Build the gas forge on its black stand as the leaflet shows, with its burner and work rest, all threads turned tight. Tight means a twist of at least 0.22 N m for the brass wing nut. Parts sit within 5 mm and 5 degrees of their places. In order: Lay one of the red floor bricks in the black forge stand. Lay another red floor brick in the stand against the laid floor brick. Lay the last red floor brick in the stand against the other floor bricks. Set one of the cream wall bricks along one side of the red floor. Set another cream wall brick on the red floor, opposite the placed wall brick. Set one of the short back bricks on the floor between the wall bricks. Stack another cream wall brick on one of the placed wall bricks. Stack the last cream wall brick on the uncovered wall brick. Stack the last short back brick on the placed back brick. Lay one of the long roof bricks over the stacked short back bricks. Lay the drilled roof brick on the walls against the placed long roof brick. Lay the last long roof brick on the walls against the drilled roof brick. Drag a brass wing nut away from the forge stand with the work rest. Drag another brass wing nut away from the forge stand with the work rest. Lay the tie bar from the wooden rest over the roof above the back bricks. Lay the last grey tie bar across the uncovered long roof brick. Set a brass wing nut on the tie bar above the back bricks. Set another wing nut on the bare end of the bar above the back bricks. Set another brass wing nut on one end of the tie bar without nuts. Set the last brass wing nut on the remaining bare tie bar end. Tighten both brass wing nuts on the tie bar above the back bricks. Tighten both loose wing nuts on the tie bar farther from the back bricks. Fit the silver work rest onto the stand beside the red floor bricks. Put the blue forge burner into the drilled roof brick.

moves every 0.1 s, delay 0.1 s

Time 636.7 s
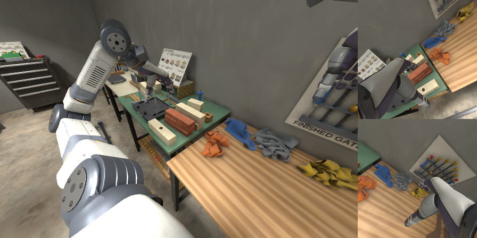C537 R592528320500600500578500563096t515488623i521606624m504606625r487607622l472604602e599511231 L484551359500600500422500437096t515512623i521394624m504394625r487393622l472396602e408561335 E550537

hold
R500498500 L500498500
R500494500e500494500 L500494500e500494500
R500487500e500487500 L500488500e500487500
R500481500e500481500 L500481500e500481500
R500476500e499478500 L500476499e501477501
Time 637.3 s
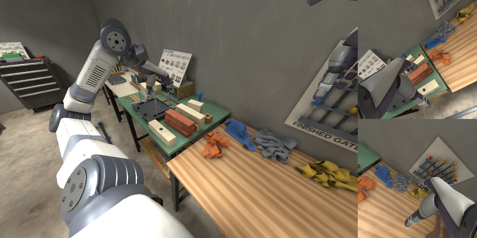C537 R592527320500600500578500563096t515488623i521606624m504606625r487607622l472604602e599511231 L484551359500600500422500437096t515512623i521394624m504394625r487393622l472396602e408562335 E550537

R500473500e498475501 L500472500e502475503
R500473500e498475500 L500473500e502475502
R500478500e500478500 L500478500e500478500
R500480500e501479500 L500480500e499479499
R500479500e501478500 L500479500e499479499
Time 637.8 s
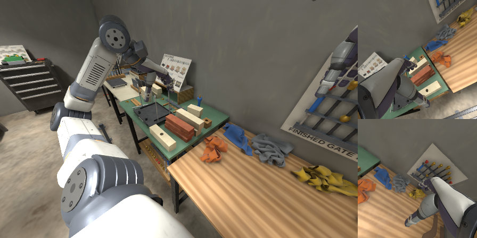C537 R592526320500600500578500563096t515488623i521606624m504606625r487607622l472604602e598511232 L484549359500600500422500437096t515512623i521394624m504394625r487393622l472396602e409561335 E550537

R500476500e500476500 L500476500e500476500
R500476500e500477500 L500476500e500476500
R500477500e500477500 L500477500e500477500
R500479500e500478500 L500479500e500478500
R500478500e500478500 L500478500e500478500
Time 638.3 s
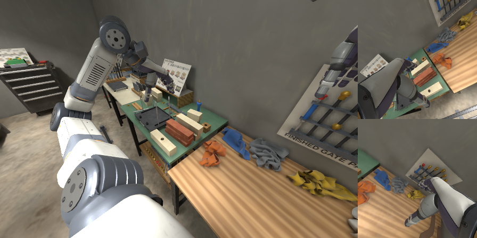C537 R592526320500600500578500563096t515488623i521606624m504606625r487607622l472604602e598511232 L484549359500600500422500437096t515512623i521394624m504394625r487393622l472396602e409561336 E550537

R500478500e500478500 L500478500e500478500
R500479500e500478500 L500478500e500478500
R500479500e500478500 L500479500e500479500
R500480500e501479500 L500480500e499479499
R500483500e503481500 L500484500e497481497
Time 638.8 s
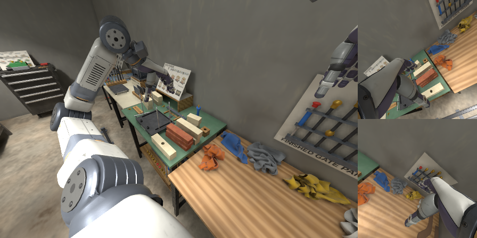C537 R592526320500600500578500563096t515488623i521606624m504606625r487607622l472604602e598511232 L484549359500600500422500437096t515512623i521394624m504394625r487393622l472396602e409561336 E550537

R500490500e503486499 L500489500e497487497
Re502494498
R500499500
L500500501
hold
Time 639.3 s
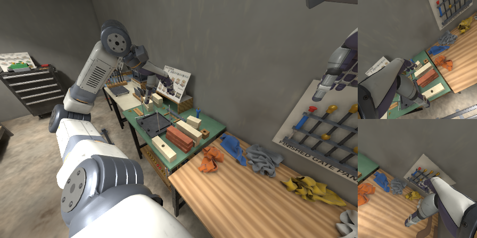C537 R592528320500600500578500563096t515488623i521606624m504606625r487607622l472604602e599511231 L484551359500600500422500437096t515512623i521394624m504394625r487393622l472396602e408561335 E550537

hold
hold
B500502500
B500506500
B500511500
B500517500
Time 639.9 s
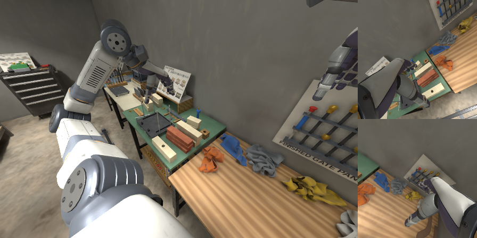C537 R592528320500600500578500563096t515488623i521606624m504606625r487607622l472604602e598511232 L484551359500600500422500437096t515512623i521394624m504394625r487393622l472396602e407561335 E550537

B500523500
B500528500
B499533500
B499538500
B500542500
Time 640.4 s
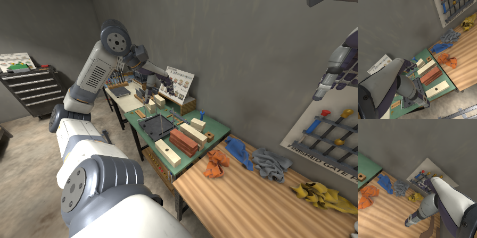C537 R592528320500600500578500563096t515488623i521606624m504606625r487607622l472604602e598510232 L484551359500600500422500437096t515512623i521394624m504394625r487393622l472396602e407561335 E550537

B500546500
B500551499
B499556499
B499558500
B500562500
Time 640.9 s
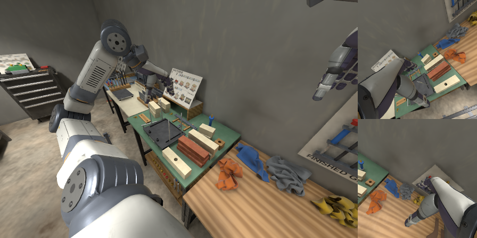C537 R592528320500600500578500563096t515488623i521606624m504606625r487607622l472604602e598510231 L484551359500600500422500437096t515512623i521394624m504394625r487393622l472396602e407561335 E550537

B499564500
B499567500
B500569500
B499571499
B499573499
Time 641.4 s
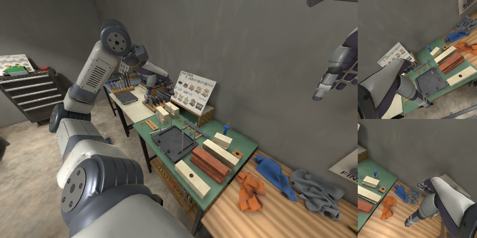C537 R592528320500600500578500563096t515488623i521606624m504606625r487607622l472604602e599510232 L484551359500600500422500437096t515512623i521394624m504394625r487393622l472396602e408561335 E550537

B499573500
B499574500
B499574500
B499574500
B500573500
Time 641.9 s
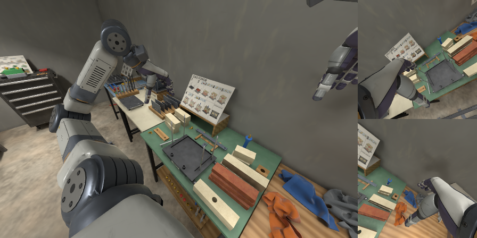C537 R592528320500600500578500563096t515488623i521606624m504606625r487607622l472604602e599510232 L484551359500600500422500437096t515512623i521394624m504394625r487393622l472396602e408561335 E550537

B499572499
B498570499
B499569500
B500567500
B499565500
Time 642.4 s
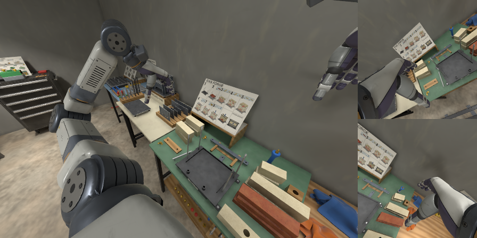C537 R592528320500600500578500563096t515488623i521606624m504606625r487607622l472604602e599510231 L484551359500600500422500437096t515512623i521394624m504394625r487393622l472396602e408561334 E550537

B499561500
B500558500
B499555500
B499551500
B500547499
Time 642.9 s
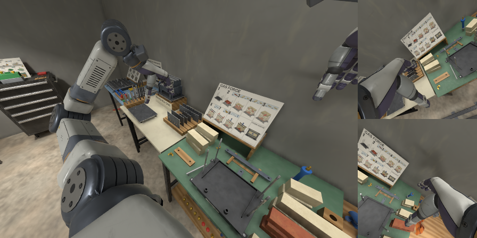C537 R592528320500600500578500563096t515488623i521606624m504606625r487607622l472604602e599510231 L484551359500600500422500437096t515512623i521394624m504394625r487393622l472396602e408561334 E550537

B499542499
B499537500
B500532500
B500528500
B499522500
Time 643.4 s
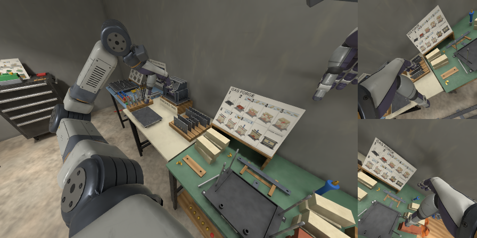C537 R592528320500600500578500563096t515488623i521606624m504606625r487607622l472604602e599510231 L484551359500600500422500437096t515512623i521394624m504394625r487393622l472396602e408561334 E550537

B499517500
B500512500
B500506500
hold
hold
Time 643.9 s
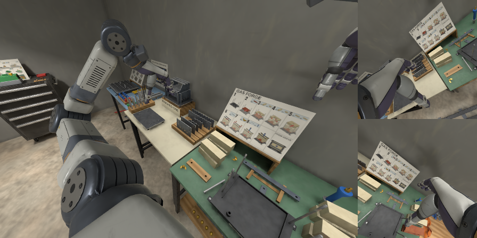C537 R592528320500600500578500563096t515488623i521606624m504606625r487607622l472604602e599510231 L484551359500600500422500437096t515512623i521394624m504394625r487393622l472396602e408561334 E550537

hold
hold
hold
hold
hold
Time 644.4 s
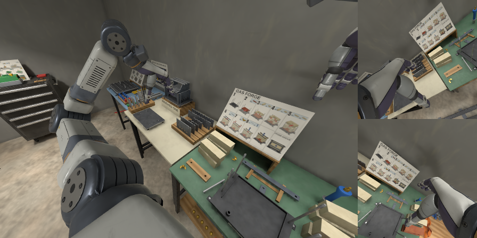C537 R592528320500600500578500563096t515488623i521606624m504606625r487607622l472604602e599510232 L484551359500600500422500437096t515512623i521394624m504394625r487393622l472396602e408561335 E550537

hold
hold
E492502
E469507
E437514
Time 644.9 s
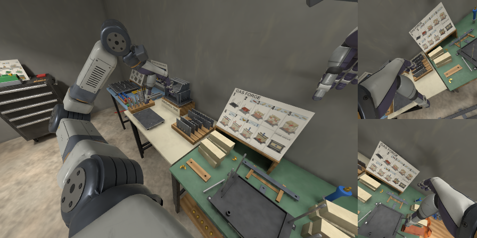C537 R591528321500600500577500563096t515488623i521606624m504606625r487607622l472604602e599510232 L483551359500600500423500437096t515512623i521394624m504394625r487393622l472396602e407561334 E550537

E403521
E379526
E369529
E376527
E398522
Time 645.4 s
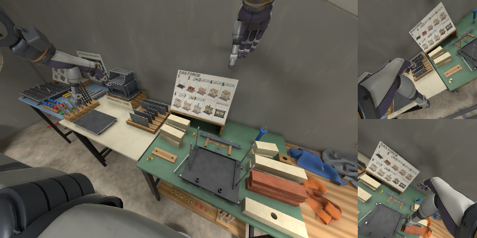C543 R537526354500600500538500592096t515488623i521606624m504606625r487607622l472604602e586508280 L423549337500600500462500407096t515512623i521394624m504394625r487393622l472396602e368559278 E521543

E433515
hold
hold
hold
hold
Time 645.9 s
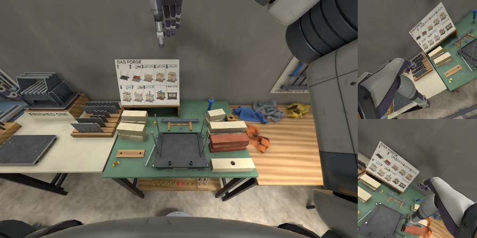C548 R490524360500600500502500600096t515488623i521606624m504606625r487607622l472604602e562507308 L390547303500600500498500400096t515512623i521394624m504394625r487393622l472396602e360558229 E500548

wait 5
L500501501
L501502503500500499500
L501503504
L502504504500501499500e500503503
L502504505500501499500e500504505
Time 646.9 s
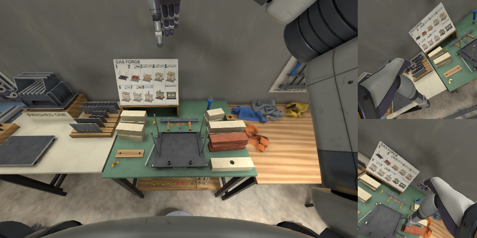C548 R490524360500600500502500600096t515488623i521606624m504606625r487607622l472604602e562507308 L390548304501600500498500400096t515512623i521394624m504394625r487393622l472396602e360558229 E500548

L502504506501501498500e500506503
L503505507501501498500e500505502
L503506507500501498500e500504504
L504506508500502498500e500504505
L504507510500502497500e500505505
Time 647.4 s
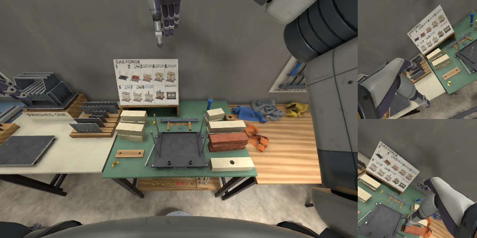C548 R490524360500600500502500600096t515488623i521606624m504606625r487607622l472604602e562507308 L392551307504600500496500400096t515512623i521394624m504394625r487393622l472396602e360560231 E500548

L505508511501502497500e500506504
L506509511501502497500e501506507
L507508511500502497500e500505507
L508508512500502497500e500505508
L509510513501503497500e501505509
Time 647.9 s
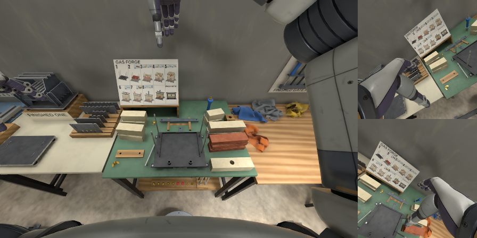C548 R490524360500600500502500600096t515488623i521606624m504606625r487607622l472604602e562507308 L395555312509600501492501400096t515512623i521394624m504394625r487393622l472396602e360562234 E500548

L510510514501503497500e501505509
L511510515501503497500e500506508
L511510515501503497500e501504511
L512510515501503497500e501504511
L514510515501504497500e501503510
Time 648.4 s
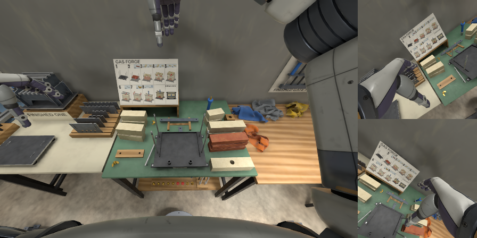C548 R490524360500600500502500600096t515488623i521606624m504606625r487607622l472604602e562507308 L401559319514599501487503401096t515512623i521394624m504394625r487393622l472396602e360564238 E500548

L515510515500504497500e501503512
L515510515500504498500e501503513
L516510516501504498500e501503513
L517511516501504498500e501502512
L518510515501504498500e501501512
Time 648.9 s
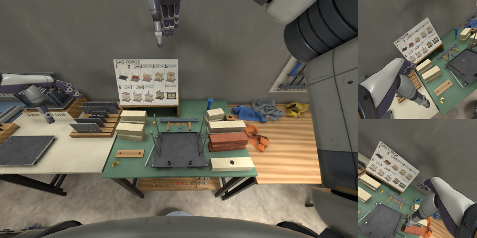C548 R490524360500600500502500600096t515488623i521606624m504606625r487607622l472604602e562507308 L409565327518598500480504402096t515512623i521394624m504394625r487393622l472396602e361566244 E500548

L518510514501504499500e502500514
L518510514500504499500e501500514
L518510514500504500500e501499514
L518511514501504500500e502498514
L518511513501504500500e501496511
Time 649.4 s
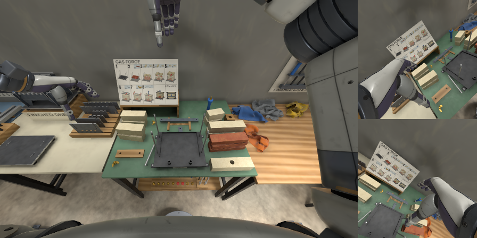C548 R490524360500600500502500600096t515488623i521606624m504606625r487607622l472604602e562507308 L418570334519598499473505404096t515512623i521394624m504394625r487393622l472396602e362565251 E500548

L517511511500504500500e501495511
L516510511500504501500e500493510
L515510510501504501500e501492510
L514510510501503501500e501491509
L512511509500503502500e500491508
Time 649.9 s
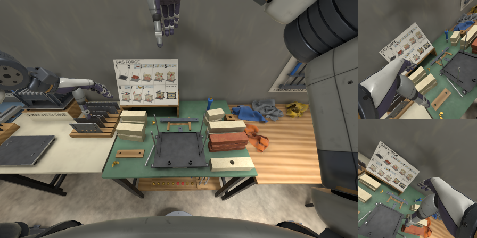C548 R490524360500600500502500600096t515488623i521606624m504606625r487607622l472604602e562507308 L426575340518598499466505406096t515512623i521394624m504394625r487393622l472396602e362562257 E500548

L511511508500503502500e500490507
L510511507501503502500e501490507
L508510507501502502500e500490505
L507510506500502502500e500490505
L505510505500501503500e501490506
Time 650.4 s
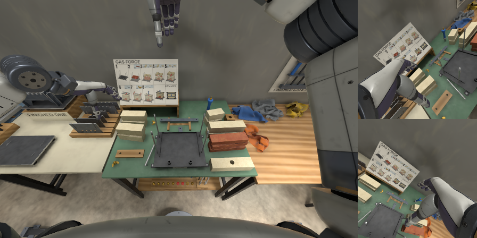C548 R490524360500600500502500600096t515488623i521606624m504606625r487607622l472604602e562506308 L431580344514599499462505408096t515512623i521394624m504394625r487393622l472396602e363557261 E500548

L504511505500501503500e500490504
L502511504500501503500e500489503
L501510504501501502500e500489502
Re500500499 L500509503501501503500e500489501
L498509503e500491502
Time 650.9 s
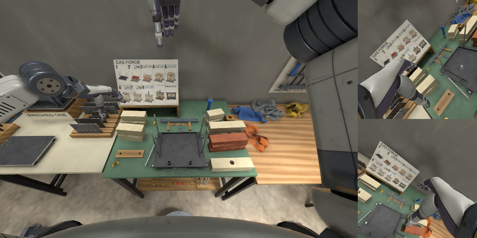C548 R490525360500600500502500600096t515488623i521606624m504606625r487607622l472604602e562507308 L432586346510600499460503408096t515512623i521394624m504394625r487393622l472396602e363553263 E500548

Re500498499 L497508503500500503500e500490501
L497509502e501491500
L496508502500500502500e501492500
L495507502500500502500e500491498
L495506502501500502500e500491498
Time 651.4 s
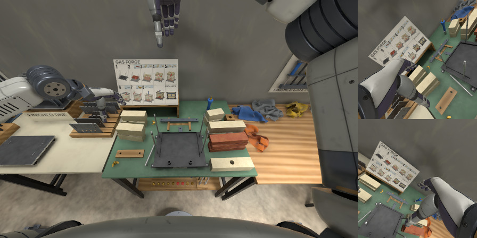C548 R490524360500600500502500600096t515488623i521606624m504606625r487607622l472604602e562506308 L431590347505600499459501409096t515512623i521394624m504394625r487393622l472396602e363548263 E500548

L495506501501500502500e500493498
L495506500500499502500e501494500
L495506500500499502500e501495500
L495505501e500494498
L495504501500500501500e500494498
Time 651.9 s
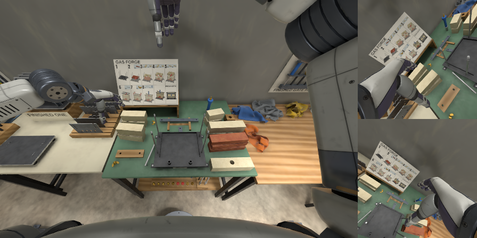C548 R490524360500600500502500600096t515488623i521606624m504606625r487607622l472604602e562506308 L428593348502600500460501408096t515512623i521394624m504394625r487393622l472396602e363544263 E500548

L496503500500500501500
L497503500500500501500
L497503500500499501500
L497502500500499501500
L498501500e500496499
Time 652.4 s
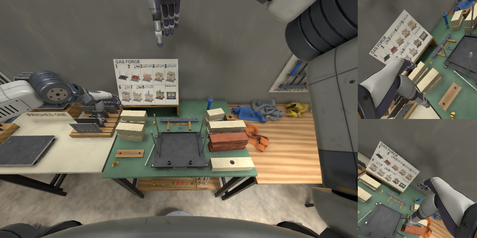C548 R490524360500600500502500600096t515488623i521606624m504606625r487607622l472604602e562506308 L426594348501600500461500408096t515512623i521394624m504394625r487393622l472396602e363543262 E500548

hold
L500500500
hold
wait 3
R499501500499500501500
R498502499499500504500
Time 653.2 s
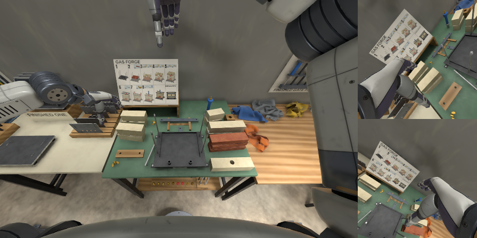C548 R490524360500600500502500600096t515488623i521606624m504606625r487607622l472604602e562506308 L426595348500600500461500408096t515512623i521394624m504394625r487393622l472396602e363542262 E500548

R497503498497501507500e507502501
R496504496496501510500e510500499
R494505495494502513500e512499498
R492506493492502516500e515501499
R491505491490503519500e518501499
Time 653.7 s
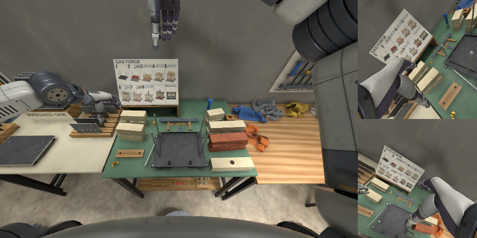C548 R486526358484598493503507600096t515488623i521606624m504606625r487607622l472604602e566507308 L426595348500600500461500408096t515512623i521394624m504394625r487393622l472396602e363542262 E500548

R490504489488505522500e521502498
R490502487485507525500e523502497
R490499485481509528500e525503496
R491496484478510530500e527503494
R493491484474513532500e529504493
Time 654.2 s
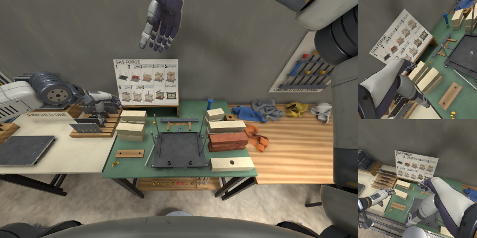C548 R479526351443578475506534594096t515488623i521606624m504606625r487607622l472604602e576508306 L426595348500600500461500408096t515512623i521394624m504394625r487393622l472396602e363542262 E500548

R496486485470515533500e531505492
R500481488466517534500e532506491
R505476493462520535500e533508490
R511473499458522536500e534509488
R518472506454523537500e535510486
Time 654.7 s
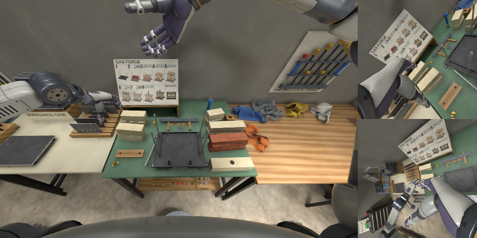C548 R477515345405514472494580560096t515488623i521606624m504606625r487607622l472604602e591510302 L426595348500600500461500408096t515512623i521394624m504394625r487393622l472396602e363542262 E500548

R526473515451524538500e535511484
R535477523448525538500e534512482
R543484530446526537500e533513481
R551492535443526538500e533514479
R558504538442526539500e531514478
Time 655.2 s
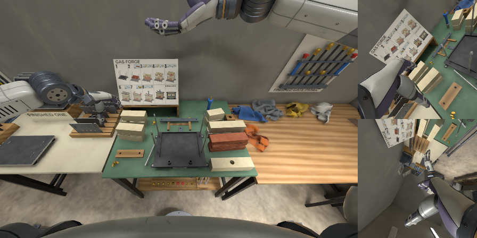C548 R494501357420451534446584494096t515488623i521606624m504606625r487607622l472604602e608515293 L426595348500600500461500408096t515512623i521394624m504394625r487393622l472396602e363542262 E500548

R564517538442526539500
R568531534442527539500
R569543528443527539500
R567554519445527538500
R562562509447527537500
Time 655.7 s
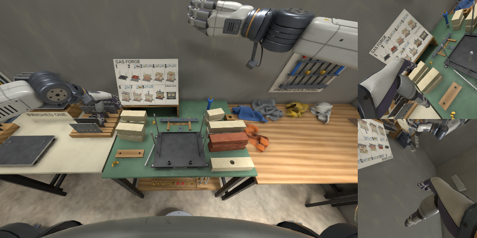C548 R530516376481487597402507482096t515488623i521606624m504606625r487607622l472604602e623523281 L426594348500600500461500408096t515512623i521394624m504394625r487393622l472396602e363542262 E500548

R558569498448527536500
R552572489450527533500
R547572482454527530500
R543570478458526525500
R540566477462524519500
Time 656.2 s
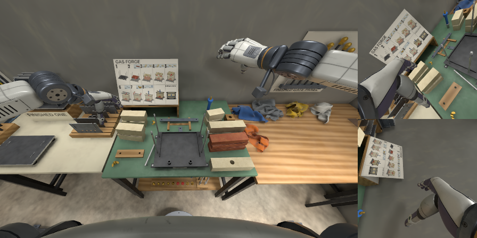C548 R558554371509565575420459545096t515488623i521606624m504606625r487607622l472604602e633531269 L426594348500600500461500408096t515512623i521394624m504394625r487393622l472396602e363542262 E500548

R536561476465521514500
R530555474469519511500
R525547473472516509500
R520540472475514508500
R515533474479512507500
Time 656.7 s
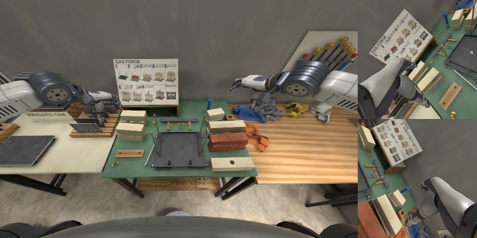C548 R573581358507595530449478583096t515488623i521606624m504606625r487607622l472604602e637538261 L426595348500600500461500408096t515512623i521394624m504394625r487393622l472396602e363542262 E500548

R511525477483509505500
R508518482487506504500
R505512487491504503500
R503507493495503501500
R501503498498501500500
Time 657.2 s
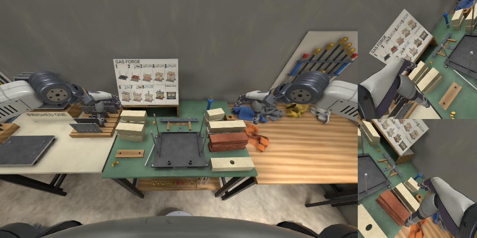C548 R578594346500600502463498593096t515488623i521606624m504606625r487607622l472604602e639541257 L426595348500600500461500408096t515512623i521394624m504394625r487393622l472396602e363542262 E500548

hold
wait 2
R500499500
Li501500500r500511501l500502501
Li502500500m501500500r500542494l502524507
Lm502500500r502564467l506554496
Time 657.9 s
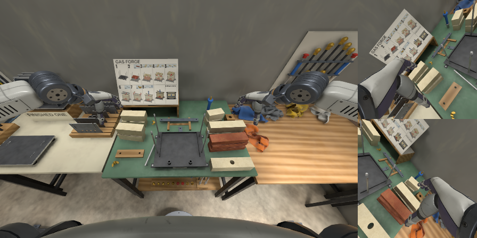C548 R578595345500600500464500593096t515488623i521606624m504606625r487607622l472604602e639541257 L426595348500600500461500408096t515512623i521394624m504394625r487395622l472396603e363542262 E500548

Li502500500r503552448l507562468
Lr502525456l504538454
Ll502512463
Lr500500495l500500484
Lr500499495l501500494
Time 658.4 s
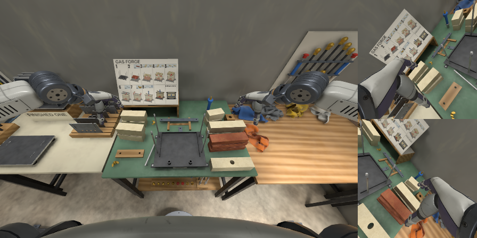C548 R578594345500600500464500593096t515488623i521606624m504606625r487607622l472604602e639541257 L426595348500600500461500408096t515512623i524395624m506394625r490461572l478462570e363542262 E500548

Ll501500498
Ri501500500r500489501l500498501 Ll500499499
Ri502500500m501500500r500458494l502476507
Rm502500500r502436467l506446496
Ri502500500m502500500r503448447l507438468
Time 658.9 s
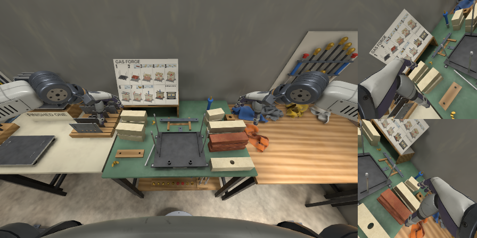C548 R578594345500600500464500593096t515488623i522605624m504606625r487591622l472598605e639541257 L426595348500600500461500408096t515512623i524395624m506394625r490460566l478461560e363542262 E500548

Rr502476456l504462454
Rl502488463
Rl500501483
Rt500501500i500499500m500499500r500501495
R500506500500501500500t500512501i500485501m500488500
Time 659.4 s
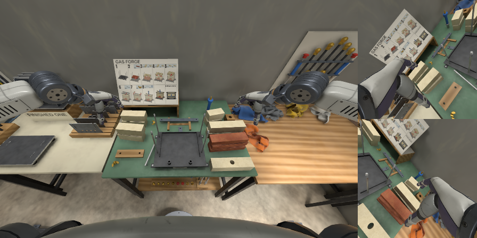C548 R578594345500600500464500593096t515488623i524605624m506606625r490540570l479539562e639541257 L426595348500600500461500408096t515512623i524395624m506394625r490460566l478461560e363542262 E500548

R500515501500502500500i500485501
R500528503500504500500t500514501i500487500m500488500
R500539504500507500500t500505500i500496500
R501548505500509500500t500506500i500497500m500495500
R501551505500510500500m500495500
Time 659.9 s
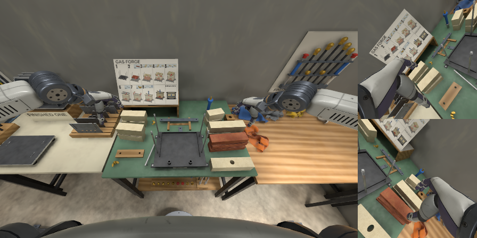C548 R578604346500600500469500595073t515503624i524589625m506592625r490540566l478539560e638543260 L426594348500600500461500408096t515512623i524395624m506394625r490460566l478461560e363542262 E500548

R501553505500510500500t500506500i500497500m500498500l501500499
R501553505500511500500t500514500i499493500m500494500r500500497l501500497
R501549505500510500500t499500500i500501500m500499500r500499500l501500500e492513521
R501544505500508500500t500497500i500502500r500500501e492512519
R501535504501506500500t500493500e493512515 Le500503501
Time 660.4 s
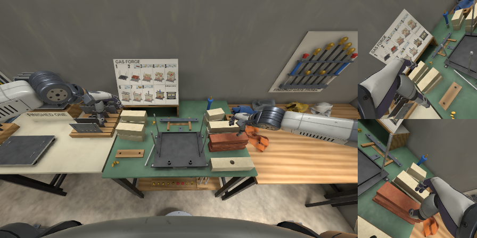C548 R579630348500600499487501599057t515513624i523584625m506586625r490540565l479539558e635549269 L426595348500600500461500408096t515512623i524395624m506394625r490460566l478461560e363542262 E500548

R501526502501504500500
R500515501
R500507500500501500500
hold
hold
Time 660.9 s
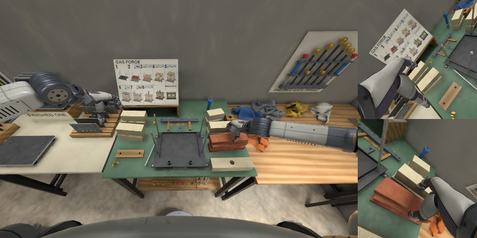C548 R579643350500600500493500600066t515507625i524587625m506587625r490540566l479539560e633554274 L426595348500600500461500408096t515512623i524395624m506394625r490460566l478461560e363543262 E500548

hold
R500500500
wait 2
R500506501
R500512502500499499500
R499519502
R500521502
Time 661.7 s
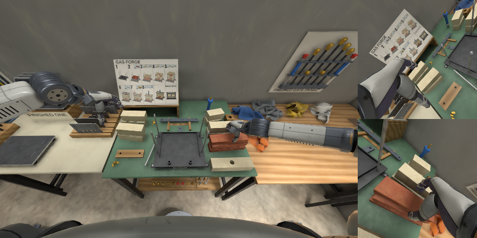C548 R579645350500600500493500600066t515506624i524587625m506587625r490540566l479539560e632555275 L426595348500600500461500408096t515512623i524395624m506394625r490460566l478461560e363543262 E500548

R500520500
R500515500
R500508499
hold
hold
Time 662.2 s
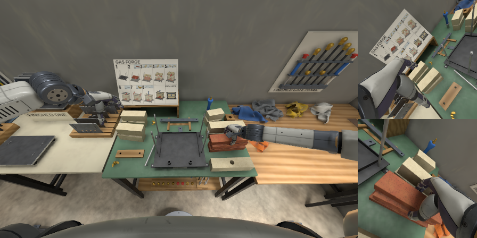C548 R579653350501600500492500600066t515506624i524587625m506587625r490540566l479539560e631559277 L426595348500600500461500408096t515512623i524395624m506394625r490460566l478461560e363543262 E500548

hold
Rt500505500i500495500m500495500
hold
Rt500505500i500495500m500495500
Rt500504500i500501500m501500500
R500500500t500504500i500501500
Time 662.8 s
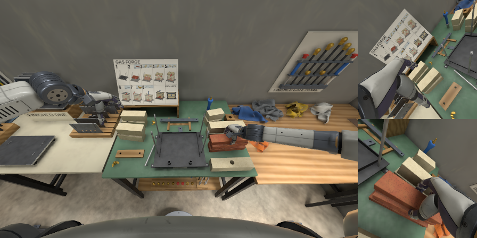C548 R579653350501600500492500600058t515510625i524584625m506584625r490540566l479539560e631559277 L426595348500600500461500408096t515512623i524395624m506394625r490460566l478461560e363543262 E500548

Rt500504500m500501500
Rt500504500
Rt500504500
Rt500507499i500496500m500496499r500500499l500500499
Rt501521496i499488499m500488498r500500497l500500498
Rt503535490i499481498m500481496l500500497
Rt503537488i498480497m499480495r500500497
R500494500t504539487i498478496m499479494r500500497l501501497
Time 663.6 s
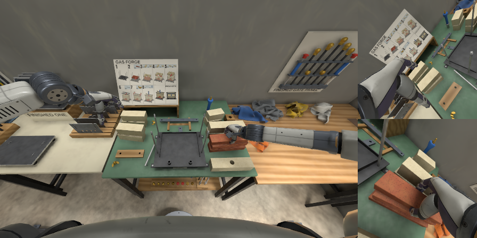C548 R579653350501600500492500600050t515517624i524582625m507582625r490540564l479539558e631559277 L426595348500600500461500408096t515512623i524395624m506394625r490460566l478461560e363543262 E500548

R500484500r500500497
R498469501r500500497l501501498e505484494
R494454500r500500497l500500498e506478492 Le501497501
R486445498e506478492
R478444497t503539487r500501497l500500498e502481498 Le500500500
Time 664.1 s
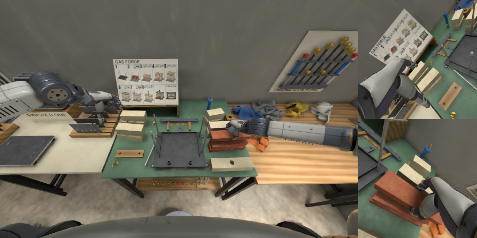C548 R578641350501600500492500600050t515517625i523582625m506582625r490540560l479540554e632554274 L426595348500600500461500408096t515512623i524395624m506394625r490460566l478461560e363542261 E500548

R469449496500501500500e496483506 Le500501500
R462456496e492484514
R456461496m500479495r500501499l500501499e486485522
R453465496e482485527
R452468496500501500500e478485530
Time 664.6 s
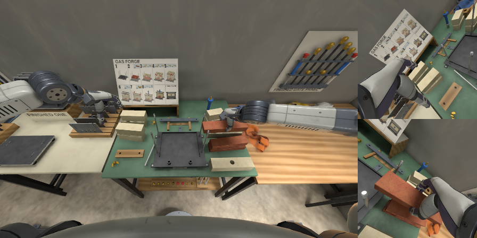C548 R561618348501600500494500600050t515517625i523582625m506582625r490541557l478541552e630546278 L426594348500600500461500408096t515512623i524395624m506394625r490460566l478461560e363542261 E500548

R452469498r499501499l500501499e474485532
R452468502e469484533
R452468505500501500500e467482532
R452469508e463482531
R452469511e460481529
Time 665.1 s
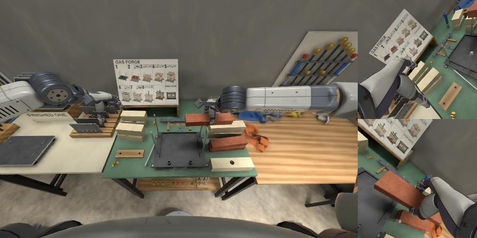C548 R537604350501600500495500600050t515517625i523582625m506582625r490542556l478542551e616539295 L426595348500600500461500408096t515512623i524395624m506394625r490460566l478461560e363542262 E500548

R452470513501501500500e457482527
R452473515e457484524
R453486516e455492523
R455503517500501501500e455502522
R464525514e463514519
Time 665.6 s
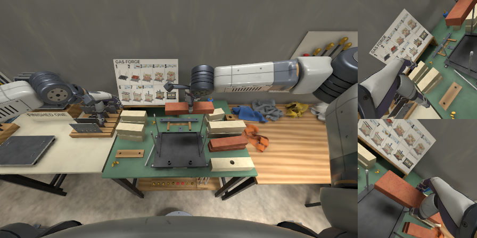C548 R513594358501600500496500600050t515517625i523582625m506582625r490542556l478542551e595531309 L426595348500600500461500408096t515512623i524395624m506394625r490460566l478461560e363542262 E500548

R476541509500501500500e472522515
R488550505501501500500e481527511
R495553502e487530508
R499554500501501501500e490533506
R500554499e493533504
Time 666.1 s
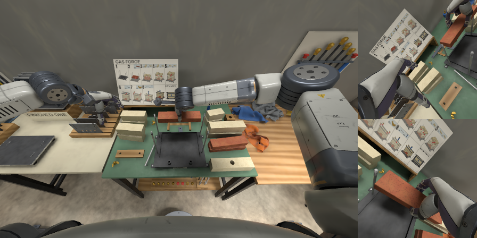C548 R503617362501600500498500600050t515517625i523582625m506582625r490542556l478542551e581542316 L426595348500600500461500408096t515512623i524395624m506394625r490460566l478461560e363542261 E500548

R501554499501501500500e490531503
R501552499e490532501 Le500501499
R500547499500501500500e491531500
R500541499e491528499
R501533498e492521499
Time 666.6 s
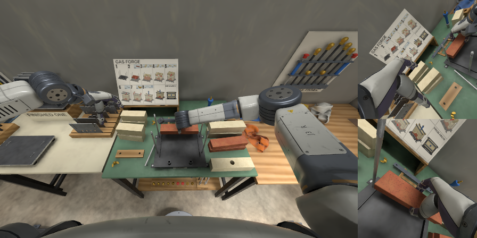C548 R503645362501600500500500600050t515517625i523582625m506582625r490542556l478542551e577559317 L426595348500600500461500408096t515512623i524395624m506394625r490460566l478461560e363542261 E500548

R501522499e494515499
R500512499e497510499
R499503499e498504500
Re500501500
hold
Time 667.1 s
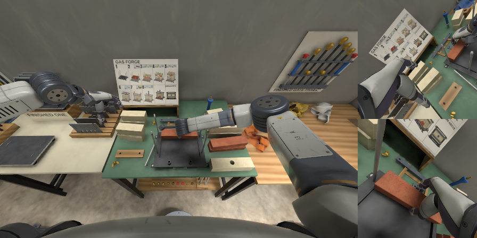C548 R504654361501600500500500600050t515517625i523582625m506582625r490542556l478542551e574567317 L426595348500600500461500408096t515512623i524395624m506394625r490460566l478461560e363542261 E500548

hold
hold
hold
Rt502539487i499479497m499479494
hold
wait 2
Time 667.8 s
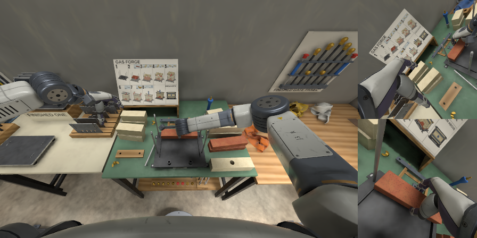C548 R503654361501600500500500600050t515517625i524582625m506582625r490542556l478542551e575567317 L426595348500600500461500408096t515512623i524395624m506394625r490460566l478461560e363542261 E500548

hold
hold
R500496499
hold
hold
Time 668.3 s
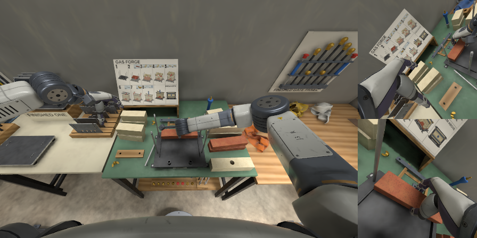C548 R503654361501600500500500600050t514517625i524582625m506582625r490542556l478542551e575567317 L426595348500600500461500408096t515512623i524395624m506394625r490460566l478461560e363542261 E500548

hold
R500503498500501500500
R501510498500502501500e496506500
R501513497e497509499
R500509499e498507499
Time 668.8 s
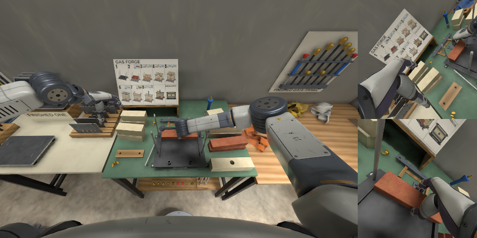C548 R504657361500600500502500600050t514517625i524582625m506582625r490542556l478542551e574568317 L426595348500600500461500408096t515512623i524395624m506394625r490460566l478461560e363542261 E500548

R500504499e498503500
Re499501500
hold
hold
hold
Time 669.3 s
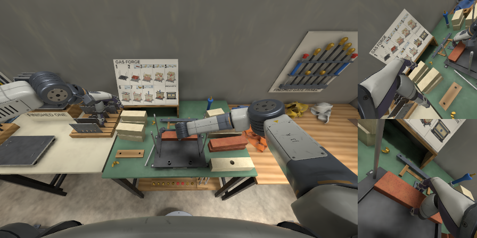C548 R504660361500600500502500600050t514517625i524582625m506582625r490542556l478542551e574570316 L426595348500600500461500408096t515512623i524395624m506394625r490460566l478461560e363542262 E500548

Rt504539486
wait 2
R500500499t502521496i499489499m500489498
Rt500500501i500499500m500499500
R500499499t500498500i500502500m500502500
Rt500497500i500504500m500504500
Rt500487499i500510500m500510500r500499502l500499501
Rt500485499i500513500m500512500r501497503l501498505
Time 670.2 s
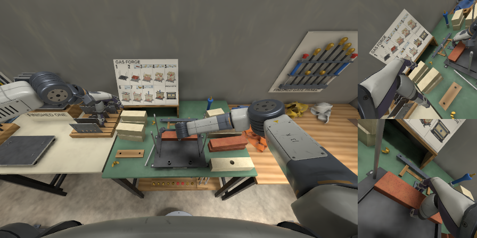C548 R504659361500600500502500600057t514514625i524585626m506585626r490542556l478542551e574570316 L426595348500600500461500408096t515512623i524395624m506394625r490460566l478461560e363542262 E500548

Rt500490500i500506500m500506500r500499506l500499503
Rt501498500i500498500m500498500r500499504l501499506
Rr500500503l501499504
Ri500497500r500500502
R500494500t500501500r500500502l500500502
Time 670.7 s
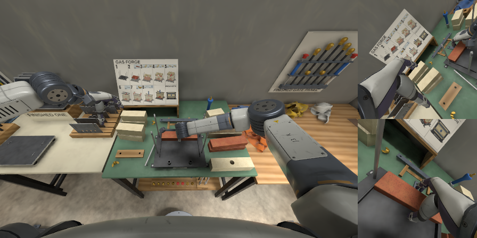C548 R504659361500600500502500600073t515503624i524591626m506591626r490540562l479539558e574570316 L426595348500600500461500408096t515512623i524395624m506394625r490460566l478461560e363542262 E500548

R500483500r500500502l500500502e502486503
R500468500r500500502
R501456500501499500500t500501500r500500502
R504448499e515467501
R508444499502498500500e518463499
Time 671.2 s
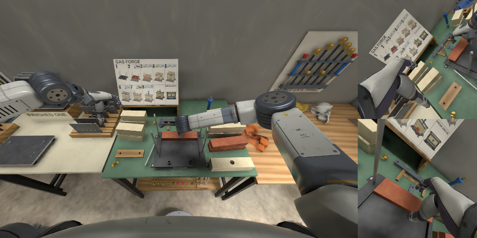C548 R504645361500600501501499600072t515503624i524590626m506590626r490540565l479539560e576563317 L426595348500600500461500408096t515512623i524395624m506394625r490460566l478461560e363542262 E500548

R515445498502498500500e524464496
R522447496502498500500e529466491
R530452495502499500500e536468486
R537457494502499500500
R545464494502498500500
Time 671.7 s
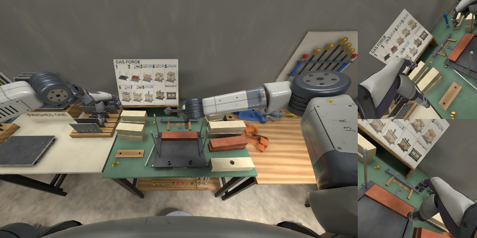C548 R514619359500600505498495600072t515504624i524590626m506590626r490540566l479539560e590545314 L426595348500600500461500408096t515512623i524395624m506394625r490460566l478461560e363542262 E500548

R550472493
R554480492502498500500e548487465
R556485492502498500500
R557490491502498500500
R557495491502498500500
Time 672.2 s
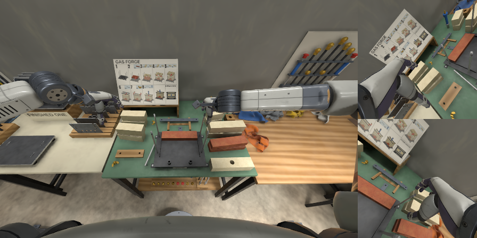C548 R540607355499600509495491599072t515504624i524590626m506590626r490540566l479539560e614537297 L426595348500600500461500408096t515512623i524395624m506394625r490460566l478461560e363542262 E500548

R557501492502498500500e540507451
R556508492502499500500e535510451
R553517492502499500500e528514454
R549528493502498500500e522519459
R540538495502498500500e515518470
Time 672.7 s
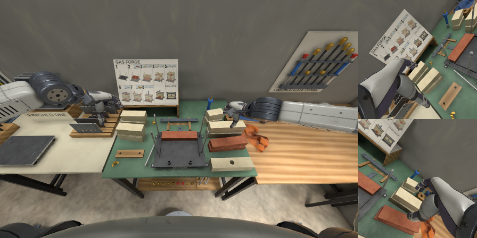C548 R568611351499599512492487599072t515504624i524590626m506590626r490540566l479539560e633542273 L426595348500600500461500408096t515512623i524395624m506394625r490460566l478461560e363541262 E500548

R532547496502499500500e509518482
R521553497502499500500e503517495
R513556498502499500500e498519504 Le500501500
R506553499502498500500e495521510
R502548499e494521512
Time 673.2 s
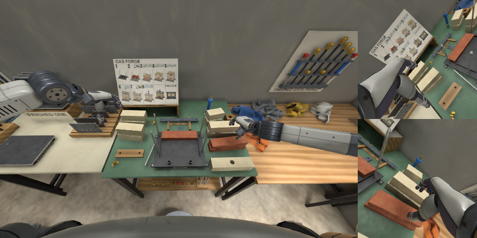C548 R581635349498599516489484598072t515504624i524590626m506590626r490540566l479539560e637551265 L426594348500600500461500408096t515512623i524395624m506394625r490460566l478461560e363542262 E500548

R501539499501499500500e494517511
R500528500
R500517500501500500500
R500508500
hold
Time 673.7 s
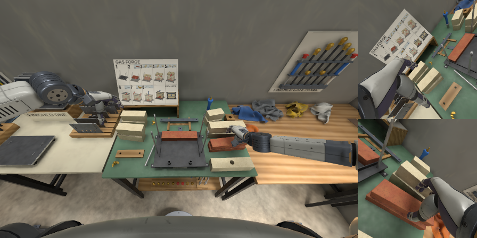C548 R581652349498599517488483598072t515504624i524590626m506590626r490540566l479539560e634560270 L426595348500600500461500408096t515512623i524395624m506394625r490460566l478461560e363542262 E500548

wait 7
R500501501
hold
hold
hold
R499506500
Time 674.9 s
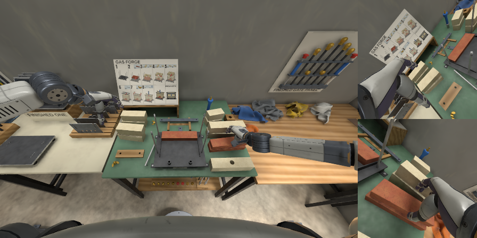C548 R581652349498598517488483598072t515504624i524590626m506590626r490540566l479539560e634560270 L426595348500600500461500408096t515512623i524395624m506394625r490460566l478461560e363542262 E500548

R499512499501500500500
R500519500
R500522500
R500520500
R500515499
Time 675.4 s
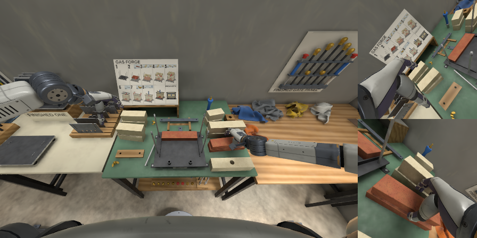C548 R581659349498598518488482598072t515504624i524590626m506590626r490540566l479539560e633564271 L426595348500600500461500408096t515512623i524395624m506394625r490460566l478461560e363542262 E500548

R500508500
R500503500
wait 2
Rt500505500i500496500m500495500
hold
Rt500505500m500495500
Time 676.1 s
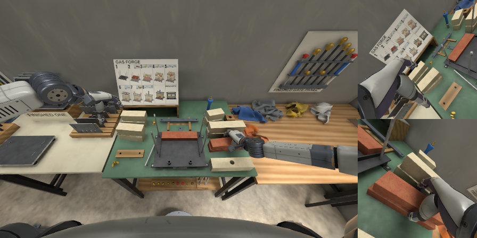C548 R581662349498598518488482598070t515505624i524589626m506589626r490540566l479539560e632567272 L426595348500600500461500408096t515512623i524395624m506394625r490460566l478461560e363542262 E500548

Rt500505500i500496500m500495500
Ri500496500m500495500
Rt500504500i500496500m500494500
Rt500504500i500496500m500494500
Rt500499500i500495500m500499499
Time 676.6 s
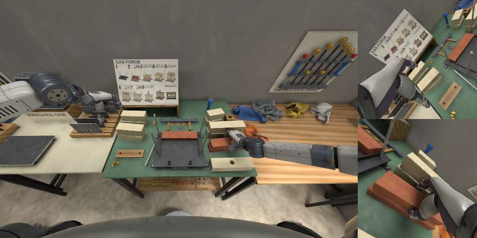C548 R581662349498598518488482598057t515511624i524583626m506582626r490540566l479539560e632567272 L426595348500600500461500408096t515512623i524395624m506394625r490460566l478461560e363542262 E500548

Ri500495500
Rt500501500i500500499m500498499
Rt500517498i499494499m500491498r500500499l500500498
Rt502532494i499487498m500484496r500500497
Rt503541489i498480497m499479494l501500497
Rr500500497
R500494500t503540489i498479496m499477494r500500497l501501497
R500483499
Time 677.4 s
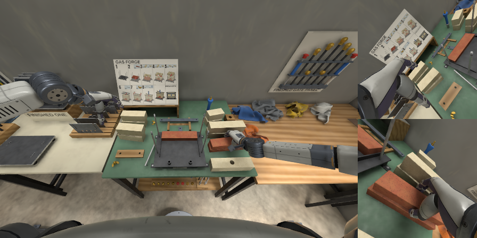C548 R581662349498598518488482598051t515514624i523580625m506580625r490540563l479539557e632567272 L426595348500600500461500408096t515512623i524395624m506394625r490460566l478461560e363542262 E500548

R499468500t503540488r500500497l500500498e507479494
R495453500t503542487m500480493r500501497l500500498
R489443499
R483442497500501500500r500501498l500501498
R476444497
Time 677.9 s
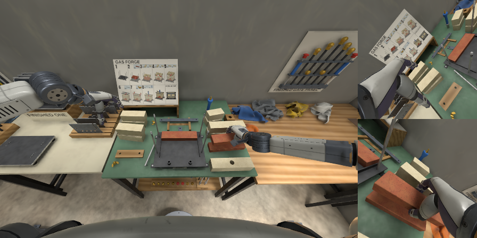C548 R579647348498598518488482598050t515513625i523578625m506578626r490541559l479540554e634558269 L426595348500600500461500408096t515512623i524395624m506394625r490460566l478461560e363542261 E500548

R470450496500501500500r500501498l500501498e498483506
R465453496500501500500e494484514
R461456495500501500500e490484519
R457460495500501500500r499501499e487486525
R454463494500501500500e482485531
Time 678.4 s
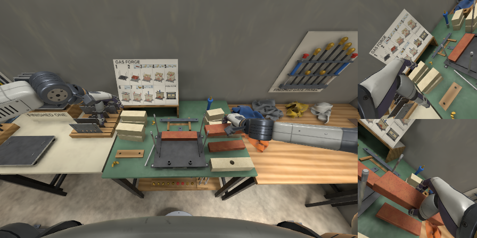C548 R564623347498598518490482598050t515513625i524578625m507578626r490542556l478541551e633550272 L426595348500600500461500408096t515512623i524395624m506394625r490460566l478461560e363542261 E500548

R453465494500501500500e478485534
R452467495500501500500e473483537
R451469494500502500500e467484539
R450469494e464483538
R449472493500501500500e458482537
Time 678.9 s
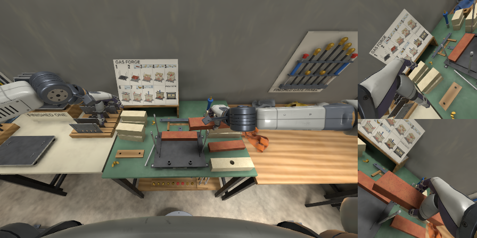C548 R541607345499598518493482598050t515513625i524578625m507578626r490542556l478541551e622543290 L426595348500600500461500408096t515512623i524395624m506394625r490460566l478461560e363542262 E500548

R449475494500501500500e455484535
R447484494500501500500e448489535
R447497494500502500500e445496533
R453515494e448508528
R463532495500501500500e457520523
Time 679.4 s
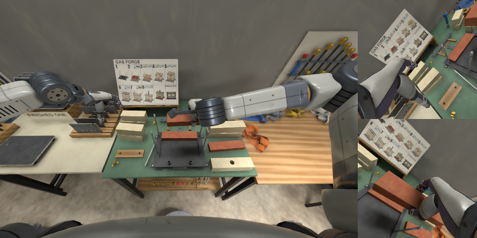C548 R515598343500598518495482598050t515513625i524578625m507578626r490542556l478541551e598537308 L426595348500600500461500408096t515512623i524395624m506394625r490460566l478461560e363542262 E500548

R477545497500501500500e469528516
R488551498e479533510
R496554498501501501500e486535505
R499554499501502501500e489537502
R500554499e490537500
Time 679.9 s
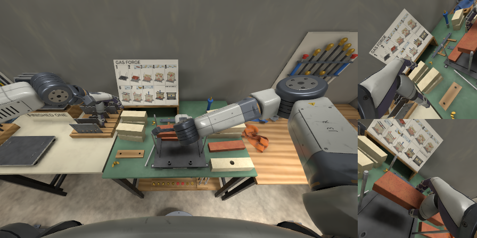C548 R503622341500598518497482598050t515513625i524578625m507578626r490542556l478541551e583551316 L426595348500600500461500408096t515512623i524395624m506394625r490460566l478461560e363542262 E500548

R500552499500501500500e490533499
R500550499e490532498
R500542499500501500500e492528497
R500532499e493521497
R501523499e494516497
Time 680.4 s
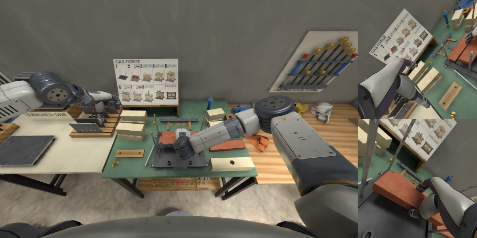C548 R503646342500598518499482598050t515513625i524578625m507578626r490542556l478541551e578568316 L426595348500600500461500408096t515512623i524395624m506394625r490460566l478461560e363542261 E500548

R500513499e496507499
hold
R500498499
hold
hold
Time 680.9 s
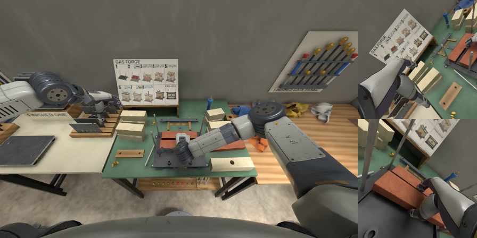C548 R503656341500598518500482598050t515513625i524578625m507578625r490542556l478541551e576572315 L426595348500600500461500408096t515512623i524395624m506394625r490460566l478461560e363542261 E500548

hold
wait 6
R500503500499500500500
R500509501498500500500
R500512501498500500500
R500510500
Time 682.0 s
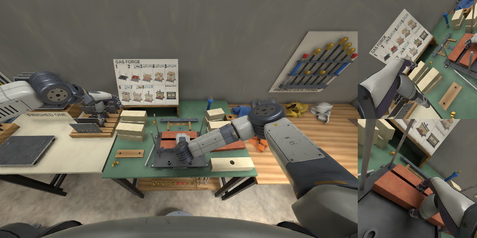C548 R503658342500599516500484599050t515513625i524578625m507578625r490542556l478541551e576574315 L426595348500600500461500408096t515512623i524395624m506394625r490460566l478461560e363542262 E500548

R500504499
R500500499
hold
hold
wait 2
R500500499t502532493i499486498m499485496r500501500
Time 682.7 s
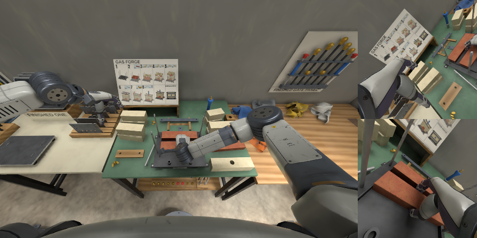C548 R503661342500599516500484599050t515513625i524578625m507578625r490542556l478541551e575576314 L426595348500600500461500408096t515512623i524395624m506394625r490460566l478461560e363542262 E500548

Rt501511499i500495500m500495499r500501500
Rt500499500i500501500m500501500r500499500
Rt500497500i500503500m500503500r500499500
Rt500495500i500505500m500505500
Rt500494499i500508499m500508499r500499504l500499501
Rt500497500i500504500m500509500l501498505
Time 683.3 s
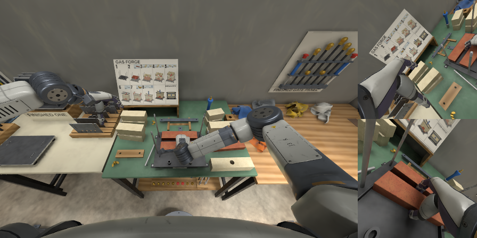C548 R503661342500599516500484599058t516508625i524583626m506581626r490542556l478541551e575576315 L426595348500600500461500408096t515512623i524395624m506394625r490460566l478461560e363542262 E500548

Rt500501500i500501500m500509500r500499507l500499504
Ri500498500m500508500l500499503
Rt500503500r500500504l500500502
Rm500506500r500500502
R501499501r500500502l501500502
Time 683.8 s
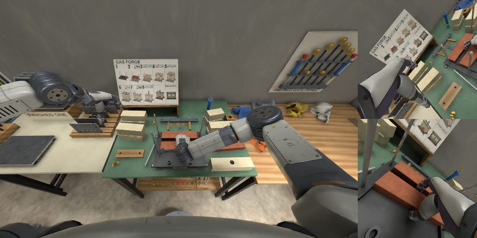C548 R503661342500599516500484599063t516508625i524584625m506586625r490540564l478539556e575576315 L426595348500600500461500408096t515512623i524395624m506394625r490460566l478461560e363542262 E500548

R501496500500500500500
R500494500504500500500l500500502
R500494498508500500500r500500501l500500502e495500501
R499495496510500500500m500498500
R499494498510500500500m500494500
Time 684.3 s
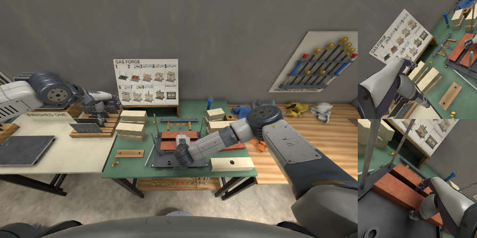C548 R503658341500597523500477597064t516509624i524584625m506591625r490540566l478539559e575576314 L426595348500600500461500408096t515512623i524395624m506394625r490460566l478461560e363542262 E500548

R499497505507500500500m500494500
R500499513m500496500
R501500517
R501500517t500505500
Rt500509500
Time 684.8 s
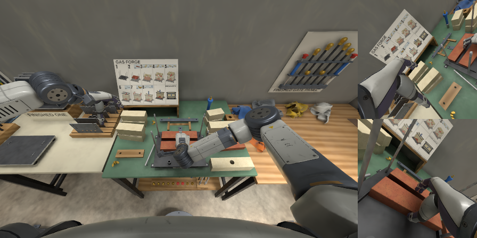C548 R503657346500595531500469595068t515501624i524584625m506585625r490540566l478539560e574576315 L426595348500600500461500408096t515512623i524395624m506394625r490460566l478461560e363542262 E500548

R501501507t500511500
Rt500512500
Rt500509500
Rt500508500
hold
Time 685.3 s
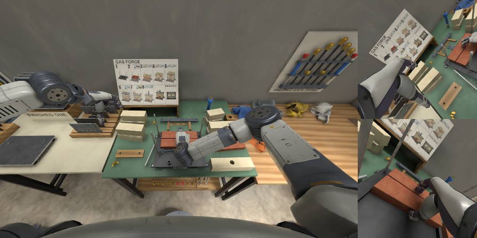C548 R503657347500595531500469595061t515509624i524584625m506585625r490540566l478539560e574576315 L426595348500600500461500408096t515512623i524395624m506394625r490460566l478461560e363542262 E500548

hold
R500496499t499499501i500506500m500505500
R500491497t499498501e500493502
R500483497t499497501e502488503
R500476498t500496500i500501500e504483504
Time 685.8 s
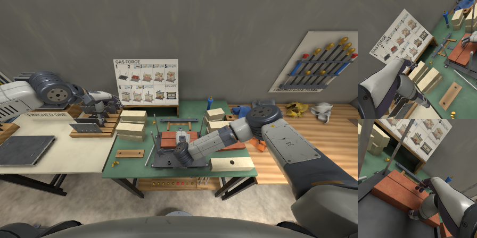C548 R503655346500595531500469595065t515509625i524589625m506589625r490540566l478539560e575575315 L426595348500600500461500408096t515512623i524395624m506394625r490460566l478461560e363542262 E500548

R499464499499500500500t500496499e508478504
R500455500e511472504
R500448500499499500500e512467503
R503446500499499500500e513463502
R507446500498499500500e517462499
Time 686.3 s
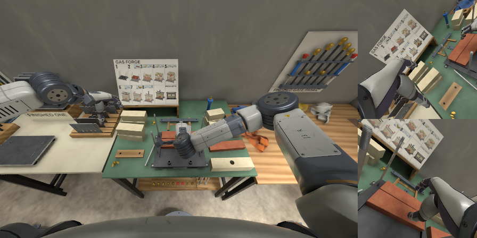C548 R503634346500595530499470595070t514504624i524590625m506590625r490540566l478539560e579563317 L426595348500600500461500408096t515512623i524395624m506394625r490460566l478461560e363542262 E500548

R513448501e522464496
R522450502498499500500e530466489
R531456502e537467484
R541467503498499500500
R548477504
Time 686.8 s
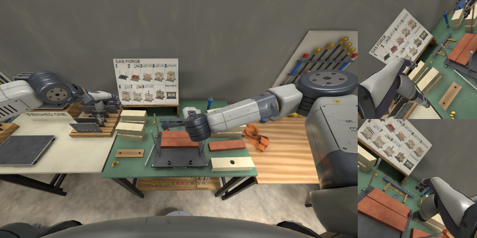C548 R514609347499596528498472596070t514504624i524590625m506590625r490540566l478539560e592545313 L426595348500600500461500408096t515512623i524395624m506394625r490460566l478461560e363542262 E500548

R553491503498500500500
R555498504498500500500e551496461
R555505504498499499500e546499459
R554509504498499499500e543503457
R553514504498499500500e539508456
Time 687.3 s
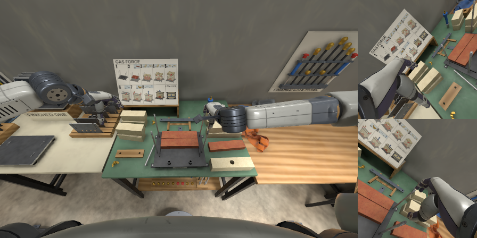C548 R540606348500597524496476597070t514504624i524590625m506590625r490540566l478539560e617541295 L426595348500600500461500408096t515512623i524395624m506394625r490460566l478461560e363542262 E500548

R552519504e532511458
R550525503499499500500e525513462
R546530503498499500500e520514467
R541536503e514514475
R535541503499500500500
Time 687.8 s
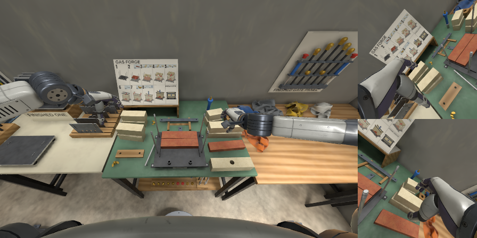C548 R565619349499598521495479598070t514504624i524590625m506590625r490540566l478539560e632546274 L426595348500600500461500408096t515512623i524395624m506394625r490460566l478461560e363542262 E500548

R529546502499500500500
R524550502498499500500
R516552502
R510552502e492519514
R505547501499500499500e491519515
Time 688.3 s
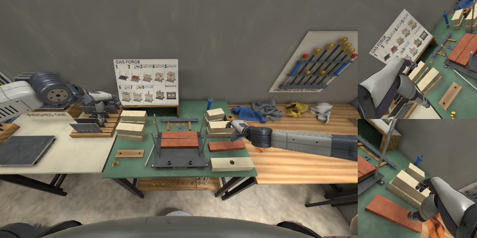C548 R578643350499598519494481598070t514504624i524590625m506590625r490540566l478539560e634555271 L426595348500600500461500408096t515512623i524395624m506394625r490460566l478461560e363542262 E500548

R502540500e492518512
R500530500e493516509
R500521500500500500500
R500511500
hold
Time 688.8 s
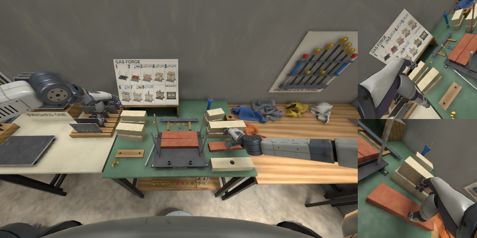C548 R579658350499598518494482598070t514504624i524590625m506590625r490540566l478539560e631563276 L426595348500600500461500408096t515512623i524395624m506394625r490460566l478461560e363542262 E500548

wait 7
R500500501
hold
hold
hold
R501499494496499500500
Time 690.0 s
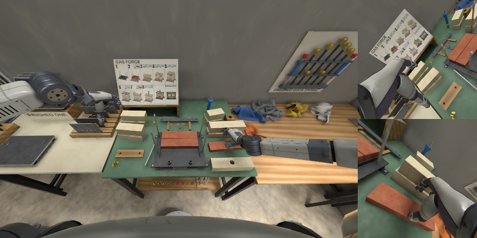C548 R579659350499598518494482598070t514504624i524590625m506590625r490540566l478539560e630564277 L426595348500600500461500408096t515512623i524395624m506394625r490460566l478461560e363542262 E500548

R502498489493498500500
R502498490494498501500
hold
R500500499499500500500
hold
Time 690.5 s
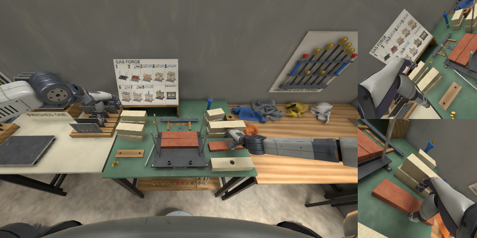C548 R579659347498599511492489599070t514504624i524590625m506590625r490540566l478539560e631561276 L426595348500600500461500408096t515512623i524395624m506394625r490460566l478461560e363542262 E500548

hold
hold
hold
R500506500
R500512500
R500519499
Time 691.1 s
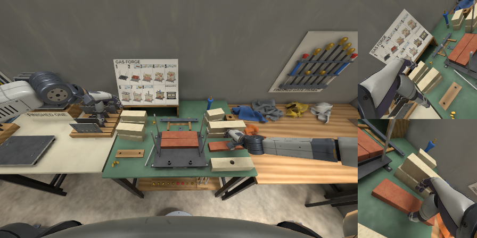C548 R579660347499599511492489599070t514504624i524590625m506590625r490540566l478539560e631561276 L426595348500600500461500408096t515512623i524395624m506394625r490460566l478461560e363542262 E500548

R500521500
R500520499
R500515500
R500508500500500499500
hold
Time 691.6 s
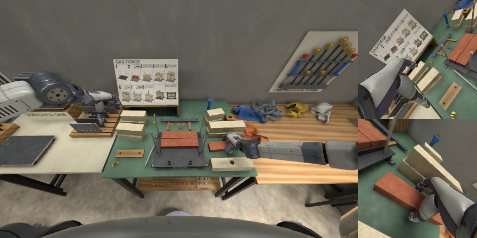C548 R579669347499599511492489599070t514504624i524590625m506590625r490540566l478539560e629567278 L426595348500600500461500408096t515512623i524395624m506394625r490460566l478461560e363542262 E500548

R500500500
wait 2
Rt501506500i500494500m500495500
hold
Rt500506500i500495500m500495500
Rt500505500i500495500m500495500
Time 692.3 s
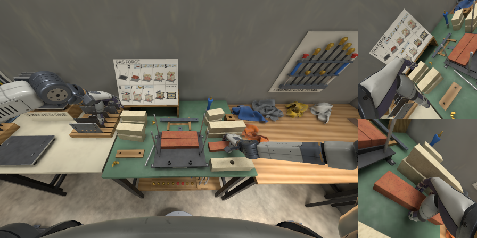C548 R579669347499599511492489599062t515508624i524585625m506586625r490540566l478539560e628568278 L426595348500600500461500408096t515512623i524395624m506394625r490460566l478461560e363542262 E500548

Rt500505500i500495500m500495500
Rt500504500i500495500m500495500
Rt500499500i499500500m500499500
Rt501514499i499493500m500494499r500500499l501500499
Rt502529494i499486498m500487496r500500497l501500497
Rt503541489i499480497m499481495
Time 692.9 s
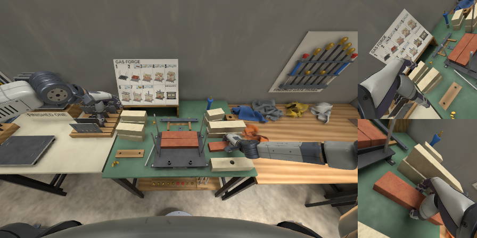C548 R579669347499599511492489599052t515513624i523581625m506581625r490540566l479539559e628568278 L426595348500600500461500408096t515512623i524395624m506394625r490460566l478461560e363542262 E500548

R500494500t503539489m499481495r500500497
R500482500t503540488i498478496m499479494r500500497l500500498
R500466501l501500498
R499450501501501500500t504541487r500500497l501501498
R499440499r500500497l500501498
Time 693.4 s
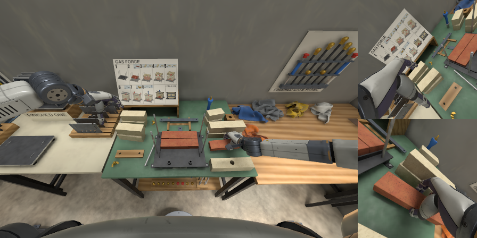C548 R579664346499599510492490599050t515514625i523579625m506579625r490540562l479539555e630564276 L426595348500600500461500408096t515512623i524395624m506394625r490460566l478461560e363542261 E500548

R499437499
R499436500r500501497l500500498
R498438500
R497439499500501500500l500501498
R494439498
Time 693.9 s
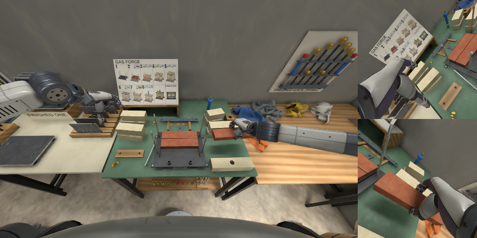C548 R579632346499599511493489599050t515514625i523579625m506579625r490541558l479540552e636551266 L426595348500600500461500408096t515512623i524395624m506394625r490460566l478461560e363542261 E500548

R489440496r500501499
R482442495
R474447493500501500500e495482507
R466451492t503541487r499501499
R459458489
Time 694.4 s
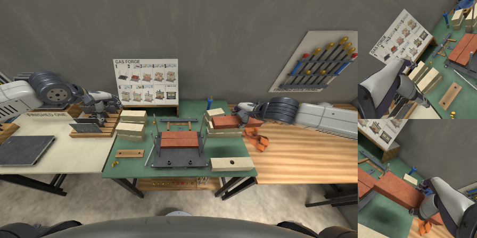C548 R572606345499599511494489599050t515514625i523579625m506579625r490542557l478541551e637543263 L426594348500600500461500408096t515512623i524395624m506394625r490460566l478461560e363542262 E500548

R453465487
R449473486500501500500
R446479485e470474543
R444485485e463475546
R443490485500501500500e457477547
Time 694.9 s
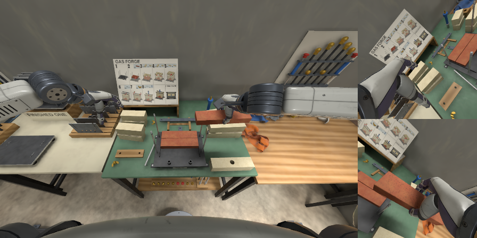C548 R546590338500599511496489599050t515514625i523579625m506579625r490542556l478541551e628533279 L426594348500600500461500408096t515512623i524395624m506394625r490460566l478461560e363542262 E500548

R443496484e450481546
R443501484e445485544
R446510485e443495541
R449519486e441504538
R456530488500501500500e445514534
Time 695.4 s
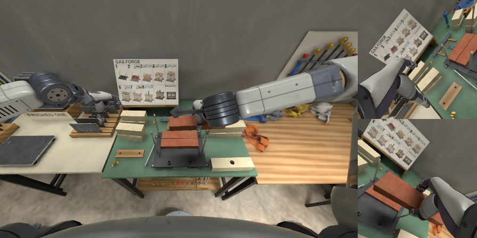C548 R518593331500599511497489599050t515514625i523579625m506579625r490542556l478541551e603525302 L426595348500600500461500408096t515512623i524395624m506394625r490460566l478461560e363542262 E500548

R465539490e451523528
R475548492500501501500e460531521
R485552495e472535515
R492554497e480536511
R497555498500500500500e484539508 Le500498499
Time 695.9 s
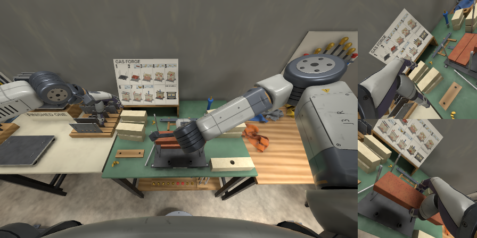C548 R504616328500599511498489599050t515514625i523579625m506579625r490542556l478541551e581537316 L426595348500600500461500408096t515512623i524395624m506394625r490460566l478461560e364542261 E500548

R499555498500501500500e487538506
R500555499e489539502
R500551499e490536500
R501544499e498540496
R501534499e503537494
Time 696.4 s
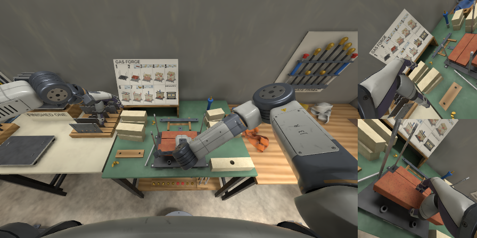C548 R503645327500599511499489599050t515514625i523579625m506579625r490542556l478541551e574557318 L426595348500600500461500408096t515512623i524395624m506394625r490460566l478461560e363541261 E500548

R501524499
R500513499
R500504499
hold
hold
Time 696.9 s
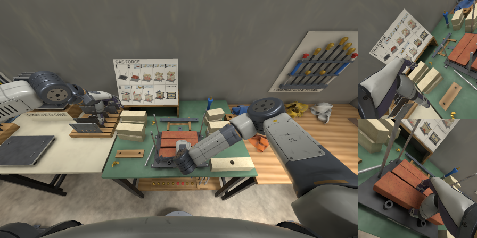C548 R503655327500599511499489599050t515514625i523579625m506579625r490542556l478541551e574569316 L426595348500600500461500408096t515512623i524395624m506394625r490460566l478461560e363541261 E500548

hold
hold
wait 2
R500504500499501500500
R501511500498502501500m499481495r500501500
R501514500498501501500
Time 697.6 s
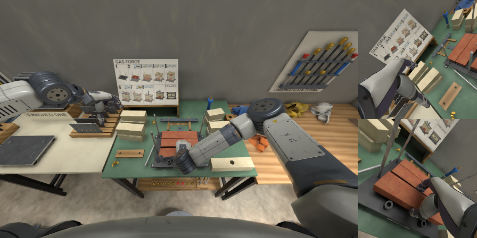C548 R503656328500600510500490600050t515514625i523579625m506579625r490542556l478541551e574569316 L426595348500600500461500408096t515512623i524395624m506394625r490460566l478461560e363541262 E500548

R500510500
R500505500
R500501499
Re498497501
hold
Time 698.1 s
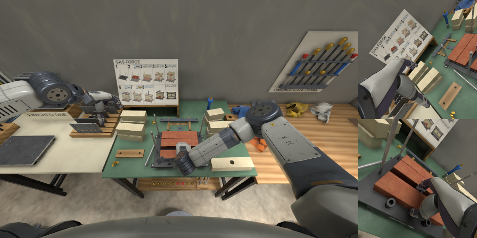C548 R503660328499600509500491600050t515514625i523579625m506579625r490543556l478541551e574573316 L426595348500600500461500408096t515512623i524395624m506394625r490460566l478461560e363541262 E500548

hold
hold
R500501501t502532492i499484497m500486496
Rt500511499i500495500m500495499
Rt500499500i500501500m500501500
R500501500t500497500i500503500m500503500
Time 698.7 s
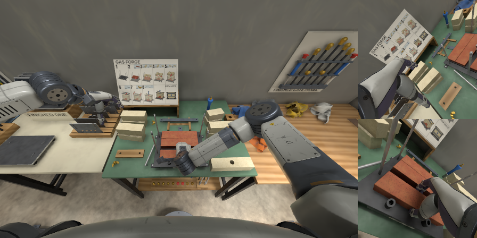C548 R503660328499600509501491600051t515514625i523579626m506579625r490543556l478541551e573573316 L426595348500600500461500408096t515512623i524395624m506394625r490460566l478461560e363541262 E500548

Rt500496500i500505500m500505500
Rt500494499i500507500m500508500r500498503l500499501
Rt500496500i500503500m501509500r500499503l501498505
Rt500499500i500499500m501509500r500498507l500499504
Rt501502500m501508500r500500504l500499503
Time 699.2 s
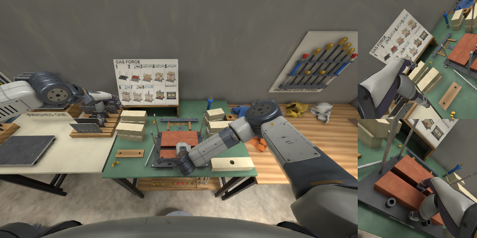C548 R503661327499600509500491600063t514507624i523586626m506583625r490542559l478540554e574573316 L426595348500600500461500408096t515512623i524395624m506394625r490460566l478461560e363541262 E500548

Rm501508500r500500504l500500502
R500499501t500502500m501508500r500500502
R500497501t500501500m501508500r500500502l501500502
R500495501501500500500r500500502
R500495500507500500500l500500502e501509497
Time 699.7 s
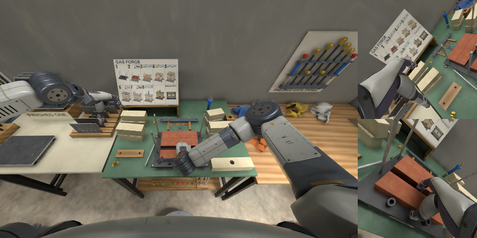C548 R503660327499600509501491600063t515509624i523584626m507590625r490541564l478540557e574573316 L426595348500600500461500408096t515512623i524395624m506394625r490460566l478461560e363541262 E500548

R500495497513500500500m500502500r500499501l500500502e501519494
R501496495516500500500m499497500r500499501e498522493
R501496496516500500500m499492500e497521493
R500497501511500500500e500516494
R499499508m500495500
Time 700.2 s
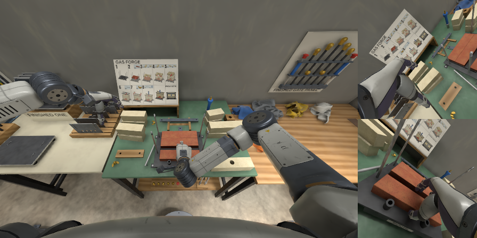C548 R504657327499595530500470595061t515509624i523584626m506587625r490540566l478539560e573580314 L426595348500600500461500408096t515512623i524395624m506394625r490460566l478461560e363541262 E500548

R500500514
R500500516
R500501516t501506500
R501501514t501510501
Rt501512501
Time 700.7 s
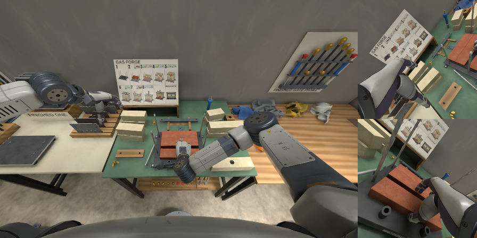C548 R503657332499595532500468595067t514502624i523584626m506584625r490540566l478539560e575581313 L426595348500600500461500408096t515512623i524395624m506394625r490460566l478461560e363541262 E500548

R501501506t501513501
Rt501513500
Rt501512500
Rt500509500
hold
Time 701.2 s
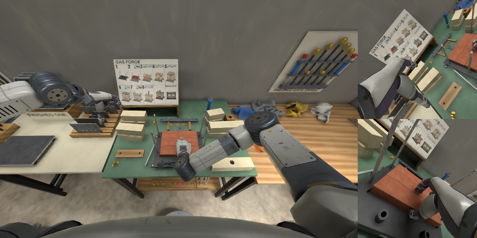C548 R504657334500595532500468595058t516511625i523584626m506584625r490540566l478539560e575581313 L426595348500600500461500408096t515512623i524395624m506394625r490460566l478461560e363541262 E500548

Rt500506499
R500498500t500499500i501505500m500505500 L500505503t500489501i500515501m500512500
R500494498t500498500 L500514508500498501500
R500487497t500496500 L499525515500496502500t500487501i500513500m500512500
R500480497500499500500t500495500 L499534520501494503500t500495500i500503500
R502469500499498500500t500495500e509479505 L498542524501492504500t500495500i500501500m500505500
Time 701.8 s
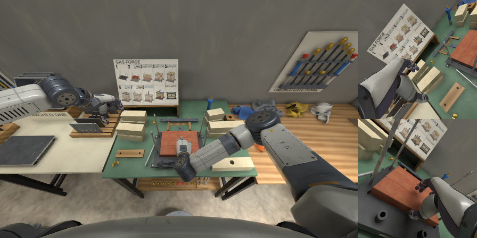C548 R504654333499595532500468595064t515509625i524589626m506589625r490540566l478539560e576580313 L426602352499600500464499407076t515500624i524410625m506407625r490460566l478461560e364541265 E500548

R504458501497497500500t500496500e515469506 L499547525502491504500t500492500i500504500r500500499l501500499
R509451503496496499500e522462504 L499549526502490504500t500497500i500501500l501500500
R516447503495495499500e531457499 L499550526502490505500
R524448505495495499500e539454493 L499547523502490504500t500502500i500498500
R530451506495494499500e544453486 L500542519501492504500
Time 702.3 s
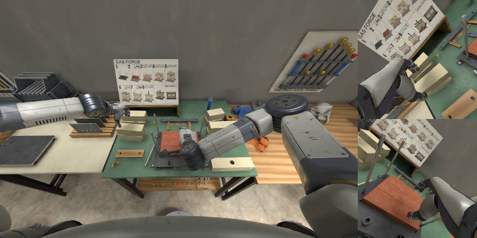C548 R509631333498596527494473596069t515505625i524589626m506589625r490540566l478539560e585564314 L425626364491600501480499402069t515495624i524412626m506410625r490460566l479461560e372545281 E500548

R536456507495494499500e551456477 L500535514501494503500
R541460508494494499500e556460467 L500527509501496502500
R545465508494494498500e555465460 L500516505501497501500
R548470509494493498500e555472452
R550473510494493499500e550479447
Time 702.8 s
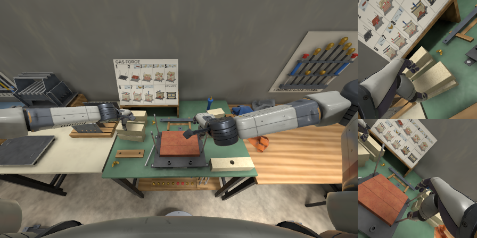C548 R528611337499598517483483597069t515505625i524589626m506589625r490540566l478539560e610543301 L425640370488599501488500401070t515495624i524411625m506410625r490460566l479461560e378551291 E500548

R552476510494494499500e547486444
R553477510495494499500e538491445
R554479511495494498500e532496448
R554481511495494498500e525500453
R553482511495494499500
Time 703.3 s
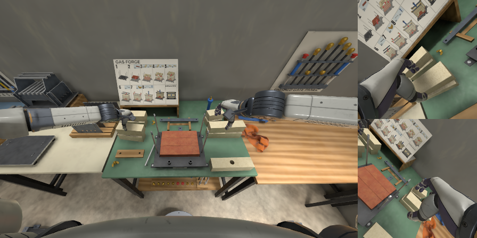C548 R555599341499600508472492596069t515505625i524589626m506589625r490540566l478539560e631536274 L425639370488599501489500401070t515495624i524411625m506410625r490460566l479461560e378552291 E500548

R550485510495494499500 L499501500
R544490508496495499500
R535496507497497498500
R525504505498498499500
R515506503
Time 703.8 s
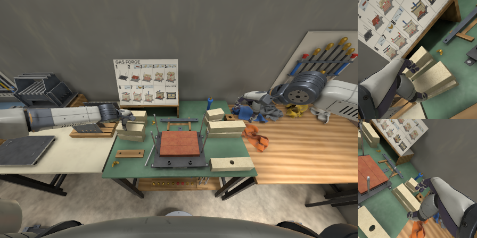C548 R577594345500600501465499594069t515505625i524589626m506589625r490540566l478539560e638540258 L424640370487599501489500401070t515495624i524411625m506410625r490460566l479461560e378552291 E500548

hold
R501501500
hold
hold
L501506500
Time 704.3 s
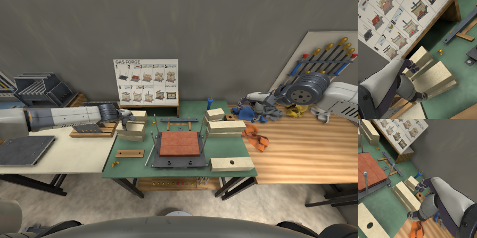C548 R580595345500600500464500593069t515505625i524589626m506589625r490540566l478539560e639541257 L424640370487599501489500401070t515495624i524411625m506410625r490460566l479461560e378552291 E500548

L502512500
L502518500
L501521500
L500520500
L500515500
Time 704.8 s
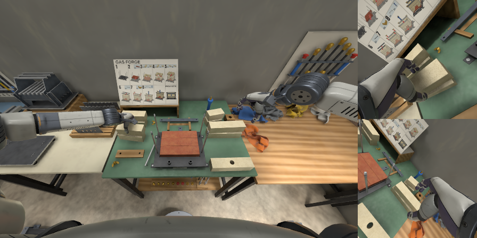C548 R580595345500600500464500593069t515505625i524589626m506589625r490540566l478539560e639541257 L425647370487599501488500401070t515495624i524411625m506410625r490460566l479461560e380555292 E500548

L500508500
hold
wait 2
Lt500495500i500505500m500505500
hold
Li500505500m500505500
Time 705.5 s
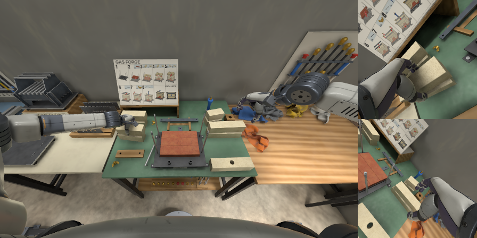C548 R580595345500600500464500593069t515505625i524589626m506589625r490540566l478539560e639541257 L425650370487599501489500401070t515495624i524411625m506411625r490460566l479461560e380558293 E500548

Lt500496500i500505500m500505500
Lt500496500i500505500m501505500
Lt500496500i500505500m501505500
Lt500496500i500499500m501500500
Lt500494500i500503500m500503500
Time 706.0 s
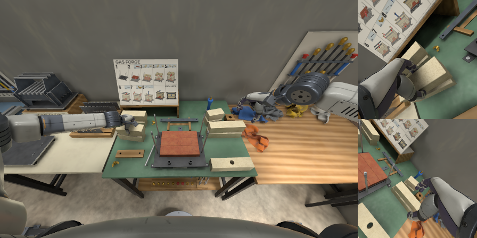C548 R580595345500600500464500593069t515505625i524589626m506589625r490540566l478539560e639541257 L425650370487599501489500401054t515488624i524419626m507419625r490460566l479461560e380557293 E500548

Lt501478497i499510499m499510498r500499498l500500498
Lt503465491i498519497m499518495r500500497
L500494500t503461489i498520496m499520494r500500497l501500497
L500482500t503460488i498522496m499522494r500500497
L500467501501502500500r500500497l501499498
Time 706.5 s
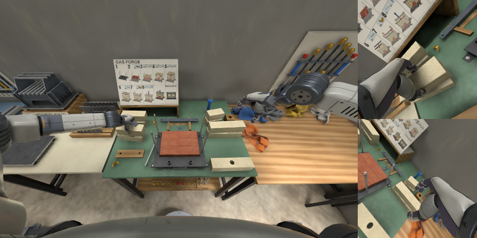C548 R580595345500600500464500593069t515505625i524589626m506589625r490540566l478539560e639541256 L425649369487599501489500401050t515485624i524420625m506420625r490460563l479461557e380557293 E500548

Re500501500 L500453500501506500500r500500497l500500498e490474489
Re500500500 L501444499500509500500r500500497l500500498e490469486
L501440499500511500500e489470483
L502440499500512500500t503460487r500499497l500499498e491474484
L504440500500513500500e493474485
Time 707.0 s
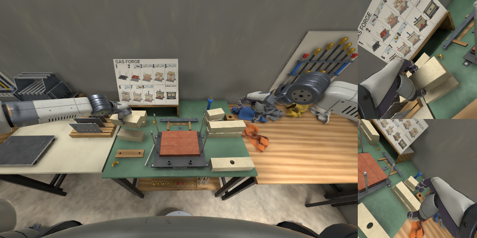C548 R580595345500600500465500593069t515505625i524589626m506589625r490540566l478539560e639541257 L425627370488599503478500402050t515485625i523421626m506421626r490460559l479460554e375545287 E500548

L509441500500513500500
L516444498500514500500r500499499l500499498
L525449497500514500500
L536457497500514500500
L547470496499515500500r499499499e514483515
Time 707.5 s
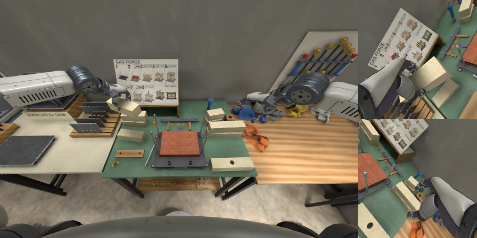C548 R580595345500600500465500593069t515505625i524589626m506589625r490540566l478539560e639541257 L433597369489599507454501411050t515485624i523421626m506421626r490459557l478459551e374535282 E500548

L554484496499516500500e519486522
L557497495500516500500e521492525
L557504494500515500500e523497527
L557508492500515500500e525498527
L556508491500516500500e527498527
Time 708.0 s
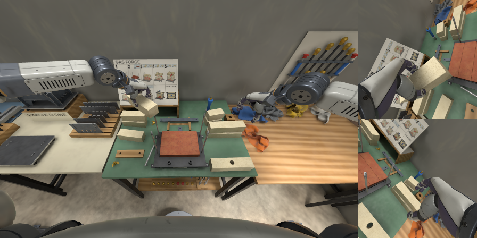C548 R580595345500600500464500593069t515505625i524589626m506589625r490540566l478539560e639541257 L460593366491599508432500427050t515485624i523421626m506421626r490458556l478459551e383530292 E500548

L557509489500516500500e528499526
L556508488500516499500e529501525
L556508486500516499500e531502524
L555507485501516500500e532503523
L554508484501515500500e534504522
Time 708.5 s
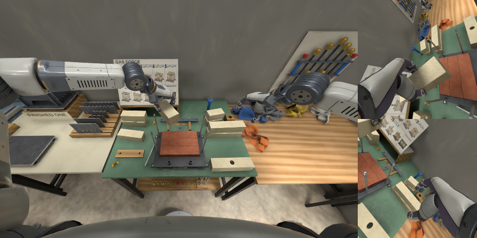C548 R580595345500600500465500593069t515505625i524589626m506589625r490540566l478539560e639541257 L488598360493599511414500449050t515485624i523421626m506421626r490458556l478459551e398530305 E500548

L554510483500515500500e535506521
L551516482500515500500e536510520
L548523483500514499500e534515518
L542533485500514499500t502460487r500499499e534522517
L535541488500513500500e529528514
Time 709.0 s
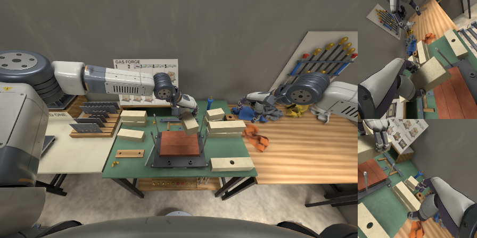C548 R580595345500600500465500593069t515505625i524589626m506589625r490540566l478539560e639541257 L514607351496599512404500473050t515485624i523421626m506421626r490458556l478459551e416534316 E500548

L526548491500513500500e525532511
L519552493500513499500e520537508
L511549495500511499500e516536505
L506545497501509500500
L503535499501507500500
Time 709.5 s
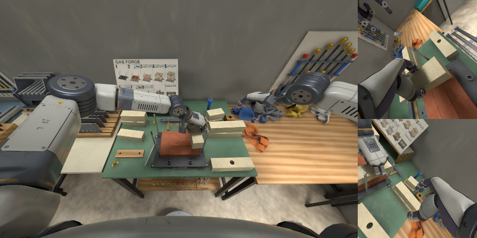C548 R580595345500600500464500593069t515505625i524589626m506589625r490540566l478539560e639541256 L525632347499599512400500494050t515485624i523421626m506421626r490457556l478458551e428551321 E500548

L502526499500505500500
L501515499
L499506499500501500500
hold
hold
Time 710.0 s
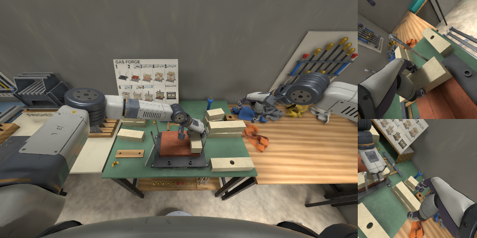C548 R580595345500600500464500593069t515505625i524589626m506589625r490540566l478539560e639541257 L526642347500599513400500500050t515485624i523421626m506421626r490457556l478458551e431561321 E500548

L500498500
hold
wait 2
L500505499
L500511499501500500500
L499513499
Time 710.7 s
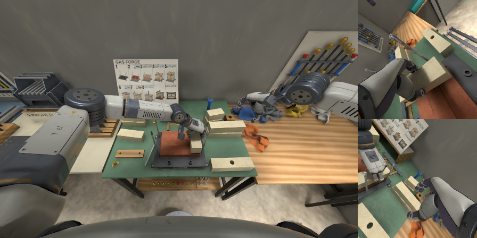C548 R580595345500600500465500593069t515505625i524589626m506589625r490540566l478539560e639541257 L526643347500599513400500500050t515485624i523421626m506421626r490457556l478458551e431561321 E500548

L500510500
L500505500
L500501500
hold
hold
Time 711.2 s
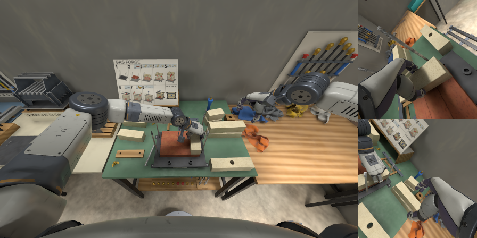C548 R580595345500600500465500593069t515505625i524589626m506589625r490540566l478539560e639541257 L526647347500599514400500500050t515485624i523421626m506421626r490457556l478458551e431564320 E500548

hold
L500501500t501479496i499511498m500511497
Lt501500500i500501500m500501500
Lt500502500i500498500m500498500
Lt500503500i500496500m500496500
Lt500510499i500490500m500490500r500501502l500501501
Lt500512500i500487500m500488500r501503503l501503503
Lt500507500i500494500m500494500r500502506l501502505
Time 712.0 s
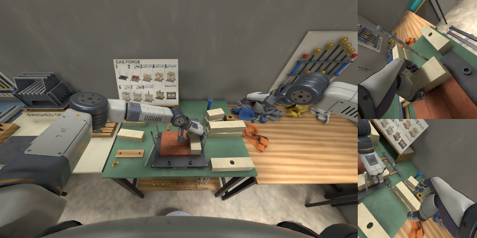C548 R580595345500600500464500593069t515505625i524589626m506589625r490540566l478539560e639541257 L526647348500599513400500500065t515493624i523413626m506413626r490458557l478459552e431565320 E500548

Lt500501500i500500499m500500499r500501504
Li500503500l500500502
Lt500498500r500500502l500500502
L500493500r500500502
L500483500500499499500r500500502e498486502
L500469500500497499500r500500502l501500502
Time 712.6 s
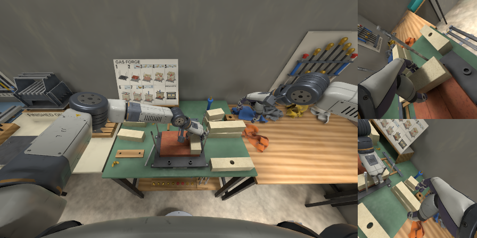C548 R580595345500600500464500593069t515505625i524589626m506589625r490540566l478539560e639541257 L526647347500599513400500500071t514496624i523411626m506411625r490460563l478461557e431564320 E500548

L499457500500493500500r500500502
L496449501500490500500r500500502
L491446502500489500500r500500502l500500501e486458497
L483447503500488500500e482459494
L475450504499487500500e476462490
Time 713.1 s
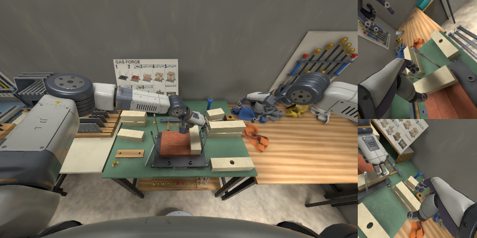C548 R580595345500600500464500593069t515505625i524589626m506589625r490540566l478539560e639541257 L524625348499599514401501488070t515496624i523411626m506411625r490460565l479461559e427548321 E500548

L466458506499486500500
L457466507499486500500
L450476509500485500500
L446486509500485500500e460488478
L444494510500484500500
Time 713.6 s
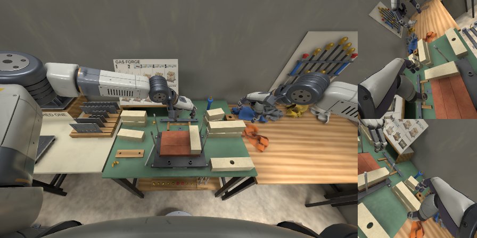C548 R580595345500600500464500593069t515505625i524589626m506589625r490540566l478539560e639541257 L506605351496599513407501465070t515496624i523411626m506411625r490460566l479461559e410534313 E500548

L445500510499484500500
L445504510499484501500
L444505511500484501500e468502475
L444505511500484500500e470502474
L444505510500484500500
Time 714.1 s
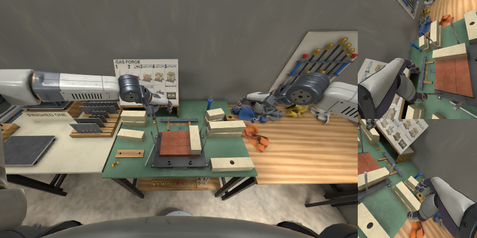C548 R580595345500600500464500593069t515505625i524589626m506589625r490540566l478539560e639541257 L478605357493599511420501440070t515496624i523411626m506411625r490460566l479461559e391533301 E500548

L444506510500484500500
L444508510500484501500
L445512510500484501500e481507478
L446517510500484500500
L450524509500484500500
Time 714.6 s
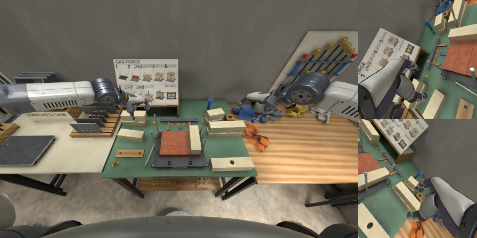C548 R580595345500600500464500593069t515505625i524589626m506589625r490540566l478539560e639541257 L449609362490599508440501420070t515496624i523411626m506411625r490460566l479461559e378537289 E500548

L455532508500485500500
L461539507500486501500
L468545507500486500500
L476550505500486500500e503521507
Re500499500 L484553504500487500500e507522511
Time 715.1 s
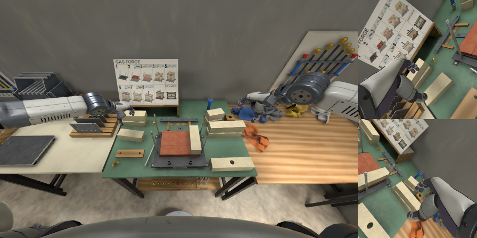C548 R580595345500600500465500593069t515505625i524589626m506589625r490540566l478539560e639541257 L428626366489599505463501407070t515496624i523411626m506411625r490460566l479461559e373545284 E500548

L490551502500489501500e509523513
L496545501500491500500
L498535500500493500500
L500527500500495500500
L500517500501497500500
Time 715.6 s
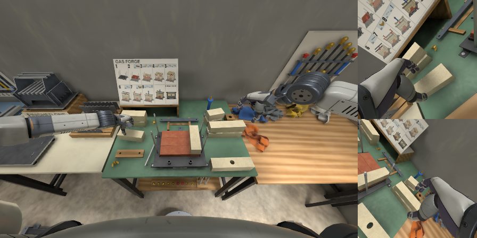C548 R580595345500600500465500593069t515505625i524589626m506589625r490540566l478539560e639540257 L423649367488599502481500402070t515496624i523411626m506411625r490460566l479461559e377556289 E500548

hold
L500502500
hold
hold
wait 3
L499505501499499501500
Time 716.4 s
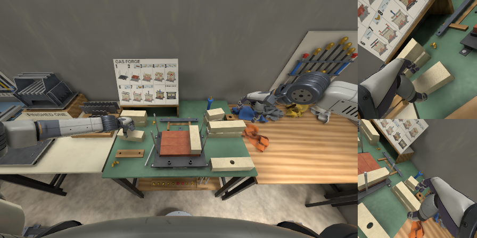C548 R580595345500600500464500593069t515505625i524589626m506589625r490540566l478539560e639540257 L423653367488599503483501401070t515496624i523411626m506411625r490460566l479461559e378560290 E500548

L499512501499498501500
L500518501
L500521500
L500519500
L500515500
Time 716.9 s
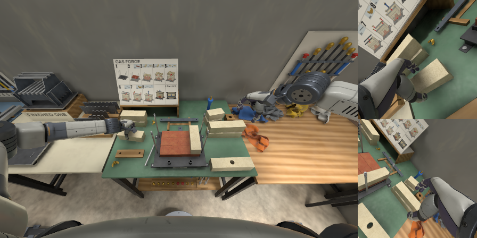C548 R580595345500600500465500593069t515505625i524589626m506589625r490540566l478539560e639540257 L422661367487599501485499401070t515496624i523411626m506411625r490460566l479461559e380563292 E500548

L500508500
L500503500
hold
hold
Lt500494500i500504500m501505500
hold
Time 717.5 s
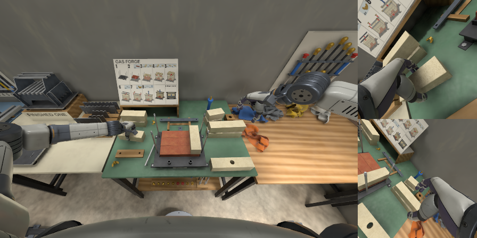C548 R580595345500600500464500593069t515505625i524589626m506589625r490540566l478539560e639540257 L422664368487599502485500401070t515496624i523411626m506411625r490460566l479461559e381566292 E500548

Li500504500m500505500
Lt500495500i500504500m500505500
Lt500495500i500504500m500505500
Li500504500m500505500
Lt500496500i500505500m500499500
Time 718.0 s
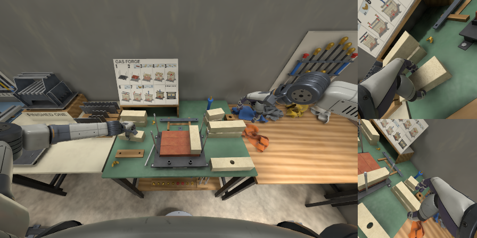C548 R580595345500600500465500593069t515505625i524589626m506589625r490540566l478539560e639540257 L422664368487599502485500401054t515487624i523418626m506418625r490460566l479461559e381566292 E500548

Lt500501500m500499500
Lt501493500i500503500m500504500r500500499
Lt502477496i499510499m500512498r500500497l500499498
Lt503463490i499517497m499518495l501500497
Lt503461488i498520496m499519494r500500497l501499497
L500494500t503460488i498522496m499521494r500500497l501499498e499493500
L500483500r500500497l501500498e496486498
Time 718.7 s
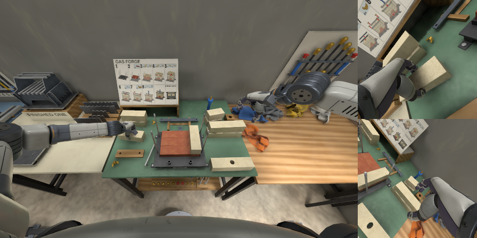C548 R580595345500600500464500593069t515505625i524589626m506589625r490540566l478539560e639541257 L422664367487599502485500401050t515484624i523420625m506419625r490460563l479460556e381566292 E500548

L502467501500504500500r500500497l500500498e492478495
L505454500500510500500t504460487i499521496r500500497l500500498e489471492
L508447499500515500500e489465491
L513447498500518500500r500499497l500499498
L517451498500520500500e494474492
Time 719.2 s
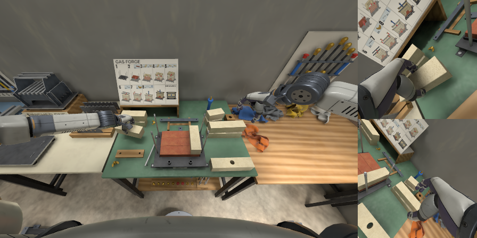C548 R580595345500600500464500593069t515505625i524589626m506589625r490540566l478539560e639540257 L424645367488599503470500404050t515485624i524420626m506420625r490460559l479460554e377555290 E500548

L522455499500521500500e497479495
L524460498500520500500t503460487r499499499l500499498e498483496
L526463498500520500500e500489499
L527465497500521500500
L528466496500521500500r500498499
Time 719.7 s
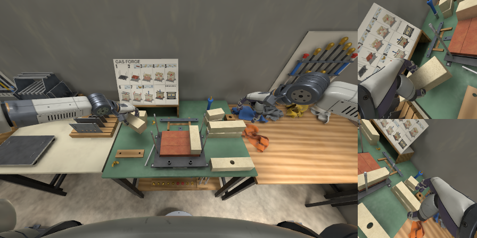C548 R580595345500600500465500593069t515505625i524589626m506589625r490540566l478539560e639541257 L436625366489599508439500420050t515485624i524420626m506420625r490458557l478458551e376545287 E500548

L528467495500521500500
L528467494500520500500
L527468494500520500500
L528468492499520500500
L528468491499520500500
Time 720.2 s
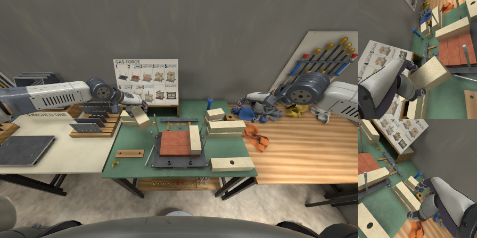C548 R580595345500600500465500593069t515505625i524589626m506589625r490540566l478539560e639541257 L448611364492599511417499444050t515485624i524420626m506420625r490457556l478458551e377541289 E500548

L528467490500520500500
L529466488500520499500e509491509
L531465486500520499500e511488510
L534466483500520500500
L538469480500520500500
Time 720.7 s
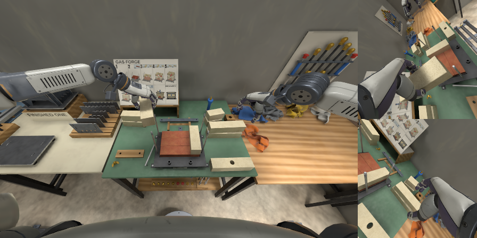C548 R580595345500600500465500593069t515505625i524589626m506589625r490540566l478539560e639540257 L465593358497599512402500479050t515485624i524420626m506420625r490457556l478458551e382537293 E500548

L538486480500517500500
L533515482499510500500e514504515
L524540486499504500500e511511513
L513551493e507518510
L505556496e505522508
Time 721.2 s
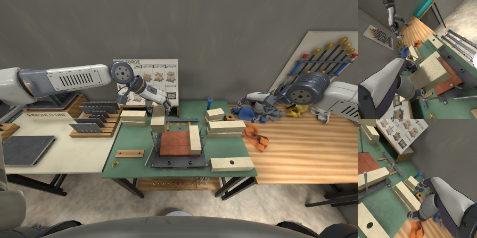C548 R579595345500600500464500593069t515505625i524589626m506589625r490540566l478539560e638541257 L480597349499599512400499499050t515485624i524420626m506420625r490457556l478458551e389537301 E500548

L501557498e505522507
L501556498
L501555499
L500551499
L499546500e507523505
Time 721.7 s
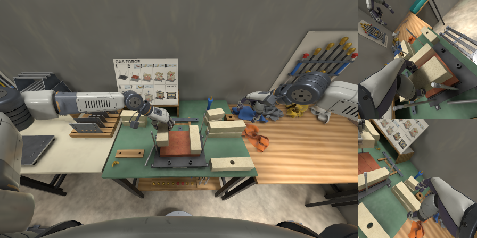C548 R580595345500600500465500593069t515505625i524589626m506589625r490540566l478539560e639540257 L481626348499599512400499499050t515485624i524420626m506420625r490457556l478458551e392549304 E500548

L500536499e508517505
L500526499e505511503
L500515499
L500506499
hold
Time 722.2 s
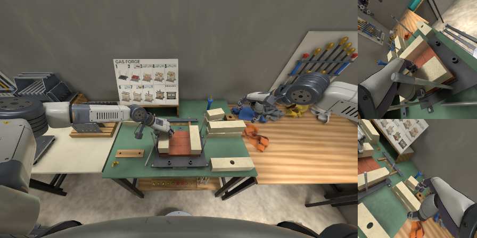C548 R580595345500600500464500593069t515505625i524589626m506589625r490540566l478539560e639540257 L481641348499599512400499499050t515485625i524420626m506420625r490457556l478458551e395557306 E500548

L500498500
hold
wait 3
L500505499500501501500
L500511499
L500514499
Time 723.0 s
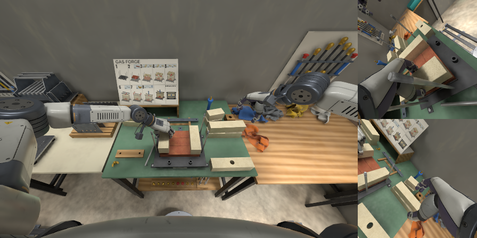C548 R580595345500600500465500593069t515505625i524589626m506589625r490540566l478539560e639541257 L481643348499599512400499500050t515485624i524420626m506420625r490457556l478458551e395558306 E500548

L500511500
L500505500
L500501499
hold
hold
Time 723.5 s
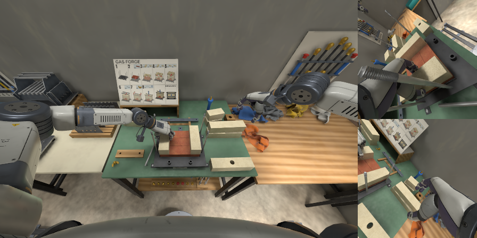C548 R580595345500600500465500593069t515505625i524589626m506589625r490540566l478539560e639541257 L481647348499599512400499500050t515485624i524420626m506420625r490457556l478458551e396561307 E500548

Lt502460487m500520495
hold
hold
R498506508t500499500i500501500m500501500 L500501500t501479496i499511499m500511498
R496513518501500500500 Lt501500500i499500500m499500500
R494521530502501500500 Lt501502500i500498500m499498500
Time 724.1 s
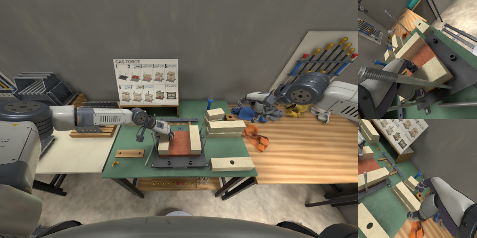C548 R579596346500600501465499594070t515505625i524589626m506589625r490540566l478539560e638540258 L481647348499599513400499500050t514485624i524420626m507420625r490457556l478458551e396561307 E500548

R493526538503503501500e486494534 L500499500t501503500i500495500m499496500
R492530543503503501500 L500490500t501511499i500489500m500490500r500501502l500501501
R491532545504503501500 L500479500500498500500t501512499i500489500m500490500r500502505l501502505
R491533545505504501500 L498466501499493500500t500508500i500496500m500495500r500501504l500501504e494475498
R490533545505504502500 L496457501499488500500t500501500r500502506l501502504e491466496
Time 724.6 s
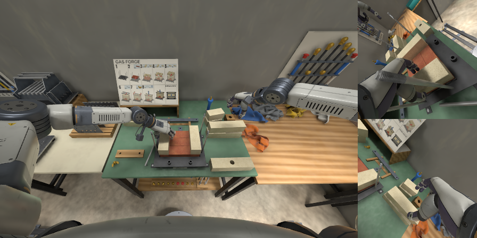C548 R576609365499600504468495595071t515504625i524590626m506590625r490540566l478539560e631539275 L481643348499599512400499499071t515496624i524410626m506411625r490458558l478459552e395559306 E500548

R491533545505504502500 L494453500499484499500m500502500r500501505l500501504e488464491
R491533545505504501500 L490454500498482498500t500497500m500501500l501501504e486465487
R491534544505504501500 L486456500498481498500e483471483
R491534543505503501500 L482459500498481499500r500500502e483474481
R492533537504503501500 L478464500498481499500l500500501e481479478
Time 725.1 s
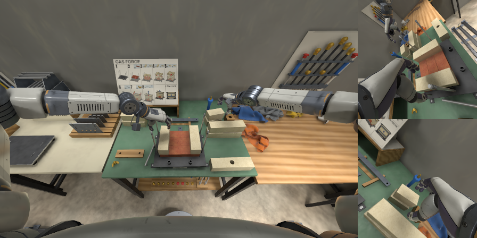C548 R572624385497599511474488596071t515504625i524590626m506590625r490540566l478539560e618546294 L478623348498599510403500476071t515496624i524410626m506410625r490459565l479461558e389542301 E500548

R494531531503503501500 L475467500498481499500e482482477
R497525521503502501500 L472471500498481499500
R499519512 L469474499498481499500
R500511506 L466477499498481499500
L464480499498482499500
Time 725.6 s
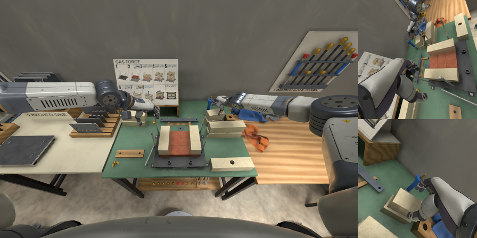C548 R569640401496599516478483596071t515504625i524590626m506590625r490540566l478539560e607557304 L464605348497600506418501442070t515496624i524410626m506410625r490459566l478461559e379534289 E500548

L462482500499482499500
L460484500499481499500e482501469
L458485500498481499500e484502470
L456486500498482499500e485506470
L458490499498484499500e486508471
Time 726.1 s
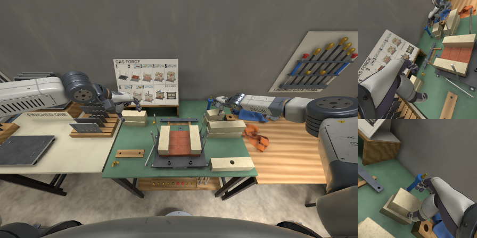C548 R569641402496598517478483596071t515504625i524590626m506590625r490540566l478539560e606558305 L445596348498600502441501419070t515496624i524410626m506410625r490459566l478461559e369535274 E500548

L462494499499486499500e490508476
L472502500499490499500
L482507500499493500500
L492507500
hold
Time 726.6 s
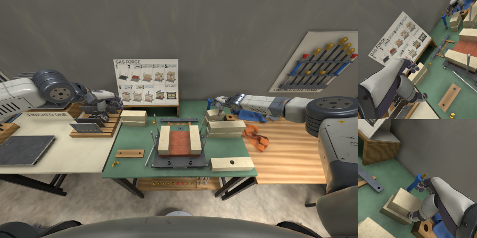C548 R569641402496598517478483596071t515504625i524590626m506590625r490540566l478539560e606558305 L428594348500600500460500408070t515496624i524410626m506410625r490459566l478461559e364539264 E500548

hold
hold
hold
R500506499
R501512499
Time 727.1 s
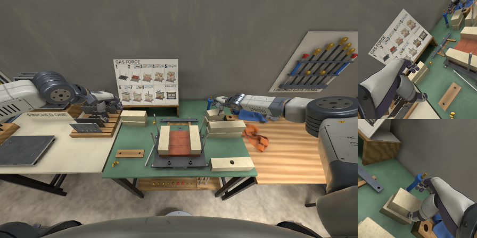C548 R569641402496598517478483596071t515504625i524590626m506590625r490540566l478539560e606558305 L427595348500600499461499408070t515496624i524410626m506410625r490459566l478461559e364539263 E500548

R501519499500501500500 L500500501
R500521499
R500520500
R500515500
R500508500
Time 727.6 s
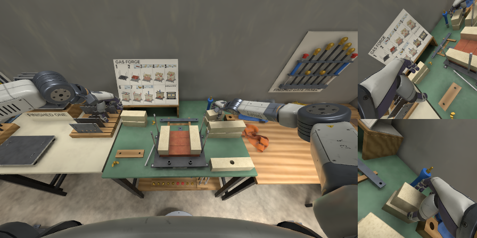C548 R569650401496598517479483596071t515504625i524590626m506590625r490540566l478539560e604564305 L427595348499600499461499408070t515496624i524410626m506410625r490459566l478461559e364539263 E500548

R500503500
hold
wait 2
Rt500504500i500496500m500495500
hold
Rm500495500
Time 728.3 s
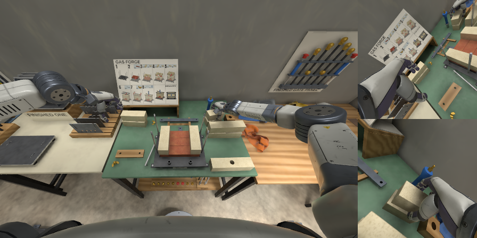C548 R569652401496598517479482596067t515506625i524588626m506588625r490540566l478539560e603566305 L427595348500600499461499408070t515496624i524410626m506410625r490459566l478461559e364539263 E500548

Rt500504500i500496500m500495500
Ri500496500m500495500
Rt500504500i500496500m500495500
Rt500504500i500495500m500501500
Rt500504500i500495500m500501500
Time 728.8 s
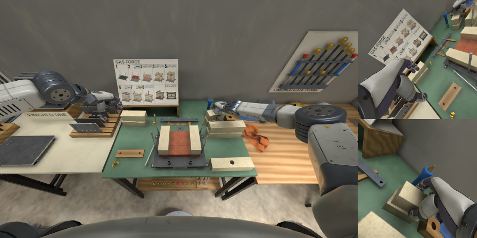C548 R569652401496598517479482596056t515511625i524582626m506581625r490540566l478539560e603566305 L427595348500600499461499408070t515496624i524410626m506410625r490459566l478461559e364539263 E500548

Rt500499500i500499500
Rt500513498i499493499m500492498r500500499l501500499
Rt502529495i498486498m500484497r500500497l501500497
Rt503540489i498480496m499480495
R500494500i498480496r500500497
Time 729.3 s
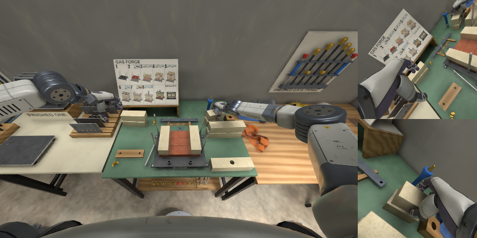C548 R569652401496598517479483596051t515514624i524580625m507580625r490540564l479539558e603566305 L427595348500600499461499408070t515496624i524410626m506410625r490459566l478461559e364539263 E500548

R500484500t504540488i498478495m499479494r500500497l501500498e504487500
R494473500l501500498e507483498
R483465499501501500500r500500497l500500498e506482499
R469466496500502500500r500500497l500500498
R458472496500504500500
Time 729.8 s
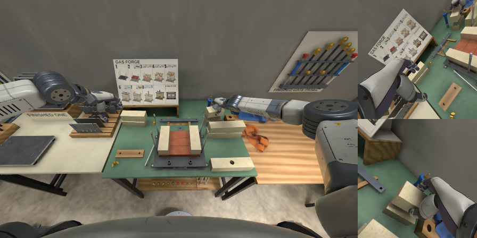C548 R566643401496598517479482596050t516514625i523579625m506579625r490540561l479540555e605561304 L427595348499600499461499408070t515496624i524410626m506410625r490459566l478461559e364539263 E500548

R450481493500504500500t503541487r500501497l500501498
R447487490500504500500
R448489484500504500500e484501510
R450489478500505500500r500501499l500501499e483499510
R453489471500505500500e487499507
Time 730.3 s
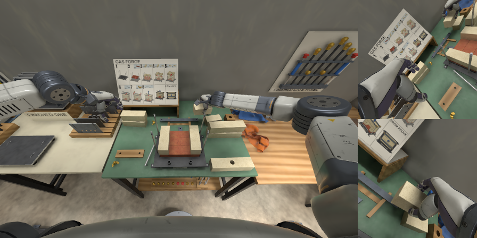C548 R540633396498598518487482598050t516514625i523579625m506579625r490541557l478541552e600560308 L427595348499600499461499408070t515496624i524410626m506410625r490459566l478461559e364539263 E500548

R456489467500505500500e488500506
R460491463500504500500t502541487r499501499l500501499e488501506
R462491461500504500500e487501506
R464493460500504500500e484502507
R464495459499504500500e481503508
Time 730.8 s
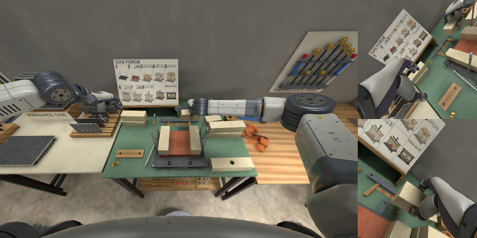C548 R519629379499598518495482598050t515514625i523579625m506579625r490542556l478542551e594560311 L427595348500600499461499408070t515496624i524410626m506410625r490459566l478461559e364539263 E500548

R467498462499504500500e479504508
R471502466499503500500e479506507
R478506473500502500500e482508505
R486511483500501500500e486509503
R493509492500501500500
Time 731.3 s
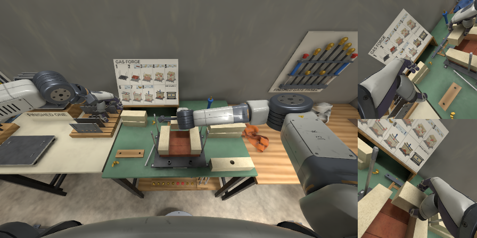C548 R505629363500598518500482598050t515514625i523579625m506579625r490542556l478542551e585563315 L427595348500600499461499408070t515496624i524410626m506410625r490459566l478461559e364539263 E500548

R498505497
R499501499
hold
hold
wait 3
R500505500498500500500
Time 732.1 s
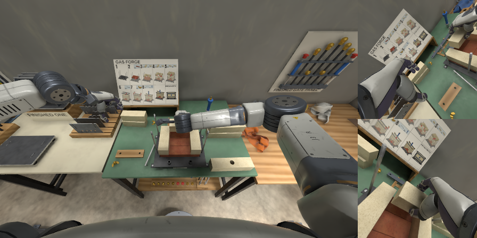C548 R503632361500598518501482598050t515514625i523579625m506579625r490542556l478542551e582565315 L427595348500600499461499408070t515496624i524410626m506410625r490459566l478461559e364539263 E500548

R500513501497500500500
R500522501
R500528500499500500500
R500529500e494515498
R500525499e493512499
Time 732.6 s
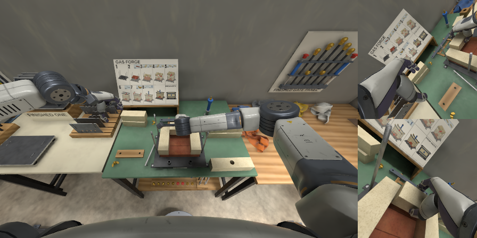C548 R503642362500599515501485599050t515514625i523579625m506579625r490542556l478542551e581570315 L427595348500600499461499408070t515496624i524410626m506410625r490459566l478461559e364539263 E500548

R500518500
R500512499
R500505500
hold
hold
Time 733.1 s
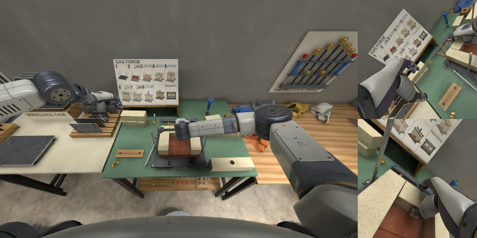C548 R503649362500599515501485599050t515514625i523579625m506579625r490542556l478542551e579574314 L427595348500600499461499408070t515496624i524410626m506410625r490459566l478461559e364539263 E500548

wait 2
R500501499t501522496i499489499m500490498 L499506507501499500500
Rt501500500i500500501m500499500 L498512516502497500500
Rt500498500i500502500m500502500 L497521526504496499500
R501499501t500496500i500504500m500504500 L496526533505494499500
R501490501t500490499i500510499m500510500r500499502l500499501 L495531538506493499500
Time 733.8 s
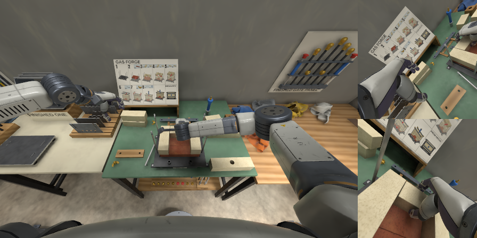C548 R503649362500599515501485599053t515512625i524580626m506580625r490542556l478542551e579574314 L427598353500600501463501407070t515496624i524410626m506410625r490459566l478461559e366539268 E500548

R501478501t500489499i500511500m500511500r500498506l501498505 L495532541507492499500e513504530
R502464499499499500500t500494500i500505500m500506500r500500505l500499503 L495533542508492498500e514507530
R505455499499498500500t500500501m500501500r500499503l501498505 L496533541508491498500
R513450497499496500500r500500502l500500503e522467499 L495534541508491499500
R522451496498495499500r500500502l500500502e529463495 L496534541508491499500
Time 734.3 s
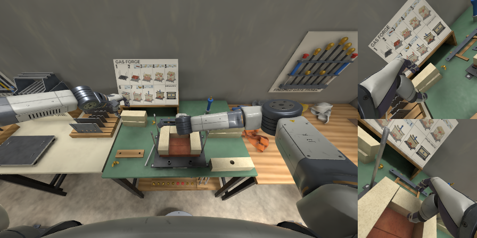C548 R504636361500599514500486599074t515502624i524590625m506590625r490541561l478540555e583567315 L425615375502599513477513404070t515496624i524411626m506410625r490459566l478461559e372542282 E500548

R531456494497494499500t500501500r500500502l500500502 L496535539508491499500
R538461493497494499500r500500502 L496535537508492499500
R543465492497493500500r500500502 L496533532507493499500
R546468491497493500500t500501500r500500502l501500501e548477470 L497530527506494499500
R548473490497493500500r500500502e547479465 L498524518504496499500
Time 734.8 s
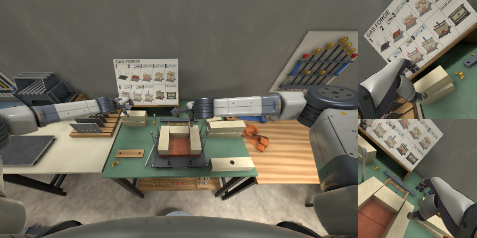C548 R520614358500599510490490599071t515504625i524589625m506590625r490541564l478540558e602552307 L423633394501597525491525404070t515496624i524411626m506410625r490459566l478461559e381556294 E500548

R550475490497493499500e545483461 L498518511503497499500
R551479489497493499500l500499501e543487457 L498511504
R551480489497493499500
R552480490497493500500
R552481490497494500500
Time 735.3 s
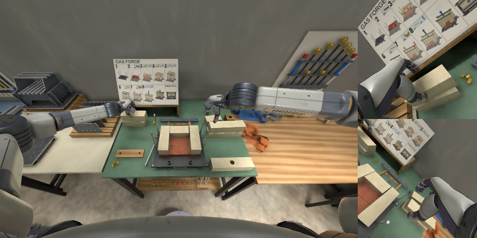C548 R545602352500600506477494597070t515504625i524589625m506590625r490540566l478539560e624544287 L422641399502596529495529404070t515496624i524411626m506410625r490459566l478461559e385564297 E500548

R553483490497494499500
R551485490498494499500
R546489491498495499500
R539493492498496500500
R529501494499497500500
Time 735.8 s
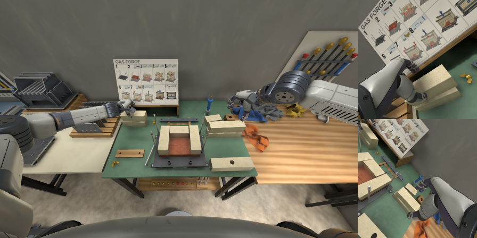C548 R570594347500600502468498595070t515504625i524589625m506590625r490540566l478539560e637545264 L422641399501596529495529405070t515496624i524411626m506410625r490459566l478461559e385564297 E500548

R519506497499498499500 L500500501
R509506499
hold
R500500500500500500500
hold
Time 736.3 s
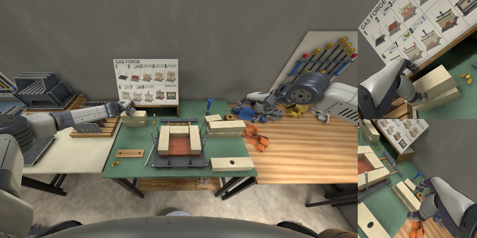C548 R579595345500600500465500593070t515504625i524589625m506590625r490540566l478539560e639546257 L422641399501596529495529405070t515496624i524411626m506410625r490459566l478461559e385564297 E500548

hold
R500500500 L501506500
L501513500
L501519500
L500521500
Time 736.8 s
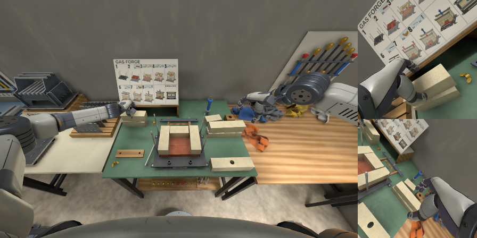C548 R579595345500600500465500594070t515504625i524589625m506590625r490540566l478539560e639547257 L423643399501596529495529404070t515496624i524411626m506410625r490459566l478461559e386566297 E500548

L500520499
L500515500
L500508500
hold
hold
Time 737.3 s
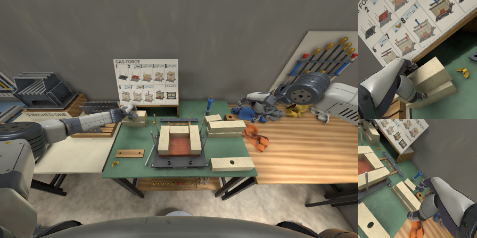C548 R579595345500600500465500594070t515504625i524589625m506590625r490540566l478539560e639547257 L423651399501596529495529404070t515496624i524411626m506410625r490459566l478461559e388572297 E500548

Lt500494500i500504500m500505500
hold
Lt500494500i500504500m500505500
Lt500495500i500504500m500501500
Lt500495500i500499500
Lt500496500
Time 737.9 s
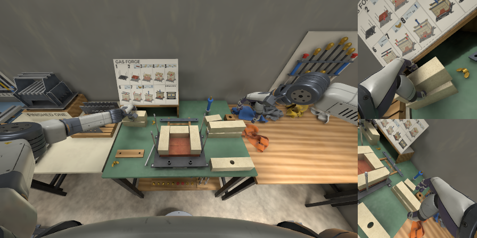C548 R579595345500600500465500594070t515504625i524589625m506590625r490540566l478539560e639547257 L423651399501596529496529405060t515489624i524415626m506414625r490459566l478461559e388572297 E500548

Lt500496500
Lt500494500i500503500m500504500
Lt501480497i499511499m500512498r500500497l501499498
Lt503466491i499519498m500519496
L500498500t503463489i499520498m500521495r500500497l501500497
L500489500t503461488i499521497m499522494r500500497l501500498e498490502
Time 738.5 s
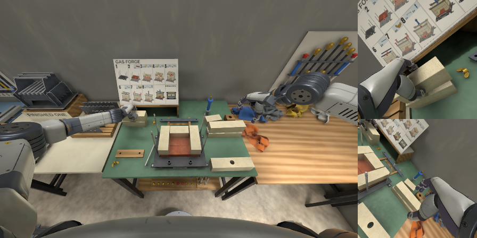C548 R579595345500600500465500594070t515504625i524589625m506590625r490540566l478539560e639547257 L423651399501596529496529404053t515484624i524416625m506416625r490459564l479460558e388572297 E500548

L500477500500501501500i498521497m499522494r500500497l500500498e494481500
L500460501501504501500t504460487m499521495r500500497l500500498e491470500
L501450499500508500500i498518497r500500497l500500498
L504442498500512500500
L508442496500514500500r500499497l500499498
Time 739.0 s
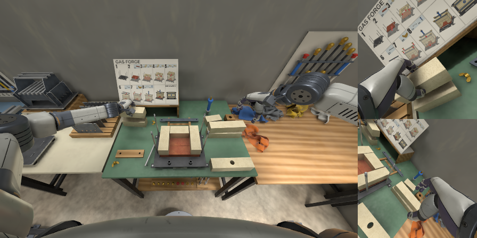C548 R579595345500600500465500594070t515504625i524589625m506590625r490540566l478539560e639547256 L423639399502596529490529405052t515485625i523418625m506418625r490459560l479461555e385562297 E500548

L514444495499516500500
L520448493499516500500e509441504
L525458492500515501500m500519495r500499498l500499498e512452504
L530471490500513501500e513464504
L533479489499513500500e510477503
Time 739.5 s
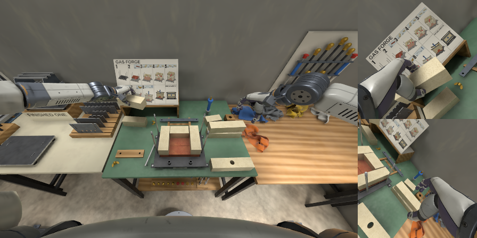C548 R579595345500600500465500594070t515504625i524589625m506590625r490540566l478539560e639547257 L431613396509596527466529410052t515485625i523418625m506418625r490458557l478459552e385535297 E500548

L541488486499515500500e501501501
L549497483499517500500e494524501
L552504481499519500500e495531503
L552507480500519500500e502527508
L552508479500519500500e506524510
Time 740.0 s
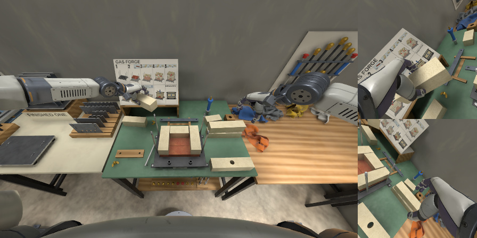C548 R579595345500600500465500594070t515504625i524589625m506590625r490540566l478539560e639547257 L452609389515596522443527423052t515485625i523418625m506418625r490458556l478459551e387537298 E500548

L552508478500519500500e509521511
L551508477499520500500e512522513
L550509475499520500500e514521513
L548508475500519500500
L548509473500518501500
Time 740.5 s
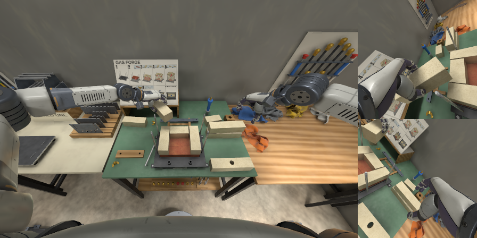C548 R579596345500600500465500594070t515504625i524589625m506590625r490540566l478539560e639547257 L478614377521597515420526446052t515484625i523418625m506418625r490458556l478459551e392548304 E500548

L549507472500518500500
L548508471499518500500t502459486r499499500l500499500e523514515
L548509470499517500500
L547509471500517500500
L546511471500516500500
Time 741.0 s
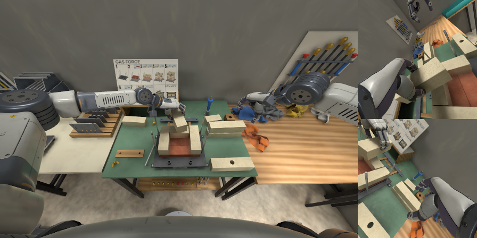C548 R579595345500600500465500594070t515504625i524589625m506590625r490540566l478539560e639547257 L500618364523597508408525471052t515484625i523418625m506418625r490458556l478458551e403555311 E500548

L543512472499514500500e530514513
L538513475499512500500e528511511
L530514481500509500500
L520515487500507500500
L511512493500504500500
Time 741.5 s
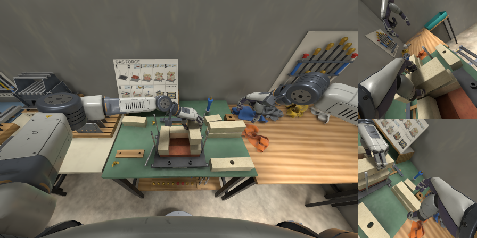C548 R579595345500600500465500594070t515504625i524589625m506590625r490540566l478539560e639547257 L522626349524597501403524496052t514484625i523418625m506418625r490457556l478458551e416563317 E500548

L504507496500502500500
hold
hold
hold
hold
L500498500
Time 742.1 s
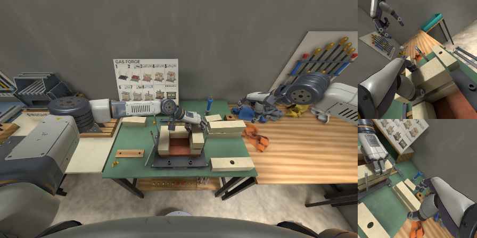C548 R579595345500600500465500594070t515504625i524589625m506590625r490540566l478539560e639547257 L525629347524597500403524500052t514484625i523418625m506418625r490457556l478458551e419566317 E500548

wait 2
L500500500
L499505500t505459486i499518498
L498510499499500500500
L497512499
L498510500
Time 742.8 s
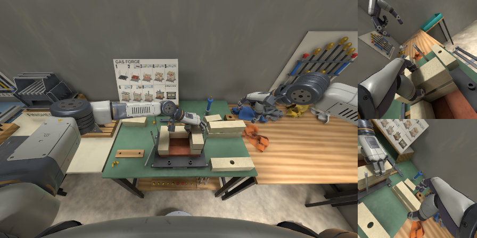C548 R579595345500600500465500594070t515504625i524589625m506590625r490540566l478539560e639547257 L525632347524597500403524499052t515484625i524417625m507418625r490457556l478458551e419568317 E500548

hold
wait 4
L501501500t501479496i499510500m499510499
Lt499500500i500501500m500501500
Lt500502500i500498500m500498500
L500501500t500503500i500496500m500496500
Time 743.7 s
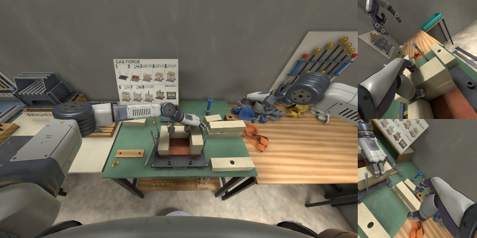C548 R579595345500600500465500594070t515504625i524589625m506590625r490540566l478539560e639547257 L525634347524597500403524499053t515485625i524417626m506417625r490457556l478458551e420570317 E500548

Lt500513499i500489500m500489500r500501502l500501501
Lt500514499i500490500m500489500r500503503l501502504
Lt500508500i500497500m500496500r500502506l500501503
Lt500501500i500503500m500503500r500501504l501502505
Lt500497500r500500503l500500503
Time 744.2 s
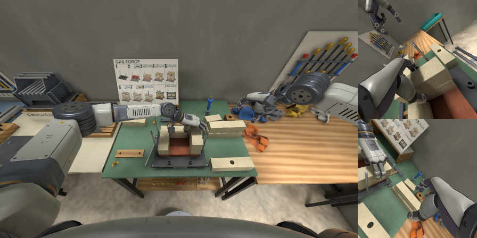C548 R579595345500600500465500594070t515504625i524589625m506590625r490540566l478539560e639547257 L525634347524597499403524499078t515499624i524407626m506406625r490460559l478460554e420570316 E500548

Lr500500502l500500503
Lt500498500r500500502l500500502
Lr500500502
Lr500500502
Lr500500502l501500501
L500494500
L500484500e498487502
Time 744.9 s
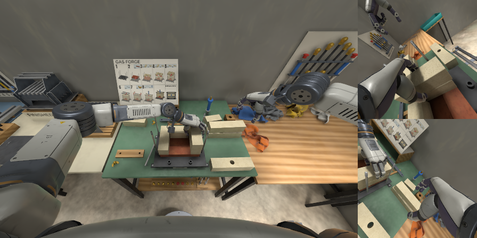C548 R579595345500600500465500594070t515504625i524589625m506590625r490540566l478539560e639547257 L525634347524597499403524499071t515496624i524410626m506410625r490460565l478460558e420570316 E500548

L496475503500499500500r500500501l500501501e494480502
L488471509500496500500
L486476511500495500500
L491486507
L497497501499499500500
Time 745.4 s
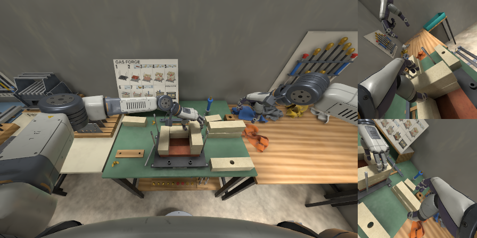C548 R579595345500600500465500594070t515504625i524589625m506590625r490540566l478539560e639547257 L521624350524597501403524495071t515496624i524410626m506410625r490460566l478461560e415562317 E500548

L500500500
hold
L498500503500499500500t500499500i500499500
L483501514500494501500t500494500i500502500m500503500r500500499l501500499
L466503526500488501500t500498500m500502500r501500500l501500500
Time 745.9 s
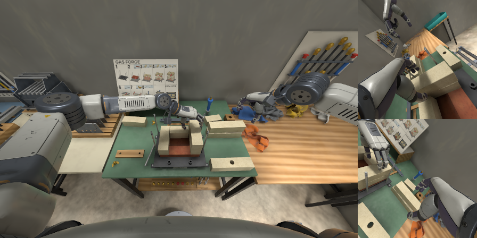C548 R579595345500600500465500594070t515504625i524589625m506590625r490540566l478539560e639547257 L521623351524597500403524494071t515496624i524410626m506410625r490460566l478461560e415562316 E500548

L457506533500483501500t500493500i500503500m500503500r500500499l500500499e478494491
L456508534500482500500t500502500i500501500m500499500r500500501l500499500e478493490
L457509533500482500500m500499500e484492493
L458511532499481501500m500499500l500500501e484493492
Re500498500 L459511531499480501500e489492495
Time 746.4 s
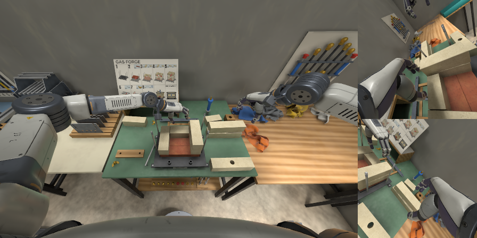C548 R579595345500600500465500594070t515504625i524589625m506590625r490540566l478539560e639547257 L502626366522597506408523469065t515493624i524412626m506412625r490460566l479461559e405559312 E500548

L459512529500481501500
L458510528500481501500r500500499
L458512524500481501500
L457511524500480501500e499478501
L458511521500481501500e502478502
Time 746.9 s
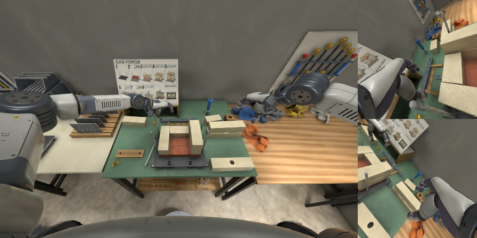C548 R579595345500600500465500594070t515504625i524589625m506590625r490540566l478539560e639546257 L480632381518598512424521439067t515494624i524412626m506412625r490460566l478461560e400555310 E500548

L466509516500485501500e505480503
L473508511499488501500e507481504
Re500499500 L478506509499490501500e508485504
L479506508500491501500e495504498
Re500498500 L471508509500488501500e481522489
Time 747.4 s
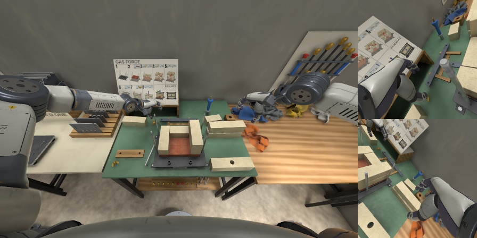C548 R579595345500600500465500594070t515504625i524589625m506590625r490540566l478539560e639546257 L464636389513598515441520422067t515494624i524412626m506412625r490460566l478461560e402545311 E500548

Re500499499 L458511511500483501500e474533482
L448514511500481501500e474534480
L447514510500481501500e479527481
L448516508500482501500e485522485
L450518507499483501500
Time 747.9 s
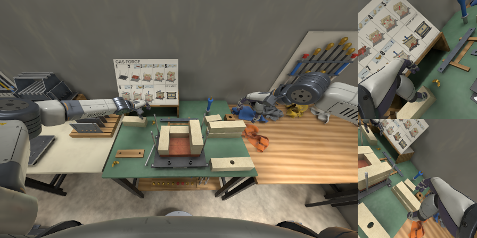C548 R579595345500600500465500594070t515504625i524589625m506590625r490540566l478539560e640545257 L444641394507598517464519409067t515494624i524412626m506412625r490460566l478461560e392558304 E500548

L456519506500485501500
L463519505500488500500
L473519504500491500500
L484517503500493500500
L494512501
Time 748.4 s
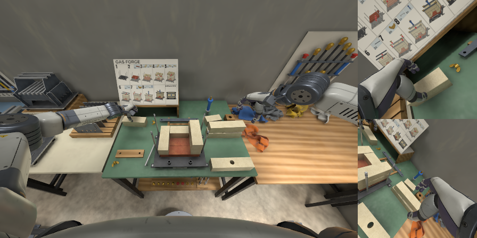C548 R579595345500600500465500594070t515504625i524589625m506590625r490540566l478539560e639545257 L423650397503598517485518403067t515494624i524412626m506412625r490460566l478461560e389567300 E500548

hold
hold
hold
hold
hold
hold
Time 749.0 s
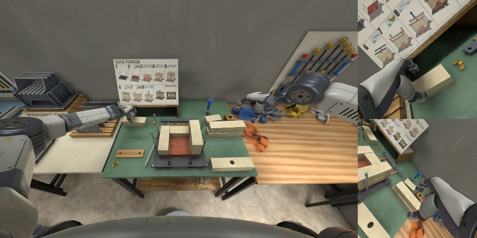C548 R579595345500600500465500594070t515504625i524589625m506590625r490540566l478539560e639545257 L421654398502598518489518402067t515494624i524412626m506412625r490460566l478461560e389569300 E500548

L500506501500499500500
L500512501500498500500
L500519501
L500521501
L500520500
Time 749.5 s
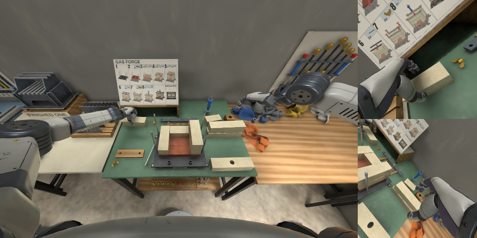C548 R579595345500600500465500594070t515504625i524589625m506590625r490540566l478539560e639545257 L420659398502598517491518402067t515494624i524412626m506412625r490460566l478461560e391573300 E500548

L500515500
L500508500
hold
hold
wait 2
Lt500494500i500504500m500505500
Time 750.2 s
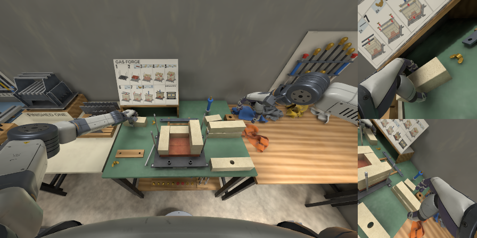C548 R579595345500600500465500594070t515504625i524589625m506590625r490540566l478539560e639545257 L421664398502598518491518402067t515494624i524412626m506412625r490460566l478461560e394577300 E500548

hold
Li500504500m500505500
Lt500495500i500499500m500501500
Li500499500m500499500
Lt500496500
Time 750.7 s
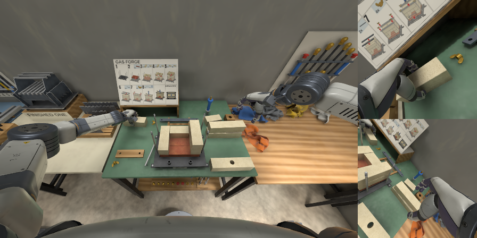C548 R579595345500600500465500594070t515504625i524589625m506590625r490540566l478539560e639545257 L421664398502598518491518402057t515487624i524415626m506416625r490460566l478461560e394577300 E500548

Lt500496500
hold
Lt500495500i500502500m500503500l501500499
Lt501480496i499510499m500511498r500499498l501500498
Lt502466491i499518498m499518496r500500497l501500497
Lt503462488i498519498m499520495r500500497
L500493500t503461487i498521497m499521495r500500497l501500497
L500482501m500521495r500500497
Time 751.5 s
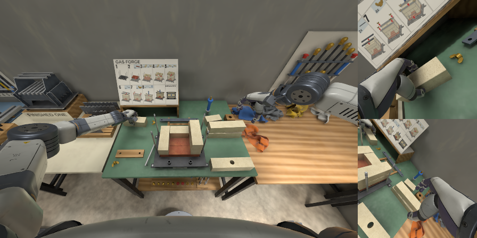C548 R579595345500600500465500594070t515504625i524589625m506590625r490540566l478539560e639545257 L421664398502598517491518402051t515482624i524417625m506416625r490460563l479461557e394577300 E500548

L500467500500502500500r500500497l501500498e488474499
L501453496500506500500r500500497l500500498e483461498
L500444492500510500500e481453496
L501441490500513500500i499520497r500499497l500500498e483447493
Re500502500 L502440490500514500500e484454489
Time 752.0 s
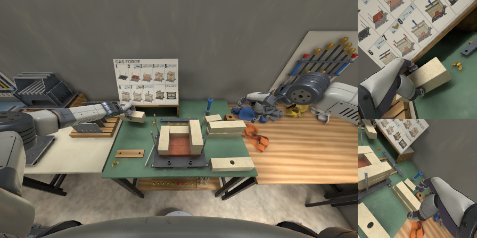C548 R579595345500600500465500593070t515504625i524589625m506590625r490540566l478539560e639545257 L421645396503598517482517403051t515482624i523417625m506417625r490460559l479461554e387563299 E500548

L505441489500515500500e481469483
L510443486500517500500r499499499l500499499
L516443484500518500500
L522446481500518500500
L529451478500518499500r500499499l500499499
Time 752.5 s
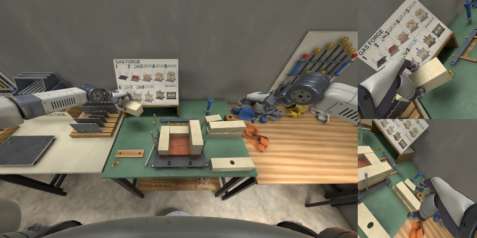C548 R579595345500600500465500593070t515504625i524589625m506590625r490540566l478539560e639546256 L424620390506598516459517411050t515482625i524417625m507417625r490459557l479460552e379548291 E500548

L535457476500519499500
L540464475500519500500e498490496
L544470474500519500500e501490500
L547476472499519500500e503492503
L548482472499519500500e506496508
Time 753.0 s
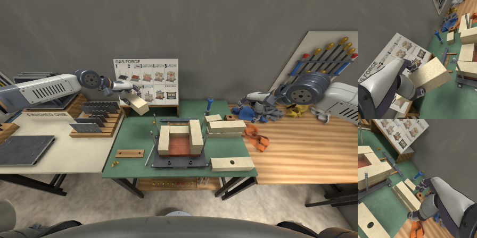C548 R579595345500600500465500594070t515504625i524589625m506590625r490540566l478539560e639545257 L444599377511598513430517431050t515483625i524417625m507417625r490458556l478459551e376543287 E500548

L549485472500519499500e507497509
L550489471500518499500
L550491472500518500500
L550496471499518500500
L549504470499518500500t504460486r500499500l500499500e515503518
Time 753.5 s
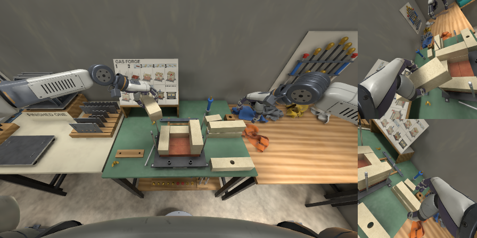C548 R579595345500600500465500594070t515504625i524589625m506590625r490540566l478539560e639545257 L469593362515599508412517456050t515482625i524417625m507417625r490458556l478459551e380542292 E500548

L542517471500517499500e515507517
L532531474500516499500e512515514
L519545479500515500500e509527511
L507551486500515500500e508533508
L497551493500513500500e504533503
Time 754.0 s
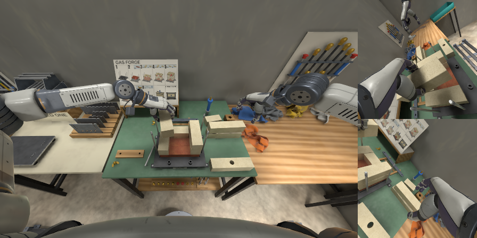C548 R579596345500600500465500594070t515504625i524589625m506590625r490540566l478539560e639545257 L485608349516599504403517483050t515482625i524417625m507417625r490457556l478458551e387549300 E500548

L491545497500511499500e504530501
L490535498500509499500e503523500
L492525499500506500500
L495515499500504500500
L498505500
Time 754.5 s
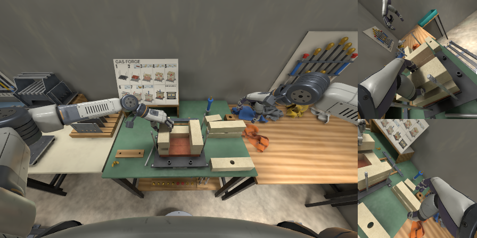C548 R579595345500600500465500594070t515504625i524589625m506590625r490540566l478539560e639546257 L482626347517599500402517499050t515482625i524417625m507417625r490457556l478458551e389562301 E500548

L500500500
hold
hold
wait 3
L498505500499500502500
L496511500499500503500
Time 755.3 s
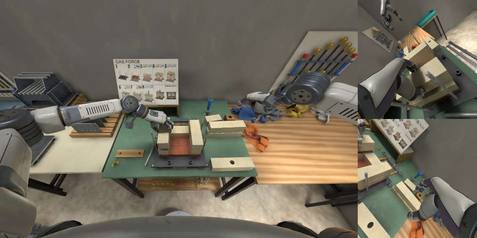C548 R579595345500600500465500594070t515504625i524589625m506590625r490540566l478539560e639546257 L481628348517598500402517500050t515482625i524417625m507417625r490457556l478458551e389563301 E500548

L497513499
L499511499
hold
L500501500
hold
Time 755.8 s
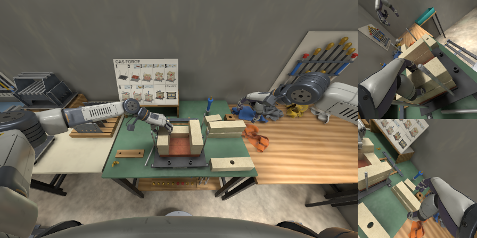C548 R579595345500600500465500594070t515504625i524589625m506590625r490540566l478539560e639546257 L480633348515599499401515500050t515482625i524417625m507417625r490457556l478458551e390565301 E500548

hold
hold
R499507507 L500501500t502479495i499510499m499511498
R497515515500501500500 Lt500501500i500501500m500501500
R494524525500502500500 Lt500502500i500498500m500498500
R492529532500503500500 L500500500t500503500i500495500m500496500
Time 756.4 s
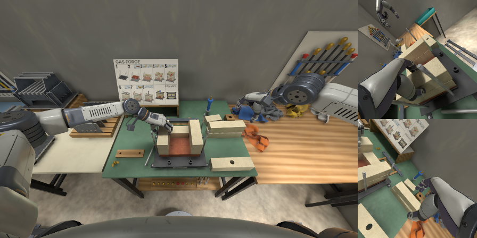C548 R579596347500600500465500594070t515504625i524589625m506590625r490540566l478539560e638546260 L480633348515599500401515500051t515483624i524417625m506417625r490457556l478458551e390565301 E500548

R491535537500503500500 L499491500500499501500t500513499i500489500m500489500r500501502l500501501
R491536538500504500500 L498479500500497501500t500515499m500490500r500502504l501502505
R491537539501504500500 L494466500499491501500t500510500i500497500m500496500r500501503l500501503e488476493
R491537539501504500500 L488461499499485501500t500501500i500503500m500503500r500501506l501502504e483468488
R491537539501504500500 L480462499499481502500i500504500l501502503
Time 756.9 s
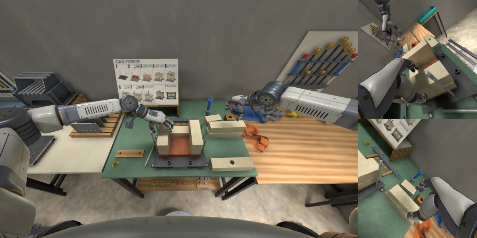C548 R575614365500600500470500596070t515504625i524589625m506590625r490540566l478539560e631549277 L479626347514599500401514495077t515499624i524407625m506406625r490459560l478460555e388560300 E500548

R490537538501505500500 L475467499498481502500r500501505
R490537539501505500500e471516533 L472472500498480502500r500500502l500500502
R491538539501504500500e467517534 L471476500498480502500t500499500r500500502
R492539538500504500500 L470479500499480502500l500500501
R492539535501504500500 L470481499499480502500l500500501
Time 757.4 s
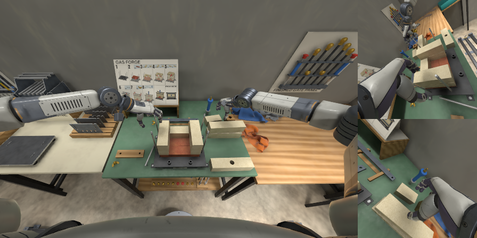C548 R570634385500600500477500597070t515504625i524589625m506590625r490540566l478539560e617557295 L467610348510599502408510461071t515496624i524410625m506410625r490460565l479461558e377547290 E500548

R493536530501503500500 L469482499498480503500
R495531524501503500500 L469483500498480503500
R497525517 L468484500498480503500
R498519510 L468484500499480502500
R500511504 L466484499499480502500
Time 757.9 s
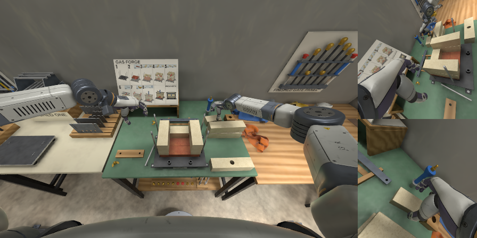C548 R567651399500600500482500598070t515504625i524589625m506590625r490540566l478539560e602568306 L451601348505600502427505432071t515496624i524410625m506410625r490460566l478461559e370542277 E500548

L464484499499480503500
R500500500 L463487499498481503500e492499479
L464490500498483502500e493499480
L471498500499487502500
L480505500499491501500
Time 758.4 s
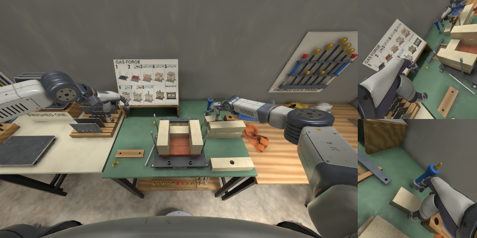C548 R567654400500600501482499598070t515504625i524589625m506590625r490540566l478539560e599571306 L433594348501600501453501412071t515496624i524410625m506410625r490460566l478461559e364542266 E500548

L490506500499495501500
hold
hold
hold
hold
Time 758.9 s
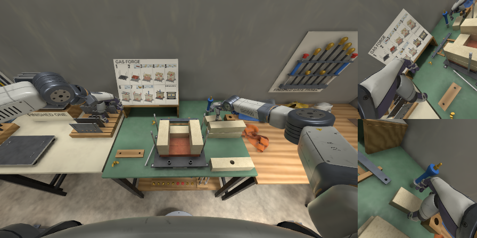C548 R567653400500600500482499598070t515504625i524589625m506590625r490540566l478539560e600570306 L427595348500600500461500408071t515496624i524410625m506410625r490460566l478461559e364542263 E500548

R500506500
R500512500500501499500
R501519500
R501521501e489510503
R501520500
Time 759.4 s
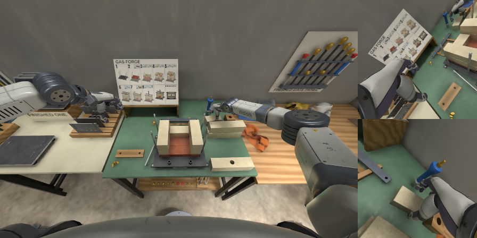C548 R567656400500600500483500599070t515504625i524589625m506590625r490540566l478539560e598573307 L427595348500600500461500408071t515496624i524410625m506410625r490460566l478461559e364542263 E500548

R499514501
R500509500
hold
hold
hold
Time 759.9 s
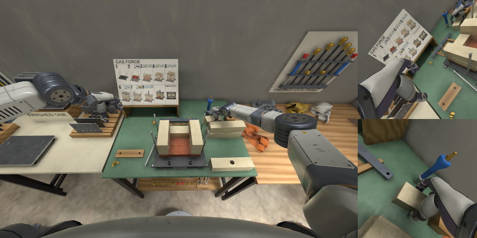C548 R567664400500600500483500599070t515504625i524589625m506590625r490540566l478539560e594576307 L427595348500600500461500408071t515496624i524410625m506410625r490460566l478461559e364542263 E500548

Rt500503500i500495500m500495500
hold
Ri500495500m500495500
Rt500503500i500495500m500495500
Ri500495500m500495500
Rt500503500i500495500m500495500
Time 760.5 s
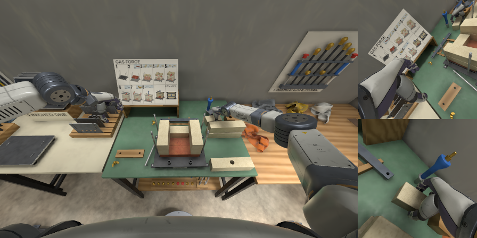C548 R567664400501600500483500599061t515507625i523583625m506584625r490540566l478539560e594576307 L427595348500600500461500408071t515496624i524410625m506410625r490460566l478461559e364542263 E500548

Rt500503500i501500500m500495500
Rt500503500i500501500m500501500
Rt500503500
Rt500506499i499496499m500496499
Rt501521497i499488499m500488498r500500498l501501498
Rt503535492i499481497m500481495r500500497
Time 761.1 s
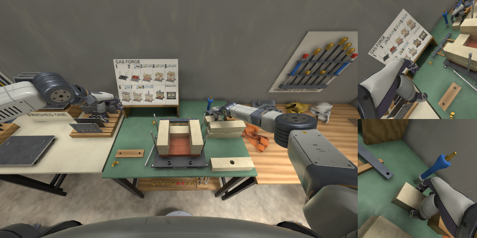C548 R567664400501600500483500599054t515512625i524581625m506581625r490540566l478539560e594576307 L427595348500600500461500408071t515496624i524410625m506410625r490460566l478461559e364542263 E500548

R500494500t503538490i499480497m500480495l501501497
R500484500t503541488i498479496m500479494r500500497
R499470500r500500497l501500498
R497457499l500500498
R494450496500502500500t504540488r500500497l500500498e518469498
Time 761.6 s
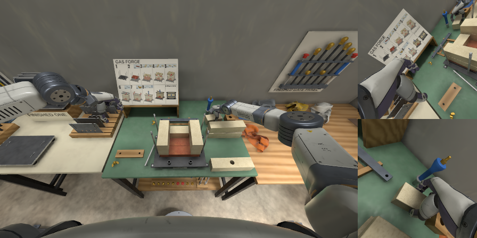C548 R567659400501600500483500599050t515513624i524578625m507578625r490540562l479540556e597573306 L427596348500600500461500408071t515496624i524410625m506410625r490460566l478461559e364542263 E500548

R489447493e516465498
R483448489499503500500m499478493r500501497l500501498
R476451486499503500500 L499500500
R470458482500503500500
R464463478500503500500r500501498l500501498
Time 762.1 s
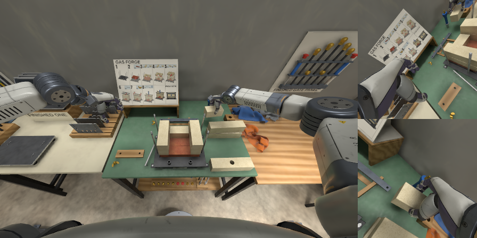C548 R562636397501600500487500599050t515514625i524578625m507578625r490541559l478540554e605558305 L427596348500600500461500408071t515496624i524410625m506410625r490460566l478461559e364543263 E500548

R460469475500503500500e498481503
R457475474499503500500e493484505
R455481473499503500500e489488507
R454484473500504500500r500501499e485490509
R453487472500503500500
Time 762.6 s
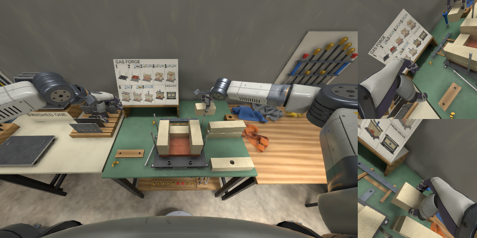C548 R541619384501600500493500600050t515513625i523578625m507578625r490542556l478542551e603550307 L427595348500600500461500408071t515496624i524410625m506410625r490460566l478461559e364542263 E500548

R453489471499503500500
R453490471499503500500
R453492471500503500500e472495513
R457495474500502500500e471495512
R462498477500502500500
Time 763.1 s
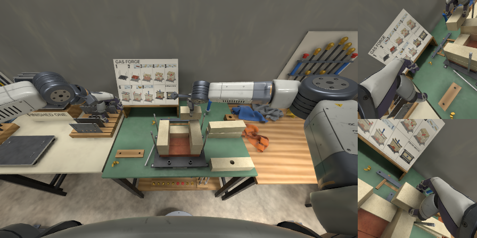C548 R517614370501600500499500600050t515513625i523578625m507578625r490543556l478542551e592547313 L427595348500600500461500408071t515496624i524410625m506410625r490460566l478461559e364542263 E500548

R471503482
R480507487
R489507493
R496504497
R499500499500501500500
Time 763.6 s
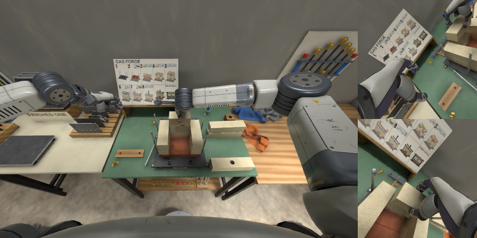C548 R503616362501600500501500600050t516513625i523578625m507578625r490543556l478542551e582548317 L427595348500600500461500408071t515496624i524410625m506410625r490460566l478461559e364542263 E500548

hold
R500499500
hold
hold
hold
R501505500500499501500
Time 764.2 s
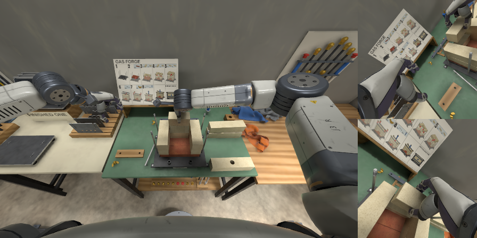C548 R503616362501600500501500600050t516513625i523578625m507578625r490543556l478542551e582548317 L427595348500600500461500408071t515496624i524410625m506410625r490460566l478461559e364542263 E500548

R502513501500498501500
R502522500
R501527500e499514500
R500528500e495512501
R499525500
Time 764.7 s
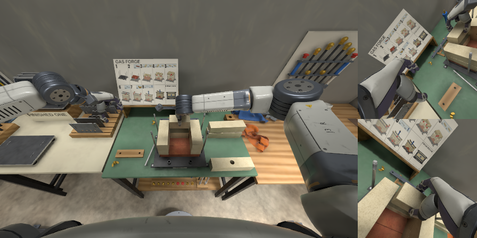C548 R504624362500600500500500600050t516513625i523578625m507578625r490543556l478542551e582553317 L427595348500600500461500408071t515496624i524410625m506410625r490460566l478461559e364542263 E500548

R500519499
R500511499
R500505499
hold
R500500500
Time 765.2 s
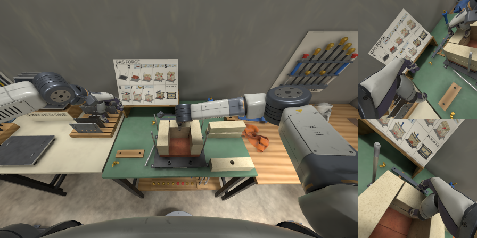C548 R504633362500600500500500600050t515513625i523578625m507578625r490543556l478542551e581558317 L427596348500600500461500408071t515496624i524410625m506410625r490460566l478461559e364542263 E500548

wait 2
R500501500t501521496i500489498m499489497
Rt500499500i500499500m500499500
Rt500498500i500502500m500502500
Rt500497500i499505500m500504500
Rt500491499i500511500m500511500r500499502l500499501
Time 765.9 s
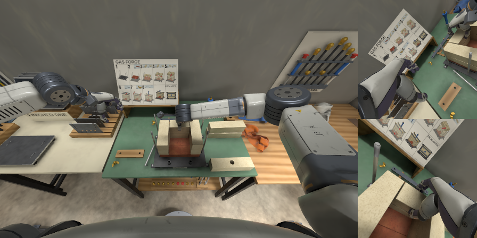C548 R503633362500600500500500600054t515510624i524579625m507579625r490543556l478542551e580558317 L427596348500600500461500408071t515496624i524410625m506410625r490460566l478461559e364542263 E500548

Rt500490500i500511500m500512500r500497503l500500503
Rt500494500i500506500m500507500r500498506l500499504
Rt500500501r500499504
Rt500503500m500499500r500500503l501498505
Rr500500502l501498503
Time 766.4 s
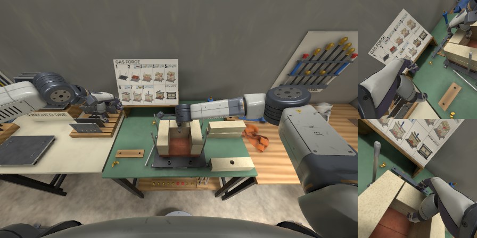C548 R504633362500600500500500600073t515502624i523590625m507590625r490540561l478541555e580558317 L427596348500600500461500408071t515496624i524410625m506410625r490460566l478461559e364542263 E500548

R500494500r500500502l501499503
R500483500r500500502
R503469501r500500502l500500501
R506458501r500500502l500500501e511474498
R515453502500499500500r500500502e519470494
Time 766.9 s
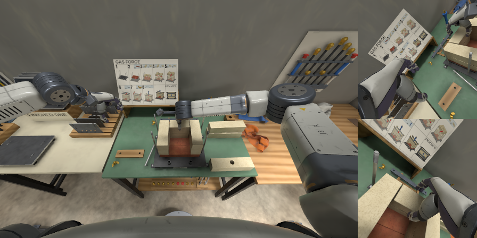C548 R504627362500600500500500600070t515504624i523590625m507590625r490540564l479539559e582555317 L427596348500600500461500408071t515496624i524410625m506410625r490460566l478461559e364542263 E500548

R526454504e526471490
R539463506e537478484
R549475508e541485480
R555490508
R557500509500499500500
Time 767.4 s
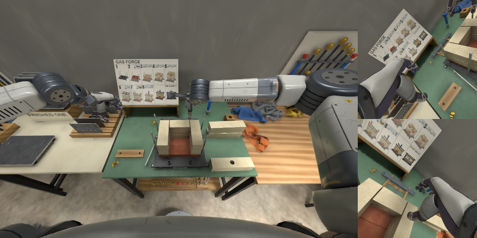C548 R519607364500600500499500600070t515504624i523590625m507590625r490540566l479539560e596543310 L427595348500600500461500408071t515496624i524410625m506410625r490460566l478461559e364542263 E500548

R557508509
R556513508e536505473
R556515509e531504474
R554517509500499500500
R554520508
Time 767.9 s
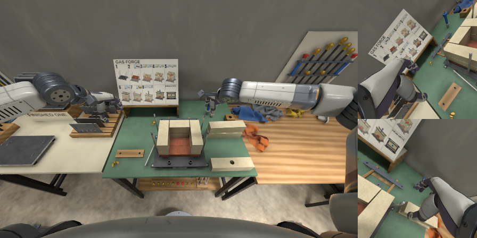C548 R547611368500600500498500600070t515504624i523590625m507590625r490540566l479539560e615545297 L427595348500600500461500408071t515496624i524410625m506410625r490460566l478461559e364543263 E500548

R553523508
R550529508
R545534507e511511487
R537537505e506511492
R527538504500499499500e502511497
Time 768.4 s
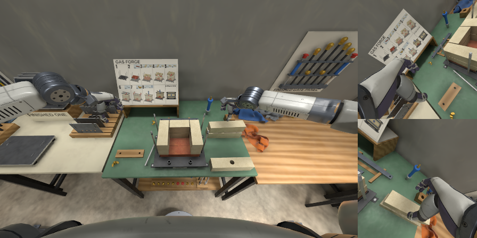C548 R573624372500600500497500600070t515504624i523590625m507590625r490540566l479539560e625551286 L427595348500600500461500408071t515496624i524410625m506410625r490460566l478461559e363542263 E500548

R516535502
R507527501
R502517501
R501508500
R500502500
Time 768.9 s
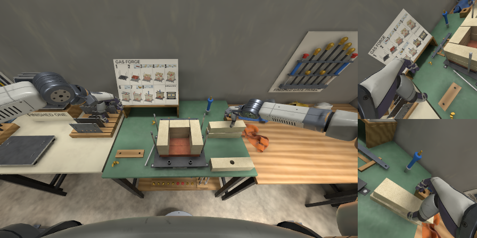C548 R581639373500600500496500600070t515504624i523590625m507590625r490540566l479539560e625556286 L427595348500600500461500408071t515496624i524410625m506410625r490460566l478461559e364542263 E500548

hold
hold
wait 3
R501506500
R501512500500500501500
R501519500
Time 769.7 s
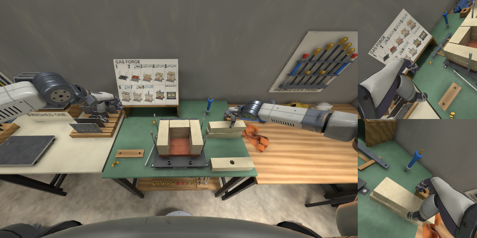C548 R581641373500600500496500600070t515504624i523590625m507590625r490540566l479539560e625557286 L427595348500600500461500408071t515496624i524410625m506410625r490460566l478461559e364542263 E500548

R500521500
R500520500
R500515500
R500508500
R500503500
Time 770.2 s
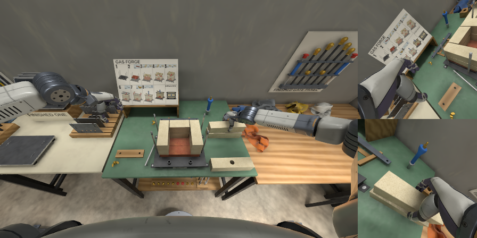C548 R581650373500600500496500600070t515504624i523590625m507590625r490540566l479539560e623561288 L427595348500600500461500408071t515496624i524410625m506410625r490460566l478461559e364542263 E500548

hold
hold
Rt500505500i500495500m500495500
hold
Rt500505500m500495500
Rt500505500i500495500m500495500
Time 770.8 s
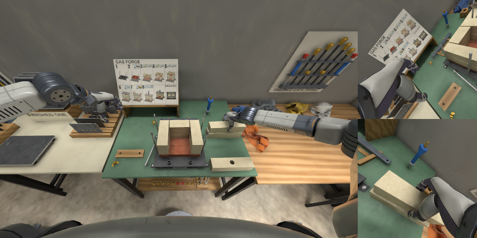C548 R581650373500600500496500600062t515508624i523585625m507585626r490540566l479539560e623562288 L427595348500600500461500408071t515496624i524410625m506410625r490460566l478461559e364542263 E500548

Rt500505500i500495500m500495500
Ri500495500m500495500
Rt500504500i501500500m500499500
Rt500505500i500497500m500497499
Rt501521497i499490499m499490498r500501498l500500498
Rt502535491i498482497m499482495r500500497l501500497
R500498500t503539489i498480496m499480494
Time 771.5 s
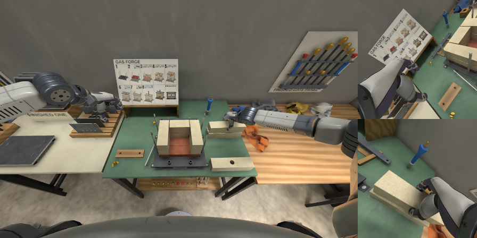C548 R581650373500600500496500600051t515515624i524581625m506581625r490541565l479539559e623562288 L427595348500600500461500408071t515496624i524410625m506410625r490460566l478461559e364542263 E500548

R500489500t503539488i498478496m500478494r500500497l501501497
R500476501r500500497
R498459502t503539488l500500498e507480494
R494448501i499479496r500500497l500500498e507475494
R488442502e503474499
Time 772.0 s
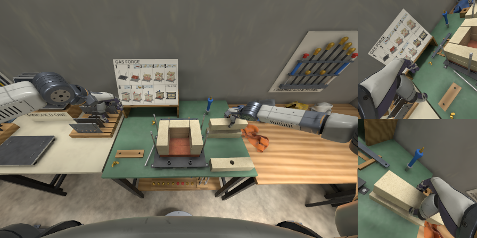C548 R581640373499600500496500600050t515515625i523580625m507580625r491540561l479540555e624558286 L427596348500600500461500408071t515496624i524410625m506410625r490460566l478461559e363543263 E500548

R481443504t504540487r500501497l500501498e499478502
R472448508500500500500e492480510
R465454511500501500500e486483517
R458462512r499501498l500501498e480483522
R453468512e475487526
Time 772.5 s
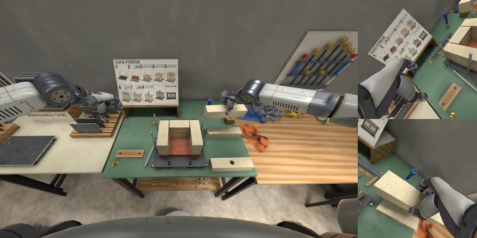C548 R569615377499600500497500600050t515515625i524579625m507580625r491541558l479541552e623548289 L427596348500600500461500408071t515496624i524410625m506410625r490460566l478461559e363543263 E500548

R450472509500501500500e472487526
R448472506r500502499e471488525
R448474499e471486522
R448473494e472485519
R449474488500501500500e473485516
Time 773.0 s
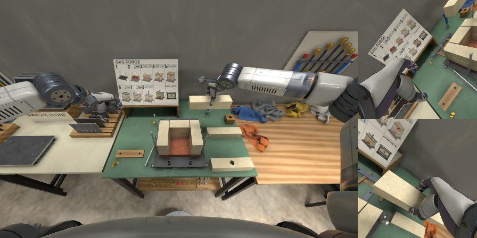C548 R544602380500600500498500600050t516515625i524579625m507580625r490543556l478541551e609541301 L427596348500600500461500408071t515496624i524410625m506410625r490460566l478461559e364542263 E500548

R450474483e472485515
R452476477e475486512
R453479474e474485511
R453488471500501501500e473489511
R455501472e471495512
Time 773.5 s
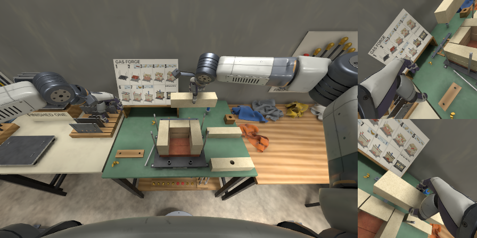C548 R519591371499600500499500600050t516515625i524579625m507580625r490543556l478541551e596534309 L427595348500600500461500408071t515496624i524410625m506410625r490460566l478461559e364542263 E500548

R461520476e472506513
R472536483e476515512
R484543490500501500500e485520509
R493541495e491521506
R499531498e494517504
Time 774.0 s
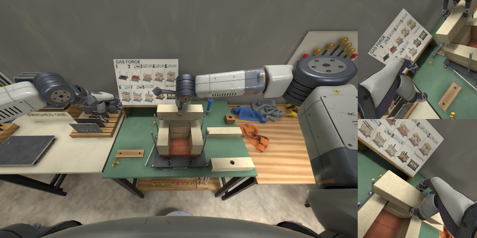C548 R504605362499600500501500600050t516515625i524579625m507580625r490543556l478541551e584537315 L427596348500600500461500408071t515496624i524410625m506410625r490460566l478461559e364542263 E500548

R500521499
R500509499
hold
hold
hold
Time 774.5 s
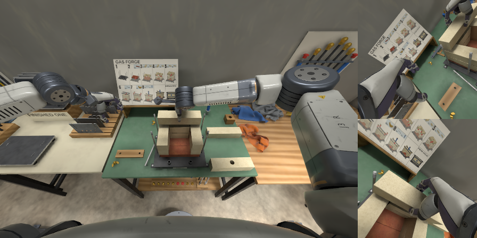C548 R503613362499600500501500600050t516515625i524579625m507580625r490543556l478541551e582543316 L427596348500600500461500408071t515496624i524410625m506410625r490460566l478461559e364542263 E500548

hold
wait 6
R500504499499500499500
R500511500499500498500
R500514500
R500511500
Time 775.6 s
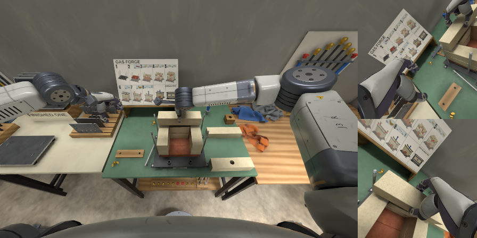C548 R503616362500600499501501600050t516515625i524579625m507580625r490543556l478541551e581544317 L427596348500600500461500408071t515496624i524410625m506410625r490460566l478461559e364542263 E500548

R500505500
hold
R500499499
Rt505540487
hold
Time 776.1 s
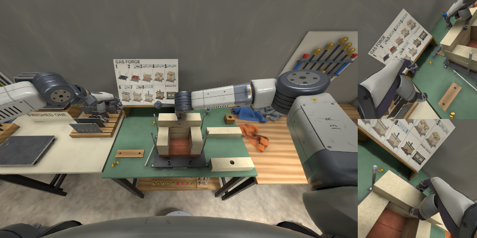C548 R503619362501600499501501600050t516515625i524580625m507580625r490543556l478541551e581546317 L427596348500600500461500408071t515496624i524410625m506410625r490460566l478461559e364542263 E500548

hold
R500500499t502521496i499489499m499489498
Rt499500500i500499500m500500501
Rt499498500i500502500m500502500
Rt499496500i500504500m500504500
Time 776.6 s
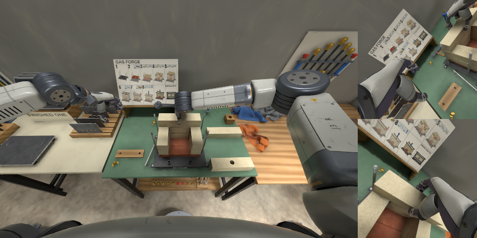C548 R503619362501600499501501600052t516513625i524580626m507581626r490543556l478541551e581546317 L427596348500600500461500408071t515496624i524410625m506410625r490460566l478461559e364542263 E500548

Rt500489499i500510500m500510499r500499502l500499501
Rt499486499i500513500m500512499r500496504l500498505
Rt499492500i500506500m500506500r500499505l500499504
Rt499499500r500499503l500499503
Rr500501505l501499504
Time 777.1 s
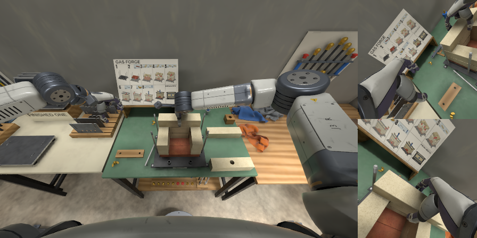C548 R503619362501600499501501600077t515500624i524592626m507592625r490541560l478540555e581546317 L427596348500600500461500408071t515496624i524410625m506410625r490460566l478461559e364542263 E500548

Rm499499500l501499504
R500494500l501500504
R500484500r500500502
R502470499500500501500e508481496
R505458497501500503500r500499501e514474493
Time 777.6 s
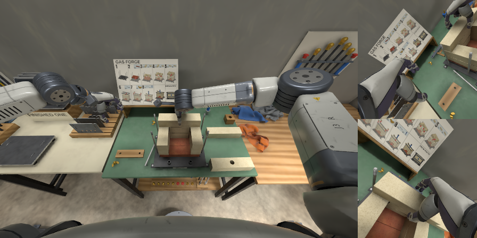C548 R503615361500600499501501600073t515503624i524591626m506590626r490541565l479539559e581545317 L427596348500600500461500408071t515496624i524410625m506410625r490460566l478461559e364542263 E500548

R514454492502499504500r500499501
R525458485503499504500
R536471478503499505500
R544489473502499505500
R548504471502499506500e556507466
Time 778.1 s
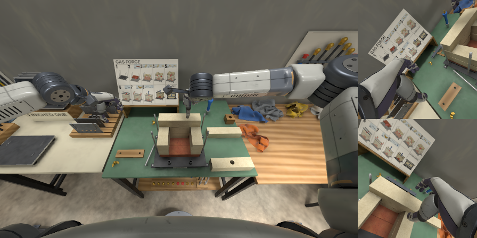C548 R514596355493600504500496600073t515503624i524591626m506590626r490540566l479539560e596535310 L427596348500600500461500408071t515496624i524410625m506410625r490460566l478461559e364542263 E500548

R548515472503499506500e554514462
R545521473503499506500e550519459
R544525472502499506500e547523454
R544526473503499506500e547522447
R545526473503499506500
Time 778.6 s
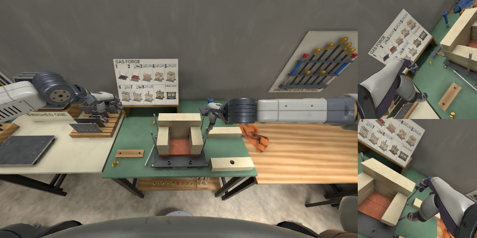C548 R537605340483598509499491600073t515503624i524591626m506590626r490540566l479539560e622542289 L427595348500600500461500408071t515496624i524410625m506410625r490460566l478461559e364542263 E500548

R544526473503499506500
R544529473503499506500
R542530474503499507500
R541533475503499506500
R539536477503500506500
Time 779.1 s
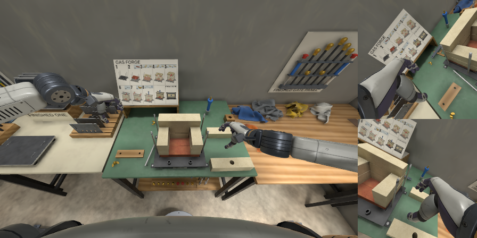C548 R558619327472595514498485599073t515503624i524591626m506590626r490540566l479539560e639553257 L427596348500600500461500408071t515496624i524410625m506410625r490460566l478461559e363543263 E500548

R536539479503500506500
R530541482503499506500
R524541486503499504500
R518541489502499503500
R513540492502499503500
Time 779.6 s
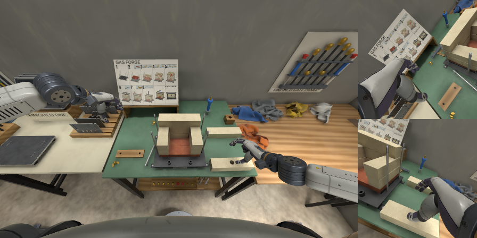C548 R573639318463591519499479598073t515503624i524591626m506590626r490540566l479539560e642554238 L427596348500600500461500408071t515496624i524410625m506410625r490460566l478461559e364543263 E500548

R509538495502499503500
R504530497501500503500
R501521499501500502500
R500511500
hold
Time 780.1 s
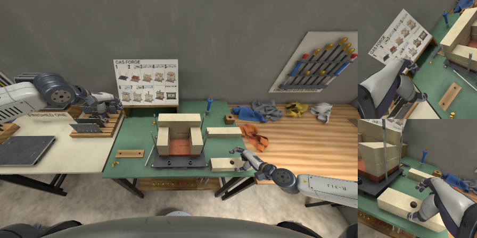C548 R576655315459589520499477597073t515503624i524591626m506590626r490540566l479539560e641559245 L427596348500600500461500408071t515496624i524410625m506410625r490460566l478461559e364543263 E500548

hold
hold
R500500500
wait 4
R500500501
hold
R501501501
hold
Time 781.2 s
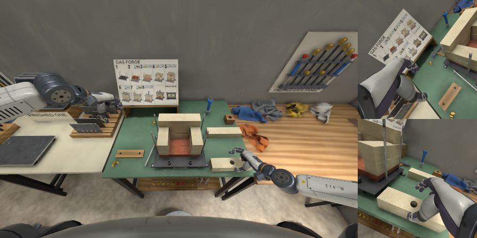C548 R577655315459589520499477597073t515503624i524591626m506590626r490540566l479539560e641560246 L427596348500600500461500408071t515496624i524410625m506410625r490460566l478461559e364543263 E500548

R500500500
hold
R500503500
R500509500
R500515500
R500520500
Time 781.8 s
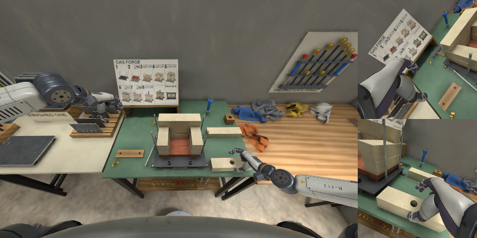C548 R577657316459589521499477597073t515503624i524591626m506590626r490540566l479539560e641561247 L427596348500600500461500408071t515496624i524410625m506410625r490460566l478461559e364543263 E500548

R500521500500500501500
R499518499
R499512499
R500505500
hold
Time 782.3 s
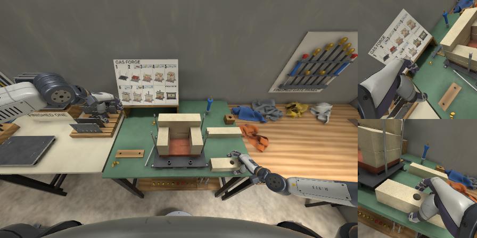C548 R576665315458589520499477597073t515503624i524591626m506590626r490540566l479539560e639566252 L427596348500600500461500408071t515496624i524410625m506410625r490460566l478461559e364543263 E500548

hold
Rt500506500i500496500m500495500
hold
Rt500506500i500496500m500495500
Rt500505500i500496500m500495500
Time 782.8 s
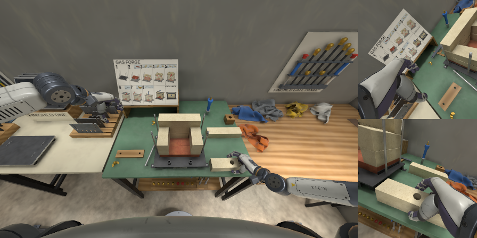C548 R576666315458589520499477597066t515507624i524588626m506587626r490540566l479539560e639566252 L427596348500600500461500408071t515496624i524410625m506410625r490460566l478461559e364543263 E500548

Rt500505500i500496500m500495500
Rt500505500i500496500m500495500
Rt500504500i500496500m500495500
Rt500499500i500495500m500499500
Rt501514499i499494499m500493498r500500499l500500499
Rt502529494i498487498m500486496r500500497l500500497
Rt503541489i498481497m500480494
Rr500500497
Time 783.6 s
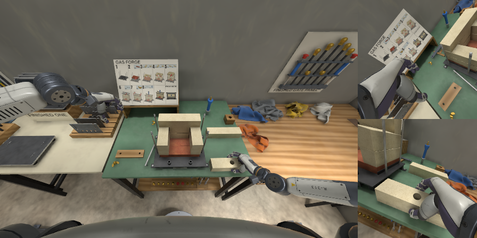C548 R576666315458589520499477597053t515514624i524582625m506580625r490540565l479539559e639566252 L427596348500600500461500408071t515496624i524410625m506410625r490460566l478461559e364543263 E500548

R500494500t503540488i499479497m499478494r500500497l501501498
R500483500l501501498
R499467501r500500497l501501498
R496453501t505542487m500480494r500500497l500500498
R494444500500500500500
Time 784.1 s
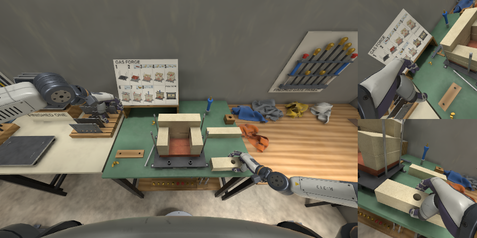C548 R576662315458589520499478597051t514514624i524580625m506579625r490540561l479540555e640562248 L427596348500600500461500408071t515496624i524410625m506410625r490460566l478461559e363543263 E500548

R493440500r500501497l500500498
R492440500
R492441500
R492441500t506542487r499501499l500501499
R492440500
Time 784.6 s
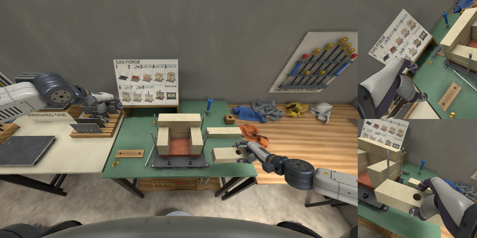C548 R573632316459589520499478597051t514514625i524580625m506579625r491541557l479540552e642551231 L427596348500600500461500408071t515496624i524410625m506410625r490460566l478461559e364543263 E500548

R490442504500500500500
R488443510i498481497r500502499l500501499e499492492
R485449520e501503508
R482456531
R480467541
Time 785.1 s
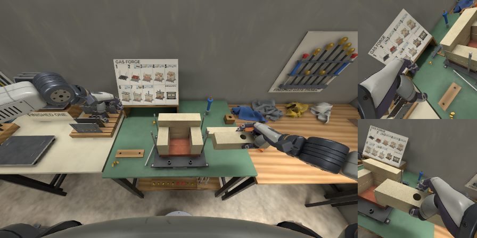C548 R568603320459589520499477597051t514514625i524580625m506579625r490543556l478542551e641545226 L427595348500600500461500408071t515496624i524410625m506410625r490460566l478461559e364542263 E500548

R479477549
R476485552
R471490550
R463491542e482520563
R455491530e478515559
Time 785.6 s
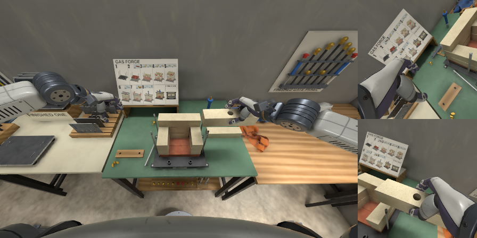C548 R556592343459589519499478598051t514514625i524580625m506579625r490543556l478542551e639558254 L427595348500600500461500408071t515496624i524410625m506410625r490460566l478461559e363542263 E500548

R448491516e474515555
R445492501e472514549
R444493489501501501500e471512544
R445494482e467511542
R446499479e465512540
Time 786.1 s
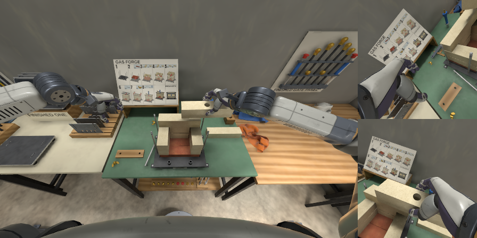C548 R531589350458589520500478597051t514514625i524580625m506579625r490543556l478542551e627565281 L427596348500600500461500408071t515496624i524410625m506410625r490460566l478461559e364542263 E500548

R448507479e461515537
R454521481e463521529
R464536485e470529516
R478543490e481529504
R489543494e490526496
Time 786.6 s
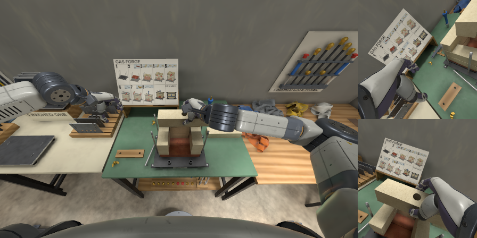C548 R507597342458588521500477597051t515514625i524580625m506579625r490543556l478542551e610575297 L427596348500600500461500408071t515496624i524410625m506410625r490460566l478461559e364542263 E500548

R496535497e497519493
R500526499e499513493
R500516499e500508495
Re500503498
hold
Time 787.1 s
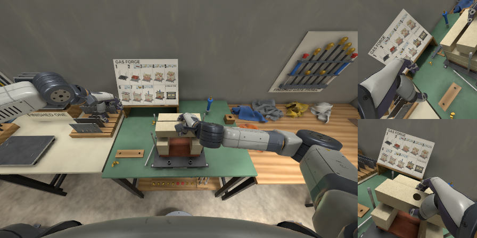C548 R504614340458588521500477597051t515514625i524580625m506579625r490543556l478542551e607585295 L427595348500600500461500408071t515496624i524410625m506410625r490460566l478461559e363542263 E500548

hold
hold
hold
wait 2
R501506500498500500500
R501513501497500500500
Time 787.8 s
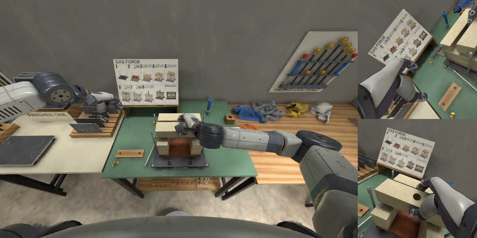C548 R504614340458588521500477597051t515514625i524580625m506579625r490543556l478542551e607585295 L427595348500600500461500408071t515496624i524410625m506410625r490460566l478461559e364542263 E500548

R501515501497500500500
R501512500
hold
R500501499
hold
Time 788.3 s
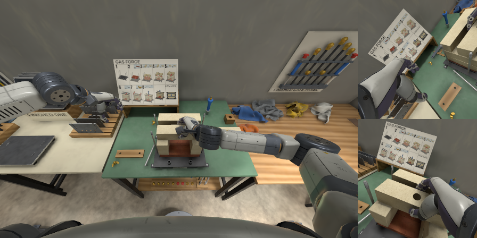C548 R504620341458589518500480598051t515514625i524580625m506579625r490543556l478542551e607587294 L427595348500600500461500408071t515496624i524410625m506410625r490460566l478461559e364542263 E500548

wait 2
R500502500t502522496i499490499m500490498
Rt499500500i500500501m500499500
Rt500498500i500502500m500502500
Rt500496500i500504500m500504500
R500501500t500492499i500508499m500508500r500499502l500499501
Rt500494500i500506500r500496504l501498505
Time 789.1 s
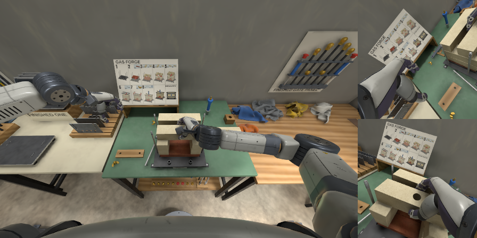C548 R504620341458589518500480598056t515511625i524582626m506581625r490543556l478542551e607587294 L427595348500600500461500408071t515496624i524410625m506410625r490460566l478461559e364542263 E500548

Rt500498500i499500500m500502500r500499507l500499503
Rt500502500i500497500r500499507l501498506
Rt500503500m500499500r500501509
Rt500503500r500500507
Rr500500507l500500502
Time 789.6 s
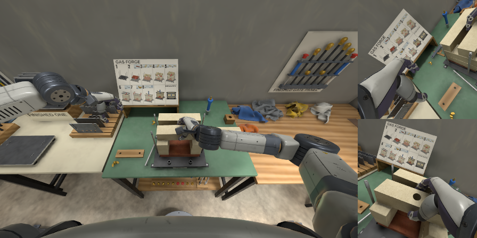C548 R504620341458589518500480598063t515507624i524585625m506585625r490541564l479539557e607587294 L427595348500600500461500408071t515496624i524410625m506410625r490460566l478461559e364542263 E500548

R500501500
R500500500r499500504
R500498500
R500497499503500500500e501498500
R500496497510500500500r500500502e501503497
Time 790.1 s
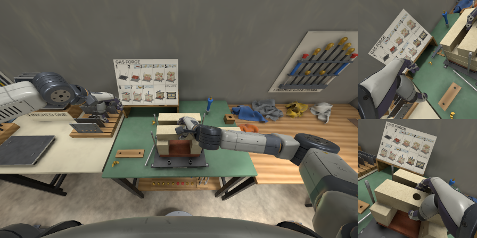C548 R504620340458589518500480598061t515509624i524585625m506585625r490540570l479539559e607587294 L427595348500600500461500408071t515496624i524410625m506410625r490460566l478461559e364542263 E500548

R500496495516500500500r500501498
R500497494517500501500r500501497
R500496495518500501500
R500497495517500500500r500500498
R500498495517500500500m500499500e500512490
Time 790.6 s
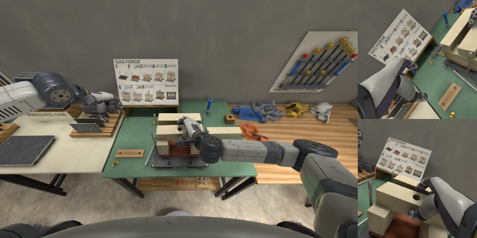C548 R504617339458582539500458591062t515509624i524585625m506586625r489541569l478539559e608592290 L427595348500600500461500408071t515496624i524410625m506410625r490460566l478461559e364542263 E500548

R500498495518500501500r500499498e500511490
R500498497514500501500e500509492
hold
R500499502502500500500
hold
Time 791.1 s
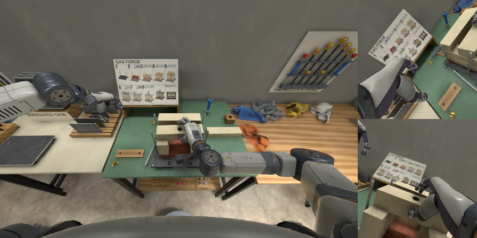C548 R504616338458571557500437578061t515509624i524585625m506585625r490540567l478539559e608596286 L427595348500600500461500408071t515496624i524410625m506410625r490460566l478461559e364542263 E500548

R500500503
R500500503
R500500503
R500500503
R500500503
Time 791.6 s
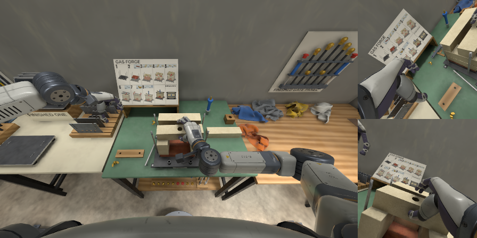C548 R504616339458570557500437578062t515508624i524585625m506585625r490540567l478539559e608596286 L427595348500600500461500408071t515496624i524410625m506410625r490460566l478461559e364542263 E500548

R500500503
R500500503
R500500503
R500500503t500502500
R500500503
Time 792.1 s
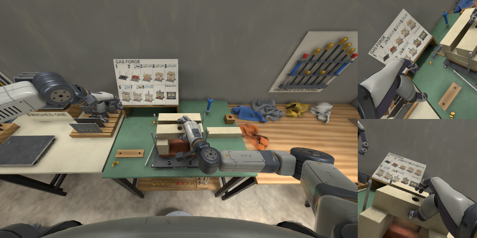C548 R504616340458570557500437578062t515508624i524585625m506585625r490540567l478539559e608596287 L427595348500600500461500408071t515496624i524410625m506410625r490460566l478461559e364542263 E500548

R500500503
R500500503
R500500503
R500500503t499503500
R500500503
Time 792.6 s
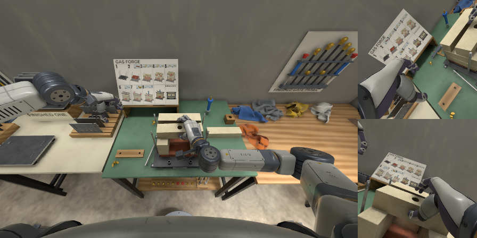C548 R504616342458570557500437578062t515508624i524585625m506585625r490540567l478539559e608596287 L427595348500600500461500408071t515496624i524410625m506410625r490460566l478461559e364542263 E500548

R500500503
R500500503
R500500503t500503500
R500500503
hold
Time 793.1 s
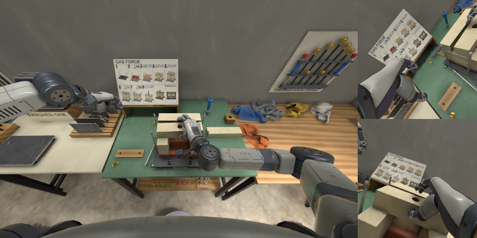C548 R504616343458570557500437578062t515508624i524585625m506585625r490540567l478539559e607595287 L427595348500600500461500408071t515496624i524410625m506410625r490460566l478461559e364542263 E500548

R500500503
R500500503t500503500
R500500503
R500500502
R500500503
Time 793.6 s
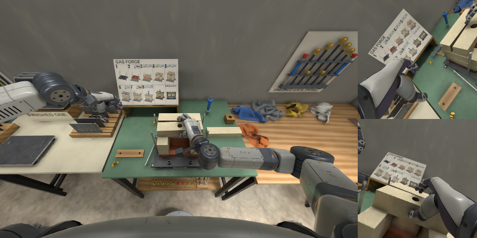C548 R504616344458570557500437578061t515509624i524585625m506585625r490540567l478539559e607595287 L427595348500600500461500408071t515496624i524410625m506410625r490460566l478461559e364542263 E500548

R500500503
R500500503
R500500503
hold
Rt500502500
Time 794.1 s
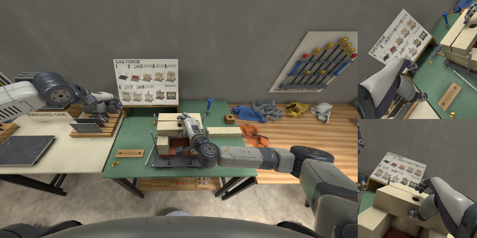C548 R504616345458570557500437578061t515509624i524585625m506585625r490540567l478539559e607595288 L427595348500600500461500408071t515496624i524410625m506410625r490460566l478461559e364542263 E500548

hold
hold
R500496498t500494500i500506500m500506500
R500491496t500493500
R500483496t500493500e501492505
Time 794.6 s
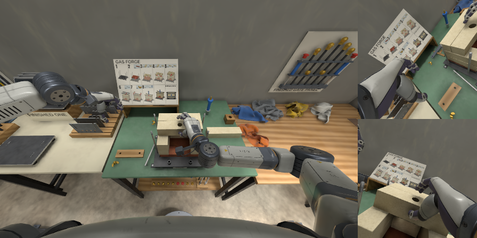C548 R504615345458570558500437577066t515507624i524588625m506588626r490540567l478539559e607595288 L427595348500600500461500408071t515496624i524410625m506410625r490460566l478461559e364542263 E500548

R502477499m500502500e502487507
R509469503499501498500t500499500e507480508
R520467508498502496500e514474505
R534477513496503495500e525470496
R545492517495503494500e533471484
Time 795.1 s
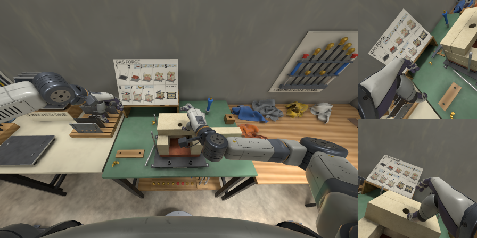C548 R508603346461572557500438578074t515502624i524591625m506591625r490540567l478539559e610587290 L427596348500600500461500408071t515496624i524410625m506410625r490460566l478461559e364542263 E500548

R551503520495503493500e533473478
R551509520495504493500e529477477
R550515519495504493500e524480477
R548517519495504493500e520482479
R548519519494504492500
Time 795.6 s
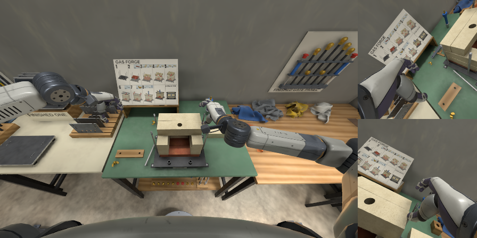C548 R535606355474582552498446584074t515502624i524591625m506591625r490540567l478539559e625575281 L427595348500600500461500408071t515496624i524410625m506410625r490460566l478461559e364543263 E500548

R548519519494504492500
R547521519494504492500
R546524519494505491500
R544529518494505491500
R540533516494504492500e501497499
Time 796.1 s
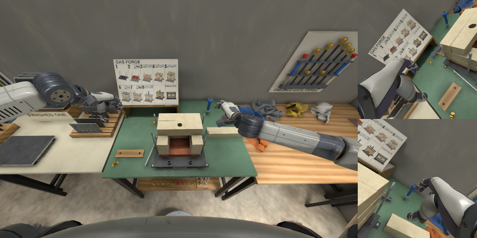C548 R559617364490589544497455590074t515502624i524591625m506591625r490540567l478539559e631569273 L427596348500600500461500408071t515496624i524410625m506410625r490460566l478461559e363543263 E500548

R536539515495504492500
R531542513495504493500
R525547510495504493500
R519548508496504493500
R512546506496503494500
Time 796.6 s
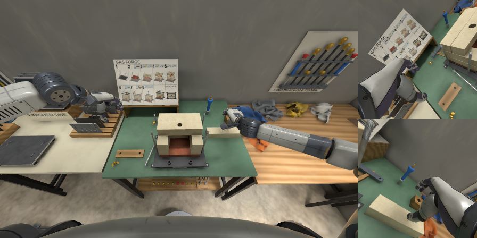C548 R576638370504593536498464593074t515502624i524591625m506591625r490540567l478539559e630571274 L427595348500600500461500408071t515496624i524410625m506410625r490460566l478461559e364542263 E500548

R507540503497502495500e488515511
R503531502498502497500
R501523501499501498500
R500512500499501499500
hold
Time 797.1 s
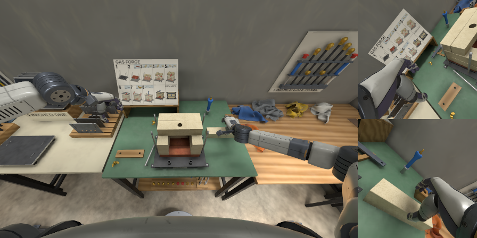C548 R580655371511594531499469595074t515502624i524591625m506591625r490540567l478539559e625579278 L427596348500600500461500408071t515496624i524410625m506410625r490460566l478461559e364542263 E500548

hold
R500500500
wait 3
R500505499
R500512497500500499500
R501519497
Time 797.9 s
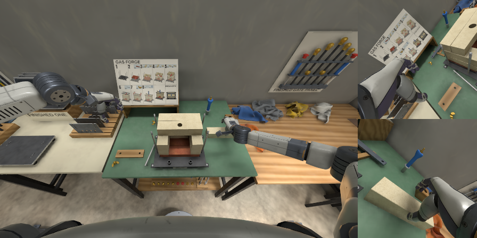C548 R579656371512594531500469595074t515502624i524591625m506591625r490540567l478539559e624580278 L427596348500600500461500408071t515496624i524410625m506410625r490460566l478461559e364542263 E500548

R501522499
R500520500
R499516500
R500509500
hold
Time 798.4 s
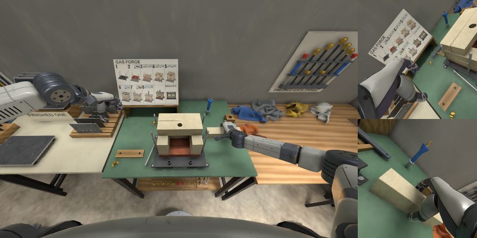C548 R580665371512594531499469595074t515502624i524591625m506591625r490540567l478539559e622585278 L427596348500600500461500408071t515496624i524410625m506410625r490460566l478461559e364542263 E500548

hold
Rt500505500i500495500m500495500
hold
Rt500505500i500495500m500495500
Rt500505500i500495500m500495500
Ri500495500m500495500
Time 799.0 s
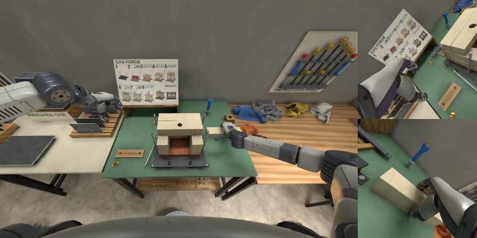C548 R580666371512594531499469595066t515506624i524587625m506587626r490540567l478539559e621586278 L427596348500600500461500408071t515496624i524410625m506410625r490460566l478461559e364542263 E500548

Rt500504500i500495500m500495500
Rt500504500i500495500m500499500
Rt500504500i499500500
Rt501514499i499494500m500493499r500500498l501500499
Rt502528495i499486498m500485496r500500497l501500497
R500498500t503539489i498479496m499479494
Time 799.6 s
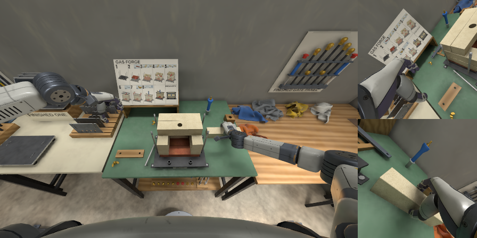C548 R580666371512594531499469595055t515512624i524582626m506582626r490540566l479539559e621586278 L427596348500600500461500408071t515496624i524410625m506410625r490460566l478461559e364542263 E500548

R500489500t503538490r500500497l501500497e504492501
R500477500t503540489i498478496m499478494r500500497e507485501
R500461501t503541488l500500498
R499449499m500480495r500500497l500500498
R499442499
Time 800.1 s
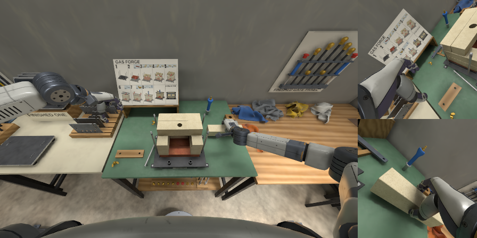C548 R580656370512594531500469595052t515512625i523579625m506579625r490540562l479539555e624581278 L427596348500600500461500408071t515496624i524410625m506410625r490460566l478461559e363542263 E500548

R499441499i499481497m500481495r500501497l500501498
R500441500499500500500e511472496
R499442500e509473497
R497441498i498480496r500501498l500501498e508475496
R494442495499500500500e506477497
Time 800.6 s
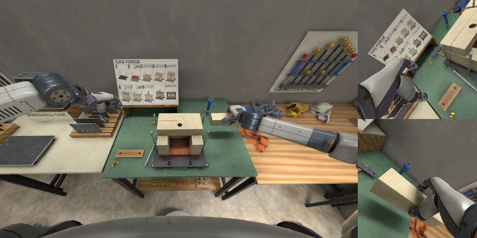C548 R579627370512595530500470595052t515512625i524579625m506579625r490541558l478540552e630568275 L427596348500600500461500408071t515496624i524410625m506410625r490460566l478461559e363542263 E500548

R489444491e504479499
R483446488r500501499l500501500e502483501
R476452482e499484505
R470459477499500500500
R464468473
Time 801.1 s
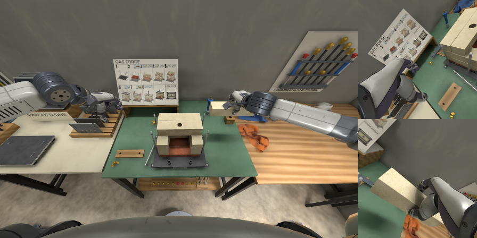C548 R571601364512595529500471596052t515512625i524579625m506579625r490542556l478542551e632558275 L427595348500600500461500408071t515496624i524410625m506410625r490460566l478461559e363542263 E500548

R460475470499500500500
R456485467
R455492466499500500500
R455497466
R454500465499500500500e471501535
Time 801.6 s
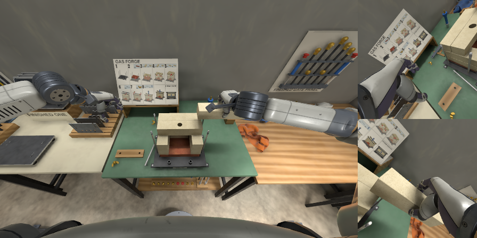C548 R551592349512595528500472596052t515512625i524579625m506579625r490542556l478542551e626556285 L427595348500600500461500408071t515496624i524410625m506410625r490460566l478461559e364542263 E500548

R454501465
R454501465499500500500
R454503466
R454505467498500500500e444501537
R453509469e441486536
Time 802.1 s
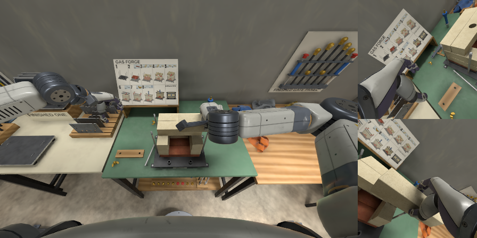C548 R528594332512596527500473596052t515512625i524579625m506579625r490542556l478542551e607559303 L427596348500600500461500408071t515496624i524410625m506410625r490460566l478461559e364542263 E500548

R454513473e436478531
R457521481e438476524
R461529489499500500500e444478517
R473532501e461487509
R484531509e478501505
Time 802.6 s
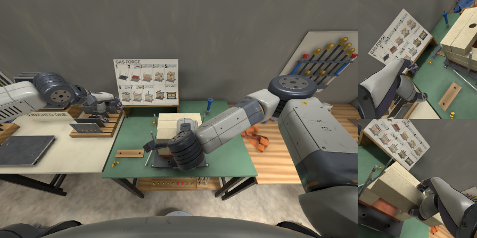C548 R506606323513596526500474597052t515512625i524579625m506579625r490542556l478542551e578550318 L427596348500600500461500408071t515496624i524410625m506410625r490460566l478461559e364542263 E500548

R493524512t502542487r500501499e492508500
R498518509e499508500
R500508505
hold
hold
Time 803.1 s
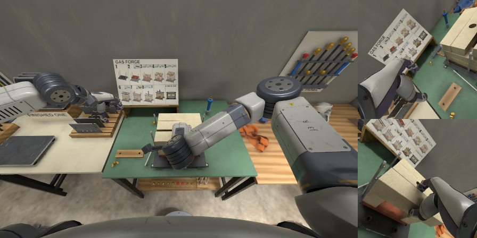C548 R503615327512596525500475597052t515512625i524579625m506580625r490543556l478542551e572552319 L427596348500600500461500408071t515496624i524410625m506410625r490460566l478461559e363542263 E500548

hold
hold
hold
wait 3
R499498499
hold
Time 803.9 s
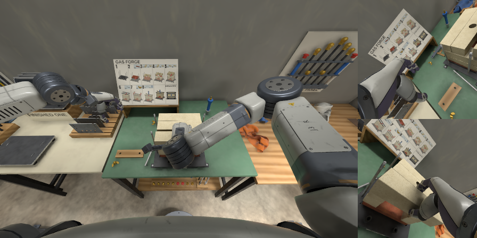C548 R503615327512596525500475597052t515512625i524579625m506579625r490543556l478542551e572552319 L427596348500600500461500408071t515496624i524410625m506410625r490460566l478461559e364542263 E500548

hold
R500498499
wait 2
R500504500501500500500
R500510501502501500500
R501513500
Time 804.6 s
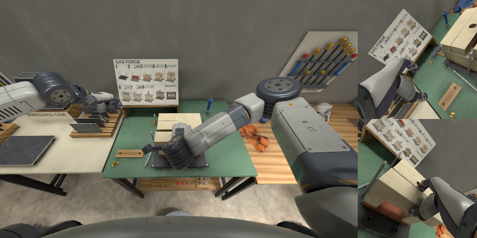C548 R503617327512596526500474597052t515512625i524579625m506579625r490543556l478542551e572553319 L427596348500600500461500408071t515496624i524410625m506410625r490460566l478461559e364542263 E500548

R500510500
hold
hold
R500499499
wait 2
R500501500t501522497i500490499m499490498 L510501496501503500500t500494500i500505500m500505500
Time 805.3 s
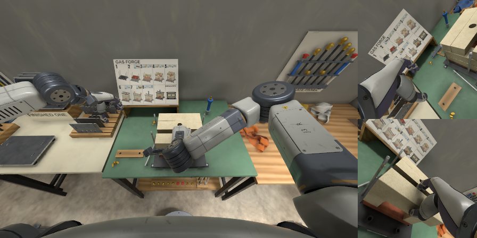C548 R503620327512596527501473596052t514512625i524579625m506580625r490543556l478542551e571556319 L427596348500600500461500408071t515496624i524410625m506410625r490460566l478461559e364542263 E500548

Rt501500500i500499500m500499500 L520502491502506501500
Rt500498500i500502500m500502500 L531504486503511502500t500494500i500505500m500505500
Rt500496500i500504500m500504500 L536505484503514503500t500495500i500505500m500505500
Rt500492499i500508500m500508500r500499502l500499501 L540506483504516503500t500495500i500505500m500505500
R500498500t500495500i500508500m500507500r500497503l501498505 L541505483504517502500t500496500i500505500m500505500
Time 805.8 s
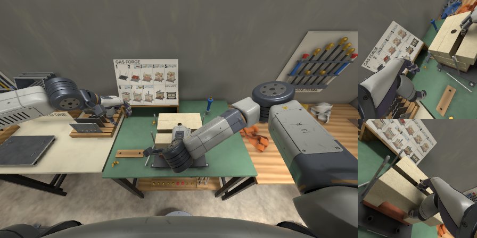C548 R503621328512596527501473596059t514508625i524582625m506583625r490543556l478542551e571556319 L440597342497600504447502415056t515488624i524417625m506417625r490460566l478461559e365542266 E500548

R500490500t501499500i500502500m500502500r500498506l500499503 L539505483504518502500t500496500i500505500m500505500e509494518
R502480500500499500500t501503500m500498500r500499504l501499506e505484500 L538505483504518503500t500496500i500505500m500505500
R510471502499498500500l501499504e517478498 L537505483504518503500i500505500m500505500
R520467505498497501500t500503500r500500502e534472493 L537505483504518502500t500496500i500505500m500505500
R534470509496496501500i500499500r500500502 L536505484504518502500i500505500m500505500
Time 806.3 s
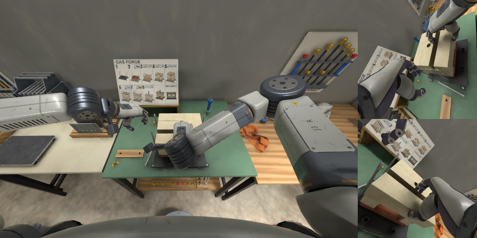C548 R505614328512596527499473596064t515507624i524586625m506586626r490541561l478540557e574551319 L457600335495599512425504434044t515483624i524424625m506424625r490460566l478461559e369539275 E500548

R544476511495494501500r500500502l500500501 L536505485504518503500t500496500i500505500m500505500
R550481512495493501500r500500502l500500501 L537505485504518503500t500496500i500505500m500505500
R551484513495492501500r500500502e574484456 L538506484504518503500t500496500i500505500m500505500
R551486513494492501500r500500502e568487449 L537506483504518502500t500496500i500505500m500505500
R551486513494492502500e563491442 L536507483504518502500t500496500i500505500m500505500
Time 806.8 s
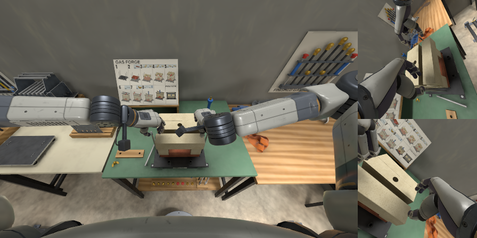C548 R528601333508598519488482598062t515508624i524585625m506585626r490540565l479539559e605540305 L477603326495598522407504464030t515477624i524433625m506433625r490460566l478461559e377537288 E500548

R552486513494492502500 L537508483504518503500t500496500i500505500m500505500
R552487514494492501500 L538510483504517503500t500496500i500505500m500505500
R553488514494492501500 L536512484503515502500t499496500i500505500m500505500
R552490514494493501500 L531514487503513502500t499496500i500505500m500506500
R552491514494493501500 L523514490502510501500t500496500i500504500m500504500e524505519
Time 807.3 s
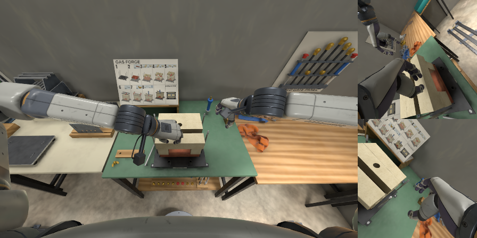C548 R551595338503599510476491597062t515508624i524585625m506585626r490540566l479539559e631539276 L494607318498596528401501490018t515472624i524440626m506440626r490460566l478461559e391538303 E500548

R549492513495493501500 L514514494502507501500t500496500
R544496511496494501500 L506515497501504500500t500495500
R537500509496495500500 L501517499t500495500
R527505507497496500500 L499520500t500497500
R517508505 L499522500t500496499i499503499m500503499
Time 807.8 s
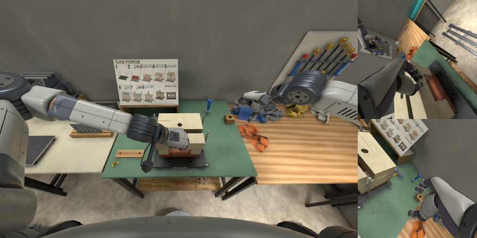C548 R576593344500600501466499594062t515508624i524585625m506585626r490540566l479539559e638543259 L501615315500595531400500501006t515465624i524444626m506444626r490460566l478461559e399542309 E500548

R508507503 L500520500t500498500i500500499m500500499
L500516500i500499500
L500509499m500498501
Li500499501m500499501
L500500500
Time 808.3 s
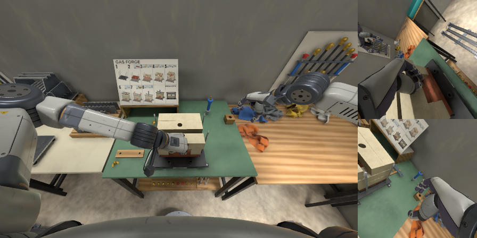C548 R579595345500600500465500594062t515508624i524585625m506585626r490540566l479539559e639544257 L501623315500595531400500501004t515462624i524443625m506444625r490460566l478461559e399550310 E500548

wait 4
R500500500500499500500
hold
hold
L500500501
L500500502
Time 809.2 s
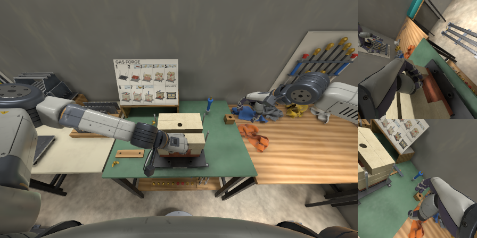C548 R579595345501600500464500593062t515508624i524585625m506585626r490540566l479539559e639544257 L501623315500595531400500501004t515462624i524443626m506443626r490460566l478461559e399550310 E500548

L500500502
L500500502
L500500503
L500500503
L500500502
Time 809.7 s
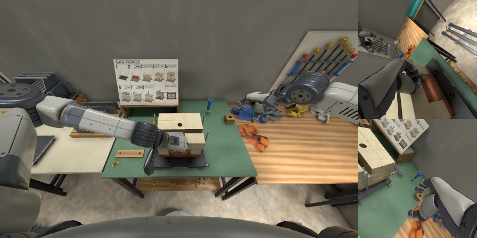C548 R579595345501600500464500593062t515508624i524585625m506585626r490540566l479539559e639544257 L501623316500595531400500501004t515462624i524443626m506443626r490460566l478461559e399550310 E500548

L500500502
L500500503
L500500503
L500500503m500501500
L500500503
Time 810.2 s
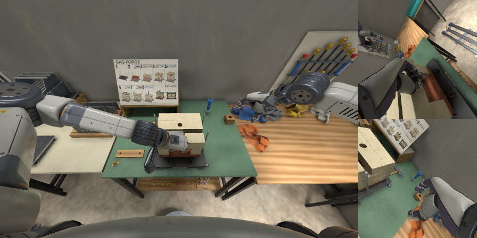C548 R579595345501600500464500593062t515508624i524585625m506585626r490540566l479539559e639544257 L501623317500595531400500501004t515462624i524443626m506443626r490460566l478461559e400549310 E500548

L500500503
L500500503m500500499
L500500503
L500500503
L500500503
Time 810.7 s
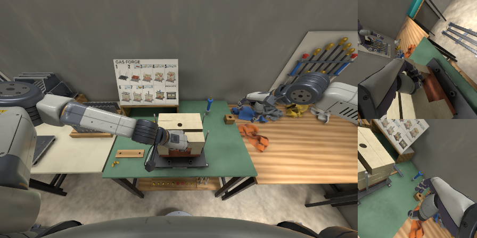C548 R579595345501600500464500593062t515508624i524585625m506585626r490540566l479539559e639544257 L501623319500595531400500501004t515462624i524443626m506444625r490460566l478461559e400549310 E500548

L500500503
hold
L500500502
L500500503m500500501
hold
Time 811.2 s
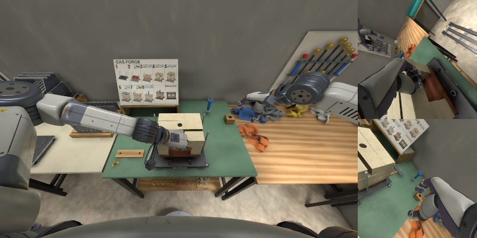C548 R579595345501600500464500593062t515508624i524585625m506585626r490540566l479539559e639544257 L501623320500595531400500501004t515462624i524443626m506444625r490460566l478461559e400548310 E500548

L500500503
L500500503
L500500503
L500500503
L500500503
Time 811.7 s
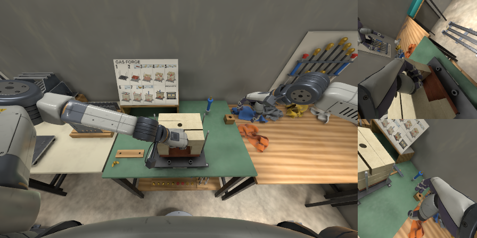C548 R579595345501600500464500593062t515508624i524585625m506585626r490540566l479539559e639544257 L501623321500595531400500501004t515462624i524443626m506444626r490460566l478461559e400548310 E500548

hold
L500501502
L500501500
L500500496m499500499
L500500492
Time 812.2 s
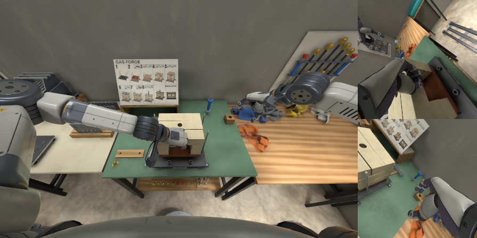C548 R579595345501600500464500593062t515508624i524585625m506585626r490540566l479539559e639544257 L501623322500595531400500501004t515462624i524443626m506444626r490460566l478461559e400548310 E500548

L500500493
R500500500 Lm501500500
hold
hold
R496507501504496497500t500506500i500494500m500494500 L500500496
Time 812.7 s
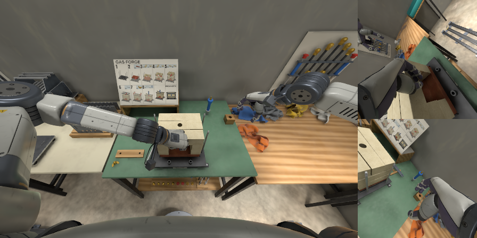C548 R579595345501600500464500593062t515508624i524585625m506585626r490540566l479539559e639544257 L501623320500595531400500501004t515462624i524443626m506444625r490460566l478461559e400549310 E500548

R491514502509492493500t500503500i500498500m500498500 L500498493e500498500
R488518502512488491500t501516499i499492500m500492499r500500499l500500499e500502501 L500489494e499490500
R488517502513488491500t500504500i500495500m500495500r500500501l501500500e499502503 L499477498e500478498
R489516501514488491500t500504500i500495500m500495500e500503502 L494465502499497500500e492472492
R489517501514488491500t499502500m500498500r500500501l500500501 L487459506498493499500e484469485
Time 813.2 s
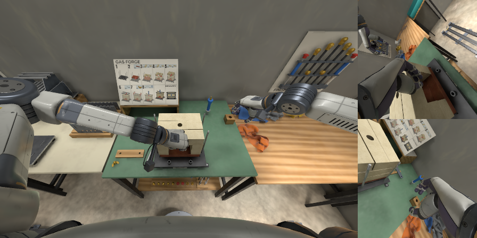C548 R576601347511598515451492587044t516519624i523578626m506578625r490540565l479539559e639545258 L501619318500595531400500501004t515462624i524443626m507444625r490460566l478461559e400545309 E500548

R490516501513488491500t501518497i499491499m500492498r500500498l500500499 L473465511497487498500e472476475
R490516501513487491500t500501500i500498500m500498500r499500500l500500501 L461473516496483497500
R490515501513487490500t500508498i500494499m500494499r500500499l500500499 L454481518495481497500
R490514501513488490500t499491501i501503500m500502501r500500501l500500501 L455486518495481497500
R492515501513488491500 L458489517495480497500
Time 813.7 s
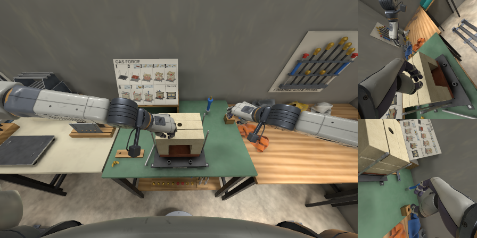C548 R571608348520589541431483571032t516525624i523572625m506572625r490540566l479539559e639548259 L487603324498597526402503479004t515462624i524443626m507444625r490460566l478461559e385535297 E500548

R493515501513488491500 L460490517495480498500
R493515501514488491500 L461490516495480498500e480501471
R493514502514488491500 L461490516496480497500e482501471
R493515502513487491500 L460491517496480497500
R493514502513487490500 L460492517496481497500
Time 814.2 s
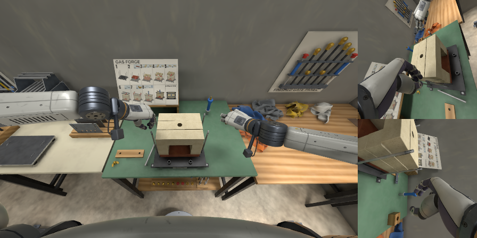C548 R567616350523573564416482550040t515519624i524574625m506574625r490540566l479539560e638554260 L466598332495599516416505446004t515462624i524443626m507444625r490460566l478461559e372536281 E500548

R493514502514488490500 L459492517495480497500
R493515501514488491500 L458492517495480497500
R494515501513488491500 L457492518495480498500
R494515502513488491500 L456494518496481498500
R494515503513487490500 L456497518496482498500
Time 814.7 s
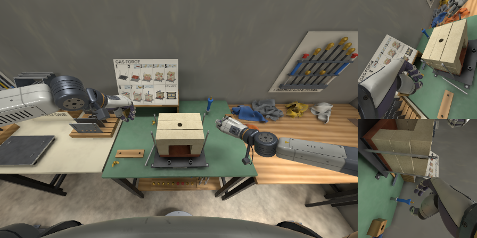C548 R564622351517553583405488528040t515519624i524574625m506574625r490540566l479539560e637561261 L445593340497600506439503421004t515462624i524443626m507444625r490460566l478461559e366540269 E500548

R494515502513487491500 L460501516497485498500e495501486
R494514502514487491500e496513503 L470505513497489498500e497501492
R494515502514488491500 L480508508498492499500
R494514503514488490500 L491507504
R494515503513488490500 L497503502
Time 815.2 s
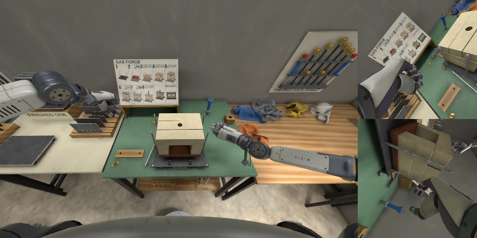C548 R560629353505531595400501505040t515519624i524574625m506574625r490540566l479539560e636568262 L428595347500600500460500408004t515462624i524443626m507444625r490460566l478461559e364542263 E500548

R495515503513488490500
R495516502513487491500
R494516503514487491500
R494516503514487491500
R494516504513488490500
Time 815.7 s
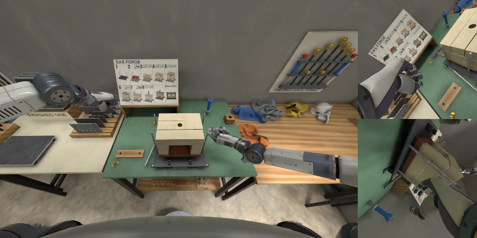C548 R557636354487509599403518486040t515519624i524574625m506574625r490540566l479539560e633573267 L427595348500600500461500408004t515462624i524443626m507444625r490460566l478461559e364542263 E500548

R494516504513488490500
R494517504513488490500
R495517504513488491500
R495518504513488491500
R495519504513488491500
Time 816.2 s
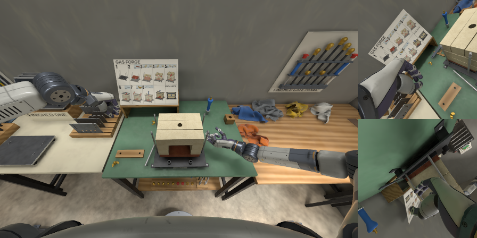C548 R553644356466490594412539473040t515519624i524574625m506574625r490540566l479539560e627577275 L427595348500600500461500408004t515462624i524443626m507444625r490460566l478461559e364542263 E500548

R495520503512489491500
R497518503510490492500
R498512502506494495500
hold
hold
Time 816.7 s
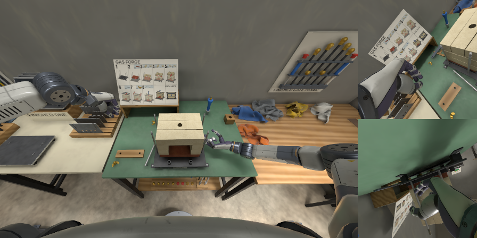C548 R550652357448480583424556467040t515519624i524574625m506574625r490540566l479539560e621581282 L427595348500600500461500408004t515462624i524443626m507444625r490460566l478461559e364542263 E500548

R501500499500500500500
hold
hold
hold
R500500492500502500500
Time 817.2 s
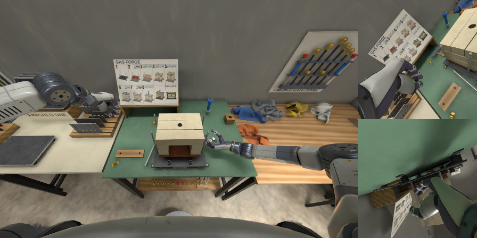C548 R550652357448480583425557467040t515519624i524574625m506574625r490540566l479539560e621582282 L427595348500600500461500408004t515462624i524443626m507444625r490460566l478461559e364542263 E500548

R501499483500505500500
R502498471499509501500
R501498465499512501500
R501498463499513501500
R501498466499512501500
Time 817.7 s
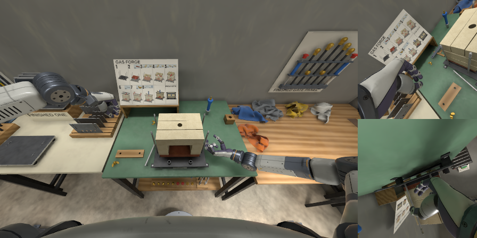C548 R551652348458480589421556475040t515519624i524574625m506574625r490540566l479539560e626583273 L427595348500600500461500408004t515462624i524443626m507444625r490460566l478461559e364542263 E500548

R501499473499509501500
R501500480500506500500
R501500489500503500500
hold
hold
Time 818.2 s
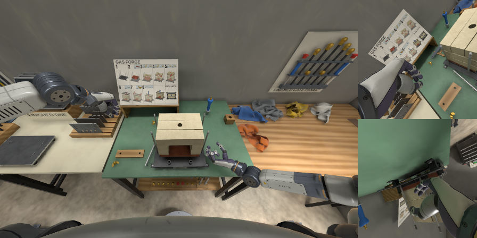C548 R552651335472481594418555486040t515519624i524574625m506574625r490540566l479539560e630584262 L427595348500600500461500408004t515462624i524443626m507444625r490460566l478461559e364542263 E500548

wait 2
Lt500502500i501498500
Lt499512503i500486503m499507493
Lt499529503i498469503m498516476
Lt500541500i495460499m499514460
Lt501538496i492466495m500505461
Lm501499477
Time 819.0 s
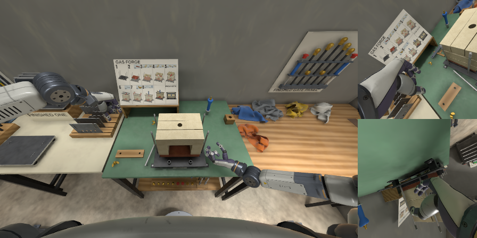C548 R552651335471481594417555486040t515519624i524574625m506574625r490540566l479539560e630584261 L427595348500600500461500408037t514488628i522414629m505459600r490460566l478461559e364542263 E500548

Li496490497
Lm501499496
hold
R501495500498502502500t500489500i500511500m500511500 L502505497499497499500t500489501i499512501
R504488501494506506500 L505514493498492497500i499516500m500499499
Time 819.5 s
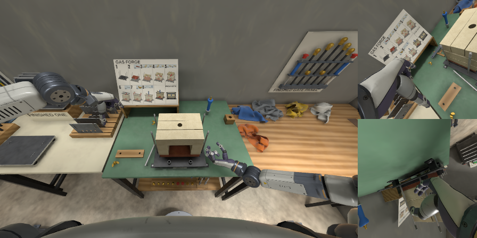C548 R552651335471481594417555486040t515519624i524574625m506574625r490540566l479539560e630584261 L427595348500600500461500408071t515512623i516395624m506457575r490460566l478461559e364542263 E500548

R506482502490510509500 L508522489496487495500t500487500i500515496
R506479502488511511500 L509525487495484494500t500490496i500513486
R506479502488511511500m500501500e508487493 L509526487494482493500t500488489i501512484
R507480503488512511500 L509526487494481493500t500487484i501510488
R506481503488512511500 L509525488494482493500t501490486i502510495
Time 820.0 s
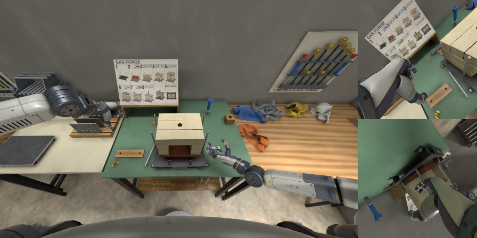C548 R555643336488493599409540492061t515509624i524585625m506585625r490540566l479539560e634580258 L431605343509599494482495402040t515493620i515420613m506456574r490460566l478461559e364544264 E500548

R505481503488512511500 L509524489494482493500t501488492i501510499e502500507
R505482503488512511500 L508523489494481493500t501490497i501505500
R505483503488511511500 L507522489495481493500t500495499i500504500
R506483503488511511500 L507523488494482493500i500502500
R506483503488512510500 L507522489494482493500
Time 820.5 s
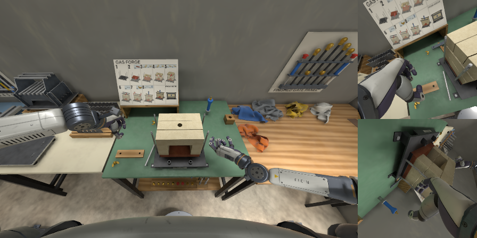C548 R559635338508514599402521505062t515508624i524585625m506585625r490540566l479539560e636574255 L436618336524596489513486402018t517476607i517431608m506456574r490460566l478461559e364546267 E500548

R505483503488512510500 L508522489494481493500t501498500
R505483503488512511500 L507522489494481493500t501496500
R505483503488512511500 L507521489494482493500t500498499i500503499
R506484504488512511500 L507521489494482493500t500495498i501507497m500500497r500500498l501499498
R506484504488512511500 L507521489494481493500t500499499i500502499m500500499r499500500l501500500
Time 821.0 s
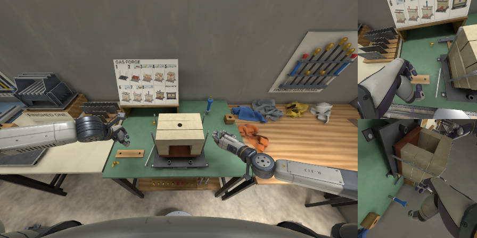C548 R562627339523537590403505523062t515508624i524585625m506585625r490540566l479539560e638569253 L440629331539591489541472413014t517474606i517433608m506456574r490460566l478461559e366550270 E500548

R506484504488512511500 L507522489494481493500t501499501i500498501m500500501r500500501
R505484504488511511500 L507522489494482493500t500501501m500500502e503508508
R506484504488511511500 L507523489494482493500l500500501e504508509
R506484504488512511500 L507523488494482493500e505509509
R506483504488512511500 L508524488494481493500
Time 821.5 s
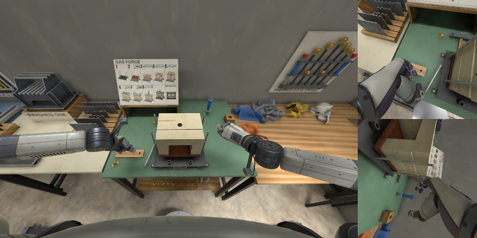C548 R565620340530559575409493542062t515508624i524585625m506585625r490540566l479539560e639564253 L444639325553585495561458433013t517473606i518434608m506456574r490460566l479461559e368554274 E500548

R506484504488512511500 L508525488495481493500
R507484504488512511500 L508526488495482493500
R507484504488512511500 L508527488494482493500
R508484504487511511500 L508529488494482493500e505524502
R508484505487511511500 L507528489495483493500e504524499
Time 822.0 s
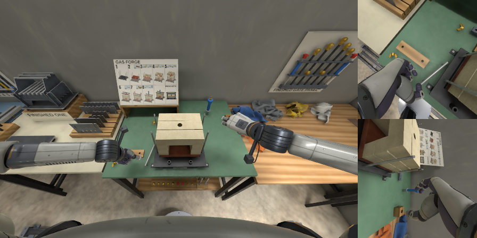C548 R569613341530579554422487562062t515508624i524585625m506585625r490540566l479539560e639559254 L449652319563578505573444460013t517473606i518434608m506456574r490460566l479461560e370562278 E500548

R508484505488512511500 L505525491496486494500e503522496
R507483505488512511500 L503517495497491496500e502516496
R508483505487512511500 L501509498e501510497
R509483505488512510500
R510483505488511510500 L500500500
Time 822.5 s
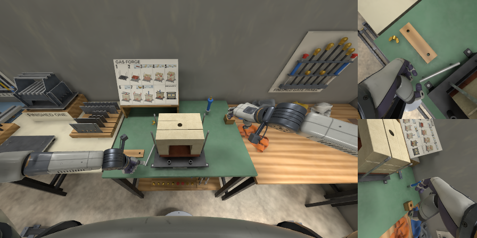C548 R572604343521593530439489578062t515508624i524585625m506585625r490540566l479539560e640556255 L451662316567573514574436479013t517473606i518434608m506456574r490460566l479461560e372571277 E500548

R511482505488511511500
R511482505488512511500
R511484506488512510500
R511489506489510510500
R509495504492507507500
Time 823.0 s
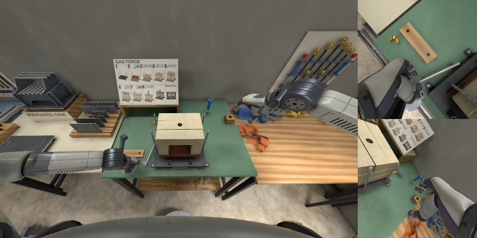C548 R577596345507600507458497591062t515508624i524585625m506585625r490540566l479539560e639554257 L451662316567573514574436479013t517473606i518434608m506456574r490460566l479461560e372571277 E500548

R506499502496504503500
hold
R500500500
hold
L500501500
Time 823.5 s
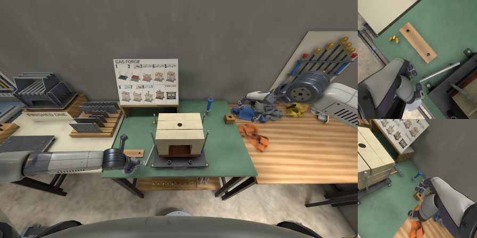C548 R580595345501600499464501593062t515508624i524585625m506585625r490540566l479539560e639553258 L451662316567573513574436479013t517473606i518434608m506456574r490460566l479461560e372571277 E500548

L503505501500499500500
L506511501e505511503
L508515501500499500500e507517502
R500500500 L510517502500499500500e508520501
L510514502e508519501
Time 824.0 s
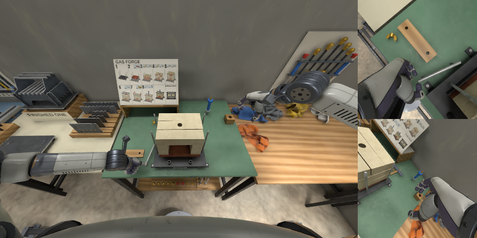C548 R579595345501600499464501593062t515508624i524585625m506585625r490540566l479539560e639553258 L453665316567573514574436480013t517473606i518434608m506456574r490460566l479461560e373575277 E500548

L508510502500499500500e506514501
L504505501e503507500
hold
hold
hold
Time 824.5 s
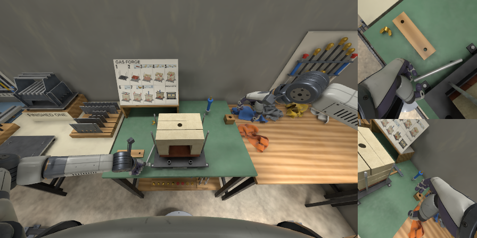C548 R579595345501600499464501593062t515508624i524585625m506585625r490540566l479539560e639553258 L456670317567573515574436481013t517473606i518434608m506456574r490460566l479461560e376581278 E500548

Lt500495500i500505500
hold
Li500505500
Li501505500
Li501505500
Lt501498500i501505500
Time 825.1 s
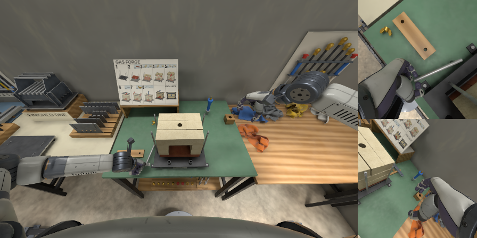C548 R579595345501600499464501593062t515508624i524585625m506585625r490540566l479539560e639553258 L456670317567573515574436481005t517468606i518439608m506456574r490460566l479461560e376581278 E500548

Lt500497501i500505500
Lt500496500i500505499
Lt500501500i501505499
Lt500499498i500502498m500500499r500500499
Lt501496497i501502498m500500497r500500497l500499498
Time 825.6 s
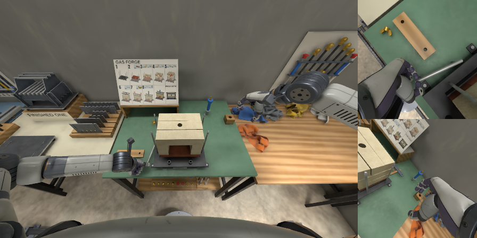C548 R579595345501600499464501593062t515508624i524585625m506585625r490540566l479539560e639553258 L456670317567573515574436481000t517466607i519446608m506456574r490460566l479461560e376581278 E500548

Ll501500497
Lt501494497i501504498m500500497r500500497l501500497
Lt500495498m500500497r500500497l501499497
Lt500497498i500503499m500500497r500500497l500500497
Lt500498499m500500497r500500497l500500498
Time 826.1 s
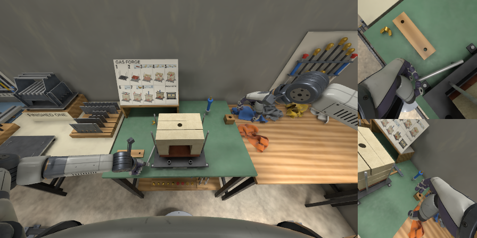C548 R579595345501600499464501593062t515508624i524585625m506585625r490540566l479539560e639553258 L456670317567573515574436481000t518466606i519445608m506456570r490460563l479461556e376581278 E500548

L497499502499502501500t500496498m500500497r500499498l500499498
L492495505497505504500t500495497i500504498m500500497r499499498
L488492508496508506500r499499498
L486492509496510506500m500499498l500499498
L486493509496511506500m500499498r500499498
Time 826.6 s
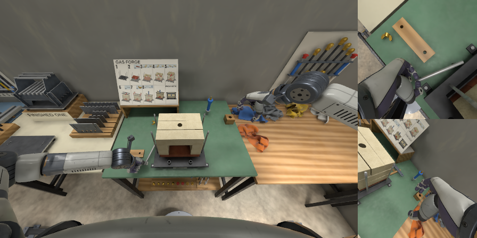C548 R579595345501600499464501593062t515508624i524585625m506585625r490540566l479539560e639553258 L453669318564576509576439478000t518465606i519445608m507456566r490459559l479459553e376579279 E500548

L485493509496511506500t501496498
L485493509496511507500
L486493509496511507500r500499499
L488494509499512507500
L489497508502513508500
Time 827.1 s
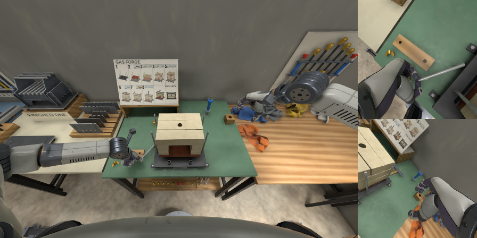C548 R579595345501600499464501593062t515508624i524585625m506585625r490540566l479539560e639553258 L446666322555583491577445467000t517465606i519445608m507455564r490458557l478459552e375574281 E500548

L489499506505514509500
L490500506506515509500
L490500507506516508500t501495498i501506497
L491500507507516508500t501494497m500500499e499496501
L491500507507515507500i502507496e499495501
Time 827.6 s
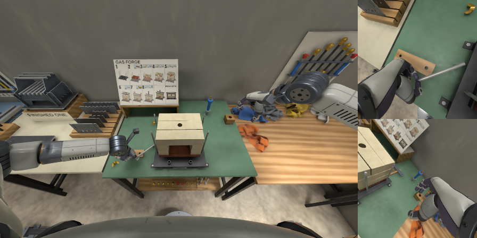C548 R579595345501600499464501593062t515508624i524585625m506585625r490540566l479539560e639553258 L440665326540591486573459445000t518465606i519445608m507455564r490457557l478459552e375572282 E500548

L491500508508515507500t501493497
L491500508508515507500
L491500507508515506500i500508496
L492501508508515505500t500492496
L491501509509515505500
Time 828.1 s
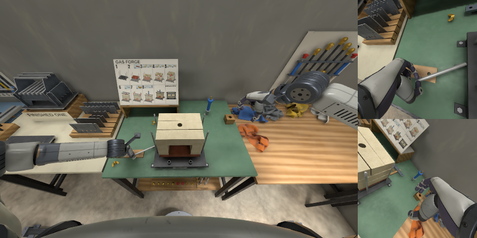C548 R579595345501600499464501593062t515508624i524585625m506585625r490540566l479539560e639553258 L435665330525596490559476422000t518465606i520445608m507455563r490457557l478459552e374570281 E500548

L492501509509515505500
L492501509509515505500
L493501509509516505500t501493496r500499499l500499499
L493501510510515504500t501492496i502509495e496497494
L493501508511515503500t501495497i502506496
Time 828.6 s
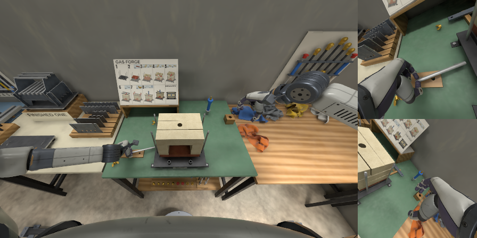C548 R579595345501600499464501593062t515508624i524585625m506585625r490540566l479539560e639553258 L430666335515599499536494407000t517465607i519445609m507455563r490457556l478458551e372570278 E500548

L495501505511515502500i501505497
L497502502512516502500r500501500l500501501
L498502501513516502500
L498503502513516502500t500494497i501505497
L499503503513516501500t500495497
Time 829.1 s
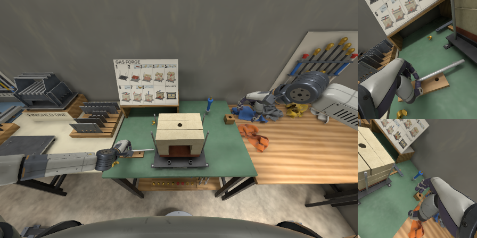C548 R579595345501600499464501593062t515508624i524585625m506585625r490540566l479539560e639553258 L428667338513598514513512402000t518466607i519446609m507455563r490457556l478458551e370571273 E500548

L499502503513516500500
L500502503512516499500t500494497
L500502502510513499500
hold
L500500500502502500500
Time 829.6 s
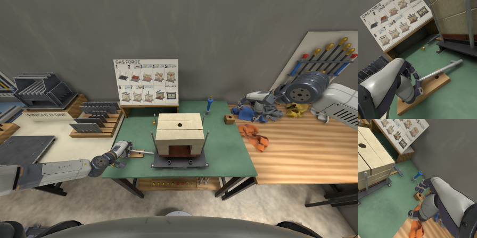C548 R579595345501600499464501593062t515508624i524585625m506585625r490540566l479539560e639553258 L428668340519593531484534407001t518466607i519446608m507455563r490457556l478459551e368574267 E500548

Lm500500501l501500500
hold
hold
hold
Li500503499e499506492
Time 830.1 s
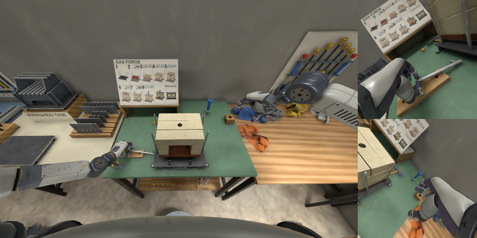C548 R579595345501600499464501593062t515508624i524585625m506585625r490540566l479539560e639553258 L428668340520592533483536408001t518466607i519446608m507455564r490457556l478459551e368575266 E500548

Le498512483
Le499514481
Le500514482
Le501514483
Le501514482
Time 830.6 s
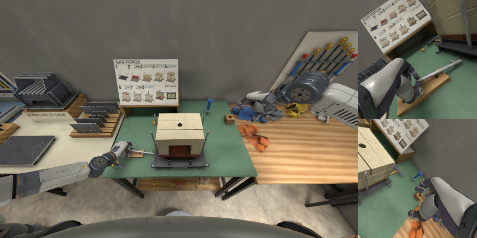C548 R579595345501600499464501593062t515508624i524585625m506585625r490540566l479539560e639553258 L428668340520593532483536408001t518466607i519446608m507455564r490457556l478459551e368580260 E500548

Le502514483
Le503515483
Le504515483
Le505515483
Le506516483
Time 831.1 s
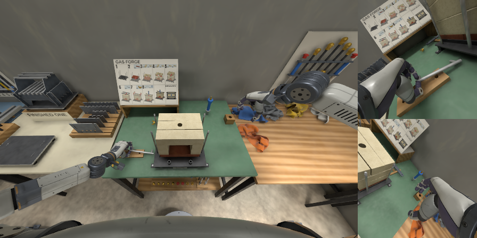C548 R579595345501600499464501593062t515508624i524585625m506585625r490540566l479539560e639553258 L428668340520593532482536408001t518466607i519446608m507455564r490457556l478459551e369587251 E500548

Le506515484
Le507515485
Le507514486
Le508514486
Lt500493496e509514487
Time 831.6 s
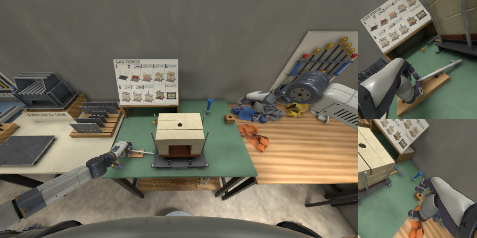C548 R579595345501600499464501593062t515508624i524585625m506585625r490540566l479539560e639553258 L428668340520593532483536408001t518466607i519446608m507455564r490457556l478459551e372594243 E500548

Le509514487
Le509514488
Le509513489
Le510513489
Le511513490
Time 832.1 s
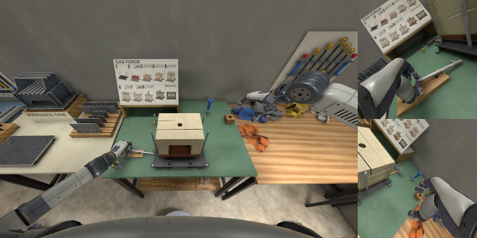C548 R579595345501600499464501593062t515508624i524585625m506585625r490540566l479539560e639553258 L428668340520592532483536408001t518466607i519446608m507455564r490457556l478459551e376601236 E500548

hold
hold
hold
L509499501496505500500
L517498502493510500500
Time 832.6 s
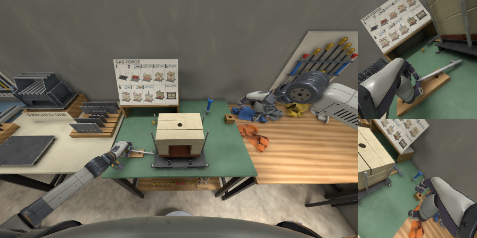C548 R579595345501600499464501593062t515508624i524585625m506585625r490540566l479539560e639553258 L428668340520593532482536408001t518466607i519446608m507455564r490457556l478459551e378604234 E500548

L520497503492514500500t501492495
L521500502491514500500t501491494i501504498m500500499
L521500502491514501500t501490494i501505498
L521500501491513501500t501489493i501506497
L519501495494507500500i501507497
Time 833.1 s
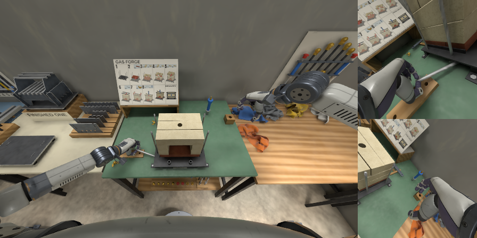C548 R579595345501600499464501593062t515508624i524585625m506585625r490540566l479539560e639553258 L439668341524596513461522411000t518466607i519446608m507455563r490457556l478459551e372592253 E500548

L517503489496500498500t501488492i501508496
L518505485498496496500t501489493i501507497r499499500
L517504486499495495500t501492495i501504499l500499499
L518505486499495495500t501493496i501503499
L517504487499496496500
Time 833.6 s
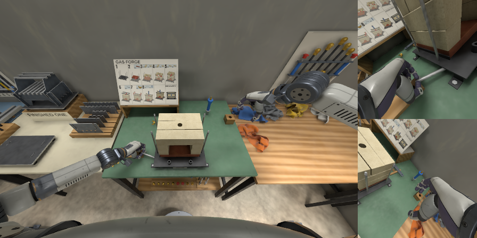C548 R580595345501600499464501593062t515508624i524585625m506585625r490540566l479539560e639553258 L448669335529595508463519409000t518466607i519446609m507455563r490457556l478458551e373594254 E500548

L516503492499495498500l500501501
L514502497499495499500i500504498m500500501
L514501500500495499500
L513501500500494499500
L514501500500494499500
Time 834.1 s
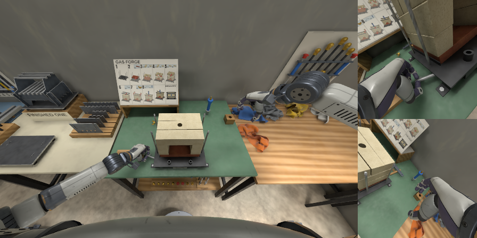C548 R579595345501600499464501593062t515508624i524585625m506585625r490540566l479539560e639553258 L456671332532594510472519406000t517465606i518445609m507455564r489457556l478459551e379603248 E500548

L514501500500494499500
L515501500500495499500
L513502501500495499500t501495497i501505497r500501500
L508501501500496499500l501500500
L503501500
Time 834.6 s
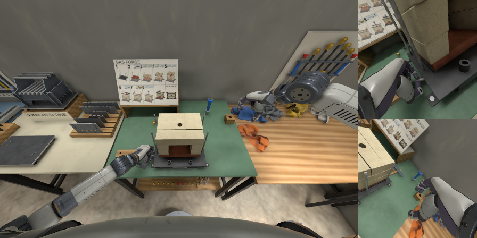C548 R579595345501600499464501593062t515508624i524585625m506585625r490540566l479539560e639553258 L462671332533594513481520404000t517465606i519445609m507455564r489457556l478459551e386612243 E500548

hold
hold
hold
Le505505495
Le513511488
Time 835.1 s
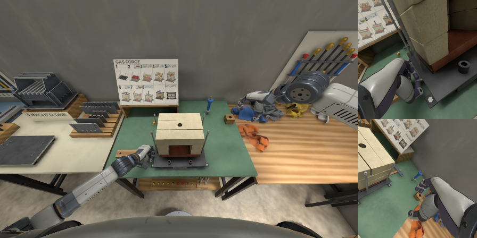C548 R579595345501600499464501593062t515508624i524585625m506585625r490540566l479539560e639553258 L463671332533594513482520404000t517465606i519445609m507455564r489457557l478459551e388614242 E500548

Le519516482
L500500500e523518481
Le526518481
Le529518481
Le528515484
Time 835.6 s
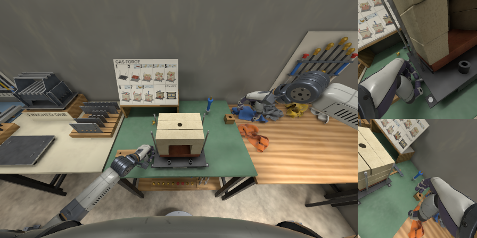C548 R579595345501600499464501593062t515508624i524585625m506585625r490540566l479539560e639553258 L463671332533594513482520404000t517465606i519445609m507455564r489457557l478459551e397621234 E500548

hold
hold
hold
L501500501500495500500
L502500501500489500500
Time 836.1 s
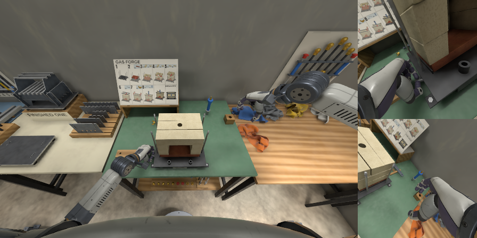C548 R579595345501600499464501593062t515508624i524585625m506585625r490540566l479539560e639553258 L463671332533594513483520403000t517465606i519445609m507455564r489457557l478459551e403625230 E500548

L503500500500486499500
L502499500500487500500
L501500504500491500500i501506497
L501500510500495500500m500500499
L500501513500497500500r500499499
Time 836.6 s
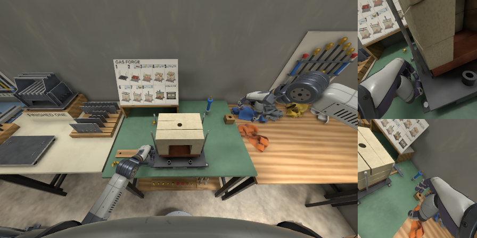C548 R579595345501600499464501593062t515508624i524585625m506585625r490540566l479539560e639553258 L463671333530593519501520402000t517465606i519445609m507455564r489457557l478459551e417630224 E500548

L500500513500497500500
L501500512500497500500
L501500511
L497499511500501500500
L492500511500504500500
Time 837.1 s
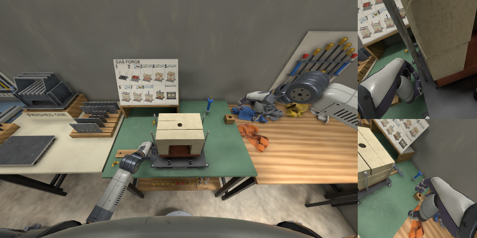C548 R579595345501600499464501593062t515508624i524585625m506585625r490540566l479539560e639553258 L463672340530593520505519402000t517465606i518445609m507455563r490457556l478459551e422632228 E500548

L489500512500506500500
L489500512500506500500
L489500512500506500500
L490500512500506499500
L490500512500506500500
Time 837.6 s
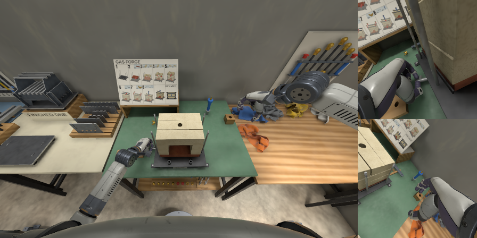C548 R579595345501600499464501593062t515508624i524585625m506585625r490540566l479539560e639553258 L459672346531593517496519402000t517465606i518445609m507455563r490457556l478459551e412629236 E500548

L490500512500506500500
L491500511500506500500t502494498i501507496
L489500511500505500500
L486500511500504500500
L482499511
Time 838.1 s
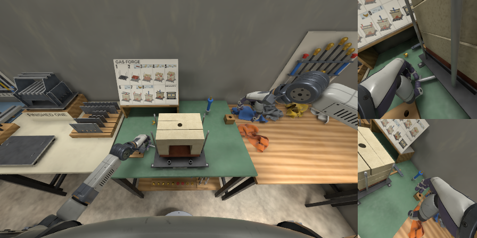C548 R579595345501600499464501593062t515508624i524585625m506585625r490540566l479539560e639553258 L454672351533593514486519403000t517466607i519446609m507455563r490457556l478459551e403624245 E500548

L480499511500501500500t502495497i501505496
L480500510500501500500
L480500510500502500500m500500501
L480500510i501505497
L480499511500501500500
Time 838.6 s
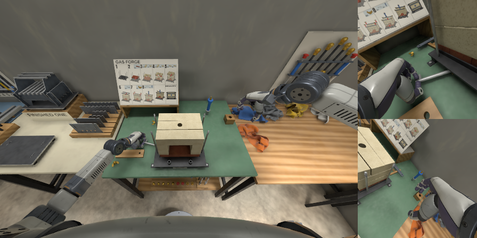C548 R579595345501600499464501593062t515508624i524585625m506585625r490540566l479539560e639553258 L444672357533593513483519403000t518466607i519446608m507455563r490457556l478459551e395619251 E500548

L481500510500501500500
L480500510500502500500
L480500510
L480499510
L481500509
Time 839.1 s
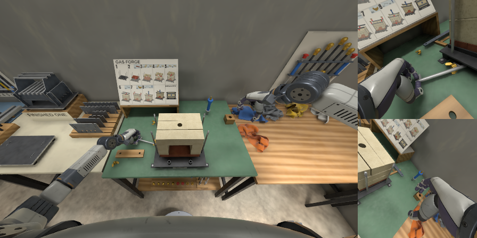C548 R579595345501600499464501593062t515508624i524585625m506585625r490540566l479539560e639553258 L434672362534593512481519404000t518466607i519446608m507455564r490457556l478459551e390613256 E500548

L481500509
L482500509
L481499509
L482500509
L488500506
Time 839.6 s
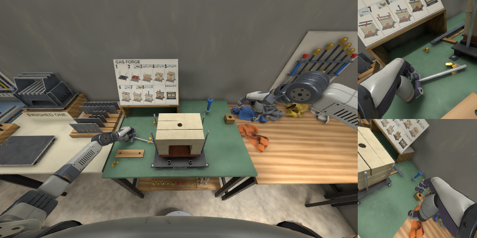C548 R579595345501600499464501593062t515508624i524585625m506585625r490540566l479539560e639553258 L426672366534593512481519404001t518466607i519446608m507455564r490457556l478459551e389611260 E500548

Lr500501500
Lt501493496
Lt501494497
hold
hold
L491499505499500500500
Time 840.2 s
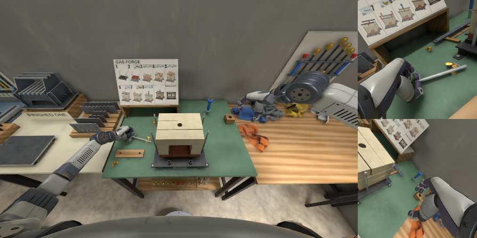C548 R579595345501600499464501593062t515508624i524585625m506585625r490540566l479539560e639553258 L423672368534593512481519404000t518466607i519446608m507455564r490458556l478459551e389611261 E500548

L483499511497500500500
L478499514497501501500
L478500514497501501500
L478500513497501501500t501493496i501506497r500499500
L479500513496501500500t501491496m500500499
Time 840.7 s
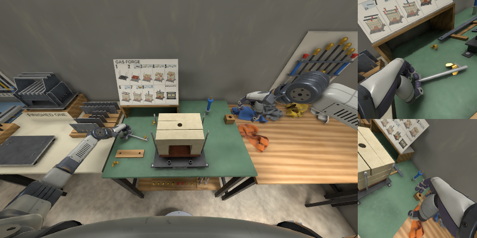C548 R579595345501600499464501593062t515508624i524585625m506585625r490540566l479539560e639553258 L415672373533594508480516403001t518466607i519446608m507455564r490458556l478459551e390609267 E500548

L479500514496501500500t501490495i501507496
L478500514497501500500i502508495r500500499
L478500514497501501500t502489494i502509495
L480500512497501501500
L489500504498499501500t502489494i501510495
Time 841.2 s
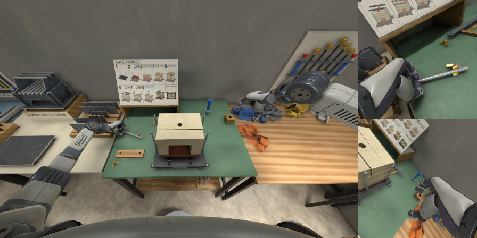C548 R579595345501600499464501593062t515508624i524585625m506585625r490540566l479539560e639553258 L405672379533594502478510403000t518465607i520446608m507455563r490457556l478459551e395606279 E500548

L500500494499496500500
L506500488500495500500
L508499487500495500500
L505499485500496500500
L502500484500497500500
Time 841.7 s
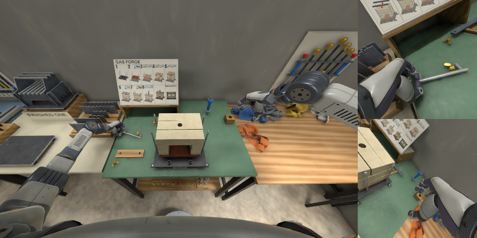C548 R579595345501600499464501593062t515508624i524585625m506585625r490540566l479539560e639553258 L404672377533594502483508402000t518466608i520447609m507455563r490457556l478459551e392606276 E500548

L499500483500498500500
L499500483500498500500t500491496i501507496l500499500
L499500483500498500500
L500501486500498500500
L500500493
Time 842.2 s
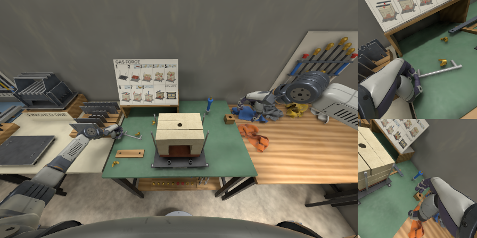C548 R579595345501600499464501593062t515508624i524585625m506585625r490540566l479539560e639553258 L404672369532595503487508401000t518461606i520451607m507455563r490457556l478458551e386606265 E500548

Lt501491495
hold
Lt500494497i501504497m500499498r500499498l500500498
Lt500499500i500500499m500499499r500499499l500500499
Li501500500m500500502r500501501l501501501
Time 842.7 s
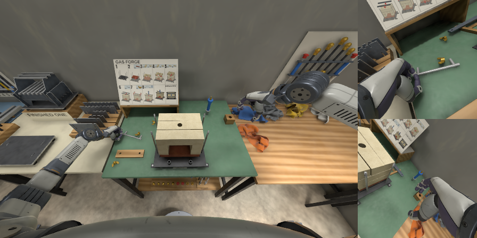C548 R579595345501600499464501593062t515508624i524585625m506585625r490540566l479539560e639553258 L404672367532595504488508401000t518461606i520450607m507455562r490456555l478458550e385606263 E500548

Lt500499499i501500500m500501504r500502504l501501503
Lt500499499i500501500m500501505l501501503
L501501501l501501502
L502502503499503500500t500502500i499497500m500501504r500500502l501501502
L504503506497505499500t500508501i499489500m500500505l501502503
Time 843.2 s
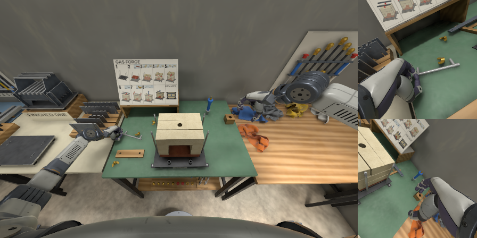C548 R579595345501600499464501593062t515508624i524585625m506585625r490540566l479539560e639553258 L404672367532595504488508401000t518461606i519449607m507456567r490458559l478459553e385606263 E500548

L506503508497507498500t500511501i498485500r500501506l501502504
L506503509497507498500t500509502m499499504l500501505
L505503508497508499500t500505500m499500504r500501505l500499503
L506502508496508499500r500500502l500500501
L506503508496507499500t500500499l500500501
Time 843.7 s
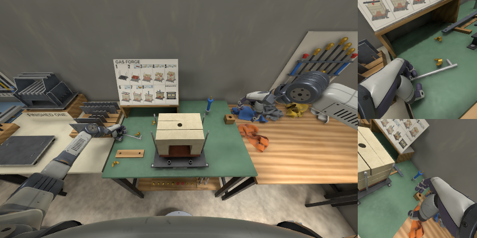C548 R579595345501600499464501593062t515508624i524585625m506585625r490540566l479539560e639553258 L406673370534594496477504403012t517472607i518434608m506456573r490459565l479461559e390606272 E500548

L506503508497506499500
hold
hold
hold
hold
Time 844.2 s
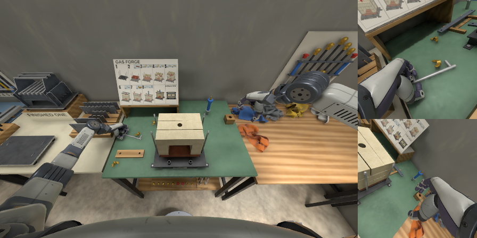C548 R579595345501600499464501593062t515508624i524585625m506585625r490540566l479539560e639553258 L409674373535593489469500405012t518472606i517434608m506456574r490459566l478461560e395605280 E500548

hold
hold
L502504500500501500500
L503507500
L504508500500501499500
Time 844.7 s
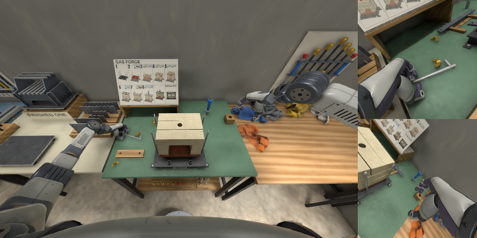C548 R579595345501600499464501593062t515508624i524585625m506585625r490540566l479539560e639553258 L409675373535593489469500405012t518472606i517434608m506456574r490459566l478461560e395605280 E500548

L502507500500501499500
L502505500
hold
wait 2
Lt499496501i500505501
hold
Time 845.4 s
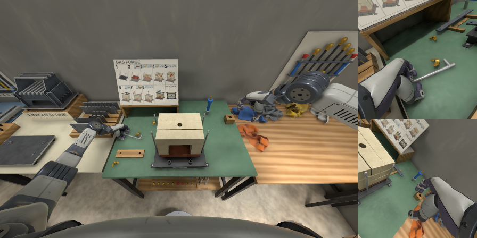C548 R579595345501600500464501593062t515508624i524585625m506585625r490540566l479539560e639553258 L410677373536593488468500405012t518472606i518434607m506456574r490459566l478461560e397606282 E500548

hold
L500504499t500497500i501505500
Li501505500
Lt500502500i501505500
Lt499504500i500505500
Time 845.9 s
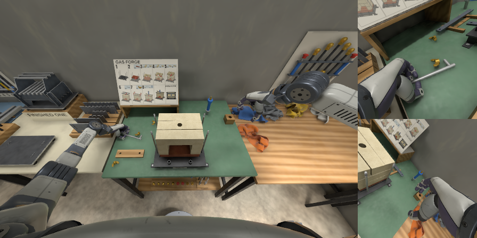C548 R579595345501600499464501593062t515508624i524585625m506585625r490540566l479539560e639553258 L410677373536593488468501405005t518467606i518439608m506456574r490459566l478461560e397606282 E500548

Li500505500
Li500505500
Lt500502501i501505500
Lt500499500i500501499
Lt500496499i500502498m500500497r500500498l501499498
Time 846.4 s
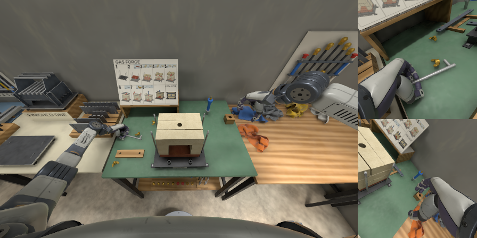C548 R579595345501600499464501593062t515508624i524585625m506585625r490540566l479539560e639553258 L410677373536593489468501405003t518470605i519447608m506456574r490459566l478461560e397606282 E500548

Lt500494498i500503497r500500497
Lt500495499i501504498m500500497l501500497
Lt500496499i501505498m500500497r500500497l501500497
Lm500500497r500500497
Lm500500497l500500498
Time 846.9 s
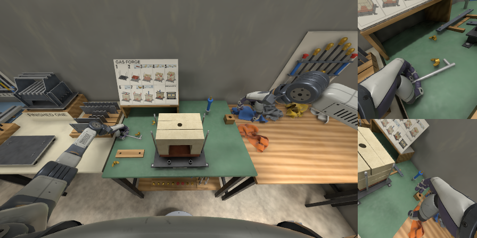C548 R579595345501600500464501593062t515508624i524585625m506585625r490540566l479539560e639553258 L410677373536593488468501405000t518466605i519447607m506456571r490459563l479461557e397606282 E500548

Lm500500497r500500497l500500498
hold
L501503498498500501500t499496498i501507497m500500497r500499497l500499498
L503499490492499503500i501507496m500500497l500499498
L506495481486497505500
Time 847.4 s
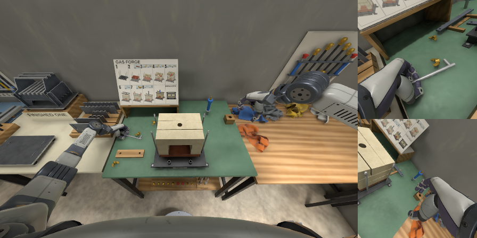C548 R579595345501600499464501593062t515508624i524585625m506585625r490540566l479539560e639553258 L410677373535593487468499405000t518465606i519446608m506456566r490459558l479460553e397606282 E500548

L514494477484496505500t500496497i502508495m500499498r499499498l500499499
L521494477485495505500m500499498l500499499
L525496478485496504500
L525496479486496503500
L526497484491497501500
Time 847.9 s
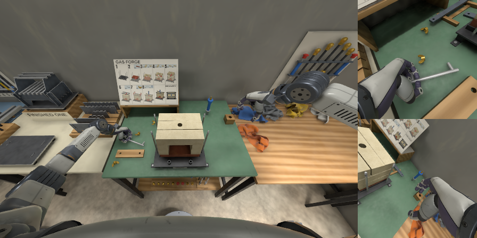C548 R580595345501600499464501593062t515508624i524585625m506585625r490540566l479539560e639553258 L418674361528589465476472407000t518465606i521446608m506455563r490458556l478459551e391604277 E500548

L526498488496498500500
L526499490499498500500
L525499491500498500500e498502495
L526500491e499502495
L524500491500499499500e500502496
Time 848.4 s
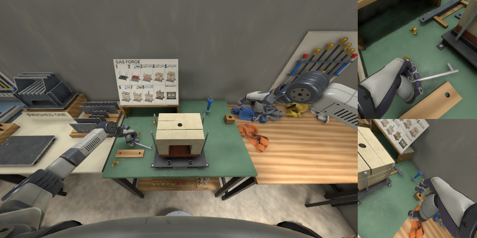C548 R580595345501600499464501593062t515508624i524585625m506585625r490540566l479539560e639553258 L431674354529588462480466408000t518465606i521446608m506455563r490458556l478459551e390605274 E500548

L516500494500499499500
hold
hold
L500500500
hold
hold
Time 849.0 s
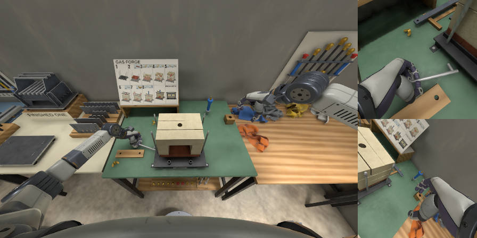C548 R579595345501600499464501593062t515508624i524585625m506585625r490540566l479539560e639553258 L436674352530588462481467408000t518465606i521446608m506455563r490458556l478459551e390606272 E500548

L509499500501496500500t501494497i500510494r500499500
L519499499502493499500
L525500498503491499500t502494496
L526500498503490499500
L526500499502491500500
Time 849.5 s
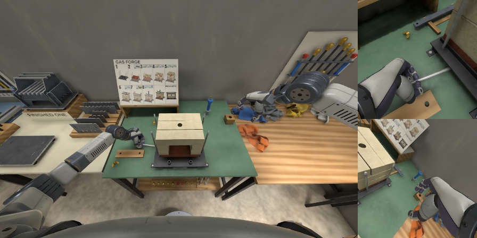C548 R579595345501600499464501593062t515508624i524585625m506585625r490540566l479539560e639553258 L444674352534588468490469405000t518465606i519446608m506455562r490457556l478459551e391608271 E500548

L528500498501492500500
L528500498501492500500
L527500499501493499500
L518500503501494500500
L509500507501495500500
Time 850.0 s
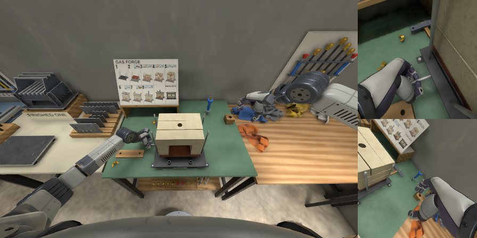C548 R579595345501600499464501593062t515508624i524585625m506585625r490540566l479539560e639553258 L457674351539589475503471404000t518465606i519446608m506455562r490457556l478459551e396613269 E500548

L502500510500495500500
L501500511500495500500
L501500511500495500500
L502499510500495500500
hold
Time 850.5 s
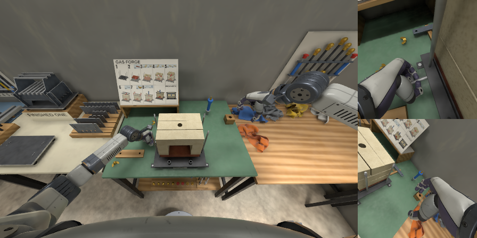C548 R579595345501600499464501593062t515508624i524585625m506585625r490540566l479539560e639553258 L459674356540589478511472405000t518465606i519446608m506455562r490457556l478459551e400614272 E500548

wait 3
L500500500
hold
L500500501
hold
hold
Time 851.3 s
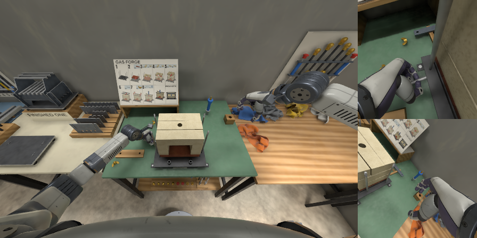C548 R579595345501600499464501593062t515508624i524585625m506585625r490540566l479539560e639553258 L459674358541589479513472405000t518465606i519446608m506455562r490457556l478459551e401615272 E500548

hold
L498500496500498500500
L497500493500497499500
L496500490500497499500
L496499490500497499500
L496500490500496500500
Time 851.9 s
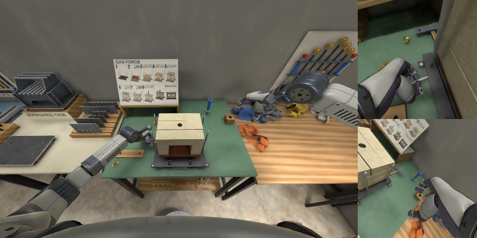C548 R579595345501600499464501593062t515508624i524585625m506585625r490540566l479539560e639553258 L458674355542589481516472405000t518465606i519446608m506455562r490457556l478459551e400615270 E500548

L496500491500496500500
L494500491500499500500t500494496i502510493
L491500492
L489500492500503500500
L488500493
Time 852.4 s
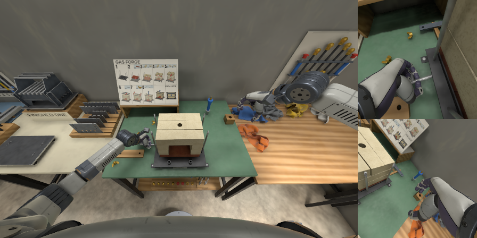C548 R579595345501600499464501593062t515508624i524585625m506585625r490540566l479539560e639553258 L455674350543589482519472406000t518465606i520446609m506455562r490457556l478459551e396615265 E500548

L488499497500503500500
L487500500
L487499502500503499500
L487500502500503499500
L487500502500502500500
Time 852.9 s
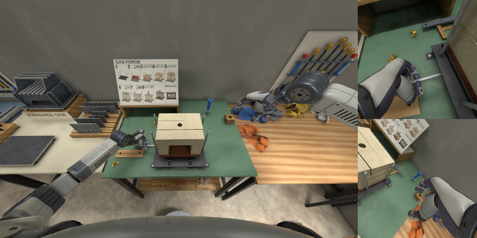C548 R579595345501600499464501593062t515508624i524585625m506585625r490540566l479539560e639553258 L449674349542588480514472405000t518465606i520446609m506455562r490457556l478459551e392612264 E500548

L488500502500502500500
L492499501
hold
hold
hold
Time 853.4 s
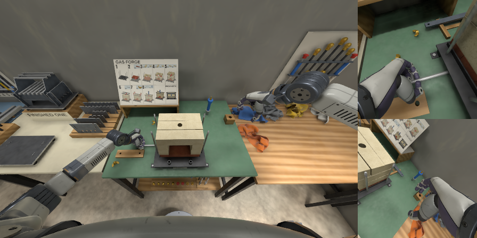C548 R579595345501600499464501593062t515508624i524585625m506585625r490540566l479539560e639553258 L445674350542588479512472405000t518465606i520446609m506455562r490457556l478459551e390610264 E500548

hold
L504500499500503500500
L507500498500507499500
L510500497500508499500
L511500497500507499500
L515500497
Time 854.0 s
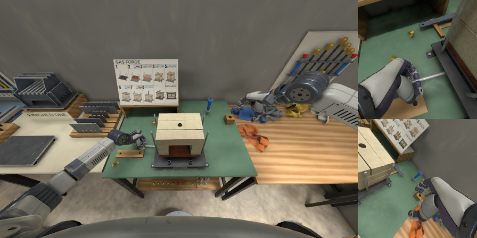C548 R579595345501600499464501593062t515508624i524585625m506585625r490540566l479539560e639553258 L447674349540588475504472404000t518465606i520446609m506455562r490457556l478459551e390610265 E500548

L517499499500500500500
L519499499500497500500
L518499500500496500500e507505503
L513500502500495500500
L508499506500494499500
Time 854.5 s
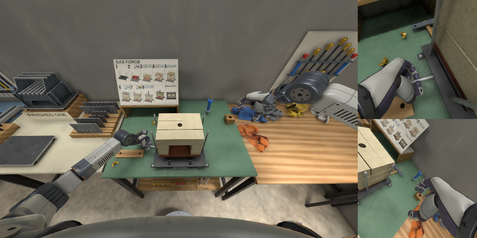C548 R579595345501600499464501593062t515508624i524585625m506585625r490540566l479539560e639553258 L456674348541588476505471404000t518465606i520446609m506455562r490457556l478459551e394613266 E500548

L504500508500493499500
L503500509500493500500
L504500508500493500500
L503499508500494500500
L502499505500496500500
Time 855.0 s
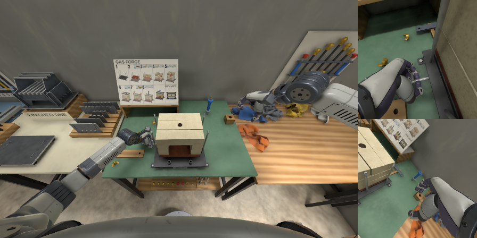C548 R579595345501600499464501593062t515508624i524585625m506585625r490540566l479539560e639553258 L458674352544588481516471406000t518465606i520446609m506455562r490457556l478459551e397615267 E500548

hold
hold
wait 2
L498500499500496500500
L496499498500492500500
L493499498
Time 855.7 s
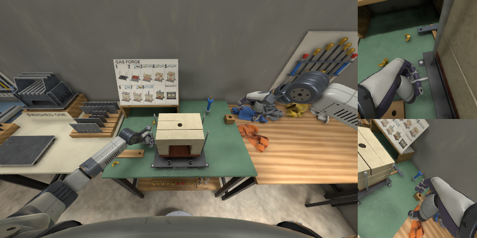C548 R579595345501600499464501593062t515508624i524585625m506585625r490540566l479539560e639553258 L458674353545588483520471406000t518465606i520446609m506455562r490457556l478459551e399616268 E500548

L491499498500497500500
L488500498
L488500497
L487499498500501499500
L486499498500502500500
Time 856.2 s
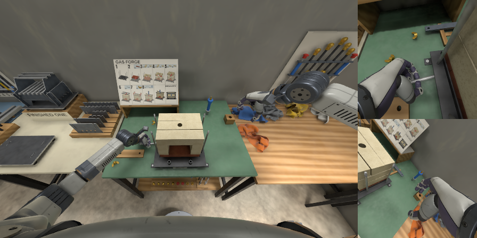C548 R579595345501600499464501593062t515508624i524585625m506585625r490540566l479539560e639553258 L454674352546588485526471408000t518465606i520446609m506455562r490457556l478459551e396615265 E500548

L485500499500502500500
L485500499500502500500
L484500499
L485500499500502500500
L485500499500502500500
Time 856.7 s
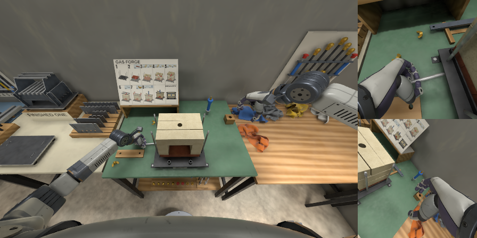C548 R579595345501600499464501593062t515508624i524585625m506585625r490540566l479539560e639553258 L446674352545588484523471407000t518465606i520446609m506455562r490457556l478459551e392612263 E500548

L485499499500502500500
L486500500
L486500501500501500500
L486500502500501499500
L487499502500502500500t501494497
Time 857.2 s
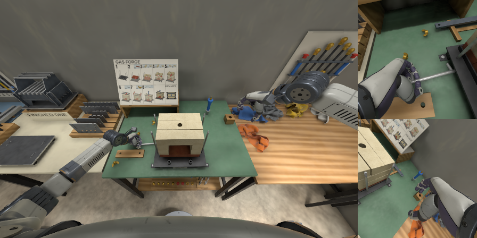C548 R579595345501600499464501593062t515508624i524585625m506585625r490540566l479539560e639553258 L439674352545588483521471407000t518465606i520446609m506455562r490457556l478459551e389610262 E500548

L491499502500501500500
hold
L500500500
hold
hold
hold
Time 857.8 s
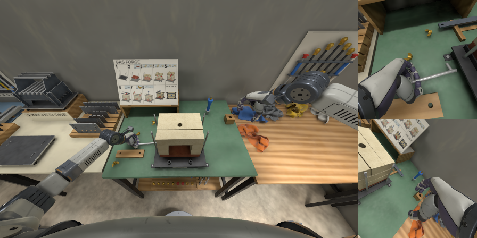C548 R579595345501600499464501593062t515508624i524585625m506585625r490540566l479539560e639553258 L435674352545588482519471406000t518466606i520446609m506455562r490457556l478459551e387608262 E500548

R496508504503496495500
R493515508506493490500
R491520510508490486500
R491520511509489485500
R491519510509489485500
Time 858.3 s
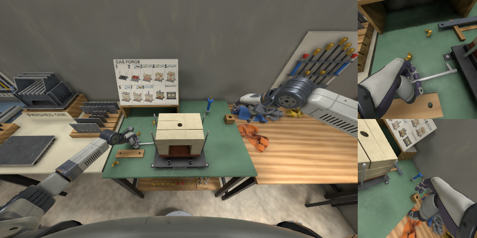C548 R578601349515599508455499589062t515508624i524585625m506585625r490540566l479539560e638555261 L436674352545588482519471406000t518466606i520446609m506455562r490457556l478459551e387608262 E500548

R491519509509489485500
R492518508509490485500
R492518508509490485500
R492518508509489485500
R493517508508489485500
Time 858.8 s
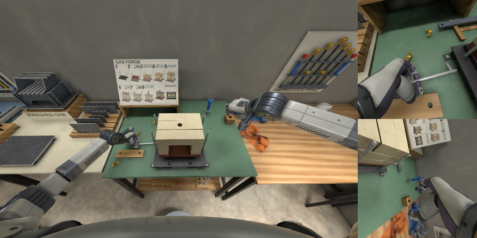C548 R574610354536589527439501579062t515508624i524585625m506585625r490540566l479539560e635559268 L436674352545588482519471406000t518466606i520446609m506455562r490457556l478459551e387608262 E500548

R493517507509489485500
R494517507509489485500
R494517506509490485500
R494517507509490485500
R494517507509489485500e493508509
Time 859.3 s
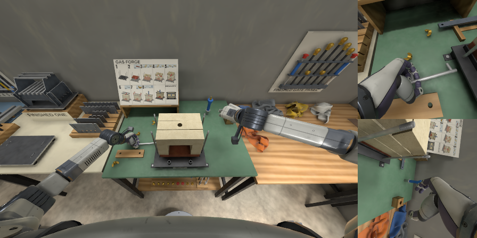C548 R571618359551572547427508567062t515508624i524585625m506585625r490540566l479539560e632565273 L436674352545588482519471406000t518466606i520446609m506455562r490457556l478459551e387608262 E500548

R494517507508489484500
R494516507509489485500
R495517507509489485500
R496517507509489485500
R495517507508490485500
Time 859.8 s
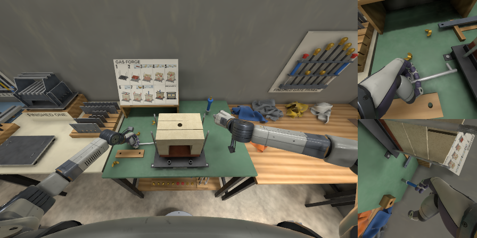C548 R569625363557548567419520554062t515508624i524585625m506585625r490540566l479539560e629570277 L436674352545588482519471406000t518466606i520446609m506455562r490457556l478459551e387608262 E500548

R495518507508490485500
R495518507509489485500
R496518507509489485500
R496518507509489485500
R496518507509489485500 Lt502494496
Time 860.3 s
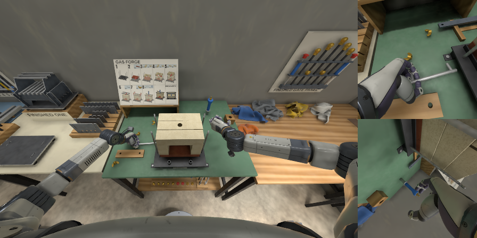C548 R567633368552522582417535543062t515508624i524585625m506585625r490540566l479539560e625576279 L436674352545588482519471406000t518466606i520446609m506455562r490457556l478459551e387608262 E500548

R496519507508489485500
R496519508508489485500e492510505
R497519508509489485500e491510506
R497520508509489485500
R497521508508490485500
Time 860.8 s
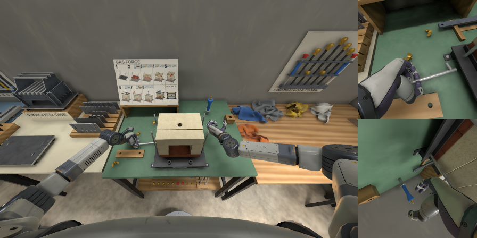C548 R564641372538497593421551534062t515508624i524585625m506585625r490540566l479539560e621582282 L436674352545588482519471406000t518466606i520446609m506455562r490457556l478459551e387608262 E500548

R497522509508490485500
R497523509508489485500
R497523507508490487500
R498521505507492489500
R500513502504495493500
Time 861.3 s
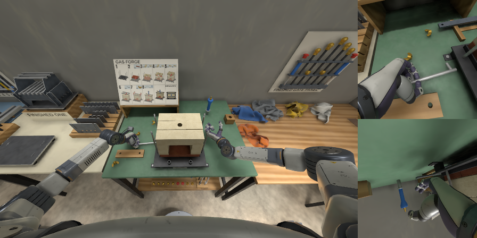C548 R562651376520478596430565529062t515508624i524585625m506585625r490540566l479539560e615589284 L436674352545588482519471406000t519466606i520446609m506455562r490457556l478459551e387608262 E500548

R500504501
hold
hold
hold
L501499499503501499500t502493496i501511492
L502497498506501499500
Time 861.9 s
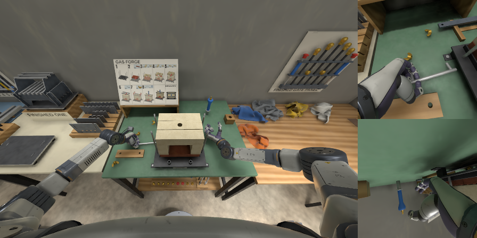C548 R561654377514474595433568529062t515508624i524585625m506585625r490540566l479539560e613591285 L436674352545588482519471406000t519466606i520446609m506455562r490457556l478459551e387608262 E500548

L502497497508501498500
L502496497508501498500i502510493
L505498496507502499500
L509499495507502500500e497500491
L512501494507503500500
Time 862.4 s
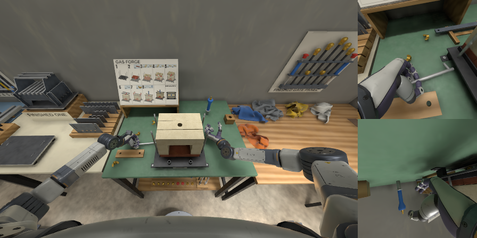C548 R561654377514474595433568529062t515508624i524585625m506585625r490540566l479539560e613591285 L437672352546588491516482403000t520466606i520446609m506455562r490457556l478459551e386609257 E500548

L511500493507503501500
L507500495505502500500
L503499498
hold
hold
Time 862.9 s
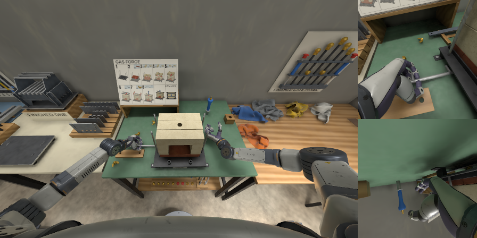C548 R561654377514474595433568529062t515508624i524585625m506585625r490540566l479539560e613591285 L441673349546589498513491401000t520466606i521446609m506455562r490457556l478459551e385609254 E500548

hold
L509499501502502499500
L518498502504504498500
L524498503505505498500
L523498504505504498500
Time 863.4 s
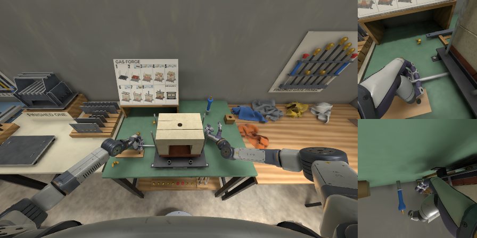C548 R562654377514474595433568529062t515508624i524585625m506585625r490540566l479539560e614591285 L445672350547588499510493401000t520466606i521446609m506455562r490457556l478459551e386610254 E500548

L521499503506502498500
L520500501508501498500
L519500500509500497500
L518499501509499497500
L512500504506498498500
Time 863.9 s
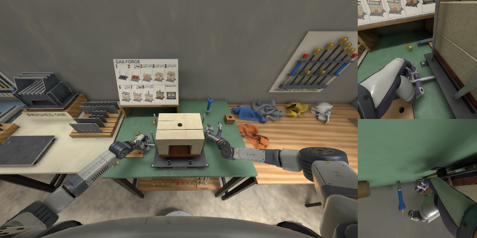C548 R561654377514474595433568529062t515508624i524585625m506585625r490540566l479539560e613591285 L455672351550586507506505400000t520466606i521446609m506455562r490457556l478459551e392616252 E500548

L506500507504496499500
L501500509503495500500
L501500508502495500500
L501499509502495500500
L501500508502495500500
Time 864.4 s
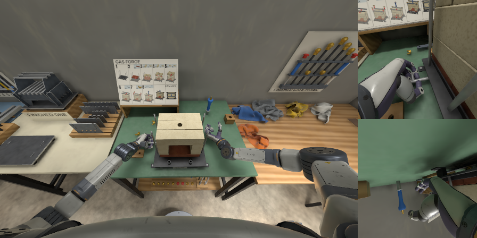C548 R561654377514474595433568529062t515508624i524585625m506585625r490540566l479539560e613591284 L459672355551585517513512402000t520466606i521446609m506455562r490457556l478459551e399621250 E500548

L501500505502497501500
hold
hold
hold
hold
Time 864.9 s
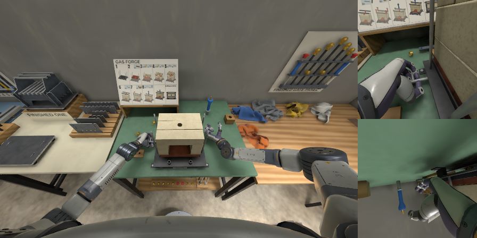C548 R561654377514474595433568529062t515508624i524585625m506585625r490540566l479539560e613591285 L459672357549585521517515403000t520466606i521446609m506455562r490457556l478459551e403624249 E500548

L500500500495499499500
L499500499490499499500
L499500500488499499500
L498501499488498499500
L497501496492497499500
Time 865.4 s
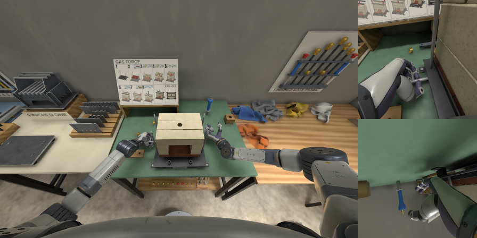C548 R561654377514474595433568529062t515508624i524585625m506585625r490540566l479539560e613591285 L459672356550586511518502402000t520466606i521446609m506455562r490457556l478459551e402623252 E500548

L495500493496496499500
L495500491498495499500
L494499492499495500500
L492500494499498500500
L491499497500501500500
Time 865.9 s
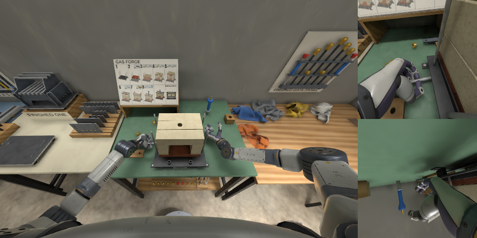C548 R561654377514474595433568529062t515508624i524585625m506585625r490540566l479539560e613591285 L456672353550586509526496403000t520466606i521446609m506455562r490457556l478459551e402623251 E500548

L490500498500503500500e485490502
L490500498500504500500e485489502
L489500498500504500500e486490502
L490499498500503500500e489492501
L494499499
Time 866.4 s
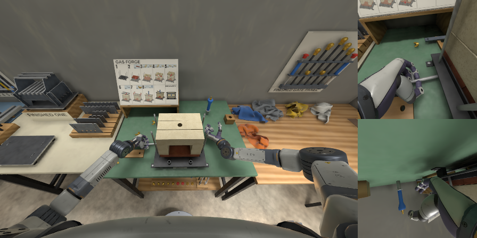C548 R561654377514474595433568529062t515508624i524585625m506585625r490540566l479539560e613591285 L451673352550586506520496402000t520466606i521446609m506455562r490457556l478459551e396619251 E500548

hold
hold
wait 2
L496499501500501500500
L493499502500502500500
L490499502500503500500
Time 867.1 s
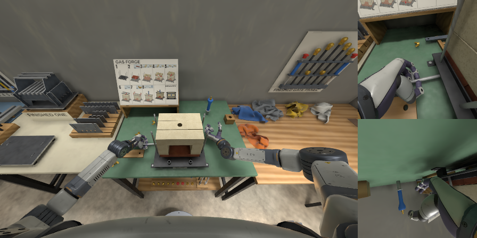C548 R561654377514474595433568529062t515508624i524585625m506585625r490540566l479539560e613591285 L450672352550587506519495402000t520466606i521446609m506455562r490457556l478459551e394618251 E500548

L490500501
L491499502500502499500
L492499502500503499500
L491499502500503500500
L491500501500502500500
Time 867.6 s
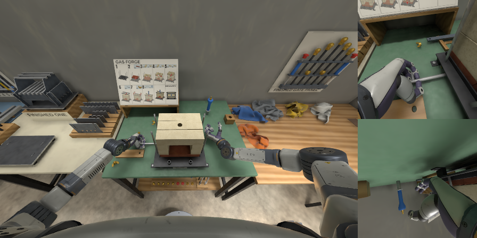C548 R561654377514474595433568529062t515508624i524585625m506585625r490540566l479539560e613591285 L446672353550586504515495401000t520466606i521446609m506455562r490457556l478459551e390614253 E500548

hold
hold
L500499500
hold
hold
L500500500
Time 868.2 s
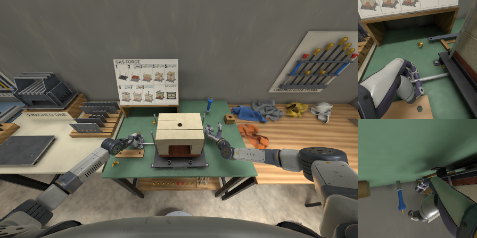C548 R561654377514474595433568529062t515508624i524585625m506585625r490540566l479539560e613591285 L443672353550586502513495401000t520466606i521446609m506455562r490457556l478459551e388612254 E500548

hold
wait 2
L500499500500505500500
L499499500500509500500
L497499501500511500500
L498499501500511500500
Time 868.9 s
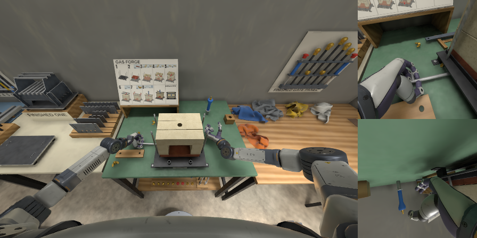C548 R561654377514474595433568529062t515508624i524585625m506585625r490540566l479539560e613591285 L443672353550587498505495400000t520466606i521446609m506455562r490457556l478459551e387610256 E500548

L499499500500512500500
L502499500500511500500
L509500499
L518500498500501499500
L523499497500498499500
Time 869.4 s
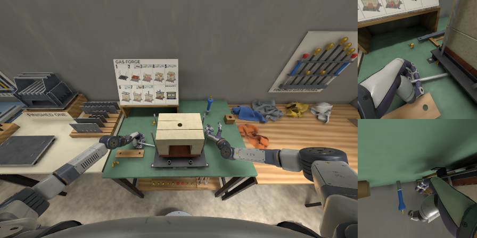C548 R561654377514474595433568529062t515508624i524585625m506585625r490540566l479539560e613591284 L445672353549587491490495401000t520466606i521446609m506455562r490457556l478459551e385607261 E500548

L522499498500497500500
L515499500500494500500t499493496
L507500501500491500500
L502500501501489500500
L503500501501489500500
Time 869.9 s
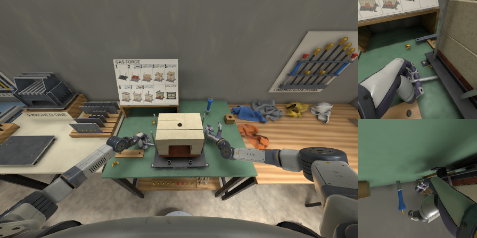C548 R561654377514474595433568529062t515508624i524585625m506585625r490540566l479539560e613591284 L452672353550587496500495400000t519466606i521446609m506455562r490457556l478459551e389612259 E500548

L504501501501490500500
L504500502501490500500
L497500501501493500500
L490500499
L485500498501499500500
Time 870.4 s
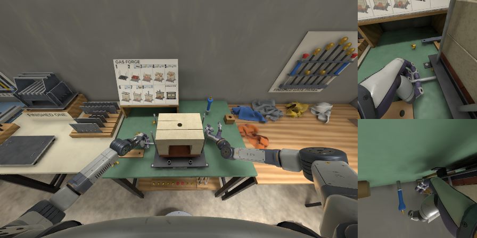C548 R561654377514474595433568529062t515508624i524585625m506585625r490540566l479539560e613591285 L453672353550587505515497401000t519466606i521446609m506455562r490457556l478459551e394617254 E500548

L484500498
L485500498
L486499499
L486499499501499500500
L486500498
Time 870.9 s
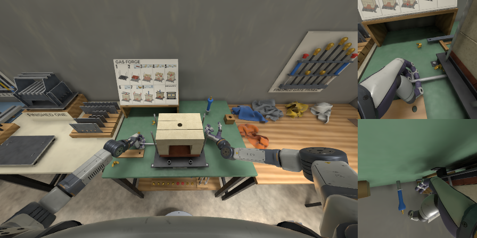C548 R561654377514474595433568529062t515508624i524585625m506585625r490540566l479539560e613591285 L445672353550587506516498401000t519466606i521446609m506455562r490457556l478459551e390614252 E500548

L485500499
L485500501500499500500
L485500502500498500500
L485500502500498500500
L485500502
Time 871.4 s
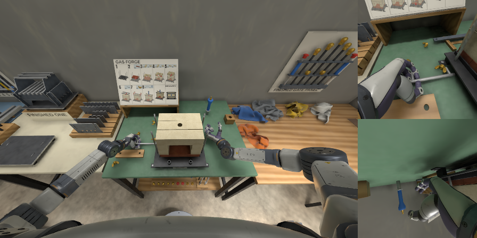C548 R561654377514474595433568529062t515508624i524585625m506585625r490540566l479539560e613591284 L437672353549587508518499402000t519466606i521446609m506455562r490457556l478459551e387612251 E500548

L486499502500499500500
L491499501
L496499500500499500500
hold
hold
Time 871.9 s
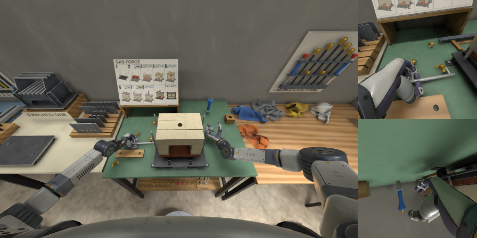C548 R561654377514474595433568529062t515508624i524585625m506585625r490540566l479539560e613591285 L433672354549587509520499402000t519466606i521446609m506455562r490457556l478459551e385609251 E500548

hold
L500500500t501493496i500511492
hold
hold
hold
hold
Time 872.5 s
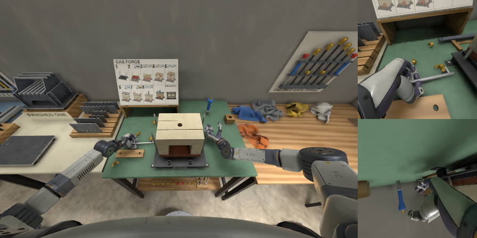C548 R561654377514474595433568529062t515508624i524585625m506585625r490540566l479539560e613591285 L433672354549587509520499402000t519466606i520446609m506455562r490457556l478459551e385610251 E500548

hold
hold
L495499502
L490499504500499500500
L487499505
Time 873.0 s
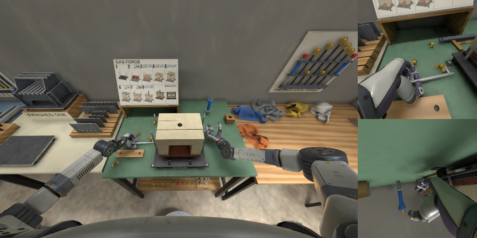C548 R561654377514474595433568529062t515508624i524585625m506585625r490540566l479539560e613591285 L432672354549587509520498402000t519466606i520446609m506455562r490457556l478459551e384609251 E500548

L487499504500499499500e494492504
L487499504500499499500e494492504
L488500504e495493504
L493500502500503500500e494492505
L496500499500506500500e492489507
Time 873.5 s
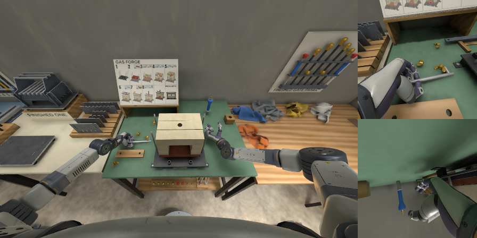C548 R561654377514474595433568529062t515508624i524585625m506585625r490540566l479539560e613591285 L426672357550586509521498402000t519466606i520446609m506455562r490457556l478459551e382606253 E500548

L498500497500508500500
L498500497500509500500
L498499497500509500500
L498499498500509500500
L490500499500507499500
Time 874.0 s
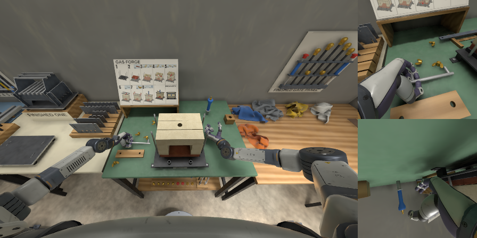C548 R561654377514474595433568529062t515508624i524585625m506585625r490540566l479539560e613591285 L425672355550586502507498400000t519466606i520446609m506455562r490457556l478459551e379601256 E500548

L481500500501506499500
L475501501502504499500
L476501500502504500500
L482504500501505505500
L487507501500505511500
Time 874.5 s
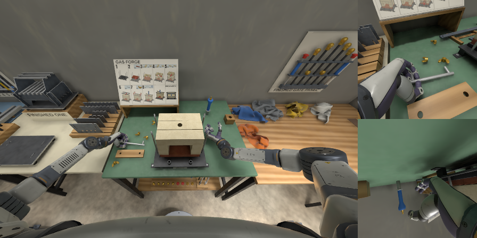C548 R561654377514474595433568529062t515508624i524585625m506585625r490540566l479539560e613591285 L415673355551586499498500400000t519466606i520446608m506455562r490457556l478459551e379601257 E500548

L491508501500505513500
L493507501500504511500
L495505500500503508500
L496504500501503506500
L498502500
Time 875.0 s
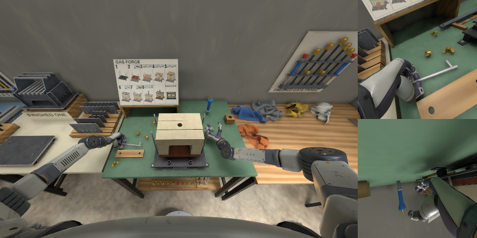C548 R561654377514474595433568529062t515508624i524585625m506585625r490540566l479539560e613591285 L411676355535594496491500400000t519466607i520447608m506455562r490457556l478459551e378599259 E500548

hold
hold
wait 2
L500502500t500496498i500505497
Lt499500500i500501500
Lt500502500i500498500
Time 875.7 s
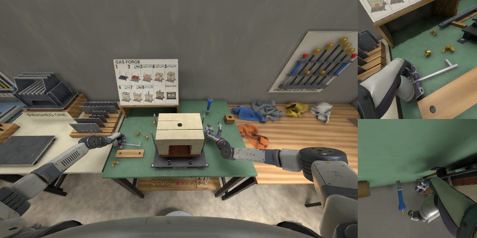C548 R561654377514474595433568529062t515508624i524585625m506585625r490540566l479539560e613591285 L410676356533595497489500401000t519466607i520447608m506455562r490457556l478459551e378599260 E500548

Lt500505501i500495500
Lt499510501i499487500m500501503r500501502l500501501
Li498488500m500501506r500501504l500501504
Lt498506501i498493500l500501503
Lt498503500m500500506r500501506l501501505
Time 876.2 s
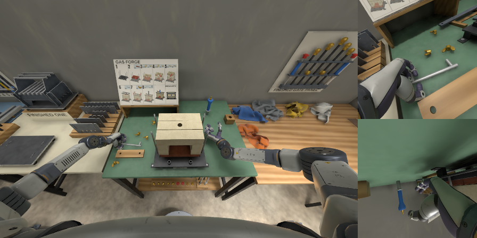C548 R561654377514474595433568529062t515508624i524585625m506585625r490540566l479539560e613591285 L410677356533594496489500401015t519475607i519434608m506456567r490458559l478460553e378599259 E500548

Lm500500506r500501505l501501504
R500500500 Lt498501499r500501505l501501504
Lm500500503r500500502
Lr500500502l500500502
Lt500499500i500502499l500500501
Lt500495499i500505498m500500498r500500499l500500499
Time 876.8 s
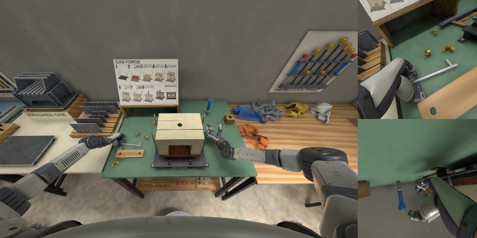C548 R561654377514474595433568529062t515508624i524585625m506585625r490540566l479539560e613591285 L410677356533594496489500401016t516476606i518434608m506456574r490459566l479461559e378599260 E500548

Lt501494499i501507497m500500497r500500497l501500497
L500500500t501492498i501506497m500500497
L499496500t500500501i499496501m500500502r500500501l500500501
L498492500t500502502m500500502l500500502
L496489501t500503502m500500502e493490501
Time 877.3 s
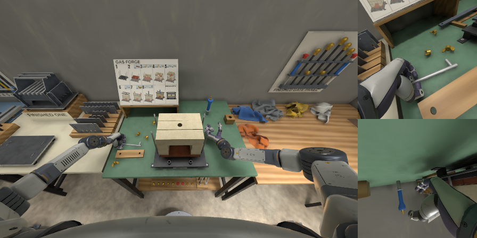C548 R561654376514474595433568529062t515508624i524585625m506585625r490540566l479539560e613591284 L410676355533594496489500401006t517469605i519440605m506456571r490460564l479461557e378599259 E500548

L496487501m500500501r500500501l500500501e493489500
L495485501
L496485500m500500501
L497482500
L499478500
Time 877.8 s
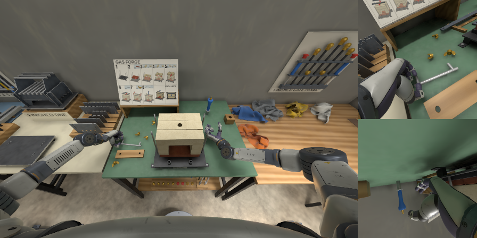C548 R562654377514474595433568529062t515508624i524585625m506585625r490540566l479539560e613591285 L408669356533595497489500401011t517472607i517434607m506456574r490460566l478461559e375594259 E500548

L500484500
L500493500
hold
hold
hold
Lt500501501i499499503
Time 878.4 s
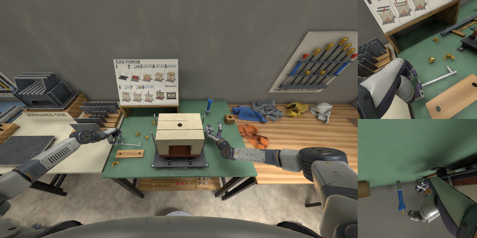C548 R561654377514474595433568529062t515508624i524585625m506585625r490540566l479539560e613591285 L408664356533594496489500401011t517472607i517434607m506456574r490460566l478461559e373591258 E500548

Lt501507508i498491511
Lt501521517i497477517
Lt501530516i498468513
Lt499530508i500474505
Lt498520501i501487500
Lt497510499i501493499
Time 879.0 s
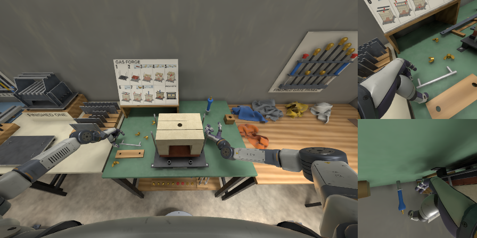C548 R561654377514474595433568529062t515508624i524585625m506585625r490540566l479539560e613591285 L408664356533594496489500401057t518501625i514401625m506456574r490460566l478461559e373591258 E500548

Lt498505499
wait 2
Rt500497501i498504501m500494498
Rt500491501i496511501m499478489
Rt500484500i494514500m499462467
Rt501483498i494514498m500467459
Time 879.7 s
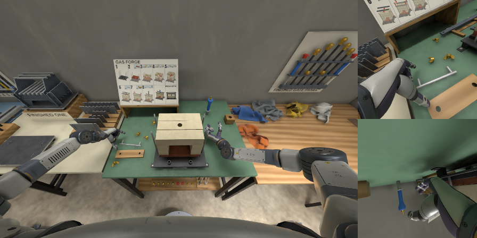C548 R561654377514474595433568529064t515505625i522590626m506577622r490540566l479539560e613591285 L408664356533594496489500401072t515512623i515394624m506456574r490460566l478461559e373591258 E500548

Ri495510498m501482466
Rm501495483
Rm501498493
Rt500499500m500500495
Rt500502501i500498501 Lt500499500i500503501
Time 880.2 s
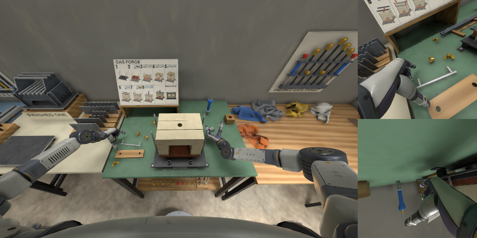C548 R561654377514474595433568529071t516488623i515606624m506543578r490540566l479539560e613591285 L408664356533594496489500401072t515512623i515394624m506456574r490460566l478461559e373591258 E500548

R502494503499502503500t500517502i500483502 L502500502t500489501i500517502
R506486508497505508500t500511501 L505499505500500499500t500487501
R508478512495507512500t500512500i500487500e507487503 L507499506t500485501i500513500
R508475514493509514500i500491500 L508499507500499499500t500487500i500510499
R506473515493510515500i500489500 L510499507500499499500t500487500i500511500
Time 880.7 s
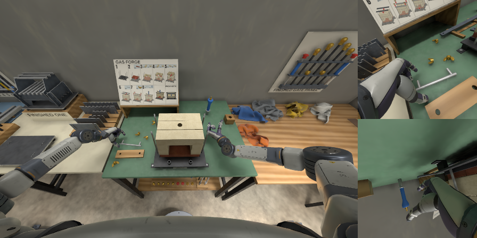C548 R564650379522479595428563530051t515500626i515589626m506544575r490540566l479539560e615588285 L409664357533594496489500401050t516499624i515411626m506456574r490460566l478461559e373592259 E500548

R505474515493510516500t499503498i499489500 L511499509500500498500t500488500i500506500
R503475514493510516500t500510500i500496500 L512499510500500498500t500489500i500510500m500500499r500500499l501500499
R501475514493510516500t500512500i500497500 L514498512501499498500t500497500i500503500m500500501r500500501l501500500
R498476513494510515500t500504500i500494499l500500499 L515498512501499498500t500499500
R496477513494510515500t501514498i502481496m500500497r500500498l500500498 L515499513501499497500t500489498i501513498m500500499r500500499l500500499
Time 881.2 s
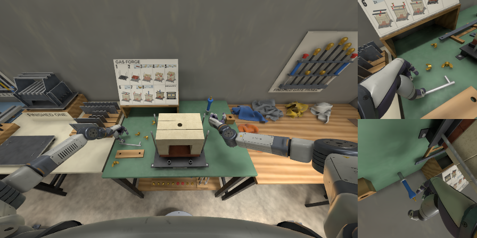C548 R567637386541499591419545537034t515512625i515578626m506544575r490540566l479539560e617582287 L415663362536593497490501400027t515482624i515425625m506456574r490460566l479461559e376595263 E500548

R494477513493510516500t500503500i499500500m500500499r499500500l501500500 L516498514500500497500t500499500i500499500m500500499r500500499l500500501
R491478512493510516500i500503501r500500501e494486513 L517498514500500497500i500497500m500500499r500501500
R489479512493510516500i499510502m500500502r500500501l500500501 L517498514501499497500i499493501m500500501r500500501l500500501
R487480511493510515500t500499500 L517499514501499496500t500503500
R487481510493510515500 L516498514501499497500
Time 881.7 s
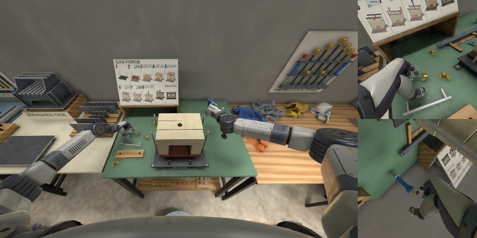C548 R564627392553522582416527548026t515517624i515574625m506543574r490540566l479539560e615576292 L424662369541591498491502400026t515481624i515424625m506456574r490460566l479461560e381599268 E500548

R485483510493510516500 L516498514501499497500
R484485510493510516500 L517498514501499497500
R482485509493510516500 L517498515501499496500
R482487508493510515500 L517498515501499496500
R481489508494510516500 L517499514501499496500
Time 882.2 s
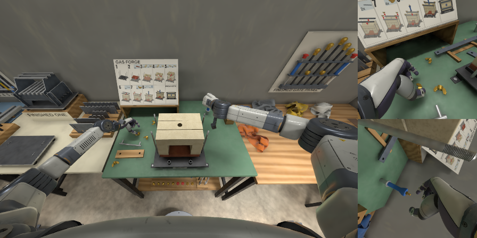C548 R557620396557544569420513558027t515517624i515576626m506543574r490540566l478539560e609573299 L431661375546589500493504400028t515483624i515424626m506456574r490460566l479461560e387602274 E500548

R480492508494510516500 L517498514501499497500
R480496509493510516500e482498513 L517498514501499497500
R482501509493510515500 L517498514501499496500
R483507509493510515500 L517499515501499496500
R486512507493510516500 L517498515501499496500
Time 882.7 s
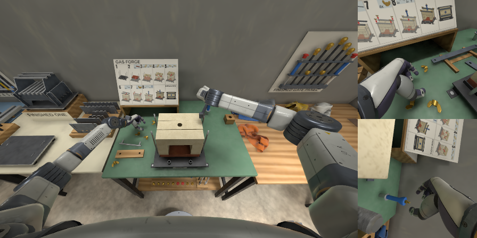C548 R547617400552569551431498572027t515517624i515576626m506543574r490540566l478539560e601572305 L441660383552585502495506400028t515483624i515424626m506456574r490460566l479461560e394605280 E500548

R489516506493510516500 L518499514500499497500
R493518505494509516500 L517499514501499497500
R494519504494509515500 L518499514501499497500
R496521503494510515500 L517499514501499496500
R497521503493510516500 L517499514
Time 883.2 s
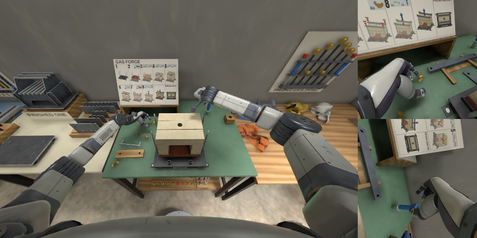C548 R541626403537586534446490584027t515517624i515576626m506543574r490540566l478539560e594577307 L450659390557582504497507400028t515483624i515424626m506456574r490460566l479461560e402606286 E500548

R499522503493510516500 L516501514501499497500
R499522503493510516500 L517501514501499497500
R501523502494510515500 L515501513501499497500
R501524501494510516500e496510497 L514502512500500497500
R501525501493510516500 L513502511500500498500
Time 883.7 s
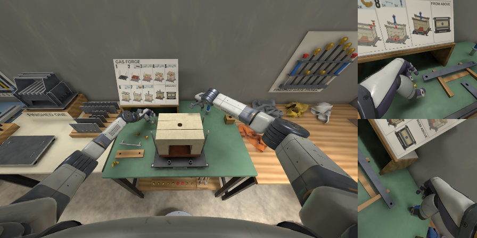C548 R539637404517597519465488593027t515517624i515576626m506543574r490540566l478539560e590583307 L459659397562578505498508400028t515483624i515424626m506456574r490460566l479461560e411607292 E500548

R502525501493510516500 L513503510500499498500
R503527501493510516500 L511504509
R503528501494510515500 L509503508501500499500
R502529501494510515500 L508503507501500499500
R503530501493510515500 L506505504
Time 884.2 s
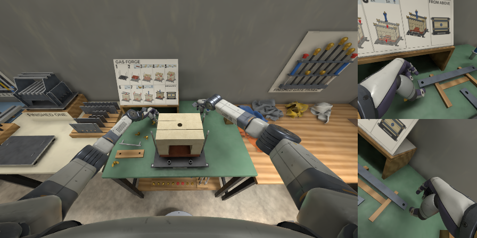C548 R539650404491599507485492599027t515517624i515576626m506543574r490540566l478539560e586590305 L465660402564576506499509400028t515483624i515424626m506456574r490460566l479461560e420606297 E500548

R503528501494509514500 L504506503500499499500
R502524500495507511500 L503505503
R501516500497504507500 L503504503500500499500
R501507500499502503500
hold
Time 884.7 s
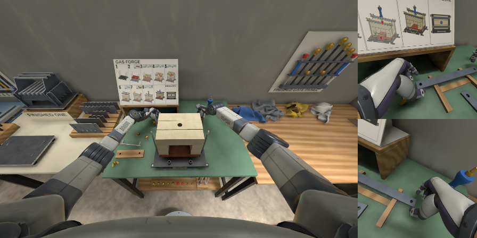C548 R540663404471596500499500600027t515517624i515576626m506543574r490540566l478539560e580595304 L467663404565575507500509400028t515483624i515424626m506456574r490460566l479461560e425606299 E500548

hold
hold
hold
hold
R499507501500500501500 L499508500
R499514501 L498515500
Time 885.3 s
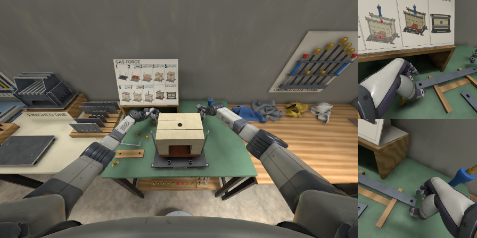C548 R540663404470595500500500600027t515517624i515576626m506543574r490540566l478539560e580595304 L468663404566575506499509400028t515483624i515424626m506456574r490460566l479461560e425606299 E500548

R498517500501500501500 L499518500
R500515500 L500516501501500500500
R500509500 L500510500
hold
R500500500 L500500500
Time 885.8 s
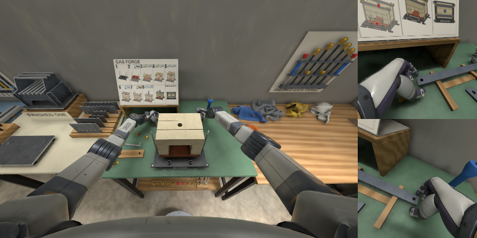C548 R539670404469595501500499600027t515517624i515576626m506543574r490540566l478539560e575597304 L467670404566575507499510400028t515483624i515424626m506456574r490460566l479461560e432604302 E500548

hold
hold
Rt500505500i500494499 Lt500495500i500506500
hold
Rt500505500i500495500 Lt500495500i500506500
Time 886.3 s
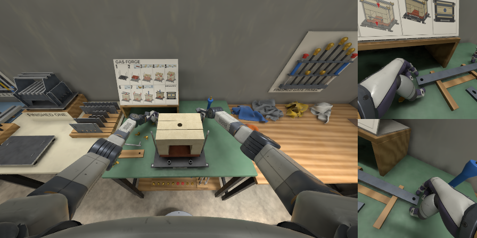C548 R539670404469595501500499600024t515519624i515573625m506543574r490540566l478539560e575597304 L467670404566575507500510400024t515481624i515426626m506456574r490460566l479461560e432604302 E500548

Rt500504500i500497500 Lt500496500i500506500
Rt500503500i500496500 Lt500496500i500506500
Rt500503500i500496500 Li500506500
Rt500504500i500496500 Lt500496500i500502499
Ri499496500 Lt500496500
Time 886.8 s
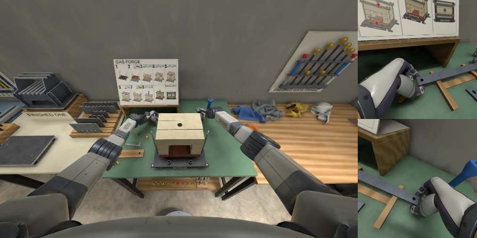C548 R539670404469595501500499600016t516525624i516568625m506543574r490540566l478539560e575597304 L467670404566575507500510400015t515475624i515434626m506456574r490460566l479461560e432604302 E500548

Rt500504500i500495500 Lt500490498i501512497m500500499r500500499l500500499
Rt500505499i501494499m500500499 Lt502479493i504524492m500500497r500500497l501500497
Rt501517495i503483494m500500497r500500497l501500498 Lt503471489i506532487
Rt502528490i504473489 Lm500500497r500500497
R500495499t502530489i504472488m500500497r500500497l501500497 L500495499t502471489i505531487m500500497r500500497l501500497
R500486496t503531488i506471488m500500497r500500497l501500497 L500486496m500500497
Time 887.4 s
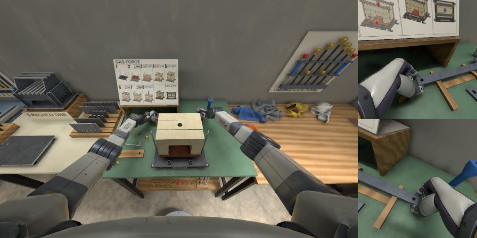C548 R539670404469595501500499600012t516527624i515564625m506544572r490540564l479539558e575597304 L467670404566575507500510400012t516473624i515436625m506456571r490460563l479461557e432604302 E500548

R500473492m500500497r500500497e529493495 L499473493m500500497r500500497e463509481
R499460488m500500497r500500497l500500498 L500459488500500500500t503470488m500500497r500500497l500500498e453503480
R501449488m500500497r500500497l500500498 L501450486
R501442491 L501443489m500500497r500499497l500499498
R501439496m500500497r500501497l500501498 L501440495
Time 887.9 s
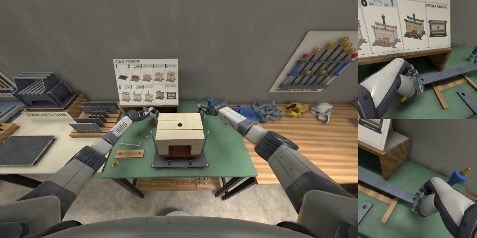C548 R539659400469595501500499600011t515528624i515564625m506544568r490540560l479539555e589594301 L467659401565576507500509400012t516473624i517436626m507456567r490460559l479461554e415606294 E500548

R501439499 L501439499t502471489m500500497l500499499
R501439500m500500497l500501498e514475506 L501441499
R500440498499500500500e512474506 L500440498m500499498r499499499l500499499
R500440493m500501498r499501499l500501499e513475504 L500441492
R500443485e515479500 L500443484
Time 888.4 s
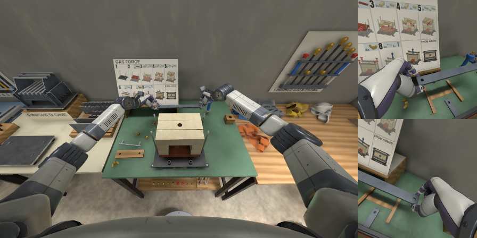C548 R539627398469595501500499600011t515528624i515565625m506544564r490541557l478541552e598583302 L467627398565575507500509400012t516473624i517436626m507456563r490459557l479460552e403598294 E500548

R501451473e521484493 L501451473t503471489r500498499l500499499
R501462459r500502499e527489486 L501462460
R501476449e530495479 L501477449
R501488444e530499475 L501489444
R501497446e527501475 L501497446
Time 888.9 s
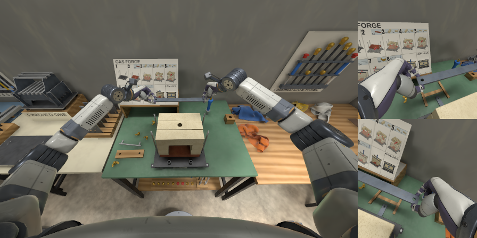C548 R539605383469595501501499600011t515528624i515565625m506545563r490543556l478541551e609576297 L467606383565576507500509400012t516473624i517436626m507455562r490457556l478458551e391592288 E500548

R501503454e522502478 L501503454
R500506465 L500506465
R500508477 L500507477
R500507487 L500506487
hold
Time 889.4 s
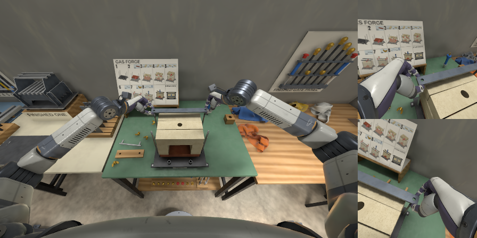C548 R539606363469595501501499600011t515528624i515565625m506545563r490543556l478541551e619577287 L467606363565575508500510400012t516473624i517436626m507455562r490457556l478458551e381593275 E500548

R500501498499499500500 L500501499
hold
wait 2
L500499499
hold
R500499500
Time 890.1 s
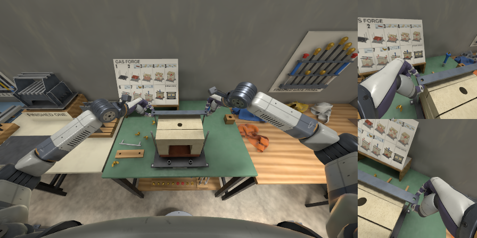C548 R539607361469595500500500600011t515528624i515565625m506545563r490543556l478541551e620577286 L467607361565575507500509400012t516473624i517436626m507455562r490457556l478458551e380593274 E500548

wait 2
R499500500 L499501500
R498502500500501500500 L498503501
R498503500 L498503501499501500500
R499502500 L499502501
R500502500 L500501500
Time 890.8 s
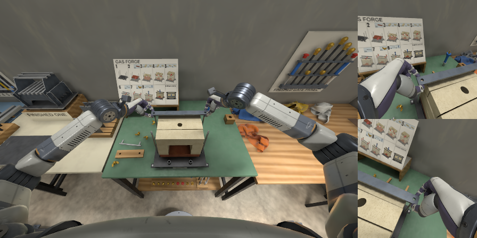C548 R539608362469595500501500600011t515528624i515565625m506545563r490543556l478541551e619578286 L467609362565575506499508400012t516473624i517436626m507455562r490457556l478458551e380593274 E500548

R501502499 L500502499
R500503499 L500503499
R500502499 L500503499
R500502500
R500500500
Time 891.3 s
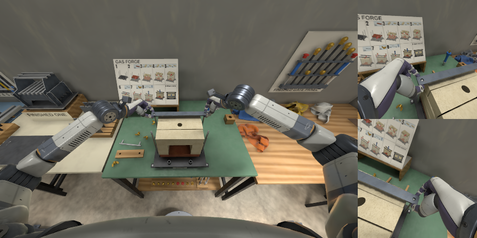C548 R539610362469595500501500600011t515528624i515565625m506545563r490543556l478541551e619579286 L467610362565575506499508400012t517473624i517436626m507455562r490457556l478458551e380593274 E500548

hold
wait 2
R500503499 L500503499t503470488
R500507499 L500507500
R500509499 L500509500
R500507500 L500508500
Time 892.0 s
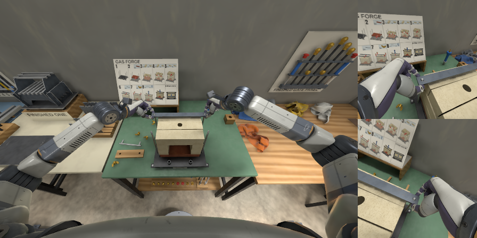C548 R539611362469595500501500600011t515528624i515565625m506545563r490543556l478541551e619579286 L467612362565575506499508400012t517473624i517436626m507455562r490457556l478458551e381594273 E500548

R500506500 L500506499
R500504500 L500504499
hold
R500500499
hold
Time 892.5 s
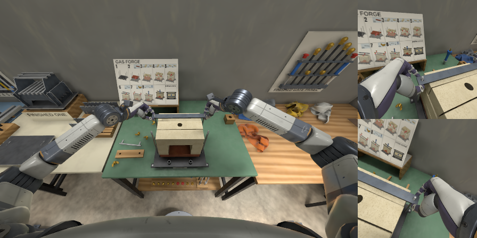C548 R539614362469595500501500600011t515528624i515565625m506545563r490543556l478541551e619581286 L467615362566575506499509400012t517473624i517436626m507455562r490457556l478458551e381595273 E500548

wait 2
R500501500t502516495i503485495 L500501500t501485496i501516495
Rt499500500i500499500 Lt499500500i500501500
Rt500498500i500502500 Lt500502500i500498500
Rt500496500i500504500 Lt500504500i501496500
Rt500490500i500510500m500499503r500499502l500499502 L500501500t500509500i501490500m500501503r500501502l500501501
Rt500489500i500511500m500499506r500497503l500499504 Lt499511500i500488499m500501507r500503503l501503503
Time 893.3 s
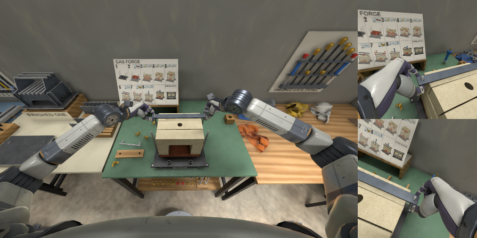C548 R539614362469595500501500600016t515525624i515567625m506545563r490543556l478541551e619581286 L467615362565575506499509400016t517476624i517434626m507455562r490457556l478458551e381595273 E500548

Rt500493500i500507500m500500507r500499505l500499503 Lt499506500i499492499m500501509r500501505l500501504
Rt500498500i500502500m500500506r500499503l501499505 Lt499501500i498497500r500501503l500501503
Rt500501500i500499500m500500506l501499504 Lm500500505r500499505l500501506
Rr500501504l501499504 Li499501500r500501505
Rr500501504 Lr500501505l501500504
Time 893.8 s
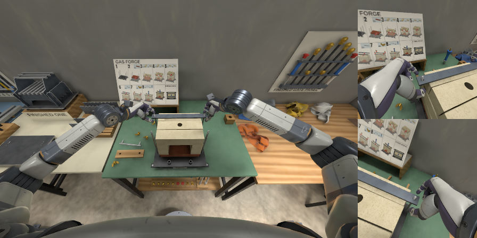C548 R539614362469595500501500600028t515517624i515577625m506544572r490541561l478539558e619581285 L467615362565575506499508400029t516483624i515423626m507457573r490459562l478461557e381595273 E500548

hold
R500495500r500500502 L500494500e498495501
R500486500r500499501 L500484500e497492503
R504476498500498499500 L496473497501501503500e493485505
R512471494501496496500 L488466492501504508500
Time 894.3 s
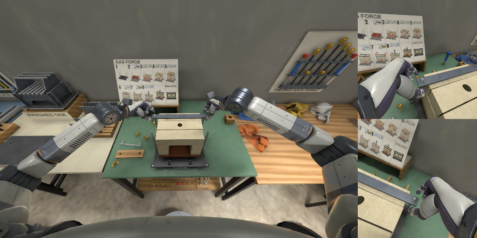C548 R539611362469595500500500600028t515517624i515576625m506544574r490541565l479539559e619580286 L467611362565576506499509400028t516483624i515424625m507457574r490460566l479461560e380594273 E500548

R523469490502493494500r500499501 L480462487501507513500m500500501
R533472486502490492500 L475464483501509516500
R540476483501489491500 L473468482502510517500
R543480482502488490500 L474471482502510517500
R543483481502488490500 L473474482501510517500
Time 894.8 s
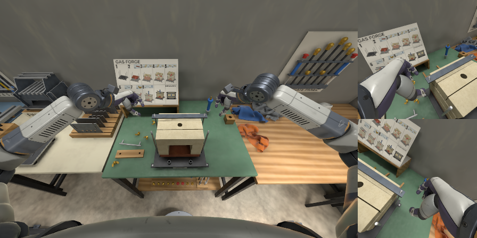C548 R551599356479598499488498599028t515517624i515576625m506544574r490540566l479539559e627571280 L456596356548588502486510402028t516483624i515424625m507457575r490460566l479461560e373580274 E500548

R543486481502488490500 L473476482501510518500
R540489483501489491500 L472477481501510518500
R535495485501491492500 L472477480501510517500
R527501489501494494500 L471479480501509516500
R518508492501496496500 L470481480501508515500
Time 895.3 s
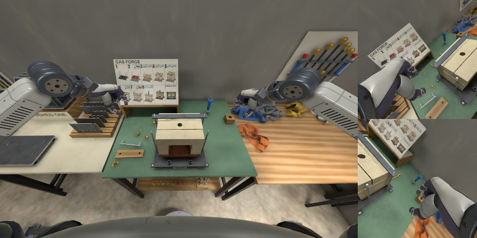C548 R574592347497600500468499595028t515517624i515576625m506544574r490540566l479539559e636562264 L439583345517599499465505406028t516483624i515424625m507457575r490460566l479461560e368568270 E500548

R510509496500497498500 L473489483501507513500
L481499488501505509500
L489505493500503505500
R500501501
hold
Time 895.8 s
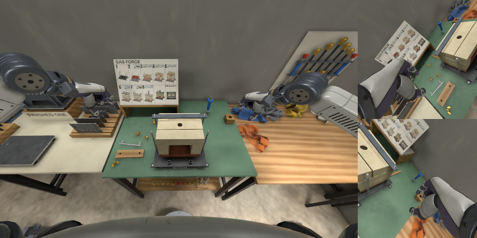C548 R578595345500600500464500593028t515517624i515576625m506544574r490540566l479539559e638560259 L429580339501600500456500410028t516483624i515424625m507457575r490460566l479461560e364561262 E500548

L500500500500500500500
hold
hold
B500503494
B500508484
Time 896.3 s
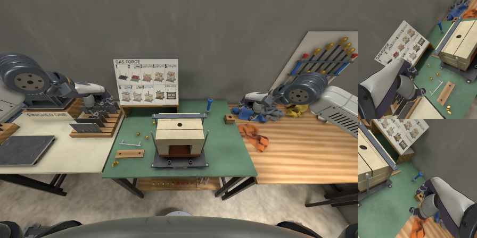C548 R578595345500600500464500593028t515517624i515576625m506544574r490540566l479539559e638561259 L429580339500600500456500410028t516483624i515424625m507457575r490460566l479461560e363561262 E500548

B500515472
B500521461
B498526451
B497531442
B496536435
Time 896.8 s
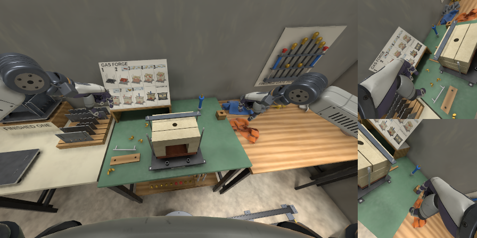C548 R578595345500600500464500593028t515517624i515576625m506544574r490540566l479539559e639560262 L429580338500600500456500410028t516483624i515424625m507457575r490460566l479461560e364561259 E500548

B493538430
B490540426
B488541423
B486541421
B483540422
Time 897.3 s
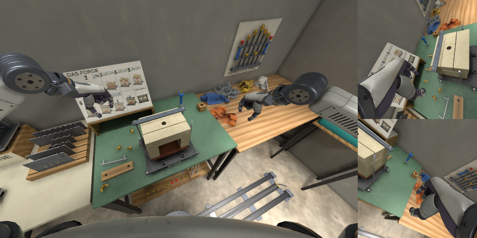C548 R578595345500600500464499593028t515517624i515576625m506544574r490540566l479539559e639560264 L429580339500600500456500410028t516483624i515424625m507457575r490460566l479461560e364561259 E500548

B481537426
L500500500 B481533431
B482529437
B483524444
B484519453
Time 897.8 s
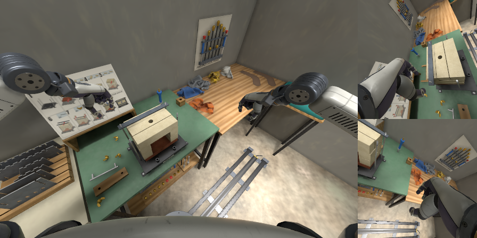C548 R578595345500600501464499593028t515517624i515576625m506544574r490540566l479539559e638561259 L429580339500600500456500410028t516483624i515424625m507457575r490460566l479461560e364561262 E500548

B487514464
B491510474
B495505486
hold
hold
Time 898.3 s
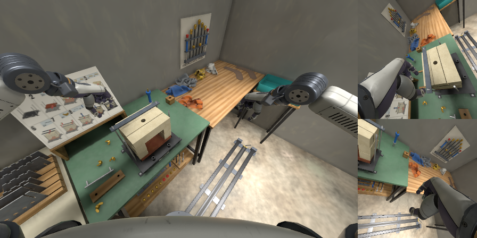C548 R578595345500600501464499593028t515517624i515576625m506544574r490540566l479539559e638561259 L429580339500600500456500410028t516483624i515424625m507457575r490460566l479461560e364561262 E500548

hold
hold
hold
E501500
E516500
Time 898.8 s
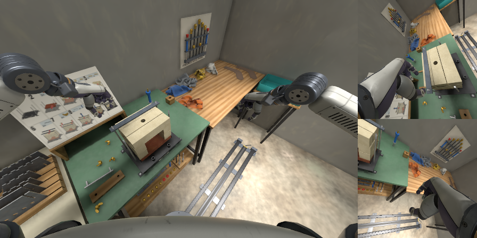C548 R578595345500600500464500593028t515517624i515576625m506544574r490540566l479539559e638561259 L429580339500600500456500410028t516483624i515424625m507457575r490460566l479461560e363561262 E500548

E542500
E567500
E577500
E565500
hold
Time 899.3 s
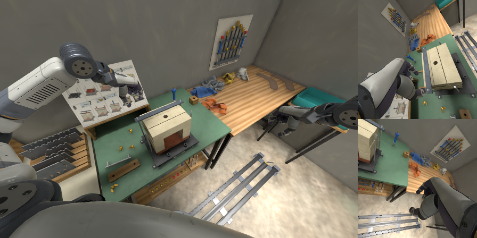C548 R605595320500600500491500600028t515517624i515576625m506544574r490540566l479539559e640561221 L460580354500600500434500425028t516483624i515424625m507457575r490460566l479461560e377561297 E516548

hold
hold
hold
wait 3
Lt503498500i500497500
Lt526485499i501484500m499499514r500500502l500500501
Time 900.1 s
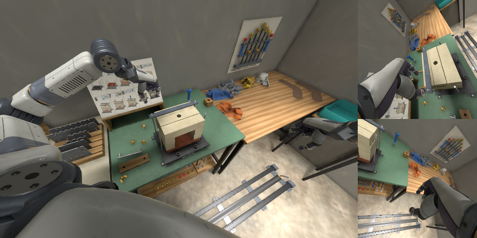C548 R613595310500600500500500600028t515517624i515576625m506544574r490540566l479539559e639561207 L472580357500600500427500432028t516483624i515424625m507457575r490460566l479461560e384561309 E521548

Lt547464487i505455490m497475543r498493531l500500513
Lt549444470i507446480m497424546r494454554l493483538
Lt524435457i509453474m499394512r489410537l483441539
Lt493444461i508474480m501415484r492406503l478420513
Lt485467475r499438479l486436489
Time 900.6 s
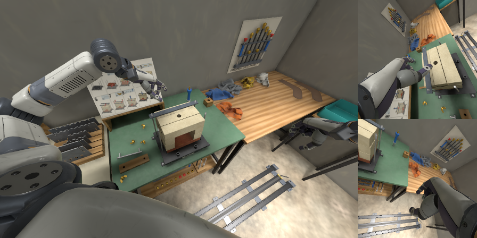C548 R613595310500600500500500600028t515517624i515576625m506544574r490540566l479539559e639561207 L472580357500600500427500432037t572430598i522368608m503388626r482419621l473444598e384561309 E521548

Lt491489492i502500500m500495496r502485491l496476488
Lt498503505i501508508m500519513r502505504l500496496
Lt494510513i502517515m500576519r504550519l502515510
Lt485516516i503520515m501605481r507591494l511558510
Lt478517513i502522514m501584446r507589455l518578479
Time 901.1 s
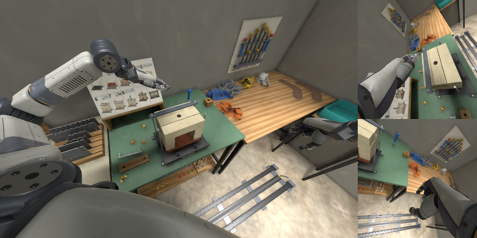C548 R613595310500600500500500600028t515517624i515576625m506544574r490540566l479539559e639561207 L472580357500600500427500432016t558402581i527366607m504376622r483375613l459386593e384561309 E521548

Lt481512508m501538446r504550441l515560455
Lt489507503i500509504r501512458l510523458
Lt495504501i499505502m500500493
Lt499502499m500499494r500500494l501500495
Ri500501500 Lt500503500i500501501r500500498
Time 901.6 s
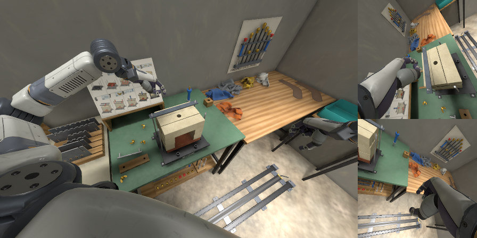C548 R613595310500600500500500600028t515517624i515576625m506544574r490540566l479539559e639561207 L472580357500600500427500432000t533419595i529389621m505461568r490463561l478463559e384561309 E521548

Rt500494501i500508501 Lt500502500r500499499
Rt500484501i500518501 Lt500502500l500500498
Rt500476500i500522500 Lt499501500
Rt501477498i501521497
Ll500499499
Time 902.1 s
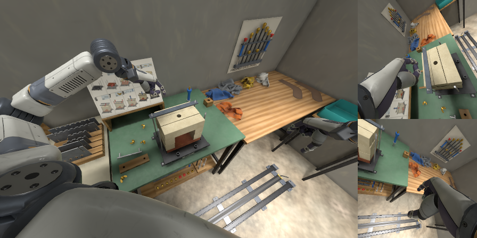C548 R613595310500600500500500600044t515507626i515589627m506544574r490540566l479539559e639561207 L472580357500600500427500432000t533422594i529390622m505460564r490462559l478463556e384561309 E521548

Ri500505498
hold
hold
R492506502500502501500t500510501i500490500 L500507507501501500500
R483514504501504501500t500511501i500489500 L499514516501503500500
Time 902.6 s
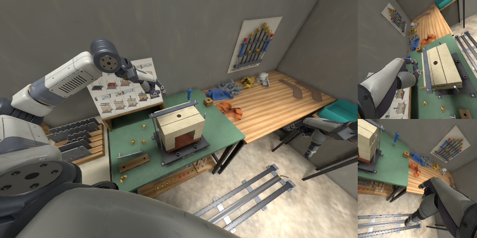C548 R613595310500600501501499600069t515489623i515601625m506544574r490540566l479539559e639561207 L472580358500600500427500432000t532422594i529390622m505460564r490462559l478462555e384561309 E521548

R471523506501507502500t500513500i500490499 L498522526502505501500
R465527508501510502500t500510496i500490488 L498528533503506501500
R459532509501512503500t500511489i501488482 L498533538504507501500
R458533509502514503500t500512483i501489484 L498534540505508500500
R456534508502515504500t500510486i500497493 L498536540506509501500
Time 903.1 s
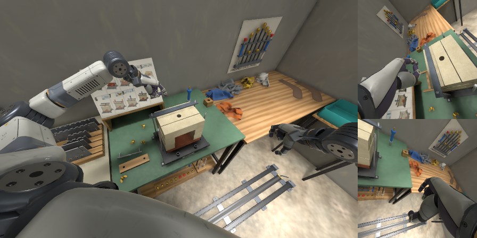C548 R597608313496600503516498599037t516509618i516579611m506544574r490540566l479539559e638568215 L471593373499600504420502440000t532422594i529390622m505460564r490462559l478462555e386566311 E521548

R457533509503515504500i500497499 L498538538506510501500
R457534509503516504500t500502499i500499500 L498539536506510501500
R457534509502516504500t500503500i501494499r500500499 L498542534506510501500
R456534509502517504500t500501499i500499499r500500499e473539535 L498544531506510501500
R457534509503517504500r499500500 L498545528506510501500
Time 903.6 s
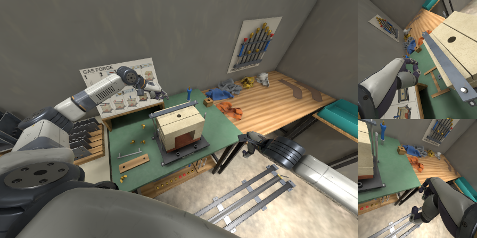C548 R575625318491599509542496590026t516518607i516574607m506544574r490540566l479539559e630586231 L471613392499599514411506455000t532422594i529390622m505460564r490462559l478462555e394575316 E521548

R457534508503517504500i500502500r500500501 L498548524507511501500
R457534508502517504500 L498550520507511501500
R456534508502516504500 L498551516506510501500
R457534509502516504500e455532521 L499551514506509501500
R457536508502516504500e453529518 L499553510505509501500
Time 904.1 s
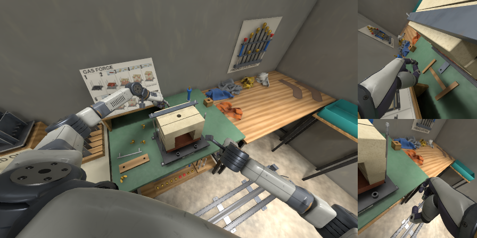C548 R553642323487598516567497574027t516518606i516575607m506544574r490540567l479539559e611606246 L470638403501597523404508472000t532422594i529390622m505460564r490462559l478462555e402586318 E521548

R458535508503515504500e452527514 L499551506505509501500
R459536508503514503500e452525511 L499545503505507501500
R461536508502513503500e452521509 L500539501504506501500
R466533506501511503500e458516506 L500529501503504501500
R473530505501509503500e465512503 L500521500
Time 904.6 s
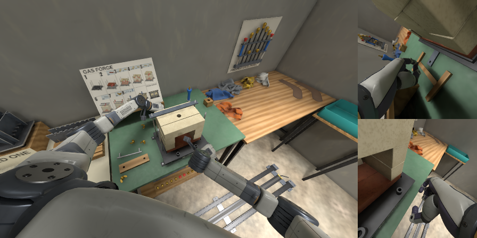C548 R533660328486596523584499555027t516518606i516575607m506544574r490540567l479539559e587619253 L470661405504595530401508485000t532422594i529390622m505460564r490462559l478462555e412597318 E521548

R483524503501507502500e476508500 L500511500501501500500
R490519501501504501500e485505499
R496510500501502500500
hold
R500500500
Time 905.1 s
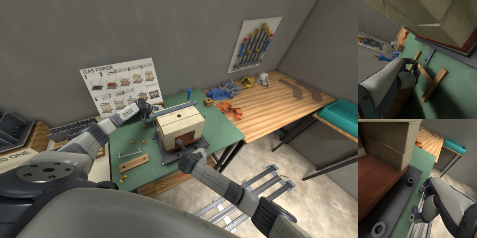C548 R526670330487596526588500547027t516518606i516575607m506544574r490540567l479539559e576623254 L470665406504595531401509487000t532422594i529390622m505460564r490462559l478462555e415599318 E521548

L500500500
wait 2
L500509499
L501518499499500501500
L501522499
L501518500
L501511498
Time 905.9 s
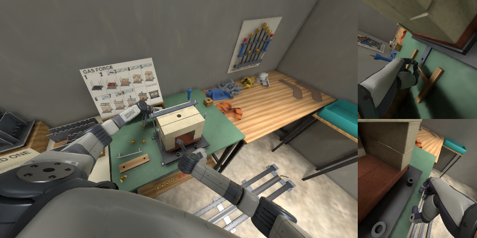C548 R526669329486596526588500547027t516518606i516575607m506544574r490540567l479539559e576623254 L470670405503595531401508487000t532422594i529390622m505460564r490462559l478462555e418601318 E521548

L503504495
L503500493
L505500491
L506500489i501499499
L507501487500501500500e490499495
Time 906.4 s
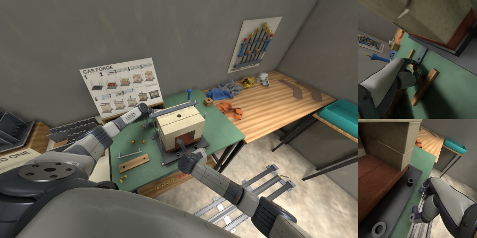C548 R526669329486596526588500547027t516518606i516575607m506544574r490540567l479539559e576623254 L471673403503595531401507486000t532422594i527391622m505460564r490462559l478462555e418602316 E521548

L507501486i503498499
R500500500 L508500486
L508500487i504497499
L507500488i505496498
L506500489i505496498
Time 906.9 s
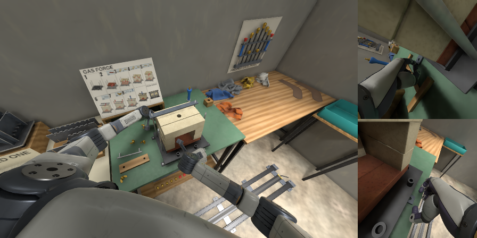C548 R526670329486596526588500547027t516518606i516575607m506544574r490540567l479539559e576623254 L474673397503595531401507486000t532422594i526392622m505460564r490462559l478462555e413602314 E521548

L505501491i506496498
hold
hold
hold
hold
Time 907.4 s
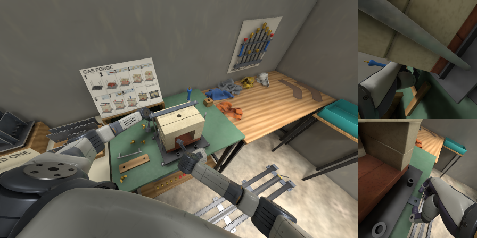C548 R526670330486596526588500547027t516518606i516575607m506544574r490540567l479539559e576623254 L476673394503595531401508486000t532422594i531389620m505460564r490462559l478462555e412602313 E521548

hold
Li500500501
hold
R500501500 L500499501i499501501
R500508501 L498498505i498502500
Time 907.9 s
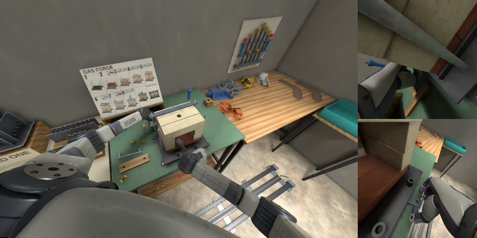C548 R526670330486596526588500547027t516518606i516575607m506544574r490540567l479539559e576623254 L476673394503595531401508487000t532422594i532388621m505460564r490462559l478462555e412602313 E521548

R500516502 L496496509i498501500
R500520501 L494492513i498501500
R500518501 L494488514
R501511500 L496490510
hold
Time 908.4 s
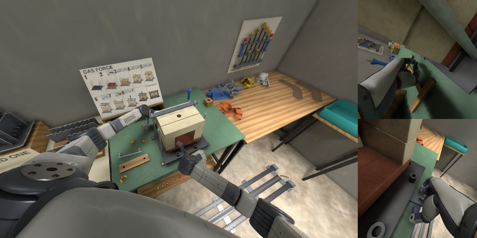C548 R526676330486596526588500547027t516518606i516575607m506544574r490540567l479539559e574624253 L474670399503595531401507487000t532422594i529390621m505460564r490462559l478462555e413601315 E521548

Rt501500500
hold
Rt501500501
hold
Ri499500501
Rt499499501
L500501501
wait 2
Rt498500501
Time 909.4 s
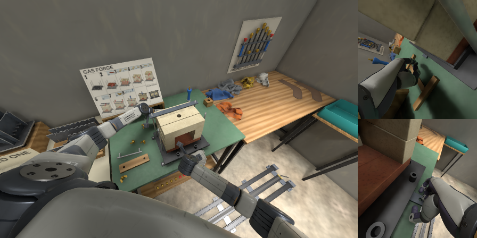C548 R526677330486595526588500547026t517518606i516575607m506544574r490540567l479539559e574624253 L474669400503595531401507487000t532422594i529390621m505460564r490462559l478462555e414601316 E521548

Ri499501501
Rt499505500i500495500 L499494503
Rt500505500 L497482507
Ri501495500 L494473512500499500500
Ri501495500 L493474514499498500500
Ri501495500 L493471509498497500500
Rt499497500i500495500 L494462500497494499500
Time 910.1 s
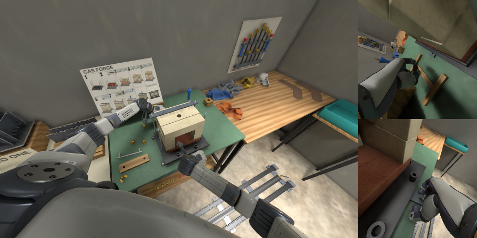C548 R526677330486595526588500547019t517522606i517569607m506544574r490540567l479539559e574624253 L472661404503595531401507486000t532422594i529390621m505460564r490462559l478462555e412597318 E521548

R503502498t499503500i500497499r500500499 L495453489496492499500e471476496
R504501495500500500500t500512497i501491495m500500497r500500497l500501498 L498448481495491499500e468472494
R506501491t501522493i503483491l501500497 L500447476494490499500
R509500489500499500500t502521493i504483491m500500497r500500497l501500497 L502449473494489499500
R513500485t501521491i504481490m500500497r500500497l501500498e516499491 L503450471494489498500
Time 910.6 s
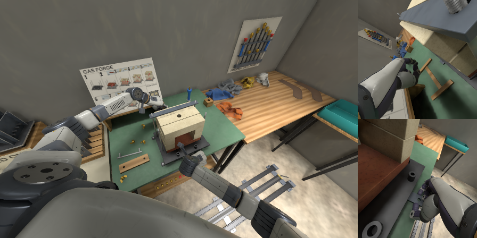C548 R527677329485595526588500548014t518525606i518564606m506544572r490540564l479539558e576624251 L470638397500597524404507472000t532422594i529390621m505460564r490462559l478462555e400586315 E521548

R517500480500499499500t500522490i503480489m500500497r500500497l500500498 L503449470493488498500
R520500477499498499500t498522489i499479488m500500497r500500497l500500498 L503449469493488499500
R524501474498497499500m500500497r500500497l500500498 L503450469493488499500
R527502475497496498500 L504450468494489499500
R530502477497495497500t499523487m500500497r500501497l500501498e532492483 L504450469494489499500
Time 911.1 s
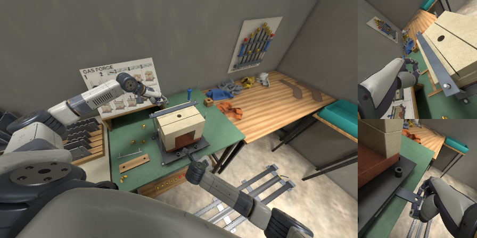C548 R534676320485596525586500551013t520526608i519564608m506544567r490540560l479539554e585624245 L471613382498599514412505453000t532422594i529390621m505460564r490462559l478462555e389574311 E521548

R532502480497493498500 L504450469494489499500
R533502486497491498500 L504451470493489498500
R532502493496490498500m500501498r499501499l500501499 L503456471494491499500
R533502498496489497500 L502461473495493499500
R534502503497488497500e531479495 L502472477496494500500
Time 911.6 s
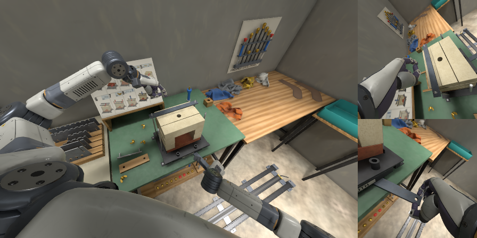C548 R548676313486597519579500561013t519526608i518564608m507544564r490541557l479541552e600619237 L472588366499600504422502437000t532422594i529390621m505460564r490462559l478462555e385565310 E521548

R535501508497487497500i504479487r500501499l500501499 L502484482497496500500
R534501512498486498500 L503494488498498500500
R533501516498485498500 L502498495
R531501518499486499500
R531501520500486499500 L500500501500500500500
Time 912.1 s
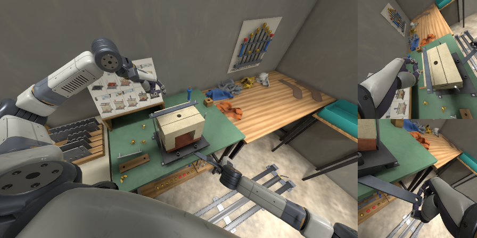C548 R561676316485598512564500577013t517526608i517564609m506545563r490542556l478542551e613609236 L472580358499600500426499432000t532422594i529390621m505460564r490462559l478462555e385562310 E521548

R530501521500486499500
R530501522500486499500e514479507
R529501523500485500500e513478510
R528501523500483500500
R526501524500481500500
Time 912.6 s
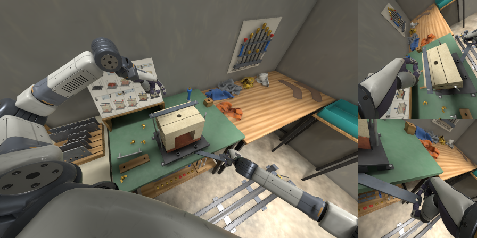C548 R575676327483598507538500592013t516526608i517564609m506545563r490542556l478542551e621599238 L472580358499600500426499432000t532422594i529390621m505460564r490462559l478462555e385562310 E521548

R526501525500482499500
R525501526500482499500
R524501526500483498500
R523501526500485496500
R521501525500486495500e493468538
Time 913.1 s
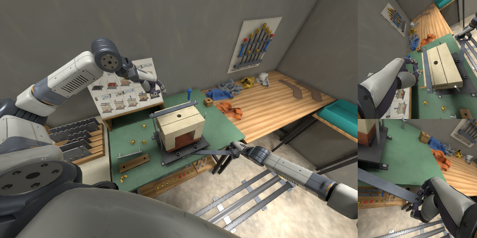C548 R586676338483598501506500600013t517526608i517564609m506545563r490542556l478542551e624587249 L472580358499600500426499432000t532422594i529390621m505460564r490462559l478462555e385562310 E521548

R520501524500487495500e489470539
R521500524500489495500e487483530
R518500523501491496500e488504515
R518500524501490496500e487521504
R520501526501490495500e483527504
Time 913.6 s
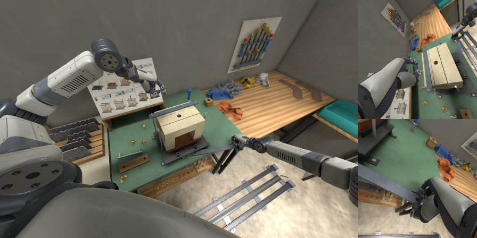C548 R595676349490599498485500599013t518526608i517564609m506545563r490542556l478542551e619578263 L472580358499600500426499432000t532422594i529390621m505460564r490462559l478462555e385562310 E521548

R521501526502490495500
R520502525502492495500
R518503521501493496500
R516504517501495497500
R513504513501496498500
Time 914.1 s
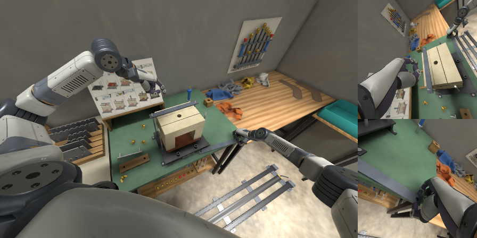C548 R602676360497600499470500595013t519526608i517564609m506545563r490542556l478542551e610589268 L472580358499600500426500432000t532422594i529390621m505460564r490462559l478462555e385562310 E521548

R510505509501498498500
R507505506
hold
R502505501t500522488i505479486r500501500
hold
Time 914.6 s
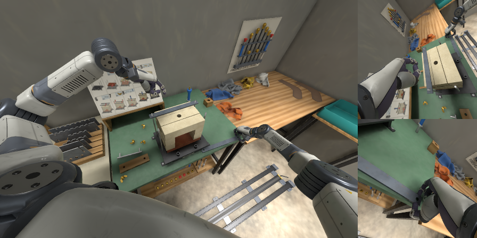C548 R606676365499600500466500594013t519526608i517564609m506545563r490542556l478542551e603591273 L472580358499600500426499432000t532422594i529390621m505460564r490462559l478462555e385562310 E521548

hold
R500505499500499500500
hold
hold
hold
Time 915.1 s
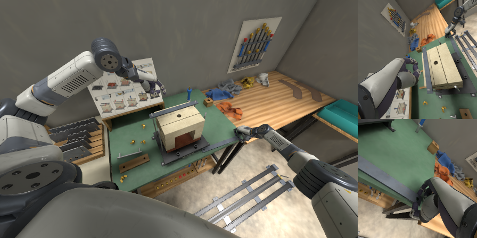C548 R606676365500600501465499594013t519527607i517565609m506545563r490543556l478542551e603591273 L472580358499600500426499432000t532422594i529390621m505460564r490462559l478462555e385562310 E521548

hold
L502500501
Rt499521488i505478486 L502500502
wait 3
Rt499511495i502488494
R500504499t500499500i500499500
Rt500498500i500502500
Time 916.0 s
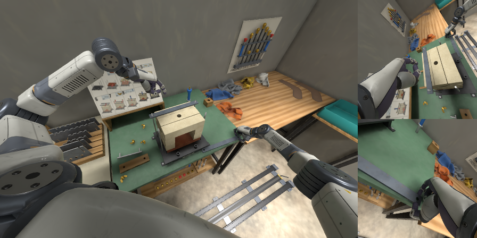C548 R606676365500600501465499594013t519527607i517565608m506545563r490543556l478542551e603591273 L472580358499600500426499432000t532422594i529390621m505460564r490462559l478462555e385563311 E521548

Rt500495500i500504500
Rt499490501i499512500m500499503r500499502l500499501
Rt498490500i498513500m500499506r500498504l501497503
Rt497495500i498512500r500499503l500499504
Rt498500499i498508500m500500506r500499506l500499503
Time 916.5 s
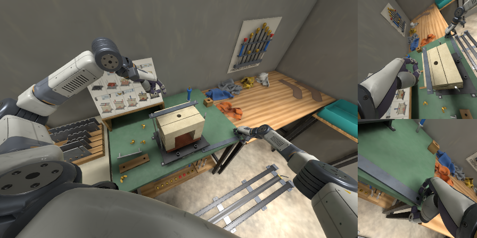C548 R606677365500600501465499594028t517516607i516575607m507544567r490541559l478540553e603591273 L472580358499600500426499432000t532422594i529390621m505460564r490462559l478462555e385563311 E521548

Rm500500506l501499505
Ri499502500r500499505
R499497500t500501500r500500502l501500504
R499488500i500499501r500500502l500500502
R495478499i500497501
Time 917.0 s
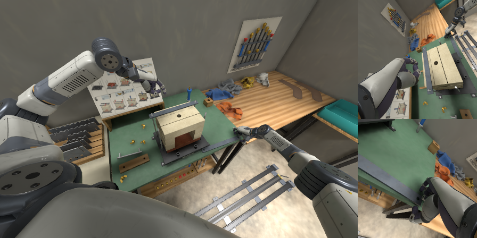C548 R606677365500600500465499594029t516518607i516580607m506544574r490540565l479539558e603591272 L472580358499600500426499432000t532422594i529390621m505460564r490462559l478462555e385563310 E521548

R487471496i500496501
R474475490e528471490
R462482485i500498500e522470495
R454492481499501500500e514473499
R452497481e507478502
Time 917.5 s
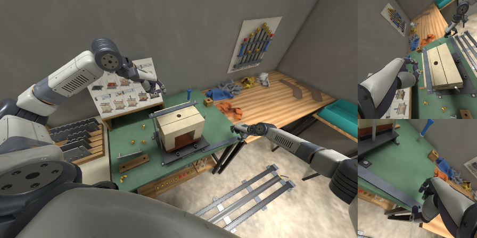C548 R594665361500600501465500594027t516518607i516576608m506544574r490540566l479539560e615579268 L472580358499600500426499432000t532422594i529390621m505460564r490462559l478462555e385563311 E521548

R455502483e501486505
R462506486e497495505
R472511489e495504504
R483514493
R492512497
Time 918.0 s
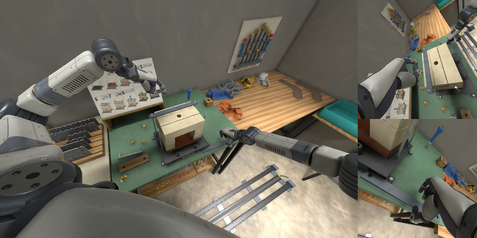C548 R576668353500600500466500594026t516518607i516576608m506544574r490540566l479539560e616574269 L472580358499600500426499432000t532422594i529390621m505460564r490462559l478462555e385563310 E521548

R498506500
R499502500
hold
hold
hold
hold
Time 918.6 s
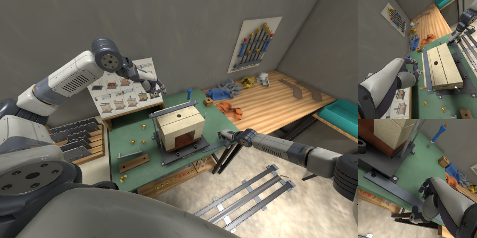C548 R574670353500600500466500594026t516518607i516576608m506544574r490540566l479539560e614576270 L472580358499600500426499432000t532422594i529390621m505460564r490462559l478462555e385563310 E521548

hold
R500507499
R500514499
R500518499
R500516500
R500511500
R500504500
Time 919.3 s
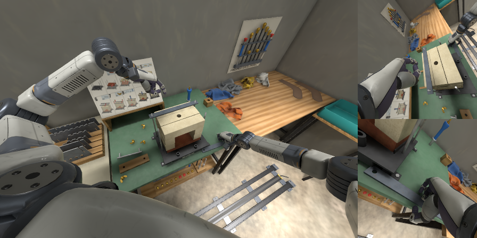C548 R574675353500600500466500594026t516518607i516576608m506544574r490540566l479539560e612580270 L472580358499600500426499432000t532422594i529390621m505460564r490462559l478462555e385563310 E521548

hold
R500502499499500500500
hold
hold
Rt501500500
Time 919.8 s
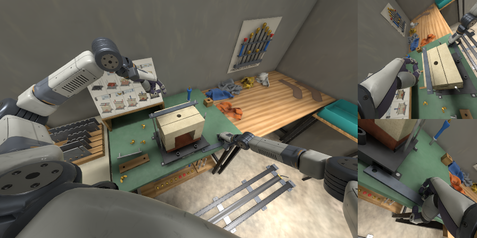C548 R574677353500600500466500594026t516518607i516575607m506544574r490540566l479539560e612580270 L472580358499600500426499432000t532422594i529390621m505460564r490462559l478462555e385563311 E521548

Rt501505500i500496501
hold
Ri500495501
Ri500495500
R501502499i501495500
Rt500496500i501495500
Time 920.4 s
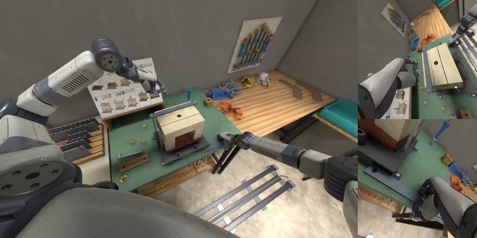C548 R574677353500600500466500594019t517523607i517570607m506544574r490540566l479539560e612580270 L472580358499600500426499432000t532422594i529390621m505460564r490462559l478462555e385563310 E521548

Ri500496501
Rt500499500i500500501
Rt501510498i501494498m500500499r500500499l500500499
Rt501519494i502487493m500500497r500500497l501500497
Rt502522492i504482490
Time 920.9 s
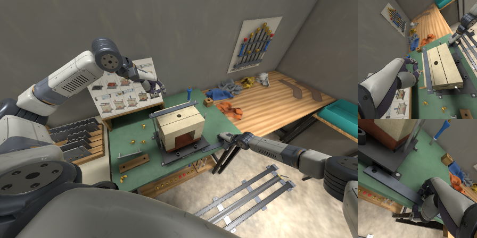C548 R574677353500600500466500594017t517523606i518566607m507544574r490540566l479539559e612580271 L472580358499600500426499432000t532422594i529390621m505460564r490462559l478462555e385563310 E521548

Rm500500497r500500497
R503501498t501520492i502480490m500500497r500500497l501500497
R508501496t500521491i495480489m500500497
R515500494i495480488m500500497r500500497
R519500495m500500497r500500497l500500498 L501500500
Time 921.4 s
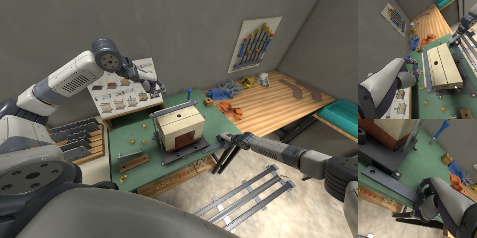C548 R575677352499600499466500594012t516527607i520565608m507544569r490540561l480539555e613580270 L472580358499600500426499432000t532422594i529390621m505460564r490462559l478462555e385563311 E521548

R516495496
R508488497m500500497r500501497l500501498
R499479498
R491472497501499500500e510484496
R487468494t503520489m500501498r499501499l500501499e511482495
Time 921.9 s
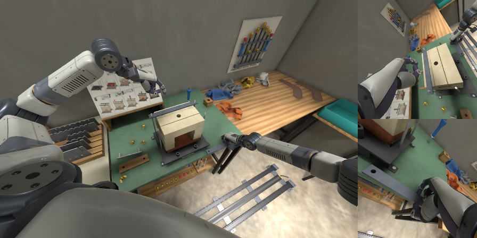C548 R580673350500600499466501594012t517527607i520565608m507544564r491541557l479540552e616577267 L472580358499600500426499432000t532422594i529390621m505460564r490462559l478462555e384563310 E521548

R485466491
R482466490
R480467488t503520489r500502499l500501500
R477467487499499500500
R476467487
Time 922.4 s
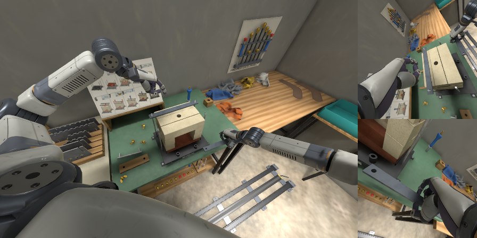C548 R572658346500600500465500594013t517527607i520565608m507545563r490542556l479541551e622570263 L472580358499600500426499432000t532422594i529390621m505460564r490462559l478462555e385563310 E521548

R474468488500499501500
R474469489500499501500e502488501
R473469490e500487504
R473468492500499500500e498488506
R472469494e496487509
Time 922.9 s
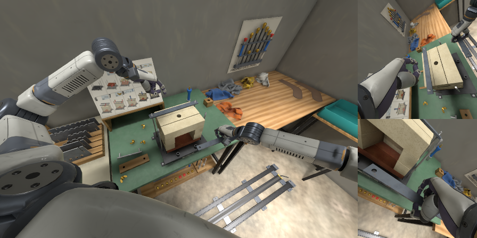C548 R560642340499600500464500593013t518527607i520565608m507545562r490543556l478542551e624565262 L472580358499600500426499432000t532422594i529390621m505460564r490462559l478462555e385563310 E521548

R472470496500499500500
R471470498
R470470501500499500500
R469471503
R470471505500499500500
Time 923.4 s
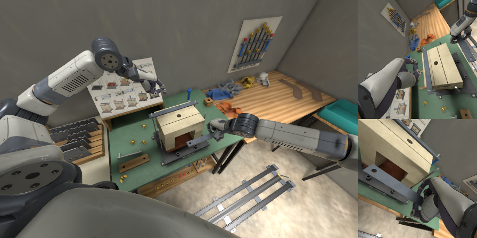C548 R546627339499600500462500593013t518527607i520565608m507545562r490543556l478542551e620559268 L472580358499600500426499432000t532422594i529390621m505460564r490462559l478462555e385563310 E521548

R470472506
R469472508e481484520
R469474509500499500500e479485520 Le499497499
R469473510e479486519
R469475511500499501500e477488518
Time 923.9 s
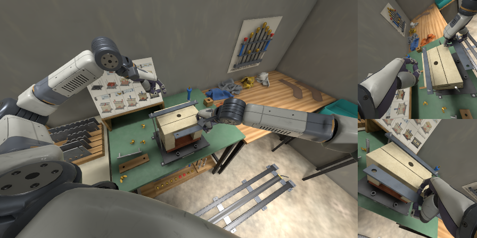C548 R530614343499600500461500592013t518527607i520565608m507545562r490543556l478542551e611552278 L472580358499600500426499432000t532422594i529390621m505460564r490462559l478462555e385562310 E521548

R468478511t504520489e475488518
R469483511
R471490510
R475498508
R480504506501499500500
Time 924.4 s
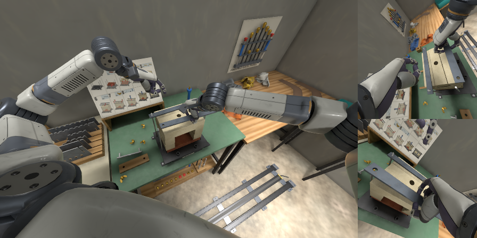C548 R515605348499600499460500592013t518527607i520565608m507545562r490543556l478542551e599547287 L472579358499600500426499432000t532422594i529390621m505460564r490462559l478462555e385562310 E521548

R486508504
R493510502
R498508501
hold
R500500499
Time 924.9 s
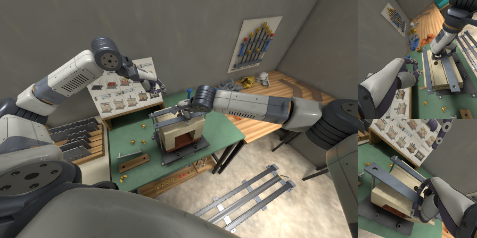C548 R508609351499600500460499591013t519527607i520565608m507545562r490543556l478542551e593551291 L472579358499600500426499432000t532422594i529390621m505460564r490462559l478462555e385562310 E521548

hold
hold
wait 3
R500499500500500499500
R500500500500499498500
R500501499499498497500
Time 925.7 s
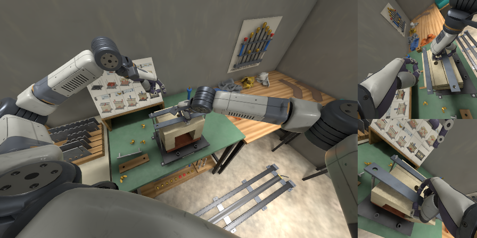C548 R508610351500600500459500591013t519527607i520565608m507545562r490543556l478542551e593551291 L472579358499600500426499432000t532422594i529390621m505460564r490462559l478462555e385562310 E521548

R500502499499498497500
hold
hold
hold
hold
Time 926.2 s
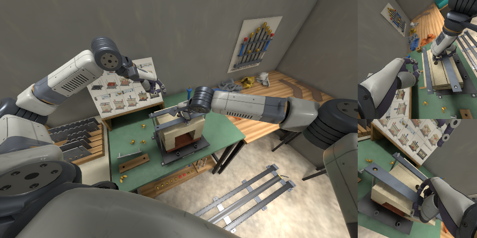C548 R509611351503600499458502591013t519527607i520565608m507545562r490543556l478542551e592551291 L472579358499600500426499432000t532422594i529390621m505460564r490462559l478462555e385562310 E521548

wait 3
R500499500
R500500500
R500501500
R500502499
R500502499
R500502499
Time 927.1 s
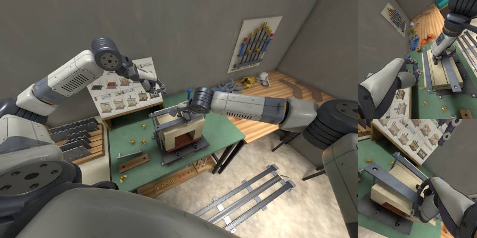C548 R509612351503600499458502591013t519527607i520565608m507545562r490543556l478542551e592551291 L472579358499600500426499432000t532422594i529390621m505460564r490462559l478462555e385562310 E521548

Re498496501
hold
R499498500501500500500
hold
hold
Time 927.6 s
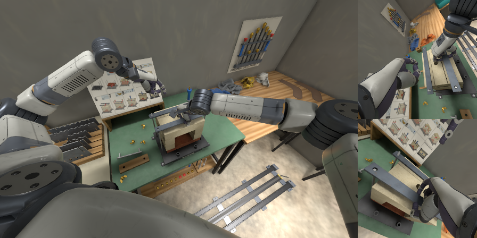C548 R509613351503600500458502591013t519527607i520565608m507545562r490543556l478542551e591551291 L472580358499600500426499432000t532422594i529390621m505460564r490462559l478462555e385562310 E521548

hold
R500500500
R500503500t504520489
R500505499
R500505499
R500505499
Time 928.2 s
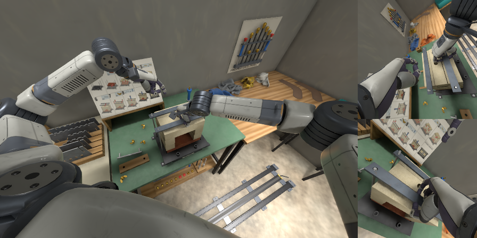C548 R509615351503600500458501591013t519527607i520565608m507545562r490543556l478542551e591552291 L472580358499600500426499432000t532422594i529390621m505460564r490462559l478462555e385562310 E521548

R500504500
R500502500
hold
hold
hold
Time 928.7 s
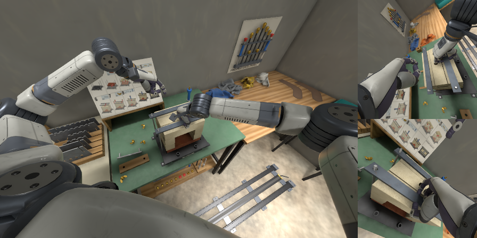C548 R509617351503600500458501591013t519527607i520565608m507545562r490543556l478542551e591554292 L472580358499600500426499432000t532422594i529390621m505460564r490462559l478462555e385562310 E521548

R500500499t502511496i500489495
Rt500500499i500499500
Rt500498500i500502500
R500500500t500495501i501504500
Rt499492501i499508499m500499503r500499502l500499501
Rt498493500i498507499m500499507r500497503l500499504
Rt498498498i497504499m500499509r500499505l500499503
Rr500499503l501499505
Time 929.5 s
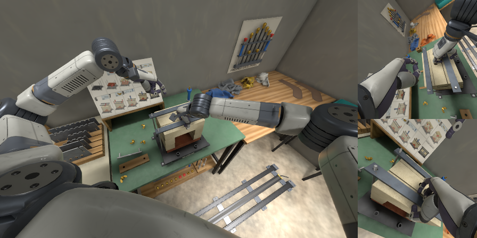C548 R509617351503600500458501591024t518519608i519573608m507544565r490542558l478541552e591554292 L472580358499600500426499432000t532422594i529390621m505460564r490462559l478462555e385562310 E521548

Rt499502499m500500505r500500502l500500503
Rr500499505l500500503
R500494500l500500502
R500483500
R509474497500501500500r500500502
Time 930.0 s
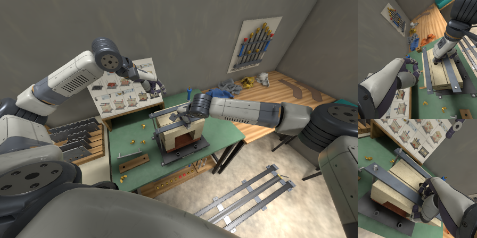C548 R508617351503600500458501591023t516520606i517574607m507543574r490540564l478540558e591554292 L472580358499600500426499432000t532422594i529390621m505460564r490462559l478462555e385562310 E521548

R525472491500503500500l501500501
R540474485500504500500e535480480
R549480482500505500500l500499501
R554485480500506500500
R554488480499506501500
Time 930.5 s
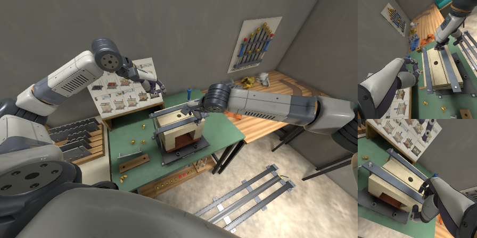C548 R522604346503600500462501593023t516521606i517574607m507543574r490540566l479540559e604545284 L472580358500600500426499432000t532422594i529390621m505460564r490462559l478462555e385562310 E521548

R554490480499506501500e541493461
R554490481499507500500l501500500
R554491480500507500500
R555492480500507500500
R555492480500507500500e529496452
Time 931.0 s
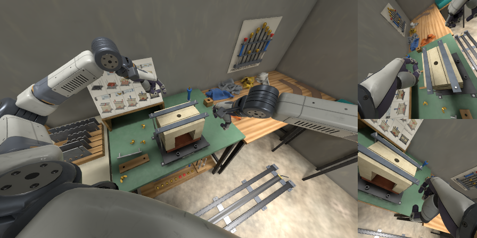C548 R549599335502600500473500596023t516521606i517574607m507543574r490540566l479539560e624543264 L472580358500600500426499432000t532422594i529390621m505460564r490462559l478462555e385562310 E521548

R555491480500507500500
R554491480499507500500
R554492480499507500500
R554492480500507500500
R555492480500506501500e512501448
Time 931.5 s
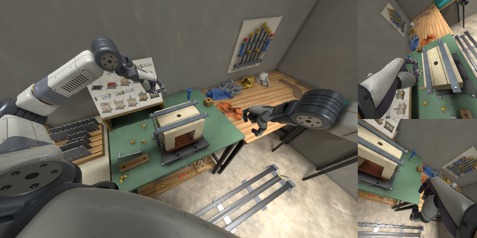C548 R577594325501600500485500599023t516521606i517574607m507543574r490540566l479539560e636543239 L472579358500600500426499432000t532422594i529390621m505460564r490462559l478462555e385562310 E521548

R555493480500506501500
R555495481500506500500
R552498482500506500500
R545501484499505500500
R535505487
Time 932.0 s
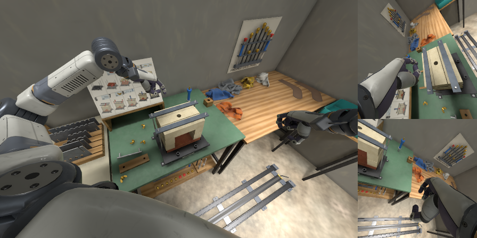C548 R604592314500600500496500600023t516521606i517574607m507543574r490540566l479539560e640545214 L472580358499600500426499432000t532422594i529390621m505460564r490462559l478462555e385562310 E521548

R523509491500502500500
R514509495
hold
hold
R499500501
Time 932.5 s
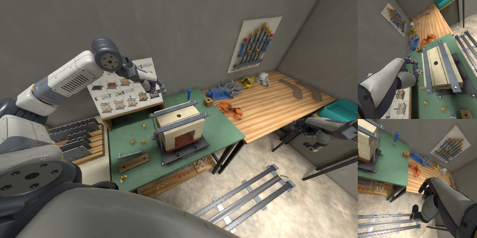C548 R615595310499600500500500600023t516521606i517574607m507543574r490540566l479539560e639548206 L472580358499600500426499432000t532422594i529390621m505460564r490462559l478462555e385562310 E521548

hold
hold
hold
B502499503
B504496510
B508492521
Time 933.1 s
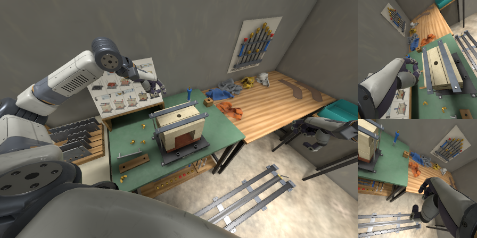C548 R615595310500600500500500600023t516521606i517574607m507543574r490540566l479539560e639548207 L472580358499600500426499432000t532422594i529390621m505460564r490462559l478462555e385562310 E521548

B513488533
B516483544
B519478553
B522475560
B524470567
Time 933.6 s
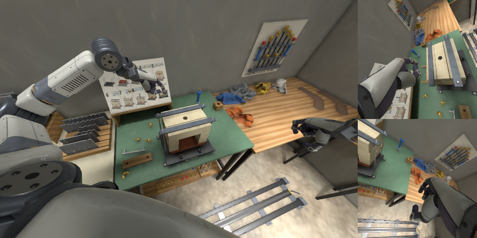C548 R615595310500600500500500600023t516521606i517574607m507543574r490540566l479539560e639548206 L472580358500600500426500432000t532422594i529390621m505460564r490462559l478462555e385562310 E521548

B524466573
B523463577
B521461578
B519460578
B517460576
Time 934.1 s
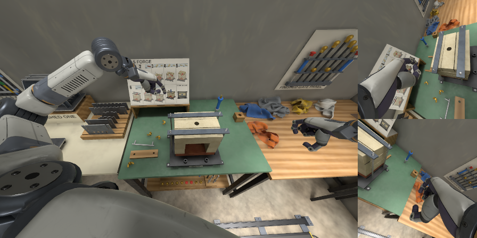C548 R615595310500600500500500600023t516521606i517574607m507543574r490540566l479539560e642547210 L472580358500600500426499432000t532422594i529390621m505460564r490462559l478462555e385562307 E521548

B514461573
B510463568
B507467562
B505471554
B503476545
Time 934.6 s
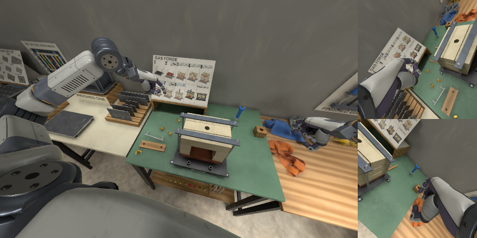C548 R615595310499600500499500600023t516521606i517574607m507543574r490540566l479539560e641547209 L472580358499600500426499432000t532422594i529390621m505460564r490462559l478462555e384562307 E521548

B501482535
B500488524
B500493513
hold
hold
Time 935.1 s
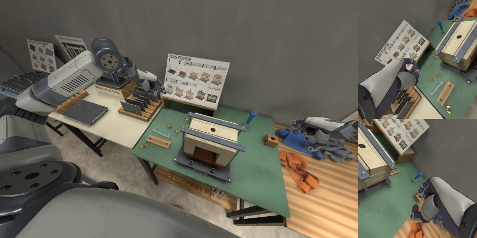C548 R615595310500600500500500600023t516521606i517574607m507543574r490540566l479539560e639547206 L472580358499600500426499432000t532422594i529390621m505460564r490462559l478462555e385562310 E521548

hold
hold
hold
hold
E491500
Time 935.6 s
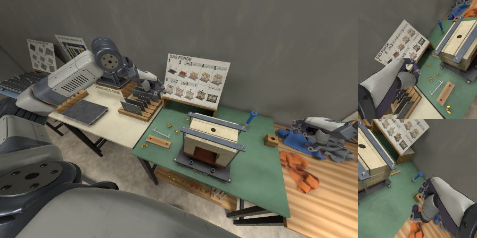C548 R615595310500600500500500600023t516521606i517574607m507543574r490540566l479539560e639548206 L472580358499600500426499432000t532422594i529390621m505460564r490462559l478462555e385562310 E521548

E469500
E441500
E423500
E426500
E450500
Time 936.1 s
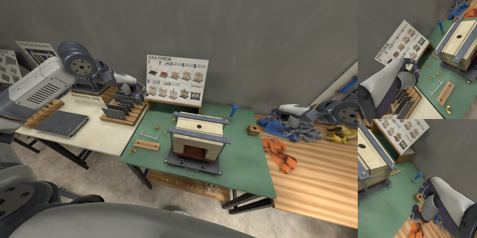C548 R597595331500600500480500598023t516521606i517574607m507543574r490540566l479539560e642548234 L448580350499600500441499419000t532422594i529390621m505460564r490462559l478462555e372562286 E510548

hold
hold
hold
hold
hold
hold
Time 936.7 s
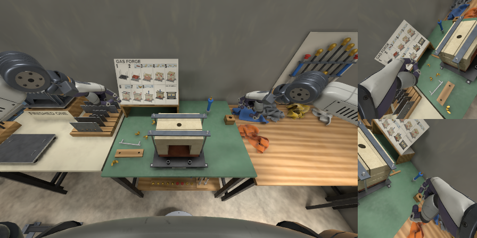C548 R579595346500600500463500593023t516521606i517574607m507543574r490540566l479539560e639548258 L428580339500600500456499410000t532422594i529390621m505460564r490462559l478462555e364562263 E500548

hold
Lt500506508i498501501m500500501
Lt497527524i493502502m500499504r500500501
Lt490564532i491503502m501498507r500499503l501500501
Lt486575522i491504502m501499506l501499503
Lt486561507i493503501m501498507r500498505
Lt490536496r500499504l501500502
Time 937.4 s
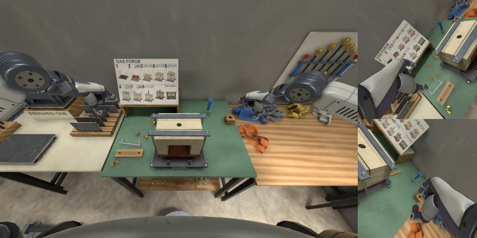C548 R579595346500600500463500593023t516521606i517574607m507543574r490540566l479539560e639548258 L428580339500600500456499410047t522488628i519393624m506458570r490461562l478462557e364562263 E500548

Lt495516496m500498503l501500502
Lr500500502
L500501501t499493501i499506502r500499501l500499502
L503508506500498500500t500488501i499511502l500499501
L505518513500497499500t500487501i499512501
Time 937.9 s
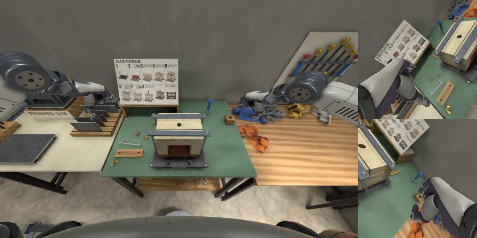C548 R579595346500600500463500593023t516521606i517574607m507543574r490540566l479539560e639548258 L428580340499600500456499410066t515507624i515397625m506456574r490460566l479462559e364562263 E500548

L508529522500495498500t500490497i500511498
L510536529500493498500t500491492i500510492
L512541532500490498500t501488483i501513483
L513543534500489498500t501490486i501510486
L513544534500489497500t500493499i501507498m500500499r500500499l500500499
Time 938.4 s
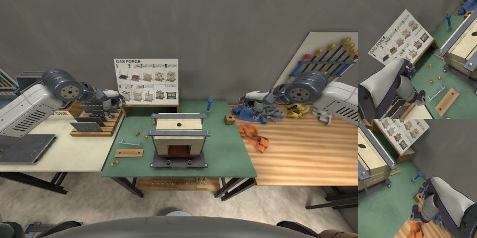C548 R579595346500600500463500593023t516521606i517574607m507543574r490540566l479539560e639547258 L433596352503600499467500405035t516488613i515420614m506456574r490460566l479461560e369571271 E500548

L513544534500488497500t499499498i500501497m499500500r500500501l501500500
L513544533500488497500t499495498i500505498m500500499r500500499l500500499
L513544534501488497500t501487493i502512493m500500497r500500497l500499498
L513545534501487497500t500501497i500498498m500500501r500500501l500500501
L513544534500487497500r500500501l501500501
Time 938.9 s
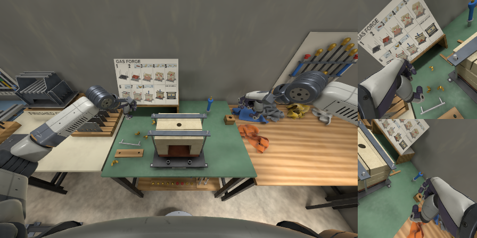C548 R579595346500600500463500593023t516521606i517574607m507543574r490540566l479539560e639547258 L440619369509600499487500401018t516477608i517430607m506456572r490459564l478460558e380584281 E500548

L513544534500487497500t500508500m500500502r500500502
L512544534500487498500e531519519
L512544534500488498500
L512543534501488497500
L512545532501488497500
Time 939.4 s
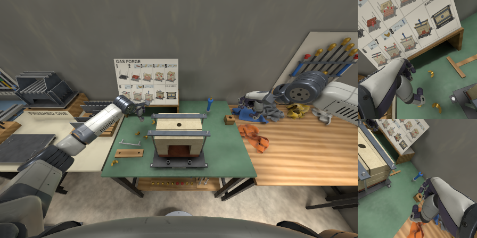C548 R579595346500600500463500593023t516521606i517574607m507543574r490540566l479539560e639547258 L447641386513599500508499400030t516484607i516422607m506456574r490460566l479461559e395595291 E500548

L512546530501489498500
L510541527501491498500
L508536522500493498500
L504528515500494499500
L502521509501496500500
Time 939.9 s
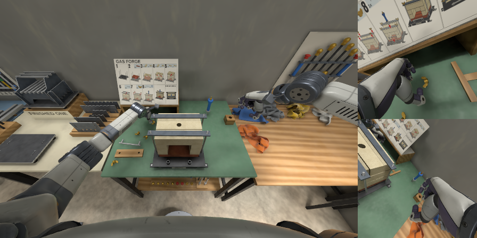C548 R579595346500600500463500593023t516521606i517574607m507543574r490540566l479539560e639547258 L453662399517598502524498403030t516484607i516422607m506456574r490460566l479461559e414602298 E500548

L500511504501498500500
L500504501
hold
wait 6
L499500499
hold
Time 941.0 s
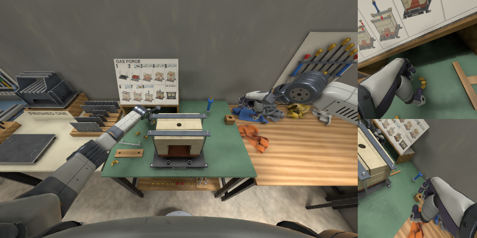C548 R579595346500600500463500593023t516521606i517574607m507543574r490540566l479539560e639547258 L453666401517598503526499404030t516484607i516422607m506456574r490460566l479461559e420603300 E500548

hold
hold
L500505500502500502500
L500511500503500505500
L501517499502500505500
L501519499
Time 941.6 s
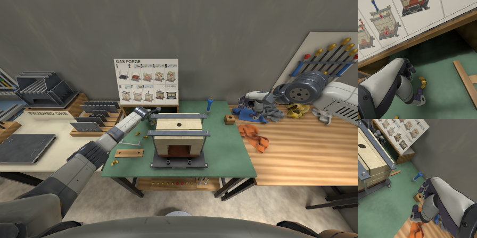C548 R579595346500600500463500593023t516521606i517574607m507543574r490540566l479539560e639548258 L453668401514599506526502404030t516484607i516422607m506456574r490460566l479461559e420604299 E500548

L501518500
L499514500
L500507500
hold
hold
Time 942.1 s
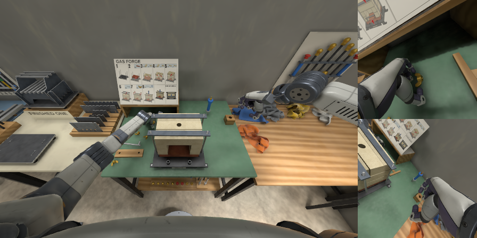C548 R579595346500600500463500593023t516521606i517574607m507543574r490540566l479539560e639547258 L453675400512599506526503404030t516484607i516422607m506456574r490460566l479461559e424605299 E500548

hold
Lt501496499i501505500
hold
Lt501495499i501505500
Lt500496500i500505500
Lt500498500i500502500
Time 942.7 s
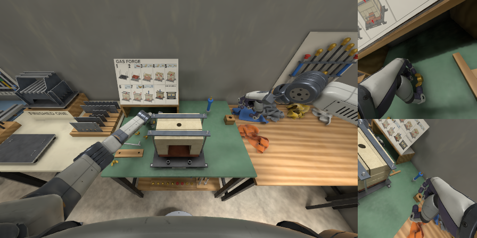C548 R579595346500600500463500593023t516521606i517574607m507543574r490540566l479539560e639547258 L453675400512599506526503404024t517480606i517427608m506456574r490460566l479461559e424605299 E500548

Li500503499m500500499r500500499
Lt500495499i501506498m500500497r500500497l500500498
Lt500492498i501509497
Li501508497m500500497r500500497l501500497
Lt501490497i502510497m500500497r500500497
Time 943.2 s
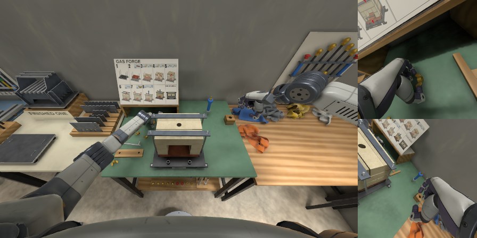C548 R579595346500600500463500593023t516521606i517574607m507543574r490540566l479539560e639547258 L453675400512599506526503404021t516479606i517429607m506456572r490460563l479461558e424605299 E500548

L500499500m500500497l501499498
L500497500m500500497r500500497l500500498
L500495500m500500497l500500498
L500492500
L500487500m500500497r500499497l500499498e491496500
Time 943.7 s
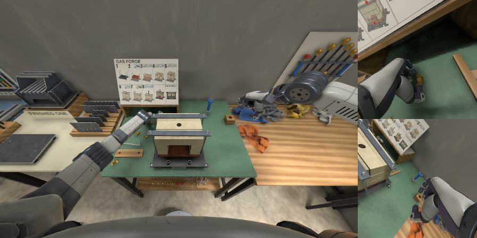C548 R579595346500600500463500593023t516521606i517574607m507543574r490540566l479539560e639548258 L453674400512599506526503404020t517478606i517429608m506456567r490460560l479461554e423605299 E500548

L500479500e487494500
L500468498i501511495m500500497l500499498e483493499
L500457496e480491498
L500449494500500500500t500492498m500499498r499499499l500499499e478489498
L500445494e480487500
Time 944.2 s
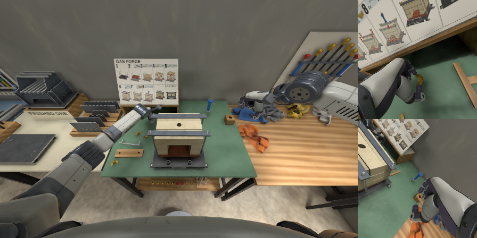C548 R579595346500600500463500593023t516521606i517574607m507543574r490540566l479539560e639548258 L453659399512599506526503404020t517477606i517429608m506456563r490459557l478459552e416602299 E500548

L503443493e483486502
L506443492r500499499e486485504
L510445490500500501500e490485506
L516446488500501502500
L522452486502503505500
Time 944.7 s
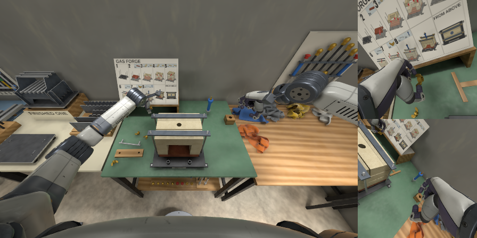C548 R579595346500600500463500593023t516521606i517574607m507543574r490540566l479539560e639547258 L455633396512599507526504404020t517477606i517429608m506455562r490458556l478458551e408595300 E500548

L526459485504505511500
L529467485506507515500
L530473485506508517500
L530478485506509517500
L530482485507509517500
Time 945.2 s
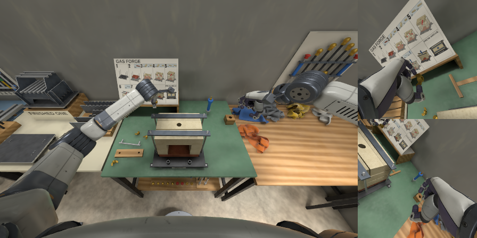C548 R579595346500600500463500593023t516521606i517574607m507543574r490540566l479539560e639547258 L468612387491598516514517402020t517477606i517429608m506455562r490457556l478458551e411590305 E500548

L530486485507508517500e516491511
L530488486507508517500e518490512
L531490486506508517500
L531492486506508517500
L531493486507508517500
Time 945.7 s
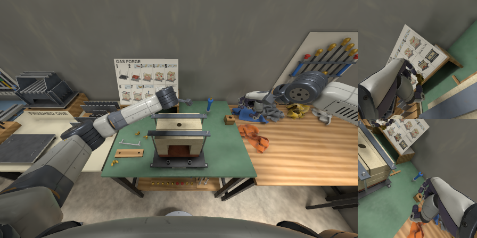C548 R579595346500600500463500593023t516521606i517574607m507543574r490540566l479539560e639547258 L482605380466589531493530405020t517477606i517429608m506455562r490457556l478458551e420586310 E500548

L531495486507508517500
L530496486507508516500
L530496486506509517500e522491509
L530497486506509517500e523490508
L530497487507508517500e525491507
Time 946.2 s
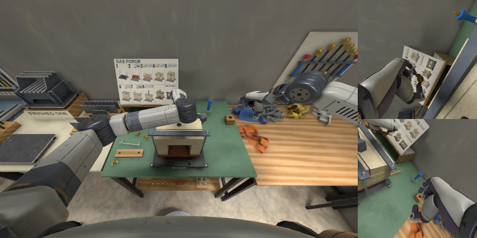C548 R579595346500600500463500593023t516521606i517574607m507543574r490540566l479539560e639547258 L497602374448571547469536412020t517477606i517429608m506455562r490457556l478458551e431583315 E500548

L531498487507508516500
L531499487507508517500
L532500487507508517500
L532501488507508517500
L533502488506508516500
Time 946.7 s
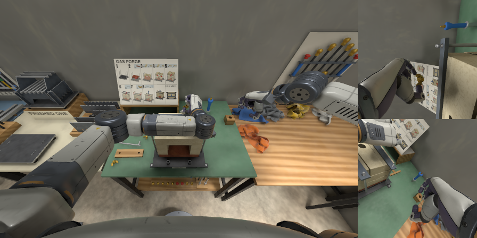C548 R579595346500600500463500593023t516521606i517574607m507543574r490540566l479539560e639548258 L512601368438547563447534423020t517477606i517429608m506455562r490457556l478458551e445580317 E500548

L535504488506508516500e530500498
L536507489507508516500e529512492
L537510490507508516500e528521487
L532511493505507513500e523523486
L524510496504506510500e516520488
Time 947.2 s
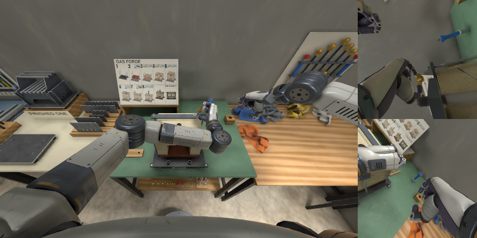C548 R579595346500600500463500593023t516521606i517574607m507543574r490540566l479539560e639548258 L530603362438521576429525435020t517477606i517429608m506455562r490457556l478458551e460584314 E500548

L514508498502504506500e509515491
L506504499501502503500
hold
hold
hold
hold
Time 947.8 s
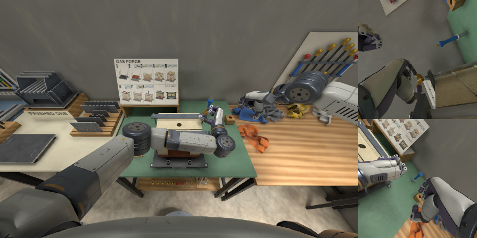C548 R579595346500600500463500593023t516521606i517574607m507543574r490540566l479539560e639547258 L535605362440514579424521439020t517477606i517429608m506455562r490457556l478458551e464589310 E500548

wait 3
L500501501503498502500e505507495
L501502501506496504500e509513490
L501503501508495505500e511516488
L501503501508495506500t500492499i502512494l500500499e510515488
L501503501508495506500e510514488
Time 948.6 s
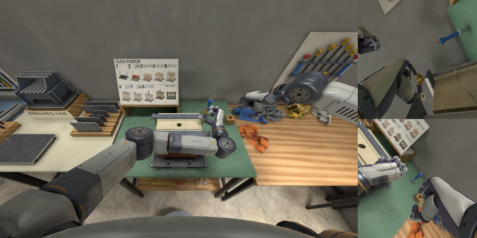C548 R579595346500600500463500593023t516521606i517574607m507543574r490540566l479539560e639548258 L535605362436506577426522437020t517477606i517429608m506455562r490457556l478458551e467593307 E500548

L501503501507496505500e510512488
L501502500505498503500
L500501500
hold
hold
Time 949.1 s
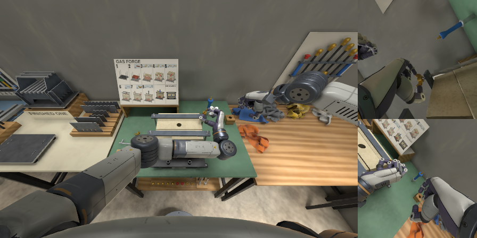C548 R579595346500600500463500593023t516521606i517574607m507543574r490540566l479539560e639548258 L535606362432494573428523435021t517479607i517430607m506455562r490457556l478458551e470598303 E500548

L500503500e500505497
L500505500e500508495
L500505500
hold
L500500500
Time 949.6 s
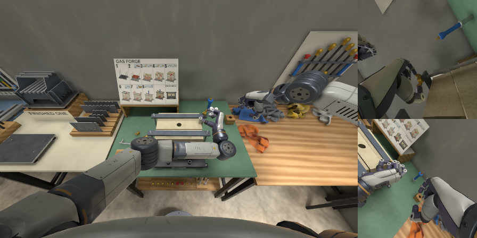C548 R579595346500600500463500593023t516521606i517574607m507543574r490540566l479539560e639547258 L535607362432494573428523435021t517479607i517430607m506455562r490457556l478458551e470600302 E500548

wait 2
L500501500
L500502500e501506495
L500503500t500490497i502510496e501508493
L500503500e501508493
hold
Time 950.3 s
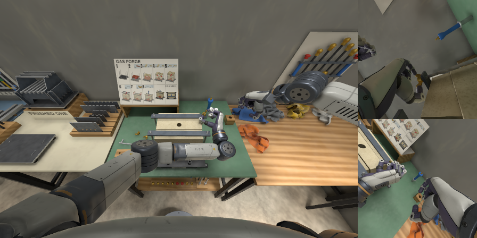C548 R579595346500600500463500593023t516521606i517574607m507543574r490540566l479539560e639548258 L535608362432494573428523435021t517479607i517430608m506455562r490457556l478458551e470602300 E500548

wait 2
Lt500495499i501505498
Lt500501500i500501500
Lt500502500i500498500
Lt497504500i499496500
Lt498507502i499491501m500501503r500501502l500501501
Lt499506501i499493500m500501507r500503503l501502505
Lt501503500i499496500m500502507r500502506l501501504
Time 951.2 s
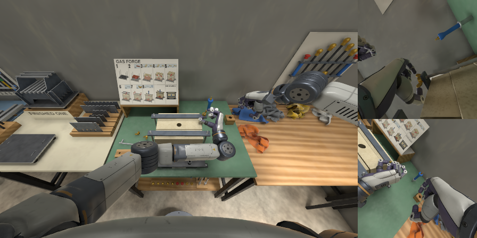C548 R579595346500600500463500593023t516521606i517574607m507543574r490540566l479539560e639548258 L535609362432494573428523435030t515484608i517423608m506456564r490458557l478459551e470603299 E500548

Lt501500499m500501507r500501504l501502504
Lm500500505l501501504
Lm500499504r500500502l500501504
L499494500r500500502l500499503
L499484500r500500502l500500502
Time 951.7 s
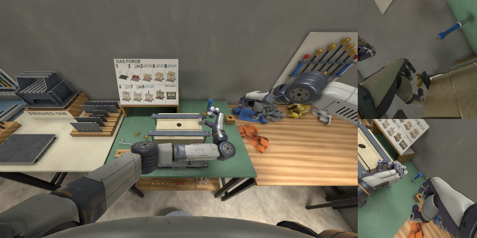C548 R579595346500600500463500593023t516521606i517574607m507543574r490540566l479539560e639548258 L535608362432494573428523435032t516486608i516421608m506457573r490460562l478461558e470603299 E500548

L497471500499498497500r500500502
L491461500497496491500r500500502
L490465500497495490500r500500502
L493481500
L498494500
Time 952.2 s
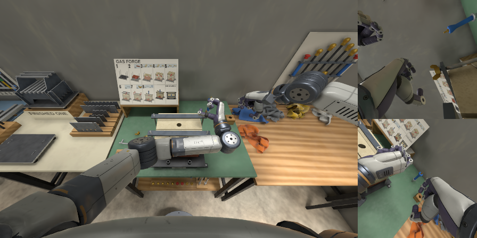C548 R579595346500600500463500593023t516521606i517574607m507543574r490540566l479539560e639548258 L532594362428504570434528431032t516486608i516421608m506456574r490460565l478461560e469600302 E500548

hold
hold
hold
hold
L483493501498497493500t500499499i500501499e488494509
L466487501496494486500e477492513
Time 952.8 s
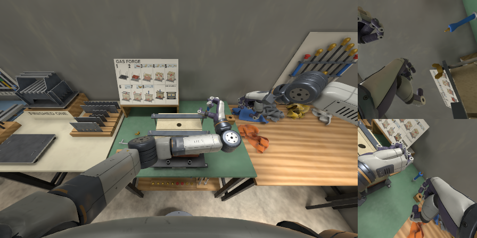C548 R579595346500600500463500593023t516521606i517574607m507543574r490540566l479539560e639548258 L532594362428504569434528430032t516485608i516421608m506456574r490460566l478461560e469599303 E500548

L456488502495493483500i500501500e472502507
L455495502495493483500
L457502502495492483500
L459505502495491483500
L461508502495492483500
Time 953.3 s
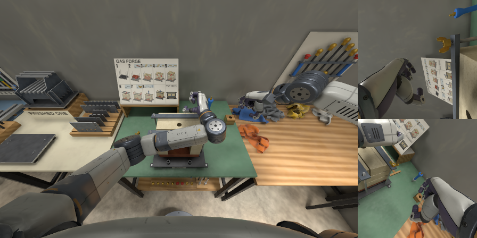C548 R579594346500600500463500593023t516521606i517574607m507543574r490540566l479539560e639547258 L510591363426532559454538420030t516484607i516422608m506456574r490460566l478461560e457601305 E500548

L461508502495492483500
L461509502495492483500e477510492
L462509502495492483500e478509492
L463509502495492483500e479510491
L463510502495492483500e480511489
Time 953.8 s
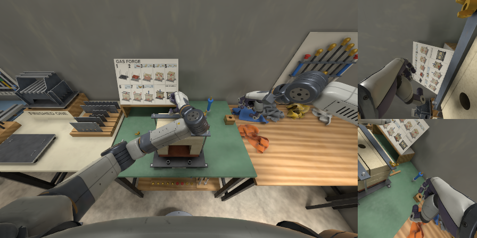C548 R579595346500600500463500593023t516521606i517574607m507543574r490540566l479539560e639547258 L491597364432558545477541412030t516484607i516422608m506456574r490460566l478461560e445607301 E500548

L464510502495492483500
L465511502495492483500
L464512502495492482500
L465513502495493483500
L466515502495493483500
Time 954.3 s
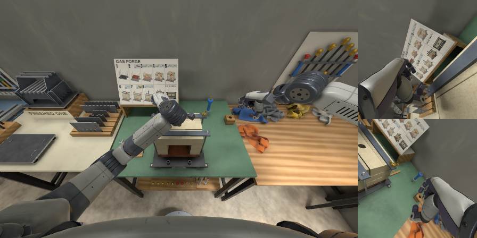C548 R579595346499600500463500593023t516521606i517574607m507543574r490540566l479539560e639547258 L473603365449581530502536407030t516484607i516422608m506456574r490460566l478461560e435613295 E500548

L467518502495492483500
L468520502495492483500e485510483
L469523502495492483500e485509483
L472525502495493483500
L474528502495493483500
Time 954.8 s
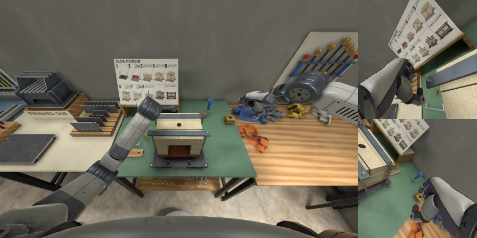C548 R579595346499600500463500593023t516521606i517574607m507543574r490540566l479539560e639548258 L459612365470594517521524405030t516484607i516422608m506456574r490460566l478461560e427618286 E500548

L476531501495492483500
L478533501495492483500
L482536501495492483500
L485538501496493483500
L488541501495493483500
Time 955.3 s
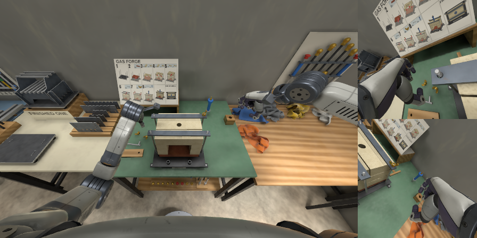C548 R579595346500600500463500593023t516521606i517574607m507543574r490540566l479539560e639548258 L448631366501600505540504408030t516484607i516422608m506456574r490460566l478461560e425623277 E500548

L490542501495492483500
L493545501495492483500
L495547501496492483500e502507486
L497545500496493485500e497504488
L497540500497494487500e498503491
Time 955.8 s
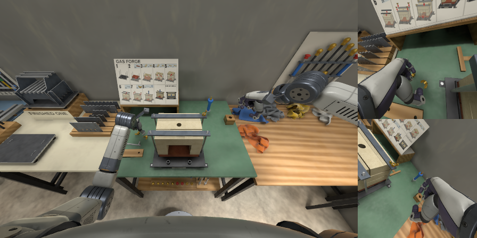C548 R579595346500600500463500593023t516521606i517574607m507543574r490540566l479539560e639547258 L445653366530595498549483415030t516484607i516422608m506456574r490460566l478461560e426628268 E500548

L498531500497496490500
L499522500498497493500
L500511500
hold
L500500500
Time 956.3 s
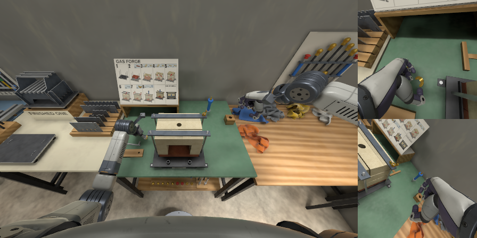C548 R579595346500600500463500593023t516521606i517574607m507543574r490540566l479539560e639547258 L445665366542590496551473419030t516484607i516422608m506456574r490460566l478461560e427629266 E500548

hold
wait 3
L500506500499500499500
L500513500498501499500
L500520500498501499500
L500522500
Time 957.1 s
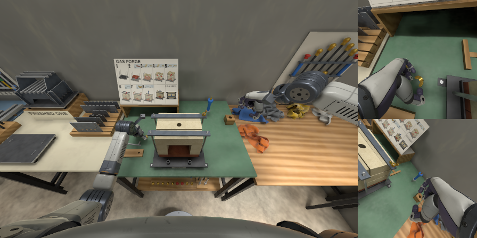C548 R579595346500600500463500593023t516521606i517574607m507543574r490540566l479539560e639547258 L445668366543590495550471419030t516484607i516422608m506456574r490460566l478461560e427629266 E500548

L500520500499500499500
L500515500
L499507500500500500500
L500505499i500498501
hold
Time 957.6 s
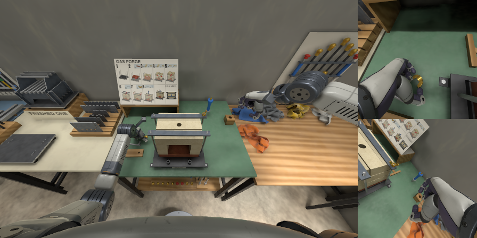C548 R579595346500600500463500593023t516521606i517574607m507543574r490540566l479539560e639548258 L445674366544590494550470419029t516484607i516424607m506456574r490460566l478461560e427629266 E500548

Li499497501
hold
Lt501495499i500504501
L500503499
hold
Lt500496500i500504501
L501501498i500504501
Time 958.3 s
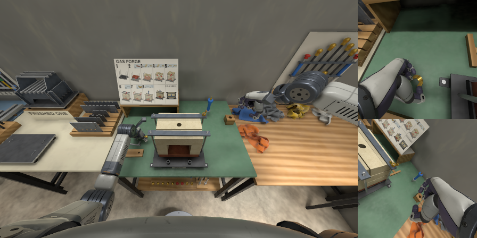C548 R579595346500600500463500593023t516521606i517574607m507543574r490540566l479539560e639548258 L445674366543590495550471418023t517480606i517427607m506456574r490460566l478461560e428629266 E500548

L501500498i500504500
L500497499t500499500i501503499
L500493500t500495498i501506497m500500497r500500497l501499498
L500486500500501501500t500493498i501507497
L500479500500502502500t500496498i500504498m500500497r500500497l501499497
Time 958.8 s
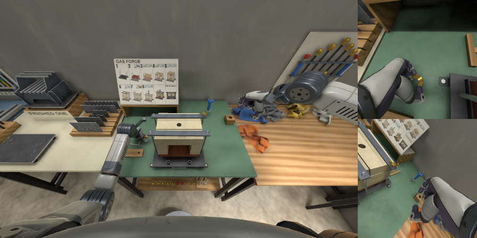C548 R579595346500600500463500593023t516521606i517574607m507543574r490540566l479539560e639547258 L445673366544590494550470419022t517479607i517429608m506456573r490460565l478461559e427629266 E500548

L501469500501505505500t500498499i501503499m500500497r500500497l501500497
L502460501502508510500m500500497
L502456501503512514500m500500497r500500497l500500498
L502456500503513515500t500497499i500505498m500500497r500500497l500500498
L503460500503513515500t500496499i500506498m500500497l500500498
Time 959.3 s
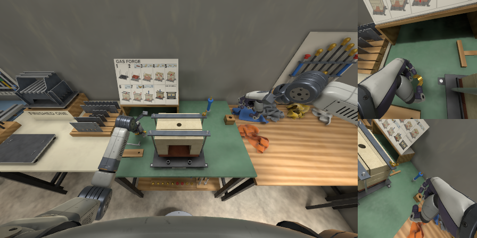C548 R579595346500600500463500593023t516521606i517574607m507543574r490540566l479539560e639547258 L445657366531595493544479413022t517479607i517428608m506456568r490460561l479461555e424627269 E500548

L503461500503513515500t500495498m500500497r500499498l500499498
L503462500503513515500t500494498i501507497m500500497r500499498l500499498
L502463500503513515500t500495498m500499498
L502465500503513515500t500498499i501504499m500499498r500499499l500499499
L503466499502513515500m500499499
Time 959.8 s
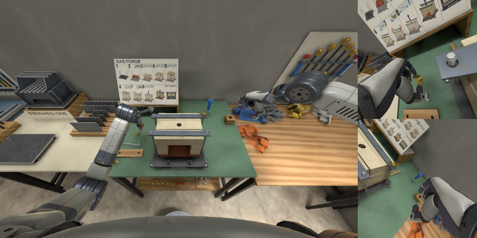C548 R579595346500600500463500593023t516521606i517574607m507543574r490540566l479539560e639547258 L445638366503600495527494404022t517479607i517429608m506456564r490459557l478459552e419622276 E500548

L503467499502513515500r499498499
L503467499503513515500t499498499m500500501e488485516
L503468499503513515500t499496498i500506498
L504468499503513515500
L505469499503513515500
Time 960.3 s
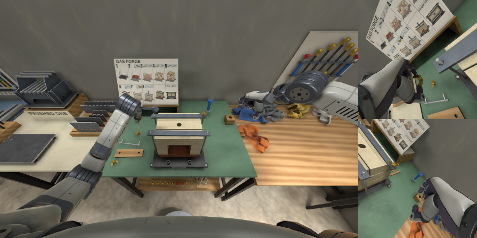C548 R579595346500600500463500593023t516521606i517574607m507543574r490540566l479539560e639547258 L446621366476597502505504400022t517479607i517429608m506455563r490457556l478459551e414615283 E500548

L505469499503513515500
L506470499503513515500
L507470499503513515500
L508470498503513515500
L508469498503513515500
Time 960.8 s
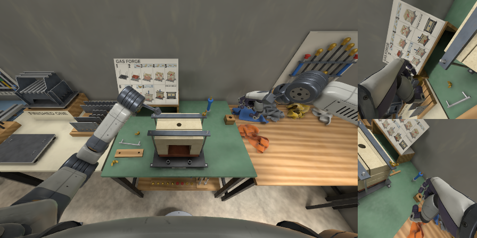C548 R579595346500600500463500593023t516521606i517574607m507543574r490540566l479539560e639547258 L448605366454587516481507402022t517479607i517428608m506455564r490457556l478459551e411608291 E500548

L510471498503513515500
L512472497503512515500
L514472497503512515500
L517472497503513515500
L521476497502513515500
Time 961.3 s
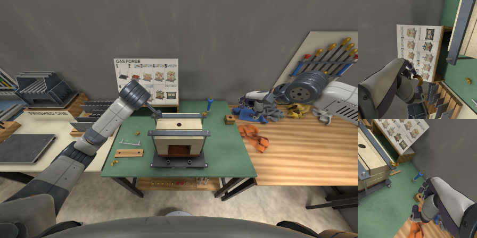C548 R579595346500600500463500593023t516521606i517574607m507543574r490540566l479539560e639547258 L452589365438571533458505409022t517479607i517428608m506455564r490457556l478459551e410599298 E500548

L525480496502513515500
L527492496503513515500
L527509496503513514500
L522525497503513514500
L514536497503513515500e488507488
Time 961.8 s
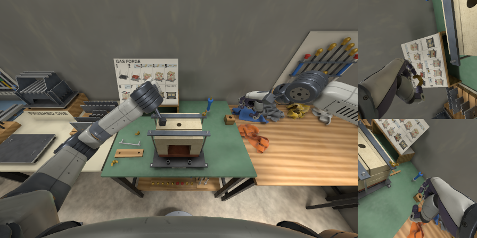C548 R579595346500600500463500593023t516521606i517574607m507543574r490540566l479539560e639547258 L464582364431551551438495421022t517479607i517428608m506455564r490457556l478459551e413594303 E500548

L507540498503513515500
L503542498503512514500
L501538498502510511500
L500529499502508508500
L500518500501505505500
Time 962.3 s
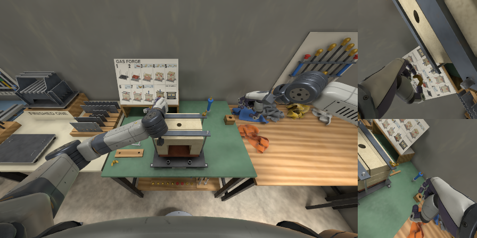C548 R579595346500600500463500593023t516521606i517574607m507543574r490540566l479539560e639548258 L469601363433531568426482435022t517479607i517428608m506455564r490457556l478459551e407599296 E500548

L501509500
L500502500500501501500
L500500500
hold
hold
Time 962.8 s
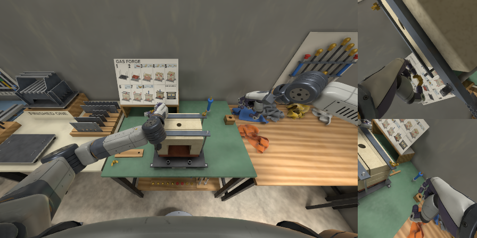C548 R579595346500600500463500593023t516521606i517574607m507543574r490540566l479539560e639548258 L469605363435527571424479439022t517479607i517428608m506455564r490457556l478459551e404599294 E500548

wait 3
L500501500499500499500
L499502500497500497500
L499503500496500497500
L499503500496500497500
hold
hold
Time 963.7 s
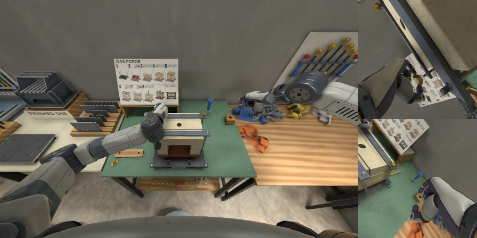C548 R579595346500600500463500593023t516521606i517574607m507543574r490540566l479539560e639548258 L469607363436532570423479440022t517479607i517428608m506455564r490457556l478459551e404599294 E500548

hold
L500501500
L500503500
L500505500
L500504500
L500502500
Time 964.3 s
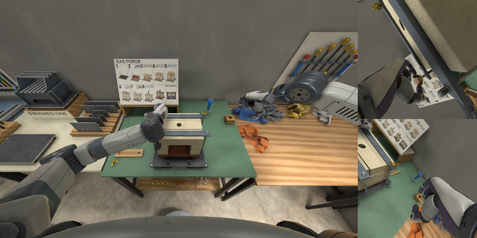C548 R579595346500600500463500593023t516521606i517574607m507543574r490540566l479539560e639548258 L468608363436533570423479440022t517479607i517428608m506455564r490457556l478459551e404600294 E500548

hold
hold
hold
L500501500
L500502500
L500503500
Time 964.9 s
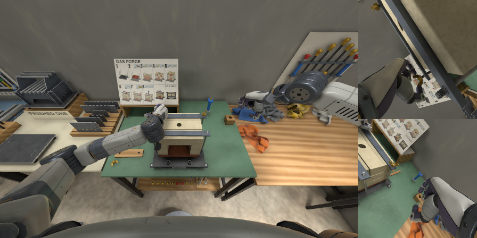C548 R579595346500600500463500593023t516521606i517574607m507543574r490540566l479539560e639548258 L468609363436533570423479440022t517479607i517428608m506455564r490457556l478459551e404600293 E500548

L500503500
hold
L500501500
hold
hold
Lt500498499i501503499
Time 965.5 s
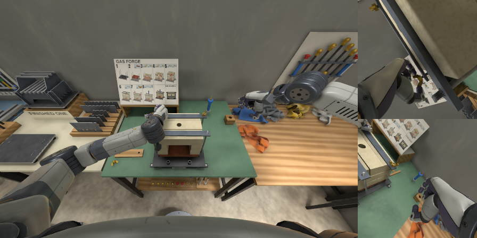C548 R579595346500600500463500593023t516521606i517574607m507543574r490540566l479539560e639548258 L468610363436533570423479440022t517479607i517428608m506455564r490457556l478459551e404601293 E500548

Lt500499500i500501500
Lt500502500i500498500
Lt498504500i499495500
Lt499506501i499492500m500501503r500501502l500500502
Li499494500m500501505r500501504l500501504
Lm500501507l500501503
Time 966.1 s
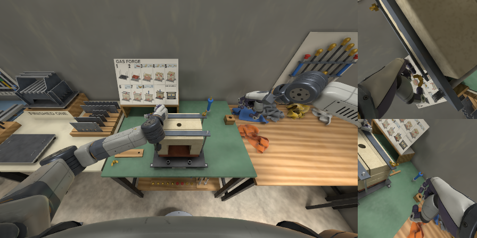C548 R579595346500600500463500593023t516521606i517574607m507543574r490540566l479539560e639548258 L468610363436533570423479440026t516481607i516425608m506455564r490457556l478459551e404601293 E500548

Lm500500506r500501506l501503504
Lm500500505l501502503
Lm500500503r500501505l501501504
L500494500m500500502r500500502l501500502
L500485500r500500502
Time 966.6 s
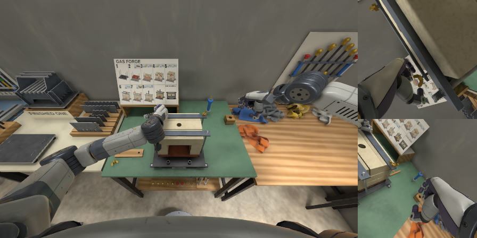C548 R579595346500600500463500593023t516521606i517574607m507543574r490540566l479539560e639548258 L468610363436533570423479440032t516485608i516421608m506456573r490460564l478461558e404601293 E500548

L493480503498498498500l500500501
L479484507493496494500e487486502
L475490507492496493500
L484495504
hold
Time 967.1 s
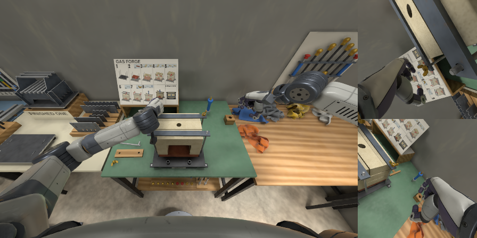C548 R579595346499600500463500593023t516521606i517574607m507543574r490540566l479539560e639548258 L462603365436542564424479438032t516485608i516421608m506456574r490459566l478461560e400596294 E500548

hold
hold
hold
L484507505495497495500t500499500i500501500
L468513510489494491500t500499499
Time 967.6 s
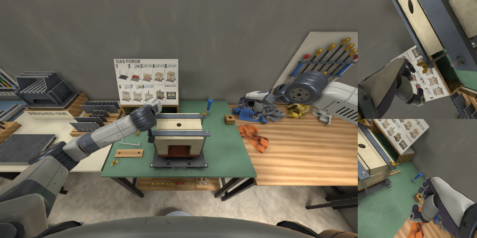C548 R579595346500600500463500593023t516521606i517574607m507543574r490540566l479539560e639548258 L461603365436543564424480438032t516485608i516421608m506456574r490459566l478461560e399595294 E500548

L461517513486492488500
L464518512486492488500
L468520511487493488500
L471522510487493488500
L474525509486492488500
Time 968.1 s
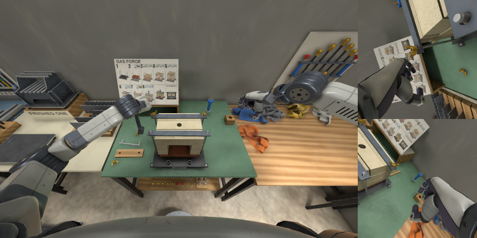C548 R579595346500600500463500593023t516521606i517574607m507543574r490540566l479539560e639548258 L447611370439564547428479434030t516484607i516422608m506456574r490459566l478461560e392593289 E500548

L477527508486492488500
L479530507486493488500
L482532507487493488500
L485533506487493488500
L487534505487493489500
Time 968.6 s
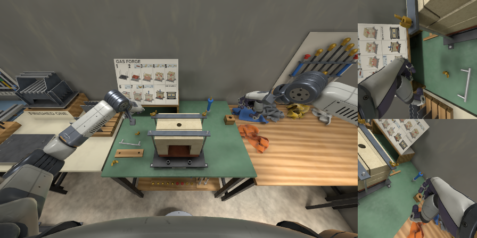C548 R579595346500600500463500593023t516521606i517574607m507543574r490540566l479539560e639548258 L434627373452586518432477430030t516484607i516422608m506456574r490459566l478461560e390594286 E500548

L489536505486492489500
L491538505486493488500
L493540504487493488500
L494541504487493489500
L496542503488493490500
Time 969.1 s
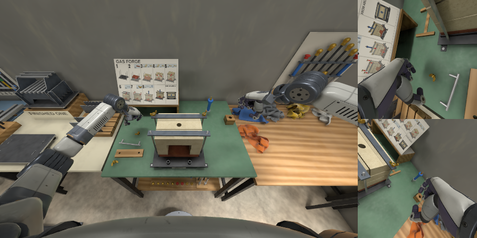C548 R579595346500600500463500593023t516521606i517574607m507543574r490540566l479539560e639548258 L430644375467594493436473428030t516484607i516422608m506456574r490459566l478461560e396598289 E500548

L497539502490494491500
L498531501492495493500
L499522501495497495500
L500511501497498497500
hold
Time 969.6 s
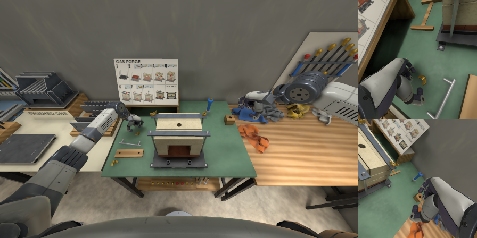C548 R579595346500600500463500593023t516521606i517574607m507543574r490540566l479539560e639548258 L429663375485595472439469427030t516484607i516422608m506456574r490459566l478461560e404601293 E500548

L500500500500500500500
hold
hold
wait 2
L499507500501501501500
L498514501502503502500
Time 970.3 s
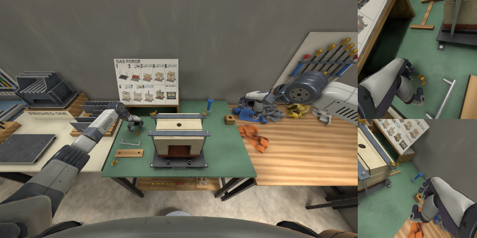C548 R579595346500600500463500593023t516521606i517574607m507543574r490540566l479539560e639548258 L429664375486595471439469427030t516484607i516422608m506456574r490459566l478461560e405601294 E500548

L499520501502503502500
L499522501
L499520500501501501500
L500515500
L500508500
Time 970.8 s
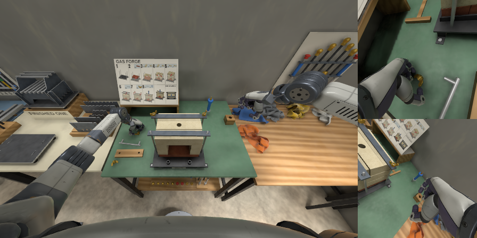C548 R579595346500600500463500593023t516521606i517574607m507543574r490540566l479539560e639548258 L428674375482595474437469428030t516484607i516422608m506456574r490459566l478461560e408603294 E500548

hold
hold
hold
Lt500495500i500504501
L499503498
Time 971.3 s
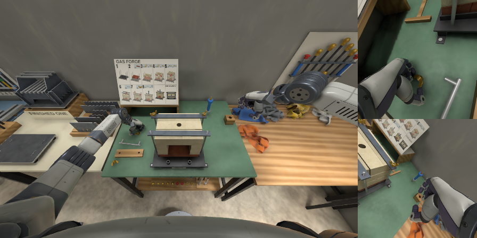C548 R579595346500600500463500593023t516521606i517574607m507543574r490540566l479539560e639548258 L428674376483595475437470428029t516484607i516424607m506456574r490459566l478461560e409603294 E500548

Li500504501
Lt501497500i501504501
L499502499i501504501
Lt500502499i500500501
Lt500499499i500503499m500500499r500500499l501499499
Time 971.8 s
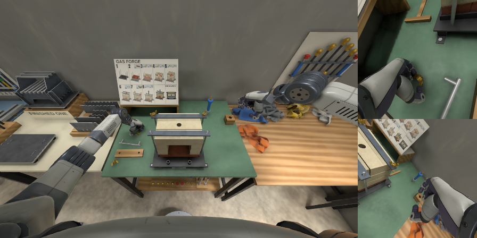C548 R579595346500600500463500593023t516521606i517574607m507543574r490540566l479539560e639548258 L428675376483595475437470428022t517479607i517429608m506456574r490459566l478461560e409603294 E500548

Lt500494498i501506497m500500497r500500497l501499498
Lt500491498i501509497l501500497
Lm500500497r500500497l501500497
Lt500490497i501510497m500500497r500500497
L499500499t501490497m500500497l501500498
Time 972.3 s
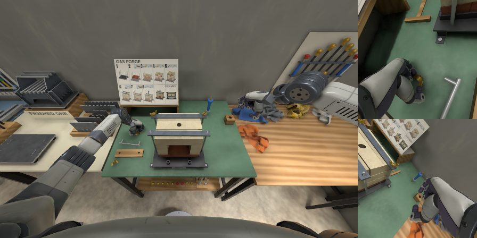C548 R579595346500600500463500593023t516521606i517574607m507543574r490540566l479539560e639548258 L428675376483595475437470428022t516479607i517429607m506456571r490460563l479461556e409603294 E500548

L499498499m500500497r500500497l500500498
L499495499
L500490500m500500497r500499497l500500498
L500482500501500500500
L500473500502502501500t500490497m500500497r500499497l500499498
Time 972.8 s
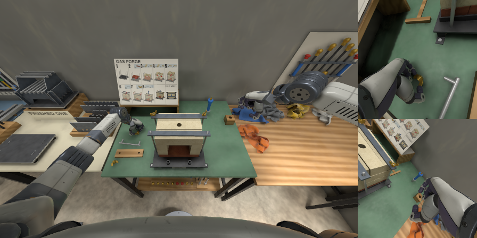C548 R579595346500600500463500593023t516521606i517574607m507543574r490540566l479539560e639548258 L428672375482595475437469428022t517479607i517429608m506456566r490459559l479461553e408603293 E500548

L501462499505504502500e478492492
L501453498508506503500
L501446497511508504500m500499498r500499499l500499499
L501444497512509505500
L503443497514510505500
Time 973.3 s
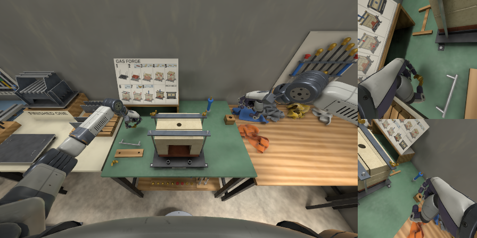C548 R579594346500600500463500593023t516521606i517574607m507543574r490540566l479539560e639547258 L428650375476596490432475431022t517479607i517429608m506456563r490458556l478459551e397599289 E500548

L505444496514510506500
L509445494514510506500
L514446493515511506500
L520451490515511506500
L526456488515511506500
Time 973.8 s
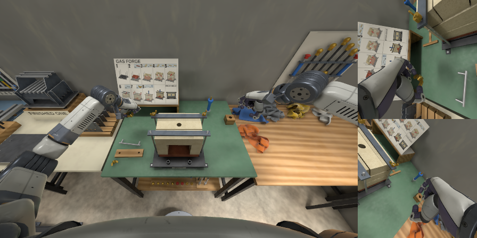C548 R579595346500600500463500593023t516521606i517574607m507543574r490540566l479539560e639547258 L432622374467592520422485439022t517479607i517429608m506455562r490458556l478459551e387592284 E500548

L533462486515511506500
L538469484515511506500
L543478482515511506500
L545484481515511506500
L546490481515511506500
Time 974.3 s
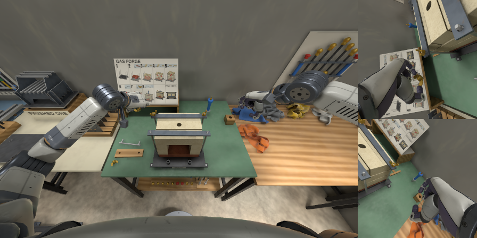C548 R579595346500600500463500593023t516521606i517574607m507543574r490540566l479539560e639547258 L450605367464579550413491452022t517479607i517429608m506455562r490458556l478459551e386591284 E500548

L547494481515511506500
L547498481515511506500
L548499481515512506500
L548500480515512506500
L548500480516511506500
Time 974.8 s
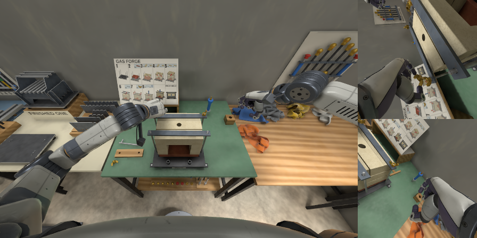C548 R579595346500600500463500593023t516521606i517574607m507543574r490540566l479539560e639547258 L474602358470559575406492468022t517479607i517429608m506455562r490458556l478459551e394598287 E500548

L548500480516511506500
L549500480515511506500
L551500480515511506500t499490496i502510496r499499499l500499500
L552500480515511506500
L552501480515511506500
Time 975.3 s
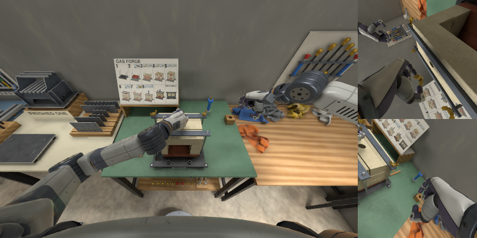C548 R579595346500600500463500593023t516521606i517574607m507543574r490540566l479539560e639547258 L499601348481533592402489484022t517479607i517429608m506455562r490457556l478458551e408607289 E500548

L552501480515511506500
L552503480514510505500
L550504481513509505500e533508504
L545506483511508504500
L537507486509507504500
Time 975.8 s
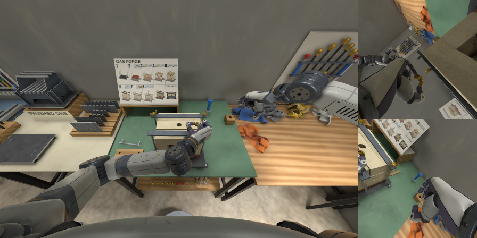C548 R579595346500600500463500593023t516521606i517574607m507543574r490540566l479539560e639548258 L526601338495508600402482497022t516479607i517429608m506455562r489457556l478458551e425614291 E500548

L526511490506505503500
L515511494504504501500
L507508497502502500500
hold
hold
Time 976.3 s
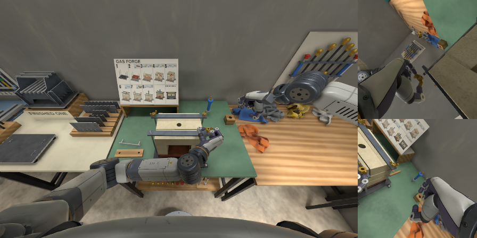C548 R579595346500600500463500593023t516521606i517574607m507543574r490540566l479539560e639548258 L536605334502499600402479502022t516479607i517429608m506455562r489457556l478458551e433616290 E500548

hold
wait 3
L500502501502500501500
L500504501503500502500
hold
hold
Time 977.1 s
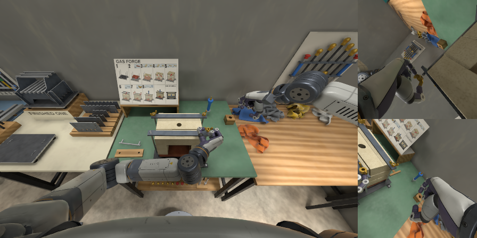C548 R579595346500600500463500593023t516521606i517574607m507543574r490540566l479539560e639547258 L536606334502497600402478501022t516479607i517429608m506455562r489457556l478458551e433617290 E500548

hold
L500501500
L500503500
L500505500
L500504500
hold
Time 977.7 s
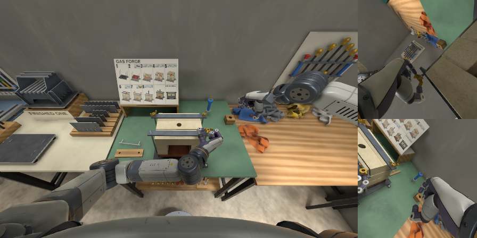C548 R579595346500600500463500593023t516521606i517574607m507543574r490540566l479539560e639547258 L536607334502497600403478501022t516479607i517429608m506455562r489457556l478458551e432617289 E500548

hold
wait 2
L500501500
L500503500
L500504500
L500503500
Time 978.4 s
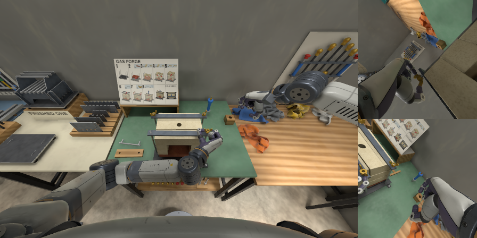C548 R579595346500600500463500593023t516521606i517574607m507543574r490540566l479539560e639548258 L536608334502497600403478501022t516479607i517429608m506455562r489457556l478458551e432617289 E500548

L500502500
hold
hold
hold
hold
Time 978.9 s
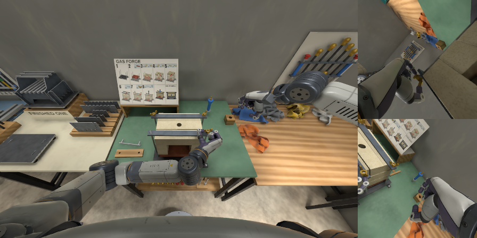C548 R579595346500600500463500593023t516521606i517574607m507543574r490540566l479539560e639548258 L536609334502497600403478501022t516479607i517429608m506455562r489457556l478458551e432617288 E500548

hold
L501500499
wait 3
Lt501495498i501505498
Lt501500500i500501500
Lt500502500i500498500
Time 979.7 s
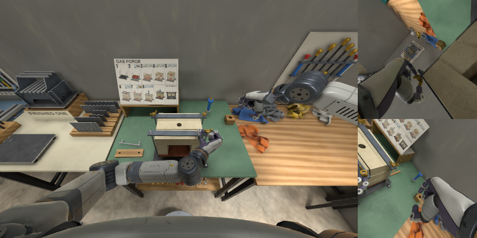C548 R579595346500600500463500593023t516521606i517574607m507543574r490540566l479539560e639547258 L536609334502497600403478501022t516479607i518429608m506455562r489457556l478458551e432618288 E500548

Lt498504500i499495500
Lt498507502i498492501m500501503r500501502l500501501
Lt500505501i499494500m500501507r501503503l501502505
Lm500502507r500502506l501501503
Li500499500m500501507r500501504l501502505
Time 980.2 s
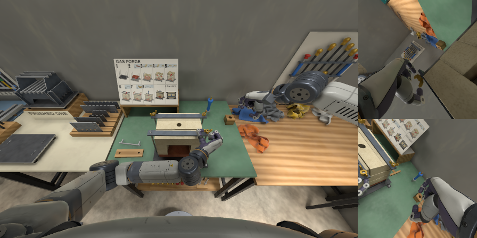C548 R579595346500600500463500593023t516521606i517574607m507543574r490540566l479539560e639548258 L536609334502497600403478501031t515485608i516422609m506456565r490458557l478459552e432618288 E500548

Lm500500505l501501504
Lm500499504r500500502
L500493500r500500502
L500482500r500500502l500500502
L491475501498499499500r500500502
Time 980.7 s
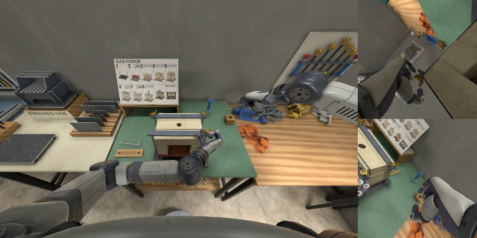C548 R579595346500600500463500593023t516521606i517574607m507543574r490540566l479539560e639547258 L536608334502497600403478501032t516485608i516421608m506456574r490460563l479461558e432617288 E500548

L474476502494498498500r500500502e482489508
L470483502493498498500r500500502e476490506
L481491501
hold
hold
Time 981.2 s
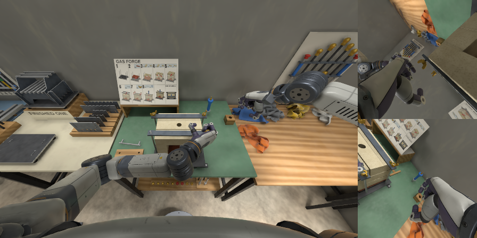C548 R579595346500600500463500593023t516521606i517574607m507543574r490540566l479539560e639548258 L527599335500504600402480501032t516485608i516421608m506456574r490460565l478461560e427613292 E500548

hold
hold
L499500500
L498501500
hold
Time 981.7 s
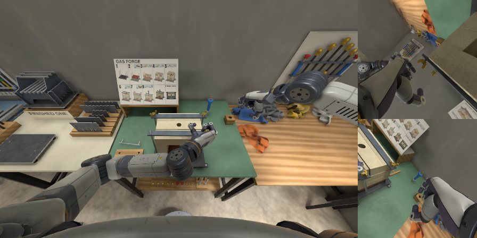C548 R579595346500600500463500593023t516521606i517574607m507543574r490540566l479539560e639548258 L527599335500504600402480500032t516485608i516421608m506456574r490460566l478461560e426613292 E500548

hold
hold
L478500502495499498500t500498500i500502500
L455500504490497496500t500495500i500505499m500500498r500500498l501500498
L441501505487496495500t500498500i500502500m500501500r500501500l501500500
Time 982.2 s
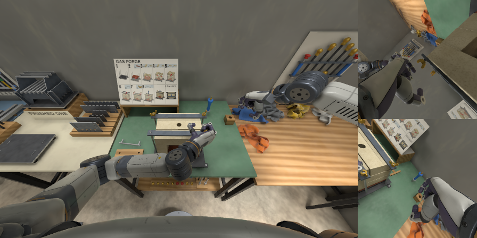C548 R579595346499600500463500593023t516521606i517574607m507543574r490540566l479539560e638547258 L524599335499506600402480501032t516485608i516421609m506456574r490460566l478461560e423613291 E500548

L441503504485496494500t500497499i500503499m500500499r500500499l500500499
L443504504485496495500t500502499i500498499m500500501r500500501l500500501e444476484
L444505503484496495500m500500501e443470481
L444506502484496495500i500497500r500500501e444466476
L443506500484495494500e446462470
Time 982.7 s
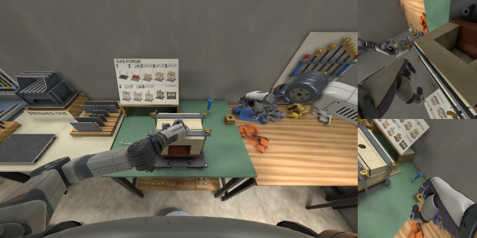C548 R579595346500600500463500593023t516521606i517574607m507543574r490540566l479539560e639548258 L495602337495531595401489498028t516483607i516423607m506457574r490460565l479461559e396603283 E500548

L442505499483495494500
L442505497483495494500
L444506495483495494500
L445507493482496494500
L444506492482496494500
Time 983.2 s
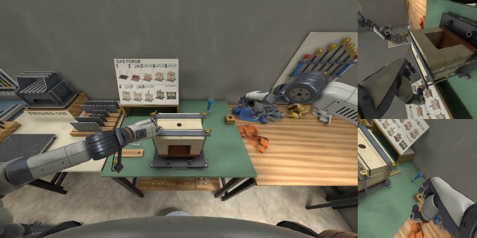C548 R579595346500600500463500593023t516521606i517574607m507543574r490540566l479539560e639548258 L466606336492558581400498492030t516484607i516422607m506457574r490460566l479461560e370580266 E500548

L443506491482495494500
L445506489482495495500
L446507488482495494500
L448511487483495494500
L448516487482495494500
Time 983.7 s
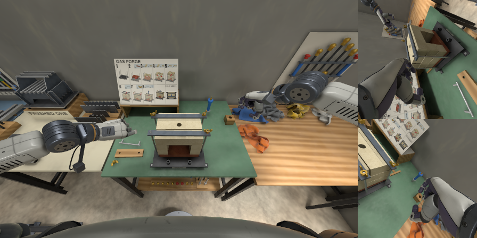C548 R579595346499600500463500593023t516521606i517574607m507543574r490540566l479539560e639548258 L438610330493580559401503484030t516484607i516422607m506457574r490460566l479461560e360554245 E500548

L451523488482496494500
L455530490483496493500
L461539491483496494500
L468546493483496494500
L477551496484496495500
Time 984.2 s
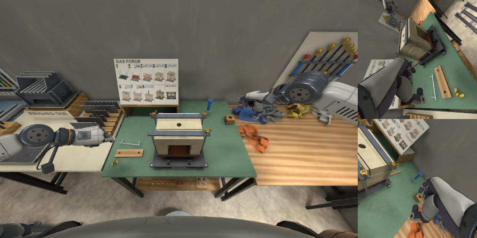C548 R579595346500600500463500593023t516521606i517574607m507543574r490540566l479539560e639548258 L414623324499595532404507475030t516484607i516422607m506457574r490460566l479461560e359546238 E500548

L483554498485496495500
L489556499486496496500
L494555500487497496500
L498550501489497497500
L499543501491497497500
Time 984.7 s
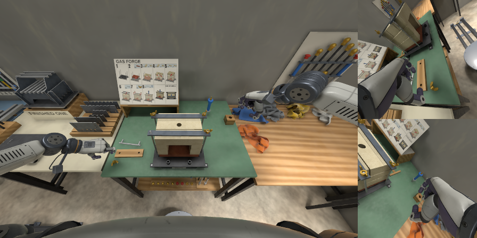C548 R579595346500600500463500593023t516521606i517574607m507543574r490540566l479539560e639548258 L407648322505599509406508467030t516484607i516422607m506457574r490460566l479461560e361561248 E500548

L500532501493498498500e507521516
L500523501496499499500
L500512501498500500500
hold
hold
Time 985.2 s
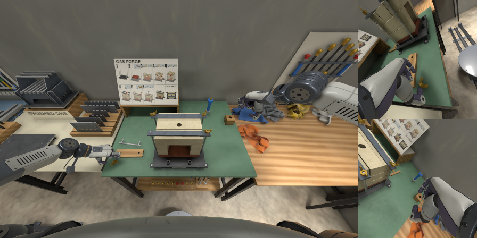C548 R579595346500600500463500593023t516521606i517574607m507543574r490540566l479539560e639547258 L406666322510599496407508463030t516484607i516422607m506457574r490460566l479461560e364572255 E500548

hold
hold
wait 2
L500501500503499502500
L501503500507499505500
L501504499508500507500
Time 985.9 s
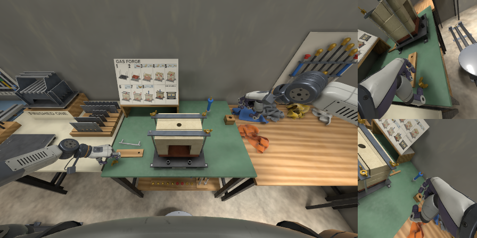C548 R579595346500600500463500593023t516521606i517574607m507543574r490540566l479539560e639548258 L406666322508600499407507463030t516484607i516422607m506457574r490460566l479461560e364571254 E500548

L502504499509500507500
L502504499508500506500
L502505499508500506500
L501509500507500505500
L500514500505499504500
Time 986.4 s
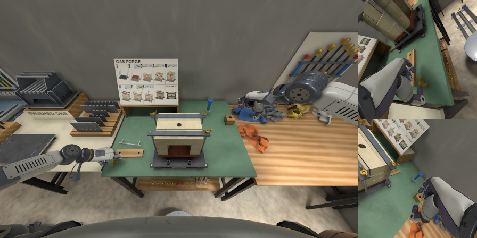C548 R579595346500600500463500593023t516521606i517574607m507543574r490540566l479539560e639548258 L407668322497599512407502463030t516484607i516422607m506457574r490460566l479461560e363569252 E500548

L501517499
L501515499
L500509500
hold
hold
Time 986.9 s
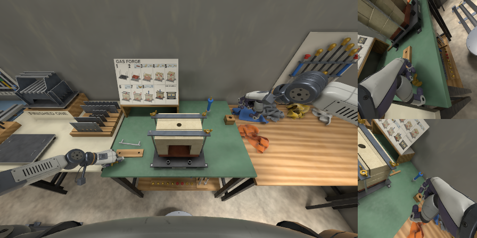C548 R579595346500600500463500593023t516521606i517574607m507543574r490540566l479539560e639547258 L407675322494598516407500463030t516484607i516422607m506457574r490460566l479461560e364573252 E500548

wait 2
Lt500495499i500505500
hold
Lt501495500i501505500
Lt501497500i501505500
Li501505500
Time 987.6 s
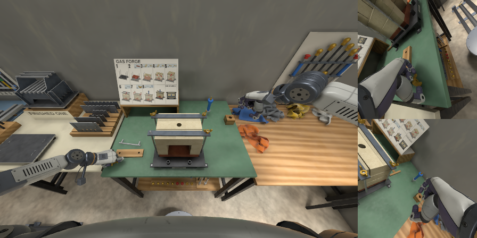C548 R579595346500600500463500593023t516521606i517574607m507543574r490540566l479539560e639547258 L407675322494598516407500463023t516480606i516427607m506457574r490460566l479461560e364573252 E500548

Lt500500499i500502499
Lt499496499i500504498m500500497r500500498l500500498
Lt500492498i501507497r500500497l501500497
Lm500500497
Lt501490497i501509497m500500497r500500497l501499497
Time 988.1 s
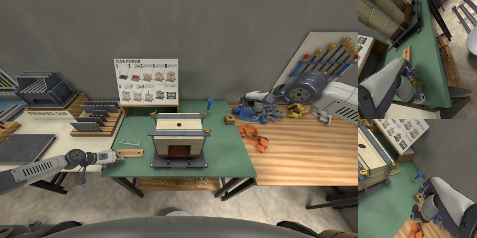C548 R579595346500600500463500593023t516521606i517574607m507543574r490540566l479539560e639548258 L407675322494598516407500463021t516479606i517429607m506457572r490460564l479461558e364573252 E500548

Li501509498m500500497r500500497
L500498500t501490497m500500497l500500498
L500496500m500500497r500500497l500500498
L500493500m500500497l500500498
L500490500
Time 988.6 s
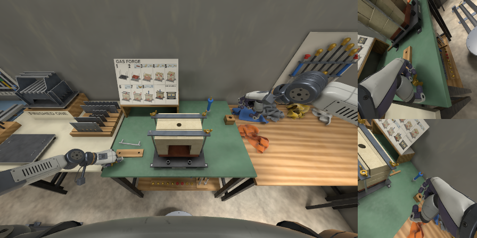C548 R579595346500600500463500593023t516521606i517574607m507543574r490540566l479539560e639548258 L407674322494598516407500463021t517478607i517429607m506457568r490460560l479460555e363572252 E500548

L501483501499500498500m500500497r500499498l500499498
L503476502498499496500
L510469504495497492500
L516466505492494488500m500499499r500499499l500499499
L521466506490493485500
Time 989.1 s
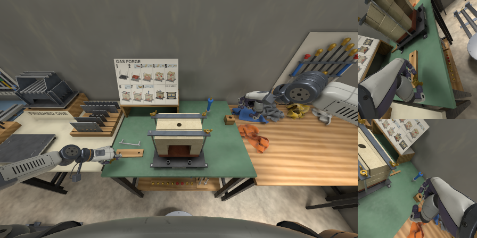C548 R579595346500600500463500593023t516521606i517574607m507543574r490540566l479539560e639548258 L408665323499599513408504461020t517478607i517429607m506457564r490459557l478459552e362567251 E500548

L522468507489493484500
L522471507489493484500m500499499r499499499
L522474507490493484500
L522475506490493484500
L521476506490494484500
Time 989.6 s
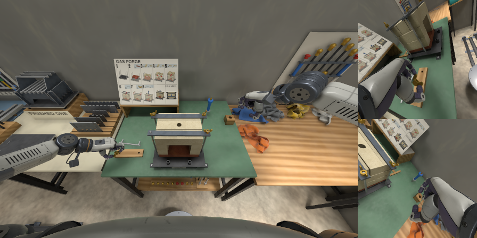C548 R579595346500600500463500593023t516521606i517574607m507543574r490540566l479539560e639547258 L420649325524597496417519448021t517478607i517429607m506455562r490458556l478458551e362566252 E500548

L520477506490493484500e501501506
L520478506490493484500
L520479505490493484500
L521479505490493484500
L520480505490493484500
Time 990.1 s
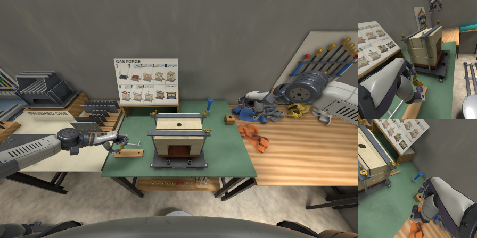C548 R579595346500600500463500593023t516521606i517574607m507543574r490540566l479539560e639547258 L432637328551585484431529434021t517478607i517429607m506455562r490458556l478458551e363567254 E500548

L520479505490493484500
L521479505489493484500e503511500
L522479505489493484500e504516499
L522480504490493484500e504517497
L522479504490493484500e504517496
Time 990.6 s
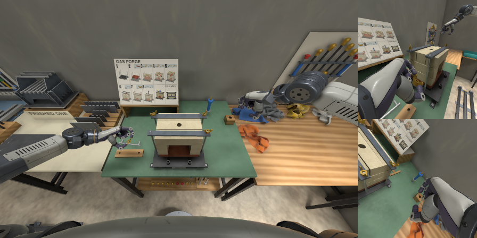C548 R579595346500600500463500593023t516521606i517574607m507543574r490540566l479539560e639548258 L443625330574564478448532421021t517478607i517429607m506455562r490458556l478458551e364572255 E500548

L522479505490493484500e505518496
L524478505490493484500t499490496r500499500e507521496
L526478505490493484500e508524495
L527478505490493485500e510526495
L528478506490493485500e512528496
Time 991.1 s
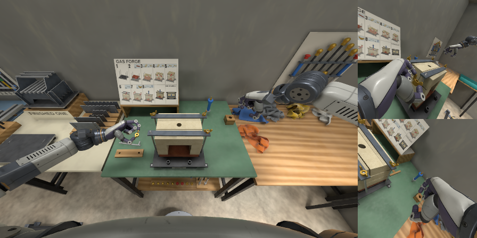C548 R579595346500600500463500593023t516521606i517574607m507543574r490540566l479539560e639548258 L456613332590537479467529410021t516478607i517429608m506455562r490457556l478458551e367582253 E500548

L529480506491494486500e514528497
L525489504493495489500e515527498
L518497503495496492500e514524497
L509501502
hold
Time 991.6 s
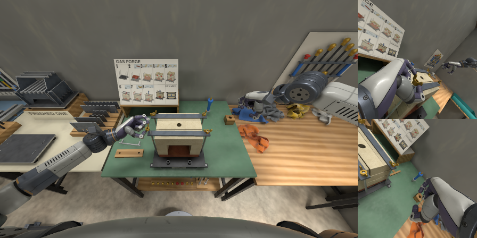C548 R579595346500600500463500593023t516521606i517574607m507543574r490540566l479539560e639548258 L468605334597516483480521404021t516478607i517429608m506455562r490457556l478458551e373595251 E500548

hold
hold
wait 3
L501502499501500498500
L501504499502500496500e510517493
L501506498502500495500e514521491
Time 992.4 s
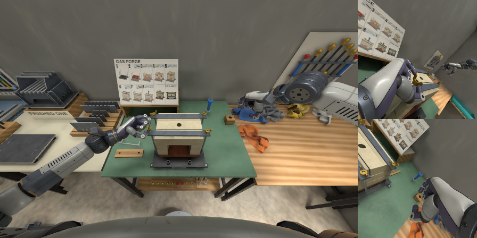C548 R579595346500600500463500593023t516521606i517574607m507543574r490540566l479539560e639548258 L470606334598513484482521404021t516478607i517429608m506455562r490457556l478458551e375597251 E500548

L501505499502500495500e513519492
L501503499e508511495
hold
hold
L500501500
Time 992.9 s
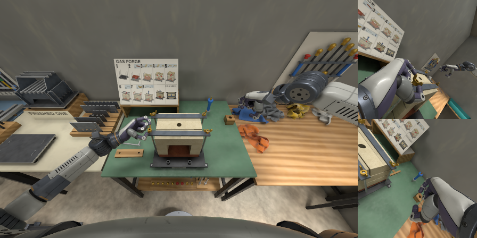C548 R579595346500600500463500593023t516521606i517574607m507543574r490540566l479539560e639548258 L470607334599507485483525404021t516478607i517429608m506455562r490457556l478458551e379604248 E500548

L500503500
L500505500
L500504500e504506498
Le503504498
hold
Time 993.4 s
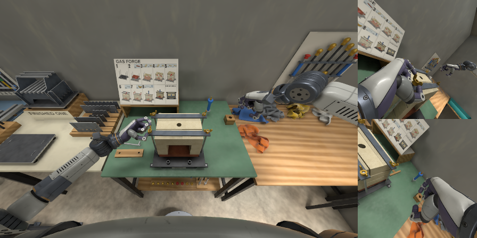C548 R579595346500600500463500593023t516521606i517574607m507543574r490540566l479539560e639547258 L470609334599507485483524404021t516478607i517429608m506455562r490457556l478458551e380605247 E500548

hold
hold
L500501500
L500502500e504505498
L500503500e506507497
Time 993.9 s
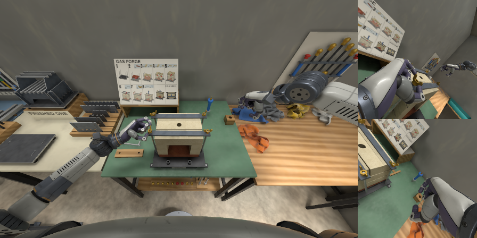C548 R579595346500600500463500593023t516521606i517574607m507543574r490540566l479539560e639547258 L470609334599507485483525405021t516478607i517429608m506455562r490457556l478458551e381606247 E500548

L500503500e506507497
L500502500
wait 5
L500499499
hold
hold
Lt501495499i501505499
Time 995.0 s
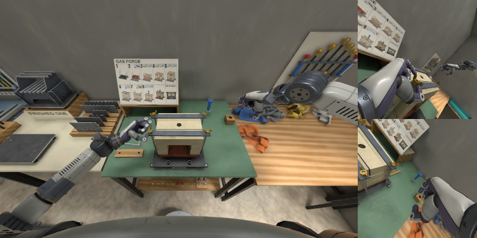C548 R579595346500600500463500593023t516521606i517574607m507543574r490540566l479539560e639547258 L470610334599507485483524404021t515478607i517429608m506455562r490457556l478458551e383608246 E500548

Lt501500500i500501500
Lt500502500i500498500e503503498
Lt498505500i500496500
L501500499t499508501i499492500m500501503r500501502l500501501
Lt500506501i499493500m500501506r500500504l500500503
Li499496500m500500507r500501503l500501504
Lt502500500m500500506r500502506
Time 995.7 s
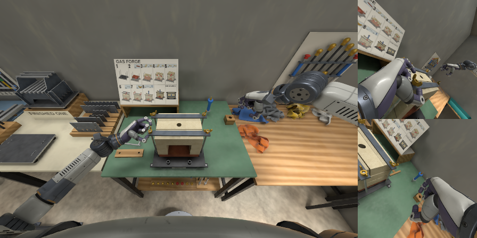C548 R579595346500600500463500593023t516521606i517574607m507543574r490540566l479539560e639548258 L470610334599507485483525405031t514485608i516421608m506456565r490458558l478459552e383609245 E500548

Li500501500m500500506r500502505l501502505
Lr500501505l501502503
L500494500r500500502l501501503e502503498
L500484500r500500502e501502498
L497476500501500504500m500501501l500500501e491490502
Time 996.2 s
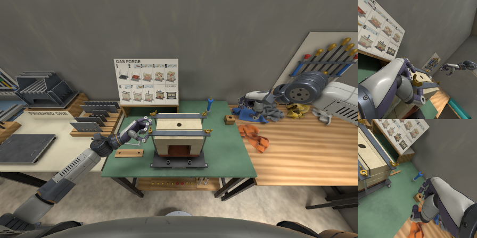C548 R579595346500600500463500593023t516521606i517574607m507543574r490540566l479539560e639548258 L470609334599507485483524404032t516485608i516421608m506456573r490460565l478461558e384610245 E500548

L490473502502500511500
L488478503502500513500
L492488502
L498497501
hold
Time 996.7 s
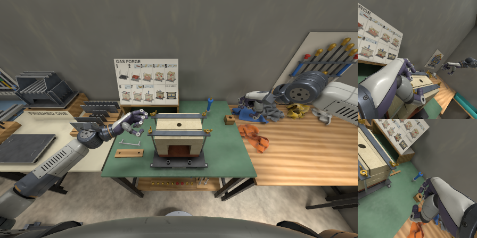C548 R579595346500600500463500593023t516521606i517574607m507543574r490540566l479539560e639548258 L467599335597520485480524405031t516485608i516421608m506457574r490460566l478461559e376599248 E500548

hold
hold
hold
hold
L500501501
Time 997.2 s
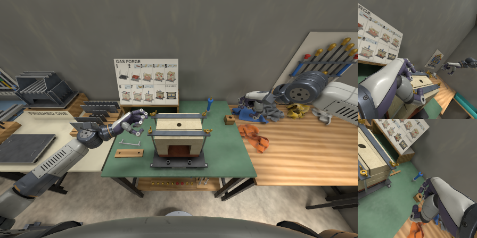C548 R579595346500600500463500593023t516521606i517574607m507543574r490540566l479539560e639548258 L467599335597520485480524405031t516485608i516421608m506457574r490460566l478461559e376600248 E500548

hold
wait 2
Lt500500501i500499502
Lt501504508i499494510
Lt501513514i498484515
Lt499522514i500479513
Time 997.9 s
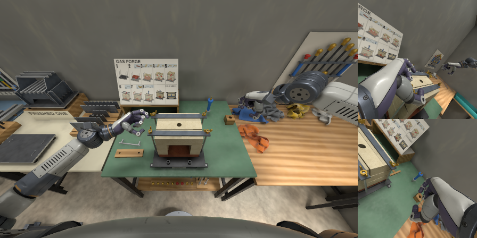C548 R579595346500600500463500593023t516521606i517574607m507543574r490540566l479539560e639548258 L467599335597520485480524405036t516487612i515417615m506457574r490460566l478461559e376600248 E500548

Lt499522507
Lt500514502
Lt500505500i501496499
Lt499502500
Li500497499
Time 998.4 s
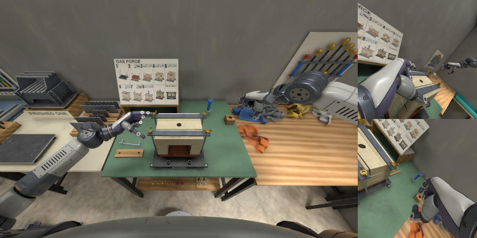C548 R579595346500600500463500593023t516521606i517574607m507543574r490540566l479539560e639548258 L467599335597520485480524405070t516511623i515396624m506457574r490460566l478461559e376600248 E500548

hold
Rt501498504i499503506
Rt502490513i498513515
Rt502479517i498525516
Rt500472512i499527509
Rt500477505
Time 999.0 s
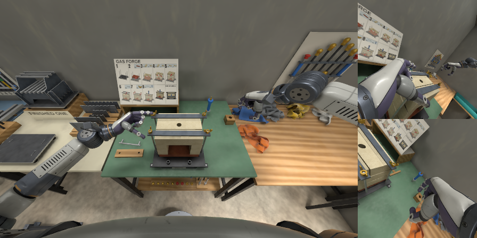C548 R579595346500600500463500593033t518515615i515583619m507543574r490540566l479539560e639548258 L467599335597520485480524405071t515512623i515394623m506457574r490460566l478461559e376600248 E500548

Rt498488500
Rt498495499
hold
hold
Rt499500500
R498500501500499500500t499510501i500491501 L499499502502501502500t500491501i500516502
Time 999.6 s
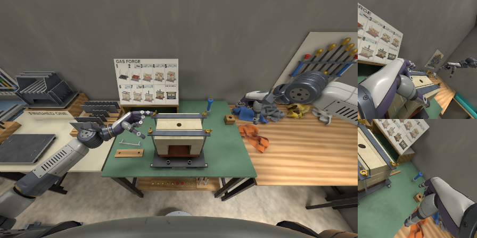C548 R579595346500600500463500593071t516487623i515604624m507543574r490540566l479539560e639548258 L467599335597520485480524405071t515512623i515394623m506457574r490460566l478461559e376600248 E500548

R492501503501496501500t499512501i500488501 L498499507506504507500t500489501i500518502
R486502506501493502500t499513501i500487501 L497498512509506511500t500486501i500516501
R484503508502491502500t500512500i500488500 L497498513511507513500t500488500i500510500
R483503509502489502500t500509500i500494500 L498498513511507513500t500488500i500505500
R483503508502488502500t501509500i501492500r500500499l500500499 L498498511511508513500t500495500i500504500
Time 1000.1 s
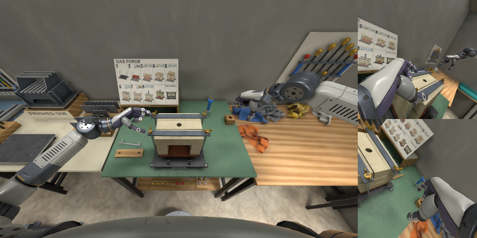C548 R574595348498600502456498590049t515502624i515589626m507543574r490540566l479539560e638548261 L466599339592534481470531410047t515497625i515414625m506457574r490460566l478461559e376598254 E500548

R482502507502488502500t500502500i500498500r499500500l499500500 L499497510511508513500t500495500
R482502508503488503500t500508500i500491500r500500499l500500499 L498498510512508514500t500495500i500506500m500500499
R482503508503488503500t501523497i502478497m500500497r500500497l500501498 L499499509512507513500t500499500i500501500m500499500
R483503508502487503500t500503500i500497500m500500501r501500500l501500500 L499498509511507513500t500499500
R484503507502487503500t500495500i500507500r500500501 L499499509511507513500t500501500
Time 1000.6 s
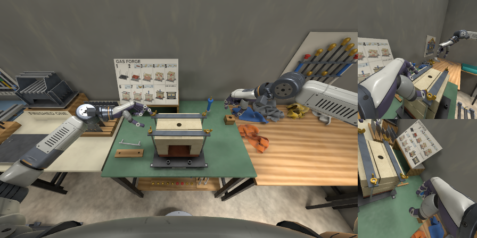C548 R564597353493600505436491577020t516522624i516570624m507543572r490540564l479540558e636548268 L464599344578560479449540424035t515488625i515420625m506456574r490460566l478461559e377594265 E500548

R485503507503488503500 L498499509511508513500
R484503507503488502500l500500501 L499500508511508513500
R483503507502487502500 L499499509512508513500
R483504507502487503500 L499499509512507514500
R484505507502488503500e492505514 L499500509511507513500
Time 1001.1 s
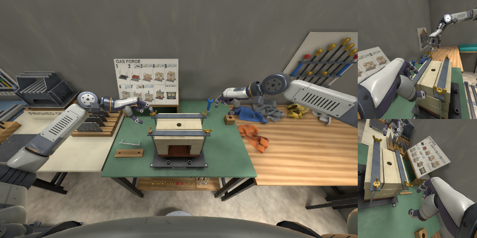C548 R556598357487599507421486560036t515512624i515582625m507543575r490540566l479539560e632551275 L463600349559579484430540441037t515489625i515418625m506456574r490460566l478461559e379591274 E500548

R484505508503488503500e491503515 L500501508511507513500
R483506508503488502500e489506517 L500502508512508513500e503491514
R483508508502488502500e489508516 L499503508512508513500
R485509507502489502500e489509515 L499504508512508513500
R488509506502491502500e491511511 L499506507511507513500
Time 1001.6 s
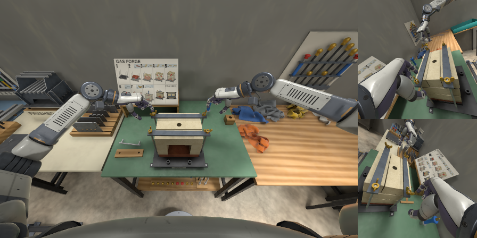C548 R547601361482598507411480541036t515511624i515582625m507543575r490540566l479539560e627554283 L462601354538592496415533458037t515489625i515418625m506456574r490460566l478461559e381587281 E500548

R490509504502492502500e493510508 L500508506511507513500
R493508503501494502500 L501508504509506511500
R496505501 L501505501505504507500
R499501501500499500500 L500501500502501502500
hold
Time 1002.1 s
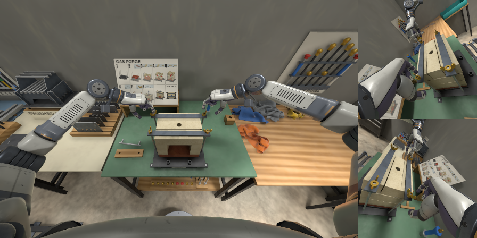C548 R543605362478597507408477532036t515511624i515582625m507543575r490540566l479539560e624558288 L461605356522597506407523471037t515489625i515418625m506456574r490460566l478461559e383585285 E500548

hold
hold
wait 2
R500505499 L500505499
R500509498 L501510498500501501500
R500511498 L501513499
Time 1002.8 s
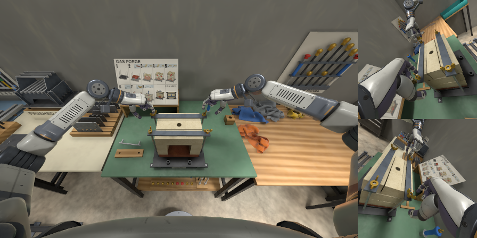C548 R543606362479597507408477531036t515511624i515582625m507543575r490540566l479539560e624558288 L461605356522597507407523471037t515489625i515418625m506456574r490460566l478461559e382585284 E500548

R501510500 L501512500500500500500
R501509501 L500509500
R501506500 L499506500
R506503499 L493503501
R512501498 L488501502
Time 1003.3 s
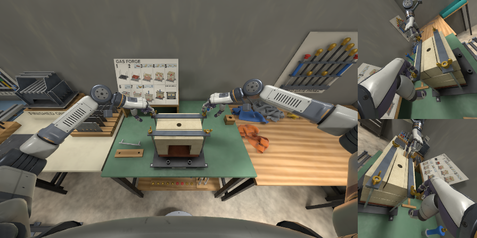C548 R544610362479597507408477531036t515511624i515582625m507543575r490540566l479539560e623560288 L462610356522597507407523471037t515489625i515418625m506456574r490460566l478461559e383587283 E500548

R514501495 L487500507
R512501490i500499500 L489500511
R508501486 L494500516
R503501484i501494500 L500500517i498501500
R495501483i502493501 L506500516
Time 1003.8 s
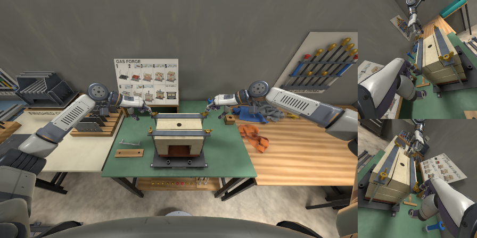C548 R548610360479597508408477532039t515511624i514587625m507543575r490540566l479539560e627560283 L457611359522597506407523472037t515489625i517417626m506456574r490460566l478461559e383587284 E500548

R489501484i503494501 L512499512i497498500
R485501491 L515500507i498497500
R483501498500500500500e495496508 L517501502i498496500
R484501505i502502500 L516501495i499494500
R487500510i501504500 L514501489
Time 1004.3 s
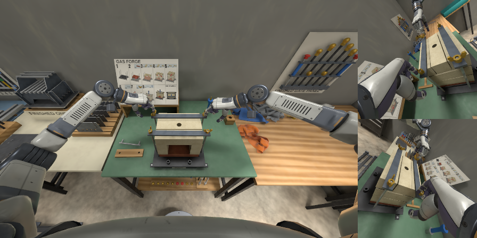C548 R545611354479597507408477532034t515511624i515578626m507543575r490540566l479539560e628560282 L461611364522597507407523472035t515489624i514421626m506456574r490460566l478461559e388588289 E500548

R493500514i501505500 L507500484i500495499
R498500516i500507500 L501500483i501497499
R504500516i499507500 L494500486
R510500514 L489500489i502501500
R515500509i498504499 L486500494i502503501
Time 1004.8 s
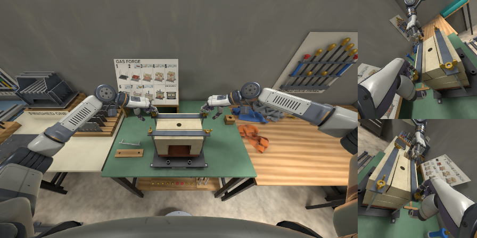C548 R541611360478597507408477532036t515512624i517582626m507543575r490540566l479539560e624560288 L464611357522597507407523471040t515489624i513413625m506456574r490460566l478461559e385588285 E500548

R517500503i498501499 L484500500i502505501
R517500496i497498499 L485500506i502507501
R515499491 L487500511i501510500
R510499487i499493500 L492500517i499511500
R503500485i501491501 L496501520i498512500
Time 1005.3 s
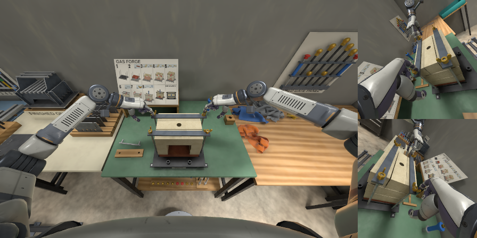C548 R548611360479597508408477532040t515511624i513590624m507543575r490540566l479539560e626561285 L458611357522597506407523473041t515489624i519411626m506456574r490460566l478461559e383587283 E500548

R495501485i502490501 L502502522i495509500
R490502487i502493501 L509502516i497502500
R486502492i502496501e500496501 L514501509i497498500
R484502496 L516501502i496496500
R484501504i502502500 L516501496i496493500
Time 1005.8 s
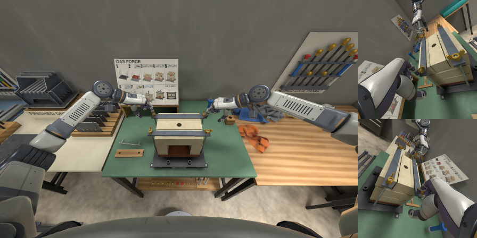C548 R546611354479597508408477533034t515512624i514578625m507543575r490540566l479539560e628560281 L460611364522597507407523472033t515489625i517427625m506456574r490460566l478461559e387588288 E500548

R487501509i502504500 L514501490i497490500
R493501514i501505500 L509501485i499489500e493499493
R498500515i500507500 L503501482
R504499515i499507500 L496500484i501496500
R510499514i498506500 L490500487
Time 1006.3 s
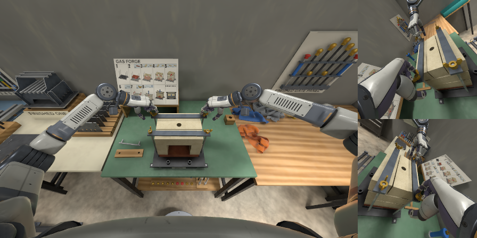C548 R540611358478597507408477532035t515512624i517579626m507543575r490540566l479539560e624560287 L464611359522597507407523471038t515489625i512415625m506456574r490460566l478461559e386588286 E500548

R515500510 L486500494i502501500
R517500504 L484500500i502504500
R517500498i498498499 L485500506i502506500
R515500492 L487500511i501509500
R510500487i499493500 L491500516i499511500
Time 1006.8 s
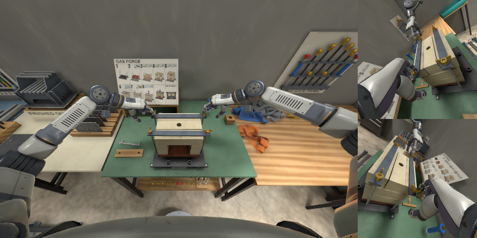C548 R546611361478597507408477532040t515512624i515589625m507543575r490540566l479539560e625561286 L459611356522597506407523472042t515489624i516409625m506456574r490460566l478461559e382587283 E500548

R504500485i500492500 L495501520i497513500
R496501484i502490501e507494491 L500501522i494514500
R490502487i503492500e504495495 L504502522i491513499
R485502495 L507503520i490510499
R484503503i502500500 L508505519i489506499
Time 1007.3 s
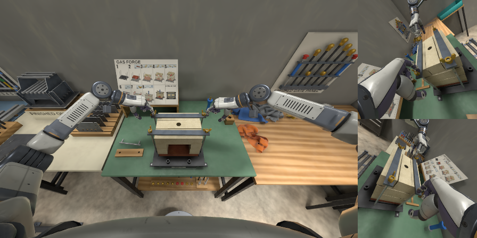C547 R547611355478597508408477532035t515511624i514579625m507543575r490540566l479539560e628560284 L460610362523597505406523475036t515489624i524420626m506456574r490460566l478461559e386588290 E500548

R488504507i500503501 L505505518i489502499
Ri500504500 Li490503499
Li495501500
L499500499i497501500
Li497500500
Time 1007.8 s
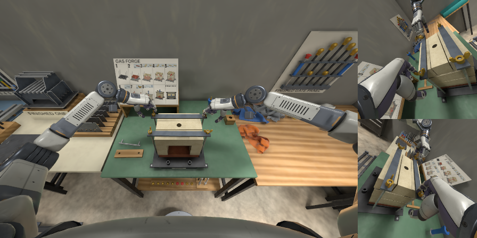C548 R543612353479597507408477532036t515512624i515581625m507543575r490540566l479539560e627559281 L463612363522597506407523472035t515489625i513422625m506456574r490460566l478461559e388588288 E500548

hold
Li498500500
R500502503 Li498500499
Li499499499
R500500499 Li501498500
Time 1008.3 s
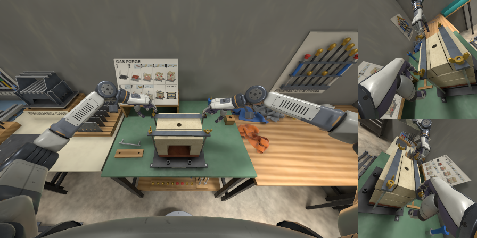C548 R543612354479597507408477532036t515512624i516582625m507543575r490540566l479539560e627560282 L463612364522597507407523471036t515489625i513420626m506456574r490460566l478461559e388588289 E500548

Li502498500
hold
hold
R495500505 L504500496
R491500509 L508500490
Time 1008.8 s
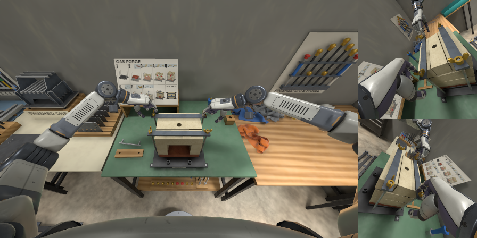C548 R543612354479597508408477532036t515512624i516582625m507543575r490540566l479539560e627560282 L463611364522597507407523471037t515489624i515418625m506456574r490460566l478461559e388588289 E500548

R492500513 L506500485
R497500515 L501500484
R503500515 L495500486
R509500513 L490500489
R514500508 L486500493
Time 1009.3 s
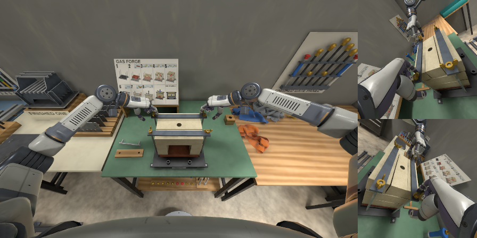C548 R541612360479597507408477532036t515512624i516582625m507543575r490540566l479539560e624561287 L464612358521597507407523471037t515489624i515418625m506456574r490460566l478461559e385588285 E500548

R516500503 L485501498
R517500498i499498501 L485501505
R514500492 L487500511i500506501
R510501487i499494501 L491500516i499507500
R504501485i500492500e510495487 L495500520i498508500
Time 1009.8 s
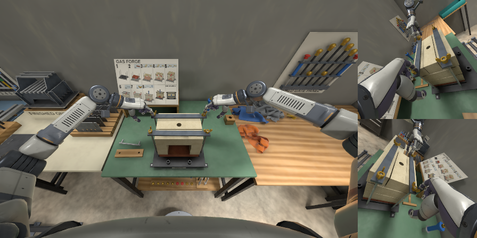C548 R547612362478597508408477532039t515512624i515588625m507543575r490540566l479539560e625562285 L458612357522597506407523472040t515489624i518412625m506456574r490460566l478461559e383588283 E500548

R497502485i502491500 L502502521i497504500
R491502486 L509501516i497500500
R487501489 L514501509i497497500
R484501494 L517501503i497495500e506499507
R483501502i502501500 L517501496i498494500
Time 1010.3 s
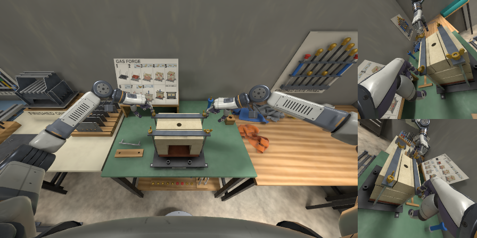C548 R546611354479597508408477532034t515511624i514578625m507543575r490540566l479539560e628560281 L460611364522597507407523472034t515489625i515423626m506456574r490460566l478461559e387588288 E500548

R485501508i502503500 L514501491i499494500
R490501513i501505500 L509501486i500494499
R495501515i500506500 L503501484
R502501516i499507500 L496501484
R508500515i498506500 L490501487i502500500
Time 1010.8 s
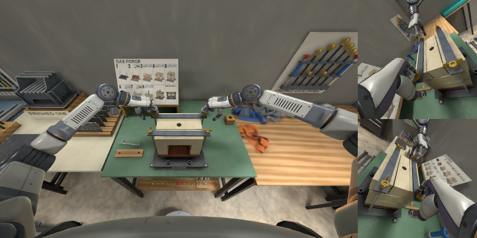C548 R541612358478597507408477532034t515512624i517579625m507543575r490540566l479539560e624561286 L465612359522597507407523471038t515489625i513415625m506456574r490460566l478461559e386588287 E500548

R514500512 L487500493
R516500506i498501500 L485500498i502504501
R517500499i498499500 L485500504i502506501
R515500492i498496500 L486500510i501508501
R510500488i499494500 L490500515i500510500
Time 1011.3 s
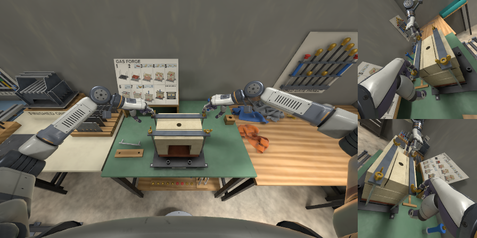C548 R546612362478597507408477532039t515511624i515588625m507543575r490540566l479539560e624562286 L459612356522597507407523472041t515489624i516411625m506456574r490460566l478461559e382587282 E500548

R505500486i500492500e509493489 L494500519i498511500
R501501490i502492500e505495494 L496501517i496510500
Ri502493500 Li494506500
Ri502496500 Li496499500
Li497497500
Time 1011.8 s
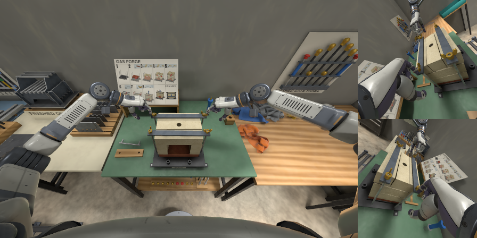C548 R549612357479597508408477532036t515511624i514581625m507543575r490540566l479539560e628560282 L457612361522597506407523472035t515489624i518423626m506456574r490460566l478461559e384587285 E500548

Li497495499
Ri502501501 Li497494499
Li498494499
Ri502501501 Li499494500
R498500497i501501500 L502500504i499494500
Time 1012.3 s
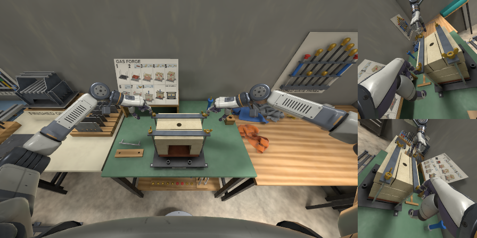C548 R549612357479597507408477532035t515512624i515580626m507543575r490540566l479539560e628560282 L457612362522597507407523472036t515489625i514421625m506456574r490460566l478461559e384587285 E500548

R496500493i501502500 L504500506
R493501492 L507500507i500495500
R491500493 L509500506
R490500496 L511500504
R489500499i500503500 L511500502i500496500
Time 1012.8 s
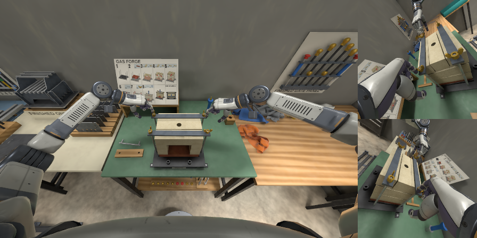C548 R547612354478597508408477532035t515512624i516581626m507543575r490540566l479539560e628560281 L459612364522597507407523472037t515489624i514418625m506456574r490460566l478461559e386587287 E500548

R492501500 L509500501
Li501496500
Ri500505499 Li501497500
R499500500
Li501498500
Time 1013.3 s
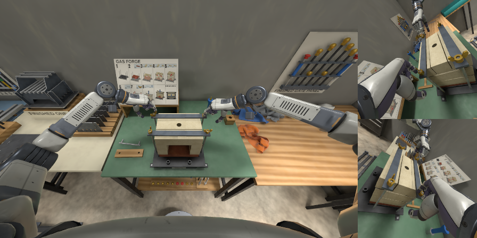C548 R544612354478597508408477532035t515512624i515581626m507543575r490540566l479539560e627560282 L462612364522597507407523471038t515489624i514416625m506456574r490460566l478461559e388588289 E500548

Ri500505500 Li501499500
hold
hold
R497499502 L504500497i501499500
R494499503 L507500495i501500500
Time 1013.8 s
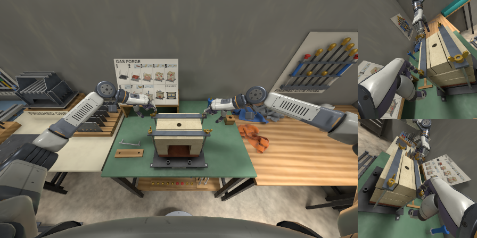C548 R544612354478597507408477532036t515512624i515582625m507543575r490540566l479539560e627560282 L462612364522597507407523471038t515489624i515416625m506456574r490460566l478461559e388588289 E500548

R492500505 L508500492
R492500508i499506500 L506500491
R493500510 L503501490
R495499511i499508500 L500501490
R497499509 L499501493
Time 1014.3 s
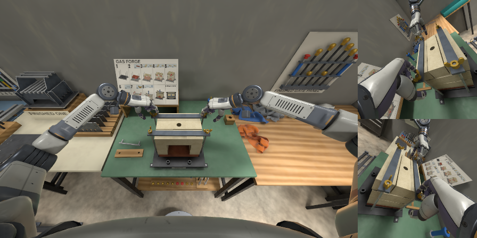C548 R541612356478597507408477532035t515512624i516580625m507543575r490540566l479539560e625561285 L465612361521597507407523471038t515489624i515417625m506456574r490460566l478461559e387588288 E500548

Ri498509500 Li501501500
L499500500
R500499505i497509500 Li501503500
Li500503500
Ri496509500
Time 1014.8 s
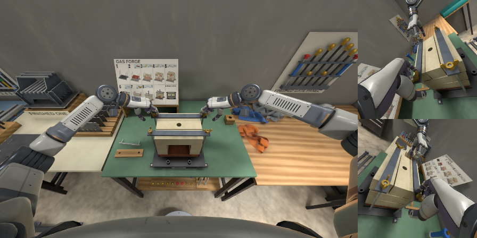C548 R540612358479597507408477531036t515512624i516581626m507543575r490540566l479539560e624561287 L465612359521597507407523471038t515489624i515416625m506456574r490460566l478461559e386589287 E500548

Li500503500
R499499506 L498501499
R500499509 L494501494i501504501
R501499512i497508498 L491501492
R503499513i496507498 L490501493
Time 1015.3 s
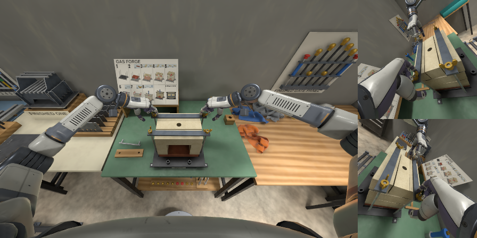C548 R540612358478597507408477531036t515512624i515583626m507543575r490540566l479539560e624561287 L464612358521597507407523471038t515489624i515416625m506456574r490460566l478461559e385588286 E500548

R503499513 L492501496i501505500
R503499511 L495501500i500506499
R503499510501502500500 L498501502
hold
Ri495506499
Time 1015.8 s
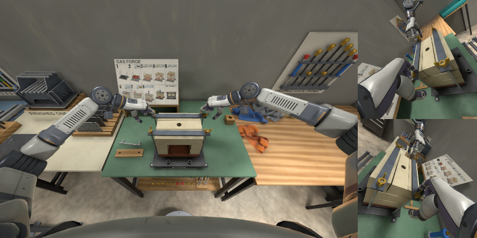C548 R541612360479597506407478530037t515512624i516583625m507543575r490540566l479539560e623562289 L461612356522597507407523471038t515489624i515417626m506456574r490460566l478461559e383588283 E500548

Ri495505499
Ri494504499
L498501503
R504498509 L493501505
R506498510 L487501508
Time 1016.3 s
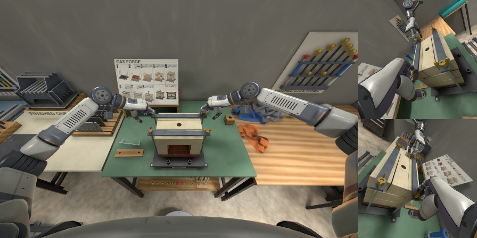C548 R541612360479598506407478530037t515511624i516584625m507543575r490540566l479539560e623562289 L461612356522597507407523472037t515489624i515418625m506456574r490460566l478461559e383588283 E500548

R509499511i494503499 L486501510
R510499513 L489501511
R510498513i494500500 L494501509i499505500
R508498512i493497500
Ri493495500
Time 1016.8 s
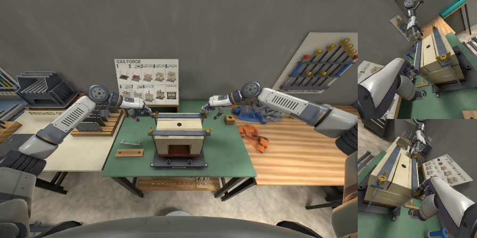C548 R543613361479598506407478529040t515511624i516589625m507543575r490540566l479539560e623562289 L457612358522597507407523472038t515489624i516417625m506456574r490460566l478461559e383588284 E500548

Ri493493499 Li498505500
Ri493492499
Ri493491499
Ri494491499
Ri494490499 L499501506
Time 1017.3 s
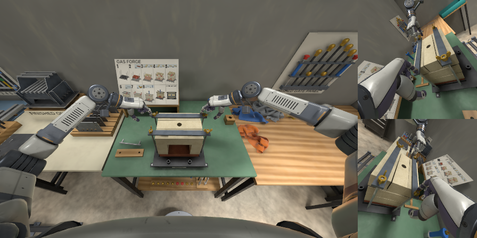C548 R543612361479598506407478529039t515511624i516587626m507543575r490540566l479539560e624562289 L457612358522597507407523472037t515489624i516418626m506456574r490460566l478461559e383588284 E500548

R511499514i494489498 L499501511i498504499
R516499515i494489498 L500501516
R520499513i494488498e505495495 L501501517
R522498511i494485498 L502502517
Ri495481499 L502502514i497500500
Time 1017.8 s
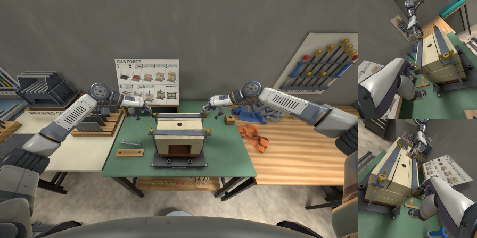C547 R545613362479598506407478528041t515511624i515591625m507543575r490540566l479539560e624562289 L457611361522597506407523473035t515489624i516422625m506456574r490460566l478461559e385588286 E500548

Ri495477499 Li496497500
R517497512i496475499 Li497494500
Ri496473498 Li498494500
Ri496471498 Li499493500
Ri497469498 Li499492500
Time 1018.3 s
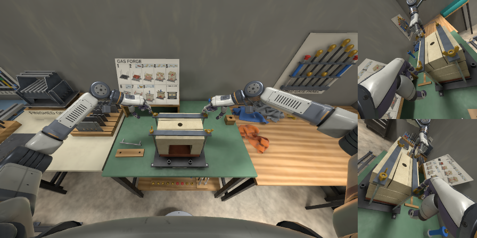C548 R547613361480598506406479528042t515511624i515593625m507543575r490540566l479539560e626562288 L457612363522597507407523472034t515489625i514423625m506456574r490460566l478461559e387588287 E500548

Ri497468497 Li500492500
Ri498467496 Li500491500
R519498511i498466496 Li501491500
R520498511i499465495
R522498509i500464494 Li501491500
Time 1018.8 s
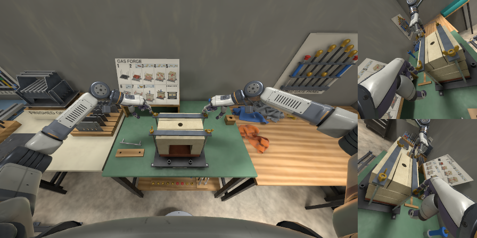C548 R547612361480598506406479528040t515511624i515590625m507543575r490540566l479539560e626562288 L457612363522597507407523471036t515489624i514421625m506456574r490460566l478461559e387588286 E500548

R523499506i500463494 Li501491500
Ri501461493 Li501491500
Li501491500
hold
L510499501i500491500
hold
Li500491500
Li500491500
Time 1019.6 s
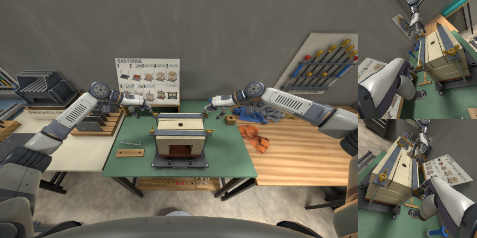C548 R547612360480598506406479528040t515511624i514590625m507543575r490540566l479539560e627562287 L457612363522597507407523471037t515489624i515418625m506456574r490460566l478461559e388587286 E500548

hold
L509499497
L508499493
L508496493i501491499e494495496
L509492495i502493499
L511486497i503494499
L512481498i503494500
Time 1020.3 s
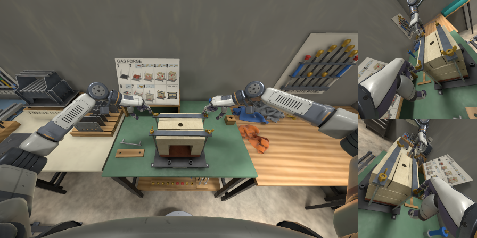C548 R547612360479598506406479528040t515511624i514590625m507543575r490540566l479539560e627561286 L456611361522597507407523470038t515489624i513416625m506456574r490460566l478461559e386586284 E500548

L511484498i503494500
hold
Li500504500
Li499507500
R523498507
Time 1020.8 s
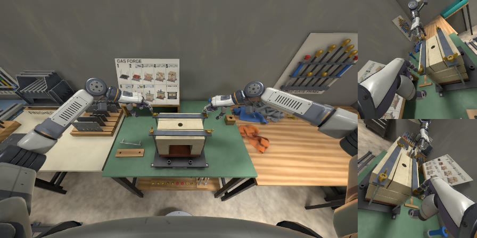C548 R547612360479598506406479528040t515511624i514590625m507543575r490540566l479539560e627562287 L457606361522597507407523471041t515489624i516411625m506456574r490460566l478461559e385585286 E500548

hold
hold
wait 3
L509499501
Ri503461493 L511499501
L512498501
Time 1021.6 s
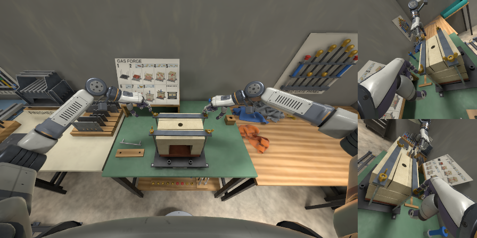C548 R547612360480598506406479528040t515511624i514590625m507543575r490540566l479539560e627561287 L458606361522597507407523471038t515489624i515417625m506456574r490460566l478461559e386585286 E500548

L511498501
hold
hold
hold
hold
hold
L507499500
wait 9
Ri501461493
hold
hold
L514502503
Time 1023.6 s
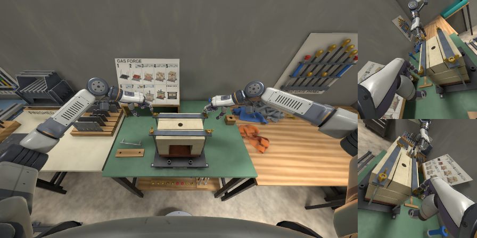C548 R547612360480598506406479528040t515511624i515590625m507543575r490540566l479539560e627561286 L459606361522597507407523471038t515489624i515417625m506456574r490460566l478461559e386585286 E500548

L522504505
L526505506
L524505506500500502500
L517507504
L511509501
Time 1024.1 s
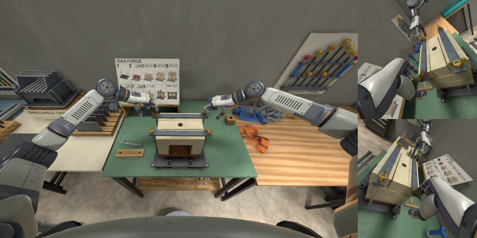C548 R547612360480598506406479528040t515511624i514590625m507543575r490540566l479539560e627561286 L466609363521597507407522471038t515489624i515417625m506456574r490460566l478461559e390587290 E500548

L507508500
L506505500
L507502497
L509501494
L509500492
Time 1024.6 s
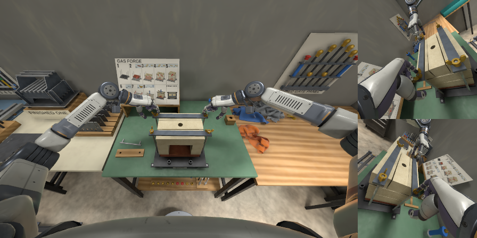C548 R547612360480598506406479528040t515511624i514590625m507543575r490540566l479539560e627561286 L467612362521597507407522471038t515489624i515417625m506456574r490460566l478461559e391588289 E500548

L508499492
L507499495
Li500501500
Li501502500
hold
Li501503501
hold
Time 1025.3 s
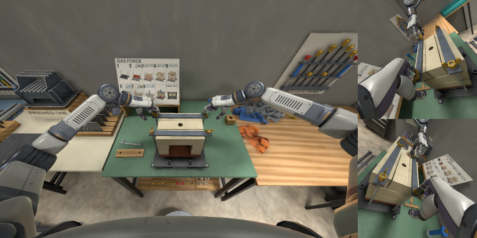C548 R547612360479598506406479528040t515511624i514590625m507543575r490540566l479539560e627561286 L467612360521597507407522471038t515489625i514416625m506456574r490460566l478461559e389588288 E500548

hold
L505499494i502503500
L503499490i502504500
L501499488
L500499488i504507500
Li504510500
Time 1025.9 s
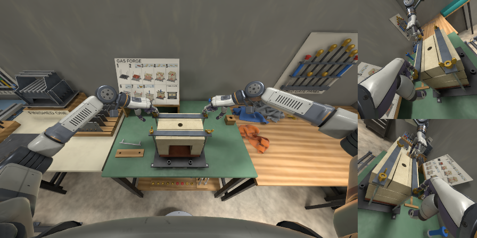C548 R547612360479598506406479528040t515511624i514591625m507543575r490540566l479539560e627561286 L466612357521598507407522470040t515489625i513412625m506456574r490460566l478461559e387588285 E500548

Li505512500
L505498495i505515500
Li505516500
Li505517500
Li505518500
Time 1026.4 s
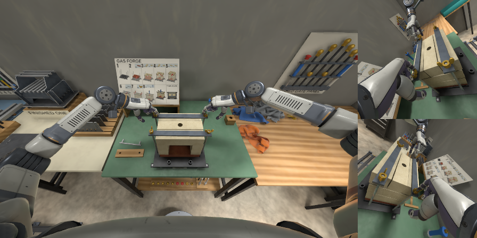C548 R547612360479598506406478528041t515511624i514591625m507543575r490540566l479539560e626561286 L465612356521598507407522470041t515489624i514411625m506456574r490460566l478461559e386588284 E500548

Li505519500
L504498495i504520499
L500499494i504521499
L495499494i504521499
L492499495i504522498
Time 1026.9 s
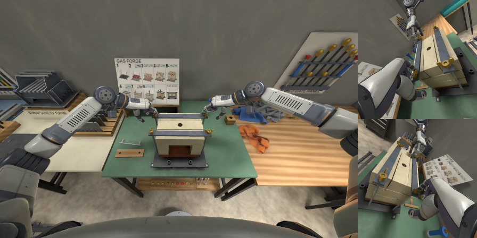C548 R546612360479598506406478528041t515511624i514591625m507543575r490540566l479539560e626561286 L464612356521597507407522470040t515489624i515412625m506456574r490460566l478461559e386588284 E500548

L491499496i503524498
Li502526498
Li502528497
Li501530497
Li501531496
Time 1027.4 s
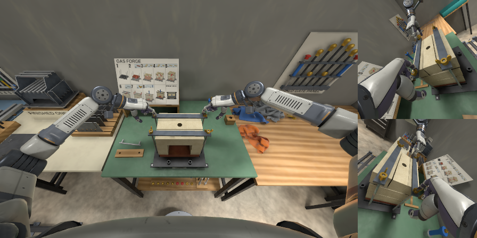C548 R546613360479598506406478528041t515511624i514592625m507543575r490540566l479539560e626561286 L462612356521598507407522471041t515489624i517410625m506456574r490460566l478461559e384587283 E500548

Li501533496
Li502534495
Li502535495
L496499498i502536494
L492499500i502537494
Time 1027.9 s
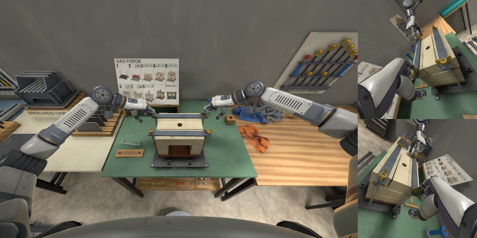C548 R546613360479598506406478528041t515511624i514592625m507543575r490540566l479539560e625561286 L462612356521598507407522471041t515489624i516411625m506456574r490460566l478461559e384587283 E500548

L489499503
L487499507
L487499509i501537493
Ri502458494 L488499508
hold
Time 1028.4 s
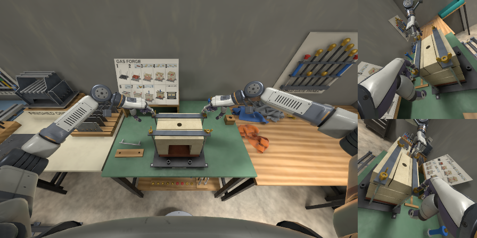C548 R546613360479598506406478528042t515511624i514594624m507543575r490540566l479539560e625561287 L460612358521598506406522473041t515489624i520411626m506456574r490460566l478461559e384587284 E500548

hold
Li498537493
Li497537493
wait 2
L488499507
L487499508
L487499509i498538493
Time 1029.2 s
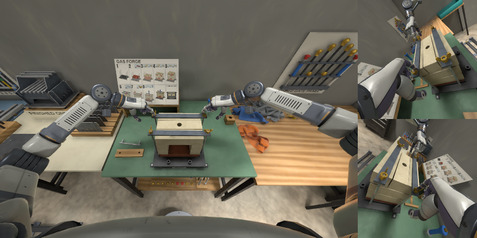C548 R546613360480598506406479528042t515511624i515594624m507543575r490540566l479539560e625561287 L459612358521598506406522474041t515489624i518411625m506456574r490460566l478461559e384587285 E500548

L487499511
hold
hold
Li497538493
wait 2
L487499511
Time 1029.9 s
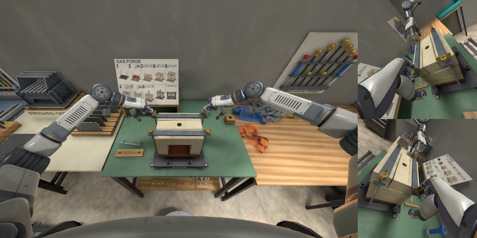C548 R546613361480598506406479528043t515511624i514595624m507543575r490540566l479539560e624561288 L459612358522598505405522476041t515489624i518411625m506456574r490460566l478461559e385588286 E500548

hold
hold
L486499510
L486499508
Li498538493
L487498509
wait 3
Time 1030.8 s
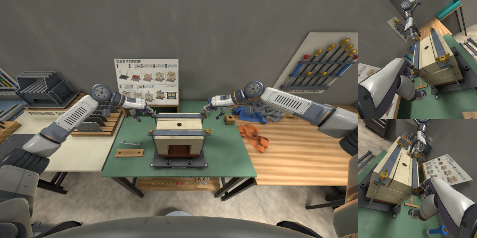C548 R546613361480598506406479528043t515511624i514595624m507543575r490540566l479539560e624561287 L459612357521598505405522476041t515489624i515411625m506456574r490460566l478461559e384588285 E500548

hold
hold
Ri501456494
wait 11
Ri503456494
hold
Li499538493
hold
hold
hold
hold
hold
hold
R512498507 L491498508
R506498506 L496498506
R501498505 L500499504
R498498504 L501499504i502535493
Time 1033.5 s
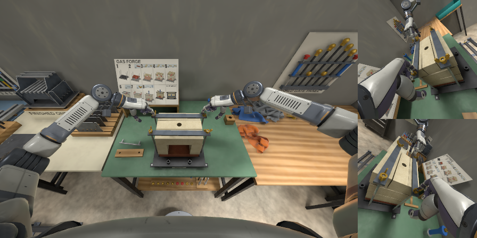C548 R545612361480598506407479529041t515511624i514591625m507543575r490540566l479539560e624561288 L460612357521598505405522476039t515489624i513414625m506456574r490460566l478461559e384588285 E500548

R496499502i503464493 L502500501
R495499500 L504500499
R498496499 L503498497i501524494
R501492498i503478494 L501496497i500519495
R503485497i502482495 L499491497i499512496
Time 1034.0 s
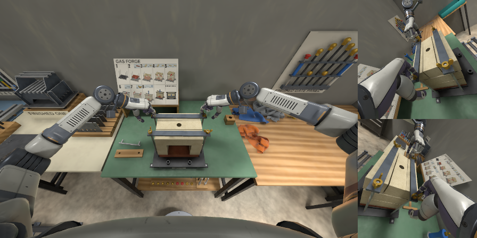C548 R540612360479597507408478531031t515512624i514572624m507543575r490540566l479539560e623561288 L464612355521598506406522472030t515489625i515432624m506456574r490460566l478461559e384588284 E500548

R504478494i502484496 L498485496i498508497e496492501
R506475485i501491498 L498480493i497505498e493489499
R503477474i498512503 L500479489i496496501
R502484463i498522504e518487476 L503481480i497483503
R503490455i499521503e521489469 L503483472i499481503
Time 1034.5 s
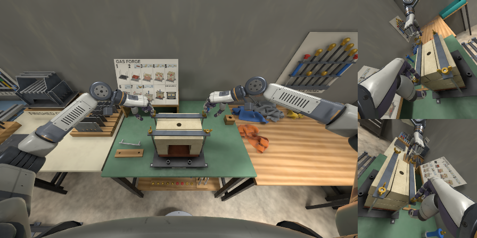C548 R541603355479597508408477532025t515512624i516560622m507543575r490540566l479539560e626557284 L464605353521598507407522471027t515489625i516438622m506456574r490460566l478461559e382585284 E500548

R503495451i500513501e519494468 L504489465
R503499452e517497468 L505495461i501493501
R502505458e514497472 L505502465
R502509467 L503507472
R501512479 L502512483
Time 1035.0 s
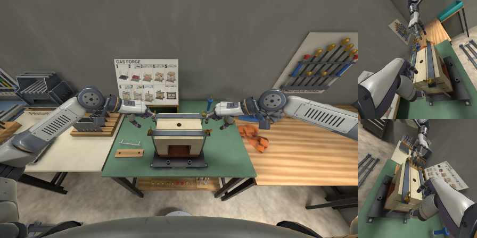C548 R542601333479597508408477532036t515511624i515582625m507543575r490540566l479539560e635554269 L466601337520598507407522471037t515489624i515418626m506456574r490460566l478461559e375582276 E500548

R501513489 L501513491
R500509496 L501509497
R500504499 L500504499
hold
hold
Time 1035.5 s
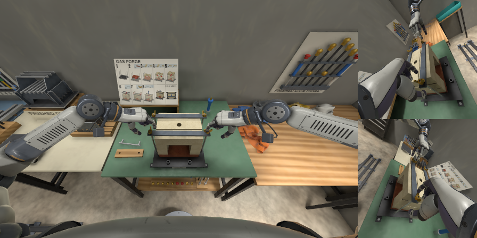C548 R542605326479597508408477532036t515511624i515582625m507543575r490540566l479539560e637555264 L466605331521598507407522471037t515489624i515418626m506456574r490460566l478461559e373582272 E500548

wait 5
L498500500
L496500500
L495501500
R500499499 L496501500
hold
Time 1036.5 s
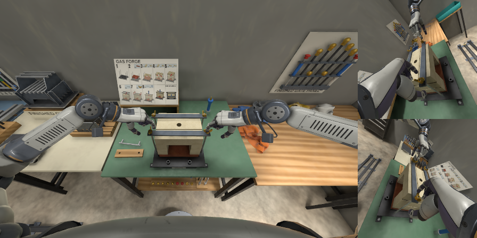C548 R542605326479597508408477532036t515511624i515582625m507543575r490540566l479539560e637555264 L465605331521598507407522471037t515489624i515418626m506456574r490460566l478461559e373581271 E500548

hold
hold
R500505500 L499505497500500499500
R500509500 L498509495
R499511499 L498511496501500499500
R499510499 L499511498
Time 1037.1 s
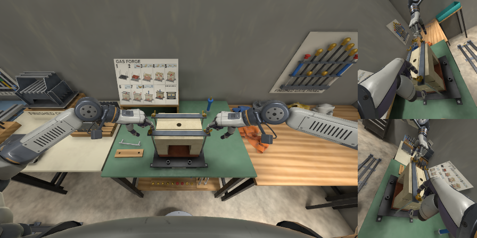C548 R542607326479597508408477532036t515511624i515582625m507543575r490540566l479539560e637555264 L464607330521597507407522471037t515489624i515418626m506456574r490460566l478461559e372581269 E500548

R500509500 L500509500
R500506501 L499507500
R496503505 L496503496
R492501510 L492501491
R493500514 L487500492
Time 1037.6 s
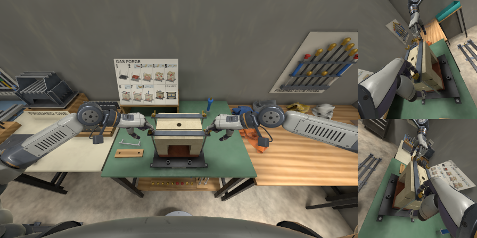C548 R541611326479597508408477532036t515511624i515582625m507543575r490540566l479539560e636556265 L463611330522597507407523472037t515489624i515418626m506456574r490460566l478461559e371582266 E500548

R498500516 L484501496
R505500516 L484501503i500502499
R510500513500500500500i499503500 L486500509i500505499
R515500509 L490500515i500506499
R517501504 L495500518i499505500
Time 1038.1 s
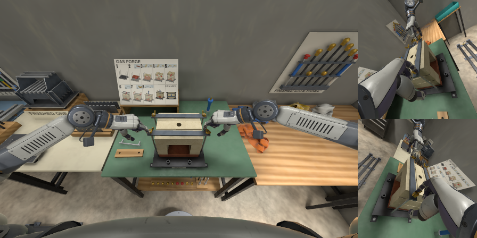C548 R542611333479597507408477531037t515511624i516583625m507543575r490540566l479539560e634557270 L457611329522597507407523472039t515489624i516415625m506456574r490460566l478461559e368578262 E500548

R516501497 L503500518
R514501491i499496500 L509500515
R510500486i500493501 L514501510
R504500483i501491501 L517501505i499498500
R497500482i503490501 L517500498i499496500
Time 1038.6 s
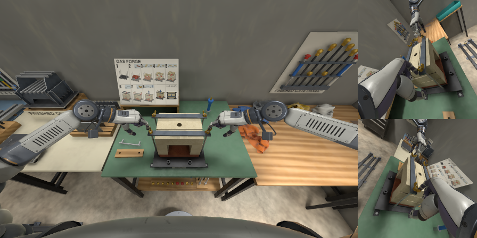C548 R548611331479597508408477532040t515511624i512589625m507543575r490540566l479539560e637557264 L459611335522597507407523472035t515489624i515422625m506456574r490460566l478461559e372582267 E500548

R490501481i504489500 L515500490i499495500
R483502482i504491500 L510499483i499495500
R481501491i502498500 L504499481i500495500
R483501502e495499515 L497500483
R487501510i501504500 L492501487i502499500
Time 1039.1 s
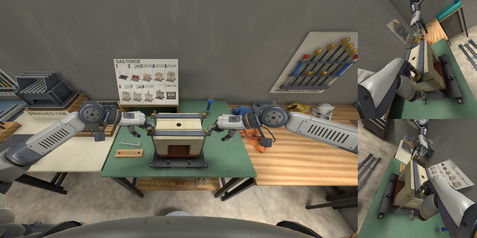C548 R543611326479597508408477532033t515512624i515576625m507543575r490540566l479539560e637557264 L464611332522597508407523471038t515489625i513416625m506456574r490460566l478461559e372583269 E500548

R492501515i501505500 L488501491
R498501515i500507500 L485501495i502504501
R504500515i499507500 L483500501i502506501
R509499514i498506500 L484500508i502508501
R514500510 L489501515i501509500
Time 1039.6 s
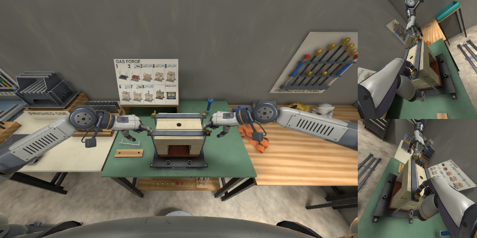C548 R540611332479597507408477531036t515512624i517581625m507543575r490540566l479539560e634557270 L458611328522597508407523472041t515489624i515411625m506456574r490460566l478461559e368579262 E500548

R517500505i498501500 L494501519i499508500
R517500498i497498500 L502500518i499506500
R515500493 L508500516i498503500
R510501487i498493500 L513500511i498500499
R505501484i500491500 L516500506
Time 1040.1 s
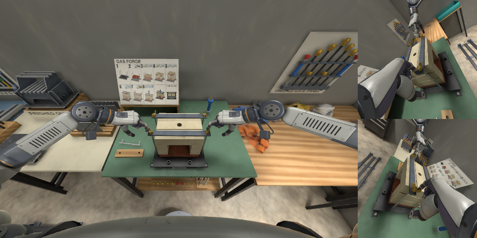C548 R547611332479597508408478531040t515511624i514589625m507543575r490540566l479539560e637557266 L457611334522597507407523472035t515489625i517423626m506456574r490460566l478461559e371581266 E500548

R498501483i502490500 L517500499i498495500
R491501481i503488500 L516500493i498492500
R485501481i504487500 L511499484500500500500i499492500
R480501481i504487500 L505498479i500493500
R477502485i504488500 L496498478
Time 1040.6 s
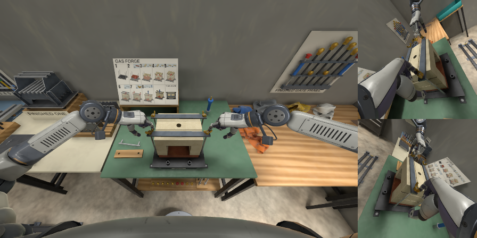C548 R546611328479597510409476535038t515511624i512586625m507543575r490540566l479539560e637556260 L463612333522597507407523471036t515489625i514419625m506456574r490460566l478461559e372584267 E500548

R476503488i504491501 L489499481
R480504493i504495501e492501519 L484499485i501501500
R485505497i504501501 L480499491i502504500
R492506499i504507502 L480499498i501506501
R499506502i504511502 L482499506i501507501
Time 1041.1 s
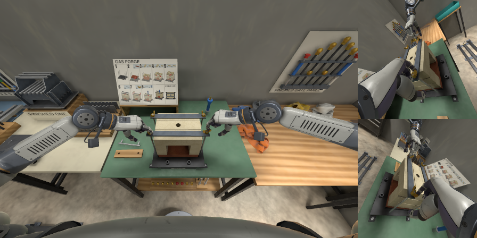C548 R541610333478597510409476534029t515512624i515568624m507543575r490540566l479539560e634557268 L460612327522597507407523472040t515489624i515411625m506456574r490460566l478461559e367580262 E500548

R507506501i503514502 L487500513i500508500
R511506499i502515502 L491500519i499510500
R513506495i501513501 L498500521i497509499
R511505492i501509500 L504500519i498504500
R507504493 L505500512i497500500
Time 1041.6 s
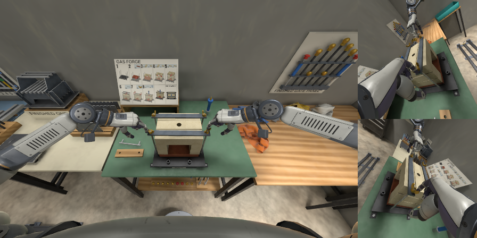C548 R545611334478597508408476532036t515512624i517582626m507543575r490540566l479539560e636557267 L456612332522597507407523472036t515489624i517420626m506456574r490460566l478461559e369581265 E500548

Ri500499500 Li498497500e501499505
Ri500495500 Li498495500
R501501497i500493501 Li499495500
Ri501491501 L501500500i499495500
R501501497i501490501 L502500500i500494500
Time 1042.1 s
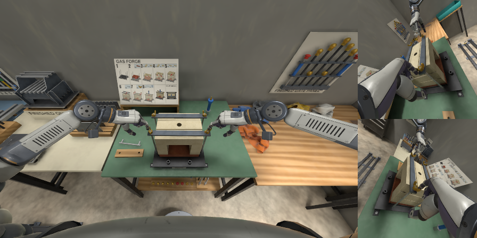C548 R548611332478597508408477532040t515511624i515590625m507543575r490540566l479539560e637557265 L457612335522597507407523472035t515489625i514422625m506456574r490460566l478461559e371581267 E500548

R501501492i501490500 L507500501
R501501486i501491500 L513500502i500495500
R497501482 L516500498i500495499
R492501481i504493500 L516500492
R487501486 L512500486
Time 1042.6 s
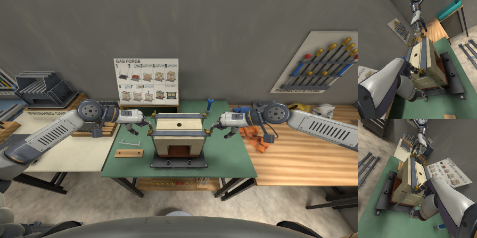C548 R548611328479597508408477533035t515512624i514580625m507543575r490540566l479539560e638557261 L461612335522597507407523471037t515489624i514418625m506456574r490460566l478461559e372583268 E500548

R484501493i502500500 L506500484
R483501501i501502500 L499501484
R485501508i500504500 L493501486i501500501
R490500513i500505500 L488500489i502502501
R496500515i499507500e494498514 L485500493i502504501
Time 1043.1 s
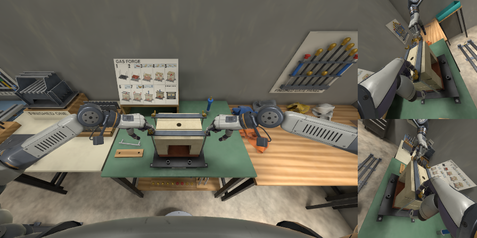C548 R541612327479597507408477532033t515512624i517576625m507543575r490540566l479539560e636558266 L463612329522597507407523471040t515489624i514412625m506456574r490460566l478461559e370581266 E500548

R503500515i499507500 L484500500i502507501
R508500515i498506500 L484501506i501508501
R513500511i498505500 L487501513i501509500
R516500506 L492501517i499509500
R517501500i498499500 L500500518
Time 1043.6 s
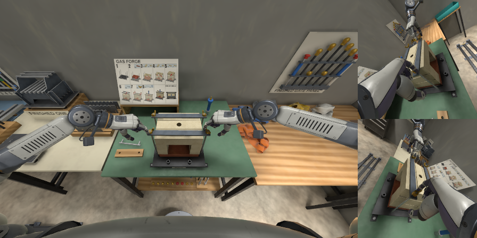C548 R542611334479597507408477531038t515512624i516586625m507543575r490540566l479539560e635557270 L456612330522597507407523472039t515489624i517415626m506456574r490460566l478461559e368578263 E500548

R515501494i498496500 L506500517
R511500488i498493500 L511500514i498500499
R507500484i500491500 L515500508i498498499
R500501483i502490500 L516500502i498495500
R493501481i503488500 L516500495i498493500
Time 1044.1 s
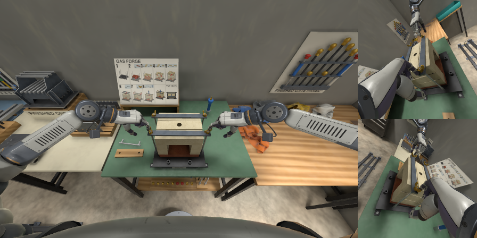C548 R548611330479597508408477532040t515511624i512590625m507543575r490540566l479539560e637557263 L459612335522597507407523472033t515489625i516425625m506456574r490460566l478461559e372582268 E500548

R487501480i504487501 L513500486i499492500
R481501480i504486501 L508498480i500494500
R478501483i505487500 L499498478i501495500
R476502487i505489500 L492498480
R478503492 L485498484
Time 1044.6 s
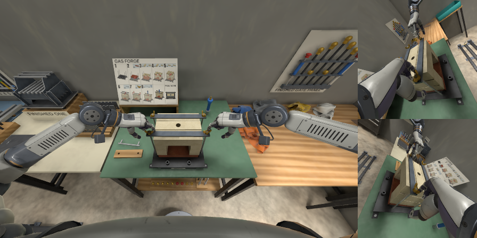C548 R544611329478597511410476536036t515511624i513581625m507543575r490540566l479539560e635556262 L463612330522597507407523471038t515489624i513415625m506456574r490460566l478461559e370582265 E500548

R482504495i504498501 L481499489i501503500
R490505498i504504501 L480499496
R497506500i504510502 L481499503i501507501
R499506500i504513502 L487499506i501508501
Ri503515502 L492499505i499510500
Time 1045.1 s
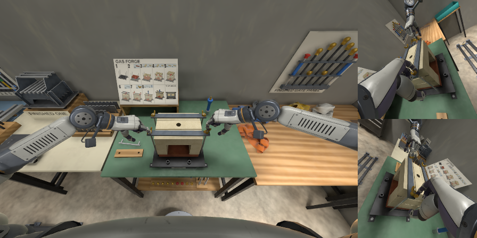C548 R542610334478597509409476533030t515512624i516569624m507543575r490540566l479539560e634558269 L458612328522597507407523472041t515489624i516411625m506456574r490460566l478461559e367579262 E500548

Ri502516501 Li499512500
Ri501516501 Li498513500
Ri501511500 Li498513500
Ri498501500 L495500503i496514499
Ri497495500 Li498510499
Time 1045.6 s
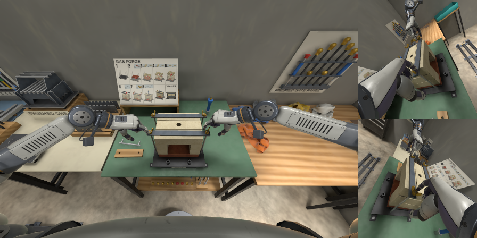C548 R542612334478597508408477532039t515512624i518588626m507543575r490540566l479539560e634558270 L457612329522597507407523472038t515489624i517416626m506456574r490460566l478461559e368579262 E500548

Ri497494500 Li497507499
R502500501 L497500507i498504499
R502500502 L495500511i498501499
R505500502i500499500 L494500513i498499500
R507501502 L496500513i498498500
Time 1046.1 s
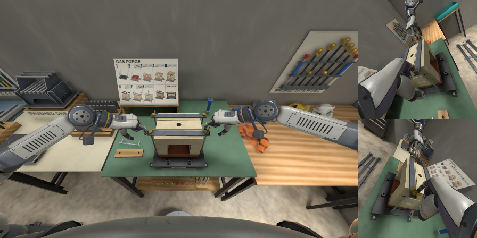C548 R542612334479597508408477532037t515511624i515583626m507543575r490540566l479539560e634558270 L456612330522597507407523472034t515489625i515424625m506456574r490460566l478461559e368579263 E500548

R510501500 L497500511i498497500
R510501498i500498500 Li498496500
R507501498i501497500 Li498495500
Ri501494500 Li497494500
Ri501493500 Li497494500
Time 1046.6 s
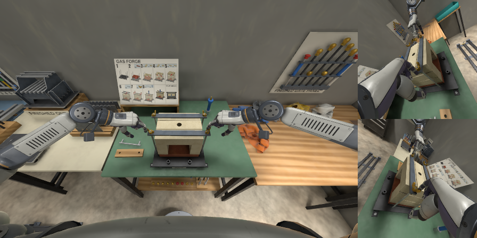C548 R547612333479597508408477532039t515512624i514587625m507543575r490540566l479539560e636558267 L456612333522597507407523473035t515489625i515423625m506456574r490460566l478461559e369580264 E500548

Ri501492500 Li497493500
hold
Ri501492499 Li498493500
Ri502492499 L501500504i498492499
R502501499 L502500505
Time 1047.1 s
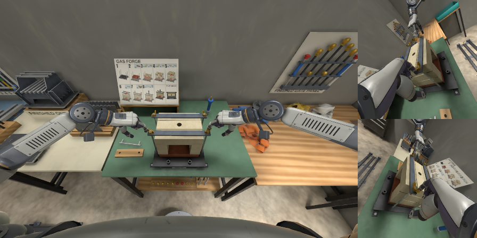C548 R547612333479597508408477532037t515511624i514584625m507543575r490540566l479539560e636558267 L455612333522597507407523473036t515489624i515421626m506456574r490460566l478461559e369580264 E500548

R505500496i501494500 L505500508i498491499
R507500491 L508500511
R506501489 L510500511i498491500
R504501490i502497501 L510500509i497490500
R503502494 L508500507i497488500
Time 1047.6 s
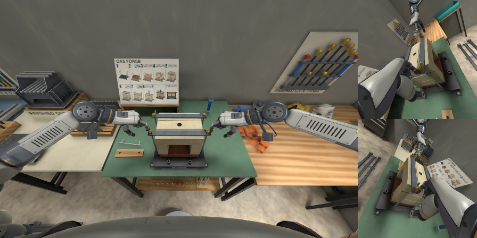C548 R549611331479597508408478532035t515512624i515579625m507543575r490540566l479539560e638558264 L457612335522597507407523472035t515489624i515422625m506456574r490460566l478461559e371582267 E500548

Ri501500501 L506501506i497485499
R501502500i501501500 Li497483499
Ri501502500 Li497482498
Li497481498
Ri500503500 Li497480498
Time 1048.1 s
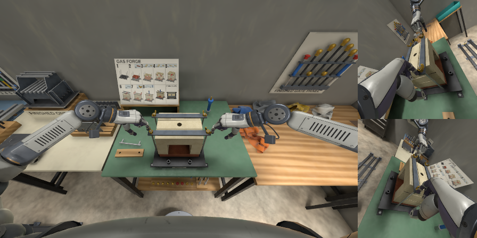C548 R549611329479597508408477532034t515512624i516579625m507543575r490540566l479539560e638557262 L458612336523597507407524472034t515489625i515424626m506456574r490460566l478461559e372582268 E500548

Ri500503500 Li497479498
R501501501i500504500 L505501505i497479498
R497501497i500504500e500496501 L509501505i497478498
R493501493i500505500 L513500504i497478497
R491501493 L516500503i497477497
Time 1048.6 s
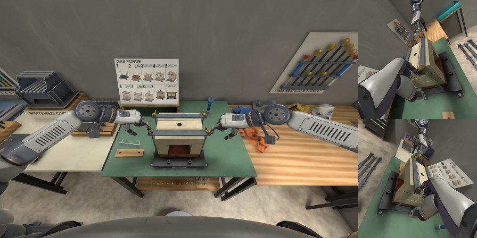C548 R548612328479597508408478532035t515512624i515580625m507543575r490540566l479539560e638557262 L459612336522597507407524472035t515489625i515422625m506456574r490460566l478461559e372582268 E500548

R492502496i500504500 L517501502i497476497
R492501500 L516501502i498474497
R493501502i500504500 Li499472497
Ri500505500 Li499470497
R502501503 L512501502i500469496
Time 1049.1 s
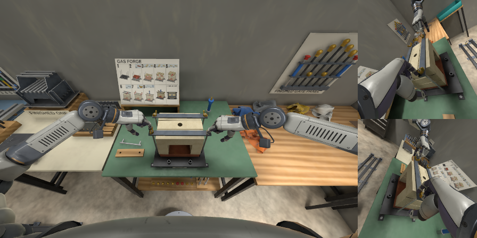C548 R543612326479598507408478532036t515512624i515581625m507543575r490540566l479539560e638557265 L461612336523597508407524471034t515489624i514425625m506456574r490460566l478461559e374583269 E500548

Ri500503500 Li500467496
Li501467496
Li501466495
Li501465494
hold
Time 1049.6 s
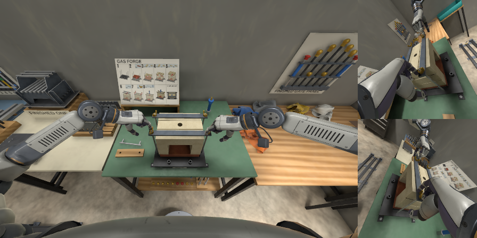C548 R543611326479598508408478531036t515512624i516583626m507543575r490540566l479539560e638557265 L461612336523597508407524471035t515489625i514423626m506456574r490460566l478461559e374583269 E500548

Li502465494
R501502505i499502499 L515501502
R498502509 L517501502i502465494
R498502511 L518501501
R501502512i499503500 L518501500i502464494
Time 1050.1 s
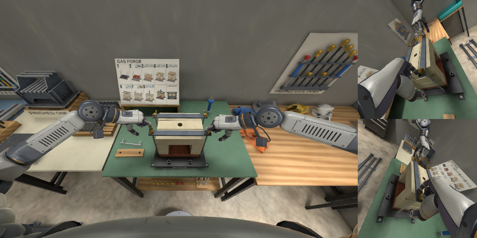C548 R541612327479598508408478531036t515512624i515581625m507543575r490540566l479539560e638558267 L462612336523597508407524471035t515489624i515423626m506456574r490460566l478461559e374583269 E500548

R505501513 L518501500
R509501512
R509502508
Ri500498500
L517501500
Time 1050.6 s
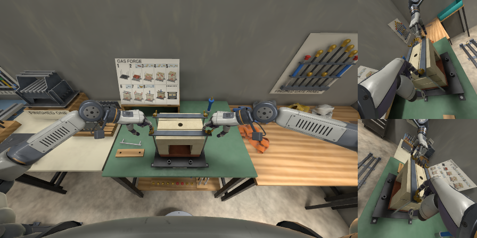C548 R541611332479598508408478531038t515511624i514585625m507543575r490540566l479539560e637558270 L462612336523597508407524471034t515489624i515424626m506456574r490460566l478461559e375584269 E500548

hold
R506501501 Li502462494
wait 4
R508502501 Li503462493
R510503502
R511503502 Li503463493
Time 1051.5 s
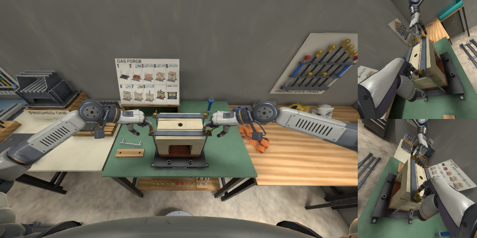C548 R541611332479598508408478531037t515511624i515583625m507543575r490540566l479539560e637558270 L463612336523597508407524471034t515489624i515424626m506456574r490460566l478461559e375584269 E500548

hold
R508502501
hold
Li502462494
Li502462494
hold
R507501503 L518501499i502461494
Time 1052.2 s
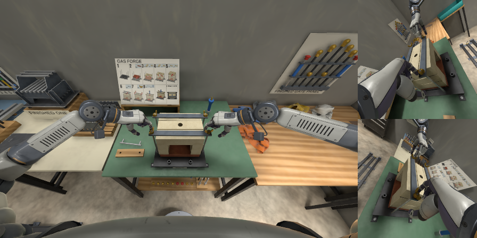C548 R543612332479598508408478531037t515511624i515583625m507543575r490540566l479539560e637558269 L463612336523597508408524471034t515489625i516424626m506456574r490460566l478461559e375584269 E500548

R510501506 L520501498
R513502507 L521501497
R516502506 L522501495
R517501503
R517501500 L521502495
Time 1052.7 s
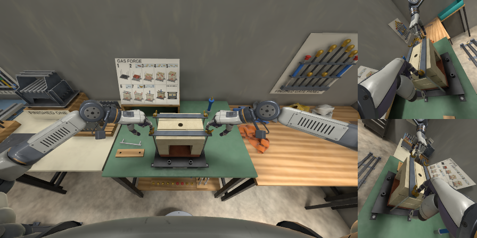C548 R546612334479598507408478531037t515511624i515583625m507543575r490540566l479539560e638558268 L464612335523597509408524470033t515489625i515426626m506456574r490460566l478461559e375584269 E500548

R515502499 Li504460493
hold
Li505461494
hold
R507501500 Li506460494
hold
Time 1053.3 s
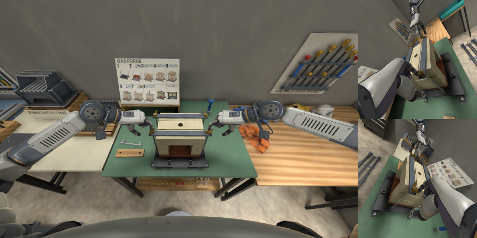C548 R548612334479598507408478532037t515511624i515583625m507543575r490540566l479539560e638558266 L464612335523597509408525470033t515489625i515427626m506456574r490460566l478461559e375584269 E500548

Li507460494
hold
Li507460494
R508501499 Li507460494
R509501498
Li507460494
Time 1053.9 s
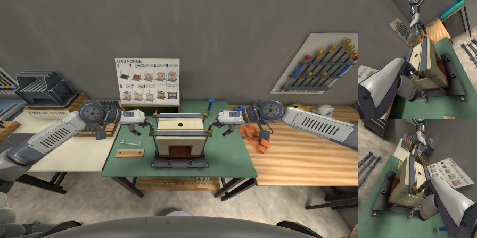C548 R548612334479598507408478532037t515511624i515583625m507543575r490540566l479539560e638558266 L464612335523597509408525470033t515489625i515427626m506456574r490460566l478461559e375584269 E500548

hold
hold
L519502495i508460494
R510501498 L514502496
R513501495 L509502497
R513501492 L505501498
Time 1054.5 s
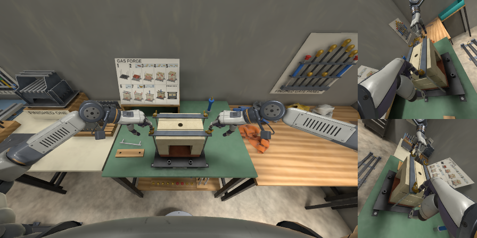C548 R549612333479598507408478532037t515511624i514583625m507543575r490540566l479539560e639558265 L463612335523597509408525470033t515489625i516425626m506456574r490460566l478461559e375584268 E500548

R510501490 L502501499i506464494
R507501489i501497501 L499500500e498495500
R505501489i502495501 L498499501i505470494
R503500491 L500495500i504475494
Ri503494500 L504491499i502482495
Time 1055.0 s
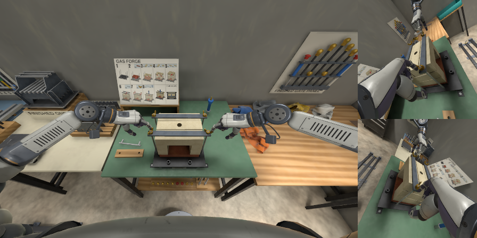C548 R550612329479597508408478532038t515511624i514585625m507543575r490540566l479539560e639557261 L457613336522597507407523471043t515489624i520406625m506456574r490460566l478461559e372581266 E500548

Li501487496
R501501498 Li500490497
Li500494498
Li500498500
Li499500500
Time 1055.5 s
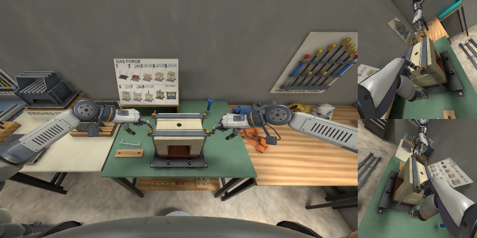C548 R550612328479597507408477532035t515511624i515580625m507543575r490540566l479539560e638557260 L457611336521597507407523471045t515489624i517403624m506456574r490460566l478461559e371581267 E500548

Ri501501501 Li499502501
R501500502 Li499504501
R503500505 Li499506501
R502497505i500501500 Li500507500
R501493502 Li500508500
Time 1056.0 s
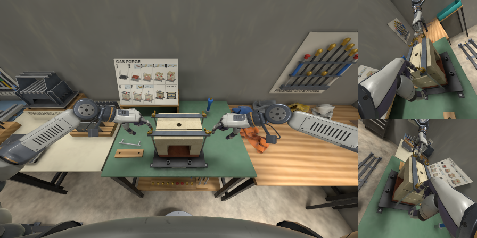C548 R551612330479597507408477532036t515512624i516581626m507543575r490540566l479539560e638558261 L458610336522597507407523471042t515489624i515409625m506456574r490460566l478461559e371581268 E500548

R499487501i499501499 Li500507500
R499485500
R499489500
hold
R500499500
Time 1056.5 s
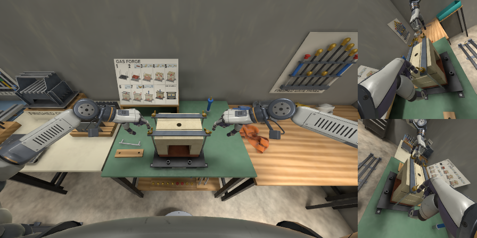C548 R550607330479597507408478532036t515512624i515582625m507543575r490540566l479539560e638557261 L458610336522597507407523472038t515489624i515417625m506456574r490460566l478461559e371581268 E500548

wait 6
R498500500
R496499500
R494499500
R495499501
hold
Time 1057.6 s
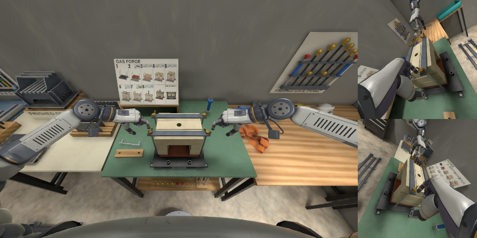C548 R549607330479597507408477532036t515512624i515582625m507543575r490540566l479539560e638557262 L458610336522597507407523472038t515489624i515417625m506456574r490460566l478461559e371581268 E500548

hold
hold
R492502498e498496506
R483504496e496497511
R479505495e495499513
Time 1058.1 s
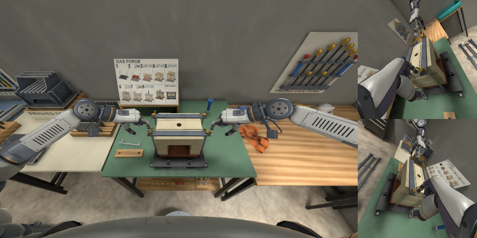C548 R547607330479597507408477532036t515512624i515582625m507543575r490540566l479539560e637556263 L458610336522597507407523472038t515489624i515417625m506456574r490460566l478461559e371581268 E500548

R481506495e495503511
R489507497
R496510498
R500509500
R500506501
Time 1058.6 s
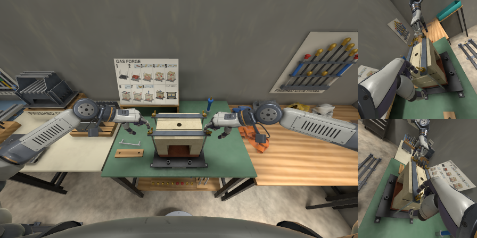C548 R540610328479597507408478532036t515512624i515582625m507543575r490540566l479539560e636557268 L458610336522597507407523472038t515489624i515417625m506456574r490460566l478461559e371581268 E500548

R500503504
R499501507
R500500509
R501500508
R501500505
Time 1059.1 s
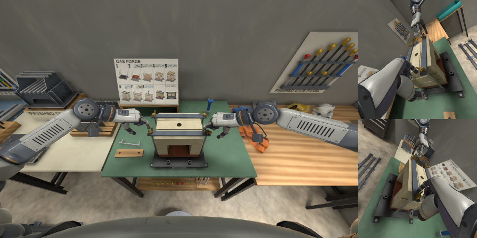C548 R540612330479597507408478532036t515512624i515582625m507543575r490540566l479539560e635558269 L458610336522597507407523472038t515489624i515417625m506456574r490460566l478461559e371581268 E500548

hold
R501500502
Ri499501500 L500500501
Ri498501500
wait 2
R502500504
R503500506
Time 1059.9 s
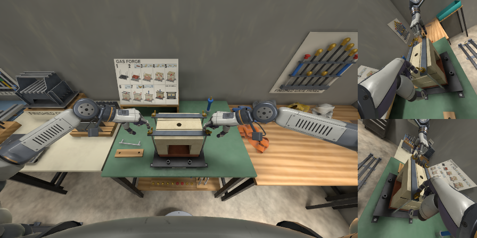C548 R540612332479597507408478531036t515512624i516582625m507543575r490540566l479539560e634558270 L458610336522597507407523472038t515489624i515417625m506456574r490460566l478461559e371581268 E500548

R506500508i498500500
R510500509
R513500509
R514500508i496498500
Ri496495500
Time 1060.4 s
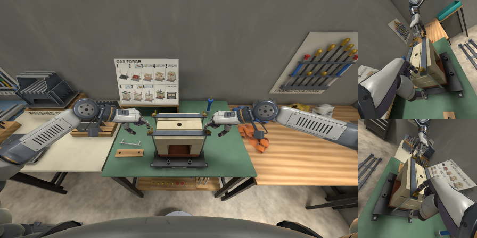C548 R543612333479597507407478530038t515512624i517587626m507543575r490540566l479539560e635558270 L458610336522597507407523472038t515489624i515417625m506456574r490460566l478461559e371581268 E500548

Ri496492500
R506500505i496490499
Ri496488499
Ri496487499
Ri496487499
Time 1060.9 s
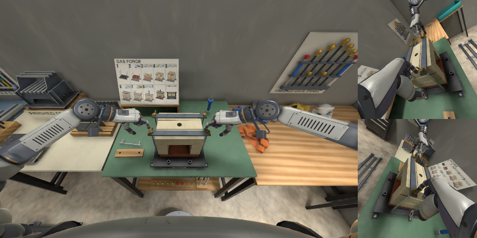C548 R544612333479598507407478530040t515511624i516589625m507543575r490540566l479539560e636558269 L458610336522597507407523472038t515489624i515417625m506456574r490460566l478461559e372581268 E500548

Ri497486499
Ri498485499
R508500505i498485499
R509500505i498484499
R512500503
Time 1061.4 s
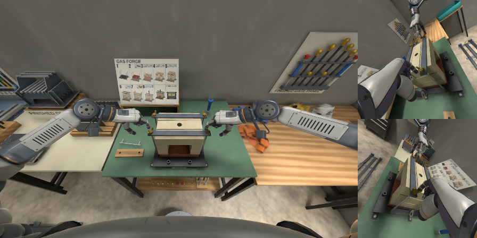C548 R544612333479598507407478530038t515511624i514586625m507543575r490540566l479539560e636558269 L458610336522597507407523472038t515489624i515417625m506456574r490460566l478461559e372581268 E500548

R514500502i499484499
R513500502i500483499
Ri501482499
R508500501i502481499
Ri502481499
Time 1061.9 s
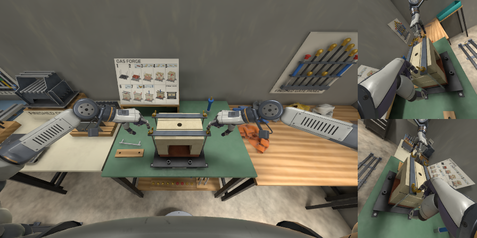C548 R546612333479597507407478531038t515511624i512586625m507543575r490540566l479539560e637558267 L458610336522597507407523472038t515489624i515417625m506456574r490460566l478461559e372581268 E500548

Ri502480498
hold
Ri503480498
R507500499
R508500495
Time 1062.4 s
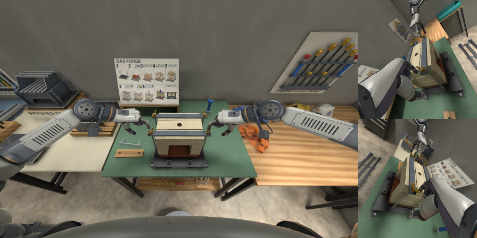C548 R547612333479597507408478531037t515512624i513583625m507543575r490540566l479539560e637558267 L458610336522597507407523472038t515489624i515417625m506456574r490460566l478461559e372581267 E500548

R510501491
R509501488i503482498
R508500487
hold
R504501492
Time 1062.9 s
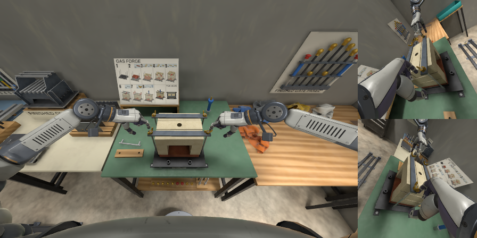C548 R548611331479597508408477532035t515512624i513580625m507543575r490540566l479539560e638557263 L458610336522597507407523472038t515489624i515417625m506456574r490460566l478461559e371581267 E500548

Ri503490499
Ri500508501
Ri499515502
Ri499515501
Ri498514501
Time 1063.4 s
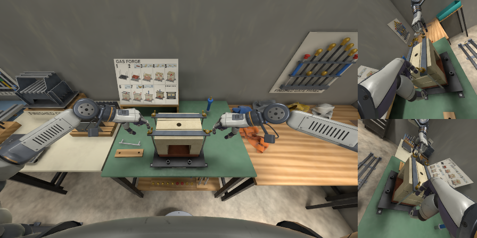C548 R549612329479597507408478532030t515512624i517570624m507543575r490540566l479539560e638557262 L458610336522597507407523472038t515489624i515417625m506456574r490460566l478461559e371581268 E500548

Ri498515500
R497499502i498515500
R497498503i498515500
R496495503i498516500
R496491503i498517499
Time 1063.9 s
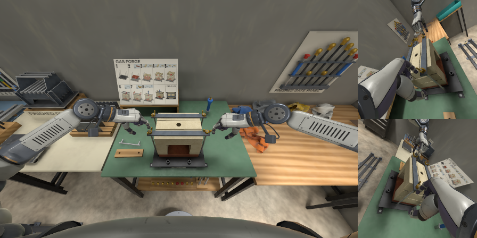C548 R549612329479597507408478531033t515512624i516575625m507543575r490540566l479539560e637557262 L458610336522597507407523472038t515489624i515417625m506456574r490460566l478461559e370581268 E500548

R495486502i498517499
R495484502i498518499
R495485502i498519499
R496493501i498518498
Ri500505499
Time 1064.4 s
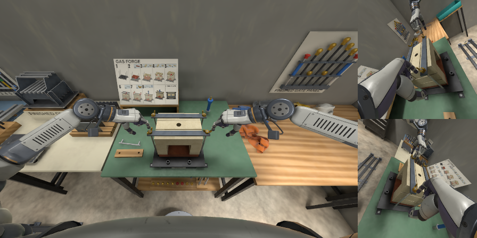C548 R549607330479597507408478531038t515511624i514586625m507543575r490540566l479539560e637556262 L458610336522597507407523472038t515489624i515417625m506456574r490460566l478461559e370581268 E500548

Ri501491501
Ri502488501
Ri501491501
hold
hold
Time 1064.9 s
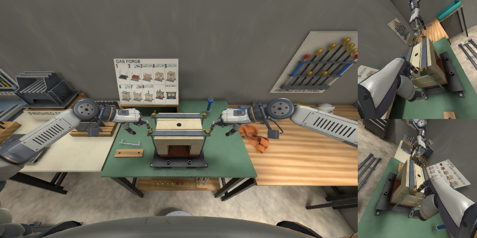C548 R548606330479597507408477531037t515511624i515584625m507543575r490540566l479539560e637556262 L458610336522597507407523472038t515489624i515417625m506456574r490460566l478461559e371581268 E500548

hold
hold
R499500499
R493502496
R485504493
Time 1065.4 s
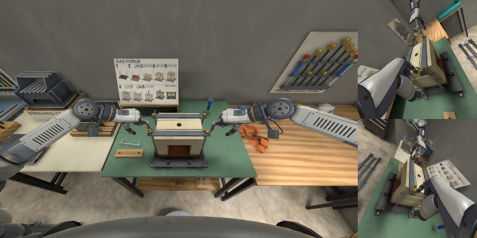C548 R548606330479597507408478532036t515511624i515582626m507543575r490540566l479539560e638556262 L458610336522597507407523472038t515489624i515417625m506456574r490460566l478461559e371581268 E500548

R482505492
R483506493
R490508496e498498506
R496509498e498500504
R500508500e499500502
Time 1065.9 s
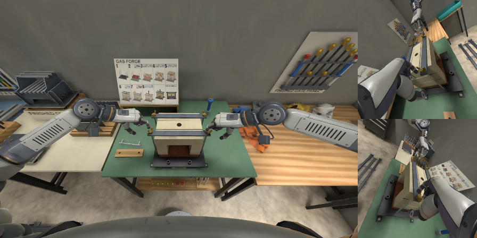C548 R541609326479597507408478531036t515511624i515582626m507543575r490540566l479539560e636557265 L458610336522597507407523472038t515489624i515417625m506456574r490460566l478461559e371581268 E500548

R500506500e499503501
R499503503e498502503
R497502506500500499500
R496500508
R496500508
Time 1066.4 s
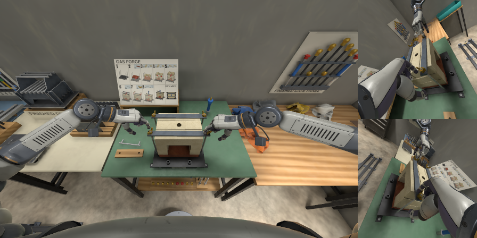C548 R541612327479597507408478532036t515511624i515582626m507543575r490540566l479539560e636558267 L458611336522597507407523472038t515489624i515417625m506456574r490460566l478461559e371581268 E500548

hold
R500500503
hold
Ri499503499
Ri498503499
Ri498504500
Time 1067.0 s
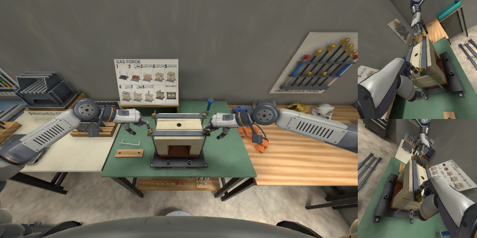C548 R540612330480598507407478531035t515512624i516580625m507543575r490540566l479539560e635558269 L458611336522597507407523472038t515489624i515417625m506456574r490460566l478461559e371581268 E500548

R500500502
R500500505i498505500
R500500509i498505500
R501500513i497505500
R504500515
R505500514i496507499
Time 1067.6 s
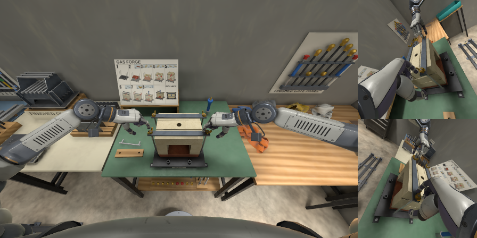C548 R540612332479598507407478530035t515512624i517580626m507543575r490540566l479539560e634559271 L458611336522597507407523472038t515489624i515417625m506456574r490460566l478461559e371581269 E500548

R504500511i495506499
Ri495506499
Ri494506499
hold
Ri494505499
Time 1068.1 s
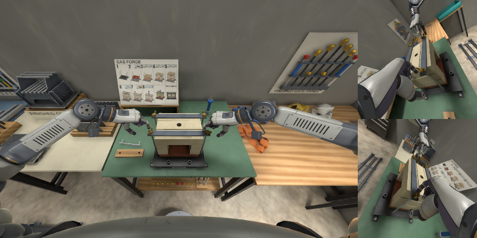C548 R540612333480598506407479530036t515512624i516582625m507543575r490540566l479539560e634559272 L458611336522597507407523472038t515489624i515417625m506456574r490460566l478461559e371581268 E500548

Ri494505499
hold
R503499508i494504499
R505499508
R508499509i495502500
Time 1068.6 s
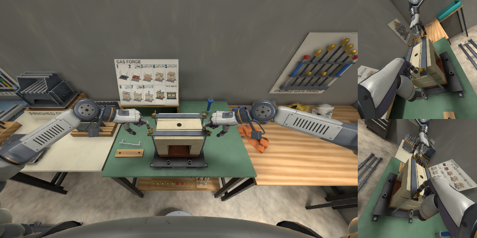C548 R541612333480598506407479530037t515512624i515584625m507543575r490540566l479539560e634559272 L458611336522597507407523472038t515489624i515417625m506456574r490460566l478461559e371581268 E500548

R510499510
R511499509i496499500
Ri497496499
R506500506i497494499
Ri497492499
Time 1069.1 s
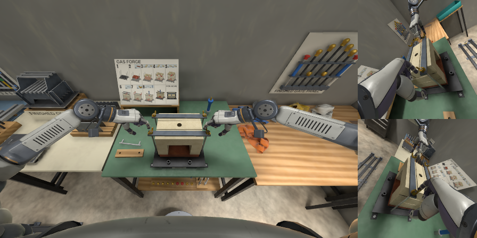C548 R543612334480598507407479530040t515511624i514589625m507543575r490540566l479539560e635559270 L458611336522597507407523472038t515489624i515417625m506456574r490460566l478461559e371581268 E500548

Ri498491500
Ri498490500
Ri498489500
Ri498489500
R508500504i499488500
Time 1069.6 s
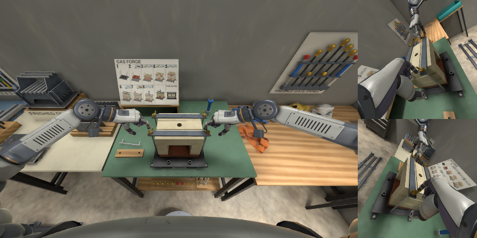C548 R543612334480598507407479530039t515511624i514587625m507543575r490540566l479539560e635559271 L458611336522597507407523472038t515489624i515417625m506456574r490460566l478461559e372581268 E500548

R512500502i499488499
R515500499i499487499
R515500497i500485499
R514500497i500483499
Ri501481499
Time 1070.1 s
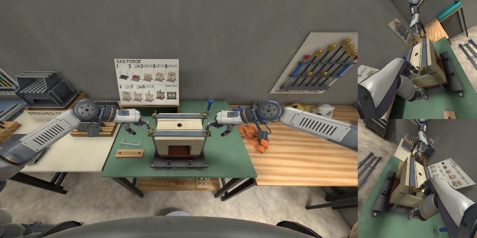C548 R546612333480598507407479531040t515511624i513589625m507543575r490540566l479539560e636559267 L458611336522597507407523472038t515489624i515417625m506456574r490460566l478461559e372581267 E500548

Ri502479499
Ri503478499
Ri503477499
Ri503476498
Ri503475498
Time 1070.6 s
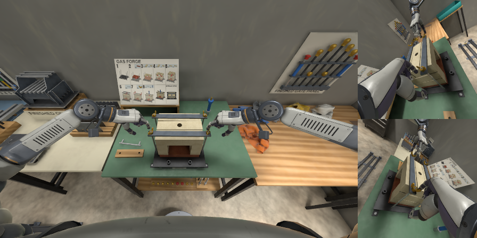C548 R547612333480598507407479531040t515511624i513589625m507543575r490540566l479539560e637559266 L458611336522597507407523472038t515489624i515417625m506456574r490460566l478461559e372581267 E500548

Ri503474498
R508500496i503474498
R510500492i503474497
R511500488i503474497
R511500485i504474497
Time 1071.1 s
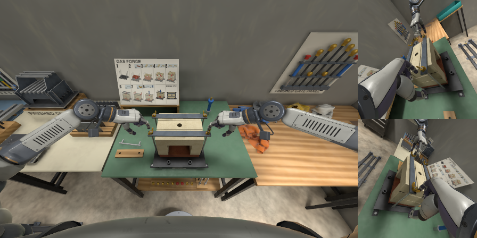C548 R548612332480598508408478532038t515511624i513585625m507543575r490540566l479539560e637558265 L458611336522597507407523472038t515489624i515417625m506456574r490460566l478461559e372581267 E500548

R509500485i505473497
R507500487
Ri506472496
Ri506472496
Ri506471496
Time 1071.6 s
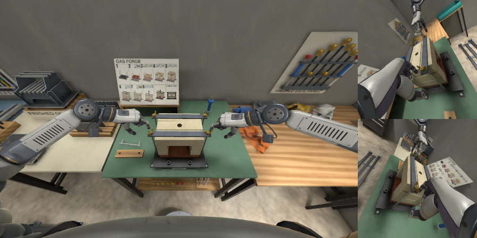C548 R549612330480598508408479533037t515512624i513585625m507543575r490540566l479539560e638558261 L458611335522597507407523471038t515489624i515417625m506456574r490460566l478461559e372581266 E500548

hold
Ri506471496
hold
R504500488
R502500486i507471496
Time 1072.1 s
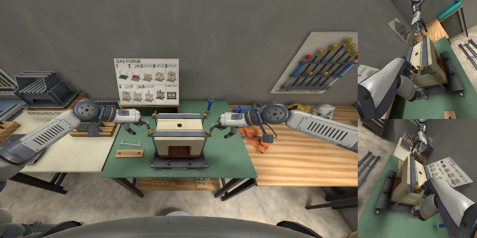C548 R549612330480598508408478533037t515512624i513583625m507543575r490540566l479539560e638558261 L458611335522597507407523471038t515489624i515417625m506456574r490460566l478461559e372581266 E500548

R500500484
R499500483
R499501481
hold
Ri507474495
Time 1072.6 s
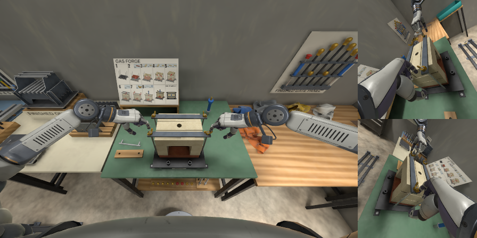C548 R548612329480598509409478535035t515512624i513581625m507543575r490540566l479539560e638558260 L458611335522597507407523471038t515489624i515417625m506456574r490460566l478461559e371581265 E500548

Ri507475495
hold
Ri507475496
Ri507476496
R500500483 L501495494
R501500488 L500487494500498501500
R501500493 L498478495500496501500
R502500498i507477496 L492474498499490502500
R503500502i505479496 L486475502498485503500
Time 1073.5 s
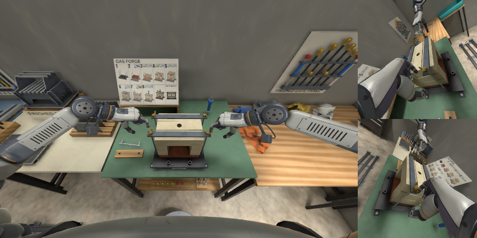C548 R548612330480598508409478534035t515512624i516579625m507543575r490540566l479539560e637558262 L457607336521597507408522469038t515489624i515417625m506456574r490460566l478461559e371579266 E500548

R503498500i504481497 L482478506497482504500
R503494497i502486497 L480482508496482504500
R503485495499500500500i502494499e503492496 L480486508496482503500
R504478499500503500500i497513503e503489495 L479489508497482503500
R512475503498509498500i495520503 L477491510497482504500
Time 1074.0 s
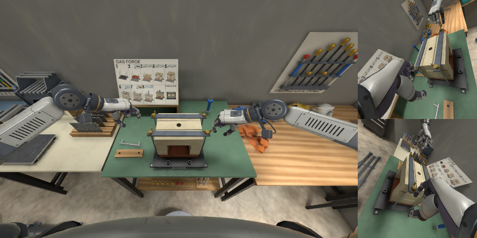C548 R548609333480598507408478533025t515512624i522560622m507543575r490540566l479539560e636557265 L447597340514599506420515443037t515489624i515417625m506456574r490460566l478461559e367572266 E500548

R521476506497515497500i495518502 L476491511496481504500
R528479507497518496500i496510500 L477492511496481504500
R530484506497518496500 L478493510497482504500
R530487507496519496500 L476495511497482504500
R529489507496519496500 L475499511496483504500
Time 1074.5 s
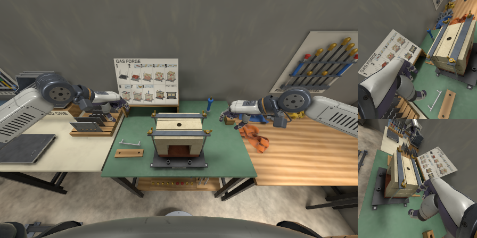C548 R557598334485599507416484552036t515512624i516582626m507543575r490540566l479539560e639552257 L437593345506600504439507421037t515489624i515417625m506456574r490460566l478461559e366568265 E500548

R529491508496519496500 L479506510497485503500
R528491508497519496500 L487511507498489502500
R529492507497519496500 L494508503499494501500
R531493507497518496500
R533496508497518496500 L500500500
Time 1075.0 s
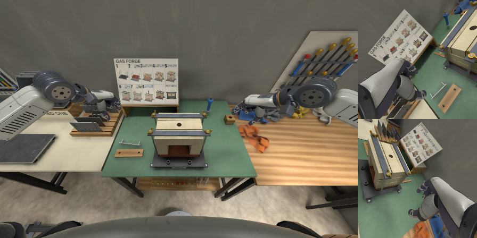C548 R573593338494600504437493578036t515511624i515582625m507543575r490540566l479539560e641550251 L427595349501600500461500408037t515489624i515417625m506456574r490460566l478461559e366568266 E500548

R532499508497517496500
R525505506497514497500
R516510504498510498500
R508509502
R503504501500502499500
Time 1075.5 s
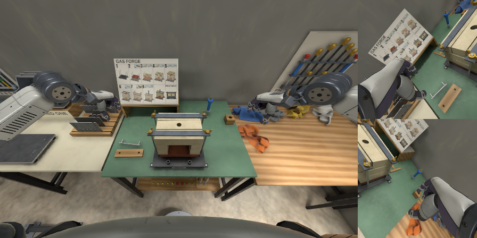C548 R588594341500600500463500593036t515511624i515582625m507543575r490540566l479539560e641550249 L427595350501600500461500408037t515489624i515417625m506456574r490460566l478461559e366568266 E500548

hold
R499500499
hold
B500505496
B500517486
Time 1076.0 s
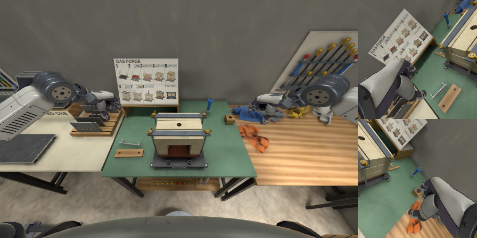C548 R588595341501600500464501593036t515511624i515582625m507543575r490540566l479539560e641550249 L427595350501600500461500408037t515489624i515417625m506456574r490460566l478461559e366568266 E500548

B500532474
L495502499500500500500 B500545463
L493502499 B498552458
B496550459
B496542465
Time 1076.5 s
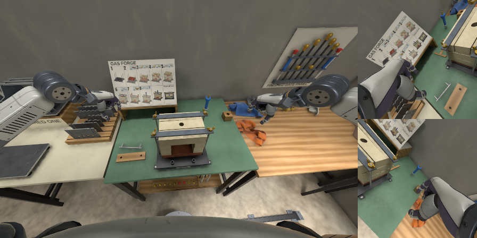C548 R588595341500600500464500593036t515511624i515582625m507543575r490540566l479539560e638550246 L427595349500600500461500408037t515489624i515417625m506456574r490460566l478461559e363568267 E500548

B497527477
hold
hold
hold
hold
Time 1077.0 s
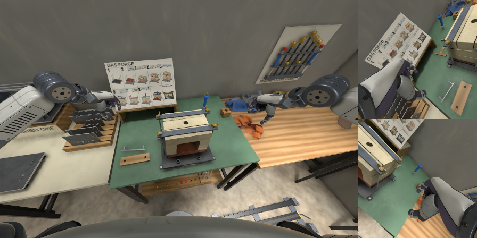C548 R589594341501600500464501593036t515511624i515582625m507543575r490540566l479539560e642550249 L427595349501600500461500408037t515489624i515417625m506456574r490460566l478461559e367568266 E500548

hold
hold
hold
hold
hold
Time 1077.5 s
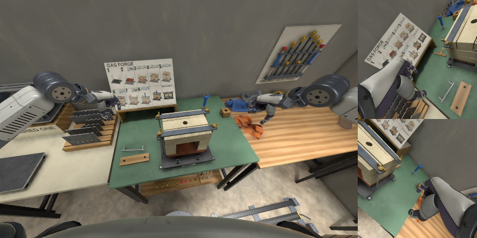C548 R589594341501600500464501593036t515511624i515582625m507543575r490540566l479539560e642550249 L427595349501600500461500408037t515489624i515417625m506456574r490460566l478461559e367568266 E500548

hold
hold
hold
Lt500503501i500496501
Lt500510501i500488501
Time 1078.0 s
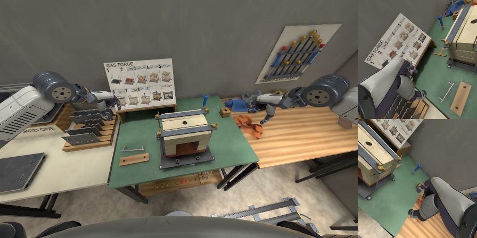C548 R588595341501600500464501593036t515511624i515582625m507543575r490540566l479539560e641550249 L427595349500600500461500408037t515489624i515417625m506456574r490460566l478461559e366568266 E500548

Lt500518500i500482500
Lt500519498i500482498
Lt500513497
hold
hold
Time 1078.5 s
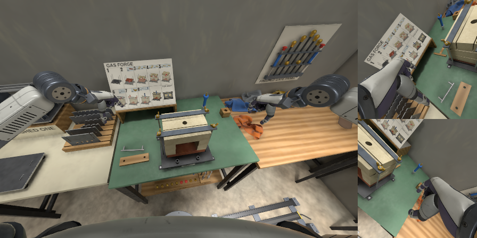C548 R588595341501600500464501593036t515511624i515582625m507543575r490540566l479539560e641550249 L427595349500600500461500408069t515510624i515396624m506456574r490460566l478461559e366568266 E500548

hold
L500501500500501500500t500499501i500501501
L500508499500507500500t500485501i500512501
L500517499500513500500t500482498
L500522498500518500500i500513495
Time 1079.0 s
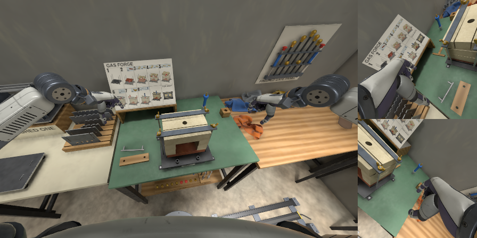C548 R588595341501600500464501593036t515511624i515582625m507543575r490540566l479539560e641550249 L427597349500600500456500410059t515504624i515404625m506456574r490460566l478461559e366568265 E500548

L500522498500519500500t500490492i500512488
L500521498501519501500t501489485i501513483
L501520498501520501500t501489486i501510487
L501520498500520500500t501489490i502510493
L501519499500520500500t500490497i501510499
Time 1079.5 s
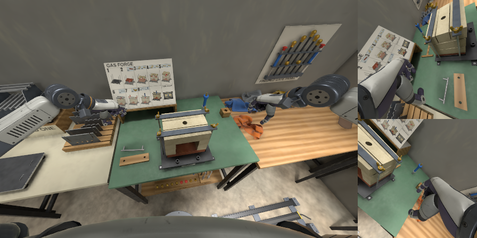C548 R588595341501600500464501593036t515511624i515582625m507543575r490540566l479539560e641550249 L427608348499600501428500430029t516483608i516424608m506456574r490460566l478461559e366571264 E500548

L500518499500520500500t501489499i501509500
L500518499500520501500t500496499i500503499m500501499r500500499
L501518498500519501500t500502500i500504500m500501500r501500500
L501517498500519501500t500499500i500502499r501500500
L500516499500520500500t501495498i502511496m500500498r500500498l501500499
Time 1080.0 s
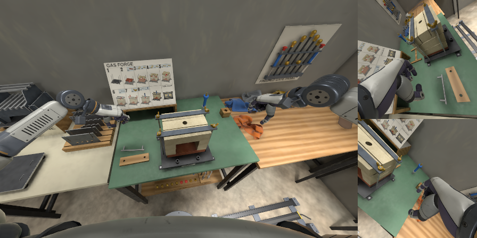C548 R588595341501600500464501593036t515511624i515582625m507543575r490540566l479539560e641550249 L427616348499600501411499455015t517474606i517433607m506457574r490460566l478461559e369576267 E500548

L500516499500520500500t500498500i500502500m500499500r499500500l501500500
L501517499500520500500t500498499i500501500
L501517498500519501500t501491497i501506498m500500499r500500499l500499499
L501516498501520501500t500499500i500501500m500500501r500500501l500500501
L500516499501520501500i499497502
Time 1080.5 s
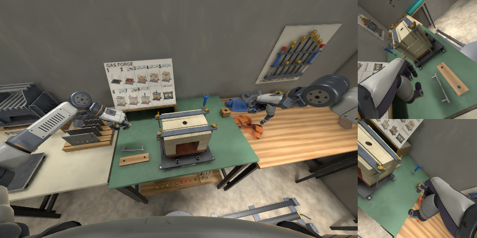C548 R588595341501600500464501593036t515511624i515582625m507543575r490540566l479539560e641550249 L428626347499600501400499492004t517467604i519441605m506456573r490460565l479461558e373581272 E500548

L500516499500519500500i499494503
L500516499500519501500t500501501
L501516499500520501500
L501515499500520501500
L501516498500520501500
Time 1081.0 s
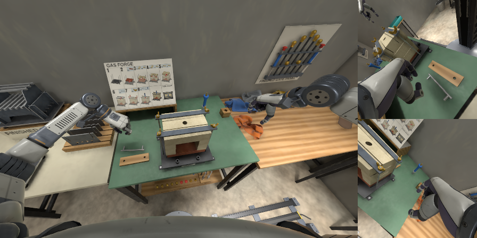C548 R588595341501600500464501593036t515511624i515582625m507543575r490540566l479539560e641550249 L428634346498600502403498526009t517470606i518436608m506456574r490460566l479461560e379585279 E500548

L500516498500519501500e510502513
L500516499500519500500
L500516499500519500500
L500516499500520501500
L501516498500520501500
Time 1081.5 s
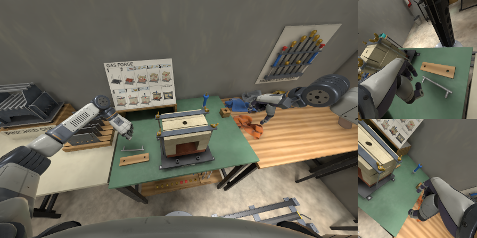C548 R588595341501600500464501593036t515511624i515582625m507543575r490540566l479539560e641550249 L428642345499600503418497557009t517470606i518436608m506456574r490460566l479461560e384587285 E500548

L501517498500520501500
L500517498500519501500
L500517499500519501500
L500518499500520501500
L501518498500520500500
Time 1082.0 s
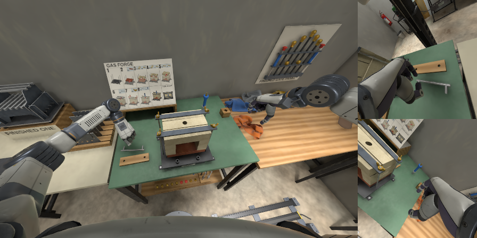C548 R588595341501600500464501593036t515511624i515582625m507543575r490540566l479539560e641550249 L428650345499600504442496581009t517470606i518436608m506456574r490460566l479461560e391590291 E500548

L501519498500520500500
L500519498500519501500
L501520499501519501500
L500520499501519501500
L500521498500520500500
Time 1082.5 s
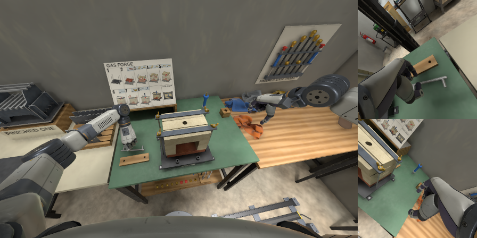C548 R588595341501600500464501593036t515511624i515582625m507543575r490540566l479539560e641550249 L428659344499600504470496595009t517470606i518436608m506456574r490460566l479461560e397592295 E500548

L500521498500518500500
L501518498500515500500
L500511499500509501500
L500504500
hold
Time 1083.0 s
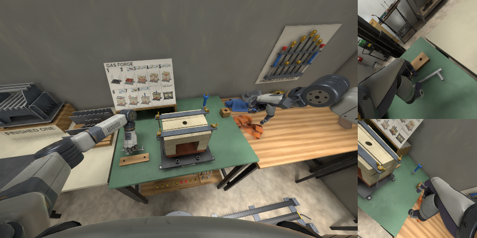C548 R588595341501600500464501593036t515511624i515582625m507543575r490540566l479539560e641550249 L428668343500600504498496600009t517470606i518436608m506456574r490460566l479461560e402594297 E500548

L500500500
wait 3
L501509499
L501518499500501500500
L501523500
L500520500
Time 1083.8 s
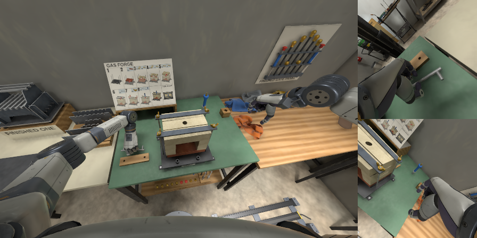C548 R588595341501600500464501593036t515511624i515582625m507543575r490540566l479539560e641550249 L429672343500600504498496600009t517470606i518436608m506456574r490460566l479461560e404596297 E500548

L500513500
hold
hold
hold
Li499498502
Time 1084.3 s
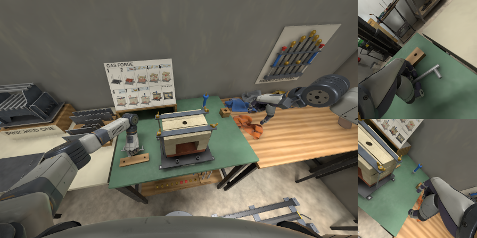C548 R588595341501600500464500593036t515511624i515582625m507543575r490540566l479539560e641550249 L429677343500600504498496600008t517470606i518437606m506456574r490460566l479461560e406597298 E500548

Lt500495500i500503502
hold
hold
Li500504501
Lt500503500
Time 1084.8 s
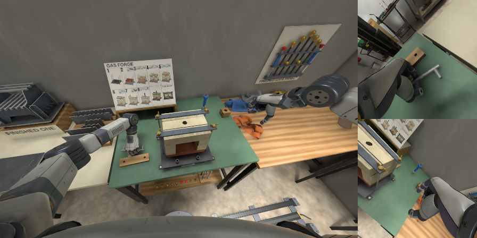C548 R588595341501600500464500593036t515511624i515582625m507543575r490540566l479539560e641550249 L429676343500600504498496600003t517466606i518439607m506456574r490460566l479461560e406597298 E500548

Li500503501
Li500503501
hold
Li500503502
Li500503502
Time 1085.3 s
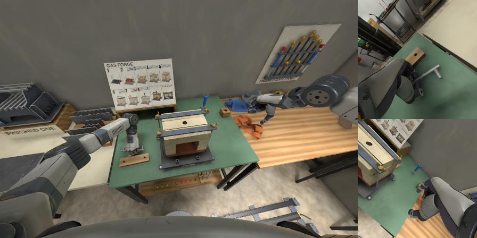C548 R588595341501600500464500593036t515511624i515582625m507543575r490540566l479539560e641550249 L429677343500600504498496600003t517468606i519444606m506456574r490460566l479461560e406597298 E500548

hold
Li500499501
Lt501497499i500500501m500500499r500500499l500500499
Lt501495498i500502499m500500497r500500497l500500498
Lt501494498i501504499l501500497
Lm500500497r500500497
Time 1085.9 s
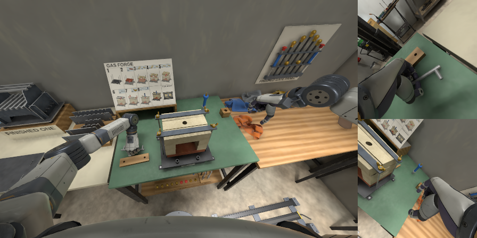C548 R588595341501600500464500593036t515511624i515582625m507543575r490540566l479539560e641550249 L429677343500600504498496600001t518467606i519446606m506456573r490460565l478461559e406597298 E500548

Lt500495498i501505499m500500497r500500497l501499497
Lm500500497r500500497
Lm500500497r500500497l500500498
Lm500500497r500500497l500500498
hold
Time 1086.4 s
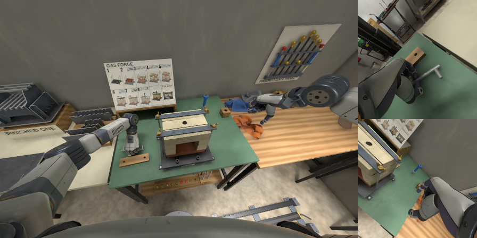C548 R588595341501600500464500593036t515511624i515582625m507543575r490540566l479539560e641550249 L429677343500600504498496600000t518465606i520446606m507456568r490460561l479460555e406597298 E500548

L499502501m500500497r500499497l500499498
L499495501
L499485501500499499500m500500497l500499498e490492499
L503475501498496496500t500495498i501507496m500499498r500499499e489489501
L507470501495493493500
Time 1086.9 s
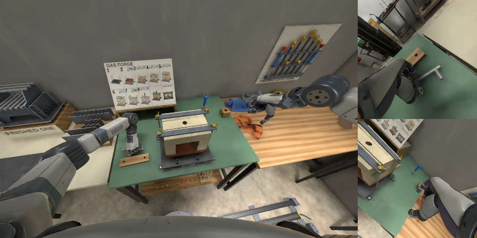C548 R588595341501600500464501593036t515511624i515582625m507543575r490540566l479539560e641550249 L429674343500600504498496600000t518465606i519446608m507456564r490459557l478459552e405596297 E500548

L510469502493492490500
L511471502492491490500t500494498i501507496r499499499l500499499e500492506
L512474503491490489500e501490507
L512476503491490489500e502491507
L512477502491490489500e502493506
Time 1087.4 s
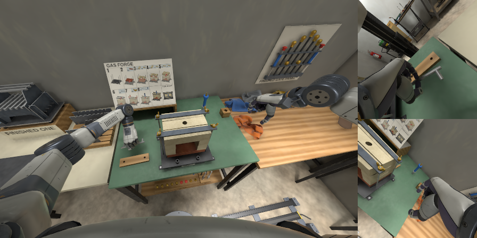C548 R588595341501600500464501593036t515511624i515582625m507543575r490540566l479539560e641550249 L434660344515599494484509598000t518465606i519446608m507455563r490458556l478458551e403591299 E500548

L513477502491490490500e502493505
L513478502491489490500e502495505
L513480502491489489500
L512481502492490489500
L511481501492490489500
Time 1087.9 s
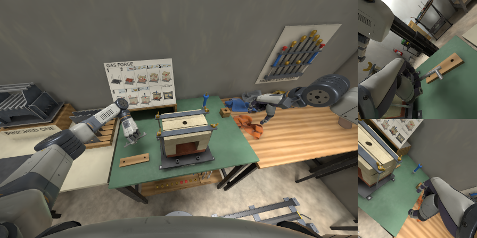C548 R588595341501600500464501593036t515511624i515582625m507543575r490540566l479539560e641550249 L441648344535592483470528591000t518465607i519446608m507455563r490458556l478458551e404589302 E500548

L511481502492490490500
L511482501491490490500
L512483501491490489500e500502498
L512483501491490489500i501508495r500499500
L511482501492490489500
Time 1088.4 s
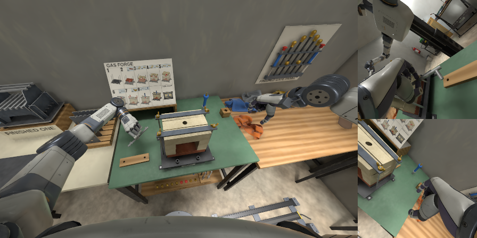C548 R588595341501600500464501593036t515511624i515582625m507543575r490540566l479539560e641550249 L447639345552582478462545581000t518465607i519446608m507455563r490458556l478458551e405590301 E500548

L512483501491489489500
L512483501491489490500
L512483500492490490500
L511483501492490489500
L512483500491490489500
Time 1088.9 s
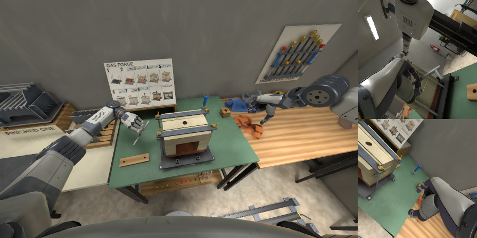C548 R588595341501600500464501593036t515511624i515582625m507543575r490540566l479539560e641550249 L455629345572566478459566563000t518466607i519446608m507455563r490457556l478458550e403594298 E500548

L512483500491490489500
L512483500492490489500
L512483501492490489500
L513483501492490489500
L514482500491489489500e497516481
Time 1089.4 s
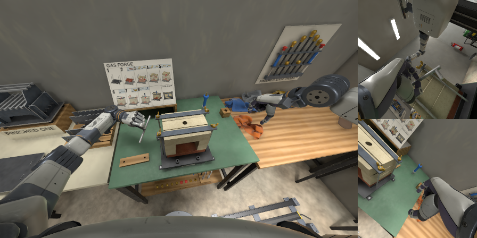C548 R588595341501600500464501593036t515511624i515582625m507543575r490540566l479539560e641550249 L461620345586548483463581545000t518466607i519446608m507455563r490457556l478458550e400599291 E500548

L514482500491489489500e500520479
L514482500491490490500e504522479
L515482500492490489500e507523479
L517481500492490489500e510523478
L518482500492490489500t500495498i502508494e513524477
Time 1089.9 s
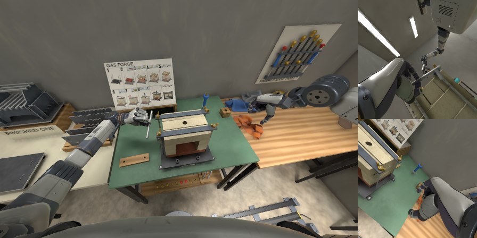C548 R588595341501600500464501593036t515511624i515582625m507543575r490540566l479539560e641550249 L469610346595530494473593526000t518466607i519446608m507455563r490457556l478458550e401609281 E500548

L519482500491490489500e517525477
L520485500491490490500e521525477
L522488500492490490500e525524478
L521494500493490491500e529523479
L515503500494492492500e529520481
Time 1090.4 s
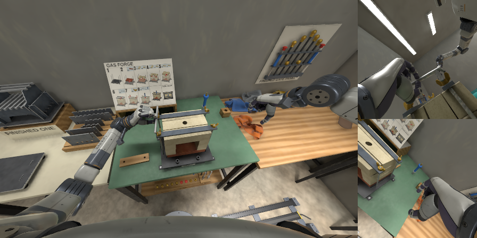C548 R588594341501600500464501593036t515511624i515582625m507543575r490540566l479539560e641550249 L479601347599513507487599508000t517466607i520447608m507455563r490457556l478458550e410621270 E500548

L508510500496494494500e526516485
L503510500497497496500e517510491
hold
L500500500500500500500
L500500500
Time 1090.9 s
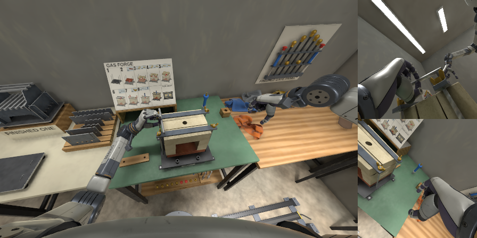C548 R588595341501600500464501593036t515511624i515582625m507543575r490540566l479539560e641550249 L483603347599504515496600500000t517466607i520447608m507455563r490457556l478458550e420628264 E500548

hold
hold
hold
L501499501499503501500
L502499502498506502500e503497510
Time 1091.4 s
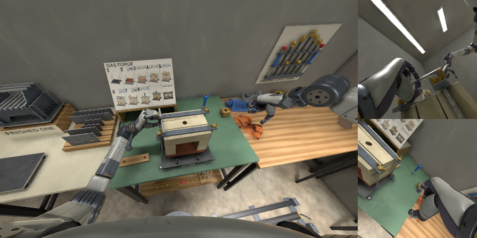C548 R588595341501600500464501593036t515511624i515582625m507543575r490540566l479539560e641550249 L483604347599505515495600500000t517466607i520447608m507455563r490457556l478458550e420627264 E500548

L502499502498508502500
L502500502498508502500e506497513
L502501501499506501500
L501504501
L501505500
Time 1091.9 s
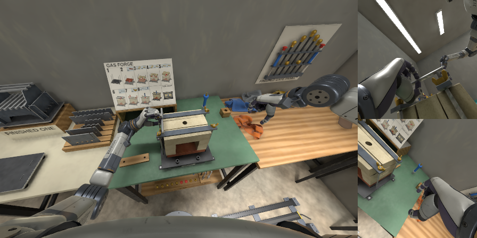C548 R588595341501600500464501593036t515511624i515582625m507543575r490540566l479539560e641550249 L484604347600508504492600498000t517466607i520447608m507455563r490457556l478458550e422626269 E500548

L500505500
L500505499
L500504500
hold
L500501500
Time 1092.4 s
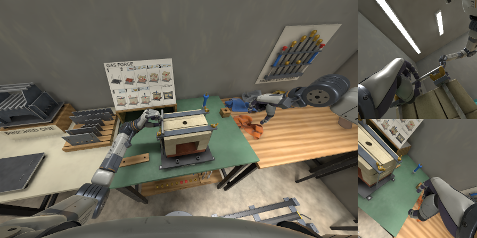C548 R588595341501600500464501593036t515511624i515582625m507543575r490540566l479539560e641550249 L484606347600507503493600498000t517466607i520447608m507455563r490457556l478458550e423626269 E500548

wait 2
Lt500497499i500504497
Lt500501500i500501500
Lt500502500i500498500
Lt500505501i500496500
Lt500507500i500490499m500501503r500501502l500501501
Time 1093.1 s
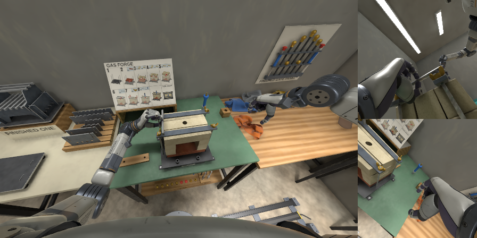C548 R588595341501600500464501593036t515511624i515582625m507543575r490540566l479539560e641550249 L484606347600508503492600498002t517467607i520446608m507455563r490457556l478458550e422626270 E500548

Lt500503500i499491500m500501506r500503503l501502505
Lt500500499i498494500r500502506l500501504
Lm500500506r500501504l501502504
Lm500500505l501501504
Lm500500505r500500502l501501504
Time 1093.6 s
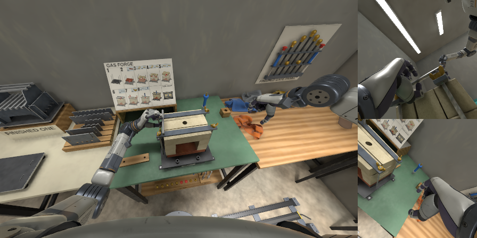C548 R588595341501600500464501593036t515511624i515582625m507543575r490540566l479539560e641550249 L484606347600508503492600498010t517471606i518436608m507456569r490460561l478460555e423626269 E500548

Lr500500502
Lr500500502
Lr500500502l500500501
Lr500500502
Lr500500502
hold
L496500500
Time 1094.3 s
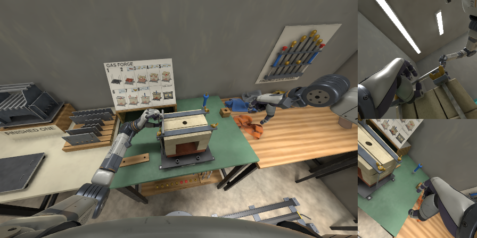C548 R588595341501600500464501593036t515511624i515582625m507543575r490540566l479539560e641550249 L484606347600508503492600498010t518471606i518436608m507456574r490460565l478461559e423626269 E500548

L492499500
L488499500
L486499499
L485499499
L486497499
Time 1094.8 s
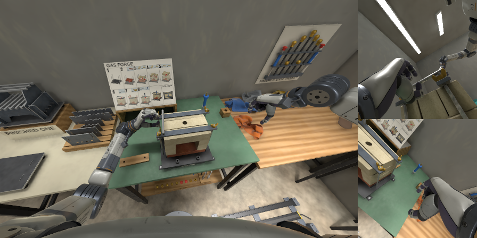C548 R588595341501600500464501593036t515511624i515582625m507543575r490540566l479539560e641550249 L479606347600508503492600498010t518471606i518436608m507456574r490460566l478461559e421626269 E500548

L491489500
L494479499499499502500
L490474499496495507500e476494490
L482475498492492511500
L476479497490490513500
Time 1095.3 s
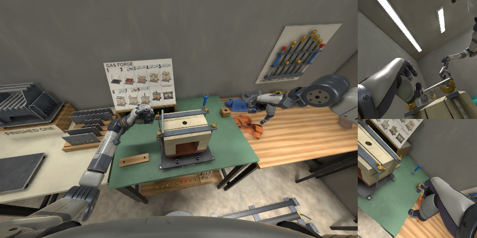C548 R588595341500600500464501593036t515511624i515582625m507543575r490540566l479539560e641550249 L474598347599514507486599494010t518471606i518436608m507456574r490460566l478461559e415625267 E500548

L474482497490490514500
L474486497490490514500
L475487498490490514500
L477489498490490514500e457471484
L478490498490490514500e457465486
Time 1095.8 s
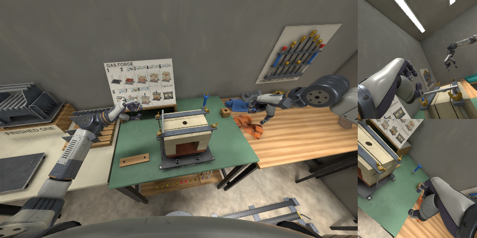C548 R588595341501600500464501593036t515511624i515582625m507543575r490540566l479539560e641550249 L461591346590540519466590473010t518471606i518436608m507456574r490460566l478461559e394616258 E500548

L478490498490490515500
L478490499490490514500
L478491499490490514500
L479492499490490514500
L479492499491490515500
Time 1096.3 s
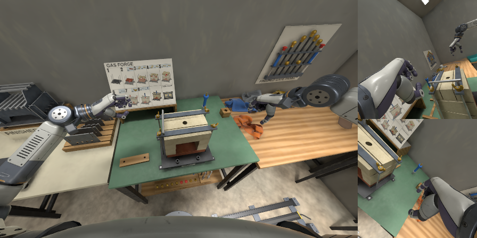C548 R588595341501600500464501593036t515511624i515582625m507543575r490540566l479539560e641550249 L449587346572565524451572451010t518471606i518436608m507456574r490460566l478461559e374595252 E500548

L479492499491490515500
L479492499490490514500
L479492500490490514500
L479493500490490514500
L479493499490490515500
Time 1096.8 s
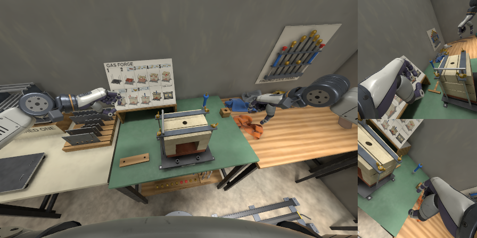C548 R588595341501600500464501593036t515511624i515582625m507543575r490540566l479539560e641550249 L439584346551583523446552434010t518471606i518436608m507456574r490460566l478461559e362568249 E500548

L477493500490490515500
L476494500490490514500
L475495500490489514500
L475496500490489515500
L474497501490490515500
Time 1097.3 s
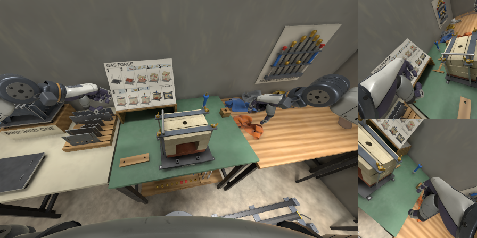C548 R588595341501600500464501593036t515511624i515582625m507543575r490540566l479539560e641550249 L425582345523597513450523416010t518471606i518436608m507456574r490460566l478461559e361560250 E500548

L474500501490491514500
L477504500491492512500
L483508500493493510500
L491507500
hold
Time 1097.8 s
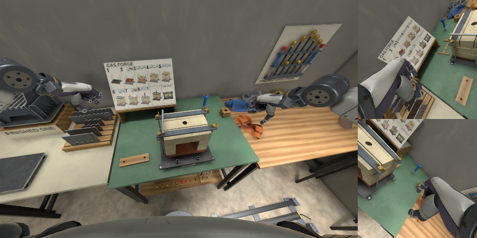C548 R588595341501600500464501593036t515511624i515582625m507543575r490540566l479539560e641550249 L413583345501600501461501408010t518471606i518436608m507456574r490460566l478461559e362563256 E500548

L500500499500500501500
hold
L501500500
hold
hold
L510502501500504499500t500502500i500498500
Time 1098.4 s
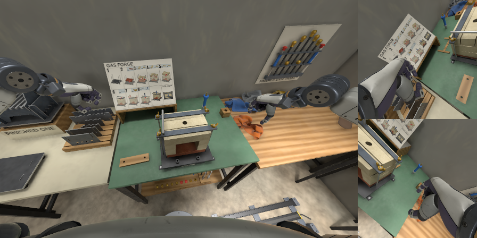C548 R588595341501600500464501593036t515511624i515582625m507543575r490540566l479539560e641550249 L413584345500600500461500408010t518471606i518436608m507456574r490460566l478461559e363563257 E500548

L521503501500507498500
L532505501501512496500
L539506501501515495500
L542507501501517494500
L541506501501518494500
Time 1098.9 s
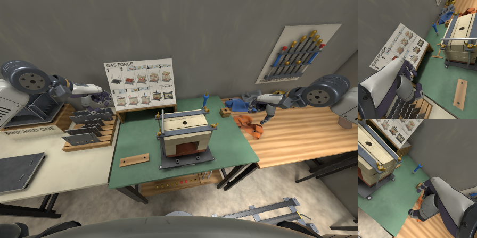C548 R588595341501600500464501593036t515511624i515582625m507543575r490540566l479539560e641550249 L422585345503600501450503413013t518473606i518434608m507456574r490460566l478461559e365569262 E500548

L540506501501519494500
L538506502501519494500
L537506502502518494500
L537506501502518494500
L536506501501518494500
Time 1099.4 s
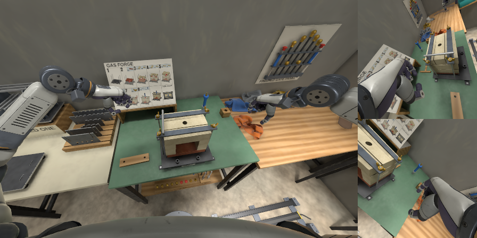C548 R588595341501600500464501593036t515511624i515582625m507543575r490540566l479539560e641550249 L443588346514599500426510433013t518473606i518434608m507456574r490460566l478461559e373578274 E500548

L537507501501519494500
L537508502501518495500
L537508502501518495500
L539509502501518494500
L540511502501518494500
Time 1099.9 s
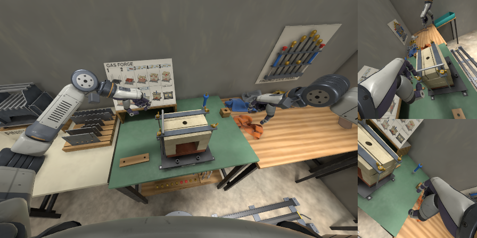C548 R588595341501600500464501593036t515511624i515582625m507543575r490540566l479539560e641550249 L464592346523597495409520463013t518473606i518434608m507456574r490460566l478461559e384586285 E500548

L538513501501517494500
L535514501501515495500
L526515501501511496500
L516515501501507498500
L506509500501504499500
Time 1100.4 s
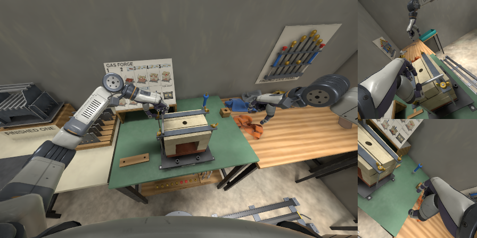C548 R588595341501600500464501593036t515511624i515582625m507543575r490540566l479539560e641550249 L482598346530595489405529490013t518473606i518434608m507456574r490460566l478461559e398593294 E500548

L502504499
hold
L500500500
hold
hold
hold
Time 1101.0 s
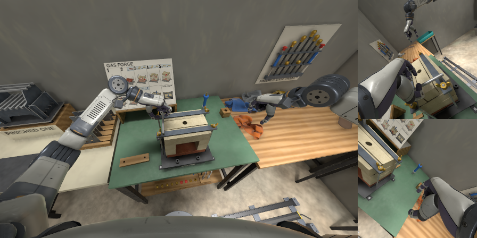C548 R588595341501600500464501593036t515511624i515582625m507543575r490540566l479539560e641550249 L484601346530595489405530493013t518473606i518434608m507456574r490460566l478461559e400595295 E500548

L499509501499498500500
L499518501
L500522500500498499500
L500519500
L500512500
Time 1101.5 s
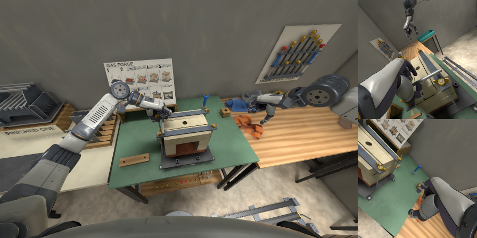C548 R588595341501600500464501593036t515511624i515582625m507543575r490540566l479539560e641550249 L484607346531594489405530491013t518473606i518434608m507456574r490460566l478461559e399597293 E500548

hold
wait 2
L500500500t500495500i500505500
hold
Li500505500
Lt500498500i501505500
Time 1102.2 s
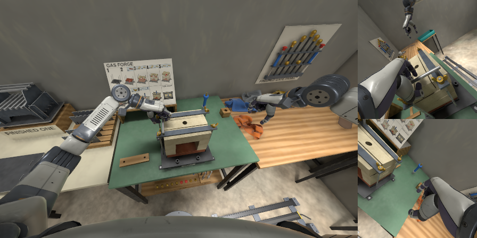C548 R588595341501600500464501593036t515511624i515582625m507543575r490540566l479539560e641550249 L483609347532594489405531491008t518469606i518437608m507456574r490460566l478461559e399598291 E500548

Li501505500
Lt500502500i501505500
Lt500504500i500505500
Li500505500
Li500505500
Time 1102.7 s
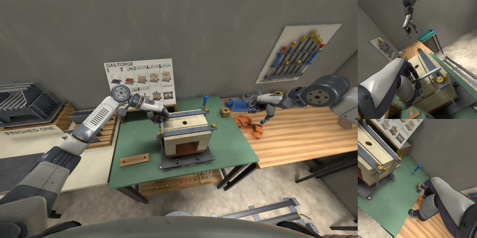C548 R588595341501600500464501593036t515511624i515582625m507543575r490540566l479539560e641550249 L483609347532594489405531491004t518469606i519444608m507456574r490460566l478461559e399598291 E500548

Lt500497500i500501499
Lt501493498i501503497m500500497r500500498l501499498
Lt501491497i501504496r500500497
Lt500494498m500500497l501499497
Lt500495498i501507497m500500497r500500497
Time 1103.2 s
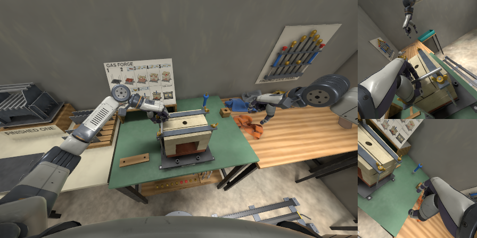C548 R588595341501600500464501593036t515511624i515582625m507543575r490540566l479539560e641550249 L483610346531594489405531491000t518467606i519446607m507456572r490460564l479460558e399599291 E500548

Lm500500497r500500497l500500498
Lm500500497l500500498
Li501506496m500500497r500500497l500500498
L500499500t500494497i502508495m500500497l500499498
L499495500t501490494i503512492m500500497r500499497l500499498e497495502
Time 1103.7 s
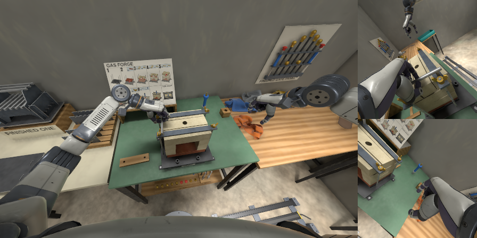C548 R588595341501600500464501593036t515511624i515582625m507543575r490540566l479539560e641550249 L483609347532594489405531491000t518466607i519446608m507456568r490460560l479460555e399599291 E500548

L498490500t501488493i503513491m500500497l500499498
L493486499t501487493i502514491r500499498l500499498
L488485499m500499498r500499498
L482485499500499500500
L478487498499497500500
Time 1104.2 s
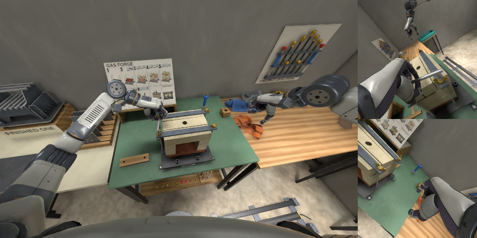C548 R588595341501600500464501593036t515511624i515582625m507543575r490540566l479539560e641550249 L480604346532594490405531491000t517465606i519447608m507455563r490458557l478458551e397596292 E500548

L473491497499493501500
L470496495500488500500
L471506490500485500500
L475516485500483500500
L483526481500482500500
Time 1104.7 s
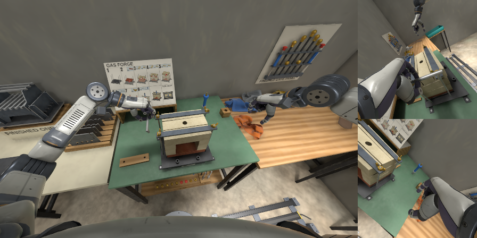C548 R588595341501600500464501593036t515511624i515582625m507543575r490540566l479539560e641550249 L467603344533594495408530474000t517465606i519447608m507455563r490458556l478458551e387594282 E500548

L492532479500482500500
L499536478499481501500
L502538478500480501500
L504539477500481500500
L504539476500482500500
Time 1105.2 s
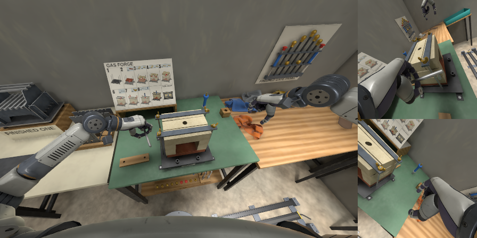C548 R588595341501600500464501593036t515511624i515582625m507543575r490540566l479539560e641550249 L464620334532595505422529445000t517465606i519447608m507455563r490458556l478458551e376595261 E500548

L504539475500483500500
L504540476500483500500
L504541476500483500500
L506541475500483500500
L511539476500483501500e539541447
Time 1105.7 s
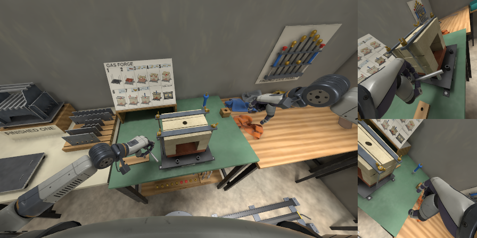C548 R588595341501600500464501593036t515511624i515582625m507543575r490540566l479539560e641550249 L466640322530594514442529424000t517465606i519447608m507455563r490458556l478458551e377602242 E500548

L519535478500483501500e554546445
L529527481500483501500
L538517487501483501500t503488494r499499500
L543507492501482501500
L544499497500482501500
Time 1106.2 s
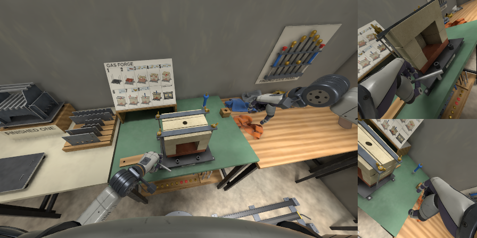C548 R588595341501600500464501593036t515511624i515582625m507543575r490540566l479539560e641550249 L479654313524594522467530411000t517465606i519447608m507455563r490458556l478458551e404623217 E500548

L543495499500482501500e582515481
L541493500500482501500e567508492
L539493500500483501500e553504499
L537493501500484500500e544503505
L535495504500485500500e536504513
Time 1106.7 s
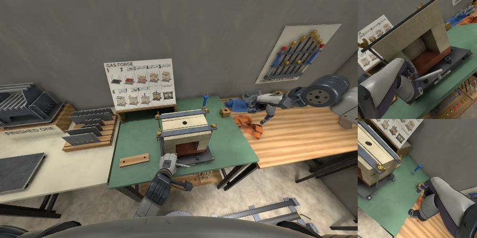C548 R588595341501600500464501593036t515511624i515582625m507543575r490540566l479539560e641550249 L499652312516595528495529404000t517466606i519447608m507455563r489457556l478458551e442630207 E500548

L532496506500486500500e530505519
L527498511501488501500e523505525
L522500514500491501500e517505528
L515503517500495500500e506506531
L508504518e496507531
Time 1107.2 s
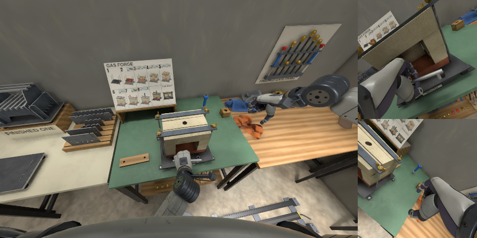C548 R588595341501600500464501593036t515511624i515582625m507543575r490540566l479539560e641550249 L513651316509595531515529406000t517466606i519447608m507455563r489457556l478458551e456632217 E500548

L502505516e491506527
L500504513e492504521
L499502507e496502511
Le498501504
hold
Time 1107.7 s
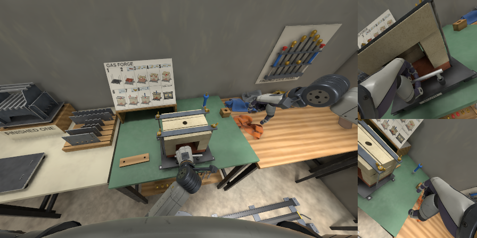C548 R588595341501600500464501593036t515511624i515582625m507543575r490540566l479539560e641550249 L514653323509595531516529406000t517466606i519447608m507455563r489457556l478458551e454635228 E500548

hold
hold
L500502500498497499500e503499503
L500504500497494498500e505499505
L500505500496492498500e506500507
L500505499496492498500e506500507
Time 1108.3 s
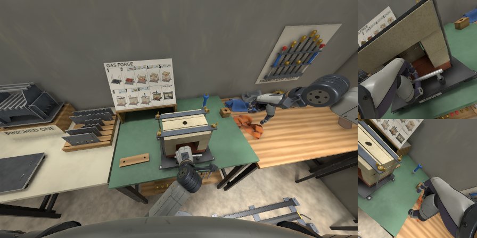C548 R588595341501600500464501593036t515511624i515582625m507543575r490540566l479539560e641550249 L514654323509595529520527406000t517466606i519447608m507455563r489457556l478458551e455635230 E500548

L500503500497495499500e501500508
L500503500e496501509
L500502501e493502510
L500501501e492502510
L499500501e492501509
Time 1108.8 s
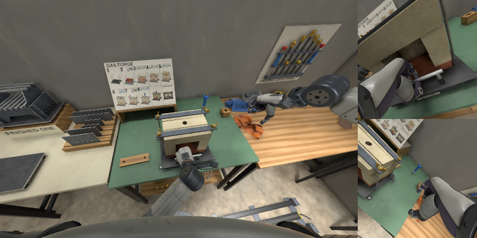C548 R588595341501600500464501593036t515511624i515582625m507543575r490540566l479539560e641550249 L514656323509596526527523407000t517466606i519447608m507455563r489457556l478458551e454635234 E500548

L499500499e492501508
Le492500507
L500500498e493500507
L501500499e496500505
hold
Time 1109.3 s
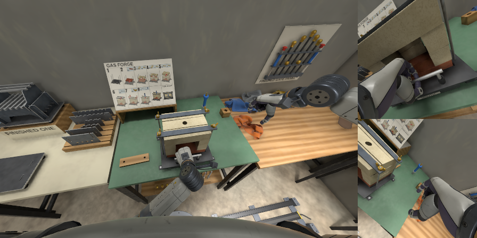C548 R588595341501600500464501593036t515511624i515582625m507543575r490540566l479539560e641550249 L514656322509596526527523407000t517466606i519447608m507455563r489457556l478458551e451635238 E500548

L502500501
hold
L500500501
L499500501
hold
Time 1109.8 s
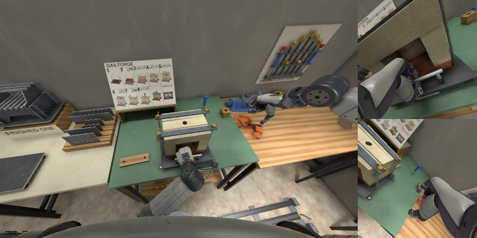C548 R588595341501600500464501593036t515511624i515582625m507543575r490540566l479539560e641550249 L514656323509596526527523406000t517466606i519447608m507455563r489457556l478458551e451635239 E500548

L499500500t503487493
hold
L500500499
hold
hold
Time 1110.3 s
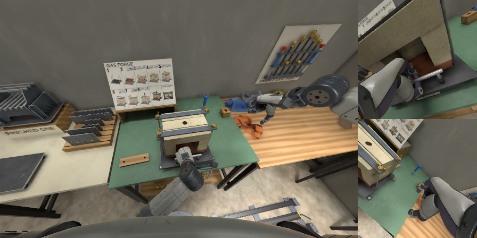C548 R588595341501600500464501593036t515511624i515582625m507543575r490540566l479539560e641550249 L514657323509596526527523406000t518465606i519447608m507455563r489457556l478458551e450635239 E500548

hold
L500502500
L500503500
L500504500
L500504500
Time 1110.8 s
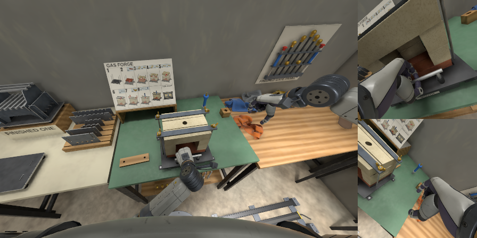C548 R588595341501600500464501593036t515511624i515582625m507543575r490540566l479539560e641550249 L514657322509596526527523406000t518465606i519447608m507455563r489457556l478458551e450635238 E500548

hold
hold
hold
L500503500
L500507500
L500510500
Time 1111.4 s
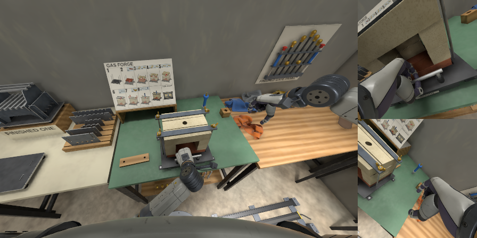C548 R588595341501600500464501593036t515511624i515582625m507543575r490540566l479539560e641550249 L514659323509596526527523406000t518465606i519447608m507455563r489457556l478458551e450635238 E500548

L500509500
L500505500
hold
hold
Lt501494497i501507496
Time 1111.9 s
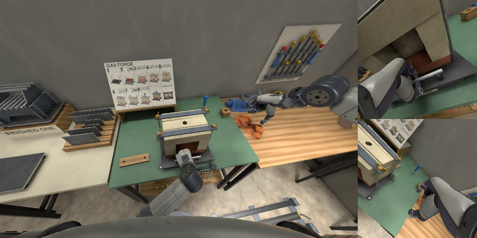C548 R588595341501600500464501593036t515511624i515582625m507543575r490540566l479539560e641550249 L514662323509596526527523407000t518465606i519447608m507455563r489457556l478458551e450635238 E500548

Lt499500500i500501500
Lt500502500i500498500
Lt500505500i500497499
Lt500510500i499487499m500501503r500501502l500501501
Lt500510501i498486499m500501507r500501504l501502505
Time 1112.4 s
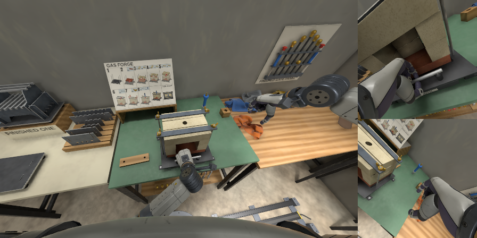C548 R588595341501600500464501593036t515511624i515582625m507543575r490540566l479539560e641550249 L514662322509596526527523406003t517468606i519444608m507455563r489457556l478458551e450635238 E500548

Lt500504501i499490500m500502507l500501503
L500500500t500498500i499497500m499500506r500501506l501502504
Li500501500m499500505l501502503
Lr500501505
L500496500i500501500m500500502r500500502l501500502
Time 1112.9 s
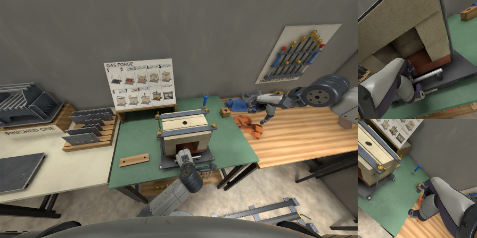C548 R588595341501600500464501593036t515511624i515582625m507543575r490540566l479539560e641550249 L514662323509596526527523406014t517473606i517432608m506457573r490459564l479462557e450635238 E500548

L500490500r500500502
L500482498502503501500
L501476493505509502500l500500501
L499478488505511503500e481501499
L497486484e484500495
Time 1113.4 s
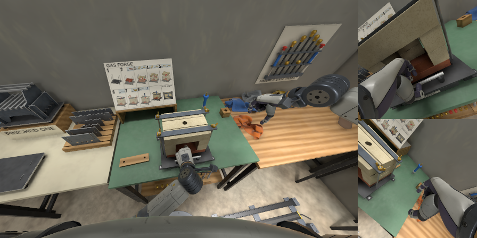C548 R588595341501600500464501593036t515511624i515582625m507543575r490540566l479539560e641550249 L514654321509595529519527406013t517473606i517433608m506457574r490459566l479461559e448636238 E500548

L492493483501504500500e484500491
L486497483500505500500e476499488
L485492487500506500500
L491482494499505500500
L496469500499504501500
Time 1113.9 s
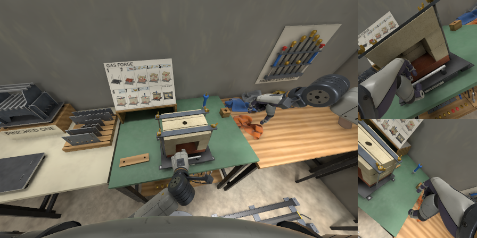C548 R588595341501600500464501593036t515511624i515582625m507543575r490540566l479539560e641550249 L509650313511595530510529405013t517473606i517433608m506457574r490460566l479461559e438635234 E500548

L497458503498504502500
L495450504497505502500e514501523
L490446505496505502500e516500530
L483446508496506502500e516498535
L476450511496507503500e513496538
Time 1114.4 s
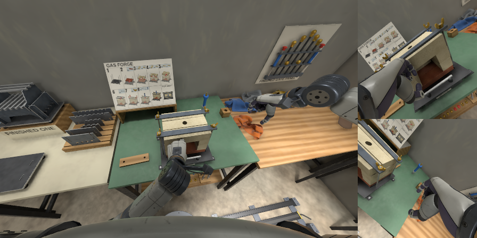C548 R588595341501600500464501593036t515511624i515582625m507543575r490540566l479539560e641550249 L505627315511596525501525403013t517473606i517433608m506457574r490460566l479461559e442635242 E500548

L469456514496507503500e506494539
L461463517496507503500e498492538
L455471519495507503500e481489540
L451479521495507503500e458484542
L448484522496507503500e448481536
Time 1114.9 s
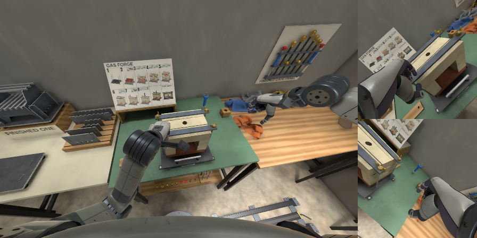C548 R588595341501600500464500593036t515511624i515582625m507543575r490540566l479539560e641550249 L487607323508598516488517402013t517473606i517433608m506457574r490460566l479461559e443632262 E500548

L447485522496507503500e455483525
L448485521495507502500e463484518
L450486521495508502500e454478516
L450486521496508503500e439469512
L448486522496507503500e431461507
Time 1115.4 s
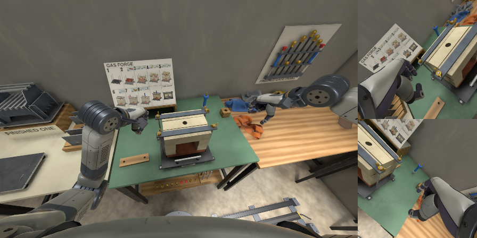C548 R588595341501600500464501593036t515511624i515582625m507543575r490540566l479539560e641550249 L464601333506599508476510403013t517473606i517433608m506457574r490459566l479461559e420623275 E500548

L447486522496506502500e433457499
L448487521496506502500e439457494
L452489519497505502500e456466492
L458494517498505501500
L467500514498504501500
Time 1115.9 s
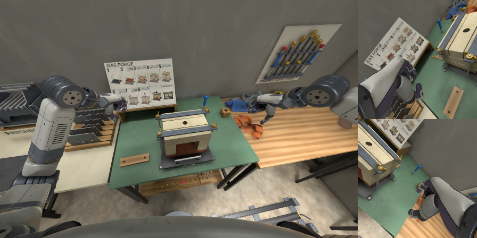C548 R588595341501600500464501593036t515511624i515582625m507543575r490540566l479539560e641550249 L436594345501600501464501407013t517473606i517433608m506457574r490460566l479461559e390603276 E500548

L477507510
L488509506499501501500
L495505502
L499501500
hold
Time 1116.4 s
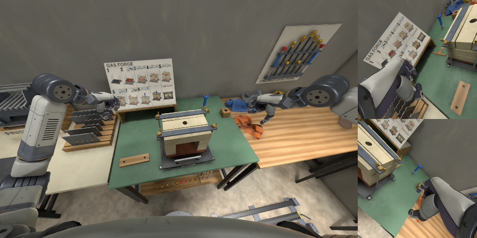C548 R588595341501600500464501593036t515511624i515582625m507543575r490540566l479539560e641550249 L427596348500600499461499408013t517473606i517433608m506457574r490460566l479461559e386600273 E500548

hold
B500499501
B500495509
B502487524
B504478540
B504470554
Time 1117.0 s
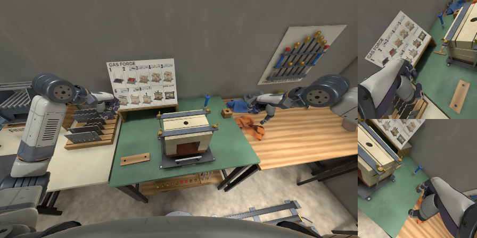C548 R589594341501600500464501593036t515511624i515582625m507543575r490540566l479539560e642550249 L427596348500600499461499408013t517473606i517433608m506457574r490460566l479461559e386600274 E500548

B504465563
B503462568
B500464566
B498467561
B497472552
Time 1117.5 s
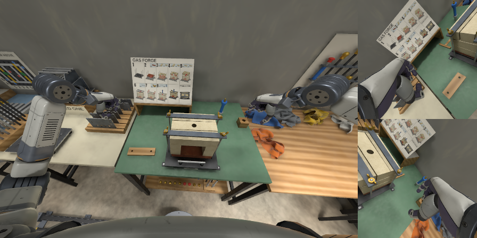C548 R588595341500600499464501593036t515511624i515582625m507543575r490540566l479539560e640550249 L427596348500600499461499408013t517473606i517433608m506457574r490460566l479461559e385600273 E500548

B497480538
B499488522
hold
hold
hold
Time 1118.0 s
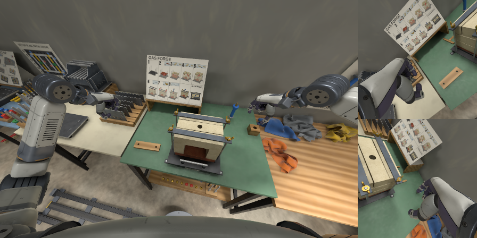C548 R588595341500600499464501593036t515511624i515582625m507543575r490540566l479539560e640550249 L427596348500600499461499408013t517473606i517433608m506457574r490460566l479461559e385600273 E500548

hold
hold
hold
hold
hold
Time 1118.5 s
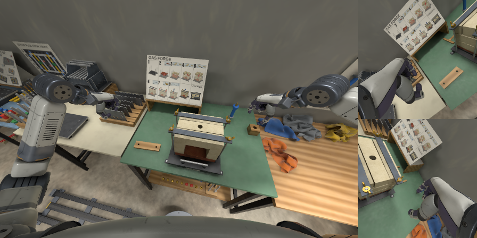C548 R588595341501600500464501593036t515511624i515582625m507543575r490540566l479539560e641550249 L427596348500600499461499408013t517473606i517433608m506457574r490460566l479461559e385600273 E500548

hold
hold
hold
Rt500499500i500501500
Rt500495501i501506501m499501509
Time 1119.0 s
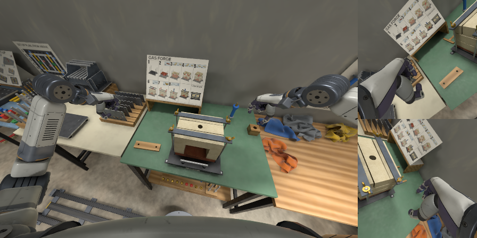C548 R588595341501600500464501593036t515511624i515582625m507543575r490540566l479539560e641550249 L427596348500600499461499408013t517473606i517433608m506457574r490460566l479461559e386600273 E500548

Rt500487501i504514501m498511531
Rt500481499i506520499m499540547
Rt500482498i506514499m500553540
Ri505510498m502550519
Rm502529503
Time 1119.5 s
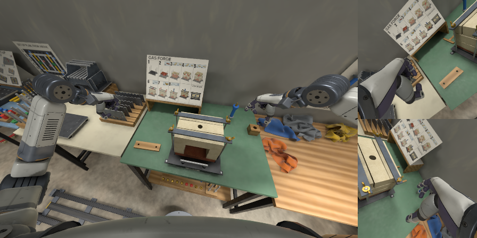C548 R588595341501600500464501593081t515493624i521602625m505576622r490540566l479539560e641550249 L427596348500600499461499408013t517473606i517433608m506457574r490460566l479461559e385600273 E500548

Rm501513499
hold
R501501504t500510501i500489501m500489500
R502504513t500511501i500488501
R505509525t500515501i500487500m500488500
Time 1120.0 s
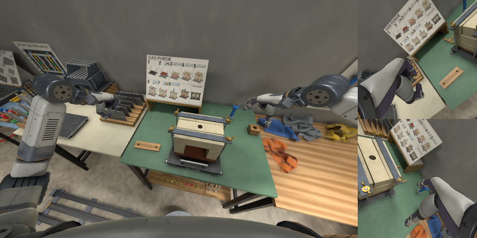C548 R589595341501600500464501593096t515490624i524603625m507603625r490540566l479539560e641550249 L427596348500600499461499408013t517473606i517433608m506457574r490460566l479461559e385600273 E500548

R507513537500501500500t500512500i500490500m500490500
R509515545t500510501i500496501m500495500r500500499l500500499
R509516550501502500500t500504500i500496500m500497500r500500501l501500500
R510518551501502500500t500510500i500495500m500496500r500500499l500500499
R510517551501502500500t501522497i499489499m500490498r500500497l500500498e483505539 L500500500
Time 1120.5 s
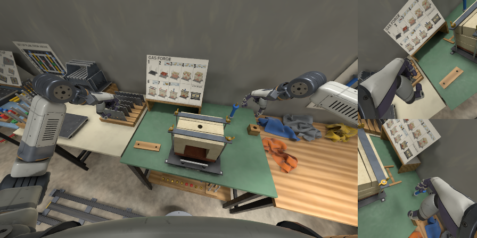C548 R592601360500600499466501594066t515508625i524588626m506589625r490540566l479539559e637552263 L427596348500600499461499408013t517473606i517433608m506457574r490460566l479461559e385600273 E500548

R510518551t500503500i500499500m500497500r499500500l500500501e480506539
R510518552501502500500t500491500i500503500m500502500r500500501l500500501e477506540
R510520551
R510520550501502499500
R509521546
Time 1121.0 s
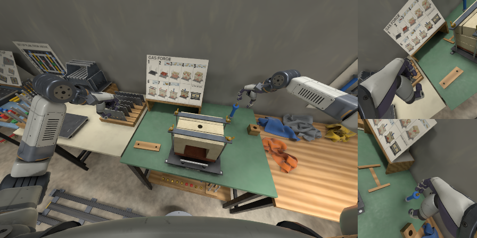C548 R598610385500600499468500595060t515510625i523585626m506585625r490540566l479539559e627556284 L427596348500600499461499408013t517473606i517433608m506457574r490460566l479461559e385600273 E500548

R508522540501502500500
R506520531
R504518520
R502513511
R501507504
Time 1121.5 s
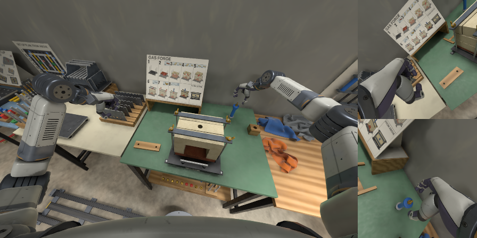C548 R601620403499600500470500595063t515508624i523586626m506586625r490540566l478539559e612563300 L427596348500600499461499408013t517473606i517433608m506457574r490460566l479461559e386600273 E500548

hold
R500500500
hold
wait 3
R501507500
R501516499501500499500
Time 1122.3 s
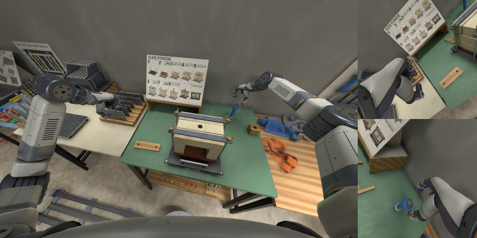C548 R602622404500600500470500596063t515507624i523586626m506586625r490540566l478539559e610564301 L427596348500600499461499408013t517473606i517433608m506457574r490459566l479461559e385600273 E500548

R500525499
R501528500
R501525500
R500519500
R499511500
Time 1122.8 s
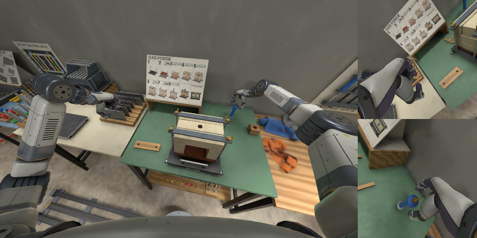C548 R602633404501600501470499596063t515507624i523586626m506586625r490540566l478539559e608569301 L427596348500600499461499408013t517473606i517433608m506457574r490460566l479461559e385600273 E500548

hold
hold
hold
Rt500506500i500496500m500495500
hold
Ri500496500m500495500
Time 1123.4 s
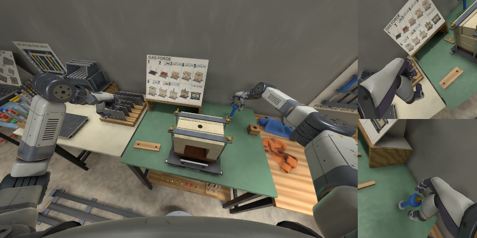C548 R602636404501600501470499595062t515508624i523585626m506585625r490540566l478539559e607571302 L427596348500600499461499408013t517473606i517433608m506457574r490460566l479461559e385600273 E500548

Rt500504500i500495500m500495500
Rt500504500m500495500
Rt500504500i500495500m500495500
Rt500504500i500495500m500495500
Rt500504500i500495500m500495500
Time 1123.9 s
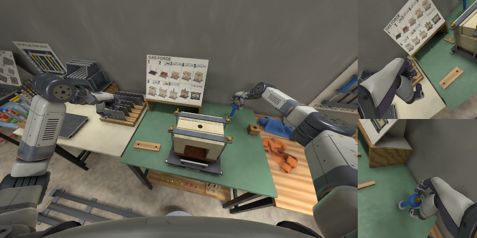C548 R602636404501600501470499595046t515516624i523578626m506577625r490540566l478539559e607571302 L427596348500600499461499408013t517473606i517433608m506457574r490460566l479461559e385600273 E500548

Rt500504500i500495500m500495500
Rt500504500i500494500m500495500
Rt500504500i500495500m500495500
Rt499500500i500494500m499500500
Rt500507499i500497499m500497499
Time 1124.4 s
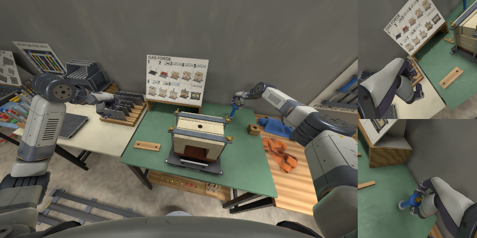C548 R602636404501600501470499595036t515520625i523571626m506571625r490540566l478539559e607571302 L427596348500600499461499408013t517473606i517433608m506457574r490460566l479461559e385600273 E500548

Rt501521495i499491497m500491497r500500498l500500498
Rt503533489i498486495m500485494r500500497l501500497
Rt504535488i498483495m499484494
R500494500t504535488i498482495m499483494r500500497l501501497
R500483500500499500500r500500497e505488499
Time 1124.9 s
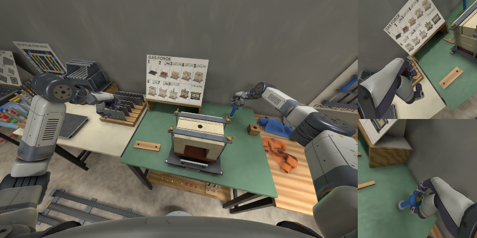C548 R602636404501600501470499595031t515523624i523569625m506569625r490540563l479539557e607571302 L427596348500600499461499408013t517473606i517433608m506457574r490460566l479461559e385600273 E500548

R499468499500497500500m500483493l500500498
R497455497500494500500r500500497l500500498
R492448493500491500500
R488444489500489500500t504535487r500501497l500501498
R483447485499488500500
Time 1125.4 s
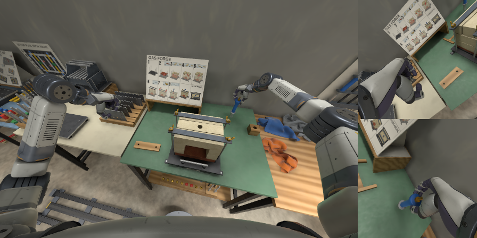C548 R601620403501600501463499593031t515523624i524568625m506569625r490540559l479540554e611563300 L427596348500600499461499408013t517473606i517433608m506457574r490460566l479461559e385600273 E500548

R478450481499487500500e514479489
R473455477500486501500r499501499l500501499e514481490
R469459473500485501500e513483490
R465463470499485500500
R463468469499485500500r500501499l500501499
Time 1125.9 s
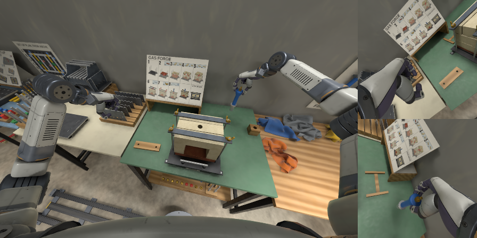C548 R589596393500600501443499582031t516523624i524569625m506569625r490541557l478541552e618553294 L427596348500600499461499408013t517473606i517433608m506457574r490459566l479461559e385600273 E500548

R461473468500485500500
R459476466500484501500
R460477465499484501500
R459477466499485501500e502492497
R458477466499485500500e500489499
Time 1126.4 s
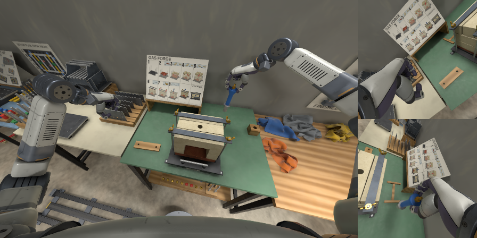C548 R569583377501600501423500564031t516523624i524569625m506569625r490542556l478542551e622550290 L427596348500600499461499408013t517473606i517433608m506457574r490460566l479461559e385600273 E500548

R458479465499485500500
R458479465500485500500
R459480465500486500500
R459483465499487500500
R459487464499488500500
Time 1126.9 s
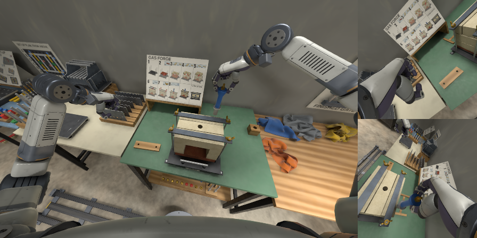C548 R548572360501600501409500542031t516523624i524569625m506569625r490542556l478542551e621545291 L427596348500600499461499408013t517473606i517433608m506457574r490460566l479461559e385600273 E500548

R461495467499489501500e492495508
R466505472500490501500
R476513480500493500500
R487517488500495500500
R495514496499497501500
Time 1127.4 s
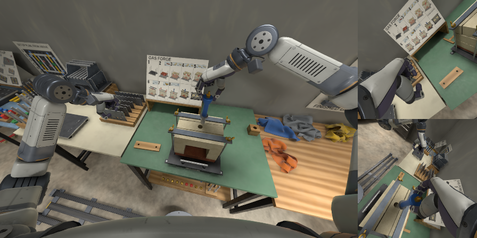C548 R530572345501600501403500525031t516523624i524569625m506569625r490542556l478542551e618545295 L427596348500600499461499408013t517473606i517433608m506457574r490460566l479461559e386600273 E500548

R500507499
hold
hold
hold
hold
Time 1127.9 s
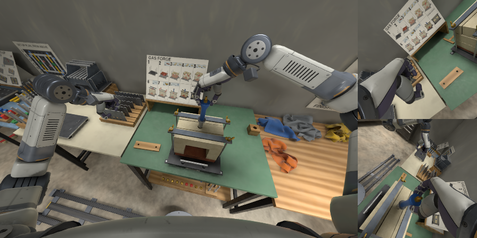C548 R529576344500600500403500522031t516523624i524569625m506569625r490542556l478542551e618547295 L427596348500600499461499408013t517473606i517433608m506457574r490460566l479461559e385600273 E500548

hold
hold
R500501500501500500500
R500503500502500500500
R500504500
R500503500
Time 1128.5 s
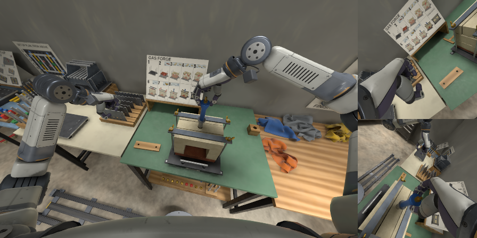C548 R529577344500600502403499523031t516523624i524569625m506569625r490542556l478542551e618547295 L427596348500600499461499408013t517473606i517433608m506457574r490460566l479461559e385600273 E500548

R500503500
R500503500
R500503500
R500502499
hold
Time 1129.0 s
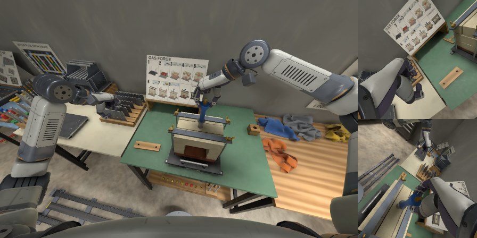C548 R529578344500600502403499523031t516523624i524569625m506569625r490542556l478542551e618548294 L427596348500600499461499408013t517473606i517433608m506457574r490460566l479461559e385600273 E500548

hold
R500499500
hold
hold
R500507500
R500514500
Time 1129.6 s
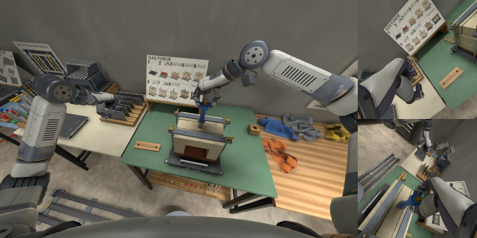C548 R529579344500600502403499523031t516523624i524569625m506569625r490542556l478542551e618548294 L427596348500600499461499408013t517473606i517433608m506457574r490460566l479461559e385600273 E500548

R500519500
R500519500
R500518499e502506498
R500515499e502503498
R500509500
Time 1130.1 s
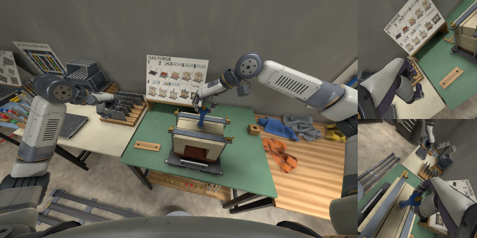C548 R529587344500600502403499522031t516523624i524569625m506569625r490542556l478542551e619552294 L427596348500600499461499408013t517473606i517433608m506457574r490460566l479461559e385600273 E500548

hold
hold
hold
Rt503527492i498486496m499487496r500501500
R501502500t501509498i499495499m500496499
Rt500499500i500501500m500501500r500499500
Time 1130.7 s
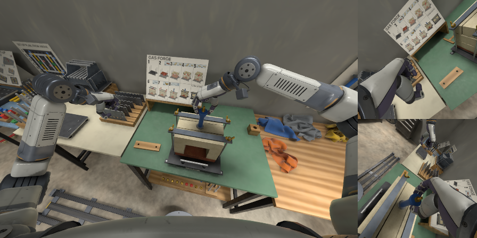C548 R529589344500600502403499522031t516523624i524569625m506569625r490542556l478542551e619552294 L427596348500600499461499408013t517473606i517433608m506457574r490460566l479461559e386600273 E500548

Rt500497500i500503500m500503500r500499500
Rt500496500i500505500m500505500
Rt500485500i500517500m500517500r500499504l501498502
Rt499486500i500514500m500515500l501497504
Rt499491500m500509500r500499508l500498504
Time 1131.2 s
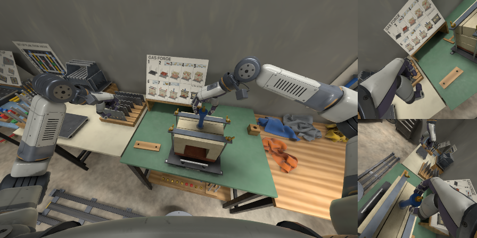C548 R529589344500600502403499522045t516516625i524576626m506576626r490541557l478542551e619552294 L427596348500600499461499408013t517473606i517433608m506457574r490460566l479461559e385600273 E500548

Rt499499500i500502500
Rl500500502
Rr500500502
Rl501500502
Rr500500501
Rl500500502
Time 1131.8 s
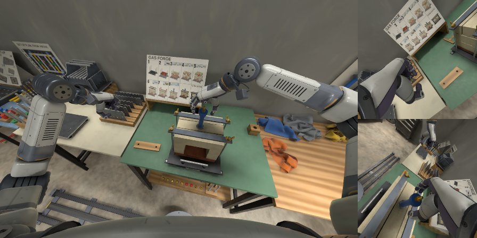C548 R529589344500600502403499523062t515508625i524586626m506585625r490540566l479540557e619552294 L427596348500600499461499408013t517473606i517433608m506457574r490460566l479461559e385600273 E500548

R500498500
R500489500l500500502
R500477500
R503464497500502500500
R509456494500505500500l501499501
R521455490500509500500e514478483
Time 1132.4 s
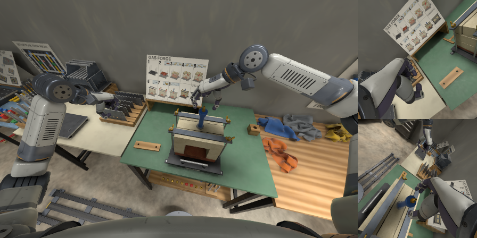C548 R530579343500600502403499524062t515508625i524586626m506585625r490540566l478540559e619549294 L427596348500600499461499408013t517473606i517433608m506457574r490460566l479461559e386600273 E500548

R534460487500513500500e520481474
R546475490500517500500e526490465
R554491494499518500500
R557504498499519500500
R557510500499520500500
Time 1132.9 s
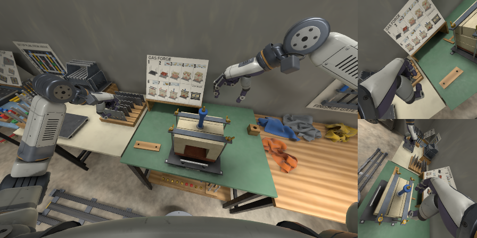C548 R550566339500600502413499549062t515508625i524586626m506585625r490540566l479539560e629543280 L427596348500600499461499408013t517473606i517433608m506457574r490460566l479461559e385600273 E500548

R556511502499520500500
R555510501500520500500
R556510501500520500500
R557511501500520500500
R557511501499519500500
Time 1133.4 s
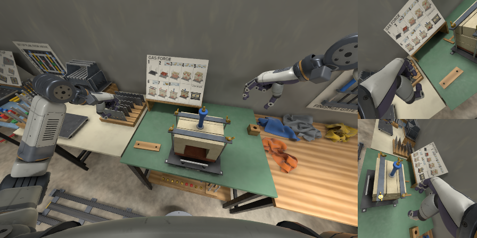C548 R579571339500600501435499576062t515508625i524586626m506585625r490540566l479539560e639547258 L427596348500600499461499408013t517473606i517433608m506457574r490460566l479461559e386600273 E500548

R557513501499519499500
R551522501499518499500
R543531501500516499500
R527538500500511500500
R513539500500506500500
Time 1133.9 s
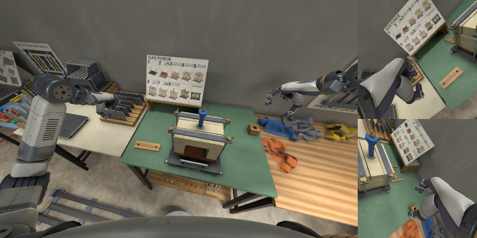C548 R604582339500600500461500592062t515508625i524586626m506585625r490540566l479539560e642549243 L427596348500600499461499408013t517473606i517433608m506457574r490460566l479461559e385600273 E500548

R503533500
R500524500
R499513500
R500505500
hold
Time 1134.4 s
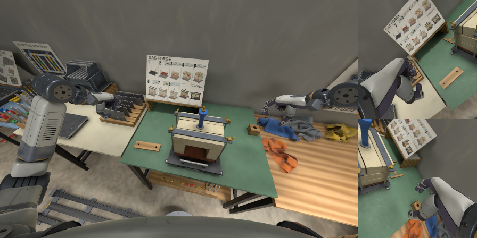C548 R606594338500600500464500593062t515508625i524586626m506585625r490540566l479539560e642550239 L427596348500600499461499408013t517473606i517433608m506457574r490460566l479461559e385600273 E500548

hold
hold
hold
hold
hold
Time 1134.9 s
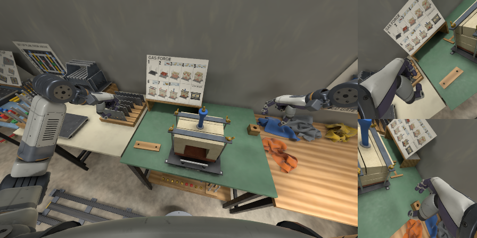C548 R606595339500600500464500593062t515508625i524586626m506585625r490540566l479539560e642550239 L427596348500600499461499408013t517473606i517433608m506457574r490460566l479461559e385600273 E500548

hold
hold
hold
hold
hold
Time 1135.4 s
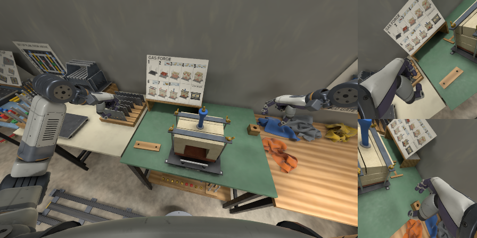C548 R606595339500600500464500593062t515508625i524586626m506585625r490540566l479539560e642550239 L427596348500600499461499408013t517473606i517433608m506457574r490460566l479461559e385600273 E500548

done
